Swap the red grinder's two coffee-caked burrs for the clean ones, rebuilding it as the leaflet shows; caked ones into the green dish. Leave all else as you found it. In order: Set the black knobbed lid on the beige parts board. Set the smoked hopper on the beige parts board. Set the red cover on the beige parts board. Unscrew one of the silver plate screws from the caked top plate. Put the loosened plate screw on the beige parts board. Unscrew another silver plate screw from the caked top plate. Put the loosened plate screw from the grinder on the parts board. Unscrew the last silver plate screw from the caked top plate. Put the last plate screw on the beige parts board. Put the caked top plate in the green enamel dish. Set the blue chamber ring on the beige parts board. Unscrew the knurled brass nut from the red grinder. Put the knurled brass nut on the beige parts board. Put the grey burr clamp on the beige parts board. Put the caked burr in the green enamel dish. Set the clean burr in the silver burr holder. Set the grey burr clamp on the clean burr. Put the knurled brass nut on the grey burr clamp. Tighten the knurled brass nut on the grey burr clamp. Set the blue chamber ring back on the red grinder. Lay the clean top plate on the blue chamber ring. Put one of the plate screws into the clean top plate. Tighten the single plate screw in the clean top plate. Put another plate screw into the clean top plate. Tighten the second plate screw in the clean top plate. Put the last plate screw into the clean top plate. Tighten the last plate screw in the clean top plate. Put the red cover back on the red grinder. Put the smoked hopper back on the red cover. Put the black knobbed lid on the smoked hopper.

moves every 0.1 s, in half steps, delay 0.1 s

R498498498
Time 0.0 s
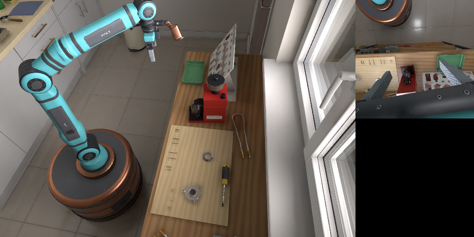C553 R453689497500600500500500600110

R507498495
R521500490
R545502480500502500500
R572506469500502500460
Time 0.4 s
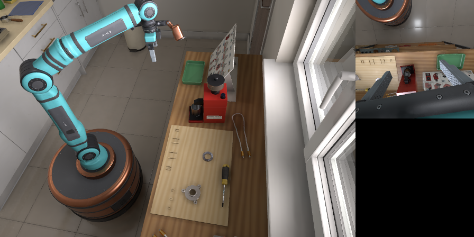C553 R456690496500600500500500600110

R595506461500502500460
R606508457500502500460
R610508454500502500466
R612508454500504498500
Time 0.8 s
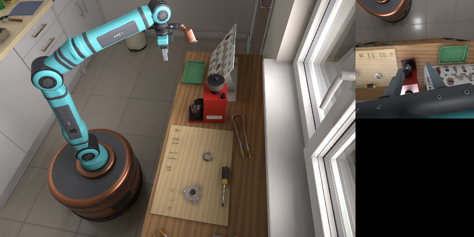C553 R471691490499600500502500600039

R612508454
R614510453500504498500
R614510453
R614510453500504500500
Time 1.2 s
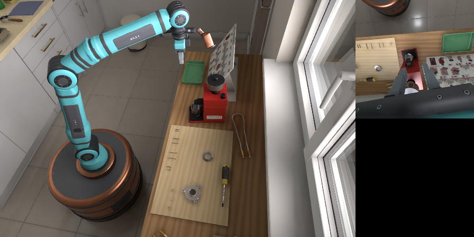C553 R490693483500600500504500600036

R612510454
R612510454
R612514454500502498500
R612520454
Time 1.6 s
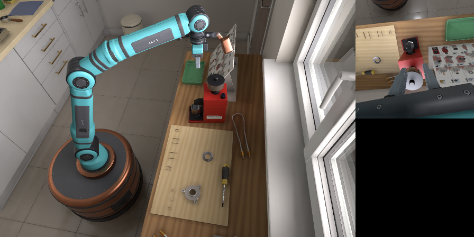C553 R509695475500600500505500600036

R600528458500504500500
R585536464
R561542475
R534542484
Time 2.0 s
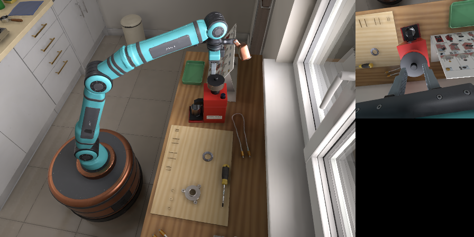C553 R526700469499600500507500600036

R513532492
R503518495
hold
hold
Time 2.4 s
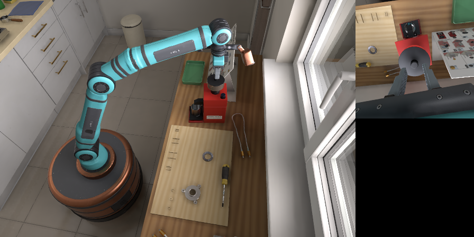C553 R529705468500600500507500600036

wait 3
R496496499
R496494499
hold
R496496499
hold
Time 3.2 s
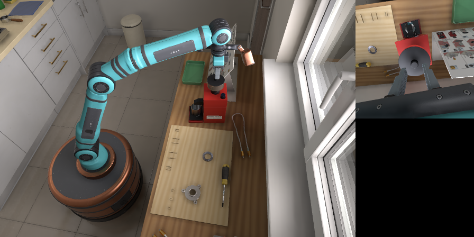C553 R529705468500600500507500600036

hold
hold
R496504499500502498500
R494514499
R492526499
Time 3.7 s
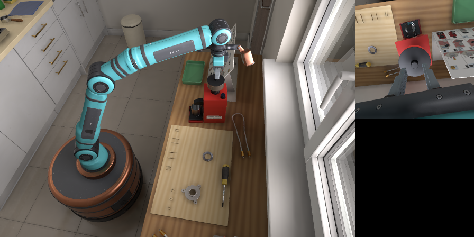C553 R529706467500600500507500600036

R494532499
R496530499
R498522498
R498512498
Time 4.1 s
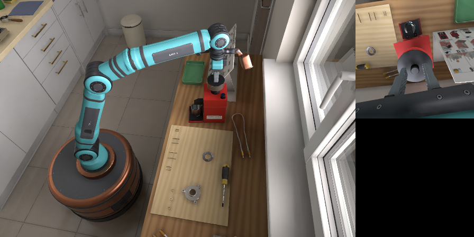C553 R528711468500600500508500600036

hold
R498500498
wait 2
R498498498500500500476
hold
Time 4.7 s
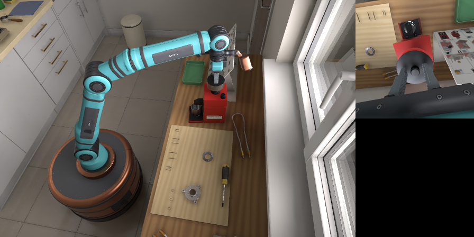C553 R528712467500600500508500600036

hold
hold
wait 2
R498484500500500500490
R498468498
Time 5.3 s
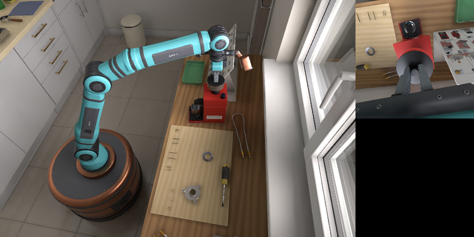C553 R528712467500600500508500600019

R495452493
R489446484
R479452463
R467464441
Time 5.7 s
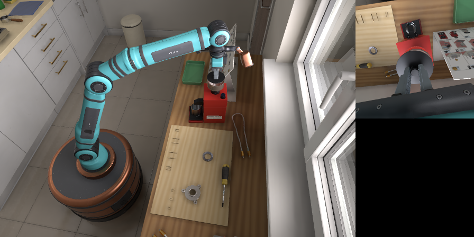C553 R528705466500600500508500600018

R452486411
R437506387
R428528371
R425542365
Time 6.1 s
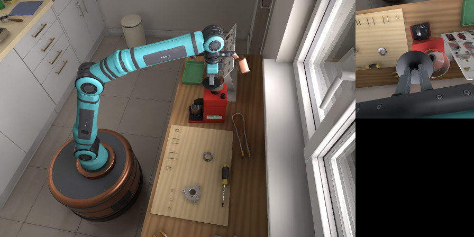C553 R520704451500600500508500600018

R426558369
R428570373
R432582378
R434590382
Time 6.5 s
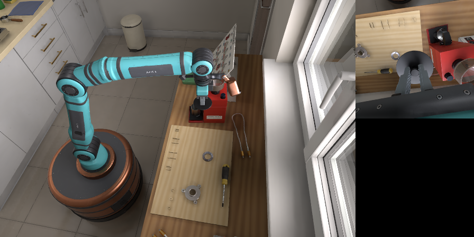C553 R508714430500600501508499600018

R435596386
R438602389
R441606395
R443612398
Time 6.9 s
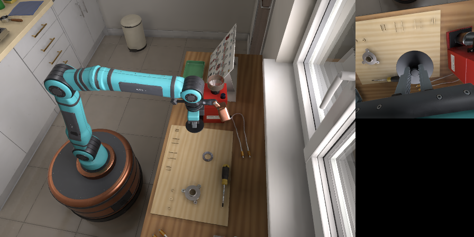C553 R498731410500600501508499600018

R444616402
R444618404
R447622408
R450624413
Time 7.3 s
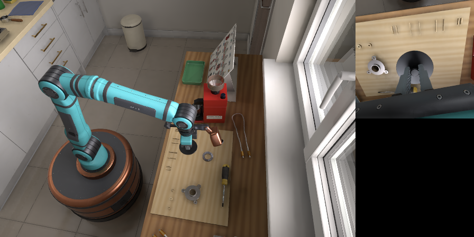C553 R489751394500600500508499600018

R459620428
R468610445
R480588467
R489566484
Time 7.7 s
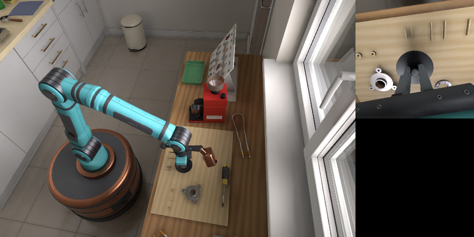C553 R483771382500600500508500600018

R495538497
hold
hold
hold
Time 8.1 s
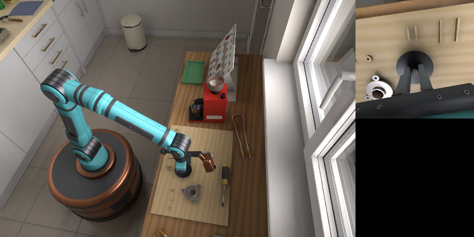C553 R482778380500600500508500600018

hold
hold
hold
R499496504
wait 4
R498500502
R498502502
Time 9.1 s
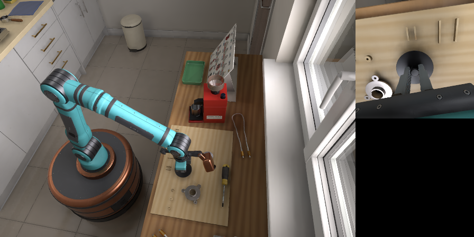C553 R482778381500600500508500600018

R498506502
R498508500
R500510500
R500510500
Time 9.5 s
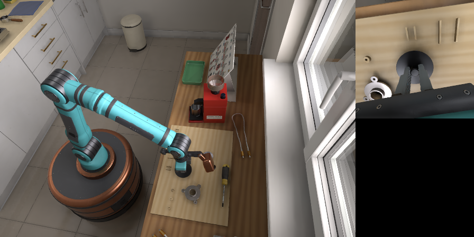C553 R482779381500600500508500600018

R500508502
R498496502
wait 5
R498498500500500500518
R498498502
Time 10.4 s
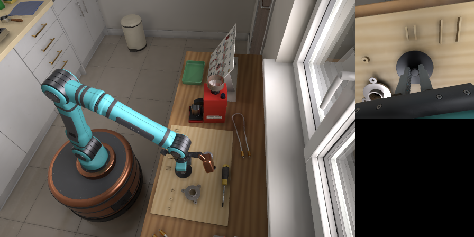C553 R482780381500600500508500600018

hold
hold
hold
hold
R498480500
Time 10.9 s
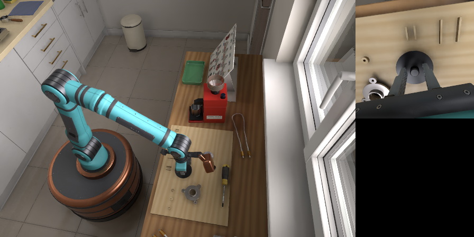C553 R482780381500600500508500600036

R498460502
R504430509
R508408521
R522388543
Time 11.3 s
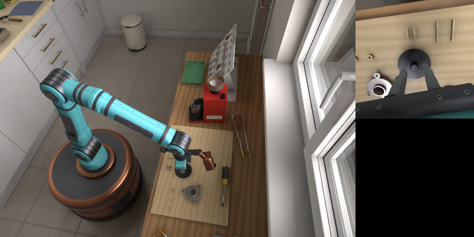C553 R483773381500600500508500600036

R532374565500500500540
R543366584500500500540
R550366597500500500540
R553368602500500500534
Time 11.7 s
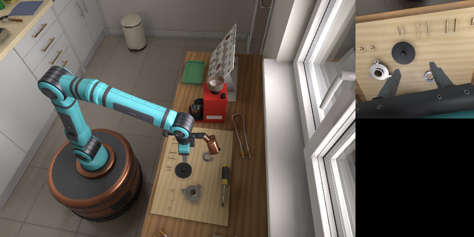C553 R488753392500600500508500600077

R554372606
R556376610
R557380614
R560386617
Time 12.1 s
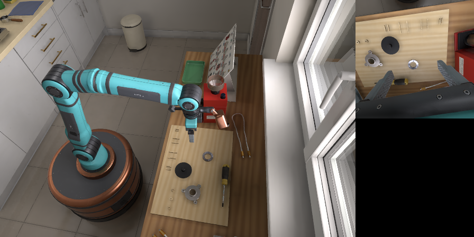C553 R498732409500600499508501600100

R562392621
R568404628
R571416634
R574430641
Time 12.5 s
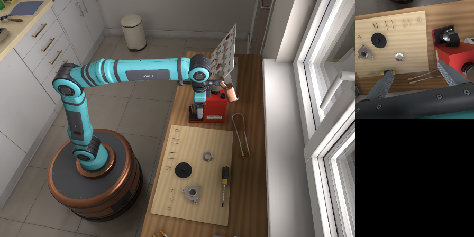C553 R508714430500600499508501600100

R577444645
R574460643
R571476636
R559498613
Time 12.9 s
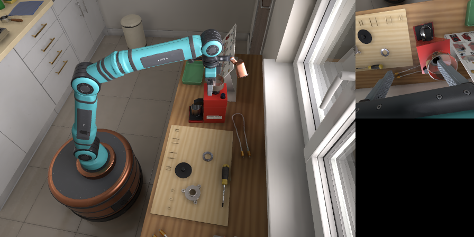C553 R521705453500600499508501600100

R544516586
R528530552
R513536526
R504528509
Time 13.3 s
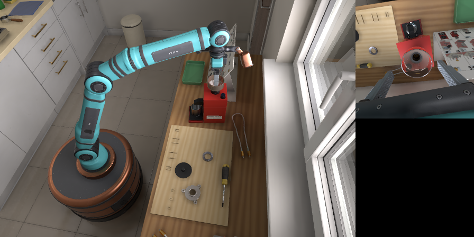C553 R528708467500600499508501600100

hold
hold
hold
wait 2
R497498496
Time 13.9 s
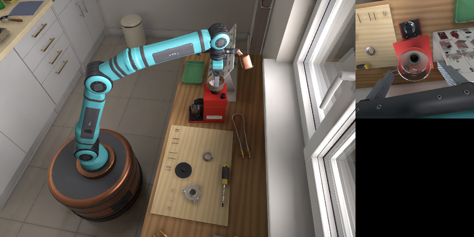C553 R529711468500600500508500600100

R497498494
hold
hold
hold
hold
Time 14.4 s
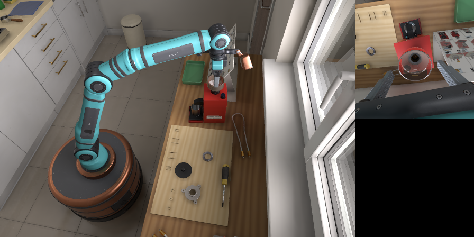C553 R528711467500600500508500600100

R500512500
R500526500
R500536500
R498532498
R498520498
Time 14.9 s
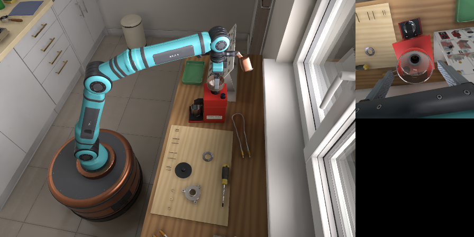C553 R529715467500600500508500600100

hold
hold
hold
hold
R498498498500500500479
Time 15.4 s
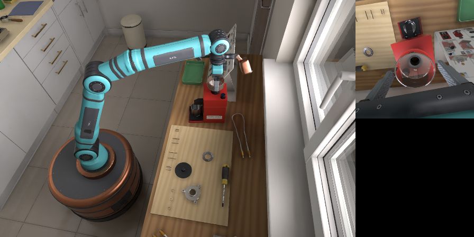C553 R529717467500600500508500600100

hold
hold
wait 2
R498498500500502500494
hold
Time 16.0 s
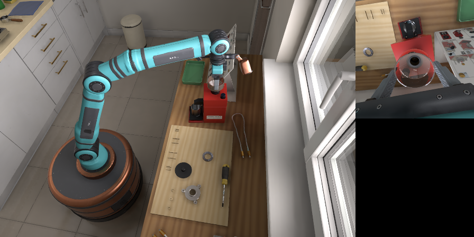C553 R529717467500600500508500600083

hold
hold
R498484498
R498470498
R497448496500496500500
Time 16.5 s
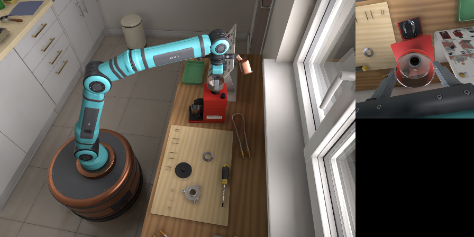C553 R529717467500600500509500600083

R497436494500494500500
R500438478500488500500
R504450457500482500500
R509472423502474500500
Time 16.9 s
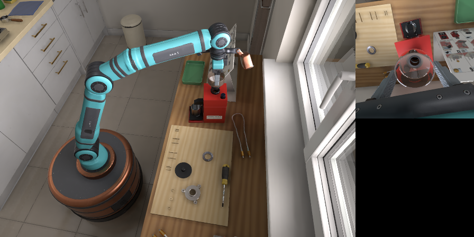C553 R529709467500600500506500600083

R512492398502468500500
R515514381500464500500
R517530377500462500500
R515548379498462500500
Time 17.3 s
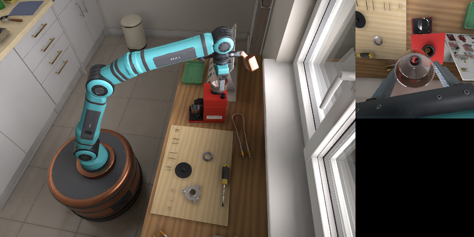C553 R531706452500600501489499599083

R514562386500462500500
R512578396500462500500
R512588406500462500500
R510600417500462498500
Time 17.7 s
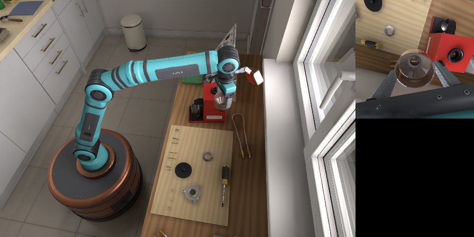C553 R534716433500600500467499594083

R509606425500466498500
R506612442500470498500
R504616455498476500500
R501622473498484500500
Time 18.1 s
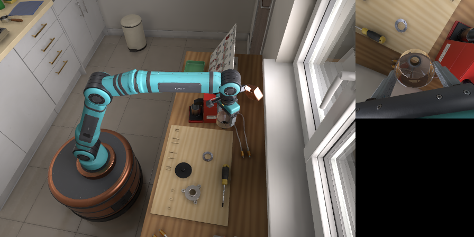C553 R536734420500600501448499586083

R500624488
R499618496
R498606500
R498580500
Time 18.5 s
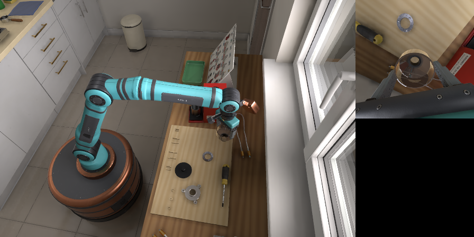C553 R537757416500600500442500582083

R496554501
R498526500
hold
hold
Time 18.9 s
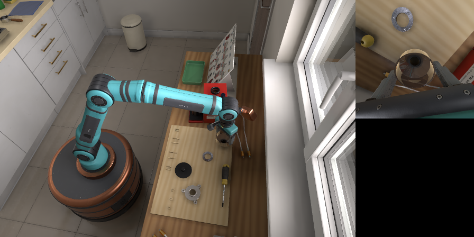C553 R536766416500600500442500582083

R498500502500500500517
hold
hold
R498496500
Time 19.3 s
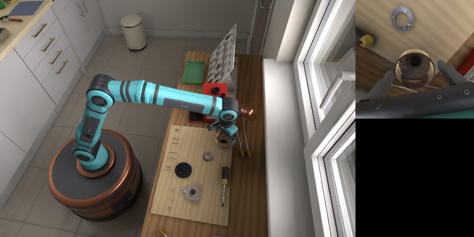C553 R536767416500600500442500582100

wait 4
R498496502
hold
hold
R498480502
R498460502
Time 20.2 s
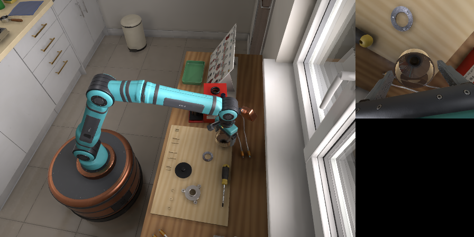C553 R536767416500600500442500582100

R498426502
R498400500
R498382500
R497376505500504500500
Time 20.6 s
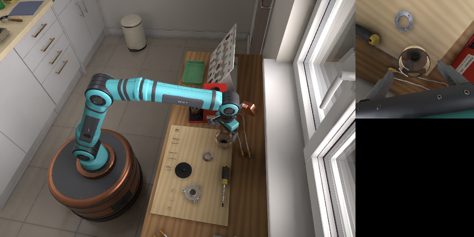C553 R536755417500600500442500582100

R496384521500512500500
R491394540500522500500
R488410569500530500500
R484422592500534500462
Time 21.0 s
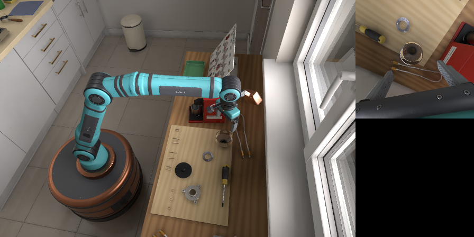C553 R536736420500600500449500586100

R483436611500538500500
R480446617500542500500
R479456624500544500500
R478462626500544500500
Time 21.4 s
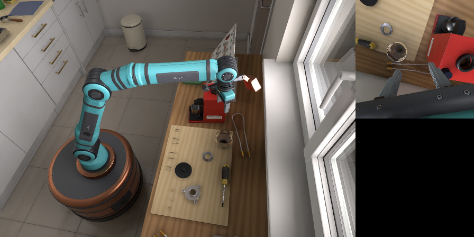C553 R533726438500600500469500595062

R478472626500542500500
R481482621502540500500
R482500605502536500500
R486516582502532500500
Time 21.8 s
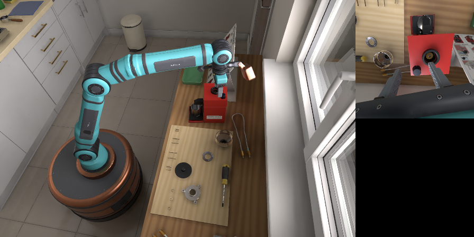C553 R530722459500600500494500600062

R489530553500524500500
R495536527500516500500
R496526511500508500500
R498514500
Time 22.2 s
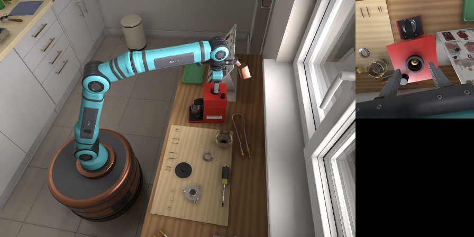C553 R529727468500600500507500600062

R498502498
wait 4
R497496496
hold
hold
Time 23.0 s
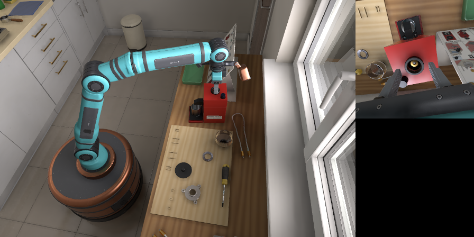C553 R529728468500600500508500600062

R498498498
hold
hold
R498510500
R498522500
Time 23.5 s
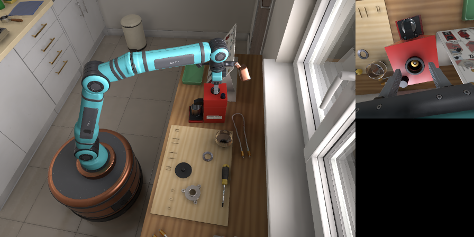C553 R529728467500600500508500600062

R498528500
R498526498500502500500
R498516498
hold
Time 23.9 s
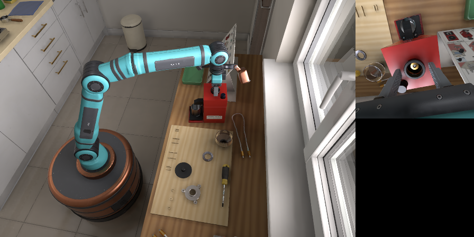C553 R529733468500600500508500600062

hold
hold
hold
R498498498500500500460
R498498498500500500460
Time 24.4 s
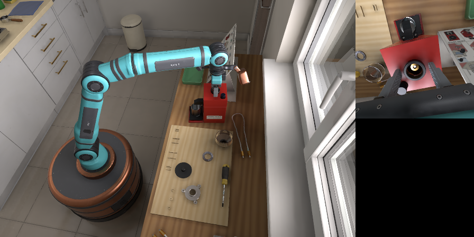C553 R529733468500600500509500600062

R498498498500500500460
R498498500502500500490
R498498500502500500490
R498498500500500500490
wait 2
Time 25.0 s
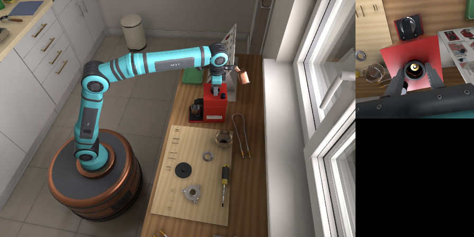C553 R529733467500600500509500600047

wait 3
R498482498
R498466498
R498450498
R498440498
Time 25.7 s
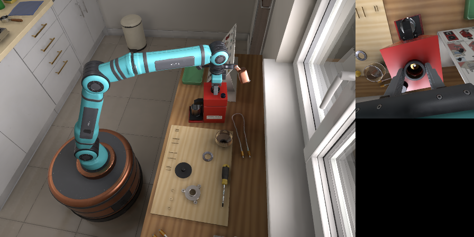C553 R529730468500600500509500600047

R498436498
R500436498
R498436498
R498436498
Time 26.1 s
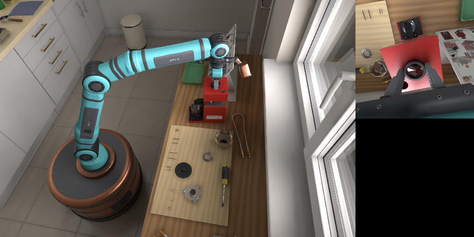C553 R529721467500600500509500600047

R495434497
R490436490
R477446472500502500500
R458458449500504500500
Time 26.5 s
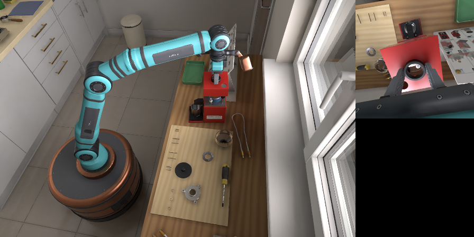C553 R528710466500600500509500600047

R433478419502506500500
R412496394502506500500
R399514378500506498500
R398530374500506498500
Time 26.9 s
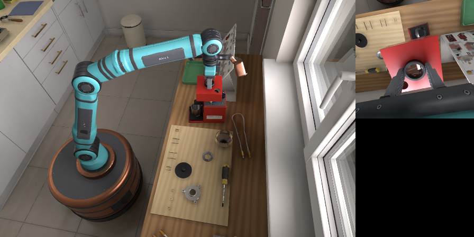C553 R517708453500600501512499599047

R409550386498508500500
R422568404498508500500
R443588431498506500500
R459606450498506500500
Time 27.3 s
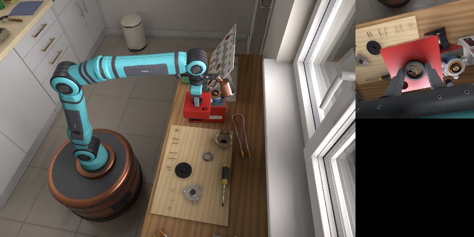C553 R503717435500600500516500599047

R472630468
R480650479500504500500
R486662488
R491660495500502500500
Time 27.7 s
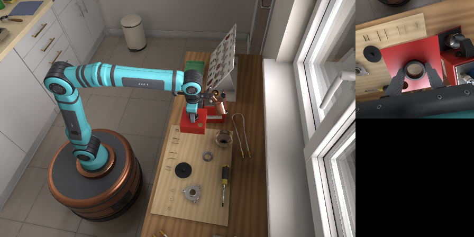C553 R498740429500600500519500598047

R496644499
R498620500
R498584500
R496552501
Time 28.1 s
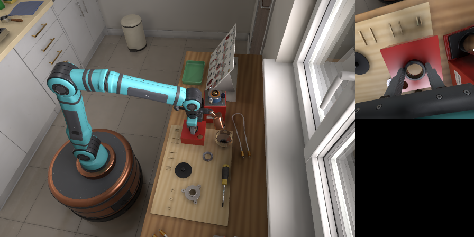C553 R498764429500600500519500598047

R496524501
hold
hold
R500498500
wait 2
R498500500500500500515
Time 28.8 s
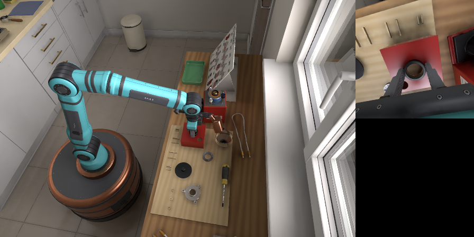C553 R498769429500600500519500598047

hold
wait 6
R500496502
hold
hold
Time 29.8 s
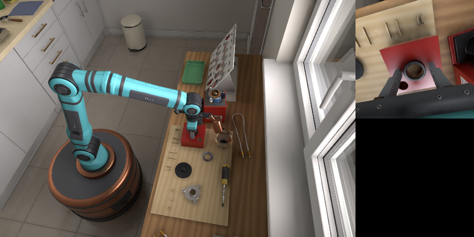C553 R498769429500600500519500598062

R498498500
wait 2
R498482500
R498462500
R498432500
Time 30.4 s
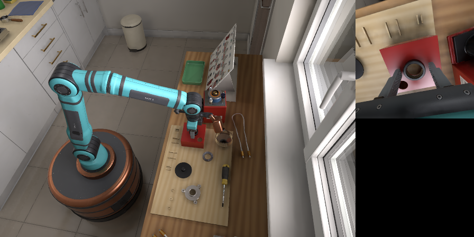C553 R498768429500600500519500598062

R498408500
R498388500
R498382502500502500500
R505388507500514500500
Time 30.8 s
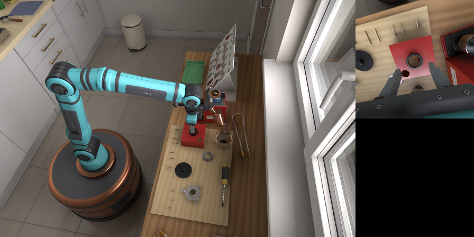C553 R498753429500600500519500598062

R515398516500528500500
R534412531500544500500
R551422548500556500460
R568434561500566500460
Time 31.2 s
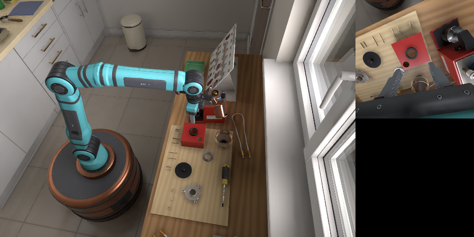C553 R501736432500600500536500593062

R578442571500572500460
R583450577500578500500
R585458578500582500500
R585464580500584500500
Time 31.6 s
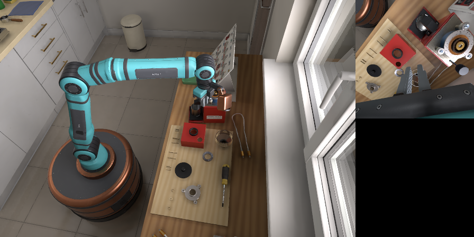C553 R514727443500600500571500571014

R588468582500584500500
R588474582502580500500
R587482580502576500500
R575498570502570500500
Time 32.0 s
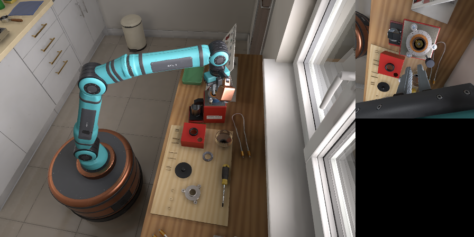C553 R529722457500600500595500530014

R561514556500564500500
R539534538500550500500
R522550520500536500500
R510556508500520500500
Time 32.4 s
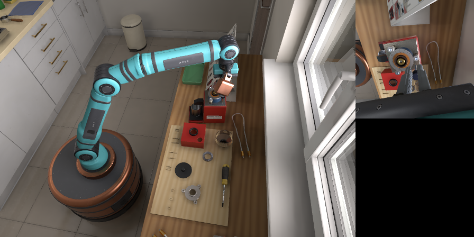C553 R539725466500600500600500495014

R502550502
R498532500
hold
hold
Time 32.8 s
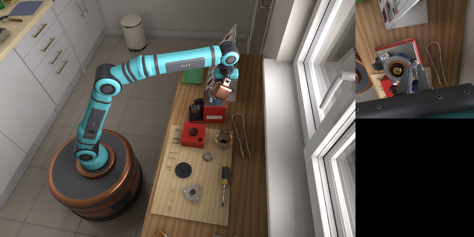C553 R540733467500600500599500489014

R498498498
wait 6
R497506496
R497516496
R497522496
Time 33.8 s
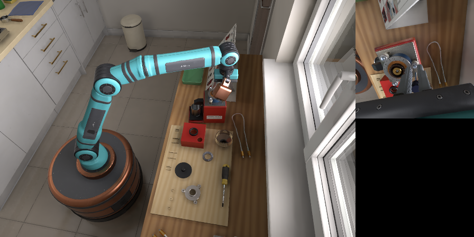C553 R540734467500600500599500489014

R498520498
R500512498502500498500
hold
hold
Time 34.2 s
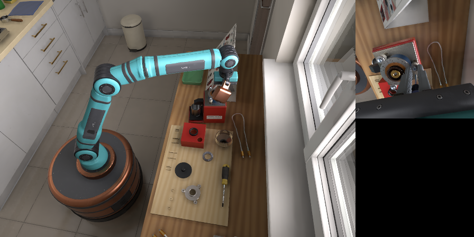C553 R540737466500600500599500489014

R498498500500500500500
hold
hold
R498496498500500500486
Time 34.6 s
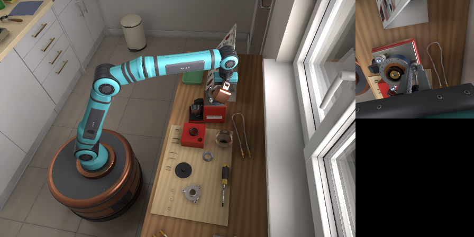C553 R540738466500600500599500489014

hold
hold
hold
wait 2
R498498498500458500500
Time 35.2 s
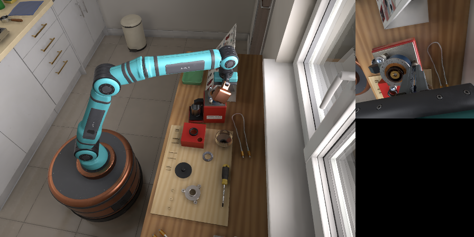C553 R540738467500600500599500489007

R498498498500418500500
R498498498500386500500
R498498498500376498500
R498498498500372498500
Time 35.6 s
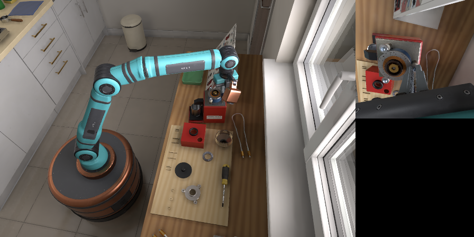C553 R540738467500600500594500533007

R498498498500372498500
R498498498500372500500
R498498498500372500500
R498498498500372500500
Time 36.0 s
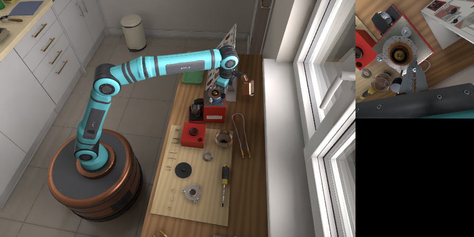C553 R540738467500600500547500588007

R498498498500372500500
R498498498502372500500
R498498498502372500500
R497498496502372500500
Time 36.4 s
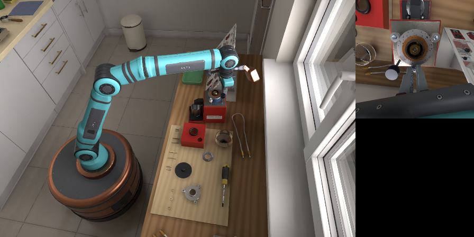C553 R540738467500600500475500597007

R497498496500378500500
R497498496500414500500
R497498496500454500500
R497498496500484500500
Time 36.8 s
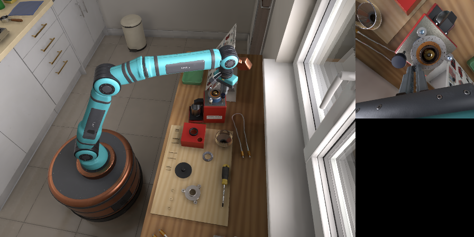C553 R540738467500600500423500563007

hold
hold
hold
R498498498500500500500
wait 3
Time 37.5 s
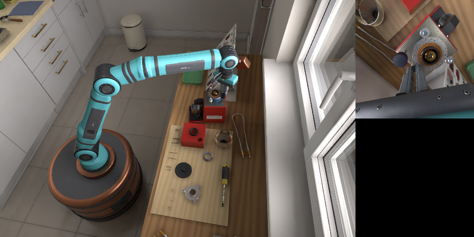C553 R540738467500600500420500560007

R498498498500500500500
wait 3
R498498498500500500510
R498498498500500500506
hold
hold
R498496498500510500500
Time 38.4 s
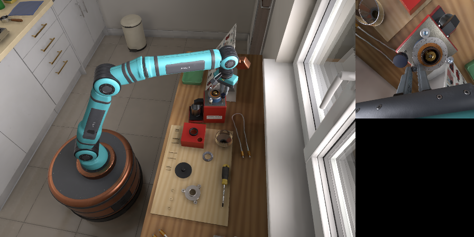C553 R540738467500600500420500560013

R498496498500546500500
R498496498500584500500
R498498498500616500500
R498498498500632500500
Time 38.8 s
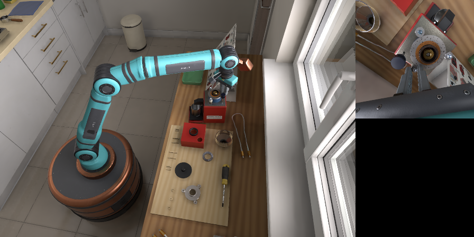C553 R540738467500600500434500575013

R498498498500640500500
R498496498500642500500
R498496498500642500500
R498496498498642500500
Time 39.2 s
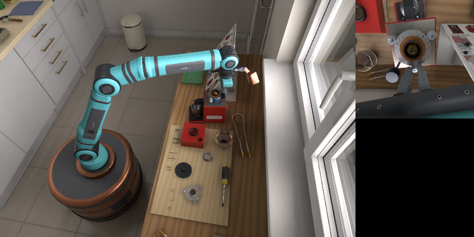C553 R540738467500600501506499600013

R498498498498644500500
R498498500498644500500
R498498500500644500500
R498496500500642500500
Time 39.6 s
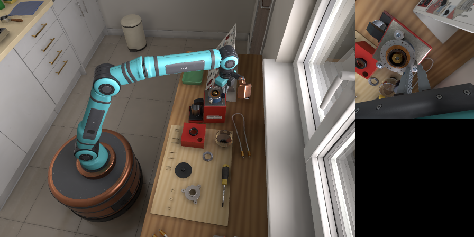C553 R540738466500600500578500563013

R498496498500642500500
R500498498500642500500
R500498498500644500500
R500498500500644500500
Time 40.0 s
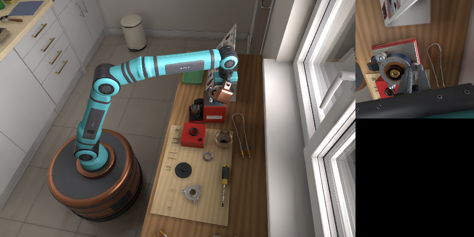C553 R540738466501600500599499486013

R498498500500644500500
R498496500500640500500
R498496498500606500500
R498496498502560500500
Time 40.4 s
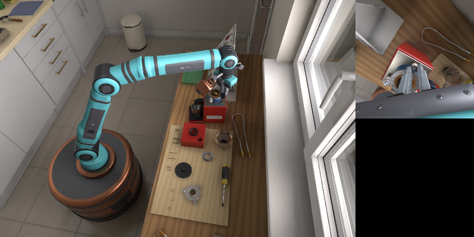C553 R540738467501600499556499417013

hold
R498498498502506502487
hold
R498498498500500500500
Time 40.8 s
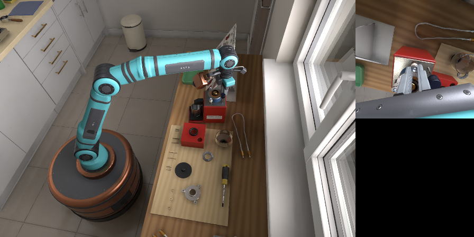C553 R540738466500600500532500405010

hold
R498498498500496500500
R498498498500462500500
R500498498500416500500
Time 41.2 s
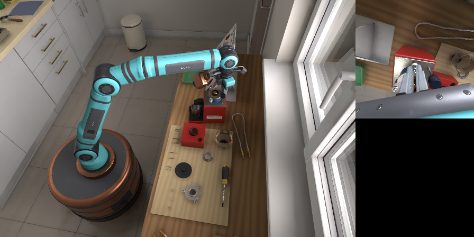C553 R540738467500600500532500405007

R500498498500380500500
R500498498500364498500
R500498498500358498500
R500498498500358498500
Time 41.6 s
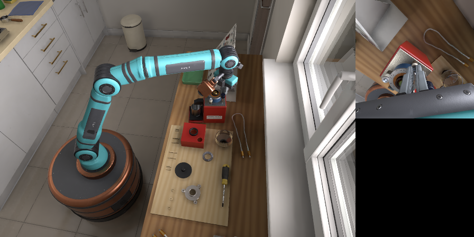C553 R540738467500600501578501438007

R500498498500358498500
R500498498500358498500
R498498498500356498500
R498498498500356498500
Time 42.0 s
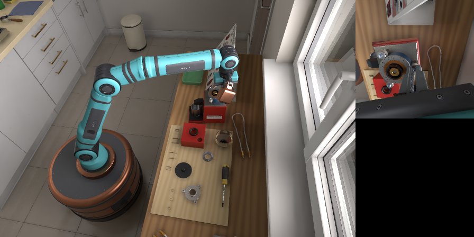C553 R540738467499600501599501515007

R498498498500356498500
R498498498502358498500
R498498498502358498500
R498498498502358498500
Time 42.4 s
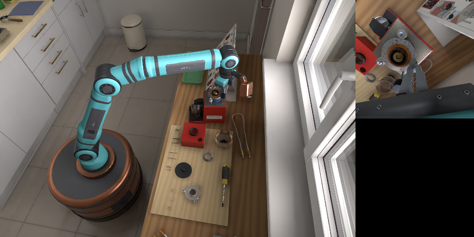C553 R540738467499600500555501583007

R498498498502356500500
R498498498500356500500
R498498498500356500500
R498498498500360500500
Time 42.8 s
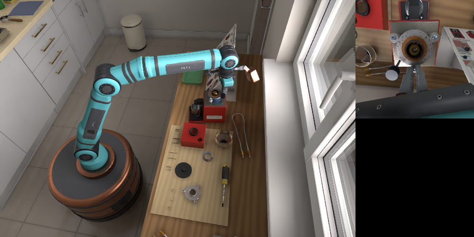C553 R540738467500600500466500594007

R498498498502394500500
hold
hold
R497500496500494500500
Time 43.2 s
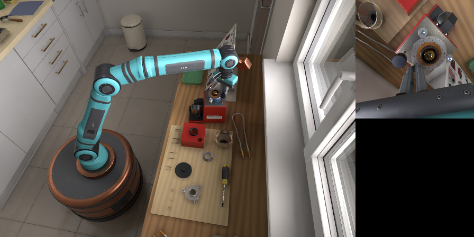C553 R540737467500600500422500562007

hold
hold
hold
R498498498500500500500
hold
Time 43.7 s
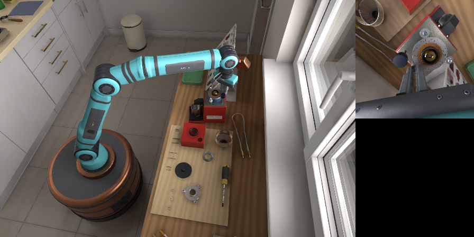C553 R540737467500600500420500560007

hold
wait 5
R498498498500500500510
R498498498500500500506
R498498498500504500500
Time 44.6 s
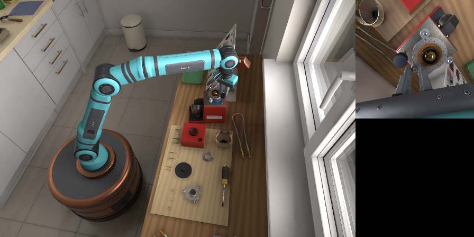C553 R540738467500600501420500560017

R498496498500538500500
R498498498500580500500
R498498498500616500500
R498498498500632500500
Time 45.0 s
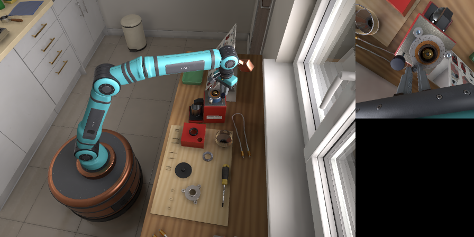C553 R540738466500600501439500579013

R498498500500640500500
R498496500500642500500
R498496500500644500500
R500496498500642500500
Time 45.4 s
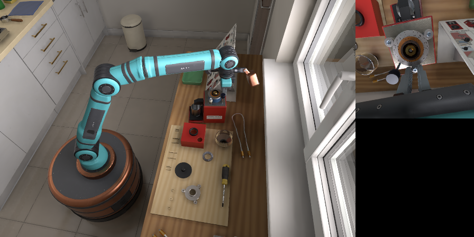C553 R540738467500600501514499599013

R498498498500642500500
R498498498500642500500
R498498500500644502500
R500496500500644502500
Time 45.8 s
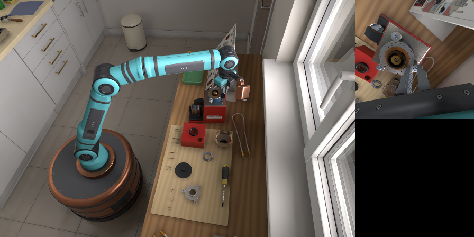C553 R540738466501600501582499557013

R500498500500644502500
R498498498498642500500
R498498498498642500500
R498496498500642500500
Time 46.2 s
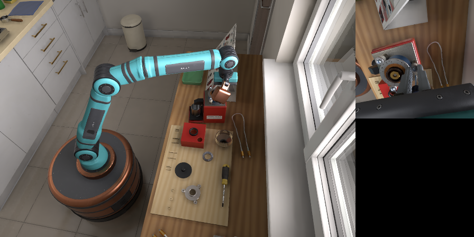C553 R540738466501600500597499477013

R498496498500644500500
R498496498500642500500
R498498498500610500500
R498498500502566500500
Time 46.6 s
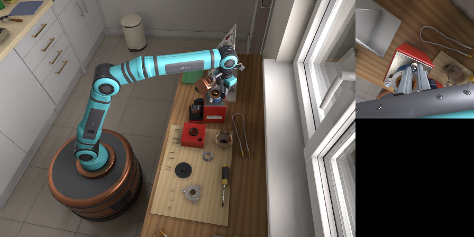C553 R540738466501600499550499413013

hold
R498496498502506502487
hold
hold
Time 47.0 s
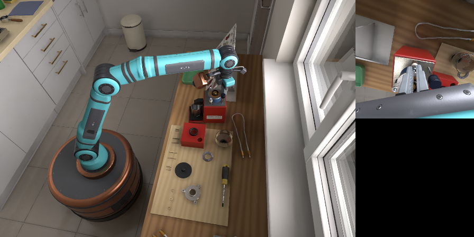C553 R540738467500600500532500405008

hold
R500498498500498498500
R500498498500466498500
R500498498500422498500
R500498498500382500500
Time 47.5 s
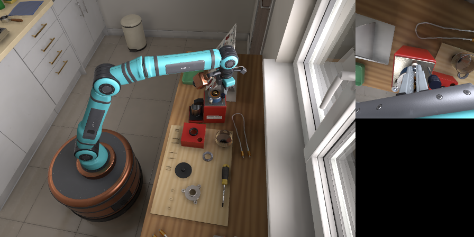C553 R540738467500600500536500407007

R500498498500364500500
R500498498500358498500
R500498498500356498500
R500498498500356498500
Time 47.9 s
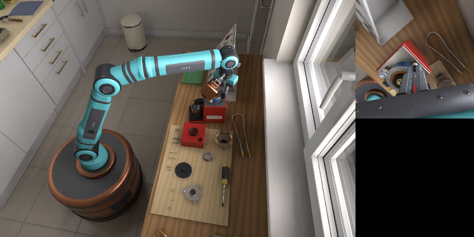C553 R540738467499600501588501452007

R500498498500356498500
R500498498500356498500
R498498498500356498500
R498498498502356498500
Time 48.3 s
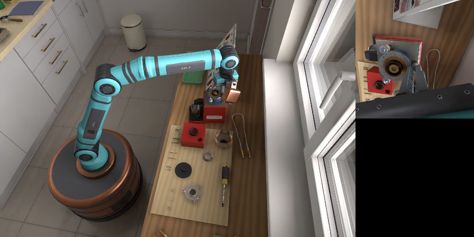C553 R540738467499600500594501533007

R498498498502356498500
R498498498502356498500
R498498498502356498500
R498498498502356500500
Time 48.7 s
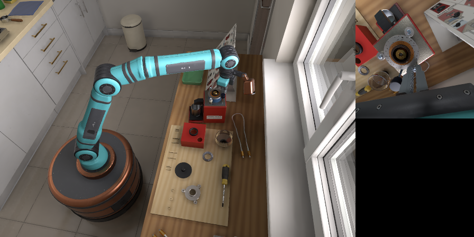C553 R540738467499600500539500592007

R498498498502358500500
R498498498500358500500
R497498496500358500500
R497498496500390500500
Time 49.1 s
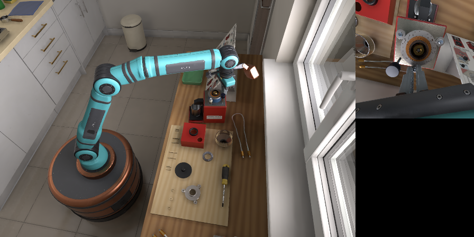C553 R540738467500600500458500591007

R497498496500434500500
hold
hold
hold
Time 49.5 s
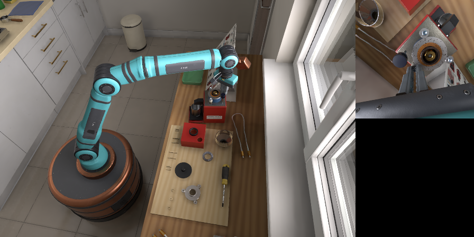C553 R540738467500600500420500561007

hold
R498498498500500500500
hold
hold
hold
R498498498500500500500
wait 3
R498498498500500500510
R498498498500500500506
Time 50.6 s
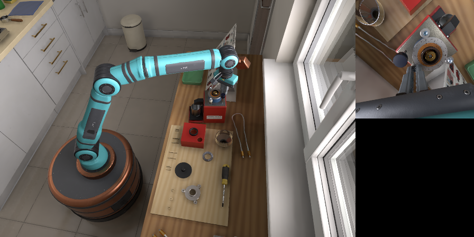C553 R540738467500600500420500560007

hold
hold
R498496500500504500500
R498496498500534500500
R498498498500574500500
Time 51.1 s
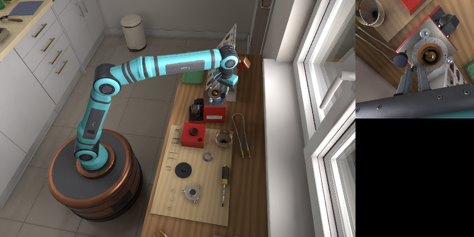C553 R540738467500600500421500561013

R497498496500608500500
R498498498500628500500
R498498498500638500500
R498496500500642500500
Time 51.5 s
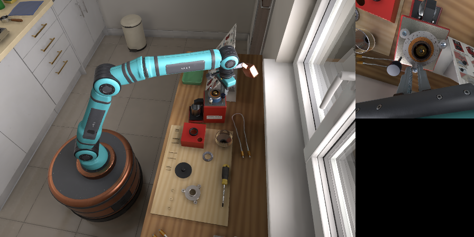C553 R540738466499600500479500598013

R498496500500644500500
R498496500500642498500
R498498498500642500500
R498498498500642500500
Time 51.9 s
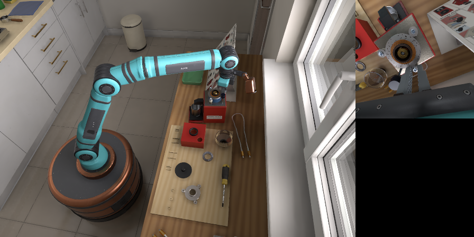C553 R540738467500600501549499587013

R500498498500644500500
R500498500498644500500
R498496500498644500500
R498496500500642500500
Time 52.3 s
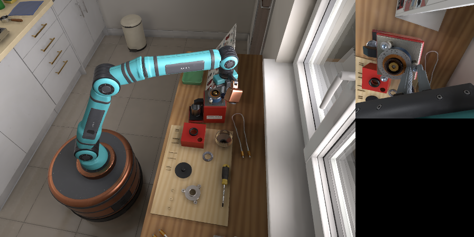C553 R540738466501600500597499522013

R498496498500642500500
R498498498500642500500
R500498498500644502500
R498498498500644502500
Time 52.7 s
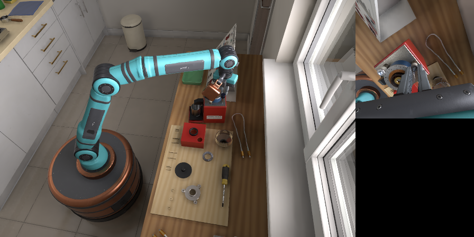C553 R540738466501600500583499444013

R498496498502618500500
R498496498500574500500
hold
hold
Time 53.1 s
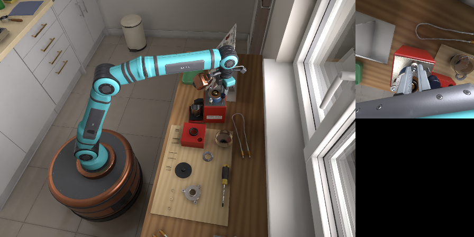C553 R540737466500600499533499406013

R498500500502502500487
hold
hold
hold
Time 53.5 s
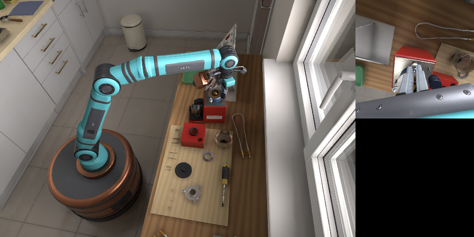C553 R540738467500600500532500405008

R498498498500474500500
R498498498500430500500
R497498496500390500500
R497498496498366500500
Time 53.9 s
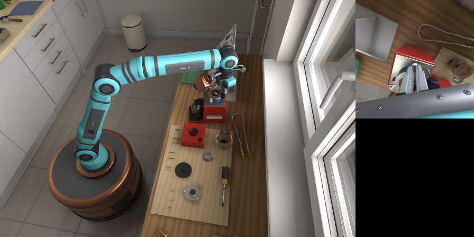C553 R540738467500600500552500415008

R497498496498360500500
R497498496498358498500
R498498498500358498500
R498498498500356498500
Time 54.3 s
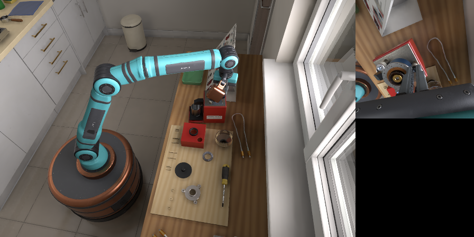C553 R540738467500600500598500478008

R497498496500356498500
R499498496500356498500
R499498496500358498500
R499498496500358498500
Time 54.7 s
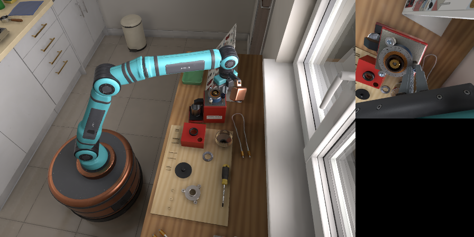C553 R540738467500600501582500558008

R500498498500358498500
R500498498500356498500
R500498498500356498500
R500498498500358500500
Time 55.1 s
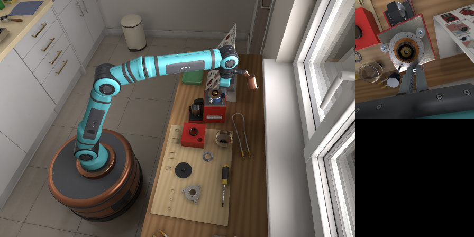C553 R540738467499600500513500599008

R500498498502358500500
R500498498502358500500
R500498498502382500500
R500498498502426500500
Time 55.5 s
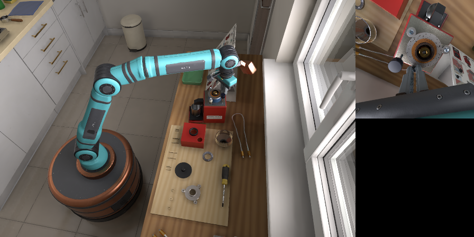C553 R540738467499600500436500577008

hold
R500498498500490498500
hold
R500498498500500498500
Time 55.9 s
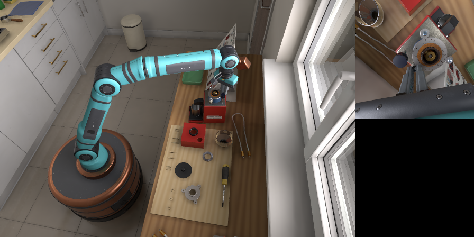C553 R540738467499600500420499560008

R500498498500500500510
R500498498500500500506
R498498498500508500500
R496496499500548498500
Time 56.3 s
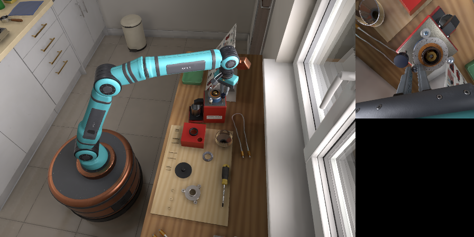C553 R540738466499600500420499560014

R496496501500592498500
R498496500500626498500
R498498500500638500500
R498498498500642500500
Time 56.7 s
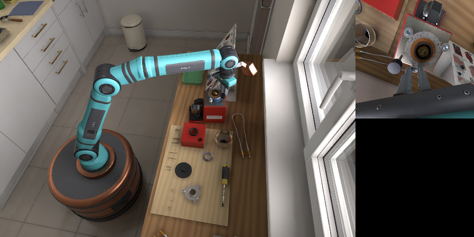C553 R540738467500600500460500591014

R498498498500642500500
R498496498500644500500
R498496500500644500500
R498496500500644500500
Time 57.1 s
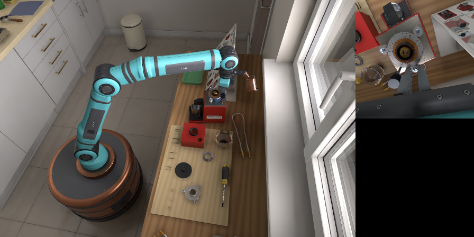C553 R540738466500600501540499592014

R498498500498642500500
R498498498498642500500
R500498498500642500500
R500498498500644500500
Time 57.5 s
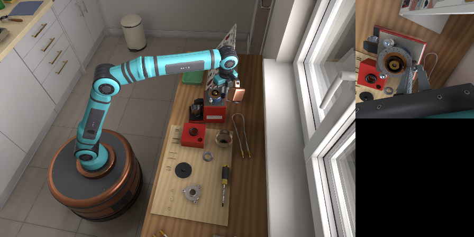C553 R540738467500600500595500533014

R498496498500644500500
R498498500500644500500
R498496500500642500500
R498498498500642500500
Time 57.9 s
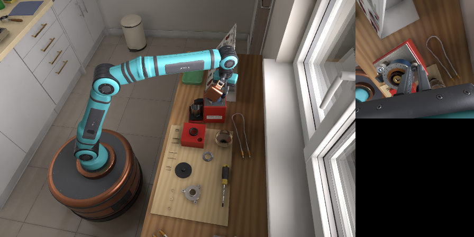C553 R540738467501600500588499452014

R498498498500634502500
R498498498502596502500
R500496498502552500500
R498496498
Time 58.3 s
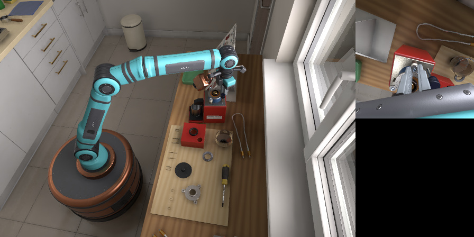C553 R540738466500600500537500407014

R498496498500504500486
hold
hold
R498498500
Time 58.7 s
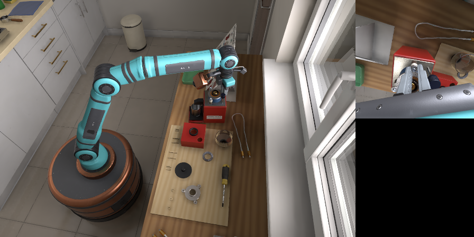C553 R540738466500600500533500405014

hold
hold
hold
hold
R498498498500494500500
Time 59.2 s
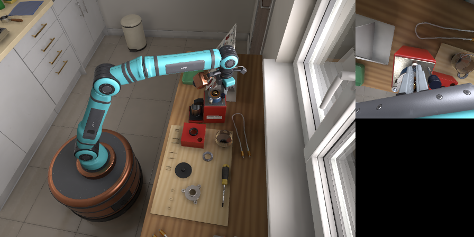C553 R540738467500600500533500406008

R498498498500454500500
R498498498500410500500
R498498498500376500500
R498498498500362500500
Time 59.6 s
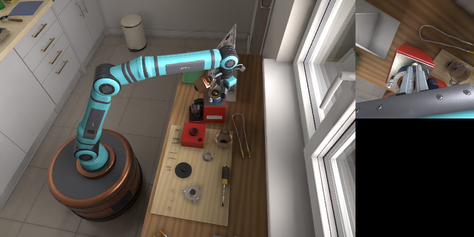C553 R540738467500600500560500420008

R498498498500358498500
R498498498500358498500
R498498498500358498500
R498498498500358498500
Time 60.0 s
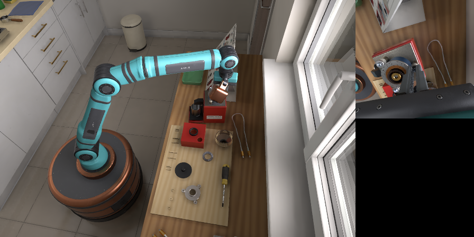C553 R540738467500600500599500488008

R498498498500356500500
R498498498500356500500
R498498498500356500500
R498498498500358498500
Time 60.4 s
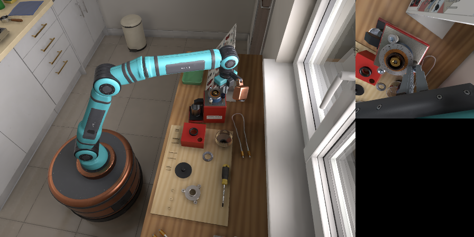C553 R540738467499600500575500566008

R498498498502358498500
R498498498502358500500
R498498498502356500500
R498498498500356500500
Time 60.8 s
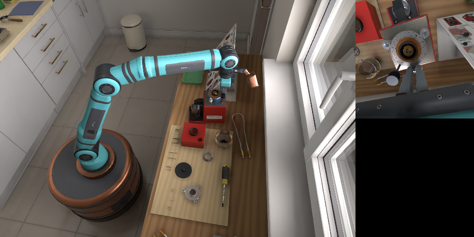C553 R540738467500600500503500600008

R498498498500356500500
R498498498500364500500
R498498498500404500500
R498498498502448500500
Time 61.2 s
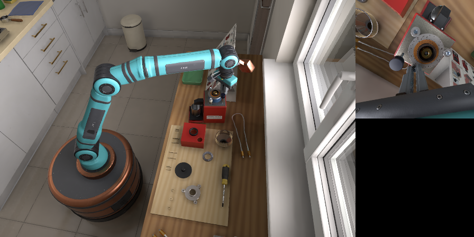C553 R540738467500600500430500571008

hold
hold
hold
hold
R498498498500500500510
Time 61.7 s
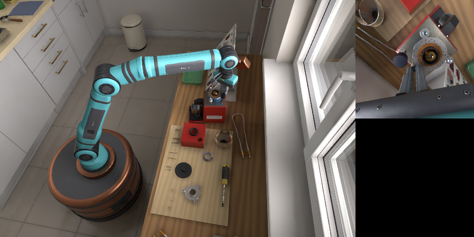C553 R540738467500600500420500560008

R498498498500500500506
hold
hold
R498496498500524500500
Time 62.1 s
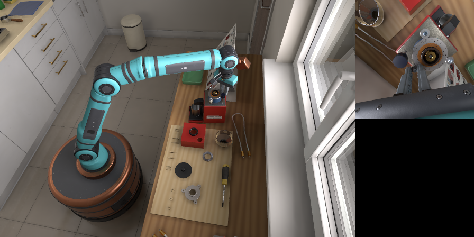C553 R540738467500600500420500560014

R498496498500568500500
R498498498500610500500
R498498500500634500500
R498498500500642500500
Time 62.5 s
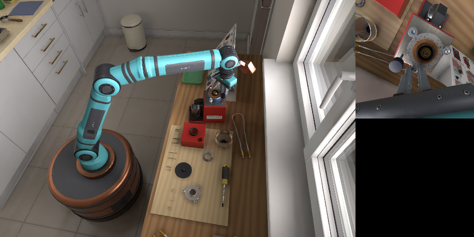C553 R540738466500600500450500587014

R498496500500644500500
R498496498500644500500
R498496498500642500500
R500498498500642500500
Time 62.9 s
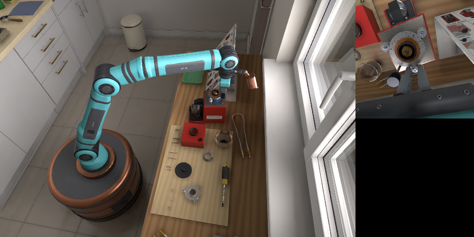C553 R540738467500600501530499595014

R500498500500642500500
R500498500498644500500
R498498500498644500500
R498496498500644500500
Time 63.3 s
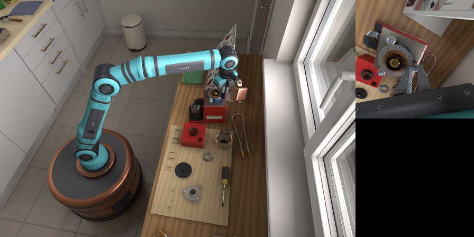C553 R540738466501600500591499542014

R498496498500642500500
R498496498500642500500
R498498498500642502500
R498498500500644502500
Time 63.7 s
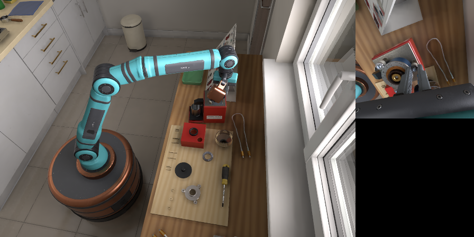C553 R540738466501600500592499462014

R498498498502644500500
R498498498500618500500
R498498498500574500500
hold
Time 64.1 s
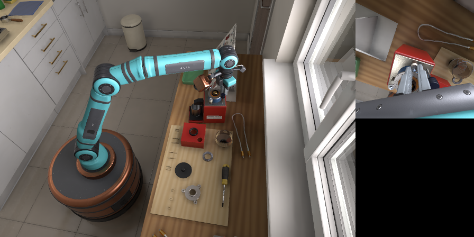C553 R540738466500600499536499407014

hold
R498496498502500500486
hold
R498496498500500500500
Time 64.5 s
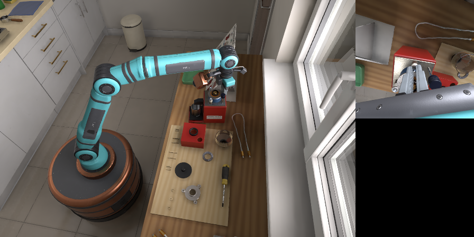C553 R540738467500600500533500405008

hold
R498496498500476500500
R498496498500430500500
R498496498500390500500
R498496498500366500500
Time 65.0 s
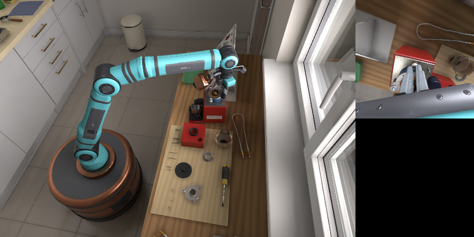C553 R540738467500600500545500411008

R498496498500360498500
R498496498500358498500
R497496496500358498500
R497496496500358498500
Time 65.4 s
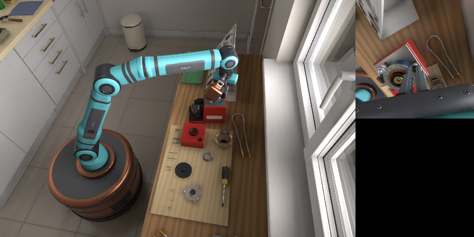C553 R540738467500600500595500468008

R497496496500356498500
R498496498500356498500
R498496498500356500500
R498496498500358500500
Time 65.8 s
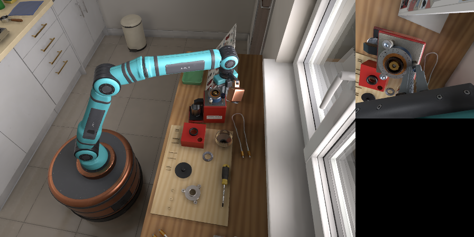C553 R540738467500600501587500549008

R500496498500358500500
R500496498500358498500
R500496498502356498500
R498496498502356498500
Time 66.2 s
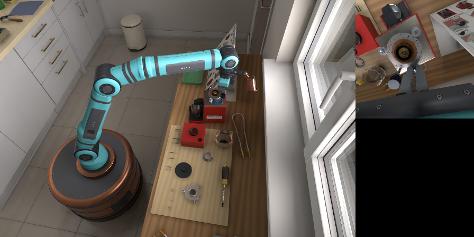C553 R540738467499600500523500597008

R498496498502356500500
R498496498500358500500
R498498498500382500500
R498498498500426500500
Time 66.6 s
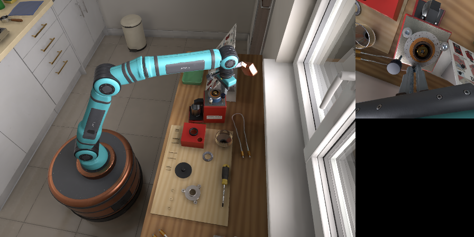C553 R540738467500600500444500583008

hold
hold
hold
hold
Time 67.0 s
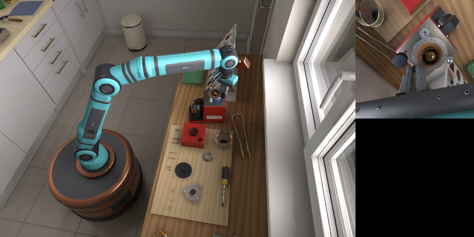C553 R540738467500600500420500560008

R498498498500500500510
R498498498500500500506
hold
R498496498
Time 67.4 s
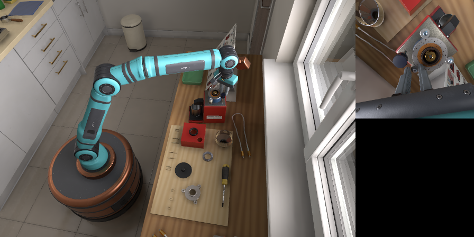C553 R540738467500600500420500560014

R498496498500502500500
R498496498500514500500
R498496498500534500500
R500498500500570500500
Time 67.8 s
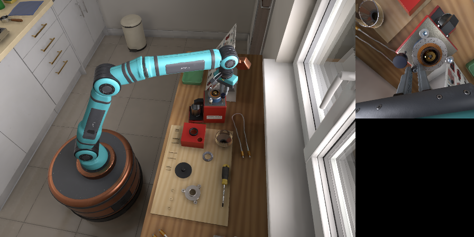C553 R540738466500600500423500564014

R500498500500602500500
R498498500500626500500
R498496498500634498500
R498496498500638498500
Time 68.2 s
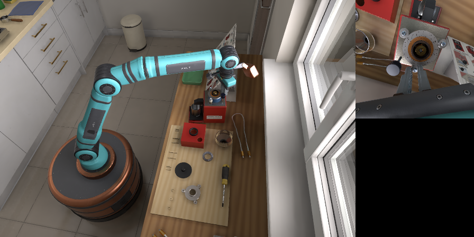C553 R540738467499600500470500595014

R498496498500638498500
R498498500500638500500
R498498500500638500500
R498498500500638500500
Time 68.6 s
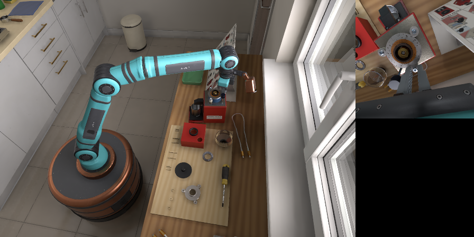C553 R540738466500600500547500588014

R498496498500638500500
R498496498500638500500
R498496498500638500500
R498498500500638500500
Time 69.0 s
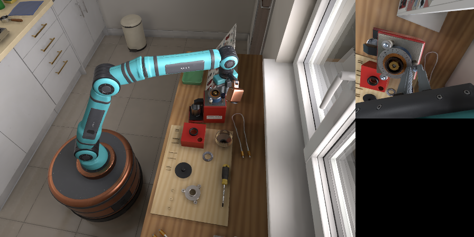C553 R540738466501600500596499527014

R498498500500638500500
R498498498500638502500
R500498498500638502500
R500498498500638502500
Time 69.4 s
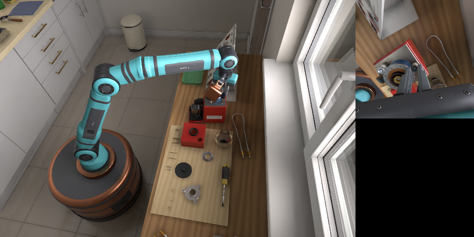C553 R540738466501600500587499450014

R498496498500630500500
R498496498500594500500
hold
hold
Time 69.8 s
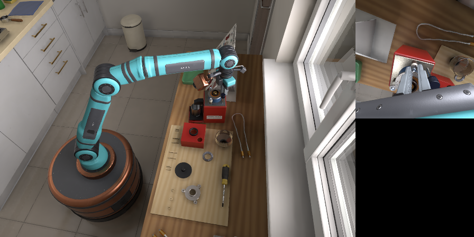C553 R540738466500600499536499407014

R498498500500504500486
hold
hold
hold
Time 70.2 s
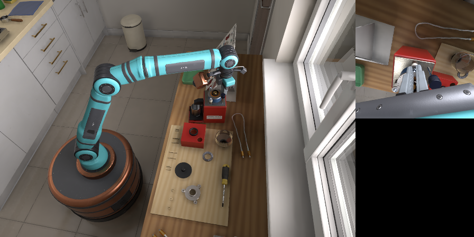C553 R540738467500600499532499405008

R498498498500492500500
R498498498500454500500
R498498498500410500500
R498498498500376500500
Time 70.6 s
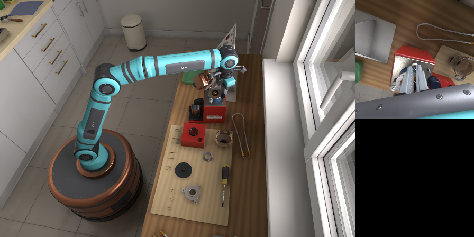C553 R540738467500600500544500410008

R497498496500362500500
R497498496500358500500
R497498496500356498500
R498498498500356498500
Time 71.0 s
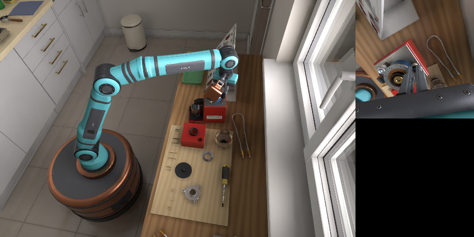C553 R540738467500600501595500468008

R498498498500356498500
R498498498498358498500
R498498498500358498500
R500498498500358498500
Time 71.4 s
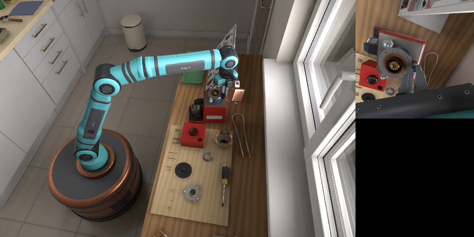C553 R540738467500600500587500549008

R500498498500356500500
R500498498500356500500
R500498498500356500500
R500498498502358498500
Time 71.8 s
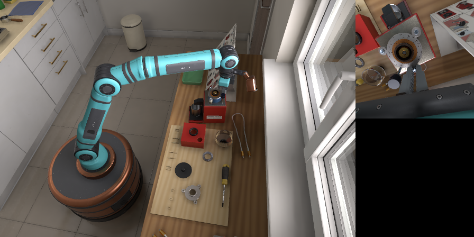C553 R540738467499600500523500597008

R498498498502358498500
R498498498502358500500
R498498498502364500500
R498498498500402500500
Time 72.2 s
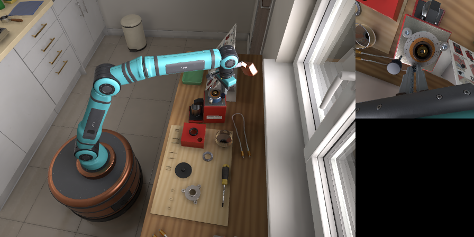C553 R540738467500600500444500583008

hold
R498498498500482500500
hold
hold
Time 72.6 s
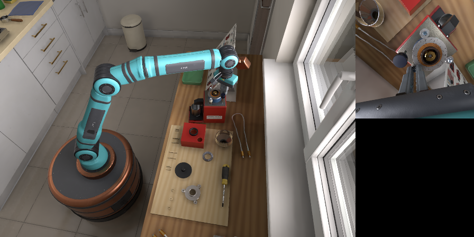C553 R540738467500600500420500561008

hold
R498498498500500500510
R498498498500500500506
hold
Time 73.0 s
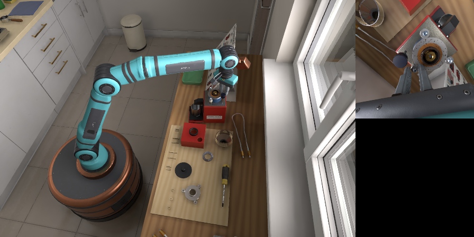C553 R540738467500600500420500560018

hold
R498496498500508500500
R498496498500522500500
R500496498500550500500
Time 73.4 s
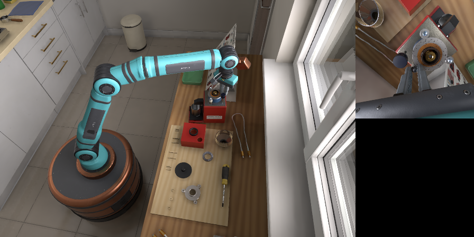C553 R540738466500600500422500562014

R500496500500586500500
R498498500500616500500
R498498500500632500500
R498496498500636498500
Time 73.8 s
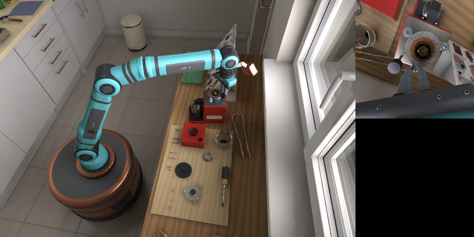C553 R540738467499600500461499592014

R498496498500638498500
R498496498500638500500
R498498500500638500500
R498498500500638500500
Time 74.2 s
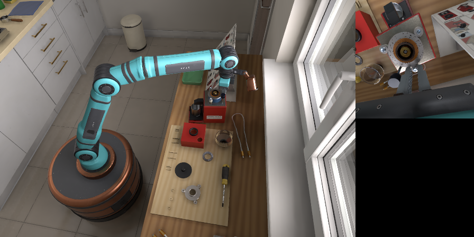C553 R540737466500600501538499592014

R498498500498638500500
R498496498500638500500
R498498498500638500500
R498498498500638500500
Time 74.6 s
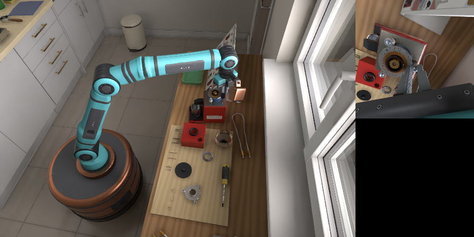C553 R540738467501600500593499537014

R498498498500638502500
R500496500500638502500
R500496500500638500500
R498496498500638500500
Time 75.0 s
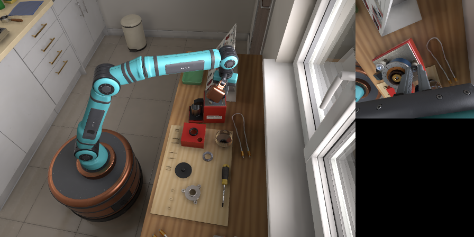C553 R540738466500600500591500459014

R498498498500638500500
R498498498500614500500
R498498498500572500500
hold
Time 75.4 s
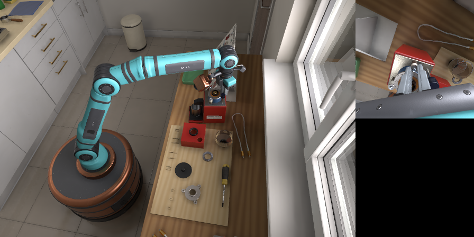C553 R540738466501600499540499408014

hold
R498498498502500500486
hold
R500498498500500500500
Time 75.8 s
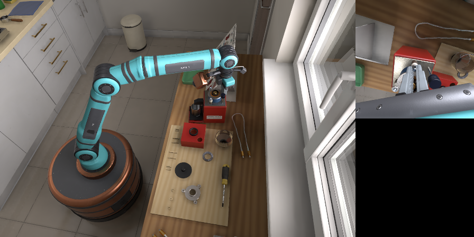C553 R540737467501600500533500405008

hold
R500498498500476500500
R500498498500430500500
R500498498500390500500
R500498498500366500500
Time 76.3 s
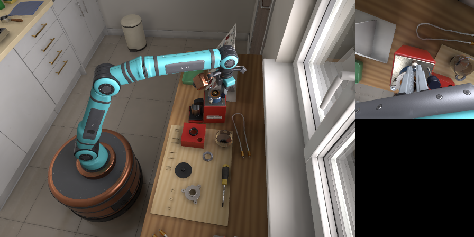C553 R540737467500600500544500410008

R500498498500358500500
R500498498500356498500
R500498498500356498500
R498498498500356498500
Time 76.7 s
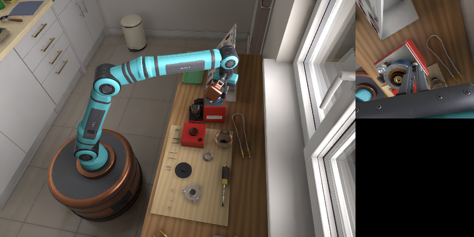C553 R540737467500600500595501468008

R498498498500356498500
R498498498500356498500
R498498498500356498500
R498498498500356500500
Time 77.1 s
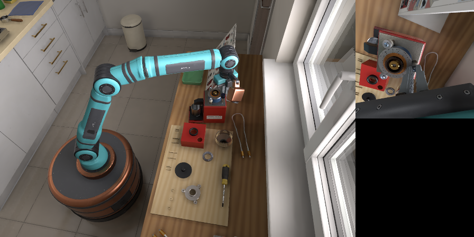C553 R540737467500600500587500549008

R498498498500358500500
R498498498502358500500
R498498498502358500500
R498498498502356500500
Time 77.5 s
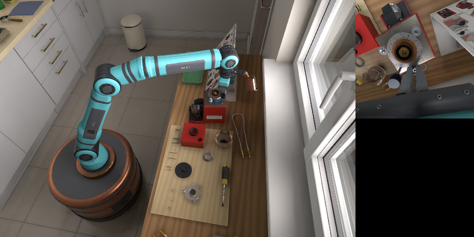C553 R540737467500600500523500597008

R498498498500356500500
R498498498500356500500
R497498496500382500500
R497498496500426500500
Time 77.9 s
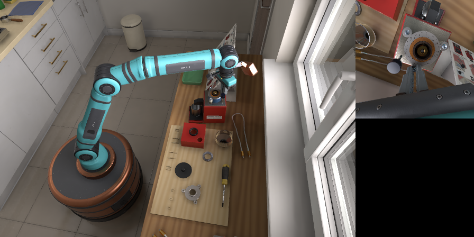C553 R540737467500600500444500583008

hold
hold
hold
hold
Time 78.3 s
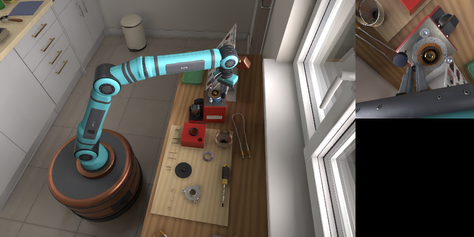C553 R540737467500600500420500560008

R498498498500500500500
hold
hold
hold
R498498498500500500500
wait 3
R498498498500500500510
R498498498500500500506
hold
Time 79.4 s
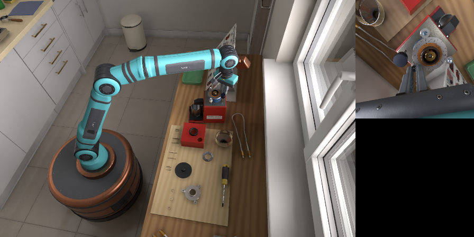C553 R540737467500600500420500560008

hold
hold
R498496498500510500500
R498496498500526500500
R498496498500556500500
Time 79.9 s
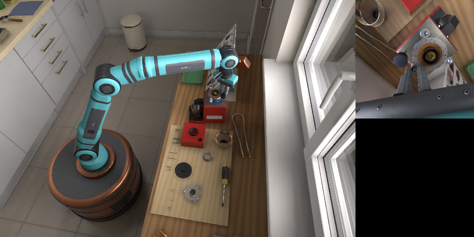C553 R540737467500600500420500560014

R498498498500592500500
R498498498500618500500
R498498498500632500500
R498496498500636500500
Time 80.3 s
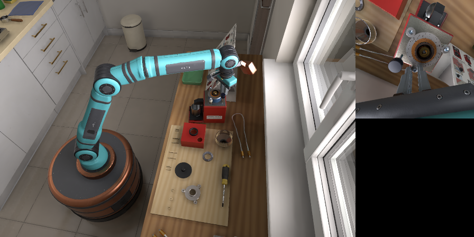C553 R540737467499600500454500589014

R498496498500638498500
R498496500500638498500
R498498500500638500500
R498498500500638500500
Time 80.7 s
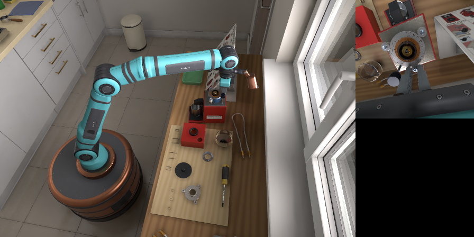C553 R540737466500600501531499595014

R500498498500638500500
R498496498498638500500
R498496498500638500500
R498498500500638500500
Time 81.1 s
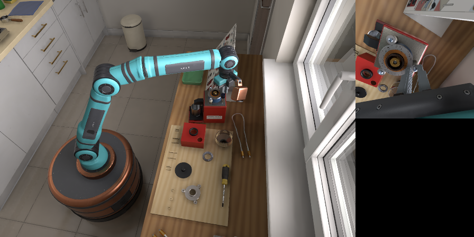C553 R540737466501600500590499544014

R498498500500638500500
R498498500500638502500
R500496498500638502500
R500498498500638500500
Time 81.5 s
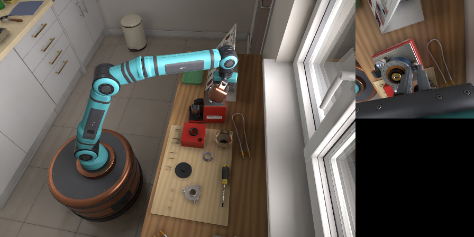C553 R540737467501600500594499466014

R498498498500638500500
R498498498500610500500
R498496498500568500500
hold
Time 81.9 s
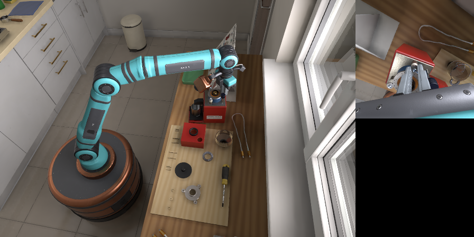C553 R540737467501600499544499410014

R498498498502508500486
hold
R498498498
hold
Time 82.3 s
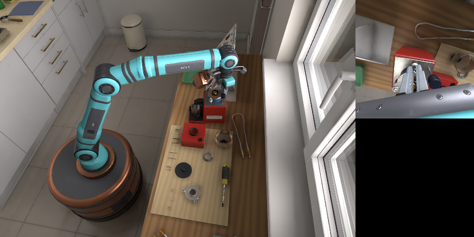C553 R540737467500600500532500405008

R498498498500498500500
R498498498500470500500
R498498498500426500500
R498498498500386500500
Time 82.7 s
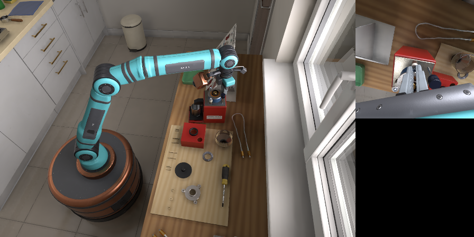C553 R540737467501600500535500406008

R498498498500366500500
R497498496498360500500
R497498496498358500500
R497498496498356498500
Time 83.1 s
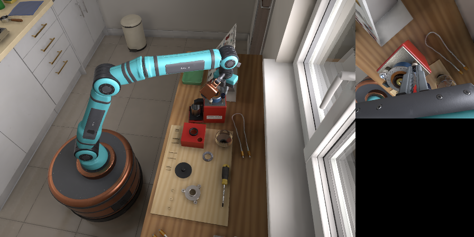C553 R540737467500600501587500451008

R498498498500356498500
R498498498500358498500
R498498498500358498500
R498498498500358498500
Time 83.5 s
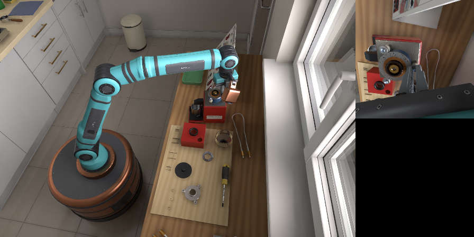C553 R540737467500600500595500532008

R500498498500356500500
R500498498500356500500
R500498498500356500500
R500498498502358498500
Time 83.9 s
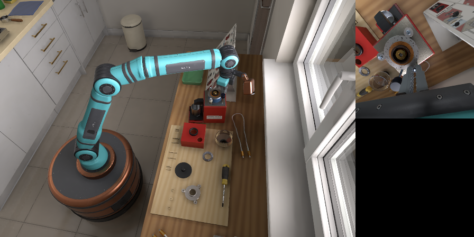C553 R540737467499600500541500591008

R498498498502358498500
R498498498502358500500
R498498498502358500500
R498498498500386500500
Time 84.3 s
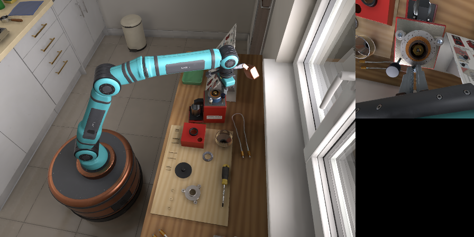C553 R540737467500600500460500592008

R498498498500430500500
hold
hold
hold
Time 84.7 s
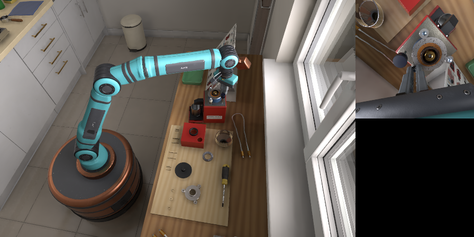C553 R540737467500600500421500561008

hold
R500498498500500500510
R500498498500500500506
hold
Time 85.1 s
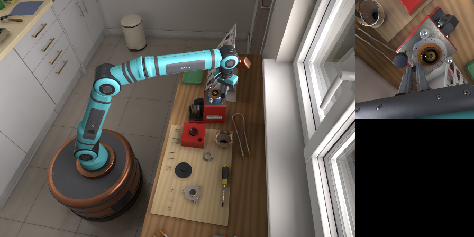C553 R540737466499600500420500561016

hold
R496496501502502500500
R498496500502516500500
R498496498500536500500
R498496498500572500500
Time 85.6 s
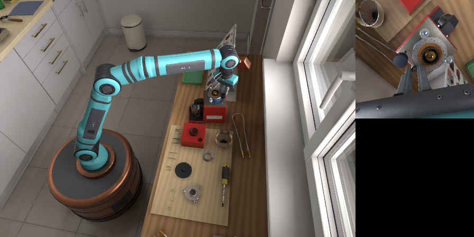C553 R540737467499600500422499562014

R498498498500604500500
R498498500500626498500
R498498500500634498500
R498496500500636500500
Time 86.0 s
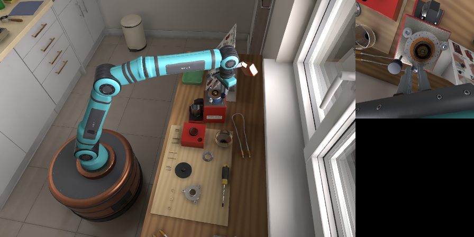C553 R540737466499600501462499593014

R498496498500636500500
R498498498500636500500
R498498498498636500500
R498496500498636500500
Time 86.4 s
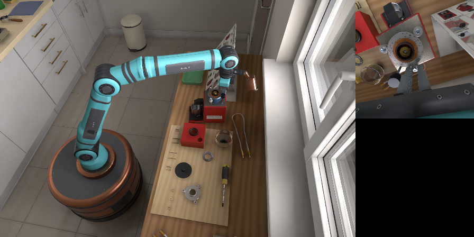C553 R540737466500600501539499592014

R498496500500636500500
R498498500500636500500
R498498498500626500500
R498498498500588500500
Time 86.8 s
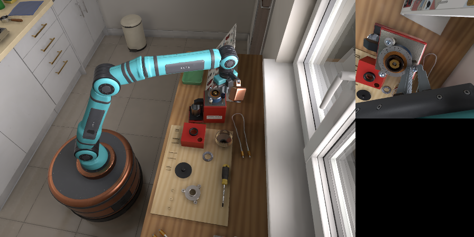C553 R540737467501600500593499537014

R500498498500546500500
hold
R498496498500504502486
hold
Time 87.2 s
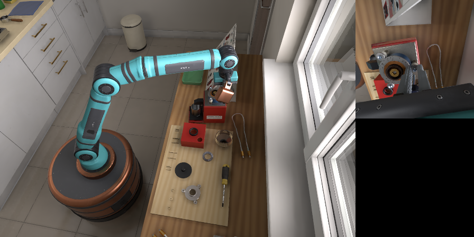C553 R540737466501600500600499499014

hold
R498498500500498500500
R498498500500488500500
R498498500500448500500
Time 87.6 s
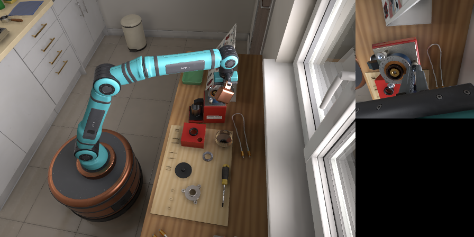C553 R540737466500600500600500499008

R498498498500406500500
R498496498500374500500
R498496498502362498500
R498496500502358498500
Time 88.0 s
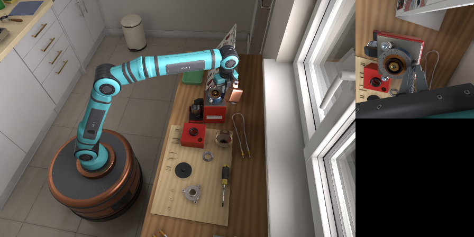C553 R540737466499600500591501541008

R498496500502356498500
R498498498500356500500
R498498498500356500500
R498498498500356500500
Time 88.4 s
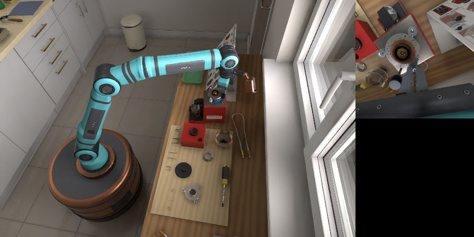C553 R540737467500600500532500595008

R496496499500356500500
R496496499502356500500
R498496498502366500500
R497496496500406500500
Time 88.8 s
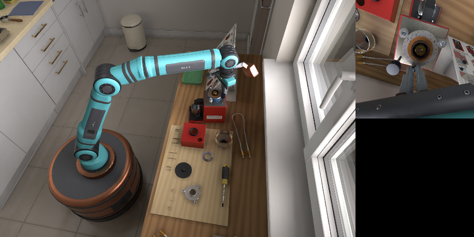C553 R540737467500600500451500587008

hold
R497498496
hold
hold
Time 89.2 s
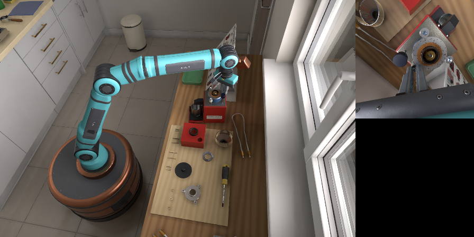C553 R540737467500600500420500560008

hold
R497494496
R497490496
hold
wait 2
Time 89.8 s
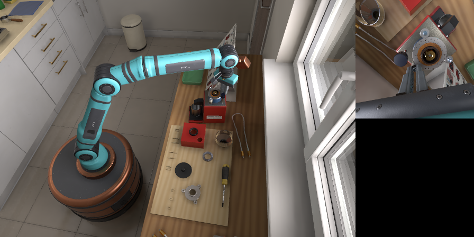C553 R540737467500600500420500560008

R498480498
R498460498
R498432498
R497416496500502500500
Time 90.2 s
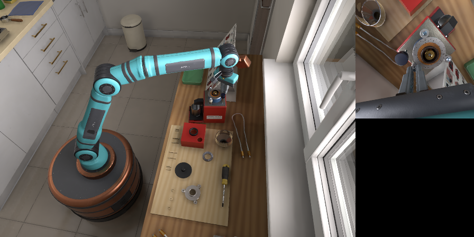C553 R540734467500600500420500560008

R492418489500510500500
R484430478500518500500
R470454459500528500500
R456474437500534500500
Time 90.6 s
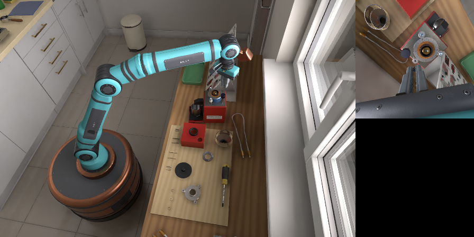C553 R539722465500600500423500564008

R441500407500538500500
R429520385500540500500
R418536372500544500500
R414546369500548500500
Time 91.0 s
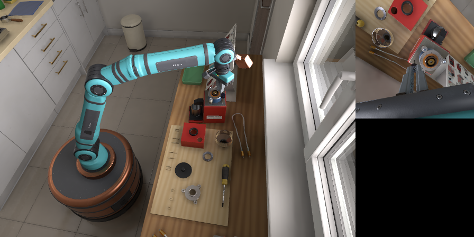C553 R531720452500600500438500578008

R414552369500550500500
R416558371500552500500
R416560371498552500500
R416562373498554500500
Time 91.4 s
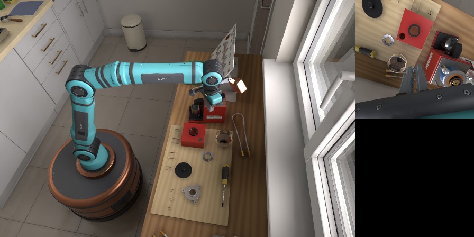C553 R517729430500600501462499593008

R416562373498554500500
R416562373498554500500
R416562371498554500500
R416562371498554500500
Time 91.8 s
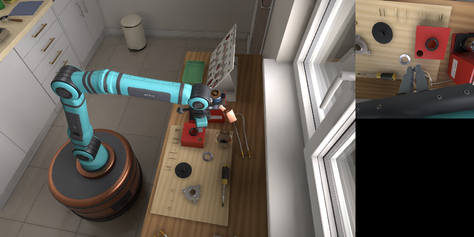C553 R502741406500600501497499600008

R416562373498554500500
R416562373498552500500
R418562372498550500500
R418564372498546500500
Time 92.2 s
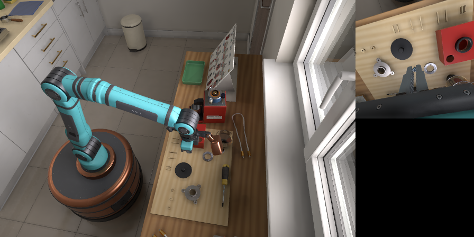C553 R490751388500600501524499597008

R419566374498544500500
R422570380498542500500
R433574396498538500500
R447574418498532500500
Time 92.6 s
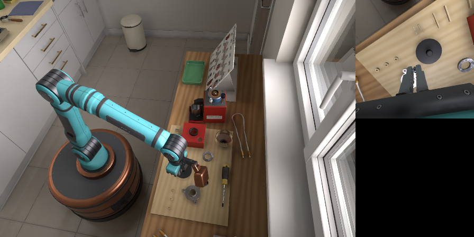C553 R477762366500600501549499587008

R467566449498524500500
R481552473498518500500
R492532491
hold
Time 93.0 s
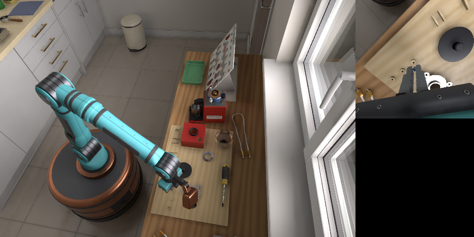C553 R470774356500600501563499578008

R498502500
hold
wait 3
R501498504
hold
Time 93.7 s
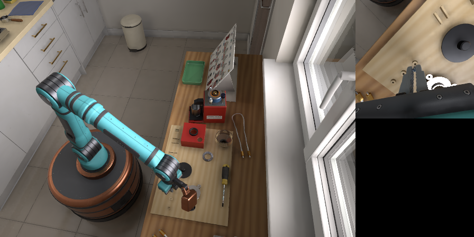C553 R469776355500600500564500577008

hold
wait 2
R496496503
R495498505
R495500505
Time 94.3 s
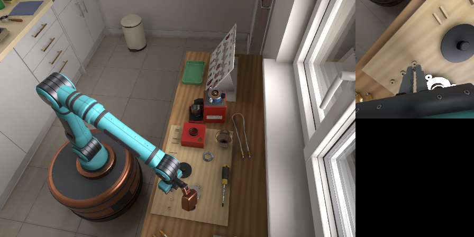C553 R470776355500600500564500577008

R497506505
R498510502
R498512502
R498510502
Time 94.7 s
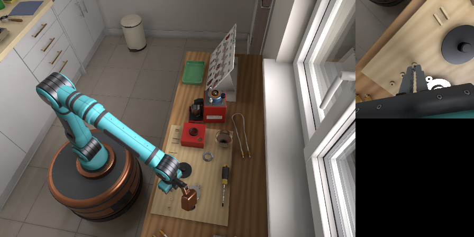C553 R469778356500600500564500577008

R498510502
R498510502
R498510500
R498508500
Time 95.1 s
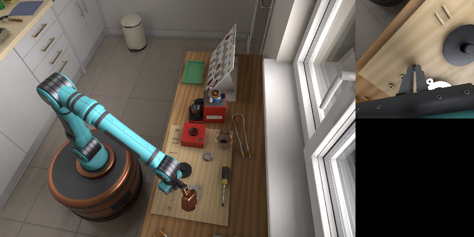C553 R469780356500600500564500577008

R498504502
R498500502
hold
hold
R498500502500500500510
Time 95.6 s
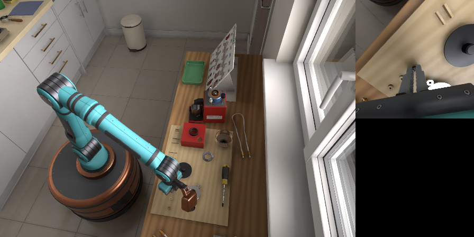C553 R469781356500600500564500577008

R498500502500500500506
hold
hold
hold
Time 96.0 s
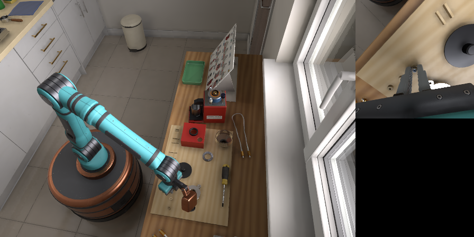C553 R469781356500600500564500577014

hold
R498480500
R498462502
R501442508500506500500
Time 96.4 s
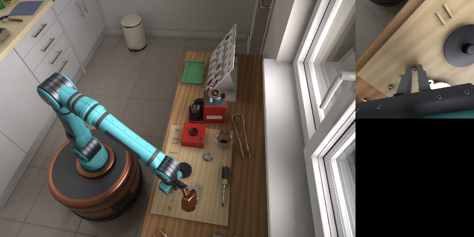C553 R469780356500600500564500577014

R507430519500512500500
R518422544500522500500
R531416572500528500500
R543416602500536500500
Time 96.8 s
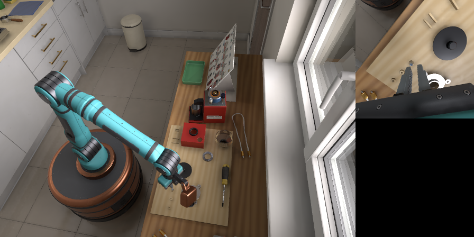C553 R471769360500600500570500571014

R552418623500540500500
R558424634500544500500
R561428637500546500500
R561430639500548500500
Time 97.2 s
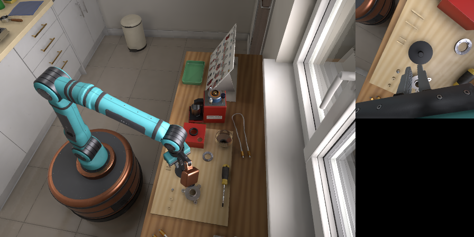C553 R480756379500600500585500553014

R560430642502550500500
R560430642502554500500
R560430642502556498500
R562430641502556500500
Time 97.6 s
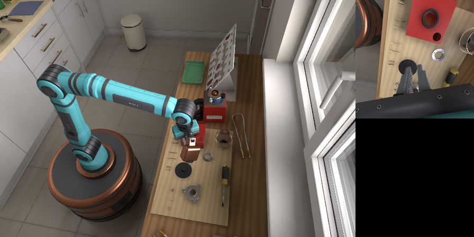C553 R490744402500600500597500526014

R562432641502556500500
R562432641502554500500
R562434641500554500500
R562436643500554500500
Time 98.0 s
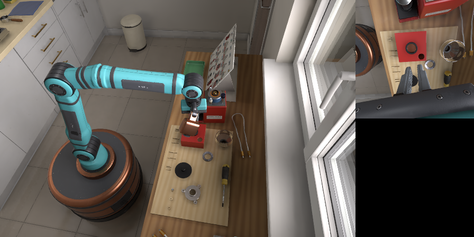C553 R501733426500600500600500494014

R564444645502554500500
R565450647502552500500
R565458647502550500500
R564468645502546500500
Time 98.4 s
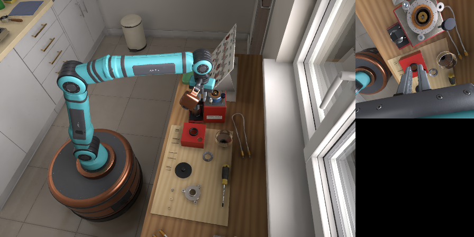C553 R511724450500600499593500464014

R561480639502542500500
R552498619502538500500
R539516593502536500500
R525538559502528500500
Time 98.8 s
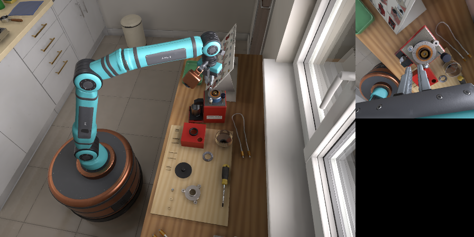C553 R521721472500600499581500442014

R513552530502522500500
R504558511
R500552502
R498534500
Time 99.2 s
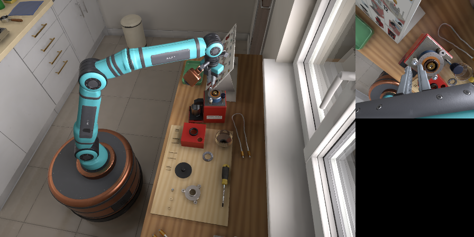C553 R524730478500600500574500433014

hold
hold
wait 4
R499498494
hold
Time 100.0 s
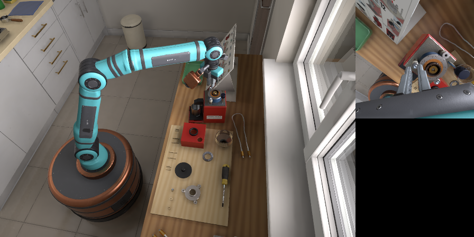C553 R524733478500600500574500433014

hold
hold
hold
R498506498
R496516499
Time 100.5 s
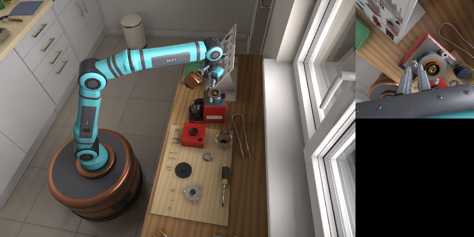C553 R524733477500600500574500433014

R498522498
R498520498
R498512498
hold
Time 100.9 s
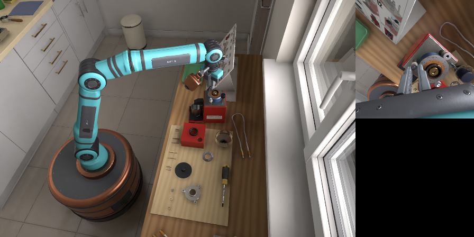C553 R524737477500600500574500433014

hold
hold
R498498500500500500486
hold
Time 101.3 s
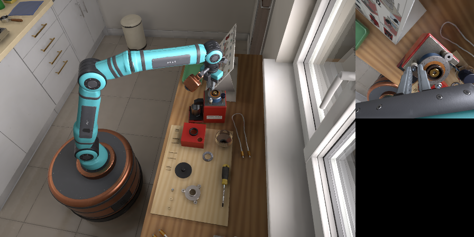C553 R524738477500600500574500433014

hold
hold
R500498498
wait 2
R500498498500460500500
R500498498500418500500
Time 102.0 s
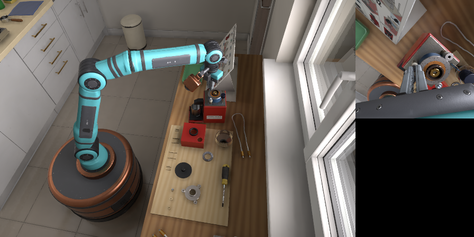C553 R524738478500600500574500433007

R500498498500384500500
R500498498500374498500
R498498498500372498500
R498498498500372498500
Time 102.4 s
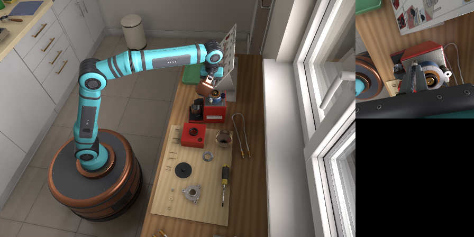C553 R524738478499600500599501490007

R498498498500372498500
R498498498502372500500
R498498498502372500500
R498498498502372500500
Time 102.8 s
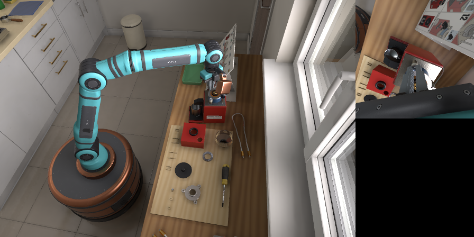C553 R524738478500600500580500560007

R498498498500372498500
R498498498500372498500
R498498498500372500500
R498498498500380500500
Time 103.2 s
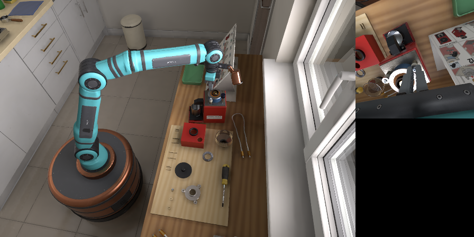C553 R524738478500600500519500598007

R497498496500414500500
R497498496502454500500
hold
hold
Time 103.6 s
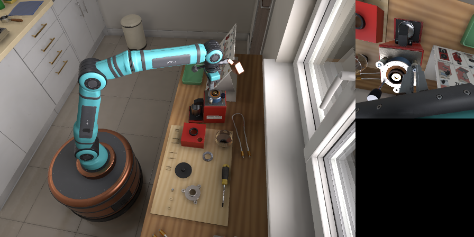C553 R524738478500600500472500596007

hold
hold
R498498498500500500500
hold
hold
hold
R498498498500500500500
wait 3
R498498498500500500510
R498498498500500500506
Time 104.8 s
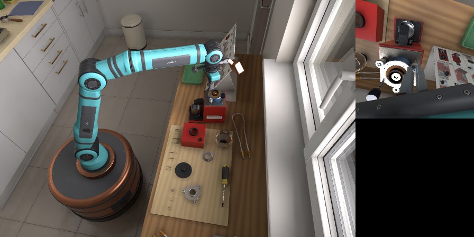C553 R524738478500600501471499596007

hold
hold
R498496498500510500500
R498496498500546500500
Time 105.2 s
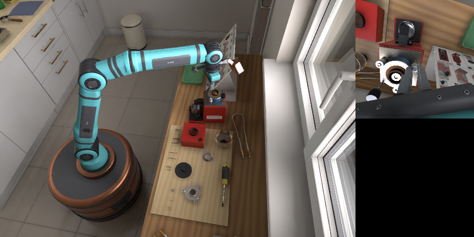C553 R524738478500600501471499596013

R497496496500584500500
R497498496500612500500
R498498498500624500500
R498498498498630500500
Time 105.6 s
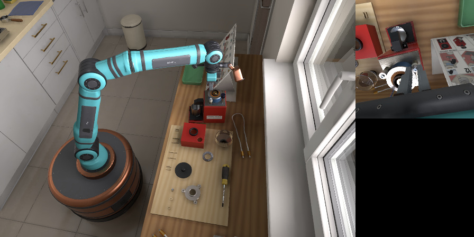C553 R524738477500600501517499598013

R498496500498630500500
R498496498500630500500
R498496500500630500500
R498498498500632500500
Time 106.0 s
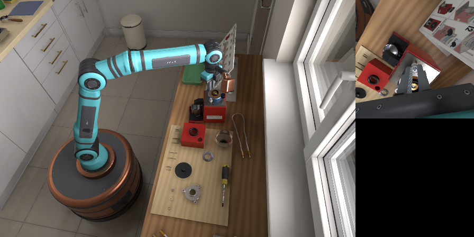C553 R524738478500600500580500560013

R498498498500632500500
R498498498500630500500
R498496498500630500500
R498496498500630502500
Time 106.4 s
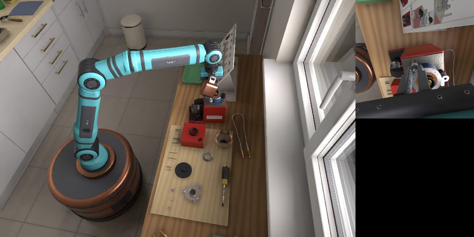C553 R524738477501600500599499488013

R500496498500630502500
R500498498500630500500
R498498498500624500500
R498498500500590500500
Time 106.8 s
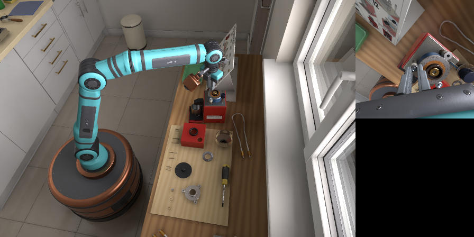C553 R524738477500600499564499424013

hold
hold
R498498498502502500487
hold
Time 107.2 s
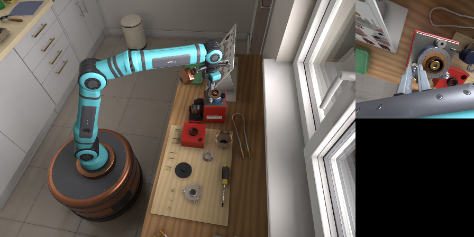C553 R524738478500600499539499408013

R497496496500500500500
hold
R497498496500494500500
R498498498500458500500
R498498498500416500500
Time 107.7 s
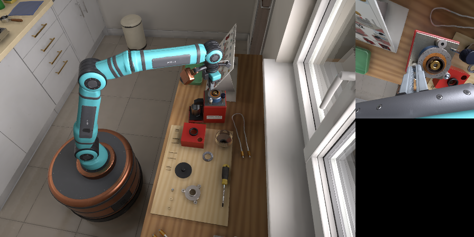C553 R524738478500600500540500409007

R497498496500384500500
R497498496500372500500
R497498496500370500500
R497498496500370498500
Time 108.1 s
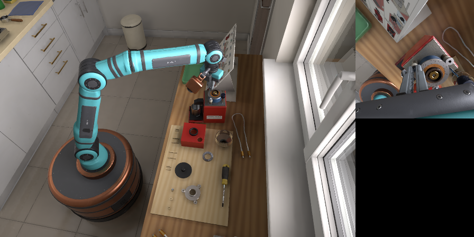C553 R524738478500600501587500450007

R497498496500370498500
R497498496500370498500
R497498496498370498500
R497498496498370498500
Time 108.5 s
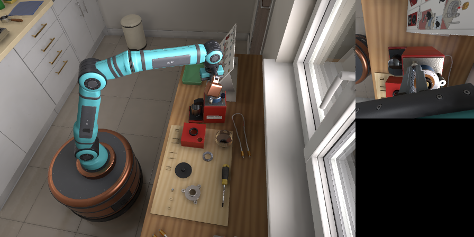C553 R524738478500600501597500523007

R497498496500368498500
R497498496500368500500
R497498496500368500500
R497498496500370500500
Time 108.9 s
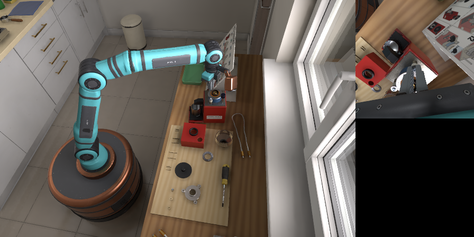C553 R524738478500600500555500584007

R497498496500370500500
R497498496500376500500
R497498496500410500500
hold
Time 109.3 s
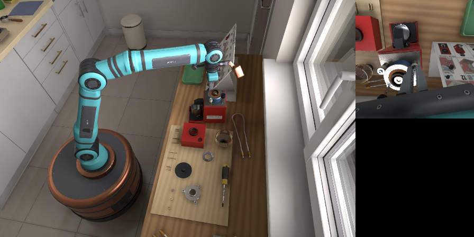C553 R524738478500600500485500599007

hold
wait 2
R497498496500500500500
hold
R498498498
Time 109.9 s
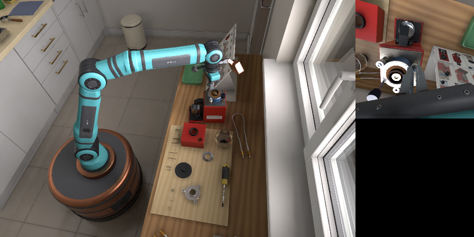C553 R524738478500600500471500596007

hold
hold
hold
R498498498500500500500
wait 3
R498498498500500500510
R498498498500500500506
hold
hold
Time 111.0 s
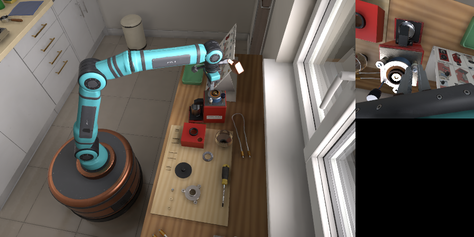C553 R524738478500600500471500596013

R498496498500510500500
R498496498500546500500
R498496498500586500500
R500498498500616500500
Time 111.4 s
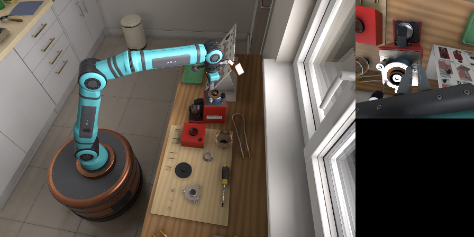C553 R524738478500600500484500599013

R500498498500628500500
R498498498500630500500
R498498498500630500500
R498496498500630500500
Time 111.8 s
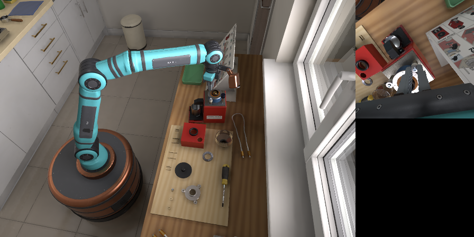C553 R524738478500600501562500579013

R498496498500630500500
R498496498498630500500
R498498498498632500500
R498498500500632500500
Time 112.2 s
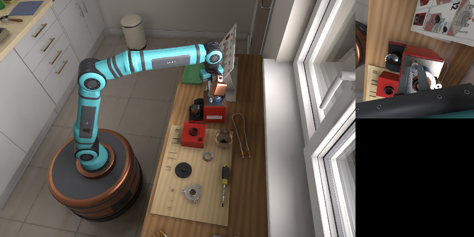C553 R524738477500600500597500524013

R498498500500630500500
R498496498500630500500
R498496498500630500500
R500496498500630500500
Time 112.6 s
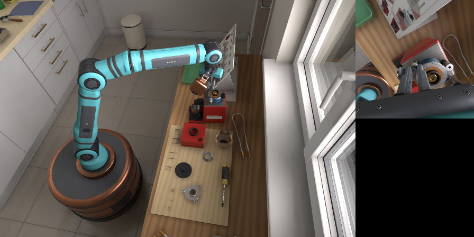C553 R524738478501600500587499451013

R498498498500622500500
R498498498500584500500
R498498498502544500500
hold
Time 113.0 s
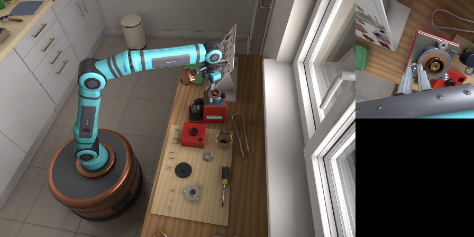C553 R524738478500600499542499409013

R498496498502504500487
hold
hold
hold
R500496498500490500500
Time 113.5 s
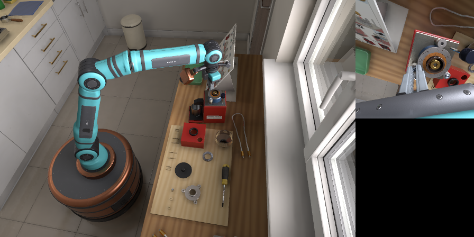C553 R524738478500600500538500408008

R500496498500454500500
R500496498500412500500
R500496498500384500500
R500498498500372500500
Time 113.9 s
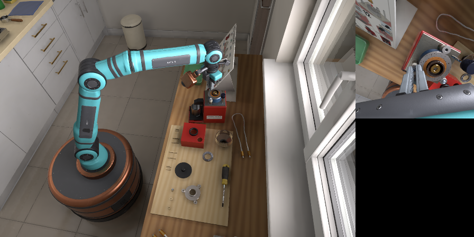C553 R524738478500600500564500423008

R500498498500370498500
R498498498500368498500
R498498498500370498500
R498498498500370498500
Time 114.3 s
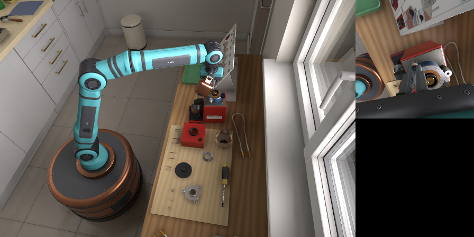C553 R524738478500600501599500488008

R498498498500370498500
R498498498500370498500
R498498498500370498500
R498498498500370500500
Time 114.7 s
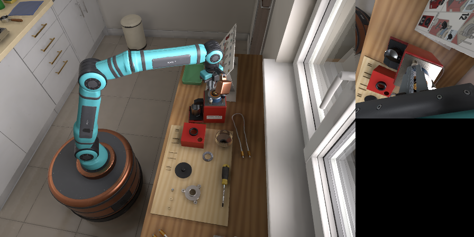C553 R524738478500600500581500559008

R498498498500368500500
R498498498500368500500
R498498498500370500500
R498498498502380500500
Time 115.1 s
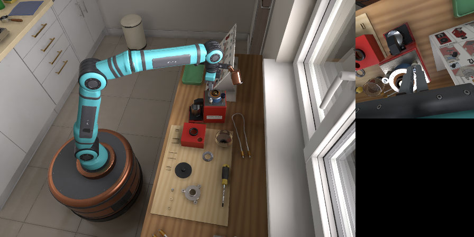C553 R524738478500600500518500598008

R498498498502416500500
hold
hold
R497498496500496500500
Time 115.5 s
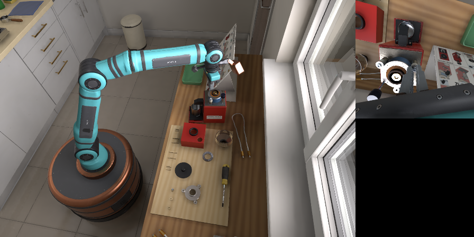C553 R524738478500600500473500596008

hold
hold
R497498496500500500510
R497498496500500500506
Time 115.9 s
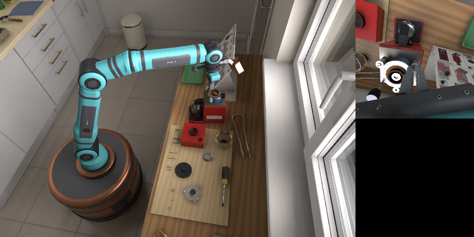C553 R524738478500600500471500596008

hold
hold
R498496500500502500500
R498496500500528500500
R498496500500568500500
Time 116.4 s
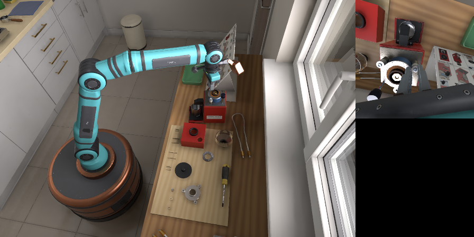C553 R524738477500600500471500596014

R498498498500604500500
R498498498500622500500
R498498498500628500500
R498496498500630500500
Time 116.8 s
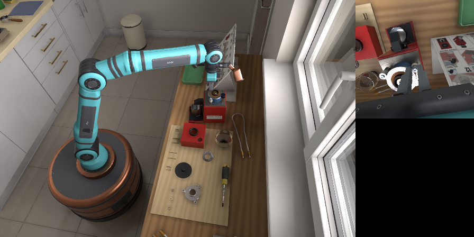C553 R524738477500600501519499598014

R498496498500630500500
R498496498500632500500
R498498500498630500500
R498498500498630500500
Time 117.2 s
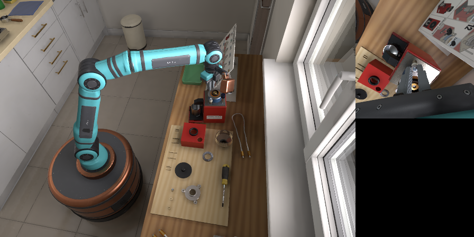C553 R524738477500600501581499558014

R498498500500630502500
R498496498500632500500
R498496498500632500500
R498496498500630500500
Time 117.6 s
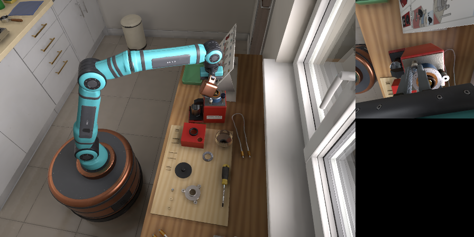C553 R524738478500600500599500487014

R498498498500630500500
R500498498502630500500
R500498498502604500500
R498498498502564500500
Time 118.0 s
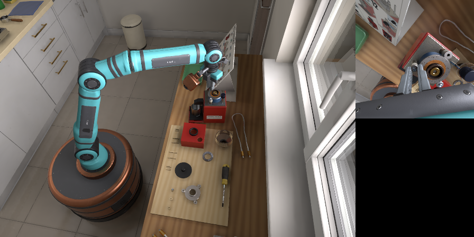C553 R524738478501600499563499422014

hold
R498496498500508502486
hold
hold
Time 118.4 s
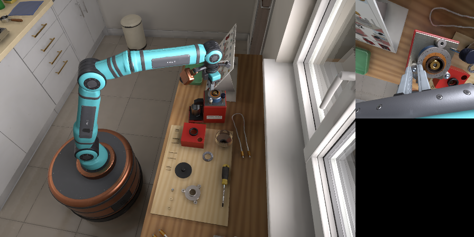C553 R524738478500600500538500408008

hold
R500496498500498498500
R500496498500472498500
R500496498500432498500
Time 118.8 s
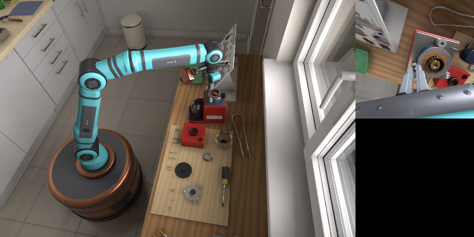C553 R524738478500600500539500408008

R500496498500396500500
R500496498500376500500
R500496498500370500500
R500496498500368498500
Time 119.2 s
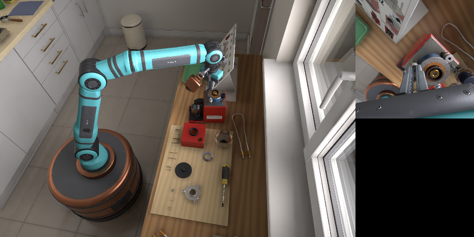C553 R524738478499600500587500452008

R498496498500370498500
R498496498502370498500
R498496498502370498500
R498496498502370500500
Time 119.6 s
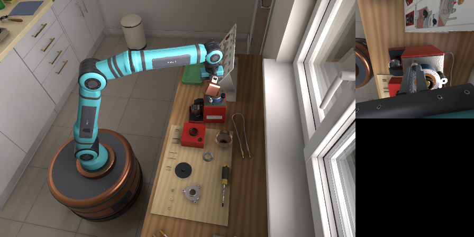C553 R524738478500600500599500516008

R498496498500370498500
R498496498500370498500
R498496498500368498500
R498496498500368500500
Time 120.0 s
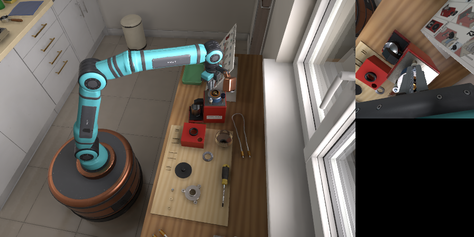C553 R524738478500600500561500579008

R498496498500368500500
R498498498500370500500
R498498498500396500500
R497498496502438500500
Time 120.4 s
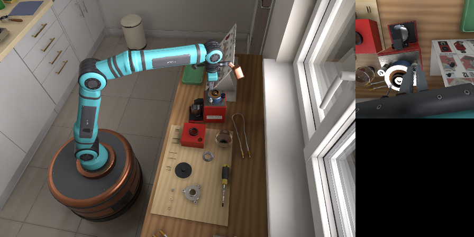C553 R524738478500600500490500599008

hold
hold
R497498496500498500500
hold
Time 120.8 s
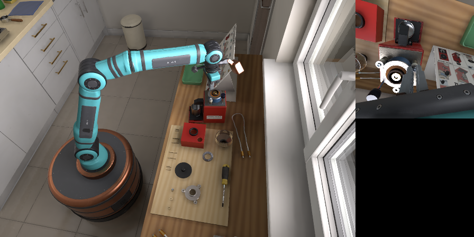C553 R524738478500600501472499596008

hold
R495498497498502500510
R497498496498502502506
hold
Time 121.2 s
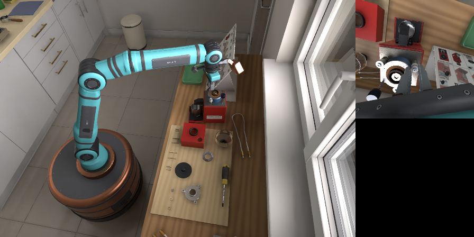C553 R524738477500600500471500596018

R498496500
R498496500500510500500
R498496500500546500500
R498498498500586498500
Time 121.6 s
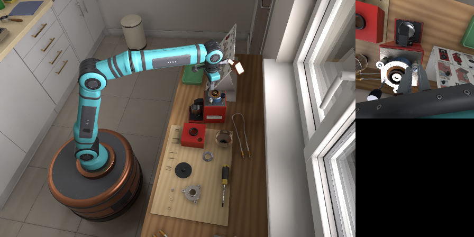C553 R524738478499600500474500597014

R498498498500616500500
R498498498500628500500
R498496498500630500500
R498498498500630500500
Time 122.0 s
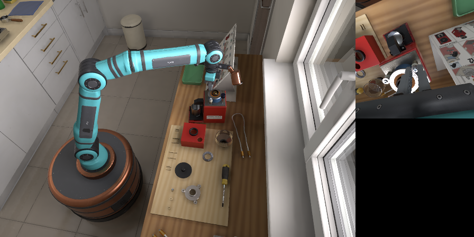C553 R524738478500600500537500593014

R498498498500630500500
R498498498500630500500
R500496498500630500500
R498496500498630500500
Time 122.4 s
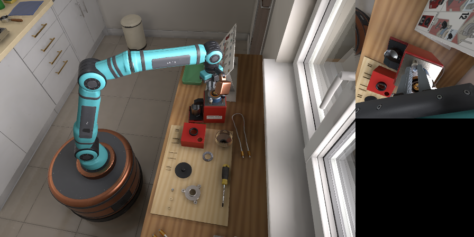C553 R524738477500600501591500542014

R498496500498630500500
R498498500500632500500
R498498498500632500500
R498496498500632500500
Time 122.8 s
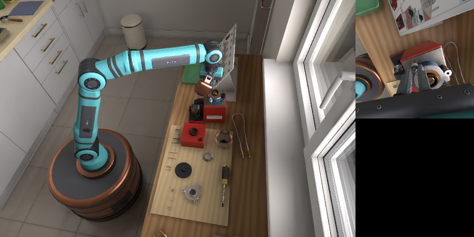C553 R524738478501600500595499468014

R498496498500630500500
R500496498500620500500
R500498498502584500500
hold
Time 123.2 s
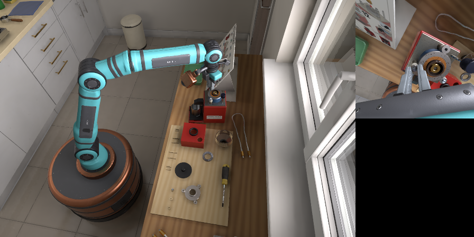C553 R524738478500600499549499413014

R498498498
R498498498500502500486
hold
R498496498500500500500
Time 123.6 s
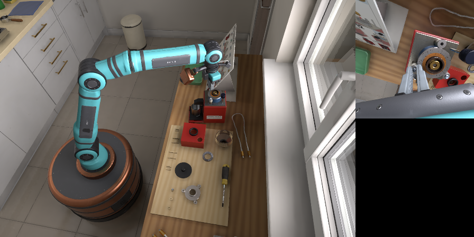C553 R524738478500600500539500408008

hold
R498496498500490500500
R498496498500454500500
R498496498500414500500
R498496498500384500500
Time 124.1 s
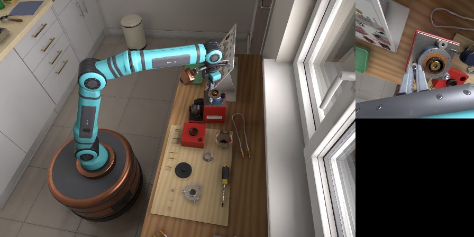C553 R524738478500600500545500411008

R497496496500374500500
R497498496500370500500
R497498496500370500500
R498498498500370498500
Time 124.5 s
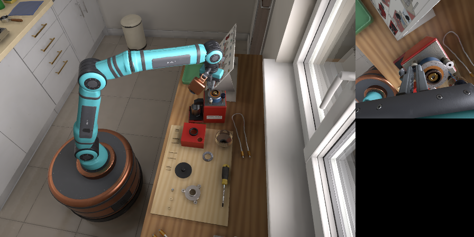C553 R524738478500600500592500460008

R498498498500370498500
R498498498500370498500
R498498498500370498500
R498498498500370498500
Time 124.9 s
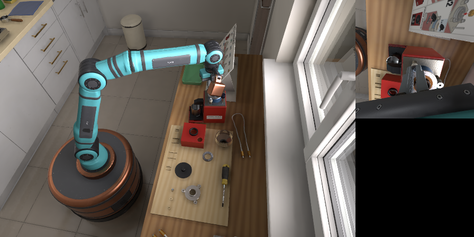C553 R524738478500600501594500534008

R498498498500368498500
R498498498500368500500
R497498496500368500500
R497498496500370500500
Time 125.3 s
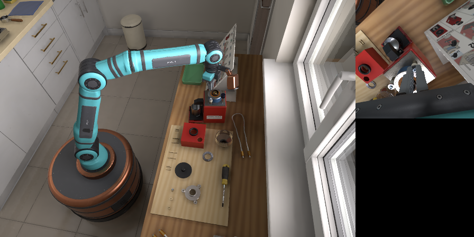C553 R524738478500600500545500589008

R497498496500380500500
R498498498500416500500
hold
hold
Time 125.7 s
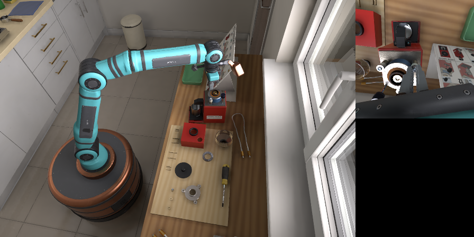C553 R524738478500600500478500598008

hold
hold
R497498496500500500510
R497498496500500500506
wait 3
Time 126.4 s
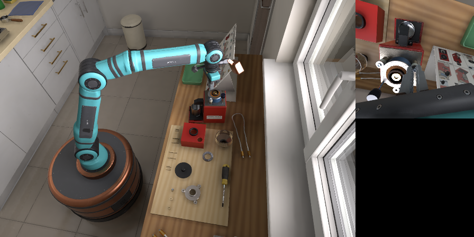C553 R524738478500600500472500596008

hold
hold
R498496500500526500500
R498496500500566500500
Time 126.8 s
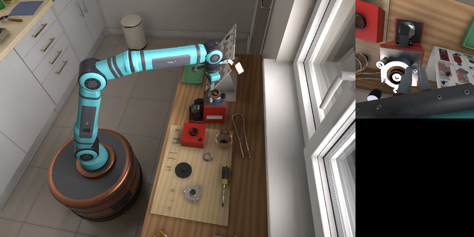C553 R524738477500600500472500596014

R498498500500604500500
R498498498500622500500
R498498498500630500500
R498496498500630498500
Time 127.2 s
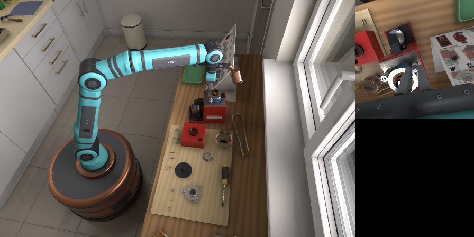C553 R524738478500600500528500596014

R498496498500630498500
R498496498500630500500
R500496498500630500500
R500498498500632500500
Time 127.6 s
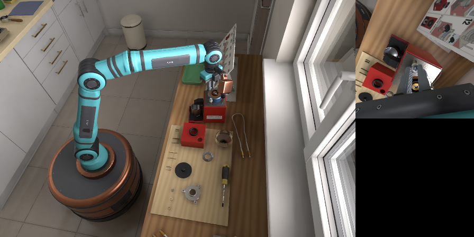C553 R524738477500600500586499551014

R498498500500632500500
R498498500500630500500
R498496500500630502500
R498496498500630502500
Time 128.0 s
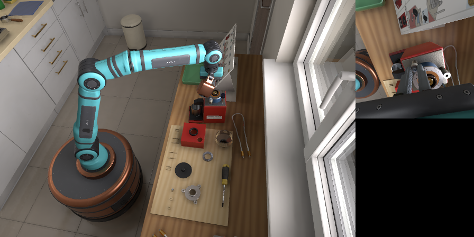C553 R524738478501600500597499477014

R498498498500630500500
R498498498500630500500
R498498498500604500500
R500496498500564500500
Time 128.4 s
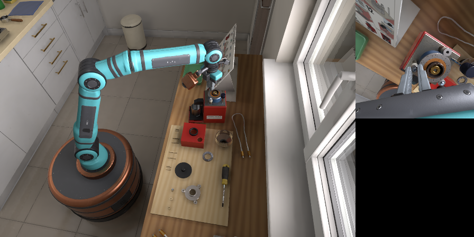C553 R524738478500600499556499417014

hold
R498496498502508500486
R498498498
hold
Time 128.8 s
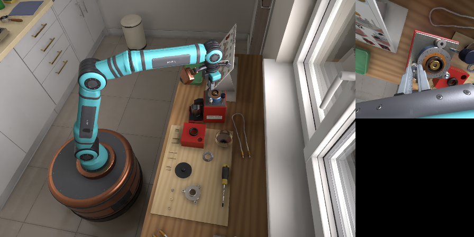C553 R524738478500600500538500408008

hold
R498498498500498500500
R498498498500472500500
R498498498500432500500
R497498496500396500500
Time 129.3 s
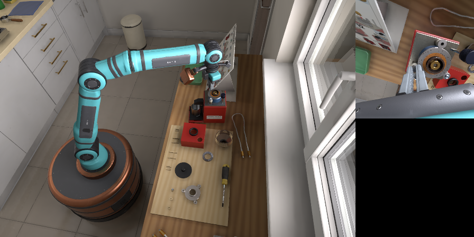C553 R524738478500600500541500409008

R497498496498378500500
R497498496498372500500
R497498496498370498500
R498498498500370498500
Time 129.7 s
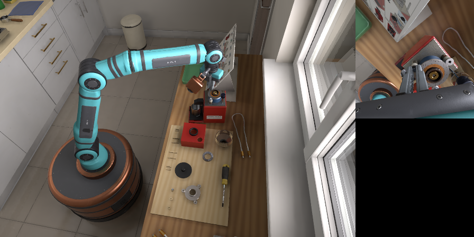C553 R524738478500600500588500452008

R498498498500370498500
R498498498500370500500
R497498496500368500500
R497498496500368498500
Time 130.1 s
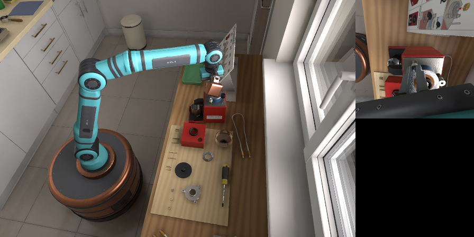C553 R524738478500600500597500525008

R497498496500370498500
R497498496500370498500
R498498498500370500500
R498498498500370500500
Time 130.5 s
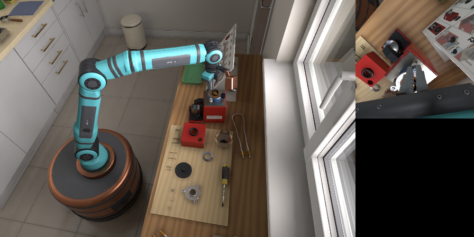C553 R524738478500600500553500585008

R498498498500370500500
R498498498500396500500
R497498496500436500500
hold
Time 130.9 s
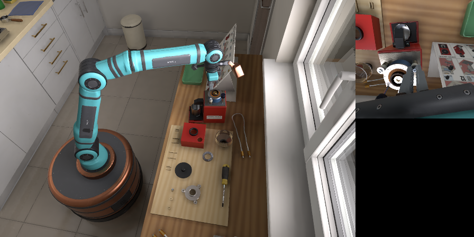C553 R524737478500600500478500598008

hold
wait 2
R498498498500500500500
hold
hold
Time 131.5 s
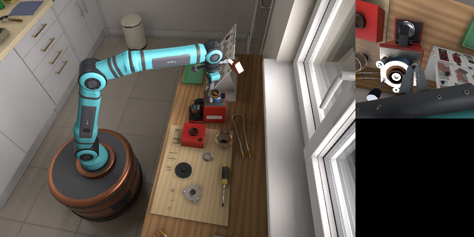C553 R524737478500600500471500596008

hold
R498498498500500500500
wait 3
R498498498500500500510
R498498498500500500506
R498498498500502500500
R498496498500532500500
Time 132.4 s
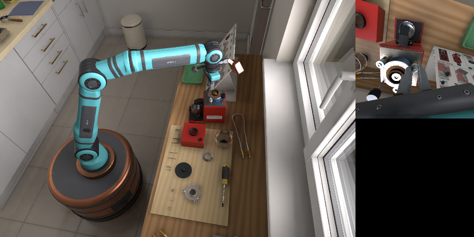C553 R524738478500600500471500596014

R498498498500572500500
R498498498500608500500
R500498498500624500500
R500498498500630500500
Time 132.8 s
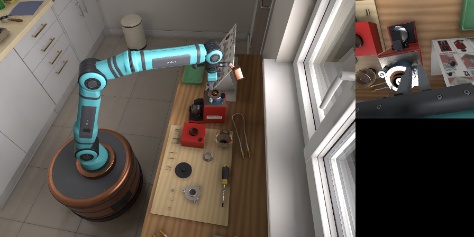C553 R524738478500600500512500599014

R498496498500630500500
R498496498500630500500
R498496498500630500500
R498498498500630500500
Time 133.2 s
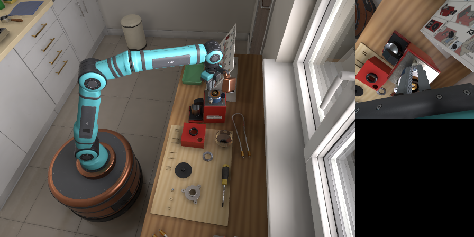C553 R524738477500600501577500564014

R498498498500630500500
R498498498498630500500
R498496500498630500500
R498496500500632500500
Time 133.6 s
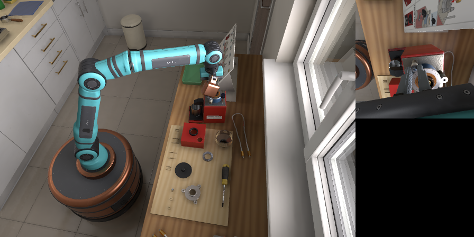C553 R524738477500600500600500494014

R498496500500632500500
R498498498500632500500
R500498498500628500500
R500498498500600500500
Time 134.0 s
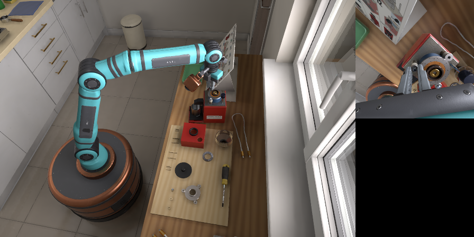C553 R524738478500600499568499427014

R498496498502560500500
hold
R498498498502506500486
hold
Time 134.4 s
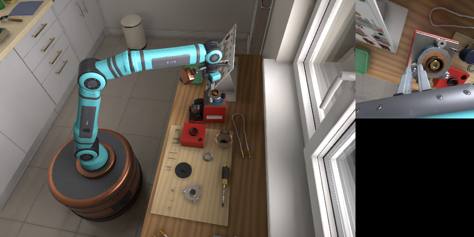C553 R524738478500600500538500408014

hold
hold
R500498498500498500500
R500498498500470500500
R500498498500428500500
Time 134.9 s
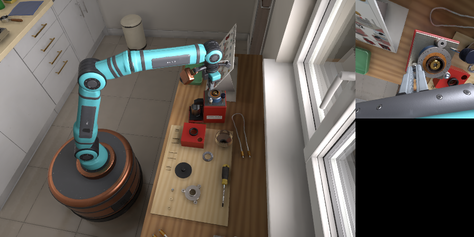C553 R524738478500600500539500408008

R500498498500392500500
R500498498500374500500
R500498498500370498500
R498498498500368498500
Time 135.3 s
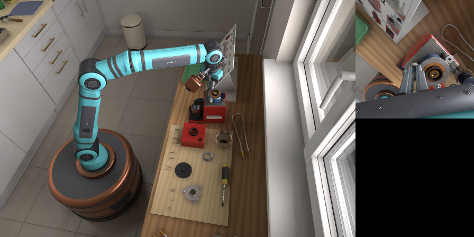C553 R524738478500600500583501445008

R498498498500368498500
R498498498500370498500
R498498498500370498500
R498498498500370498500
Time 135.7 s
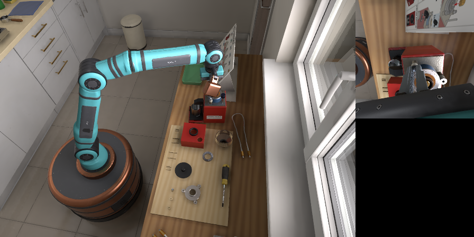C553 R524738478500600500598500518008

R498498498500370498500
R498498498500370500500
R498498498500370500500
R498498498500368500500
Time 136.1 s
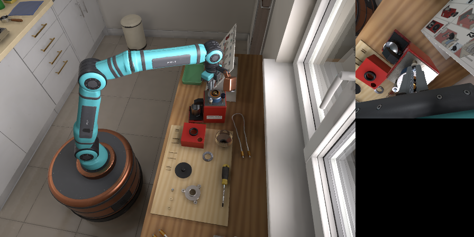C553 R524738478500600500560500580008

R498498498500368500500
R498498498500370500500
R497498496500400500500
R497498496502442500500
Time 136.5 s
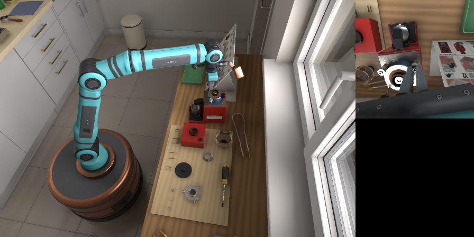C553 R524738478500600500488500599008

hold
R497498496500494500500
hold
hold
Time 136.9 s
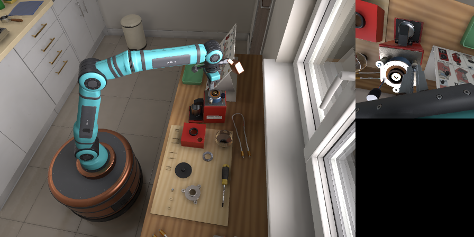C553 R524738478500600500471500596008

R497498496500502500510
R497498496500502500506
hold
hold
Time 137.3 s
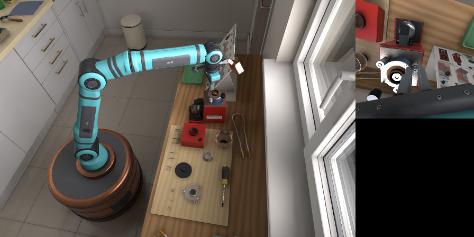C553 R524738477500600500472500596014

R498498500500504500500
R498498500500518500500
R498498500500540500500
R498496498500578500500
R498496498500610500500
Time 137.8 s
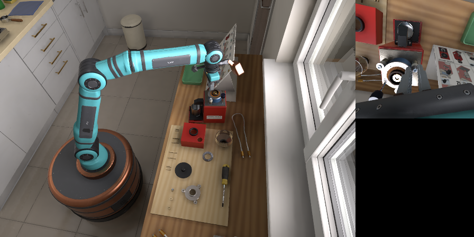C553 R524738478500600500485500599014

R498496498500632500500
R498496498500640500500
R498498498500644500500
R498498498500644500500
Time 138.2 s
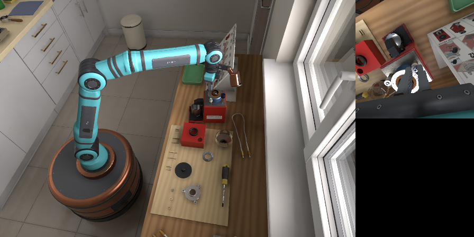C553 R524738477500600501547500588014

R498498498500644500500
R498496500500642500500
R498496500500642500500
R498496500500642502500
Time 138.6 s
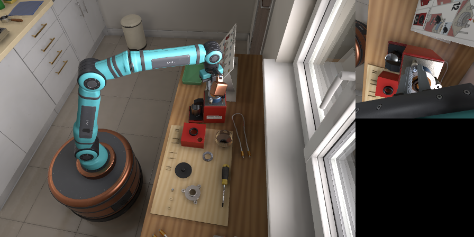C553 R524738477501600501597499525014

R498498498500644502500
R500498498500644502500
R500498498500644500500
R498496498500628500500
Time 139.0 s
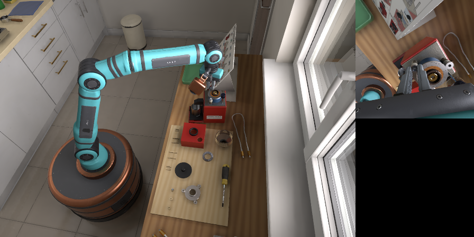C553 R524738478500600500584500445014

R498496498500588500500
hold
hold
R498498498500502500486
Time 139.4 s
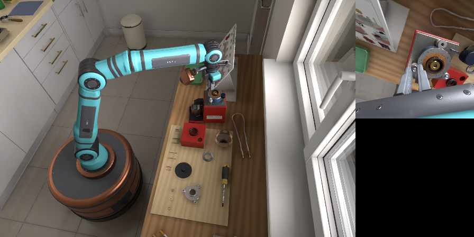C553 R524738478500600499540499408014

hold
hold
hold
R498498498500488500500
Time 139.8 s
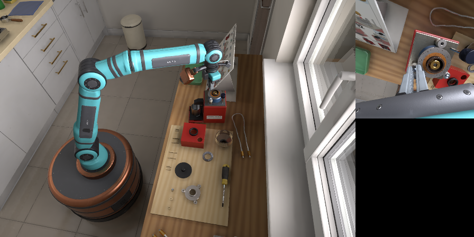C553 R524738478500600500539499408008

R498498498500450500500
R498498498500410500500
R498498498500382500500
R498498498500372500500
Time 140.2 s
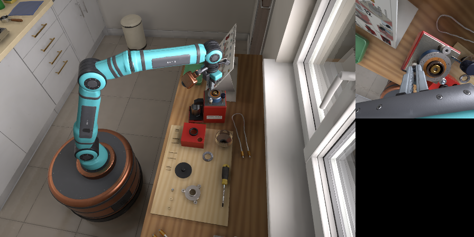C553 R524738478500600500566500424008

R498498498500370500500
R498498498500370500500
R498498498500370498500
R498498498500370498500
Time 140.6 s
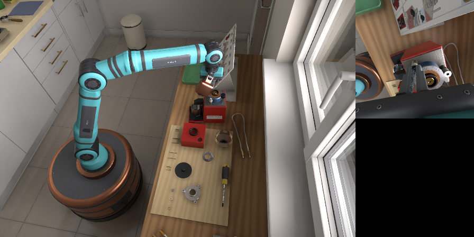C553 R524738478500600500600500499008

R498498498500370498500
R498498498500370500500
R498498498500370500500
R498498498500370500500
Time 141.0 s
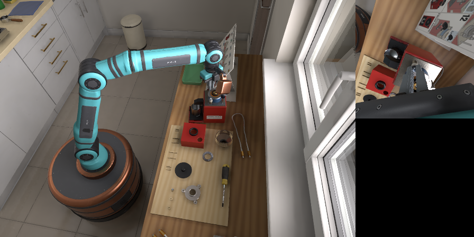C553 R524738478500600500580500561008

R498498498500370500500
R498498498502370500500
R498498498502368500500
R497498496502382500500
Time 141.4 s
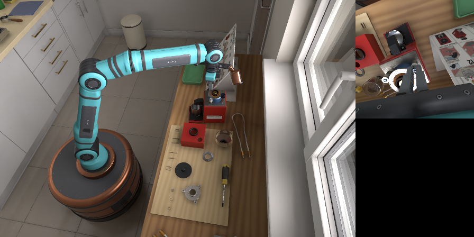C553 R524738478500600500516500599008

R497498496500420500500
R497498496500460500500
hold
hold
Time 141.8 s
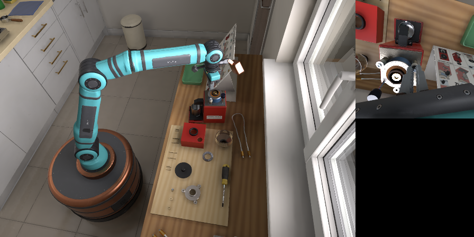C553 R524738478500600500472500596008

hold
R498498498500500500500
hold
hold
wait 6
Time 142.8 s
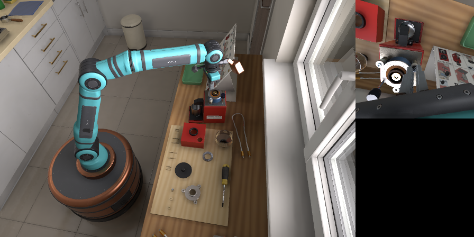C553 R524738478500600500471500596008

R498498498500500500510
R498498498500500500506
hold
hold
R498496498500506500500
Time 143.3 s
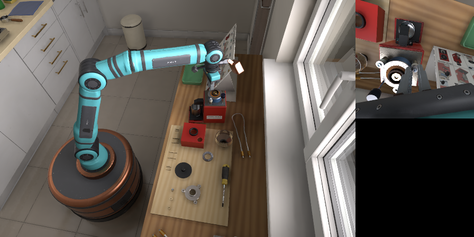C553 R524738478500600500471500596014

R498496498500520500500
R498496498500544500500
R498498498500582500500
R498498498500614500500
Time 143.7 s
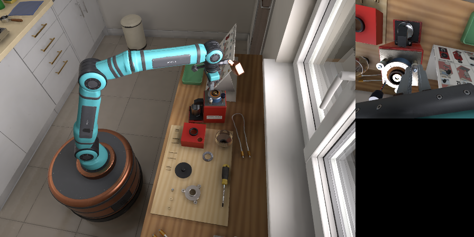C553 R524738478500600500481500598014

R498498498500634500500
R498496498500640500500
R498496498500642500500
R498496498500644500500
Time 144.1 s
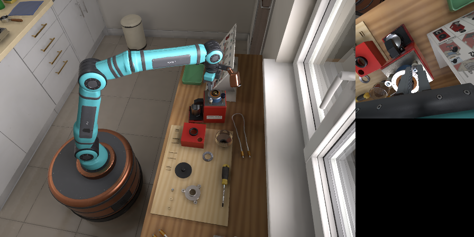C553 R524738478500600500549500587014

R498498498500644500500
R500498498498644500500
R500498498498642500500
R498496500500642500500
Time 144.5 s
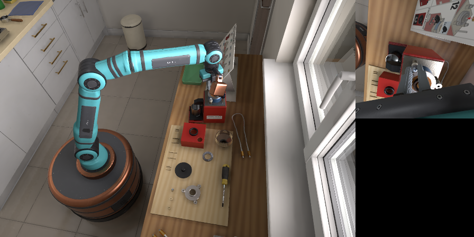C553 R524738477500600501597500523014

R498496500500642500500
R498496498500642500500
R498498498500644500500
R498498498500626500500
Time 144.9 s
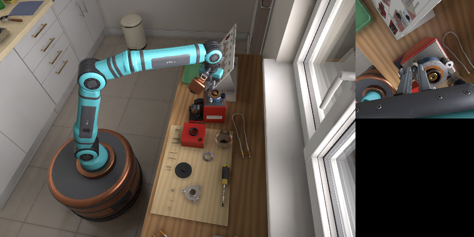C553 R524737478501600500583499444014

R498498498500584500500
hold
hold
R498496498502502500486
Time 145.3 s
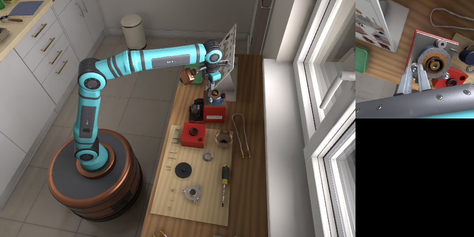C553 R524738478500600499540499408014

hold
hold
hold
R500496498500484500500
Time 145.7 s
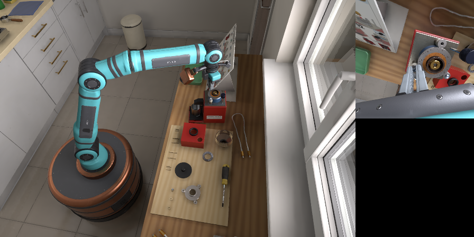C553 R524738478500600500539500408008

R500496498500446500500
R500496498500406500500
R500496498500380500500
R498496498500372500500
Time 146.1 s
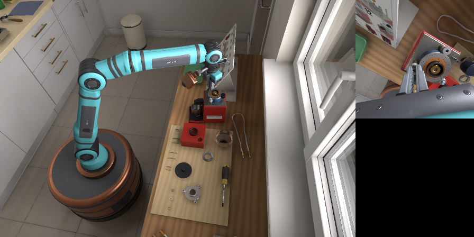C553 R524738478500600500567500425008

R498496498500370498500
R498496498500368498500
R498496498500368498500
R498496498500370498500
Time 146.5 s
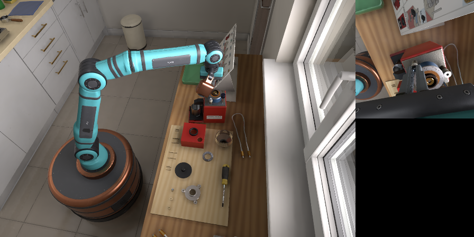C553 R524738478500600500600500491008

R498496498500370498500
R498496498500370498500
R498496498500370498500
R498496498500370500500
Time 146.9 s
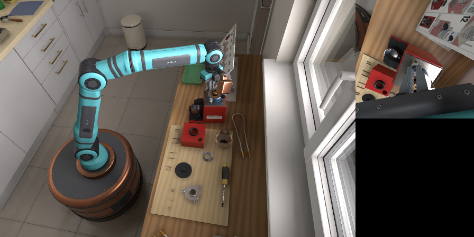C553 R524738478500600500578500562008

R498496498500370500500
R498496498500368500500
R498496498502368500500
R498498498502384500500
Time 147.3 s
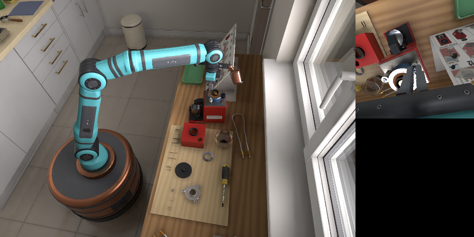C553 R524738478500600500514500599008

R497498496502424500500
hold
hold
hold
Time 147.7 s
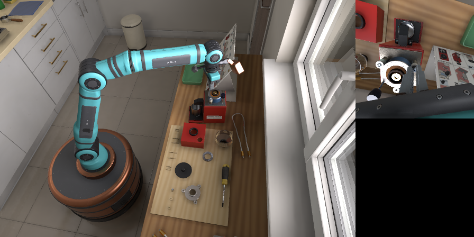C553 R524738478500600500472500596008

hold
R498498498500500500500
hold
hold
hold
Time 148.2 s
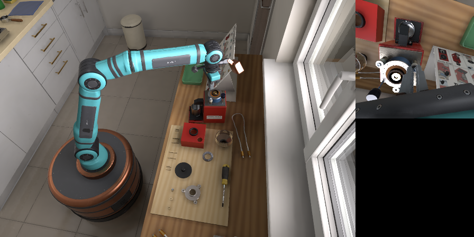C553 R524738478500600501471499596008

R498498498500500500500
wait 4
R498498498500500500510
R498498498500500500506
hold
hold
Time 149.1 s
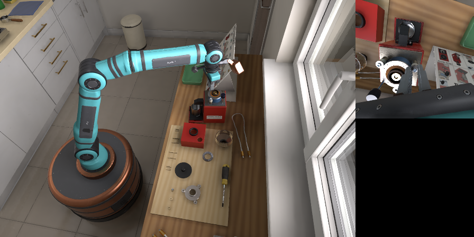C553 R524738478500600501471499596014

R498496498500508500500
R498496498500522500500
R497496496500550500500
R498496498500586500500
R498496498500616500500
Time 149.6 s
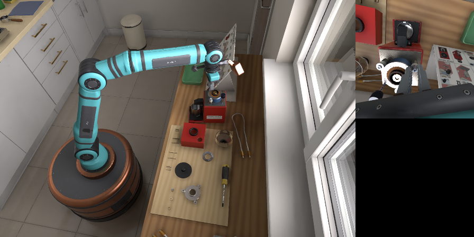C553 R524738478500600500482499598014

R498496498500634500500
R498496498500642500500
R498498498500644500500
R498498500498644500500
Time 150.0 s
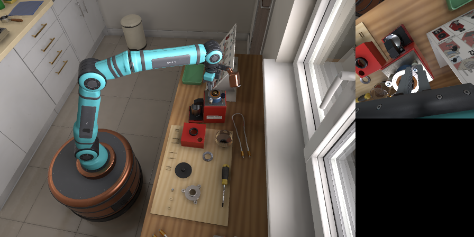C553 R524737477500600501551499586014

R498498500498642500500
R498496500500642500500
R498496498500642500500
R498496498500644500500
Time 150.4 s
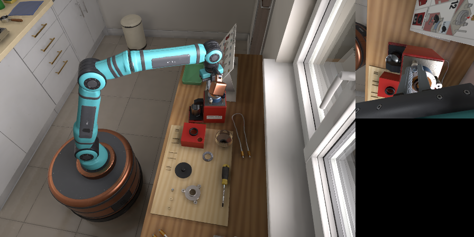C553 R524738478501600500598499521014

R500498498500644502500
R500498498500642502500
R500498498502642500500
R498498498500622500500
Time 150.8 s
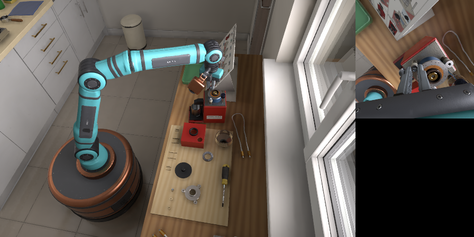C553 R524737478500600500581500442014

R498496498500580500500
hold
hold
R498498498502500500486
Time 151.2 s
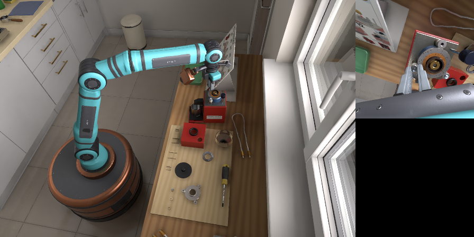C553 R524737478500600499539499408014

hold
hold
R498498498500500500500
R498498498500482500500
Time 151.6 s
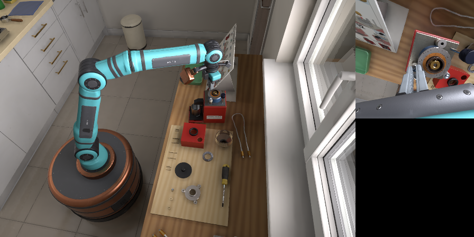C553 R524737478500600500539500408008

R498498498500442500500
R498498498500402500500
R497498496500380500500
R497498496500372500500
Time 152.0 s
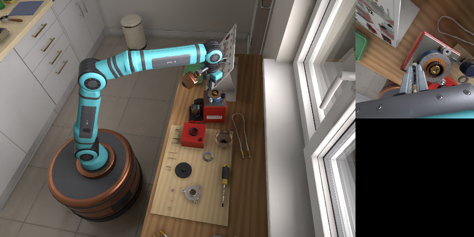C553 R524737478500600500568500427008

R497498496500370500500
R497498496500370498500
R497498496500370498500
R498498498500370498500
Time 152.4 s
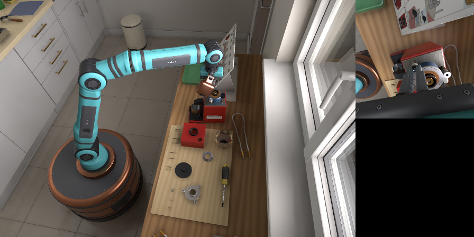C553 R524737478500600501600500493008

R498498498500370498500
R498498498500370498500
R497498496500370498500
R497498496500368498500
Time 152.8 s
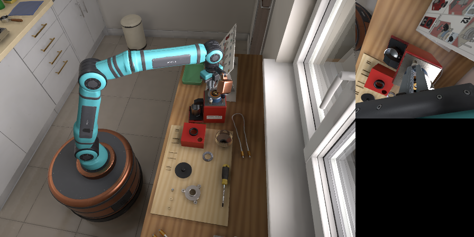C553 R524737478500600500577500563008

R497498496500368498500
R497498496500370500500
R498498498500370500500
R498498498500388500500
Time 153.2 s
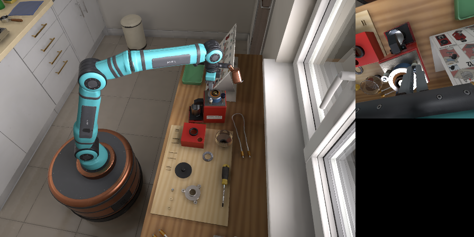C553 R524737478500600500512500599008

R498498498500428500500
hold
hold
hold
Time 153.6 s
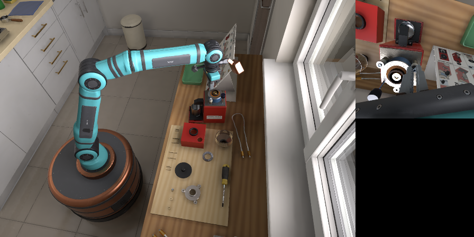C553 R524737478500600500472500596008

hold
R497498496500500500510
R497498496500500500506
hold
hold
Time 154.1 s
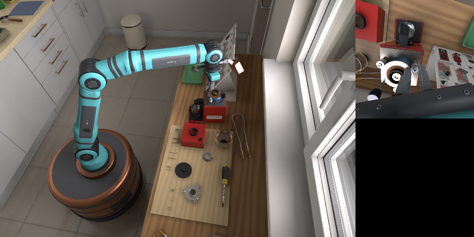C553 R524737477500600500472500596014

hold
R498498500500512500500
R498496500500530500500
R498496500500568500500
R498496498500602500500
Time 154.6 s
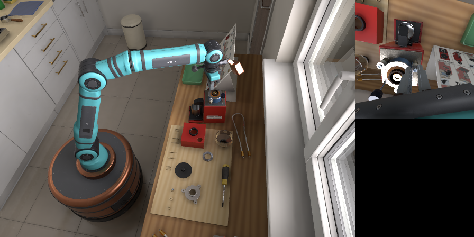C553 R524737478500600500478500597014

R498498498500628500500
R500498498500638500500
R500498498500642498500
R498496498500644498500
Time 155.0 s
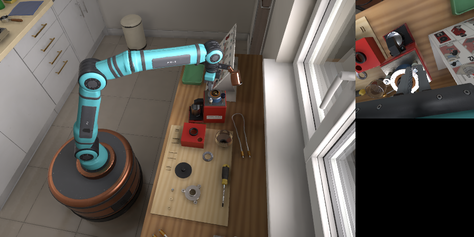C553 R524737478500600500541500591014

R498496498500644500500
R498496500500644500500
R500498498500642500500
R498498498500642500500
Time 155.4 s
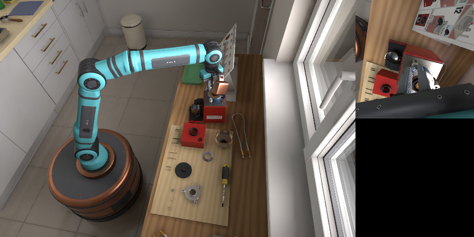C553 R524737477500600500595499531014

R498498498500642500500
R498496498500644502500
R498496500500644502500
R498496498500638502500
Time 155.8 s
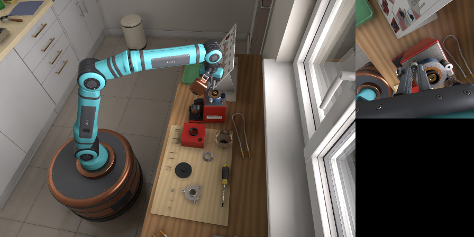C553 R524737477501600500587499451014

R498498498500600500500
R498498498500556500500
hold
R498498498502506500486
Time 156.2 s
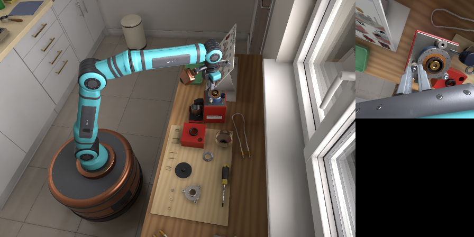C553 R524737477500600499541499409014

hold
hold
R500496498500498500500
R500496498500494500500
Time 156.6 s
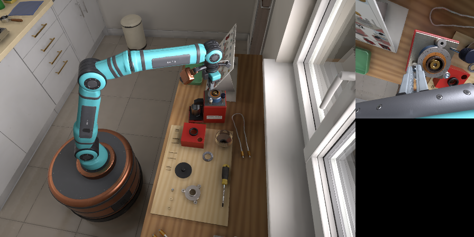C553 R524737478500600500538500408008

R500496498500462500500
R500496498500420500500
R500496498500388498500
R500498498500374498500
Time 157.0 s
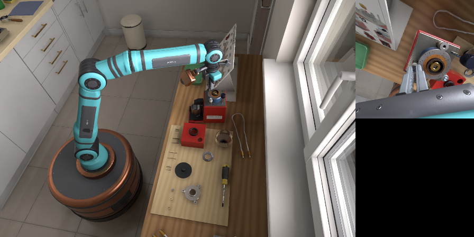C553 R524737478500600500554500416008

R500498498500370498500
R498498498500368498500
R498498498500368498500
R498498498500370498500
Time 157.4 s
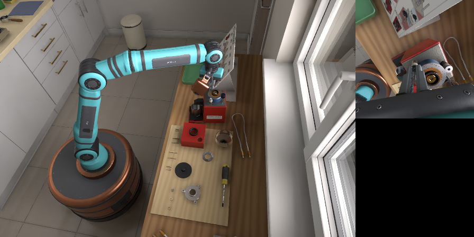C553 R524737478500600500597500474008

R498498498500370500500
R498498498500370500500
R498498498500370498500
R498498498500370498500
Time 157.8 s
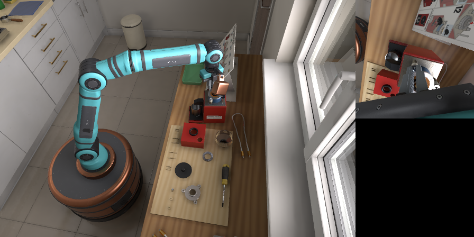C553 R524737478500600500583500556008

R498498498500370500500
R498498498500368500500
R498498498502368500500
R498498498502374500500
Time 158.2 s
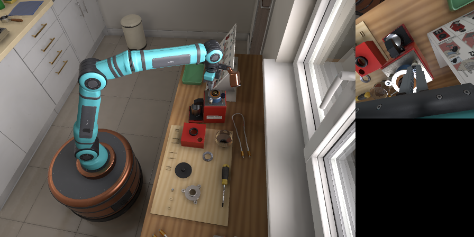C553 R524737478500600500522500598008

R498498498502408500500
R498498498500448500500
hold
R498498498500496500500
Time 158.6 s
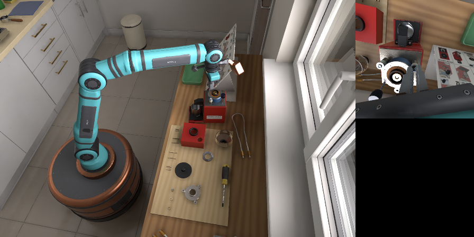C553 R524737478500600500473500596008

hold
hold
R498494498
R498490498
hold
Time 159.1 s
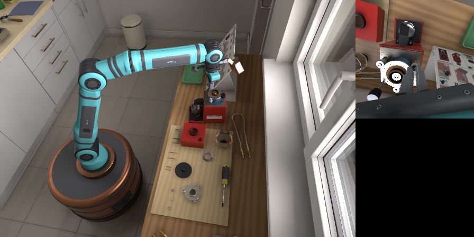C553 R524737478500600500472500596008

hold
hold
hold
R498480498
R498460498
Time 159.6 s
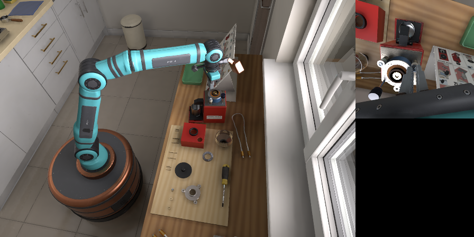C553 R524736478500600500472500596008

R498430498
R497412496500502500500
R491416485500508500500
R486432468500516500500
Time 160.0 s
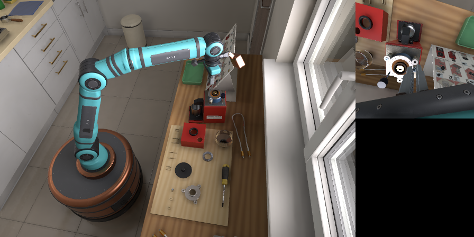C553 R524726477500600500472500596008

R473458438500522500500
R460476410500526500500
R446498378500530500500
R436516359500532500500
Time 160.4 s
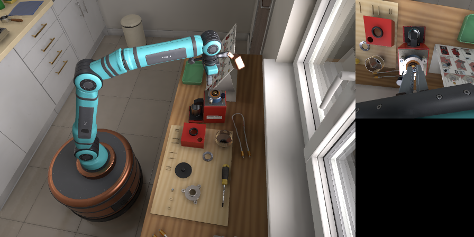C553 R519719467500600500485500599008

R432532348500534500500
R432542346500536500500
R432550348498538500500
R434556349498540500500
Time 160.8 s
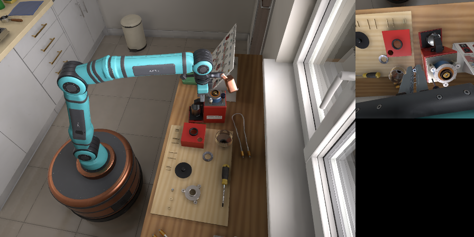C553 R509724442500600501505499600008

R433560351498542500500
R435564351498542500500
R435564351498542500500
R435564351498542500500
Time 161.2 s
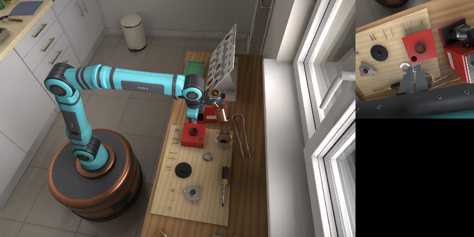C553 R498735417500600501529499596008

R433564351498544500500
R433564353498542500500
R435564353498542500500
R435564353498540500500
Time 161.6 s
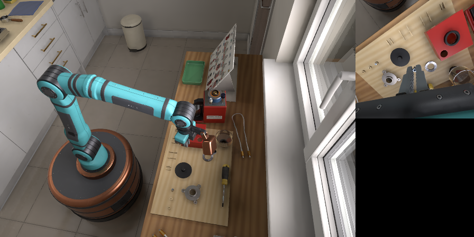C553 R488746393500600502551499586008

R435564351496540501500
R435566351496536501500
R435568353498534500500
R438574359498532500500
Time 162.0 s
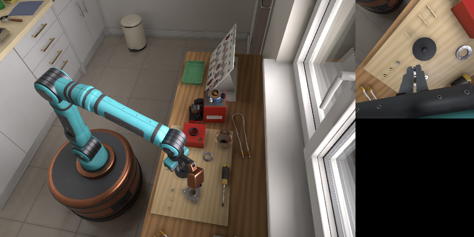C553 R477757368500600501569499572008

R446576378498530500500
R456578402498526500500
R470570436498520500500
R483558464498514500500
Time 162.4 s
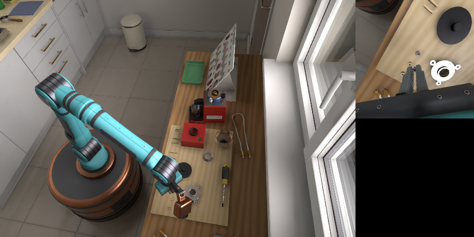C553 R469770348500600501580499559008

R494534487
R497514496
hold
hold
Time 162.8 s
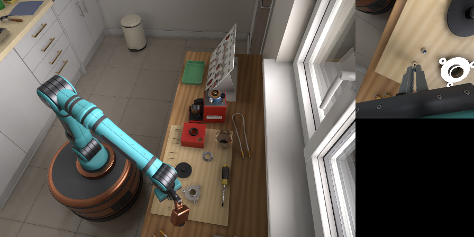C553 R467776345500600500583500556008

hold
hold
hold
R499498504
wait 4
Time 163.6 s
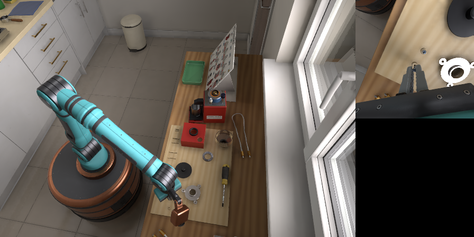C553 R467776346500600500583500556008

R498500502
R498504502
R498508502
R498510502
R498512500
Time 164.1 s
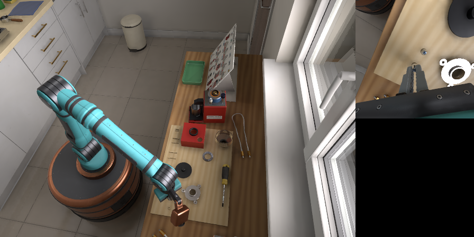C553 R467777346500600500583500556008

R498512500
R498512500
R498512502
R498508502
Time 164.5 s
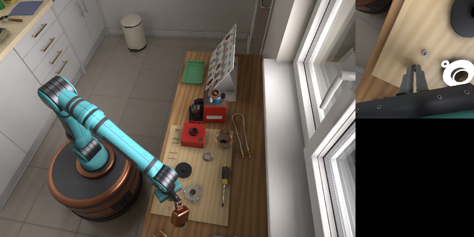C553 R467780346500600500583500556008

hold
R498496502
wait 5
R498498502500500500510
R498498502500500500506
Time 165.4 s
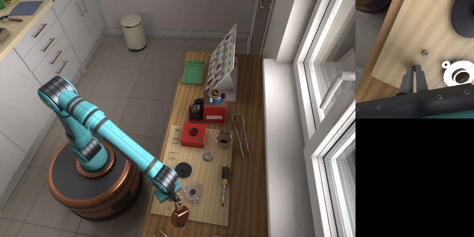C553 R467781346500600500583500556010

hold
hold
hold
hold
R498480500
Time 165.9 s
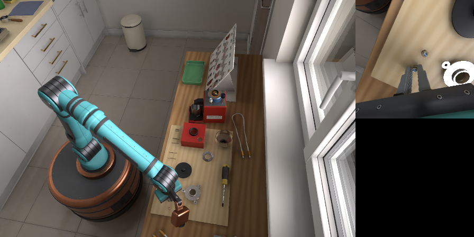C553 R467781346500600500583500556014

R500460502500502500500
R504440513500508500500
R514428532500516500500
R530422564500522500500
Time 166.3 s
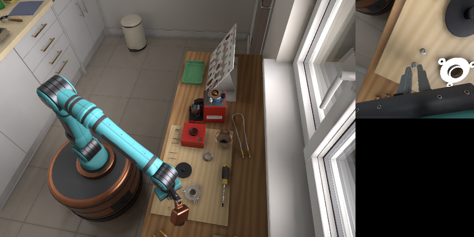C553 R468775346500600500584500554014

R545416594500528500500
R556418620500532500500
R563424635500536500500
R566428641500538500500
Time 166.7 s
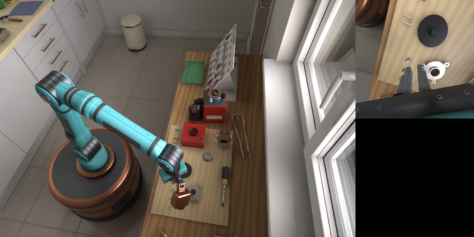C553 R475761362500600500592500539014

R566430645500540500500
R568430644500542500500
R569432646502544500500
R568432644502546500500
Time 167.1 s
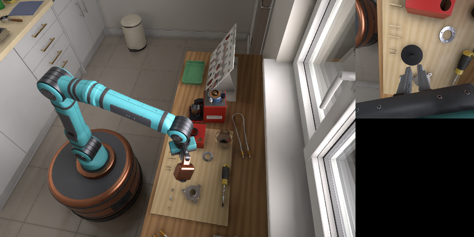C553 R487750385500600499599500517014

R568432644502546500500
R569432646502546500500
R569432646502546500500
R571434646502546500500
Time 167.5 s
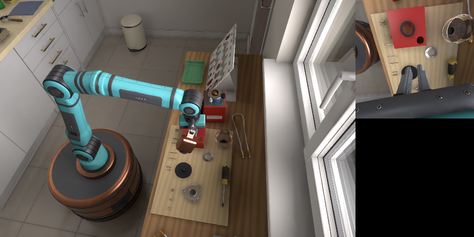C553 R498739409500600499599500490014

R570434644502544500500
R568434644502544500500
R568436644502542500500
R565442639500540500500
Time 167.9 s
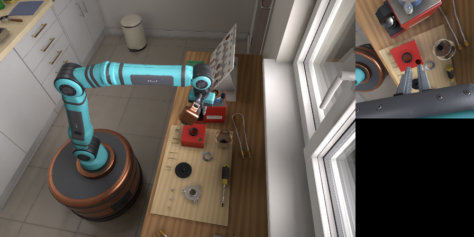C553 R510728433500600500594500465014

R561452627500536500500
R551474605502534500500
R539498580502530500500
R523530551502524500500
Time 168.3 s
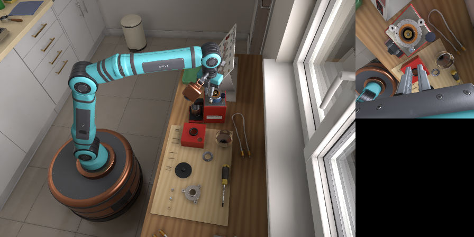C553 R520721453500600499584500445014

R513552528502518500500
R504562511502512498500
R501556504
R498536500
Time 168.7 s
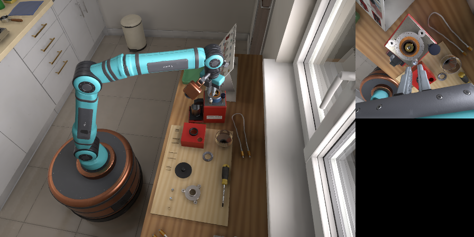C553 R522730458500600500578500437014

R498516500500500500500
R498504498
hold
hold
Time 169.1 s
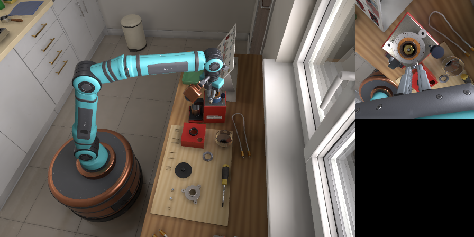C553 R522733458500600500577500437014

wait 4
R498498498
hold
hold
R498506498
R498516498
R498522498
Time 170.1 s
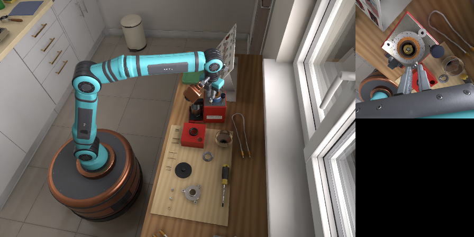C553 R522734458500600500577500437014

R498520498
R498512498
hold
hold
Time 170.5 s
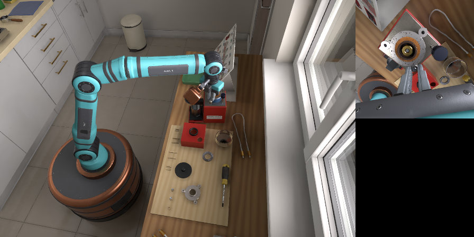C553 R522738458500600500577500437014

hold
R498498500500500500486
hold
hold
hold
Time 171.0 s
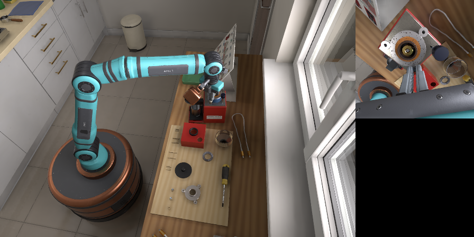C553 R522738458500600500577500437007

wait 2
R500498498500454500500
R500498498500410500500
R498498498500374500500
R498498498500364498500
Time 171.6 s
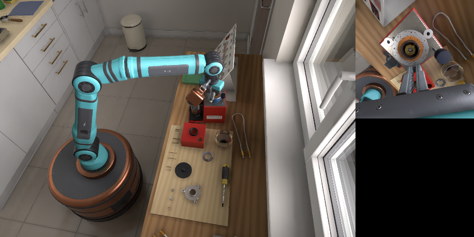C553 R522738458499600500589501454007

R498498498500360498500
R498498498500360498500
R498498498500360500500
R498498498500360500500
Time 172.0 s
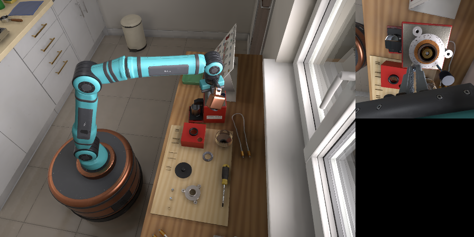C553 R522738458500600500595500531007

R498498498500360500500
R496498499500360500500
R496498499500360500500
R496498499500360500500
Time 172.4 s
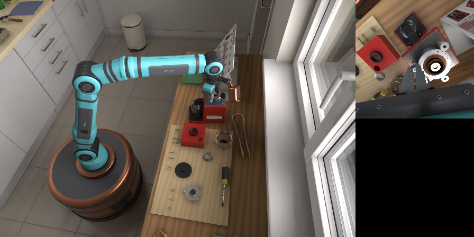C553 R522738458500600500543500590007

R496498499500360500500
R495498497500360500500
R495498497500360502500
R495498497500360502500
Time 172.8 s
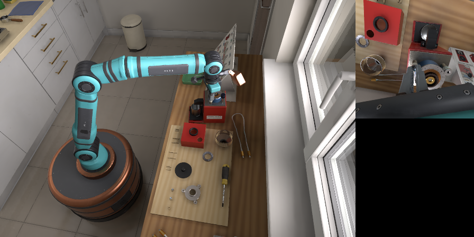C553 R522738458500600499464501593007

R497498496500360502500
R497498496500360502500
R497498496500360502500
R497498496500360500500
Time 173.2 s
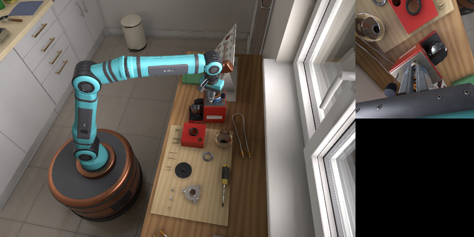C553 R522738458500600500407500538007

R497498496500360500500
R497498496500360500500
R497498496498362500500
R497498496498362500500
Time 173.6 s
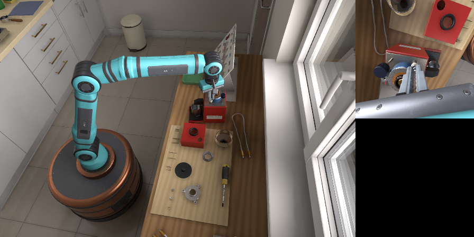C553 R522737458500600501409501459007

R499498496498360500500
R499498496498366500500
R499498496498404500500
hold
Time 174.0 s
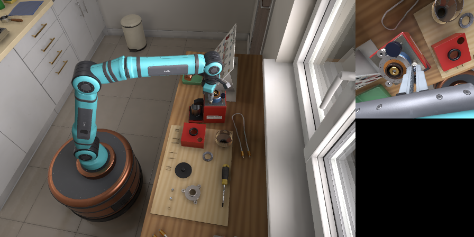C553 R522737458500600501466501406007

hold
hold
hold
hold
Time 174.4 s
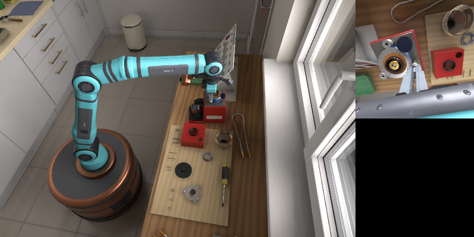C553 R522737458500600500488500401007

R498498498500500500500
hold
hold
hold
R498498498500500500500
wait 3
R498498498500500500510
R498498498500500500506
hold
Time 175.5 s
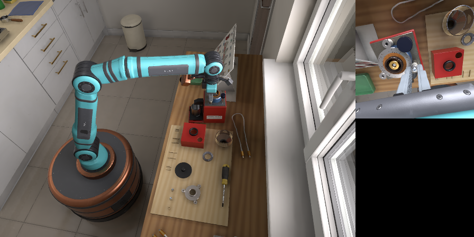C553 R522738458499600500489500401017

R498496500
R498496500500510498500
R500498500500546498500
R500498498500586498500
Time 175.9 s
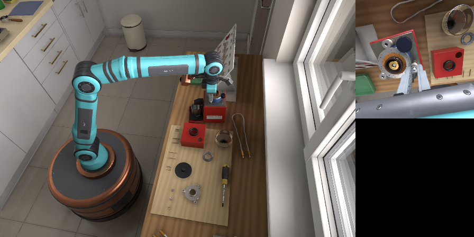C553 R522737458500600500486500401013

R500498498500618500500
R498498498500632500500
R498498498500640500500
R498498498500644500500
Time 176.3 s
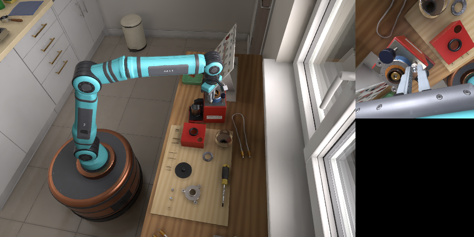C553 R522738458500600500429500430013

R498498498500644500500
R498498500500644498500
R498496500500644498500
R498496500500644498500
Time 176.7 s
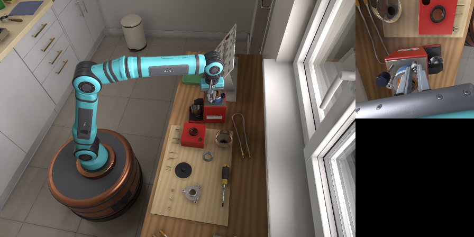C553 R522738458500600499400500506013

R498496498500644498500
R498498498500644498500
R498498498500644498500
R498498500500646500500
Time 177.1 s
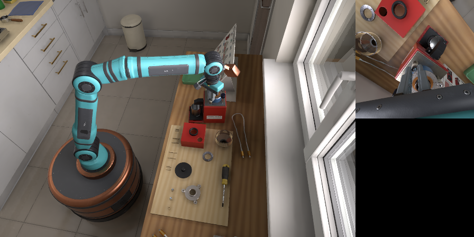C553 R522738458500600500438500578013

R498498500500646500500
R498498500500644500500
R498496500500644498500
R498496500500644498500
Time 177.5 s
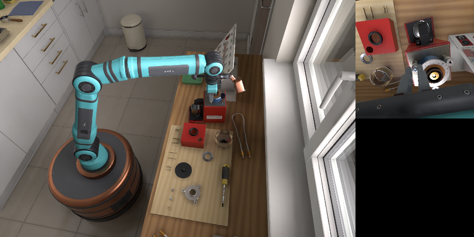C553 R522738458499600500517500599013

R498496500500644500500
R498498498500644500500
R498498498500644500500
R498498498498644500500
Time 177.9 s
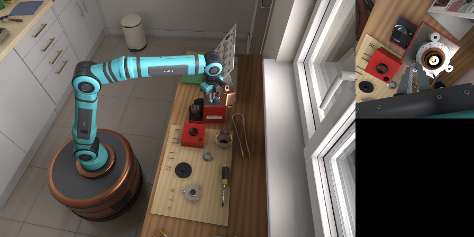C553 R522738458500600501589499545013

R498496500500644502500
R498498500500644502500
R498498500500644500500
R498498500500644500500
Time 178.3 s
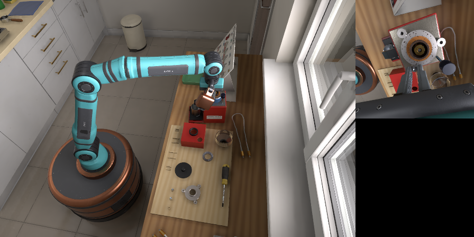C553 R522738458500600500596500474013

R498496500500644500500
R498496498500642502487
R498498498500608502500
R500498498500562500500
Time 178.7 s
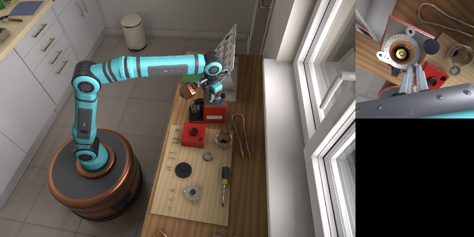C553 R522738458500600500546500411008

hold
R500498498500502500500
R500498498500462500500
R500498498500416500500
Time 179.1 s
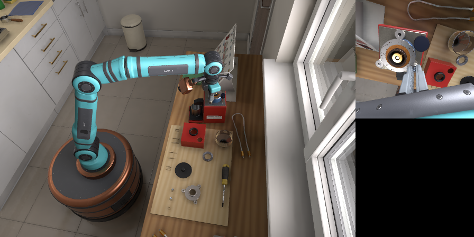C553 R522738458500600500531500405007

R500498498500378500500
R500498498500362500500
R498498498500356500500
R498498498500354498500
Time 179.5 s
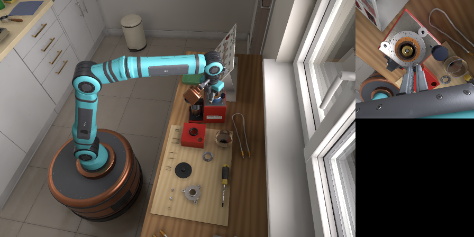C553 R522738458499600500583501444007

R498498498502354498500
R498498498500356498500
R498498498500356500500
R498498498500356500500
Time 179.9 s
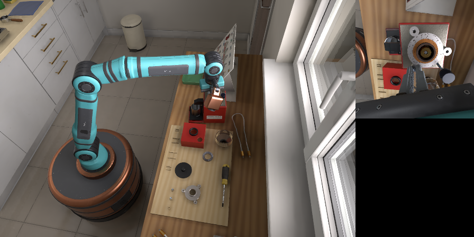C553 R522738458500600500597500524007

R498498498500356500500
R498498498500356500500
R498498498500356500500
R496498499502356500500
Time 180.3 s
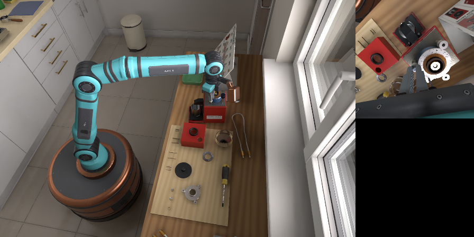C553 R522737458499600500547501588007

R496498499502356500500
R496498499502356500500
R496498499500356500500
R495498497500356500500
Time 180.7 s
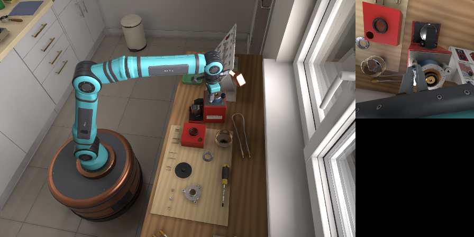C553 R522737458500600500466500594007

R497498496500356500500
R497498496500356502500
R497498496500356502500
R497498496500354502500
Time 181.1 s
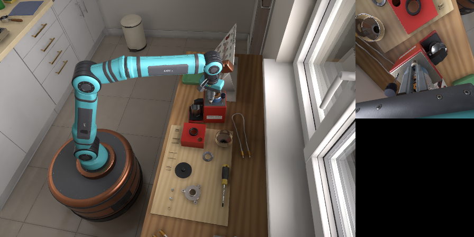C553 R522737458500600500408500538007

R497500496500354500500
R497500496500356500500
R497500496500356500500
R497500496498356500500
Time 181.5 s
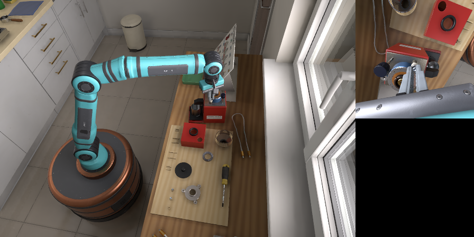C553 R522737458501600500410501456007

R497500496498356500500
R497500496498358500500
R499500496498394500500
R499500496498438500500
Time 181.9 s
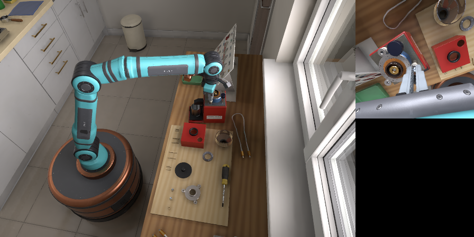C553 R522737458500600501471501404007

hold
hold
hold
hold
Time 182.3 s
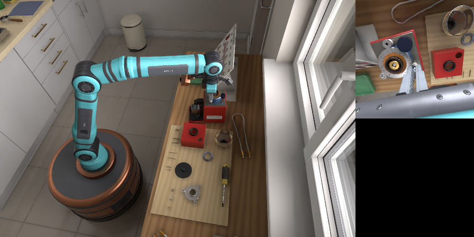C553 R522737458500600500489500401007

R498498498500500500500
hold
hold
hold
R498498498500500500500
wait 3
R498498498500500500510
R498498498500500500506
hold
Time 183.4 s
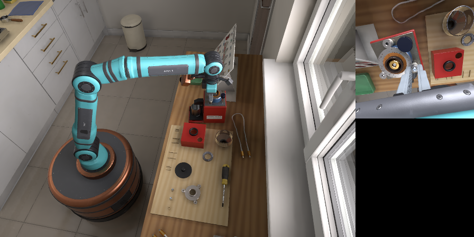C553 R522737458500600500489500401017

R498496500
R498496500500506500500
R498496500500538498500
R500500498500576498500
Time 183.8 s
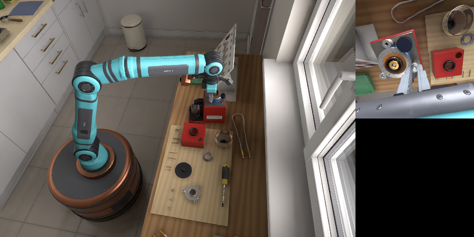C553 R522737458500600500487500401013

R500500498500608500500
R498498498500628500500
R498498498500638500500
R498496498500642500500
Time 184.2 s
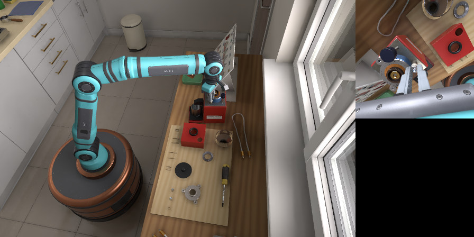C553 R522738458500600500433500426013

R498498498500644500500
R498498500500644500500
R498498500500644498500
R498496500500644498500
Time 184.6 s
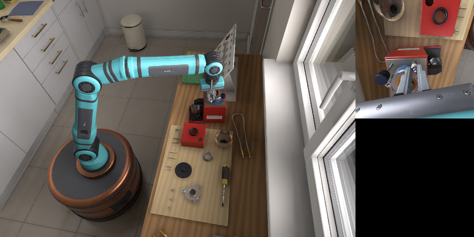C553 R522738458499600500400499500013

R498496498500644498500
R498498498500644500500
R498498498500644500500
R498498500500644498500
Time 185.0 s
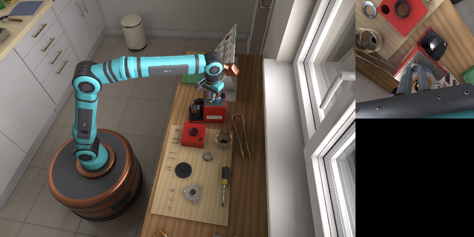C553 R522738458499600500433500574013

R498496500500646498500
R498496500500646498500
R498498500500644500500
R498498500500644500500
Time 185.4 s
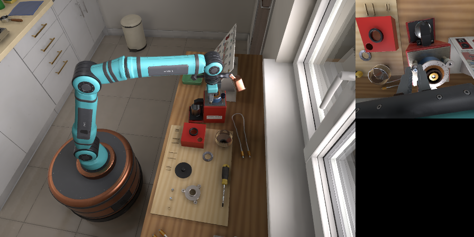C553 R522738458500600500511500599013

R498498500500644500500
R498496498498644500500
R498496498498644500500
R498498500500644500500
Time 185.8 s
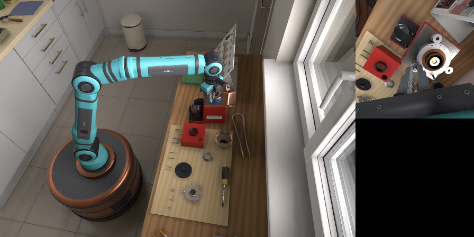C553 R522738458500600500581500559013

R498498500500644500500
R498498500500644500500
R498498498500644502500
R498498500500644502500
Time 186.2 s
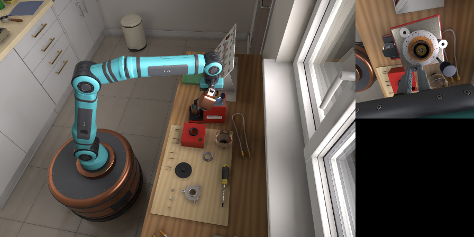C553 R522738458500600500598500480013

R498498498500644500500
R498496500500646500500
R498496500500620500487
R500496500500576500500
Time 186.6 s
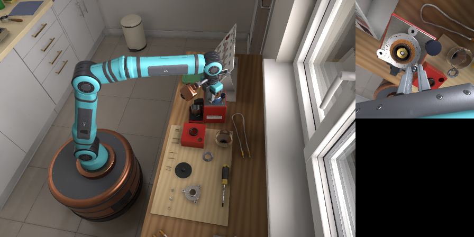C553 R522738458500600500543500410008

R500498498
hold
R500498498502476500500
R500498498502430500500
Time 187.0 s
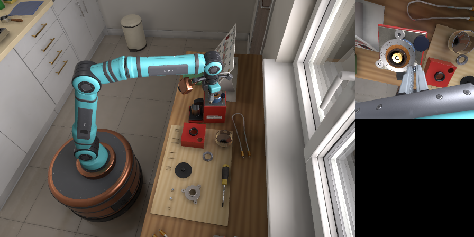C553 R522738458500600500530500404008

R500498498500388500500
R500498498500364500500
R500498498500356498500
R498498498500354498500
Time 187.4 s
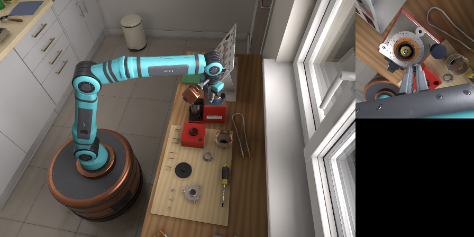C553 R522738458499600500579501439008

R498498498500356498500
R498498500500356498500
R498498500500356498500
R498498498500356500500
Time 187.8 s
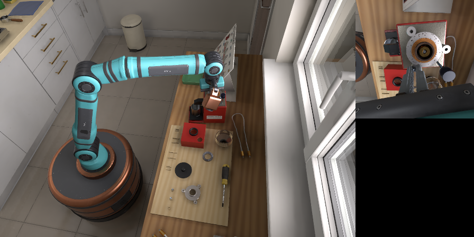C553 R522738458500600500598500518008

R498498498500356500500
R498498498500356500500
R496498499500354500500
R496498499500354500500
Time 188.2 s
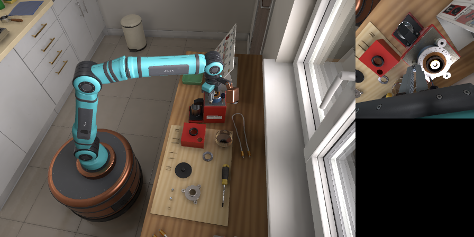C553 R522738458499600500553500585008

R496498499500356500500
R496498499502356500500
R496498499502356500500
R495498497500356500500
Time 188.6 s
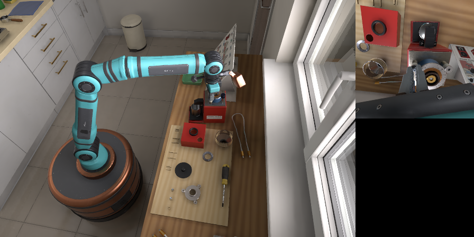C553 R522737458500600500472500596008

R495498497500356500500
R495498497500356502500
R497498496500356502500
R497498496500356502500
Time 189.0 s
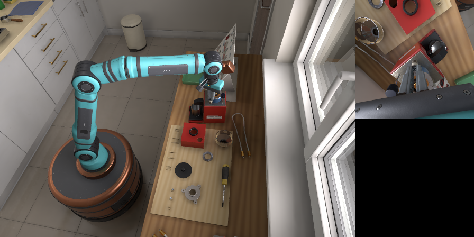C553 R522737458501600500410501544008

R497498496500356502500
R497498496498356500500
R497498496498356500500
R497498496498356500500
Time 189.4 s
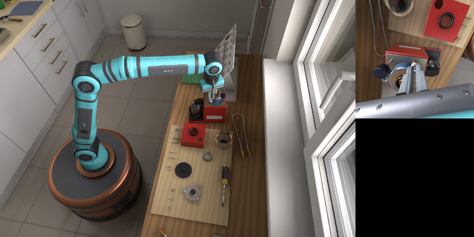C553 R522737458500600500407500462008

R497498496498356500500
R499500496500356500500
R499500496498380500500
R499500496498424500500
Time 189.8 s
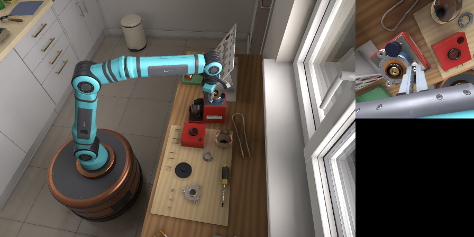C553 R522737458500600501465501406008

hold
hold
hold
hold
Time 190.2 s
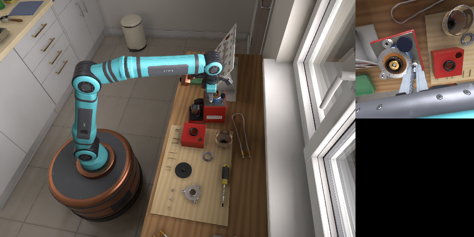C553 R522737458500600500488500401008

R498498498500500500500
hold
hold
hold
R498498498500500500500
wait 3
R498498498500500500510
R498498498500500500506
hold
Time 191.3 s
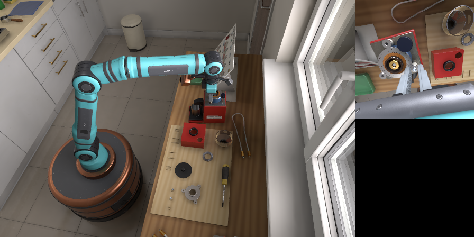C553 R522737458500600500489500401016

R498496500500528498500
R500498500500566498500
R500498498500604500500
R500498498500626500500
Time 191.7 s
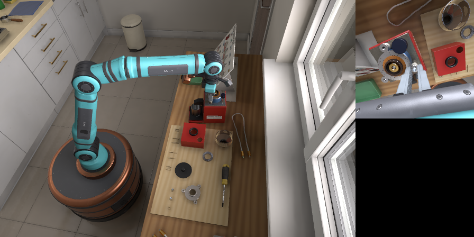C553 R522737458500600500468500405014

R498498498500638500500
R498498498500642500500
R498498498500644500500
R498498498500644498500
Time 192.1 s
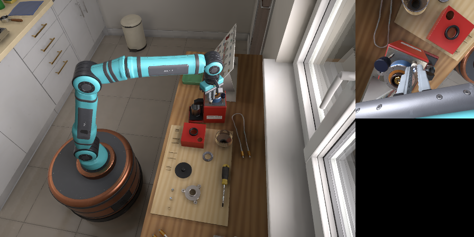C553 R522738458500600500411499455014

R498498500500646498500
R498496500500644498500
R498496500500644498500
R498498500500644498500
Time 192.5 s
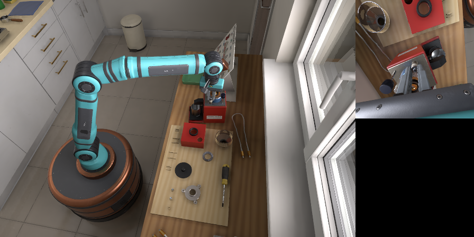C553 R522738458500600500407500537014

R498498500500644498500
R498498498500644498500
R498496498500644500500
R498496498500646500500
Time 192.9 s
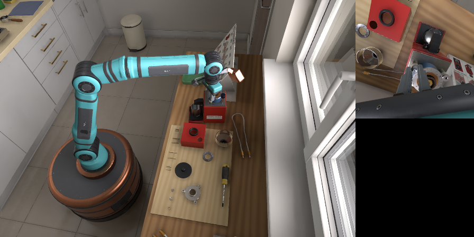C553 R522738458500600500465500594014

R498496500500646500500
R498498500500644498500
R498498500500644500500
R498498500500644500500
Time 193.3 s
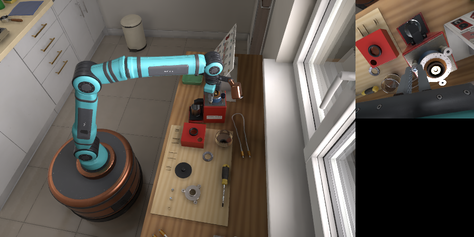C553 R522738458500600500546500589014

R498498500500644500500
R498498500498644500500
R498496498498644500500
R498496498500644500500
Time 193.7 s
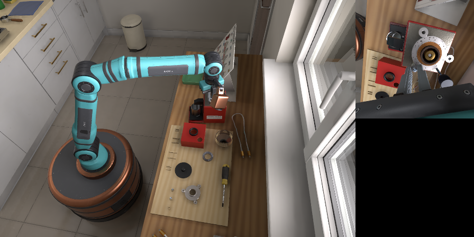C553 R522738458500600500597500525014

R498498498500644500500
R498498500500644500500
R498498500500644502500
R498498500500644502500
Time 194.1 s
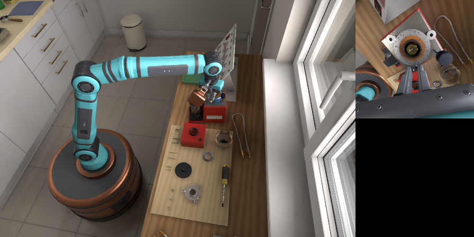C553 R522738458501600500584499445014

R498496498502628500486
R498496498500586500500
hold
hold
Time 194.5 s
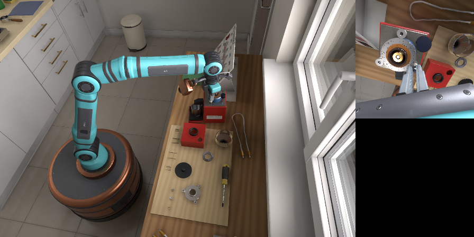C553 R522738458500600500532500405008

R500496498500484500500
R500496498500440500500
R500496498500396500500
R500496498500368500500
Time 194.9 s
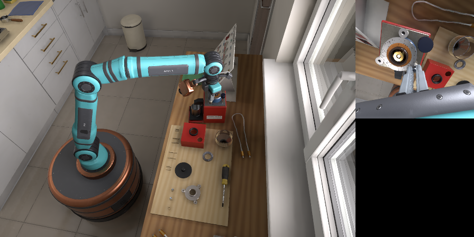C553 R522738458500600500546500411008

R498496498500358500500
R498496498500356498500
R498496498500354498500
R498496498500356498500
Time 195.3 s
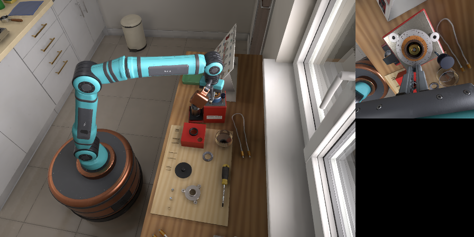C553 R522738458500600500596500472008

R498496498500356500500
R498496498500356500500
R498496498500356500500
R498496498500354500500
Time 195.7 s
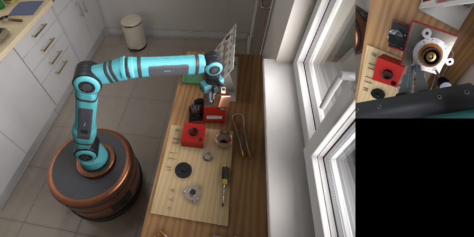C553 R522738458499600500585501553008

R498498498500356500500
R496498499502356500500
R496498499502356500500
R496498499502356500500
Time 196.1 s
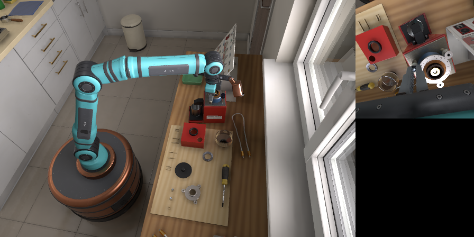C553 R522738458500600500518500598008

R496498499500356500500
R496498499500356500500
R495498497500354500500
R497498496500354502500
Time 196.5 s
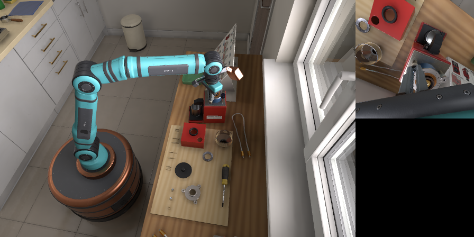C553 R522738458500600500439501579008

R497498496500356502500
R497498496500356502500
R497498496500356500500
R497498496500356500500
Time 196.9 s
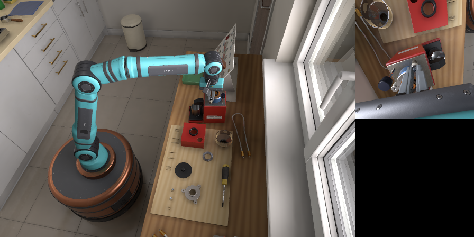C553 R522738458500600500400500507008

R497498496498356500500
R497498496498356500500
R497498496498356500500
R497498496498356500500
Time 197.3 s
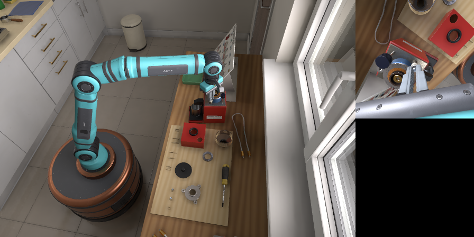C553 R522738458501600500435501424008

R499498496498372500500
R499498496498416500500
hold
R500498498498488500500
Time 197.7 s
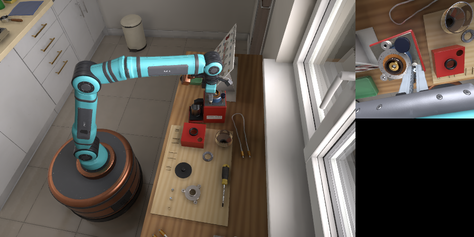C553 R522738458500600500485501401008

hold
hold
R498498498500500500500
hold
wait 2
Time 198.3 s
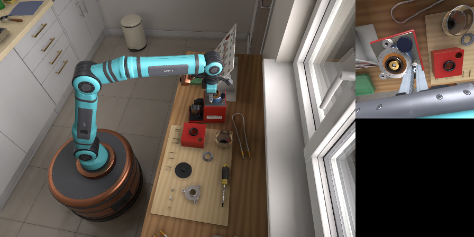C553 R522738458500600500489500401008

R498498498500500500500
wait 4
R498498498500500500510
R498498498500500500506
hold
R498496500
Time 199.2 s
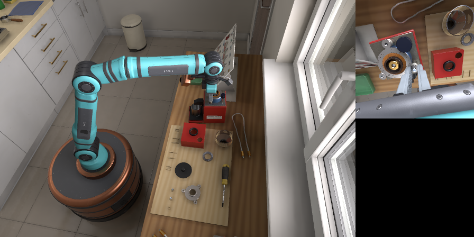C553 R522738458500600500489500401014

R498496500500508500500
R500496500500522498500
R500498498500548498500
R500498498500586500500
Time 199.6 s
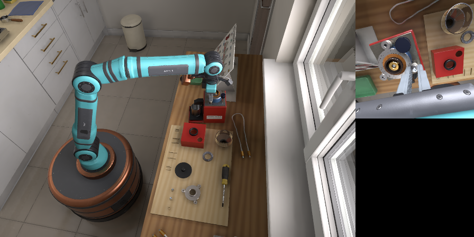C553 R522738458500600500482500402014

R498496498500616500500
R498496498500634500500
R498496500500638500500
R498498500500640500500
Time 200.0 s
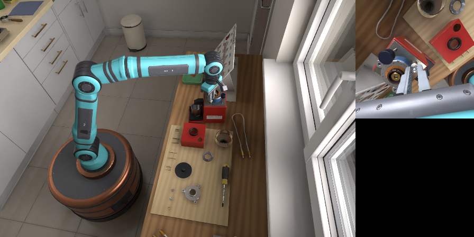C553 R522737458500600500426500433014

R498498500500642498500
R498498498500642498500
R498498498500642498500
R498498498500640498500
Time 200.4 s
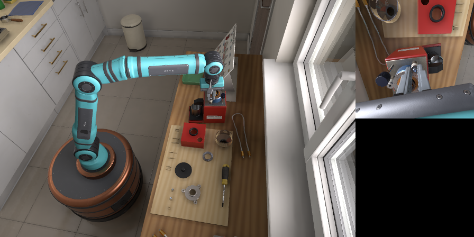C553 R522737458500600499400500508014

R498498500500640498500
R498496500500640498500
R498496500500642498500
R498496498500642500500
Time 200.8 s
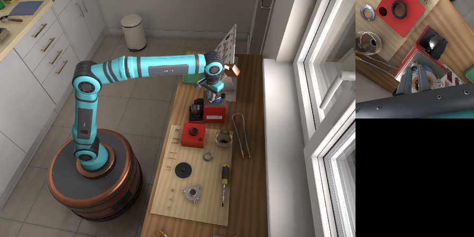C553 R522737458500600500437500578014

R498498498500642500500
R498498498500642500500
R498498500500640498500
R498498500500640498500
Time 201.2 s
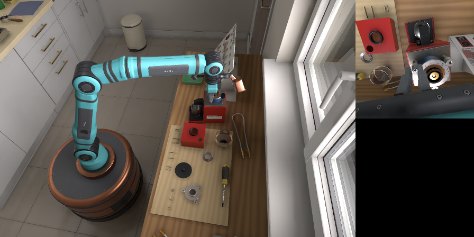C553 R522738458499600500515500599014

R498496500500640500500
R498496500500642500500
R498496500500642500500
R498498500498642500500
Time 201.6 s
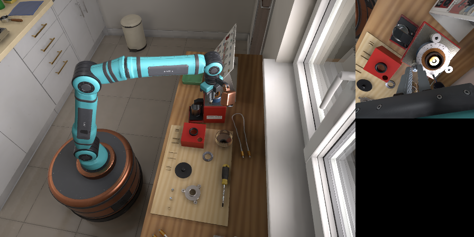C553 R522737458500600501582500557014

R498498498500640502500
R498498498500640502500
R498498498500640500500
R498496500500642500500
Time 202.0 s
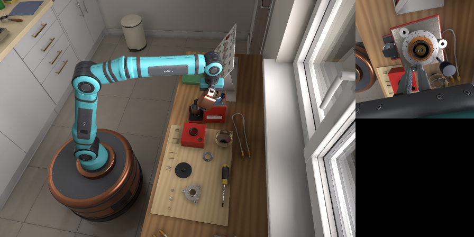C553 R522738458500600500598500479014

R498496500500642500500
R498498500500642500500
R498498500500620502486
R498498500500578502500
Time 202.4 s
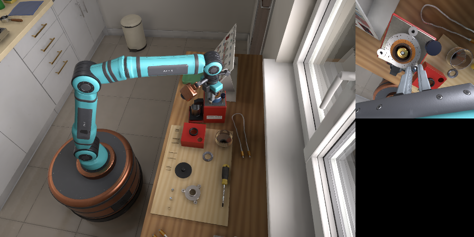C553 R522737458501600500552499414014

hold
hold
R500498498502480500500
R500498498502434500500
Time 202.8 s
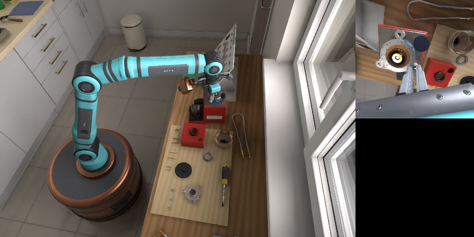C553 R522737458500600500530500405008

R500498498500392500500
R500498498500366498500
R498498498500358498500
R498498498500356498500
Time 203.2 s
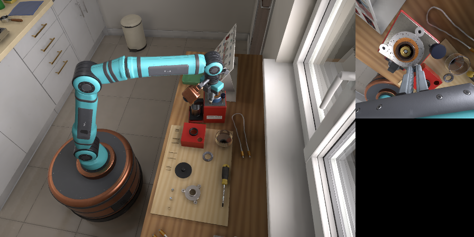C553 R522737458499600500578501438008

R498498498500356498500
R498498498500356498500
R498498498500356498500
R498498498500356498500
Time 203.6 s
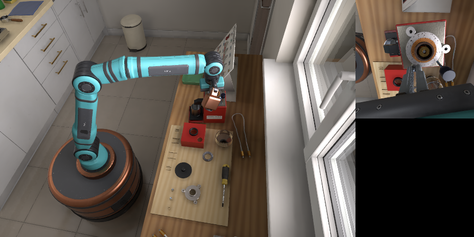C553 R522737458500600500599500516008

R498498498500356500500
R498498498500356500500
R498498498500356500500
R498498498500356498500
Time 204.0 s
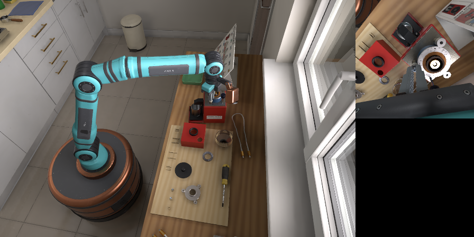C553 R522737458499600500554500584008

R496498499500356500500
R496498499500356500500
R496498499500356500500
R496498499502356500500
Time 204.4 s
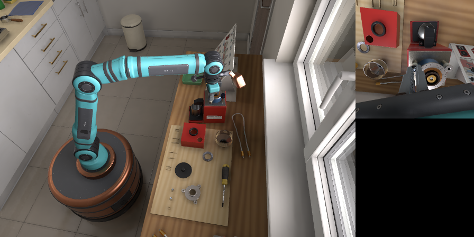C553 R522737458500600499474501597008

R497498496500356500500
R497498496500354502500
R497498496500354502500
R497498496500356502500
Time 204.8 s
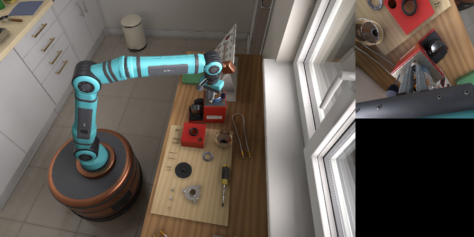C553 R522737458500600500411500545008

R497498496500356500500
R497498496500356500500
R497498496500356500500
R497498496498356500500
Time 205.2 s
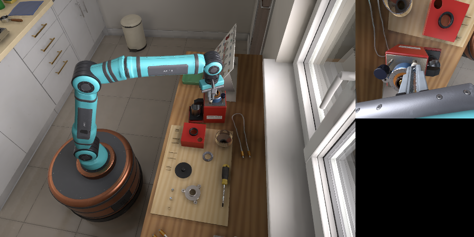C553 R522737458501600500407501464008

R497498496498356500500
R497498496498356500500
R499498496498376500500
R500498498498420500500
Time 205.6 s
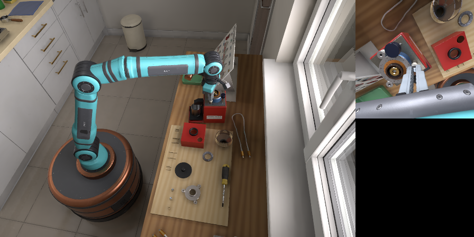C553 R522737458500600501464501407008

hold
hold
hold
hold
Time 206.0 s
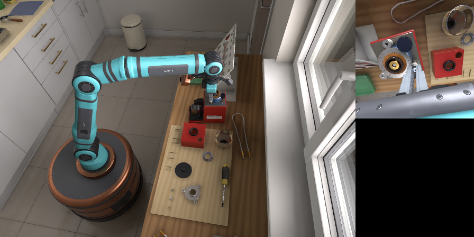C553 R522737458500600500488500401008

R498498498500500500500
hold
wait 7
R498498498500500500510
R498498498500500500506
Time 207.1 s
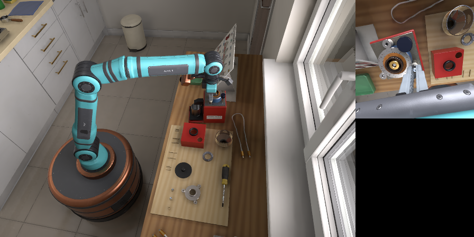C553 R522737458500600500488500401008

hold
R498496500
R498496500500508500500
R500496500500522498500
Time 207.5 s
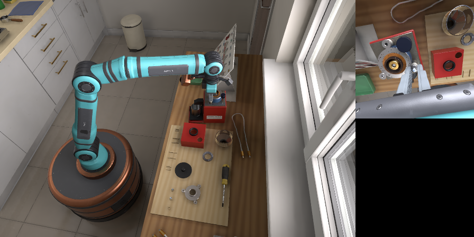C553 R522737458500600500488500401014

R500498498500552498500
R500498498500588498500
R498498498500618500500
R498496498500634500500
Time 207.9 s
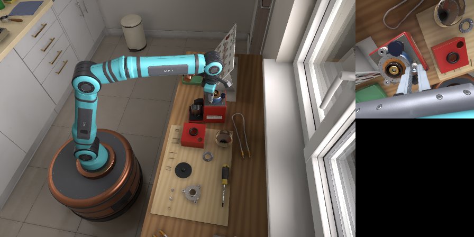C553 R522737458500600500456500410014

R498496500500640500500
R498496500500642500500
R498498500500642500500
R498498498500642498500
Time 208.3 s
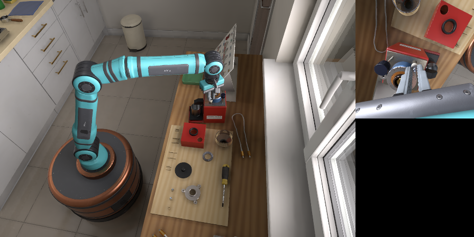C553 R522737458500600499405499469014

R498498498500642498500
R498498498500640498500
R498498498502640498500
R498498500500640498500
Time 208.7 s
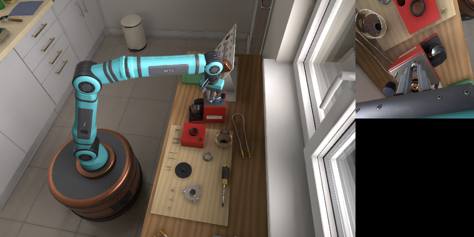C553 R522737458499600500413500548014

R498496500500642498500
R498496500500642500500
R498498500500642500500
R498498498500640500500
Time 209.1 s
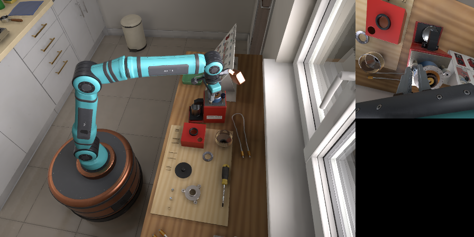C553 R522737458500600500476500597014

R498498500500640500500
R498496500500640500500
R498496500498642500500
R498496498498642500500
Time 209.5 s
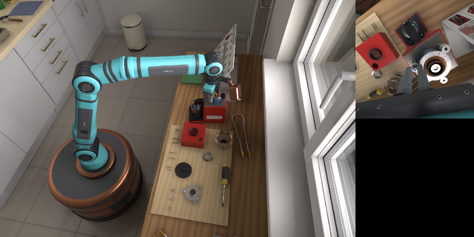C553 R522737458500600501554500584014

R498498498498642500500
R498498498500640500500
R498498500500640500500
R498498500500640500500
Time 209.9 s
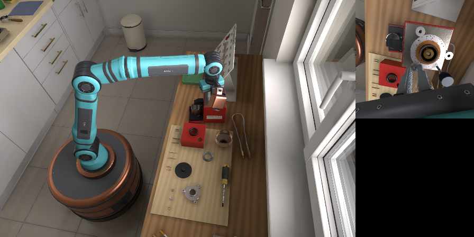C553 R522737458500600500598500518014

R498498500500642500500
R498496500500642500500
R498496500500642500500
R498496498500640502500
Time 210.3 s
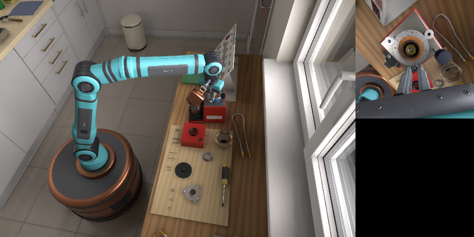C553 R522737458501600500580500440014

R498498498500616502486
R498498498500574500500
hold
hold
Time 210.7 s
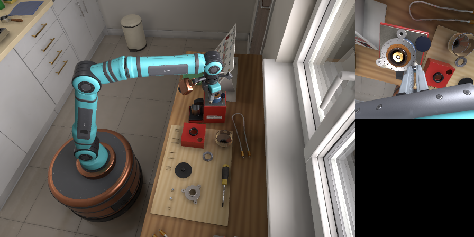C553 R522737458500600500531500405008

R500498498502476500500
R500498498500430500500
R500498498500388500500
R500498498500364500500
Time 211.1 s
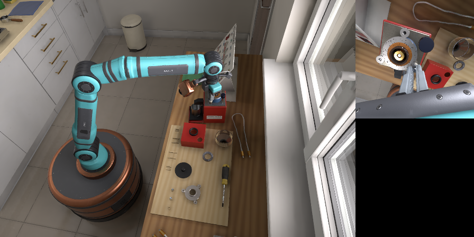C553 R522737458500600500549500413008

R500498498500356500500
R498498498500356500500
R498498498500356498500
R498498500500356498500
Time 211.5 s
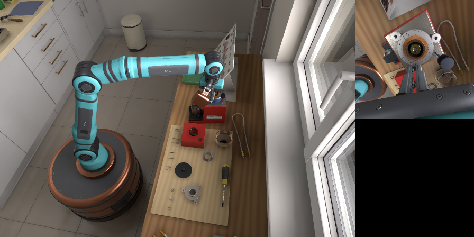C553 R522737458499600500597501477008

R498498500500356498500
R498498498500356498500
R498498498500356500500
R498498498500356500500
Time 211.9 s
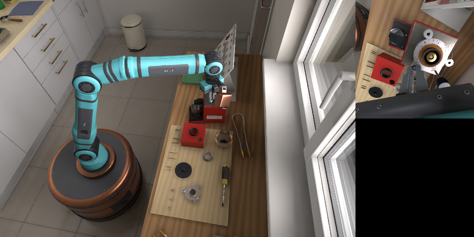C553 R522737458500600500583500556008

R498498498500356500500
R496498499502356500500
R496498499502356500500
R496498499502356500500
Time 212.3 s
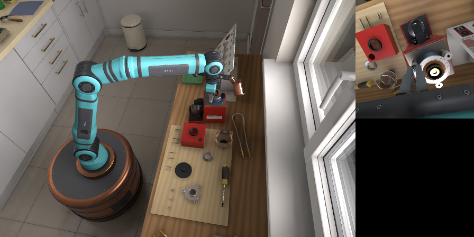C553 R522737458500600500514500599008

R496498499500356500500
R496498499500356500500
R495498497500354500500
R497498496500354502500
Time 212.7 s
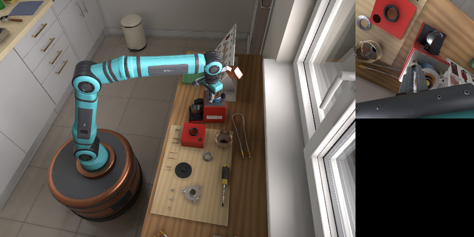C553 R522737458500600500436501576008

R497498496500356502500
R497498496500356502500
R498498498500356500500
R498498498500356500500
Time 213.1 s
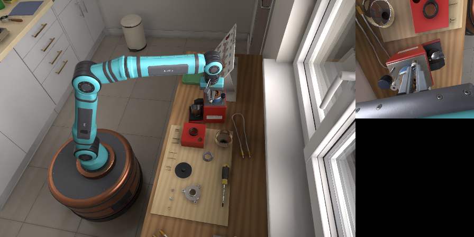C553 R522737458500600500400500503008

R498498498500356500500
R498498498498356500500
R498498498498356500500
R498498498498356500500
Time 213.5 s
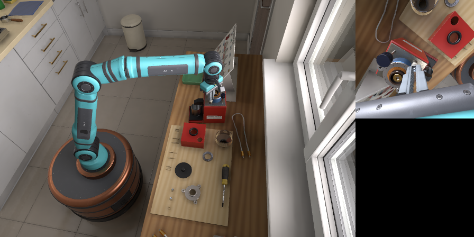C553 R522737458501600500431501428008

R498498498500380500500
R498498498500424500500
hold
hold
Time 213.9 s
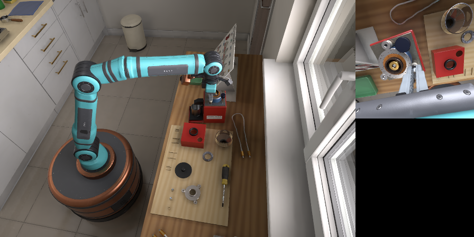C553 R522737458500600501486501401008

hold
hold
R500494498
R500492498
hold
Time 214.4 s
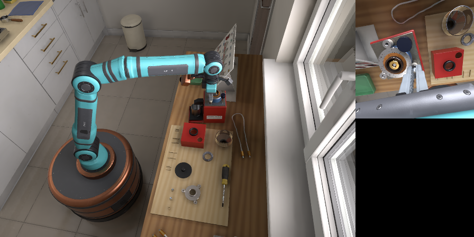C553 R522737458500600500488500401008

hold
R498496498
hold
hold
R498480500
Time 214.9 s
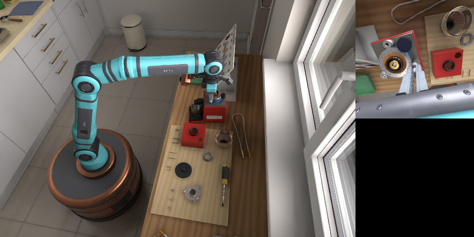C553 R522736458500600500488500401008

R498460500
R498430500500502500500
R498412498500504500500
R494412489500510500500
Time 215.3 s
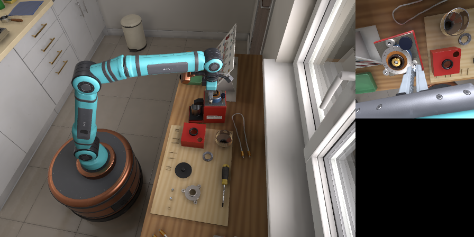C553 R522731458500600500488500401008

R488428478500518500500
R478460457500526500500
R468490437500532500500
R455518408500536500500
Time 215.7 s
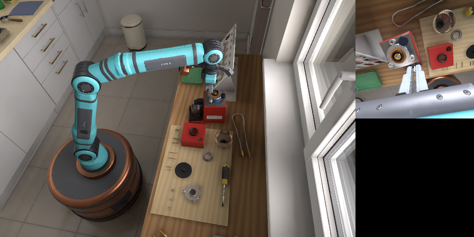C553 R521719455500600500479500402008

R445536384500540500500
R438548367500544500500
R432554360500546500500
R430558358498548500500
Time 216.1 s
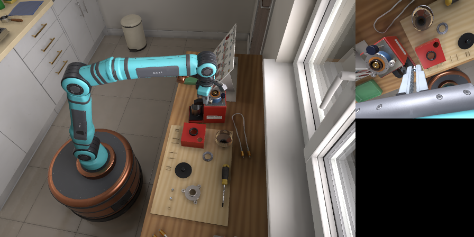C553 R513724438500600501458501409008

R430558356498548500500
R430556356498550500500
R430556356498552500500
R430556356498552500500
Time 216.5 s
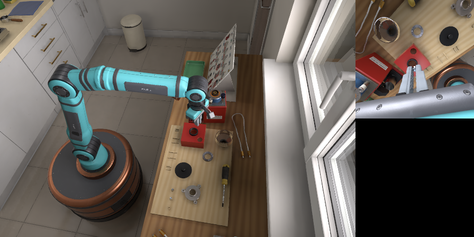C553 R502734414500600500435501424008

R430558356500552500500
R432558356500552500500
R432558356500552500500
R430556358498550500500
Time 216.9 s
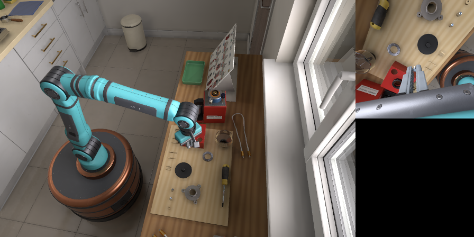C553 R491744390500600501415501447008

R430556358498550500500
R430556358498548500500
R432558358498546500500
R432562358498542500500
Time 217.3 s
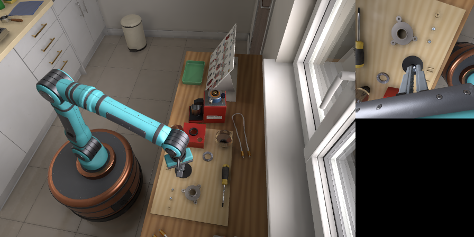C553 R479754366501600501403501474008

R435566363498538500500
R442570382498536500500
R453572407498532502500
R471564440498524500500
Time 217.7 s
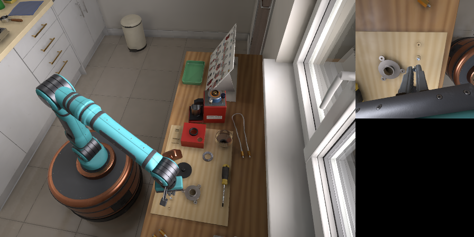C553 R469765343501600501400501498008

R484554468498516500500
R494532489
R498514498500504500500
hold
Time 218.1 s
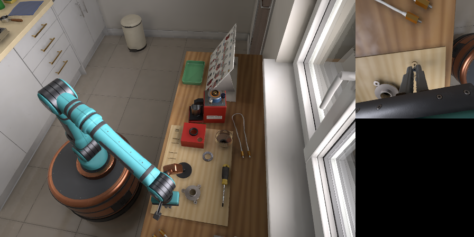C553 R465775335500600500400500509008

R498498502
hold
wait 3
R499496504
hold
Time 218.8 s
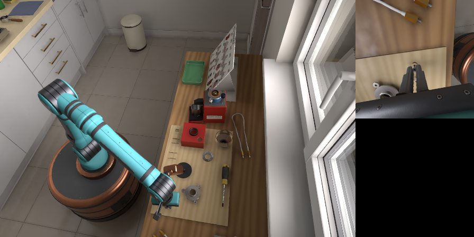C553 R465776335500600500400500510008

hold
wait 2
R498500502
R500504502
R500510502
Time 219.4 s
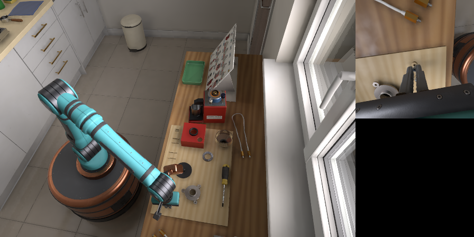C553 R465776335500600500400500510008

R500512502
R498512502
R498512502
R498512502
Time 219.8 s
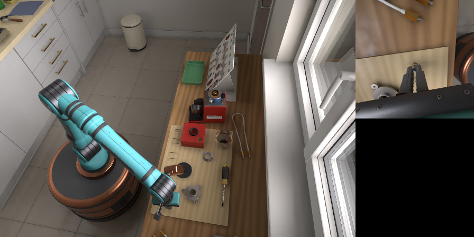C553 R465778335500600500400500510008

R498512502
R498510502
hold
hold
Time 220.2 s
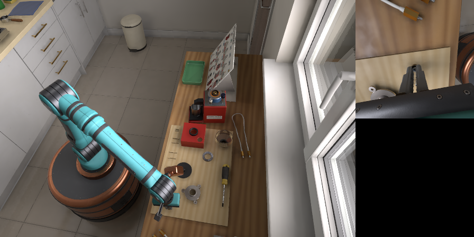C553 R465780335500600500400500510008

R498498502
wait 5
R498498500500500500510
R498498500500500500506
hold
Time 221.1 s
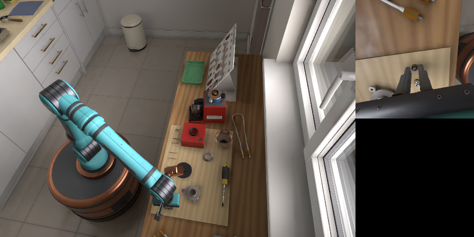C553 R465781335500600500400500510014

hold
R498496502
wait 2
R498480502
R499460504500502500500
R505440515500508500500
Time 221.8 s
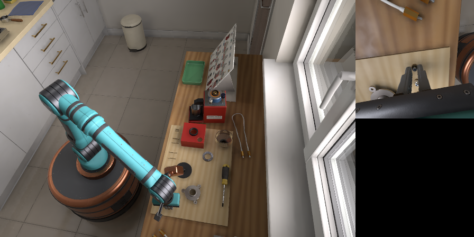C553 R465779335500600500400500510014

R514430534500518500500
R530424566498526500500
R545418595498530498538
R556422622500534498500
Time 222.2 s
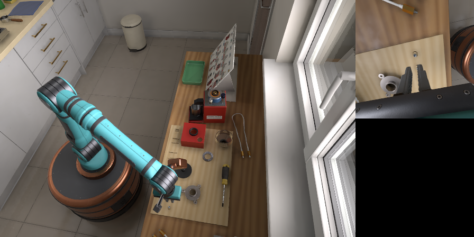C553 R469768342500600500402500520014

R563426637500538500500
R566432645500542500500
R569434648500544500500
R569436648502546498500
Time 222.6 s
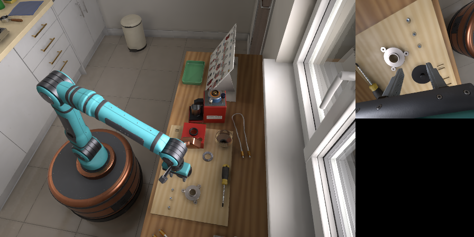C553 R479756364499600499409500541052

R569434646502548498500
R567436649502550500500
R569434648502550500500
R569436648502552500500
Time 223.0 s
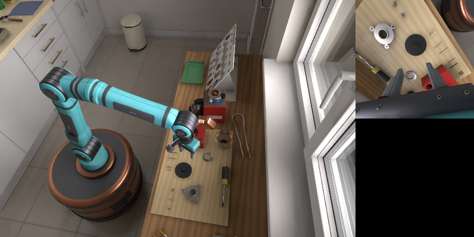C553 R491746388499600499424500565052

R569436648500552498500
R569436648500552498500
R569436648500550498500
R569436648502550500500
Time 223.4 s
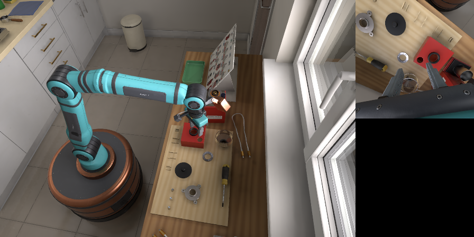C553 R503735413500600499447501585052

R569440648502550500500
R569444650502548500500
R569450650500546500500
R569458650500542500500
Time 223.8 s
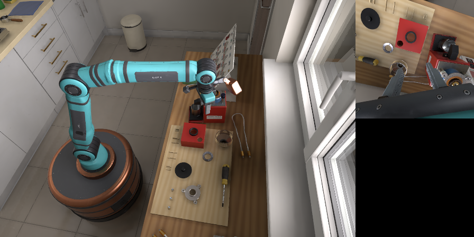C553 R514726437499600500473500596052

R568468644502540500500
R559484626502536498500
R547504601502534498500
R530528568500528500500
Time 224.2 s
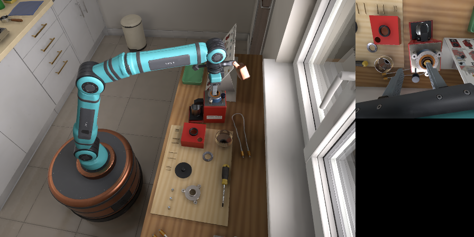C553 R526721460500600500495500600052

R517548540500522500500
R507556519500514500500
R499552506
R498534500
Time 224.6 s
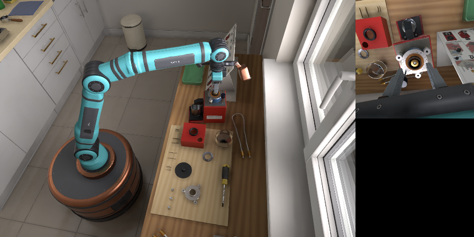C553 R529729468499600499508501600052

hold
hold
hold
R498498498
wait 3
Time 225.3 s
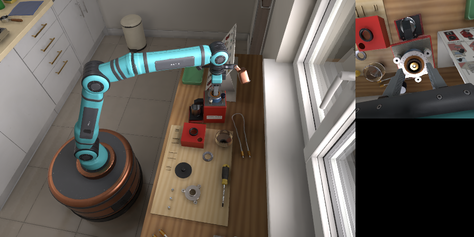C553 R529733468500600499508501600052

R497498496
hold
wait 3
R498508498502500500500
R498520498
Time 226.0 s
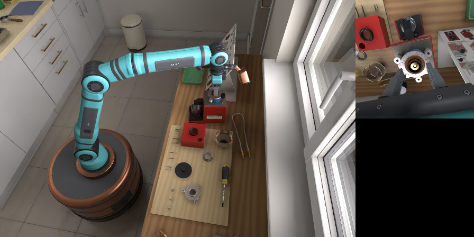C553 R529733467500600499508501600052

R497526496502498500500
R500524498
R500514498
hold
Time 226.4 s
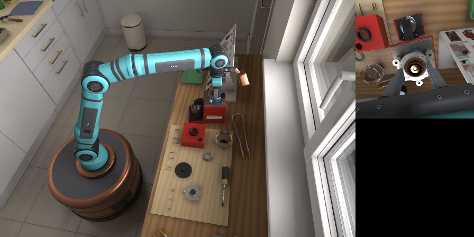C553 R529737467500600500507500600052

hold
hold
hold
R498498500500500500460
R498498500500500500460
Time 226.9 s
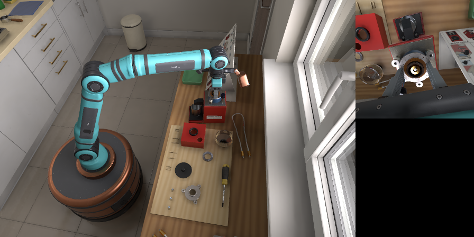C553 R529738467500600500507500600052

R498498498500500500460
R498498498500500500490
R498498498500500500490
R498498498500500500490
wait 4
R498484498
R498470500
R498450500
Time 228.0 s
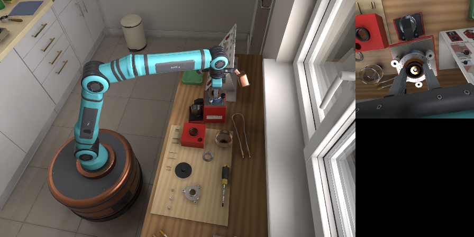C553 R529738467500600500507500600037

R498438500
R498422500500496498500
R497416505500492500500
R491422520500482500500
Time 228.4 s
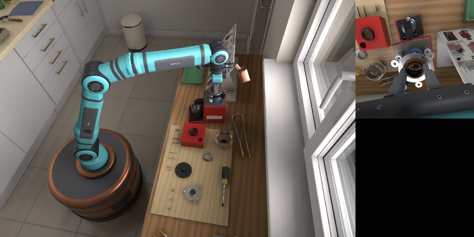C553 R529729467500600500507500600037

R487442541500472500500
R479468577500462500500
R473490610500456500500
R466508640500450500500
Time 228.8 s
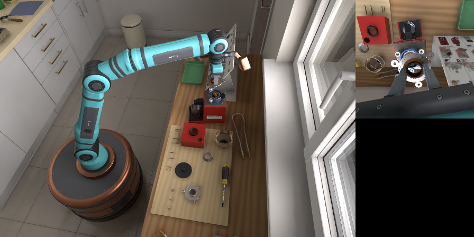C553 R527719473500600500493500600037

R463520655502446500500
R460528662502442500500
R458532664502440500500
R458536664502438500500
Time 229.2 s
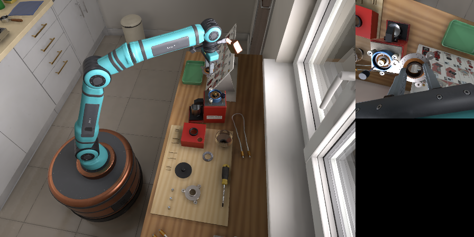C553 R522721497500600500463500593037

R458538664502438500500
R460542664502438502500
R460546662502438502500
R461556659500440500500
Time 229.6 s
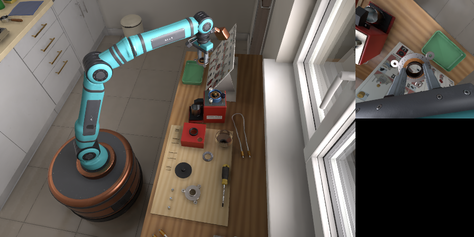C553 R515728525500600500433500574037

R462564653502440500500
R464576642502444500500
R468582628502448502500
R473588600500454500500
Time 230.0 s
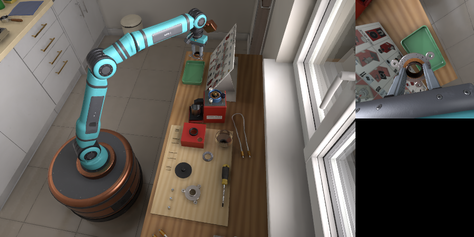C553 R509739551500600500412500547037

R480594573500460500500
R489606541502470500500
R495612517502480500500
R497600505
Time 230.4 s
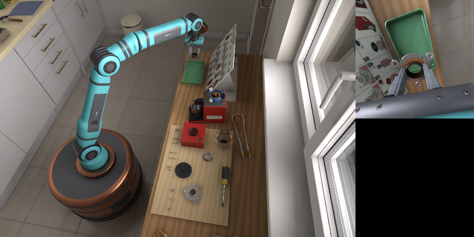C553 R506755565500600499403500524037

R496574501500494500500
R496540499
R498516498
hold
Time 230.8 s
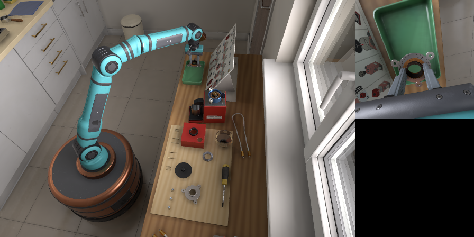C553 R505769566500600500402500519037

hold
hold
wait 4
R498504498
R496516499
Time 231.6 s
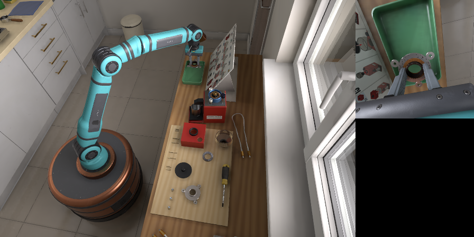C553 R506770566500600500402500519037

R496532499
R496540499
R496536499
R498528498
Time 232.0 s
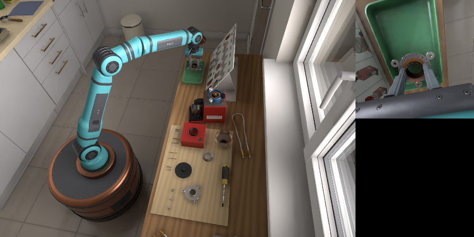C553 R505776566500600500402500519037

R498514498
hold
hold
hold
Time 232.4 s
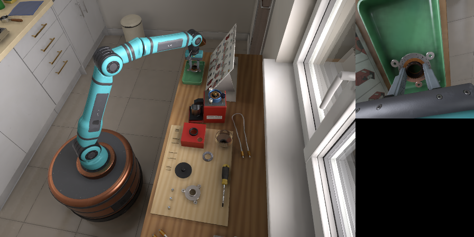C553 R505779566500600500402500519037

hold
R498500498
R498504498
R498506498
R500506498
R500506498
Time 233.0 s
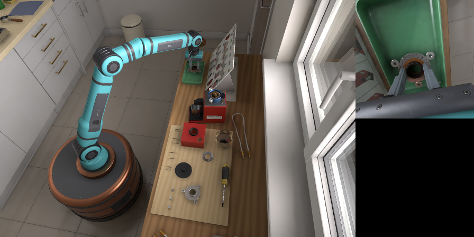C553 R505780566500600500402500519037

R500508498
R498508498
R498496498
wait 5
R498496498500500500515
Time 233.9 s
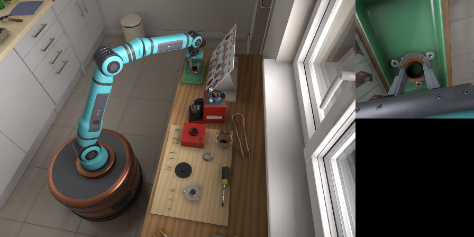C553 R505781566500600500402500519037

hold
hold
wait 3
R498480498
R498458498
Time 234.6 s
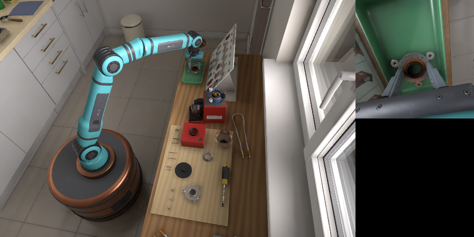C553 R505781566500600500402500519052

R498422498
R500394498502502500500
R499370496502506500500
R500360490500512500500
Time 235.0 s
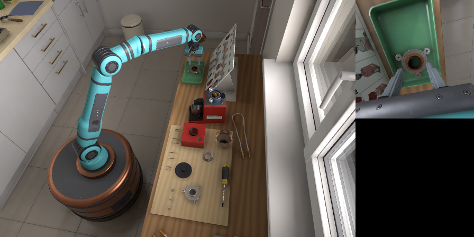C553 R505769566500600500402500519052

R504372475500522500500
R508390454500530500500
R517404424500540500500
R522404396500546500532
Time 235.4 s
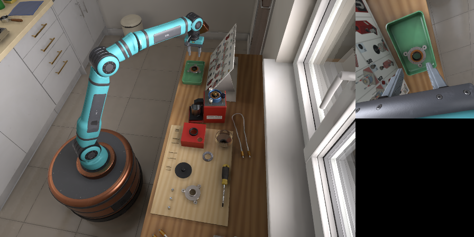C553 R506749562500600500405500532052

R528408373500552500500
R530414359500554500500
R534430350500558500500
R535442343498560500500
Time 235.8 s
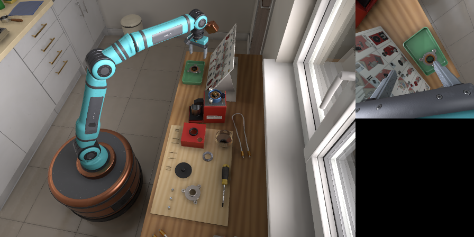C553 R511734541500600501419499558084

R536456339498562500500
R536462335498562500500
R535466333498562498500
R535468333498562498500
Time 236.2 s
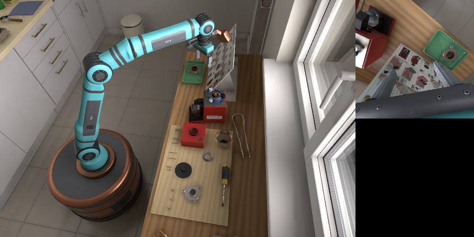C553 R517727515499600501444499583084

R538470335498560498500
R536470337500558500500
R535476343500554500500
R531486354500550500500
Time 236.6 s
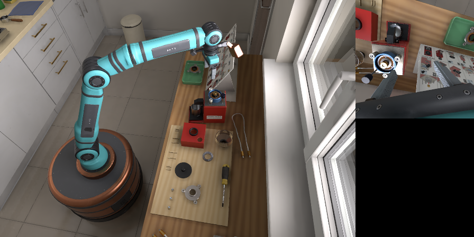C553 R524722488500600501476499597084

R526504384498544498500
R519524413498540498500
R509548450498528498500
R504566475498518500500
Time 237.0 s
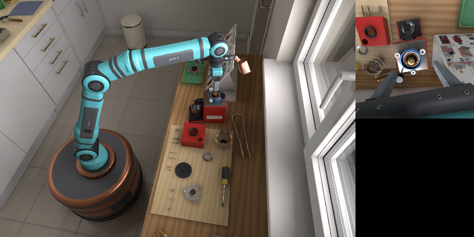C553 R528723469500600501502499600084

R500568490
R500560498500504500500
R498538500
hold
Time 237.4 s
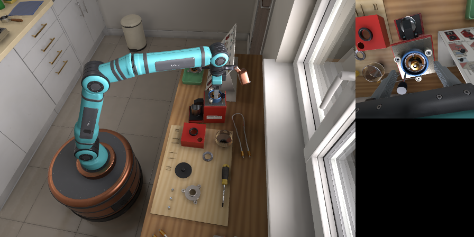C553 R529735467500600500508500600084

R498502498
hold
hold
R498512498
R498528500498500500500
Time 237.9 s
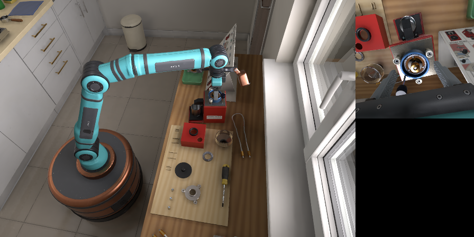C553 R529736467500600500508500600084

R498536498
R498534500
R498520498
hold
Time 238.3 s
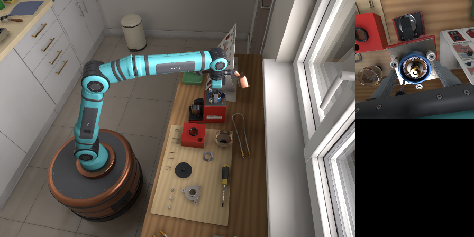C553 R529741467500600500508500600084

R498502498
hold
hold
hold
hold
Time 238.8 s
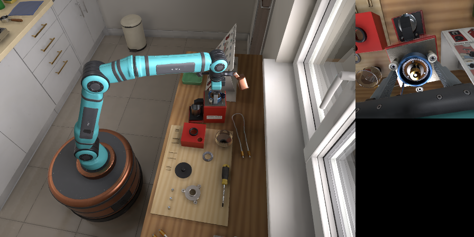C553 R529743467500600500508500600084

R498496500500500500460
R498496500500500500460
R498496498500498500460
R498498498500500500490
R498498498500500500490
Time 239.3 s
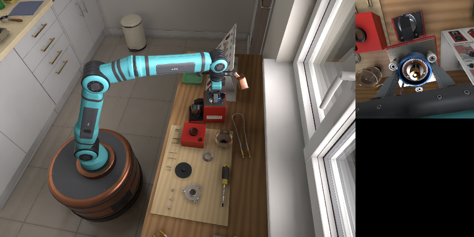C553 R529743467500600499508501600071

R498498498500500500490
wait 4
R498492500
R498488500
R500482500
R498482498
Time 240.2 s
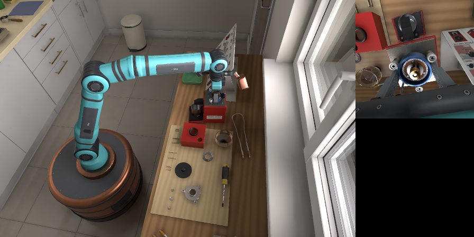C553 R529742467500600499508501600071

R498482498
R498480498
R498480500
R500480500
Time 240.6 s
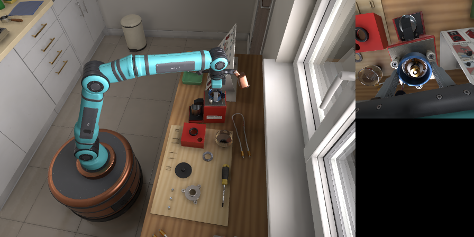C553 R529740467499600499508501600071

R498482500
R498482498
R498482498
R498480498
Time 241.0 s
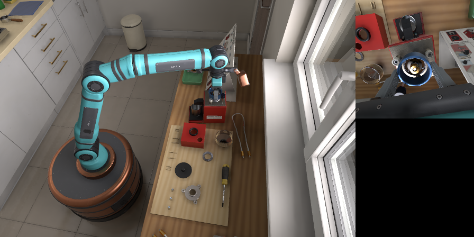C553 R529737467500600499508501600071

R498480498
R498480498
R498482498
R498482500
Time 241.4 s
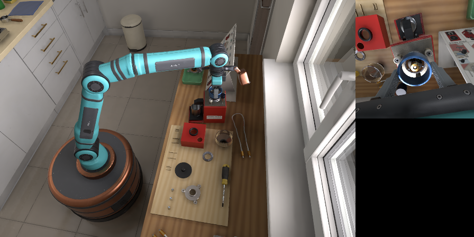C553 R529734467500600499508501600071

R498482500
R498482500
hold
hold
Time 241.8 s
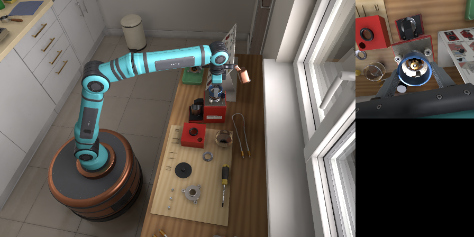C553 R529732467500600499508501600071

hold
hold
R498480498
R498460498502500498500
R497438496
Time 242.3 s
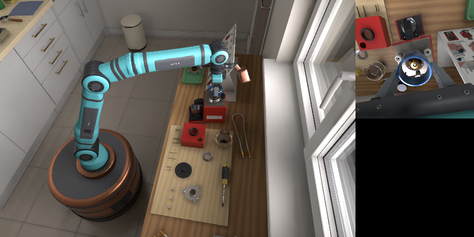C553 R529731467500600499508501600071

R496428491
R493434473500500500500
R489450449
R482474412
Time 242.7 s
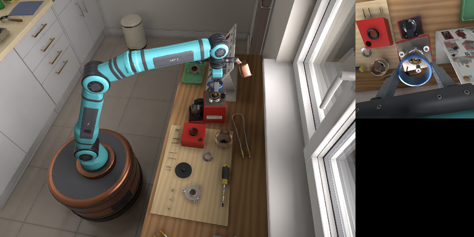C553 R529721466501600500508500600071

R477496382
R472518357
R469538347
R468554345
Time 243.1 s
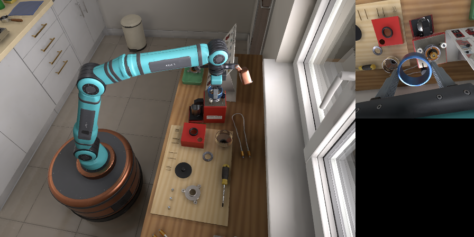C553 R526719449500600500508500600071

R469566347
R471576351
R472584355
R470586357
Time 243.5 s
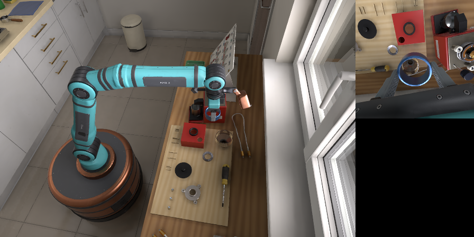C553 R521729424500600501507499600071

R470588357
R471590359
R473592361
R474596368
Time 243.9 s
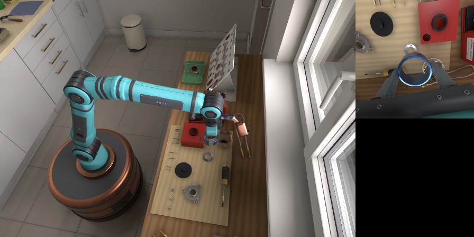C553 R517745400500600501508499600071

R475598381
R480596408
R487592439
R493590471
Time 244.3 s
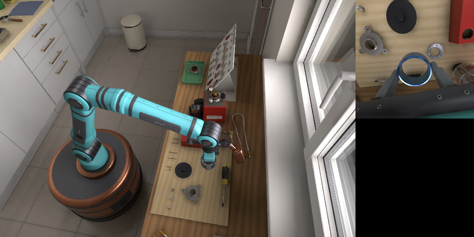C553 R513761379500600501508499600071

R496586489
R498570498
R498548502
R498524502
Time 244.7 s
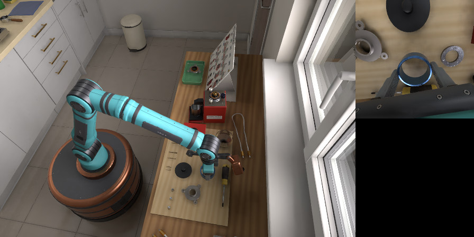C553 R512776375500600500508500600071

hold
hold
hold
R498498502500500500513
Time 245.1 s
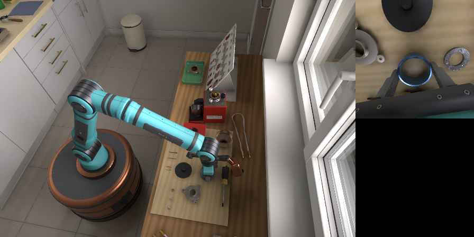C553 R512779375500600500507500600071

hold
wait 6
R499498504
hold
hold
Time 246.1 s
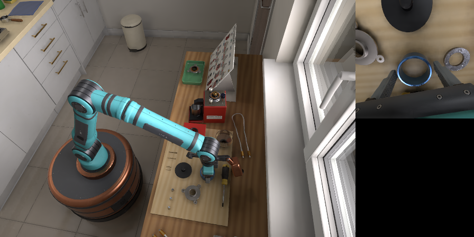C553 R512780375500600500507500600084

hold
hold
R498480502
R498460502500502500500
R499434506500508500500
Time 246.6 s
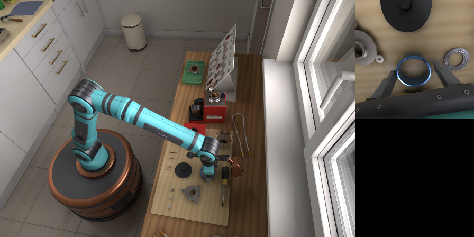C553 R512779375500600500507500600084

R501418516500518500500
R505406542500532500500
R511398571500546500460
R516394603500558500460
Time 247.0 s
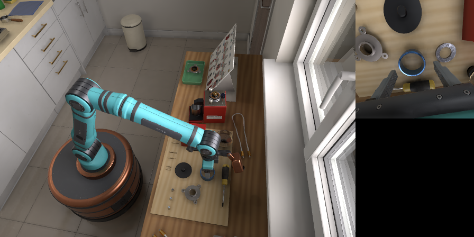C553 R513768378500600500516500599084

R520396624500566500460
R523400638500572500468
R524404644500578500500
R524402646500582500500
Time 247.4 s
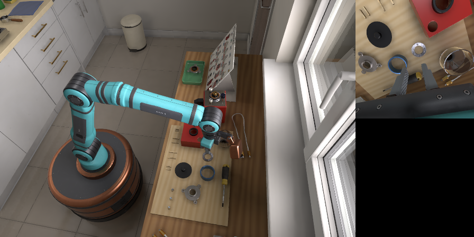C553 R516751396500600500550500587028

R524404646500586500500
R526406646500588500500
R524412648500588500500
R525420652502588500500
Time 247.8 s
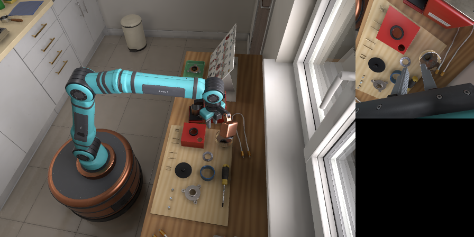C553 R520735420500600499585500553028

R526432656502584500500
R526446658502582500500
R528464656500576500500
R524486636500570500500
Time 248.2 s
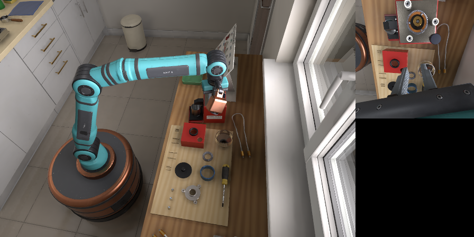C553 R525723446500600499600500507028

R517506609502562500500
R510532569502552500500
R505550540502540500500
R501558516
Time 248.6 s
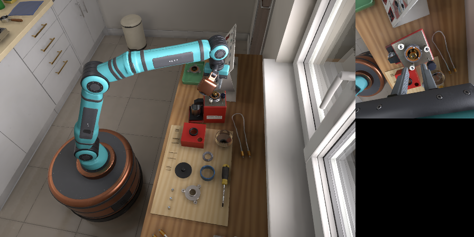C553 R528723465500600499595499469028

R499556504
R498536500
R498518498502502500500
hold
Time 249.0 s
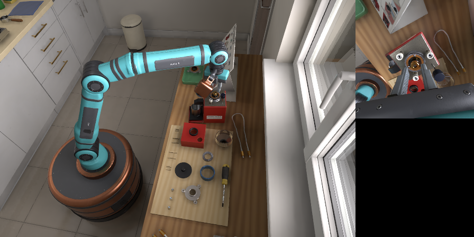C553 R529733468500600499592500460028

R498498498
R498496498500500500500
hold
R498504498
R498516498
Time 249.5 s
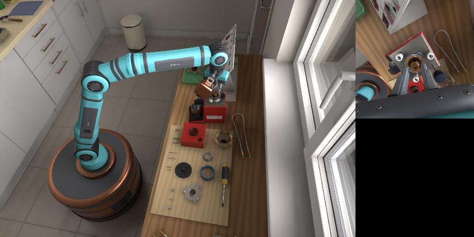C553 R529733468500600500591500459028

R498524498
R500526498
R500520498
hold
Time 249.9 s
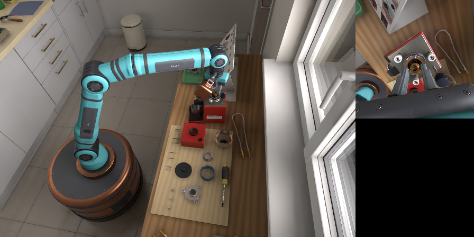C553 R529737468500600500591500459028

hold
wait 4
R498498498
R497498496
hold
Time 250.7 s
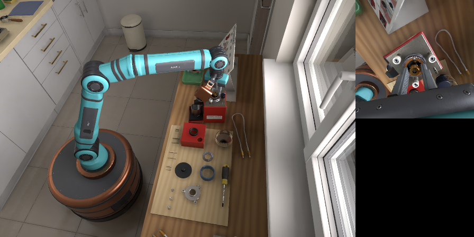C553 R529738468500600500591500459028

hold
hold
R498498500500500500472
hold
hold
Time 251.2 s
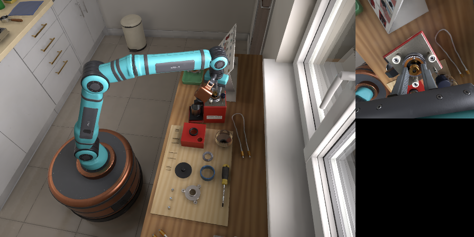C553 R529739467500600500591500459024

hold
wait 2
R500498498500458500500
R500498498500416500500
R500498498500384500500
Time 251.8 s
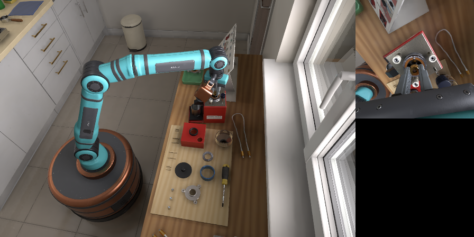C553 R529739467500600500593500463018

R500498498500374500500
R500498500500372500500
R498498500500372498500
R498498500500372498500
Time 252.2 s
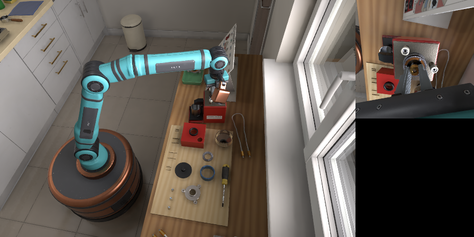C553 R529738467499600500595501530018

R498498498500372498500
R498498498502372500500
R498498498502372500500
R498498498500372500500
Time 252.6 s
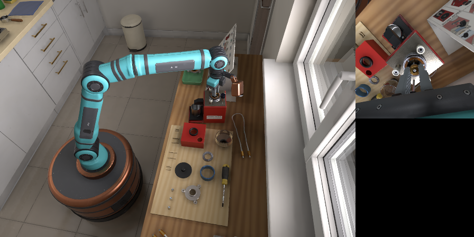C553 R529738467500600499550500587018

R498498498500372500500
R498498498500372500500
R498498498500378500500
R498498498500412500500
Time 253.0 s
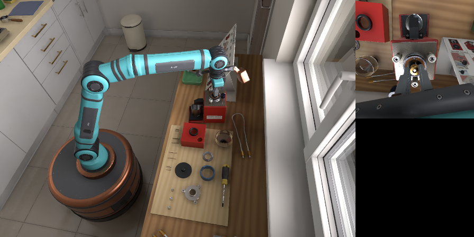C553 R529738468500600500478500598018

hold
hold
hold
hold
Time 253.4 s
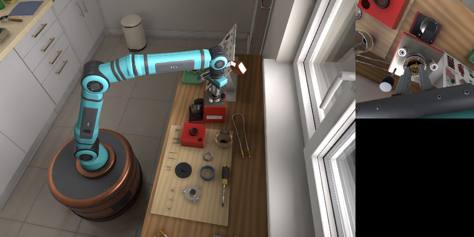C553 R529738468500600500443500582018

hold
R497498496500500500510
hold
hold
hold
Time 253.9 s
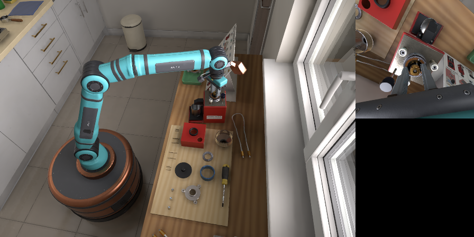C553 R529739467500600500443500582028

R498496500500508500500
R498496500500522500500
R498496500500552500500
R498496498500588500500
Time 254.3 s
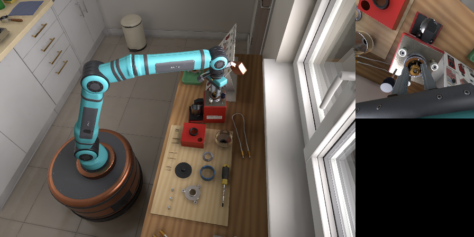C553 R529738467500600500446500584028

R498496498500618500500
R498496498500634500500
R498498498500640498500
R498498500500642498500
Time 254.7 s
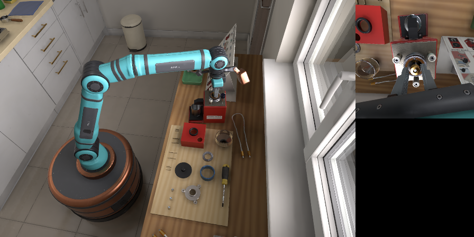C553 R529738467500600500502500600028

R498498500500642500500
R498496500500640500500
R500496498500640500500
R498496498500640500500
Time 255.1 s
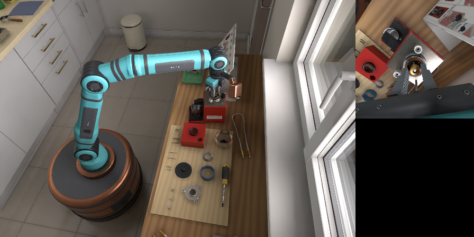C553 R529738467500600500574500567028

R498498498500642500500
R498498498500642500500
R498498500500642502500
R498496500500640502500
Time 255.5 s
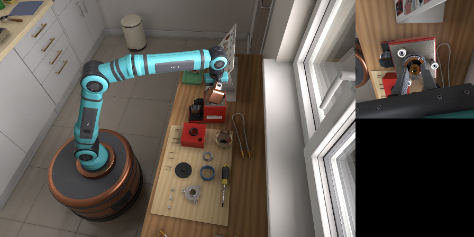C553 R529738467500600500600499492028

R498498500500640502500
R498498498500642500500
R498498498500618500500
R498496498500574500500
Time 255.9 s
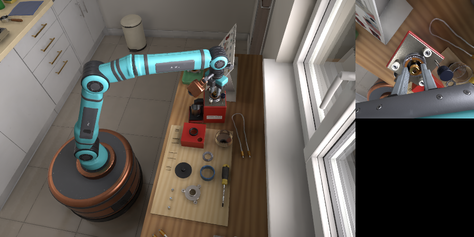C553 R529738467500600500562500422028

hold
hold
R498498498500500500472
hold
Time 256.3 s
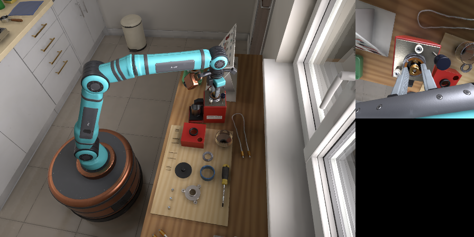C553 R529738467500600500534500406028

hold
hold
R500498498500478500500
R500498498500438500500
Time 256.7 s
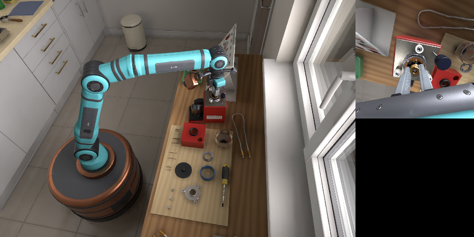C553 R529738468500600500534500406019

R500498498500400500500
R500498498500378500500
R500498498500370500500
R498498498500368500500
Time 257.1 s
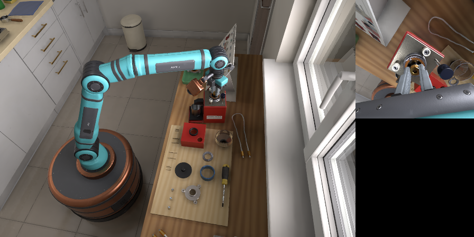C553 R529738468499600500572500430019

R497498496500368498500
R499498496500368498500
R499498496500370500500
R499498496500370500500
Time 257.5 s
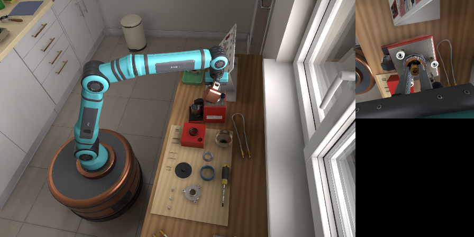C553 R529738468500600500600500499018

R500498498500370498500
R500498498500368498500
R500498498500368498500
R500498498500368498500
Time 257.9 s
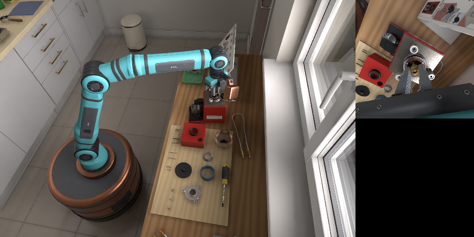C553 R529738468500600500574501568018

R500498498502368500500
R500498498502368500500
R500498498502368500500
R500498498502370498500
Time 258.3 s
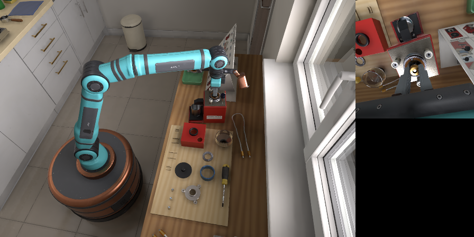C553 R529738468500600500507500600018

R500498498502392498500
R500498498502432500500
hold
hold
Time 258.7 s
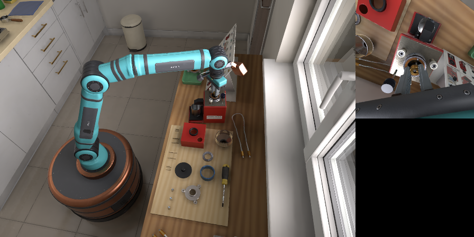C553 R529738467500600500446500584018

hold
hold
R498498498
hold
hold
hold
R498498498500500500500
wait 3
R498498498500500500510
hold
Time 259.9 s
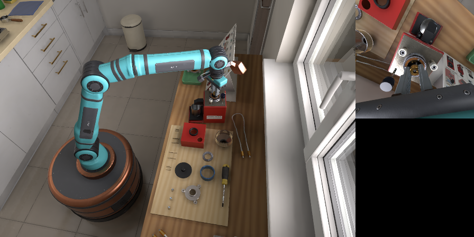C553 R529738467500600500443500582018

hold
R498496498500508500500
R500496498500524498500
R500496498500556498500
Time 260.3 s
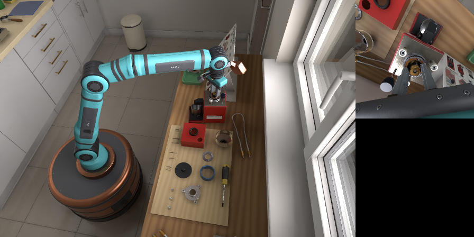C553 R529738467500600500443500582028

R500496500500592500500
R498498500500620500500
R498498500500634500500
R498498498500640500500
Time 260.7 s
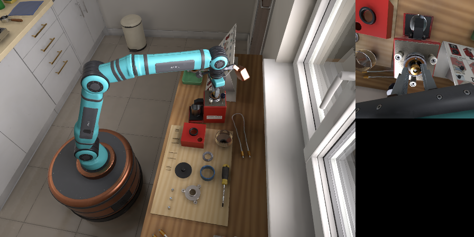C553 R529738467500600500484500599028

R498496498500642500500
R498496498500642500500
R498498500498642500500
R498498500498640500500
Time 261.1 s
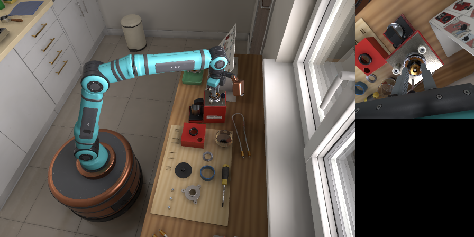C553 R529738467500600500561500579028

R498498500498640500500
R498496498500640500500
R498496498500642500500
R498496498500642500500
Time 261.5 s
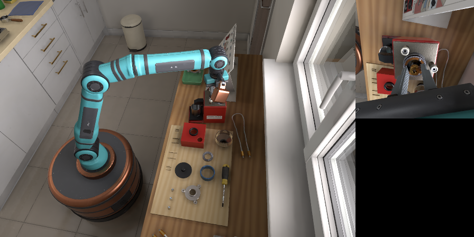C553 R529738467500600500599500510028

R500498498500642500500
R500498500500642500500
R498498498500640500500
R498498500500612500500
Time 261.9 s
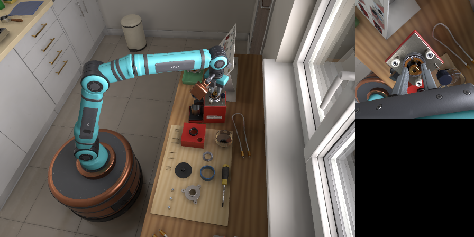C553 R529738467500600500575500434028

R498498498500568500500
hold
R498496498502508500472
hold
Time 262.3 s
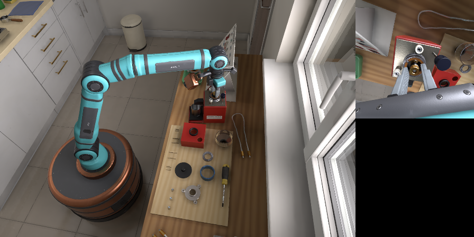C553 R529738467500600499534499406028

R498496498
hold
hold
R498496498500474500500
R498496498500432500500
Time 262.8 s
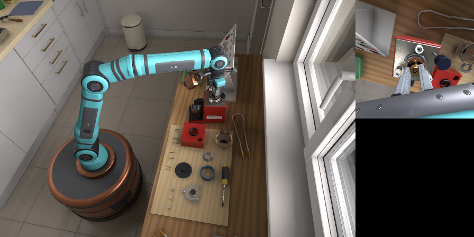C553 R529738468500600500534500406019

R498496498500396500500
R497496496500376500500
R497496496500372500500
R497496496500370500500
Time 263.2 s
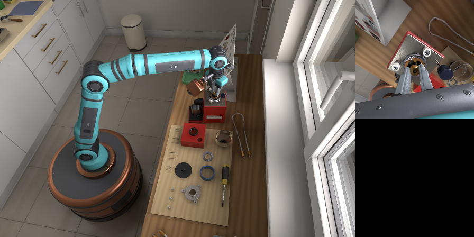C553 R529738468500600500574500432019

R497496496500370500500
R499496496500370500500
R499496496500370500500
R499496496500370498500
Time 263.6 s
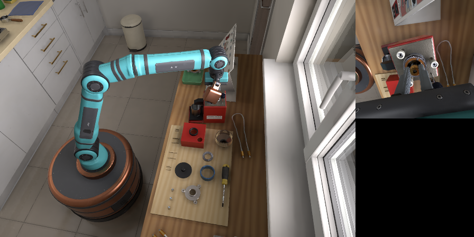C553 R529738468500600500600500501019

R499496496500370498500
R500498498500370498500
R500498498500368498500
R500498498500368498500
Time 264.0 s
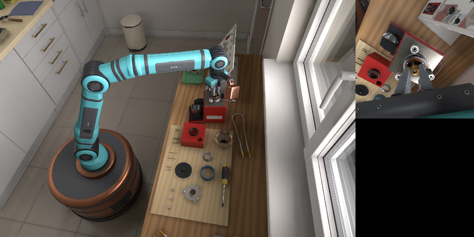C553 R529738468499600500572500569019

R500498498500370498500
R500498498500370498500
R500498498502370498500
R500498498502370500500
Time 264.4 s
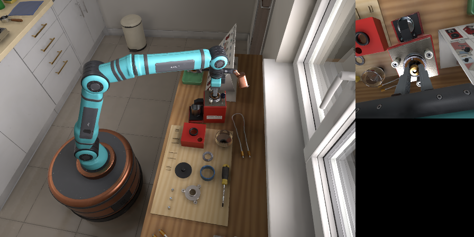C553 R529738468500600500495500600019

R500498498502396500500
R500498498500436500500
hold
hold
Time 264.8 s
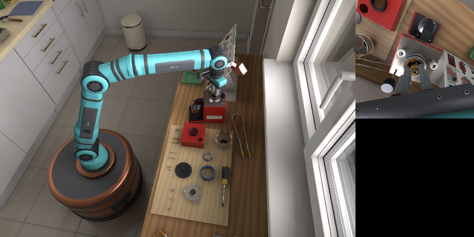C553 R529738467500600500445500584019

hold
hold
R498498498500500500500
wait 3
R498498498500500500510
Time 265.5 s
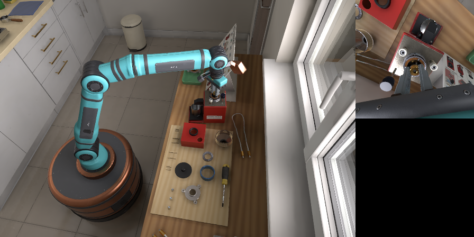C553 R529738467500600500442500582019

R498498498500500500509
hold
hold
R498496500500502500500
R500496500500514500500
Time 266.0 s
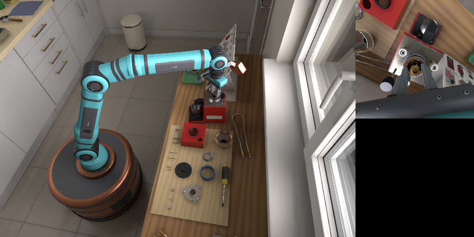C553 R529738467500600500442500582029

R500496498500532500500
R500496498500568498500
R498496498500602498500
R498496498500626498500
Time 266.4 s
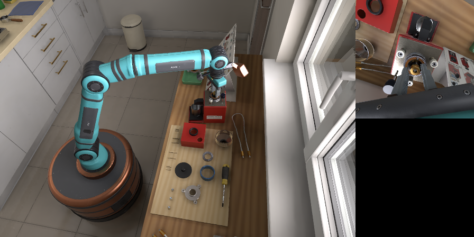C553 R529738467500600500463500593028

R498498498500638500500
R498498498500640500500
R498498500500642500500
R498496500500642500500
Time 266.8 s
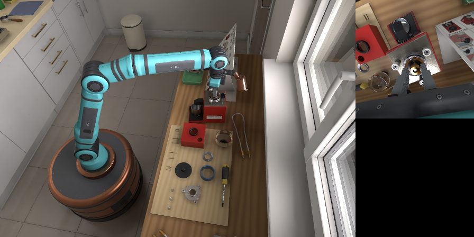C553 R529738467500600500539500592028

R498496500500642500500
R498496498500640500500
R498498498500640500500
R498498498500640500500
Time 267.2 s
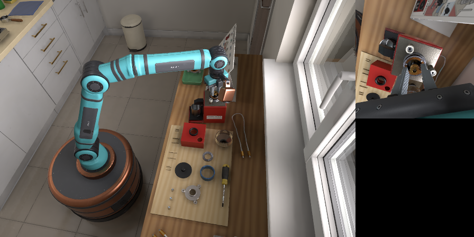C553 R529738467500600500594500534028

R498498500500642500500
R498498500500642500500
R498496500500642502500
R500496498500642502500
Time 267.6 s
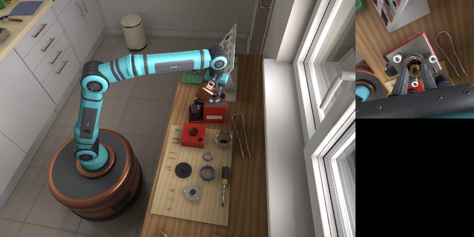C553 R529738467501600500589500454028

R500498498500636502500
R498498498500600500500
R498498498500556500500
hold
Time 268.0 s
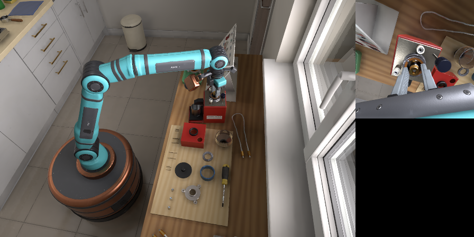C553 R529738467500600500538500408028

R498498498500504500472
hold
hold
hold
R498498498500494500500
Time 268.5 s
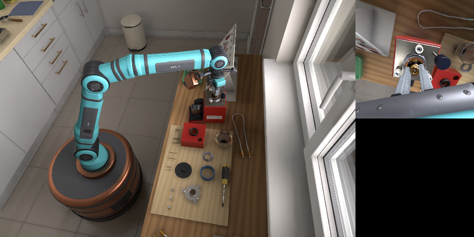C553 R529738468500600500534500406019

R498498498500462500500
R498498498500420500500
R498498498500388500500
R498498498500374500500
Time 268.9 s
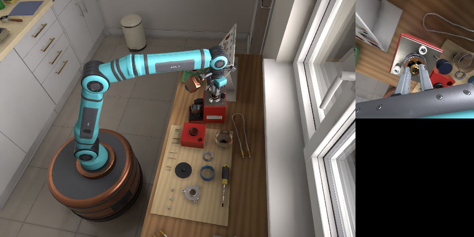C553 R529738468500600500557500418019

R498498498500372500500
R498498498500370500500
R499498496500370500500
R499498496500370500500
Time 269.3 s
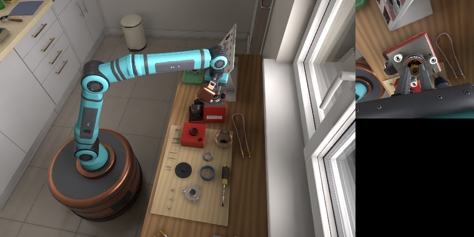C553 R529738468500600500599500488019

R499498496500370500500
R500498498500370500500
R500498498500370500500
R500498498500370500500
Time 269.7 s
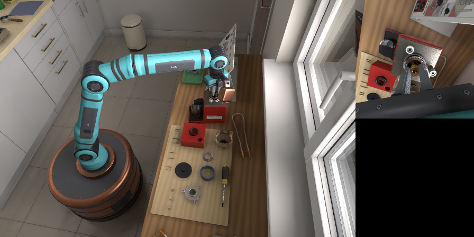C553 R529738468500600500586500551019

R500498498500370498500
R500498498500368498500
R500498498500368498500
R500498498500370498500
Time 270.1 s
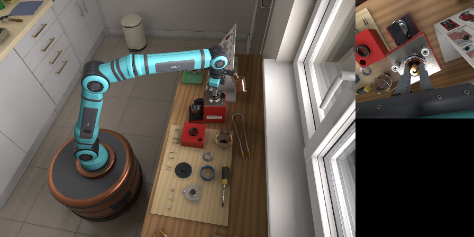C553 R529738468500600500527500596019

R500498498502370498500
R500498498502374500500
R500498498502408500500
R500498498500448500500
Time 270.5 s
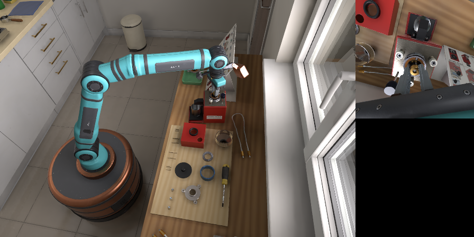C553 R529738467500600500455500589019

hold
hold
hold
hold
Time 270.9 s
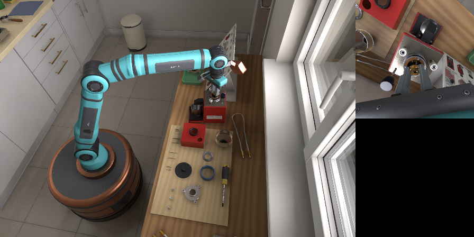C553 R529738467500600500442500582019

R498498498500500500500
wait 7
R498496498500500500510
R498496498500500500509
hold
hold
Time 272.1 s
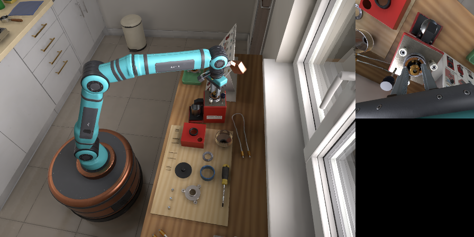C553 R529738467500600500442500582029

R498498500500502500500
R500498500502516500500
R500498498502534500500
R500498498500572500500
R498498498500604500500
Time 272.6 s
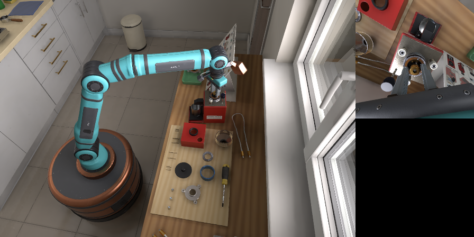C553 R529738467500600500448500586028

R498498500500628498500
R498496498500638498500
R498496498500642500500
R498496498500642500500
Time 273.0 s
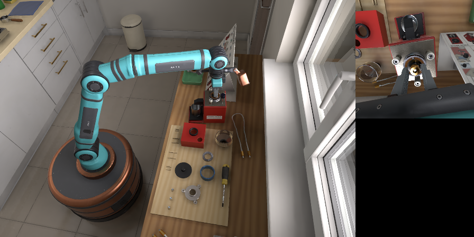C553 R529738467500600500511500599028

R498498500500642500500
R498498500498640500500
R498496500498640500500
R500496498500640500500
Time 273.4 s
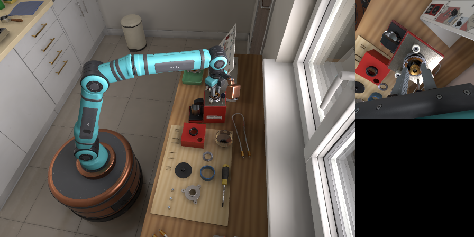C553 R529738467500600500581500559028

R498498498500642500500
R498498498500642500500
R498498498500642502500
R498496500500642502500
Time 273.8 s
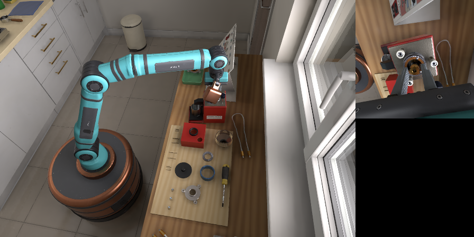C553 R529738467500600500598499482028

R498496498500642500500
R498498498500634500500
R498498498500596500500
hold
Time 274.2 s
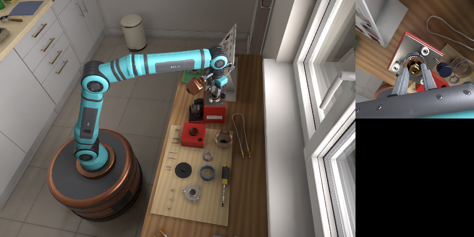C553 R529738467500600499554499416028

hold
R498496500502504500472
hold
hold
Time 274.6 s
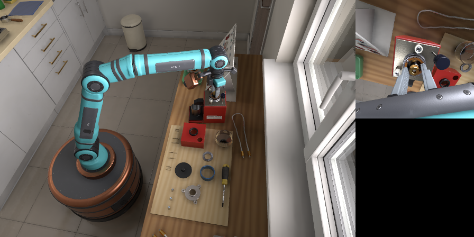C553 R529738467500600500534500406027

hold
R498498498500492500500
R498498498500456500500
R498498498500416500500
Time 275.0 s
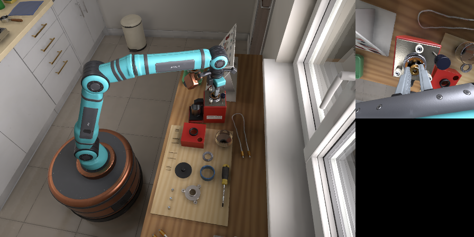C553 R529738468500600500536500407018

R498498498500386500500
R498498498500374500500
R498498498500372500500
R500498498500370500500
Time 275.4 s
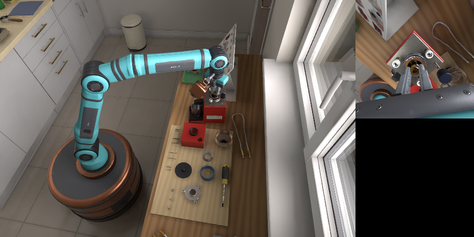C553 R529738468500600500584500446018

R500498498500370500500
R500498498500370500500
R500498498500370500500
R500498498500370500500
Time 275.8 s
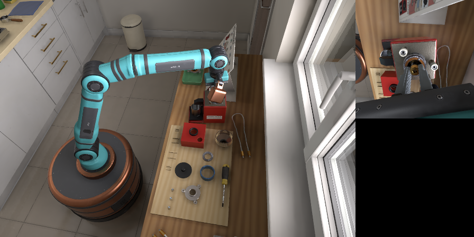C553 R529738468500600500598500518018

R500498498500370500500
R500498498500370500500
R500498498500368500500
R500498498500368500500
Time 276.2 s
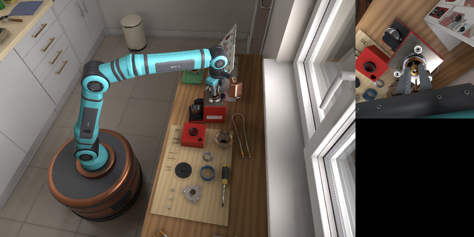C553 R529738468500600500559501580018

R500498498502370500500
R500498498502370500500
R500498498502370500500
R500498498502376500500
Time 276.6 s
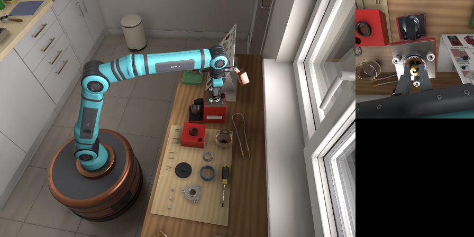C553 R529738468500600500488500599018

R500498498502412500500
R500498498502452500500
hold
hold
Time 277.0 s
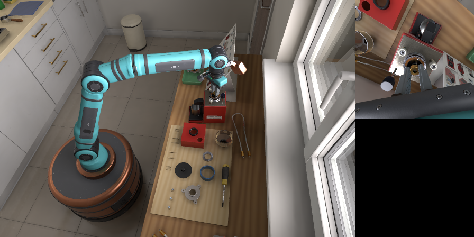C553 R529738467500600500443500582018

hold
hold
R498498498500500500500
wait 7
R498496498500500500510
hold
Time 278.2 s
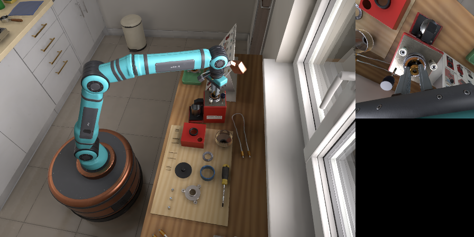C553 R529738467500600500442500582018

hold
hold
R498498500500504500500
R500498500500518498500
R500498498500538498500
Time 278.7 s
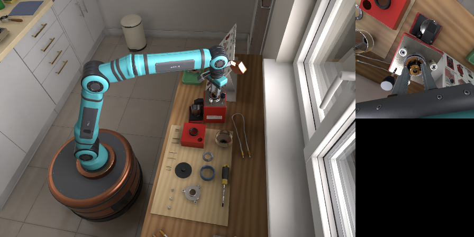C553 R529738467500600500443500582028

R500498498500574498500
R498496498500606500500
R498498498500630500500
R498498498500638500500
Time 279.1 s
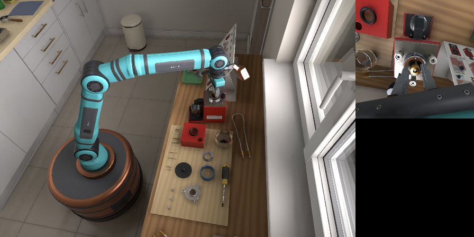C553 R529738467500600500484500599028

R498498498500642500500
R498496500500642500500
R498496500500642500500
R498496500500640500500
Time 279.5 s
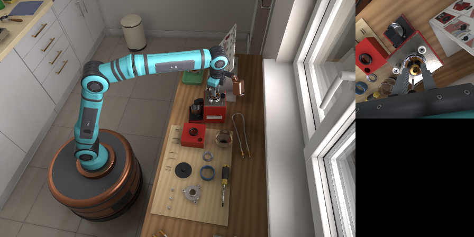C553 R529738467500600500561500579028

R498498498498640500500
R498498498498640500500
R498498498500642500500
R498498500500642500500
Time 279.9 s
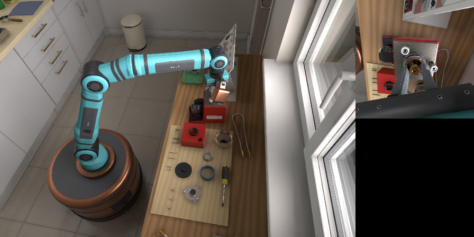C553 R529738467500600500599500510028

R498496498500642500500
R498496500500642500500
R500496498500642500500
R498498498500630500500
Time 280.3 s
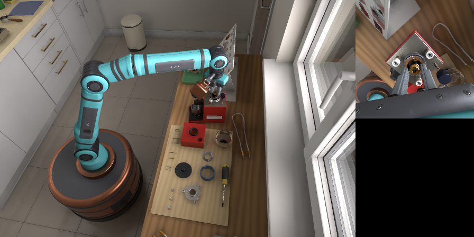C553 R529738467500600500575500434028

R498498498500590502500
R498498498500548502500
hold
R498498498502504500472
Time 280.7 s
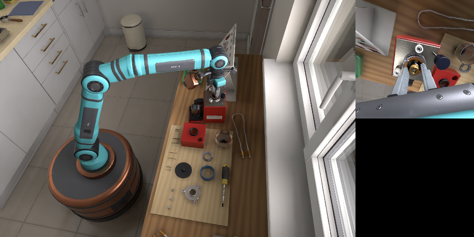C553 R529738467499600499534500406028

hold
hold
hold
R498496498500490500500
R498496498500452500500
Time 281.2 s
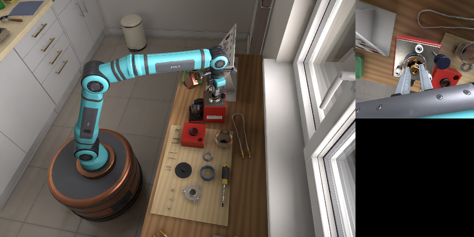C553 R529738468500600500533500406019

R498496498500412500500
R498496498500384500500
R500496498500374500500
R500496498500370500500
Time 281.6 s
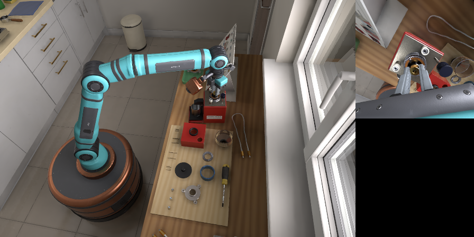C553 R529738468500600500567500426019

R500496498500370500500
R500498498500370498500
R500498498500370498500
R500498498500370500500
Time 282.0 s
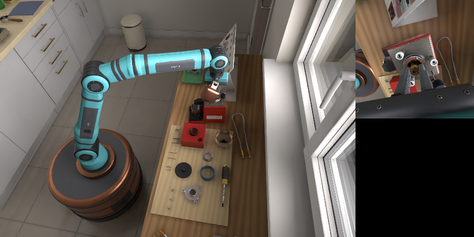C553 R529738468499600500600501492019

R500498498500370500500
R500498498500370500500
R500498498502370500500
R500498498502368500500
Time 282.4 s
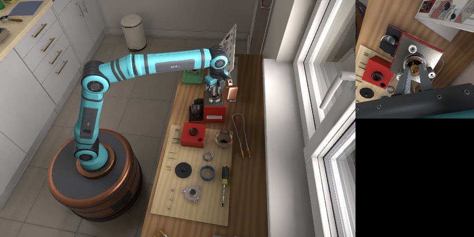C553 R529738468500600499578501562019

R500498498502368498500
R500498498500370498500
R500498498500370498500
R500498498502370500500
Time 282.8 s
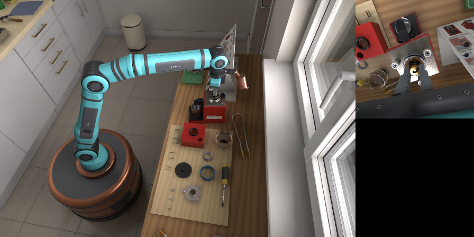C553 R529738468500600500514500599019

R500498498502378500500
R500498498502416500500
R500498498500456498500
hold
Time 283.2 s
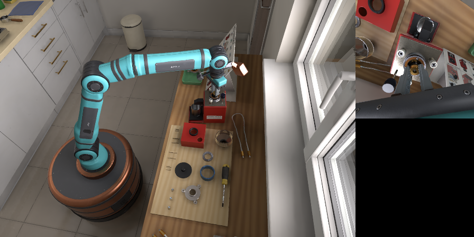C553 R529737468500600500448500585019

hold
hold
R498498498500500500500
hold
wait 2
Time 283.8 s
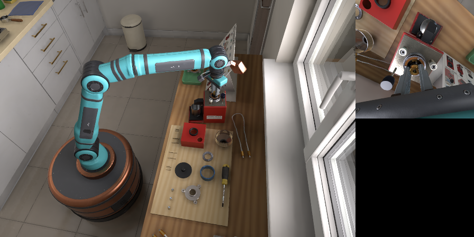C553 R529737468500600500442500582019

hold
R498498498500500500510
R498498498500500500509
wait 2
R498496500500508500500
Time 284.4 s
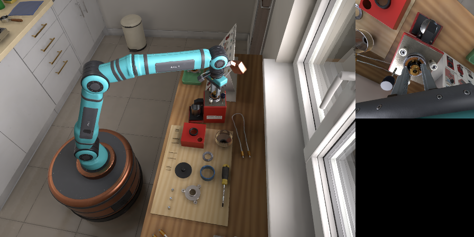C553 R529738467500600500442500582028

R500496498500522500500
R500496498500548500500
R500496498500584498500
R498496498500616498500
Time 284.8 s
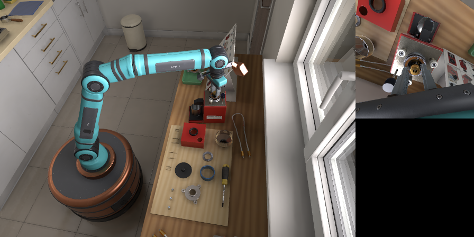C553 R529737467500600500456500590028

R498496498500634498500
R498498498500640500500
R498498500500640500500
R498498500500640500500
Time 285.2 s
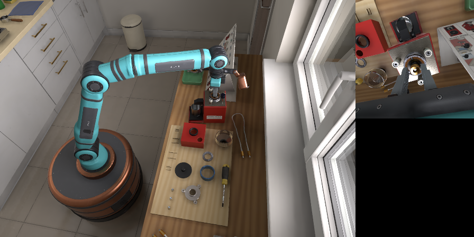C553 R529737467500600500530500595028

R498498500500642500500
R498496498500642500500
R498498498500642500500
R498496498500640500500
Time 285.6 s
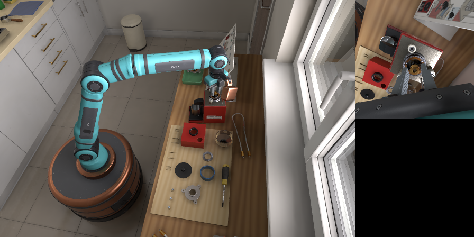C553 R529737467500600500590500543028

R498498500500640500500
R498496500500642500500
R498498500500642502500
R498498498500642502500
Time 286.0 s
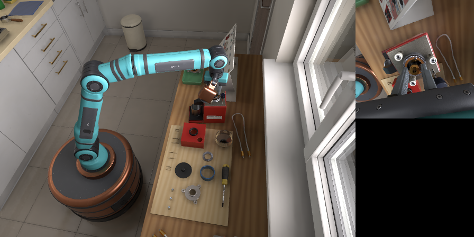C553 R529737467501600500593499464028

R498498498500640502500
R498498498500620500500
R498496498500578500500
hold
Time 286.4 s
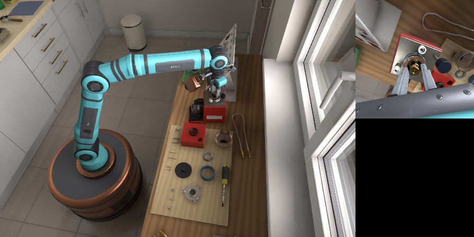C553 R529737467500600500542500409028

hold
R498498498500502500472
hold
hold
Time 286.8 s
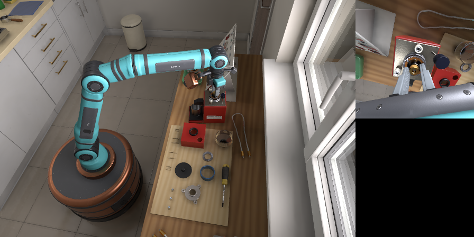C553 R529737468500600500534500406020

hold
R500498498500480500500
R500498498500440500500
R500498498500402500500
R500498498500380500500
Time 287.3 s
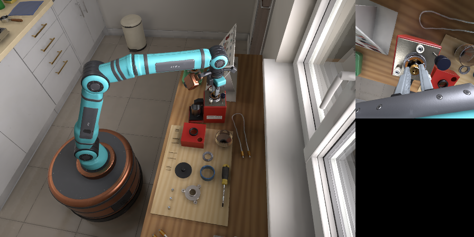C553 R529737467500600500544500410019

R500498498500372500500
R500498498500370500500
R500498498500368500500
R500498498500368500500
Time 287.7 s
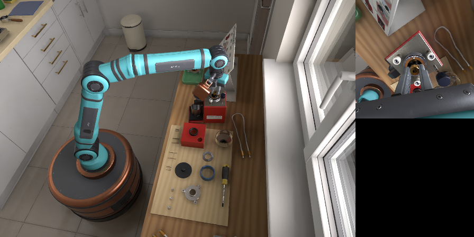C553 R529737467500600500592500460019

R500498498500368500500
R500498498500368500500
R500498498500368500500
R500498498500368500500
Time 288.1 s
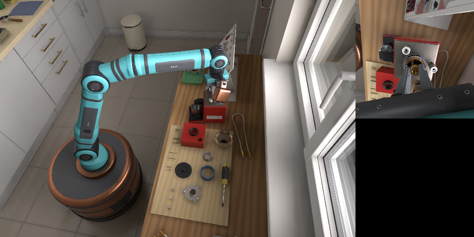C553 R529737467500600500594500534019

R500498498500368498500
R500498498500368498500
R500498498502368500500
R500498498502368500500
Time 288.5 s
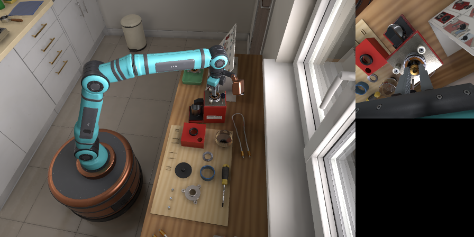C553 R529737467500600500545500589019

R500498498502368500500
R500498498502368498500
R500498498502388498500
R500498498502426500500
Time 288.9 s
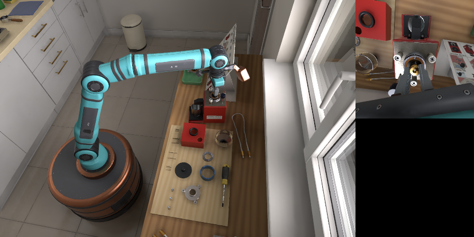C553 R529737468500600500471500596019

hold
hold
hold
hold
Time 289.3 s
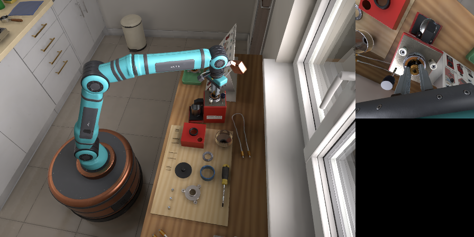C553 R529737468500600500443500582019

R498498498
hold
hold
hold
R498498498500500500500
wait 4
R498498498500500500510
R498498498500500500509
hold
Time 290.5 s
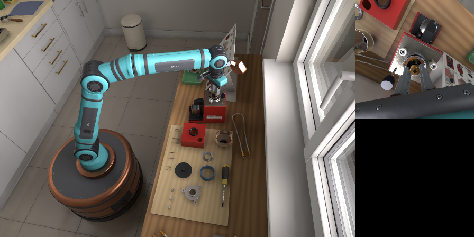C553 R529737467500600500443500582029

hold
R498496498500508500500
R500496498500522500500
R500496498500552500500
R500498498500588500500
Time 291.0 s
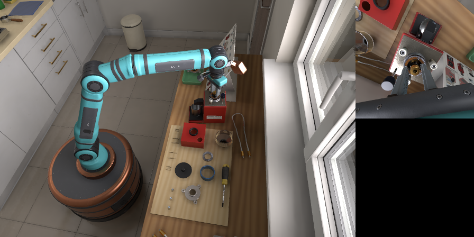C553 R529737467500600500446500584028

R498498498500618500500
R498498500500634500500
R498496500500640498500
R498496500500640498500
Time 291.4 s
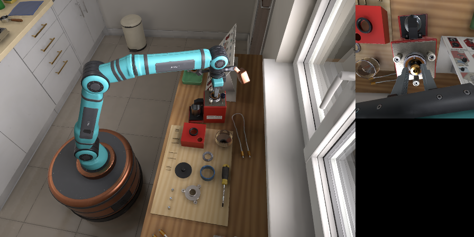C553 R529737467500600500502500600028

R498496498500642500500
R498498498500642500500
R498498498500642500500
R498498500498640500500
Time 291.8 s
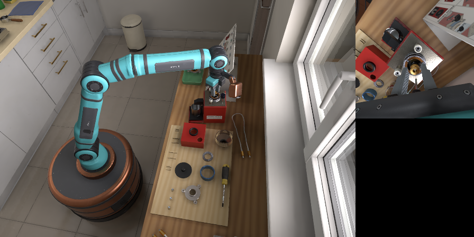C553 R529737467500600500574500567028

R498496500500640500500
R498496500500640502500
R498498498500642502500
R498498498500642502500
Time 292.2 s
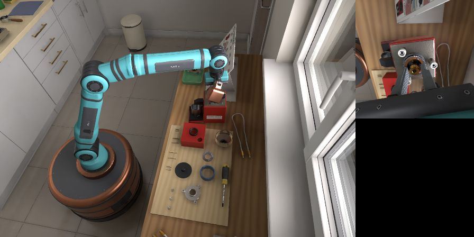C553 R529737467500600500600500492028

R498498498500642500500
R498496498500642500500
R498496498500616500500
R498498498500572500500
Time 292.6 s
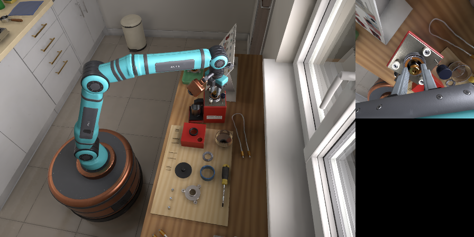C553 R529737467500600500562500421028

R498498500500532500500
hold
R498496500500502500472
hold
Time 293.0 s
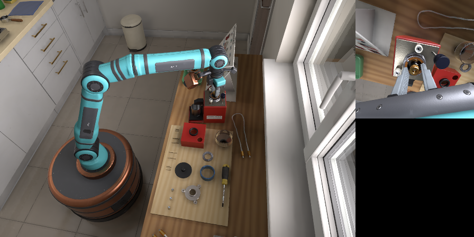C553 R529737467500600499534500406028

hold
hold
R498498498502476500500
R498498498502436500500
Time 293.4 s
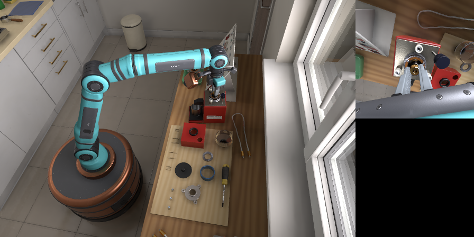C553 R529737468500600499534500406018

R498498498500400500500
R498498498500380500500
R498498498500372500500
R500498498500370500500
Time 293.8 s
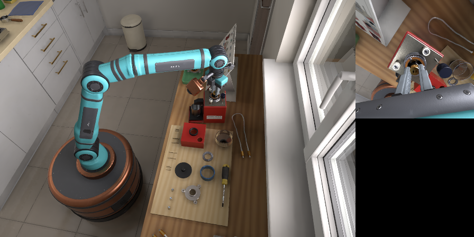C553 R529737468500600500572500431018

R500498498500370500500
R500498498500370500500
R500498498500370500500
R500498498500368500500
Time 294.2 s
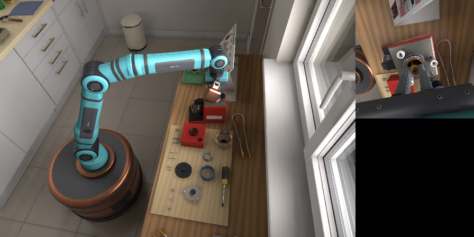C553 R529737468500600500600500499018

R500498498500368500500
R500498498500370498500
R500498498500370498500
R500498498500370498500
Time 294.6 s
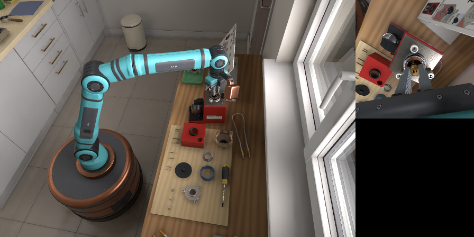C553 R529737468500600500573500568018

R500498498500370500500
R500498498500370500500
R498498498500370500500
R498498498502370498500
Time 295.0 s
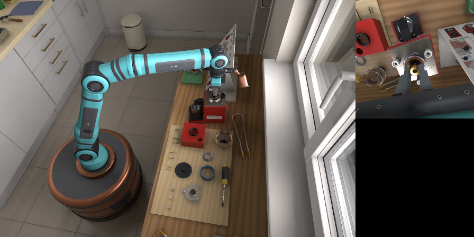C553 R529737467500600500507500600018

R498498498502392500500
R498498498502432500500
hold
hold
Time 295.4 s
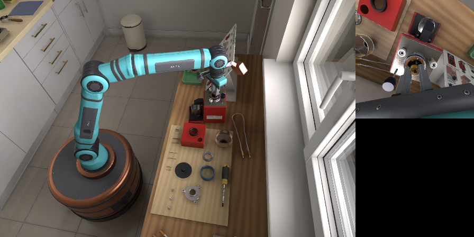C553 R529737467500600500446500584018

hold
hold
R500494498
R500492498
hold
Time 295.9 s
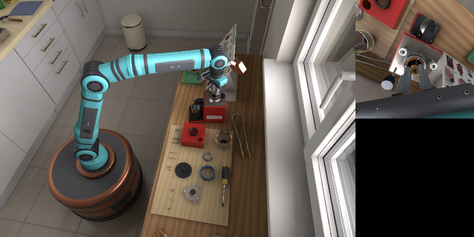C553 R529737467500600500443500582018

R498492498
hold
hold
hold
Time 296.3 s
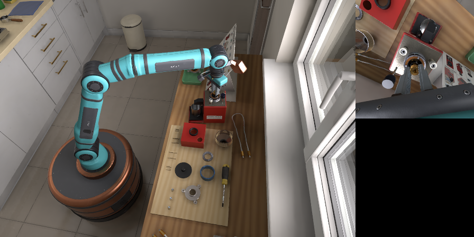C553 R529736467500600500443500582018

hold
R498480498
R498460498
R498434498500498500500
R497418496500496500500
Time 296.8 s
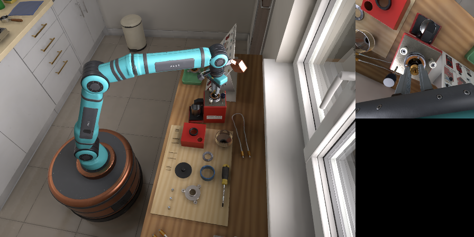C553 R529734467500600500443500582018

R491422483500492500500
R483438464500486500500
R470466434500480500500
R457490406500478500500
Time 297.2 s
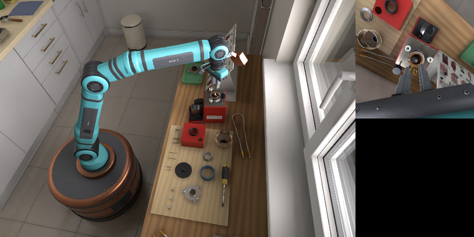C553 R528722465500600500440500580018

R444516378500476500500
R437538361500474500500
R433554353500470500500
R433564353498470500500
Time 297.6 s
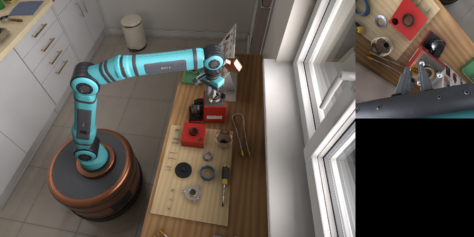C553 R520723447500600501429500571018

R434574357498470500500
R437582361498470500500
R438592369500470500500
R441602374500470500500
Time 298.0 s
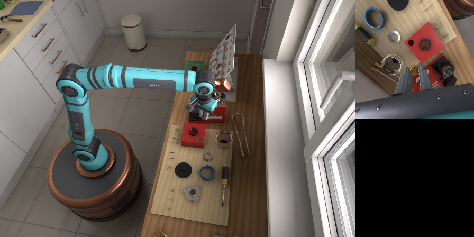C553 R509735423500600501418500557018

R445614384498472500500
R451622395498474500500
R461630416498478500500
R470630434500482500500
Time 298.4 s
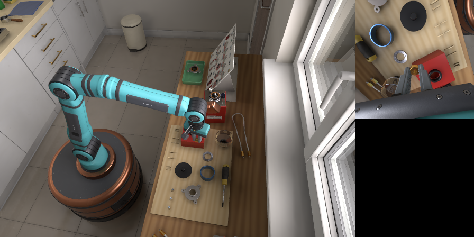C553 R501754403500600501409500543018

R479622461500488500500
R489606482
R495578495498496498500
R498552500
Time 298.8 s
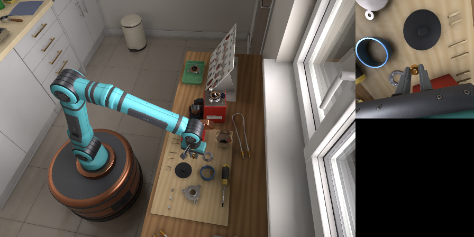C553 R497775395500600501406499535018

R498526502
R496510503500500500500
hold
hold
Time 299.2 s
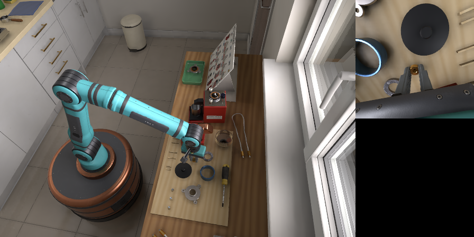C553 R497782394500600500406500534018

R498498500
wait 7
R498498500500500500510
hold
hold
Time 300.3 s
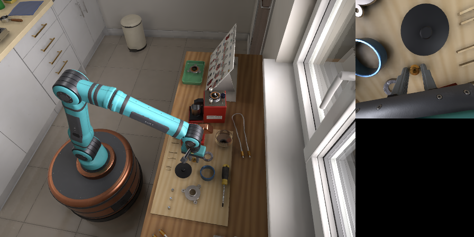C553 R497782394500600500406500534028

hold
hold
R498496502
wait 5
R498496502
hold
hold
R498498502
hold
hold
hold
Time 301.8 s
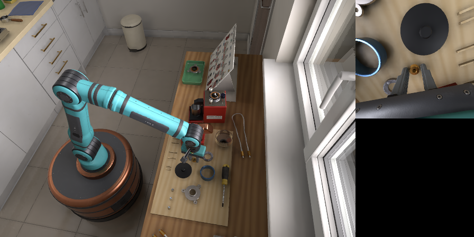C553 R496782395500600500406500534028

R498482502
R500464502
R501434504500504500500
R502410510500512500500
R511386528500522500500
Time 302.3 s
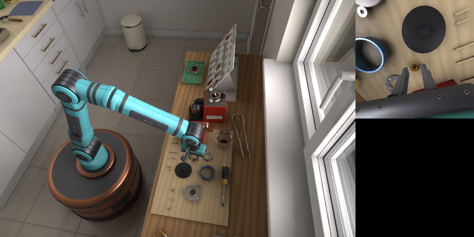C553 R497777395500600500406500534028

R519372549500532500500
R531366574500540500500
R536368589500548500504
R543378604500552500500
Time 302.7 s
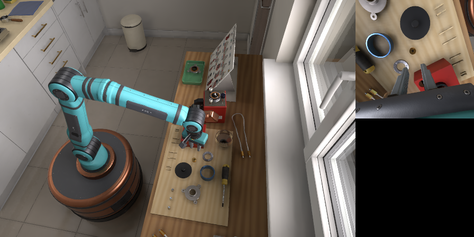C553 R500758401500600500413500549028

R547388616500556500500
R553400625500560500500
R556410630500562498500
R559418636500562498500
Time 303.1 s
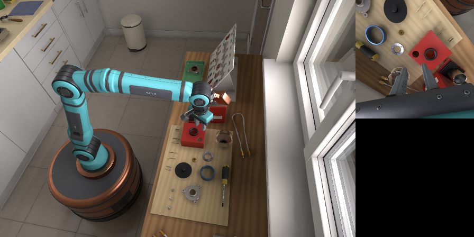C553 R507739419500600500432500574032

R559426640500562500500
R560436642502560500500
R560446642502560500500
R556460634502556498500
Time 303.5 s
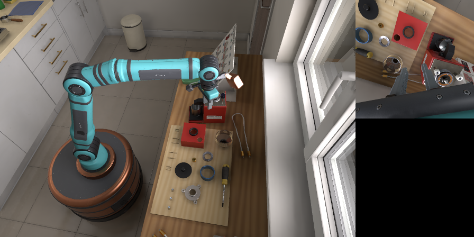C553 R518726442500600500463500593032

R552478621500552500500
R539500595500546500500
R528524566500540500500
R515550538502530500500
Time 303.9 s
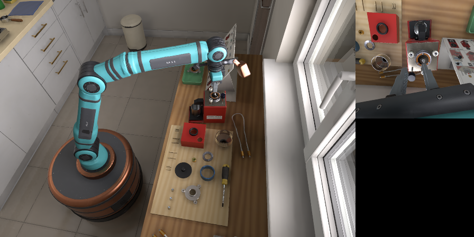C553 R527721463500600499493500600032

R505566517502520500500
R501570504
R498558500
R498536498
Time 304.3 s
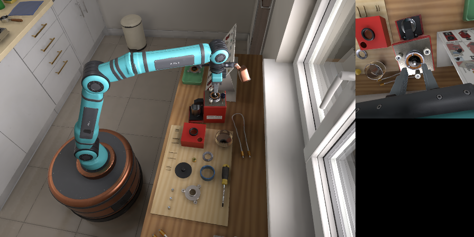C553 R529731468500600500507500600032

hold
R498502498500500498500
hold
hold
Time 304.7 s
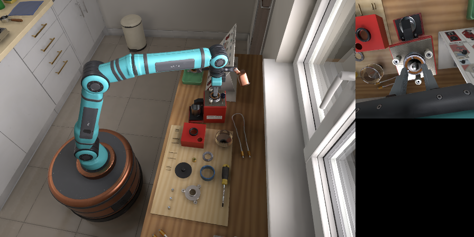C553 R529736468500600500508500600032

hold
hold
hold
R497498496
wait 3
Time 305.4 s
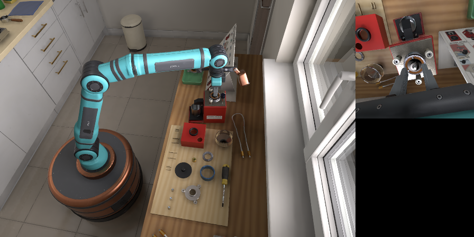C553 R529736467500600500508500600032

hold
R500506498
R498516498
R498522500
R498520500
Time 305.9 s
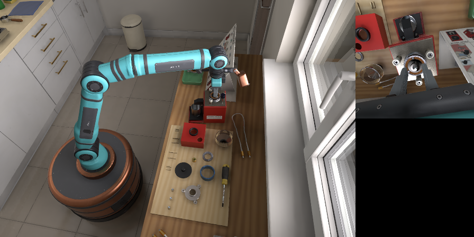C553 R529738467500600500508500600032

R500512500
hold
R498500498
hold
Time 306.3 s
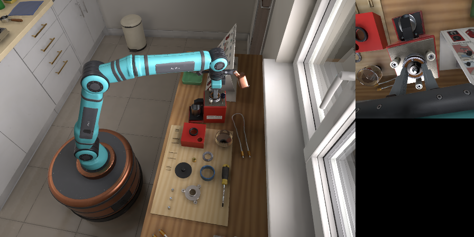C553 R529741467500600500508500600032

hold
R498496498500500500468
hold
hold
hold
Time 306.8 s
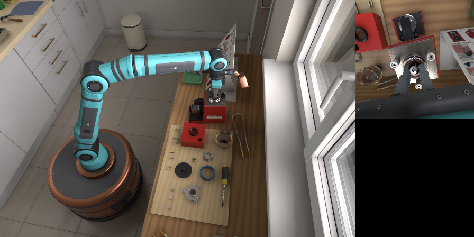C553 R529740467500600500508500600021

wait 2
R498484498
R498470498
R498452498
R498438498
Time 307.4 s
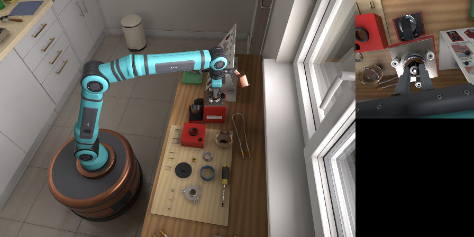C553 R529738467500600500508500600021

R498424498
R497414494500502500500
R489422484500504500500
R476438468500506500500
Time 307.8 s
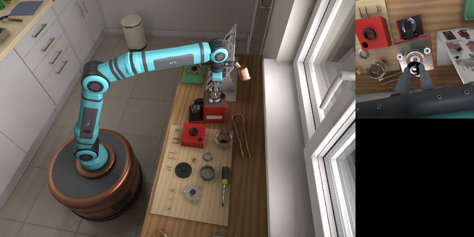C553 R529726467500600500508500600021

R457464441500508500500
R438486414500510500500
R423514388500512500500
R412532371500512500500
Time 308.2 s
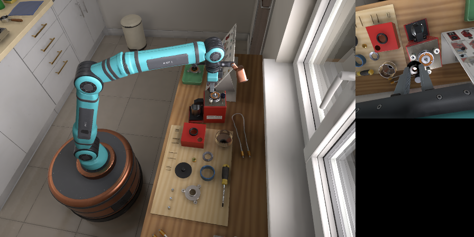C553 R522720457500600500513500599020

R409550368500514500500
R409562368500514500500
R412576373498514500500
R415586377498514500500
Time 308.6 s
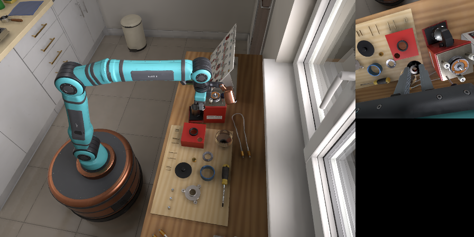C553 R507729435500600501521499598020

R418596383498514500500
R421604388498514500500
R429616399498512500500
R437626412498512500500
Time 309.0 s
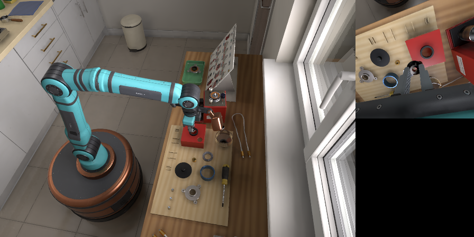C553 R494746415500600500529500596020

R452630433500510500500
R465630451500510500500
R479620473500508500500
R488608488498506500500
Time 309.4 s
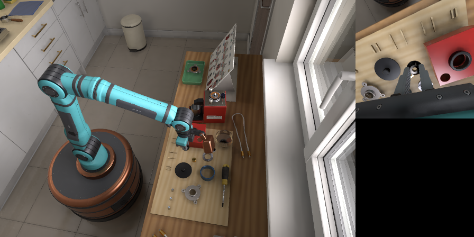C553 R486768404500600501535499594020

R493580495
R496552499
R498526500
hold
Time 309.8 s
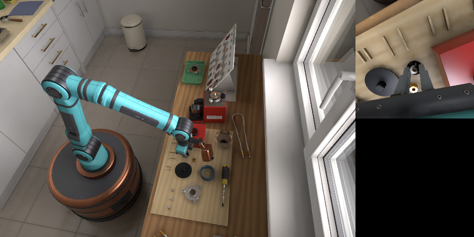C553 R485781403500600500537500593020

hold
hold
R500498500
hold
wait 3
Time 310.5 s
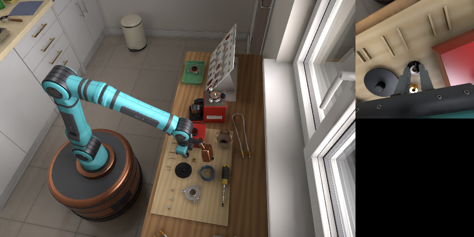C553 R486781403500600500537500593020

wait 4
R498498500500500500512
hold
hold
hold
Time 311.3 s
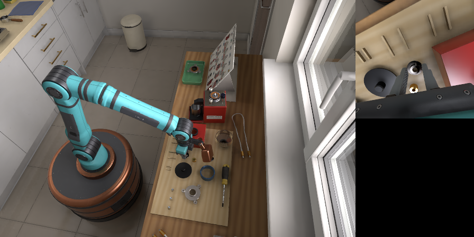C553 R486781403500600500537500593032

R498496502
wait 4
R498498502
hold
hold
R498482502
R498464502
R498426502
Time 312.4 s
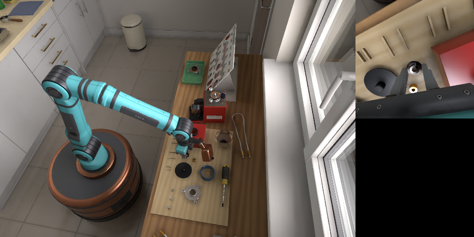C553 R486780403500600500536500593032

R498396502
R501378508
R509376517500496500500
R525380538500492500500
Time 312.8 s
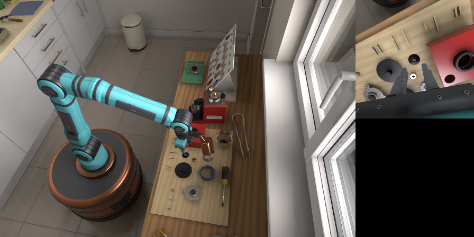C553 R486764404500600500536500593032

R541384562500490500535
R556386587500488500500
R568392606500488500500
R574396617500486500500
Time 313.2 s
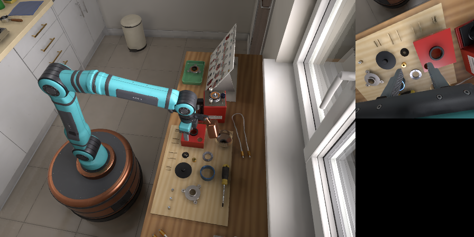C553 R493745414500600500531500595066

R579400622502484500500
R581410626502484500500
R586420631502484500500
R589436636500484500500
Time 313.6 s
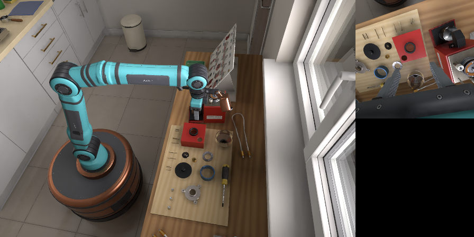C553 R506729434500600500522500597067

R592452640500484500500
R587470635502486500500
R581488622502486500500
R562510595502488500500
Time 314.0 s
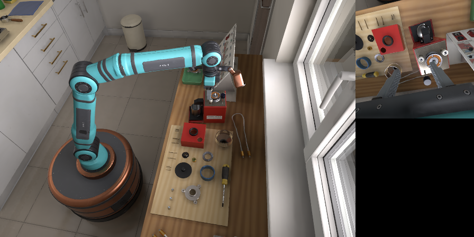C553 R521721456500600499514501599067

R545530567502490500500
R523556537
R509576517502496500500
R501578504
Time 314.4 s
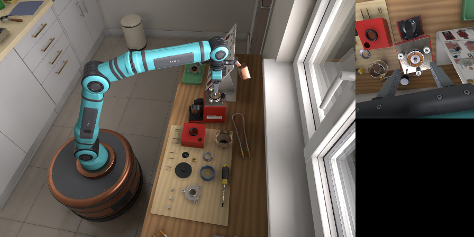C553 R529727467500600500508500600067

R500564500
R500538498
R498518498
hold
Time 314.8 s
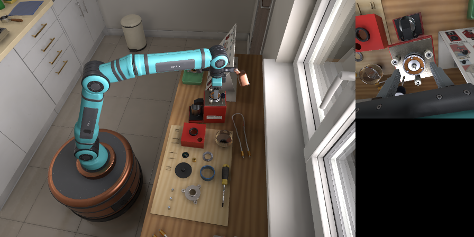C553 R529737468500600500508500600067

hold
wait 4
R499496496
hold
hold
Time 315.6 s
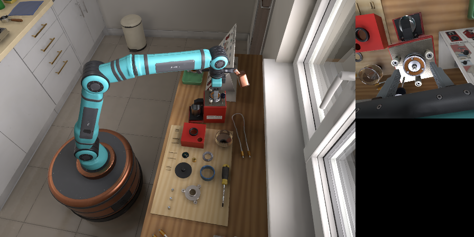C553 R529738467500600500508500600067

hold
hold
R496508501
R496518499
R496524499
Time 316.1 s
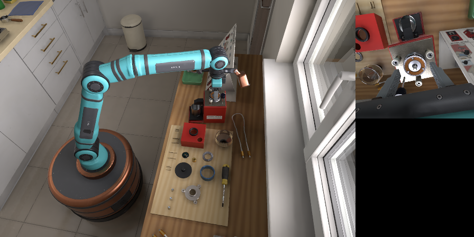C553 R529739467500600500508500600067

R498522498
hold
R498506500
hold
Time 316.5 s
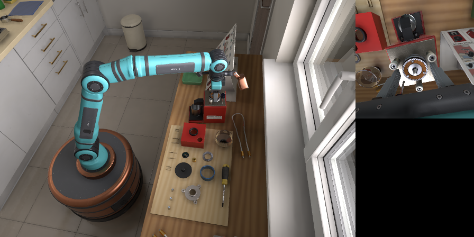C553 R529742467500600500508500600067

hold
hold
R498498498500500498460
R498498498500500498460
R498496498500500500460
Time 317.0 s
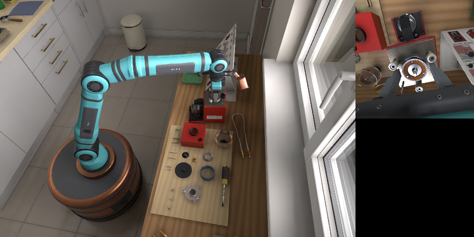C553 R529743467500600500508500600055

R498496498500500500490
R500496498500500500490
R498496498500500500490
hold
hold
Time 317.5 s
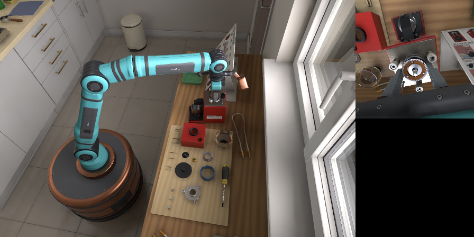C553 R529742467500600500508500600054

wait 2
R498486500
R498472500
R498460500
R498452498
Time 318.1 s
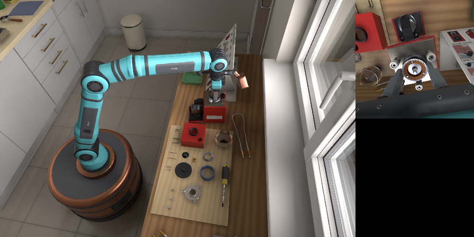C553 R529740467500600500508500600054

R500436498
R498422498
R497418505500494500500
R492424512500484500500
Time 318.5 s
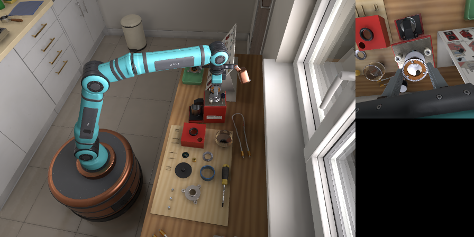C553 R529730467500600500508500600054

R486442533500474500500
R478460557500466500500
R465482590500458500500
R456500618500452500500
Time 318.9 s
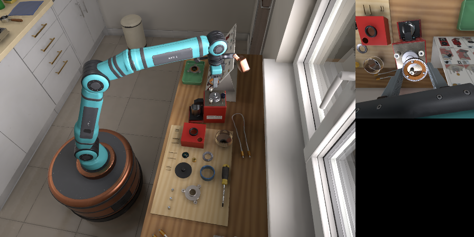C553 R526721473500600500493500600054

R449516635500448500500
R447526646500446500500
R445534648502444500500
R443536648502442500500
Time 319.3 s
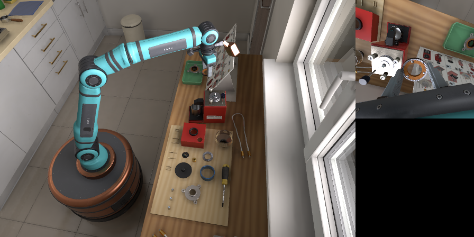C553 R519724496500600499463501593054

R445542646502442500500
R444550644502442500500
R447566637502444502500
R450578629502446502500
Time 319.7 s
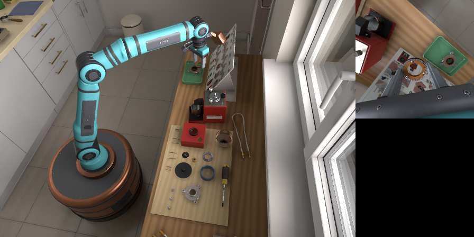C553 R510732520501600499434501575054

R457588613502448500500
R463592598502452500500
R472598570500458500500
R480606546500466502500
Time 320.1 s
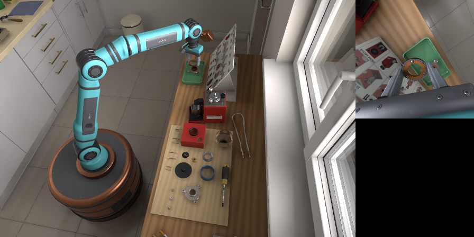C553 R503747539500600500415500553054

R490614522500476500500
R495612509
R498594500
R498568498
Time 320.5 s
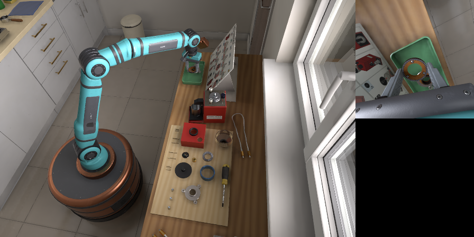C553 R501766544500600500409500541054

R498538498
hold
hold
hold
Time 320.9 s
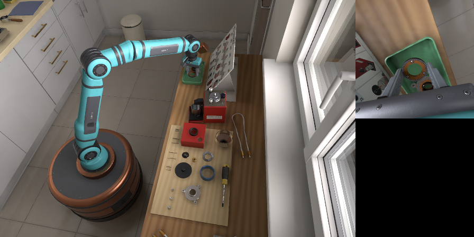C553 R501773544500600500409500541054

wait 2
R498506500
R496518503
R497532505
R496540503
R498536500
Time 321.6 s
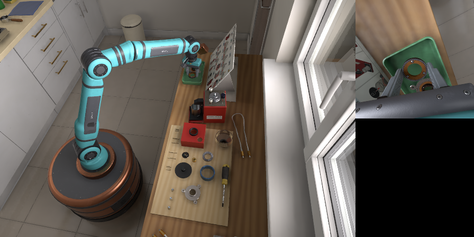C553 R501776544500600500409500541054

R498528498
R498514498502500500500
hold
hold
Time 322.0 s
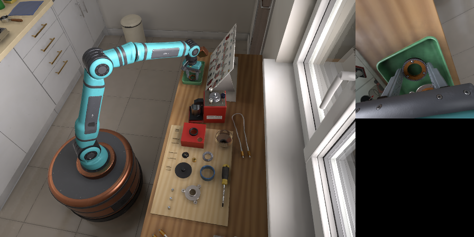C553 R501781545500600500409500541054

hold
R500498498
R500502498
R500504498
R498506498
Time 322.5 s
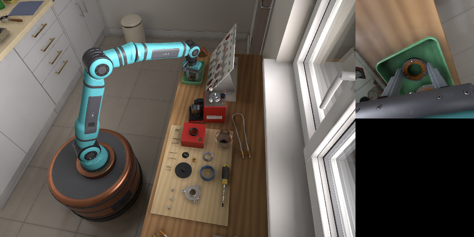C553 R501782545500600500409500541054

R498508498
R498508498
R498510498
R500508498
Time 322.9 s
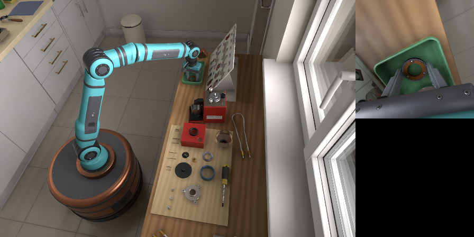C553 R501784545500600500409500541054

R500510498
R498496498
hold
hold
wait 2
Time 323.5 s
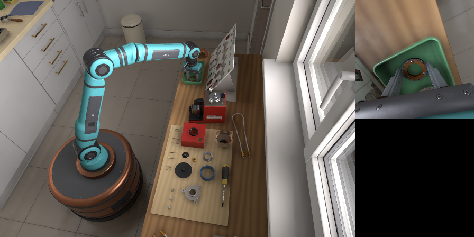C553 R501784545500600500409500541054

hold
R500496498500500500513
hold
hold
hold
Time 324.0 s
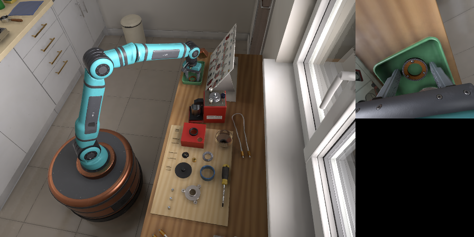C553 R501784545500600500409500541067

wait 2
R498480498
R498460498
R498422498
R498392498
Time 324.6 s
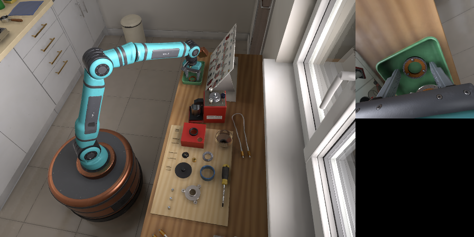C553 R501781545500600500409500541067

R500368498500504500500
R499360494500510500500
R501372482500524500500
R501390461500538500500
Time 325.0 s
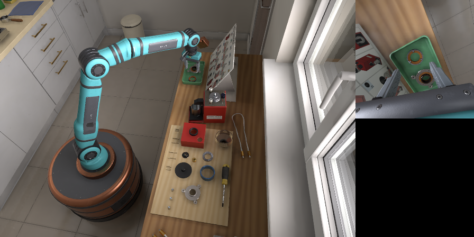C553 R501760544500600500410500544067

R504406430500552500500
R507414401500562500500
R510416376500570500500
R512416360500574500500
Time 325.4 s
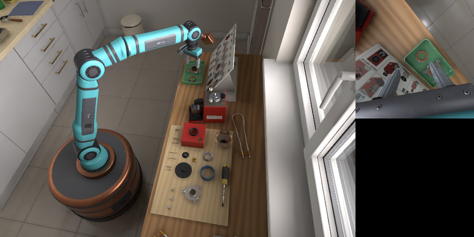C553 R502743530500600500431500572067

R512418352500578500500
R511422348500582500500
R512432341498588500500
R512442337498590500500
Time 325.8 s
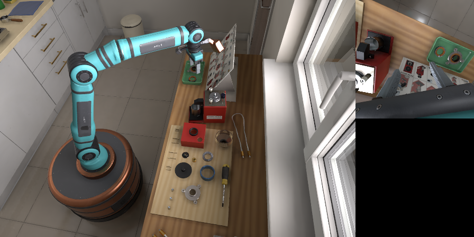C553 R504731509500600501465499594067

R513458333498594500500
R513470331498594500500
R514484327498596500500
R514492327498596500500
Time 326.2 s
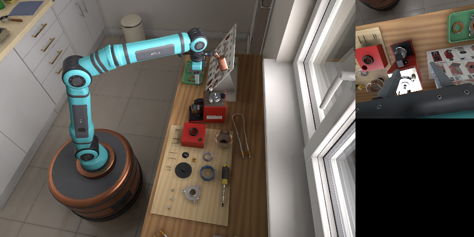C553 R507724481500600501519499598067

R514500327498596500500
R514506327498596500500
R514518329498594500500
R514532331498592500500
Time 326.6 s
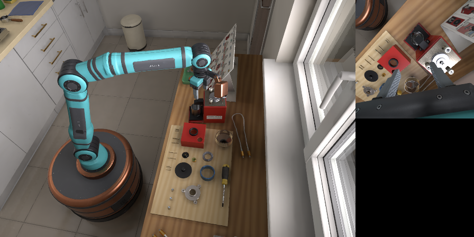C553 R510724453500600501568499573067

R514550337498590500500
R513568343498586500500
R512582350498582500500
R513594357498578500500
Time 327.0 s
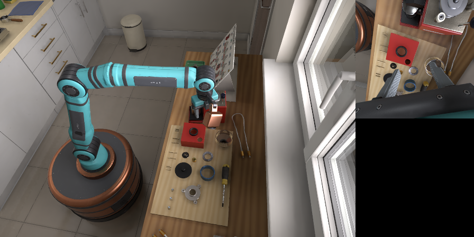C553 R512733426500600501595500530067

R511604368498572500500
R509612381498566500500
R506616408498558500500
R505616436498550500500
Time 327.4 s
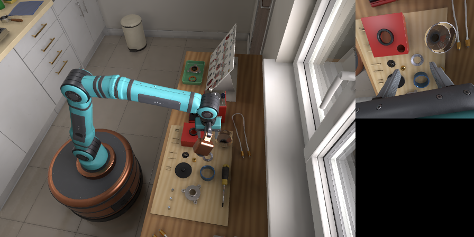C553 R514750404500600501599500489067

R502620467498534500500
R500618486
R498600498
R498574500
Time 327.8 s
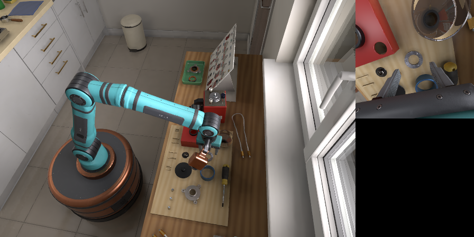C553 R515770398500600500595500470067

R498542502
hold
hold
hold
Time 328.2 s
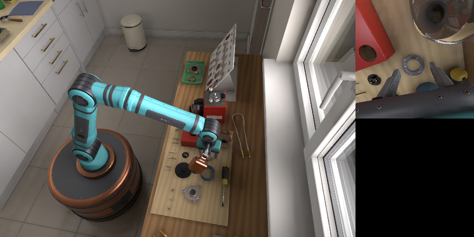C553 R515778398500600500595500470067

hold
hold
hold
R499496504
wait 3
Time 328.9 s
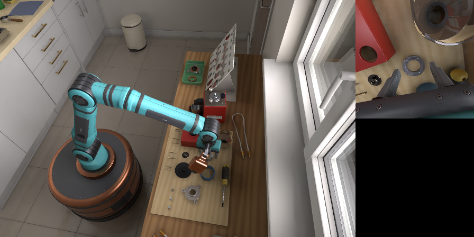C553 R515778398500600500595500470067

hold
R496508503
R494518503
R496524503
R498522502
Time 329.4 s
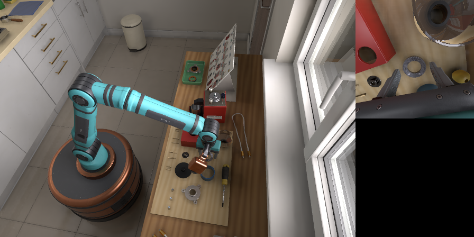C553 R514780399500600500595500470067

hold
R498506500
hold
hold
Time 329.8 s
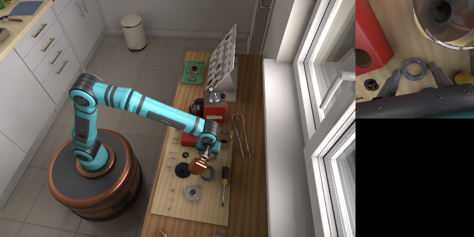C553 R515782399500600500595500470067

hold
R498498502500500500460
R498496502500500500460
R498496502500500500460
R498496502500500500490
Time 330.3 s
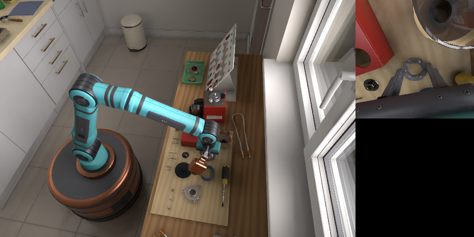C553 R514783399500600500595500470054

R498496502500500500490
R498498500500500498490
hold
hold
hold
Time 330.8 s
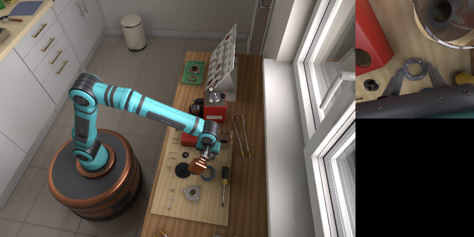C553 R514783399500600500595500470053

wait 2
R498482502
R498462502
R498426502
R498398502
R499378504500492500500
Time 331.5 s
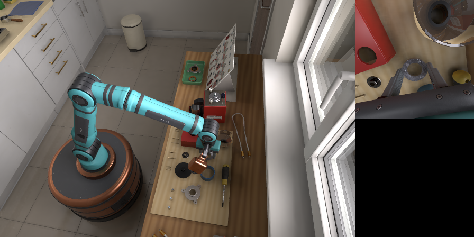C553 R514778399500600500595500470053

R500374510500482500500
R505376530500464500500
R510380555500448500500
R517386584500434500500
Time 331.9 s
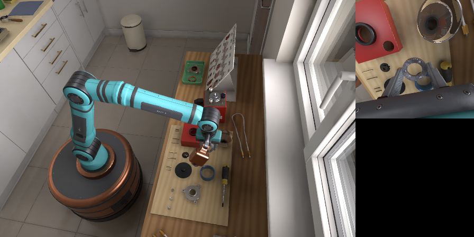C553 R515758400500600500598500479053

R521390606500424500500
R524396624500416500500
R526402632500412500500
R527410637500408500500
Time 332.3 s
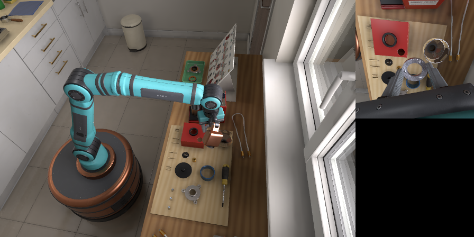C553 R518740416500600500598500520053

R527418641502406500500
R528430645502406500500
R528440647502408500500
R528458643502412500500
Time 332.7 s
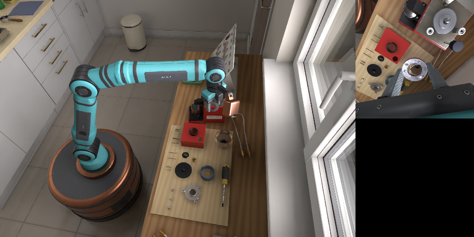C553 R523726439500600499574500568053

R526476634502416500500
R521498606502424500500
R514520579502434500500
R508544545502450500500
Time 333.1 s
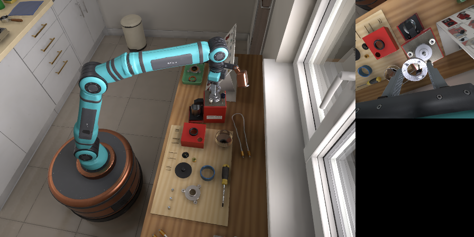C553 R528721462500600500532500595053

R502560524502466500500
R499564508
R500556500
R498534498
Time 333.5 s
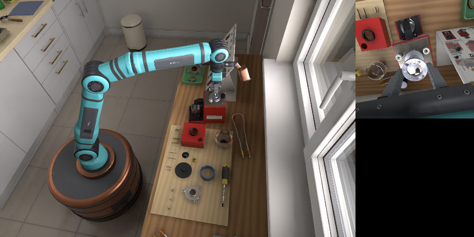C553 R529730468500600500509500600053

hold
R498502498
hold
hold
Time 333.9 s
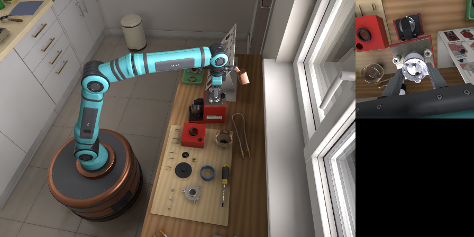C553 R529735468500600501508500600053

hold
hold
R497496496
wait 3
R498498498
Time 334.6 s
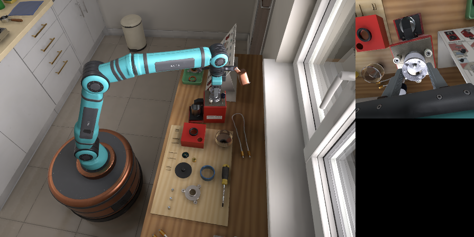C553 R529735467500600500508500600053

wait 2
R498498498
R498504498
R498508498
R498510500
R498510500
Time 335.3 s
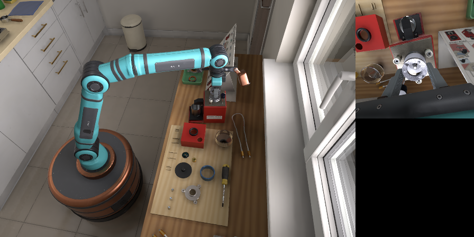C553 R529736467500600501508500600053

R498510500
R498512498
R498512498
R498512498
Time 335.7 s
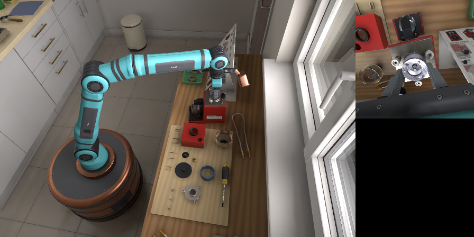C553 R529738467500600500508500600053

R498510498
R498510498
R498510500
R498512500
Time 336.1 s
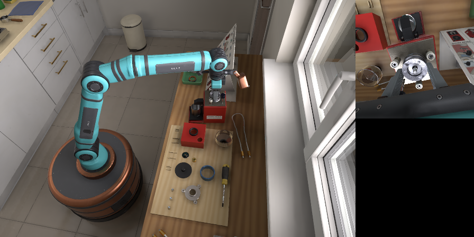C553 R529741467500600500508500600053

R498512500
R498510498
hold
R498496498
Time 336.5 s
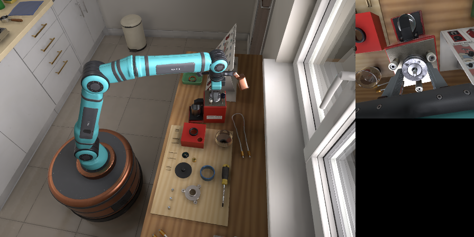C553 R529743467500600501508499600053

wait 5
R498498498500500500514
hold
hold
hold
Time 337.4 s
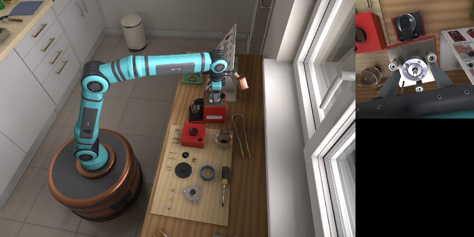C553 R529743467500600500508500600067

hold
R500496500
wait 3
R498482498
R498464498
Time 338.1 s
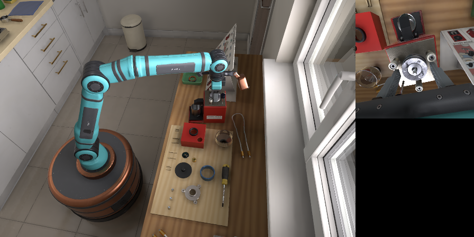C553 R529742467500600500508500600067

R498432498
R496410499
R495406497
R492416491500502498500
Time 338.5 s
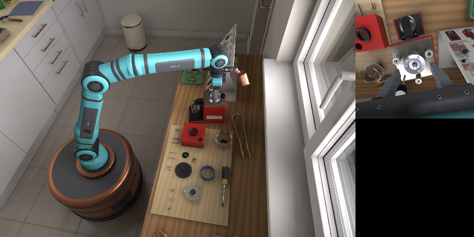C553 R529734467500600500508500600067

R481436475500506498500
R467454453500508500500
R448476424500510500500
R431496400500512500465
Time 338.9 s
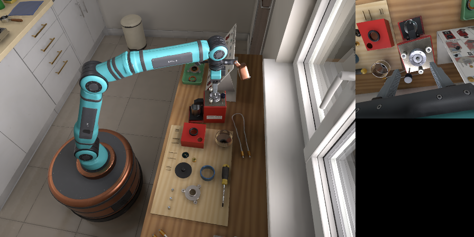C553 R527722464501600500511500599067

R420514382500512500500
R413528375500514500500
R412544373498514500500
R415558375498514500500
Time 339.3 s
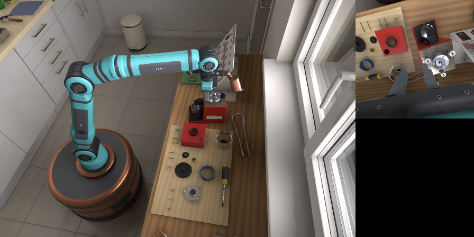C553 R515724446500600501518499598032

R415570379498514500500
R418578383500514500500
R421584386500514500500
R424588392498514500500
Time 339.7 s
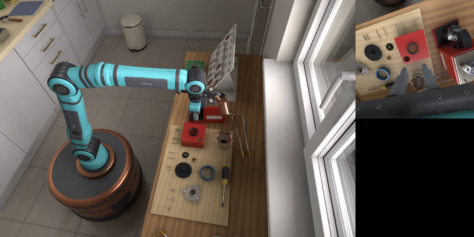C553 R501735426500600501526499597032

R429594399498514500500
R437598410498512500500
R452602433498510500500
R468604457498508500500
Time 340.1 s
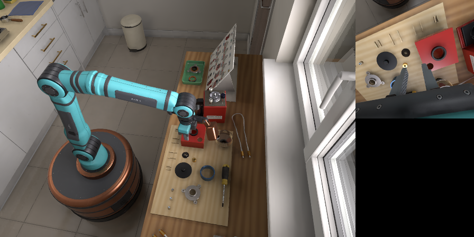C553 R489750408500600501534499594032

R482606479
R492606491
R495590497
R498568500
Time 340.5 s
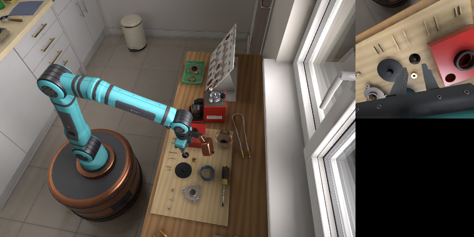C553 R485768403500600500537500593032

R498538500
hold
hold
hold
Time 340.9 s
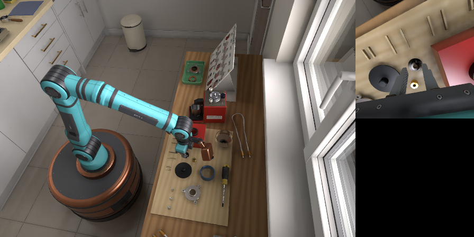C553 R485778402500600500537500593032

hold
hold
R498498502
R499498504
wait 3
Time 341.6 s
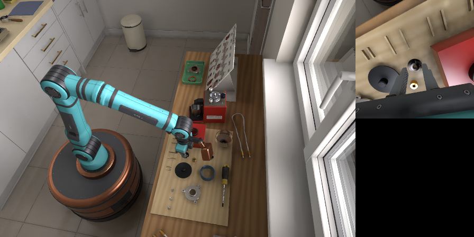C553 R485778403500600500537500593032

R498506502
R498516502
R498522502
R500520500
R500512500
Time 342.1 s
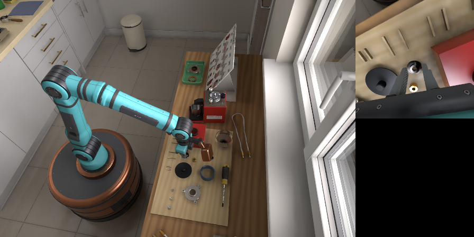C553 R485781403500600500537500593032

hold
hold
hold
R498498500500500500468
hold
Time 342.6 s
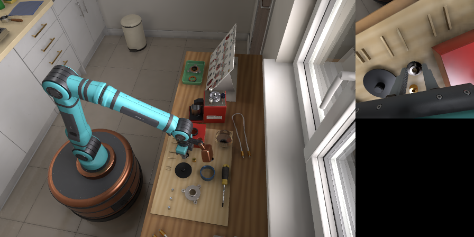C553 R486782403500600500537500593032

hold
hold
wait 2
R498482502
R498462502
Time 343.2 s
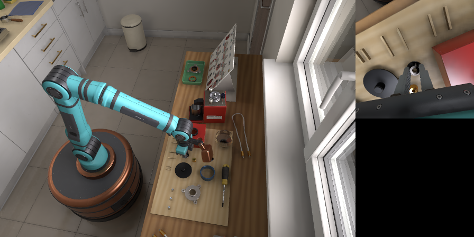C553 R486782403500600500537500593021

R501428504500498500500
R503400508500496500500
R509382519500494500500
R520374533500492500500
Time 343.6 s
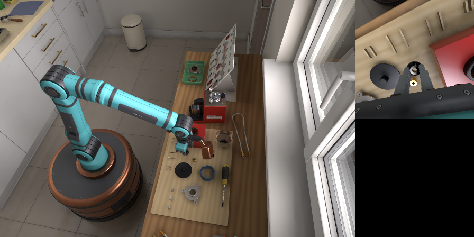C553 R486773403500600500536500593021

R534372553500490500500
R545370571500488500500
R556376587502488500500
R563386601502488500500
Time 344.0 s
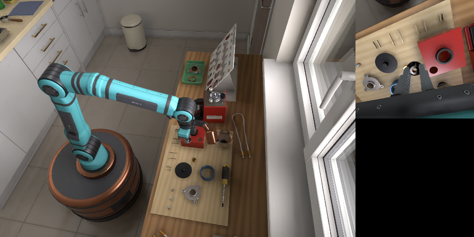C553 R491752410500600500531500595021

R570398609502488500500
R575408615500486500500
R578416620500486500500
R581426624500486500500
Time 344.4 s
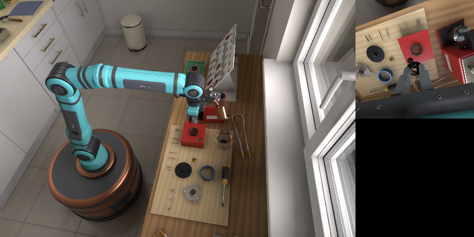C553 R502734427500600500524500597021

R582434628502486500500
R582444630502488500500
R579460624502488500500
R575476615502488500500
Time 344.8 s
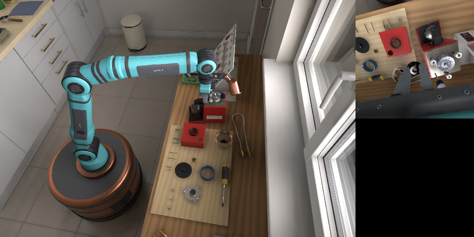C553 R516723448500600500516500599021

R561498593502490500500
R545518567502492500500
R525544540500494500500
R512562520
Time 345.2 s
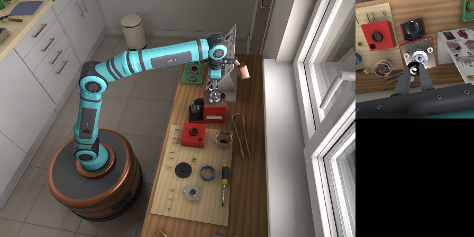C553 R527721465500600500510500600021

R503564508
R498556500
R498534498
hold
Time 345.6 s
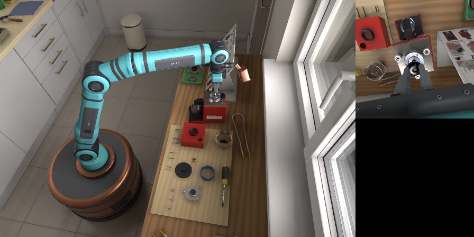C553 R529731468499600500508500600021

hold
hold
R498498498
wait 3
R497496496
hold
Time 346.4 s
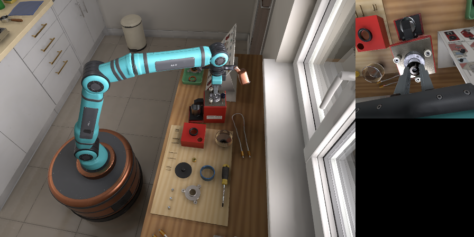C553 R529734468500600500508500600021

hold
R498498498
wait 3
R498498498
R496504501502498498500
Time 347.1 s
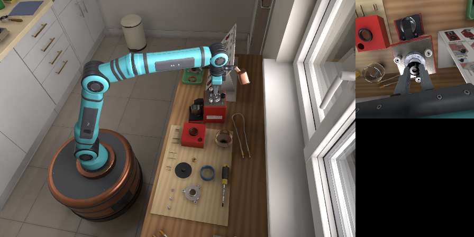C553 R529734467500600500508500600021

R496508501
R498510500
R498510498500500500500
R498510498
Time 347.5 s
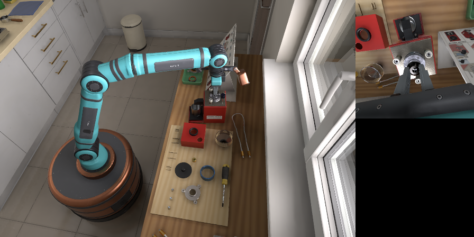C553 R529736468501600500507499600021

R498512498
R498510500
R498512500
R498510500
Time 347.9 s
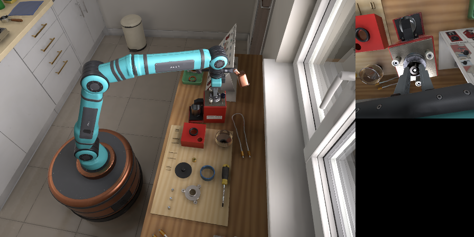C553 R529738467500600500508500600021

R498510498
R498510498
R498508498
hold
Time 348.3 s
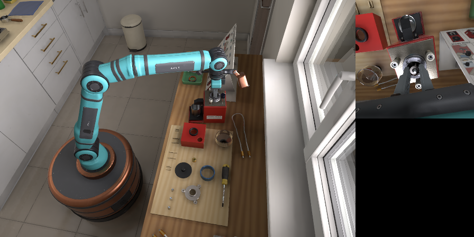C553 R529740468500600500508500600021

hold
R498500498500500500511
hold
hold
hold
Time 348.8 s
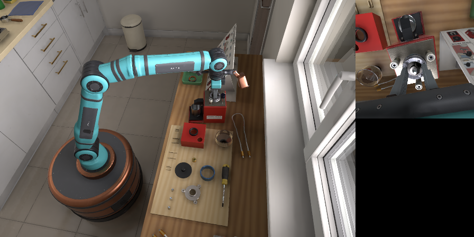C553 R529741467500600500508500600032

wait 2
R498482500
R498462500
R498432500
R498410498
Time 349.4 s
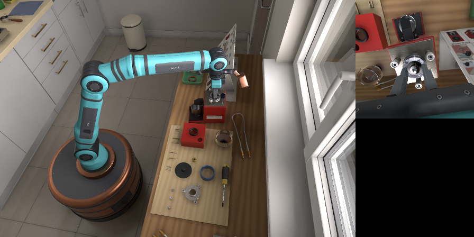C553 R528739468500600500508500600032

R497408492
R491420483500502500500
R483444462500504500500
R473466440500504500496
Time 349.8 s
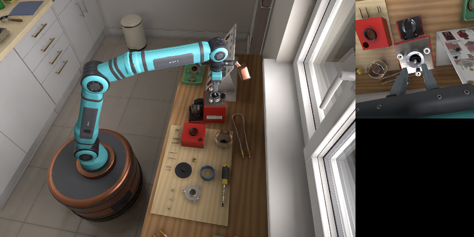C553 R528724466500600500508500600032

R457492408500504500500
R447514384500504500500
R440532367500506500500
R437546361
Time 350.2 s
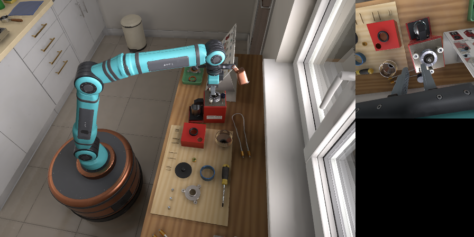C553 R523722454500600500510500599028

R437558361500506500500
R437568363
R439574365498506500500
R440582370498506500500
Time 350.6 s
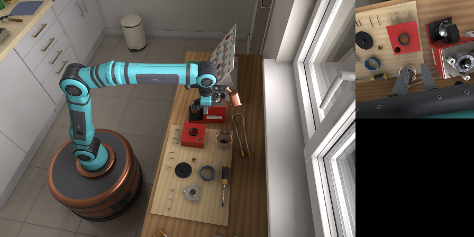C553 R513731431500600501513499599028

R443592376498506500500
R447604386
R451614395498504500500
R455622406498504500500
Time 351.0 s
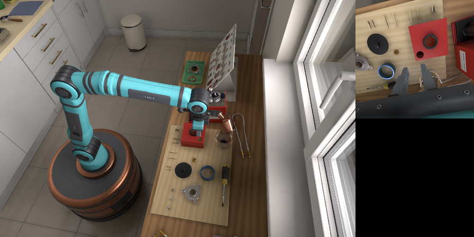C553 R503747410500600501516499599028

R465624427498506500500
R474618448
R485596470
R492568487
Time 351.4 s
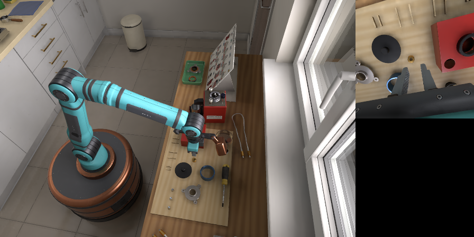C553 R497770395500600500519500598028

R495538497500500498500
hold
hold
hold
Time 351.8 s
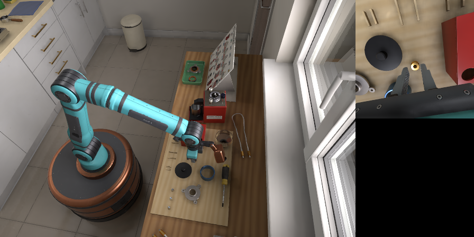C553 R496777394500600500519500598028

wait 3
R501496504
hold
hold
R498498502
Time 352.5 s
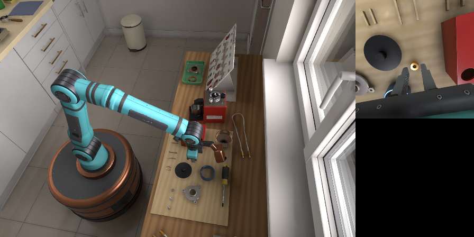C553 R497777394500600500519500598028

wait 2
R498510500
R498520500
R498528500
R498526500
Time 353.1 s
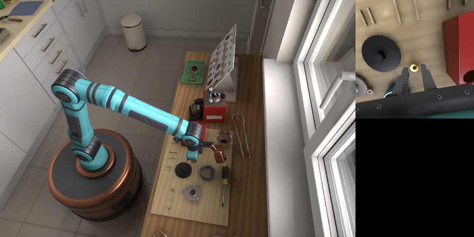C553 R497779394501600500519500598028

hold
R498506502
R498500502
hold
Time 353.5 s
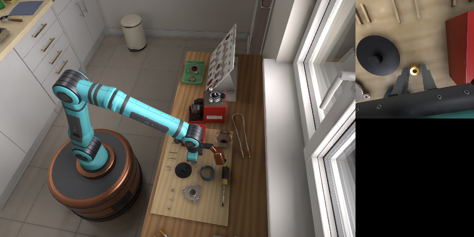C553 R497782394500600500519500598028

hold
hold
R498496500500500500472
hold
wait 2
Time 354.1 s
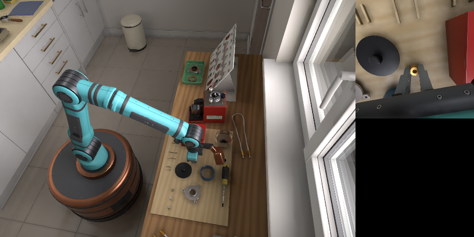C553 R497782394500600500519500598018

hold
hold
R498482502
R498462502
R499432504
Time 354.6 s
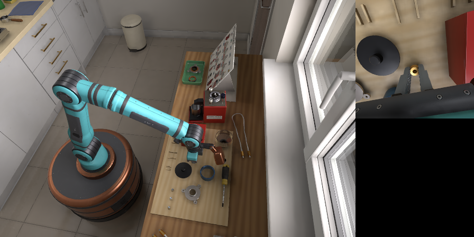C553 R497781394500600500519500598018

R501408508
R510386525
R518372545
R529368570
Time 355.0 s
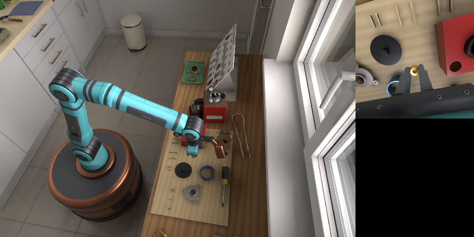C553 R498766396500600500519500598018

R536370589
R543378604
R549388615
R552398623
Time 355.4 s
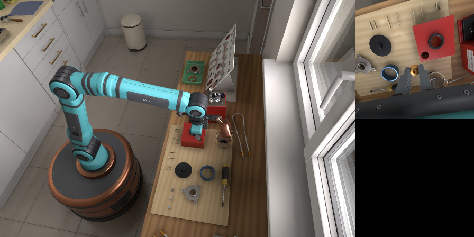C553 R504745411500600500519500598018

R553408629
R556416634
R557424638
R559432640
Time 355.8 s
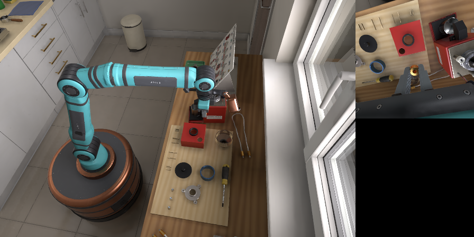C553 R513730432500600500519500598018

R560442642
R557456636
R551474625
R540496600
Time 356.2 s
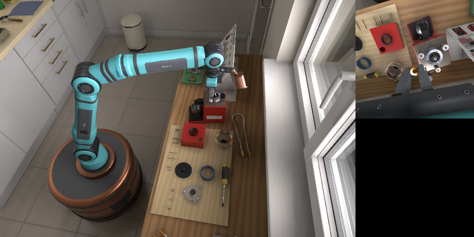C553 R523721455500600500519500598018

R529518572
R518542542
R508560521
R501564508
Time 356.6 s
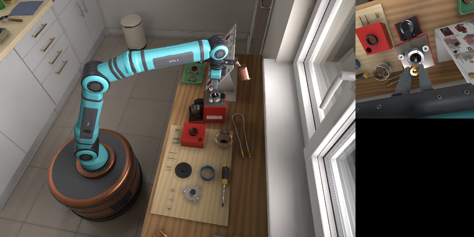C553 R529725467500600500519500598018

R498556502
R498534498
R498516498
hold
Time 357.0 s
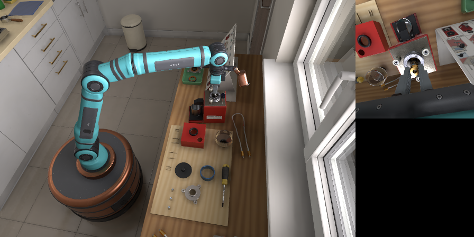C553 R529734468500600500519500598018

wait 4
R497496496
hold
hold
hold
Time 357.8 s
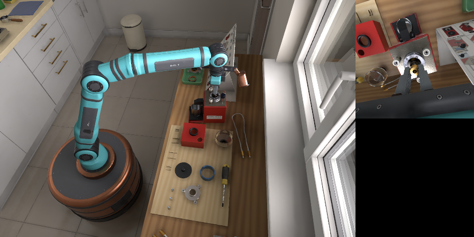C553 R529734468500600500519500598018

hold
R498498498
R500504498
R500508498
R498510498
R498510498
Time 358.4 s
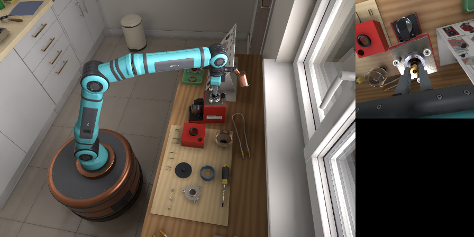C553 R529735467500600500519500598018

R498510498
R498508498
hold
hold
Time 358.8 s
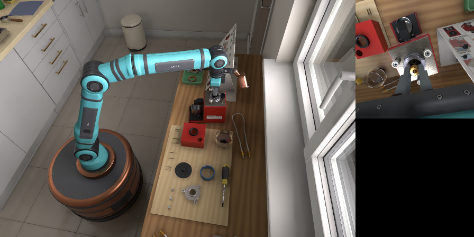C553 R529737468500600501519499598018

R498496498
hold
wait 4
R498498498500542500500
R498498498500584500500
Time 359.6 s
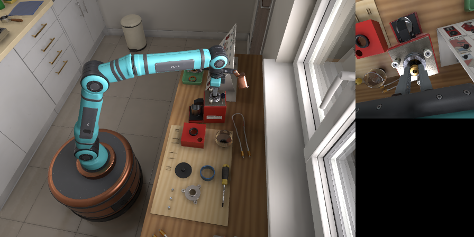C553 R529737468500600500520500598018

R498498498500616500500
R498498498500624500500
R500498498500626500500
R500498498500628500500
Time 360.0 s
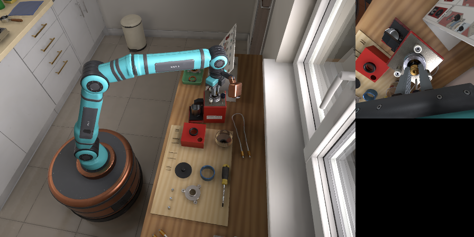C553 R529737468500600500574500567018

R500498498500628500500
R500498498500628500500
R500498498500628500500
R500498498500628500500
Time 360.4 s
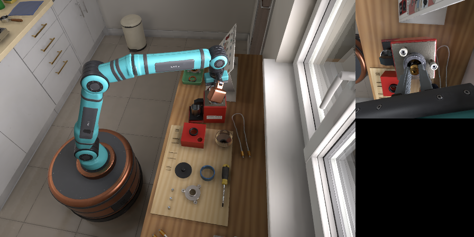C553 R529737468500600500600500499018

R500498498500628500500
R500498498500628500500
R500498498500628500500
R500498498500622500500
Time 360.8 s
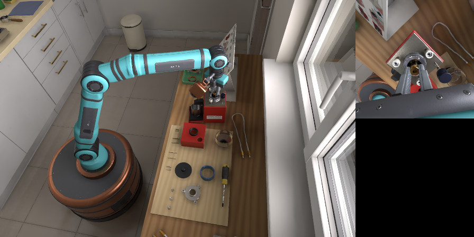C553 R529737468500600500573500432018

R500498498500588500500
hold
hold
R500498498500504500500
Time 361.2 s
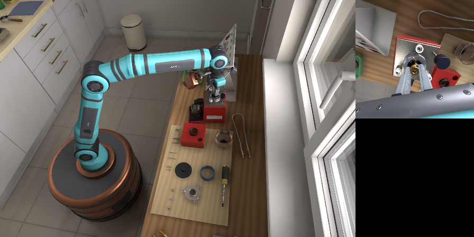C553 R529737468500600500534500406018

hold
hold
hold
R498498498500500500500
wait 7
R498498498500500500510
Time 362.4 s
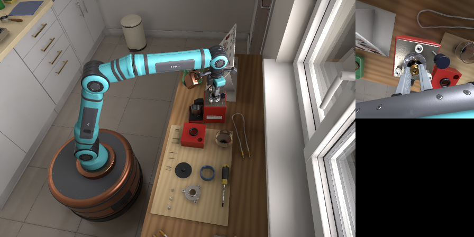C553 R529737468500600500533500406018

hold
hold
hold
R498496500500496500500
R498496498500482500500
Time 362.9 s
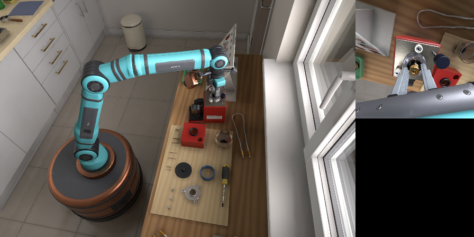C553 R529738467499600500533500406028

R500496498500462498500
R500496498500426498500
R500496498500392500500
R498498498500370500500
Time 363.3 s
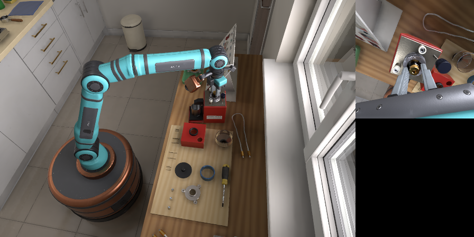C553 R529737467500600500557500418028

R498498498500362500500
R498498500500360500500
R498496500500358500500
R498498500500358500500
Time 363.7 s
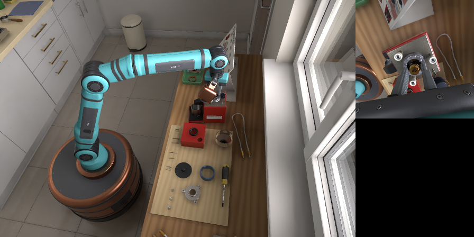C553 R529737467500600500598500483028

R498498498500358500500
R498498498500360498500
R498496498502360498500
R498496498502360498500
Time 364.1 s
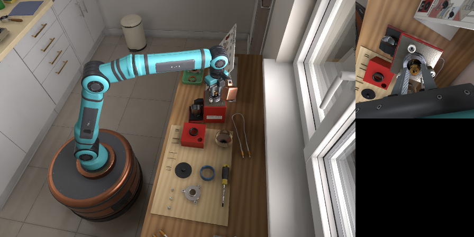C553 R529737467500600500580500560028

R498496498500358500500
R498498500500358500500
R498498500500358500500
R498498498502360500500
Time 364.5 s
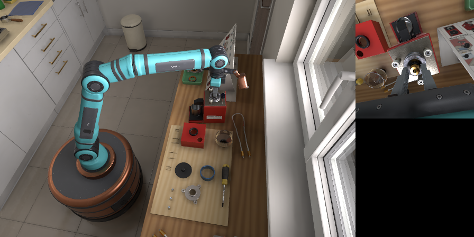C553 R529737467500600500500500600028

R498496498502370500500
R498496498502408500500
hold
hold
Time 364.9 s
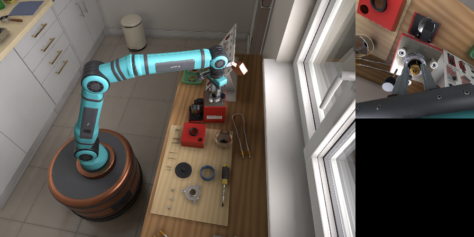C553 R529737467500600500446500584028

R498498498500498500472
hold
hold
hold
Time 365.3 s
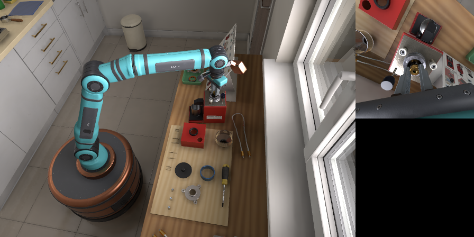C553 R529737467500600500443500582019

R500498498500510500500
R500498498500546498500
R500498498500586498500
R500498498500616500500
R500498498500628500500
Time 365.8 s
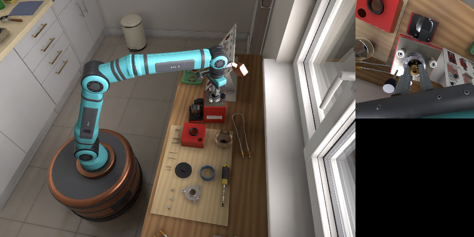C553 R529737468500600500461500592019

R500498498498630500500
R500498498498630500500
R500498498498632500500
R500498498498632498500
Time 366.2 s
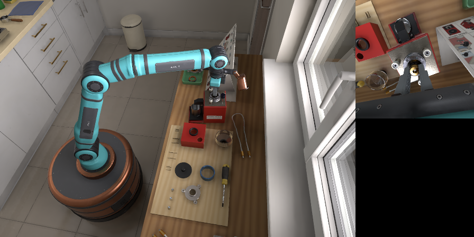C553 R529737468500600501533500594019

R500498498498632498500
R500498498498632500500
R500498498500632500500
R500498498500632500500
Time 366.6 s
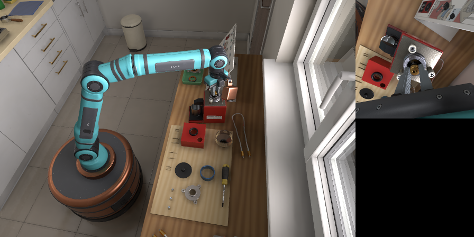C553 R529737467500600500589500546019

R498496498500632500500
R498496498500632500500
R500496500500632500500
R500496500500632500500
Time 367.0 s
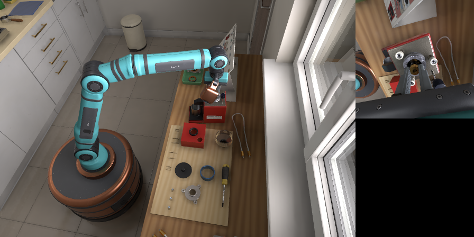C553 R529737467500600500596500472018

R500496500500632500500
R500496500500622500500
R500496498500586500500
hold
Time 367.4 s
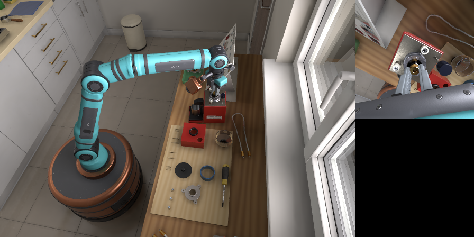C553 R528737467500600500551500414018

hold
hold
hold
R498498498
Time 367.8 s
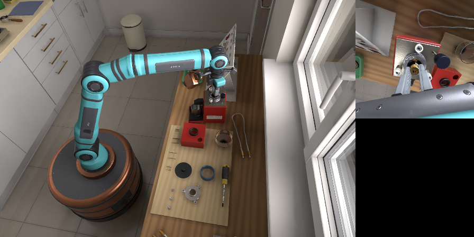C553 R528737467499600500534500406018

hold
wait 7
R498498498500500500510
hold
hold
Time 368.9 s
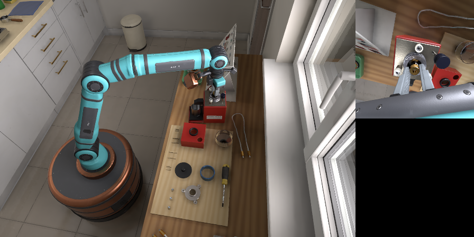C553 R528738467499600500534500406028

hold
R498496500500496500500
R500496500500482498500
R502496500500460498500
R500498498500424498500
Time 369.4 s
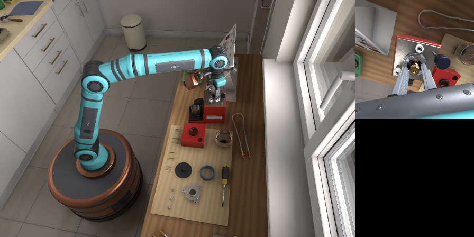C553 R529737467500600500539500408028

R500498498500390500500
R498498498500370500500
R498496498500360500500
R498498498500360500500
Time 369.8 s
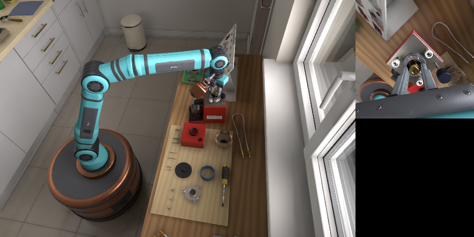C553 R529738467500600500585500447028

R498496498500358500500
R498498500500358498500
R498498500500358498500
R498498500500360498500
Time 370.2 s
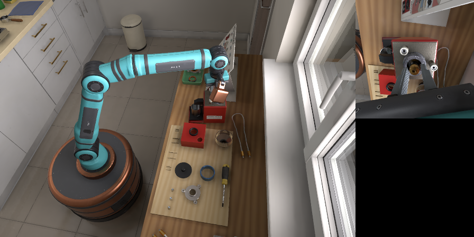C553 R529738467500600500597500526028

R498496498500360500500
R498496498500360500500
R498496498500358500500
R498498498502358500500
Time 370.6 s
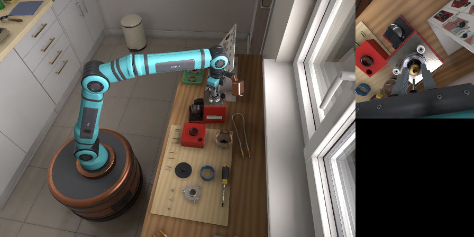C553 R529737467500600500548501588028

R498498498502358500500
R498498498502358500500
R498496500500372500500
R498496500500414500500
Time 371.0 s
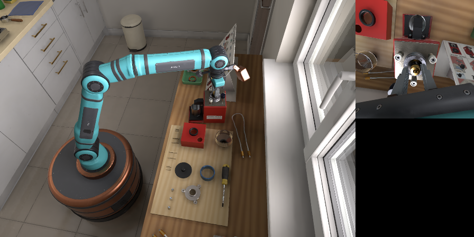C553 R529738467500600500468500595028

hold
R498498498502486500500
R498498498502498500472
hold
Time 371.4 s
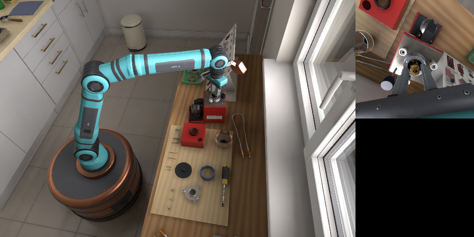C553 R529738467500600500443500582028

hold
hold
R500498498500512500500
R500498498500550500500
R500498498500590500500
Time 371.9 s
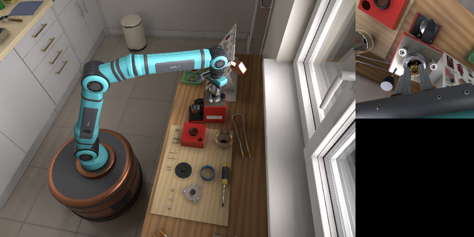C553 R529738467500600500444500583019

R500498498500618498500
R500498498500628500500
R500498498500630500500
R500496498500632500500
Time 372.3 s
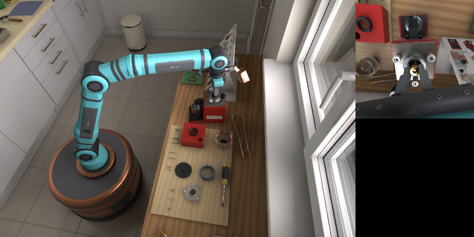C553 R529738468500600500498500600019

R500496498498632500500
R500496498498632500500
R500496498498632500500
R500496498498632500500
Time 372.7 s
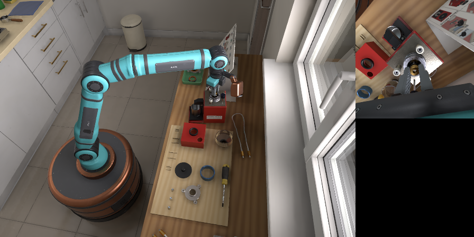C553 R529738468500600500567500574019

R500496498498632500500
R500496498498632500500
R499496496498632500500
R499496496500632500500
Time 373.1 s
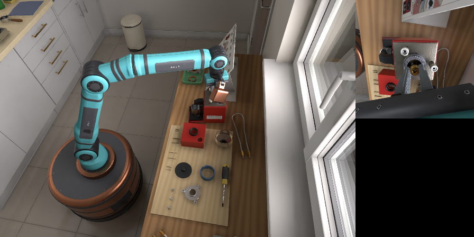C553 R529738468500600500600500508019

R500496498500632500500
R500496498500632500500
R500496498500632500500
R500496498500620500500
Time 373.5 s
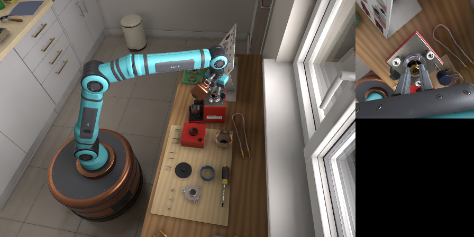C553 R529738468500600500578500437019

R500496498500582500500
hold
hold
hold
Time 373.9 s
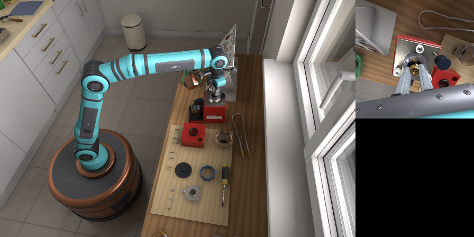C553 R529738468500600500535500406019

hold
R498498498
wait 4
R498498498500500500510
R498498498500500500509
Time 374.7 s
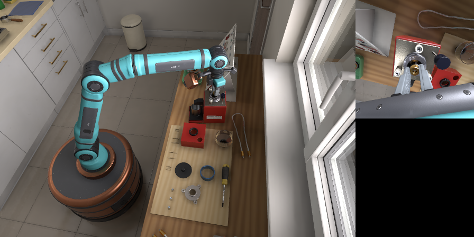C553 R529738468500600500534500406019

hold
hold
R498496500500492500500
R500496498500478500500
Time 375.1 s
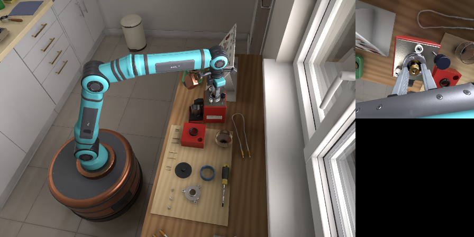C553 R529738467500600500534500406028

R500496498500450500500
R500498498500412500500
R498498498500382500500
R498498498500366500500
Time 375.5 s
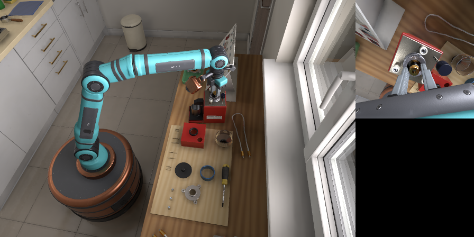C553 R529738467500600500563500422028

R498496498500360500500
R498496500500360500500
R498496500500358500500
R498498500500358500500
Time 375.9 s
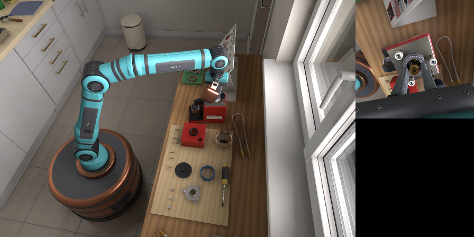C553 R529738467499600500600500491028

R498498498502358498500
R498498498502360498500
R498496498502360498500
R498496498500360500500
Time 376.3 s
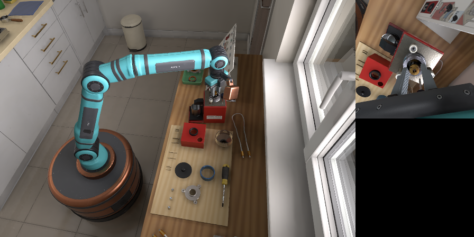C553 R529738467500600500575500566028

R498498498500358500500
R498498498500358500500
R498498500500358500500
R498496500502358500500
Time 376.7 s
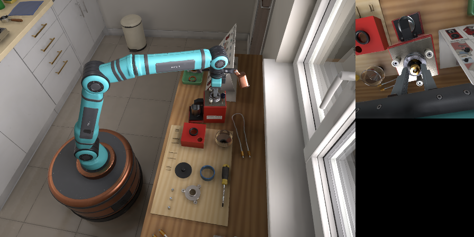C553 R529738467499600500502500600028

R498496500502384500500
R498498498502428500500
hold
hold
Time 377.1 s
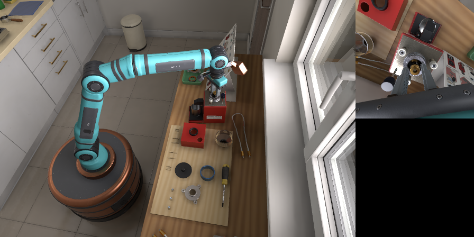C553 R529738467500600500445500583028

R498496498500498500472
hold
hold
hold
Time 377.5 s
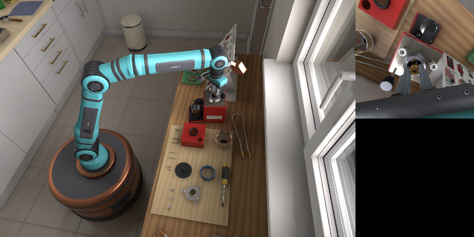C553 R529738468499600500443500582019

R498496498500524498500
R498496498500564498500
R498496498500600500500
R498496498500620500500
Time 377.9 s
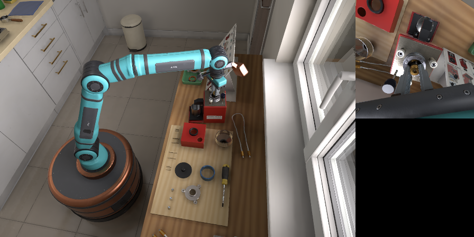C553 R529738468500600500460500592019

R498496498500628500500
R498496498500630500500
R498496498500630500500
R498496498500630500500
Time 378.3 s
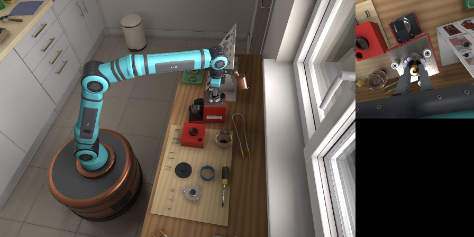C553 R529738467500600500532500595019

R498496498498630500500
R498496498498630500500
R500496498500630500500
R500496498500630500500
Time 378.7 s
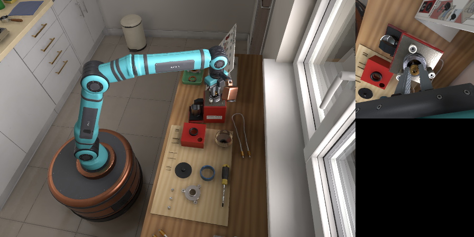C553 R529738467500600500588500547019

R500496498500632500500
R500496498500632500500
R500496498500630500500
R500496498500630500500
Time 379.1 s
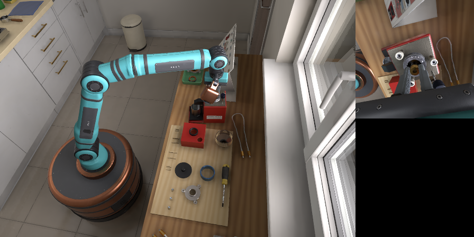C553 R529738467500600500593500464019

R500496498500630500500
R500496498500630500500
R500496498500608500500
R500496498500568500500
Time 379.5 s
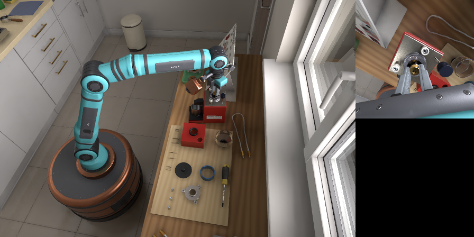C553 R529738467500600500552500415019

hold
hold
hold
hold
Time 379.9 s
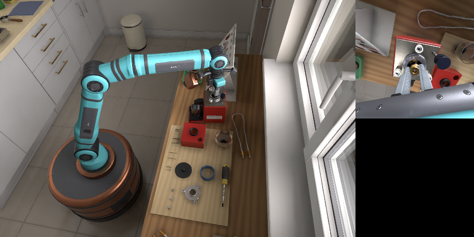C553 R529738467500600500533500406019

R498498498500500500500
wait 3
R498498498500500500510
R498498498500500500509
hold
hold
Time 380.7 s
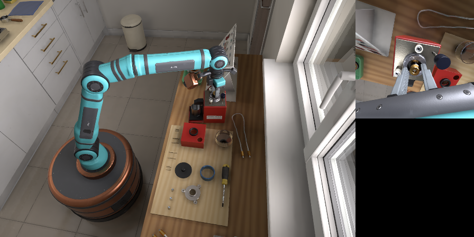C553 R529738467500600500533500406028

R498496500500498500500
R500496498500488500500
R500496498500472500500
R500496498500436500500
R498496498500402500500
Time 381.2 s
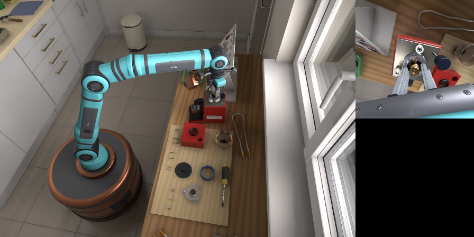C553 R529738467500600500539500408028

R498498500500374500500
R498498498500364500500
R498498500500360500500
R498498498500358500500
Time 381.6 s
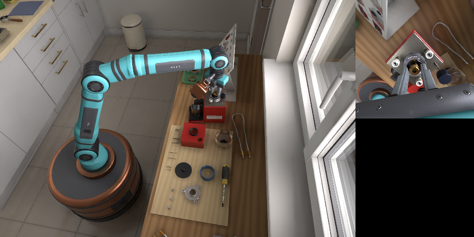C553 R529738467499600500586500448028

R498496498502358498500
R498496498502358498500
R498496498500360498500
R498498500500360500500
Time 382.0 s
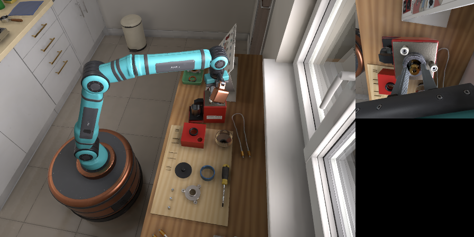C553 R529738467500600500596500527028

R498498500500358500500
R498498500500358500500
R498496498502358498500
R498496498502360498500
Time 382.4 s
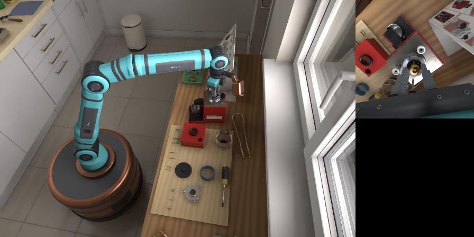C553 R529738467499600500546500589028

R498496498502360500500
R498498498500362500500
R498498498500396500500
R498498498500440500500
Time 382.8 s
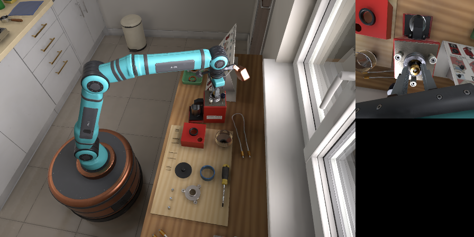C553 R529738467500600500467500594028

hold
R500498500500494500472
hold
R500498498
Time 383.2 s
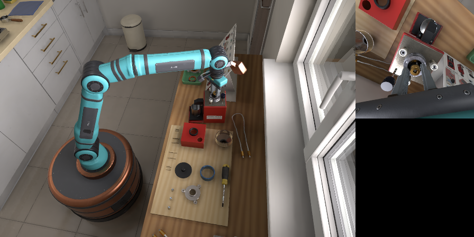C553 R529738467500600500443500582019

hold
R500498498502504500500
R500498498502534500500
R500498498500576500500
R500498498500610500500
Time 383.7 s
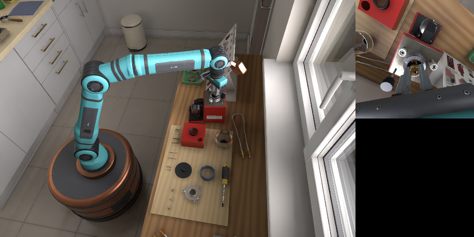C553 R529738467500600500446500584018

R500498498500626498500
R500496498500630498500
R500496498500632498500
R500496498498632500500
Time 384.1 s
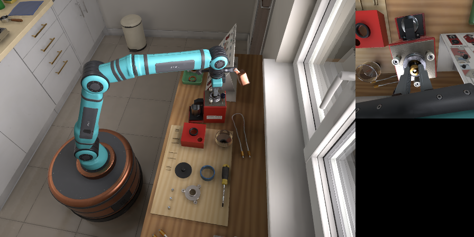C553 R529738468500600501509499600018

R500496498498632500500
R500496498498632500500
R500496498498632500500
R500496498498632500500
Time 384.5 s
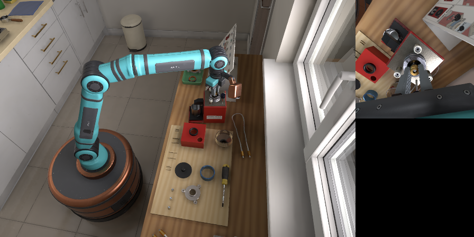C553 R529738468500600500575500566018

R500496498498632500500
R499496496498634500500
R499496496500634500500
R499496496500634500500
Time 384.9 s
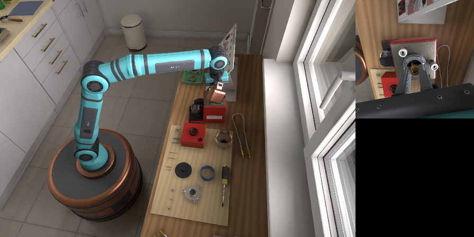C553 R529738468500600500600500497018

R500496498500632500500
R500496498500632500500
R500496498500630500500
R500496498500598500500
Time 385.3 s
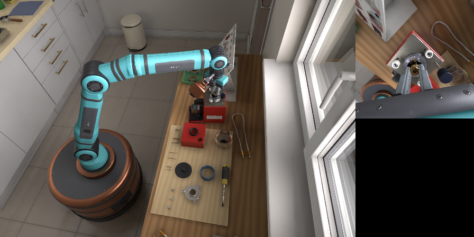C553 R529738468500600500570500429018

R500496498500558500500
hold
hold
hold
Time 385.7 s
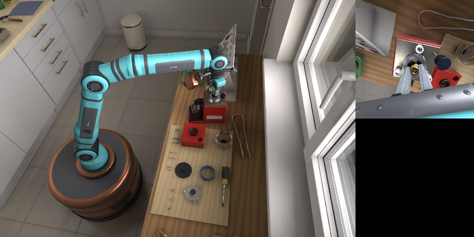C553 R529738468500600500534500406018

hold
R498498498500500500500
hold
hold
hold
R498498498500500500510
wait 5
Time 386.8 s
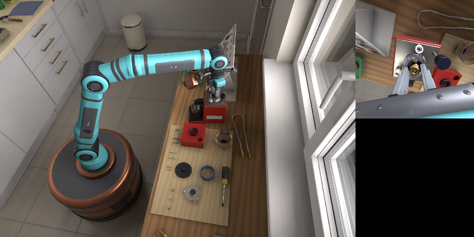C553 R529738467500600500534500406028

R498496500500496500500
R498496498500484500500
R500496498500464500500
R500498498500428500500
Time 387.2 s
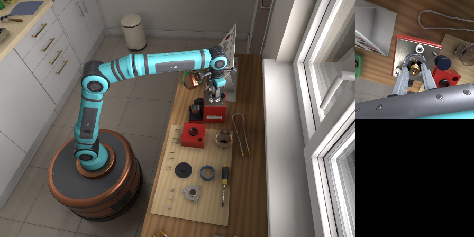C553 R529738467500600500538500408028

R500498498500394500500
R498498498500370500500
R498496498500362500500
R498496500500358500500
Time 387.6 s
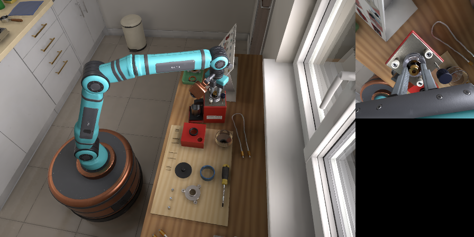C553 R529738467500600500583500445028

R498496500500358498500
R498498500500358498500
R496498499500360498500
R498498498500360500500
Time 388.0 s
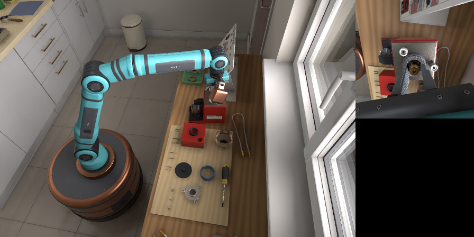C553 R529738467500600500597500524028

R498498498500358500500
R498496498500358500500
R498496498502358500500
R498496498502360500500
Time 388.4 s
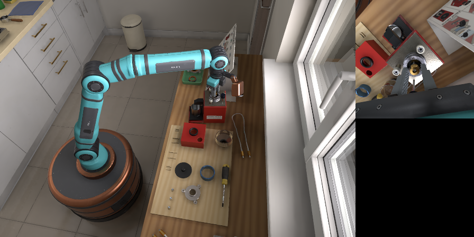C553 R529738467500600500549501587028

R498498498502360500500
R498498500500358498500
R498498500500368498500
R498496500500408500500
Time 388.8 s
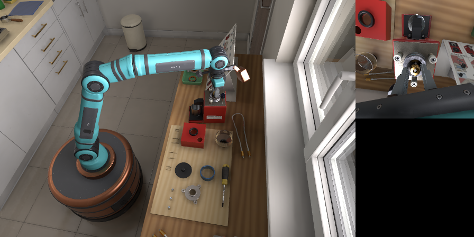C553 R529738467500600500470500595028

hold
R498498498502484500500
R498498498502498500472
hold
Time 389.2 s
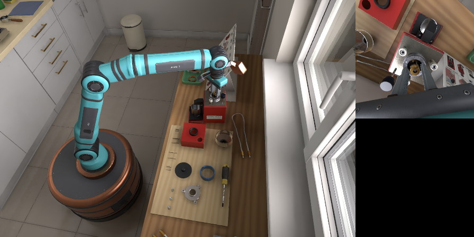C553 R529738467500600500443500582026

hold
hold
R500496498500510500500
R500496498500546500500
R500496498500586500500
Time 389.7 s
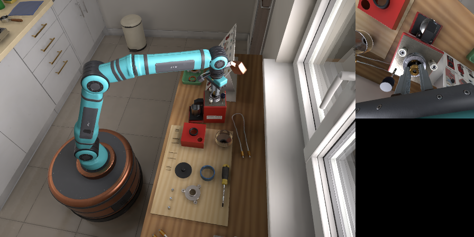C553 R529738468500600500444500583019

R500496498500616500500
R500496498500628500500
R500496498500630500500
R500496498500632500500
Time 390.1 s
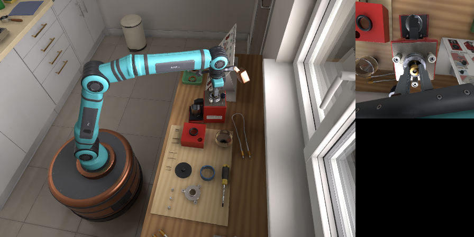C553 R529738468500600500496500600019

R500496498500632500500
R500496498500632500500
R500496498498632500500
R500496498498632500500
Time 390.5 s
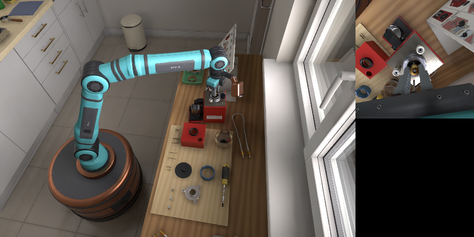C553 R529738468500600501566500575019

R500496498498632500500
R500496498498632500500
R500496498498632500500
R500496498500632500500
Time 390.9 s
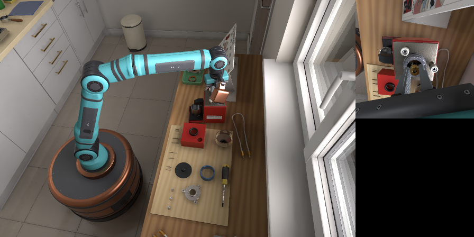C553 R529738467500600500600500510019

R500496498500632500500
R500496498500632500500
R500496498500632500500
R500496498500622500500
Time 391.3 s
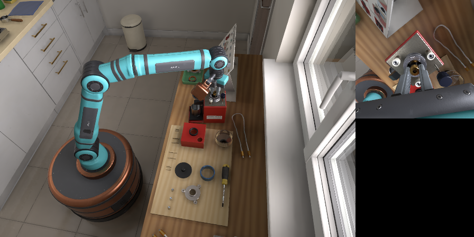C553 R529738467500600500573500431019

R500496498500586500500
hold
hold
hold
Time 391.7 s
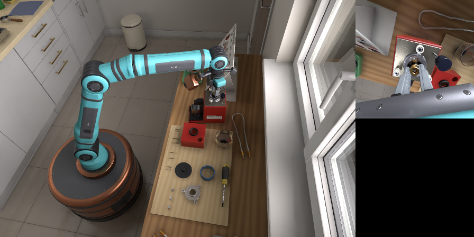C553 R529738467500600500535500406019

hold
R498498498
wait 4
R498498498500500500510
R498498498500500500509
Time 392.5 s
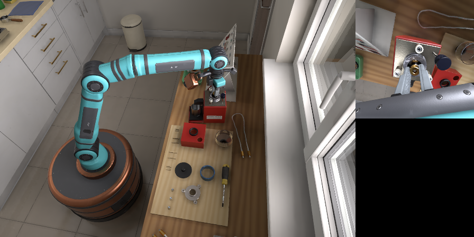C553 R529738467500600500534500406019

hold
hold
R498496500500494500500
R500496498500480500500
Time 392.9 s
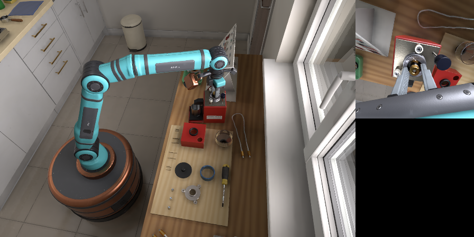C553 R529738467500600500534500406028

R500496498500454500500
R500496498500416500500
R498496498500384500500
R498496498500366500500
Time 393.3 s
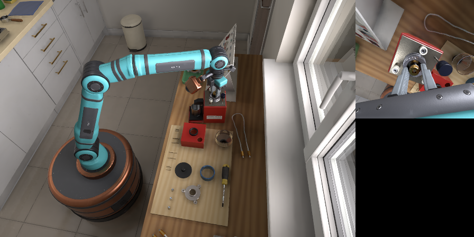C553 R529738467500600500561500421028

R498498498500360500500
R498498500500360500500
R498498500500360500500
R498498500500360500500
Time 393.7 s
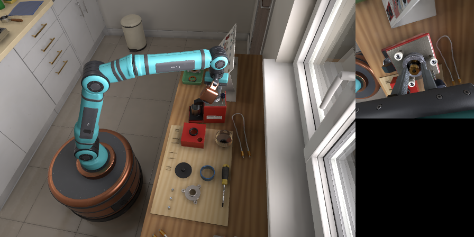C553 R529738467500600500599500489028

R498496498502358500500
R498496498502358500500
R498496498502358498500
R498498498500358498500
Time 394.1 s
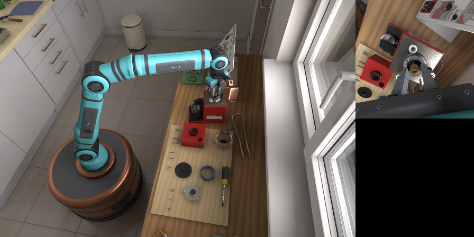C553 R529738467499600500576501565028

R498498500500358498500
R498498500500360500500
R498498500502360500500
R498496498502360500500
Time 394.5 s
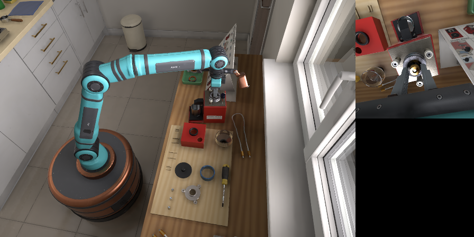C553 R529738467500600500504500600028

R498496498502380500500
R498496498500422500500
hold
hold
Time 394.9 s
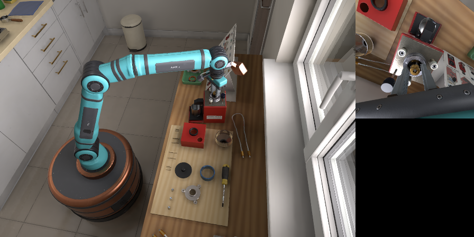C553 R529738467500600500445500583028

R498498498502498500472
hold
hold
hold
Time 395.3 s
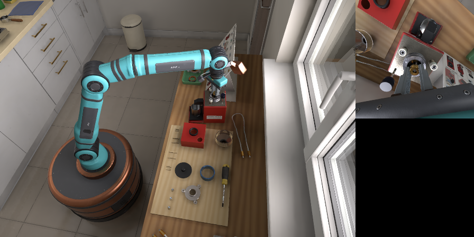C553 R529738468500600500443500582019

R498498498500520500500
R498498498500560500500
R498498498500598500500
R498498498500620500500
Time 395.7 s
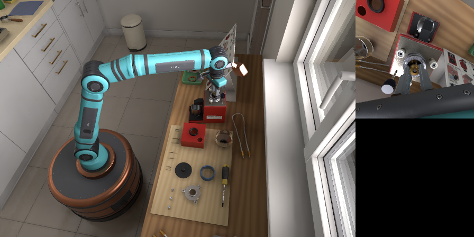C553 R529738468500600500459500591019

R498498498500626500500
R498498498500630500500
R498498498500630500500
R498496498500630500500
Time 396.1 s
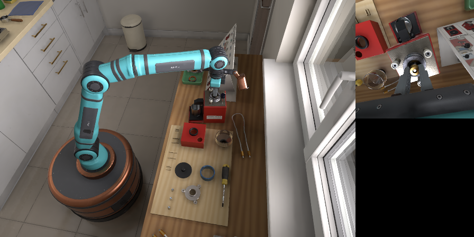C553 R529738467500600500530500595019

R498496498500630500500
R498496498500630500500
R500496498500630500500
R500496498500630500500
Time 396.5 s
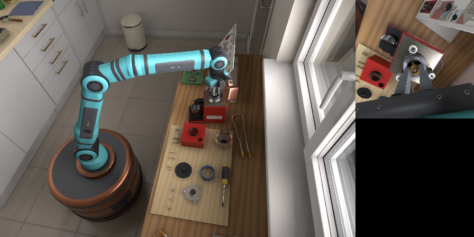C553 R529738467500600500587500549019

R500496498500632500500
R500496498500632500500
R500496498500630500500
R500496498500630500500
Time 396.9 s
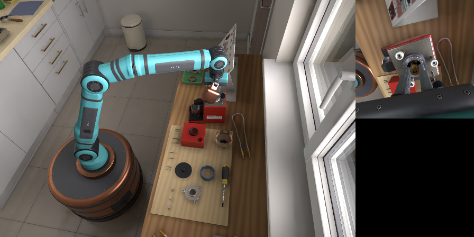C553 R529738467500600500597500475019

R500496498500630500500
R500496498500630500500
R500496498500612500500
R500496498500572500500
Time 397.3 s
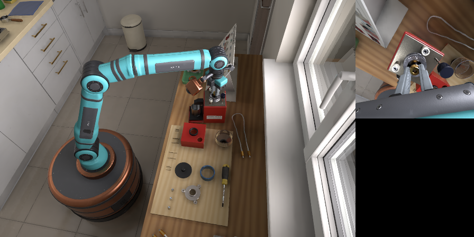C553 R529738467500600500554500416019

R500496498500534500500
hold
hold
hold
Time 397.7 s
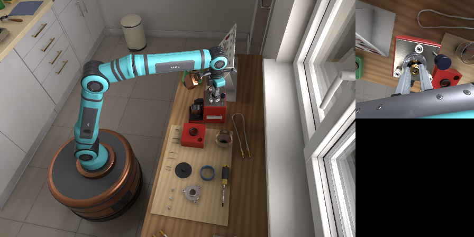C553 R529738467500600500533500406019

R498498498500500500500
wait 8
R498498498500500500510
R498498498500500500509
hold
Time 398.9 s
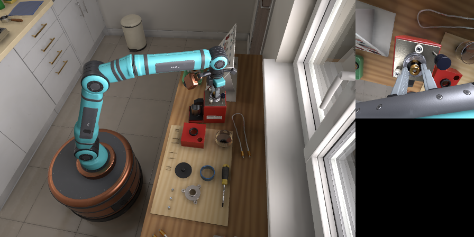C553 R529738467500600500533500406029

hold
R498496500500492500500
R500496498500478500500
R500496498500448500500
R500498498500410500500
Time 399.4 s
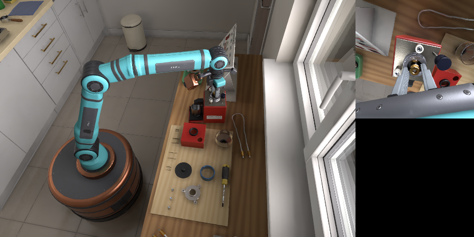C553 R529738467500600500537500407028

R498498498500382500500
R498498500500366500500
R498496500500360500500
R498496500500358500500
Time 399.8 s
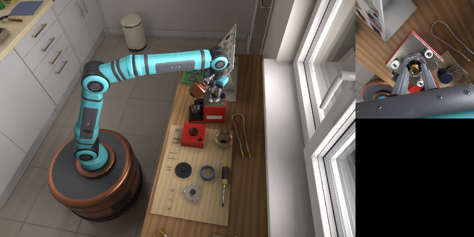C553 R529738467499600500582500443028

R498498498500358498500
R498498498502358498500
R498498498502360498500
R498496498500360500500
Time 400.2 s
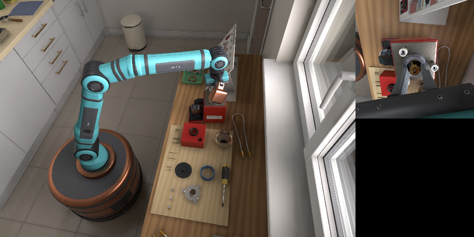C553 R529738467500600500595500531028

R498496498500360500500
R498496500500358500500
R498498500500358500500
R498498500502358498500
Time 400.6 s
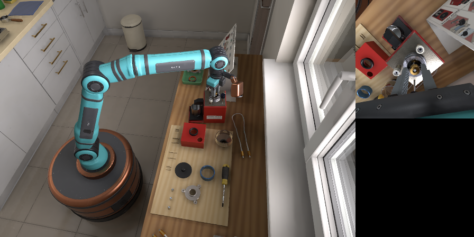C553 R529738467499600500551500586028

R498498498502358498500
R498496498502360500500
R498496498500384500500
R500498498500428500500
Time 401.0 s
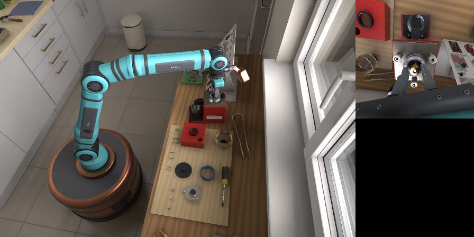C553 R529738467500600500472500596028

R498498498
hold
R498496498500498500472
hold
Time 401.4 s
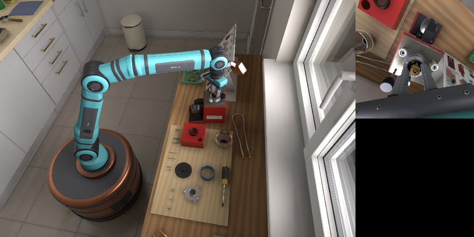C553 R529738467500600500443500582028

hold
hold
R500498498500522500500
R500498498500564500500
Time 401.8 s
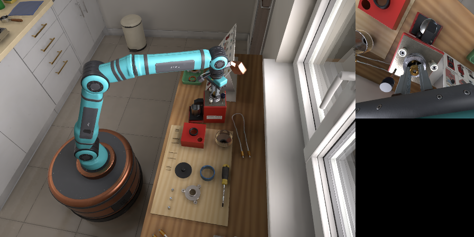C553 R529738467500600500443500582018

R500498498500602500500
R500498498500622498500
R500496498500630498500
R500496498500632498500
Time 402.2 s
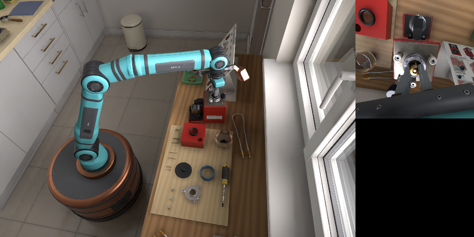C553 R529738467499600500485500599018

R500496498500632498500
R500496498500632500500
R500496498500632500500
R500496498500632500500
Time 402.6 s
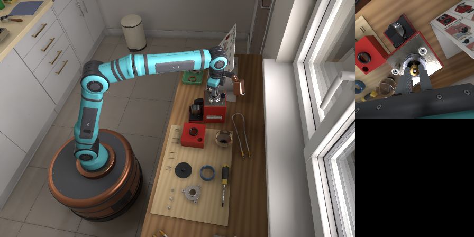C553 R529738468500600500557500582018

R500496498498632500500
R499496496498632500500
R499496496498632500500
R499496496500632500500
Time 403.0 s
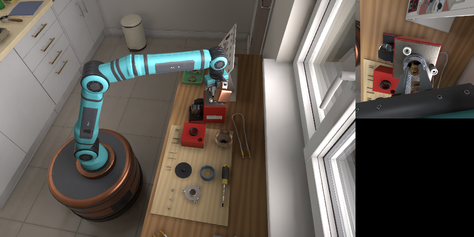C553 R529739468500600500598500521018

R499496496500632500500
R500496498500634500500
R500496498500618500500
R500496498500592500500
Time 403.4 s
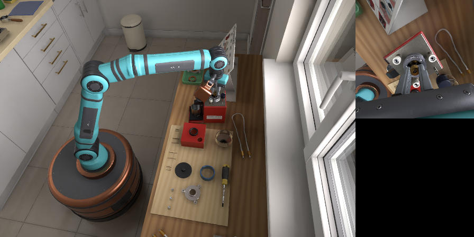C553 R529739468500600500586500449018

R498498498500482500500
hold
hold
hold
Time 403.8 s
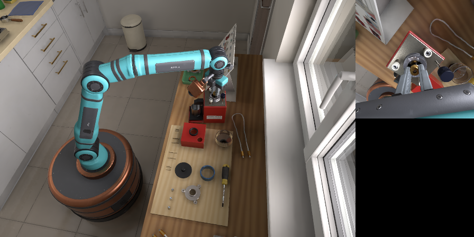C553 R529739468500600500575500434018

hold
R498498498500498500510
hold
hold
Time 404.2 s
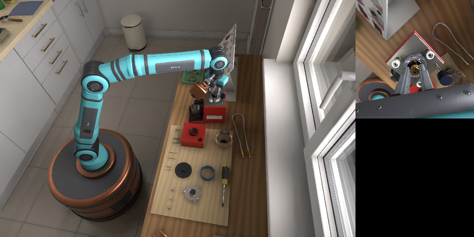C553 R529739467500600500580500440028

hold
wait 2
R498480498
R498460498
R498432498500498498500
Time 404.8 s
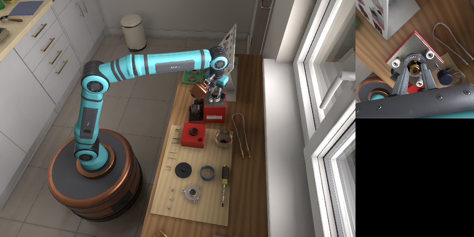C553 R529737467500600500581500441028

R497416496500494500500
R496418489500482500500
R493432473500466500500
R487456441500448500500
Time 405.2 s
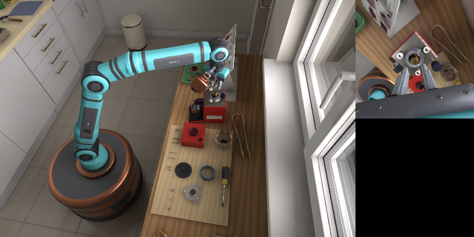C553 R528725467500600500584500445028

R482476412500436500540
R476500378500428500540
R472520357500422500540
R470540345500416500524
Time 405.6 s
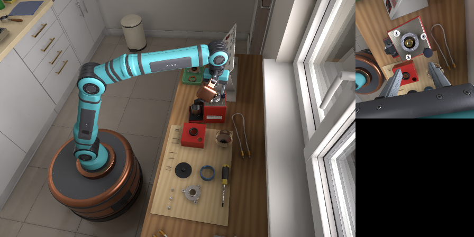C553 R526722452500600500598500479071

R468554345500410498500
R471566349500408498500
R470578353500406498500
R472584355498406500500
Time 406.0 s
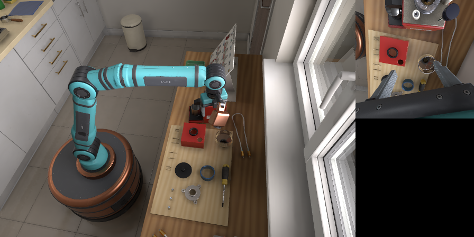C553 R521731426500600501595500530084

R470586357498404498500
R472588357498406498500
R471588359498410498500
R473592361498416500500
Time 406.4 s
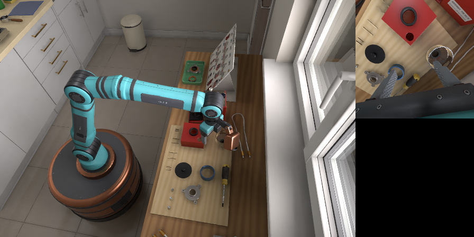C553 R517746402500600501565500576084

R472594367500420500500
R475596385500428500500
R479594406500436498500
R487580439498452498500
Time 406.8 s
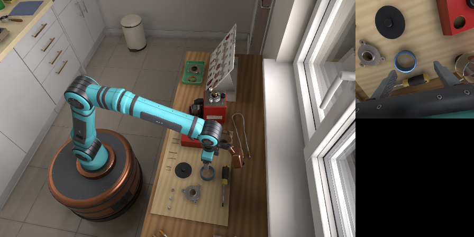C553 R513762381499600501526499597084

R492560467498466498500
R496536489498482500500
hold
R498504502500498500500
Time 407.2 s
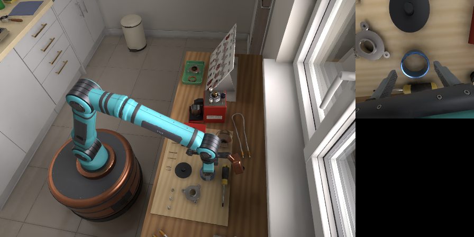C553 R512772374500600500507500600084

hold
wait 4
R499496504
hold
hold
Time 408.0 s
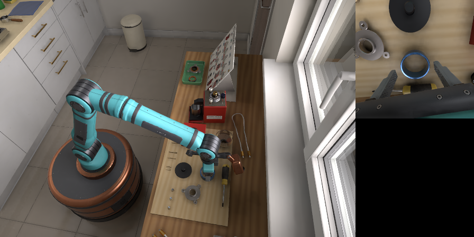C553 R512773375500600500506500600084

hold
hold
R498512502
R498528502
R498538502
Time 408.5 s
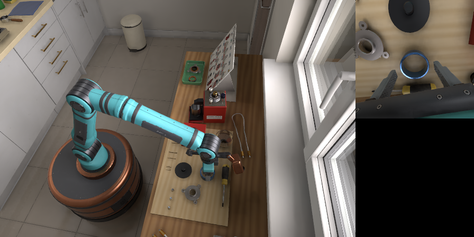C553 R512773375500600500506500600084

R498534502
R498520500
hold
hold
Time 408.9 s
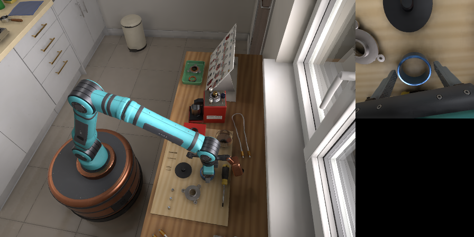C553 R512779375500600500506500600084

hold
R498496502500500498460
R498496502500500498460
R498496502500500500460
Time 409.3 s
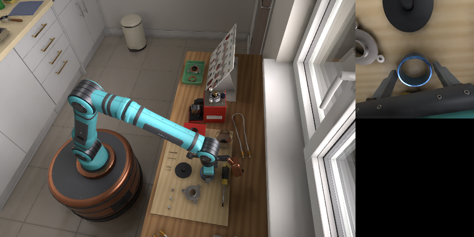C553 R512780375500600500506500600072

R498496502500500500490
R500498502500500500490
R498496502500500500490
hold
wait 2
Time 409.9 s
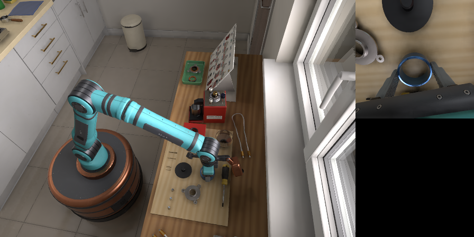C553 R512780375500600500506500600071

hold
R498482500
R498462500
R498434502
R499414506
R504404522
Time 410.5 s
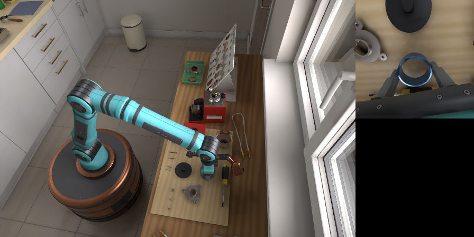C553 R512775375500600500506500600071

R508404543
R513402575
R516400601
R520398622
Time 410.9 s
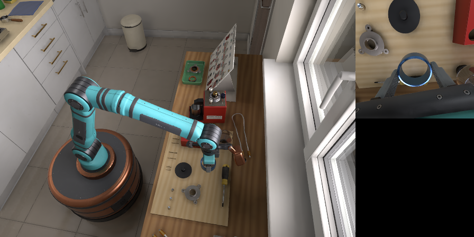C553 R513760381500600500506500600071

R522402632
R523406638500500500500
R523406640
R523408642
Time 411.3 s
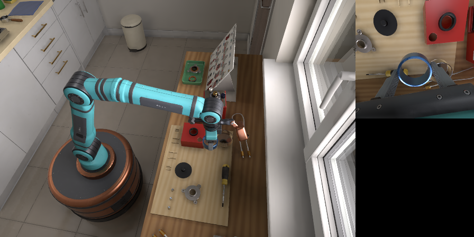C553 R517744401500600500506500600071

R523410642
R524414644
R524420646
R525430650
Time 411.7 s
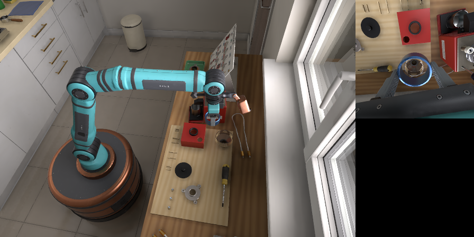C553 R521729425500600500506501600071

R525442652
R527460650
R523476640502502500500
R518498615
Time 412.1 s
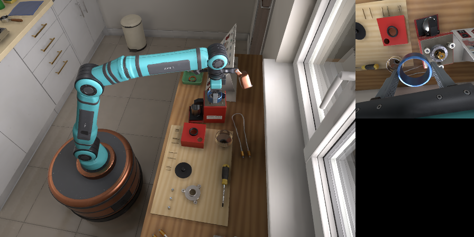C553 R526719450500600499506501600071

R513518585
R507542552
R503558526
R500562510
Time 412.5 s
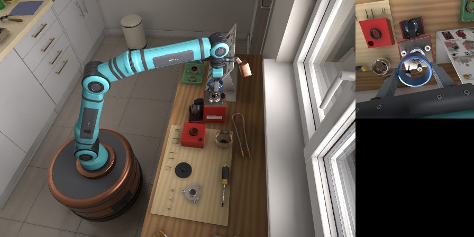C553 R529721466500600500507500600071

R498554502
R498534498
R498516498
hold
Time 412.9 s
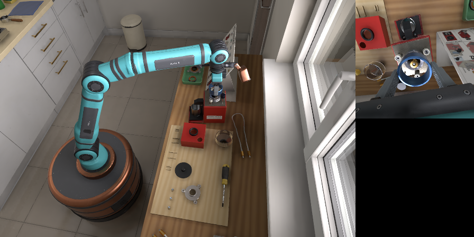C553 R529731468500600500507500600071

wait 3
R498496498
R497496496
hold
R497496496
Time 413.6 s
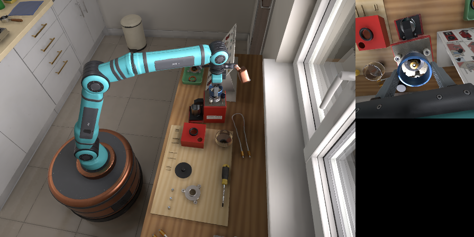C553 R529731468500600500507500600071

hold
hold
R498500498
R498504498
R498508498
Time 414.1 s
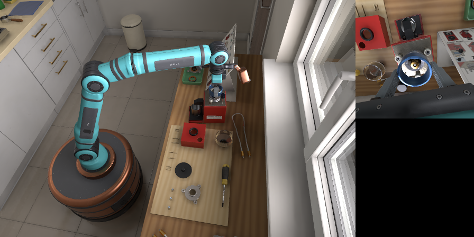C553 R529732467500600500507500600071

R498510498
R498510498
R498512498
R498512500
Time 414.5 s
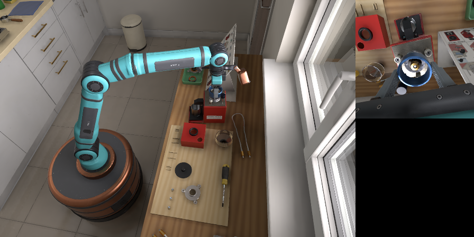C553 R529734467500600500507500600071

R498512500
R498510500
R498510498
R498510498
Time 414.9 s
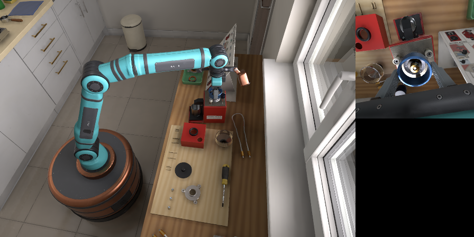C553 R529736467500600500507500600071

R498510498
R498510498
R498512498
R498512498
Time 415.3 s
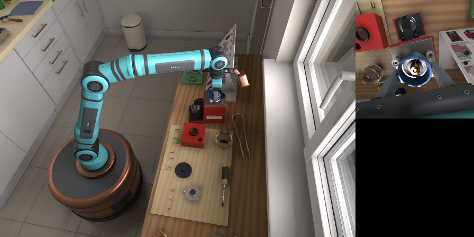C553 R529738467500600500507500600071

R498512500
R498510500
R498510500
R498510498
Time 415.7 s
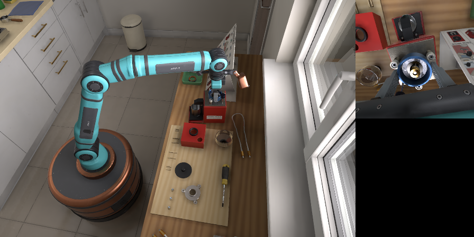C553 R529741467500600500507500600071

R498512498
R498510498
hold
hold
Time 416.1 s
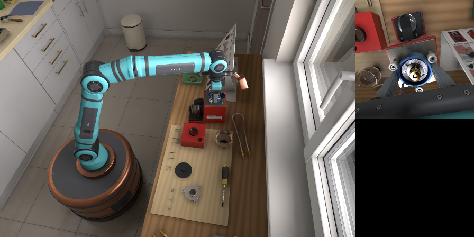C553 R529743467500600500507500600071

R498496498
hold
hold
hold
R498498500500500500513
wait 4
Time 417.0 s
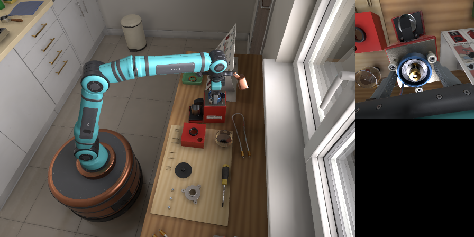C553 R529743467500600500507500600084

hold
R498480498
R498462498
R498428498
R498406498
R497400494500496500500
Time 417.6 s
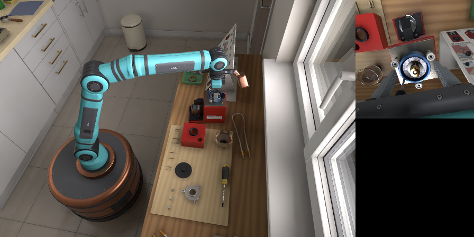C553 R529738467500600500507500600084

R495412485500492500500
R487436464500488500500
R479456437500484500468
R466482400500480500500
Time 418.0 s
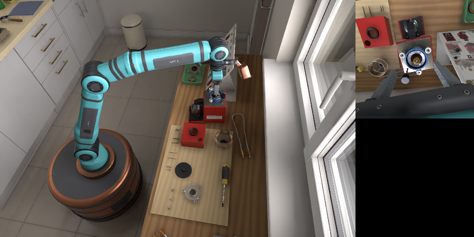C553 R528723464500600500503500600084

R459502371500476500500
R453522350500474500500
R450534342500472500500
R450546342498472500500
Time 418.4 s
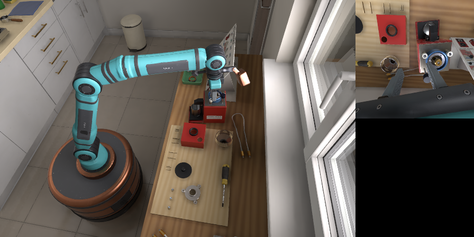C553 R522723446500600500491500600052

R450554344498470500500
R451562348498470498500
R451566350500468498500
R451570350500468500500
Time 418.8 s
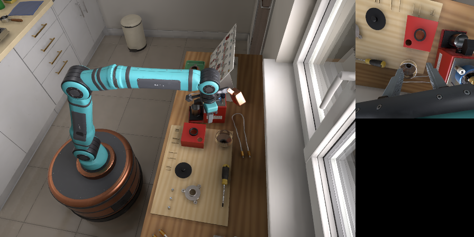C553 R515732420500600500474500597052

R451572350498468500500
R453572350498468500500
R451570352498470500500
R451570352498470500500
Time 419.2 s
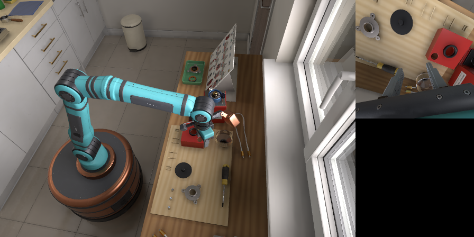C553 R506745392500600500454500589052

R451570352498472500500
R452574354500474500500
R455578360500474500500
R460582377500476500500
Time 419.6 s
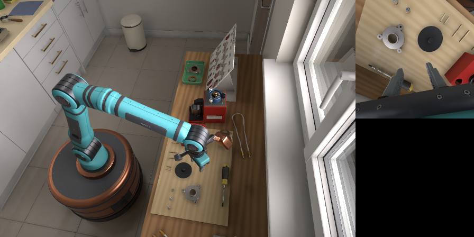C553 R499756370500600500442500581052

R468580402498480500500
R477572437498486500500
R488558468498490500500
R494536487
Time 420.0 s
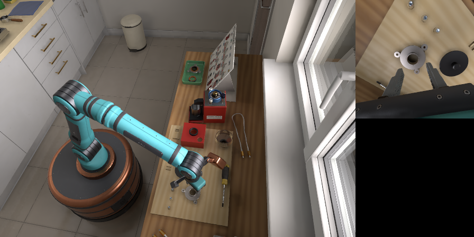C553 R494770352500600501432499574052

hold
hold
hold
hold
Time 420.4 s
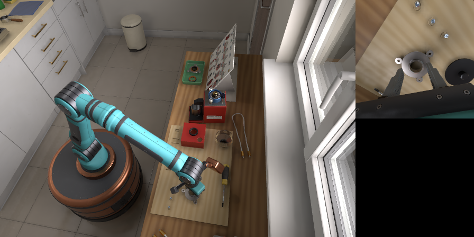C553 R493775350500600500431500572052

hold
hold
R501496504
hold
R499496504
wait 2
R497508505
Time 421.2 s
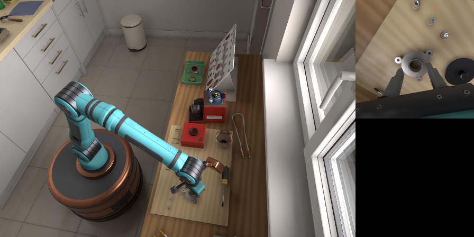C553 R493775351500600500431500572052

R495520505
R495526505
R497524505
R498516502
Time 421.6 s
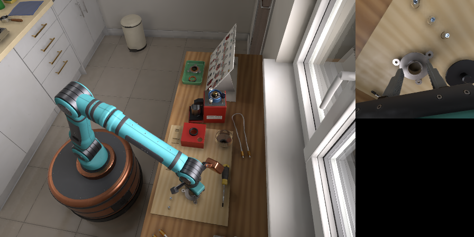C553 R493778351500600500431500572052

hold
hold
hold
hold
R498496502500498500460
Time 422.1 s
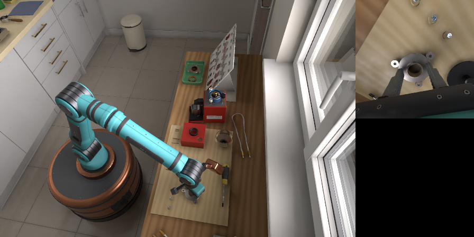C553 R493780351500600500431500572052

R498496502500498500460
R498496502500500500461
hold
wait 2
R498480500
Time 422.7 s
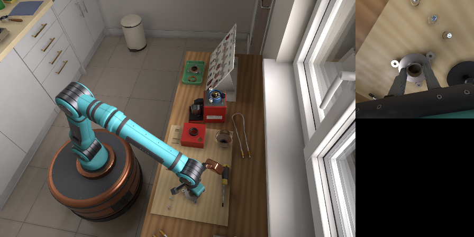C553 R493780351500600500431500572037

R498462502
R502440512500504498500
R507426527500508498500
R516414558500514500500
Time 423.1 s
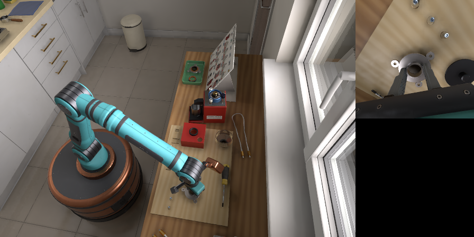C553 R493775352500600500431500572037

R526408589498518500500
R533408616500522500500
R538412633500524500500
R541414639500524500500
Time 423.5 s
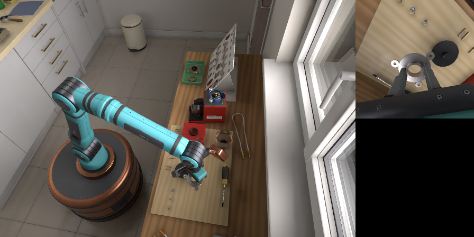C553 R497762364500600500438500578037

R544420643500526500500
R544420645500528500500
R542420645502530500500
R542420645502530498500
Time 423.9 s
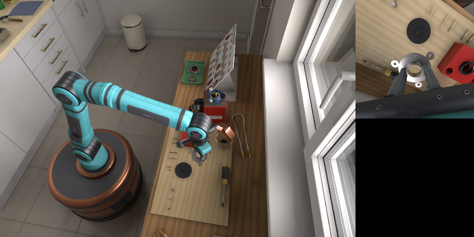C553 R504748387500600499451500587037

R542420645502530498500
R542420645500530500500
R542422645500532500500
R544424646500532500500
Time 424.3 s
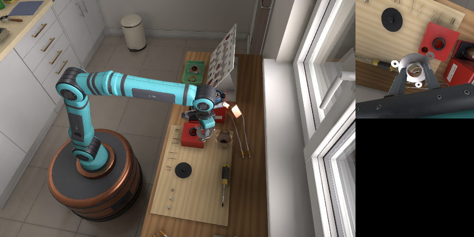C553 R511735411500600500467500594037

R544430646502530500500
R545436650502528500500
R545444650502528500500
R545456650500526500500
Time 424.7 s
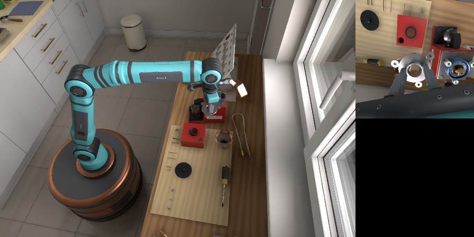C553 R519724435500600500484500599037

R542468645500524500500
R536488624500522500500
R527508597502520500500
R517534562502516500500
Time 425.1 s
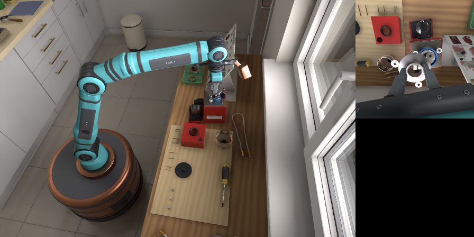C553 R526718459500600499498501600037

R508550533502512500500
R500556514500508500500
R499552504
R498534500
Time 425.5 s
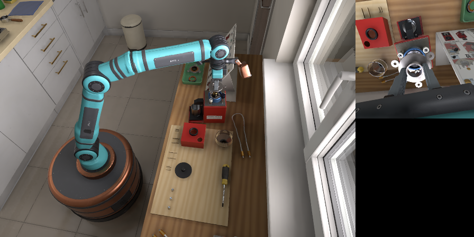C553 R529725468500600500507500600037

hold
hold
hold
hold
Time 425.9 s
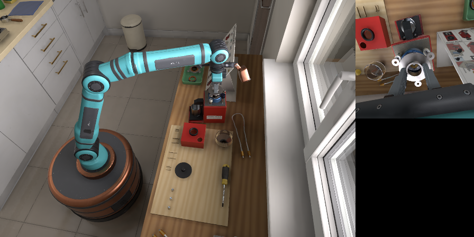C553 R529730468500600500507500600037

hold
hold
R497496494
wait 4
R498498498500498498500
R498498498500494498500
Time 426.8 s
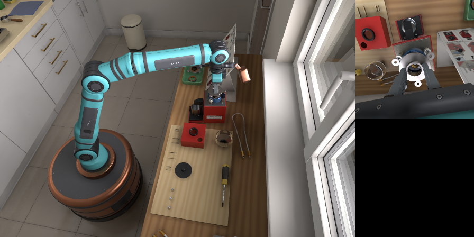C553 R529730467500600500507500600037

R498500498500492498500
R498504500
R498508500
R498510500
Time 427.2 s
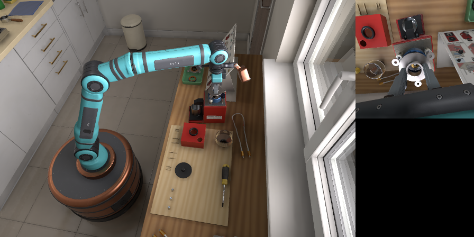C553 R529731467500600499504501600037

R498510498
R498510498
R498510498
R498508498
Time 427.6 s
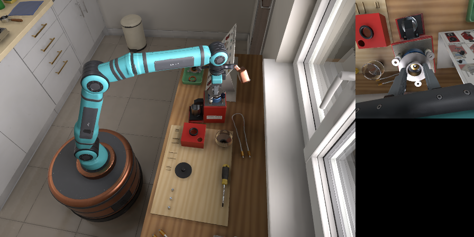C553 R529733467500600499504501600037

R498508498
R498508498
R498510498
R498510500
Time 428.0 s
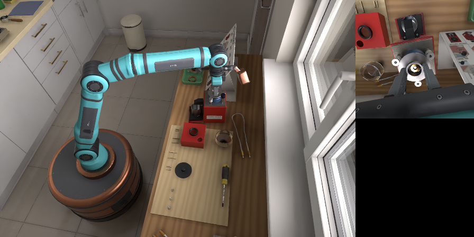C553 R529735467500600499504501600037

R498508500
hold
R498500498
hold
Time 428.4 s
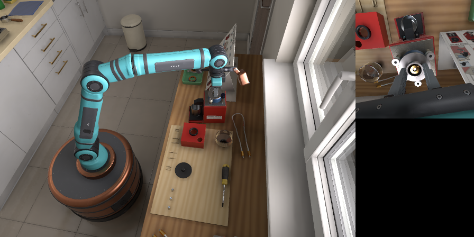C553 R529737467500600500504500600037

R498500498500500500500
hold
R498496498
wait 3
R498498500500500500515
hold
hold
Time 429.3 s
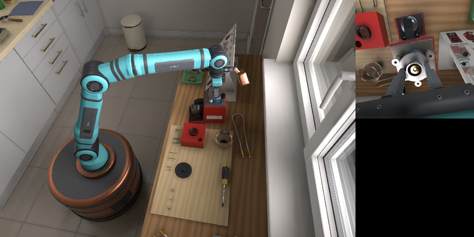C553 R529737467500600500504500600051

hold
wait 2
R498482498
R498464498
R497438496500498500500
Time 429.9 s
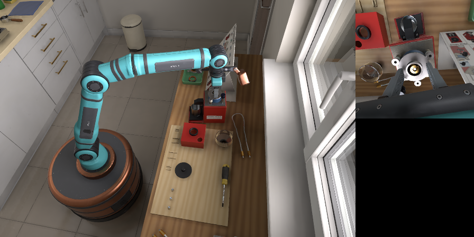C553 R529736467500600500504500600052

R495420495500494500500
R489422484500484500500
R482438469500472500500
R467462439500460500500
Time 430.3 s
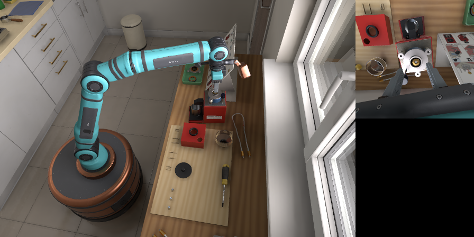C553 R528724466500600500498500600052

R452484411500454500462
R437506385500448500500
R427522367500444500500
R422538360500440500500
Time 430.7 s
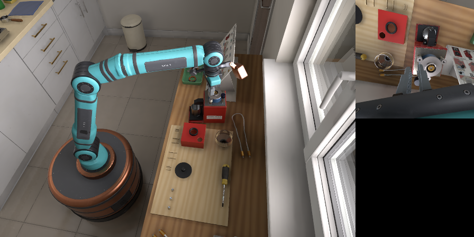C553 R520722451500600500472500596014

R422548358500436500500
R422554360500432500500
R424560361500430500500
R425564363500430500500
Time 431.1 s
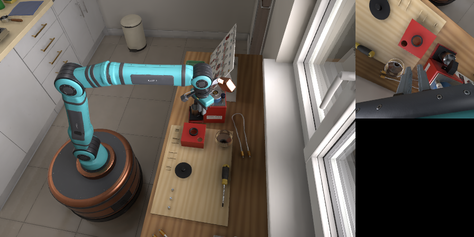C553 R508731428500600501439500579014

R425566363498428500500
R425568363498428500500
R423566363498428500500
R425566365498430500500
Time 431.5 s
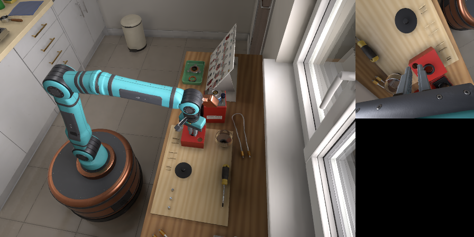C553 R496742405501600501412500547014

R425566365498432500500
R425566365498434500500
R425568365498436500500
R425572367500440500500
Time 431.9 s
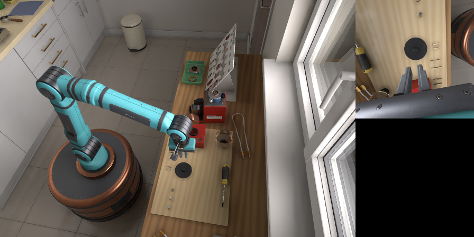C553 R483754382501600501400501510014

R428576371498444502500
R439578387498450502500
R451578409498456500500
R467570443498466500500
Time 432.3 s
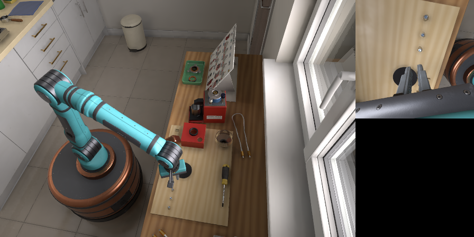C553 R472767361500600501402500478014

R483556471498476500500
R492534489
hold
R498502500500498500500
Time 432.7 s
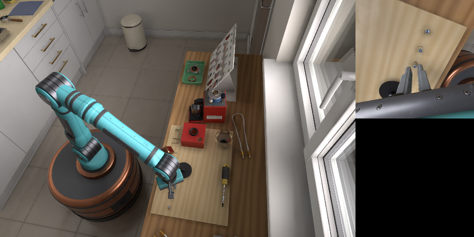C553 R469776356500600500406500465014

hold
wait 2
R498508502
R498518502
R498524502
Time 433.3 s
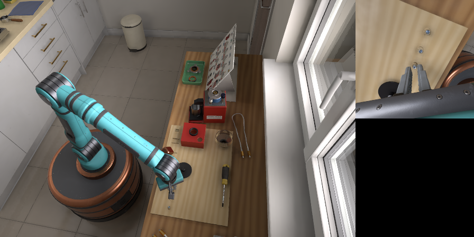C553 R469776356500600501407500464014

R498520502
R498512502
hold
hold
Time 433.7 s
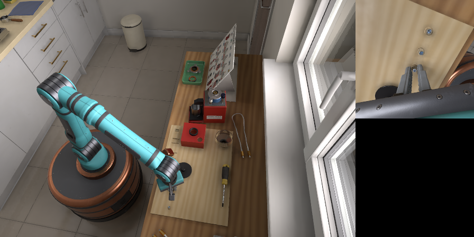C553 R469780356500600501407500464014

hold
hold
hold
R499496504
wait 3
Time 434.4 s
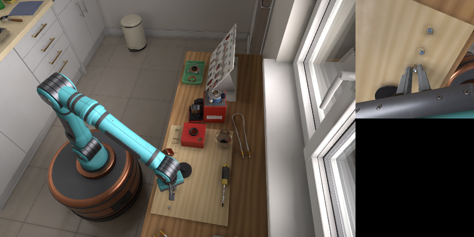C553 R469781356500600501407500464014

R498498502
hold
hold
R498496502498500500486
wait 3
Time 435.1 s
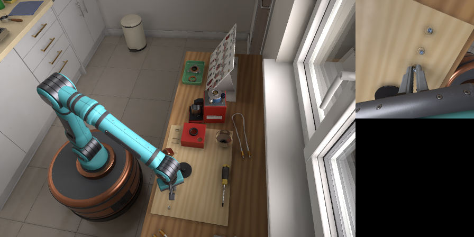C553 R469781356500600500407500464008

hold
hold
R498482502
R498464502
R504442511
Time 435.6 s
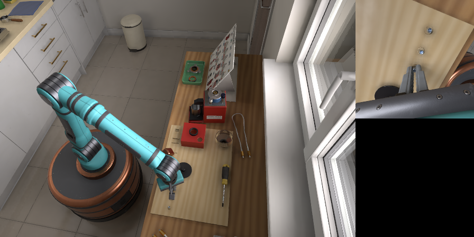C553 R469780356500600500407500464008

R510428525
R526420552
R541414582
R554414608
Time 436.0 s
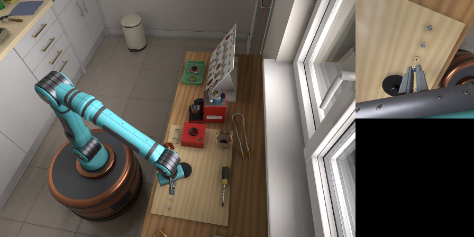C553 R471770359500600500407500464008

R563418625
R566424632
R569426636
R569426638
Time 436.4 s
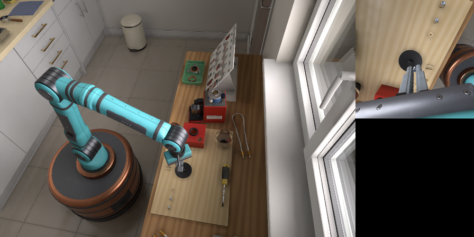C553 R481756378499600499407499464008

R569428638
R569428638
R569428638
R569428638
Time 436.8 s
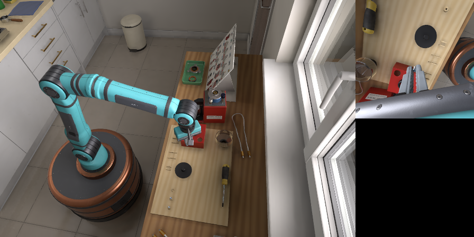C553 R494743404499600499407499465008

R569426638
R569428638
R569428638
R569430636
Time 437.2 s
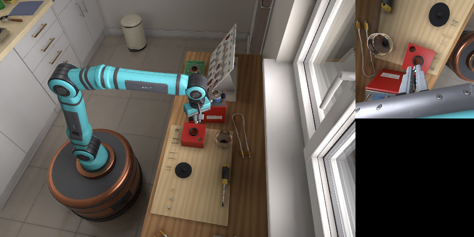C553 R504733424499600499407499465008

R569432634
R563442623
R556456608
R541482584
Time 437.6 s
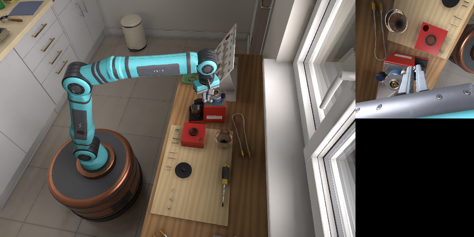C553 R516722446499600499407499465008

R531506559
R517540536
R509562519
R501570508
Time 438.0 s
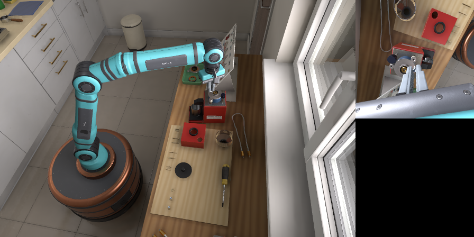C553 R522721458500600499407499464008

R500560502
R498536500
R498516498
hold
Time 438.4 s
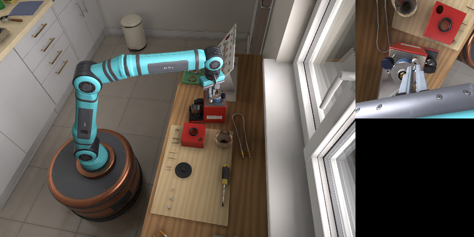C553 R522732459500600500407499464008

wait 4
R498498498
hold
hold
R497498496
R497498494
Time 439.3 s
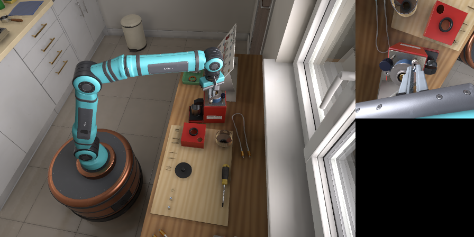C553 R522733458500600500407500464008

R497502494
R497506496
R498508498
R498510498
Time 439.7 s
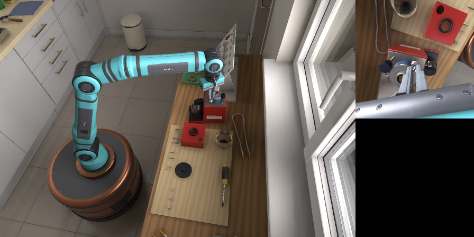C553 R522734458500600500407500464008

R498510498
R498512500
R498510500
hold
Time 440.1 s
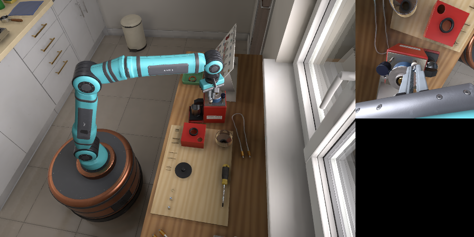C553 R522736458500600500407500464008

R498498500
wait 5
R498498500
R498496500
hold
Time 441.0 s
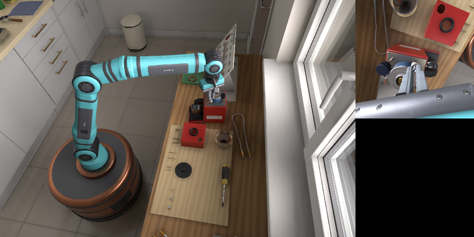C553 R522736458500600500407500464008

hold
R498498500
R498502500
R498504500
R498504502
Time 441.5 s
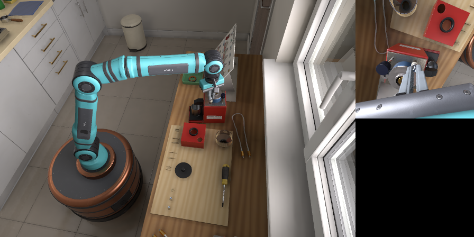C553 R522736458500600500407500464008

hold
R498502502
R500504500
R500504500
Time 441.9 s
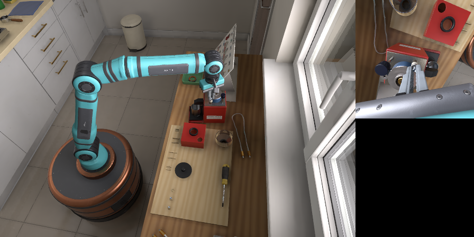C553 R522737458500600500407500464008

R498504500
hold
R498498500
hold
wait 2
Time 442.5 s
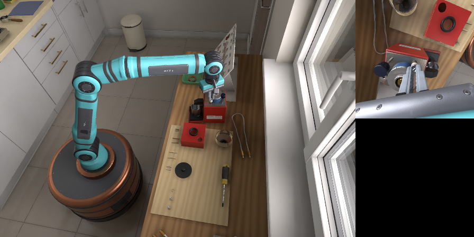C553 R522737458500600500407499464008

hold
hold
R500498500502542498500
R500498500502582498500
R500498500502614498500
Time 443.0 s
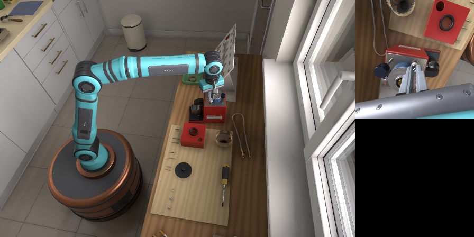C553 R522737458500600500403500475008

R500498500502622498500
R498498500500626498500
R498498500500626498500
R498498500500626498500
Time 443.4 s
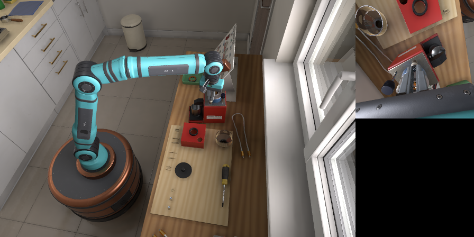C553 R522737458500600500410500544008

R498498500500626498500
R498498500500626498500
R498498500500628500500
R498498500500626500500
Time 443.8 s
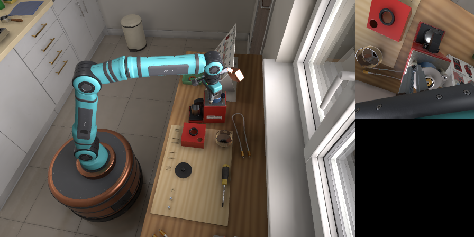C553 R522737458500600500462500593008

R498498500500626500500
R498498500500626500500
R498498500498628500500
R498498500498628500500
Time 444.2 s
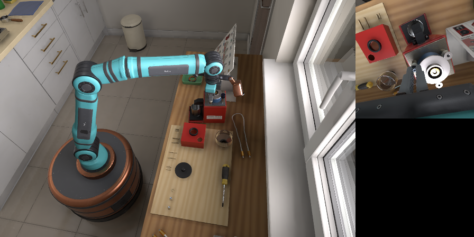C553 R522737458500600500534500594008

R498498502498626500500
R498498502500626500500
R498498502500626500500
R498498502500626500500
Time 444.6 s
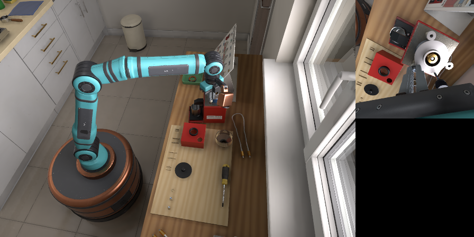C553 R522737458500600500588500547008

R498498502500626500500
R498498502500626500500
R498498502500626500500
R498498502500626500500
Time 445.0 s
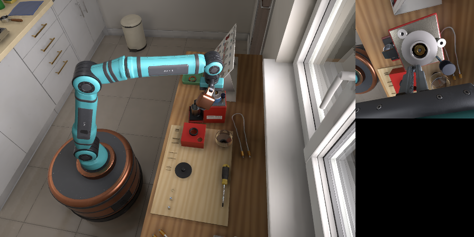C553 R522738458500600500597500476008

R498498502502626500500
R498498502502626500500
R500498502502620500500
R500498502502586500500
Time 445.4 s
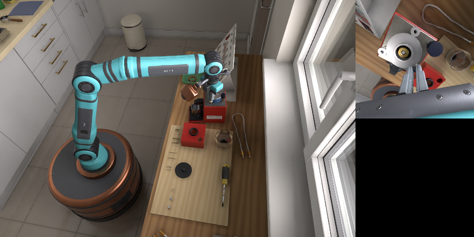C553 R522738458500600500556500417008

R500498502502548500500
hold
hold
hold
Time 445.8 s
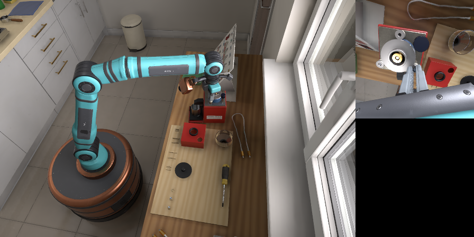C553 R522738458499600500529500404008

R500498502500498498500
hold
hold
hold
R498498500500500500500
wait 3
R498498500500500500500
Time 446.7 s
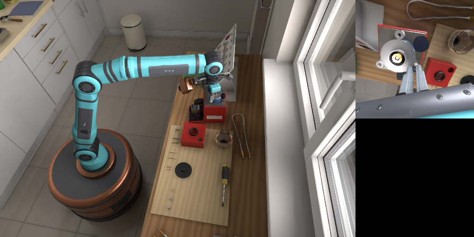C553 R522738458499600500529500404008

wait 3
R498498500500500500510
R498498500500500500506
hold
R498496498
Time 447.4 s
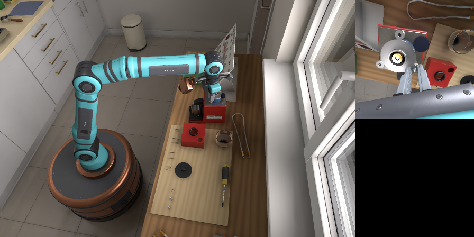C553 R522738458499600499529500404014

R498496498500496500500
R498496500502482498500
R500498500502462498500
R500498500502424498500
R500498500500392500500
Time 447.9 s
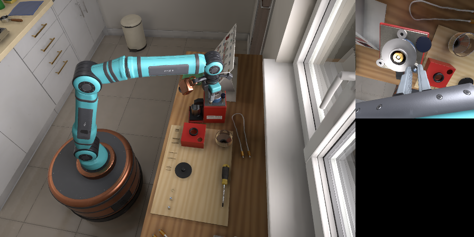C553 R522738458500600500537500407014

R498498500500370500500
R498496500500362500500
R498496500500360500500
R498496498500358500500
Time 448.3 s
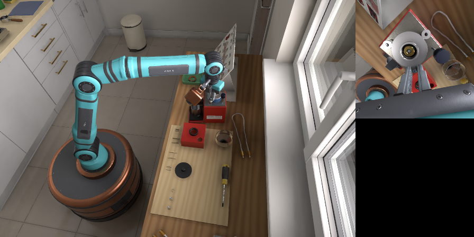C553 R522738458500600500587500450014

R498498500500358500500
R498498498500358498500
R498498500500360498500
R498498498500360498500
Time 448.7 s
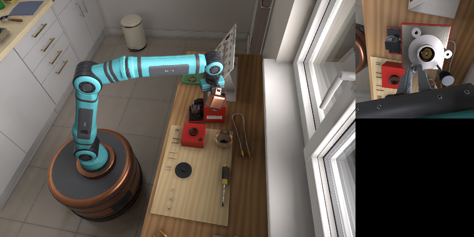C553 R522738458499600500596501529014

R498496500500360500500
R498496498500358500500
R498496500502358500500
R498498498502358500500
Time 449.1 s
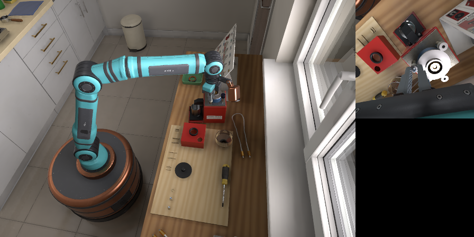C553 R522737458500600499544501590014

R498498498502360500500
R498498498500360500500
R498498500500358500500
R498498500502358500500
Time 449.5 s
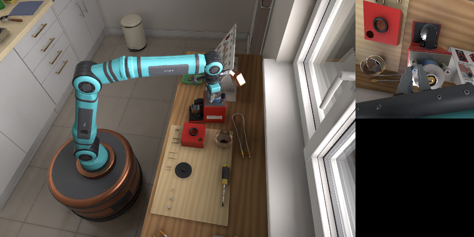C553 R522738458500600500465500594014

R498496500502358500500
R498496498502360500500
R498496498500360500500
R498498498500360500500
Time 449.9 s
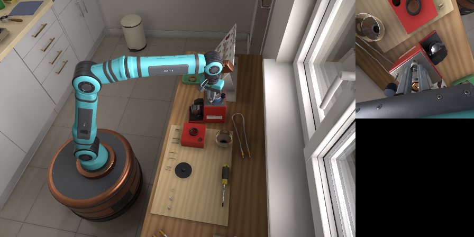C553 R522738458500600500407500538014

R498498500500358500500
R498498500500358500500
R498496500500358502500
R498498498500360502500
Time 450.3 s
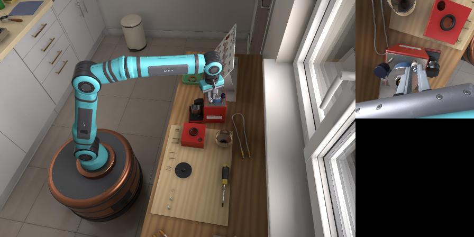C553 R522738458501600500414501449014

R498498498500360502500
R498498498500370500486
R498496500500408500500
hold
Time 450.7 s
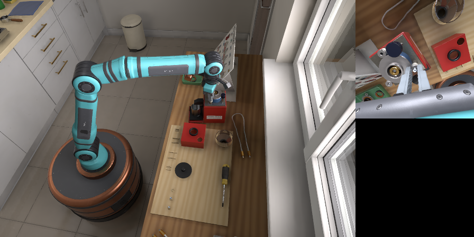C553 R522738458500600500467500406014

hold
R498496500500508500500
R500496500500550500500
R500496500500596500500
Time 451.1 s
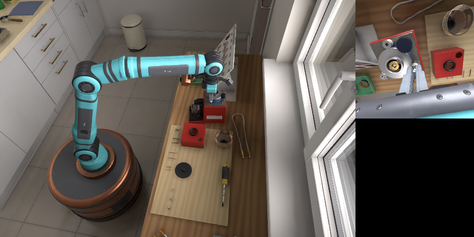C553 R522738458500600500487500401008

R500496500500628500500
R500496500500642498500
R498496500500644498500
R498496500500646498500
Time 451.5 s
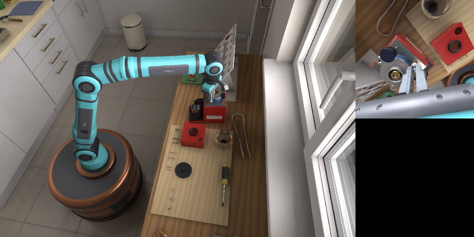C553 R522738458499600500432499427008

R498496500500644498500
R498496500500644498500
R498496500500644498500
R498496500500644498500
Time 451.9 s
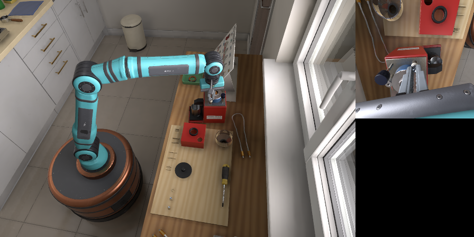C553 R522738458499600500400499502008

R498496500500644498500
R498496500500644498500
R498496500500644498500
R498496500500644498500
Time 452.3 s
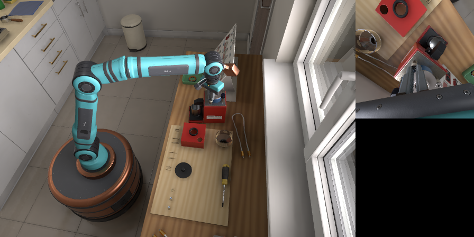C553 R522738458500600500434500576008

R498496500500644500500
R498496500500646500500
R498496500500646500500
R498496500498644500500
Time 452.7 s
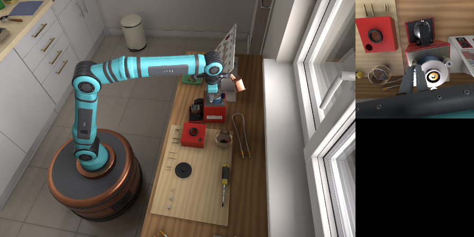C553 R522738458500600500512500599008

R498496500498644500500
R498496500498644500500
R498496500500644500500
R498496500500644500500
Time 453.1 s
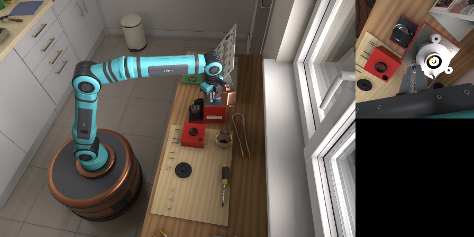C553 R522738458500600500582500557008

R498496500500644500500
R498496502500644500500
R498496502500644500500
R498496502502644500500
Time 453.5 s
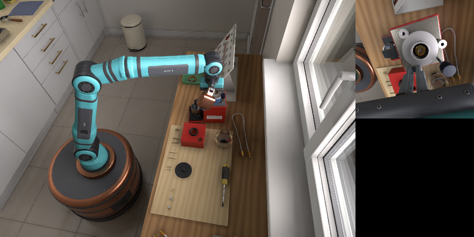C553 R522738458500600499597500477008

R498496502502644500500
R498496500502634500500
R498496500502594500500
R498496500502550500500
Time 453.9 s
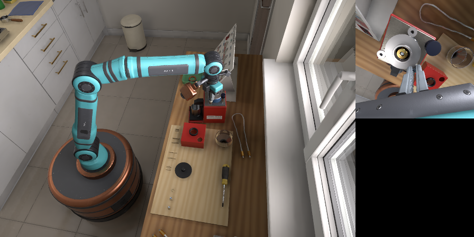C553 R522738458500600499550499413008

hold
hold
hold
R498496502500500500510
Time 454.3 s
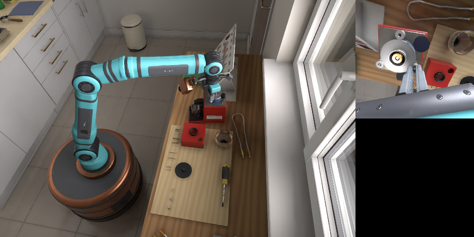C553 R522738458500600500529500404008

R498496502500500500506
hold
R500498498500490500500
R500498498500476500500
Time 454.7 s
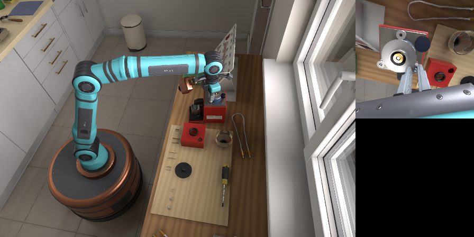C553 R522738459500600500529500404014

R498498498500444500500
R498498498500408500500
R498498498500380500500
R498498500500366500500
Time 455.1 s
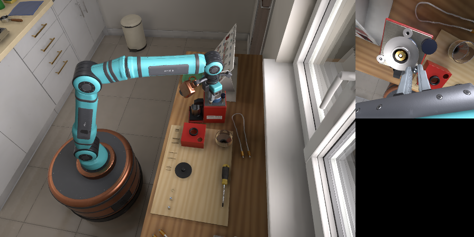C553 R522738458500600500554500416014

R498498500500360500500
R498498500500358500500
R498496498500358500500
R498496498500358500500
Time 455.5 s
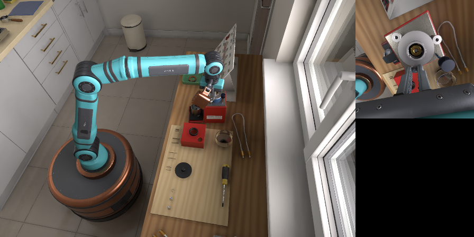C553 R522738458500600500598500479014

R498496500500360500500
R498498500500360498500
R498498500500360498500
R498498498502358498500
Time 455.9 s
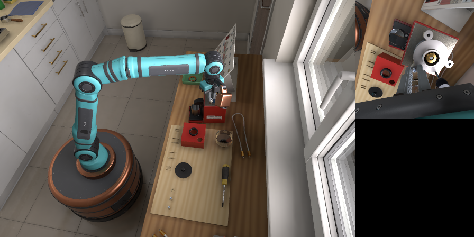C553 R522738458499600500582501557014

R498496498500358500500
R498498498500358500500
R498498500500360500500
R498498500502360500500
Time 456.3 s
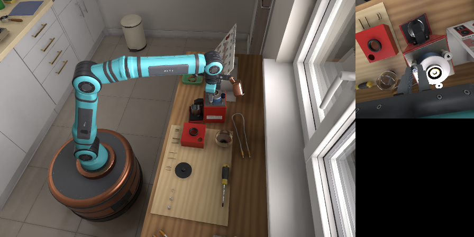C553 R522738458500600499515501599014

R498496498502360500500
R498496498502358500500
R498496498500358500500
R498498500500358500500
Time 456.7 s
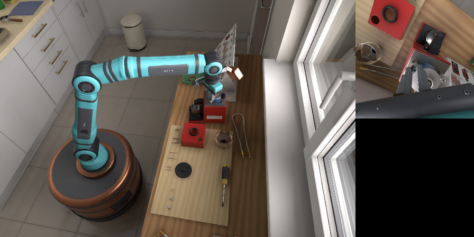C553 R522738458500600500438500579014

R498498500500358500500
R498498500500360500500
R498498498500360500500
R498498498500360502500
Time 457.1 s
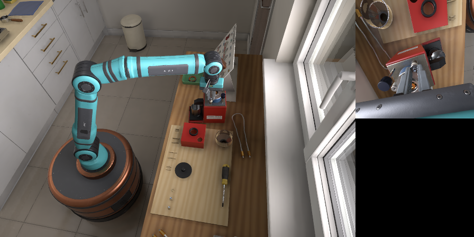C553 R522738458501600500400501508014

R498496498500358502500
R500496500500358502500
R498496500500358500500
R498498500500360500486
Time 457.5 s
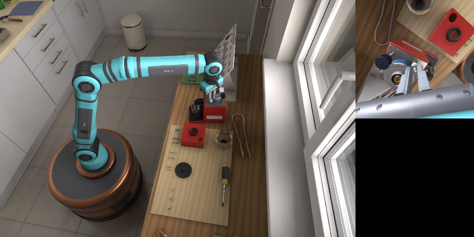C553 R522738458500600500426500433014

R498498500500388500500
R498498500500432500500
hold
hold
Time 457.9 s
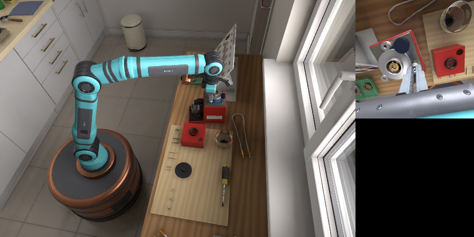C553 R522738458500600500484500401008

R500498500500528500500
R500498500500574500500
R500498500500616500500
R500498500500638500500
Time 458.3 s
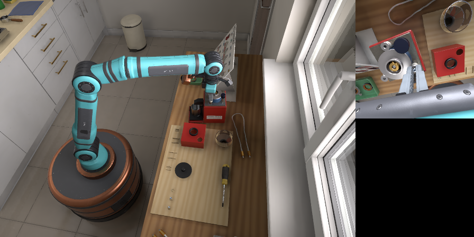C553 R522738458500600500474500403008

R500498500500644500500
R500498500500646498500
R500498500500646498500
R498498500500648498500
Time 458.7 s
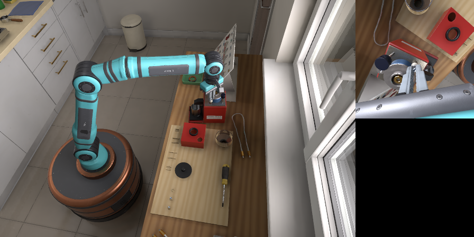C553 R522738458499600500413499451008

R498498500500646498500
R498498500500644498500
R498498500500644498500
R498498500500644498500
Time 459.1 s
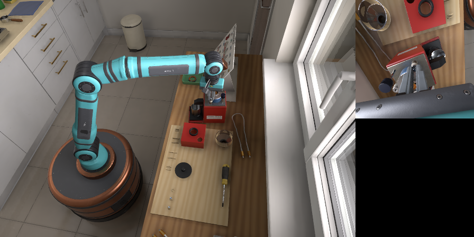C553 R522738458499600500406499533008

R498498500500644498500
R498498500500644498500
R498498500500644498500
R498498500500644500500
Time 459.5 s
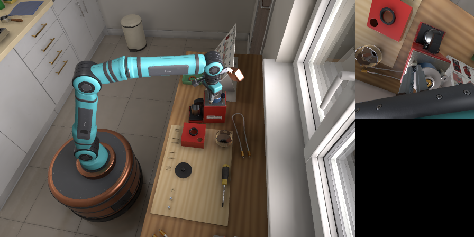C553 R522738458500600500461500592008

R498498500500644500500
R498498500500646500500
R498498500498646500500
R498498500498644500500
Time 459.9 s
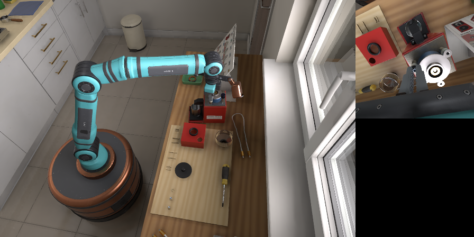C553 R522738458500600500542500591008

R498496500500644500500
R498496502500644500500
R498496502500644500500
R498496502500644502500
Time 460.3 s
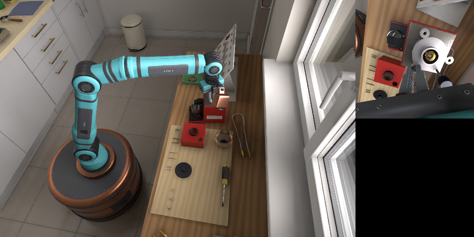C553 R522738458500600500596500529008

R498496502500644500500
R498496502502644500500
R498496502502644500500
R498496502502644500500
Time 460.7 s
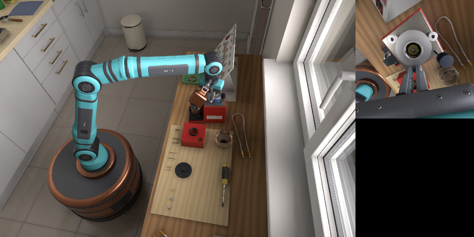C553 R522738458500600499586500448008

R498496502502616500500
R498496502502570500500
R498496502502530500500
hold
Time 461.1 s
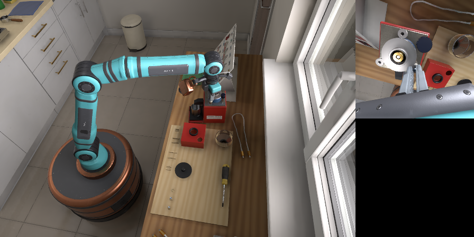C553 R522738458500600499533500406008

hold
hold
R498498500500500500500
hold
hold
hold
R498498500500500500500
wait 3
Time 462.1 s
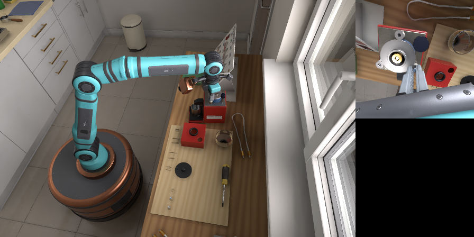C553 R522738458500600500528500404008

R498498500500500500510
R498498500500500500506
hold
hold
R498498498500498500500
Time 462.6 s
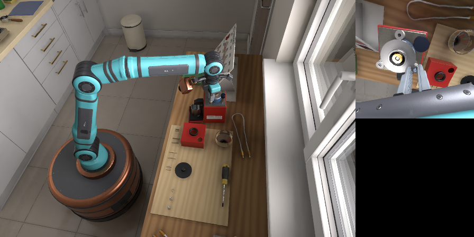C553 R522738458500600500528500404014

R498496500502470500500
R498496500502432500500
R500496500500398500500
R500496500500376500500
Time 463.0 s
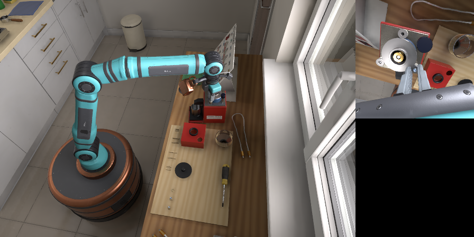C553 R522738458500600500542500409014

R498498500500364500500
R498498500500358500500
R498498498500356498500
R498496498500354498500
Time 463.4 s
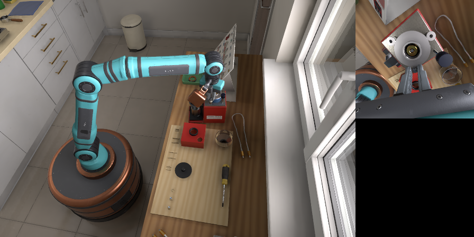C553 R522738458499600500592501462014

R498496498500354498500
R498496500500356500500
R498498500500356500500
R498498500500356500500
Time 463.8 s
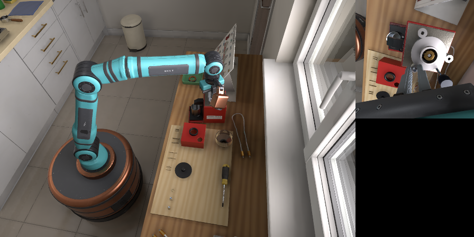C553 R522738458500600500590500544014

R498498498500356498500
R498498498502356498500
R498498498502356500500
R498498500500356500500
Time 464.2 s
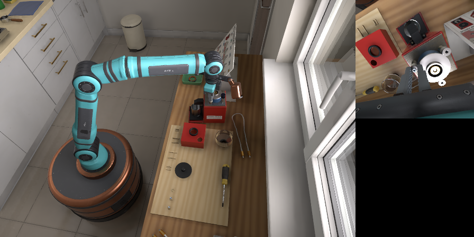C553 R522738458500600499528501596014

R498496500500356500500
R498496500500356500500
R498496498502356500500
R498498498502354500500
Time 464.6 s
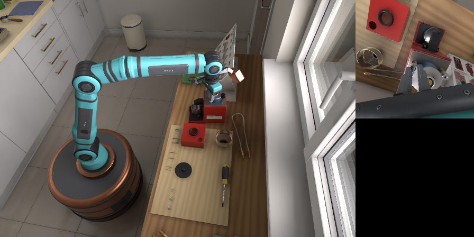C553 R522738459500600499448501585014

R498498498502354500500
R498498500500356500500
R498496500500356500500
R498496500500356500500
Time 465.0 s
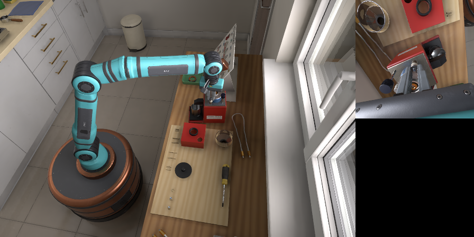C553 R522738458501600500402501518014

R498496498500356502500
R498498498500356502500
R500498498500356500500
R500498500500356500500
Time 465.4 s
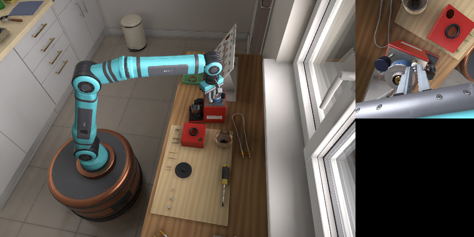C553 R522738458500600500421500439014

R498498500500372500486
R498498500498416500500
R498498500500458500500
hold
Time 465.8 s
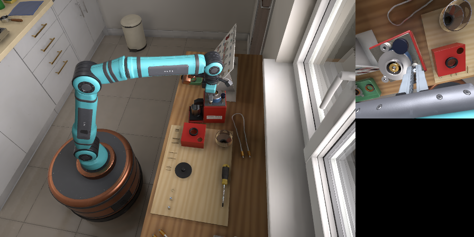C553 R522738458500600501482500402008

R498498500500516500500
R498498500500562500500
R498498500500604500500
R498498500500630500500
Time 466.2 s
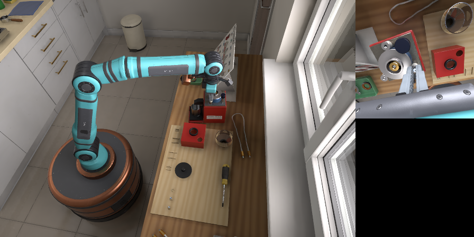C553 R522738458500600500477500403008

R498498500500640500500
R498498500500644500500
R498498502500644500500
R498498502502644498500
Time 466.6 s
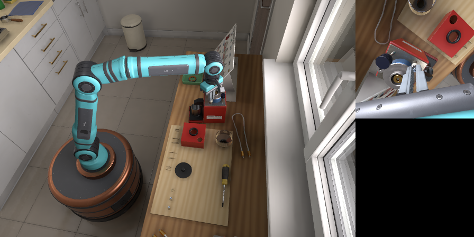C553 R522738458500600500415500447008

R498498502502644498500
R498498500500644498500
R498498500500644498500
R498498500500644498500
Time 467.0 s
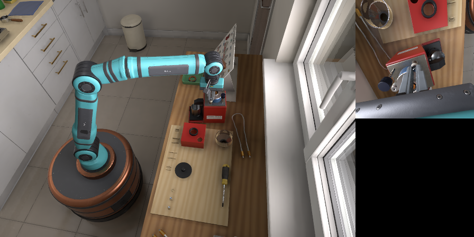C553 R522738458500600500404500527008

R498498500500644498500
R500498500500644498500
R500498500500644498500
R500498500500646498500
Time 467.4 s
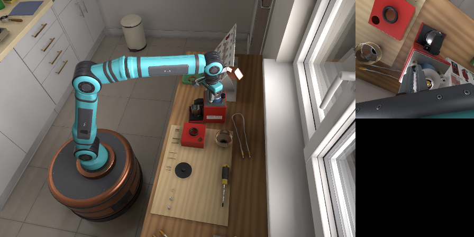C553 R522738458500600500455500589008

R500498500500646498500
R498498500500644500500
R498498500500644500500
R498498500500644500500
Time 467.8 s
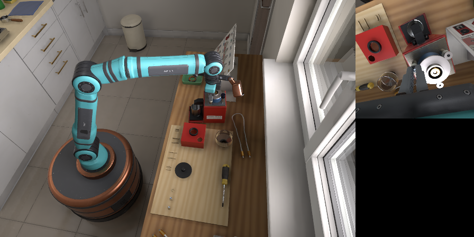C553 R522738458500600500546500589008

R498498500498644500500
R498498500498644500500
R498498500500644500500
R498496500500644500500
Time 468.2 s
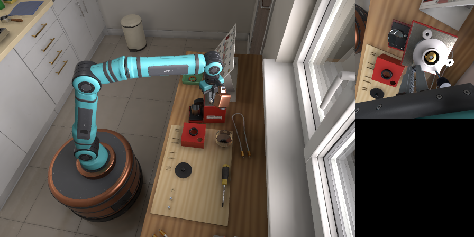C553 R522738458500600500597500525008

R498496500500644500500
R498496500500644500500
R498496500500646500500
R498496500502646500500
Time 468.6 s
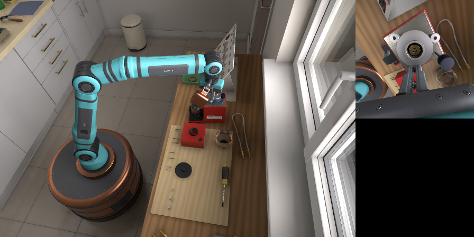C553 R522738458500600499589500454008

R498496500502628500500
R498496500502584500500
hold
hold
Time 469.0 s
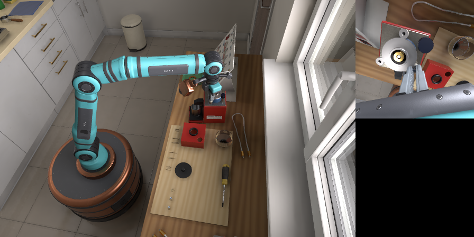C553 R522738458500600499535499406008

hold
hold
R498496500500500500510
R498496500500500500506
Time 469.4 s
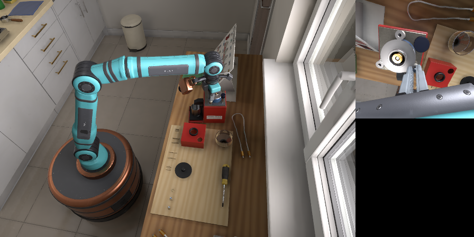C553 R522738458500600500530500405008

R498496500500498500500
R498498500500462500500
R498498500500418500500
R498498500500380500500
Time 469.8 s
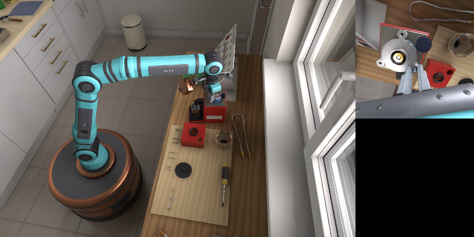C553 R522738458500600500539500408014

R498498498500362500500
R498498498500356500500
R498498498500356500500
R498498500500356500500
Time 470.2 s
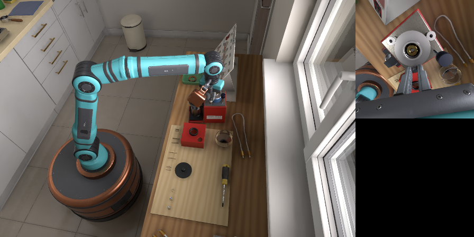C553 R522738458500600500593500462014

R498498500500356500500
R498498500500354500500
R498496498500354498500
R498496498500356498500
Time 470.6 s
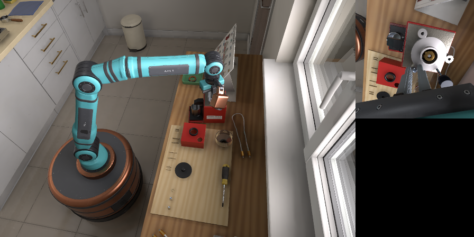C553 R522738458499600500590501544014

R498496498500356498500
R498498500500356500500
R500498500500356500500
R500498500502356500500
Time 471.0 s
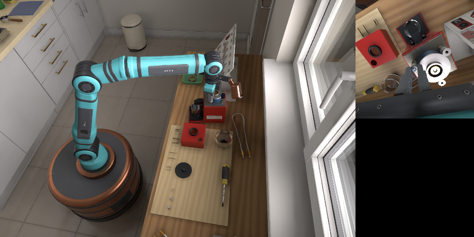C553 R522738458500600499528501596014

R498498498502356500500
R498496498502356500500
R498496498500356500500
R498496500500356500500
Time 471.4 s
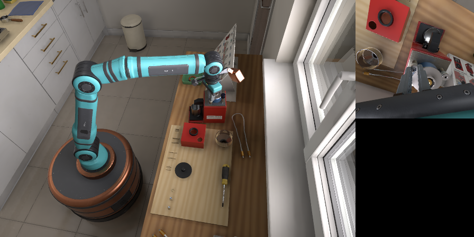C553 R522738458500600500448500585014

R498498500500356500500
R498498500502356500500
R498498498502354500500
R498498498500354500500
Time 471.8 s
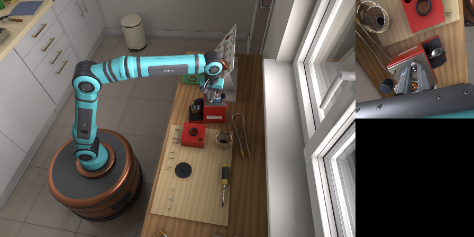C553 R522738459500600500402500518014

R498498498500356500500
R498496500500356500500
R498496500500356502500
R498496500500356502500
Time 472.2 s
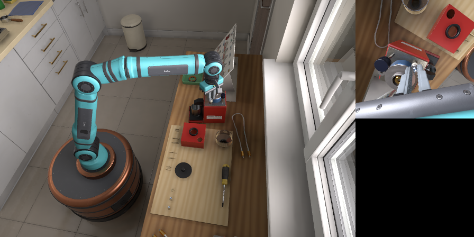C553 R522738458501600501421501439014

R498498498498358500486
R498498498500394500500
R498498498500438500500
hold
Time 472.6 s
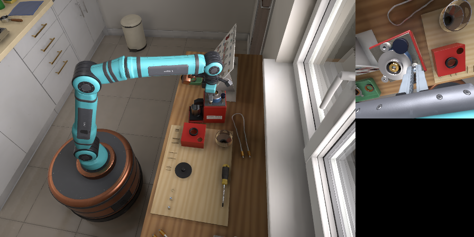C553 R522738458500600500482500402008

R498498500500498500500
R498498500500538500500
R498498500500584500500
R498498500500620500500
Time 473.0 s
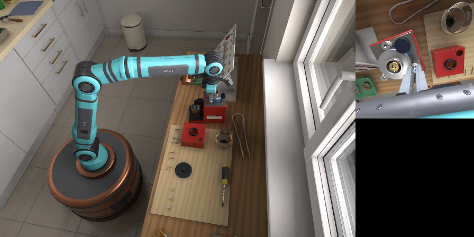C553 R522738458500600500477500403008

R498498500500638500500
R498498500500642500500
R498498500500644500500
R498498500500644498500
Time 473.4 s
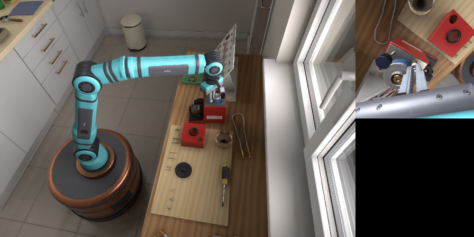C553 R522738458499600500415500447008

R498498500500644498500
R498498500500644498500
R498498500500644498500
R498498500500644498500
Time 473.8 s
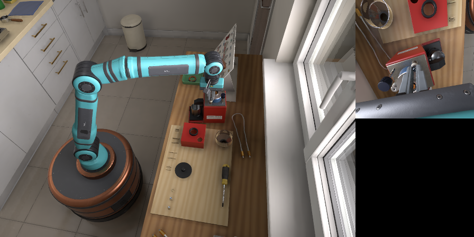C553 R522738458500600500404500527008

R498498500500644498500
R498498500500644498500
R498498500500644498500
R498498500500644500500
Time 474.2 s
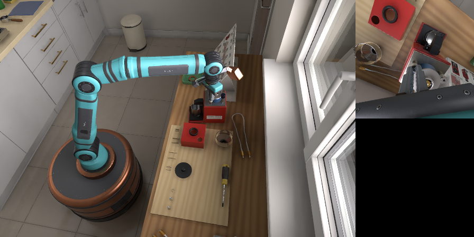C553 R522738458500600500455500589008

R498498500500644500500
R498498500500646500500
R498496500500646500500
R498496500500644500500
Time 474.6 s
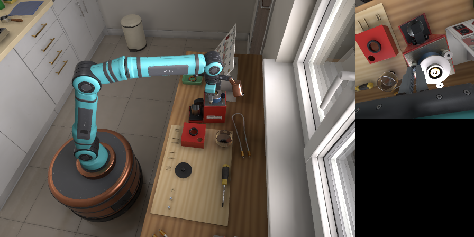C553 R522738458500600500537500593008

R498496500498644500500
R498496500498644500500
R498496500500644500500
R498496500500644500500
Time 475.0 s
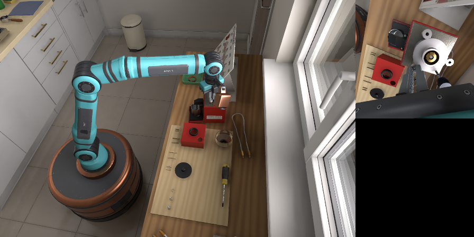C553 R522738458500600500594500535008

R498496500500644500500
R498496500500644502500
R498496500500644500500
R498496500502644500500
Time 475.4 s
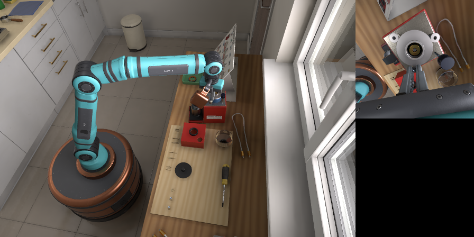C553 R522738458500600499589500454008

R498496500502642500500
R498496500502608500500
R498496500502562500500
hold
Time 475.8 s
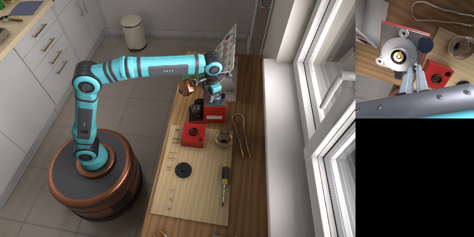C553 R522738458500600500535500406008

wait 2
R498496500500500500500
hold
R498496500500500500510
R498496500500500500506
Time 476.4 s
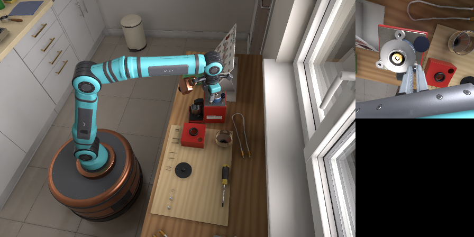C553 R522738458500600500530500404008

hold
hold
R498498500500482500500
R498498500500440500500
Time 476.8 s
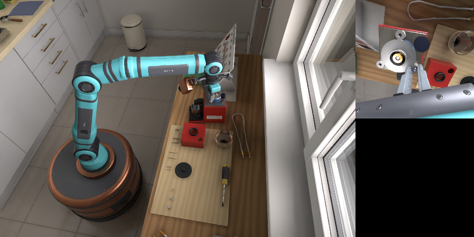C553 R522738458500600500530500405014

R498498500500398500500
R500498498500370500500
R500498498500358500500
R498498498500356500500
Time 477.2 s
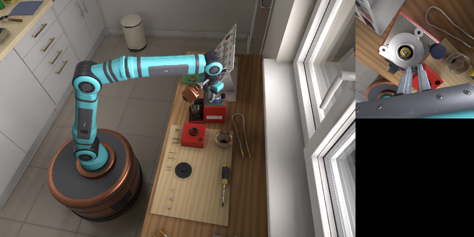C553 R522738458500600500576500435014

R498498500500354500500
R498496500500356500500
R498496500500356498500
R498498500500356498500
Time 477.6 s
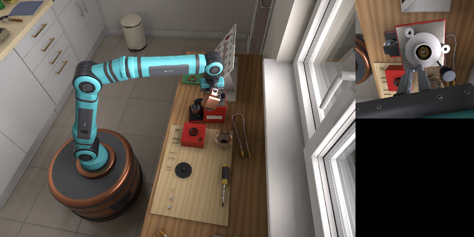C553 R522738458499600500599501514014

R498498498500356498500
R498498498500356500500
R498496498500356500500
R498496500500356500500
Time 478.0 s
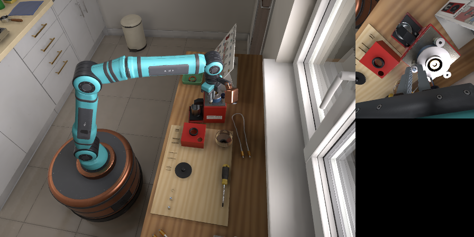C553 R522738458500600499556501583014

R498496500502356500500
R498498500502356500500
R498498498502354500500
R498498498502354500500
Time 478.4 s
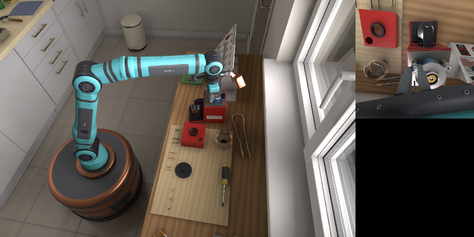C553 R522738458500600500477500597014

R498496498502356500500
R498498498500356500500
R498498500500356500500
R498498500500356500500
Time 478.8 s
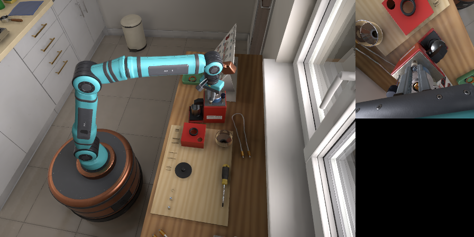C553 R522738458500600500412500547014

R498496500502356500500
R498496498502356500500
R498496498500356500500
R498498498500356500500
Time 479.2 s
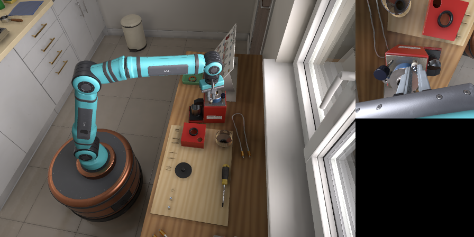C553 R522738458501600500406501467014

R498498500500356500500
R498498500500356502500
R498498500498372500486
R500498500498414500500
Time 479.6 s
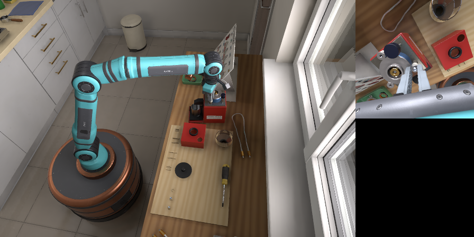C553 R522738458500600501461501408013

hold
R500498500
R500498500500516500500
R500498500500562500500
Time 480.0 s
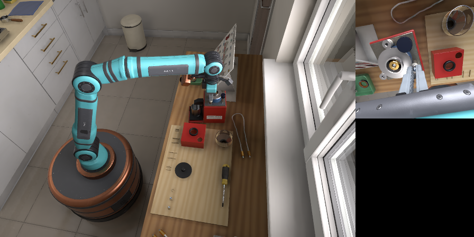C553 R522738458500600500488500401007

R500498500500604500500
R500498500500632500500
R500498500502644498500
R500498500502646498500
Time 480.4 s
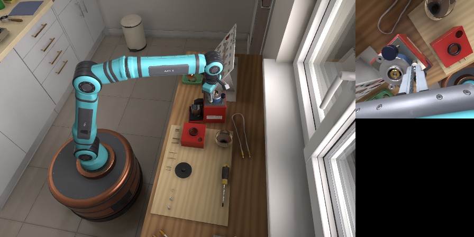C553 R522738458499600500437499422007

R500498500500648498500
R500498500500646498500
R500498500500644498500
R498498500500644498500
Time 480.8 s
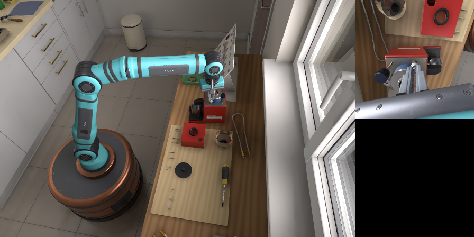C553 R522738458499600500400499496007

R498498500500644498500
R498498500500644498500
R498498500500644498500
R498498500500644498500
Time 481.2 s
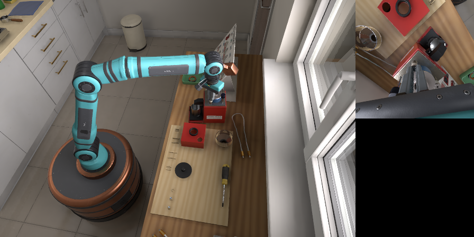C553 R522738458500600500430500571007

R498498500500644498500
R498498500498644500500
R498498500498644500500
R498498500498646500500
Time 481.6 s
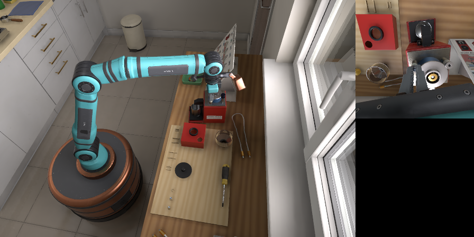C553 R522738458500600500506500600007

R498498500500646500500
R498498500500644500500
R498498500500644500500
R498498500500644500500
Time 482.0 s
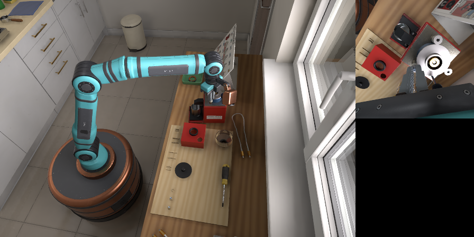C553 R522738458500600500578500562007

R498498502500644500500
R498498502500644500500
R498498502500644500500
R498496502500646500500
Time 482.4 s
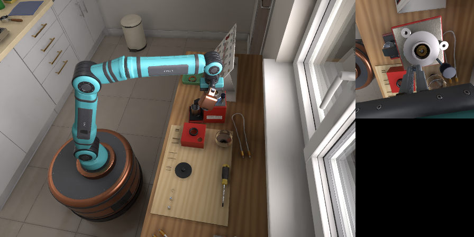C553 R522738458500600500599500484007

R498498502500646502500
R498498500502646500500
R498498500502628500500
R498498500502584500500
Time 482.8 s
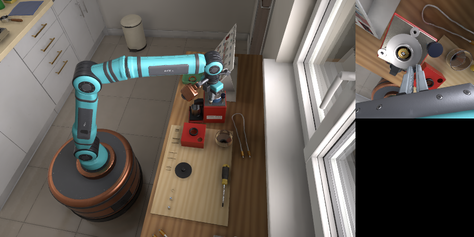C553 R522738458500600499546499411007

hold
hold
hold
R498498500500502500500
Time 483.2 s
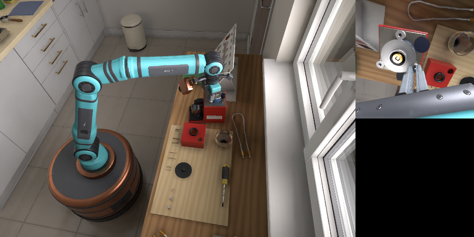C553 R522738458500600500530500405007

hold
hold
R498498500500500500510
R498498500500500500506
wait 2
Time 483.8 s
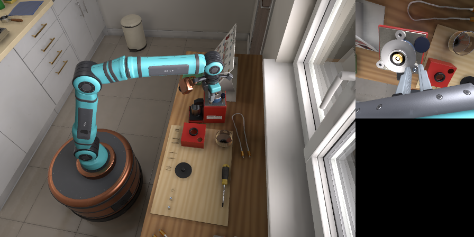C553 R523738458500600500530500405013

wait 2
R498480498
R498460498
R498430498500496500500
R495414497500492500500
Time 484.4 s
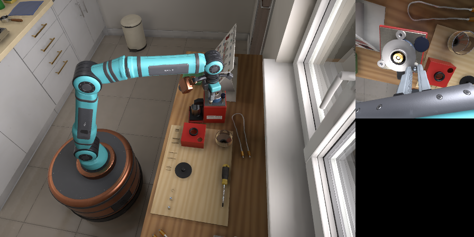C553 R522735458500600500530500405013

R492416487500478500500
R485436474500462500500
R475470452500446500500
R463498429500436500500
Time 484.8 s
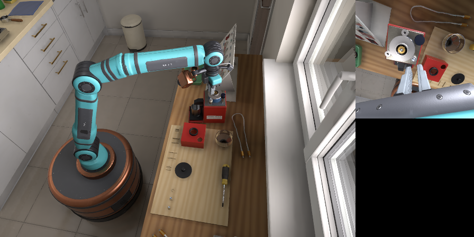C553 R522723457500600500540500408013

R448526402500428500500
R438540379500424500500
R431554364500418500500
R428558358500412500500
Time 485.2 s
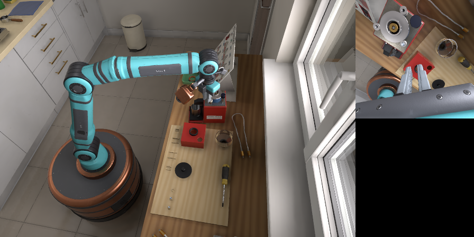C553 R515725442500600500572500431013

R428560356500408500500
R427560355498406500500
R427560355498404498500
R425560355498402498500
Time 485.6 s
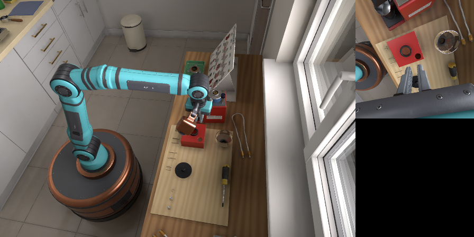C553 R503735419499600501597501476013

R426560357498402498500
R426560357498402500500
R428562356498404500500
R425560355498406500500
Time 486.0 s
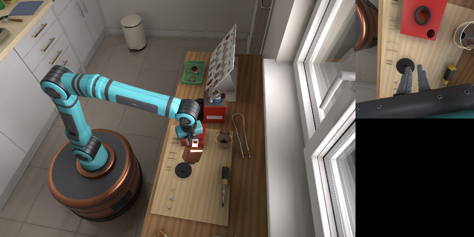C553 R491746395500600501595500532013

R425560355498410498500
R426560357498412498500
R428564358498418498500
R431570364498424500500
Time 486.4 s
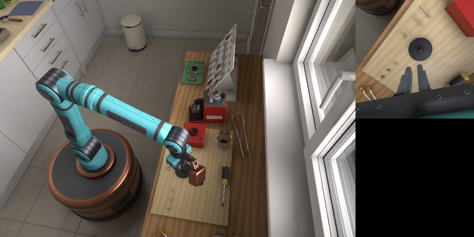C553 R480756371500600500566500575013

R440572381498430500500
R451574405498438500500
R467566439500452500500
R482556469500466500500
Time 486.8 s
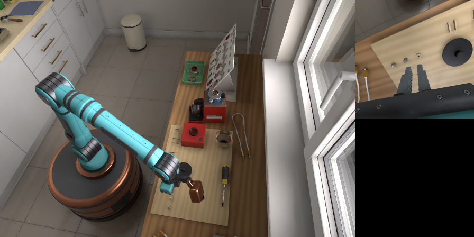C553 R469768350500600500529500596013

R492534489
hold
hold
hold
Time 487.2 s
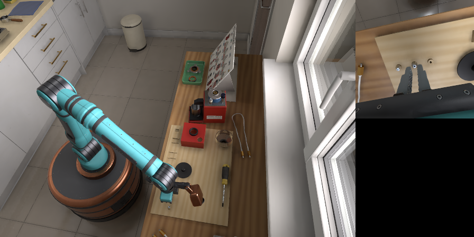C553 R467776346500600500514500599013

R498498500
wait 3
R499496504
hold
hold
R498498502
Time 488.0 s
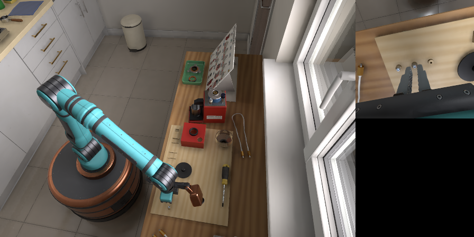C553 R467776346500600500515500599013

hold
hold
R498508502
R498516502
R498522502
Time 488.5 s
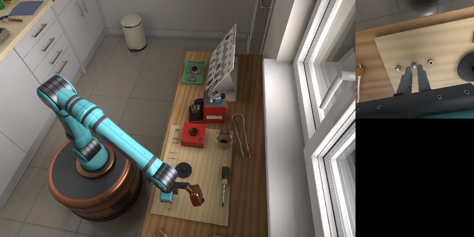C553 R467777346500600500515500599013

R498520500
R498514500
hold
hold
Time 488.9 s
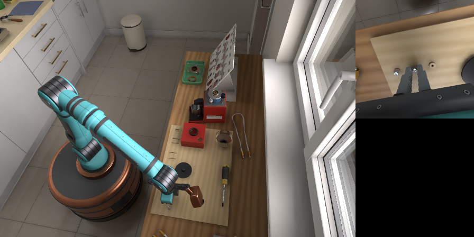C553 R467781346500600500515500599013

R498496502
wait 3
R498498502498500498487
hold
hold
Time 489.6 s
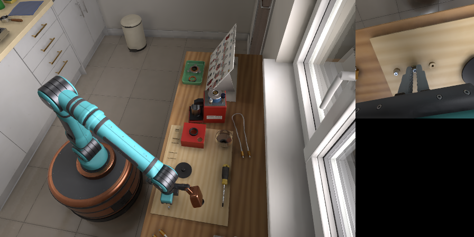C553 R467781346500600500515500599008

R498498500500500500500
hold
hold
R498480502
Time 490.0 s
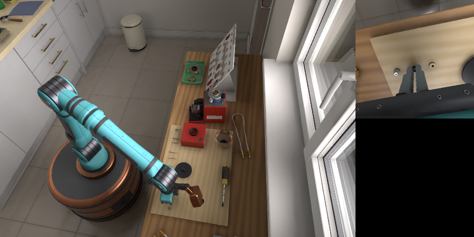C553 R467781346500600500515500599008

R501460504
R504438513
R512426530
R525418563
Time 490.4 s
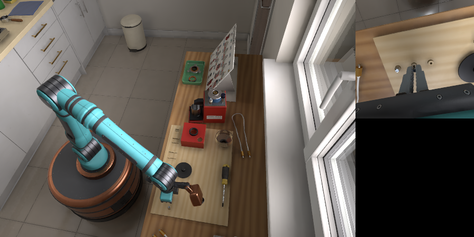C553 R467776346500600500515500599008

R539414595
R550416623
R557422638
R561426648
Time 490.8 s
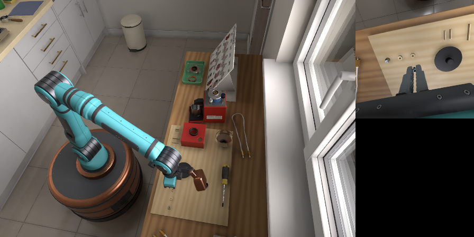C553 R473763359500600499515501599008

R561428650
R564430651
R562430652
R564430651
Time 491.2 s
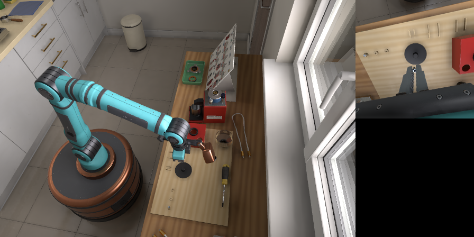C553 R484751384500600499515501599008

R564430651
R564430651
R564430651
R564430651
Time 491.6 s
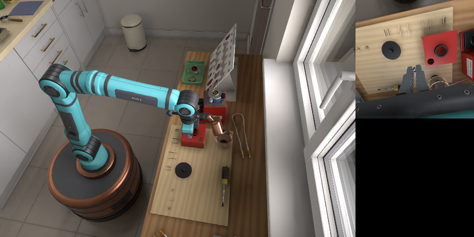C553 R494739408500600499515501599008

R564430651
R564434651
R564438651
R564444653
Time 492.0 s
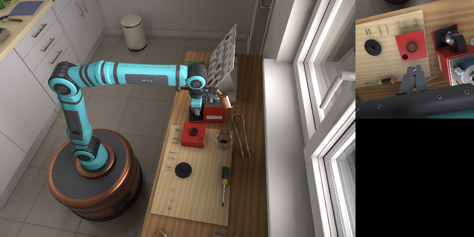C553 R505728433500600499515501599008

R564452655
R564464653
R561478646
R550496621
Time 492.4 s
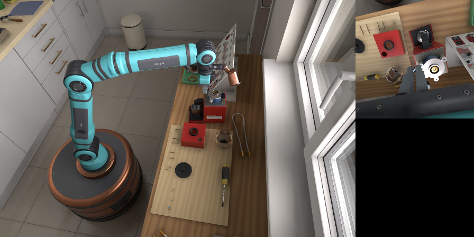C553 R516720459500600499515501599008

R537516593
R522540557
R511560528
R504566511
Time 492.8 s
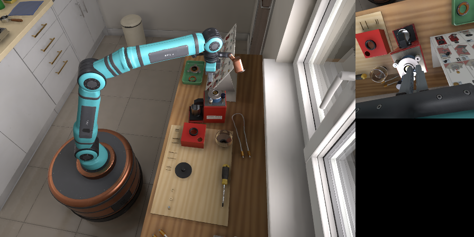C553 R523722476500600499515501599008

R500560502
R500538498
hold
hold
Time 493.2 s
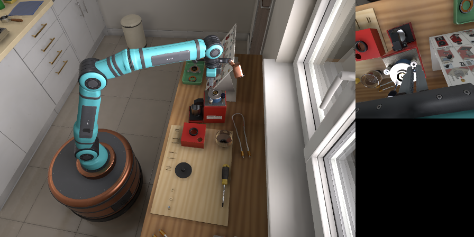C553 R524732478500600499515501599008

R498498498
hold
hold
hold
R498498498
R497498496
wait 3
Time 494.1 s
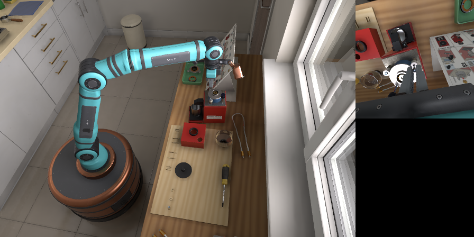C553 R524733478500600499515501599008

hold
R498500498
R497504496
R497508496
R497510496
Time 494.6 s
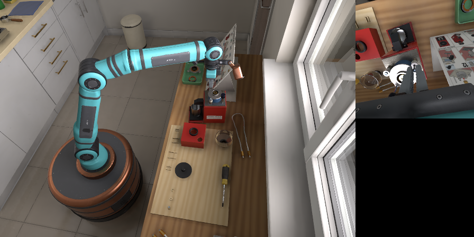C553 R524734478500600499515501599008

R498510498
R498512498
R498510498
R498506500
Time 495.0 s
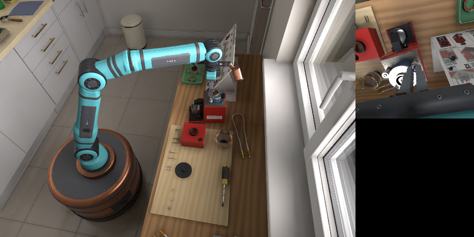C553 R524736477500600499515500599008

R498496498
hold
R498492498
hold
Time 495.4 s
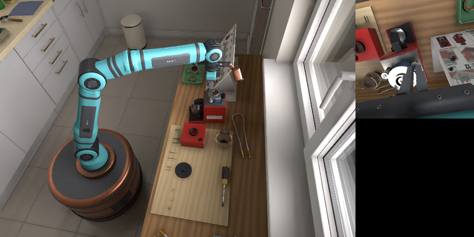C553 R524736477500600499515500599008

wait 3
R498496500
hold
hold
R498498498
R498502498
R498506498
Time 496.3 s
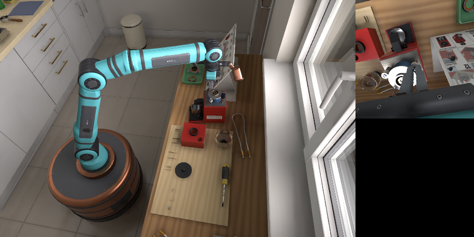C553 R524736478500600499515501599008

R498510498
R498510498
hold
R498498498
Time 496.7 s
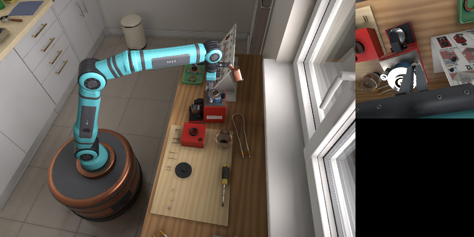C553 R524737478500600499515500599008

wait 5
R498498498500506500500
R498498498500540500500
R498498498500580500500
R498498498500610500500
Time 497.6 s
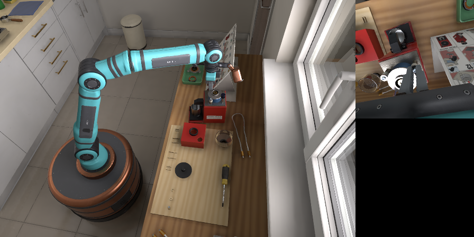C553 R524737478500600500520500598008

R498498498500624500500
R498498500500626500500
R498498500500628500500
R498498500500628500500
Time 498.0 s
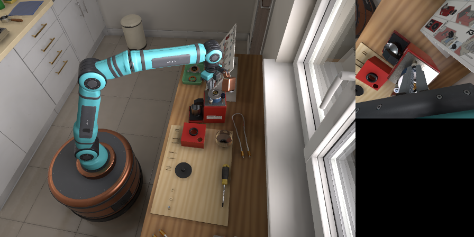C553 R524737478500600500577500564008

R498498500500628500500
R498498500500628500500
R498498500500628500500
R498498500502628500500
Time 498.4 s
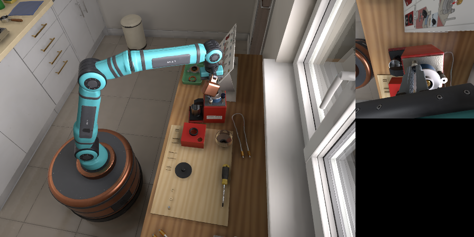C553 R524737478500600499600500496008

R498498500502628500500
R498498500502628500500
R498498500502620502500
R498498500502586502500
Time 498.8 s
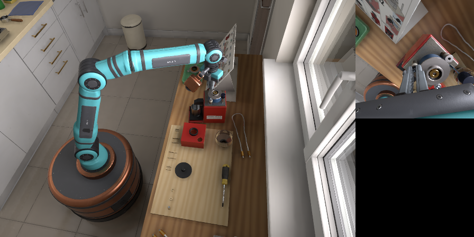C553 R524737478500600499571499429008

hold
R498498500502516500500
hold
hold
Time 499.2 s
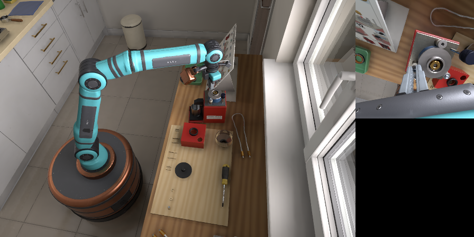C553 R524737478500600500539500408008

R498498500500500500500
hold
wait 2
R498498500500498500510
R498498500500498500506
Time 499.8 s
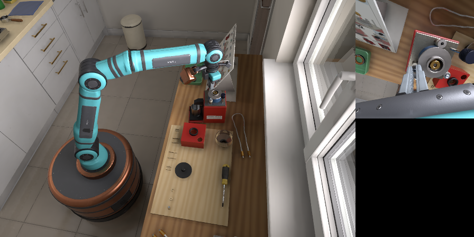C553 R524737478500600500538500408008

hold
hold
R498496498502492500500
R498496498502478500500
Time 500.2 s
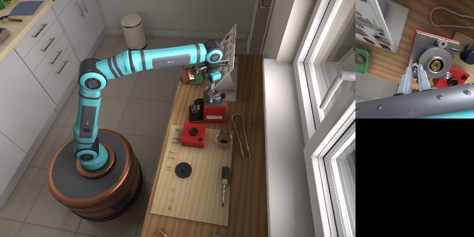C553 R524738478500600500539500408014

R497496496500448500500
R498496498500412500500
R498498498500382500500
R498498498500364500500
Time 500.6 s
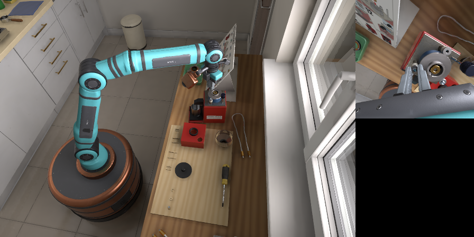C553 R524737478500600500567500426014

R498498498500358500500
R498496498500356500500
R498496498500356498500
R498498498500358498500
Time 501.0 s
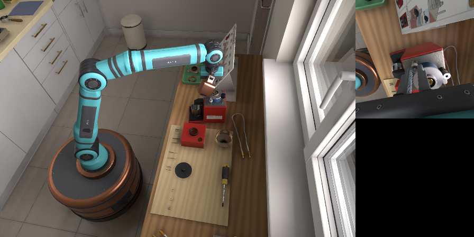C553 R524737478499600500600501498014

R498498498500358498500
R498498500500358500500
R498496500500356500500
R498496498500356500500
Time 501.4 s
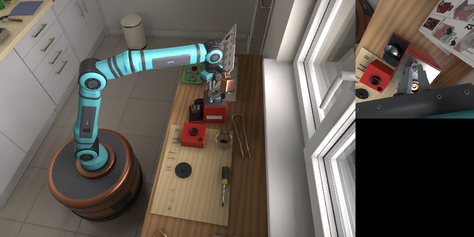C553 R524738478500600500569501572014

R498496498502358500500
R498498498502358500500
R500498498502382500500
R500498498500426498500
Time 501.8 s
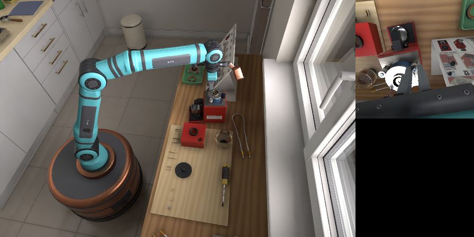C553 R524737478500600500494500600014

hold
hold
R498496498502498500486
hold
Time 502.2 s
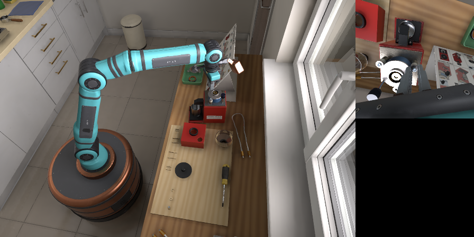C553 R524737478500600499471501596013

hold
hold
R498496498500524500500
R498496498500564500500
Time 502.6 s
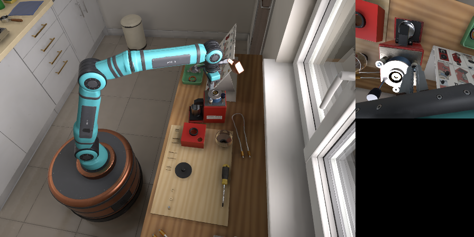C553 R524737478500600500472500596008

R498496498500600500500
R498496498500620500500
R498496498500628500500
R498496498500630500500
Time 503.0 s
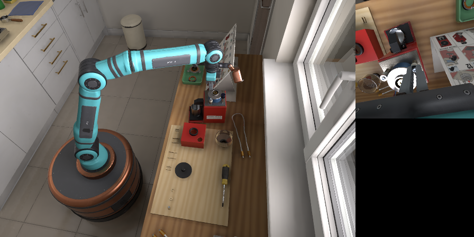C553 R524737478500600500526500597008

R498496500500630500500
R498496500500630500500
R498496500498630500500
R498496500500630500500
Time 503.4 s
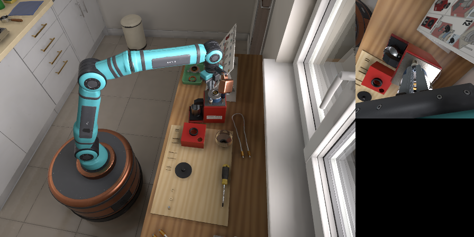C553 R524738477500600500585500552008

R498496500500630500500
R498496500500632500500
R498496500500632500500
R498496500502630500500
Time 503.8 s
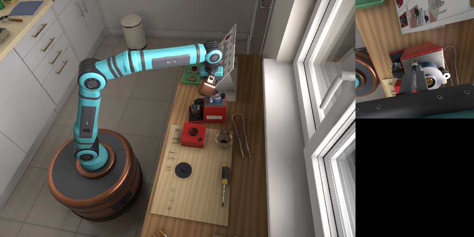C553 R524738477500600499598500479008

R498496500502630500500
R498496500502630500500
R500496500502608500500
R500496500502568500500
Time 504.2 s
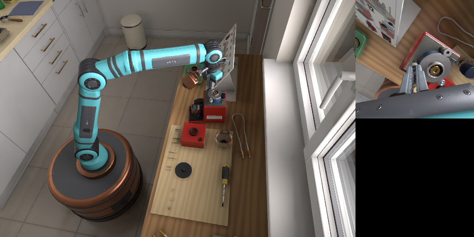C553 R524738478500600499557500418008

hold
hold
hold
hold
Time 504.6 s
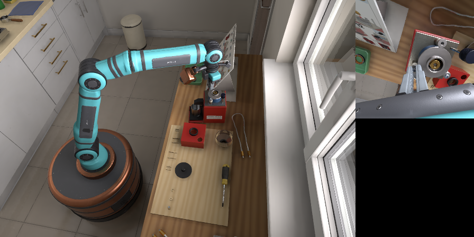C553 R524738478500600500539500408008

R498498498500500500500
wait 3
R498498498500500500510
R498498498500500500506
hold
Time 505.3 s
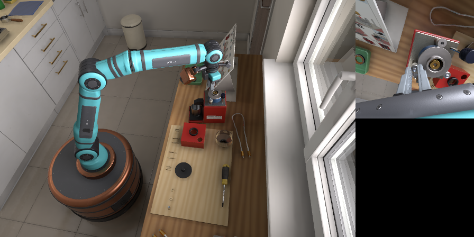C553 R524738478500600500538500408018

hold
hold
hold
hold
hold
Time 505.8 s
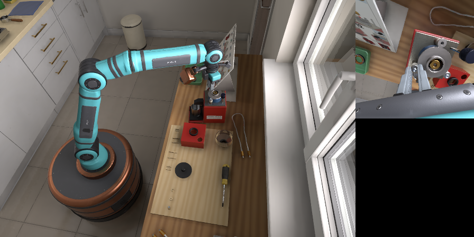C553 R524738477499600500538500408014

R498496500500498500500
R500496500500488500500
R500496500500470500500
R500498500500436500500
R498498498502400500500
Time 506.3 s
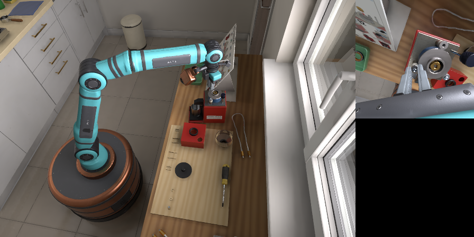C553 R524737478499600500547500412014

R498498498502374500500
R498496498500362500500
R498496498500358498500
R498498500500356498500
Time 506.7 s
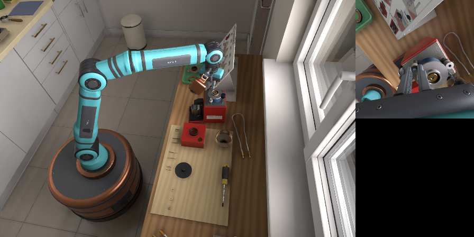C553 R524737478499600500593501464014

R498498498500356500500
R498498498500358500500
R498496498500358500500
R498496498500358498500
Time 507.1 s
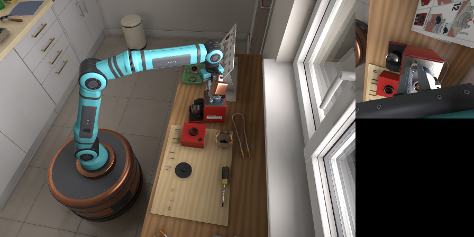C553 R524738478499600500590501544014

R498496498502356498500
R498498498502356498500
R500498498500358500500
R498498498500360500500
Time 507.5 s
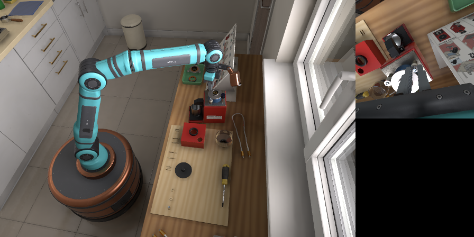C553 R524738478500600500528500596014

R498496500500394500500
hold
R498496498502478500500
R500498498502494500486
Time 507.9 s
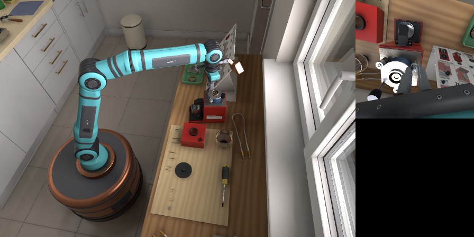C553 R524737478500600500472500596014

hold
hold
hold
R498498498500504500500
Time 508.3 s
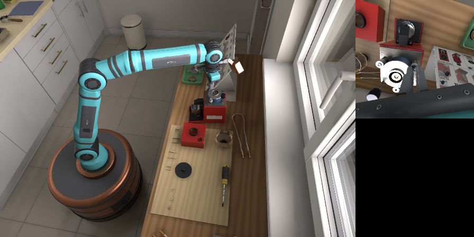C553 R524737478500600500471500596008

R498498498500536498500
R498498498500576498500
R498498498500610500500
R498498498500624500500
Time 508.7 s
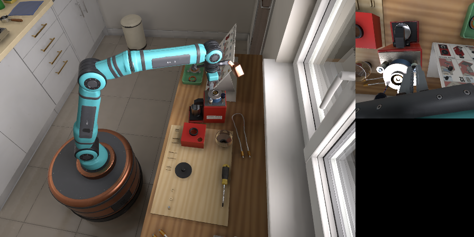C553 R524737478500600500496500600008

R498498498500628500500
R498498498498630500500
R498498500500630500500
R498498500500630500500
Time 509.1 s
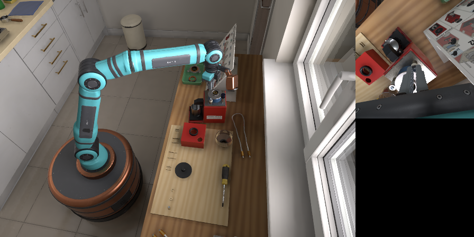C553 R524737478500600500564500576008

R498498500500630500500
R498498498500630500500
R498498498500630500500
R498498498500632500500
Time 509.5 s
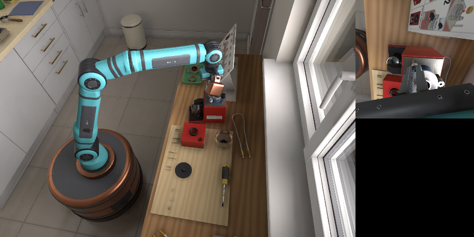C553 R524738478500600500599500512008

R498498500500632502500
R498498500500632502500
R498498500500630500500
R498498500500628500500
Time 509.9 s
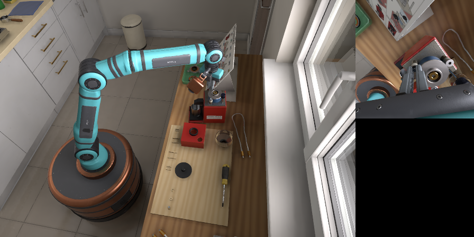C553 R524738478500600500580500440008

R498498500502596500500
R498496500502556500500
hold
hold
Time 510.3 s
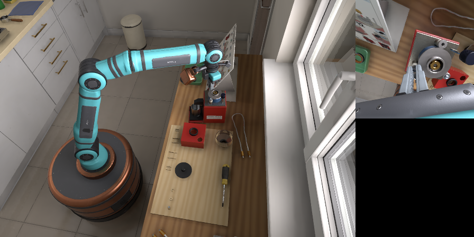C553 R524738478500600500540500408008

hold
hold
R498496500500498500510
R498496500500498500506
hold
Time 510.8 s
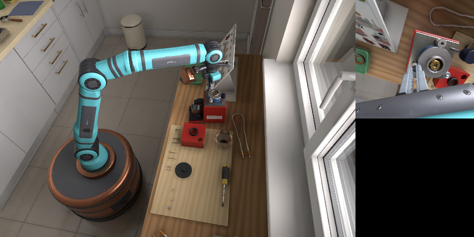C553 R524738478500600500539500408016

R500498498
R499498496502494500500
R498498498502482500500
R498498498500456500500
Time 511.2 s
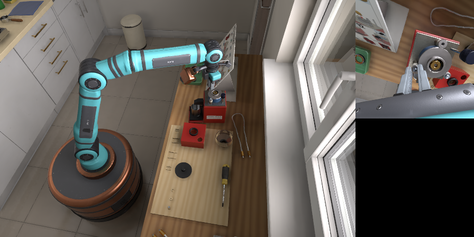C553 R524737478500600500540500408014

R498498498500418500500
R498498498500386500500
R498498498500366500500
R498498498500360500500
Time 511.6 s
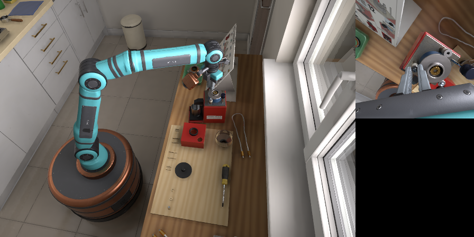C553 R524738478499600500571500430014

R498498500500358500500
R498498498500358498500
R498496498500356498500
R498496498500356498500
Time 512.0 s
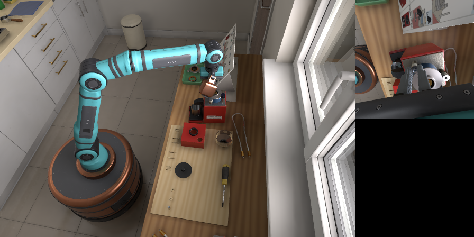C553 R524738478499600500600501504014

R498496498500356500500
R498498500500358500500
R498498498500358500500
R498498498502358500500
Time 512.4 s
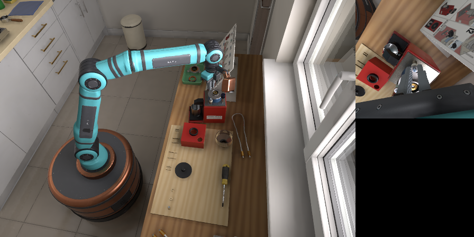C553 R524738478499600499564501577014

R498496498502358500500
R500496498502374500500
R500496498502416498500
hold
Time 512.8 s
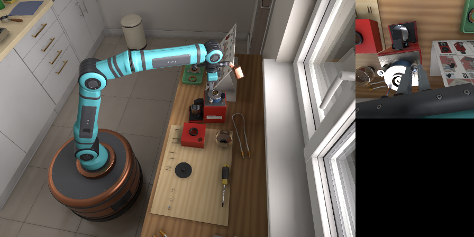C553 R524738478500600500489500599014

R498498498
R498498498500498500486
hold
hold
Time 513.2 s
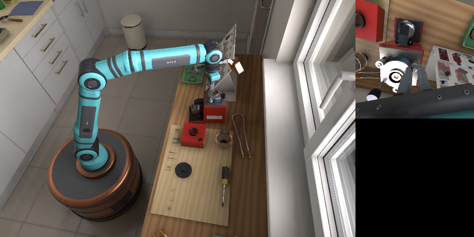C553 R524738478500600500471500596010

hold
R498496498500516500500
R498496498500554500500
R498496498500594500500
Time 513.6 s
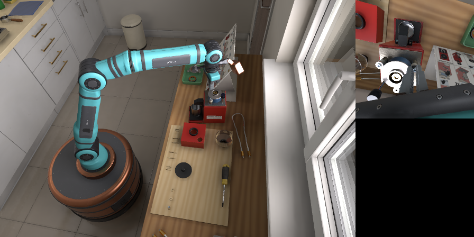C553 R524738478500600500476500597008

R498496498500618500500
R498496498500628500500
R498496498500630500500
R498496498498630500500
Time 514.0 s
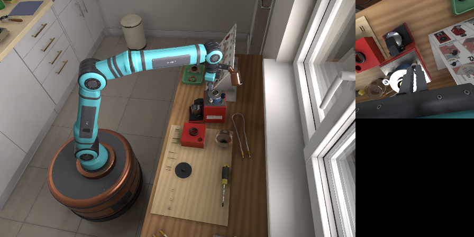C553 R524738478500600500540500591008

R498496500498630500500
R498496500498630500500
R498496500500630500500
R498496500500630500500
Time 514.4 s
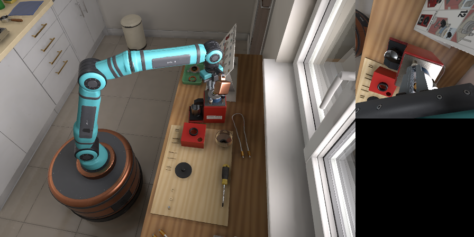C553 R524738478500600500592500539008

R498496500500630500500
R498496500500632500500
R498496500500632500500
R498496500502630500500
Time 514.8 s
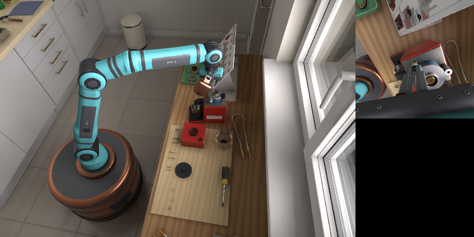C553 R524738478500600499594500465008

R498496500502630500500
R500496500502614500500
R500496500502576500500
hold
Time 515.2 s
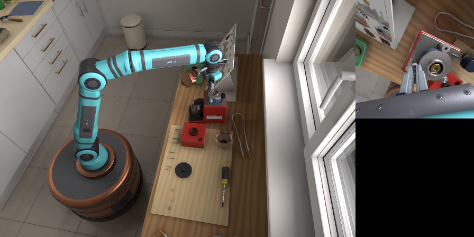C553 R524738478500600499548500412008

R500496500502512500500
hold
hold
R498498498500500500500
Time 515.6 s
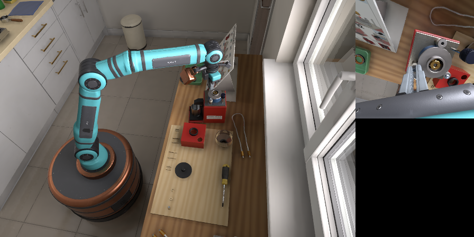C553 R524738478499600500538500408008

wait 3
R498498498500500500510
R498498498500500500506
hold
hold
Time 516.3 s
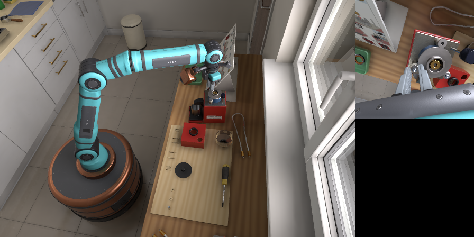C553 R524738478499600500538500408014

hold
R498496500500490500500
R500496500500476500500
R500496500500444500500
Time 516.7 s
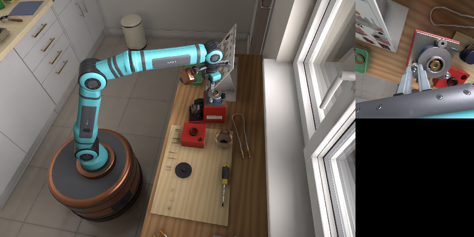C553 R524738478499600500541500409014

R500496500500406500500
R498498498500376500500
R498498498500362500500
R498498498500358500500
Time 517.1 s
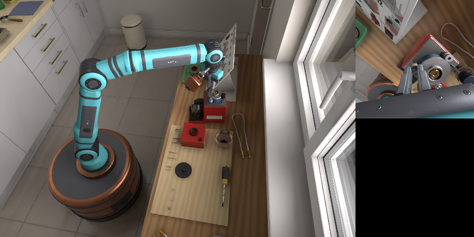C553 R524738478499600500582500442014

R498496498502358500500
R498496498502358500500
R498498498500358498500
R498498498500356498500
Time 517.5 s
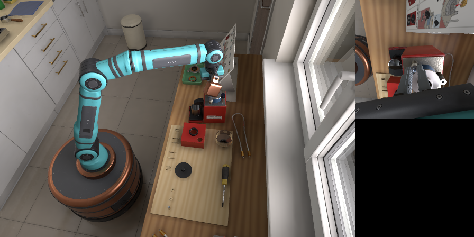C553 R524738478499600500598501521014

R498498500500356498500
R498496498500356500500
R498496498500358500500
R498496498502358500500
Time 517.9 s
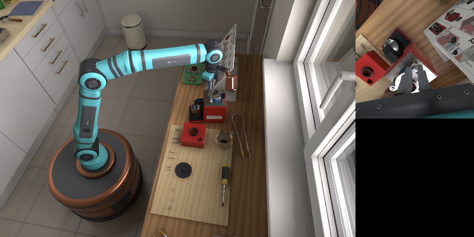C553 R524738478500600499551501586014

R498498498502358500500
R498498498502386500500
R498498498500430500500
hold
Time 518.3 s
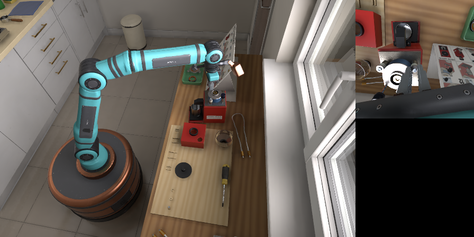C553 R524738478500600500478500598014

R498496498500492500486
hold
hold
hold
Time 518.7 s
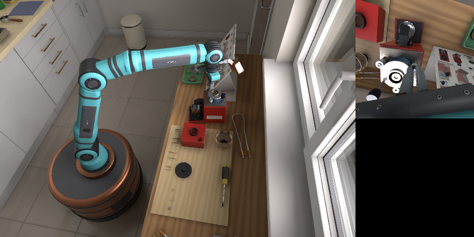C553 R524738478500600499471500596008

hold
R498496500502526498500
R498496500502568498500
R498496500500604498500
R498496498500624500500
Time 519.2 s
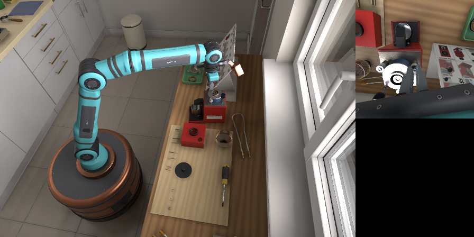C553 R524738478500600500492500600008

R498496498500628500500
R498496498500630500500
R498496498500630500500
R498496498500630500500
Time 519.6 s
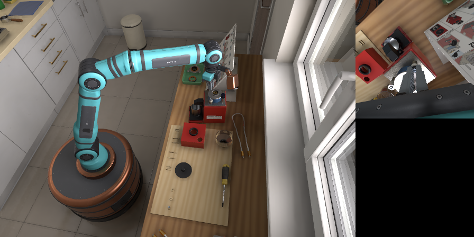C553 R524738478500600500562500579008

R498496500500630500500
R498496500500630500500
R498496500500630502500
R498496500500630502500
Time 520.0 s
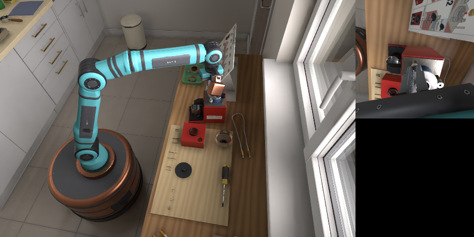C553 R524738478500600500600500506008

R498496498500632500500
R498496498500632500500
R498496498500630500500
R498496500502630500500
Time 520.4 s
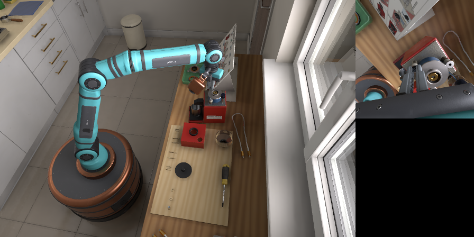C553 R524738478500600499582500443008

R498496500502604500500
R498496500502564500500
hold
hold
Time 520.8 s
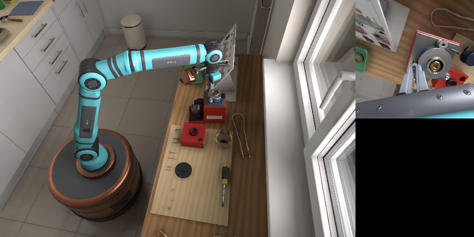C553 R524738478500600500540500409008

hold
hold
R498496498500500500510
R498496498500500500506
hold
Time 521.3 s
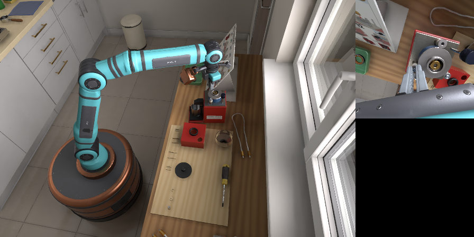C553 R524738478500600500539500408016

hold
R500498498500490500500
R498498500500454500500
R498498500500414500500
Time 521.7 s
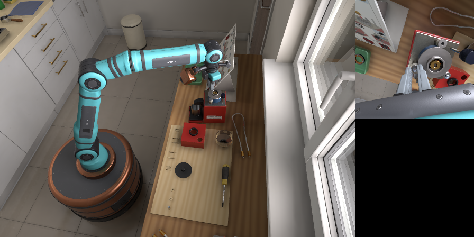C553 R524738478500600500540500408014

R498498498500384500500
R498496498500372500500
R498496498500370500500
R498496498500370500500
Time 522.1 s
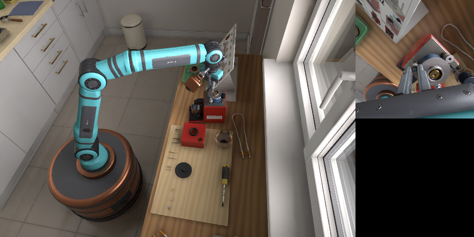C553 R524738478500600500583500444014

R498498498500370500500
R498498498500370500500
R498498498500370500500
R498498500500370498500
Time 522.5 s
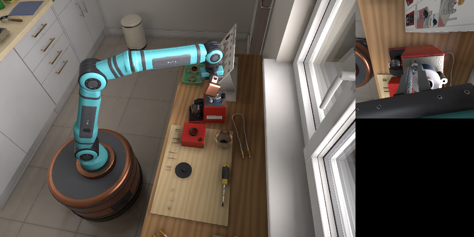C553 R524738478499600500599501516014

R498498498500370498500
R498496498502368500500
R500496498502368500500
R500496498502370500500
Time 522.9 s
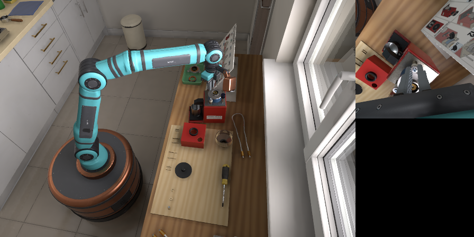C553 R524738478500600499561501579014

R498498498500370498500
R498498498500380498500
R498498498500416500500
R498496498500456500500
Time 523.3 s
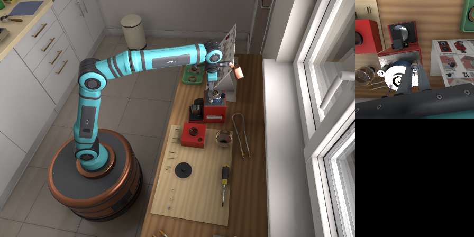C553 R524738478500600499491501600014

hold
R498496498502496500486
hold
hold
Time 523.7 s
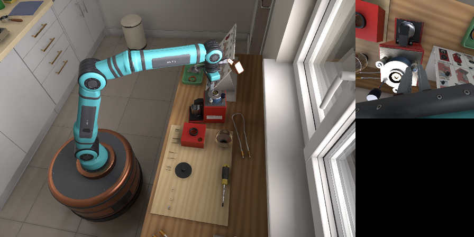C553 R524738478500600500471501596012

hold
R498498500500510500500
R498498500500546500500
R498498500500586500500
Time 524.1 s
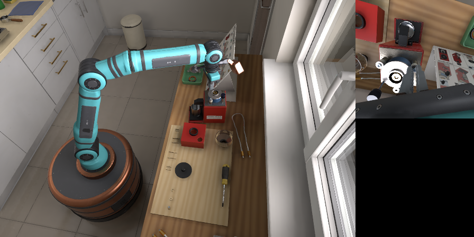C553 R524738478500600500474500597008

R500498498500616500500
R500498498500628500500
R500498498500630500500
R498498498500630500500
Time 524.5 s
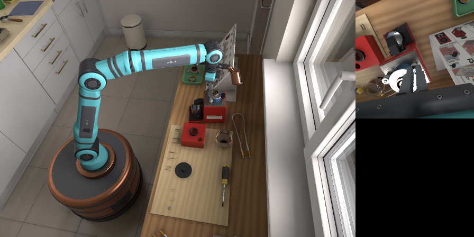C553 R524738478500600500537500593008

R498498498498630500500
R498498498498630500500
R498498500498630500500
R498498500500630500500
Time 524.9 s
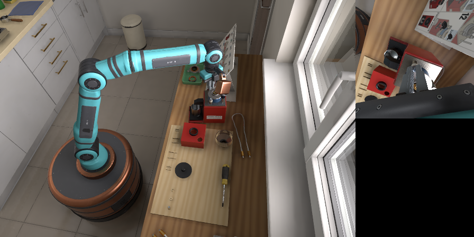C553 R524738478500600500591500542008

R498498500500630500500
R498498498500632500500
R498498498500632500500
R498498498500632500500
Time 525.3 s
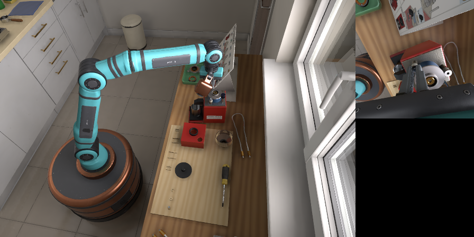C553 R524738478500600500595500468008

R498498498500630500500
R498498498502620500500
R498498500502584500500
hold
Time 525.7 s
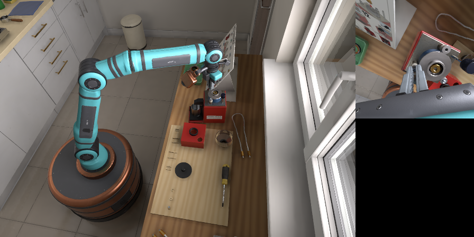C553 R524738478500600500550500413008

hold
hold
hold
R498496498500500500510
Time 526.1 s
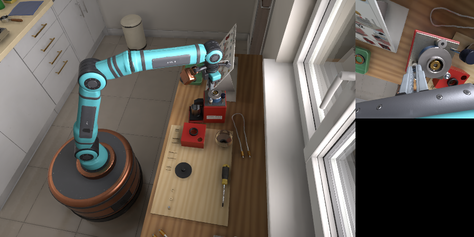C553 R524738478500600500539500408008

R498496498500500500506
hold
R498498498500474500500
R498498498500434500500
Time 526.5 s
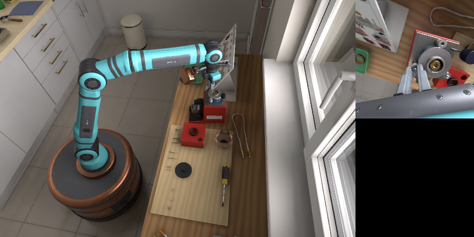C553 R524738478500600500540500408014

R498498498500396500500
R500498498500378500500
R500496500500370500500
R498496500500370500500
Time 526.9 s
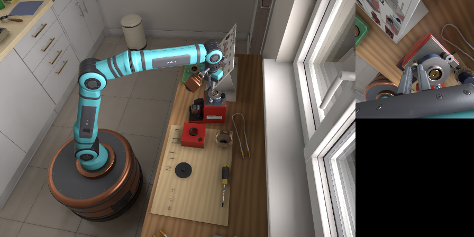C553 R524738478500600500583500444014

R498496500500368500500
R498498498500370500500
R498498498500370500500
R498498498500370498500
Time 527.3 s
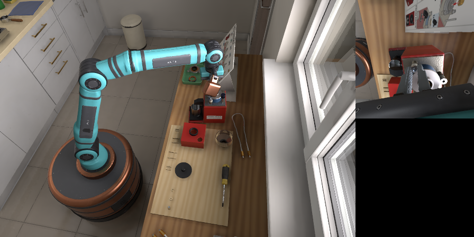C553 R524738478499600500599501516014

R498498498500370498500
R498496498500370498500
R498498498500370500500
R498496498500368500500
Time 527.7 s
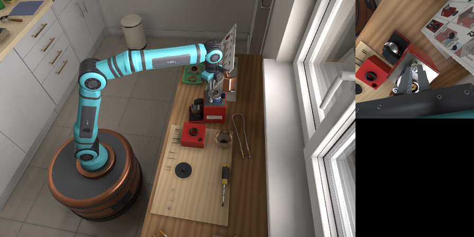C553 R524738478500600499561501579014

R498498498502368500500
R498496498502370500500
R498498498502396500500
R498496498500436500500
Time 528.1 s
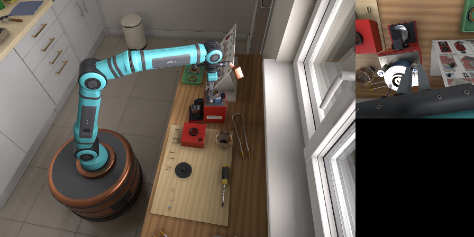C553 R524738478500600500490500599014

hold
R498496498500494500486
hold
hold
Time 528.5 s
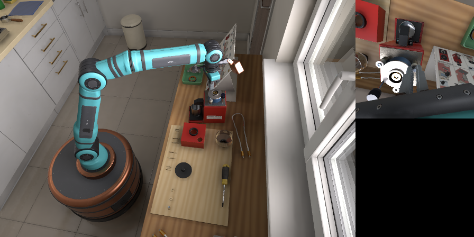C553 R524738478500600499471500596008

hold
hold
R498498500502526500500
R498498500500566500500
R498498500500604500500
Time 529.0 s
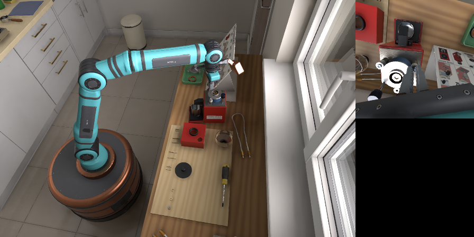C553 R524738478500600500478500598008

R498498498500622500500
R498498498500628498500
R498498498500630498500
R498498498500630500500
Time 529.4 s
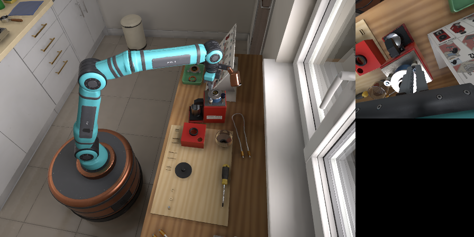C553 R524738478500600500545500589008

R498498500500630500500
R498498500500630502500
R498498500500632502500
R498498498500632502500
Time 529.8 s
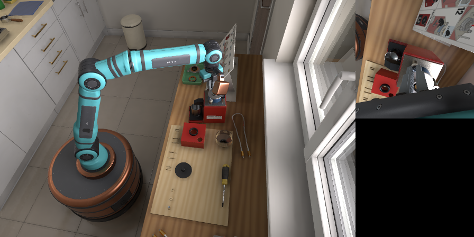C553 R524738478500600500594500534008

R498498498500630500500
R498498498500630500500
R498498498500630500500
R498498500500630500500
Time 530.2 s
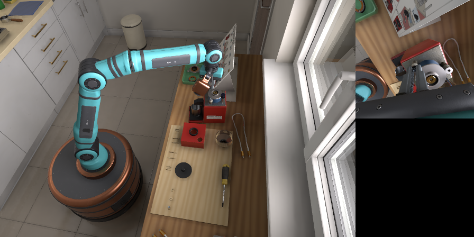C553 R524738478500600500591500460008

R498498500500630502500
R498498500500604502500
R498498500502564500500
hold
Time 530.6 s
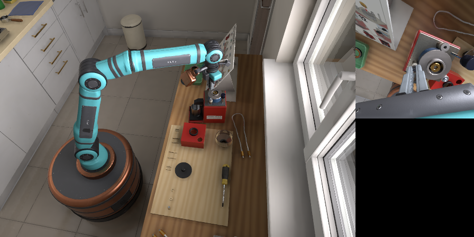C553 R524738478499600499545500411008

R498498498502508500500
hold
hold
R498498500500500500510
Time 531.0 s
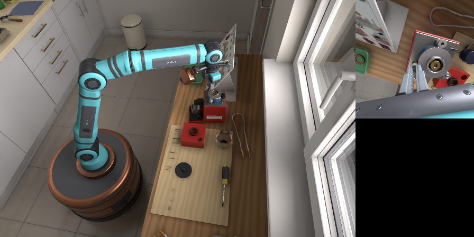C553 R524738478500600500539500408008

R498498500500500500506
hold
R498496498
R498496498500490500500
R498496498500454500500
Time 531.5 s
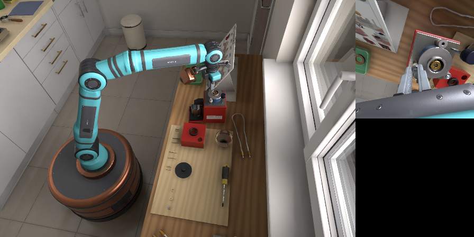C553 R524738478500600500539500408014

R498496498500414500500
R500498498500384500500
R500498498500372500500
R498498498500370500500
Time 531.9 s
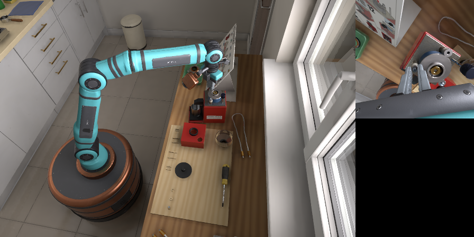C553 R524738478500600500571500429014

R498498498500370500500
R498496498500370500500
R498496498500370498500
R498496498500368498500
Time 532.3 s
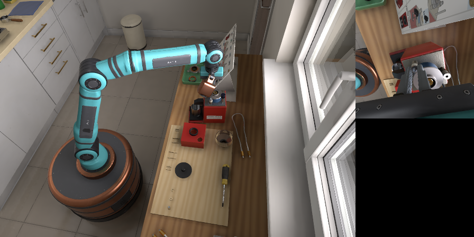C553 R524738478499600500600501497014

R498498498500368498500
R498498498500370500500
R498498500500370500500
R498496500500370500500
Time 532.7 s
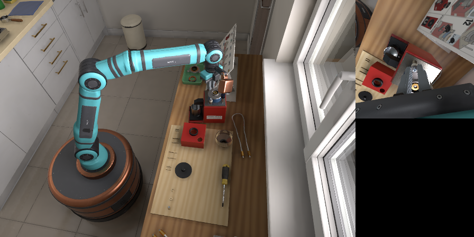C553 R524738478500600499574501567014

R498496498502370500500
R498496498502370500500
R498498498502378500500
R498498498500416500500
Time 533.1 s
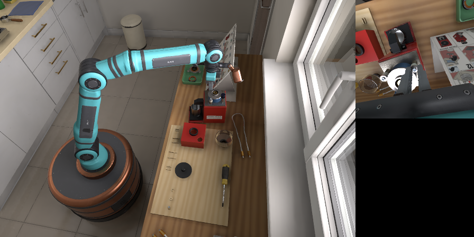C553 R524738478500600500509500600014

R498498498500456500500
hold
R500496498502496500486
hold
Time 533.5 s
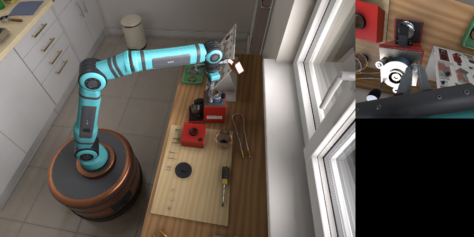C553 R524738478500600499471500596014

hold
hold
R498496498500510498500
R498496500500548498500
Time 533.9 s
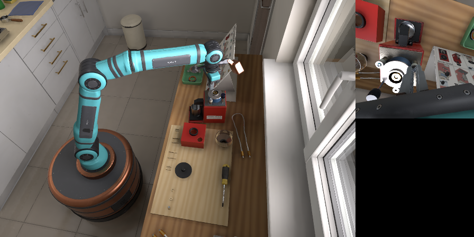C553 R524738478500600500471500596008

R498496500500588498500
R498496498500616500500
R498496498500626500500
R498496498500630500500
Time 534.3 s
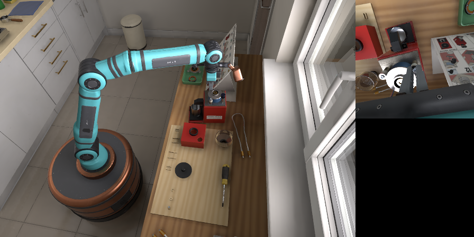C553 R524738478500600500519500598008

R498496498500630500500
R498496498500630500500
R498496500500630500500
R498496500500630500500
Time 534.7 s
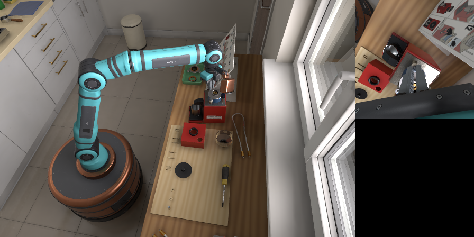C553 R524738478500600500586500551008

R498496500500630502500
R498496500500630502500
R498496500500630502500
R498496500500632500500
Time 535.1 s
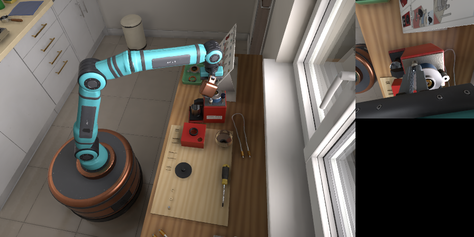C553 R524738478500600500599500487008

R498496500500632500500
R498496500500630500500
R498496500502620500500
R498496500502584500500
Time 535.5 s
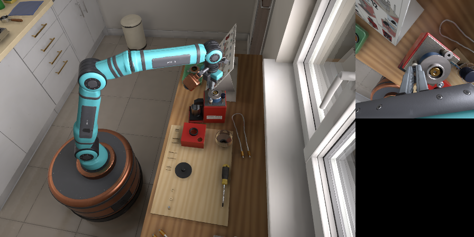C553 R524738478500600499563499422008

hold
hold
hold
hold
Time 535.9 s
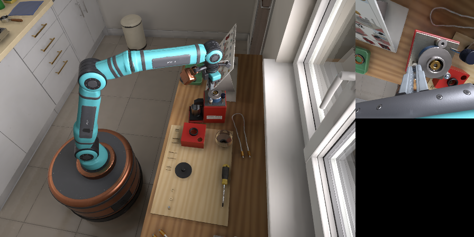C553 R524738478500600500539500408008

R498496500500500500510
R498496500500500500506
hold
R500498498500474500500
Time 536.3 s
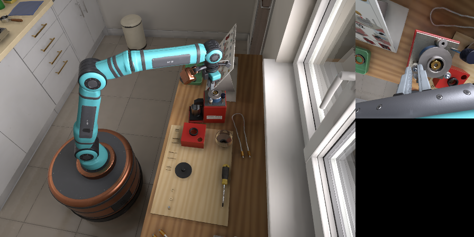C553 R524738478500600500539500408014

R500498498500432500500
R500498498500396500500
R498498498500376500500
R498498498500372500500
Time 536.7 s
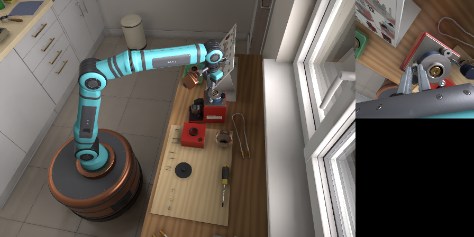C553 R524738478500600500571500429014

R498498498500370500500
R498496498500370500500
R498496498500368500500
R498496498500368500500
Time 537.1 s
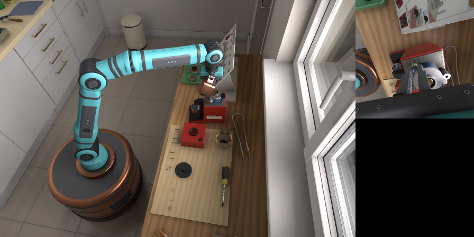C553 R524738478500600500600500497014

R498498498500370500500
R498498498500370500500
R498498498500370500500
R498498498502370498500
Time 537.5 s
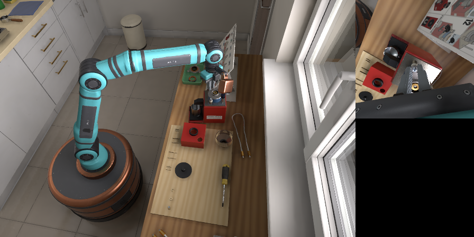C553 R524738478499600499575501567014

R498498498502370498500
R498496498502370500500
R498496498500370500500
R498496500500396500500
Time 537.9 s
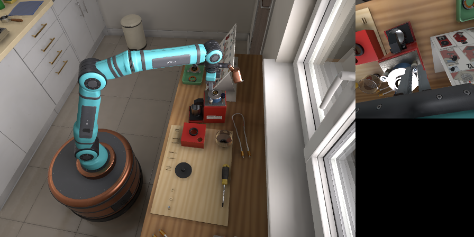C553 R524738478500600500509500600014

R498498498500436500500
hold
R500498498502492500486
hold
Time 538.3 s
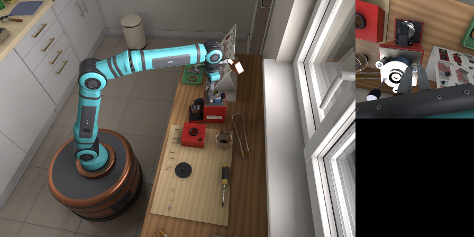C553 R524738478500600500471500596014

hold
hold
R498496498
R498496498500528498500
R498496498500568498500
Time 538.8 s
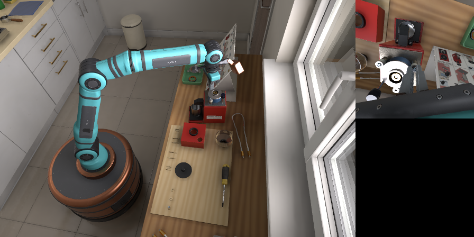C553 R524738478500600500472500596008

R498496498500604500500
R498496498500622500500
R498496498500628500500
R498496498498630500500
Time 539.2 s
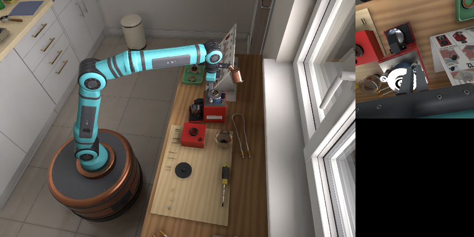C553 R524738478500600500528500596008

R498496500498630500500
R498496500500630500500
R498496500500630500500
R498496500500630500500
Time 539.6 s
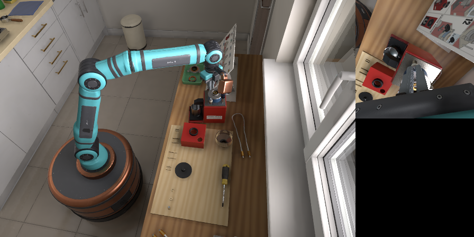C553 R524738478500600500586500551008

R498496500500630500500
R498496500500630500500
R498496500500632500500
R498496500502632500500
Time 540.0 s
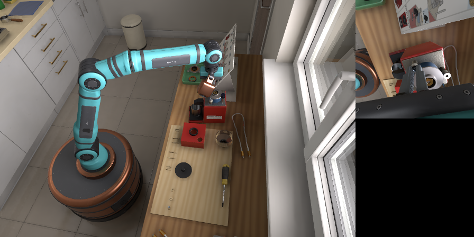C553 R524738478500600499595500469008

R498496500502630500500
R498496500502630500500
R500496500502604502500
R500496500502564502500
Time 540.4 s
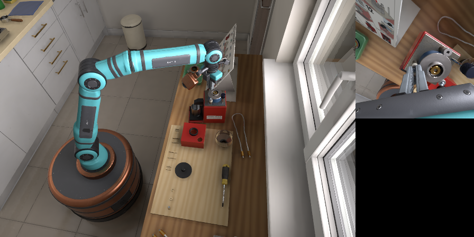C553 R524738478500600500556500417008

hold
R500496500500508500500
hold
hold
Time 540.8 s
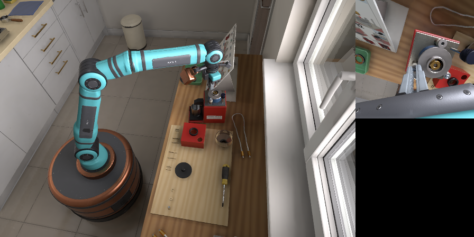C553 R524738478499600500539500408008

hold
R498498498500500500500
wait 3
R498498498500500500510
R498498498500500500506
hold
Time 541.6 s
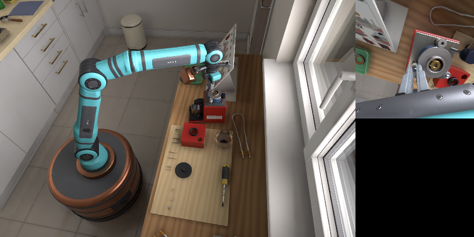C553 R524738478499600500538500408017

hold
R498498500500494500500
R500496500502460500500
R500496500502420500500
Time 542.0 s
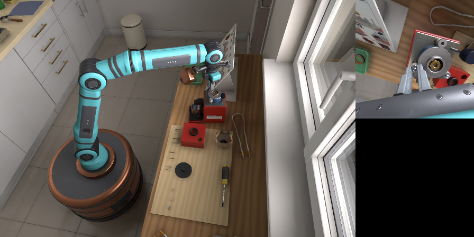C553 R524738478499600500540500408014

R500496498502388500500
R498496498500374498500
R498496498500370498500
R498498500500368498500
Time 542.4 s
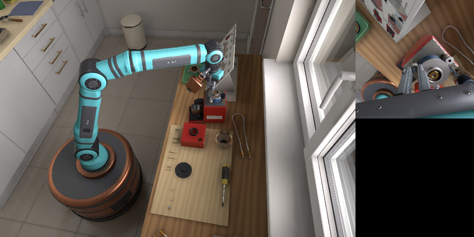C553 R524738478499600500586501448014

R498498498500368500500
R498498498500370500500
R498496498500370500500
R498496498500370498500
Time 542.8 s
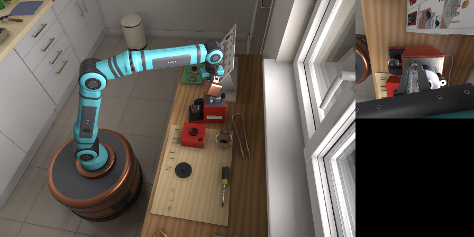C553 R524738478499600500598501522014

R498498500500370498500
R498498498500370498500
R498498498500370500500
R498496498500370500500
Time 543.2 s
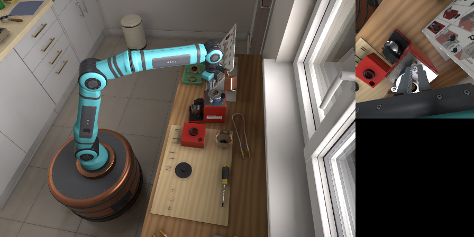C553 R524738478500600499556501583014

R498496498502370500500
R498496498502374500500
R498498498502406500500
hold
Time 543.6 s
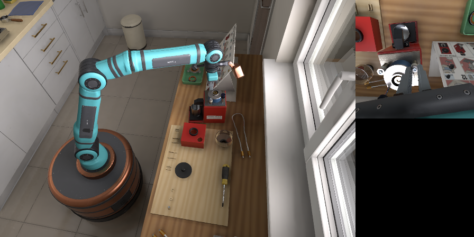C553 R524738478500600500486500599014

hold
R498496498500496500486
hold
hold
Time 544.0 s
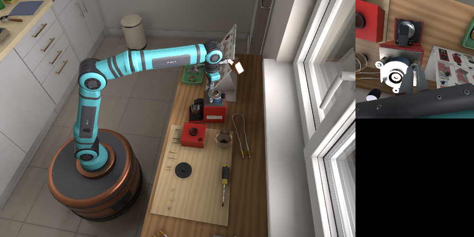C553 R524738478500600500471500596008

hold
R498496498500506500500
R498496498500538500500
R498496498500578500500
R498496498500612498500
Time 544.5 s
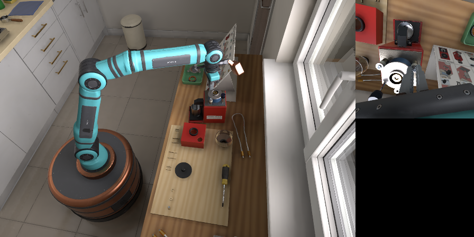C553 R524738478500600500482500598008

R498496498500626498500
R498496498500630500500
R498496498500630500500
R498496500500630500500
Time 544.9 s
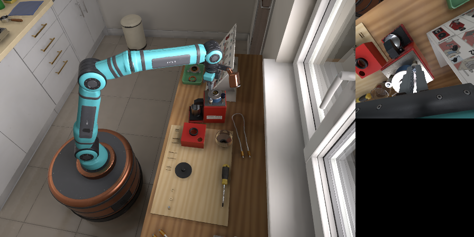C553 R524738478500600500551500586008

R498496500500630500500
R498496500500630500500
R498496500500630500500
R498496498500630500500
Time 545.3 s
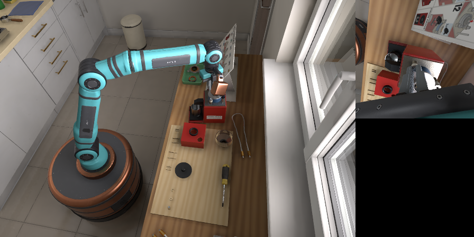C553 R524738478500600500596500528008

R498496498500630502500
R498496498500630502500
R498496500500632502500
R498496500500632500500
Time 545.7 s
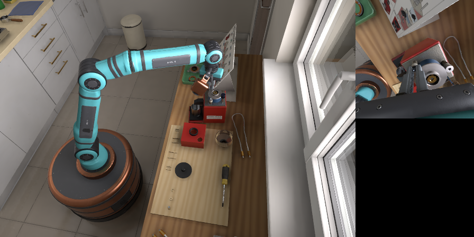C553 R524738478500600500589500455008

R498496500500626500500
R498496500500592500500
R498496500502552500500
hold
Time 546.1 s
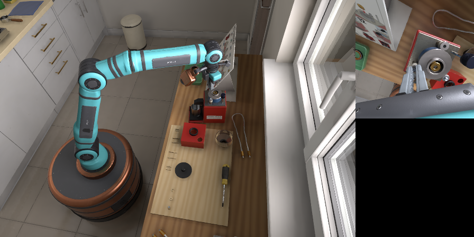C553 R524738478500600500543500410008

hold
hold
hold
R498496500500500500510
R498496500500500500506
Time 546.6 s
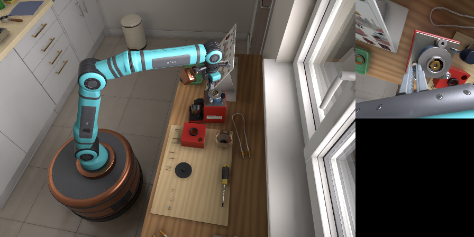C553 R524738478500600500539500408008

hold
hold
R500498498500480500500
R500496498500440500500
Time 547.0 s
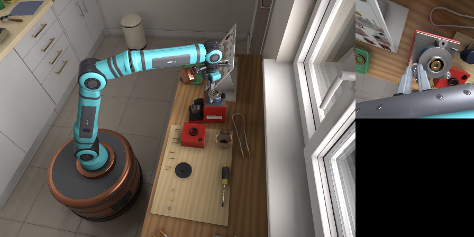C553 R524738478500600500539500408014

R498496498500402500500
R498498498500380500500
R498498498500372500500
R498498498500370500500
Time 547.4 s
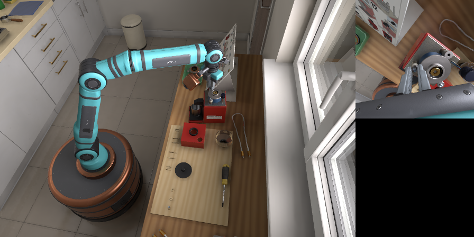C553 R524738478500600500575500434014

R498498498500370500500
R498496498500370500500
R498496498500370498500
R498496498500368498500
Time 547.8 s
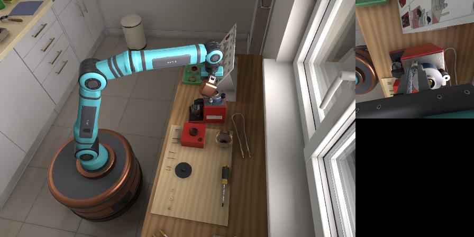C553 R524738478499600500600501503014

R498498498500368498500
R498498498500370500500
R498498498500370500500
R498498498500370500500
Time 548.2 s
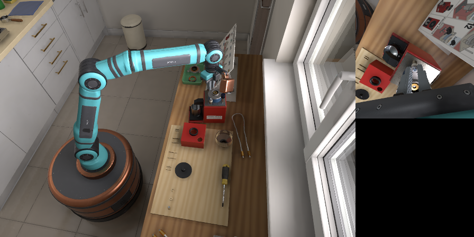C553 R524738478500600500571500571014

R498496498502370500500
R498496498502370500500
R500496498502388500500
R498498498500428498500
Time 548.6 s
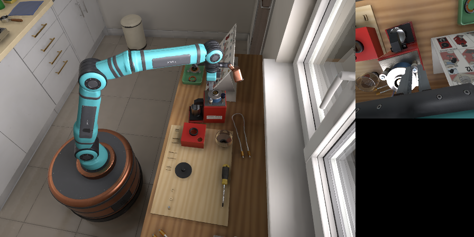C553 R524738478500600500503500600014

R498498500500466498500
hold
R498496498500498500486
hold
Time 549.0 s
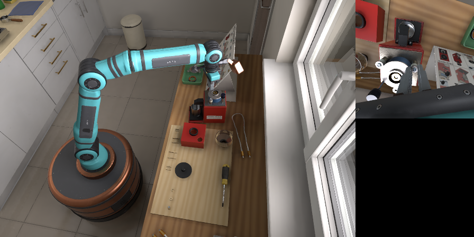C553 R524738478500600499471501596014

hold
hold
R498496498502520500500
R498498498502560500500
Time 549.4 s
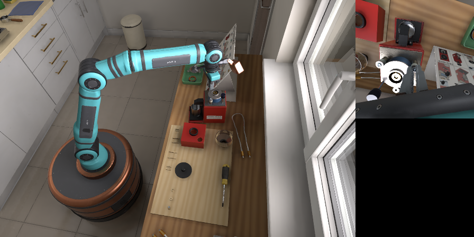C553 R524738478500600499471501596007

R498498498500598500500
R498498498500620500500
R498498498500628500500
R498496500500630500500
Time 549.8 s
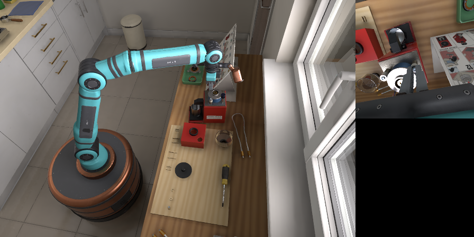C553 R524738478500600500525500597007

R498496500500630500500
R498496500500630500500
R498496500500630500500
R498496498500630502500
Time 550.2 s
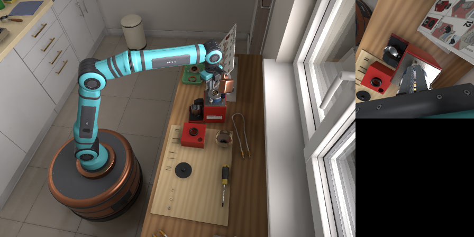C553 R524738478501600500584500554007

R498496498500630502500
R498496498500630502500
R498496500500632500500
R498496500500632500500
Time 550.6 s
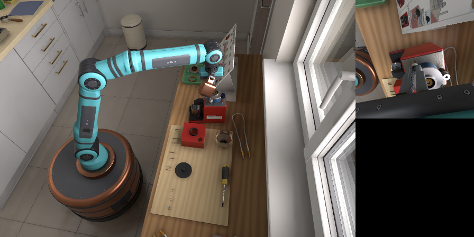C553 R524738478500600500598500482007

R498496500500632500500
R498496500502632500500
R498498498502612500500
R498498498502572502500
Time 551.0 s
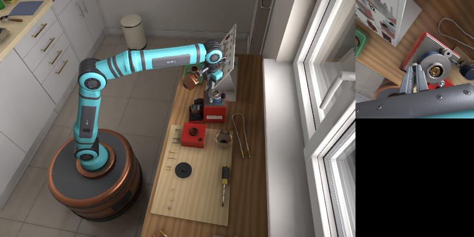C553 R524738478500600500559499419008

R498498498500534502500
hold
hold
hold
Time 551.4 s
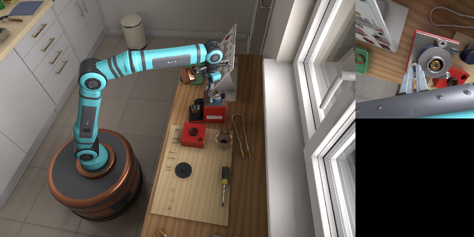C553 R524738478499600500539500408007

R498498500502500500510
R498498500502500500506
hold
R498496498
R498496498500494500500
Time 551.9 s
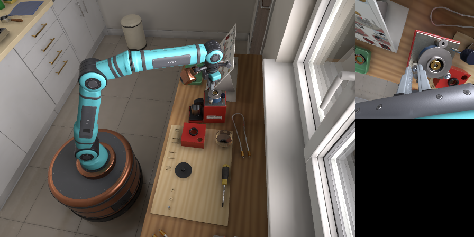C553 R524738478499600500539501408013

R498496498500462500500
R498498498500422498500
R498498498500388498500
R498498498500374500500
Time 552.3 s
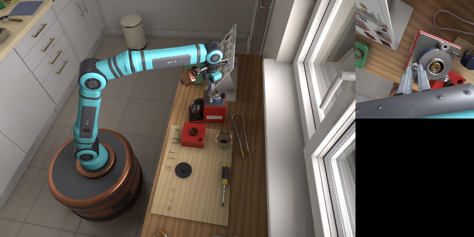C553 R524738478499600500555501416013

R498496498500370500500
R500496498500370500500
R498496498500370498500
R498498498500370498500
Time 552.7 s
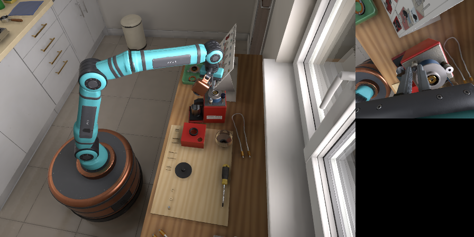C553 R524738478499600500597501475013

R498498498500370498500
R498498498500368500500
R498496498500368500500
R498496500500370500500
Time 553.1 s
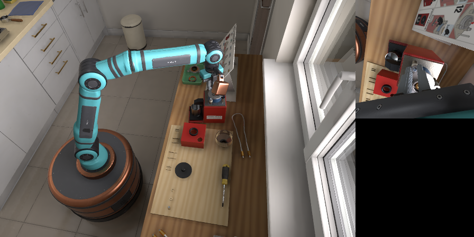C553 R524738478500600500588500548013

R498496500500370498500
R498498498502370498500
R498498498502370500500
R500498498500374500500
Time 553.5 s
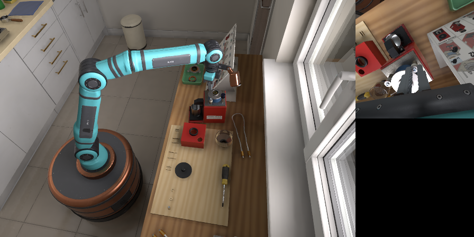C553 R524738478500600499531501595013

R500496498500408500500
R498496498500448500500
R498496498
R498498498502496500487
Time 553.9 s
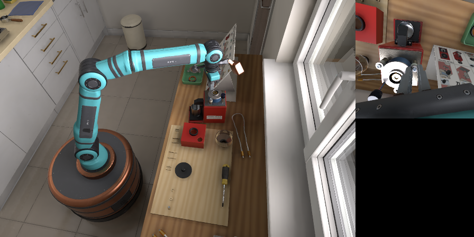C553 R524738478500600499473501596013

hold
hold
hold
R498498498500506500500
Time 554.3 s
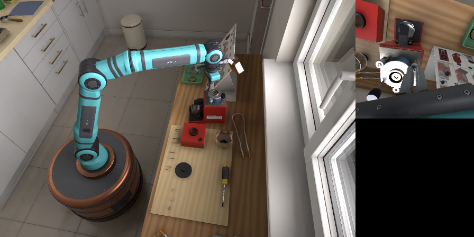C553 R524738478500600500471500596007

R498498498500538500500
R498498498500580500500
R498498498500612500500
R498498498500626500500
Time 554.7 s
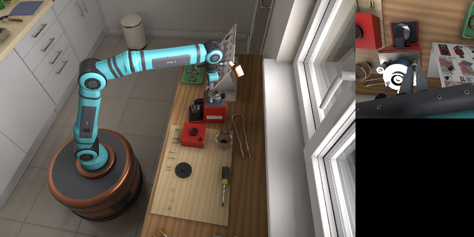C553 R524738478500600500497500600007

R498498498498630500500
R498498498498630500500
R498498498498630500500
R498498500500632500500
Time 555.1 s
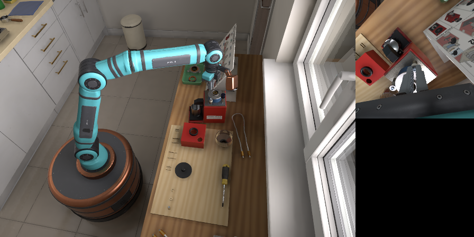C553 R524738478500600500572500569008

R498498500500632500500
R498498498500632500500
R498498498500630500500
R498498498500630500500
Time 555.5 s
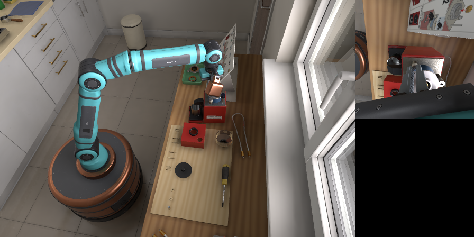C553 R524738478500600500600500510008

R498498498500632502500
R498498498500632502500
R498498498500632502500
R498498500500626500500
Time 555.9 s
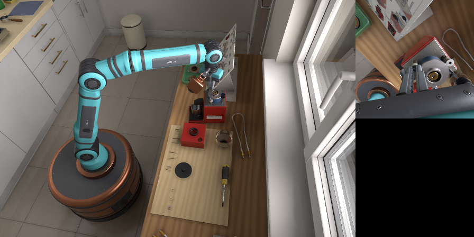C553 R524738478500600500579500439007

R498498500500594500500
hold
R498498498502520500500
hold
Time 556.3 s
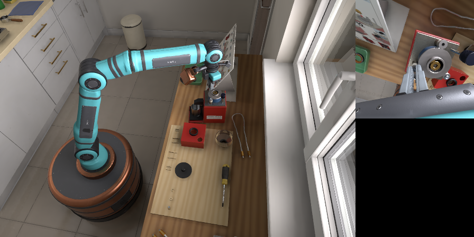C553 R524738478500600499540500408007

hold
hold
R498498498500500500510
R498498498500500500506
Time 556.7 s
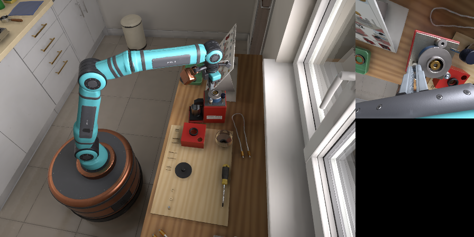C553 R524738478500600500539500408008

hold
R498496500
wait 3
R498480498
R498462498
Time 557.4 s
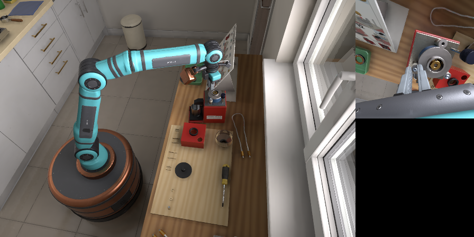C553 R524738478500600500539500408013

R498436498500498500500
R497420494500494500500
R493422485500484500500
R486436468500472500500
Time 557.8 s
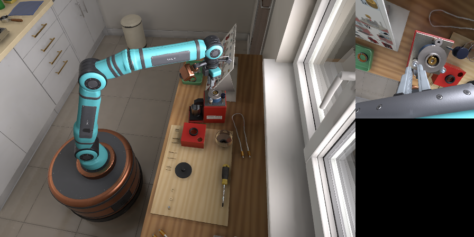C553 R524730478500600500540500408013

R473458440500460500500
R461476409500452500500
R448496379500446500500
R441512360500442500500
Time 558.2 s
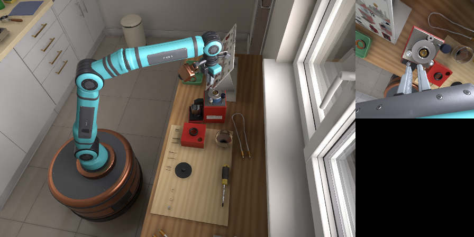C553 R521721470500600500557500418013

R437526351500438500500
R434534349500434500500
R434540349498430500500
R434546349498428500500
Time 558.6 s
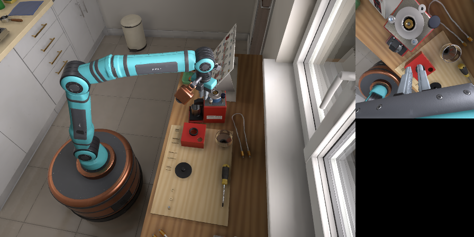C553 R511725446500600501582501443013

R437550351498426498500
R437554351498424498500
R437556353498422498500
R437556353498420500500
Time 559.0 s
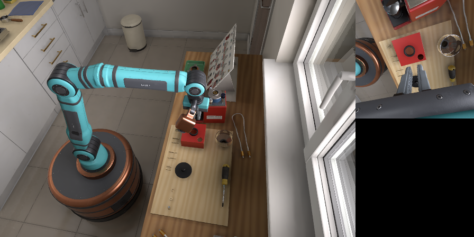C553 R501733421500600501598500482013

R437556353498420500500
R437556353498420500500
R435556353498422498500
R437556353498424498500
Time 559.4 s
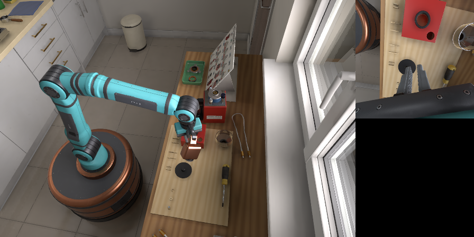C553 R491743397500600501596500528013

R437556353498426498500
R437556353498426500500
R437556353498430500500
R437558355498432500500
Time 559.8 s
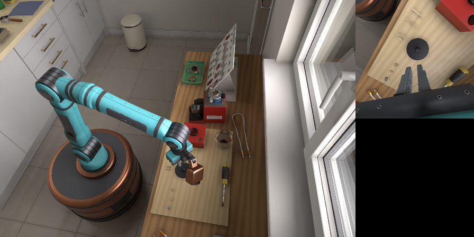C553 R481752372500600500575500566013

R438560357498438498500
R441564362498442500500
R448570381498448500500
R459570406498452500500
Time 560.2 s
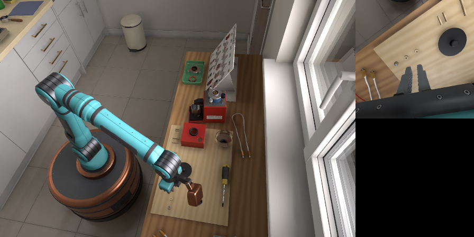C553 R471763348500600500545500589013

R473564442498462500500
R485552470500474500500
R494532489500486500500
hold
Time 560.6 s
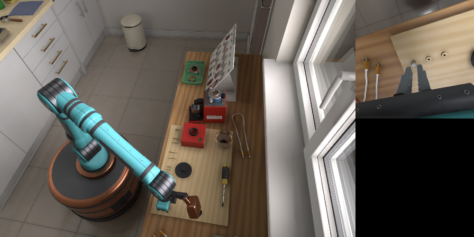C553 R465774336500600500523500597013

R498502500
hold
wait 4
R499496506
hold
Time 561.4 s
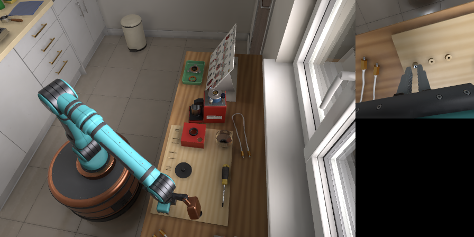C553 R465776335500600500520500598013

hold
hold
hold
R498508502
R500518502
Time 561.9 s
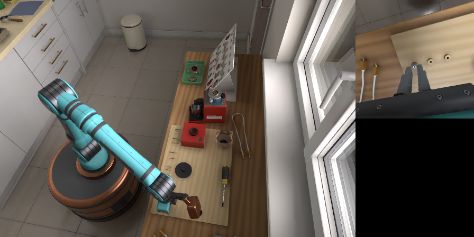C553 R465776336500600500520500598013

R500524502
R500522502
hold
hold
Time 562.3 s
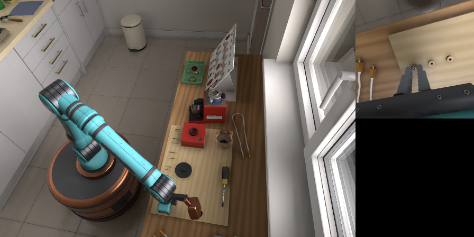C553 R465780336500600500520500598013

hold
R498498500
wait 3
R498496502498500498487
hold
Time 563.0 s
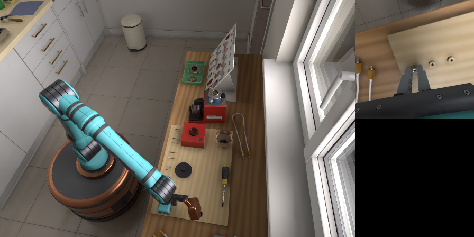C553 R465781336500600500521500598013

hold
R500498502500500500500
hold
hold
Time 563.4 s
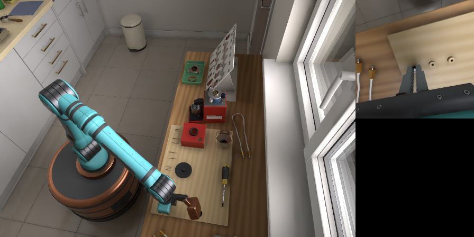C553 R465781336500600499521501598008

hold
R498480502
R501462504
R504442513
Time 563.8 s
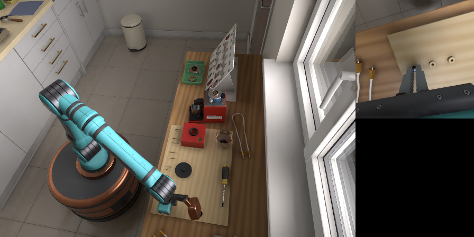C553 R465780335500600499521501598008

R513430526
R528424554
R545420583
R560424611
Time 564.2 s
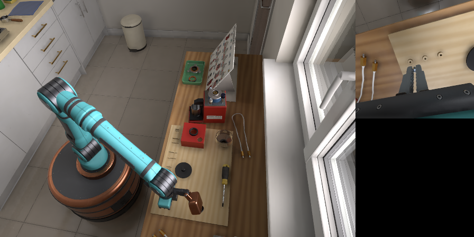C553 R468770339500600499521501598008

R570428628
R575434635
R576436639
R578438640
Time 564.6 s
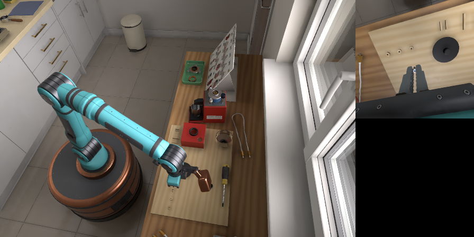C553 R479758358500600499520501598008

R578438642
R578438642
R578438640
R578438640
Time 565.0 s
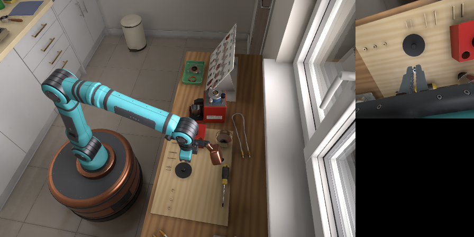C553 R492748382500600499521501598008

R578438640
R578440640
R578440640
R578438640
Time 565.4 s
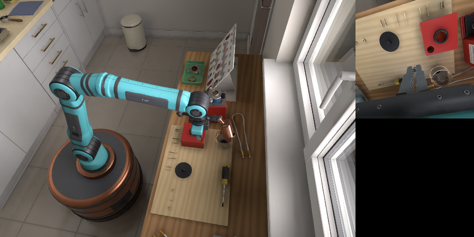C553 R505739405500600499520501598008

R578440640
R578440640
R578442640
R578444642
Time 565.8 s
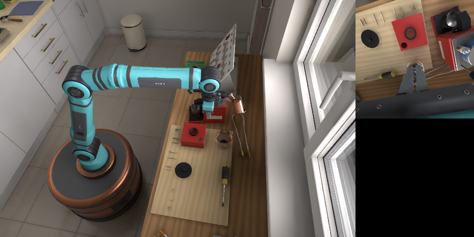C553 R518729428500600499521501598008

R578450640
R575460635
R567472624
R554492600
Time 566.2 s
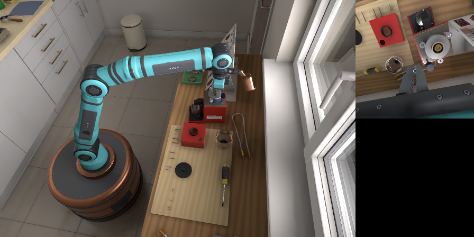C553 R531720451500600499521501598008

R540514574
R524542542
R512562522
R503566508
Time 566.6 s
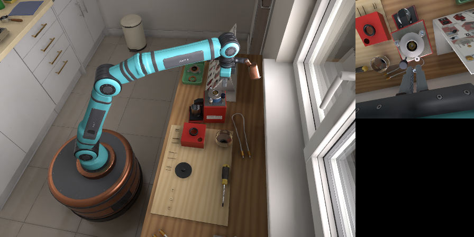C553 R539722466500600499521501598008

R498558502
R498536498
hold
hold
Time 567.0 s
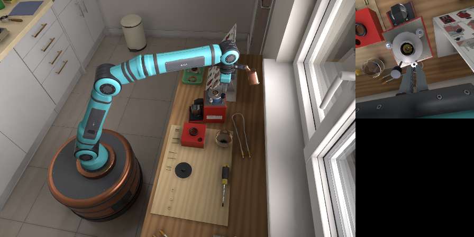C553 R540732467500600499520501598008

R498500498
hold
hold
R498500498
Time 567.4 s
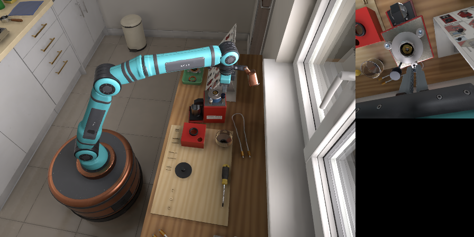C553 R540733467500600499520501598008

R498504498
R498508498
R498510498
R498512498
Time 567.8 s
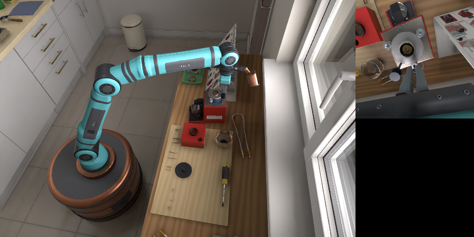C553 R540734467500600499520501598008

R498512498
R498510498
hold
R498502498
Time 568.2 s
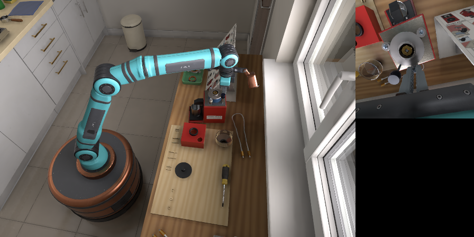C553 R540736467500600499520501598008

R498502498
R498504498
R498506498
R500504498
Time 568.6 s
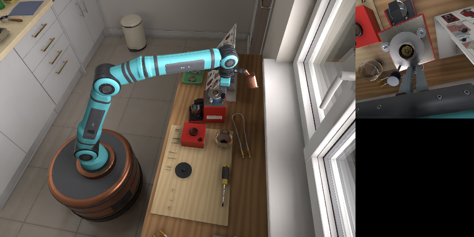C553 R540737467500600500520500598008

R498498498
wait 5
R500498498500542500500
R500498498500582500500
R500498498500616500500
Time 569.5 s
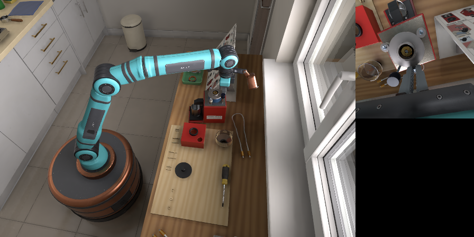C553 R540737467500600500525500597008

R500498498500626500500
R500498498500628500500
R500498500500628500500
R500498500500628500500
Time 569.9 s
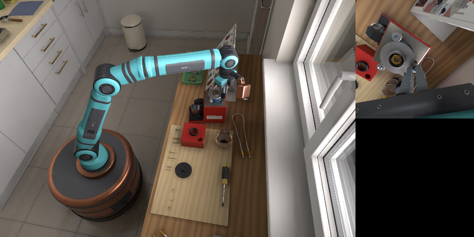C553 R540737467500600500581500559008

R500498500500628500500
R500498500500630500500
R500498498500630500500
R500498498500630500500
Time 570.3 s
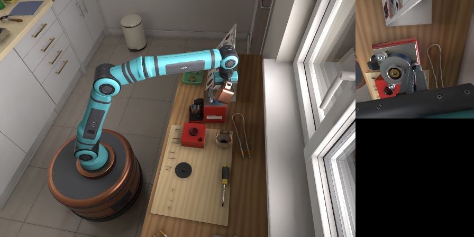C553 R540737467500600500599500490008

R500498500500628500500
R500498500500628500500
R500498500500622500500
R500498500500588500500
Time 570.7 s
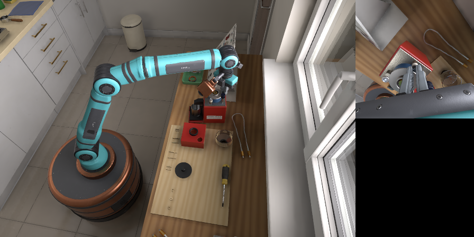C553 R540737467500600500566500425008

R500498500500548500500
hold
hold
hold
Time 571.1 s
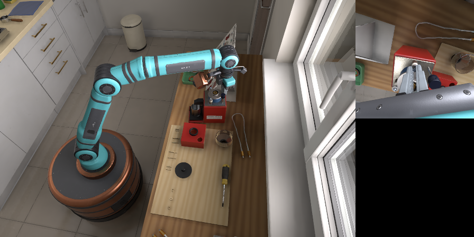C553 R540737467499600500533500406008

hold
R498498498500500500500
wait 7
R498496498500500500510
R498496498500500500506
hold
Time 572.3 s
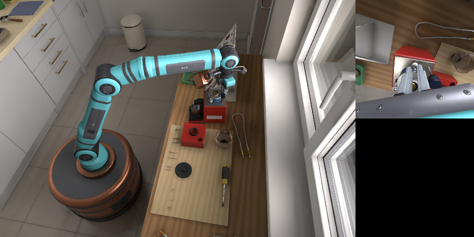C553 R540737467499600500532500405018

hold
R498498500500496500500
R498498500502484498500
R500498500502464498500
R498496498500428500500
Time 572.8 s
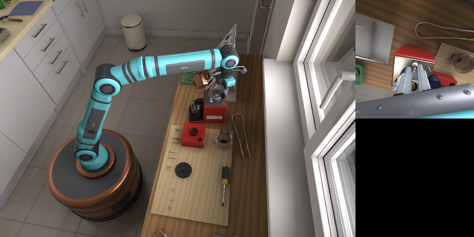C553 R540738467499600500535500406014

R498496498500394500500
R498498500500372500500
R498498500500364500500
R498498498500362500500
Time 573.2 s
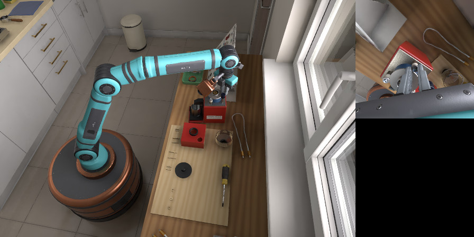C553 R540737467499600500576500436014

R498498498500362500500
R498496498500362498500
R498496500500362498500
R498496500500362498500
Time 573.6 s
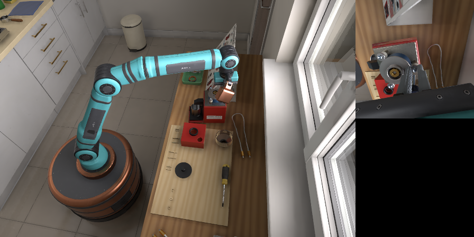C553 R540738467499600500600501510014

R498498500500362500500
R498498498500362500500
R498498498500362500500
R498496498502362500500
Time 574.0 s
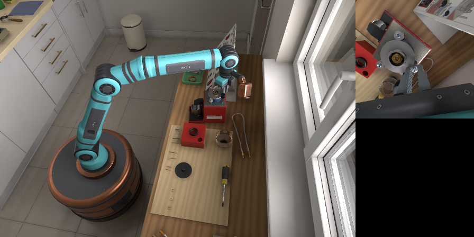C553 R540738467500600499562501578014

R498496498502362500500
R500496498502362500500
R498498498502362498500
R498498498502362500500
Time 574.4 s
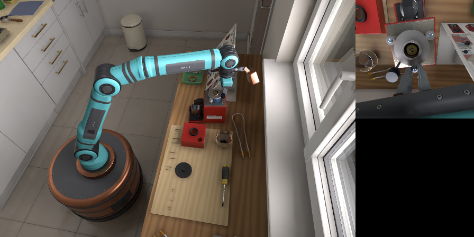C553 R540737467500600500487500599014

R498498498500372500500
R498498500500412500500
R498498500500454500500
hold
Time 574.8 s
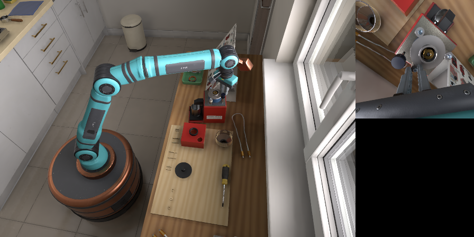C553 R540738467500600500424500565014

R498496498500496500486
hold
hold
hold
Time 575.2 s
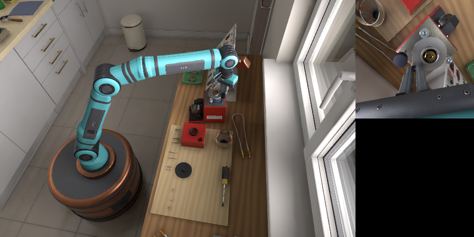C553 R540737467500600500420500560008

R498498498502512500500
R498498498500552500500
R498498498500596500500
R498498498500626500500
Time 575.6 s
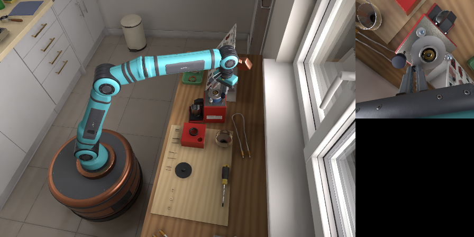C553 R540737467500600500430500572008

R498498498500638500500
R498496498500642500500
R498496498500642500500
R498496498498642500500
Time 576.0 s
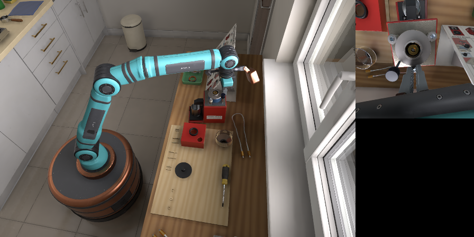C553 R540737467500600500502500600008

R498496498498642500500
R498496498498644500500
R498496500498644500500
R498496500500644500500
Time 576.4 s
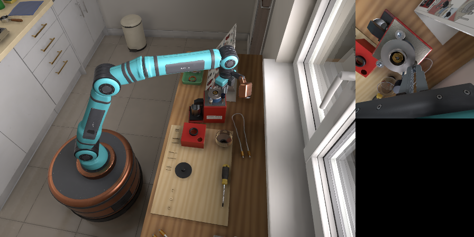C553 R540738467500600500575500566008

R498496500500642500500
R498496500500642500500
R498496498500642500500
R498496498500644502500
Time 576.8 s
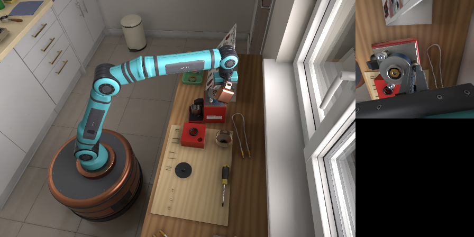C553 R540738467500600500599500490008

R498496500500644502500
R500496500500644500500
R500496500500632500500
R500496500502592500500
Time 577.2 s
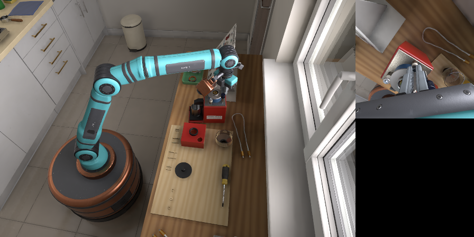C553 R540738467500600499559500420008

R500496500502548500500
hold
hold
hold
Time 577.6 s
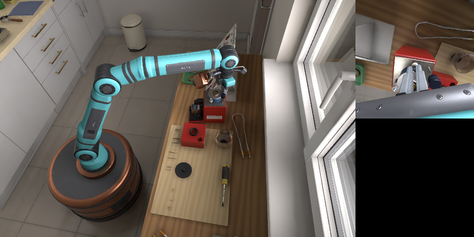C553 R540738467499600500532500405008

R498498498500500500500
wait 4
R498498500500500500510
R498498500500500500506
hold
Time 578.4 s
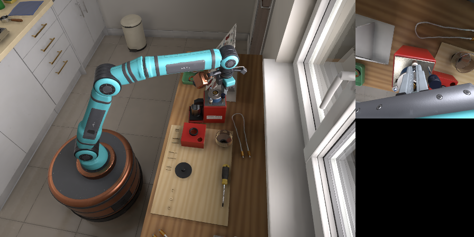C553 R540738467499600500532500405016

R498496498
R498496498500492498500
R500496498500478498500
R500496500502452500500
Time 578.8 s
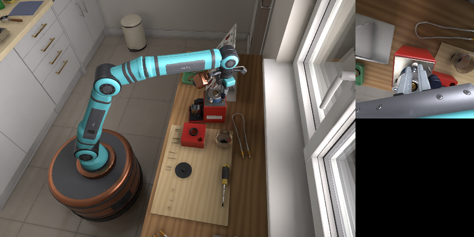C553 R540738467499600500534500406014

R500498500500416500500
R498498498500388500500
R498498498500370500500
R498496498500364500500
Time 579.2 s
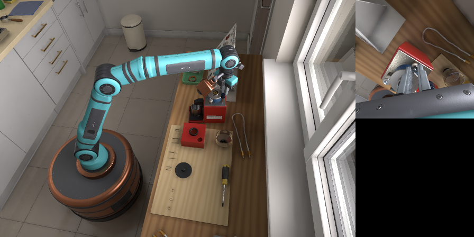C553 R540738467500600500574500432014

R498498498500362500500
R498498500500362500500
R498496500500362498500
R498496500500362498500
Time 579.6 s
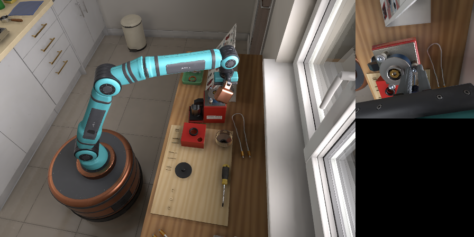C553 R540738467499600500600501506014

R498496498500362498500
R498498498500362500500
R498498498500362500500
R498498498500362500500
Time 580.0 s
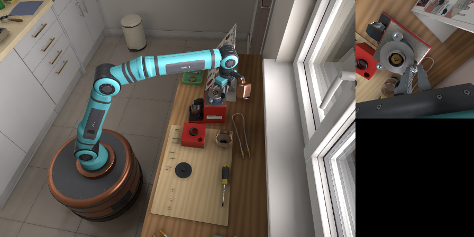C553 R540738467500600499565501576014

R498496498502362500500
R498496498502362500500
R498498498502362500500
R498498500500362500500
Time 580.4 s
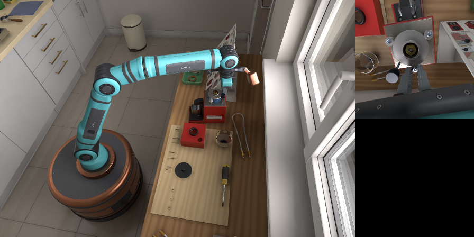C553 R540738467500600500491500600014

R498498500500362500500
R498496500500382500500
R498496498502424500500
hold
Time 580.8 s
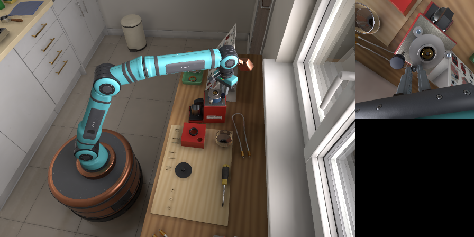C553 R540738467500600499426500567014

hold
R498498498500498500486
hold
hold
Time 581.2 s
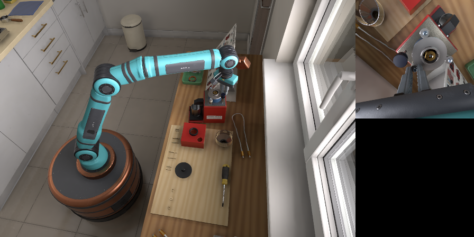C553 R540737467500600500420500560008

hold
R500498500500522500500
R500498500500564500500
R500498500500606500500
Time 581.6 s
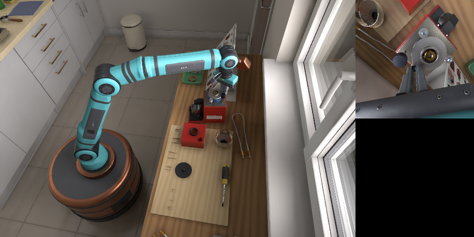C553 R540737467500600500424500565008

R500498498500632500500
R500498498500642498500
R500498498500644498500
R498498498500644498500
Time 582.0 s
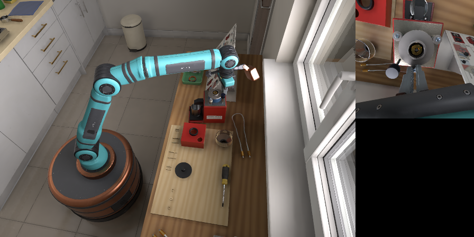C553 R540737467500600500487500599008

R498498500498644500500
R498498500498644500500
R498498500498644500500
R498498498500642500500
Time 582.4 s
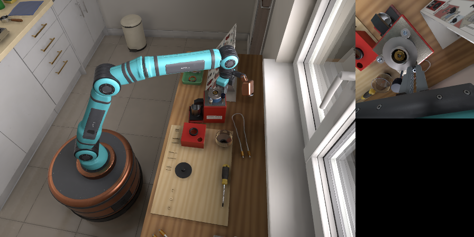C553 R540738467500600500564500577008

R498498498500642500500
R500498498500642500500
R500498500500644500500
R498498500500644500500
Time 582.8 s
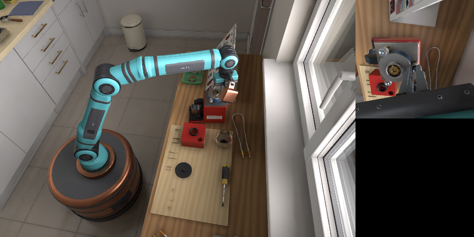C553 R540738467500600500600500505008

R498498500500644500500
R498498500500642500500
R500498500500642500500
R500498500502622500500
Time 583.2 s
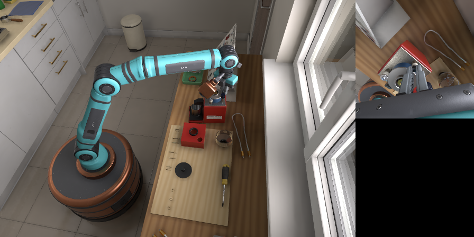C553 R540738467500600499571499429008

R500498500502580500500
hold
hold
hold
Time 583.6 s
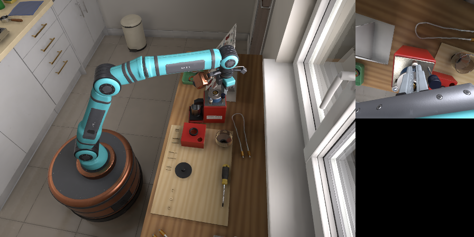C553 R540738467500600500533500405008

hold
R498498498500500500500
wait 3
R498498500500500500510
R498498500500500500506
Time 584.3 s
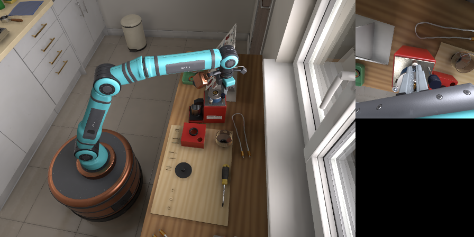C553 R540738467499600500532500405008

hold
R498496498
hold
R498496498502488500500
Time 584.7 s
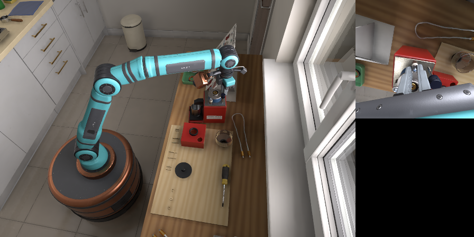C553 R540738467499600499532500405014

R500498500502474500500
R500498500502440500500
R498498500500406500500
R498498498500380500500
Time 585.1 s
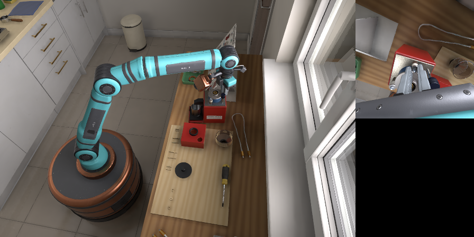C553 R540738467499600500550501414014

R498496498500366500500
R498496498500362498500
R498496498500362498500
R498496498500362498500
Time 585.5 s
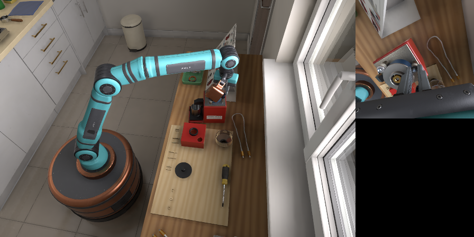C553 R540738467499600500596501472014

R498498500500362500500
R498498500500362500500
R498498500500362500500
R498496498500362498500
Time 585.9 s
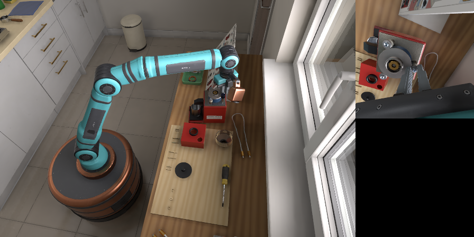C553 R540738467499600500587501550014

R498496498500362498500
R498498498502362498500
R498498498502362500500
R498498498500362500500
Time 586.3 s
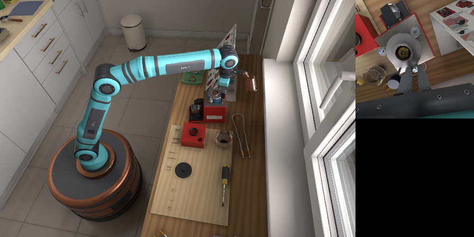C553 R540738467500600500525500597014

R498498498500362500500
R498496500500362500500
R498496498502364500500
R498496498502394500500
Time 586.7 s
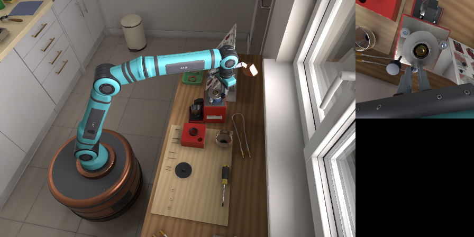C553 R540738467500600499448501585014

R498498498502438500500
hold
R498498500500494500486
hold
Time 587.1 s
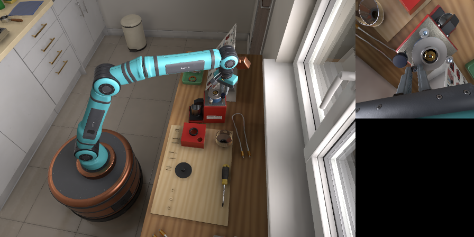C553 R540738467500600500420500560014

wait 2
R500496498500502500500
R500496498500534500500
R500496498500578500500
R498496498500616500500
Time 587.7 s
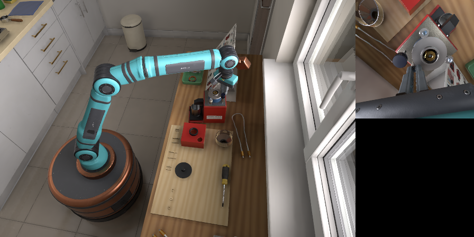C553 R540738467500600500423500563008

R498496498500636500500
R498496498500642498500
R498496498500642500500
R498496500498642500500
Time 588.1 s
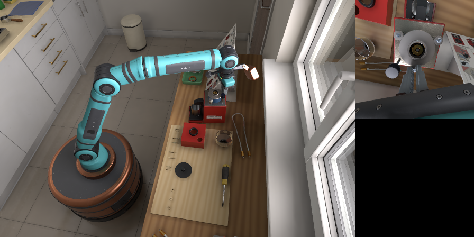C553 R540738467500600500483500599008

R498496500498644500500
R498496500498644500500
R498496500500644500500
R498496498500642500500
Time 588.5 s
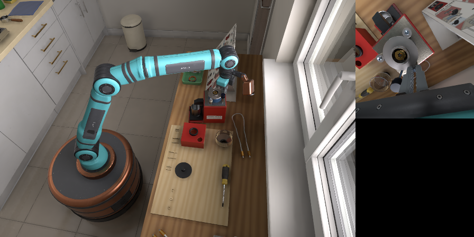C553 R540738467500600500561500579008

R498496498500642500500
R498496498500642500500
R498496500500644500500
R498496500500644500500
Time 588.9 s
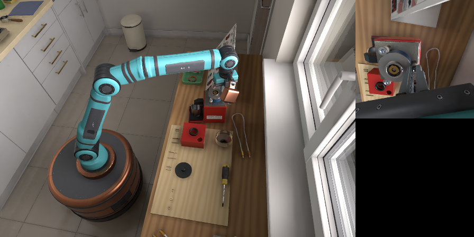C553 R540738467500600500600500509008

R498496500500644500500
R500496500500642502500
R500496500502640502500
R500496500502610500500
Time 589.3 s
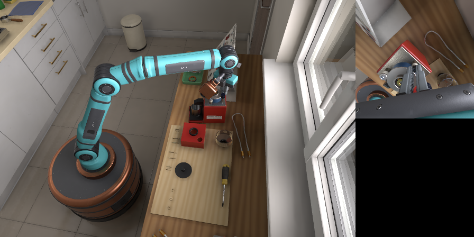C553 R540738467500600499566500425008

R500496500502566500500
hold
hold
hold
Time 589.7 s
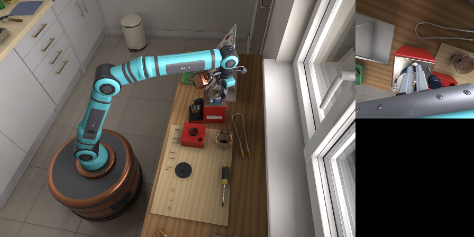C553 R540738467499600500532500405008

hold
R498498498500500500500
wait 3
R498498500500500500510
R498498500500500500506
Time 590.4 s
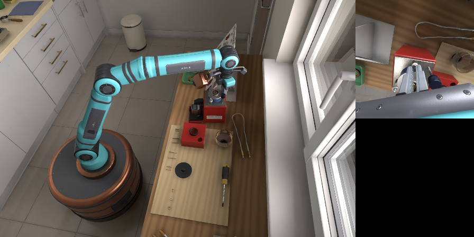C553 R540738467499600500532500405008

hold
hold
R498496498500492498500
R500496498500456498500
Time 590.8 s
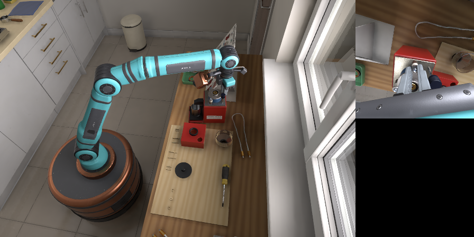C553 R540738467499600500532500405014

R500496498500416498500
R498496498500382500500
R498498500500366500500
R498496500500360500500
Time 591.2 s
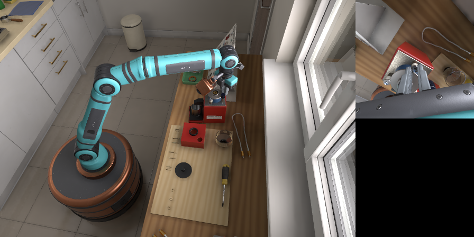C553 R540738467500600500572500430014

R498498500500358500500
R498496498500358500500
R498498498500358500500
R498496498500356500500
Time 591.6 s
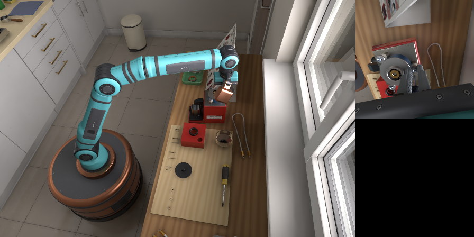C553 R540738467499600500600501505014

R498498498500356498500
R498496498500356498500
R498496498502358500500
R498496500500358500500
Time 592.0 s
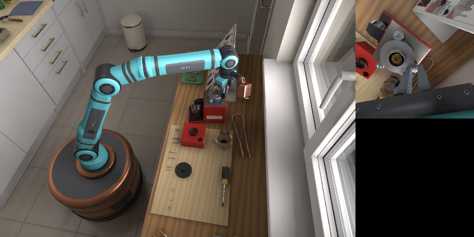C553 R540738467500600499563500577014

R498498500500358500500
R498498500502356500500
R498498498502356500500
R500498498502356500500
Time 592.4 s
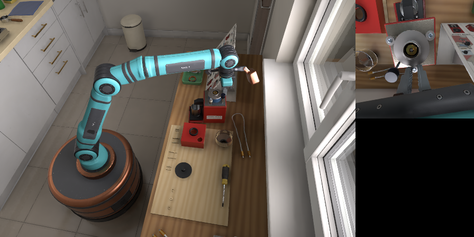C553 R540738467500600500486500599014

R498498498502360500500
R498496498500394500500
R498496498500440500500
hold
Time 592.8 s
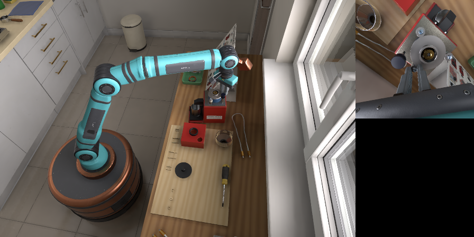C553 R540738467500600500423500564014

R498498500502496500486
hold
R498498498500500500500
hold
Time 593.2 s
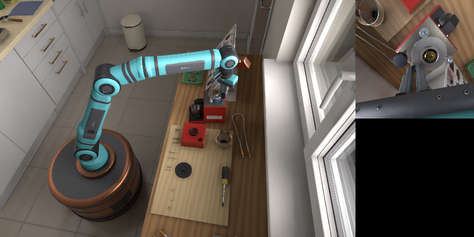C553 R540738467500600500420500560008

R498498498500502500500
R498498498500538500500
R498498498500582500500
R498498498500620500500
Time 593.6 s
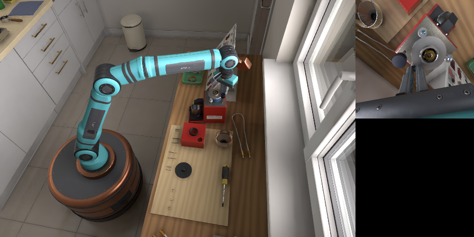C553 R540738467500600500427500568008

R498498498500636500500
R498498498500642500500
R498498498498642500500
R498496498498642500500
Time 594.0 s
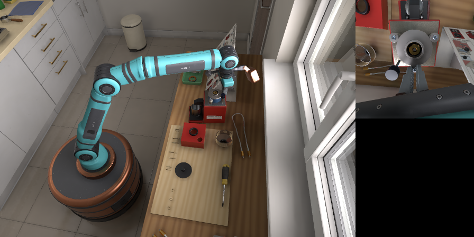C553 R540738467500600501495499600008

R498496498498642500500
R498496498498644500500
R498496500498644500500
R498496500498644500500
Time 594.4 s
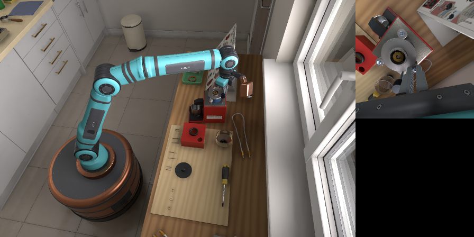C553 R540738467500600500570500571008

R498496500500642500500
R498496500500642500500
R498496500500642500500
R498496500500644500500
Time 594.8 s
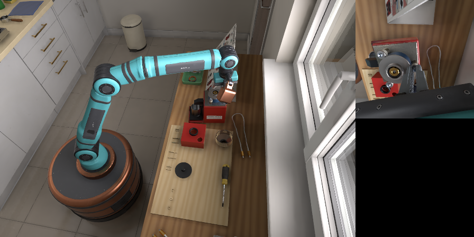C553 R540738466500600500600500496008

R498496500500644500500
R500496500502644500500
R500496500502640500500
R500496500502606500500
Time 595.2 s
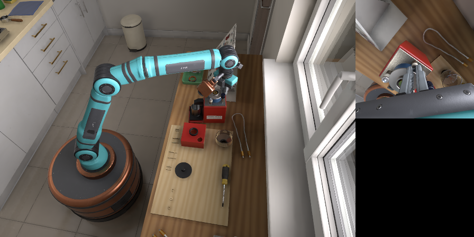C553 R540738467500600499564500423008

hold
hold
hold
hold
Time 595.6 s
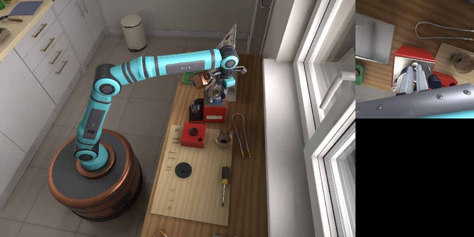C553 R540738467499600500533500406008

hold
R498498498500500500500
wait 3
R498498498500500500510
R498498498500500500506
hold
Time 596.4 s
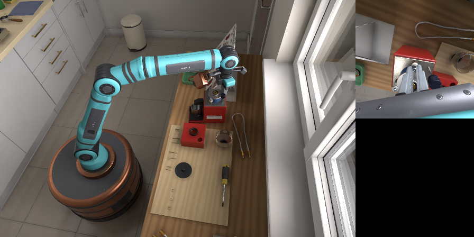C553 R540738467499600500533500405017

R498496500
R498496500500488498500
R500496500500450498500
R500496500500406500500
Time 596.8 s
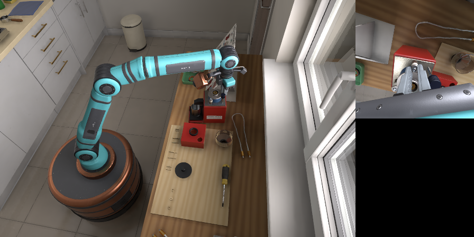C553 R540738467499600500536500407014

R500496500500374500500
R500498500500360500500
R498498498500358500500
R498496498500356500500
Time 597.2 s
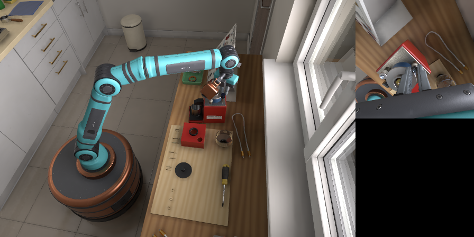C553 R540738467499600500587500451014

R498496498500356500500
R498496498500356500500
R498498500500358498500
R498498500502358498500
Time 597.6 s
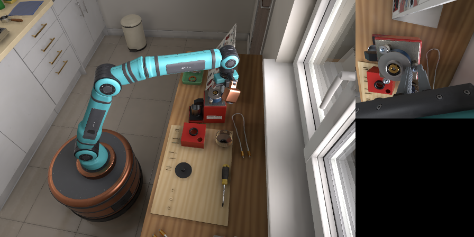C553 R540738467499600499595501532014

R498498500502358498500
R498496498500356500500
R498496498500356500500
R498496498500356500500
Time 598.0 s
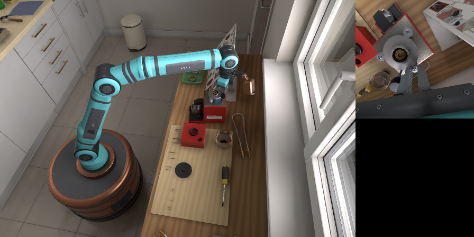C553 R540738467500600500541500591014

R498498498502358500500
R498498498502358500500
R498498498502358500500
R498498498500368500500
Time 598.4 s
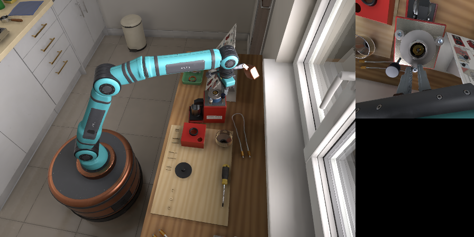C553 R540738467500600500460500592014

R498496498500408500500
R498496500500452500500
hold
R498498500502496500486
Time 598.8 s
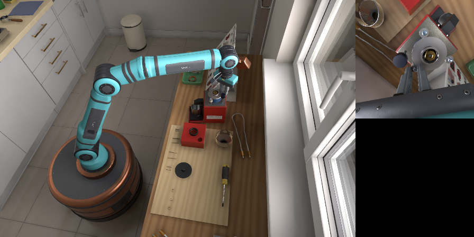C553 R540738467500600500421500561014

hold
hold
hold
R498498498500510500500
R498498498500550500500
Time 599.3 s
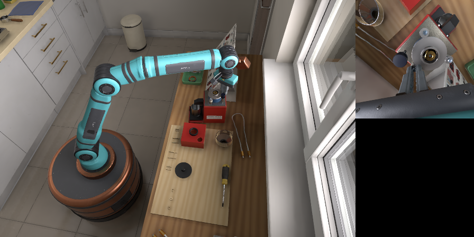C553 R540738467500600500420500560008

R498498498500594500500
R498498498500628500500
R498498498500640500500
R498498498498642500500
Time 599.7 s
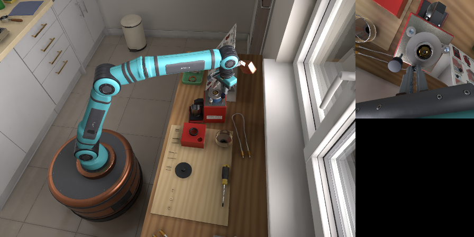C553 R540738467500600500452500588008

R498498498498642500500
R498498498498642500500
R498498498500642500500
R498498498500644500500
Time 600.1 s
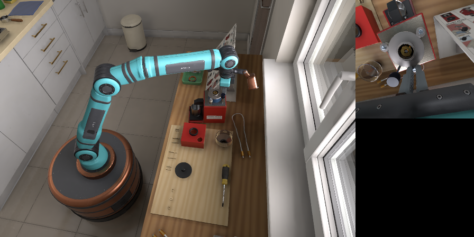C553 R540738467500600500532500595008

R498498500500644500500
R498498500500644500500
R498498500500642500500
R498498500500642502500
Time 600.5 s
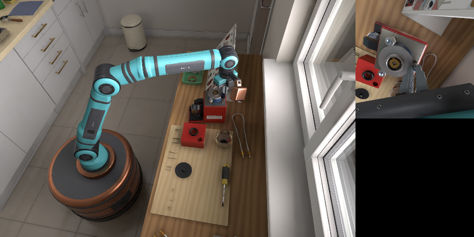C553 R540738466500600500592500540008

R498498500500642502500
R498498500500642502500
R500498500500644500500
R500498500500644500500
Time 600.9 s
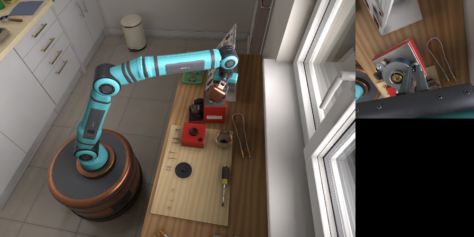C553 R540738466500600500592500460008

R500498500500632500500
R500498500502592500500
R500496500502548500500
hold
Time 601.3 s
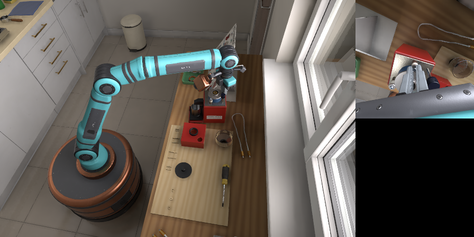C553 R540738467499600499540500408008

hold
hold
R498498498500500500500
hold
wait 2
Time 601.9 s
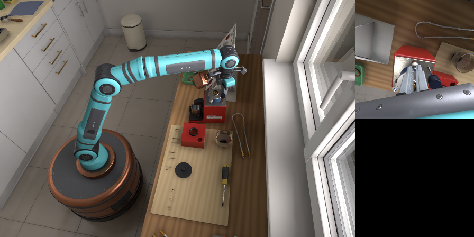C553 R540738467499600500532500405008

hold
R498498500500500500510
R498498500500500500506
hold
R498496498
R498496498500480498500
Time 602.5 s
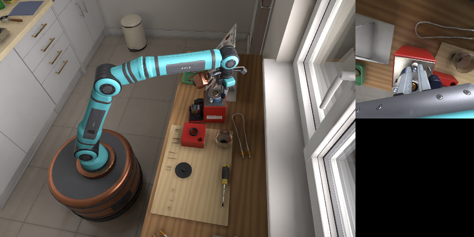C553 R540738467499600500532500405014

R500496498502438498500
R500496500502398498500
R500498500500370500500
R500498500500360500500
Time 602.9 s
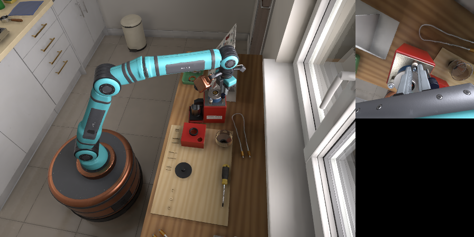C553 R540738467500600500557500418014

R498498498500358500500
R498496498500358498500
R498496498500358498500
R498496500500356498500
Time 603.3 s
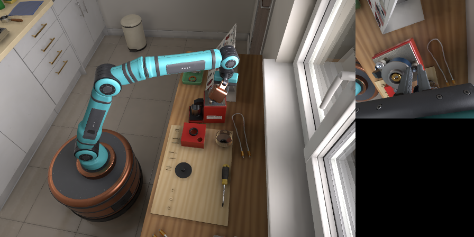C553 R540738467499600500599501484014

R498498500500356500500
R498498498500356500500
R498498498500358500500
R498496498500358498500
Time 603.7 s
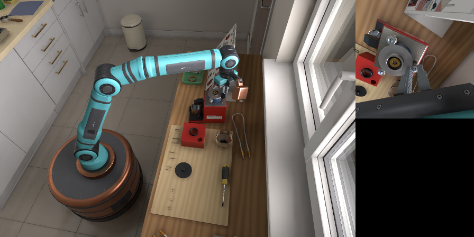C553 R540738467499600500578501563014

R498496498502358498500
R498496498502356500500
R498498498500356500500
R498498500500356500500
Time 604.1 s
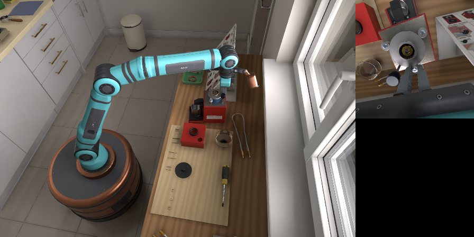C553 R540738467500600500507500600014

R498498500500358500500
R498496498502374500500
R498498498502418500500
R498498498502460500500
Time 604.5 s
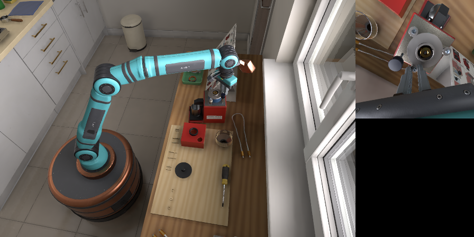C553 R540738467500600499432501573014

hold
R498496500500498500486
hold
hold
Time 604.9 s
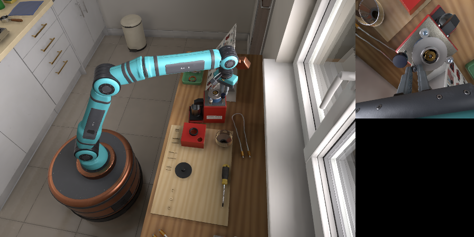C553 R540738467500600500420500560008

hold
R500496498500518500500
R500496498500560500500
R500496498500602500500
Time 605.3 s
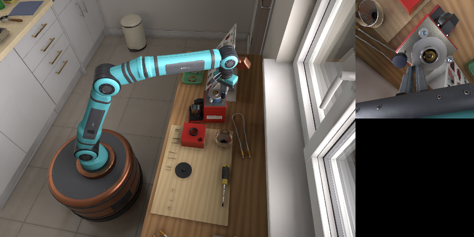C553 R540738467500600500423500564008

R500496498500630500500
R498496498500640498500
R498496498500642498500
R498496498498644498500
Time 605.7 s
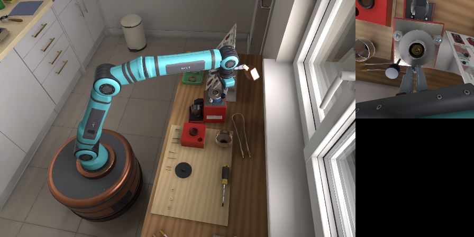C553 R540738467500600500485500599008

R498496498498644500500
R498496498498644500500
R498496500500642500500
R498496500500642500500
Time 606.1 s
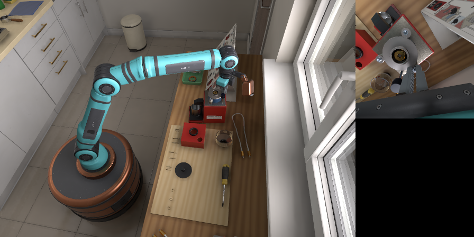C553 R540738467500600500563500578008

R498496500500642500500
R498496498500644500500
R498496498500644500500
R498496498500642502500
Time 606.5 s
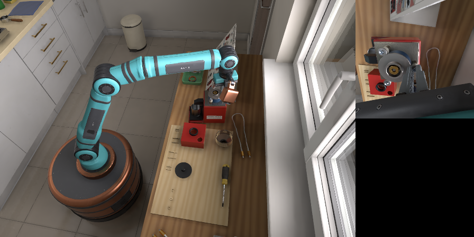C553 R540738467500600500600500506008

R500496500500642502500
R500496500500642502500
R500496500500644500500
R500496500500626500500
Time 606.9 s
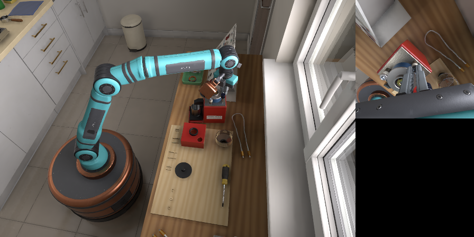C553 R540738467499600499572500431008

R500496500502584500500
hold
hold
hold
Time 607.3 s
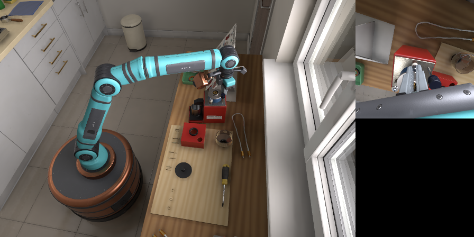C553 R540738467499600500533500406008

R500496500500500498500
hold
hold
R498498498500500500500
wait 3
R498498500500500500510
R498498500500500500506
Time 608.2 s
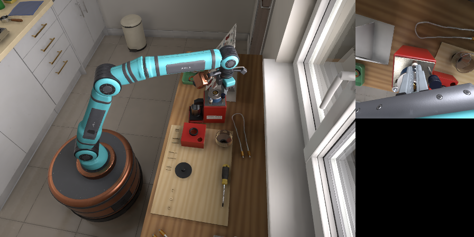C553 R540738467499600500532500405008

hold
R498496498502472498500
R500496498502432498500
R500496498502394498500
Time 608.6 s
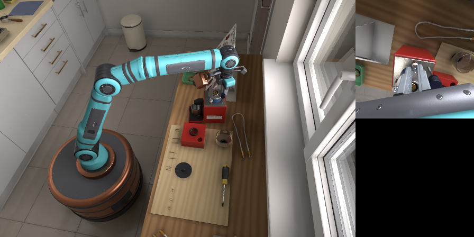C553 R540738467499600500535500406014

R500496500500372500500
R498498500500362500500
R498496500500358500500
R498496498500356498500
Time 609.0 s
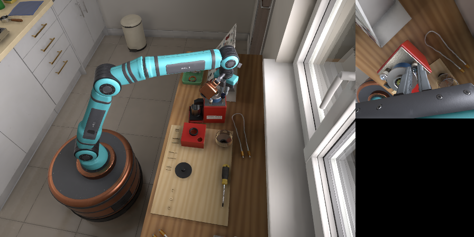C553 R540738467499600500585501448014

R498496498500356498500
R498498498500356498500
R498498498500356500500
R498498498500358500500
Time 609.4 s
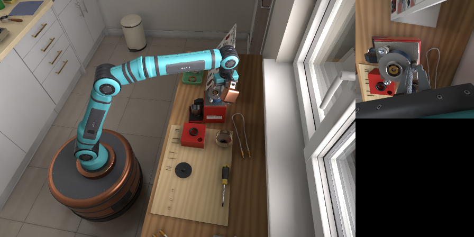C553 R540738467500600500596500528014

R498496500500358498500
R498496500500358498500
R498496500500356498500
R498498498500356500500
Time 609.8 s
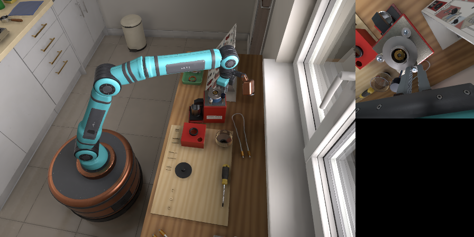C553 R540738467500600500545500589014

R498498498502356500500
R498498498502358500500
R498496498502358500500
R498498498500378500500
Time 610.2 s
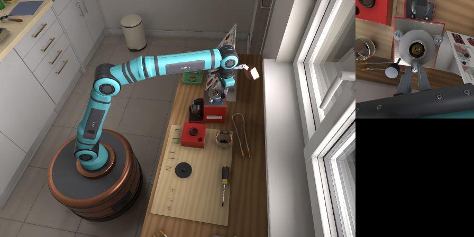C553 R540738467500600500464500593014

R498498498500420500500
hold
hold
R498496500500500500486
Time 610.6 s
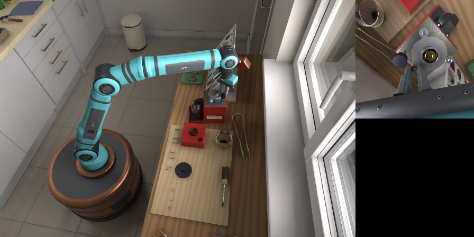C553 R540738467500600500420500561014

hold
hold
hold
R498496498500520500500
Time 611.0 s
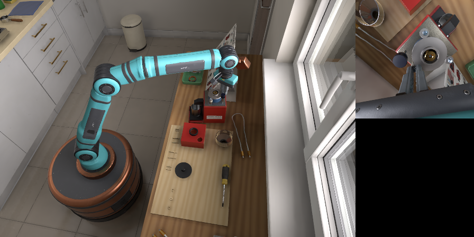C553 R540738467500600500420500560008

R500496498500564500500
R500496498500606500500
R498496498500632500500
R498496498500640498500
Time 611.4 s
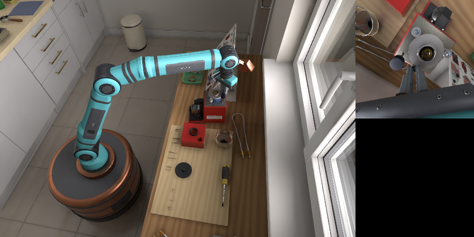C553 R540738467500600500441500580008

R498496498500642498500
R498496498498642498500
R498496498498644500500
R498496500498644500500
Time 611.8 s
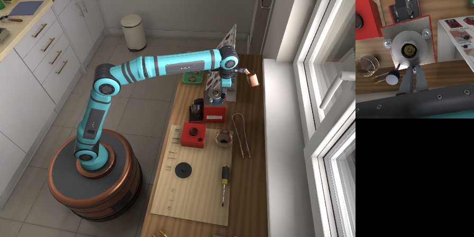C553 R540738467500600500518500598008

R498496500500644500500
R498496500500642500500
R498496500500642500500
R498496498500642500500
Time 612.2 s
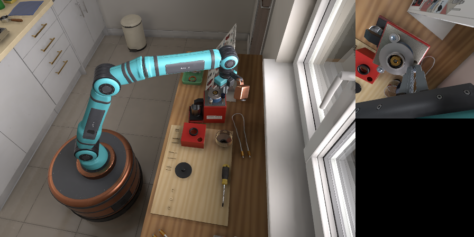C553 R540738467500600500585500553008

R498496498500644500500
R498496500500644502500
R498496500500644502500
R498496500500642502500
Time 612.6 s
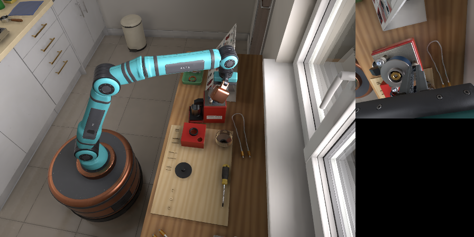C553 R540738467500600500596499473008

R500496500500642500500
R500496500502622500500
R500496500502578500500
R500496500502536500500
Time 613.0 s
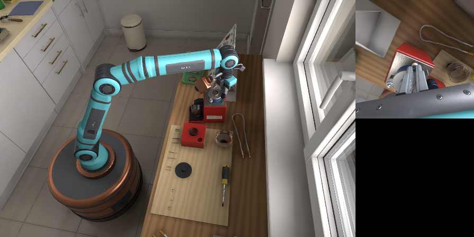C553 R540738467500600499547500412008

hold
hold
hold
R498498498500500500500
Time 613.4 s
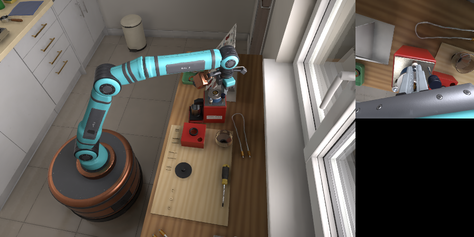C553 R540738467499600500532500405008

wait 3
R498498500500500500510
R498498500500500500506
hold
hold
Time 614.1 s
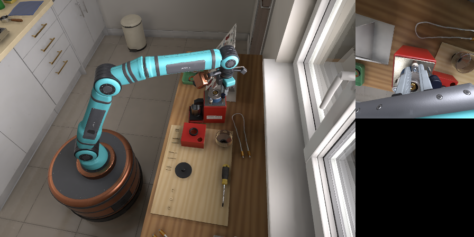C553 R540738467499600500532500405018

hold
hold
R498498498500498500500
R498496498502466498500
R500496498502422498500
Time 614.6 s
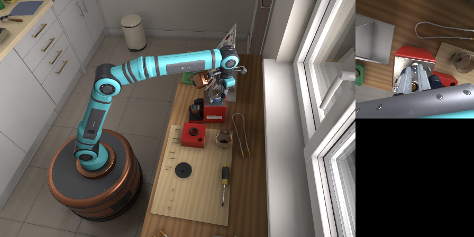C553 R540738467499600500533500405014

R500496498502384500500
R498496500500364500500
R498498500500358500500
R498496500500356498500
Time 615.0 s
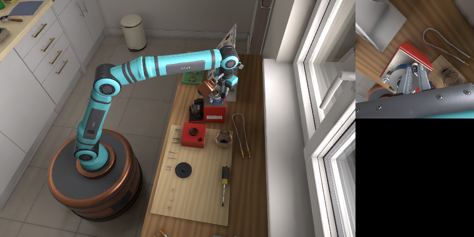C553 R540738467499600500577501436014

R498496498500356498500
R498496498500358498500
R498498498500358500500
R498498498500358500500
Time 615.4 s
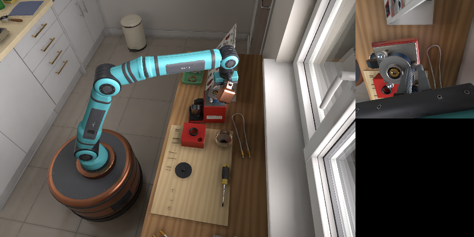C553 R540738467500600500599500514014

R498498498500356500500
R498496500500356498500
R498496500500356498500
R498496500502358498500
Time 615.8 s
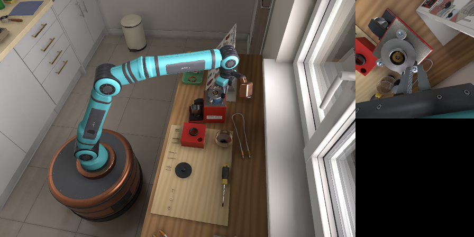C553 R540738467499600500557501582014

R498498498502358500500
R498498498502358500500
R498498498500356500500
R498498498500358500500
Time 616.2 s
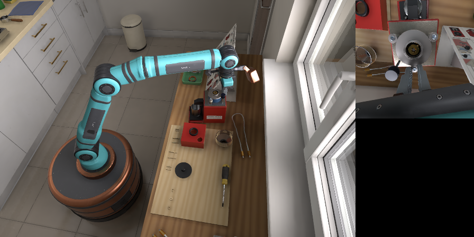C553 R540738467500600500478500598014

R498496498500390500500
R498496498500436500500
R498496498502474500500
R498498498502494500486
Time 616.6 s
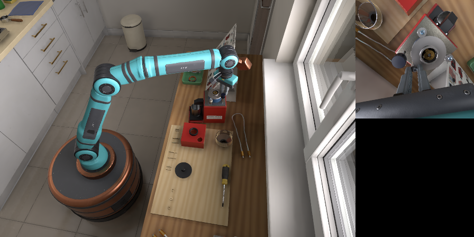C553 R540738467500600500422500563014

hold
R498498500500500500500
hold
R500498500500502500500
R500498500500534500500
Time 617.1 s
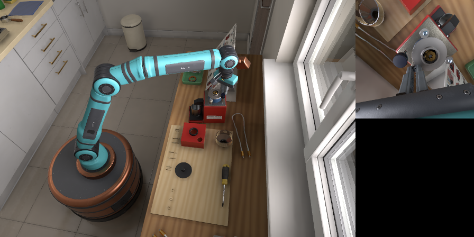C553 R540738467500600500420500560007

R500498500500578500500
R500498500500616500500
R500498500500636498500
R500498498500642498500
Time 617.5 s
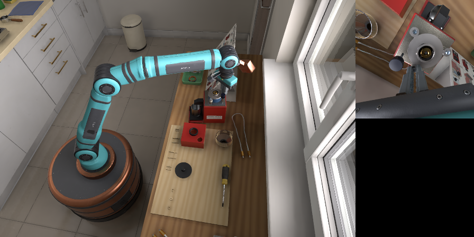C553 R540738467500600500453500588007

R500498498500644498500
R500498498500644498500
R500498500498644500500
R500498500498644500500
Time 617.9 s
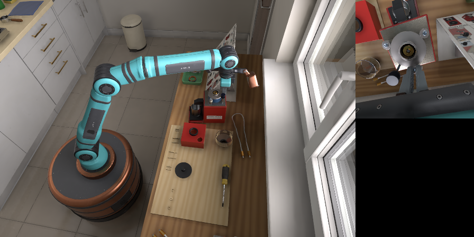C553 R540738467500600500523500597007

R498498500498644500500
R498498500500646500500
R498498498500646500500
R498498498500644500500
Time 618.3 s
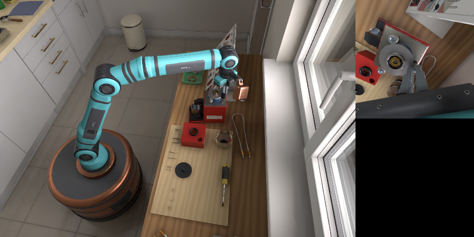C553 R540738467500600500587500548007

R500498498500644500500
R498498500500642500500
R498498500500642500500
R498498500500642500500
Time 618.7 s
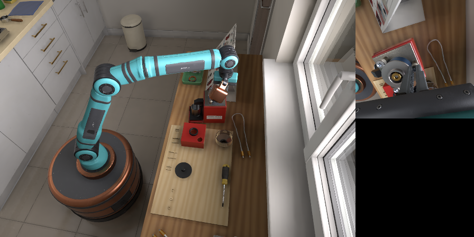C553 R540738467500600500595500467007

R498498500500642500500
R498498498500612502500
R498498498502566502500
hold
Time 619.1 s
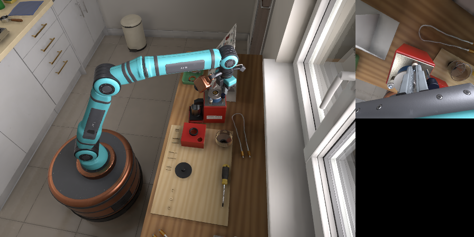C553 R540738467500600499544499410007

hold
hold
hold
R498496500500502500510
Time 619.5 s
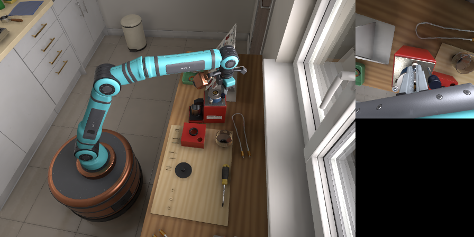C553 R540738467499600500533501406007

R498496500500502500506
hold
R498498498
R498498498500486500500
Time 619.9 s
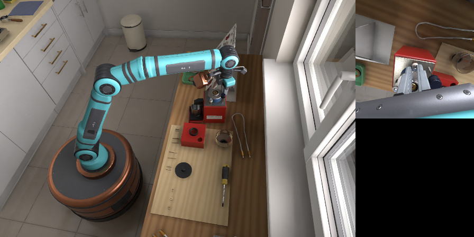C553 R540738467499600500532501405013

R498498498500446500500
R498496498500404500500
R498496498500374498500
R498496498500364498500
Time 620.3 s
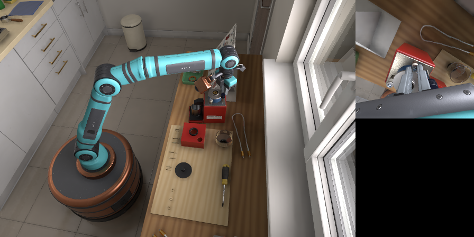C553 R540738467499600500562501421013

R498498500500360498500
R498498500500360500500
R498498500500360500500
R498498498500374500500
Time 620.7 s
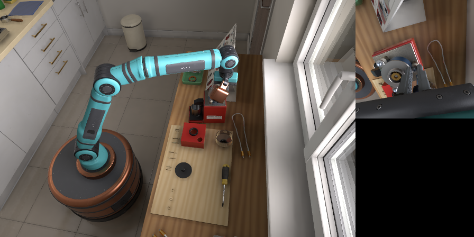C553 R540738467499600500600501490013

R498496498500414498500
R498496498500456498500
hold
R498498498500498500487
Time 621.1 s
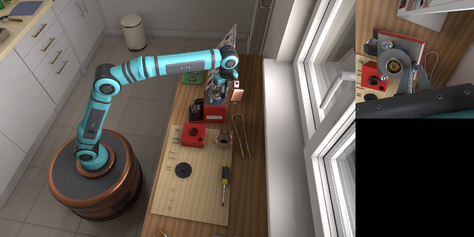C553 R540738467500600500593500537013

R498498498500500500500
hold
hold
R500498500500514500500
R500498500500554500500
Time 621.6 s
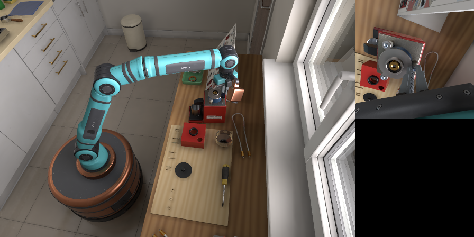C553 R540738467500600500593500538007

R498498500500596500500
R498498500500626498500
R498498500500638500500
R498498498500640500500
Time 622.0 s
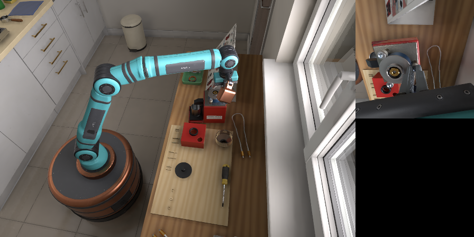C553 R540738467500600500600500496007

R498498498500640502500
R498498498500640500500
R498498498500628500500
R498498498500588500500
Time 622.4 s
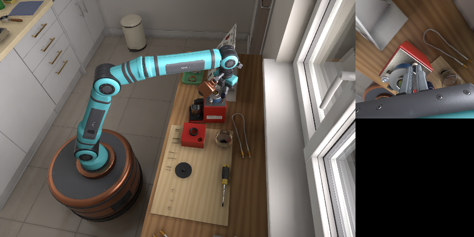C553 R540738467500600500566500425007

hold
hold
hold
hold
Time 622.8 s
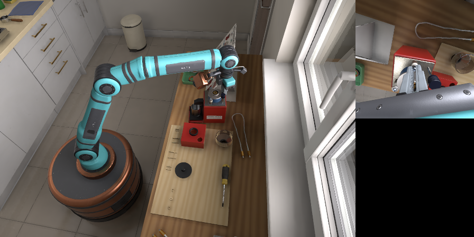C553 R540738467499600500533500406007

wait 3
R497498496
hold
hold
R497498496500500500510
R497498496500500500507
hold
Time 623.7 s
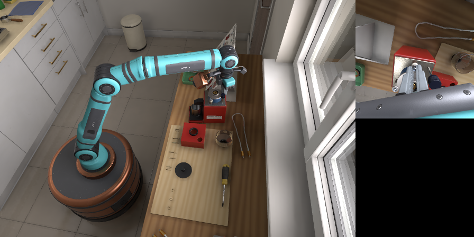C553 R540738466500600500533500406016

hold
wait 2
R498480500
R498460500
R498434500500498500500
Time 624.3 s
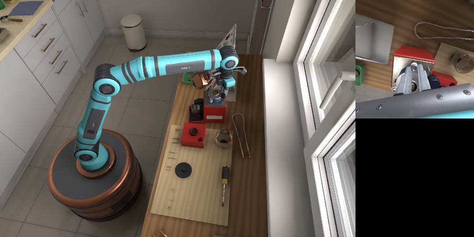C553 R540737466500600500533500406014

R498420498500490500500
R490426492500470500500
R481442483500450500500
R464462468500428500500
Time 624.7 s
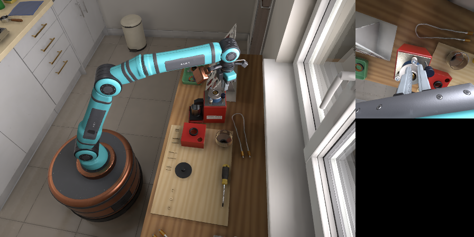C553 R540726466499600500538500408014

R447476455500412500540
R433490441500400500540
R425498434500390500540
R421508431500382500500
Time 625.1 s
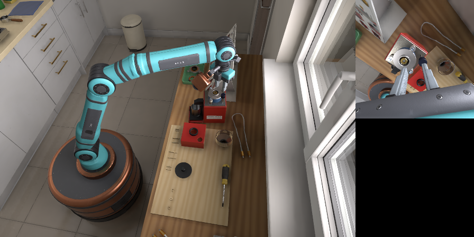C553 R533722460499600500576500435044

R421514431500378500500
R420518429500374500500
R421520431500374500500
R423526431500374498500
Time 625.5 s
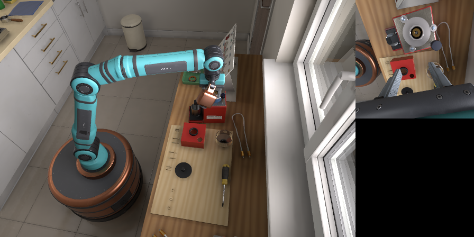C553 R520724448499600500600501498062

R423530434500378498500
R426538436500382498500
R430546439500388500500
R438558448498398500500
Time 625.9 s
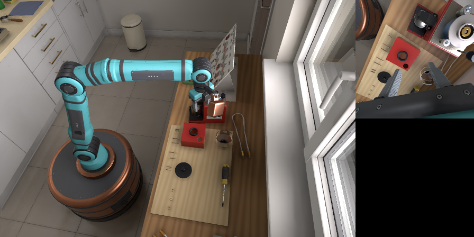C553 R507729437500600500577500564062

R450566458498408500500
R466578471500428498500
R479590483500446500500
R491604494500470500500
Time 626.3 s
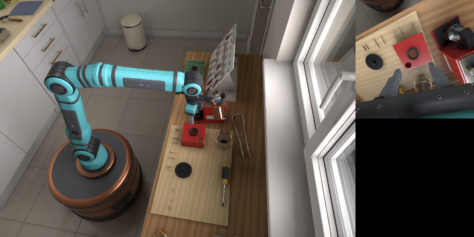C553 R499740429500600500532500595062

R496608499500486500500
R498594500
R498572500
R496542501
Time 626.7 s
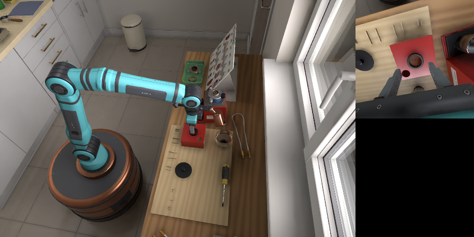C553 R498758428500600500519500598062

hold
hold
hold
hold
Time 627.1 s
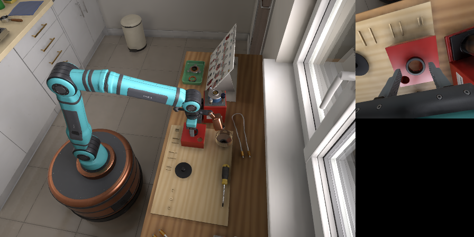C553 R497763428500600500519500598062

hold
hold
R500496500
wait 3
R498510502
R501522504500498500500
R501530504
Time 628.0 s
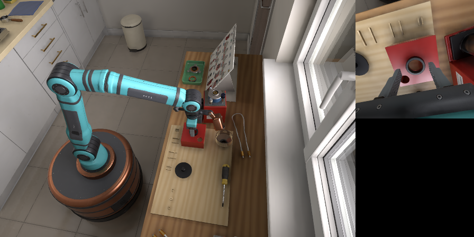C553 R498763428500600500519500598062

R500528502
R498518500
hold
R498500500
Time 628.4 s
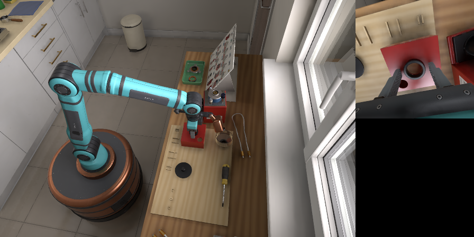C553 R498768429500600500518500598062

hold
hold
R498496500500500500460
R498498500500500500460
R498498500500500498460
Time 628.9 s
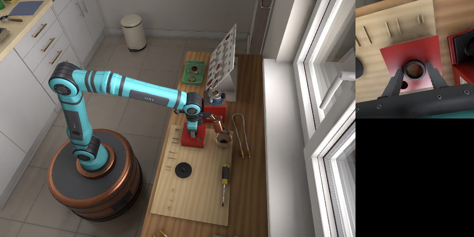C553 R498769429500600500518500598047

R498498500500500498490
R498498500500500500490
R498498500500500500490
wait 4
R498482500
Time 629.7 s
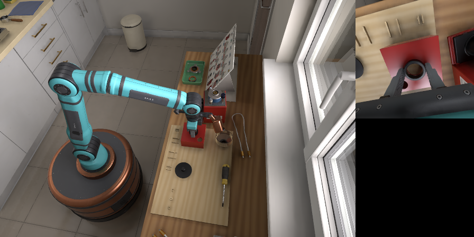C553 R498769429500600500518500598047

R498462500
R498430500
R498406500
R498386500
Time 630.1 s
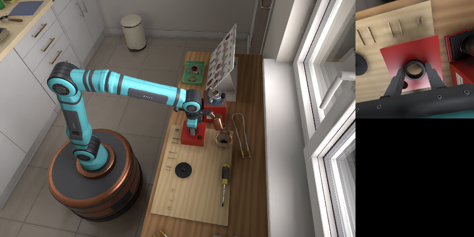C553 R498762429500600500518500598047

R500378500
R503374504
R503374506500498500500
R508374511
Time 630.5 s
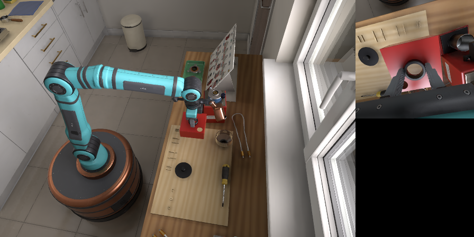C553 R498743429500600500518500598047

R511374514500496500500
R518382523500496500500
R528394534500496500500
R543410549500496500500
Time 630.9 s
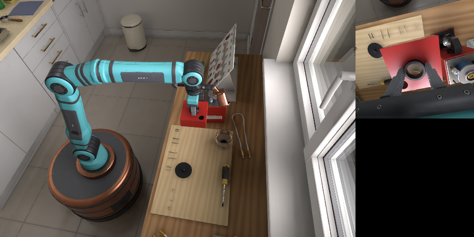C553 R501722432500600500516500599047

R558426563500494500500
R569442577500494500500
R576456584500494500500
R579468588500494500500
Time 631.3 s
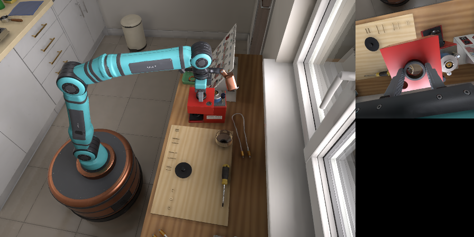C553 R510711442500600500513500599047

R581476589
R581484589502496500500
R579492588502496500500
R568504575502496500500
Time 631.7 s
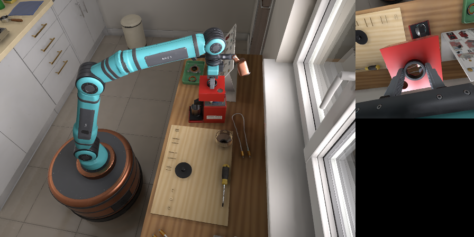C553 R524707457500600500510500599047

R553518560500496500500
R533528537
R518532519500498498500
R505522507
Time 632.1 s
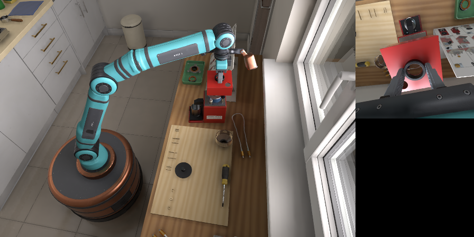C553 R533711467500600499508501600047

hold
R498500498
hold
hold
hold
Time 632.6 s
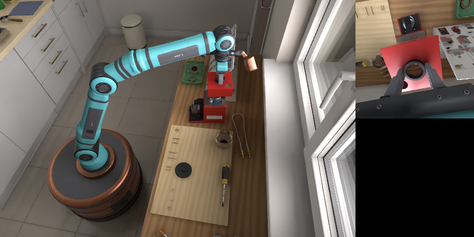C553 R534713467500600500508500600047

hold
hold
R497496496
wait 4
R488498500
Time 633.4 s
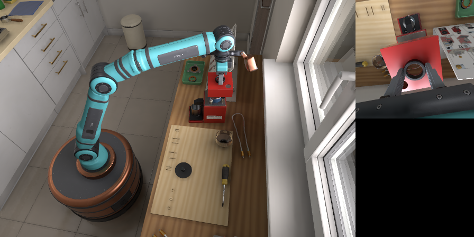C553 R534713467500600500508500600047

R478504502502498500500
R470512501
R470522501
R480532500
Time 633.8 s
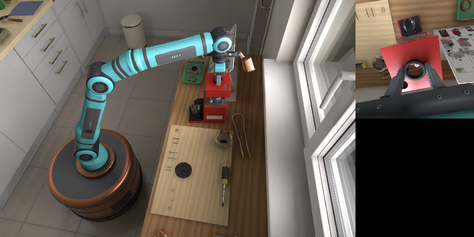C553 R531715467500600500507500600047

R488538500
R496536499
R498528500
R498514498
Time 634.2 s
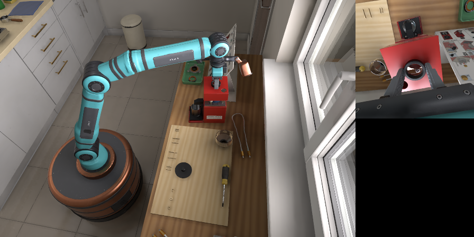C553 R529721467500600500507500600047

hold
hold
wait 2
R498500500
R498506500
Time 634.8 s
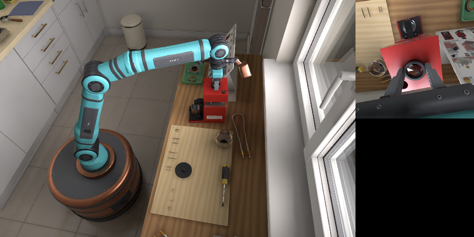C553 R529723467500600500507500600047

R496510501
R498510498
R498510498
R498510498
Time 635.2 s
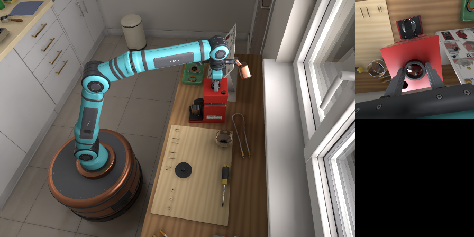C553 R529725467500600500507500600047

R498510500
R498510500
R498510498
R498510498
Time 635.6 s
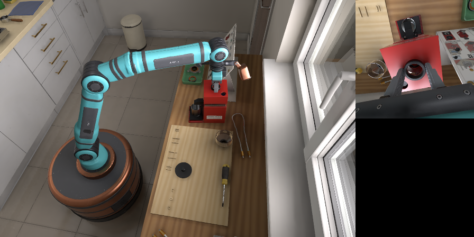C553 R529727467500600500507500600047

R498510498
R498510498
R498512498
R498512498
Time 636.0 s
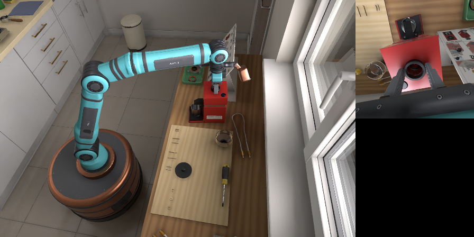C553 R529730467500600500507500600047

R498510500
R498510500
R498510500
R498510498
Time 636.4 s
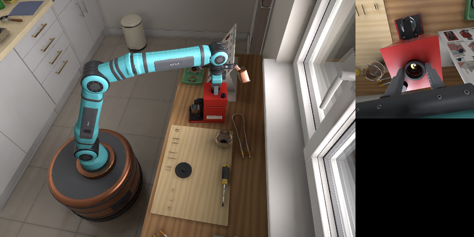C553 R529732467500600500507500600047

R498506498
hold
R498500498500500500500
hold
hold
R498496498
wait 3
R498498498500500500515
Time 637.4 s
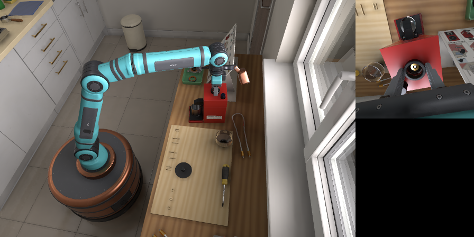C553 R529733467500600500507500600047

hold
hold
hold
hold
hold
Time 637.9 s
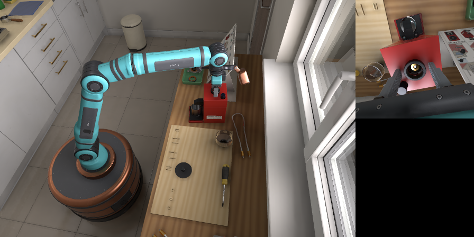C553 R529734467500600500507500600062

R498480500
R498464498500498500500
R499444494500494500500
R500434486500488500500
R504442465500480500500
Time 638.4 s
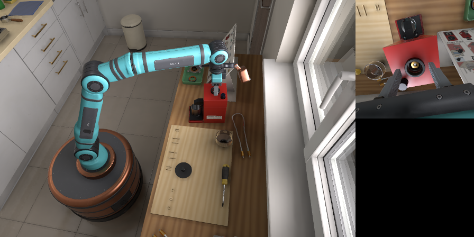C553 R529729467500600500506500600062

R508458440500470500538
R510482409500462500500
R514500386500456500500
R514516374500452500500
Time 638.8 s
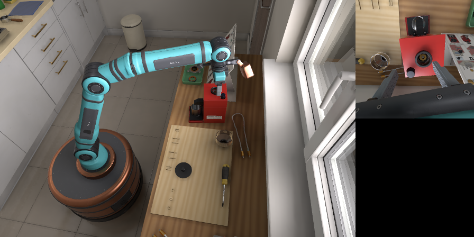C553 R530722459500600500491500600090

R516526371500450500500
R516536373500450500500
R514542376500450500500
R513554382498454500500
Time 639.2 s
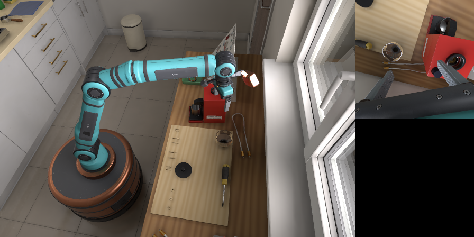C553 R533726438500600500463500593100

R511566392498456500500
R510580417498462500500
R506592444500468500500
R503604471
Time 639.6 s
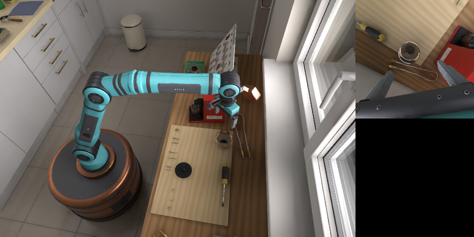C553 R535736420500600500441500580100

R500610488
R497598496
R498574500
R496542501
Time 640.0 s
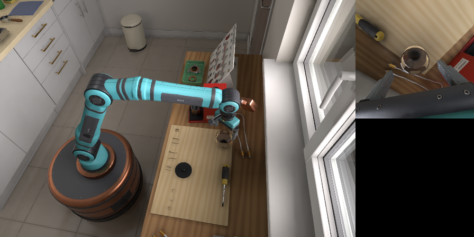C553 R536754416500600500434500575100

hold
hold
hold
hold
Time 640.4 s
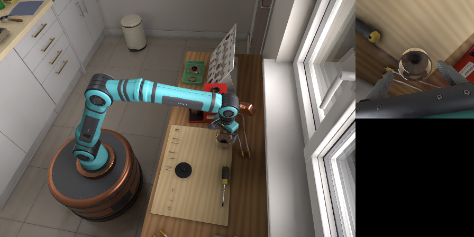C553 R536760416500600500434500575100

hold
R500498502
R501496504
hold
R499496504
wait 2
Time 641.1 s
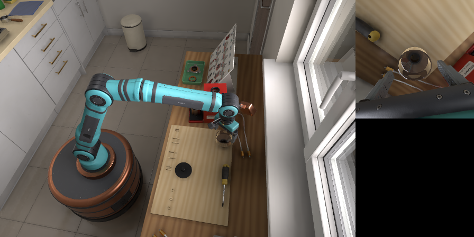C553 R536760416500600500434500575100

hold
R498512500
R498526500
R498536500
R498532500
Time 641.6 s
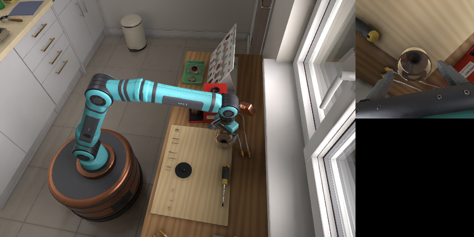C553 R536762416500600500434500575100

R498522500
hold
hold
hold
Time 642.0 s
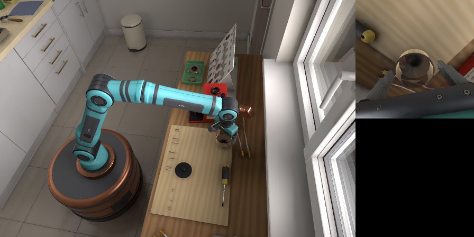C553 R536766416500600500434500575100

hold
R498496502500498498479
hold
hold
R498496500500500500500
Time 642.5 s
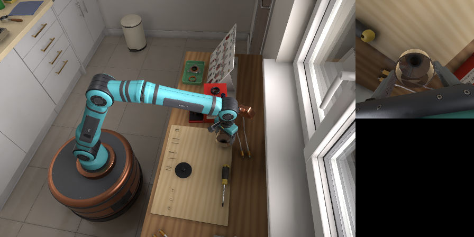C553 R536766416500600500434500575083

hold
R498496500500500500495
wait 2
R498480500
R498460500
R498426500
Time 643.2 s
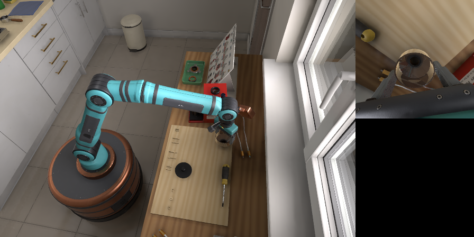C553 R536766416500600500434500575083

R498400500
R496382503500502500500
R497374507500506500500
R495374519500514500500
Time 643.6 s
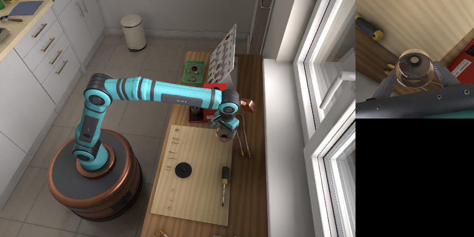C553 R536752416500600500434500575083

R494376534500520500500
R491382550500528500500
R489386563500534500500
R489392575500538500500
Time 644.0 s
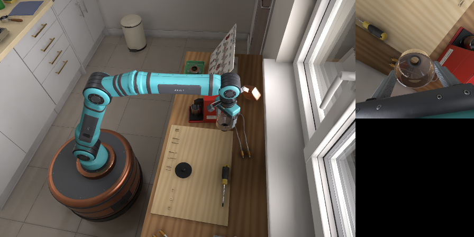C553 R536732421500600500442500581083

R486398584500540500500
R484410594500542500500
R484422602500544500500
R481436611500544500500
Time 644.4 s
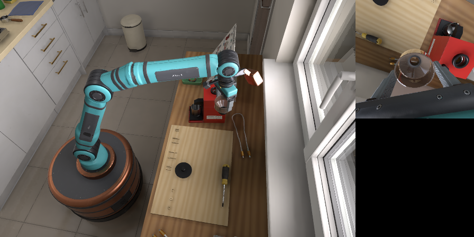C553 R534715434500600500462500592083

R480450617500544500500
R481466621500542500500
R480480617500538500500
R485500596500534500500
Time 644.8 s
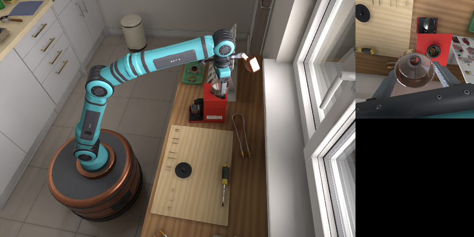C553 R531706453500600499487501599083

R486518572502530500500
R491534542502522500500
R496540521502514500500
R497528507
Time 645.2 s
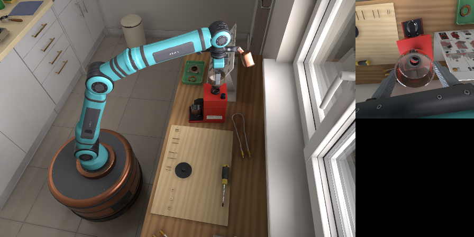C553 R529708467500600500505500600083

hold
hold
hold
R498498498
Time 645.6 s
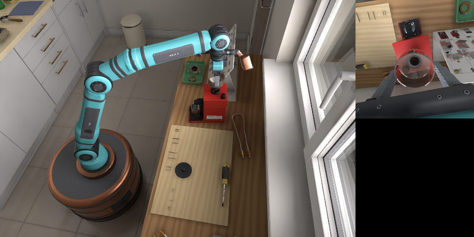C553 R529712468500600500507500600083

hold
hold
hold
R497498496
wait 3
R498496498
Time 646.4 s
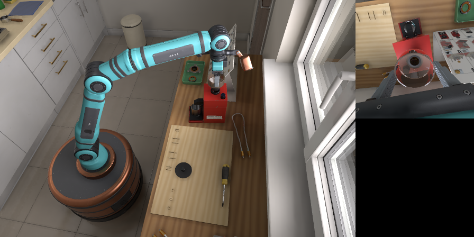C553 R529712467500600500507500600083

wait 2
R498500498
R498504498
R498508498
R498508498
R498510498
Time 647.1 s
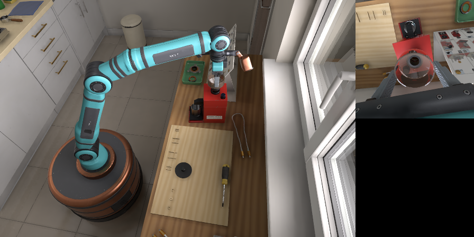C553 R529713467500600500507500600083

R498510500
R498510500
R498510500
R498510498
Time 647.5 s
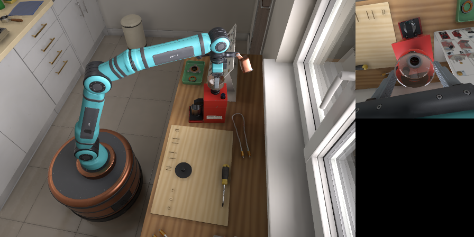C553 R529715467500600500507500600083

R498510498
R498508498
hold
hold
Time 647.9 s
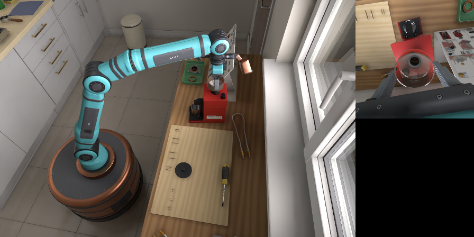C553 R529717467500600500507500600083

hold
R498502498500500500517
hold
hold
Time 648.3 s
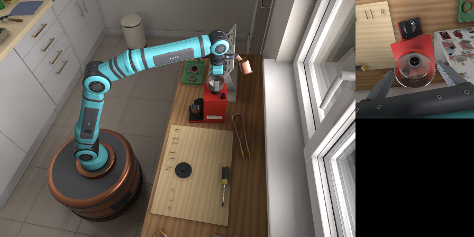C553 R529718467500600500507500600100

hold
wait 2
R498478500
R498460498
R495442495
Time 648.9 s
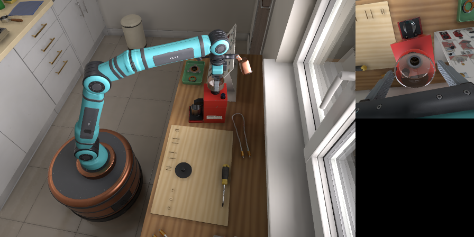C553 R529717467500600500507500600100

R489436486
R479444463
R464458435500500500460
R446480400500500500460
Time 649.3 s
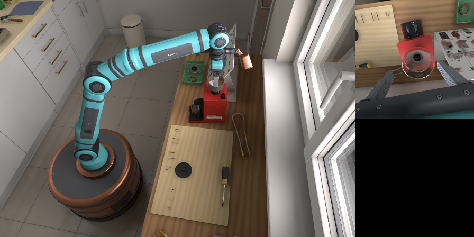C553 R526707463500600500507500600091

R431498374500500500460
R420518358500500500466
R419534352
R419554356
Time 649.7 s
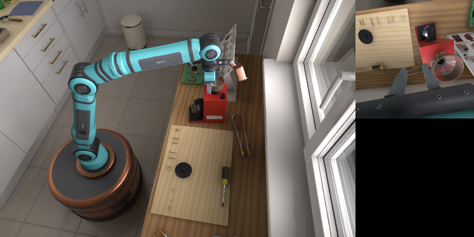C553 R516708444500600500508500600036

R422570361
R428588369498500500500
R431600376
R434610382
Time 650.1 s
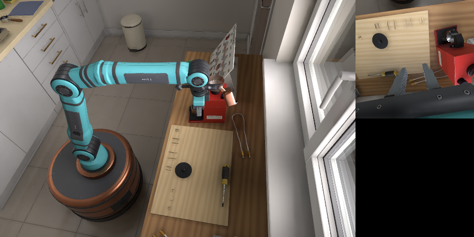C553 R504720421500600501507499600036

R435616388
R438618391
R440622393
R441624395
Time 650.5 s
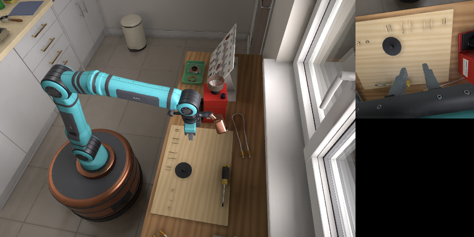C553 R494740402500600500508500600036

R444626400
R448624412
R459618428
R471596452
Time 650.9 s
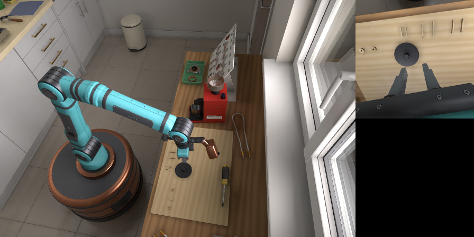C553 R485761385500600500508500600036

R484572477
R492540491
hold
hold
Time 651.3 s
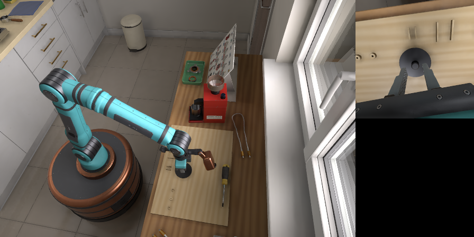C553 R482773380500600500508500600036

R498498502
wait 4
R499496504
hold
hold
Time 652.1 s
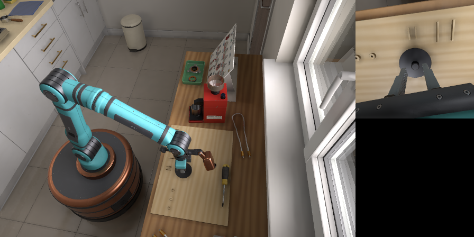C553 R482774381500600500508500600036

hold
hold
R498512502
R500526502
R500536502
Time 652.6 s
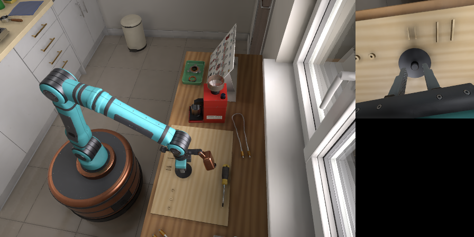C553 R482774381500600500508500600036

R500534502
hold
R496508503
hold
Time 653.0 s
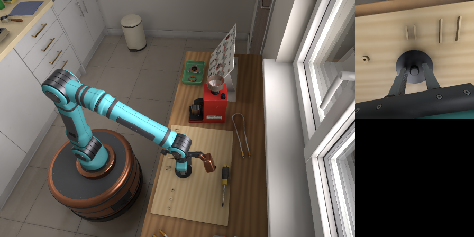C553 R483780381500600500508500600036

hold
hold
R500498500500500500476
hold
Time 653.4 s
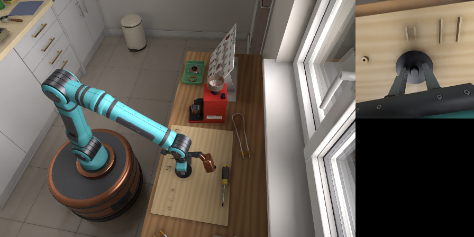C553 R482780381500600500508500600035

hold
R498496502
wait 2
R498480502500500500490
R499460504
R504430511
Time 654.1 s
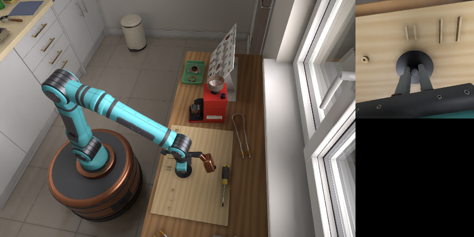C553 R483780381500600500508500600018

R511406527
R525384548
R535370571
R544364588
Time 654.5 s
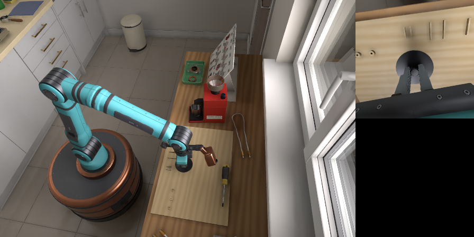C553 R484766384500600500508500600018

R550364597
R553366602
R554370606
R556374610
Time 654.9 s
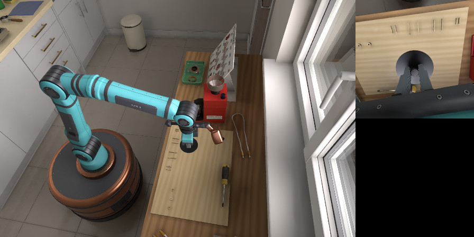C553 R492744399500600500508500600018

R557380614
R560386617
R562394621
R565402627
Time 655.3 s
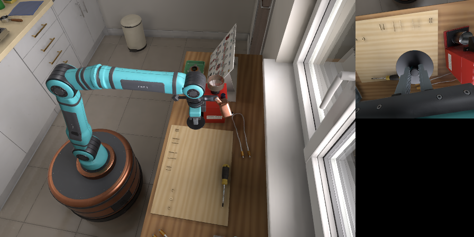C553 R502724418500600500508500600018

R568410632
R571422638
R574436641
R574454639
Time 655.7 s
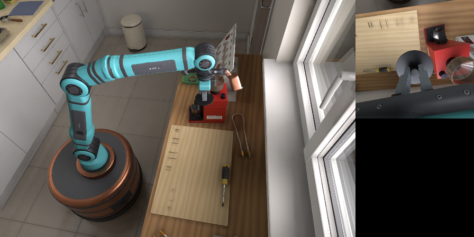C553 R514708439500600499507501600018

R568472632
R556494608
R541514580
R525530548
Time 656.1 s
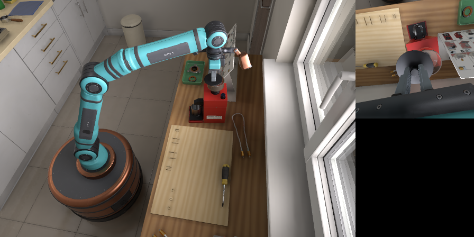C553 R525703461500600499507501600018

R512536524
R504528509
hold
R498502498
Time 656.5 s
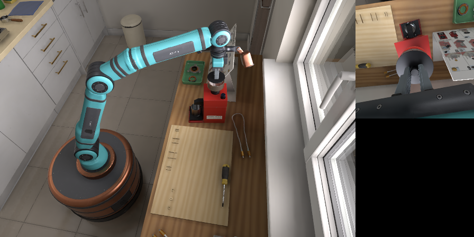C553 R529708468500600500507500600018

hold
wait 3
R497498496
hold
hold
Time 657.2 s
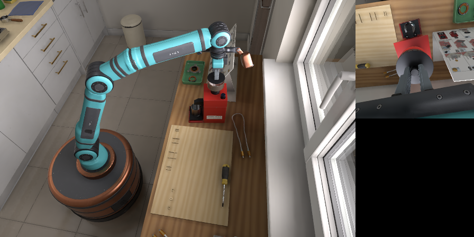C553 R529709468500600500507500600018

hold
hold
R497500496
R497502496
R497506496
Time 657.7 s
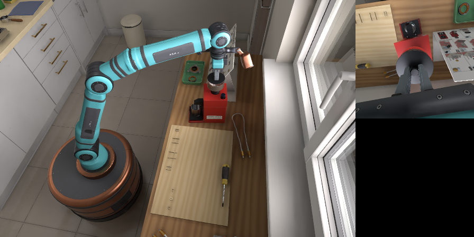C553 R529709467500600500507500600018

R498508498
R498510498
R498510498
R498510498
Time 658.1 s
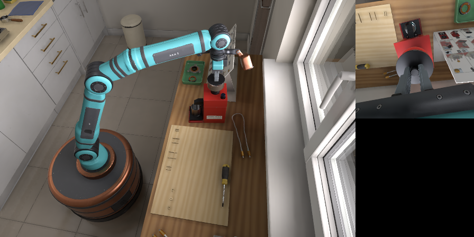C553 R529711467500600500508500600018

R498510500
R498508500
hold
hold
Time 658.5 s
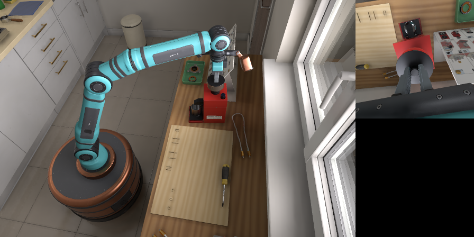C553 R529713467500600500507500600018

hold
R498498498
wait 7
R498498498500500500518
hold
hold
hold
hold
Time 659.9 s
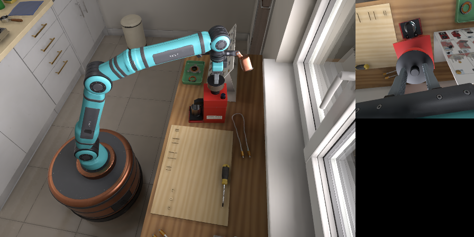C553 R529713467500600500507500600036

R498496500
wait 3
R498484498
R498468498
R493450497
R485442497
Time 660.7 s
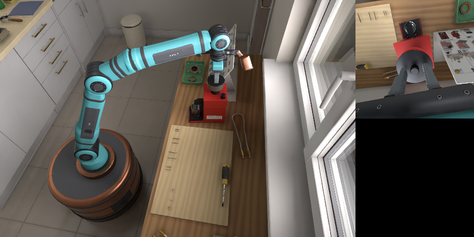C553 R529711467500600500507500600036

R462444495
R437452491
R408468488
R390480485500500500540
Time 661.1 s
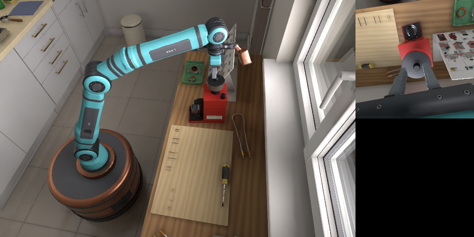C553 R524702467500600500507500600036

R379492483500500500540
R377500483500500500540
R379504483500500500520
R385506484
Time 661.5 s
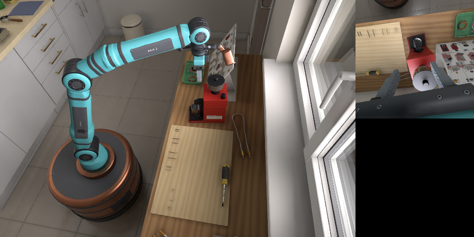C553 R505700464500600500507500600078

R404504487
R427502491
R459502495
R479500498
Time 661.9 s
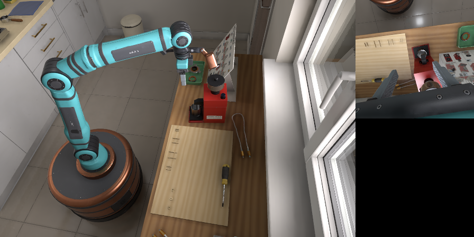C553 R489702462500600500508500600080

hold
hold
hold
hold
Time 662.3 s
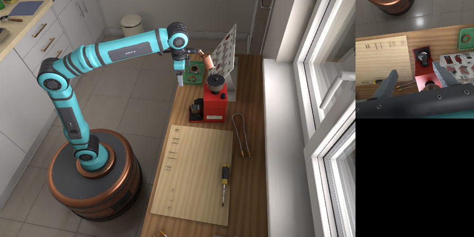C553 R487702462500600500507500600080

hold
hold
hold
hold
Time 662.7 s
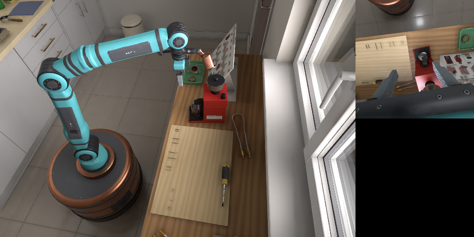C553 R486702462500600500507500600080

hold
hold
hold
hold
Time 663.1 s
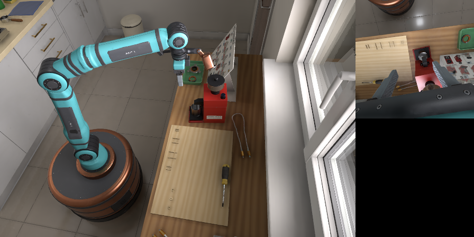C553 R486702462500600500507500600080

done
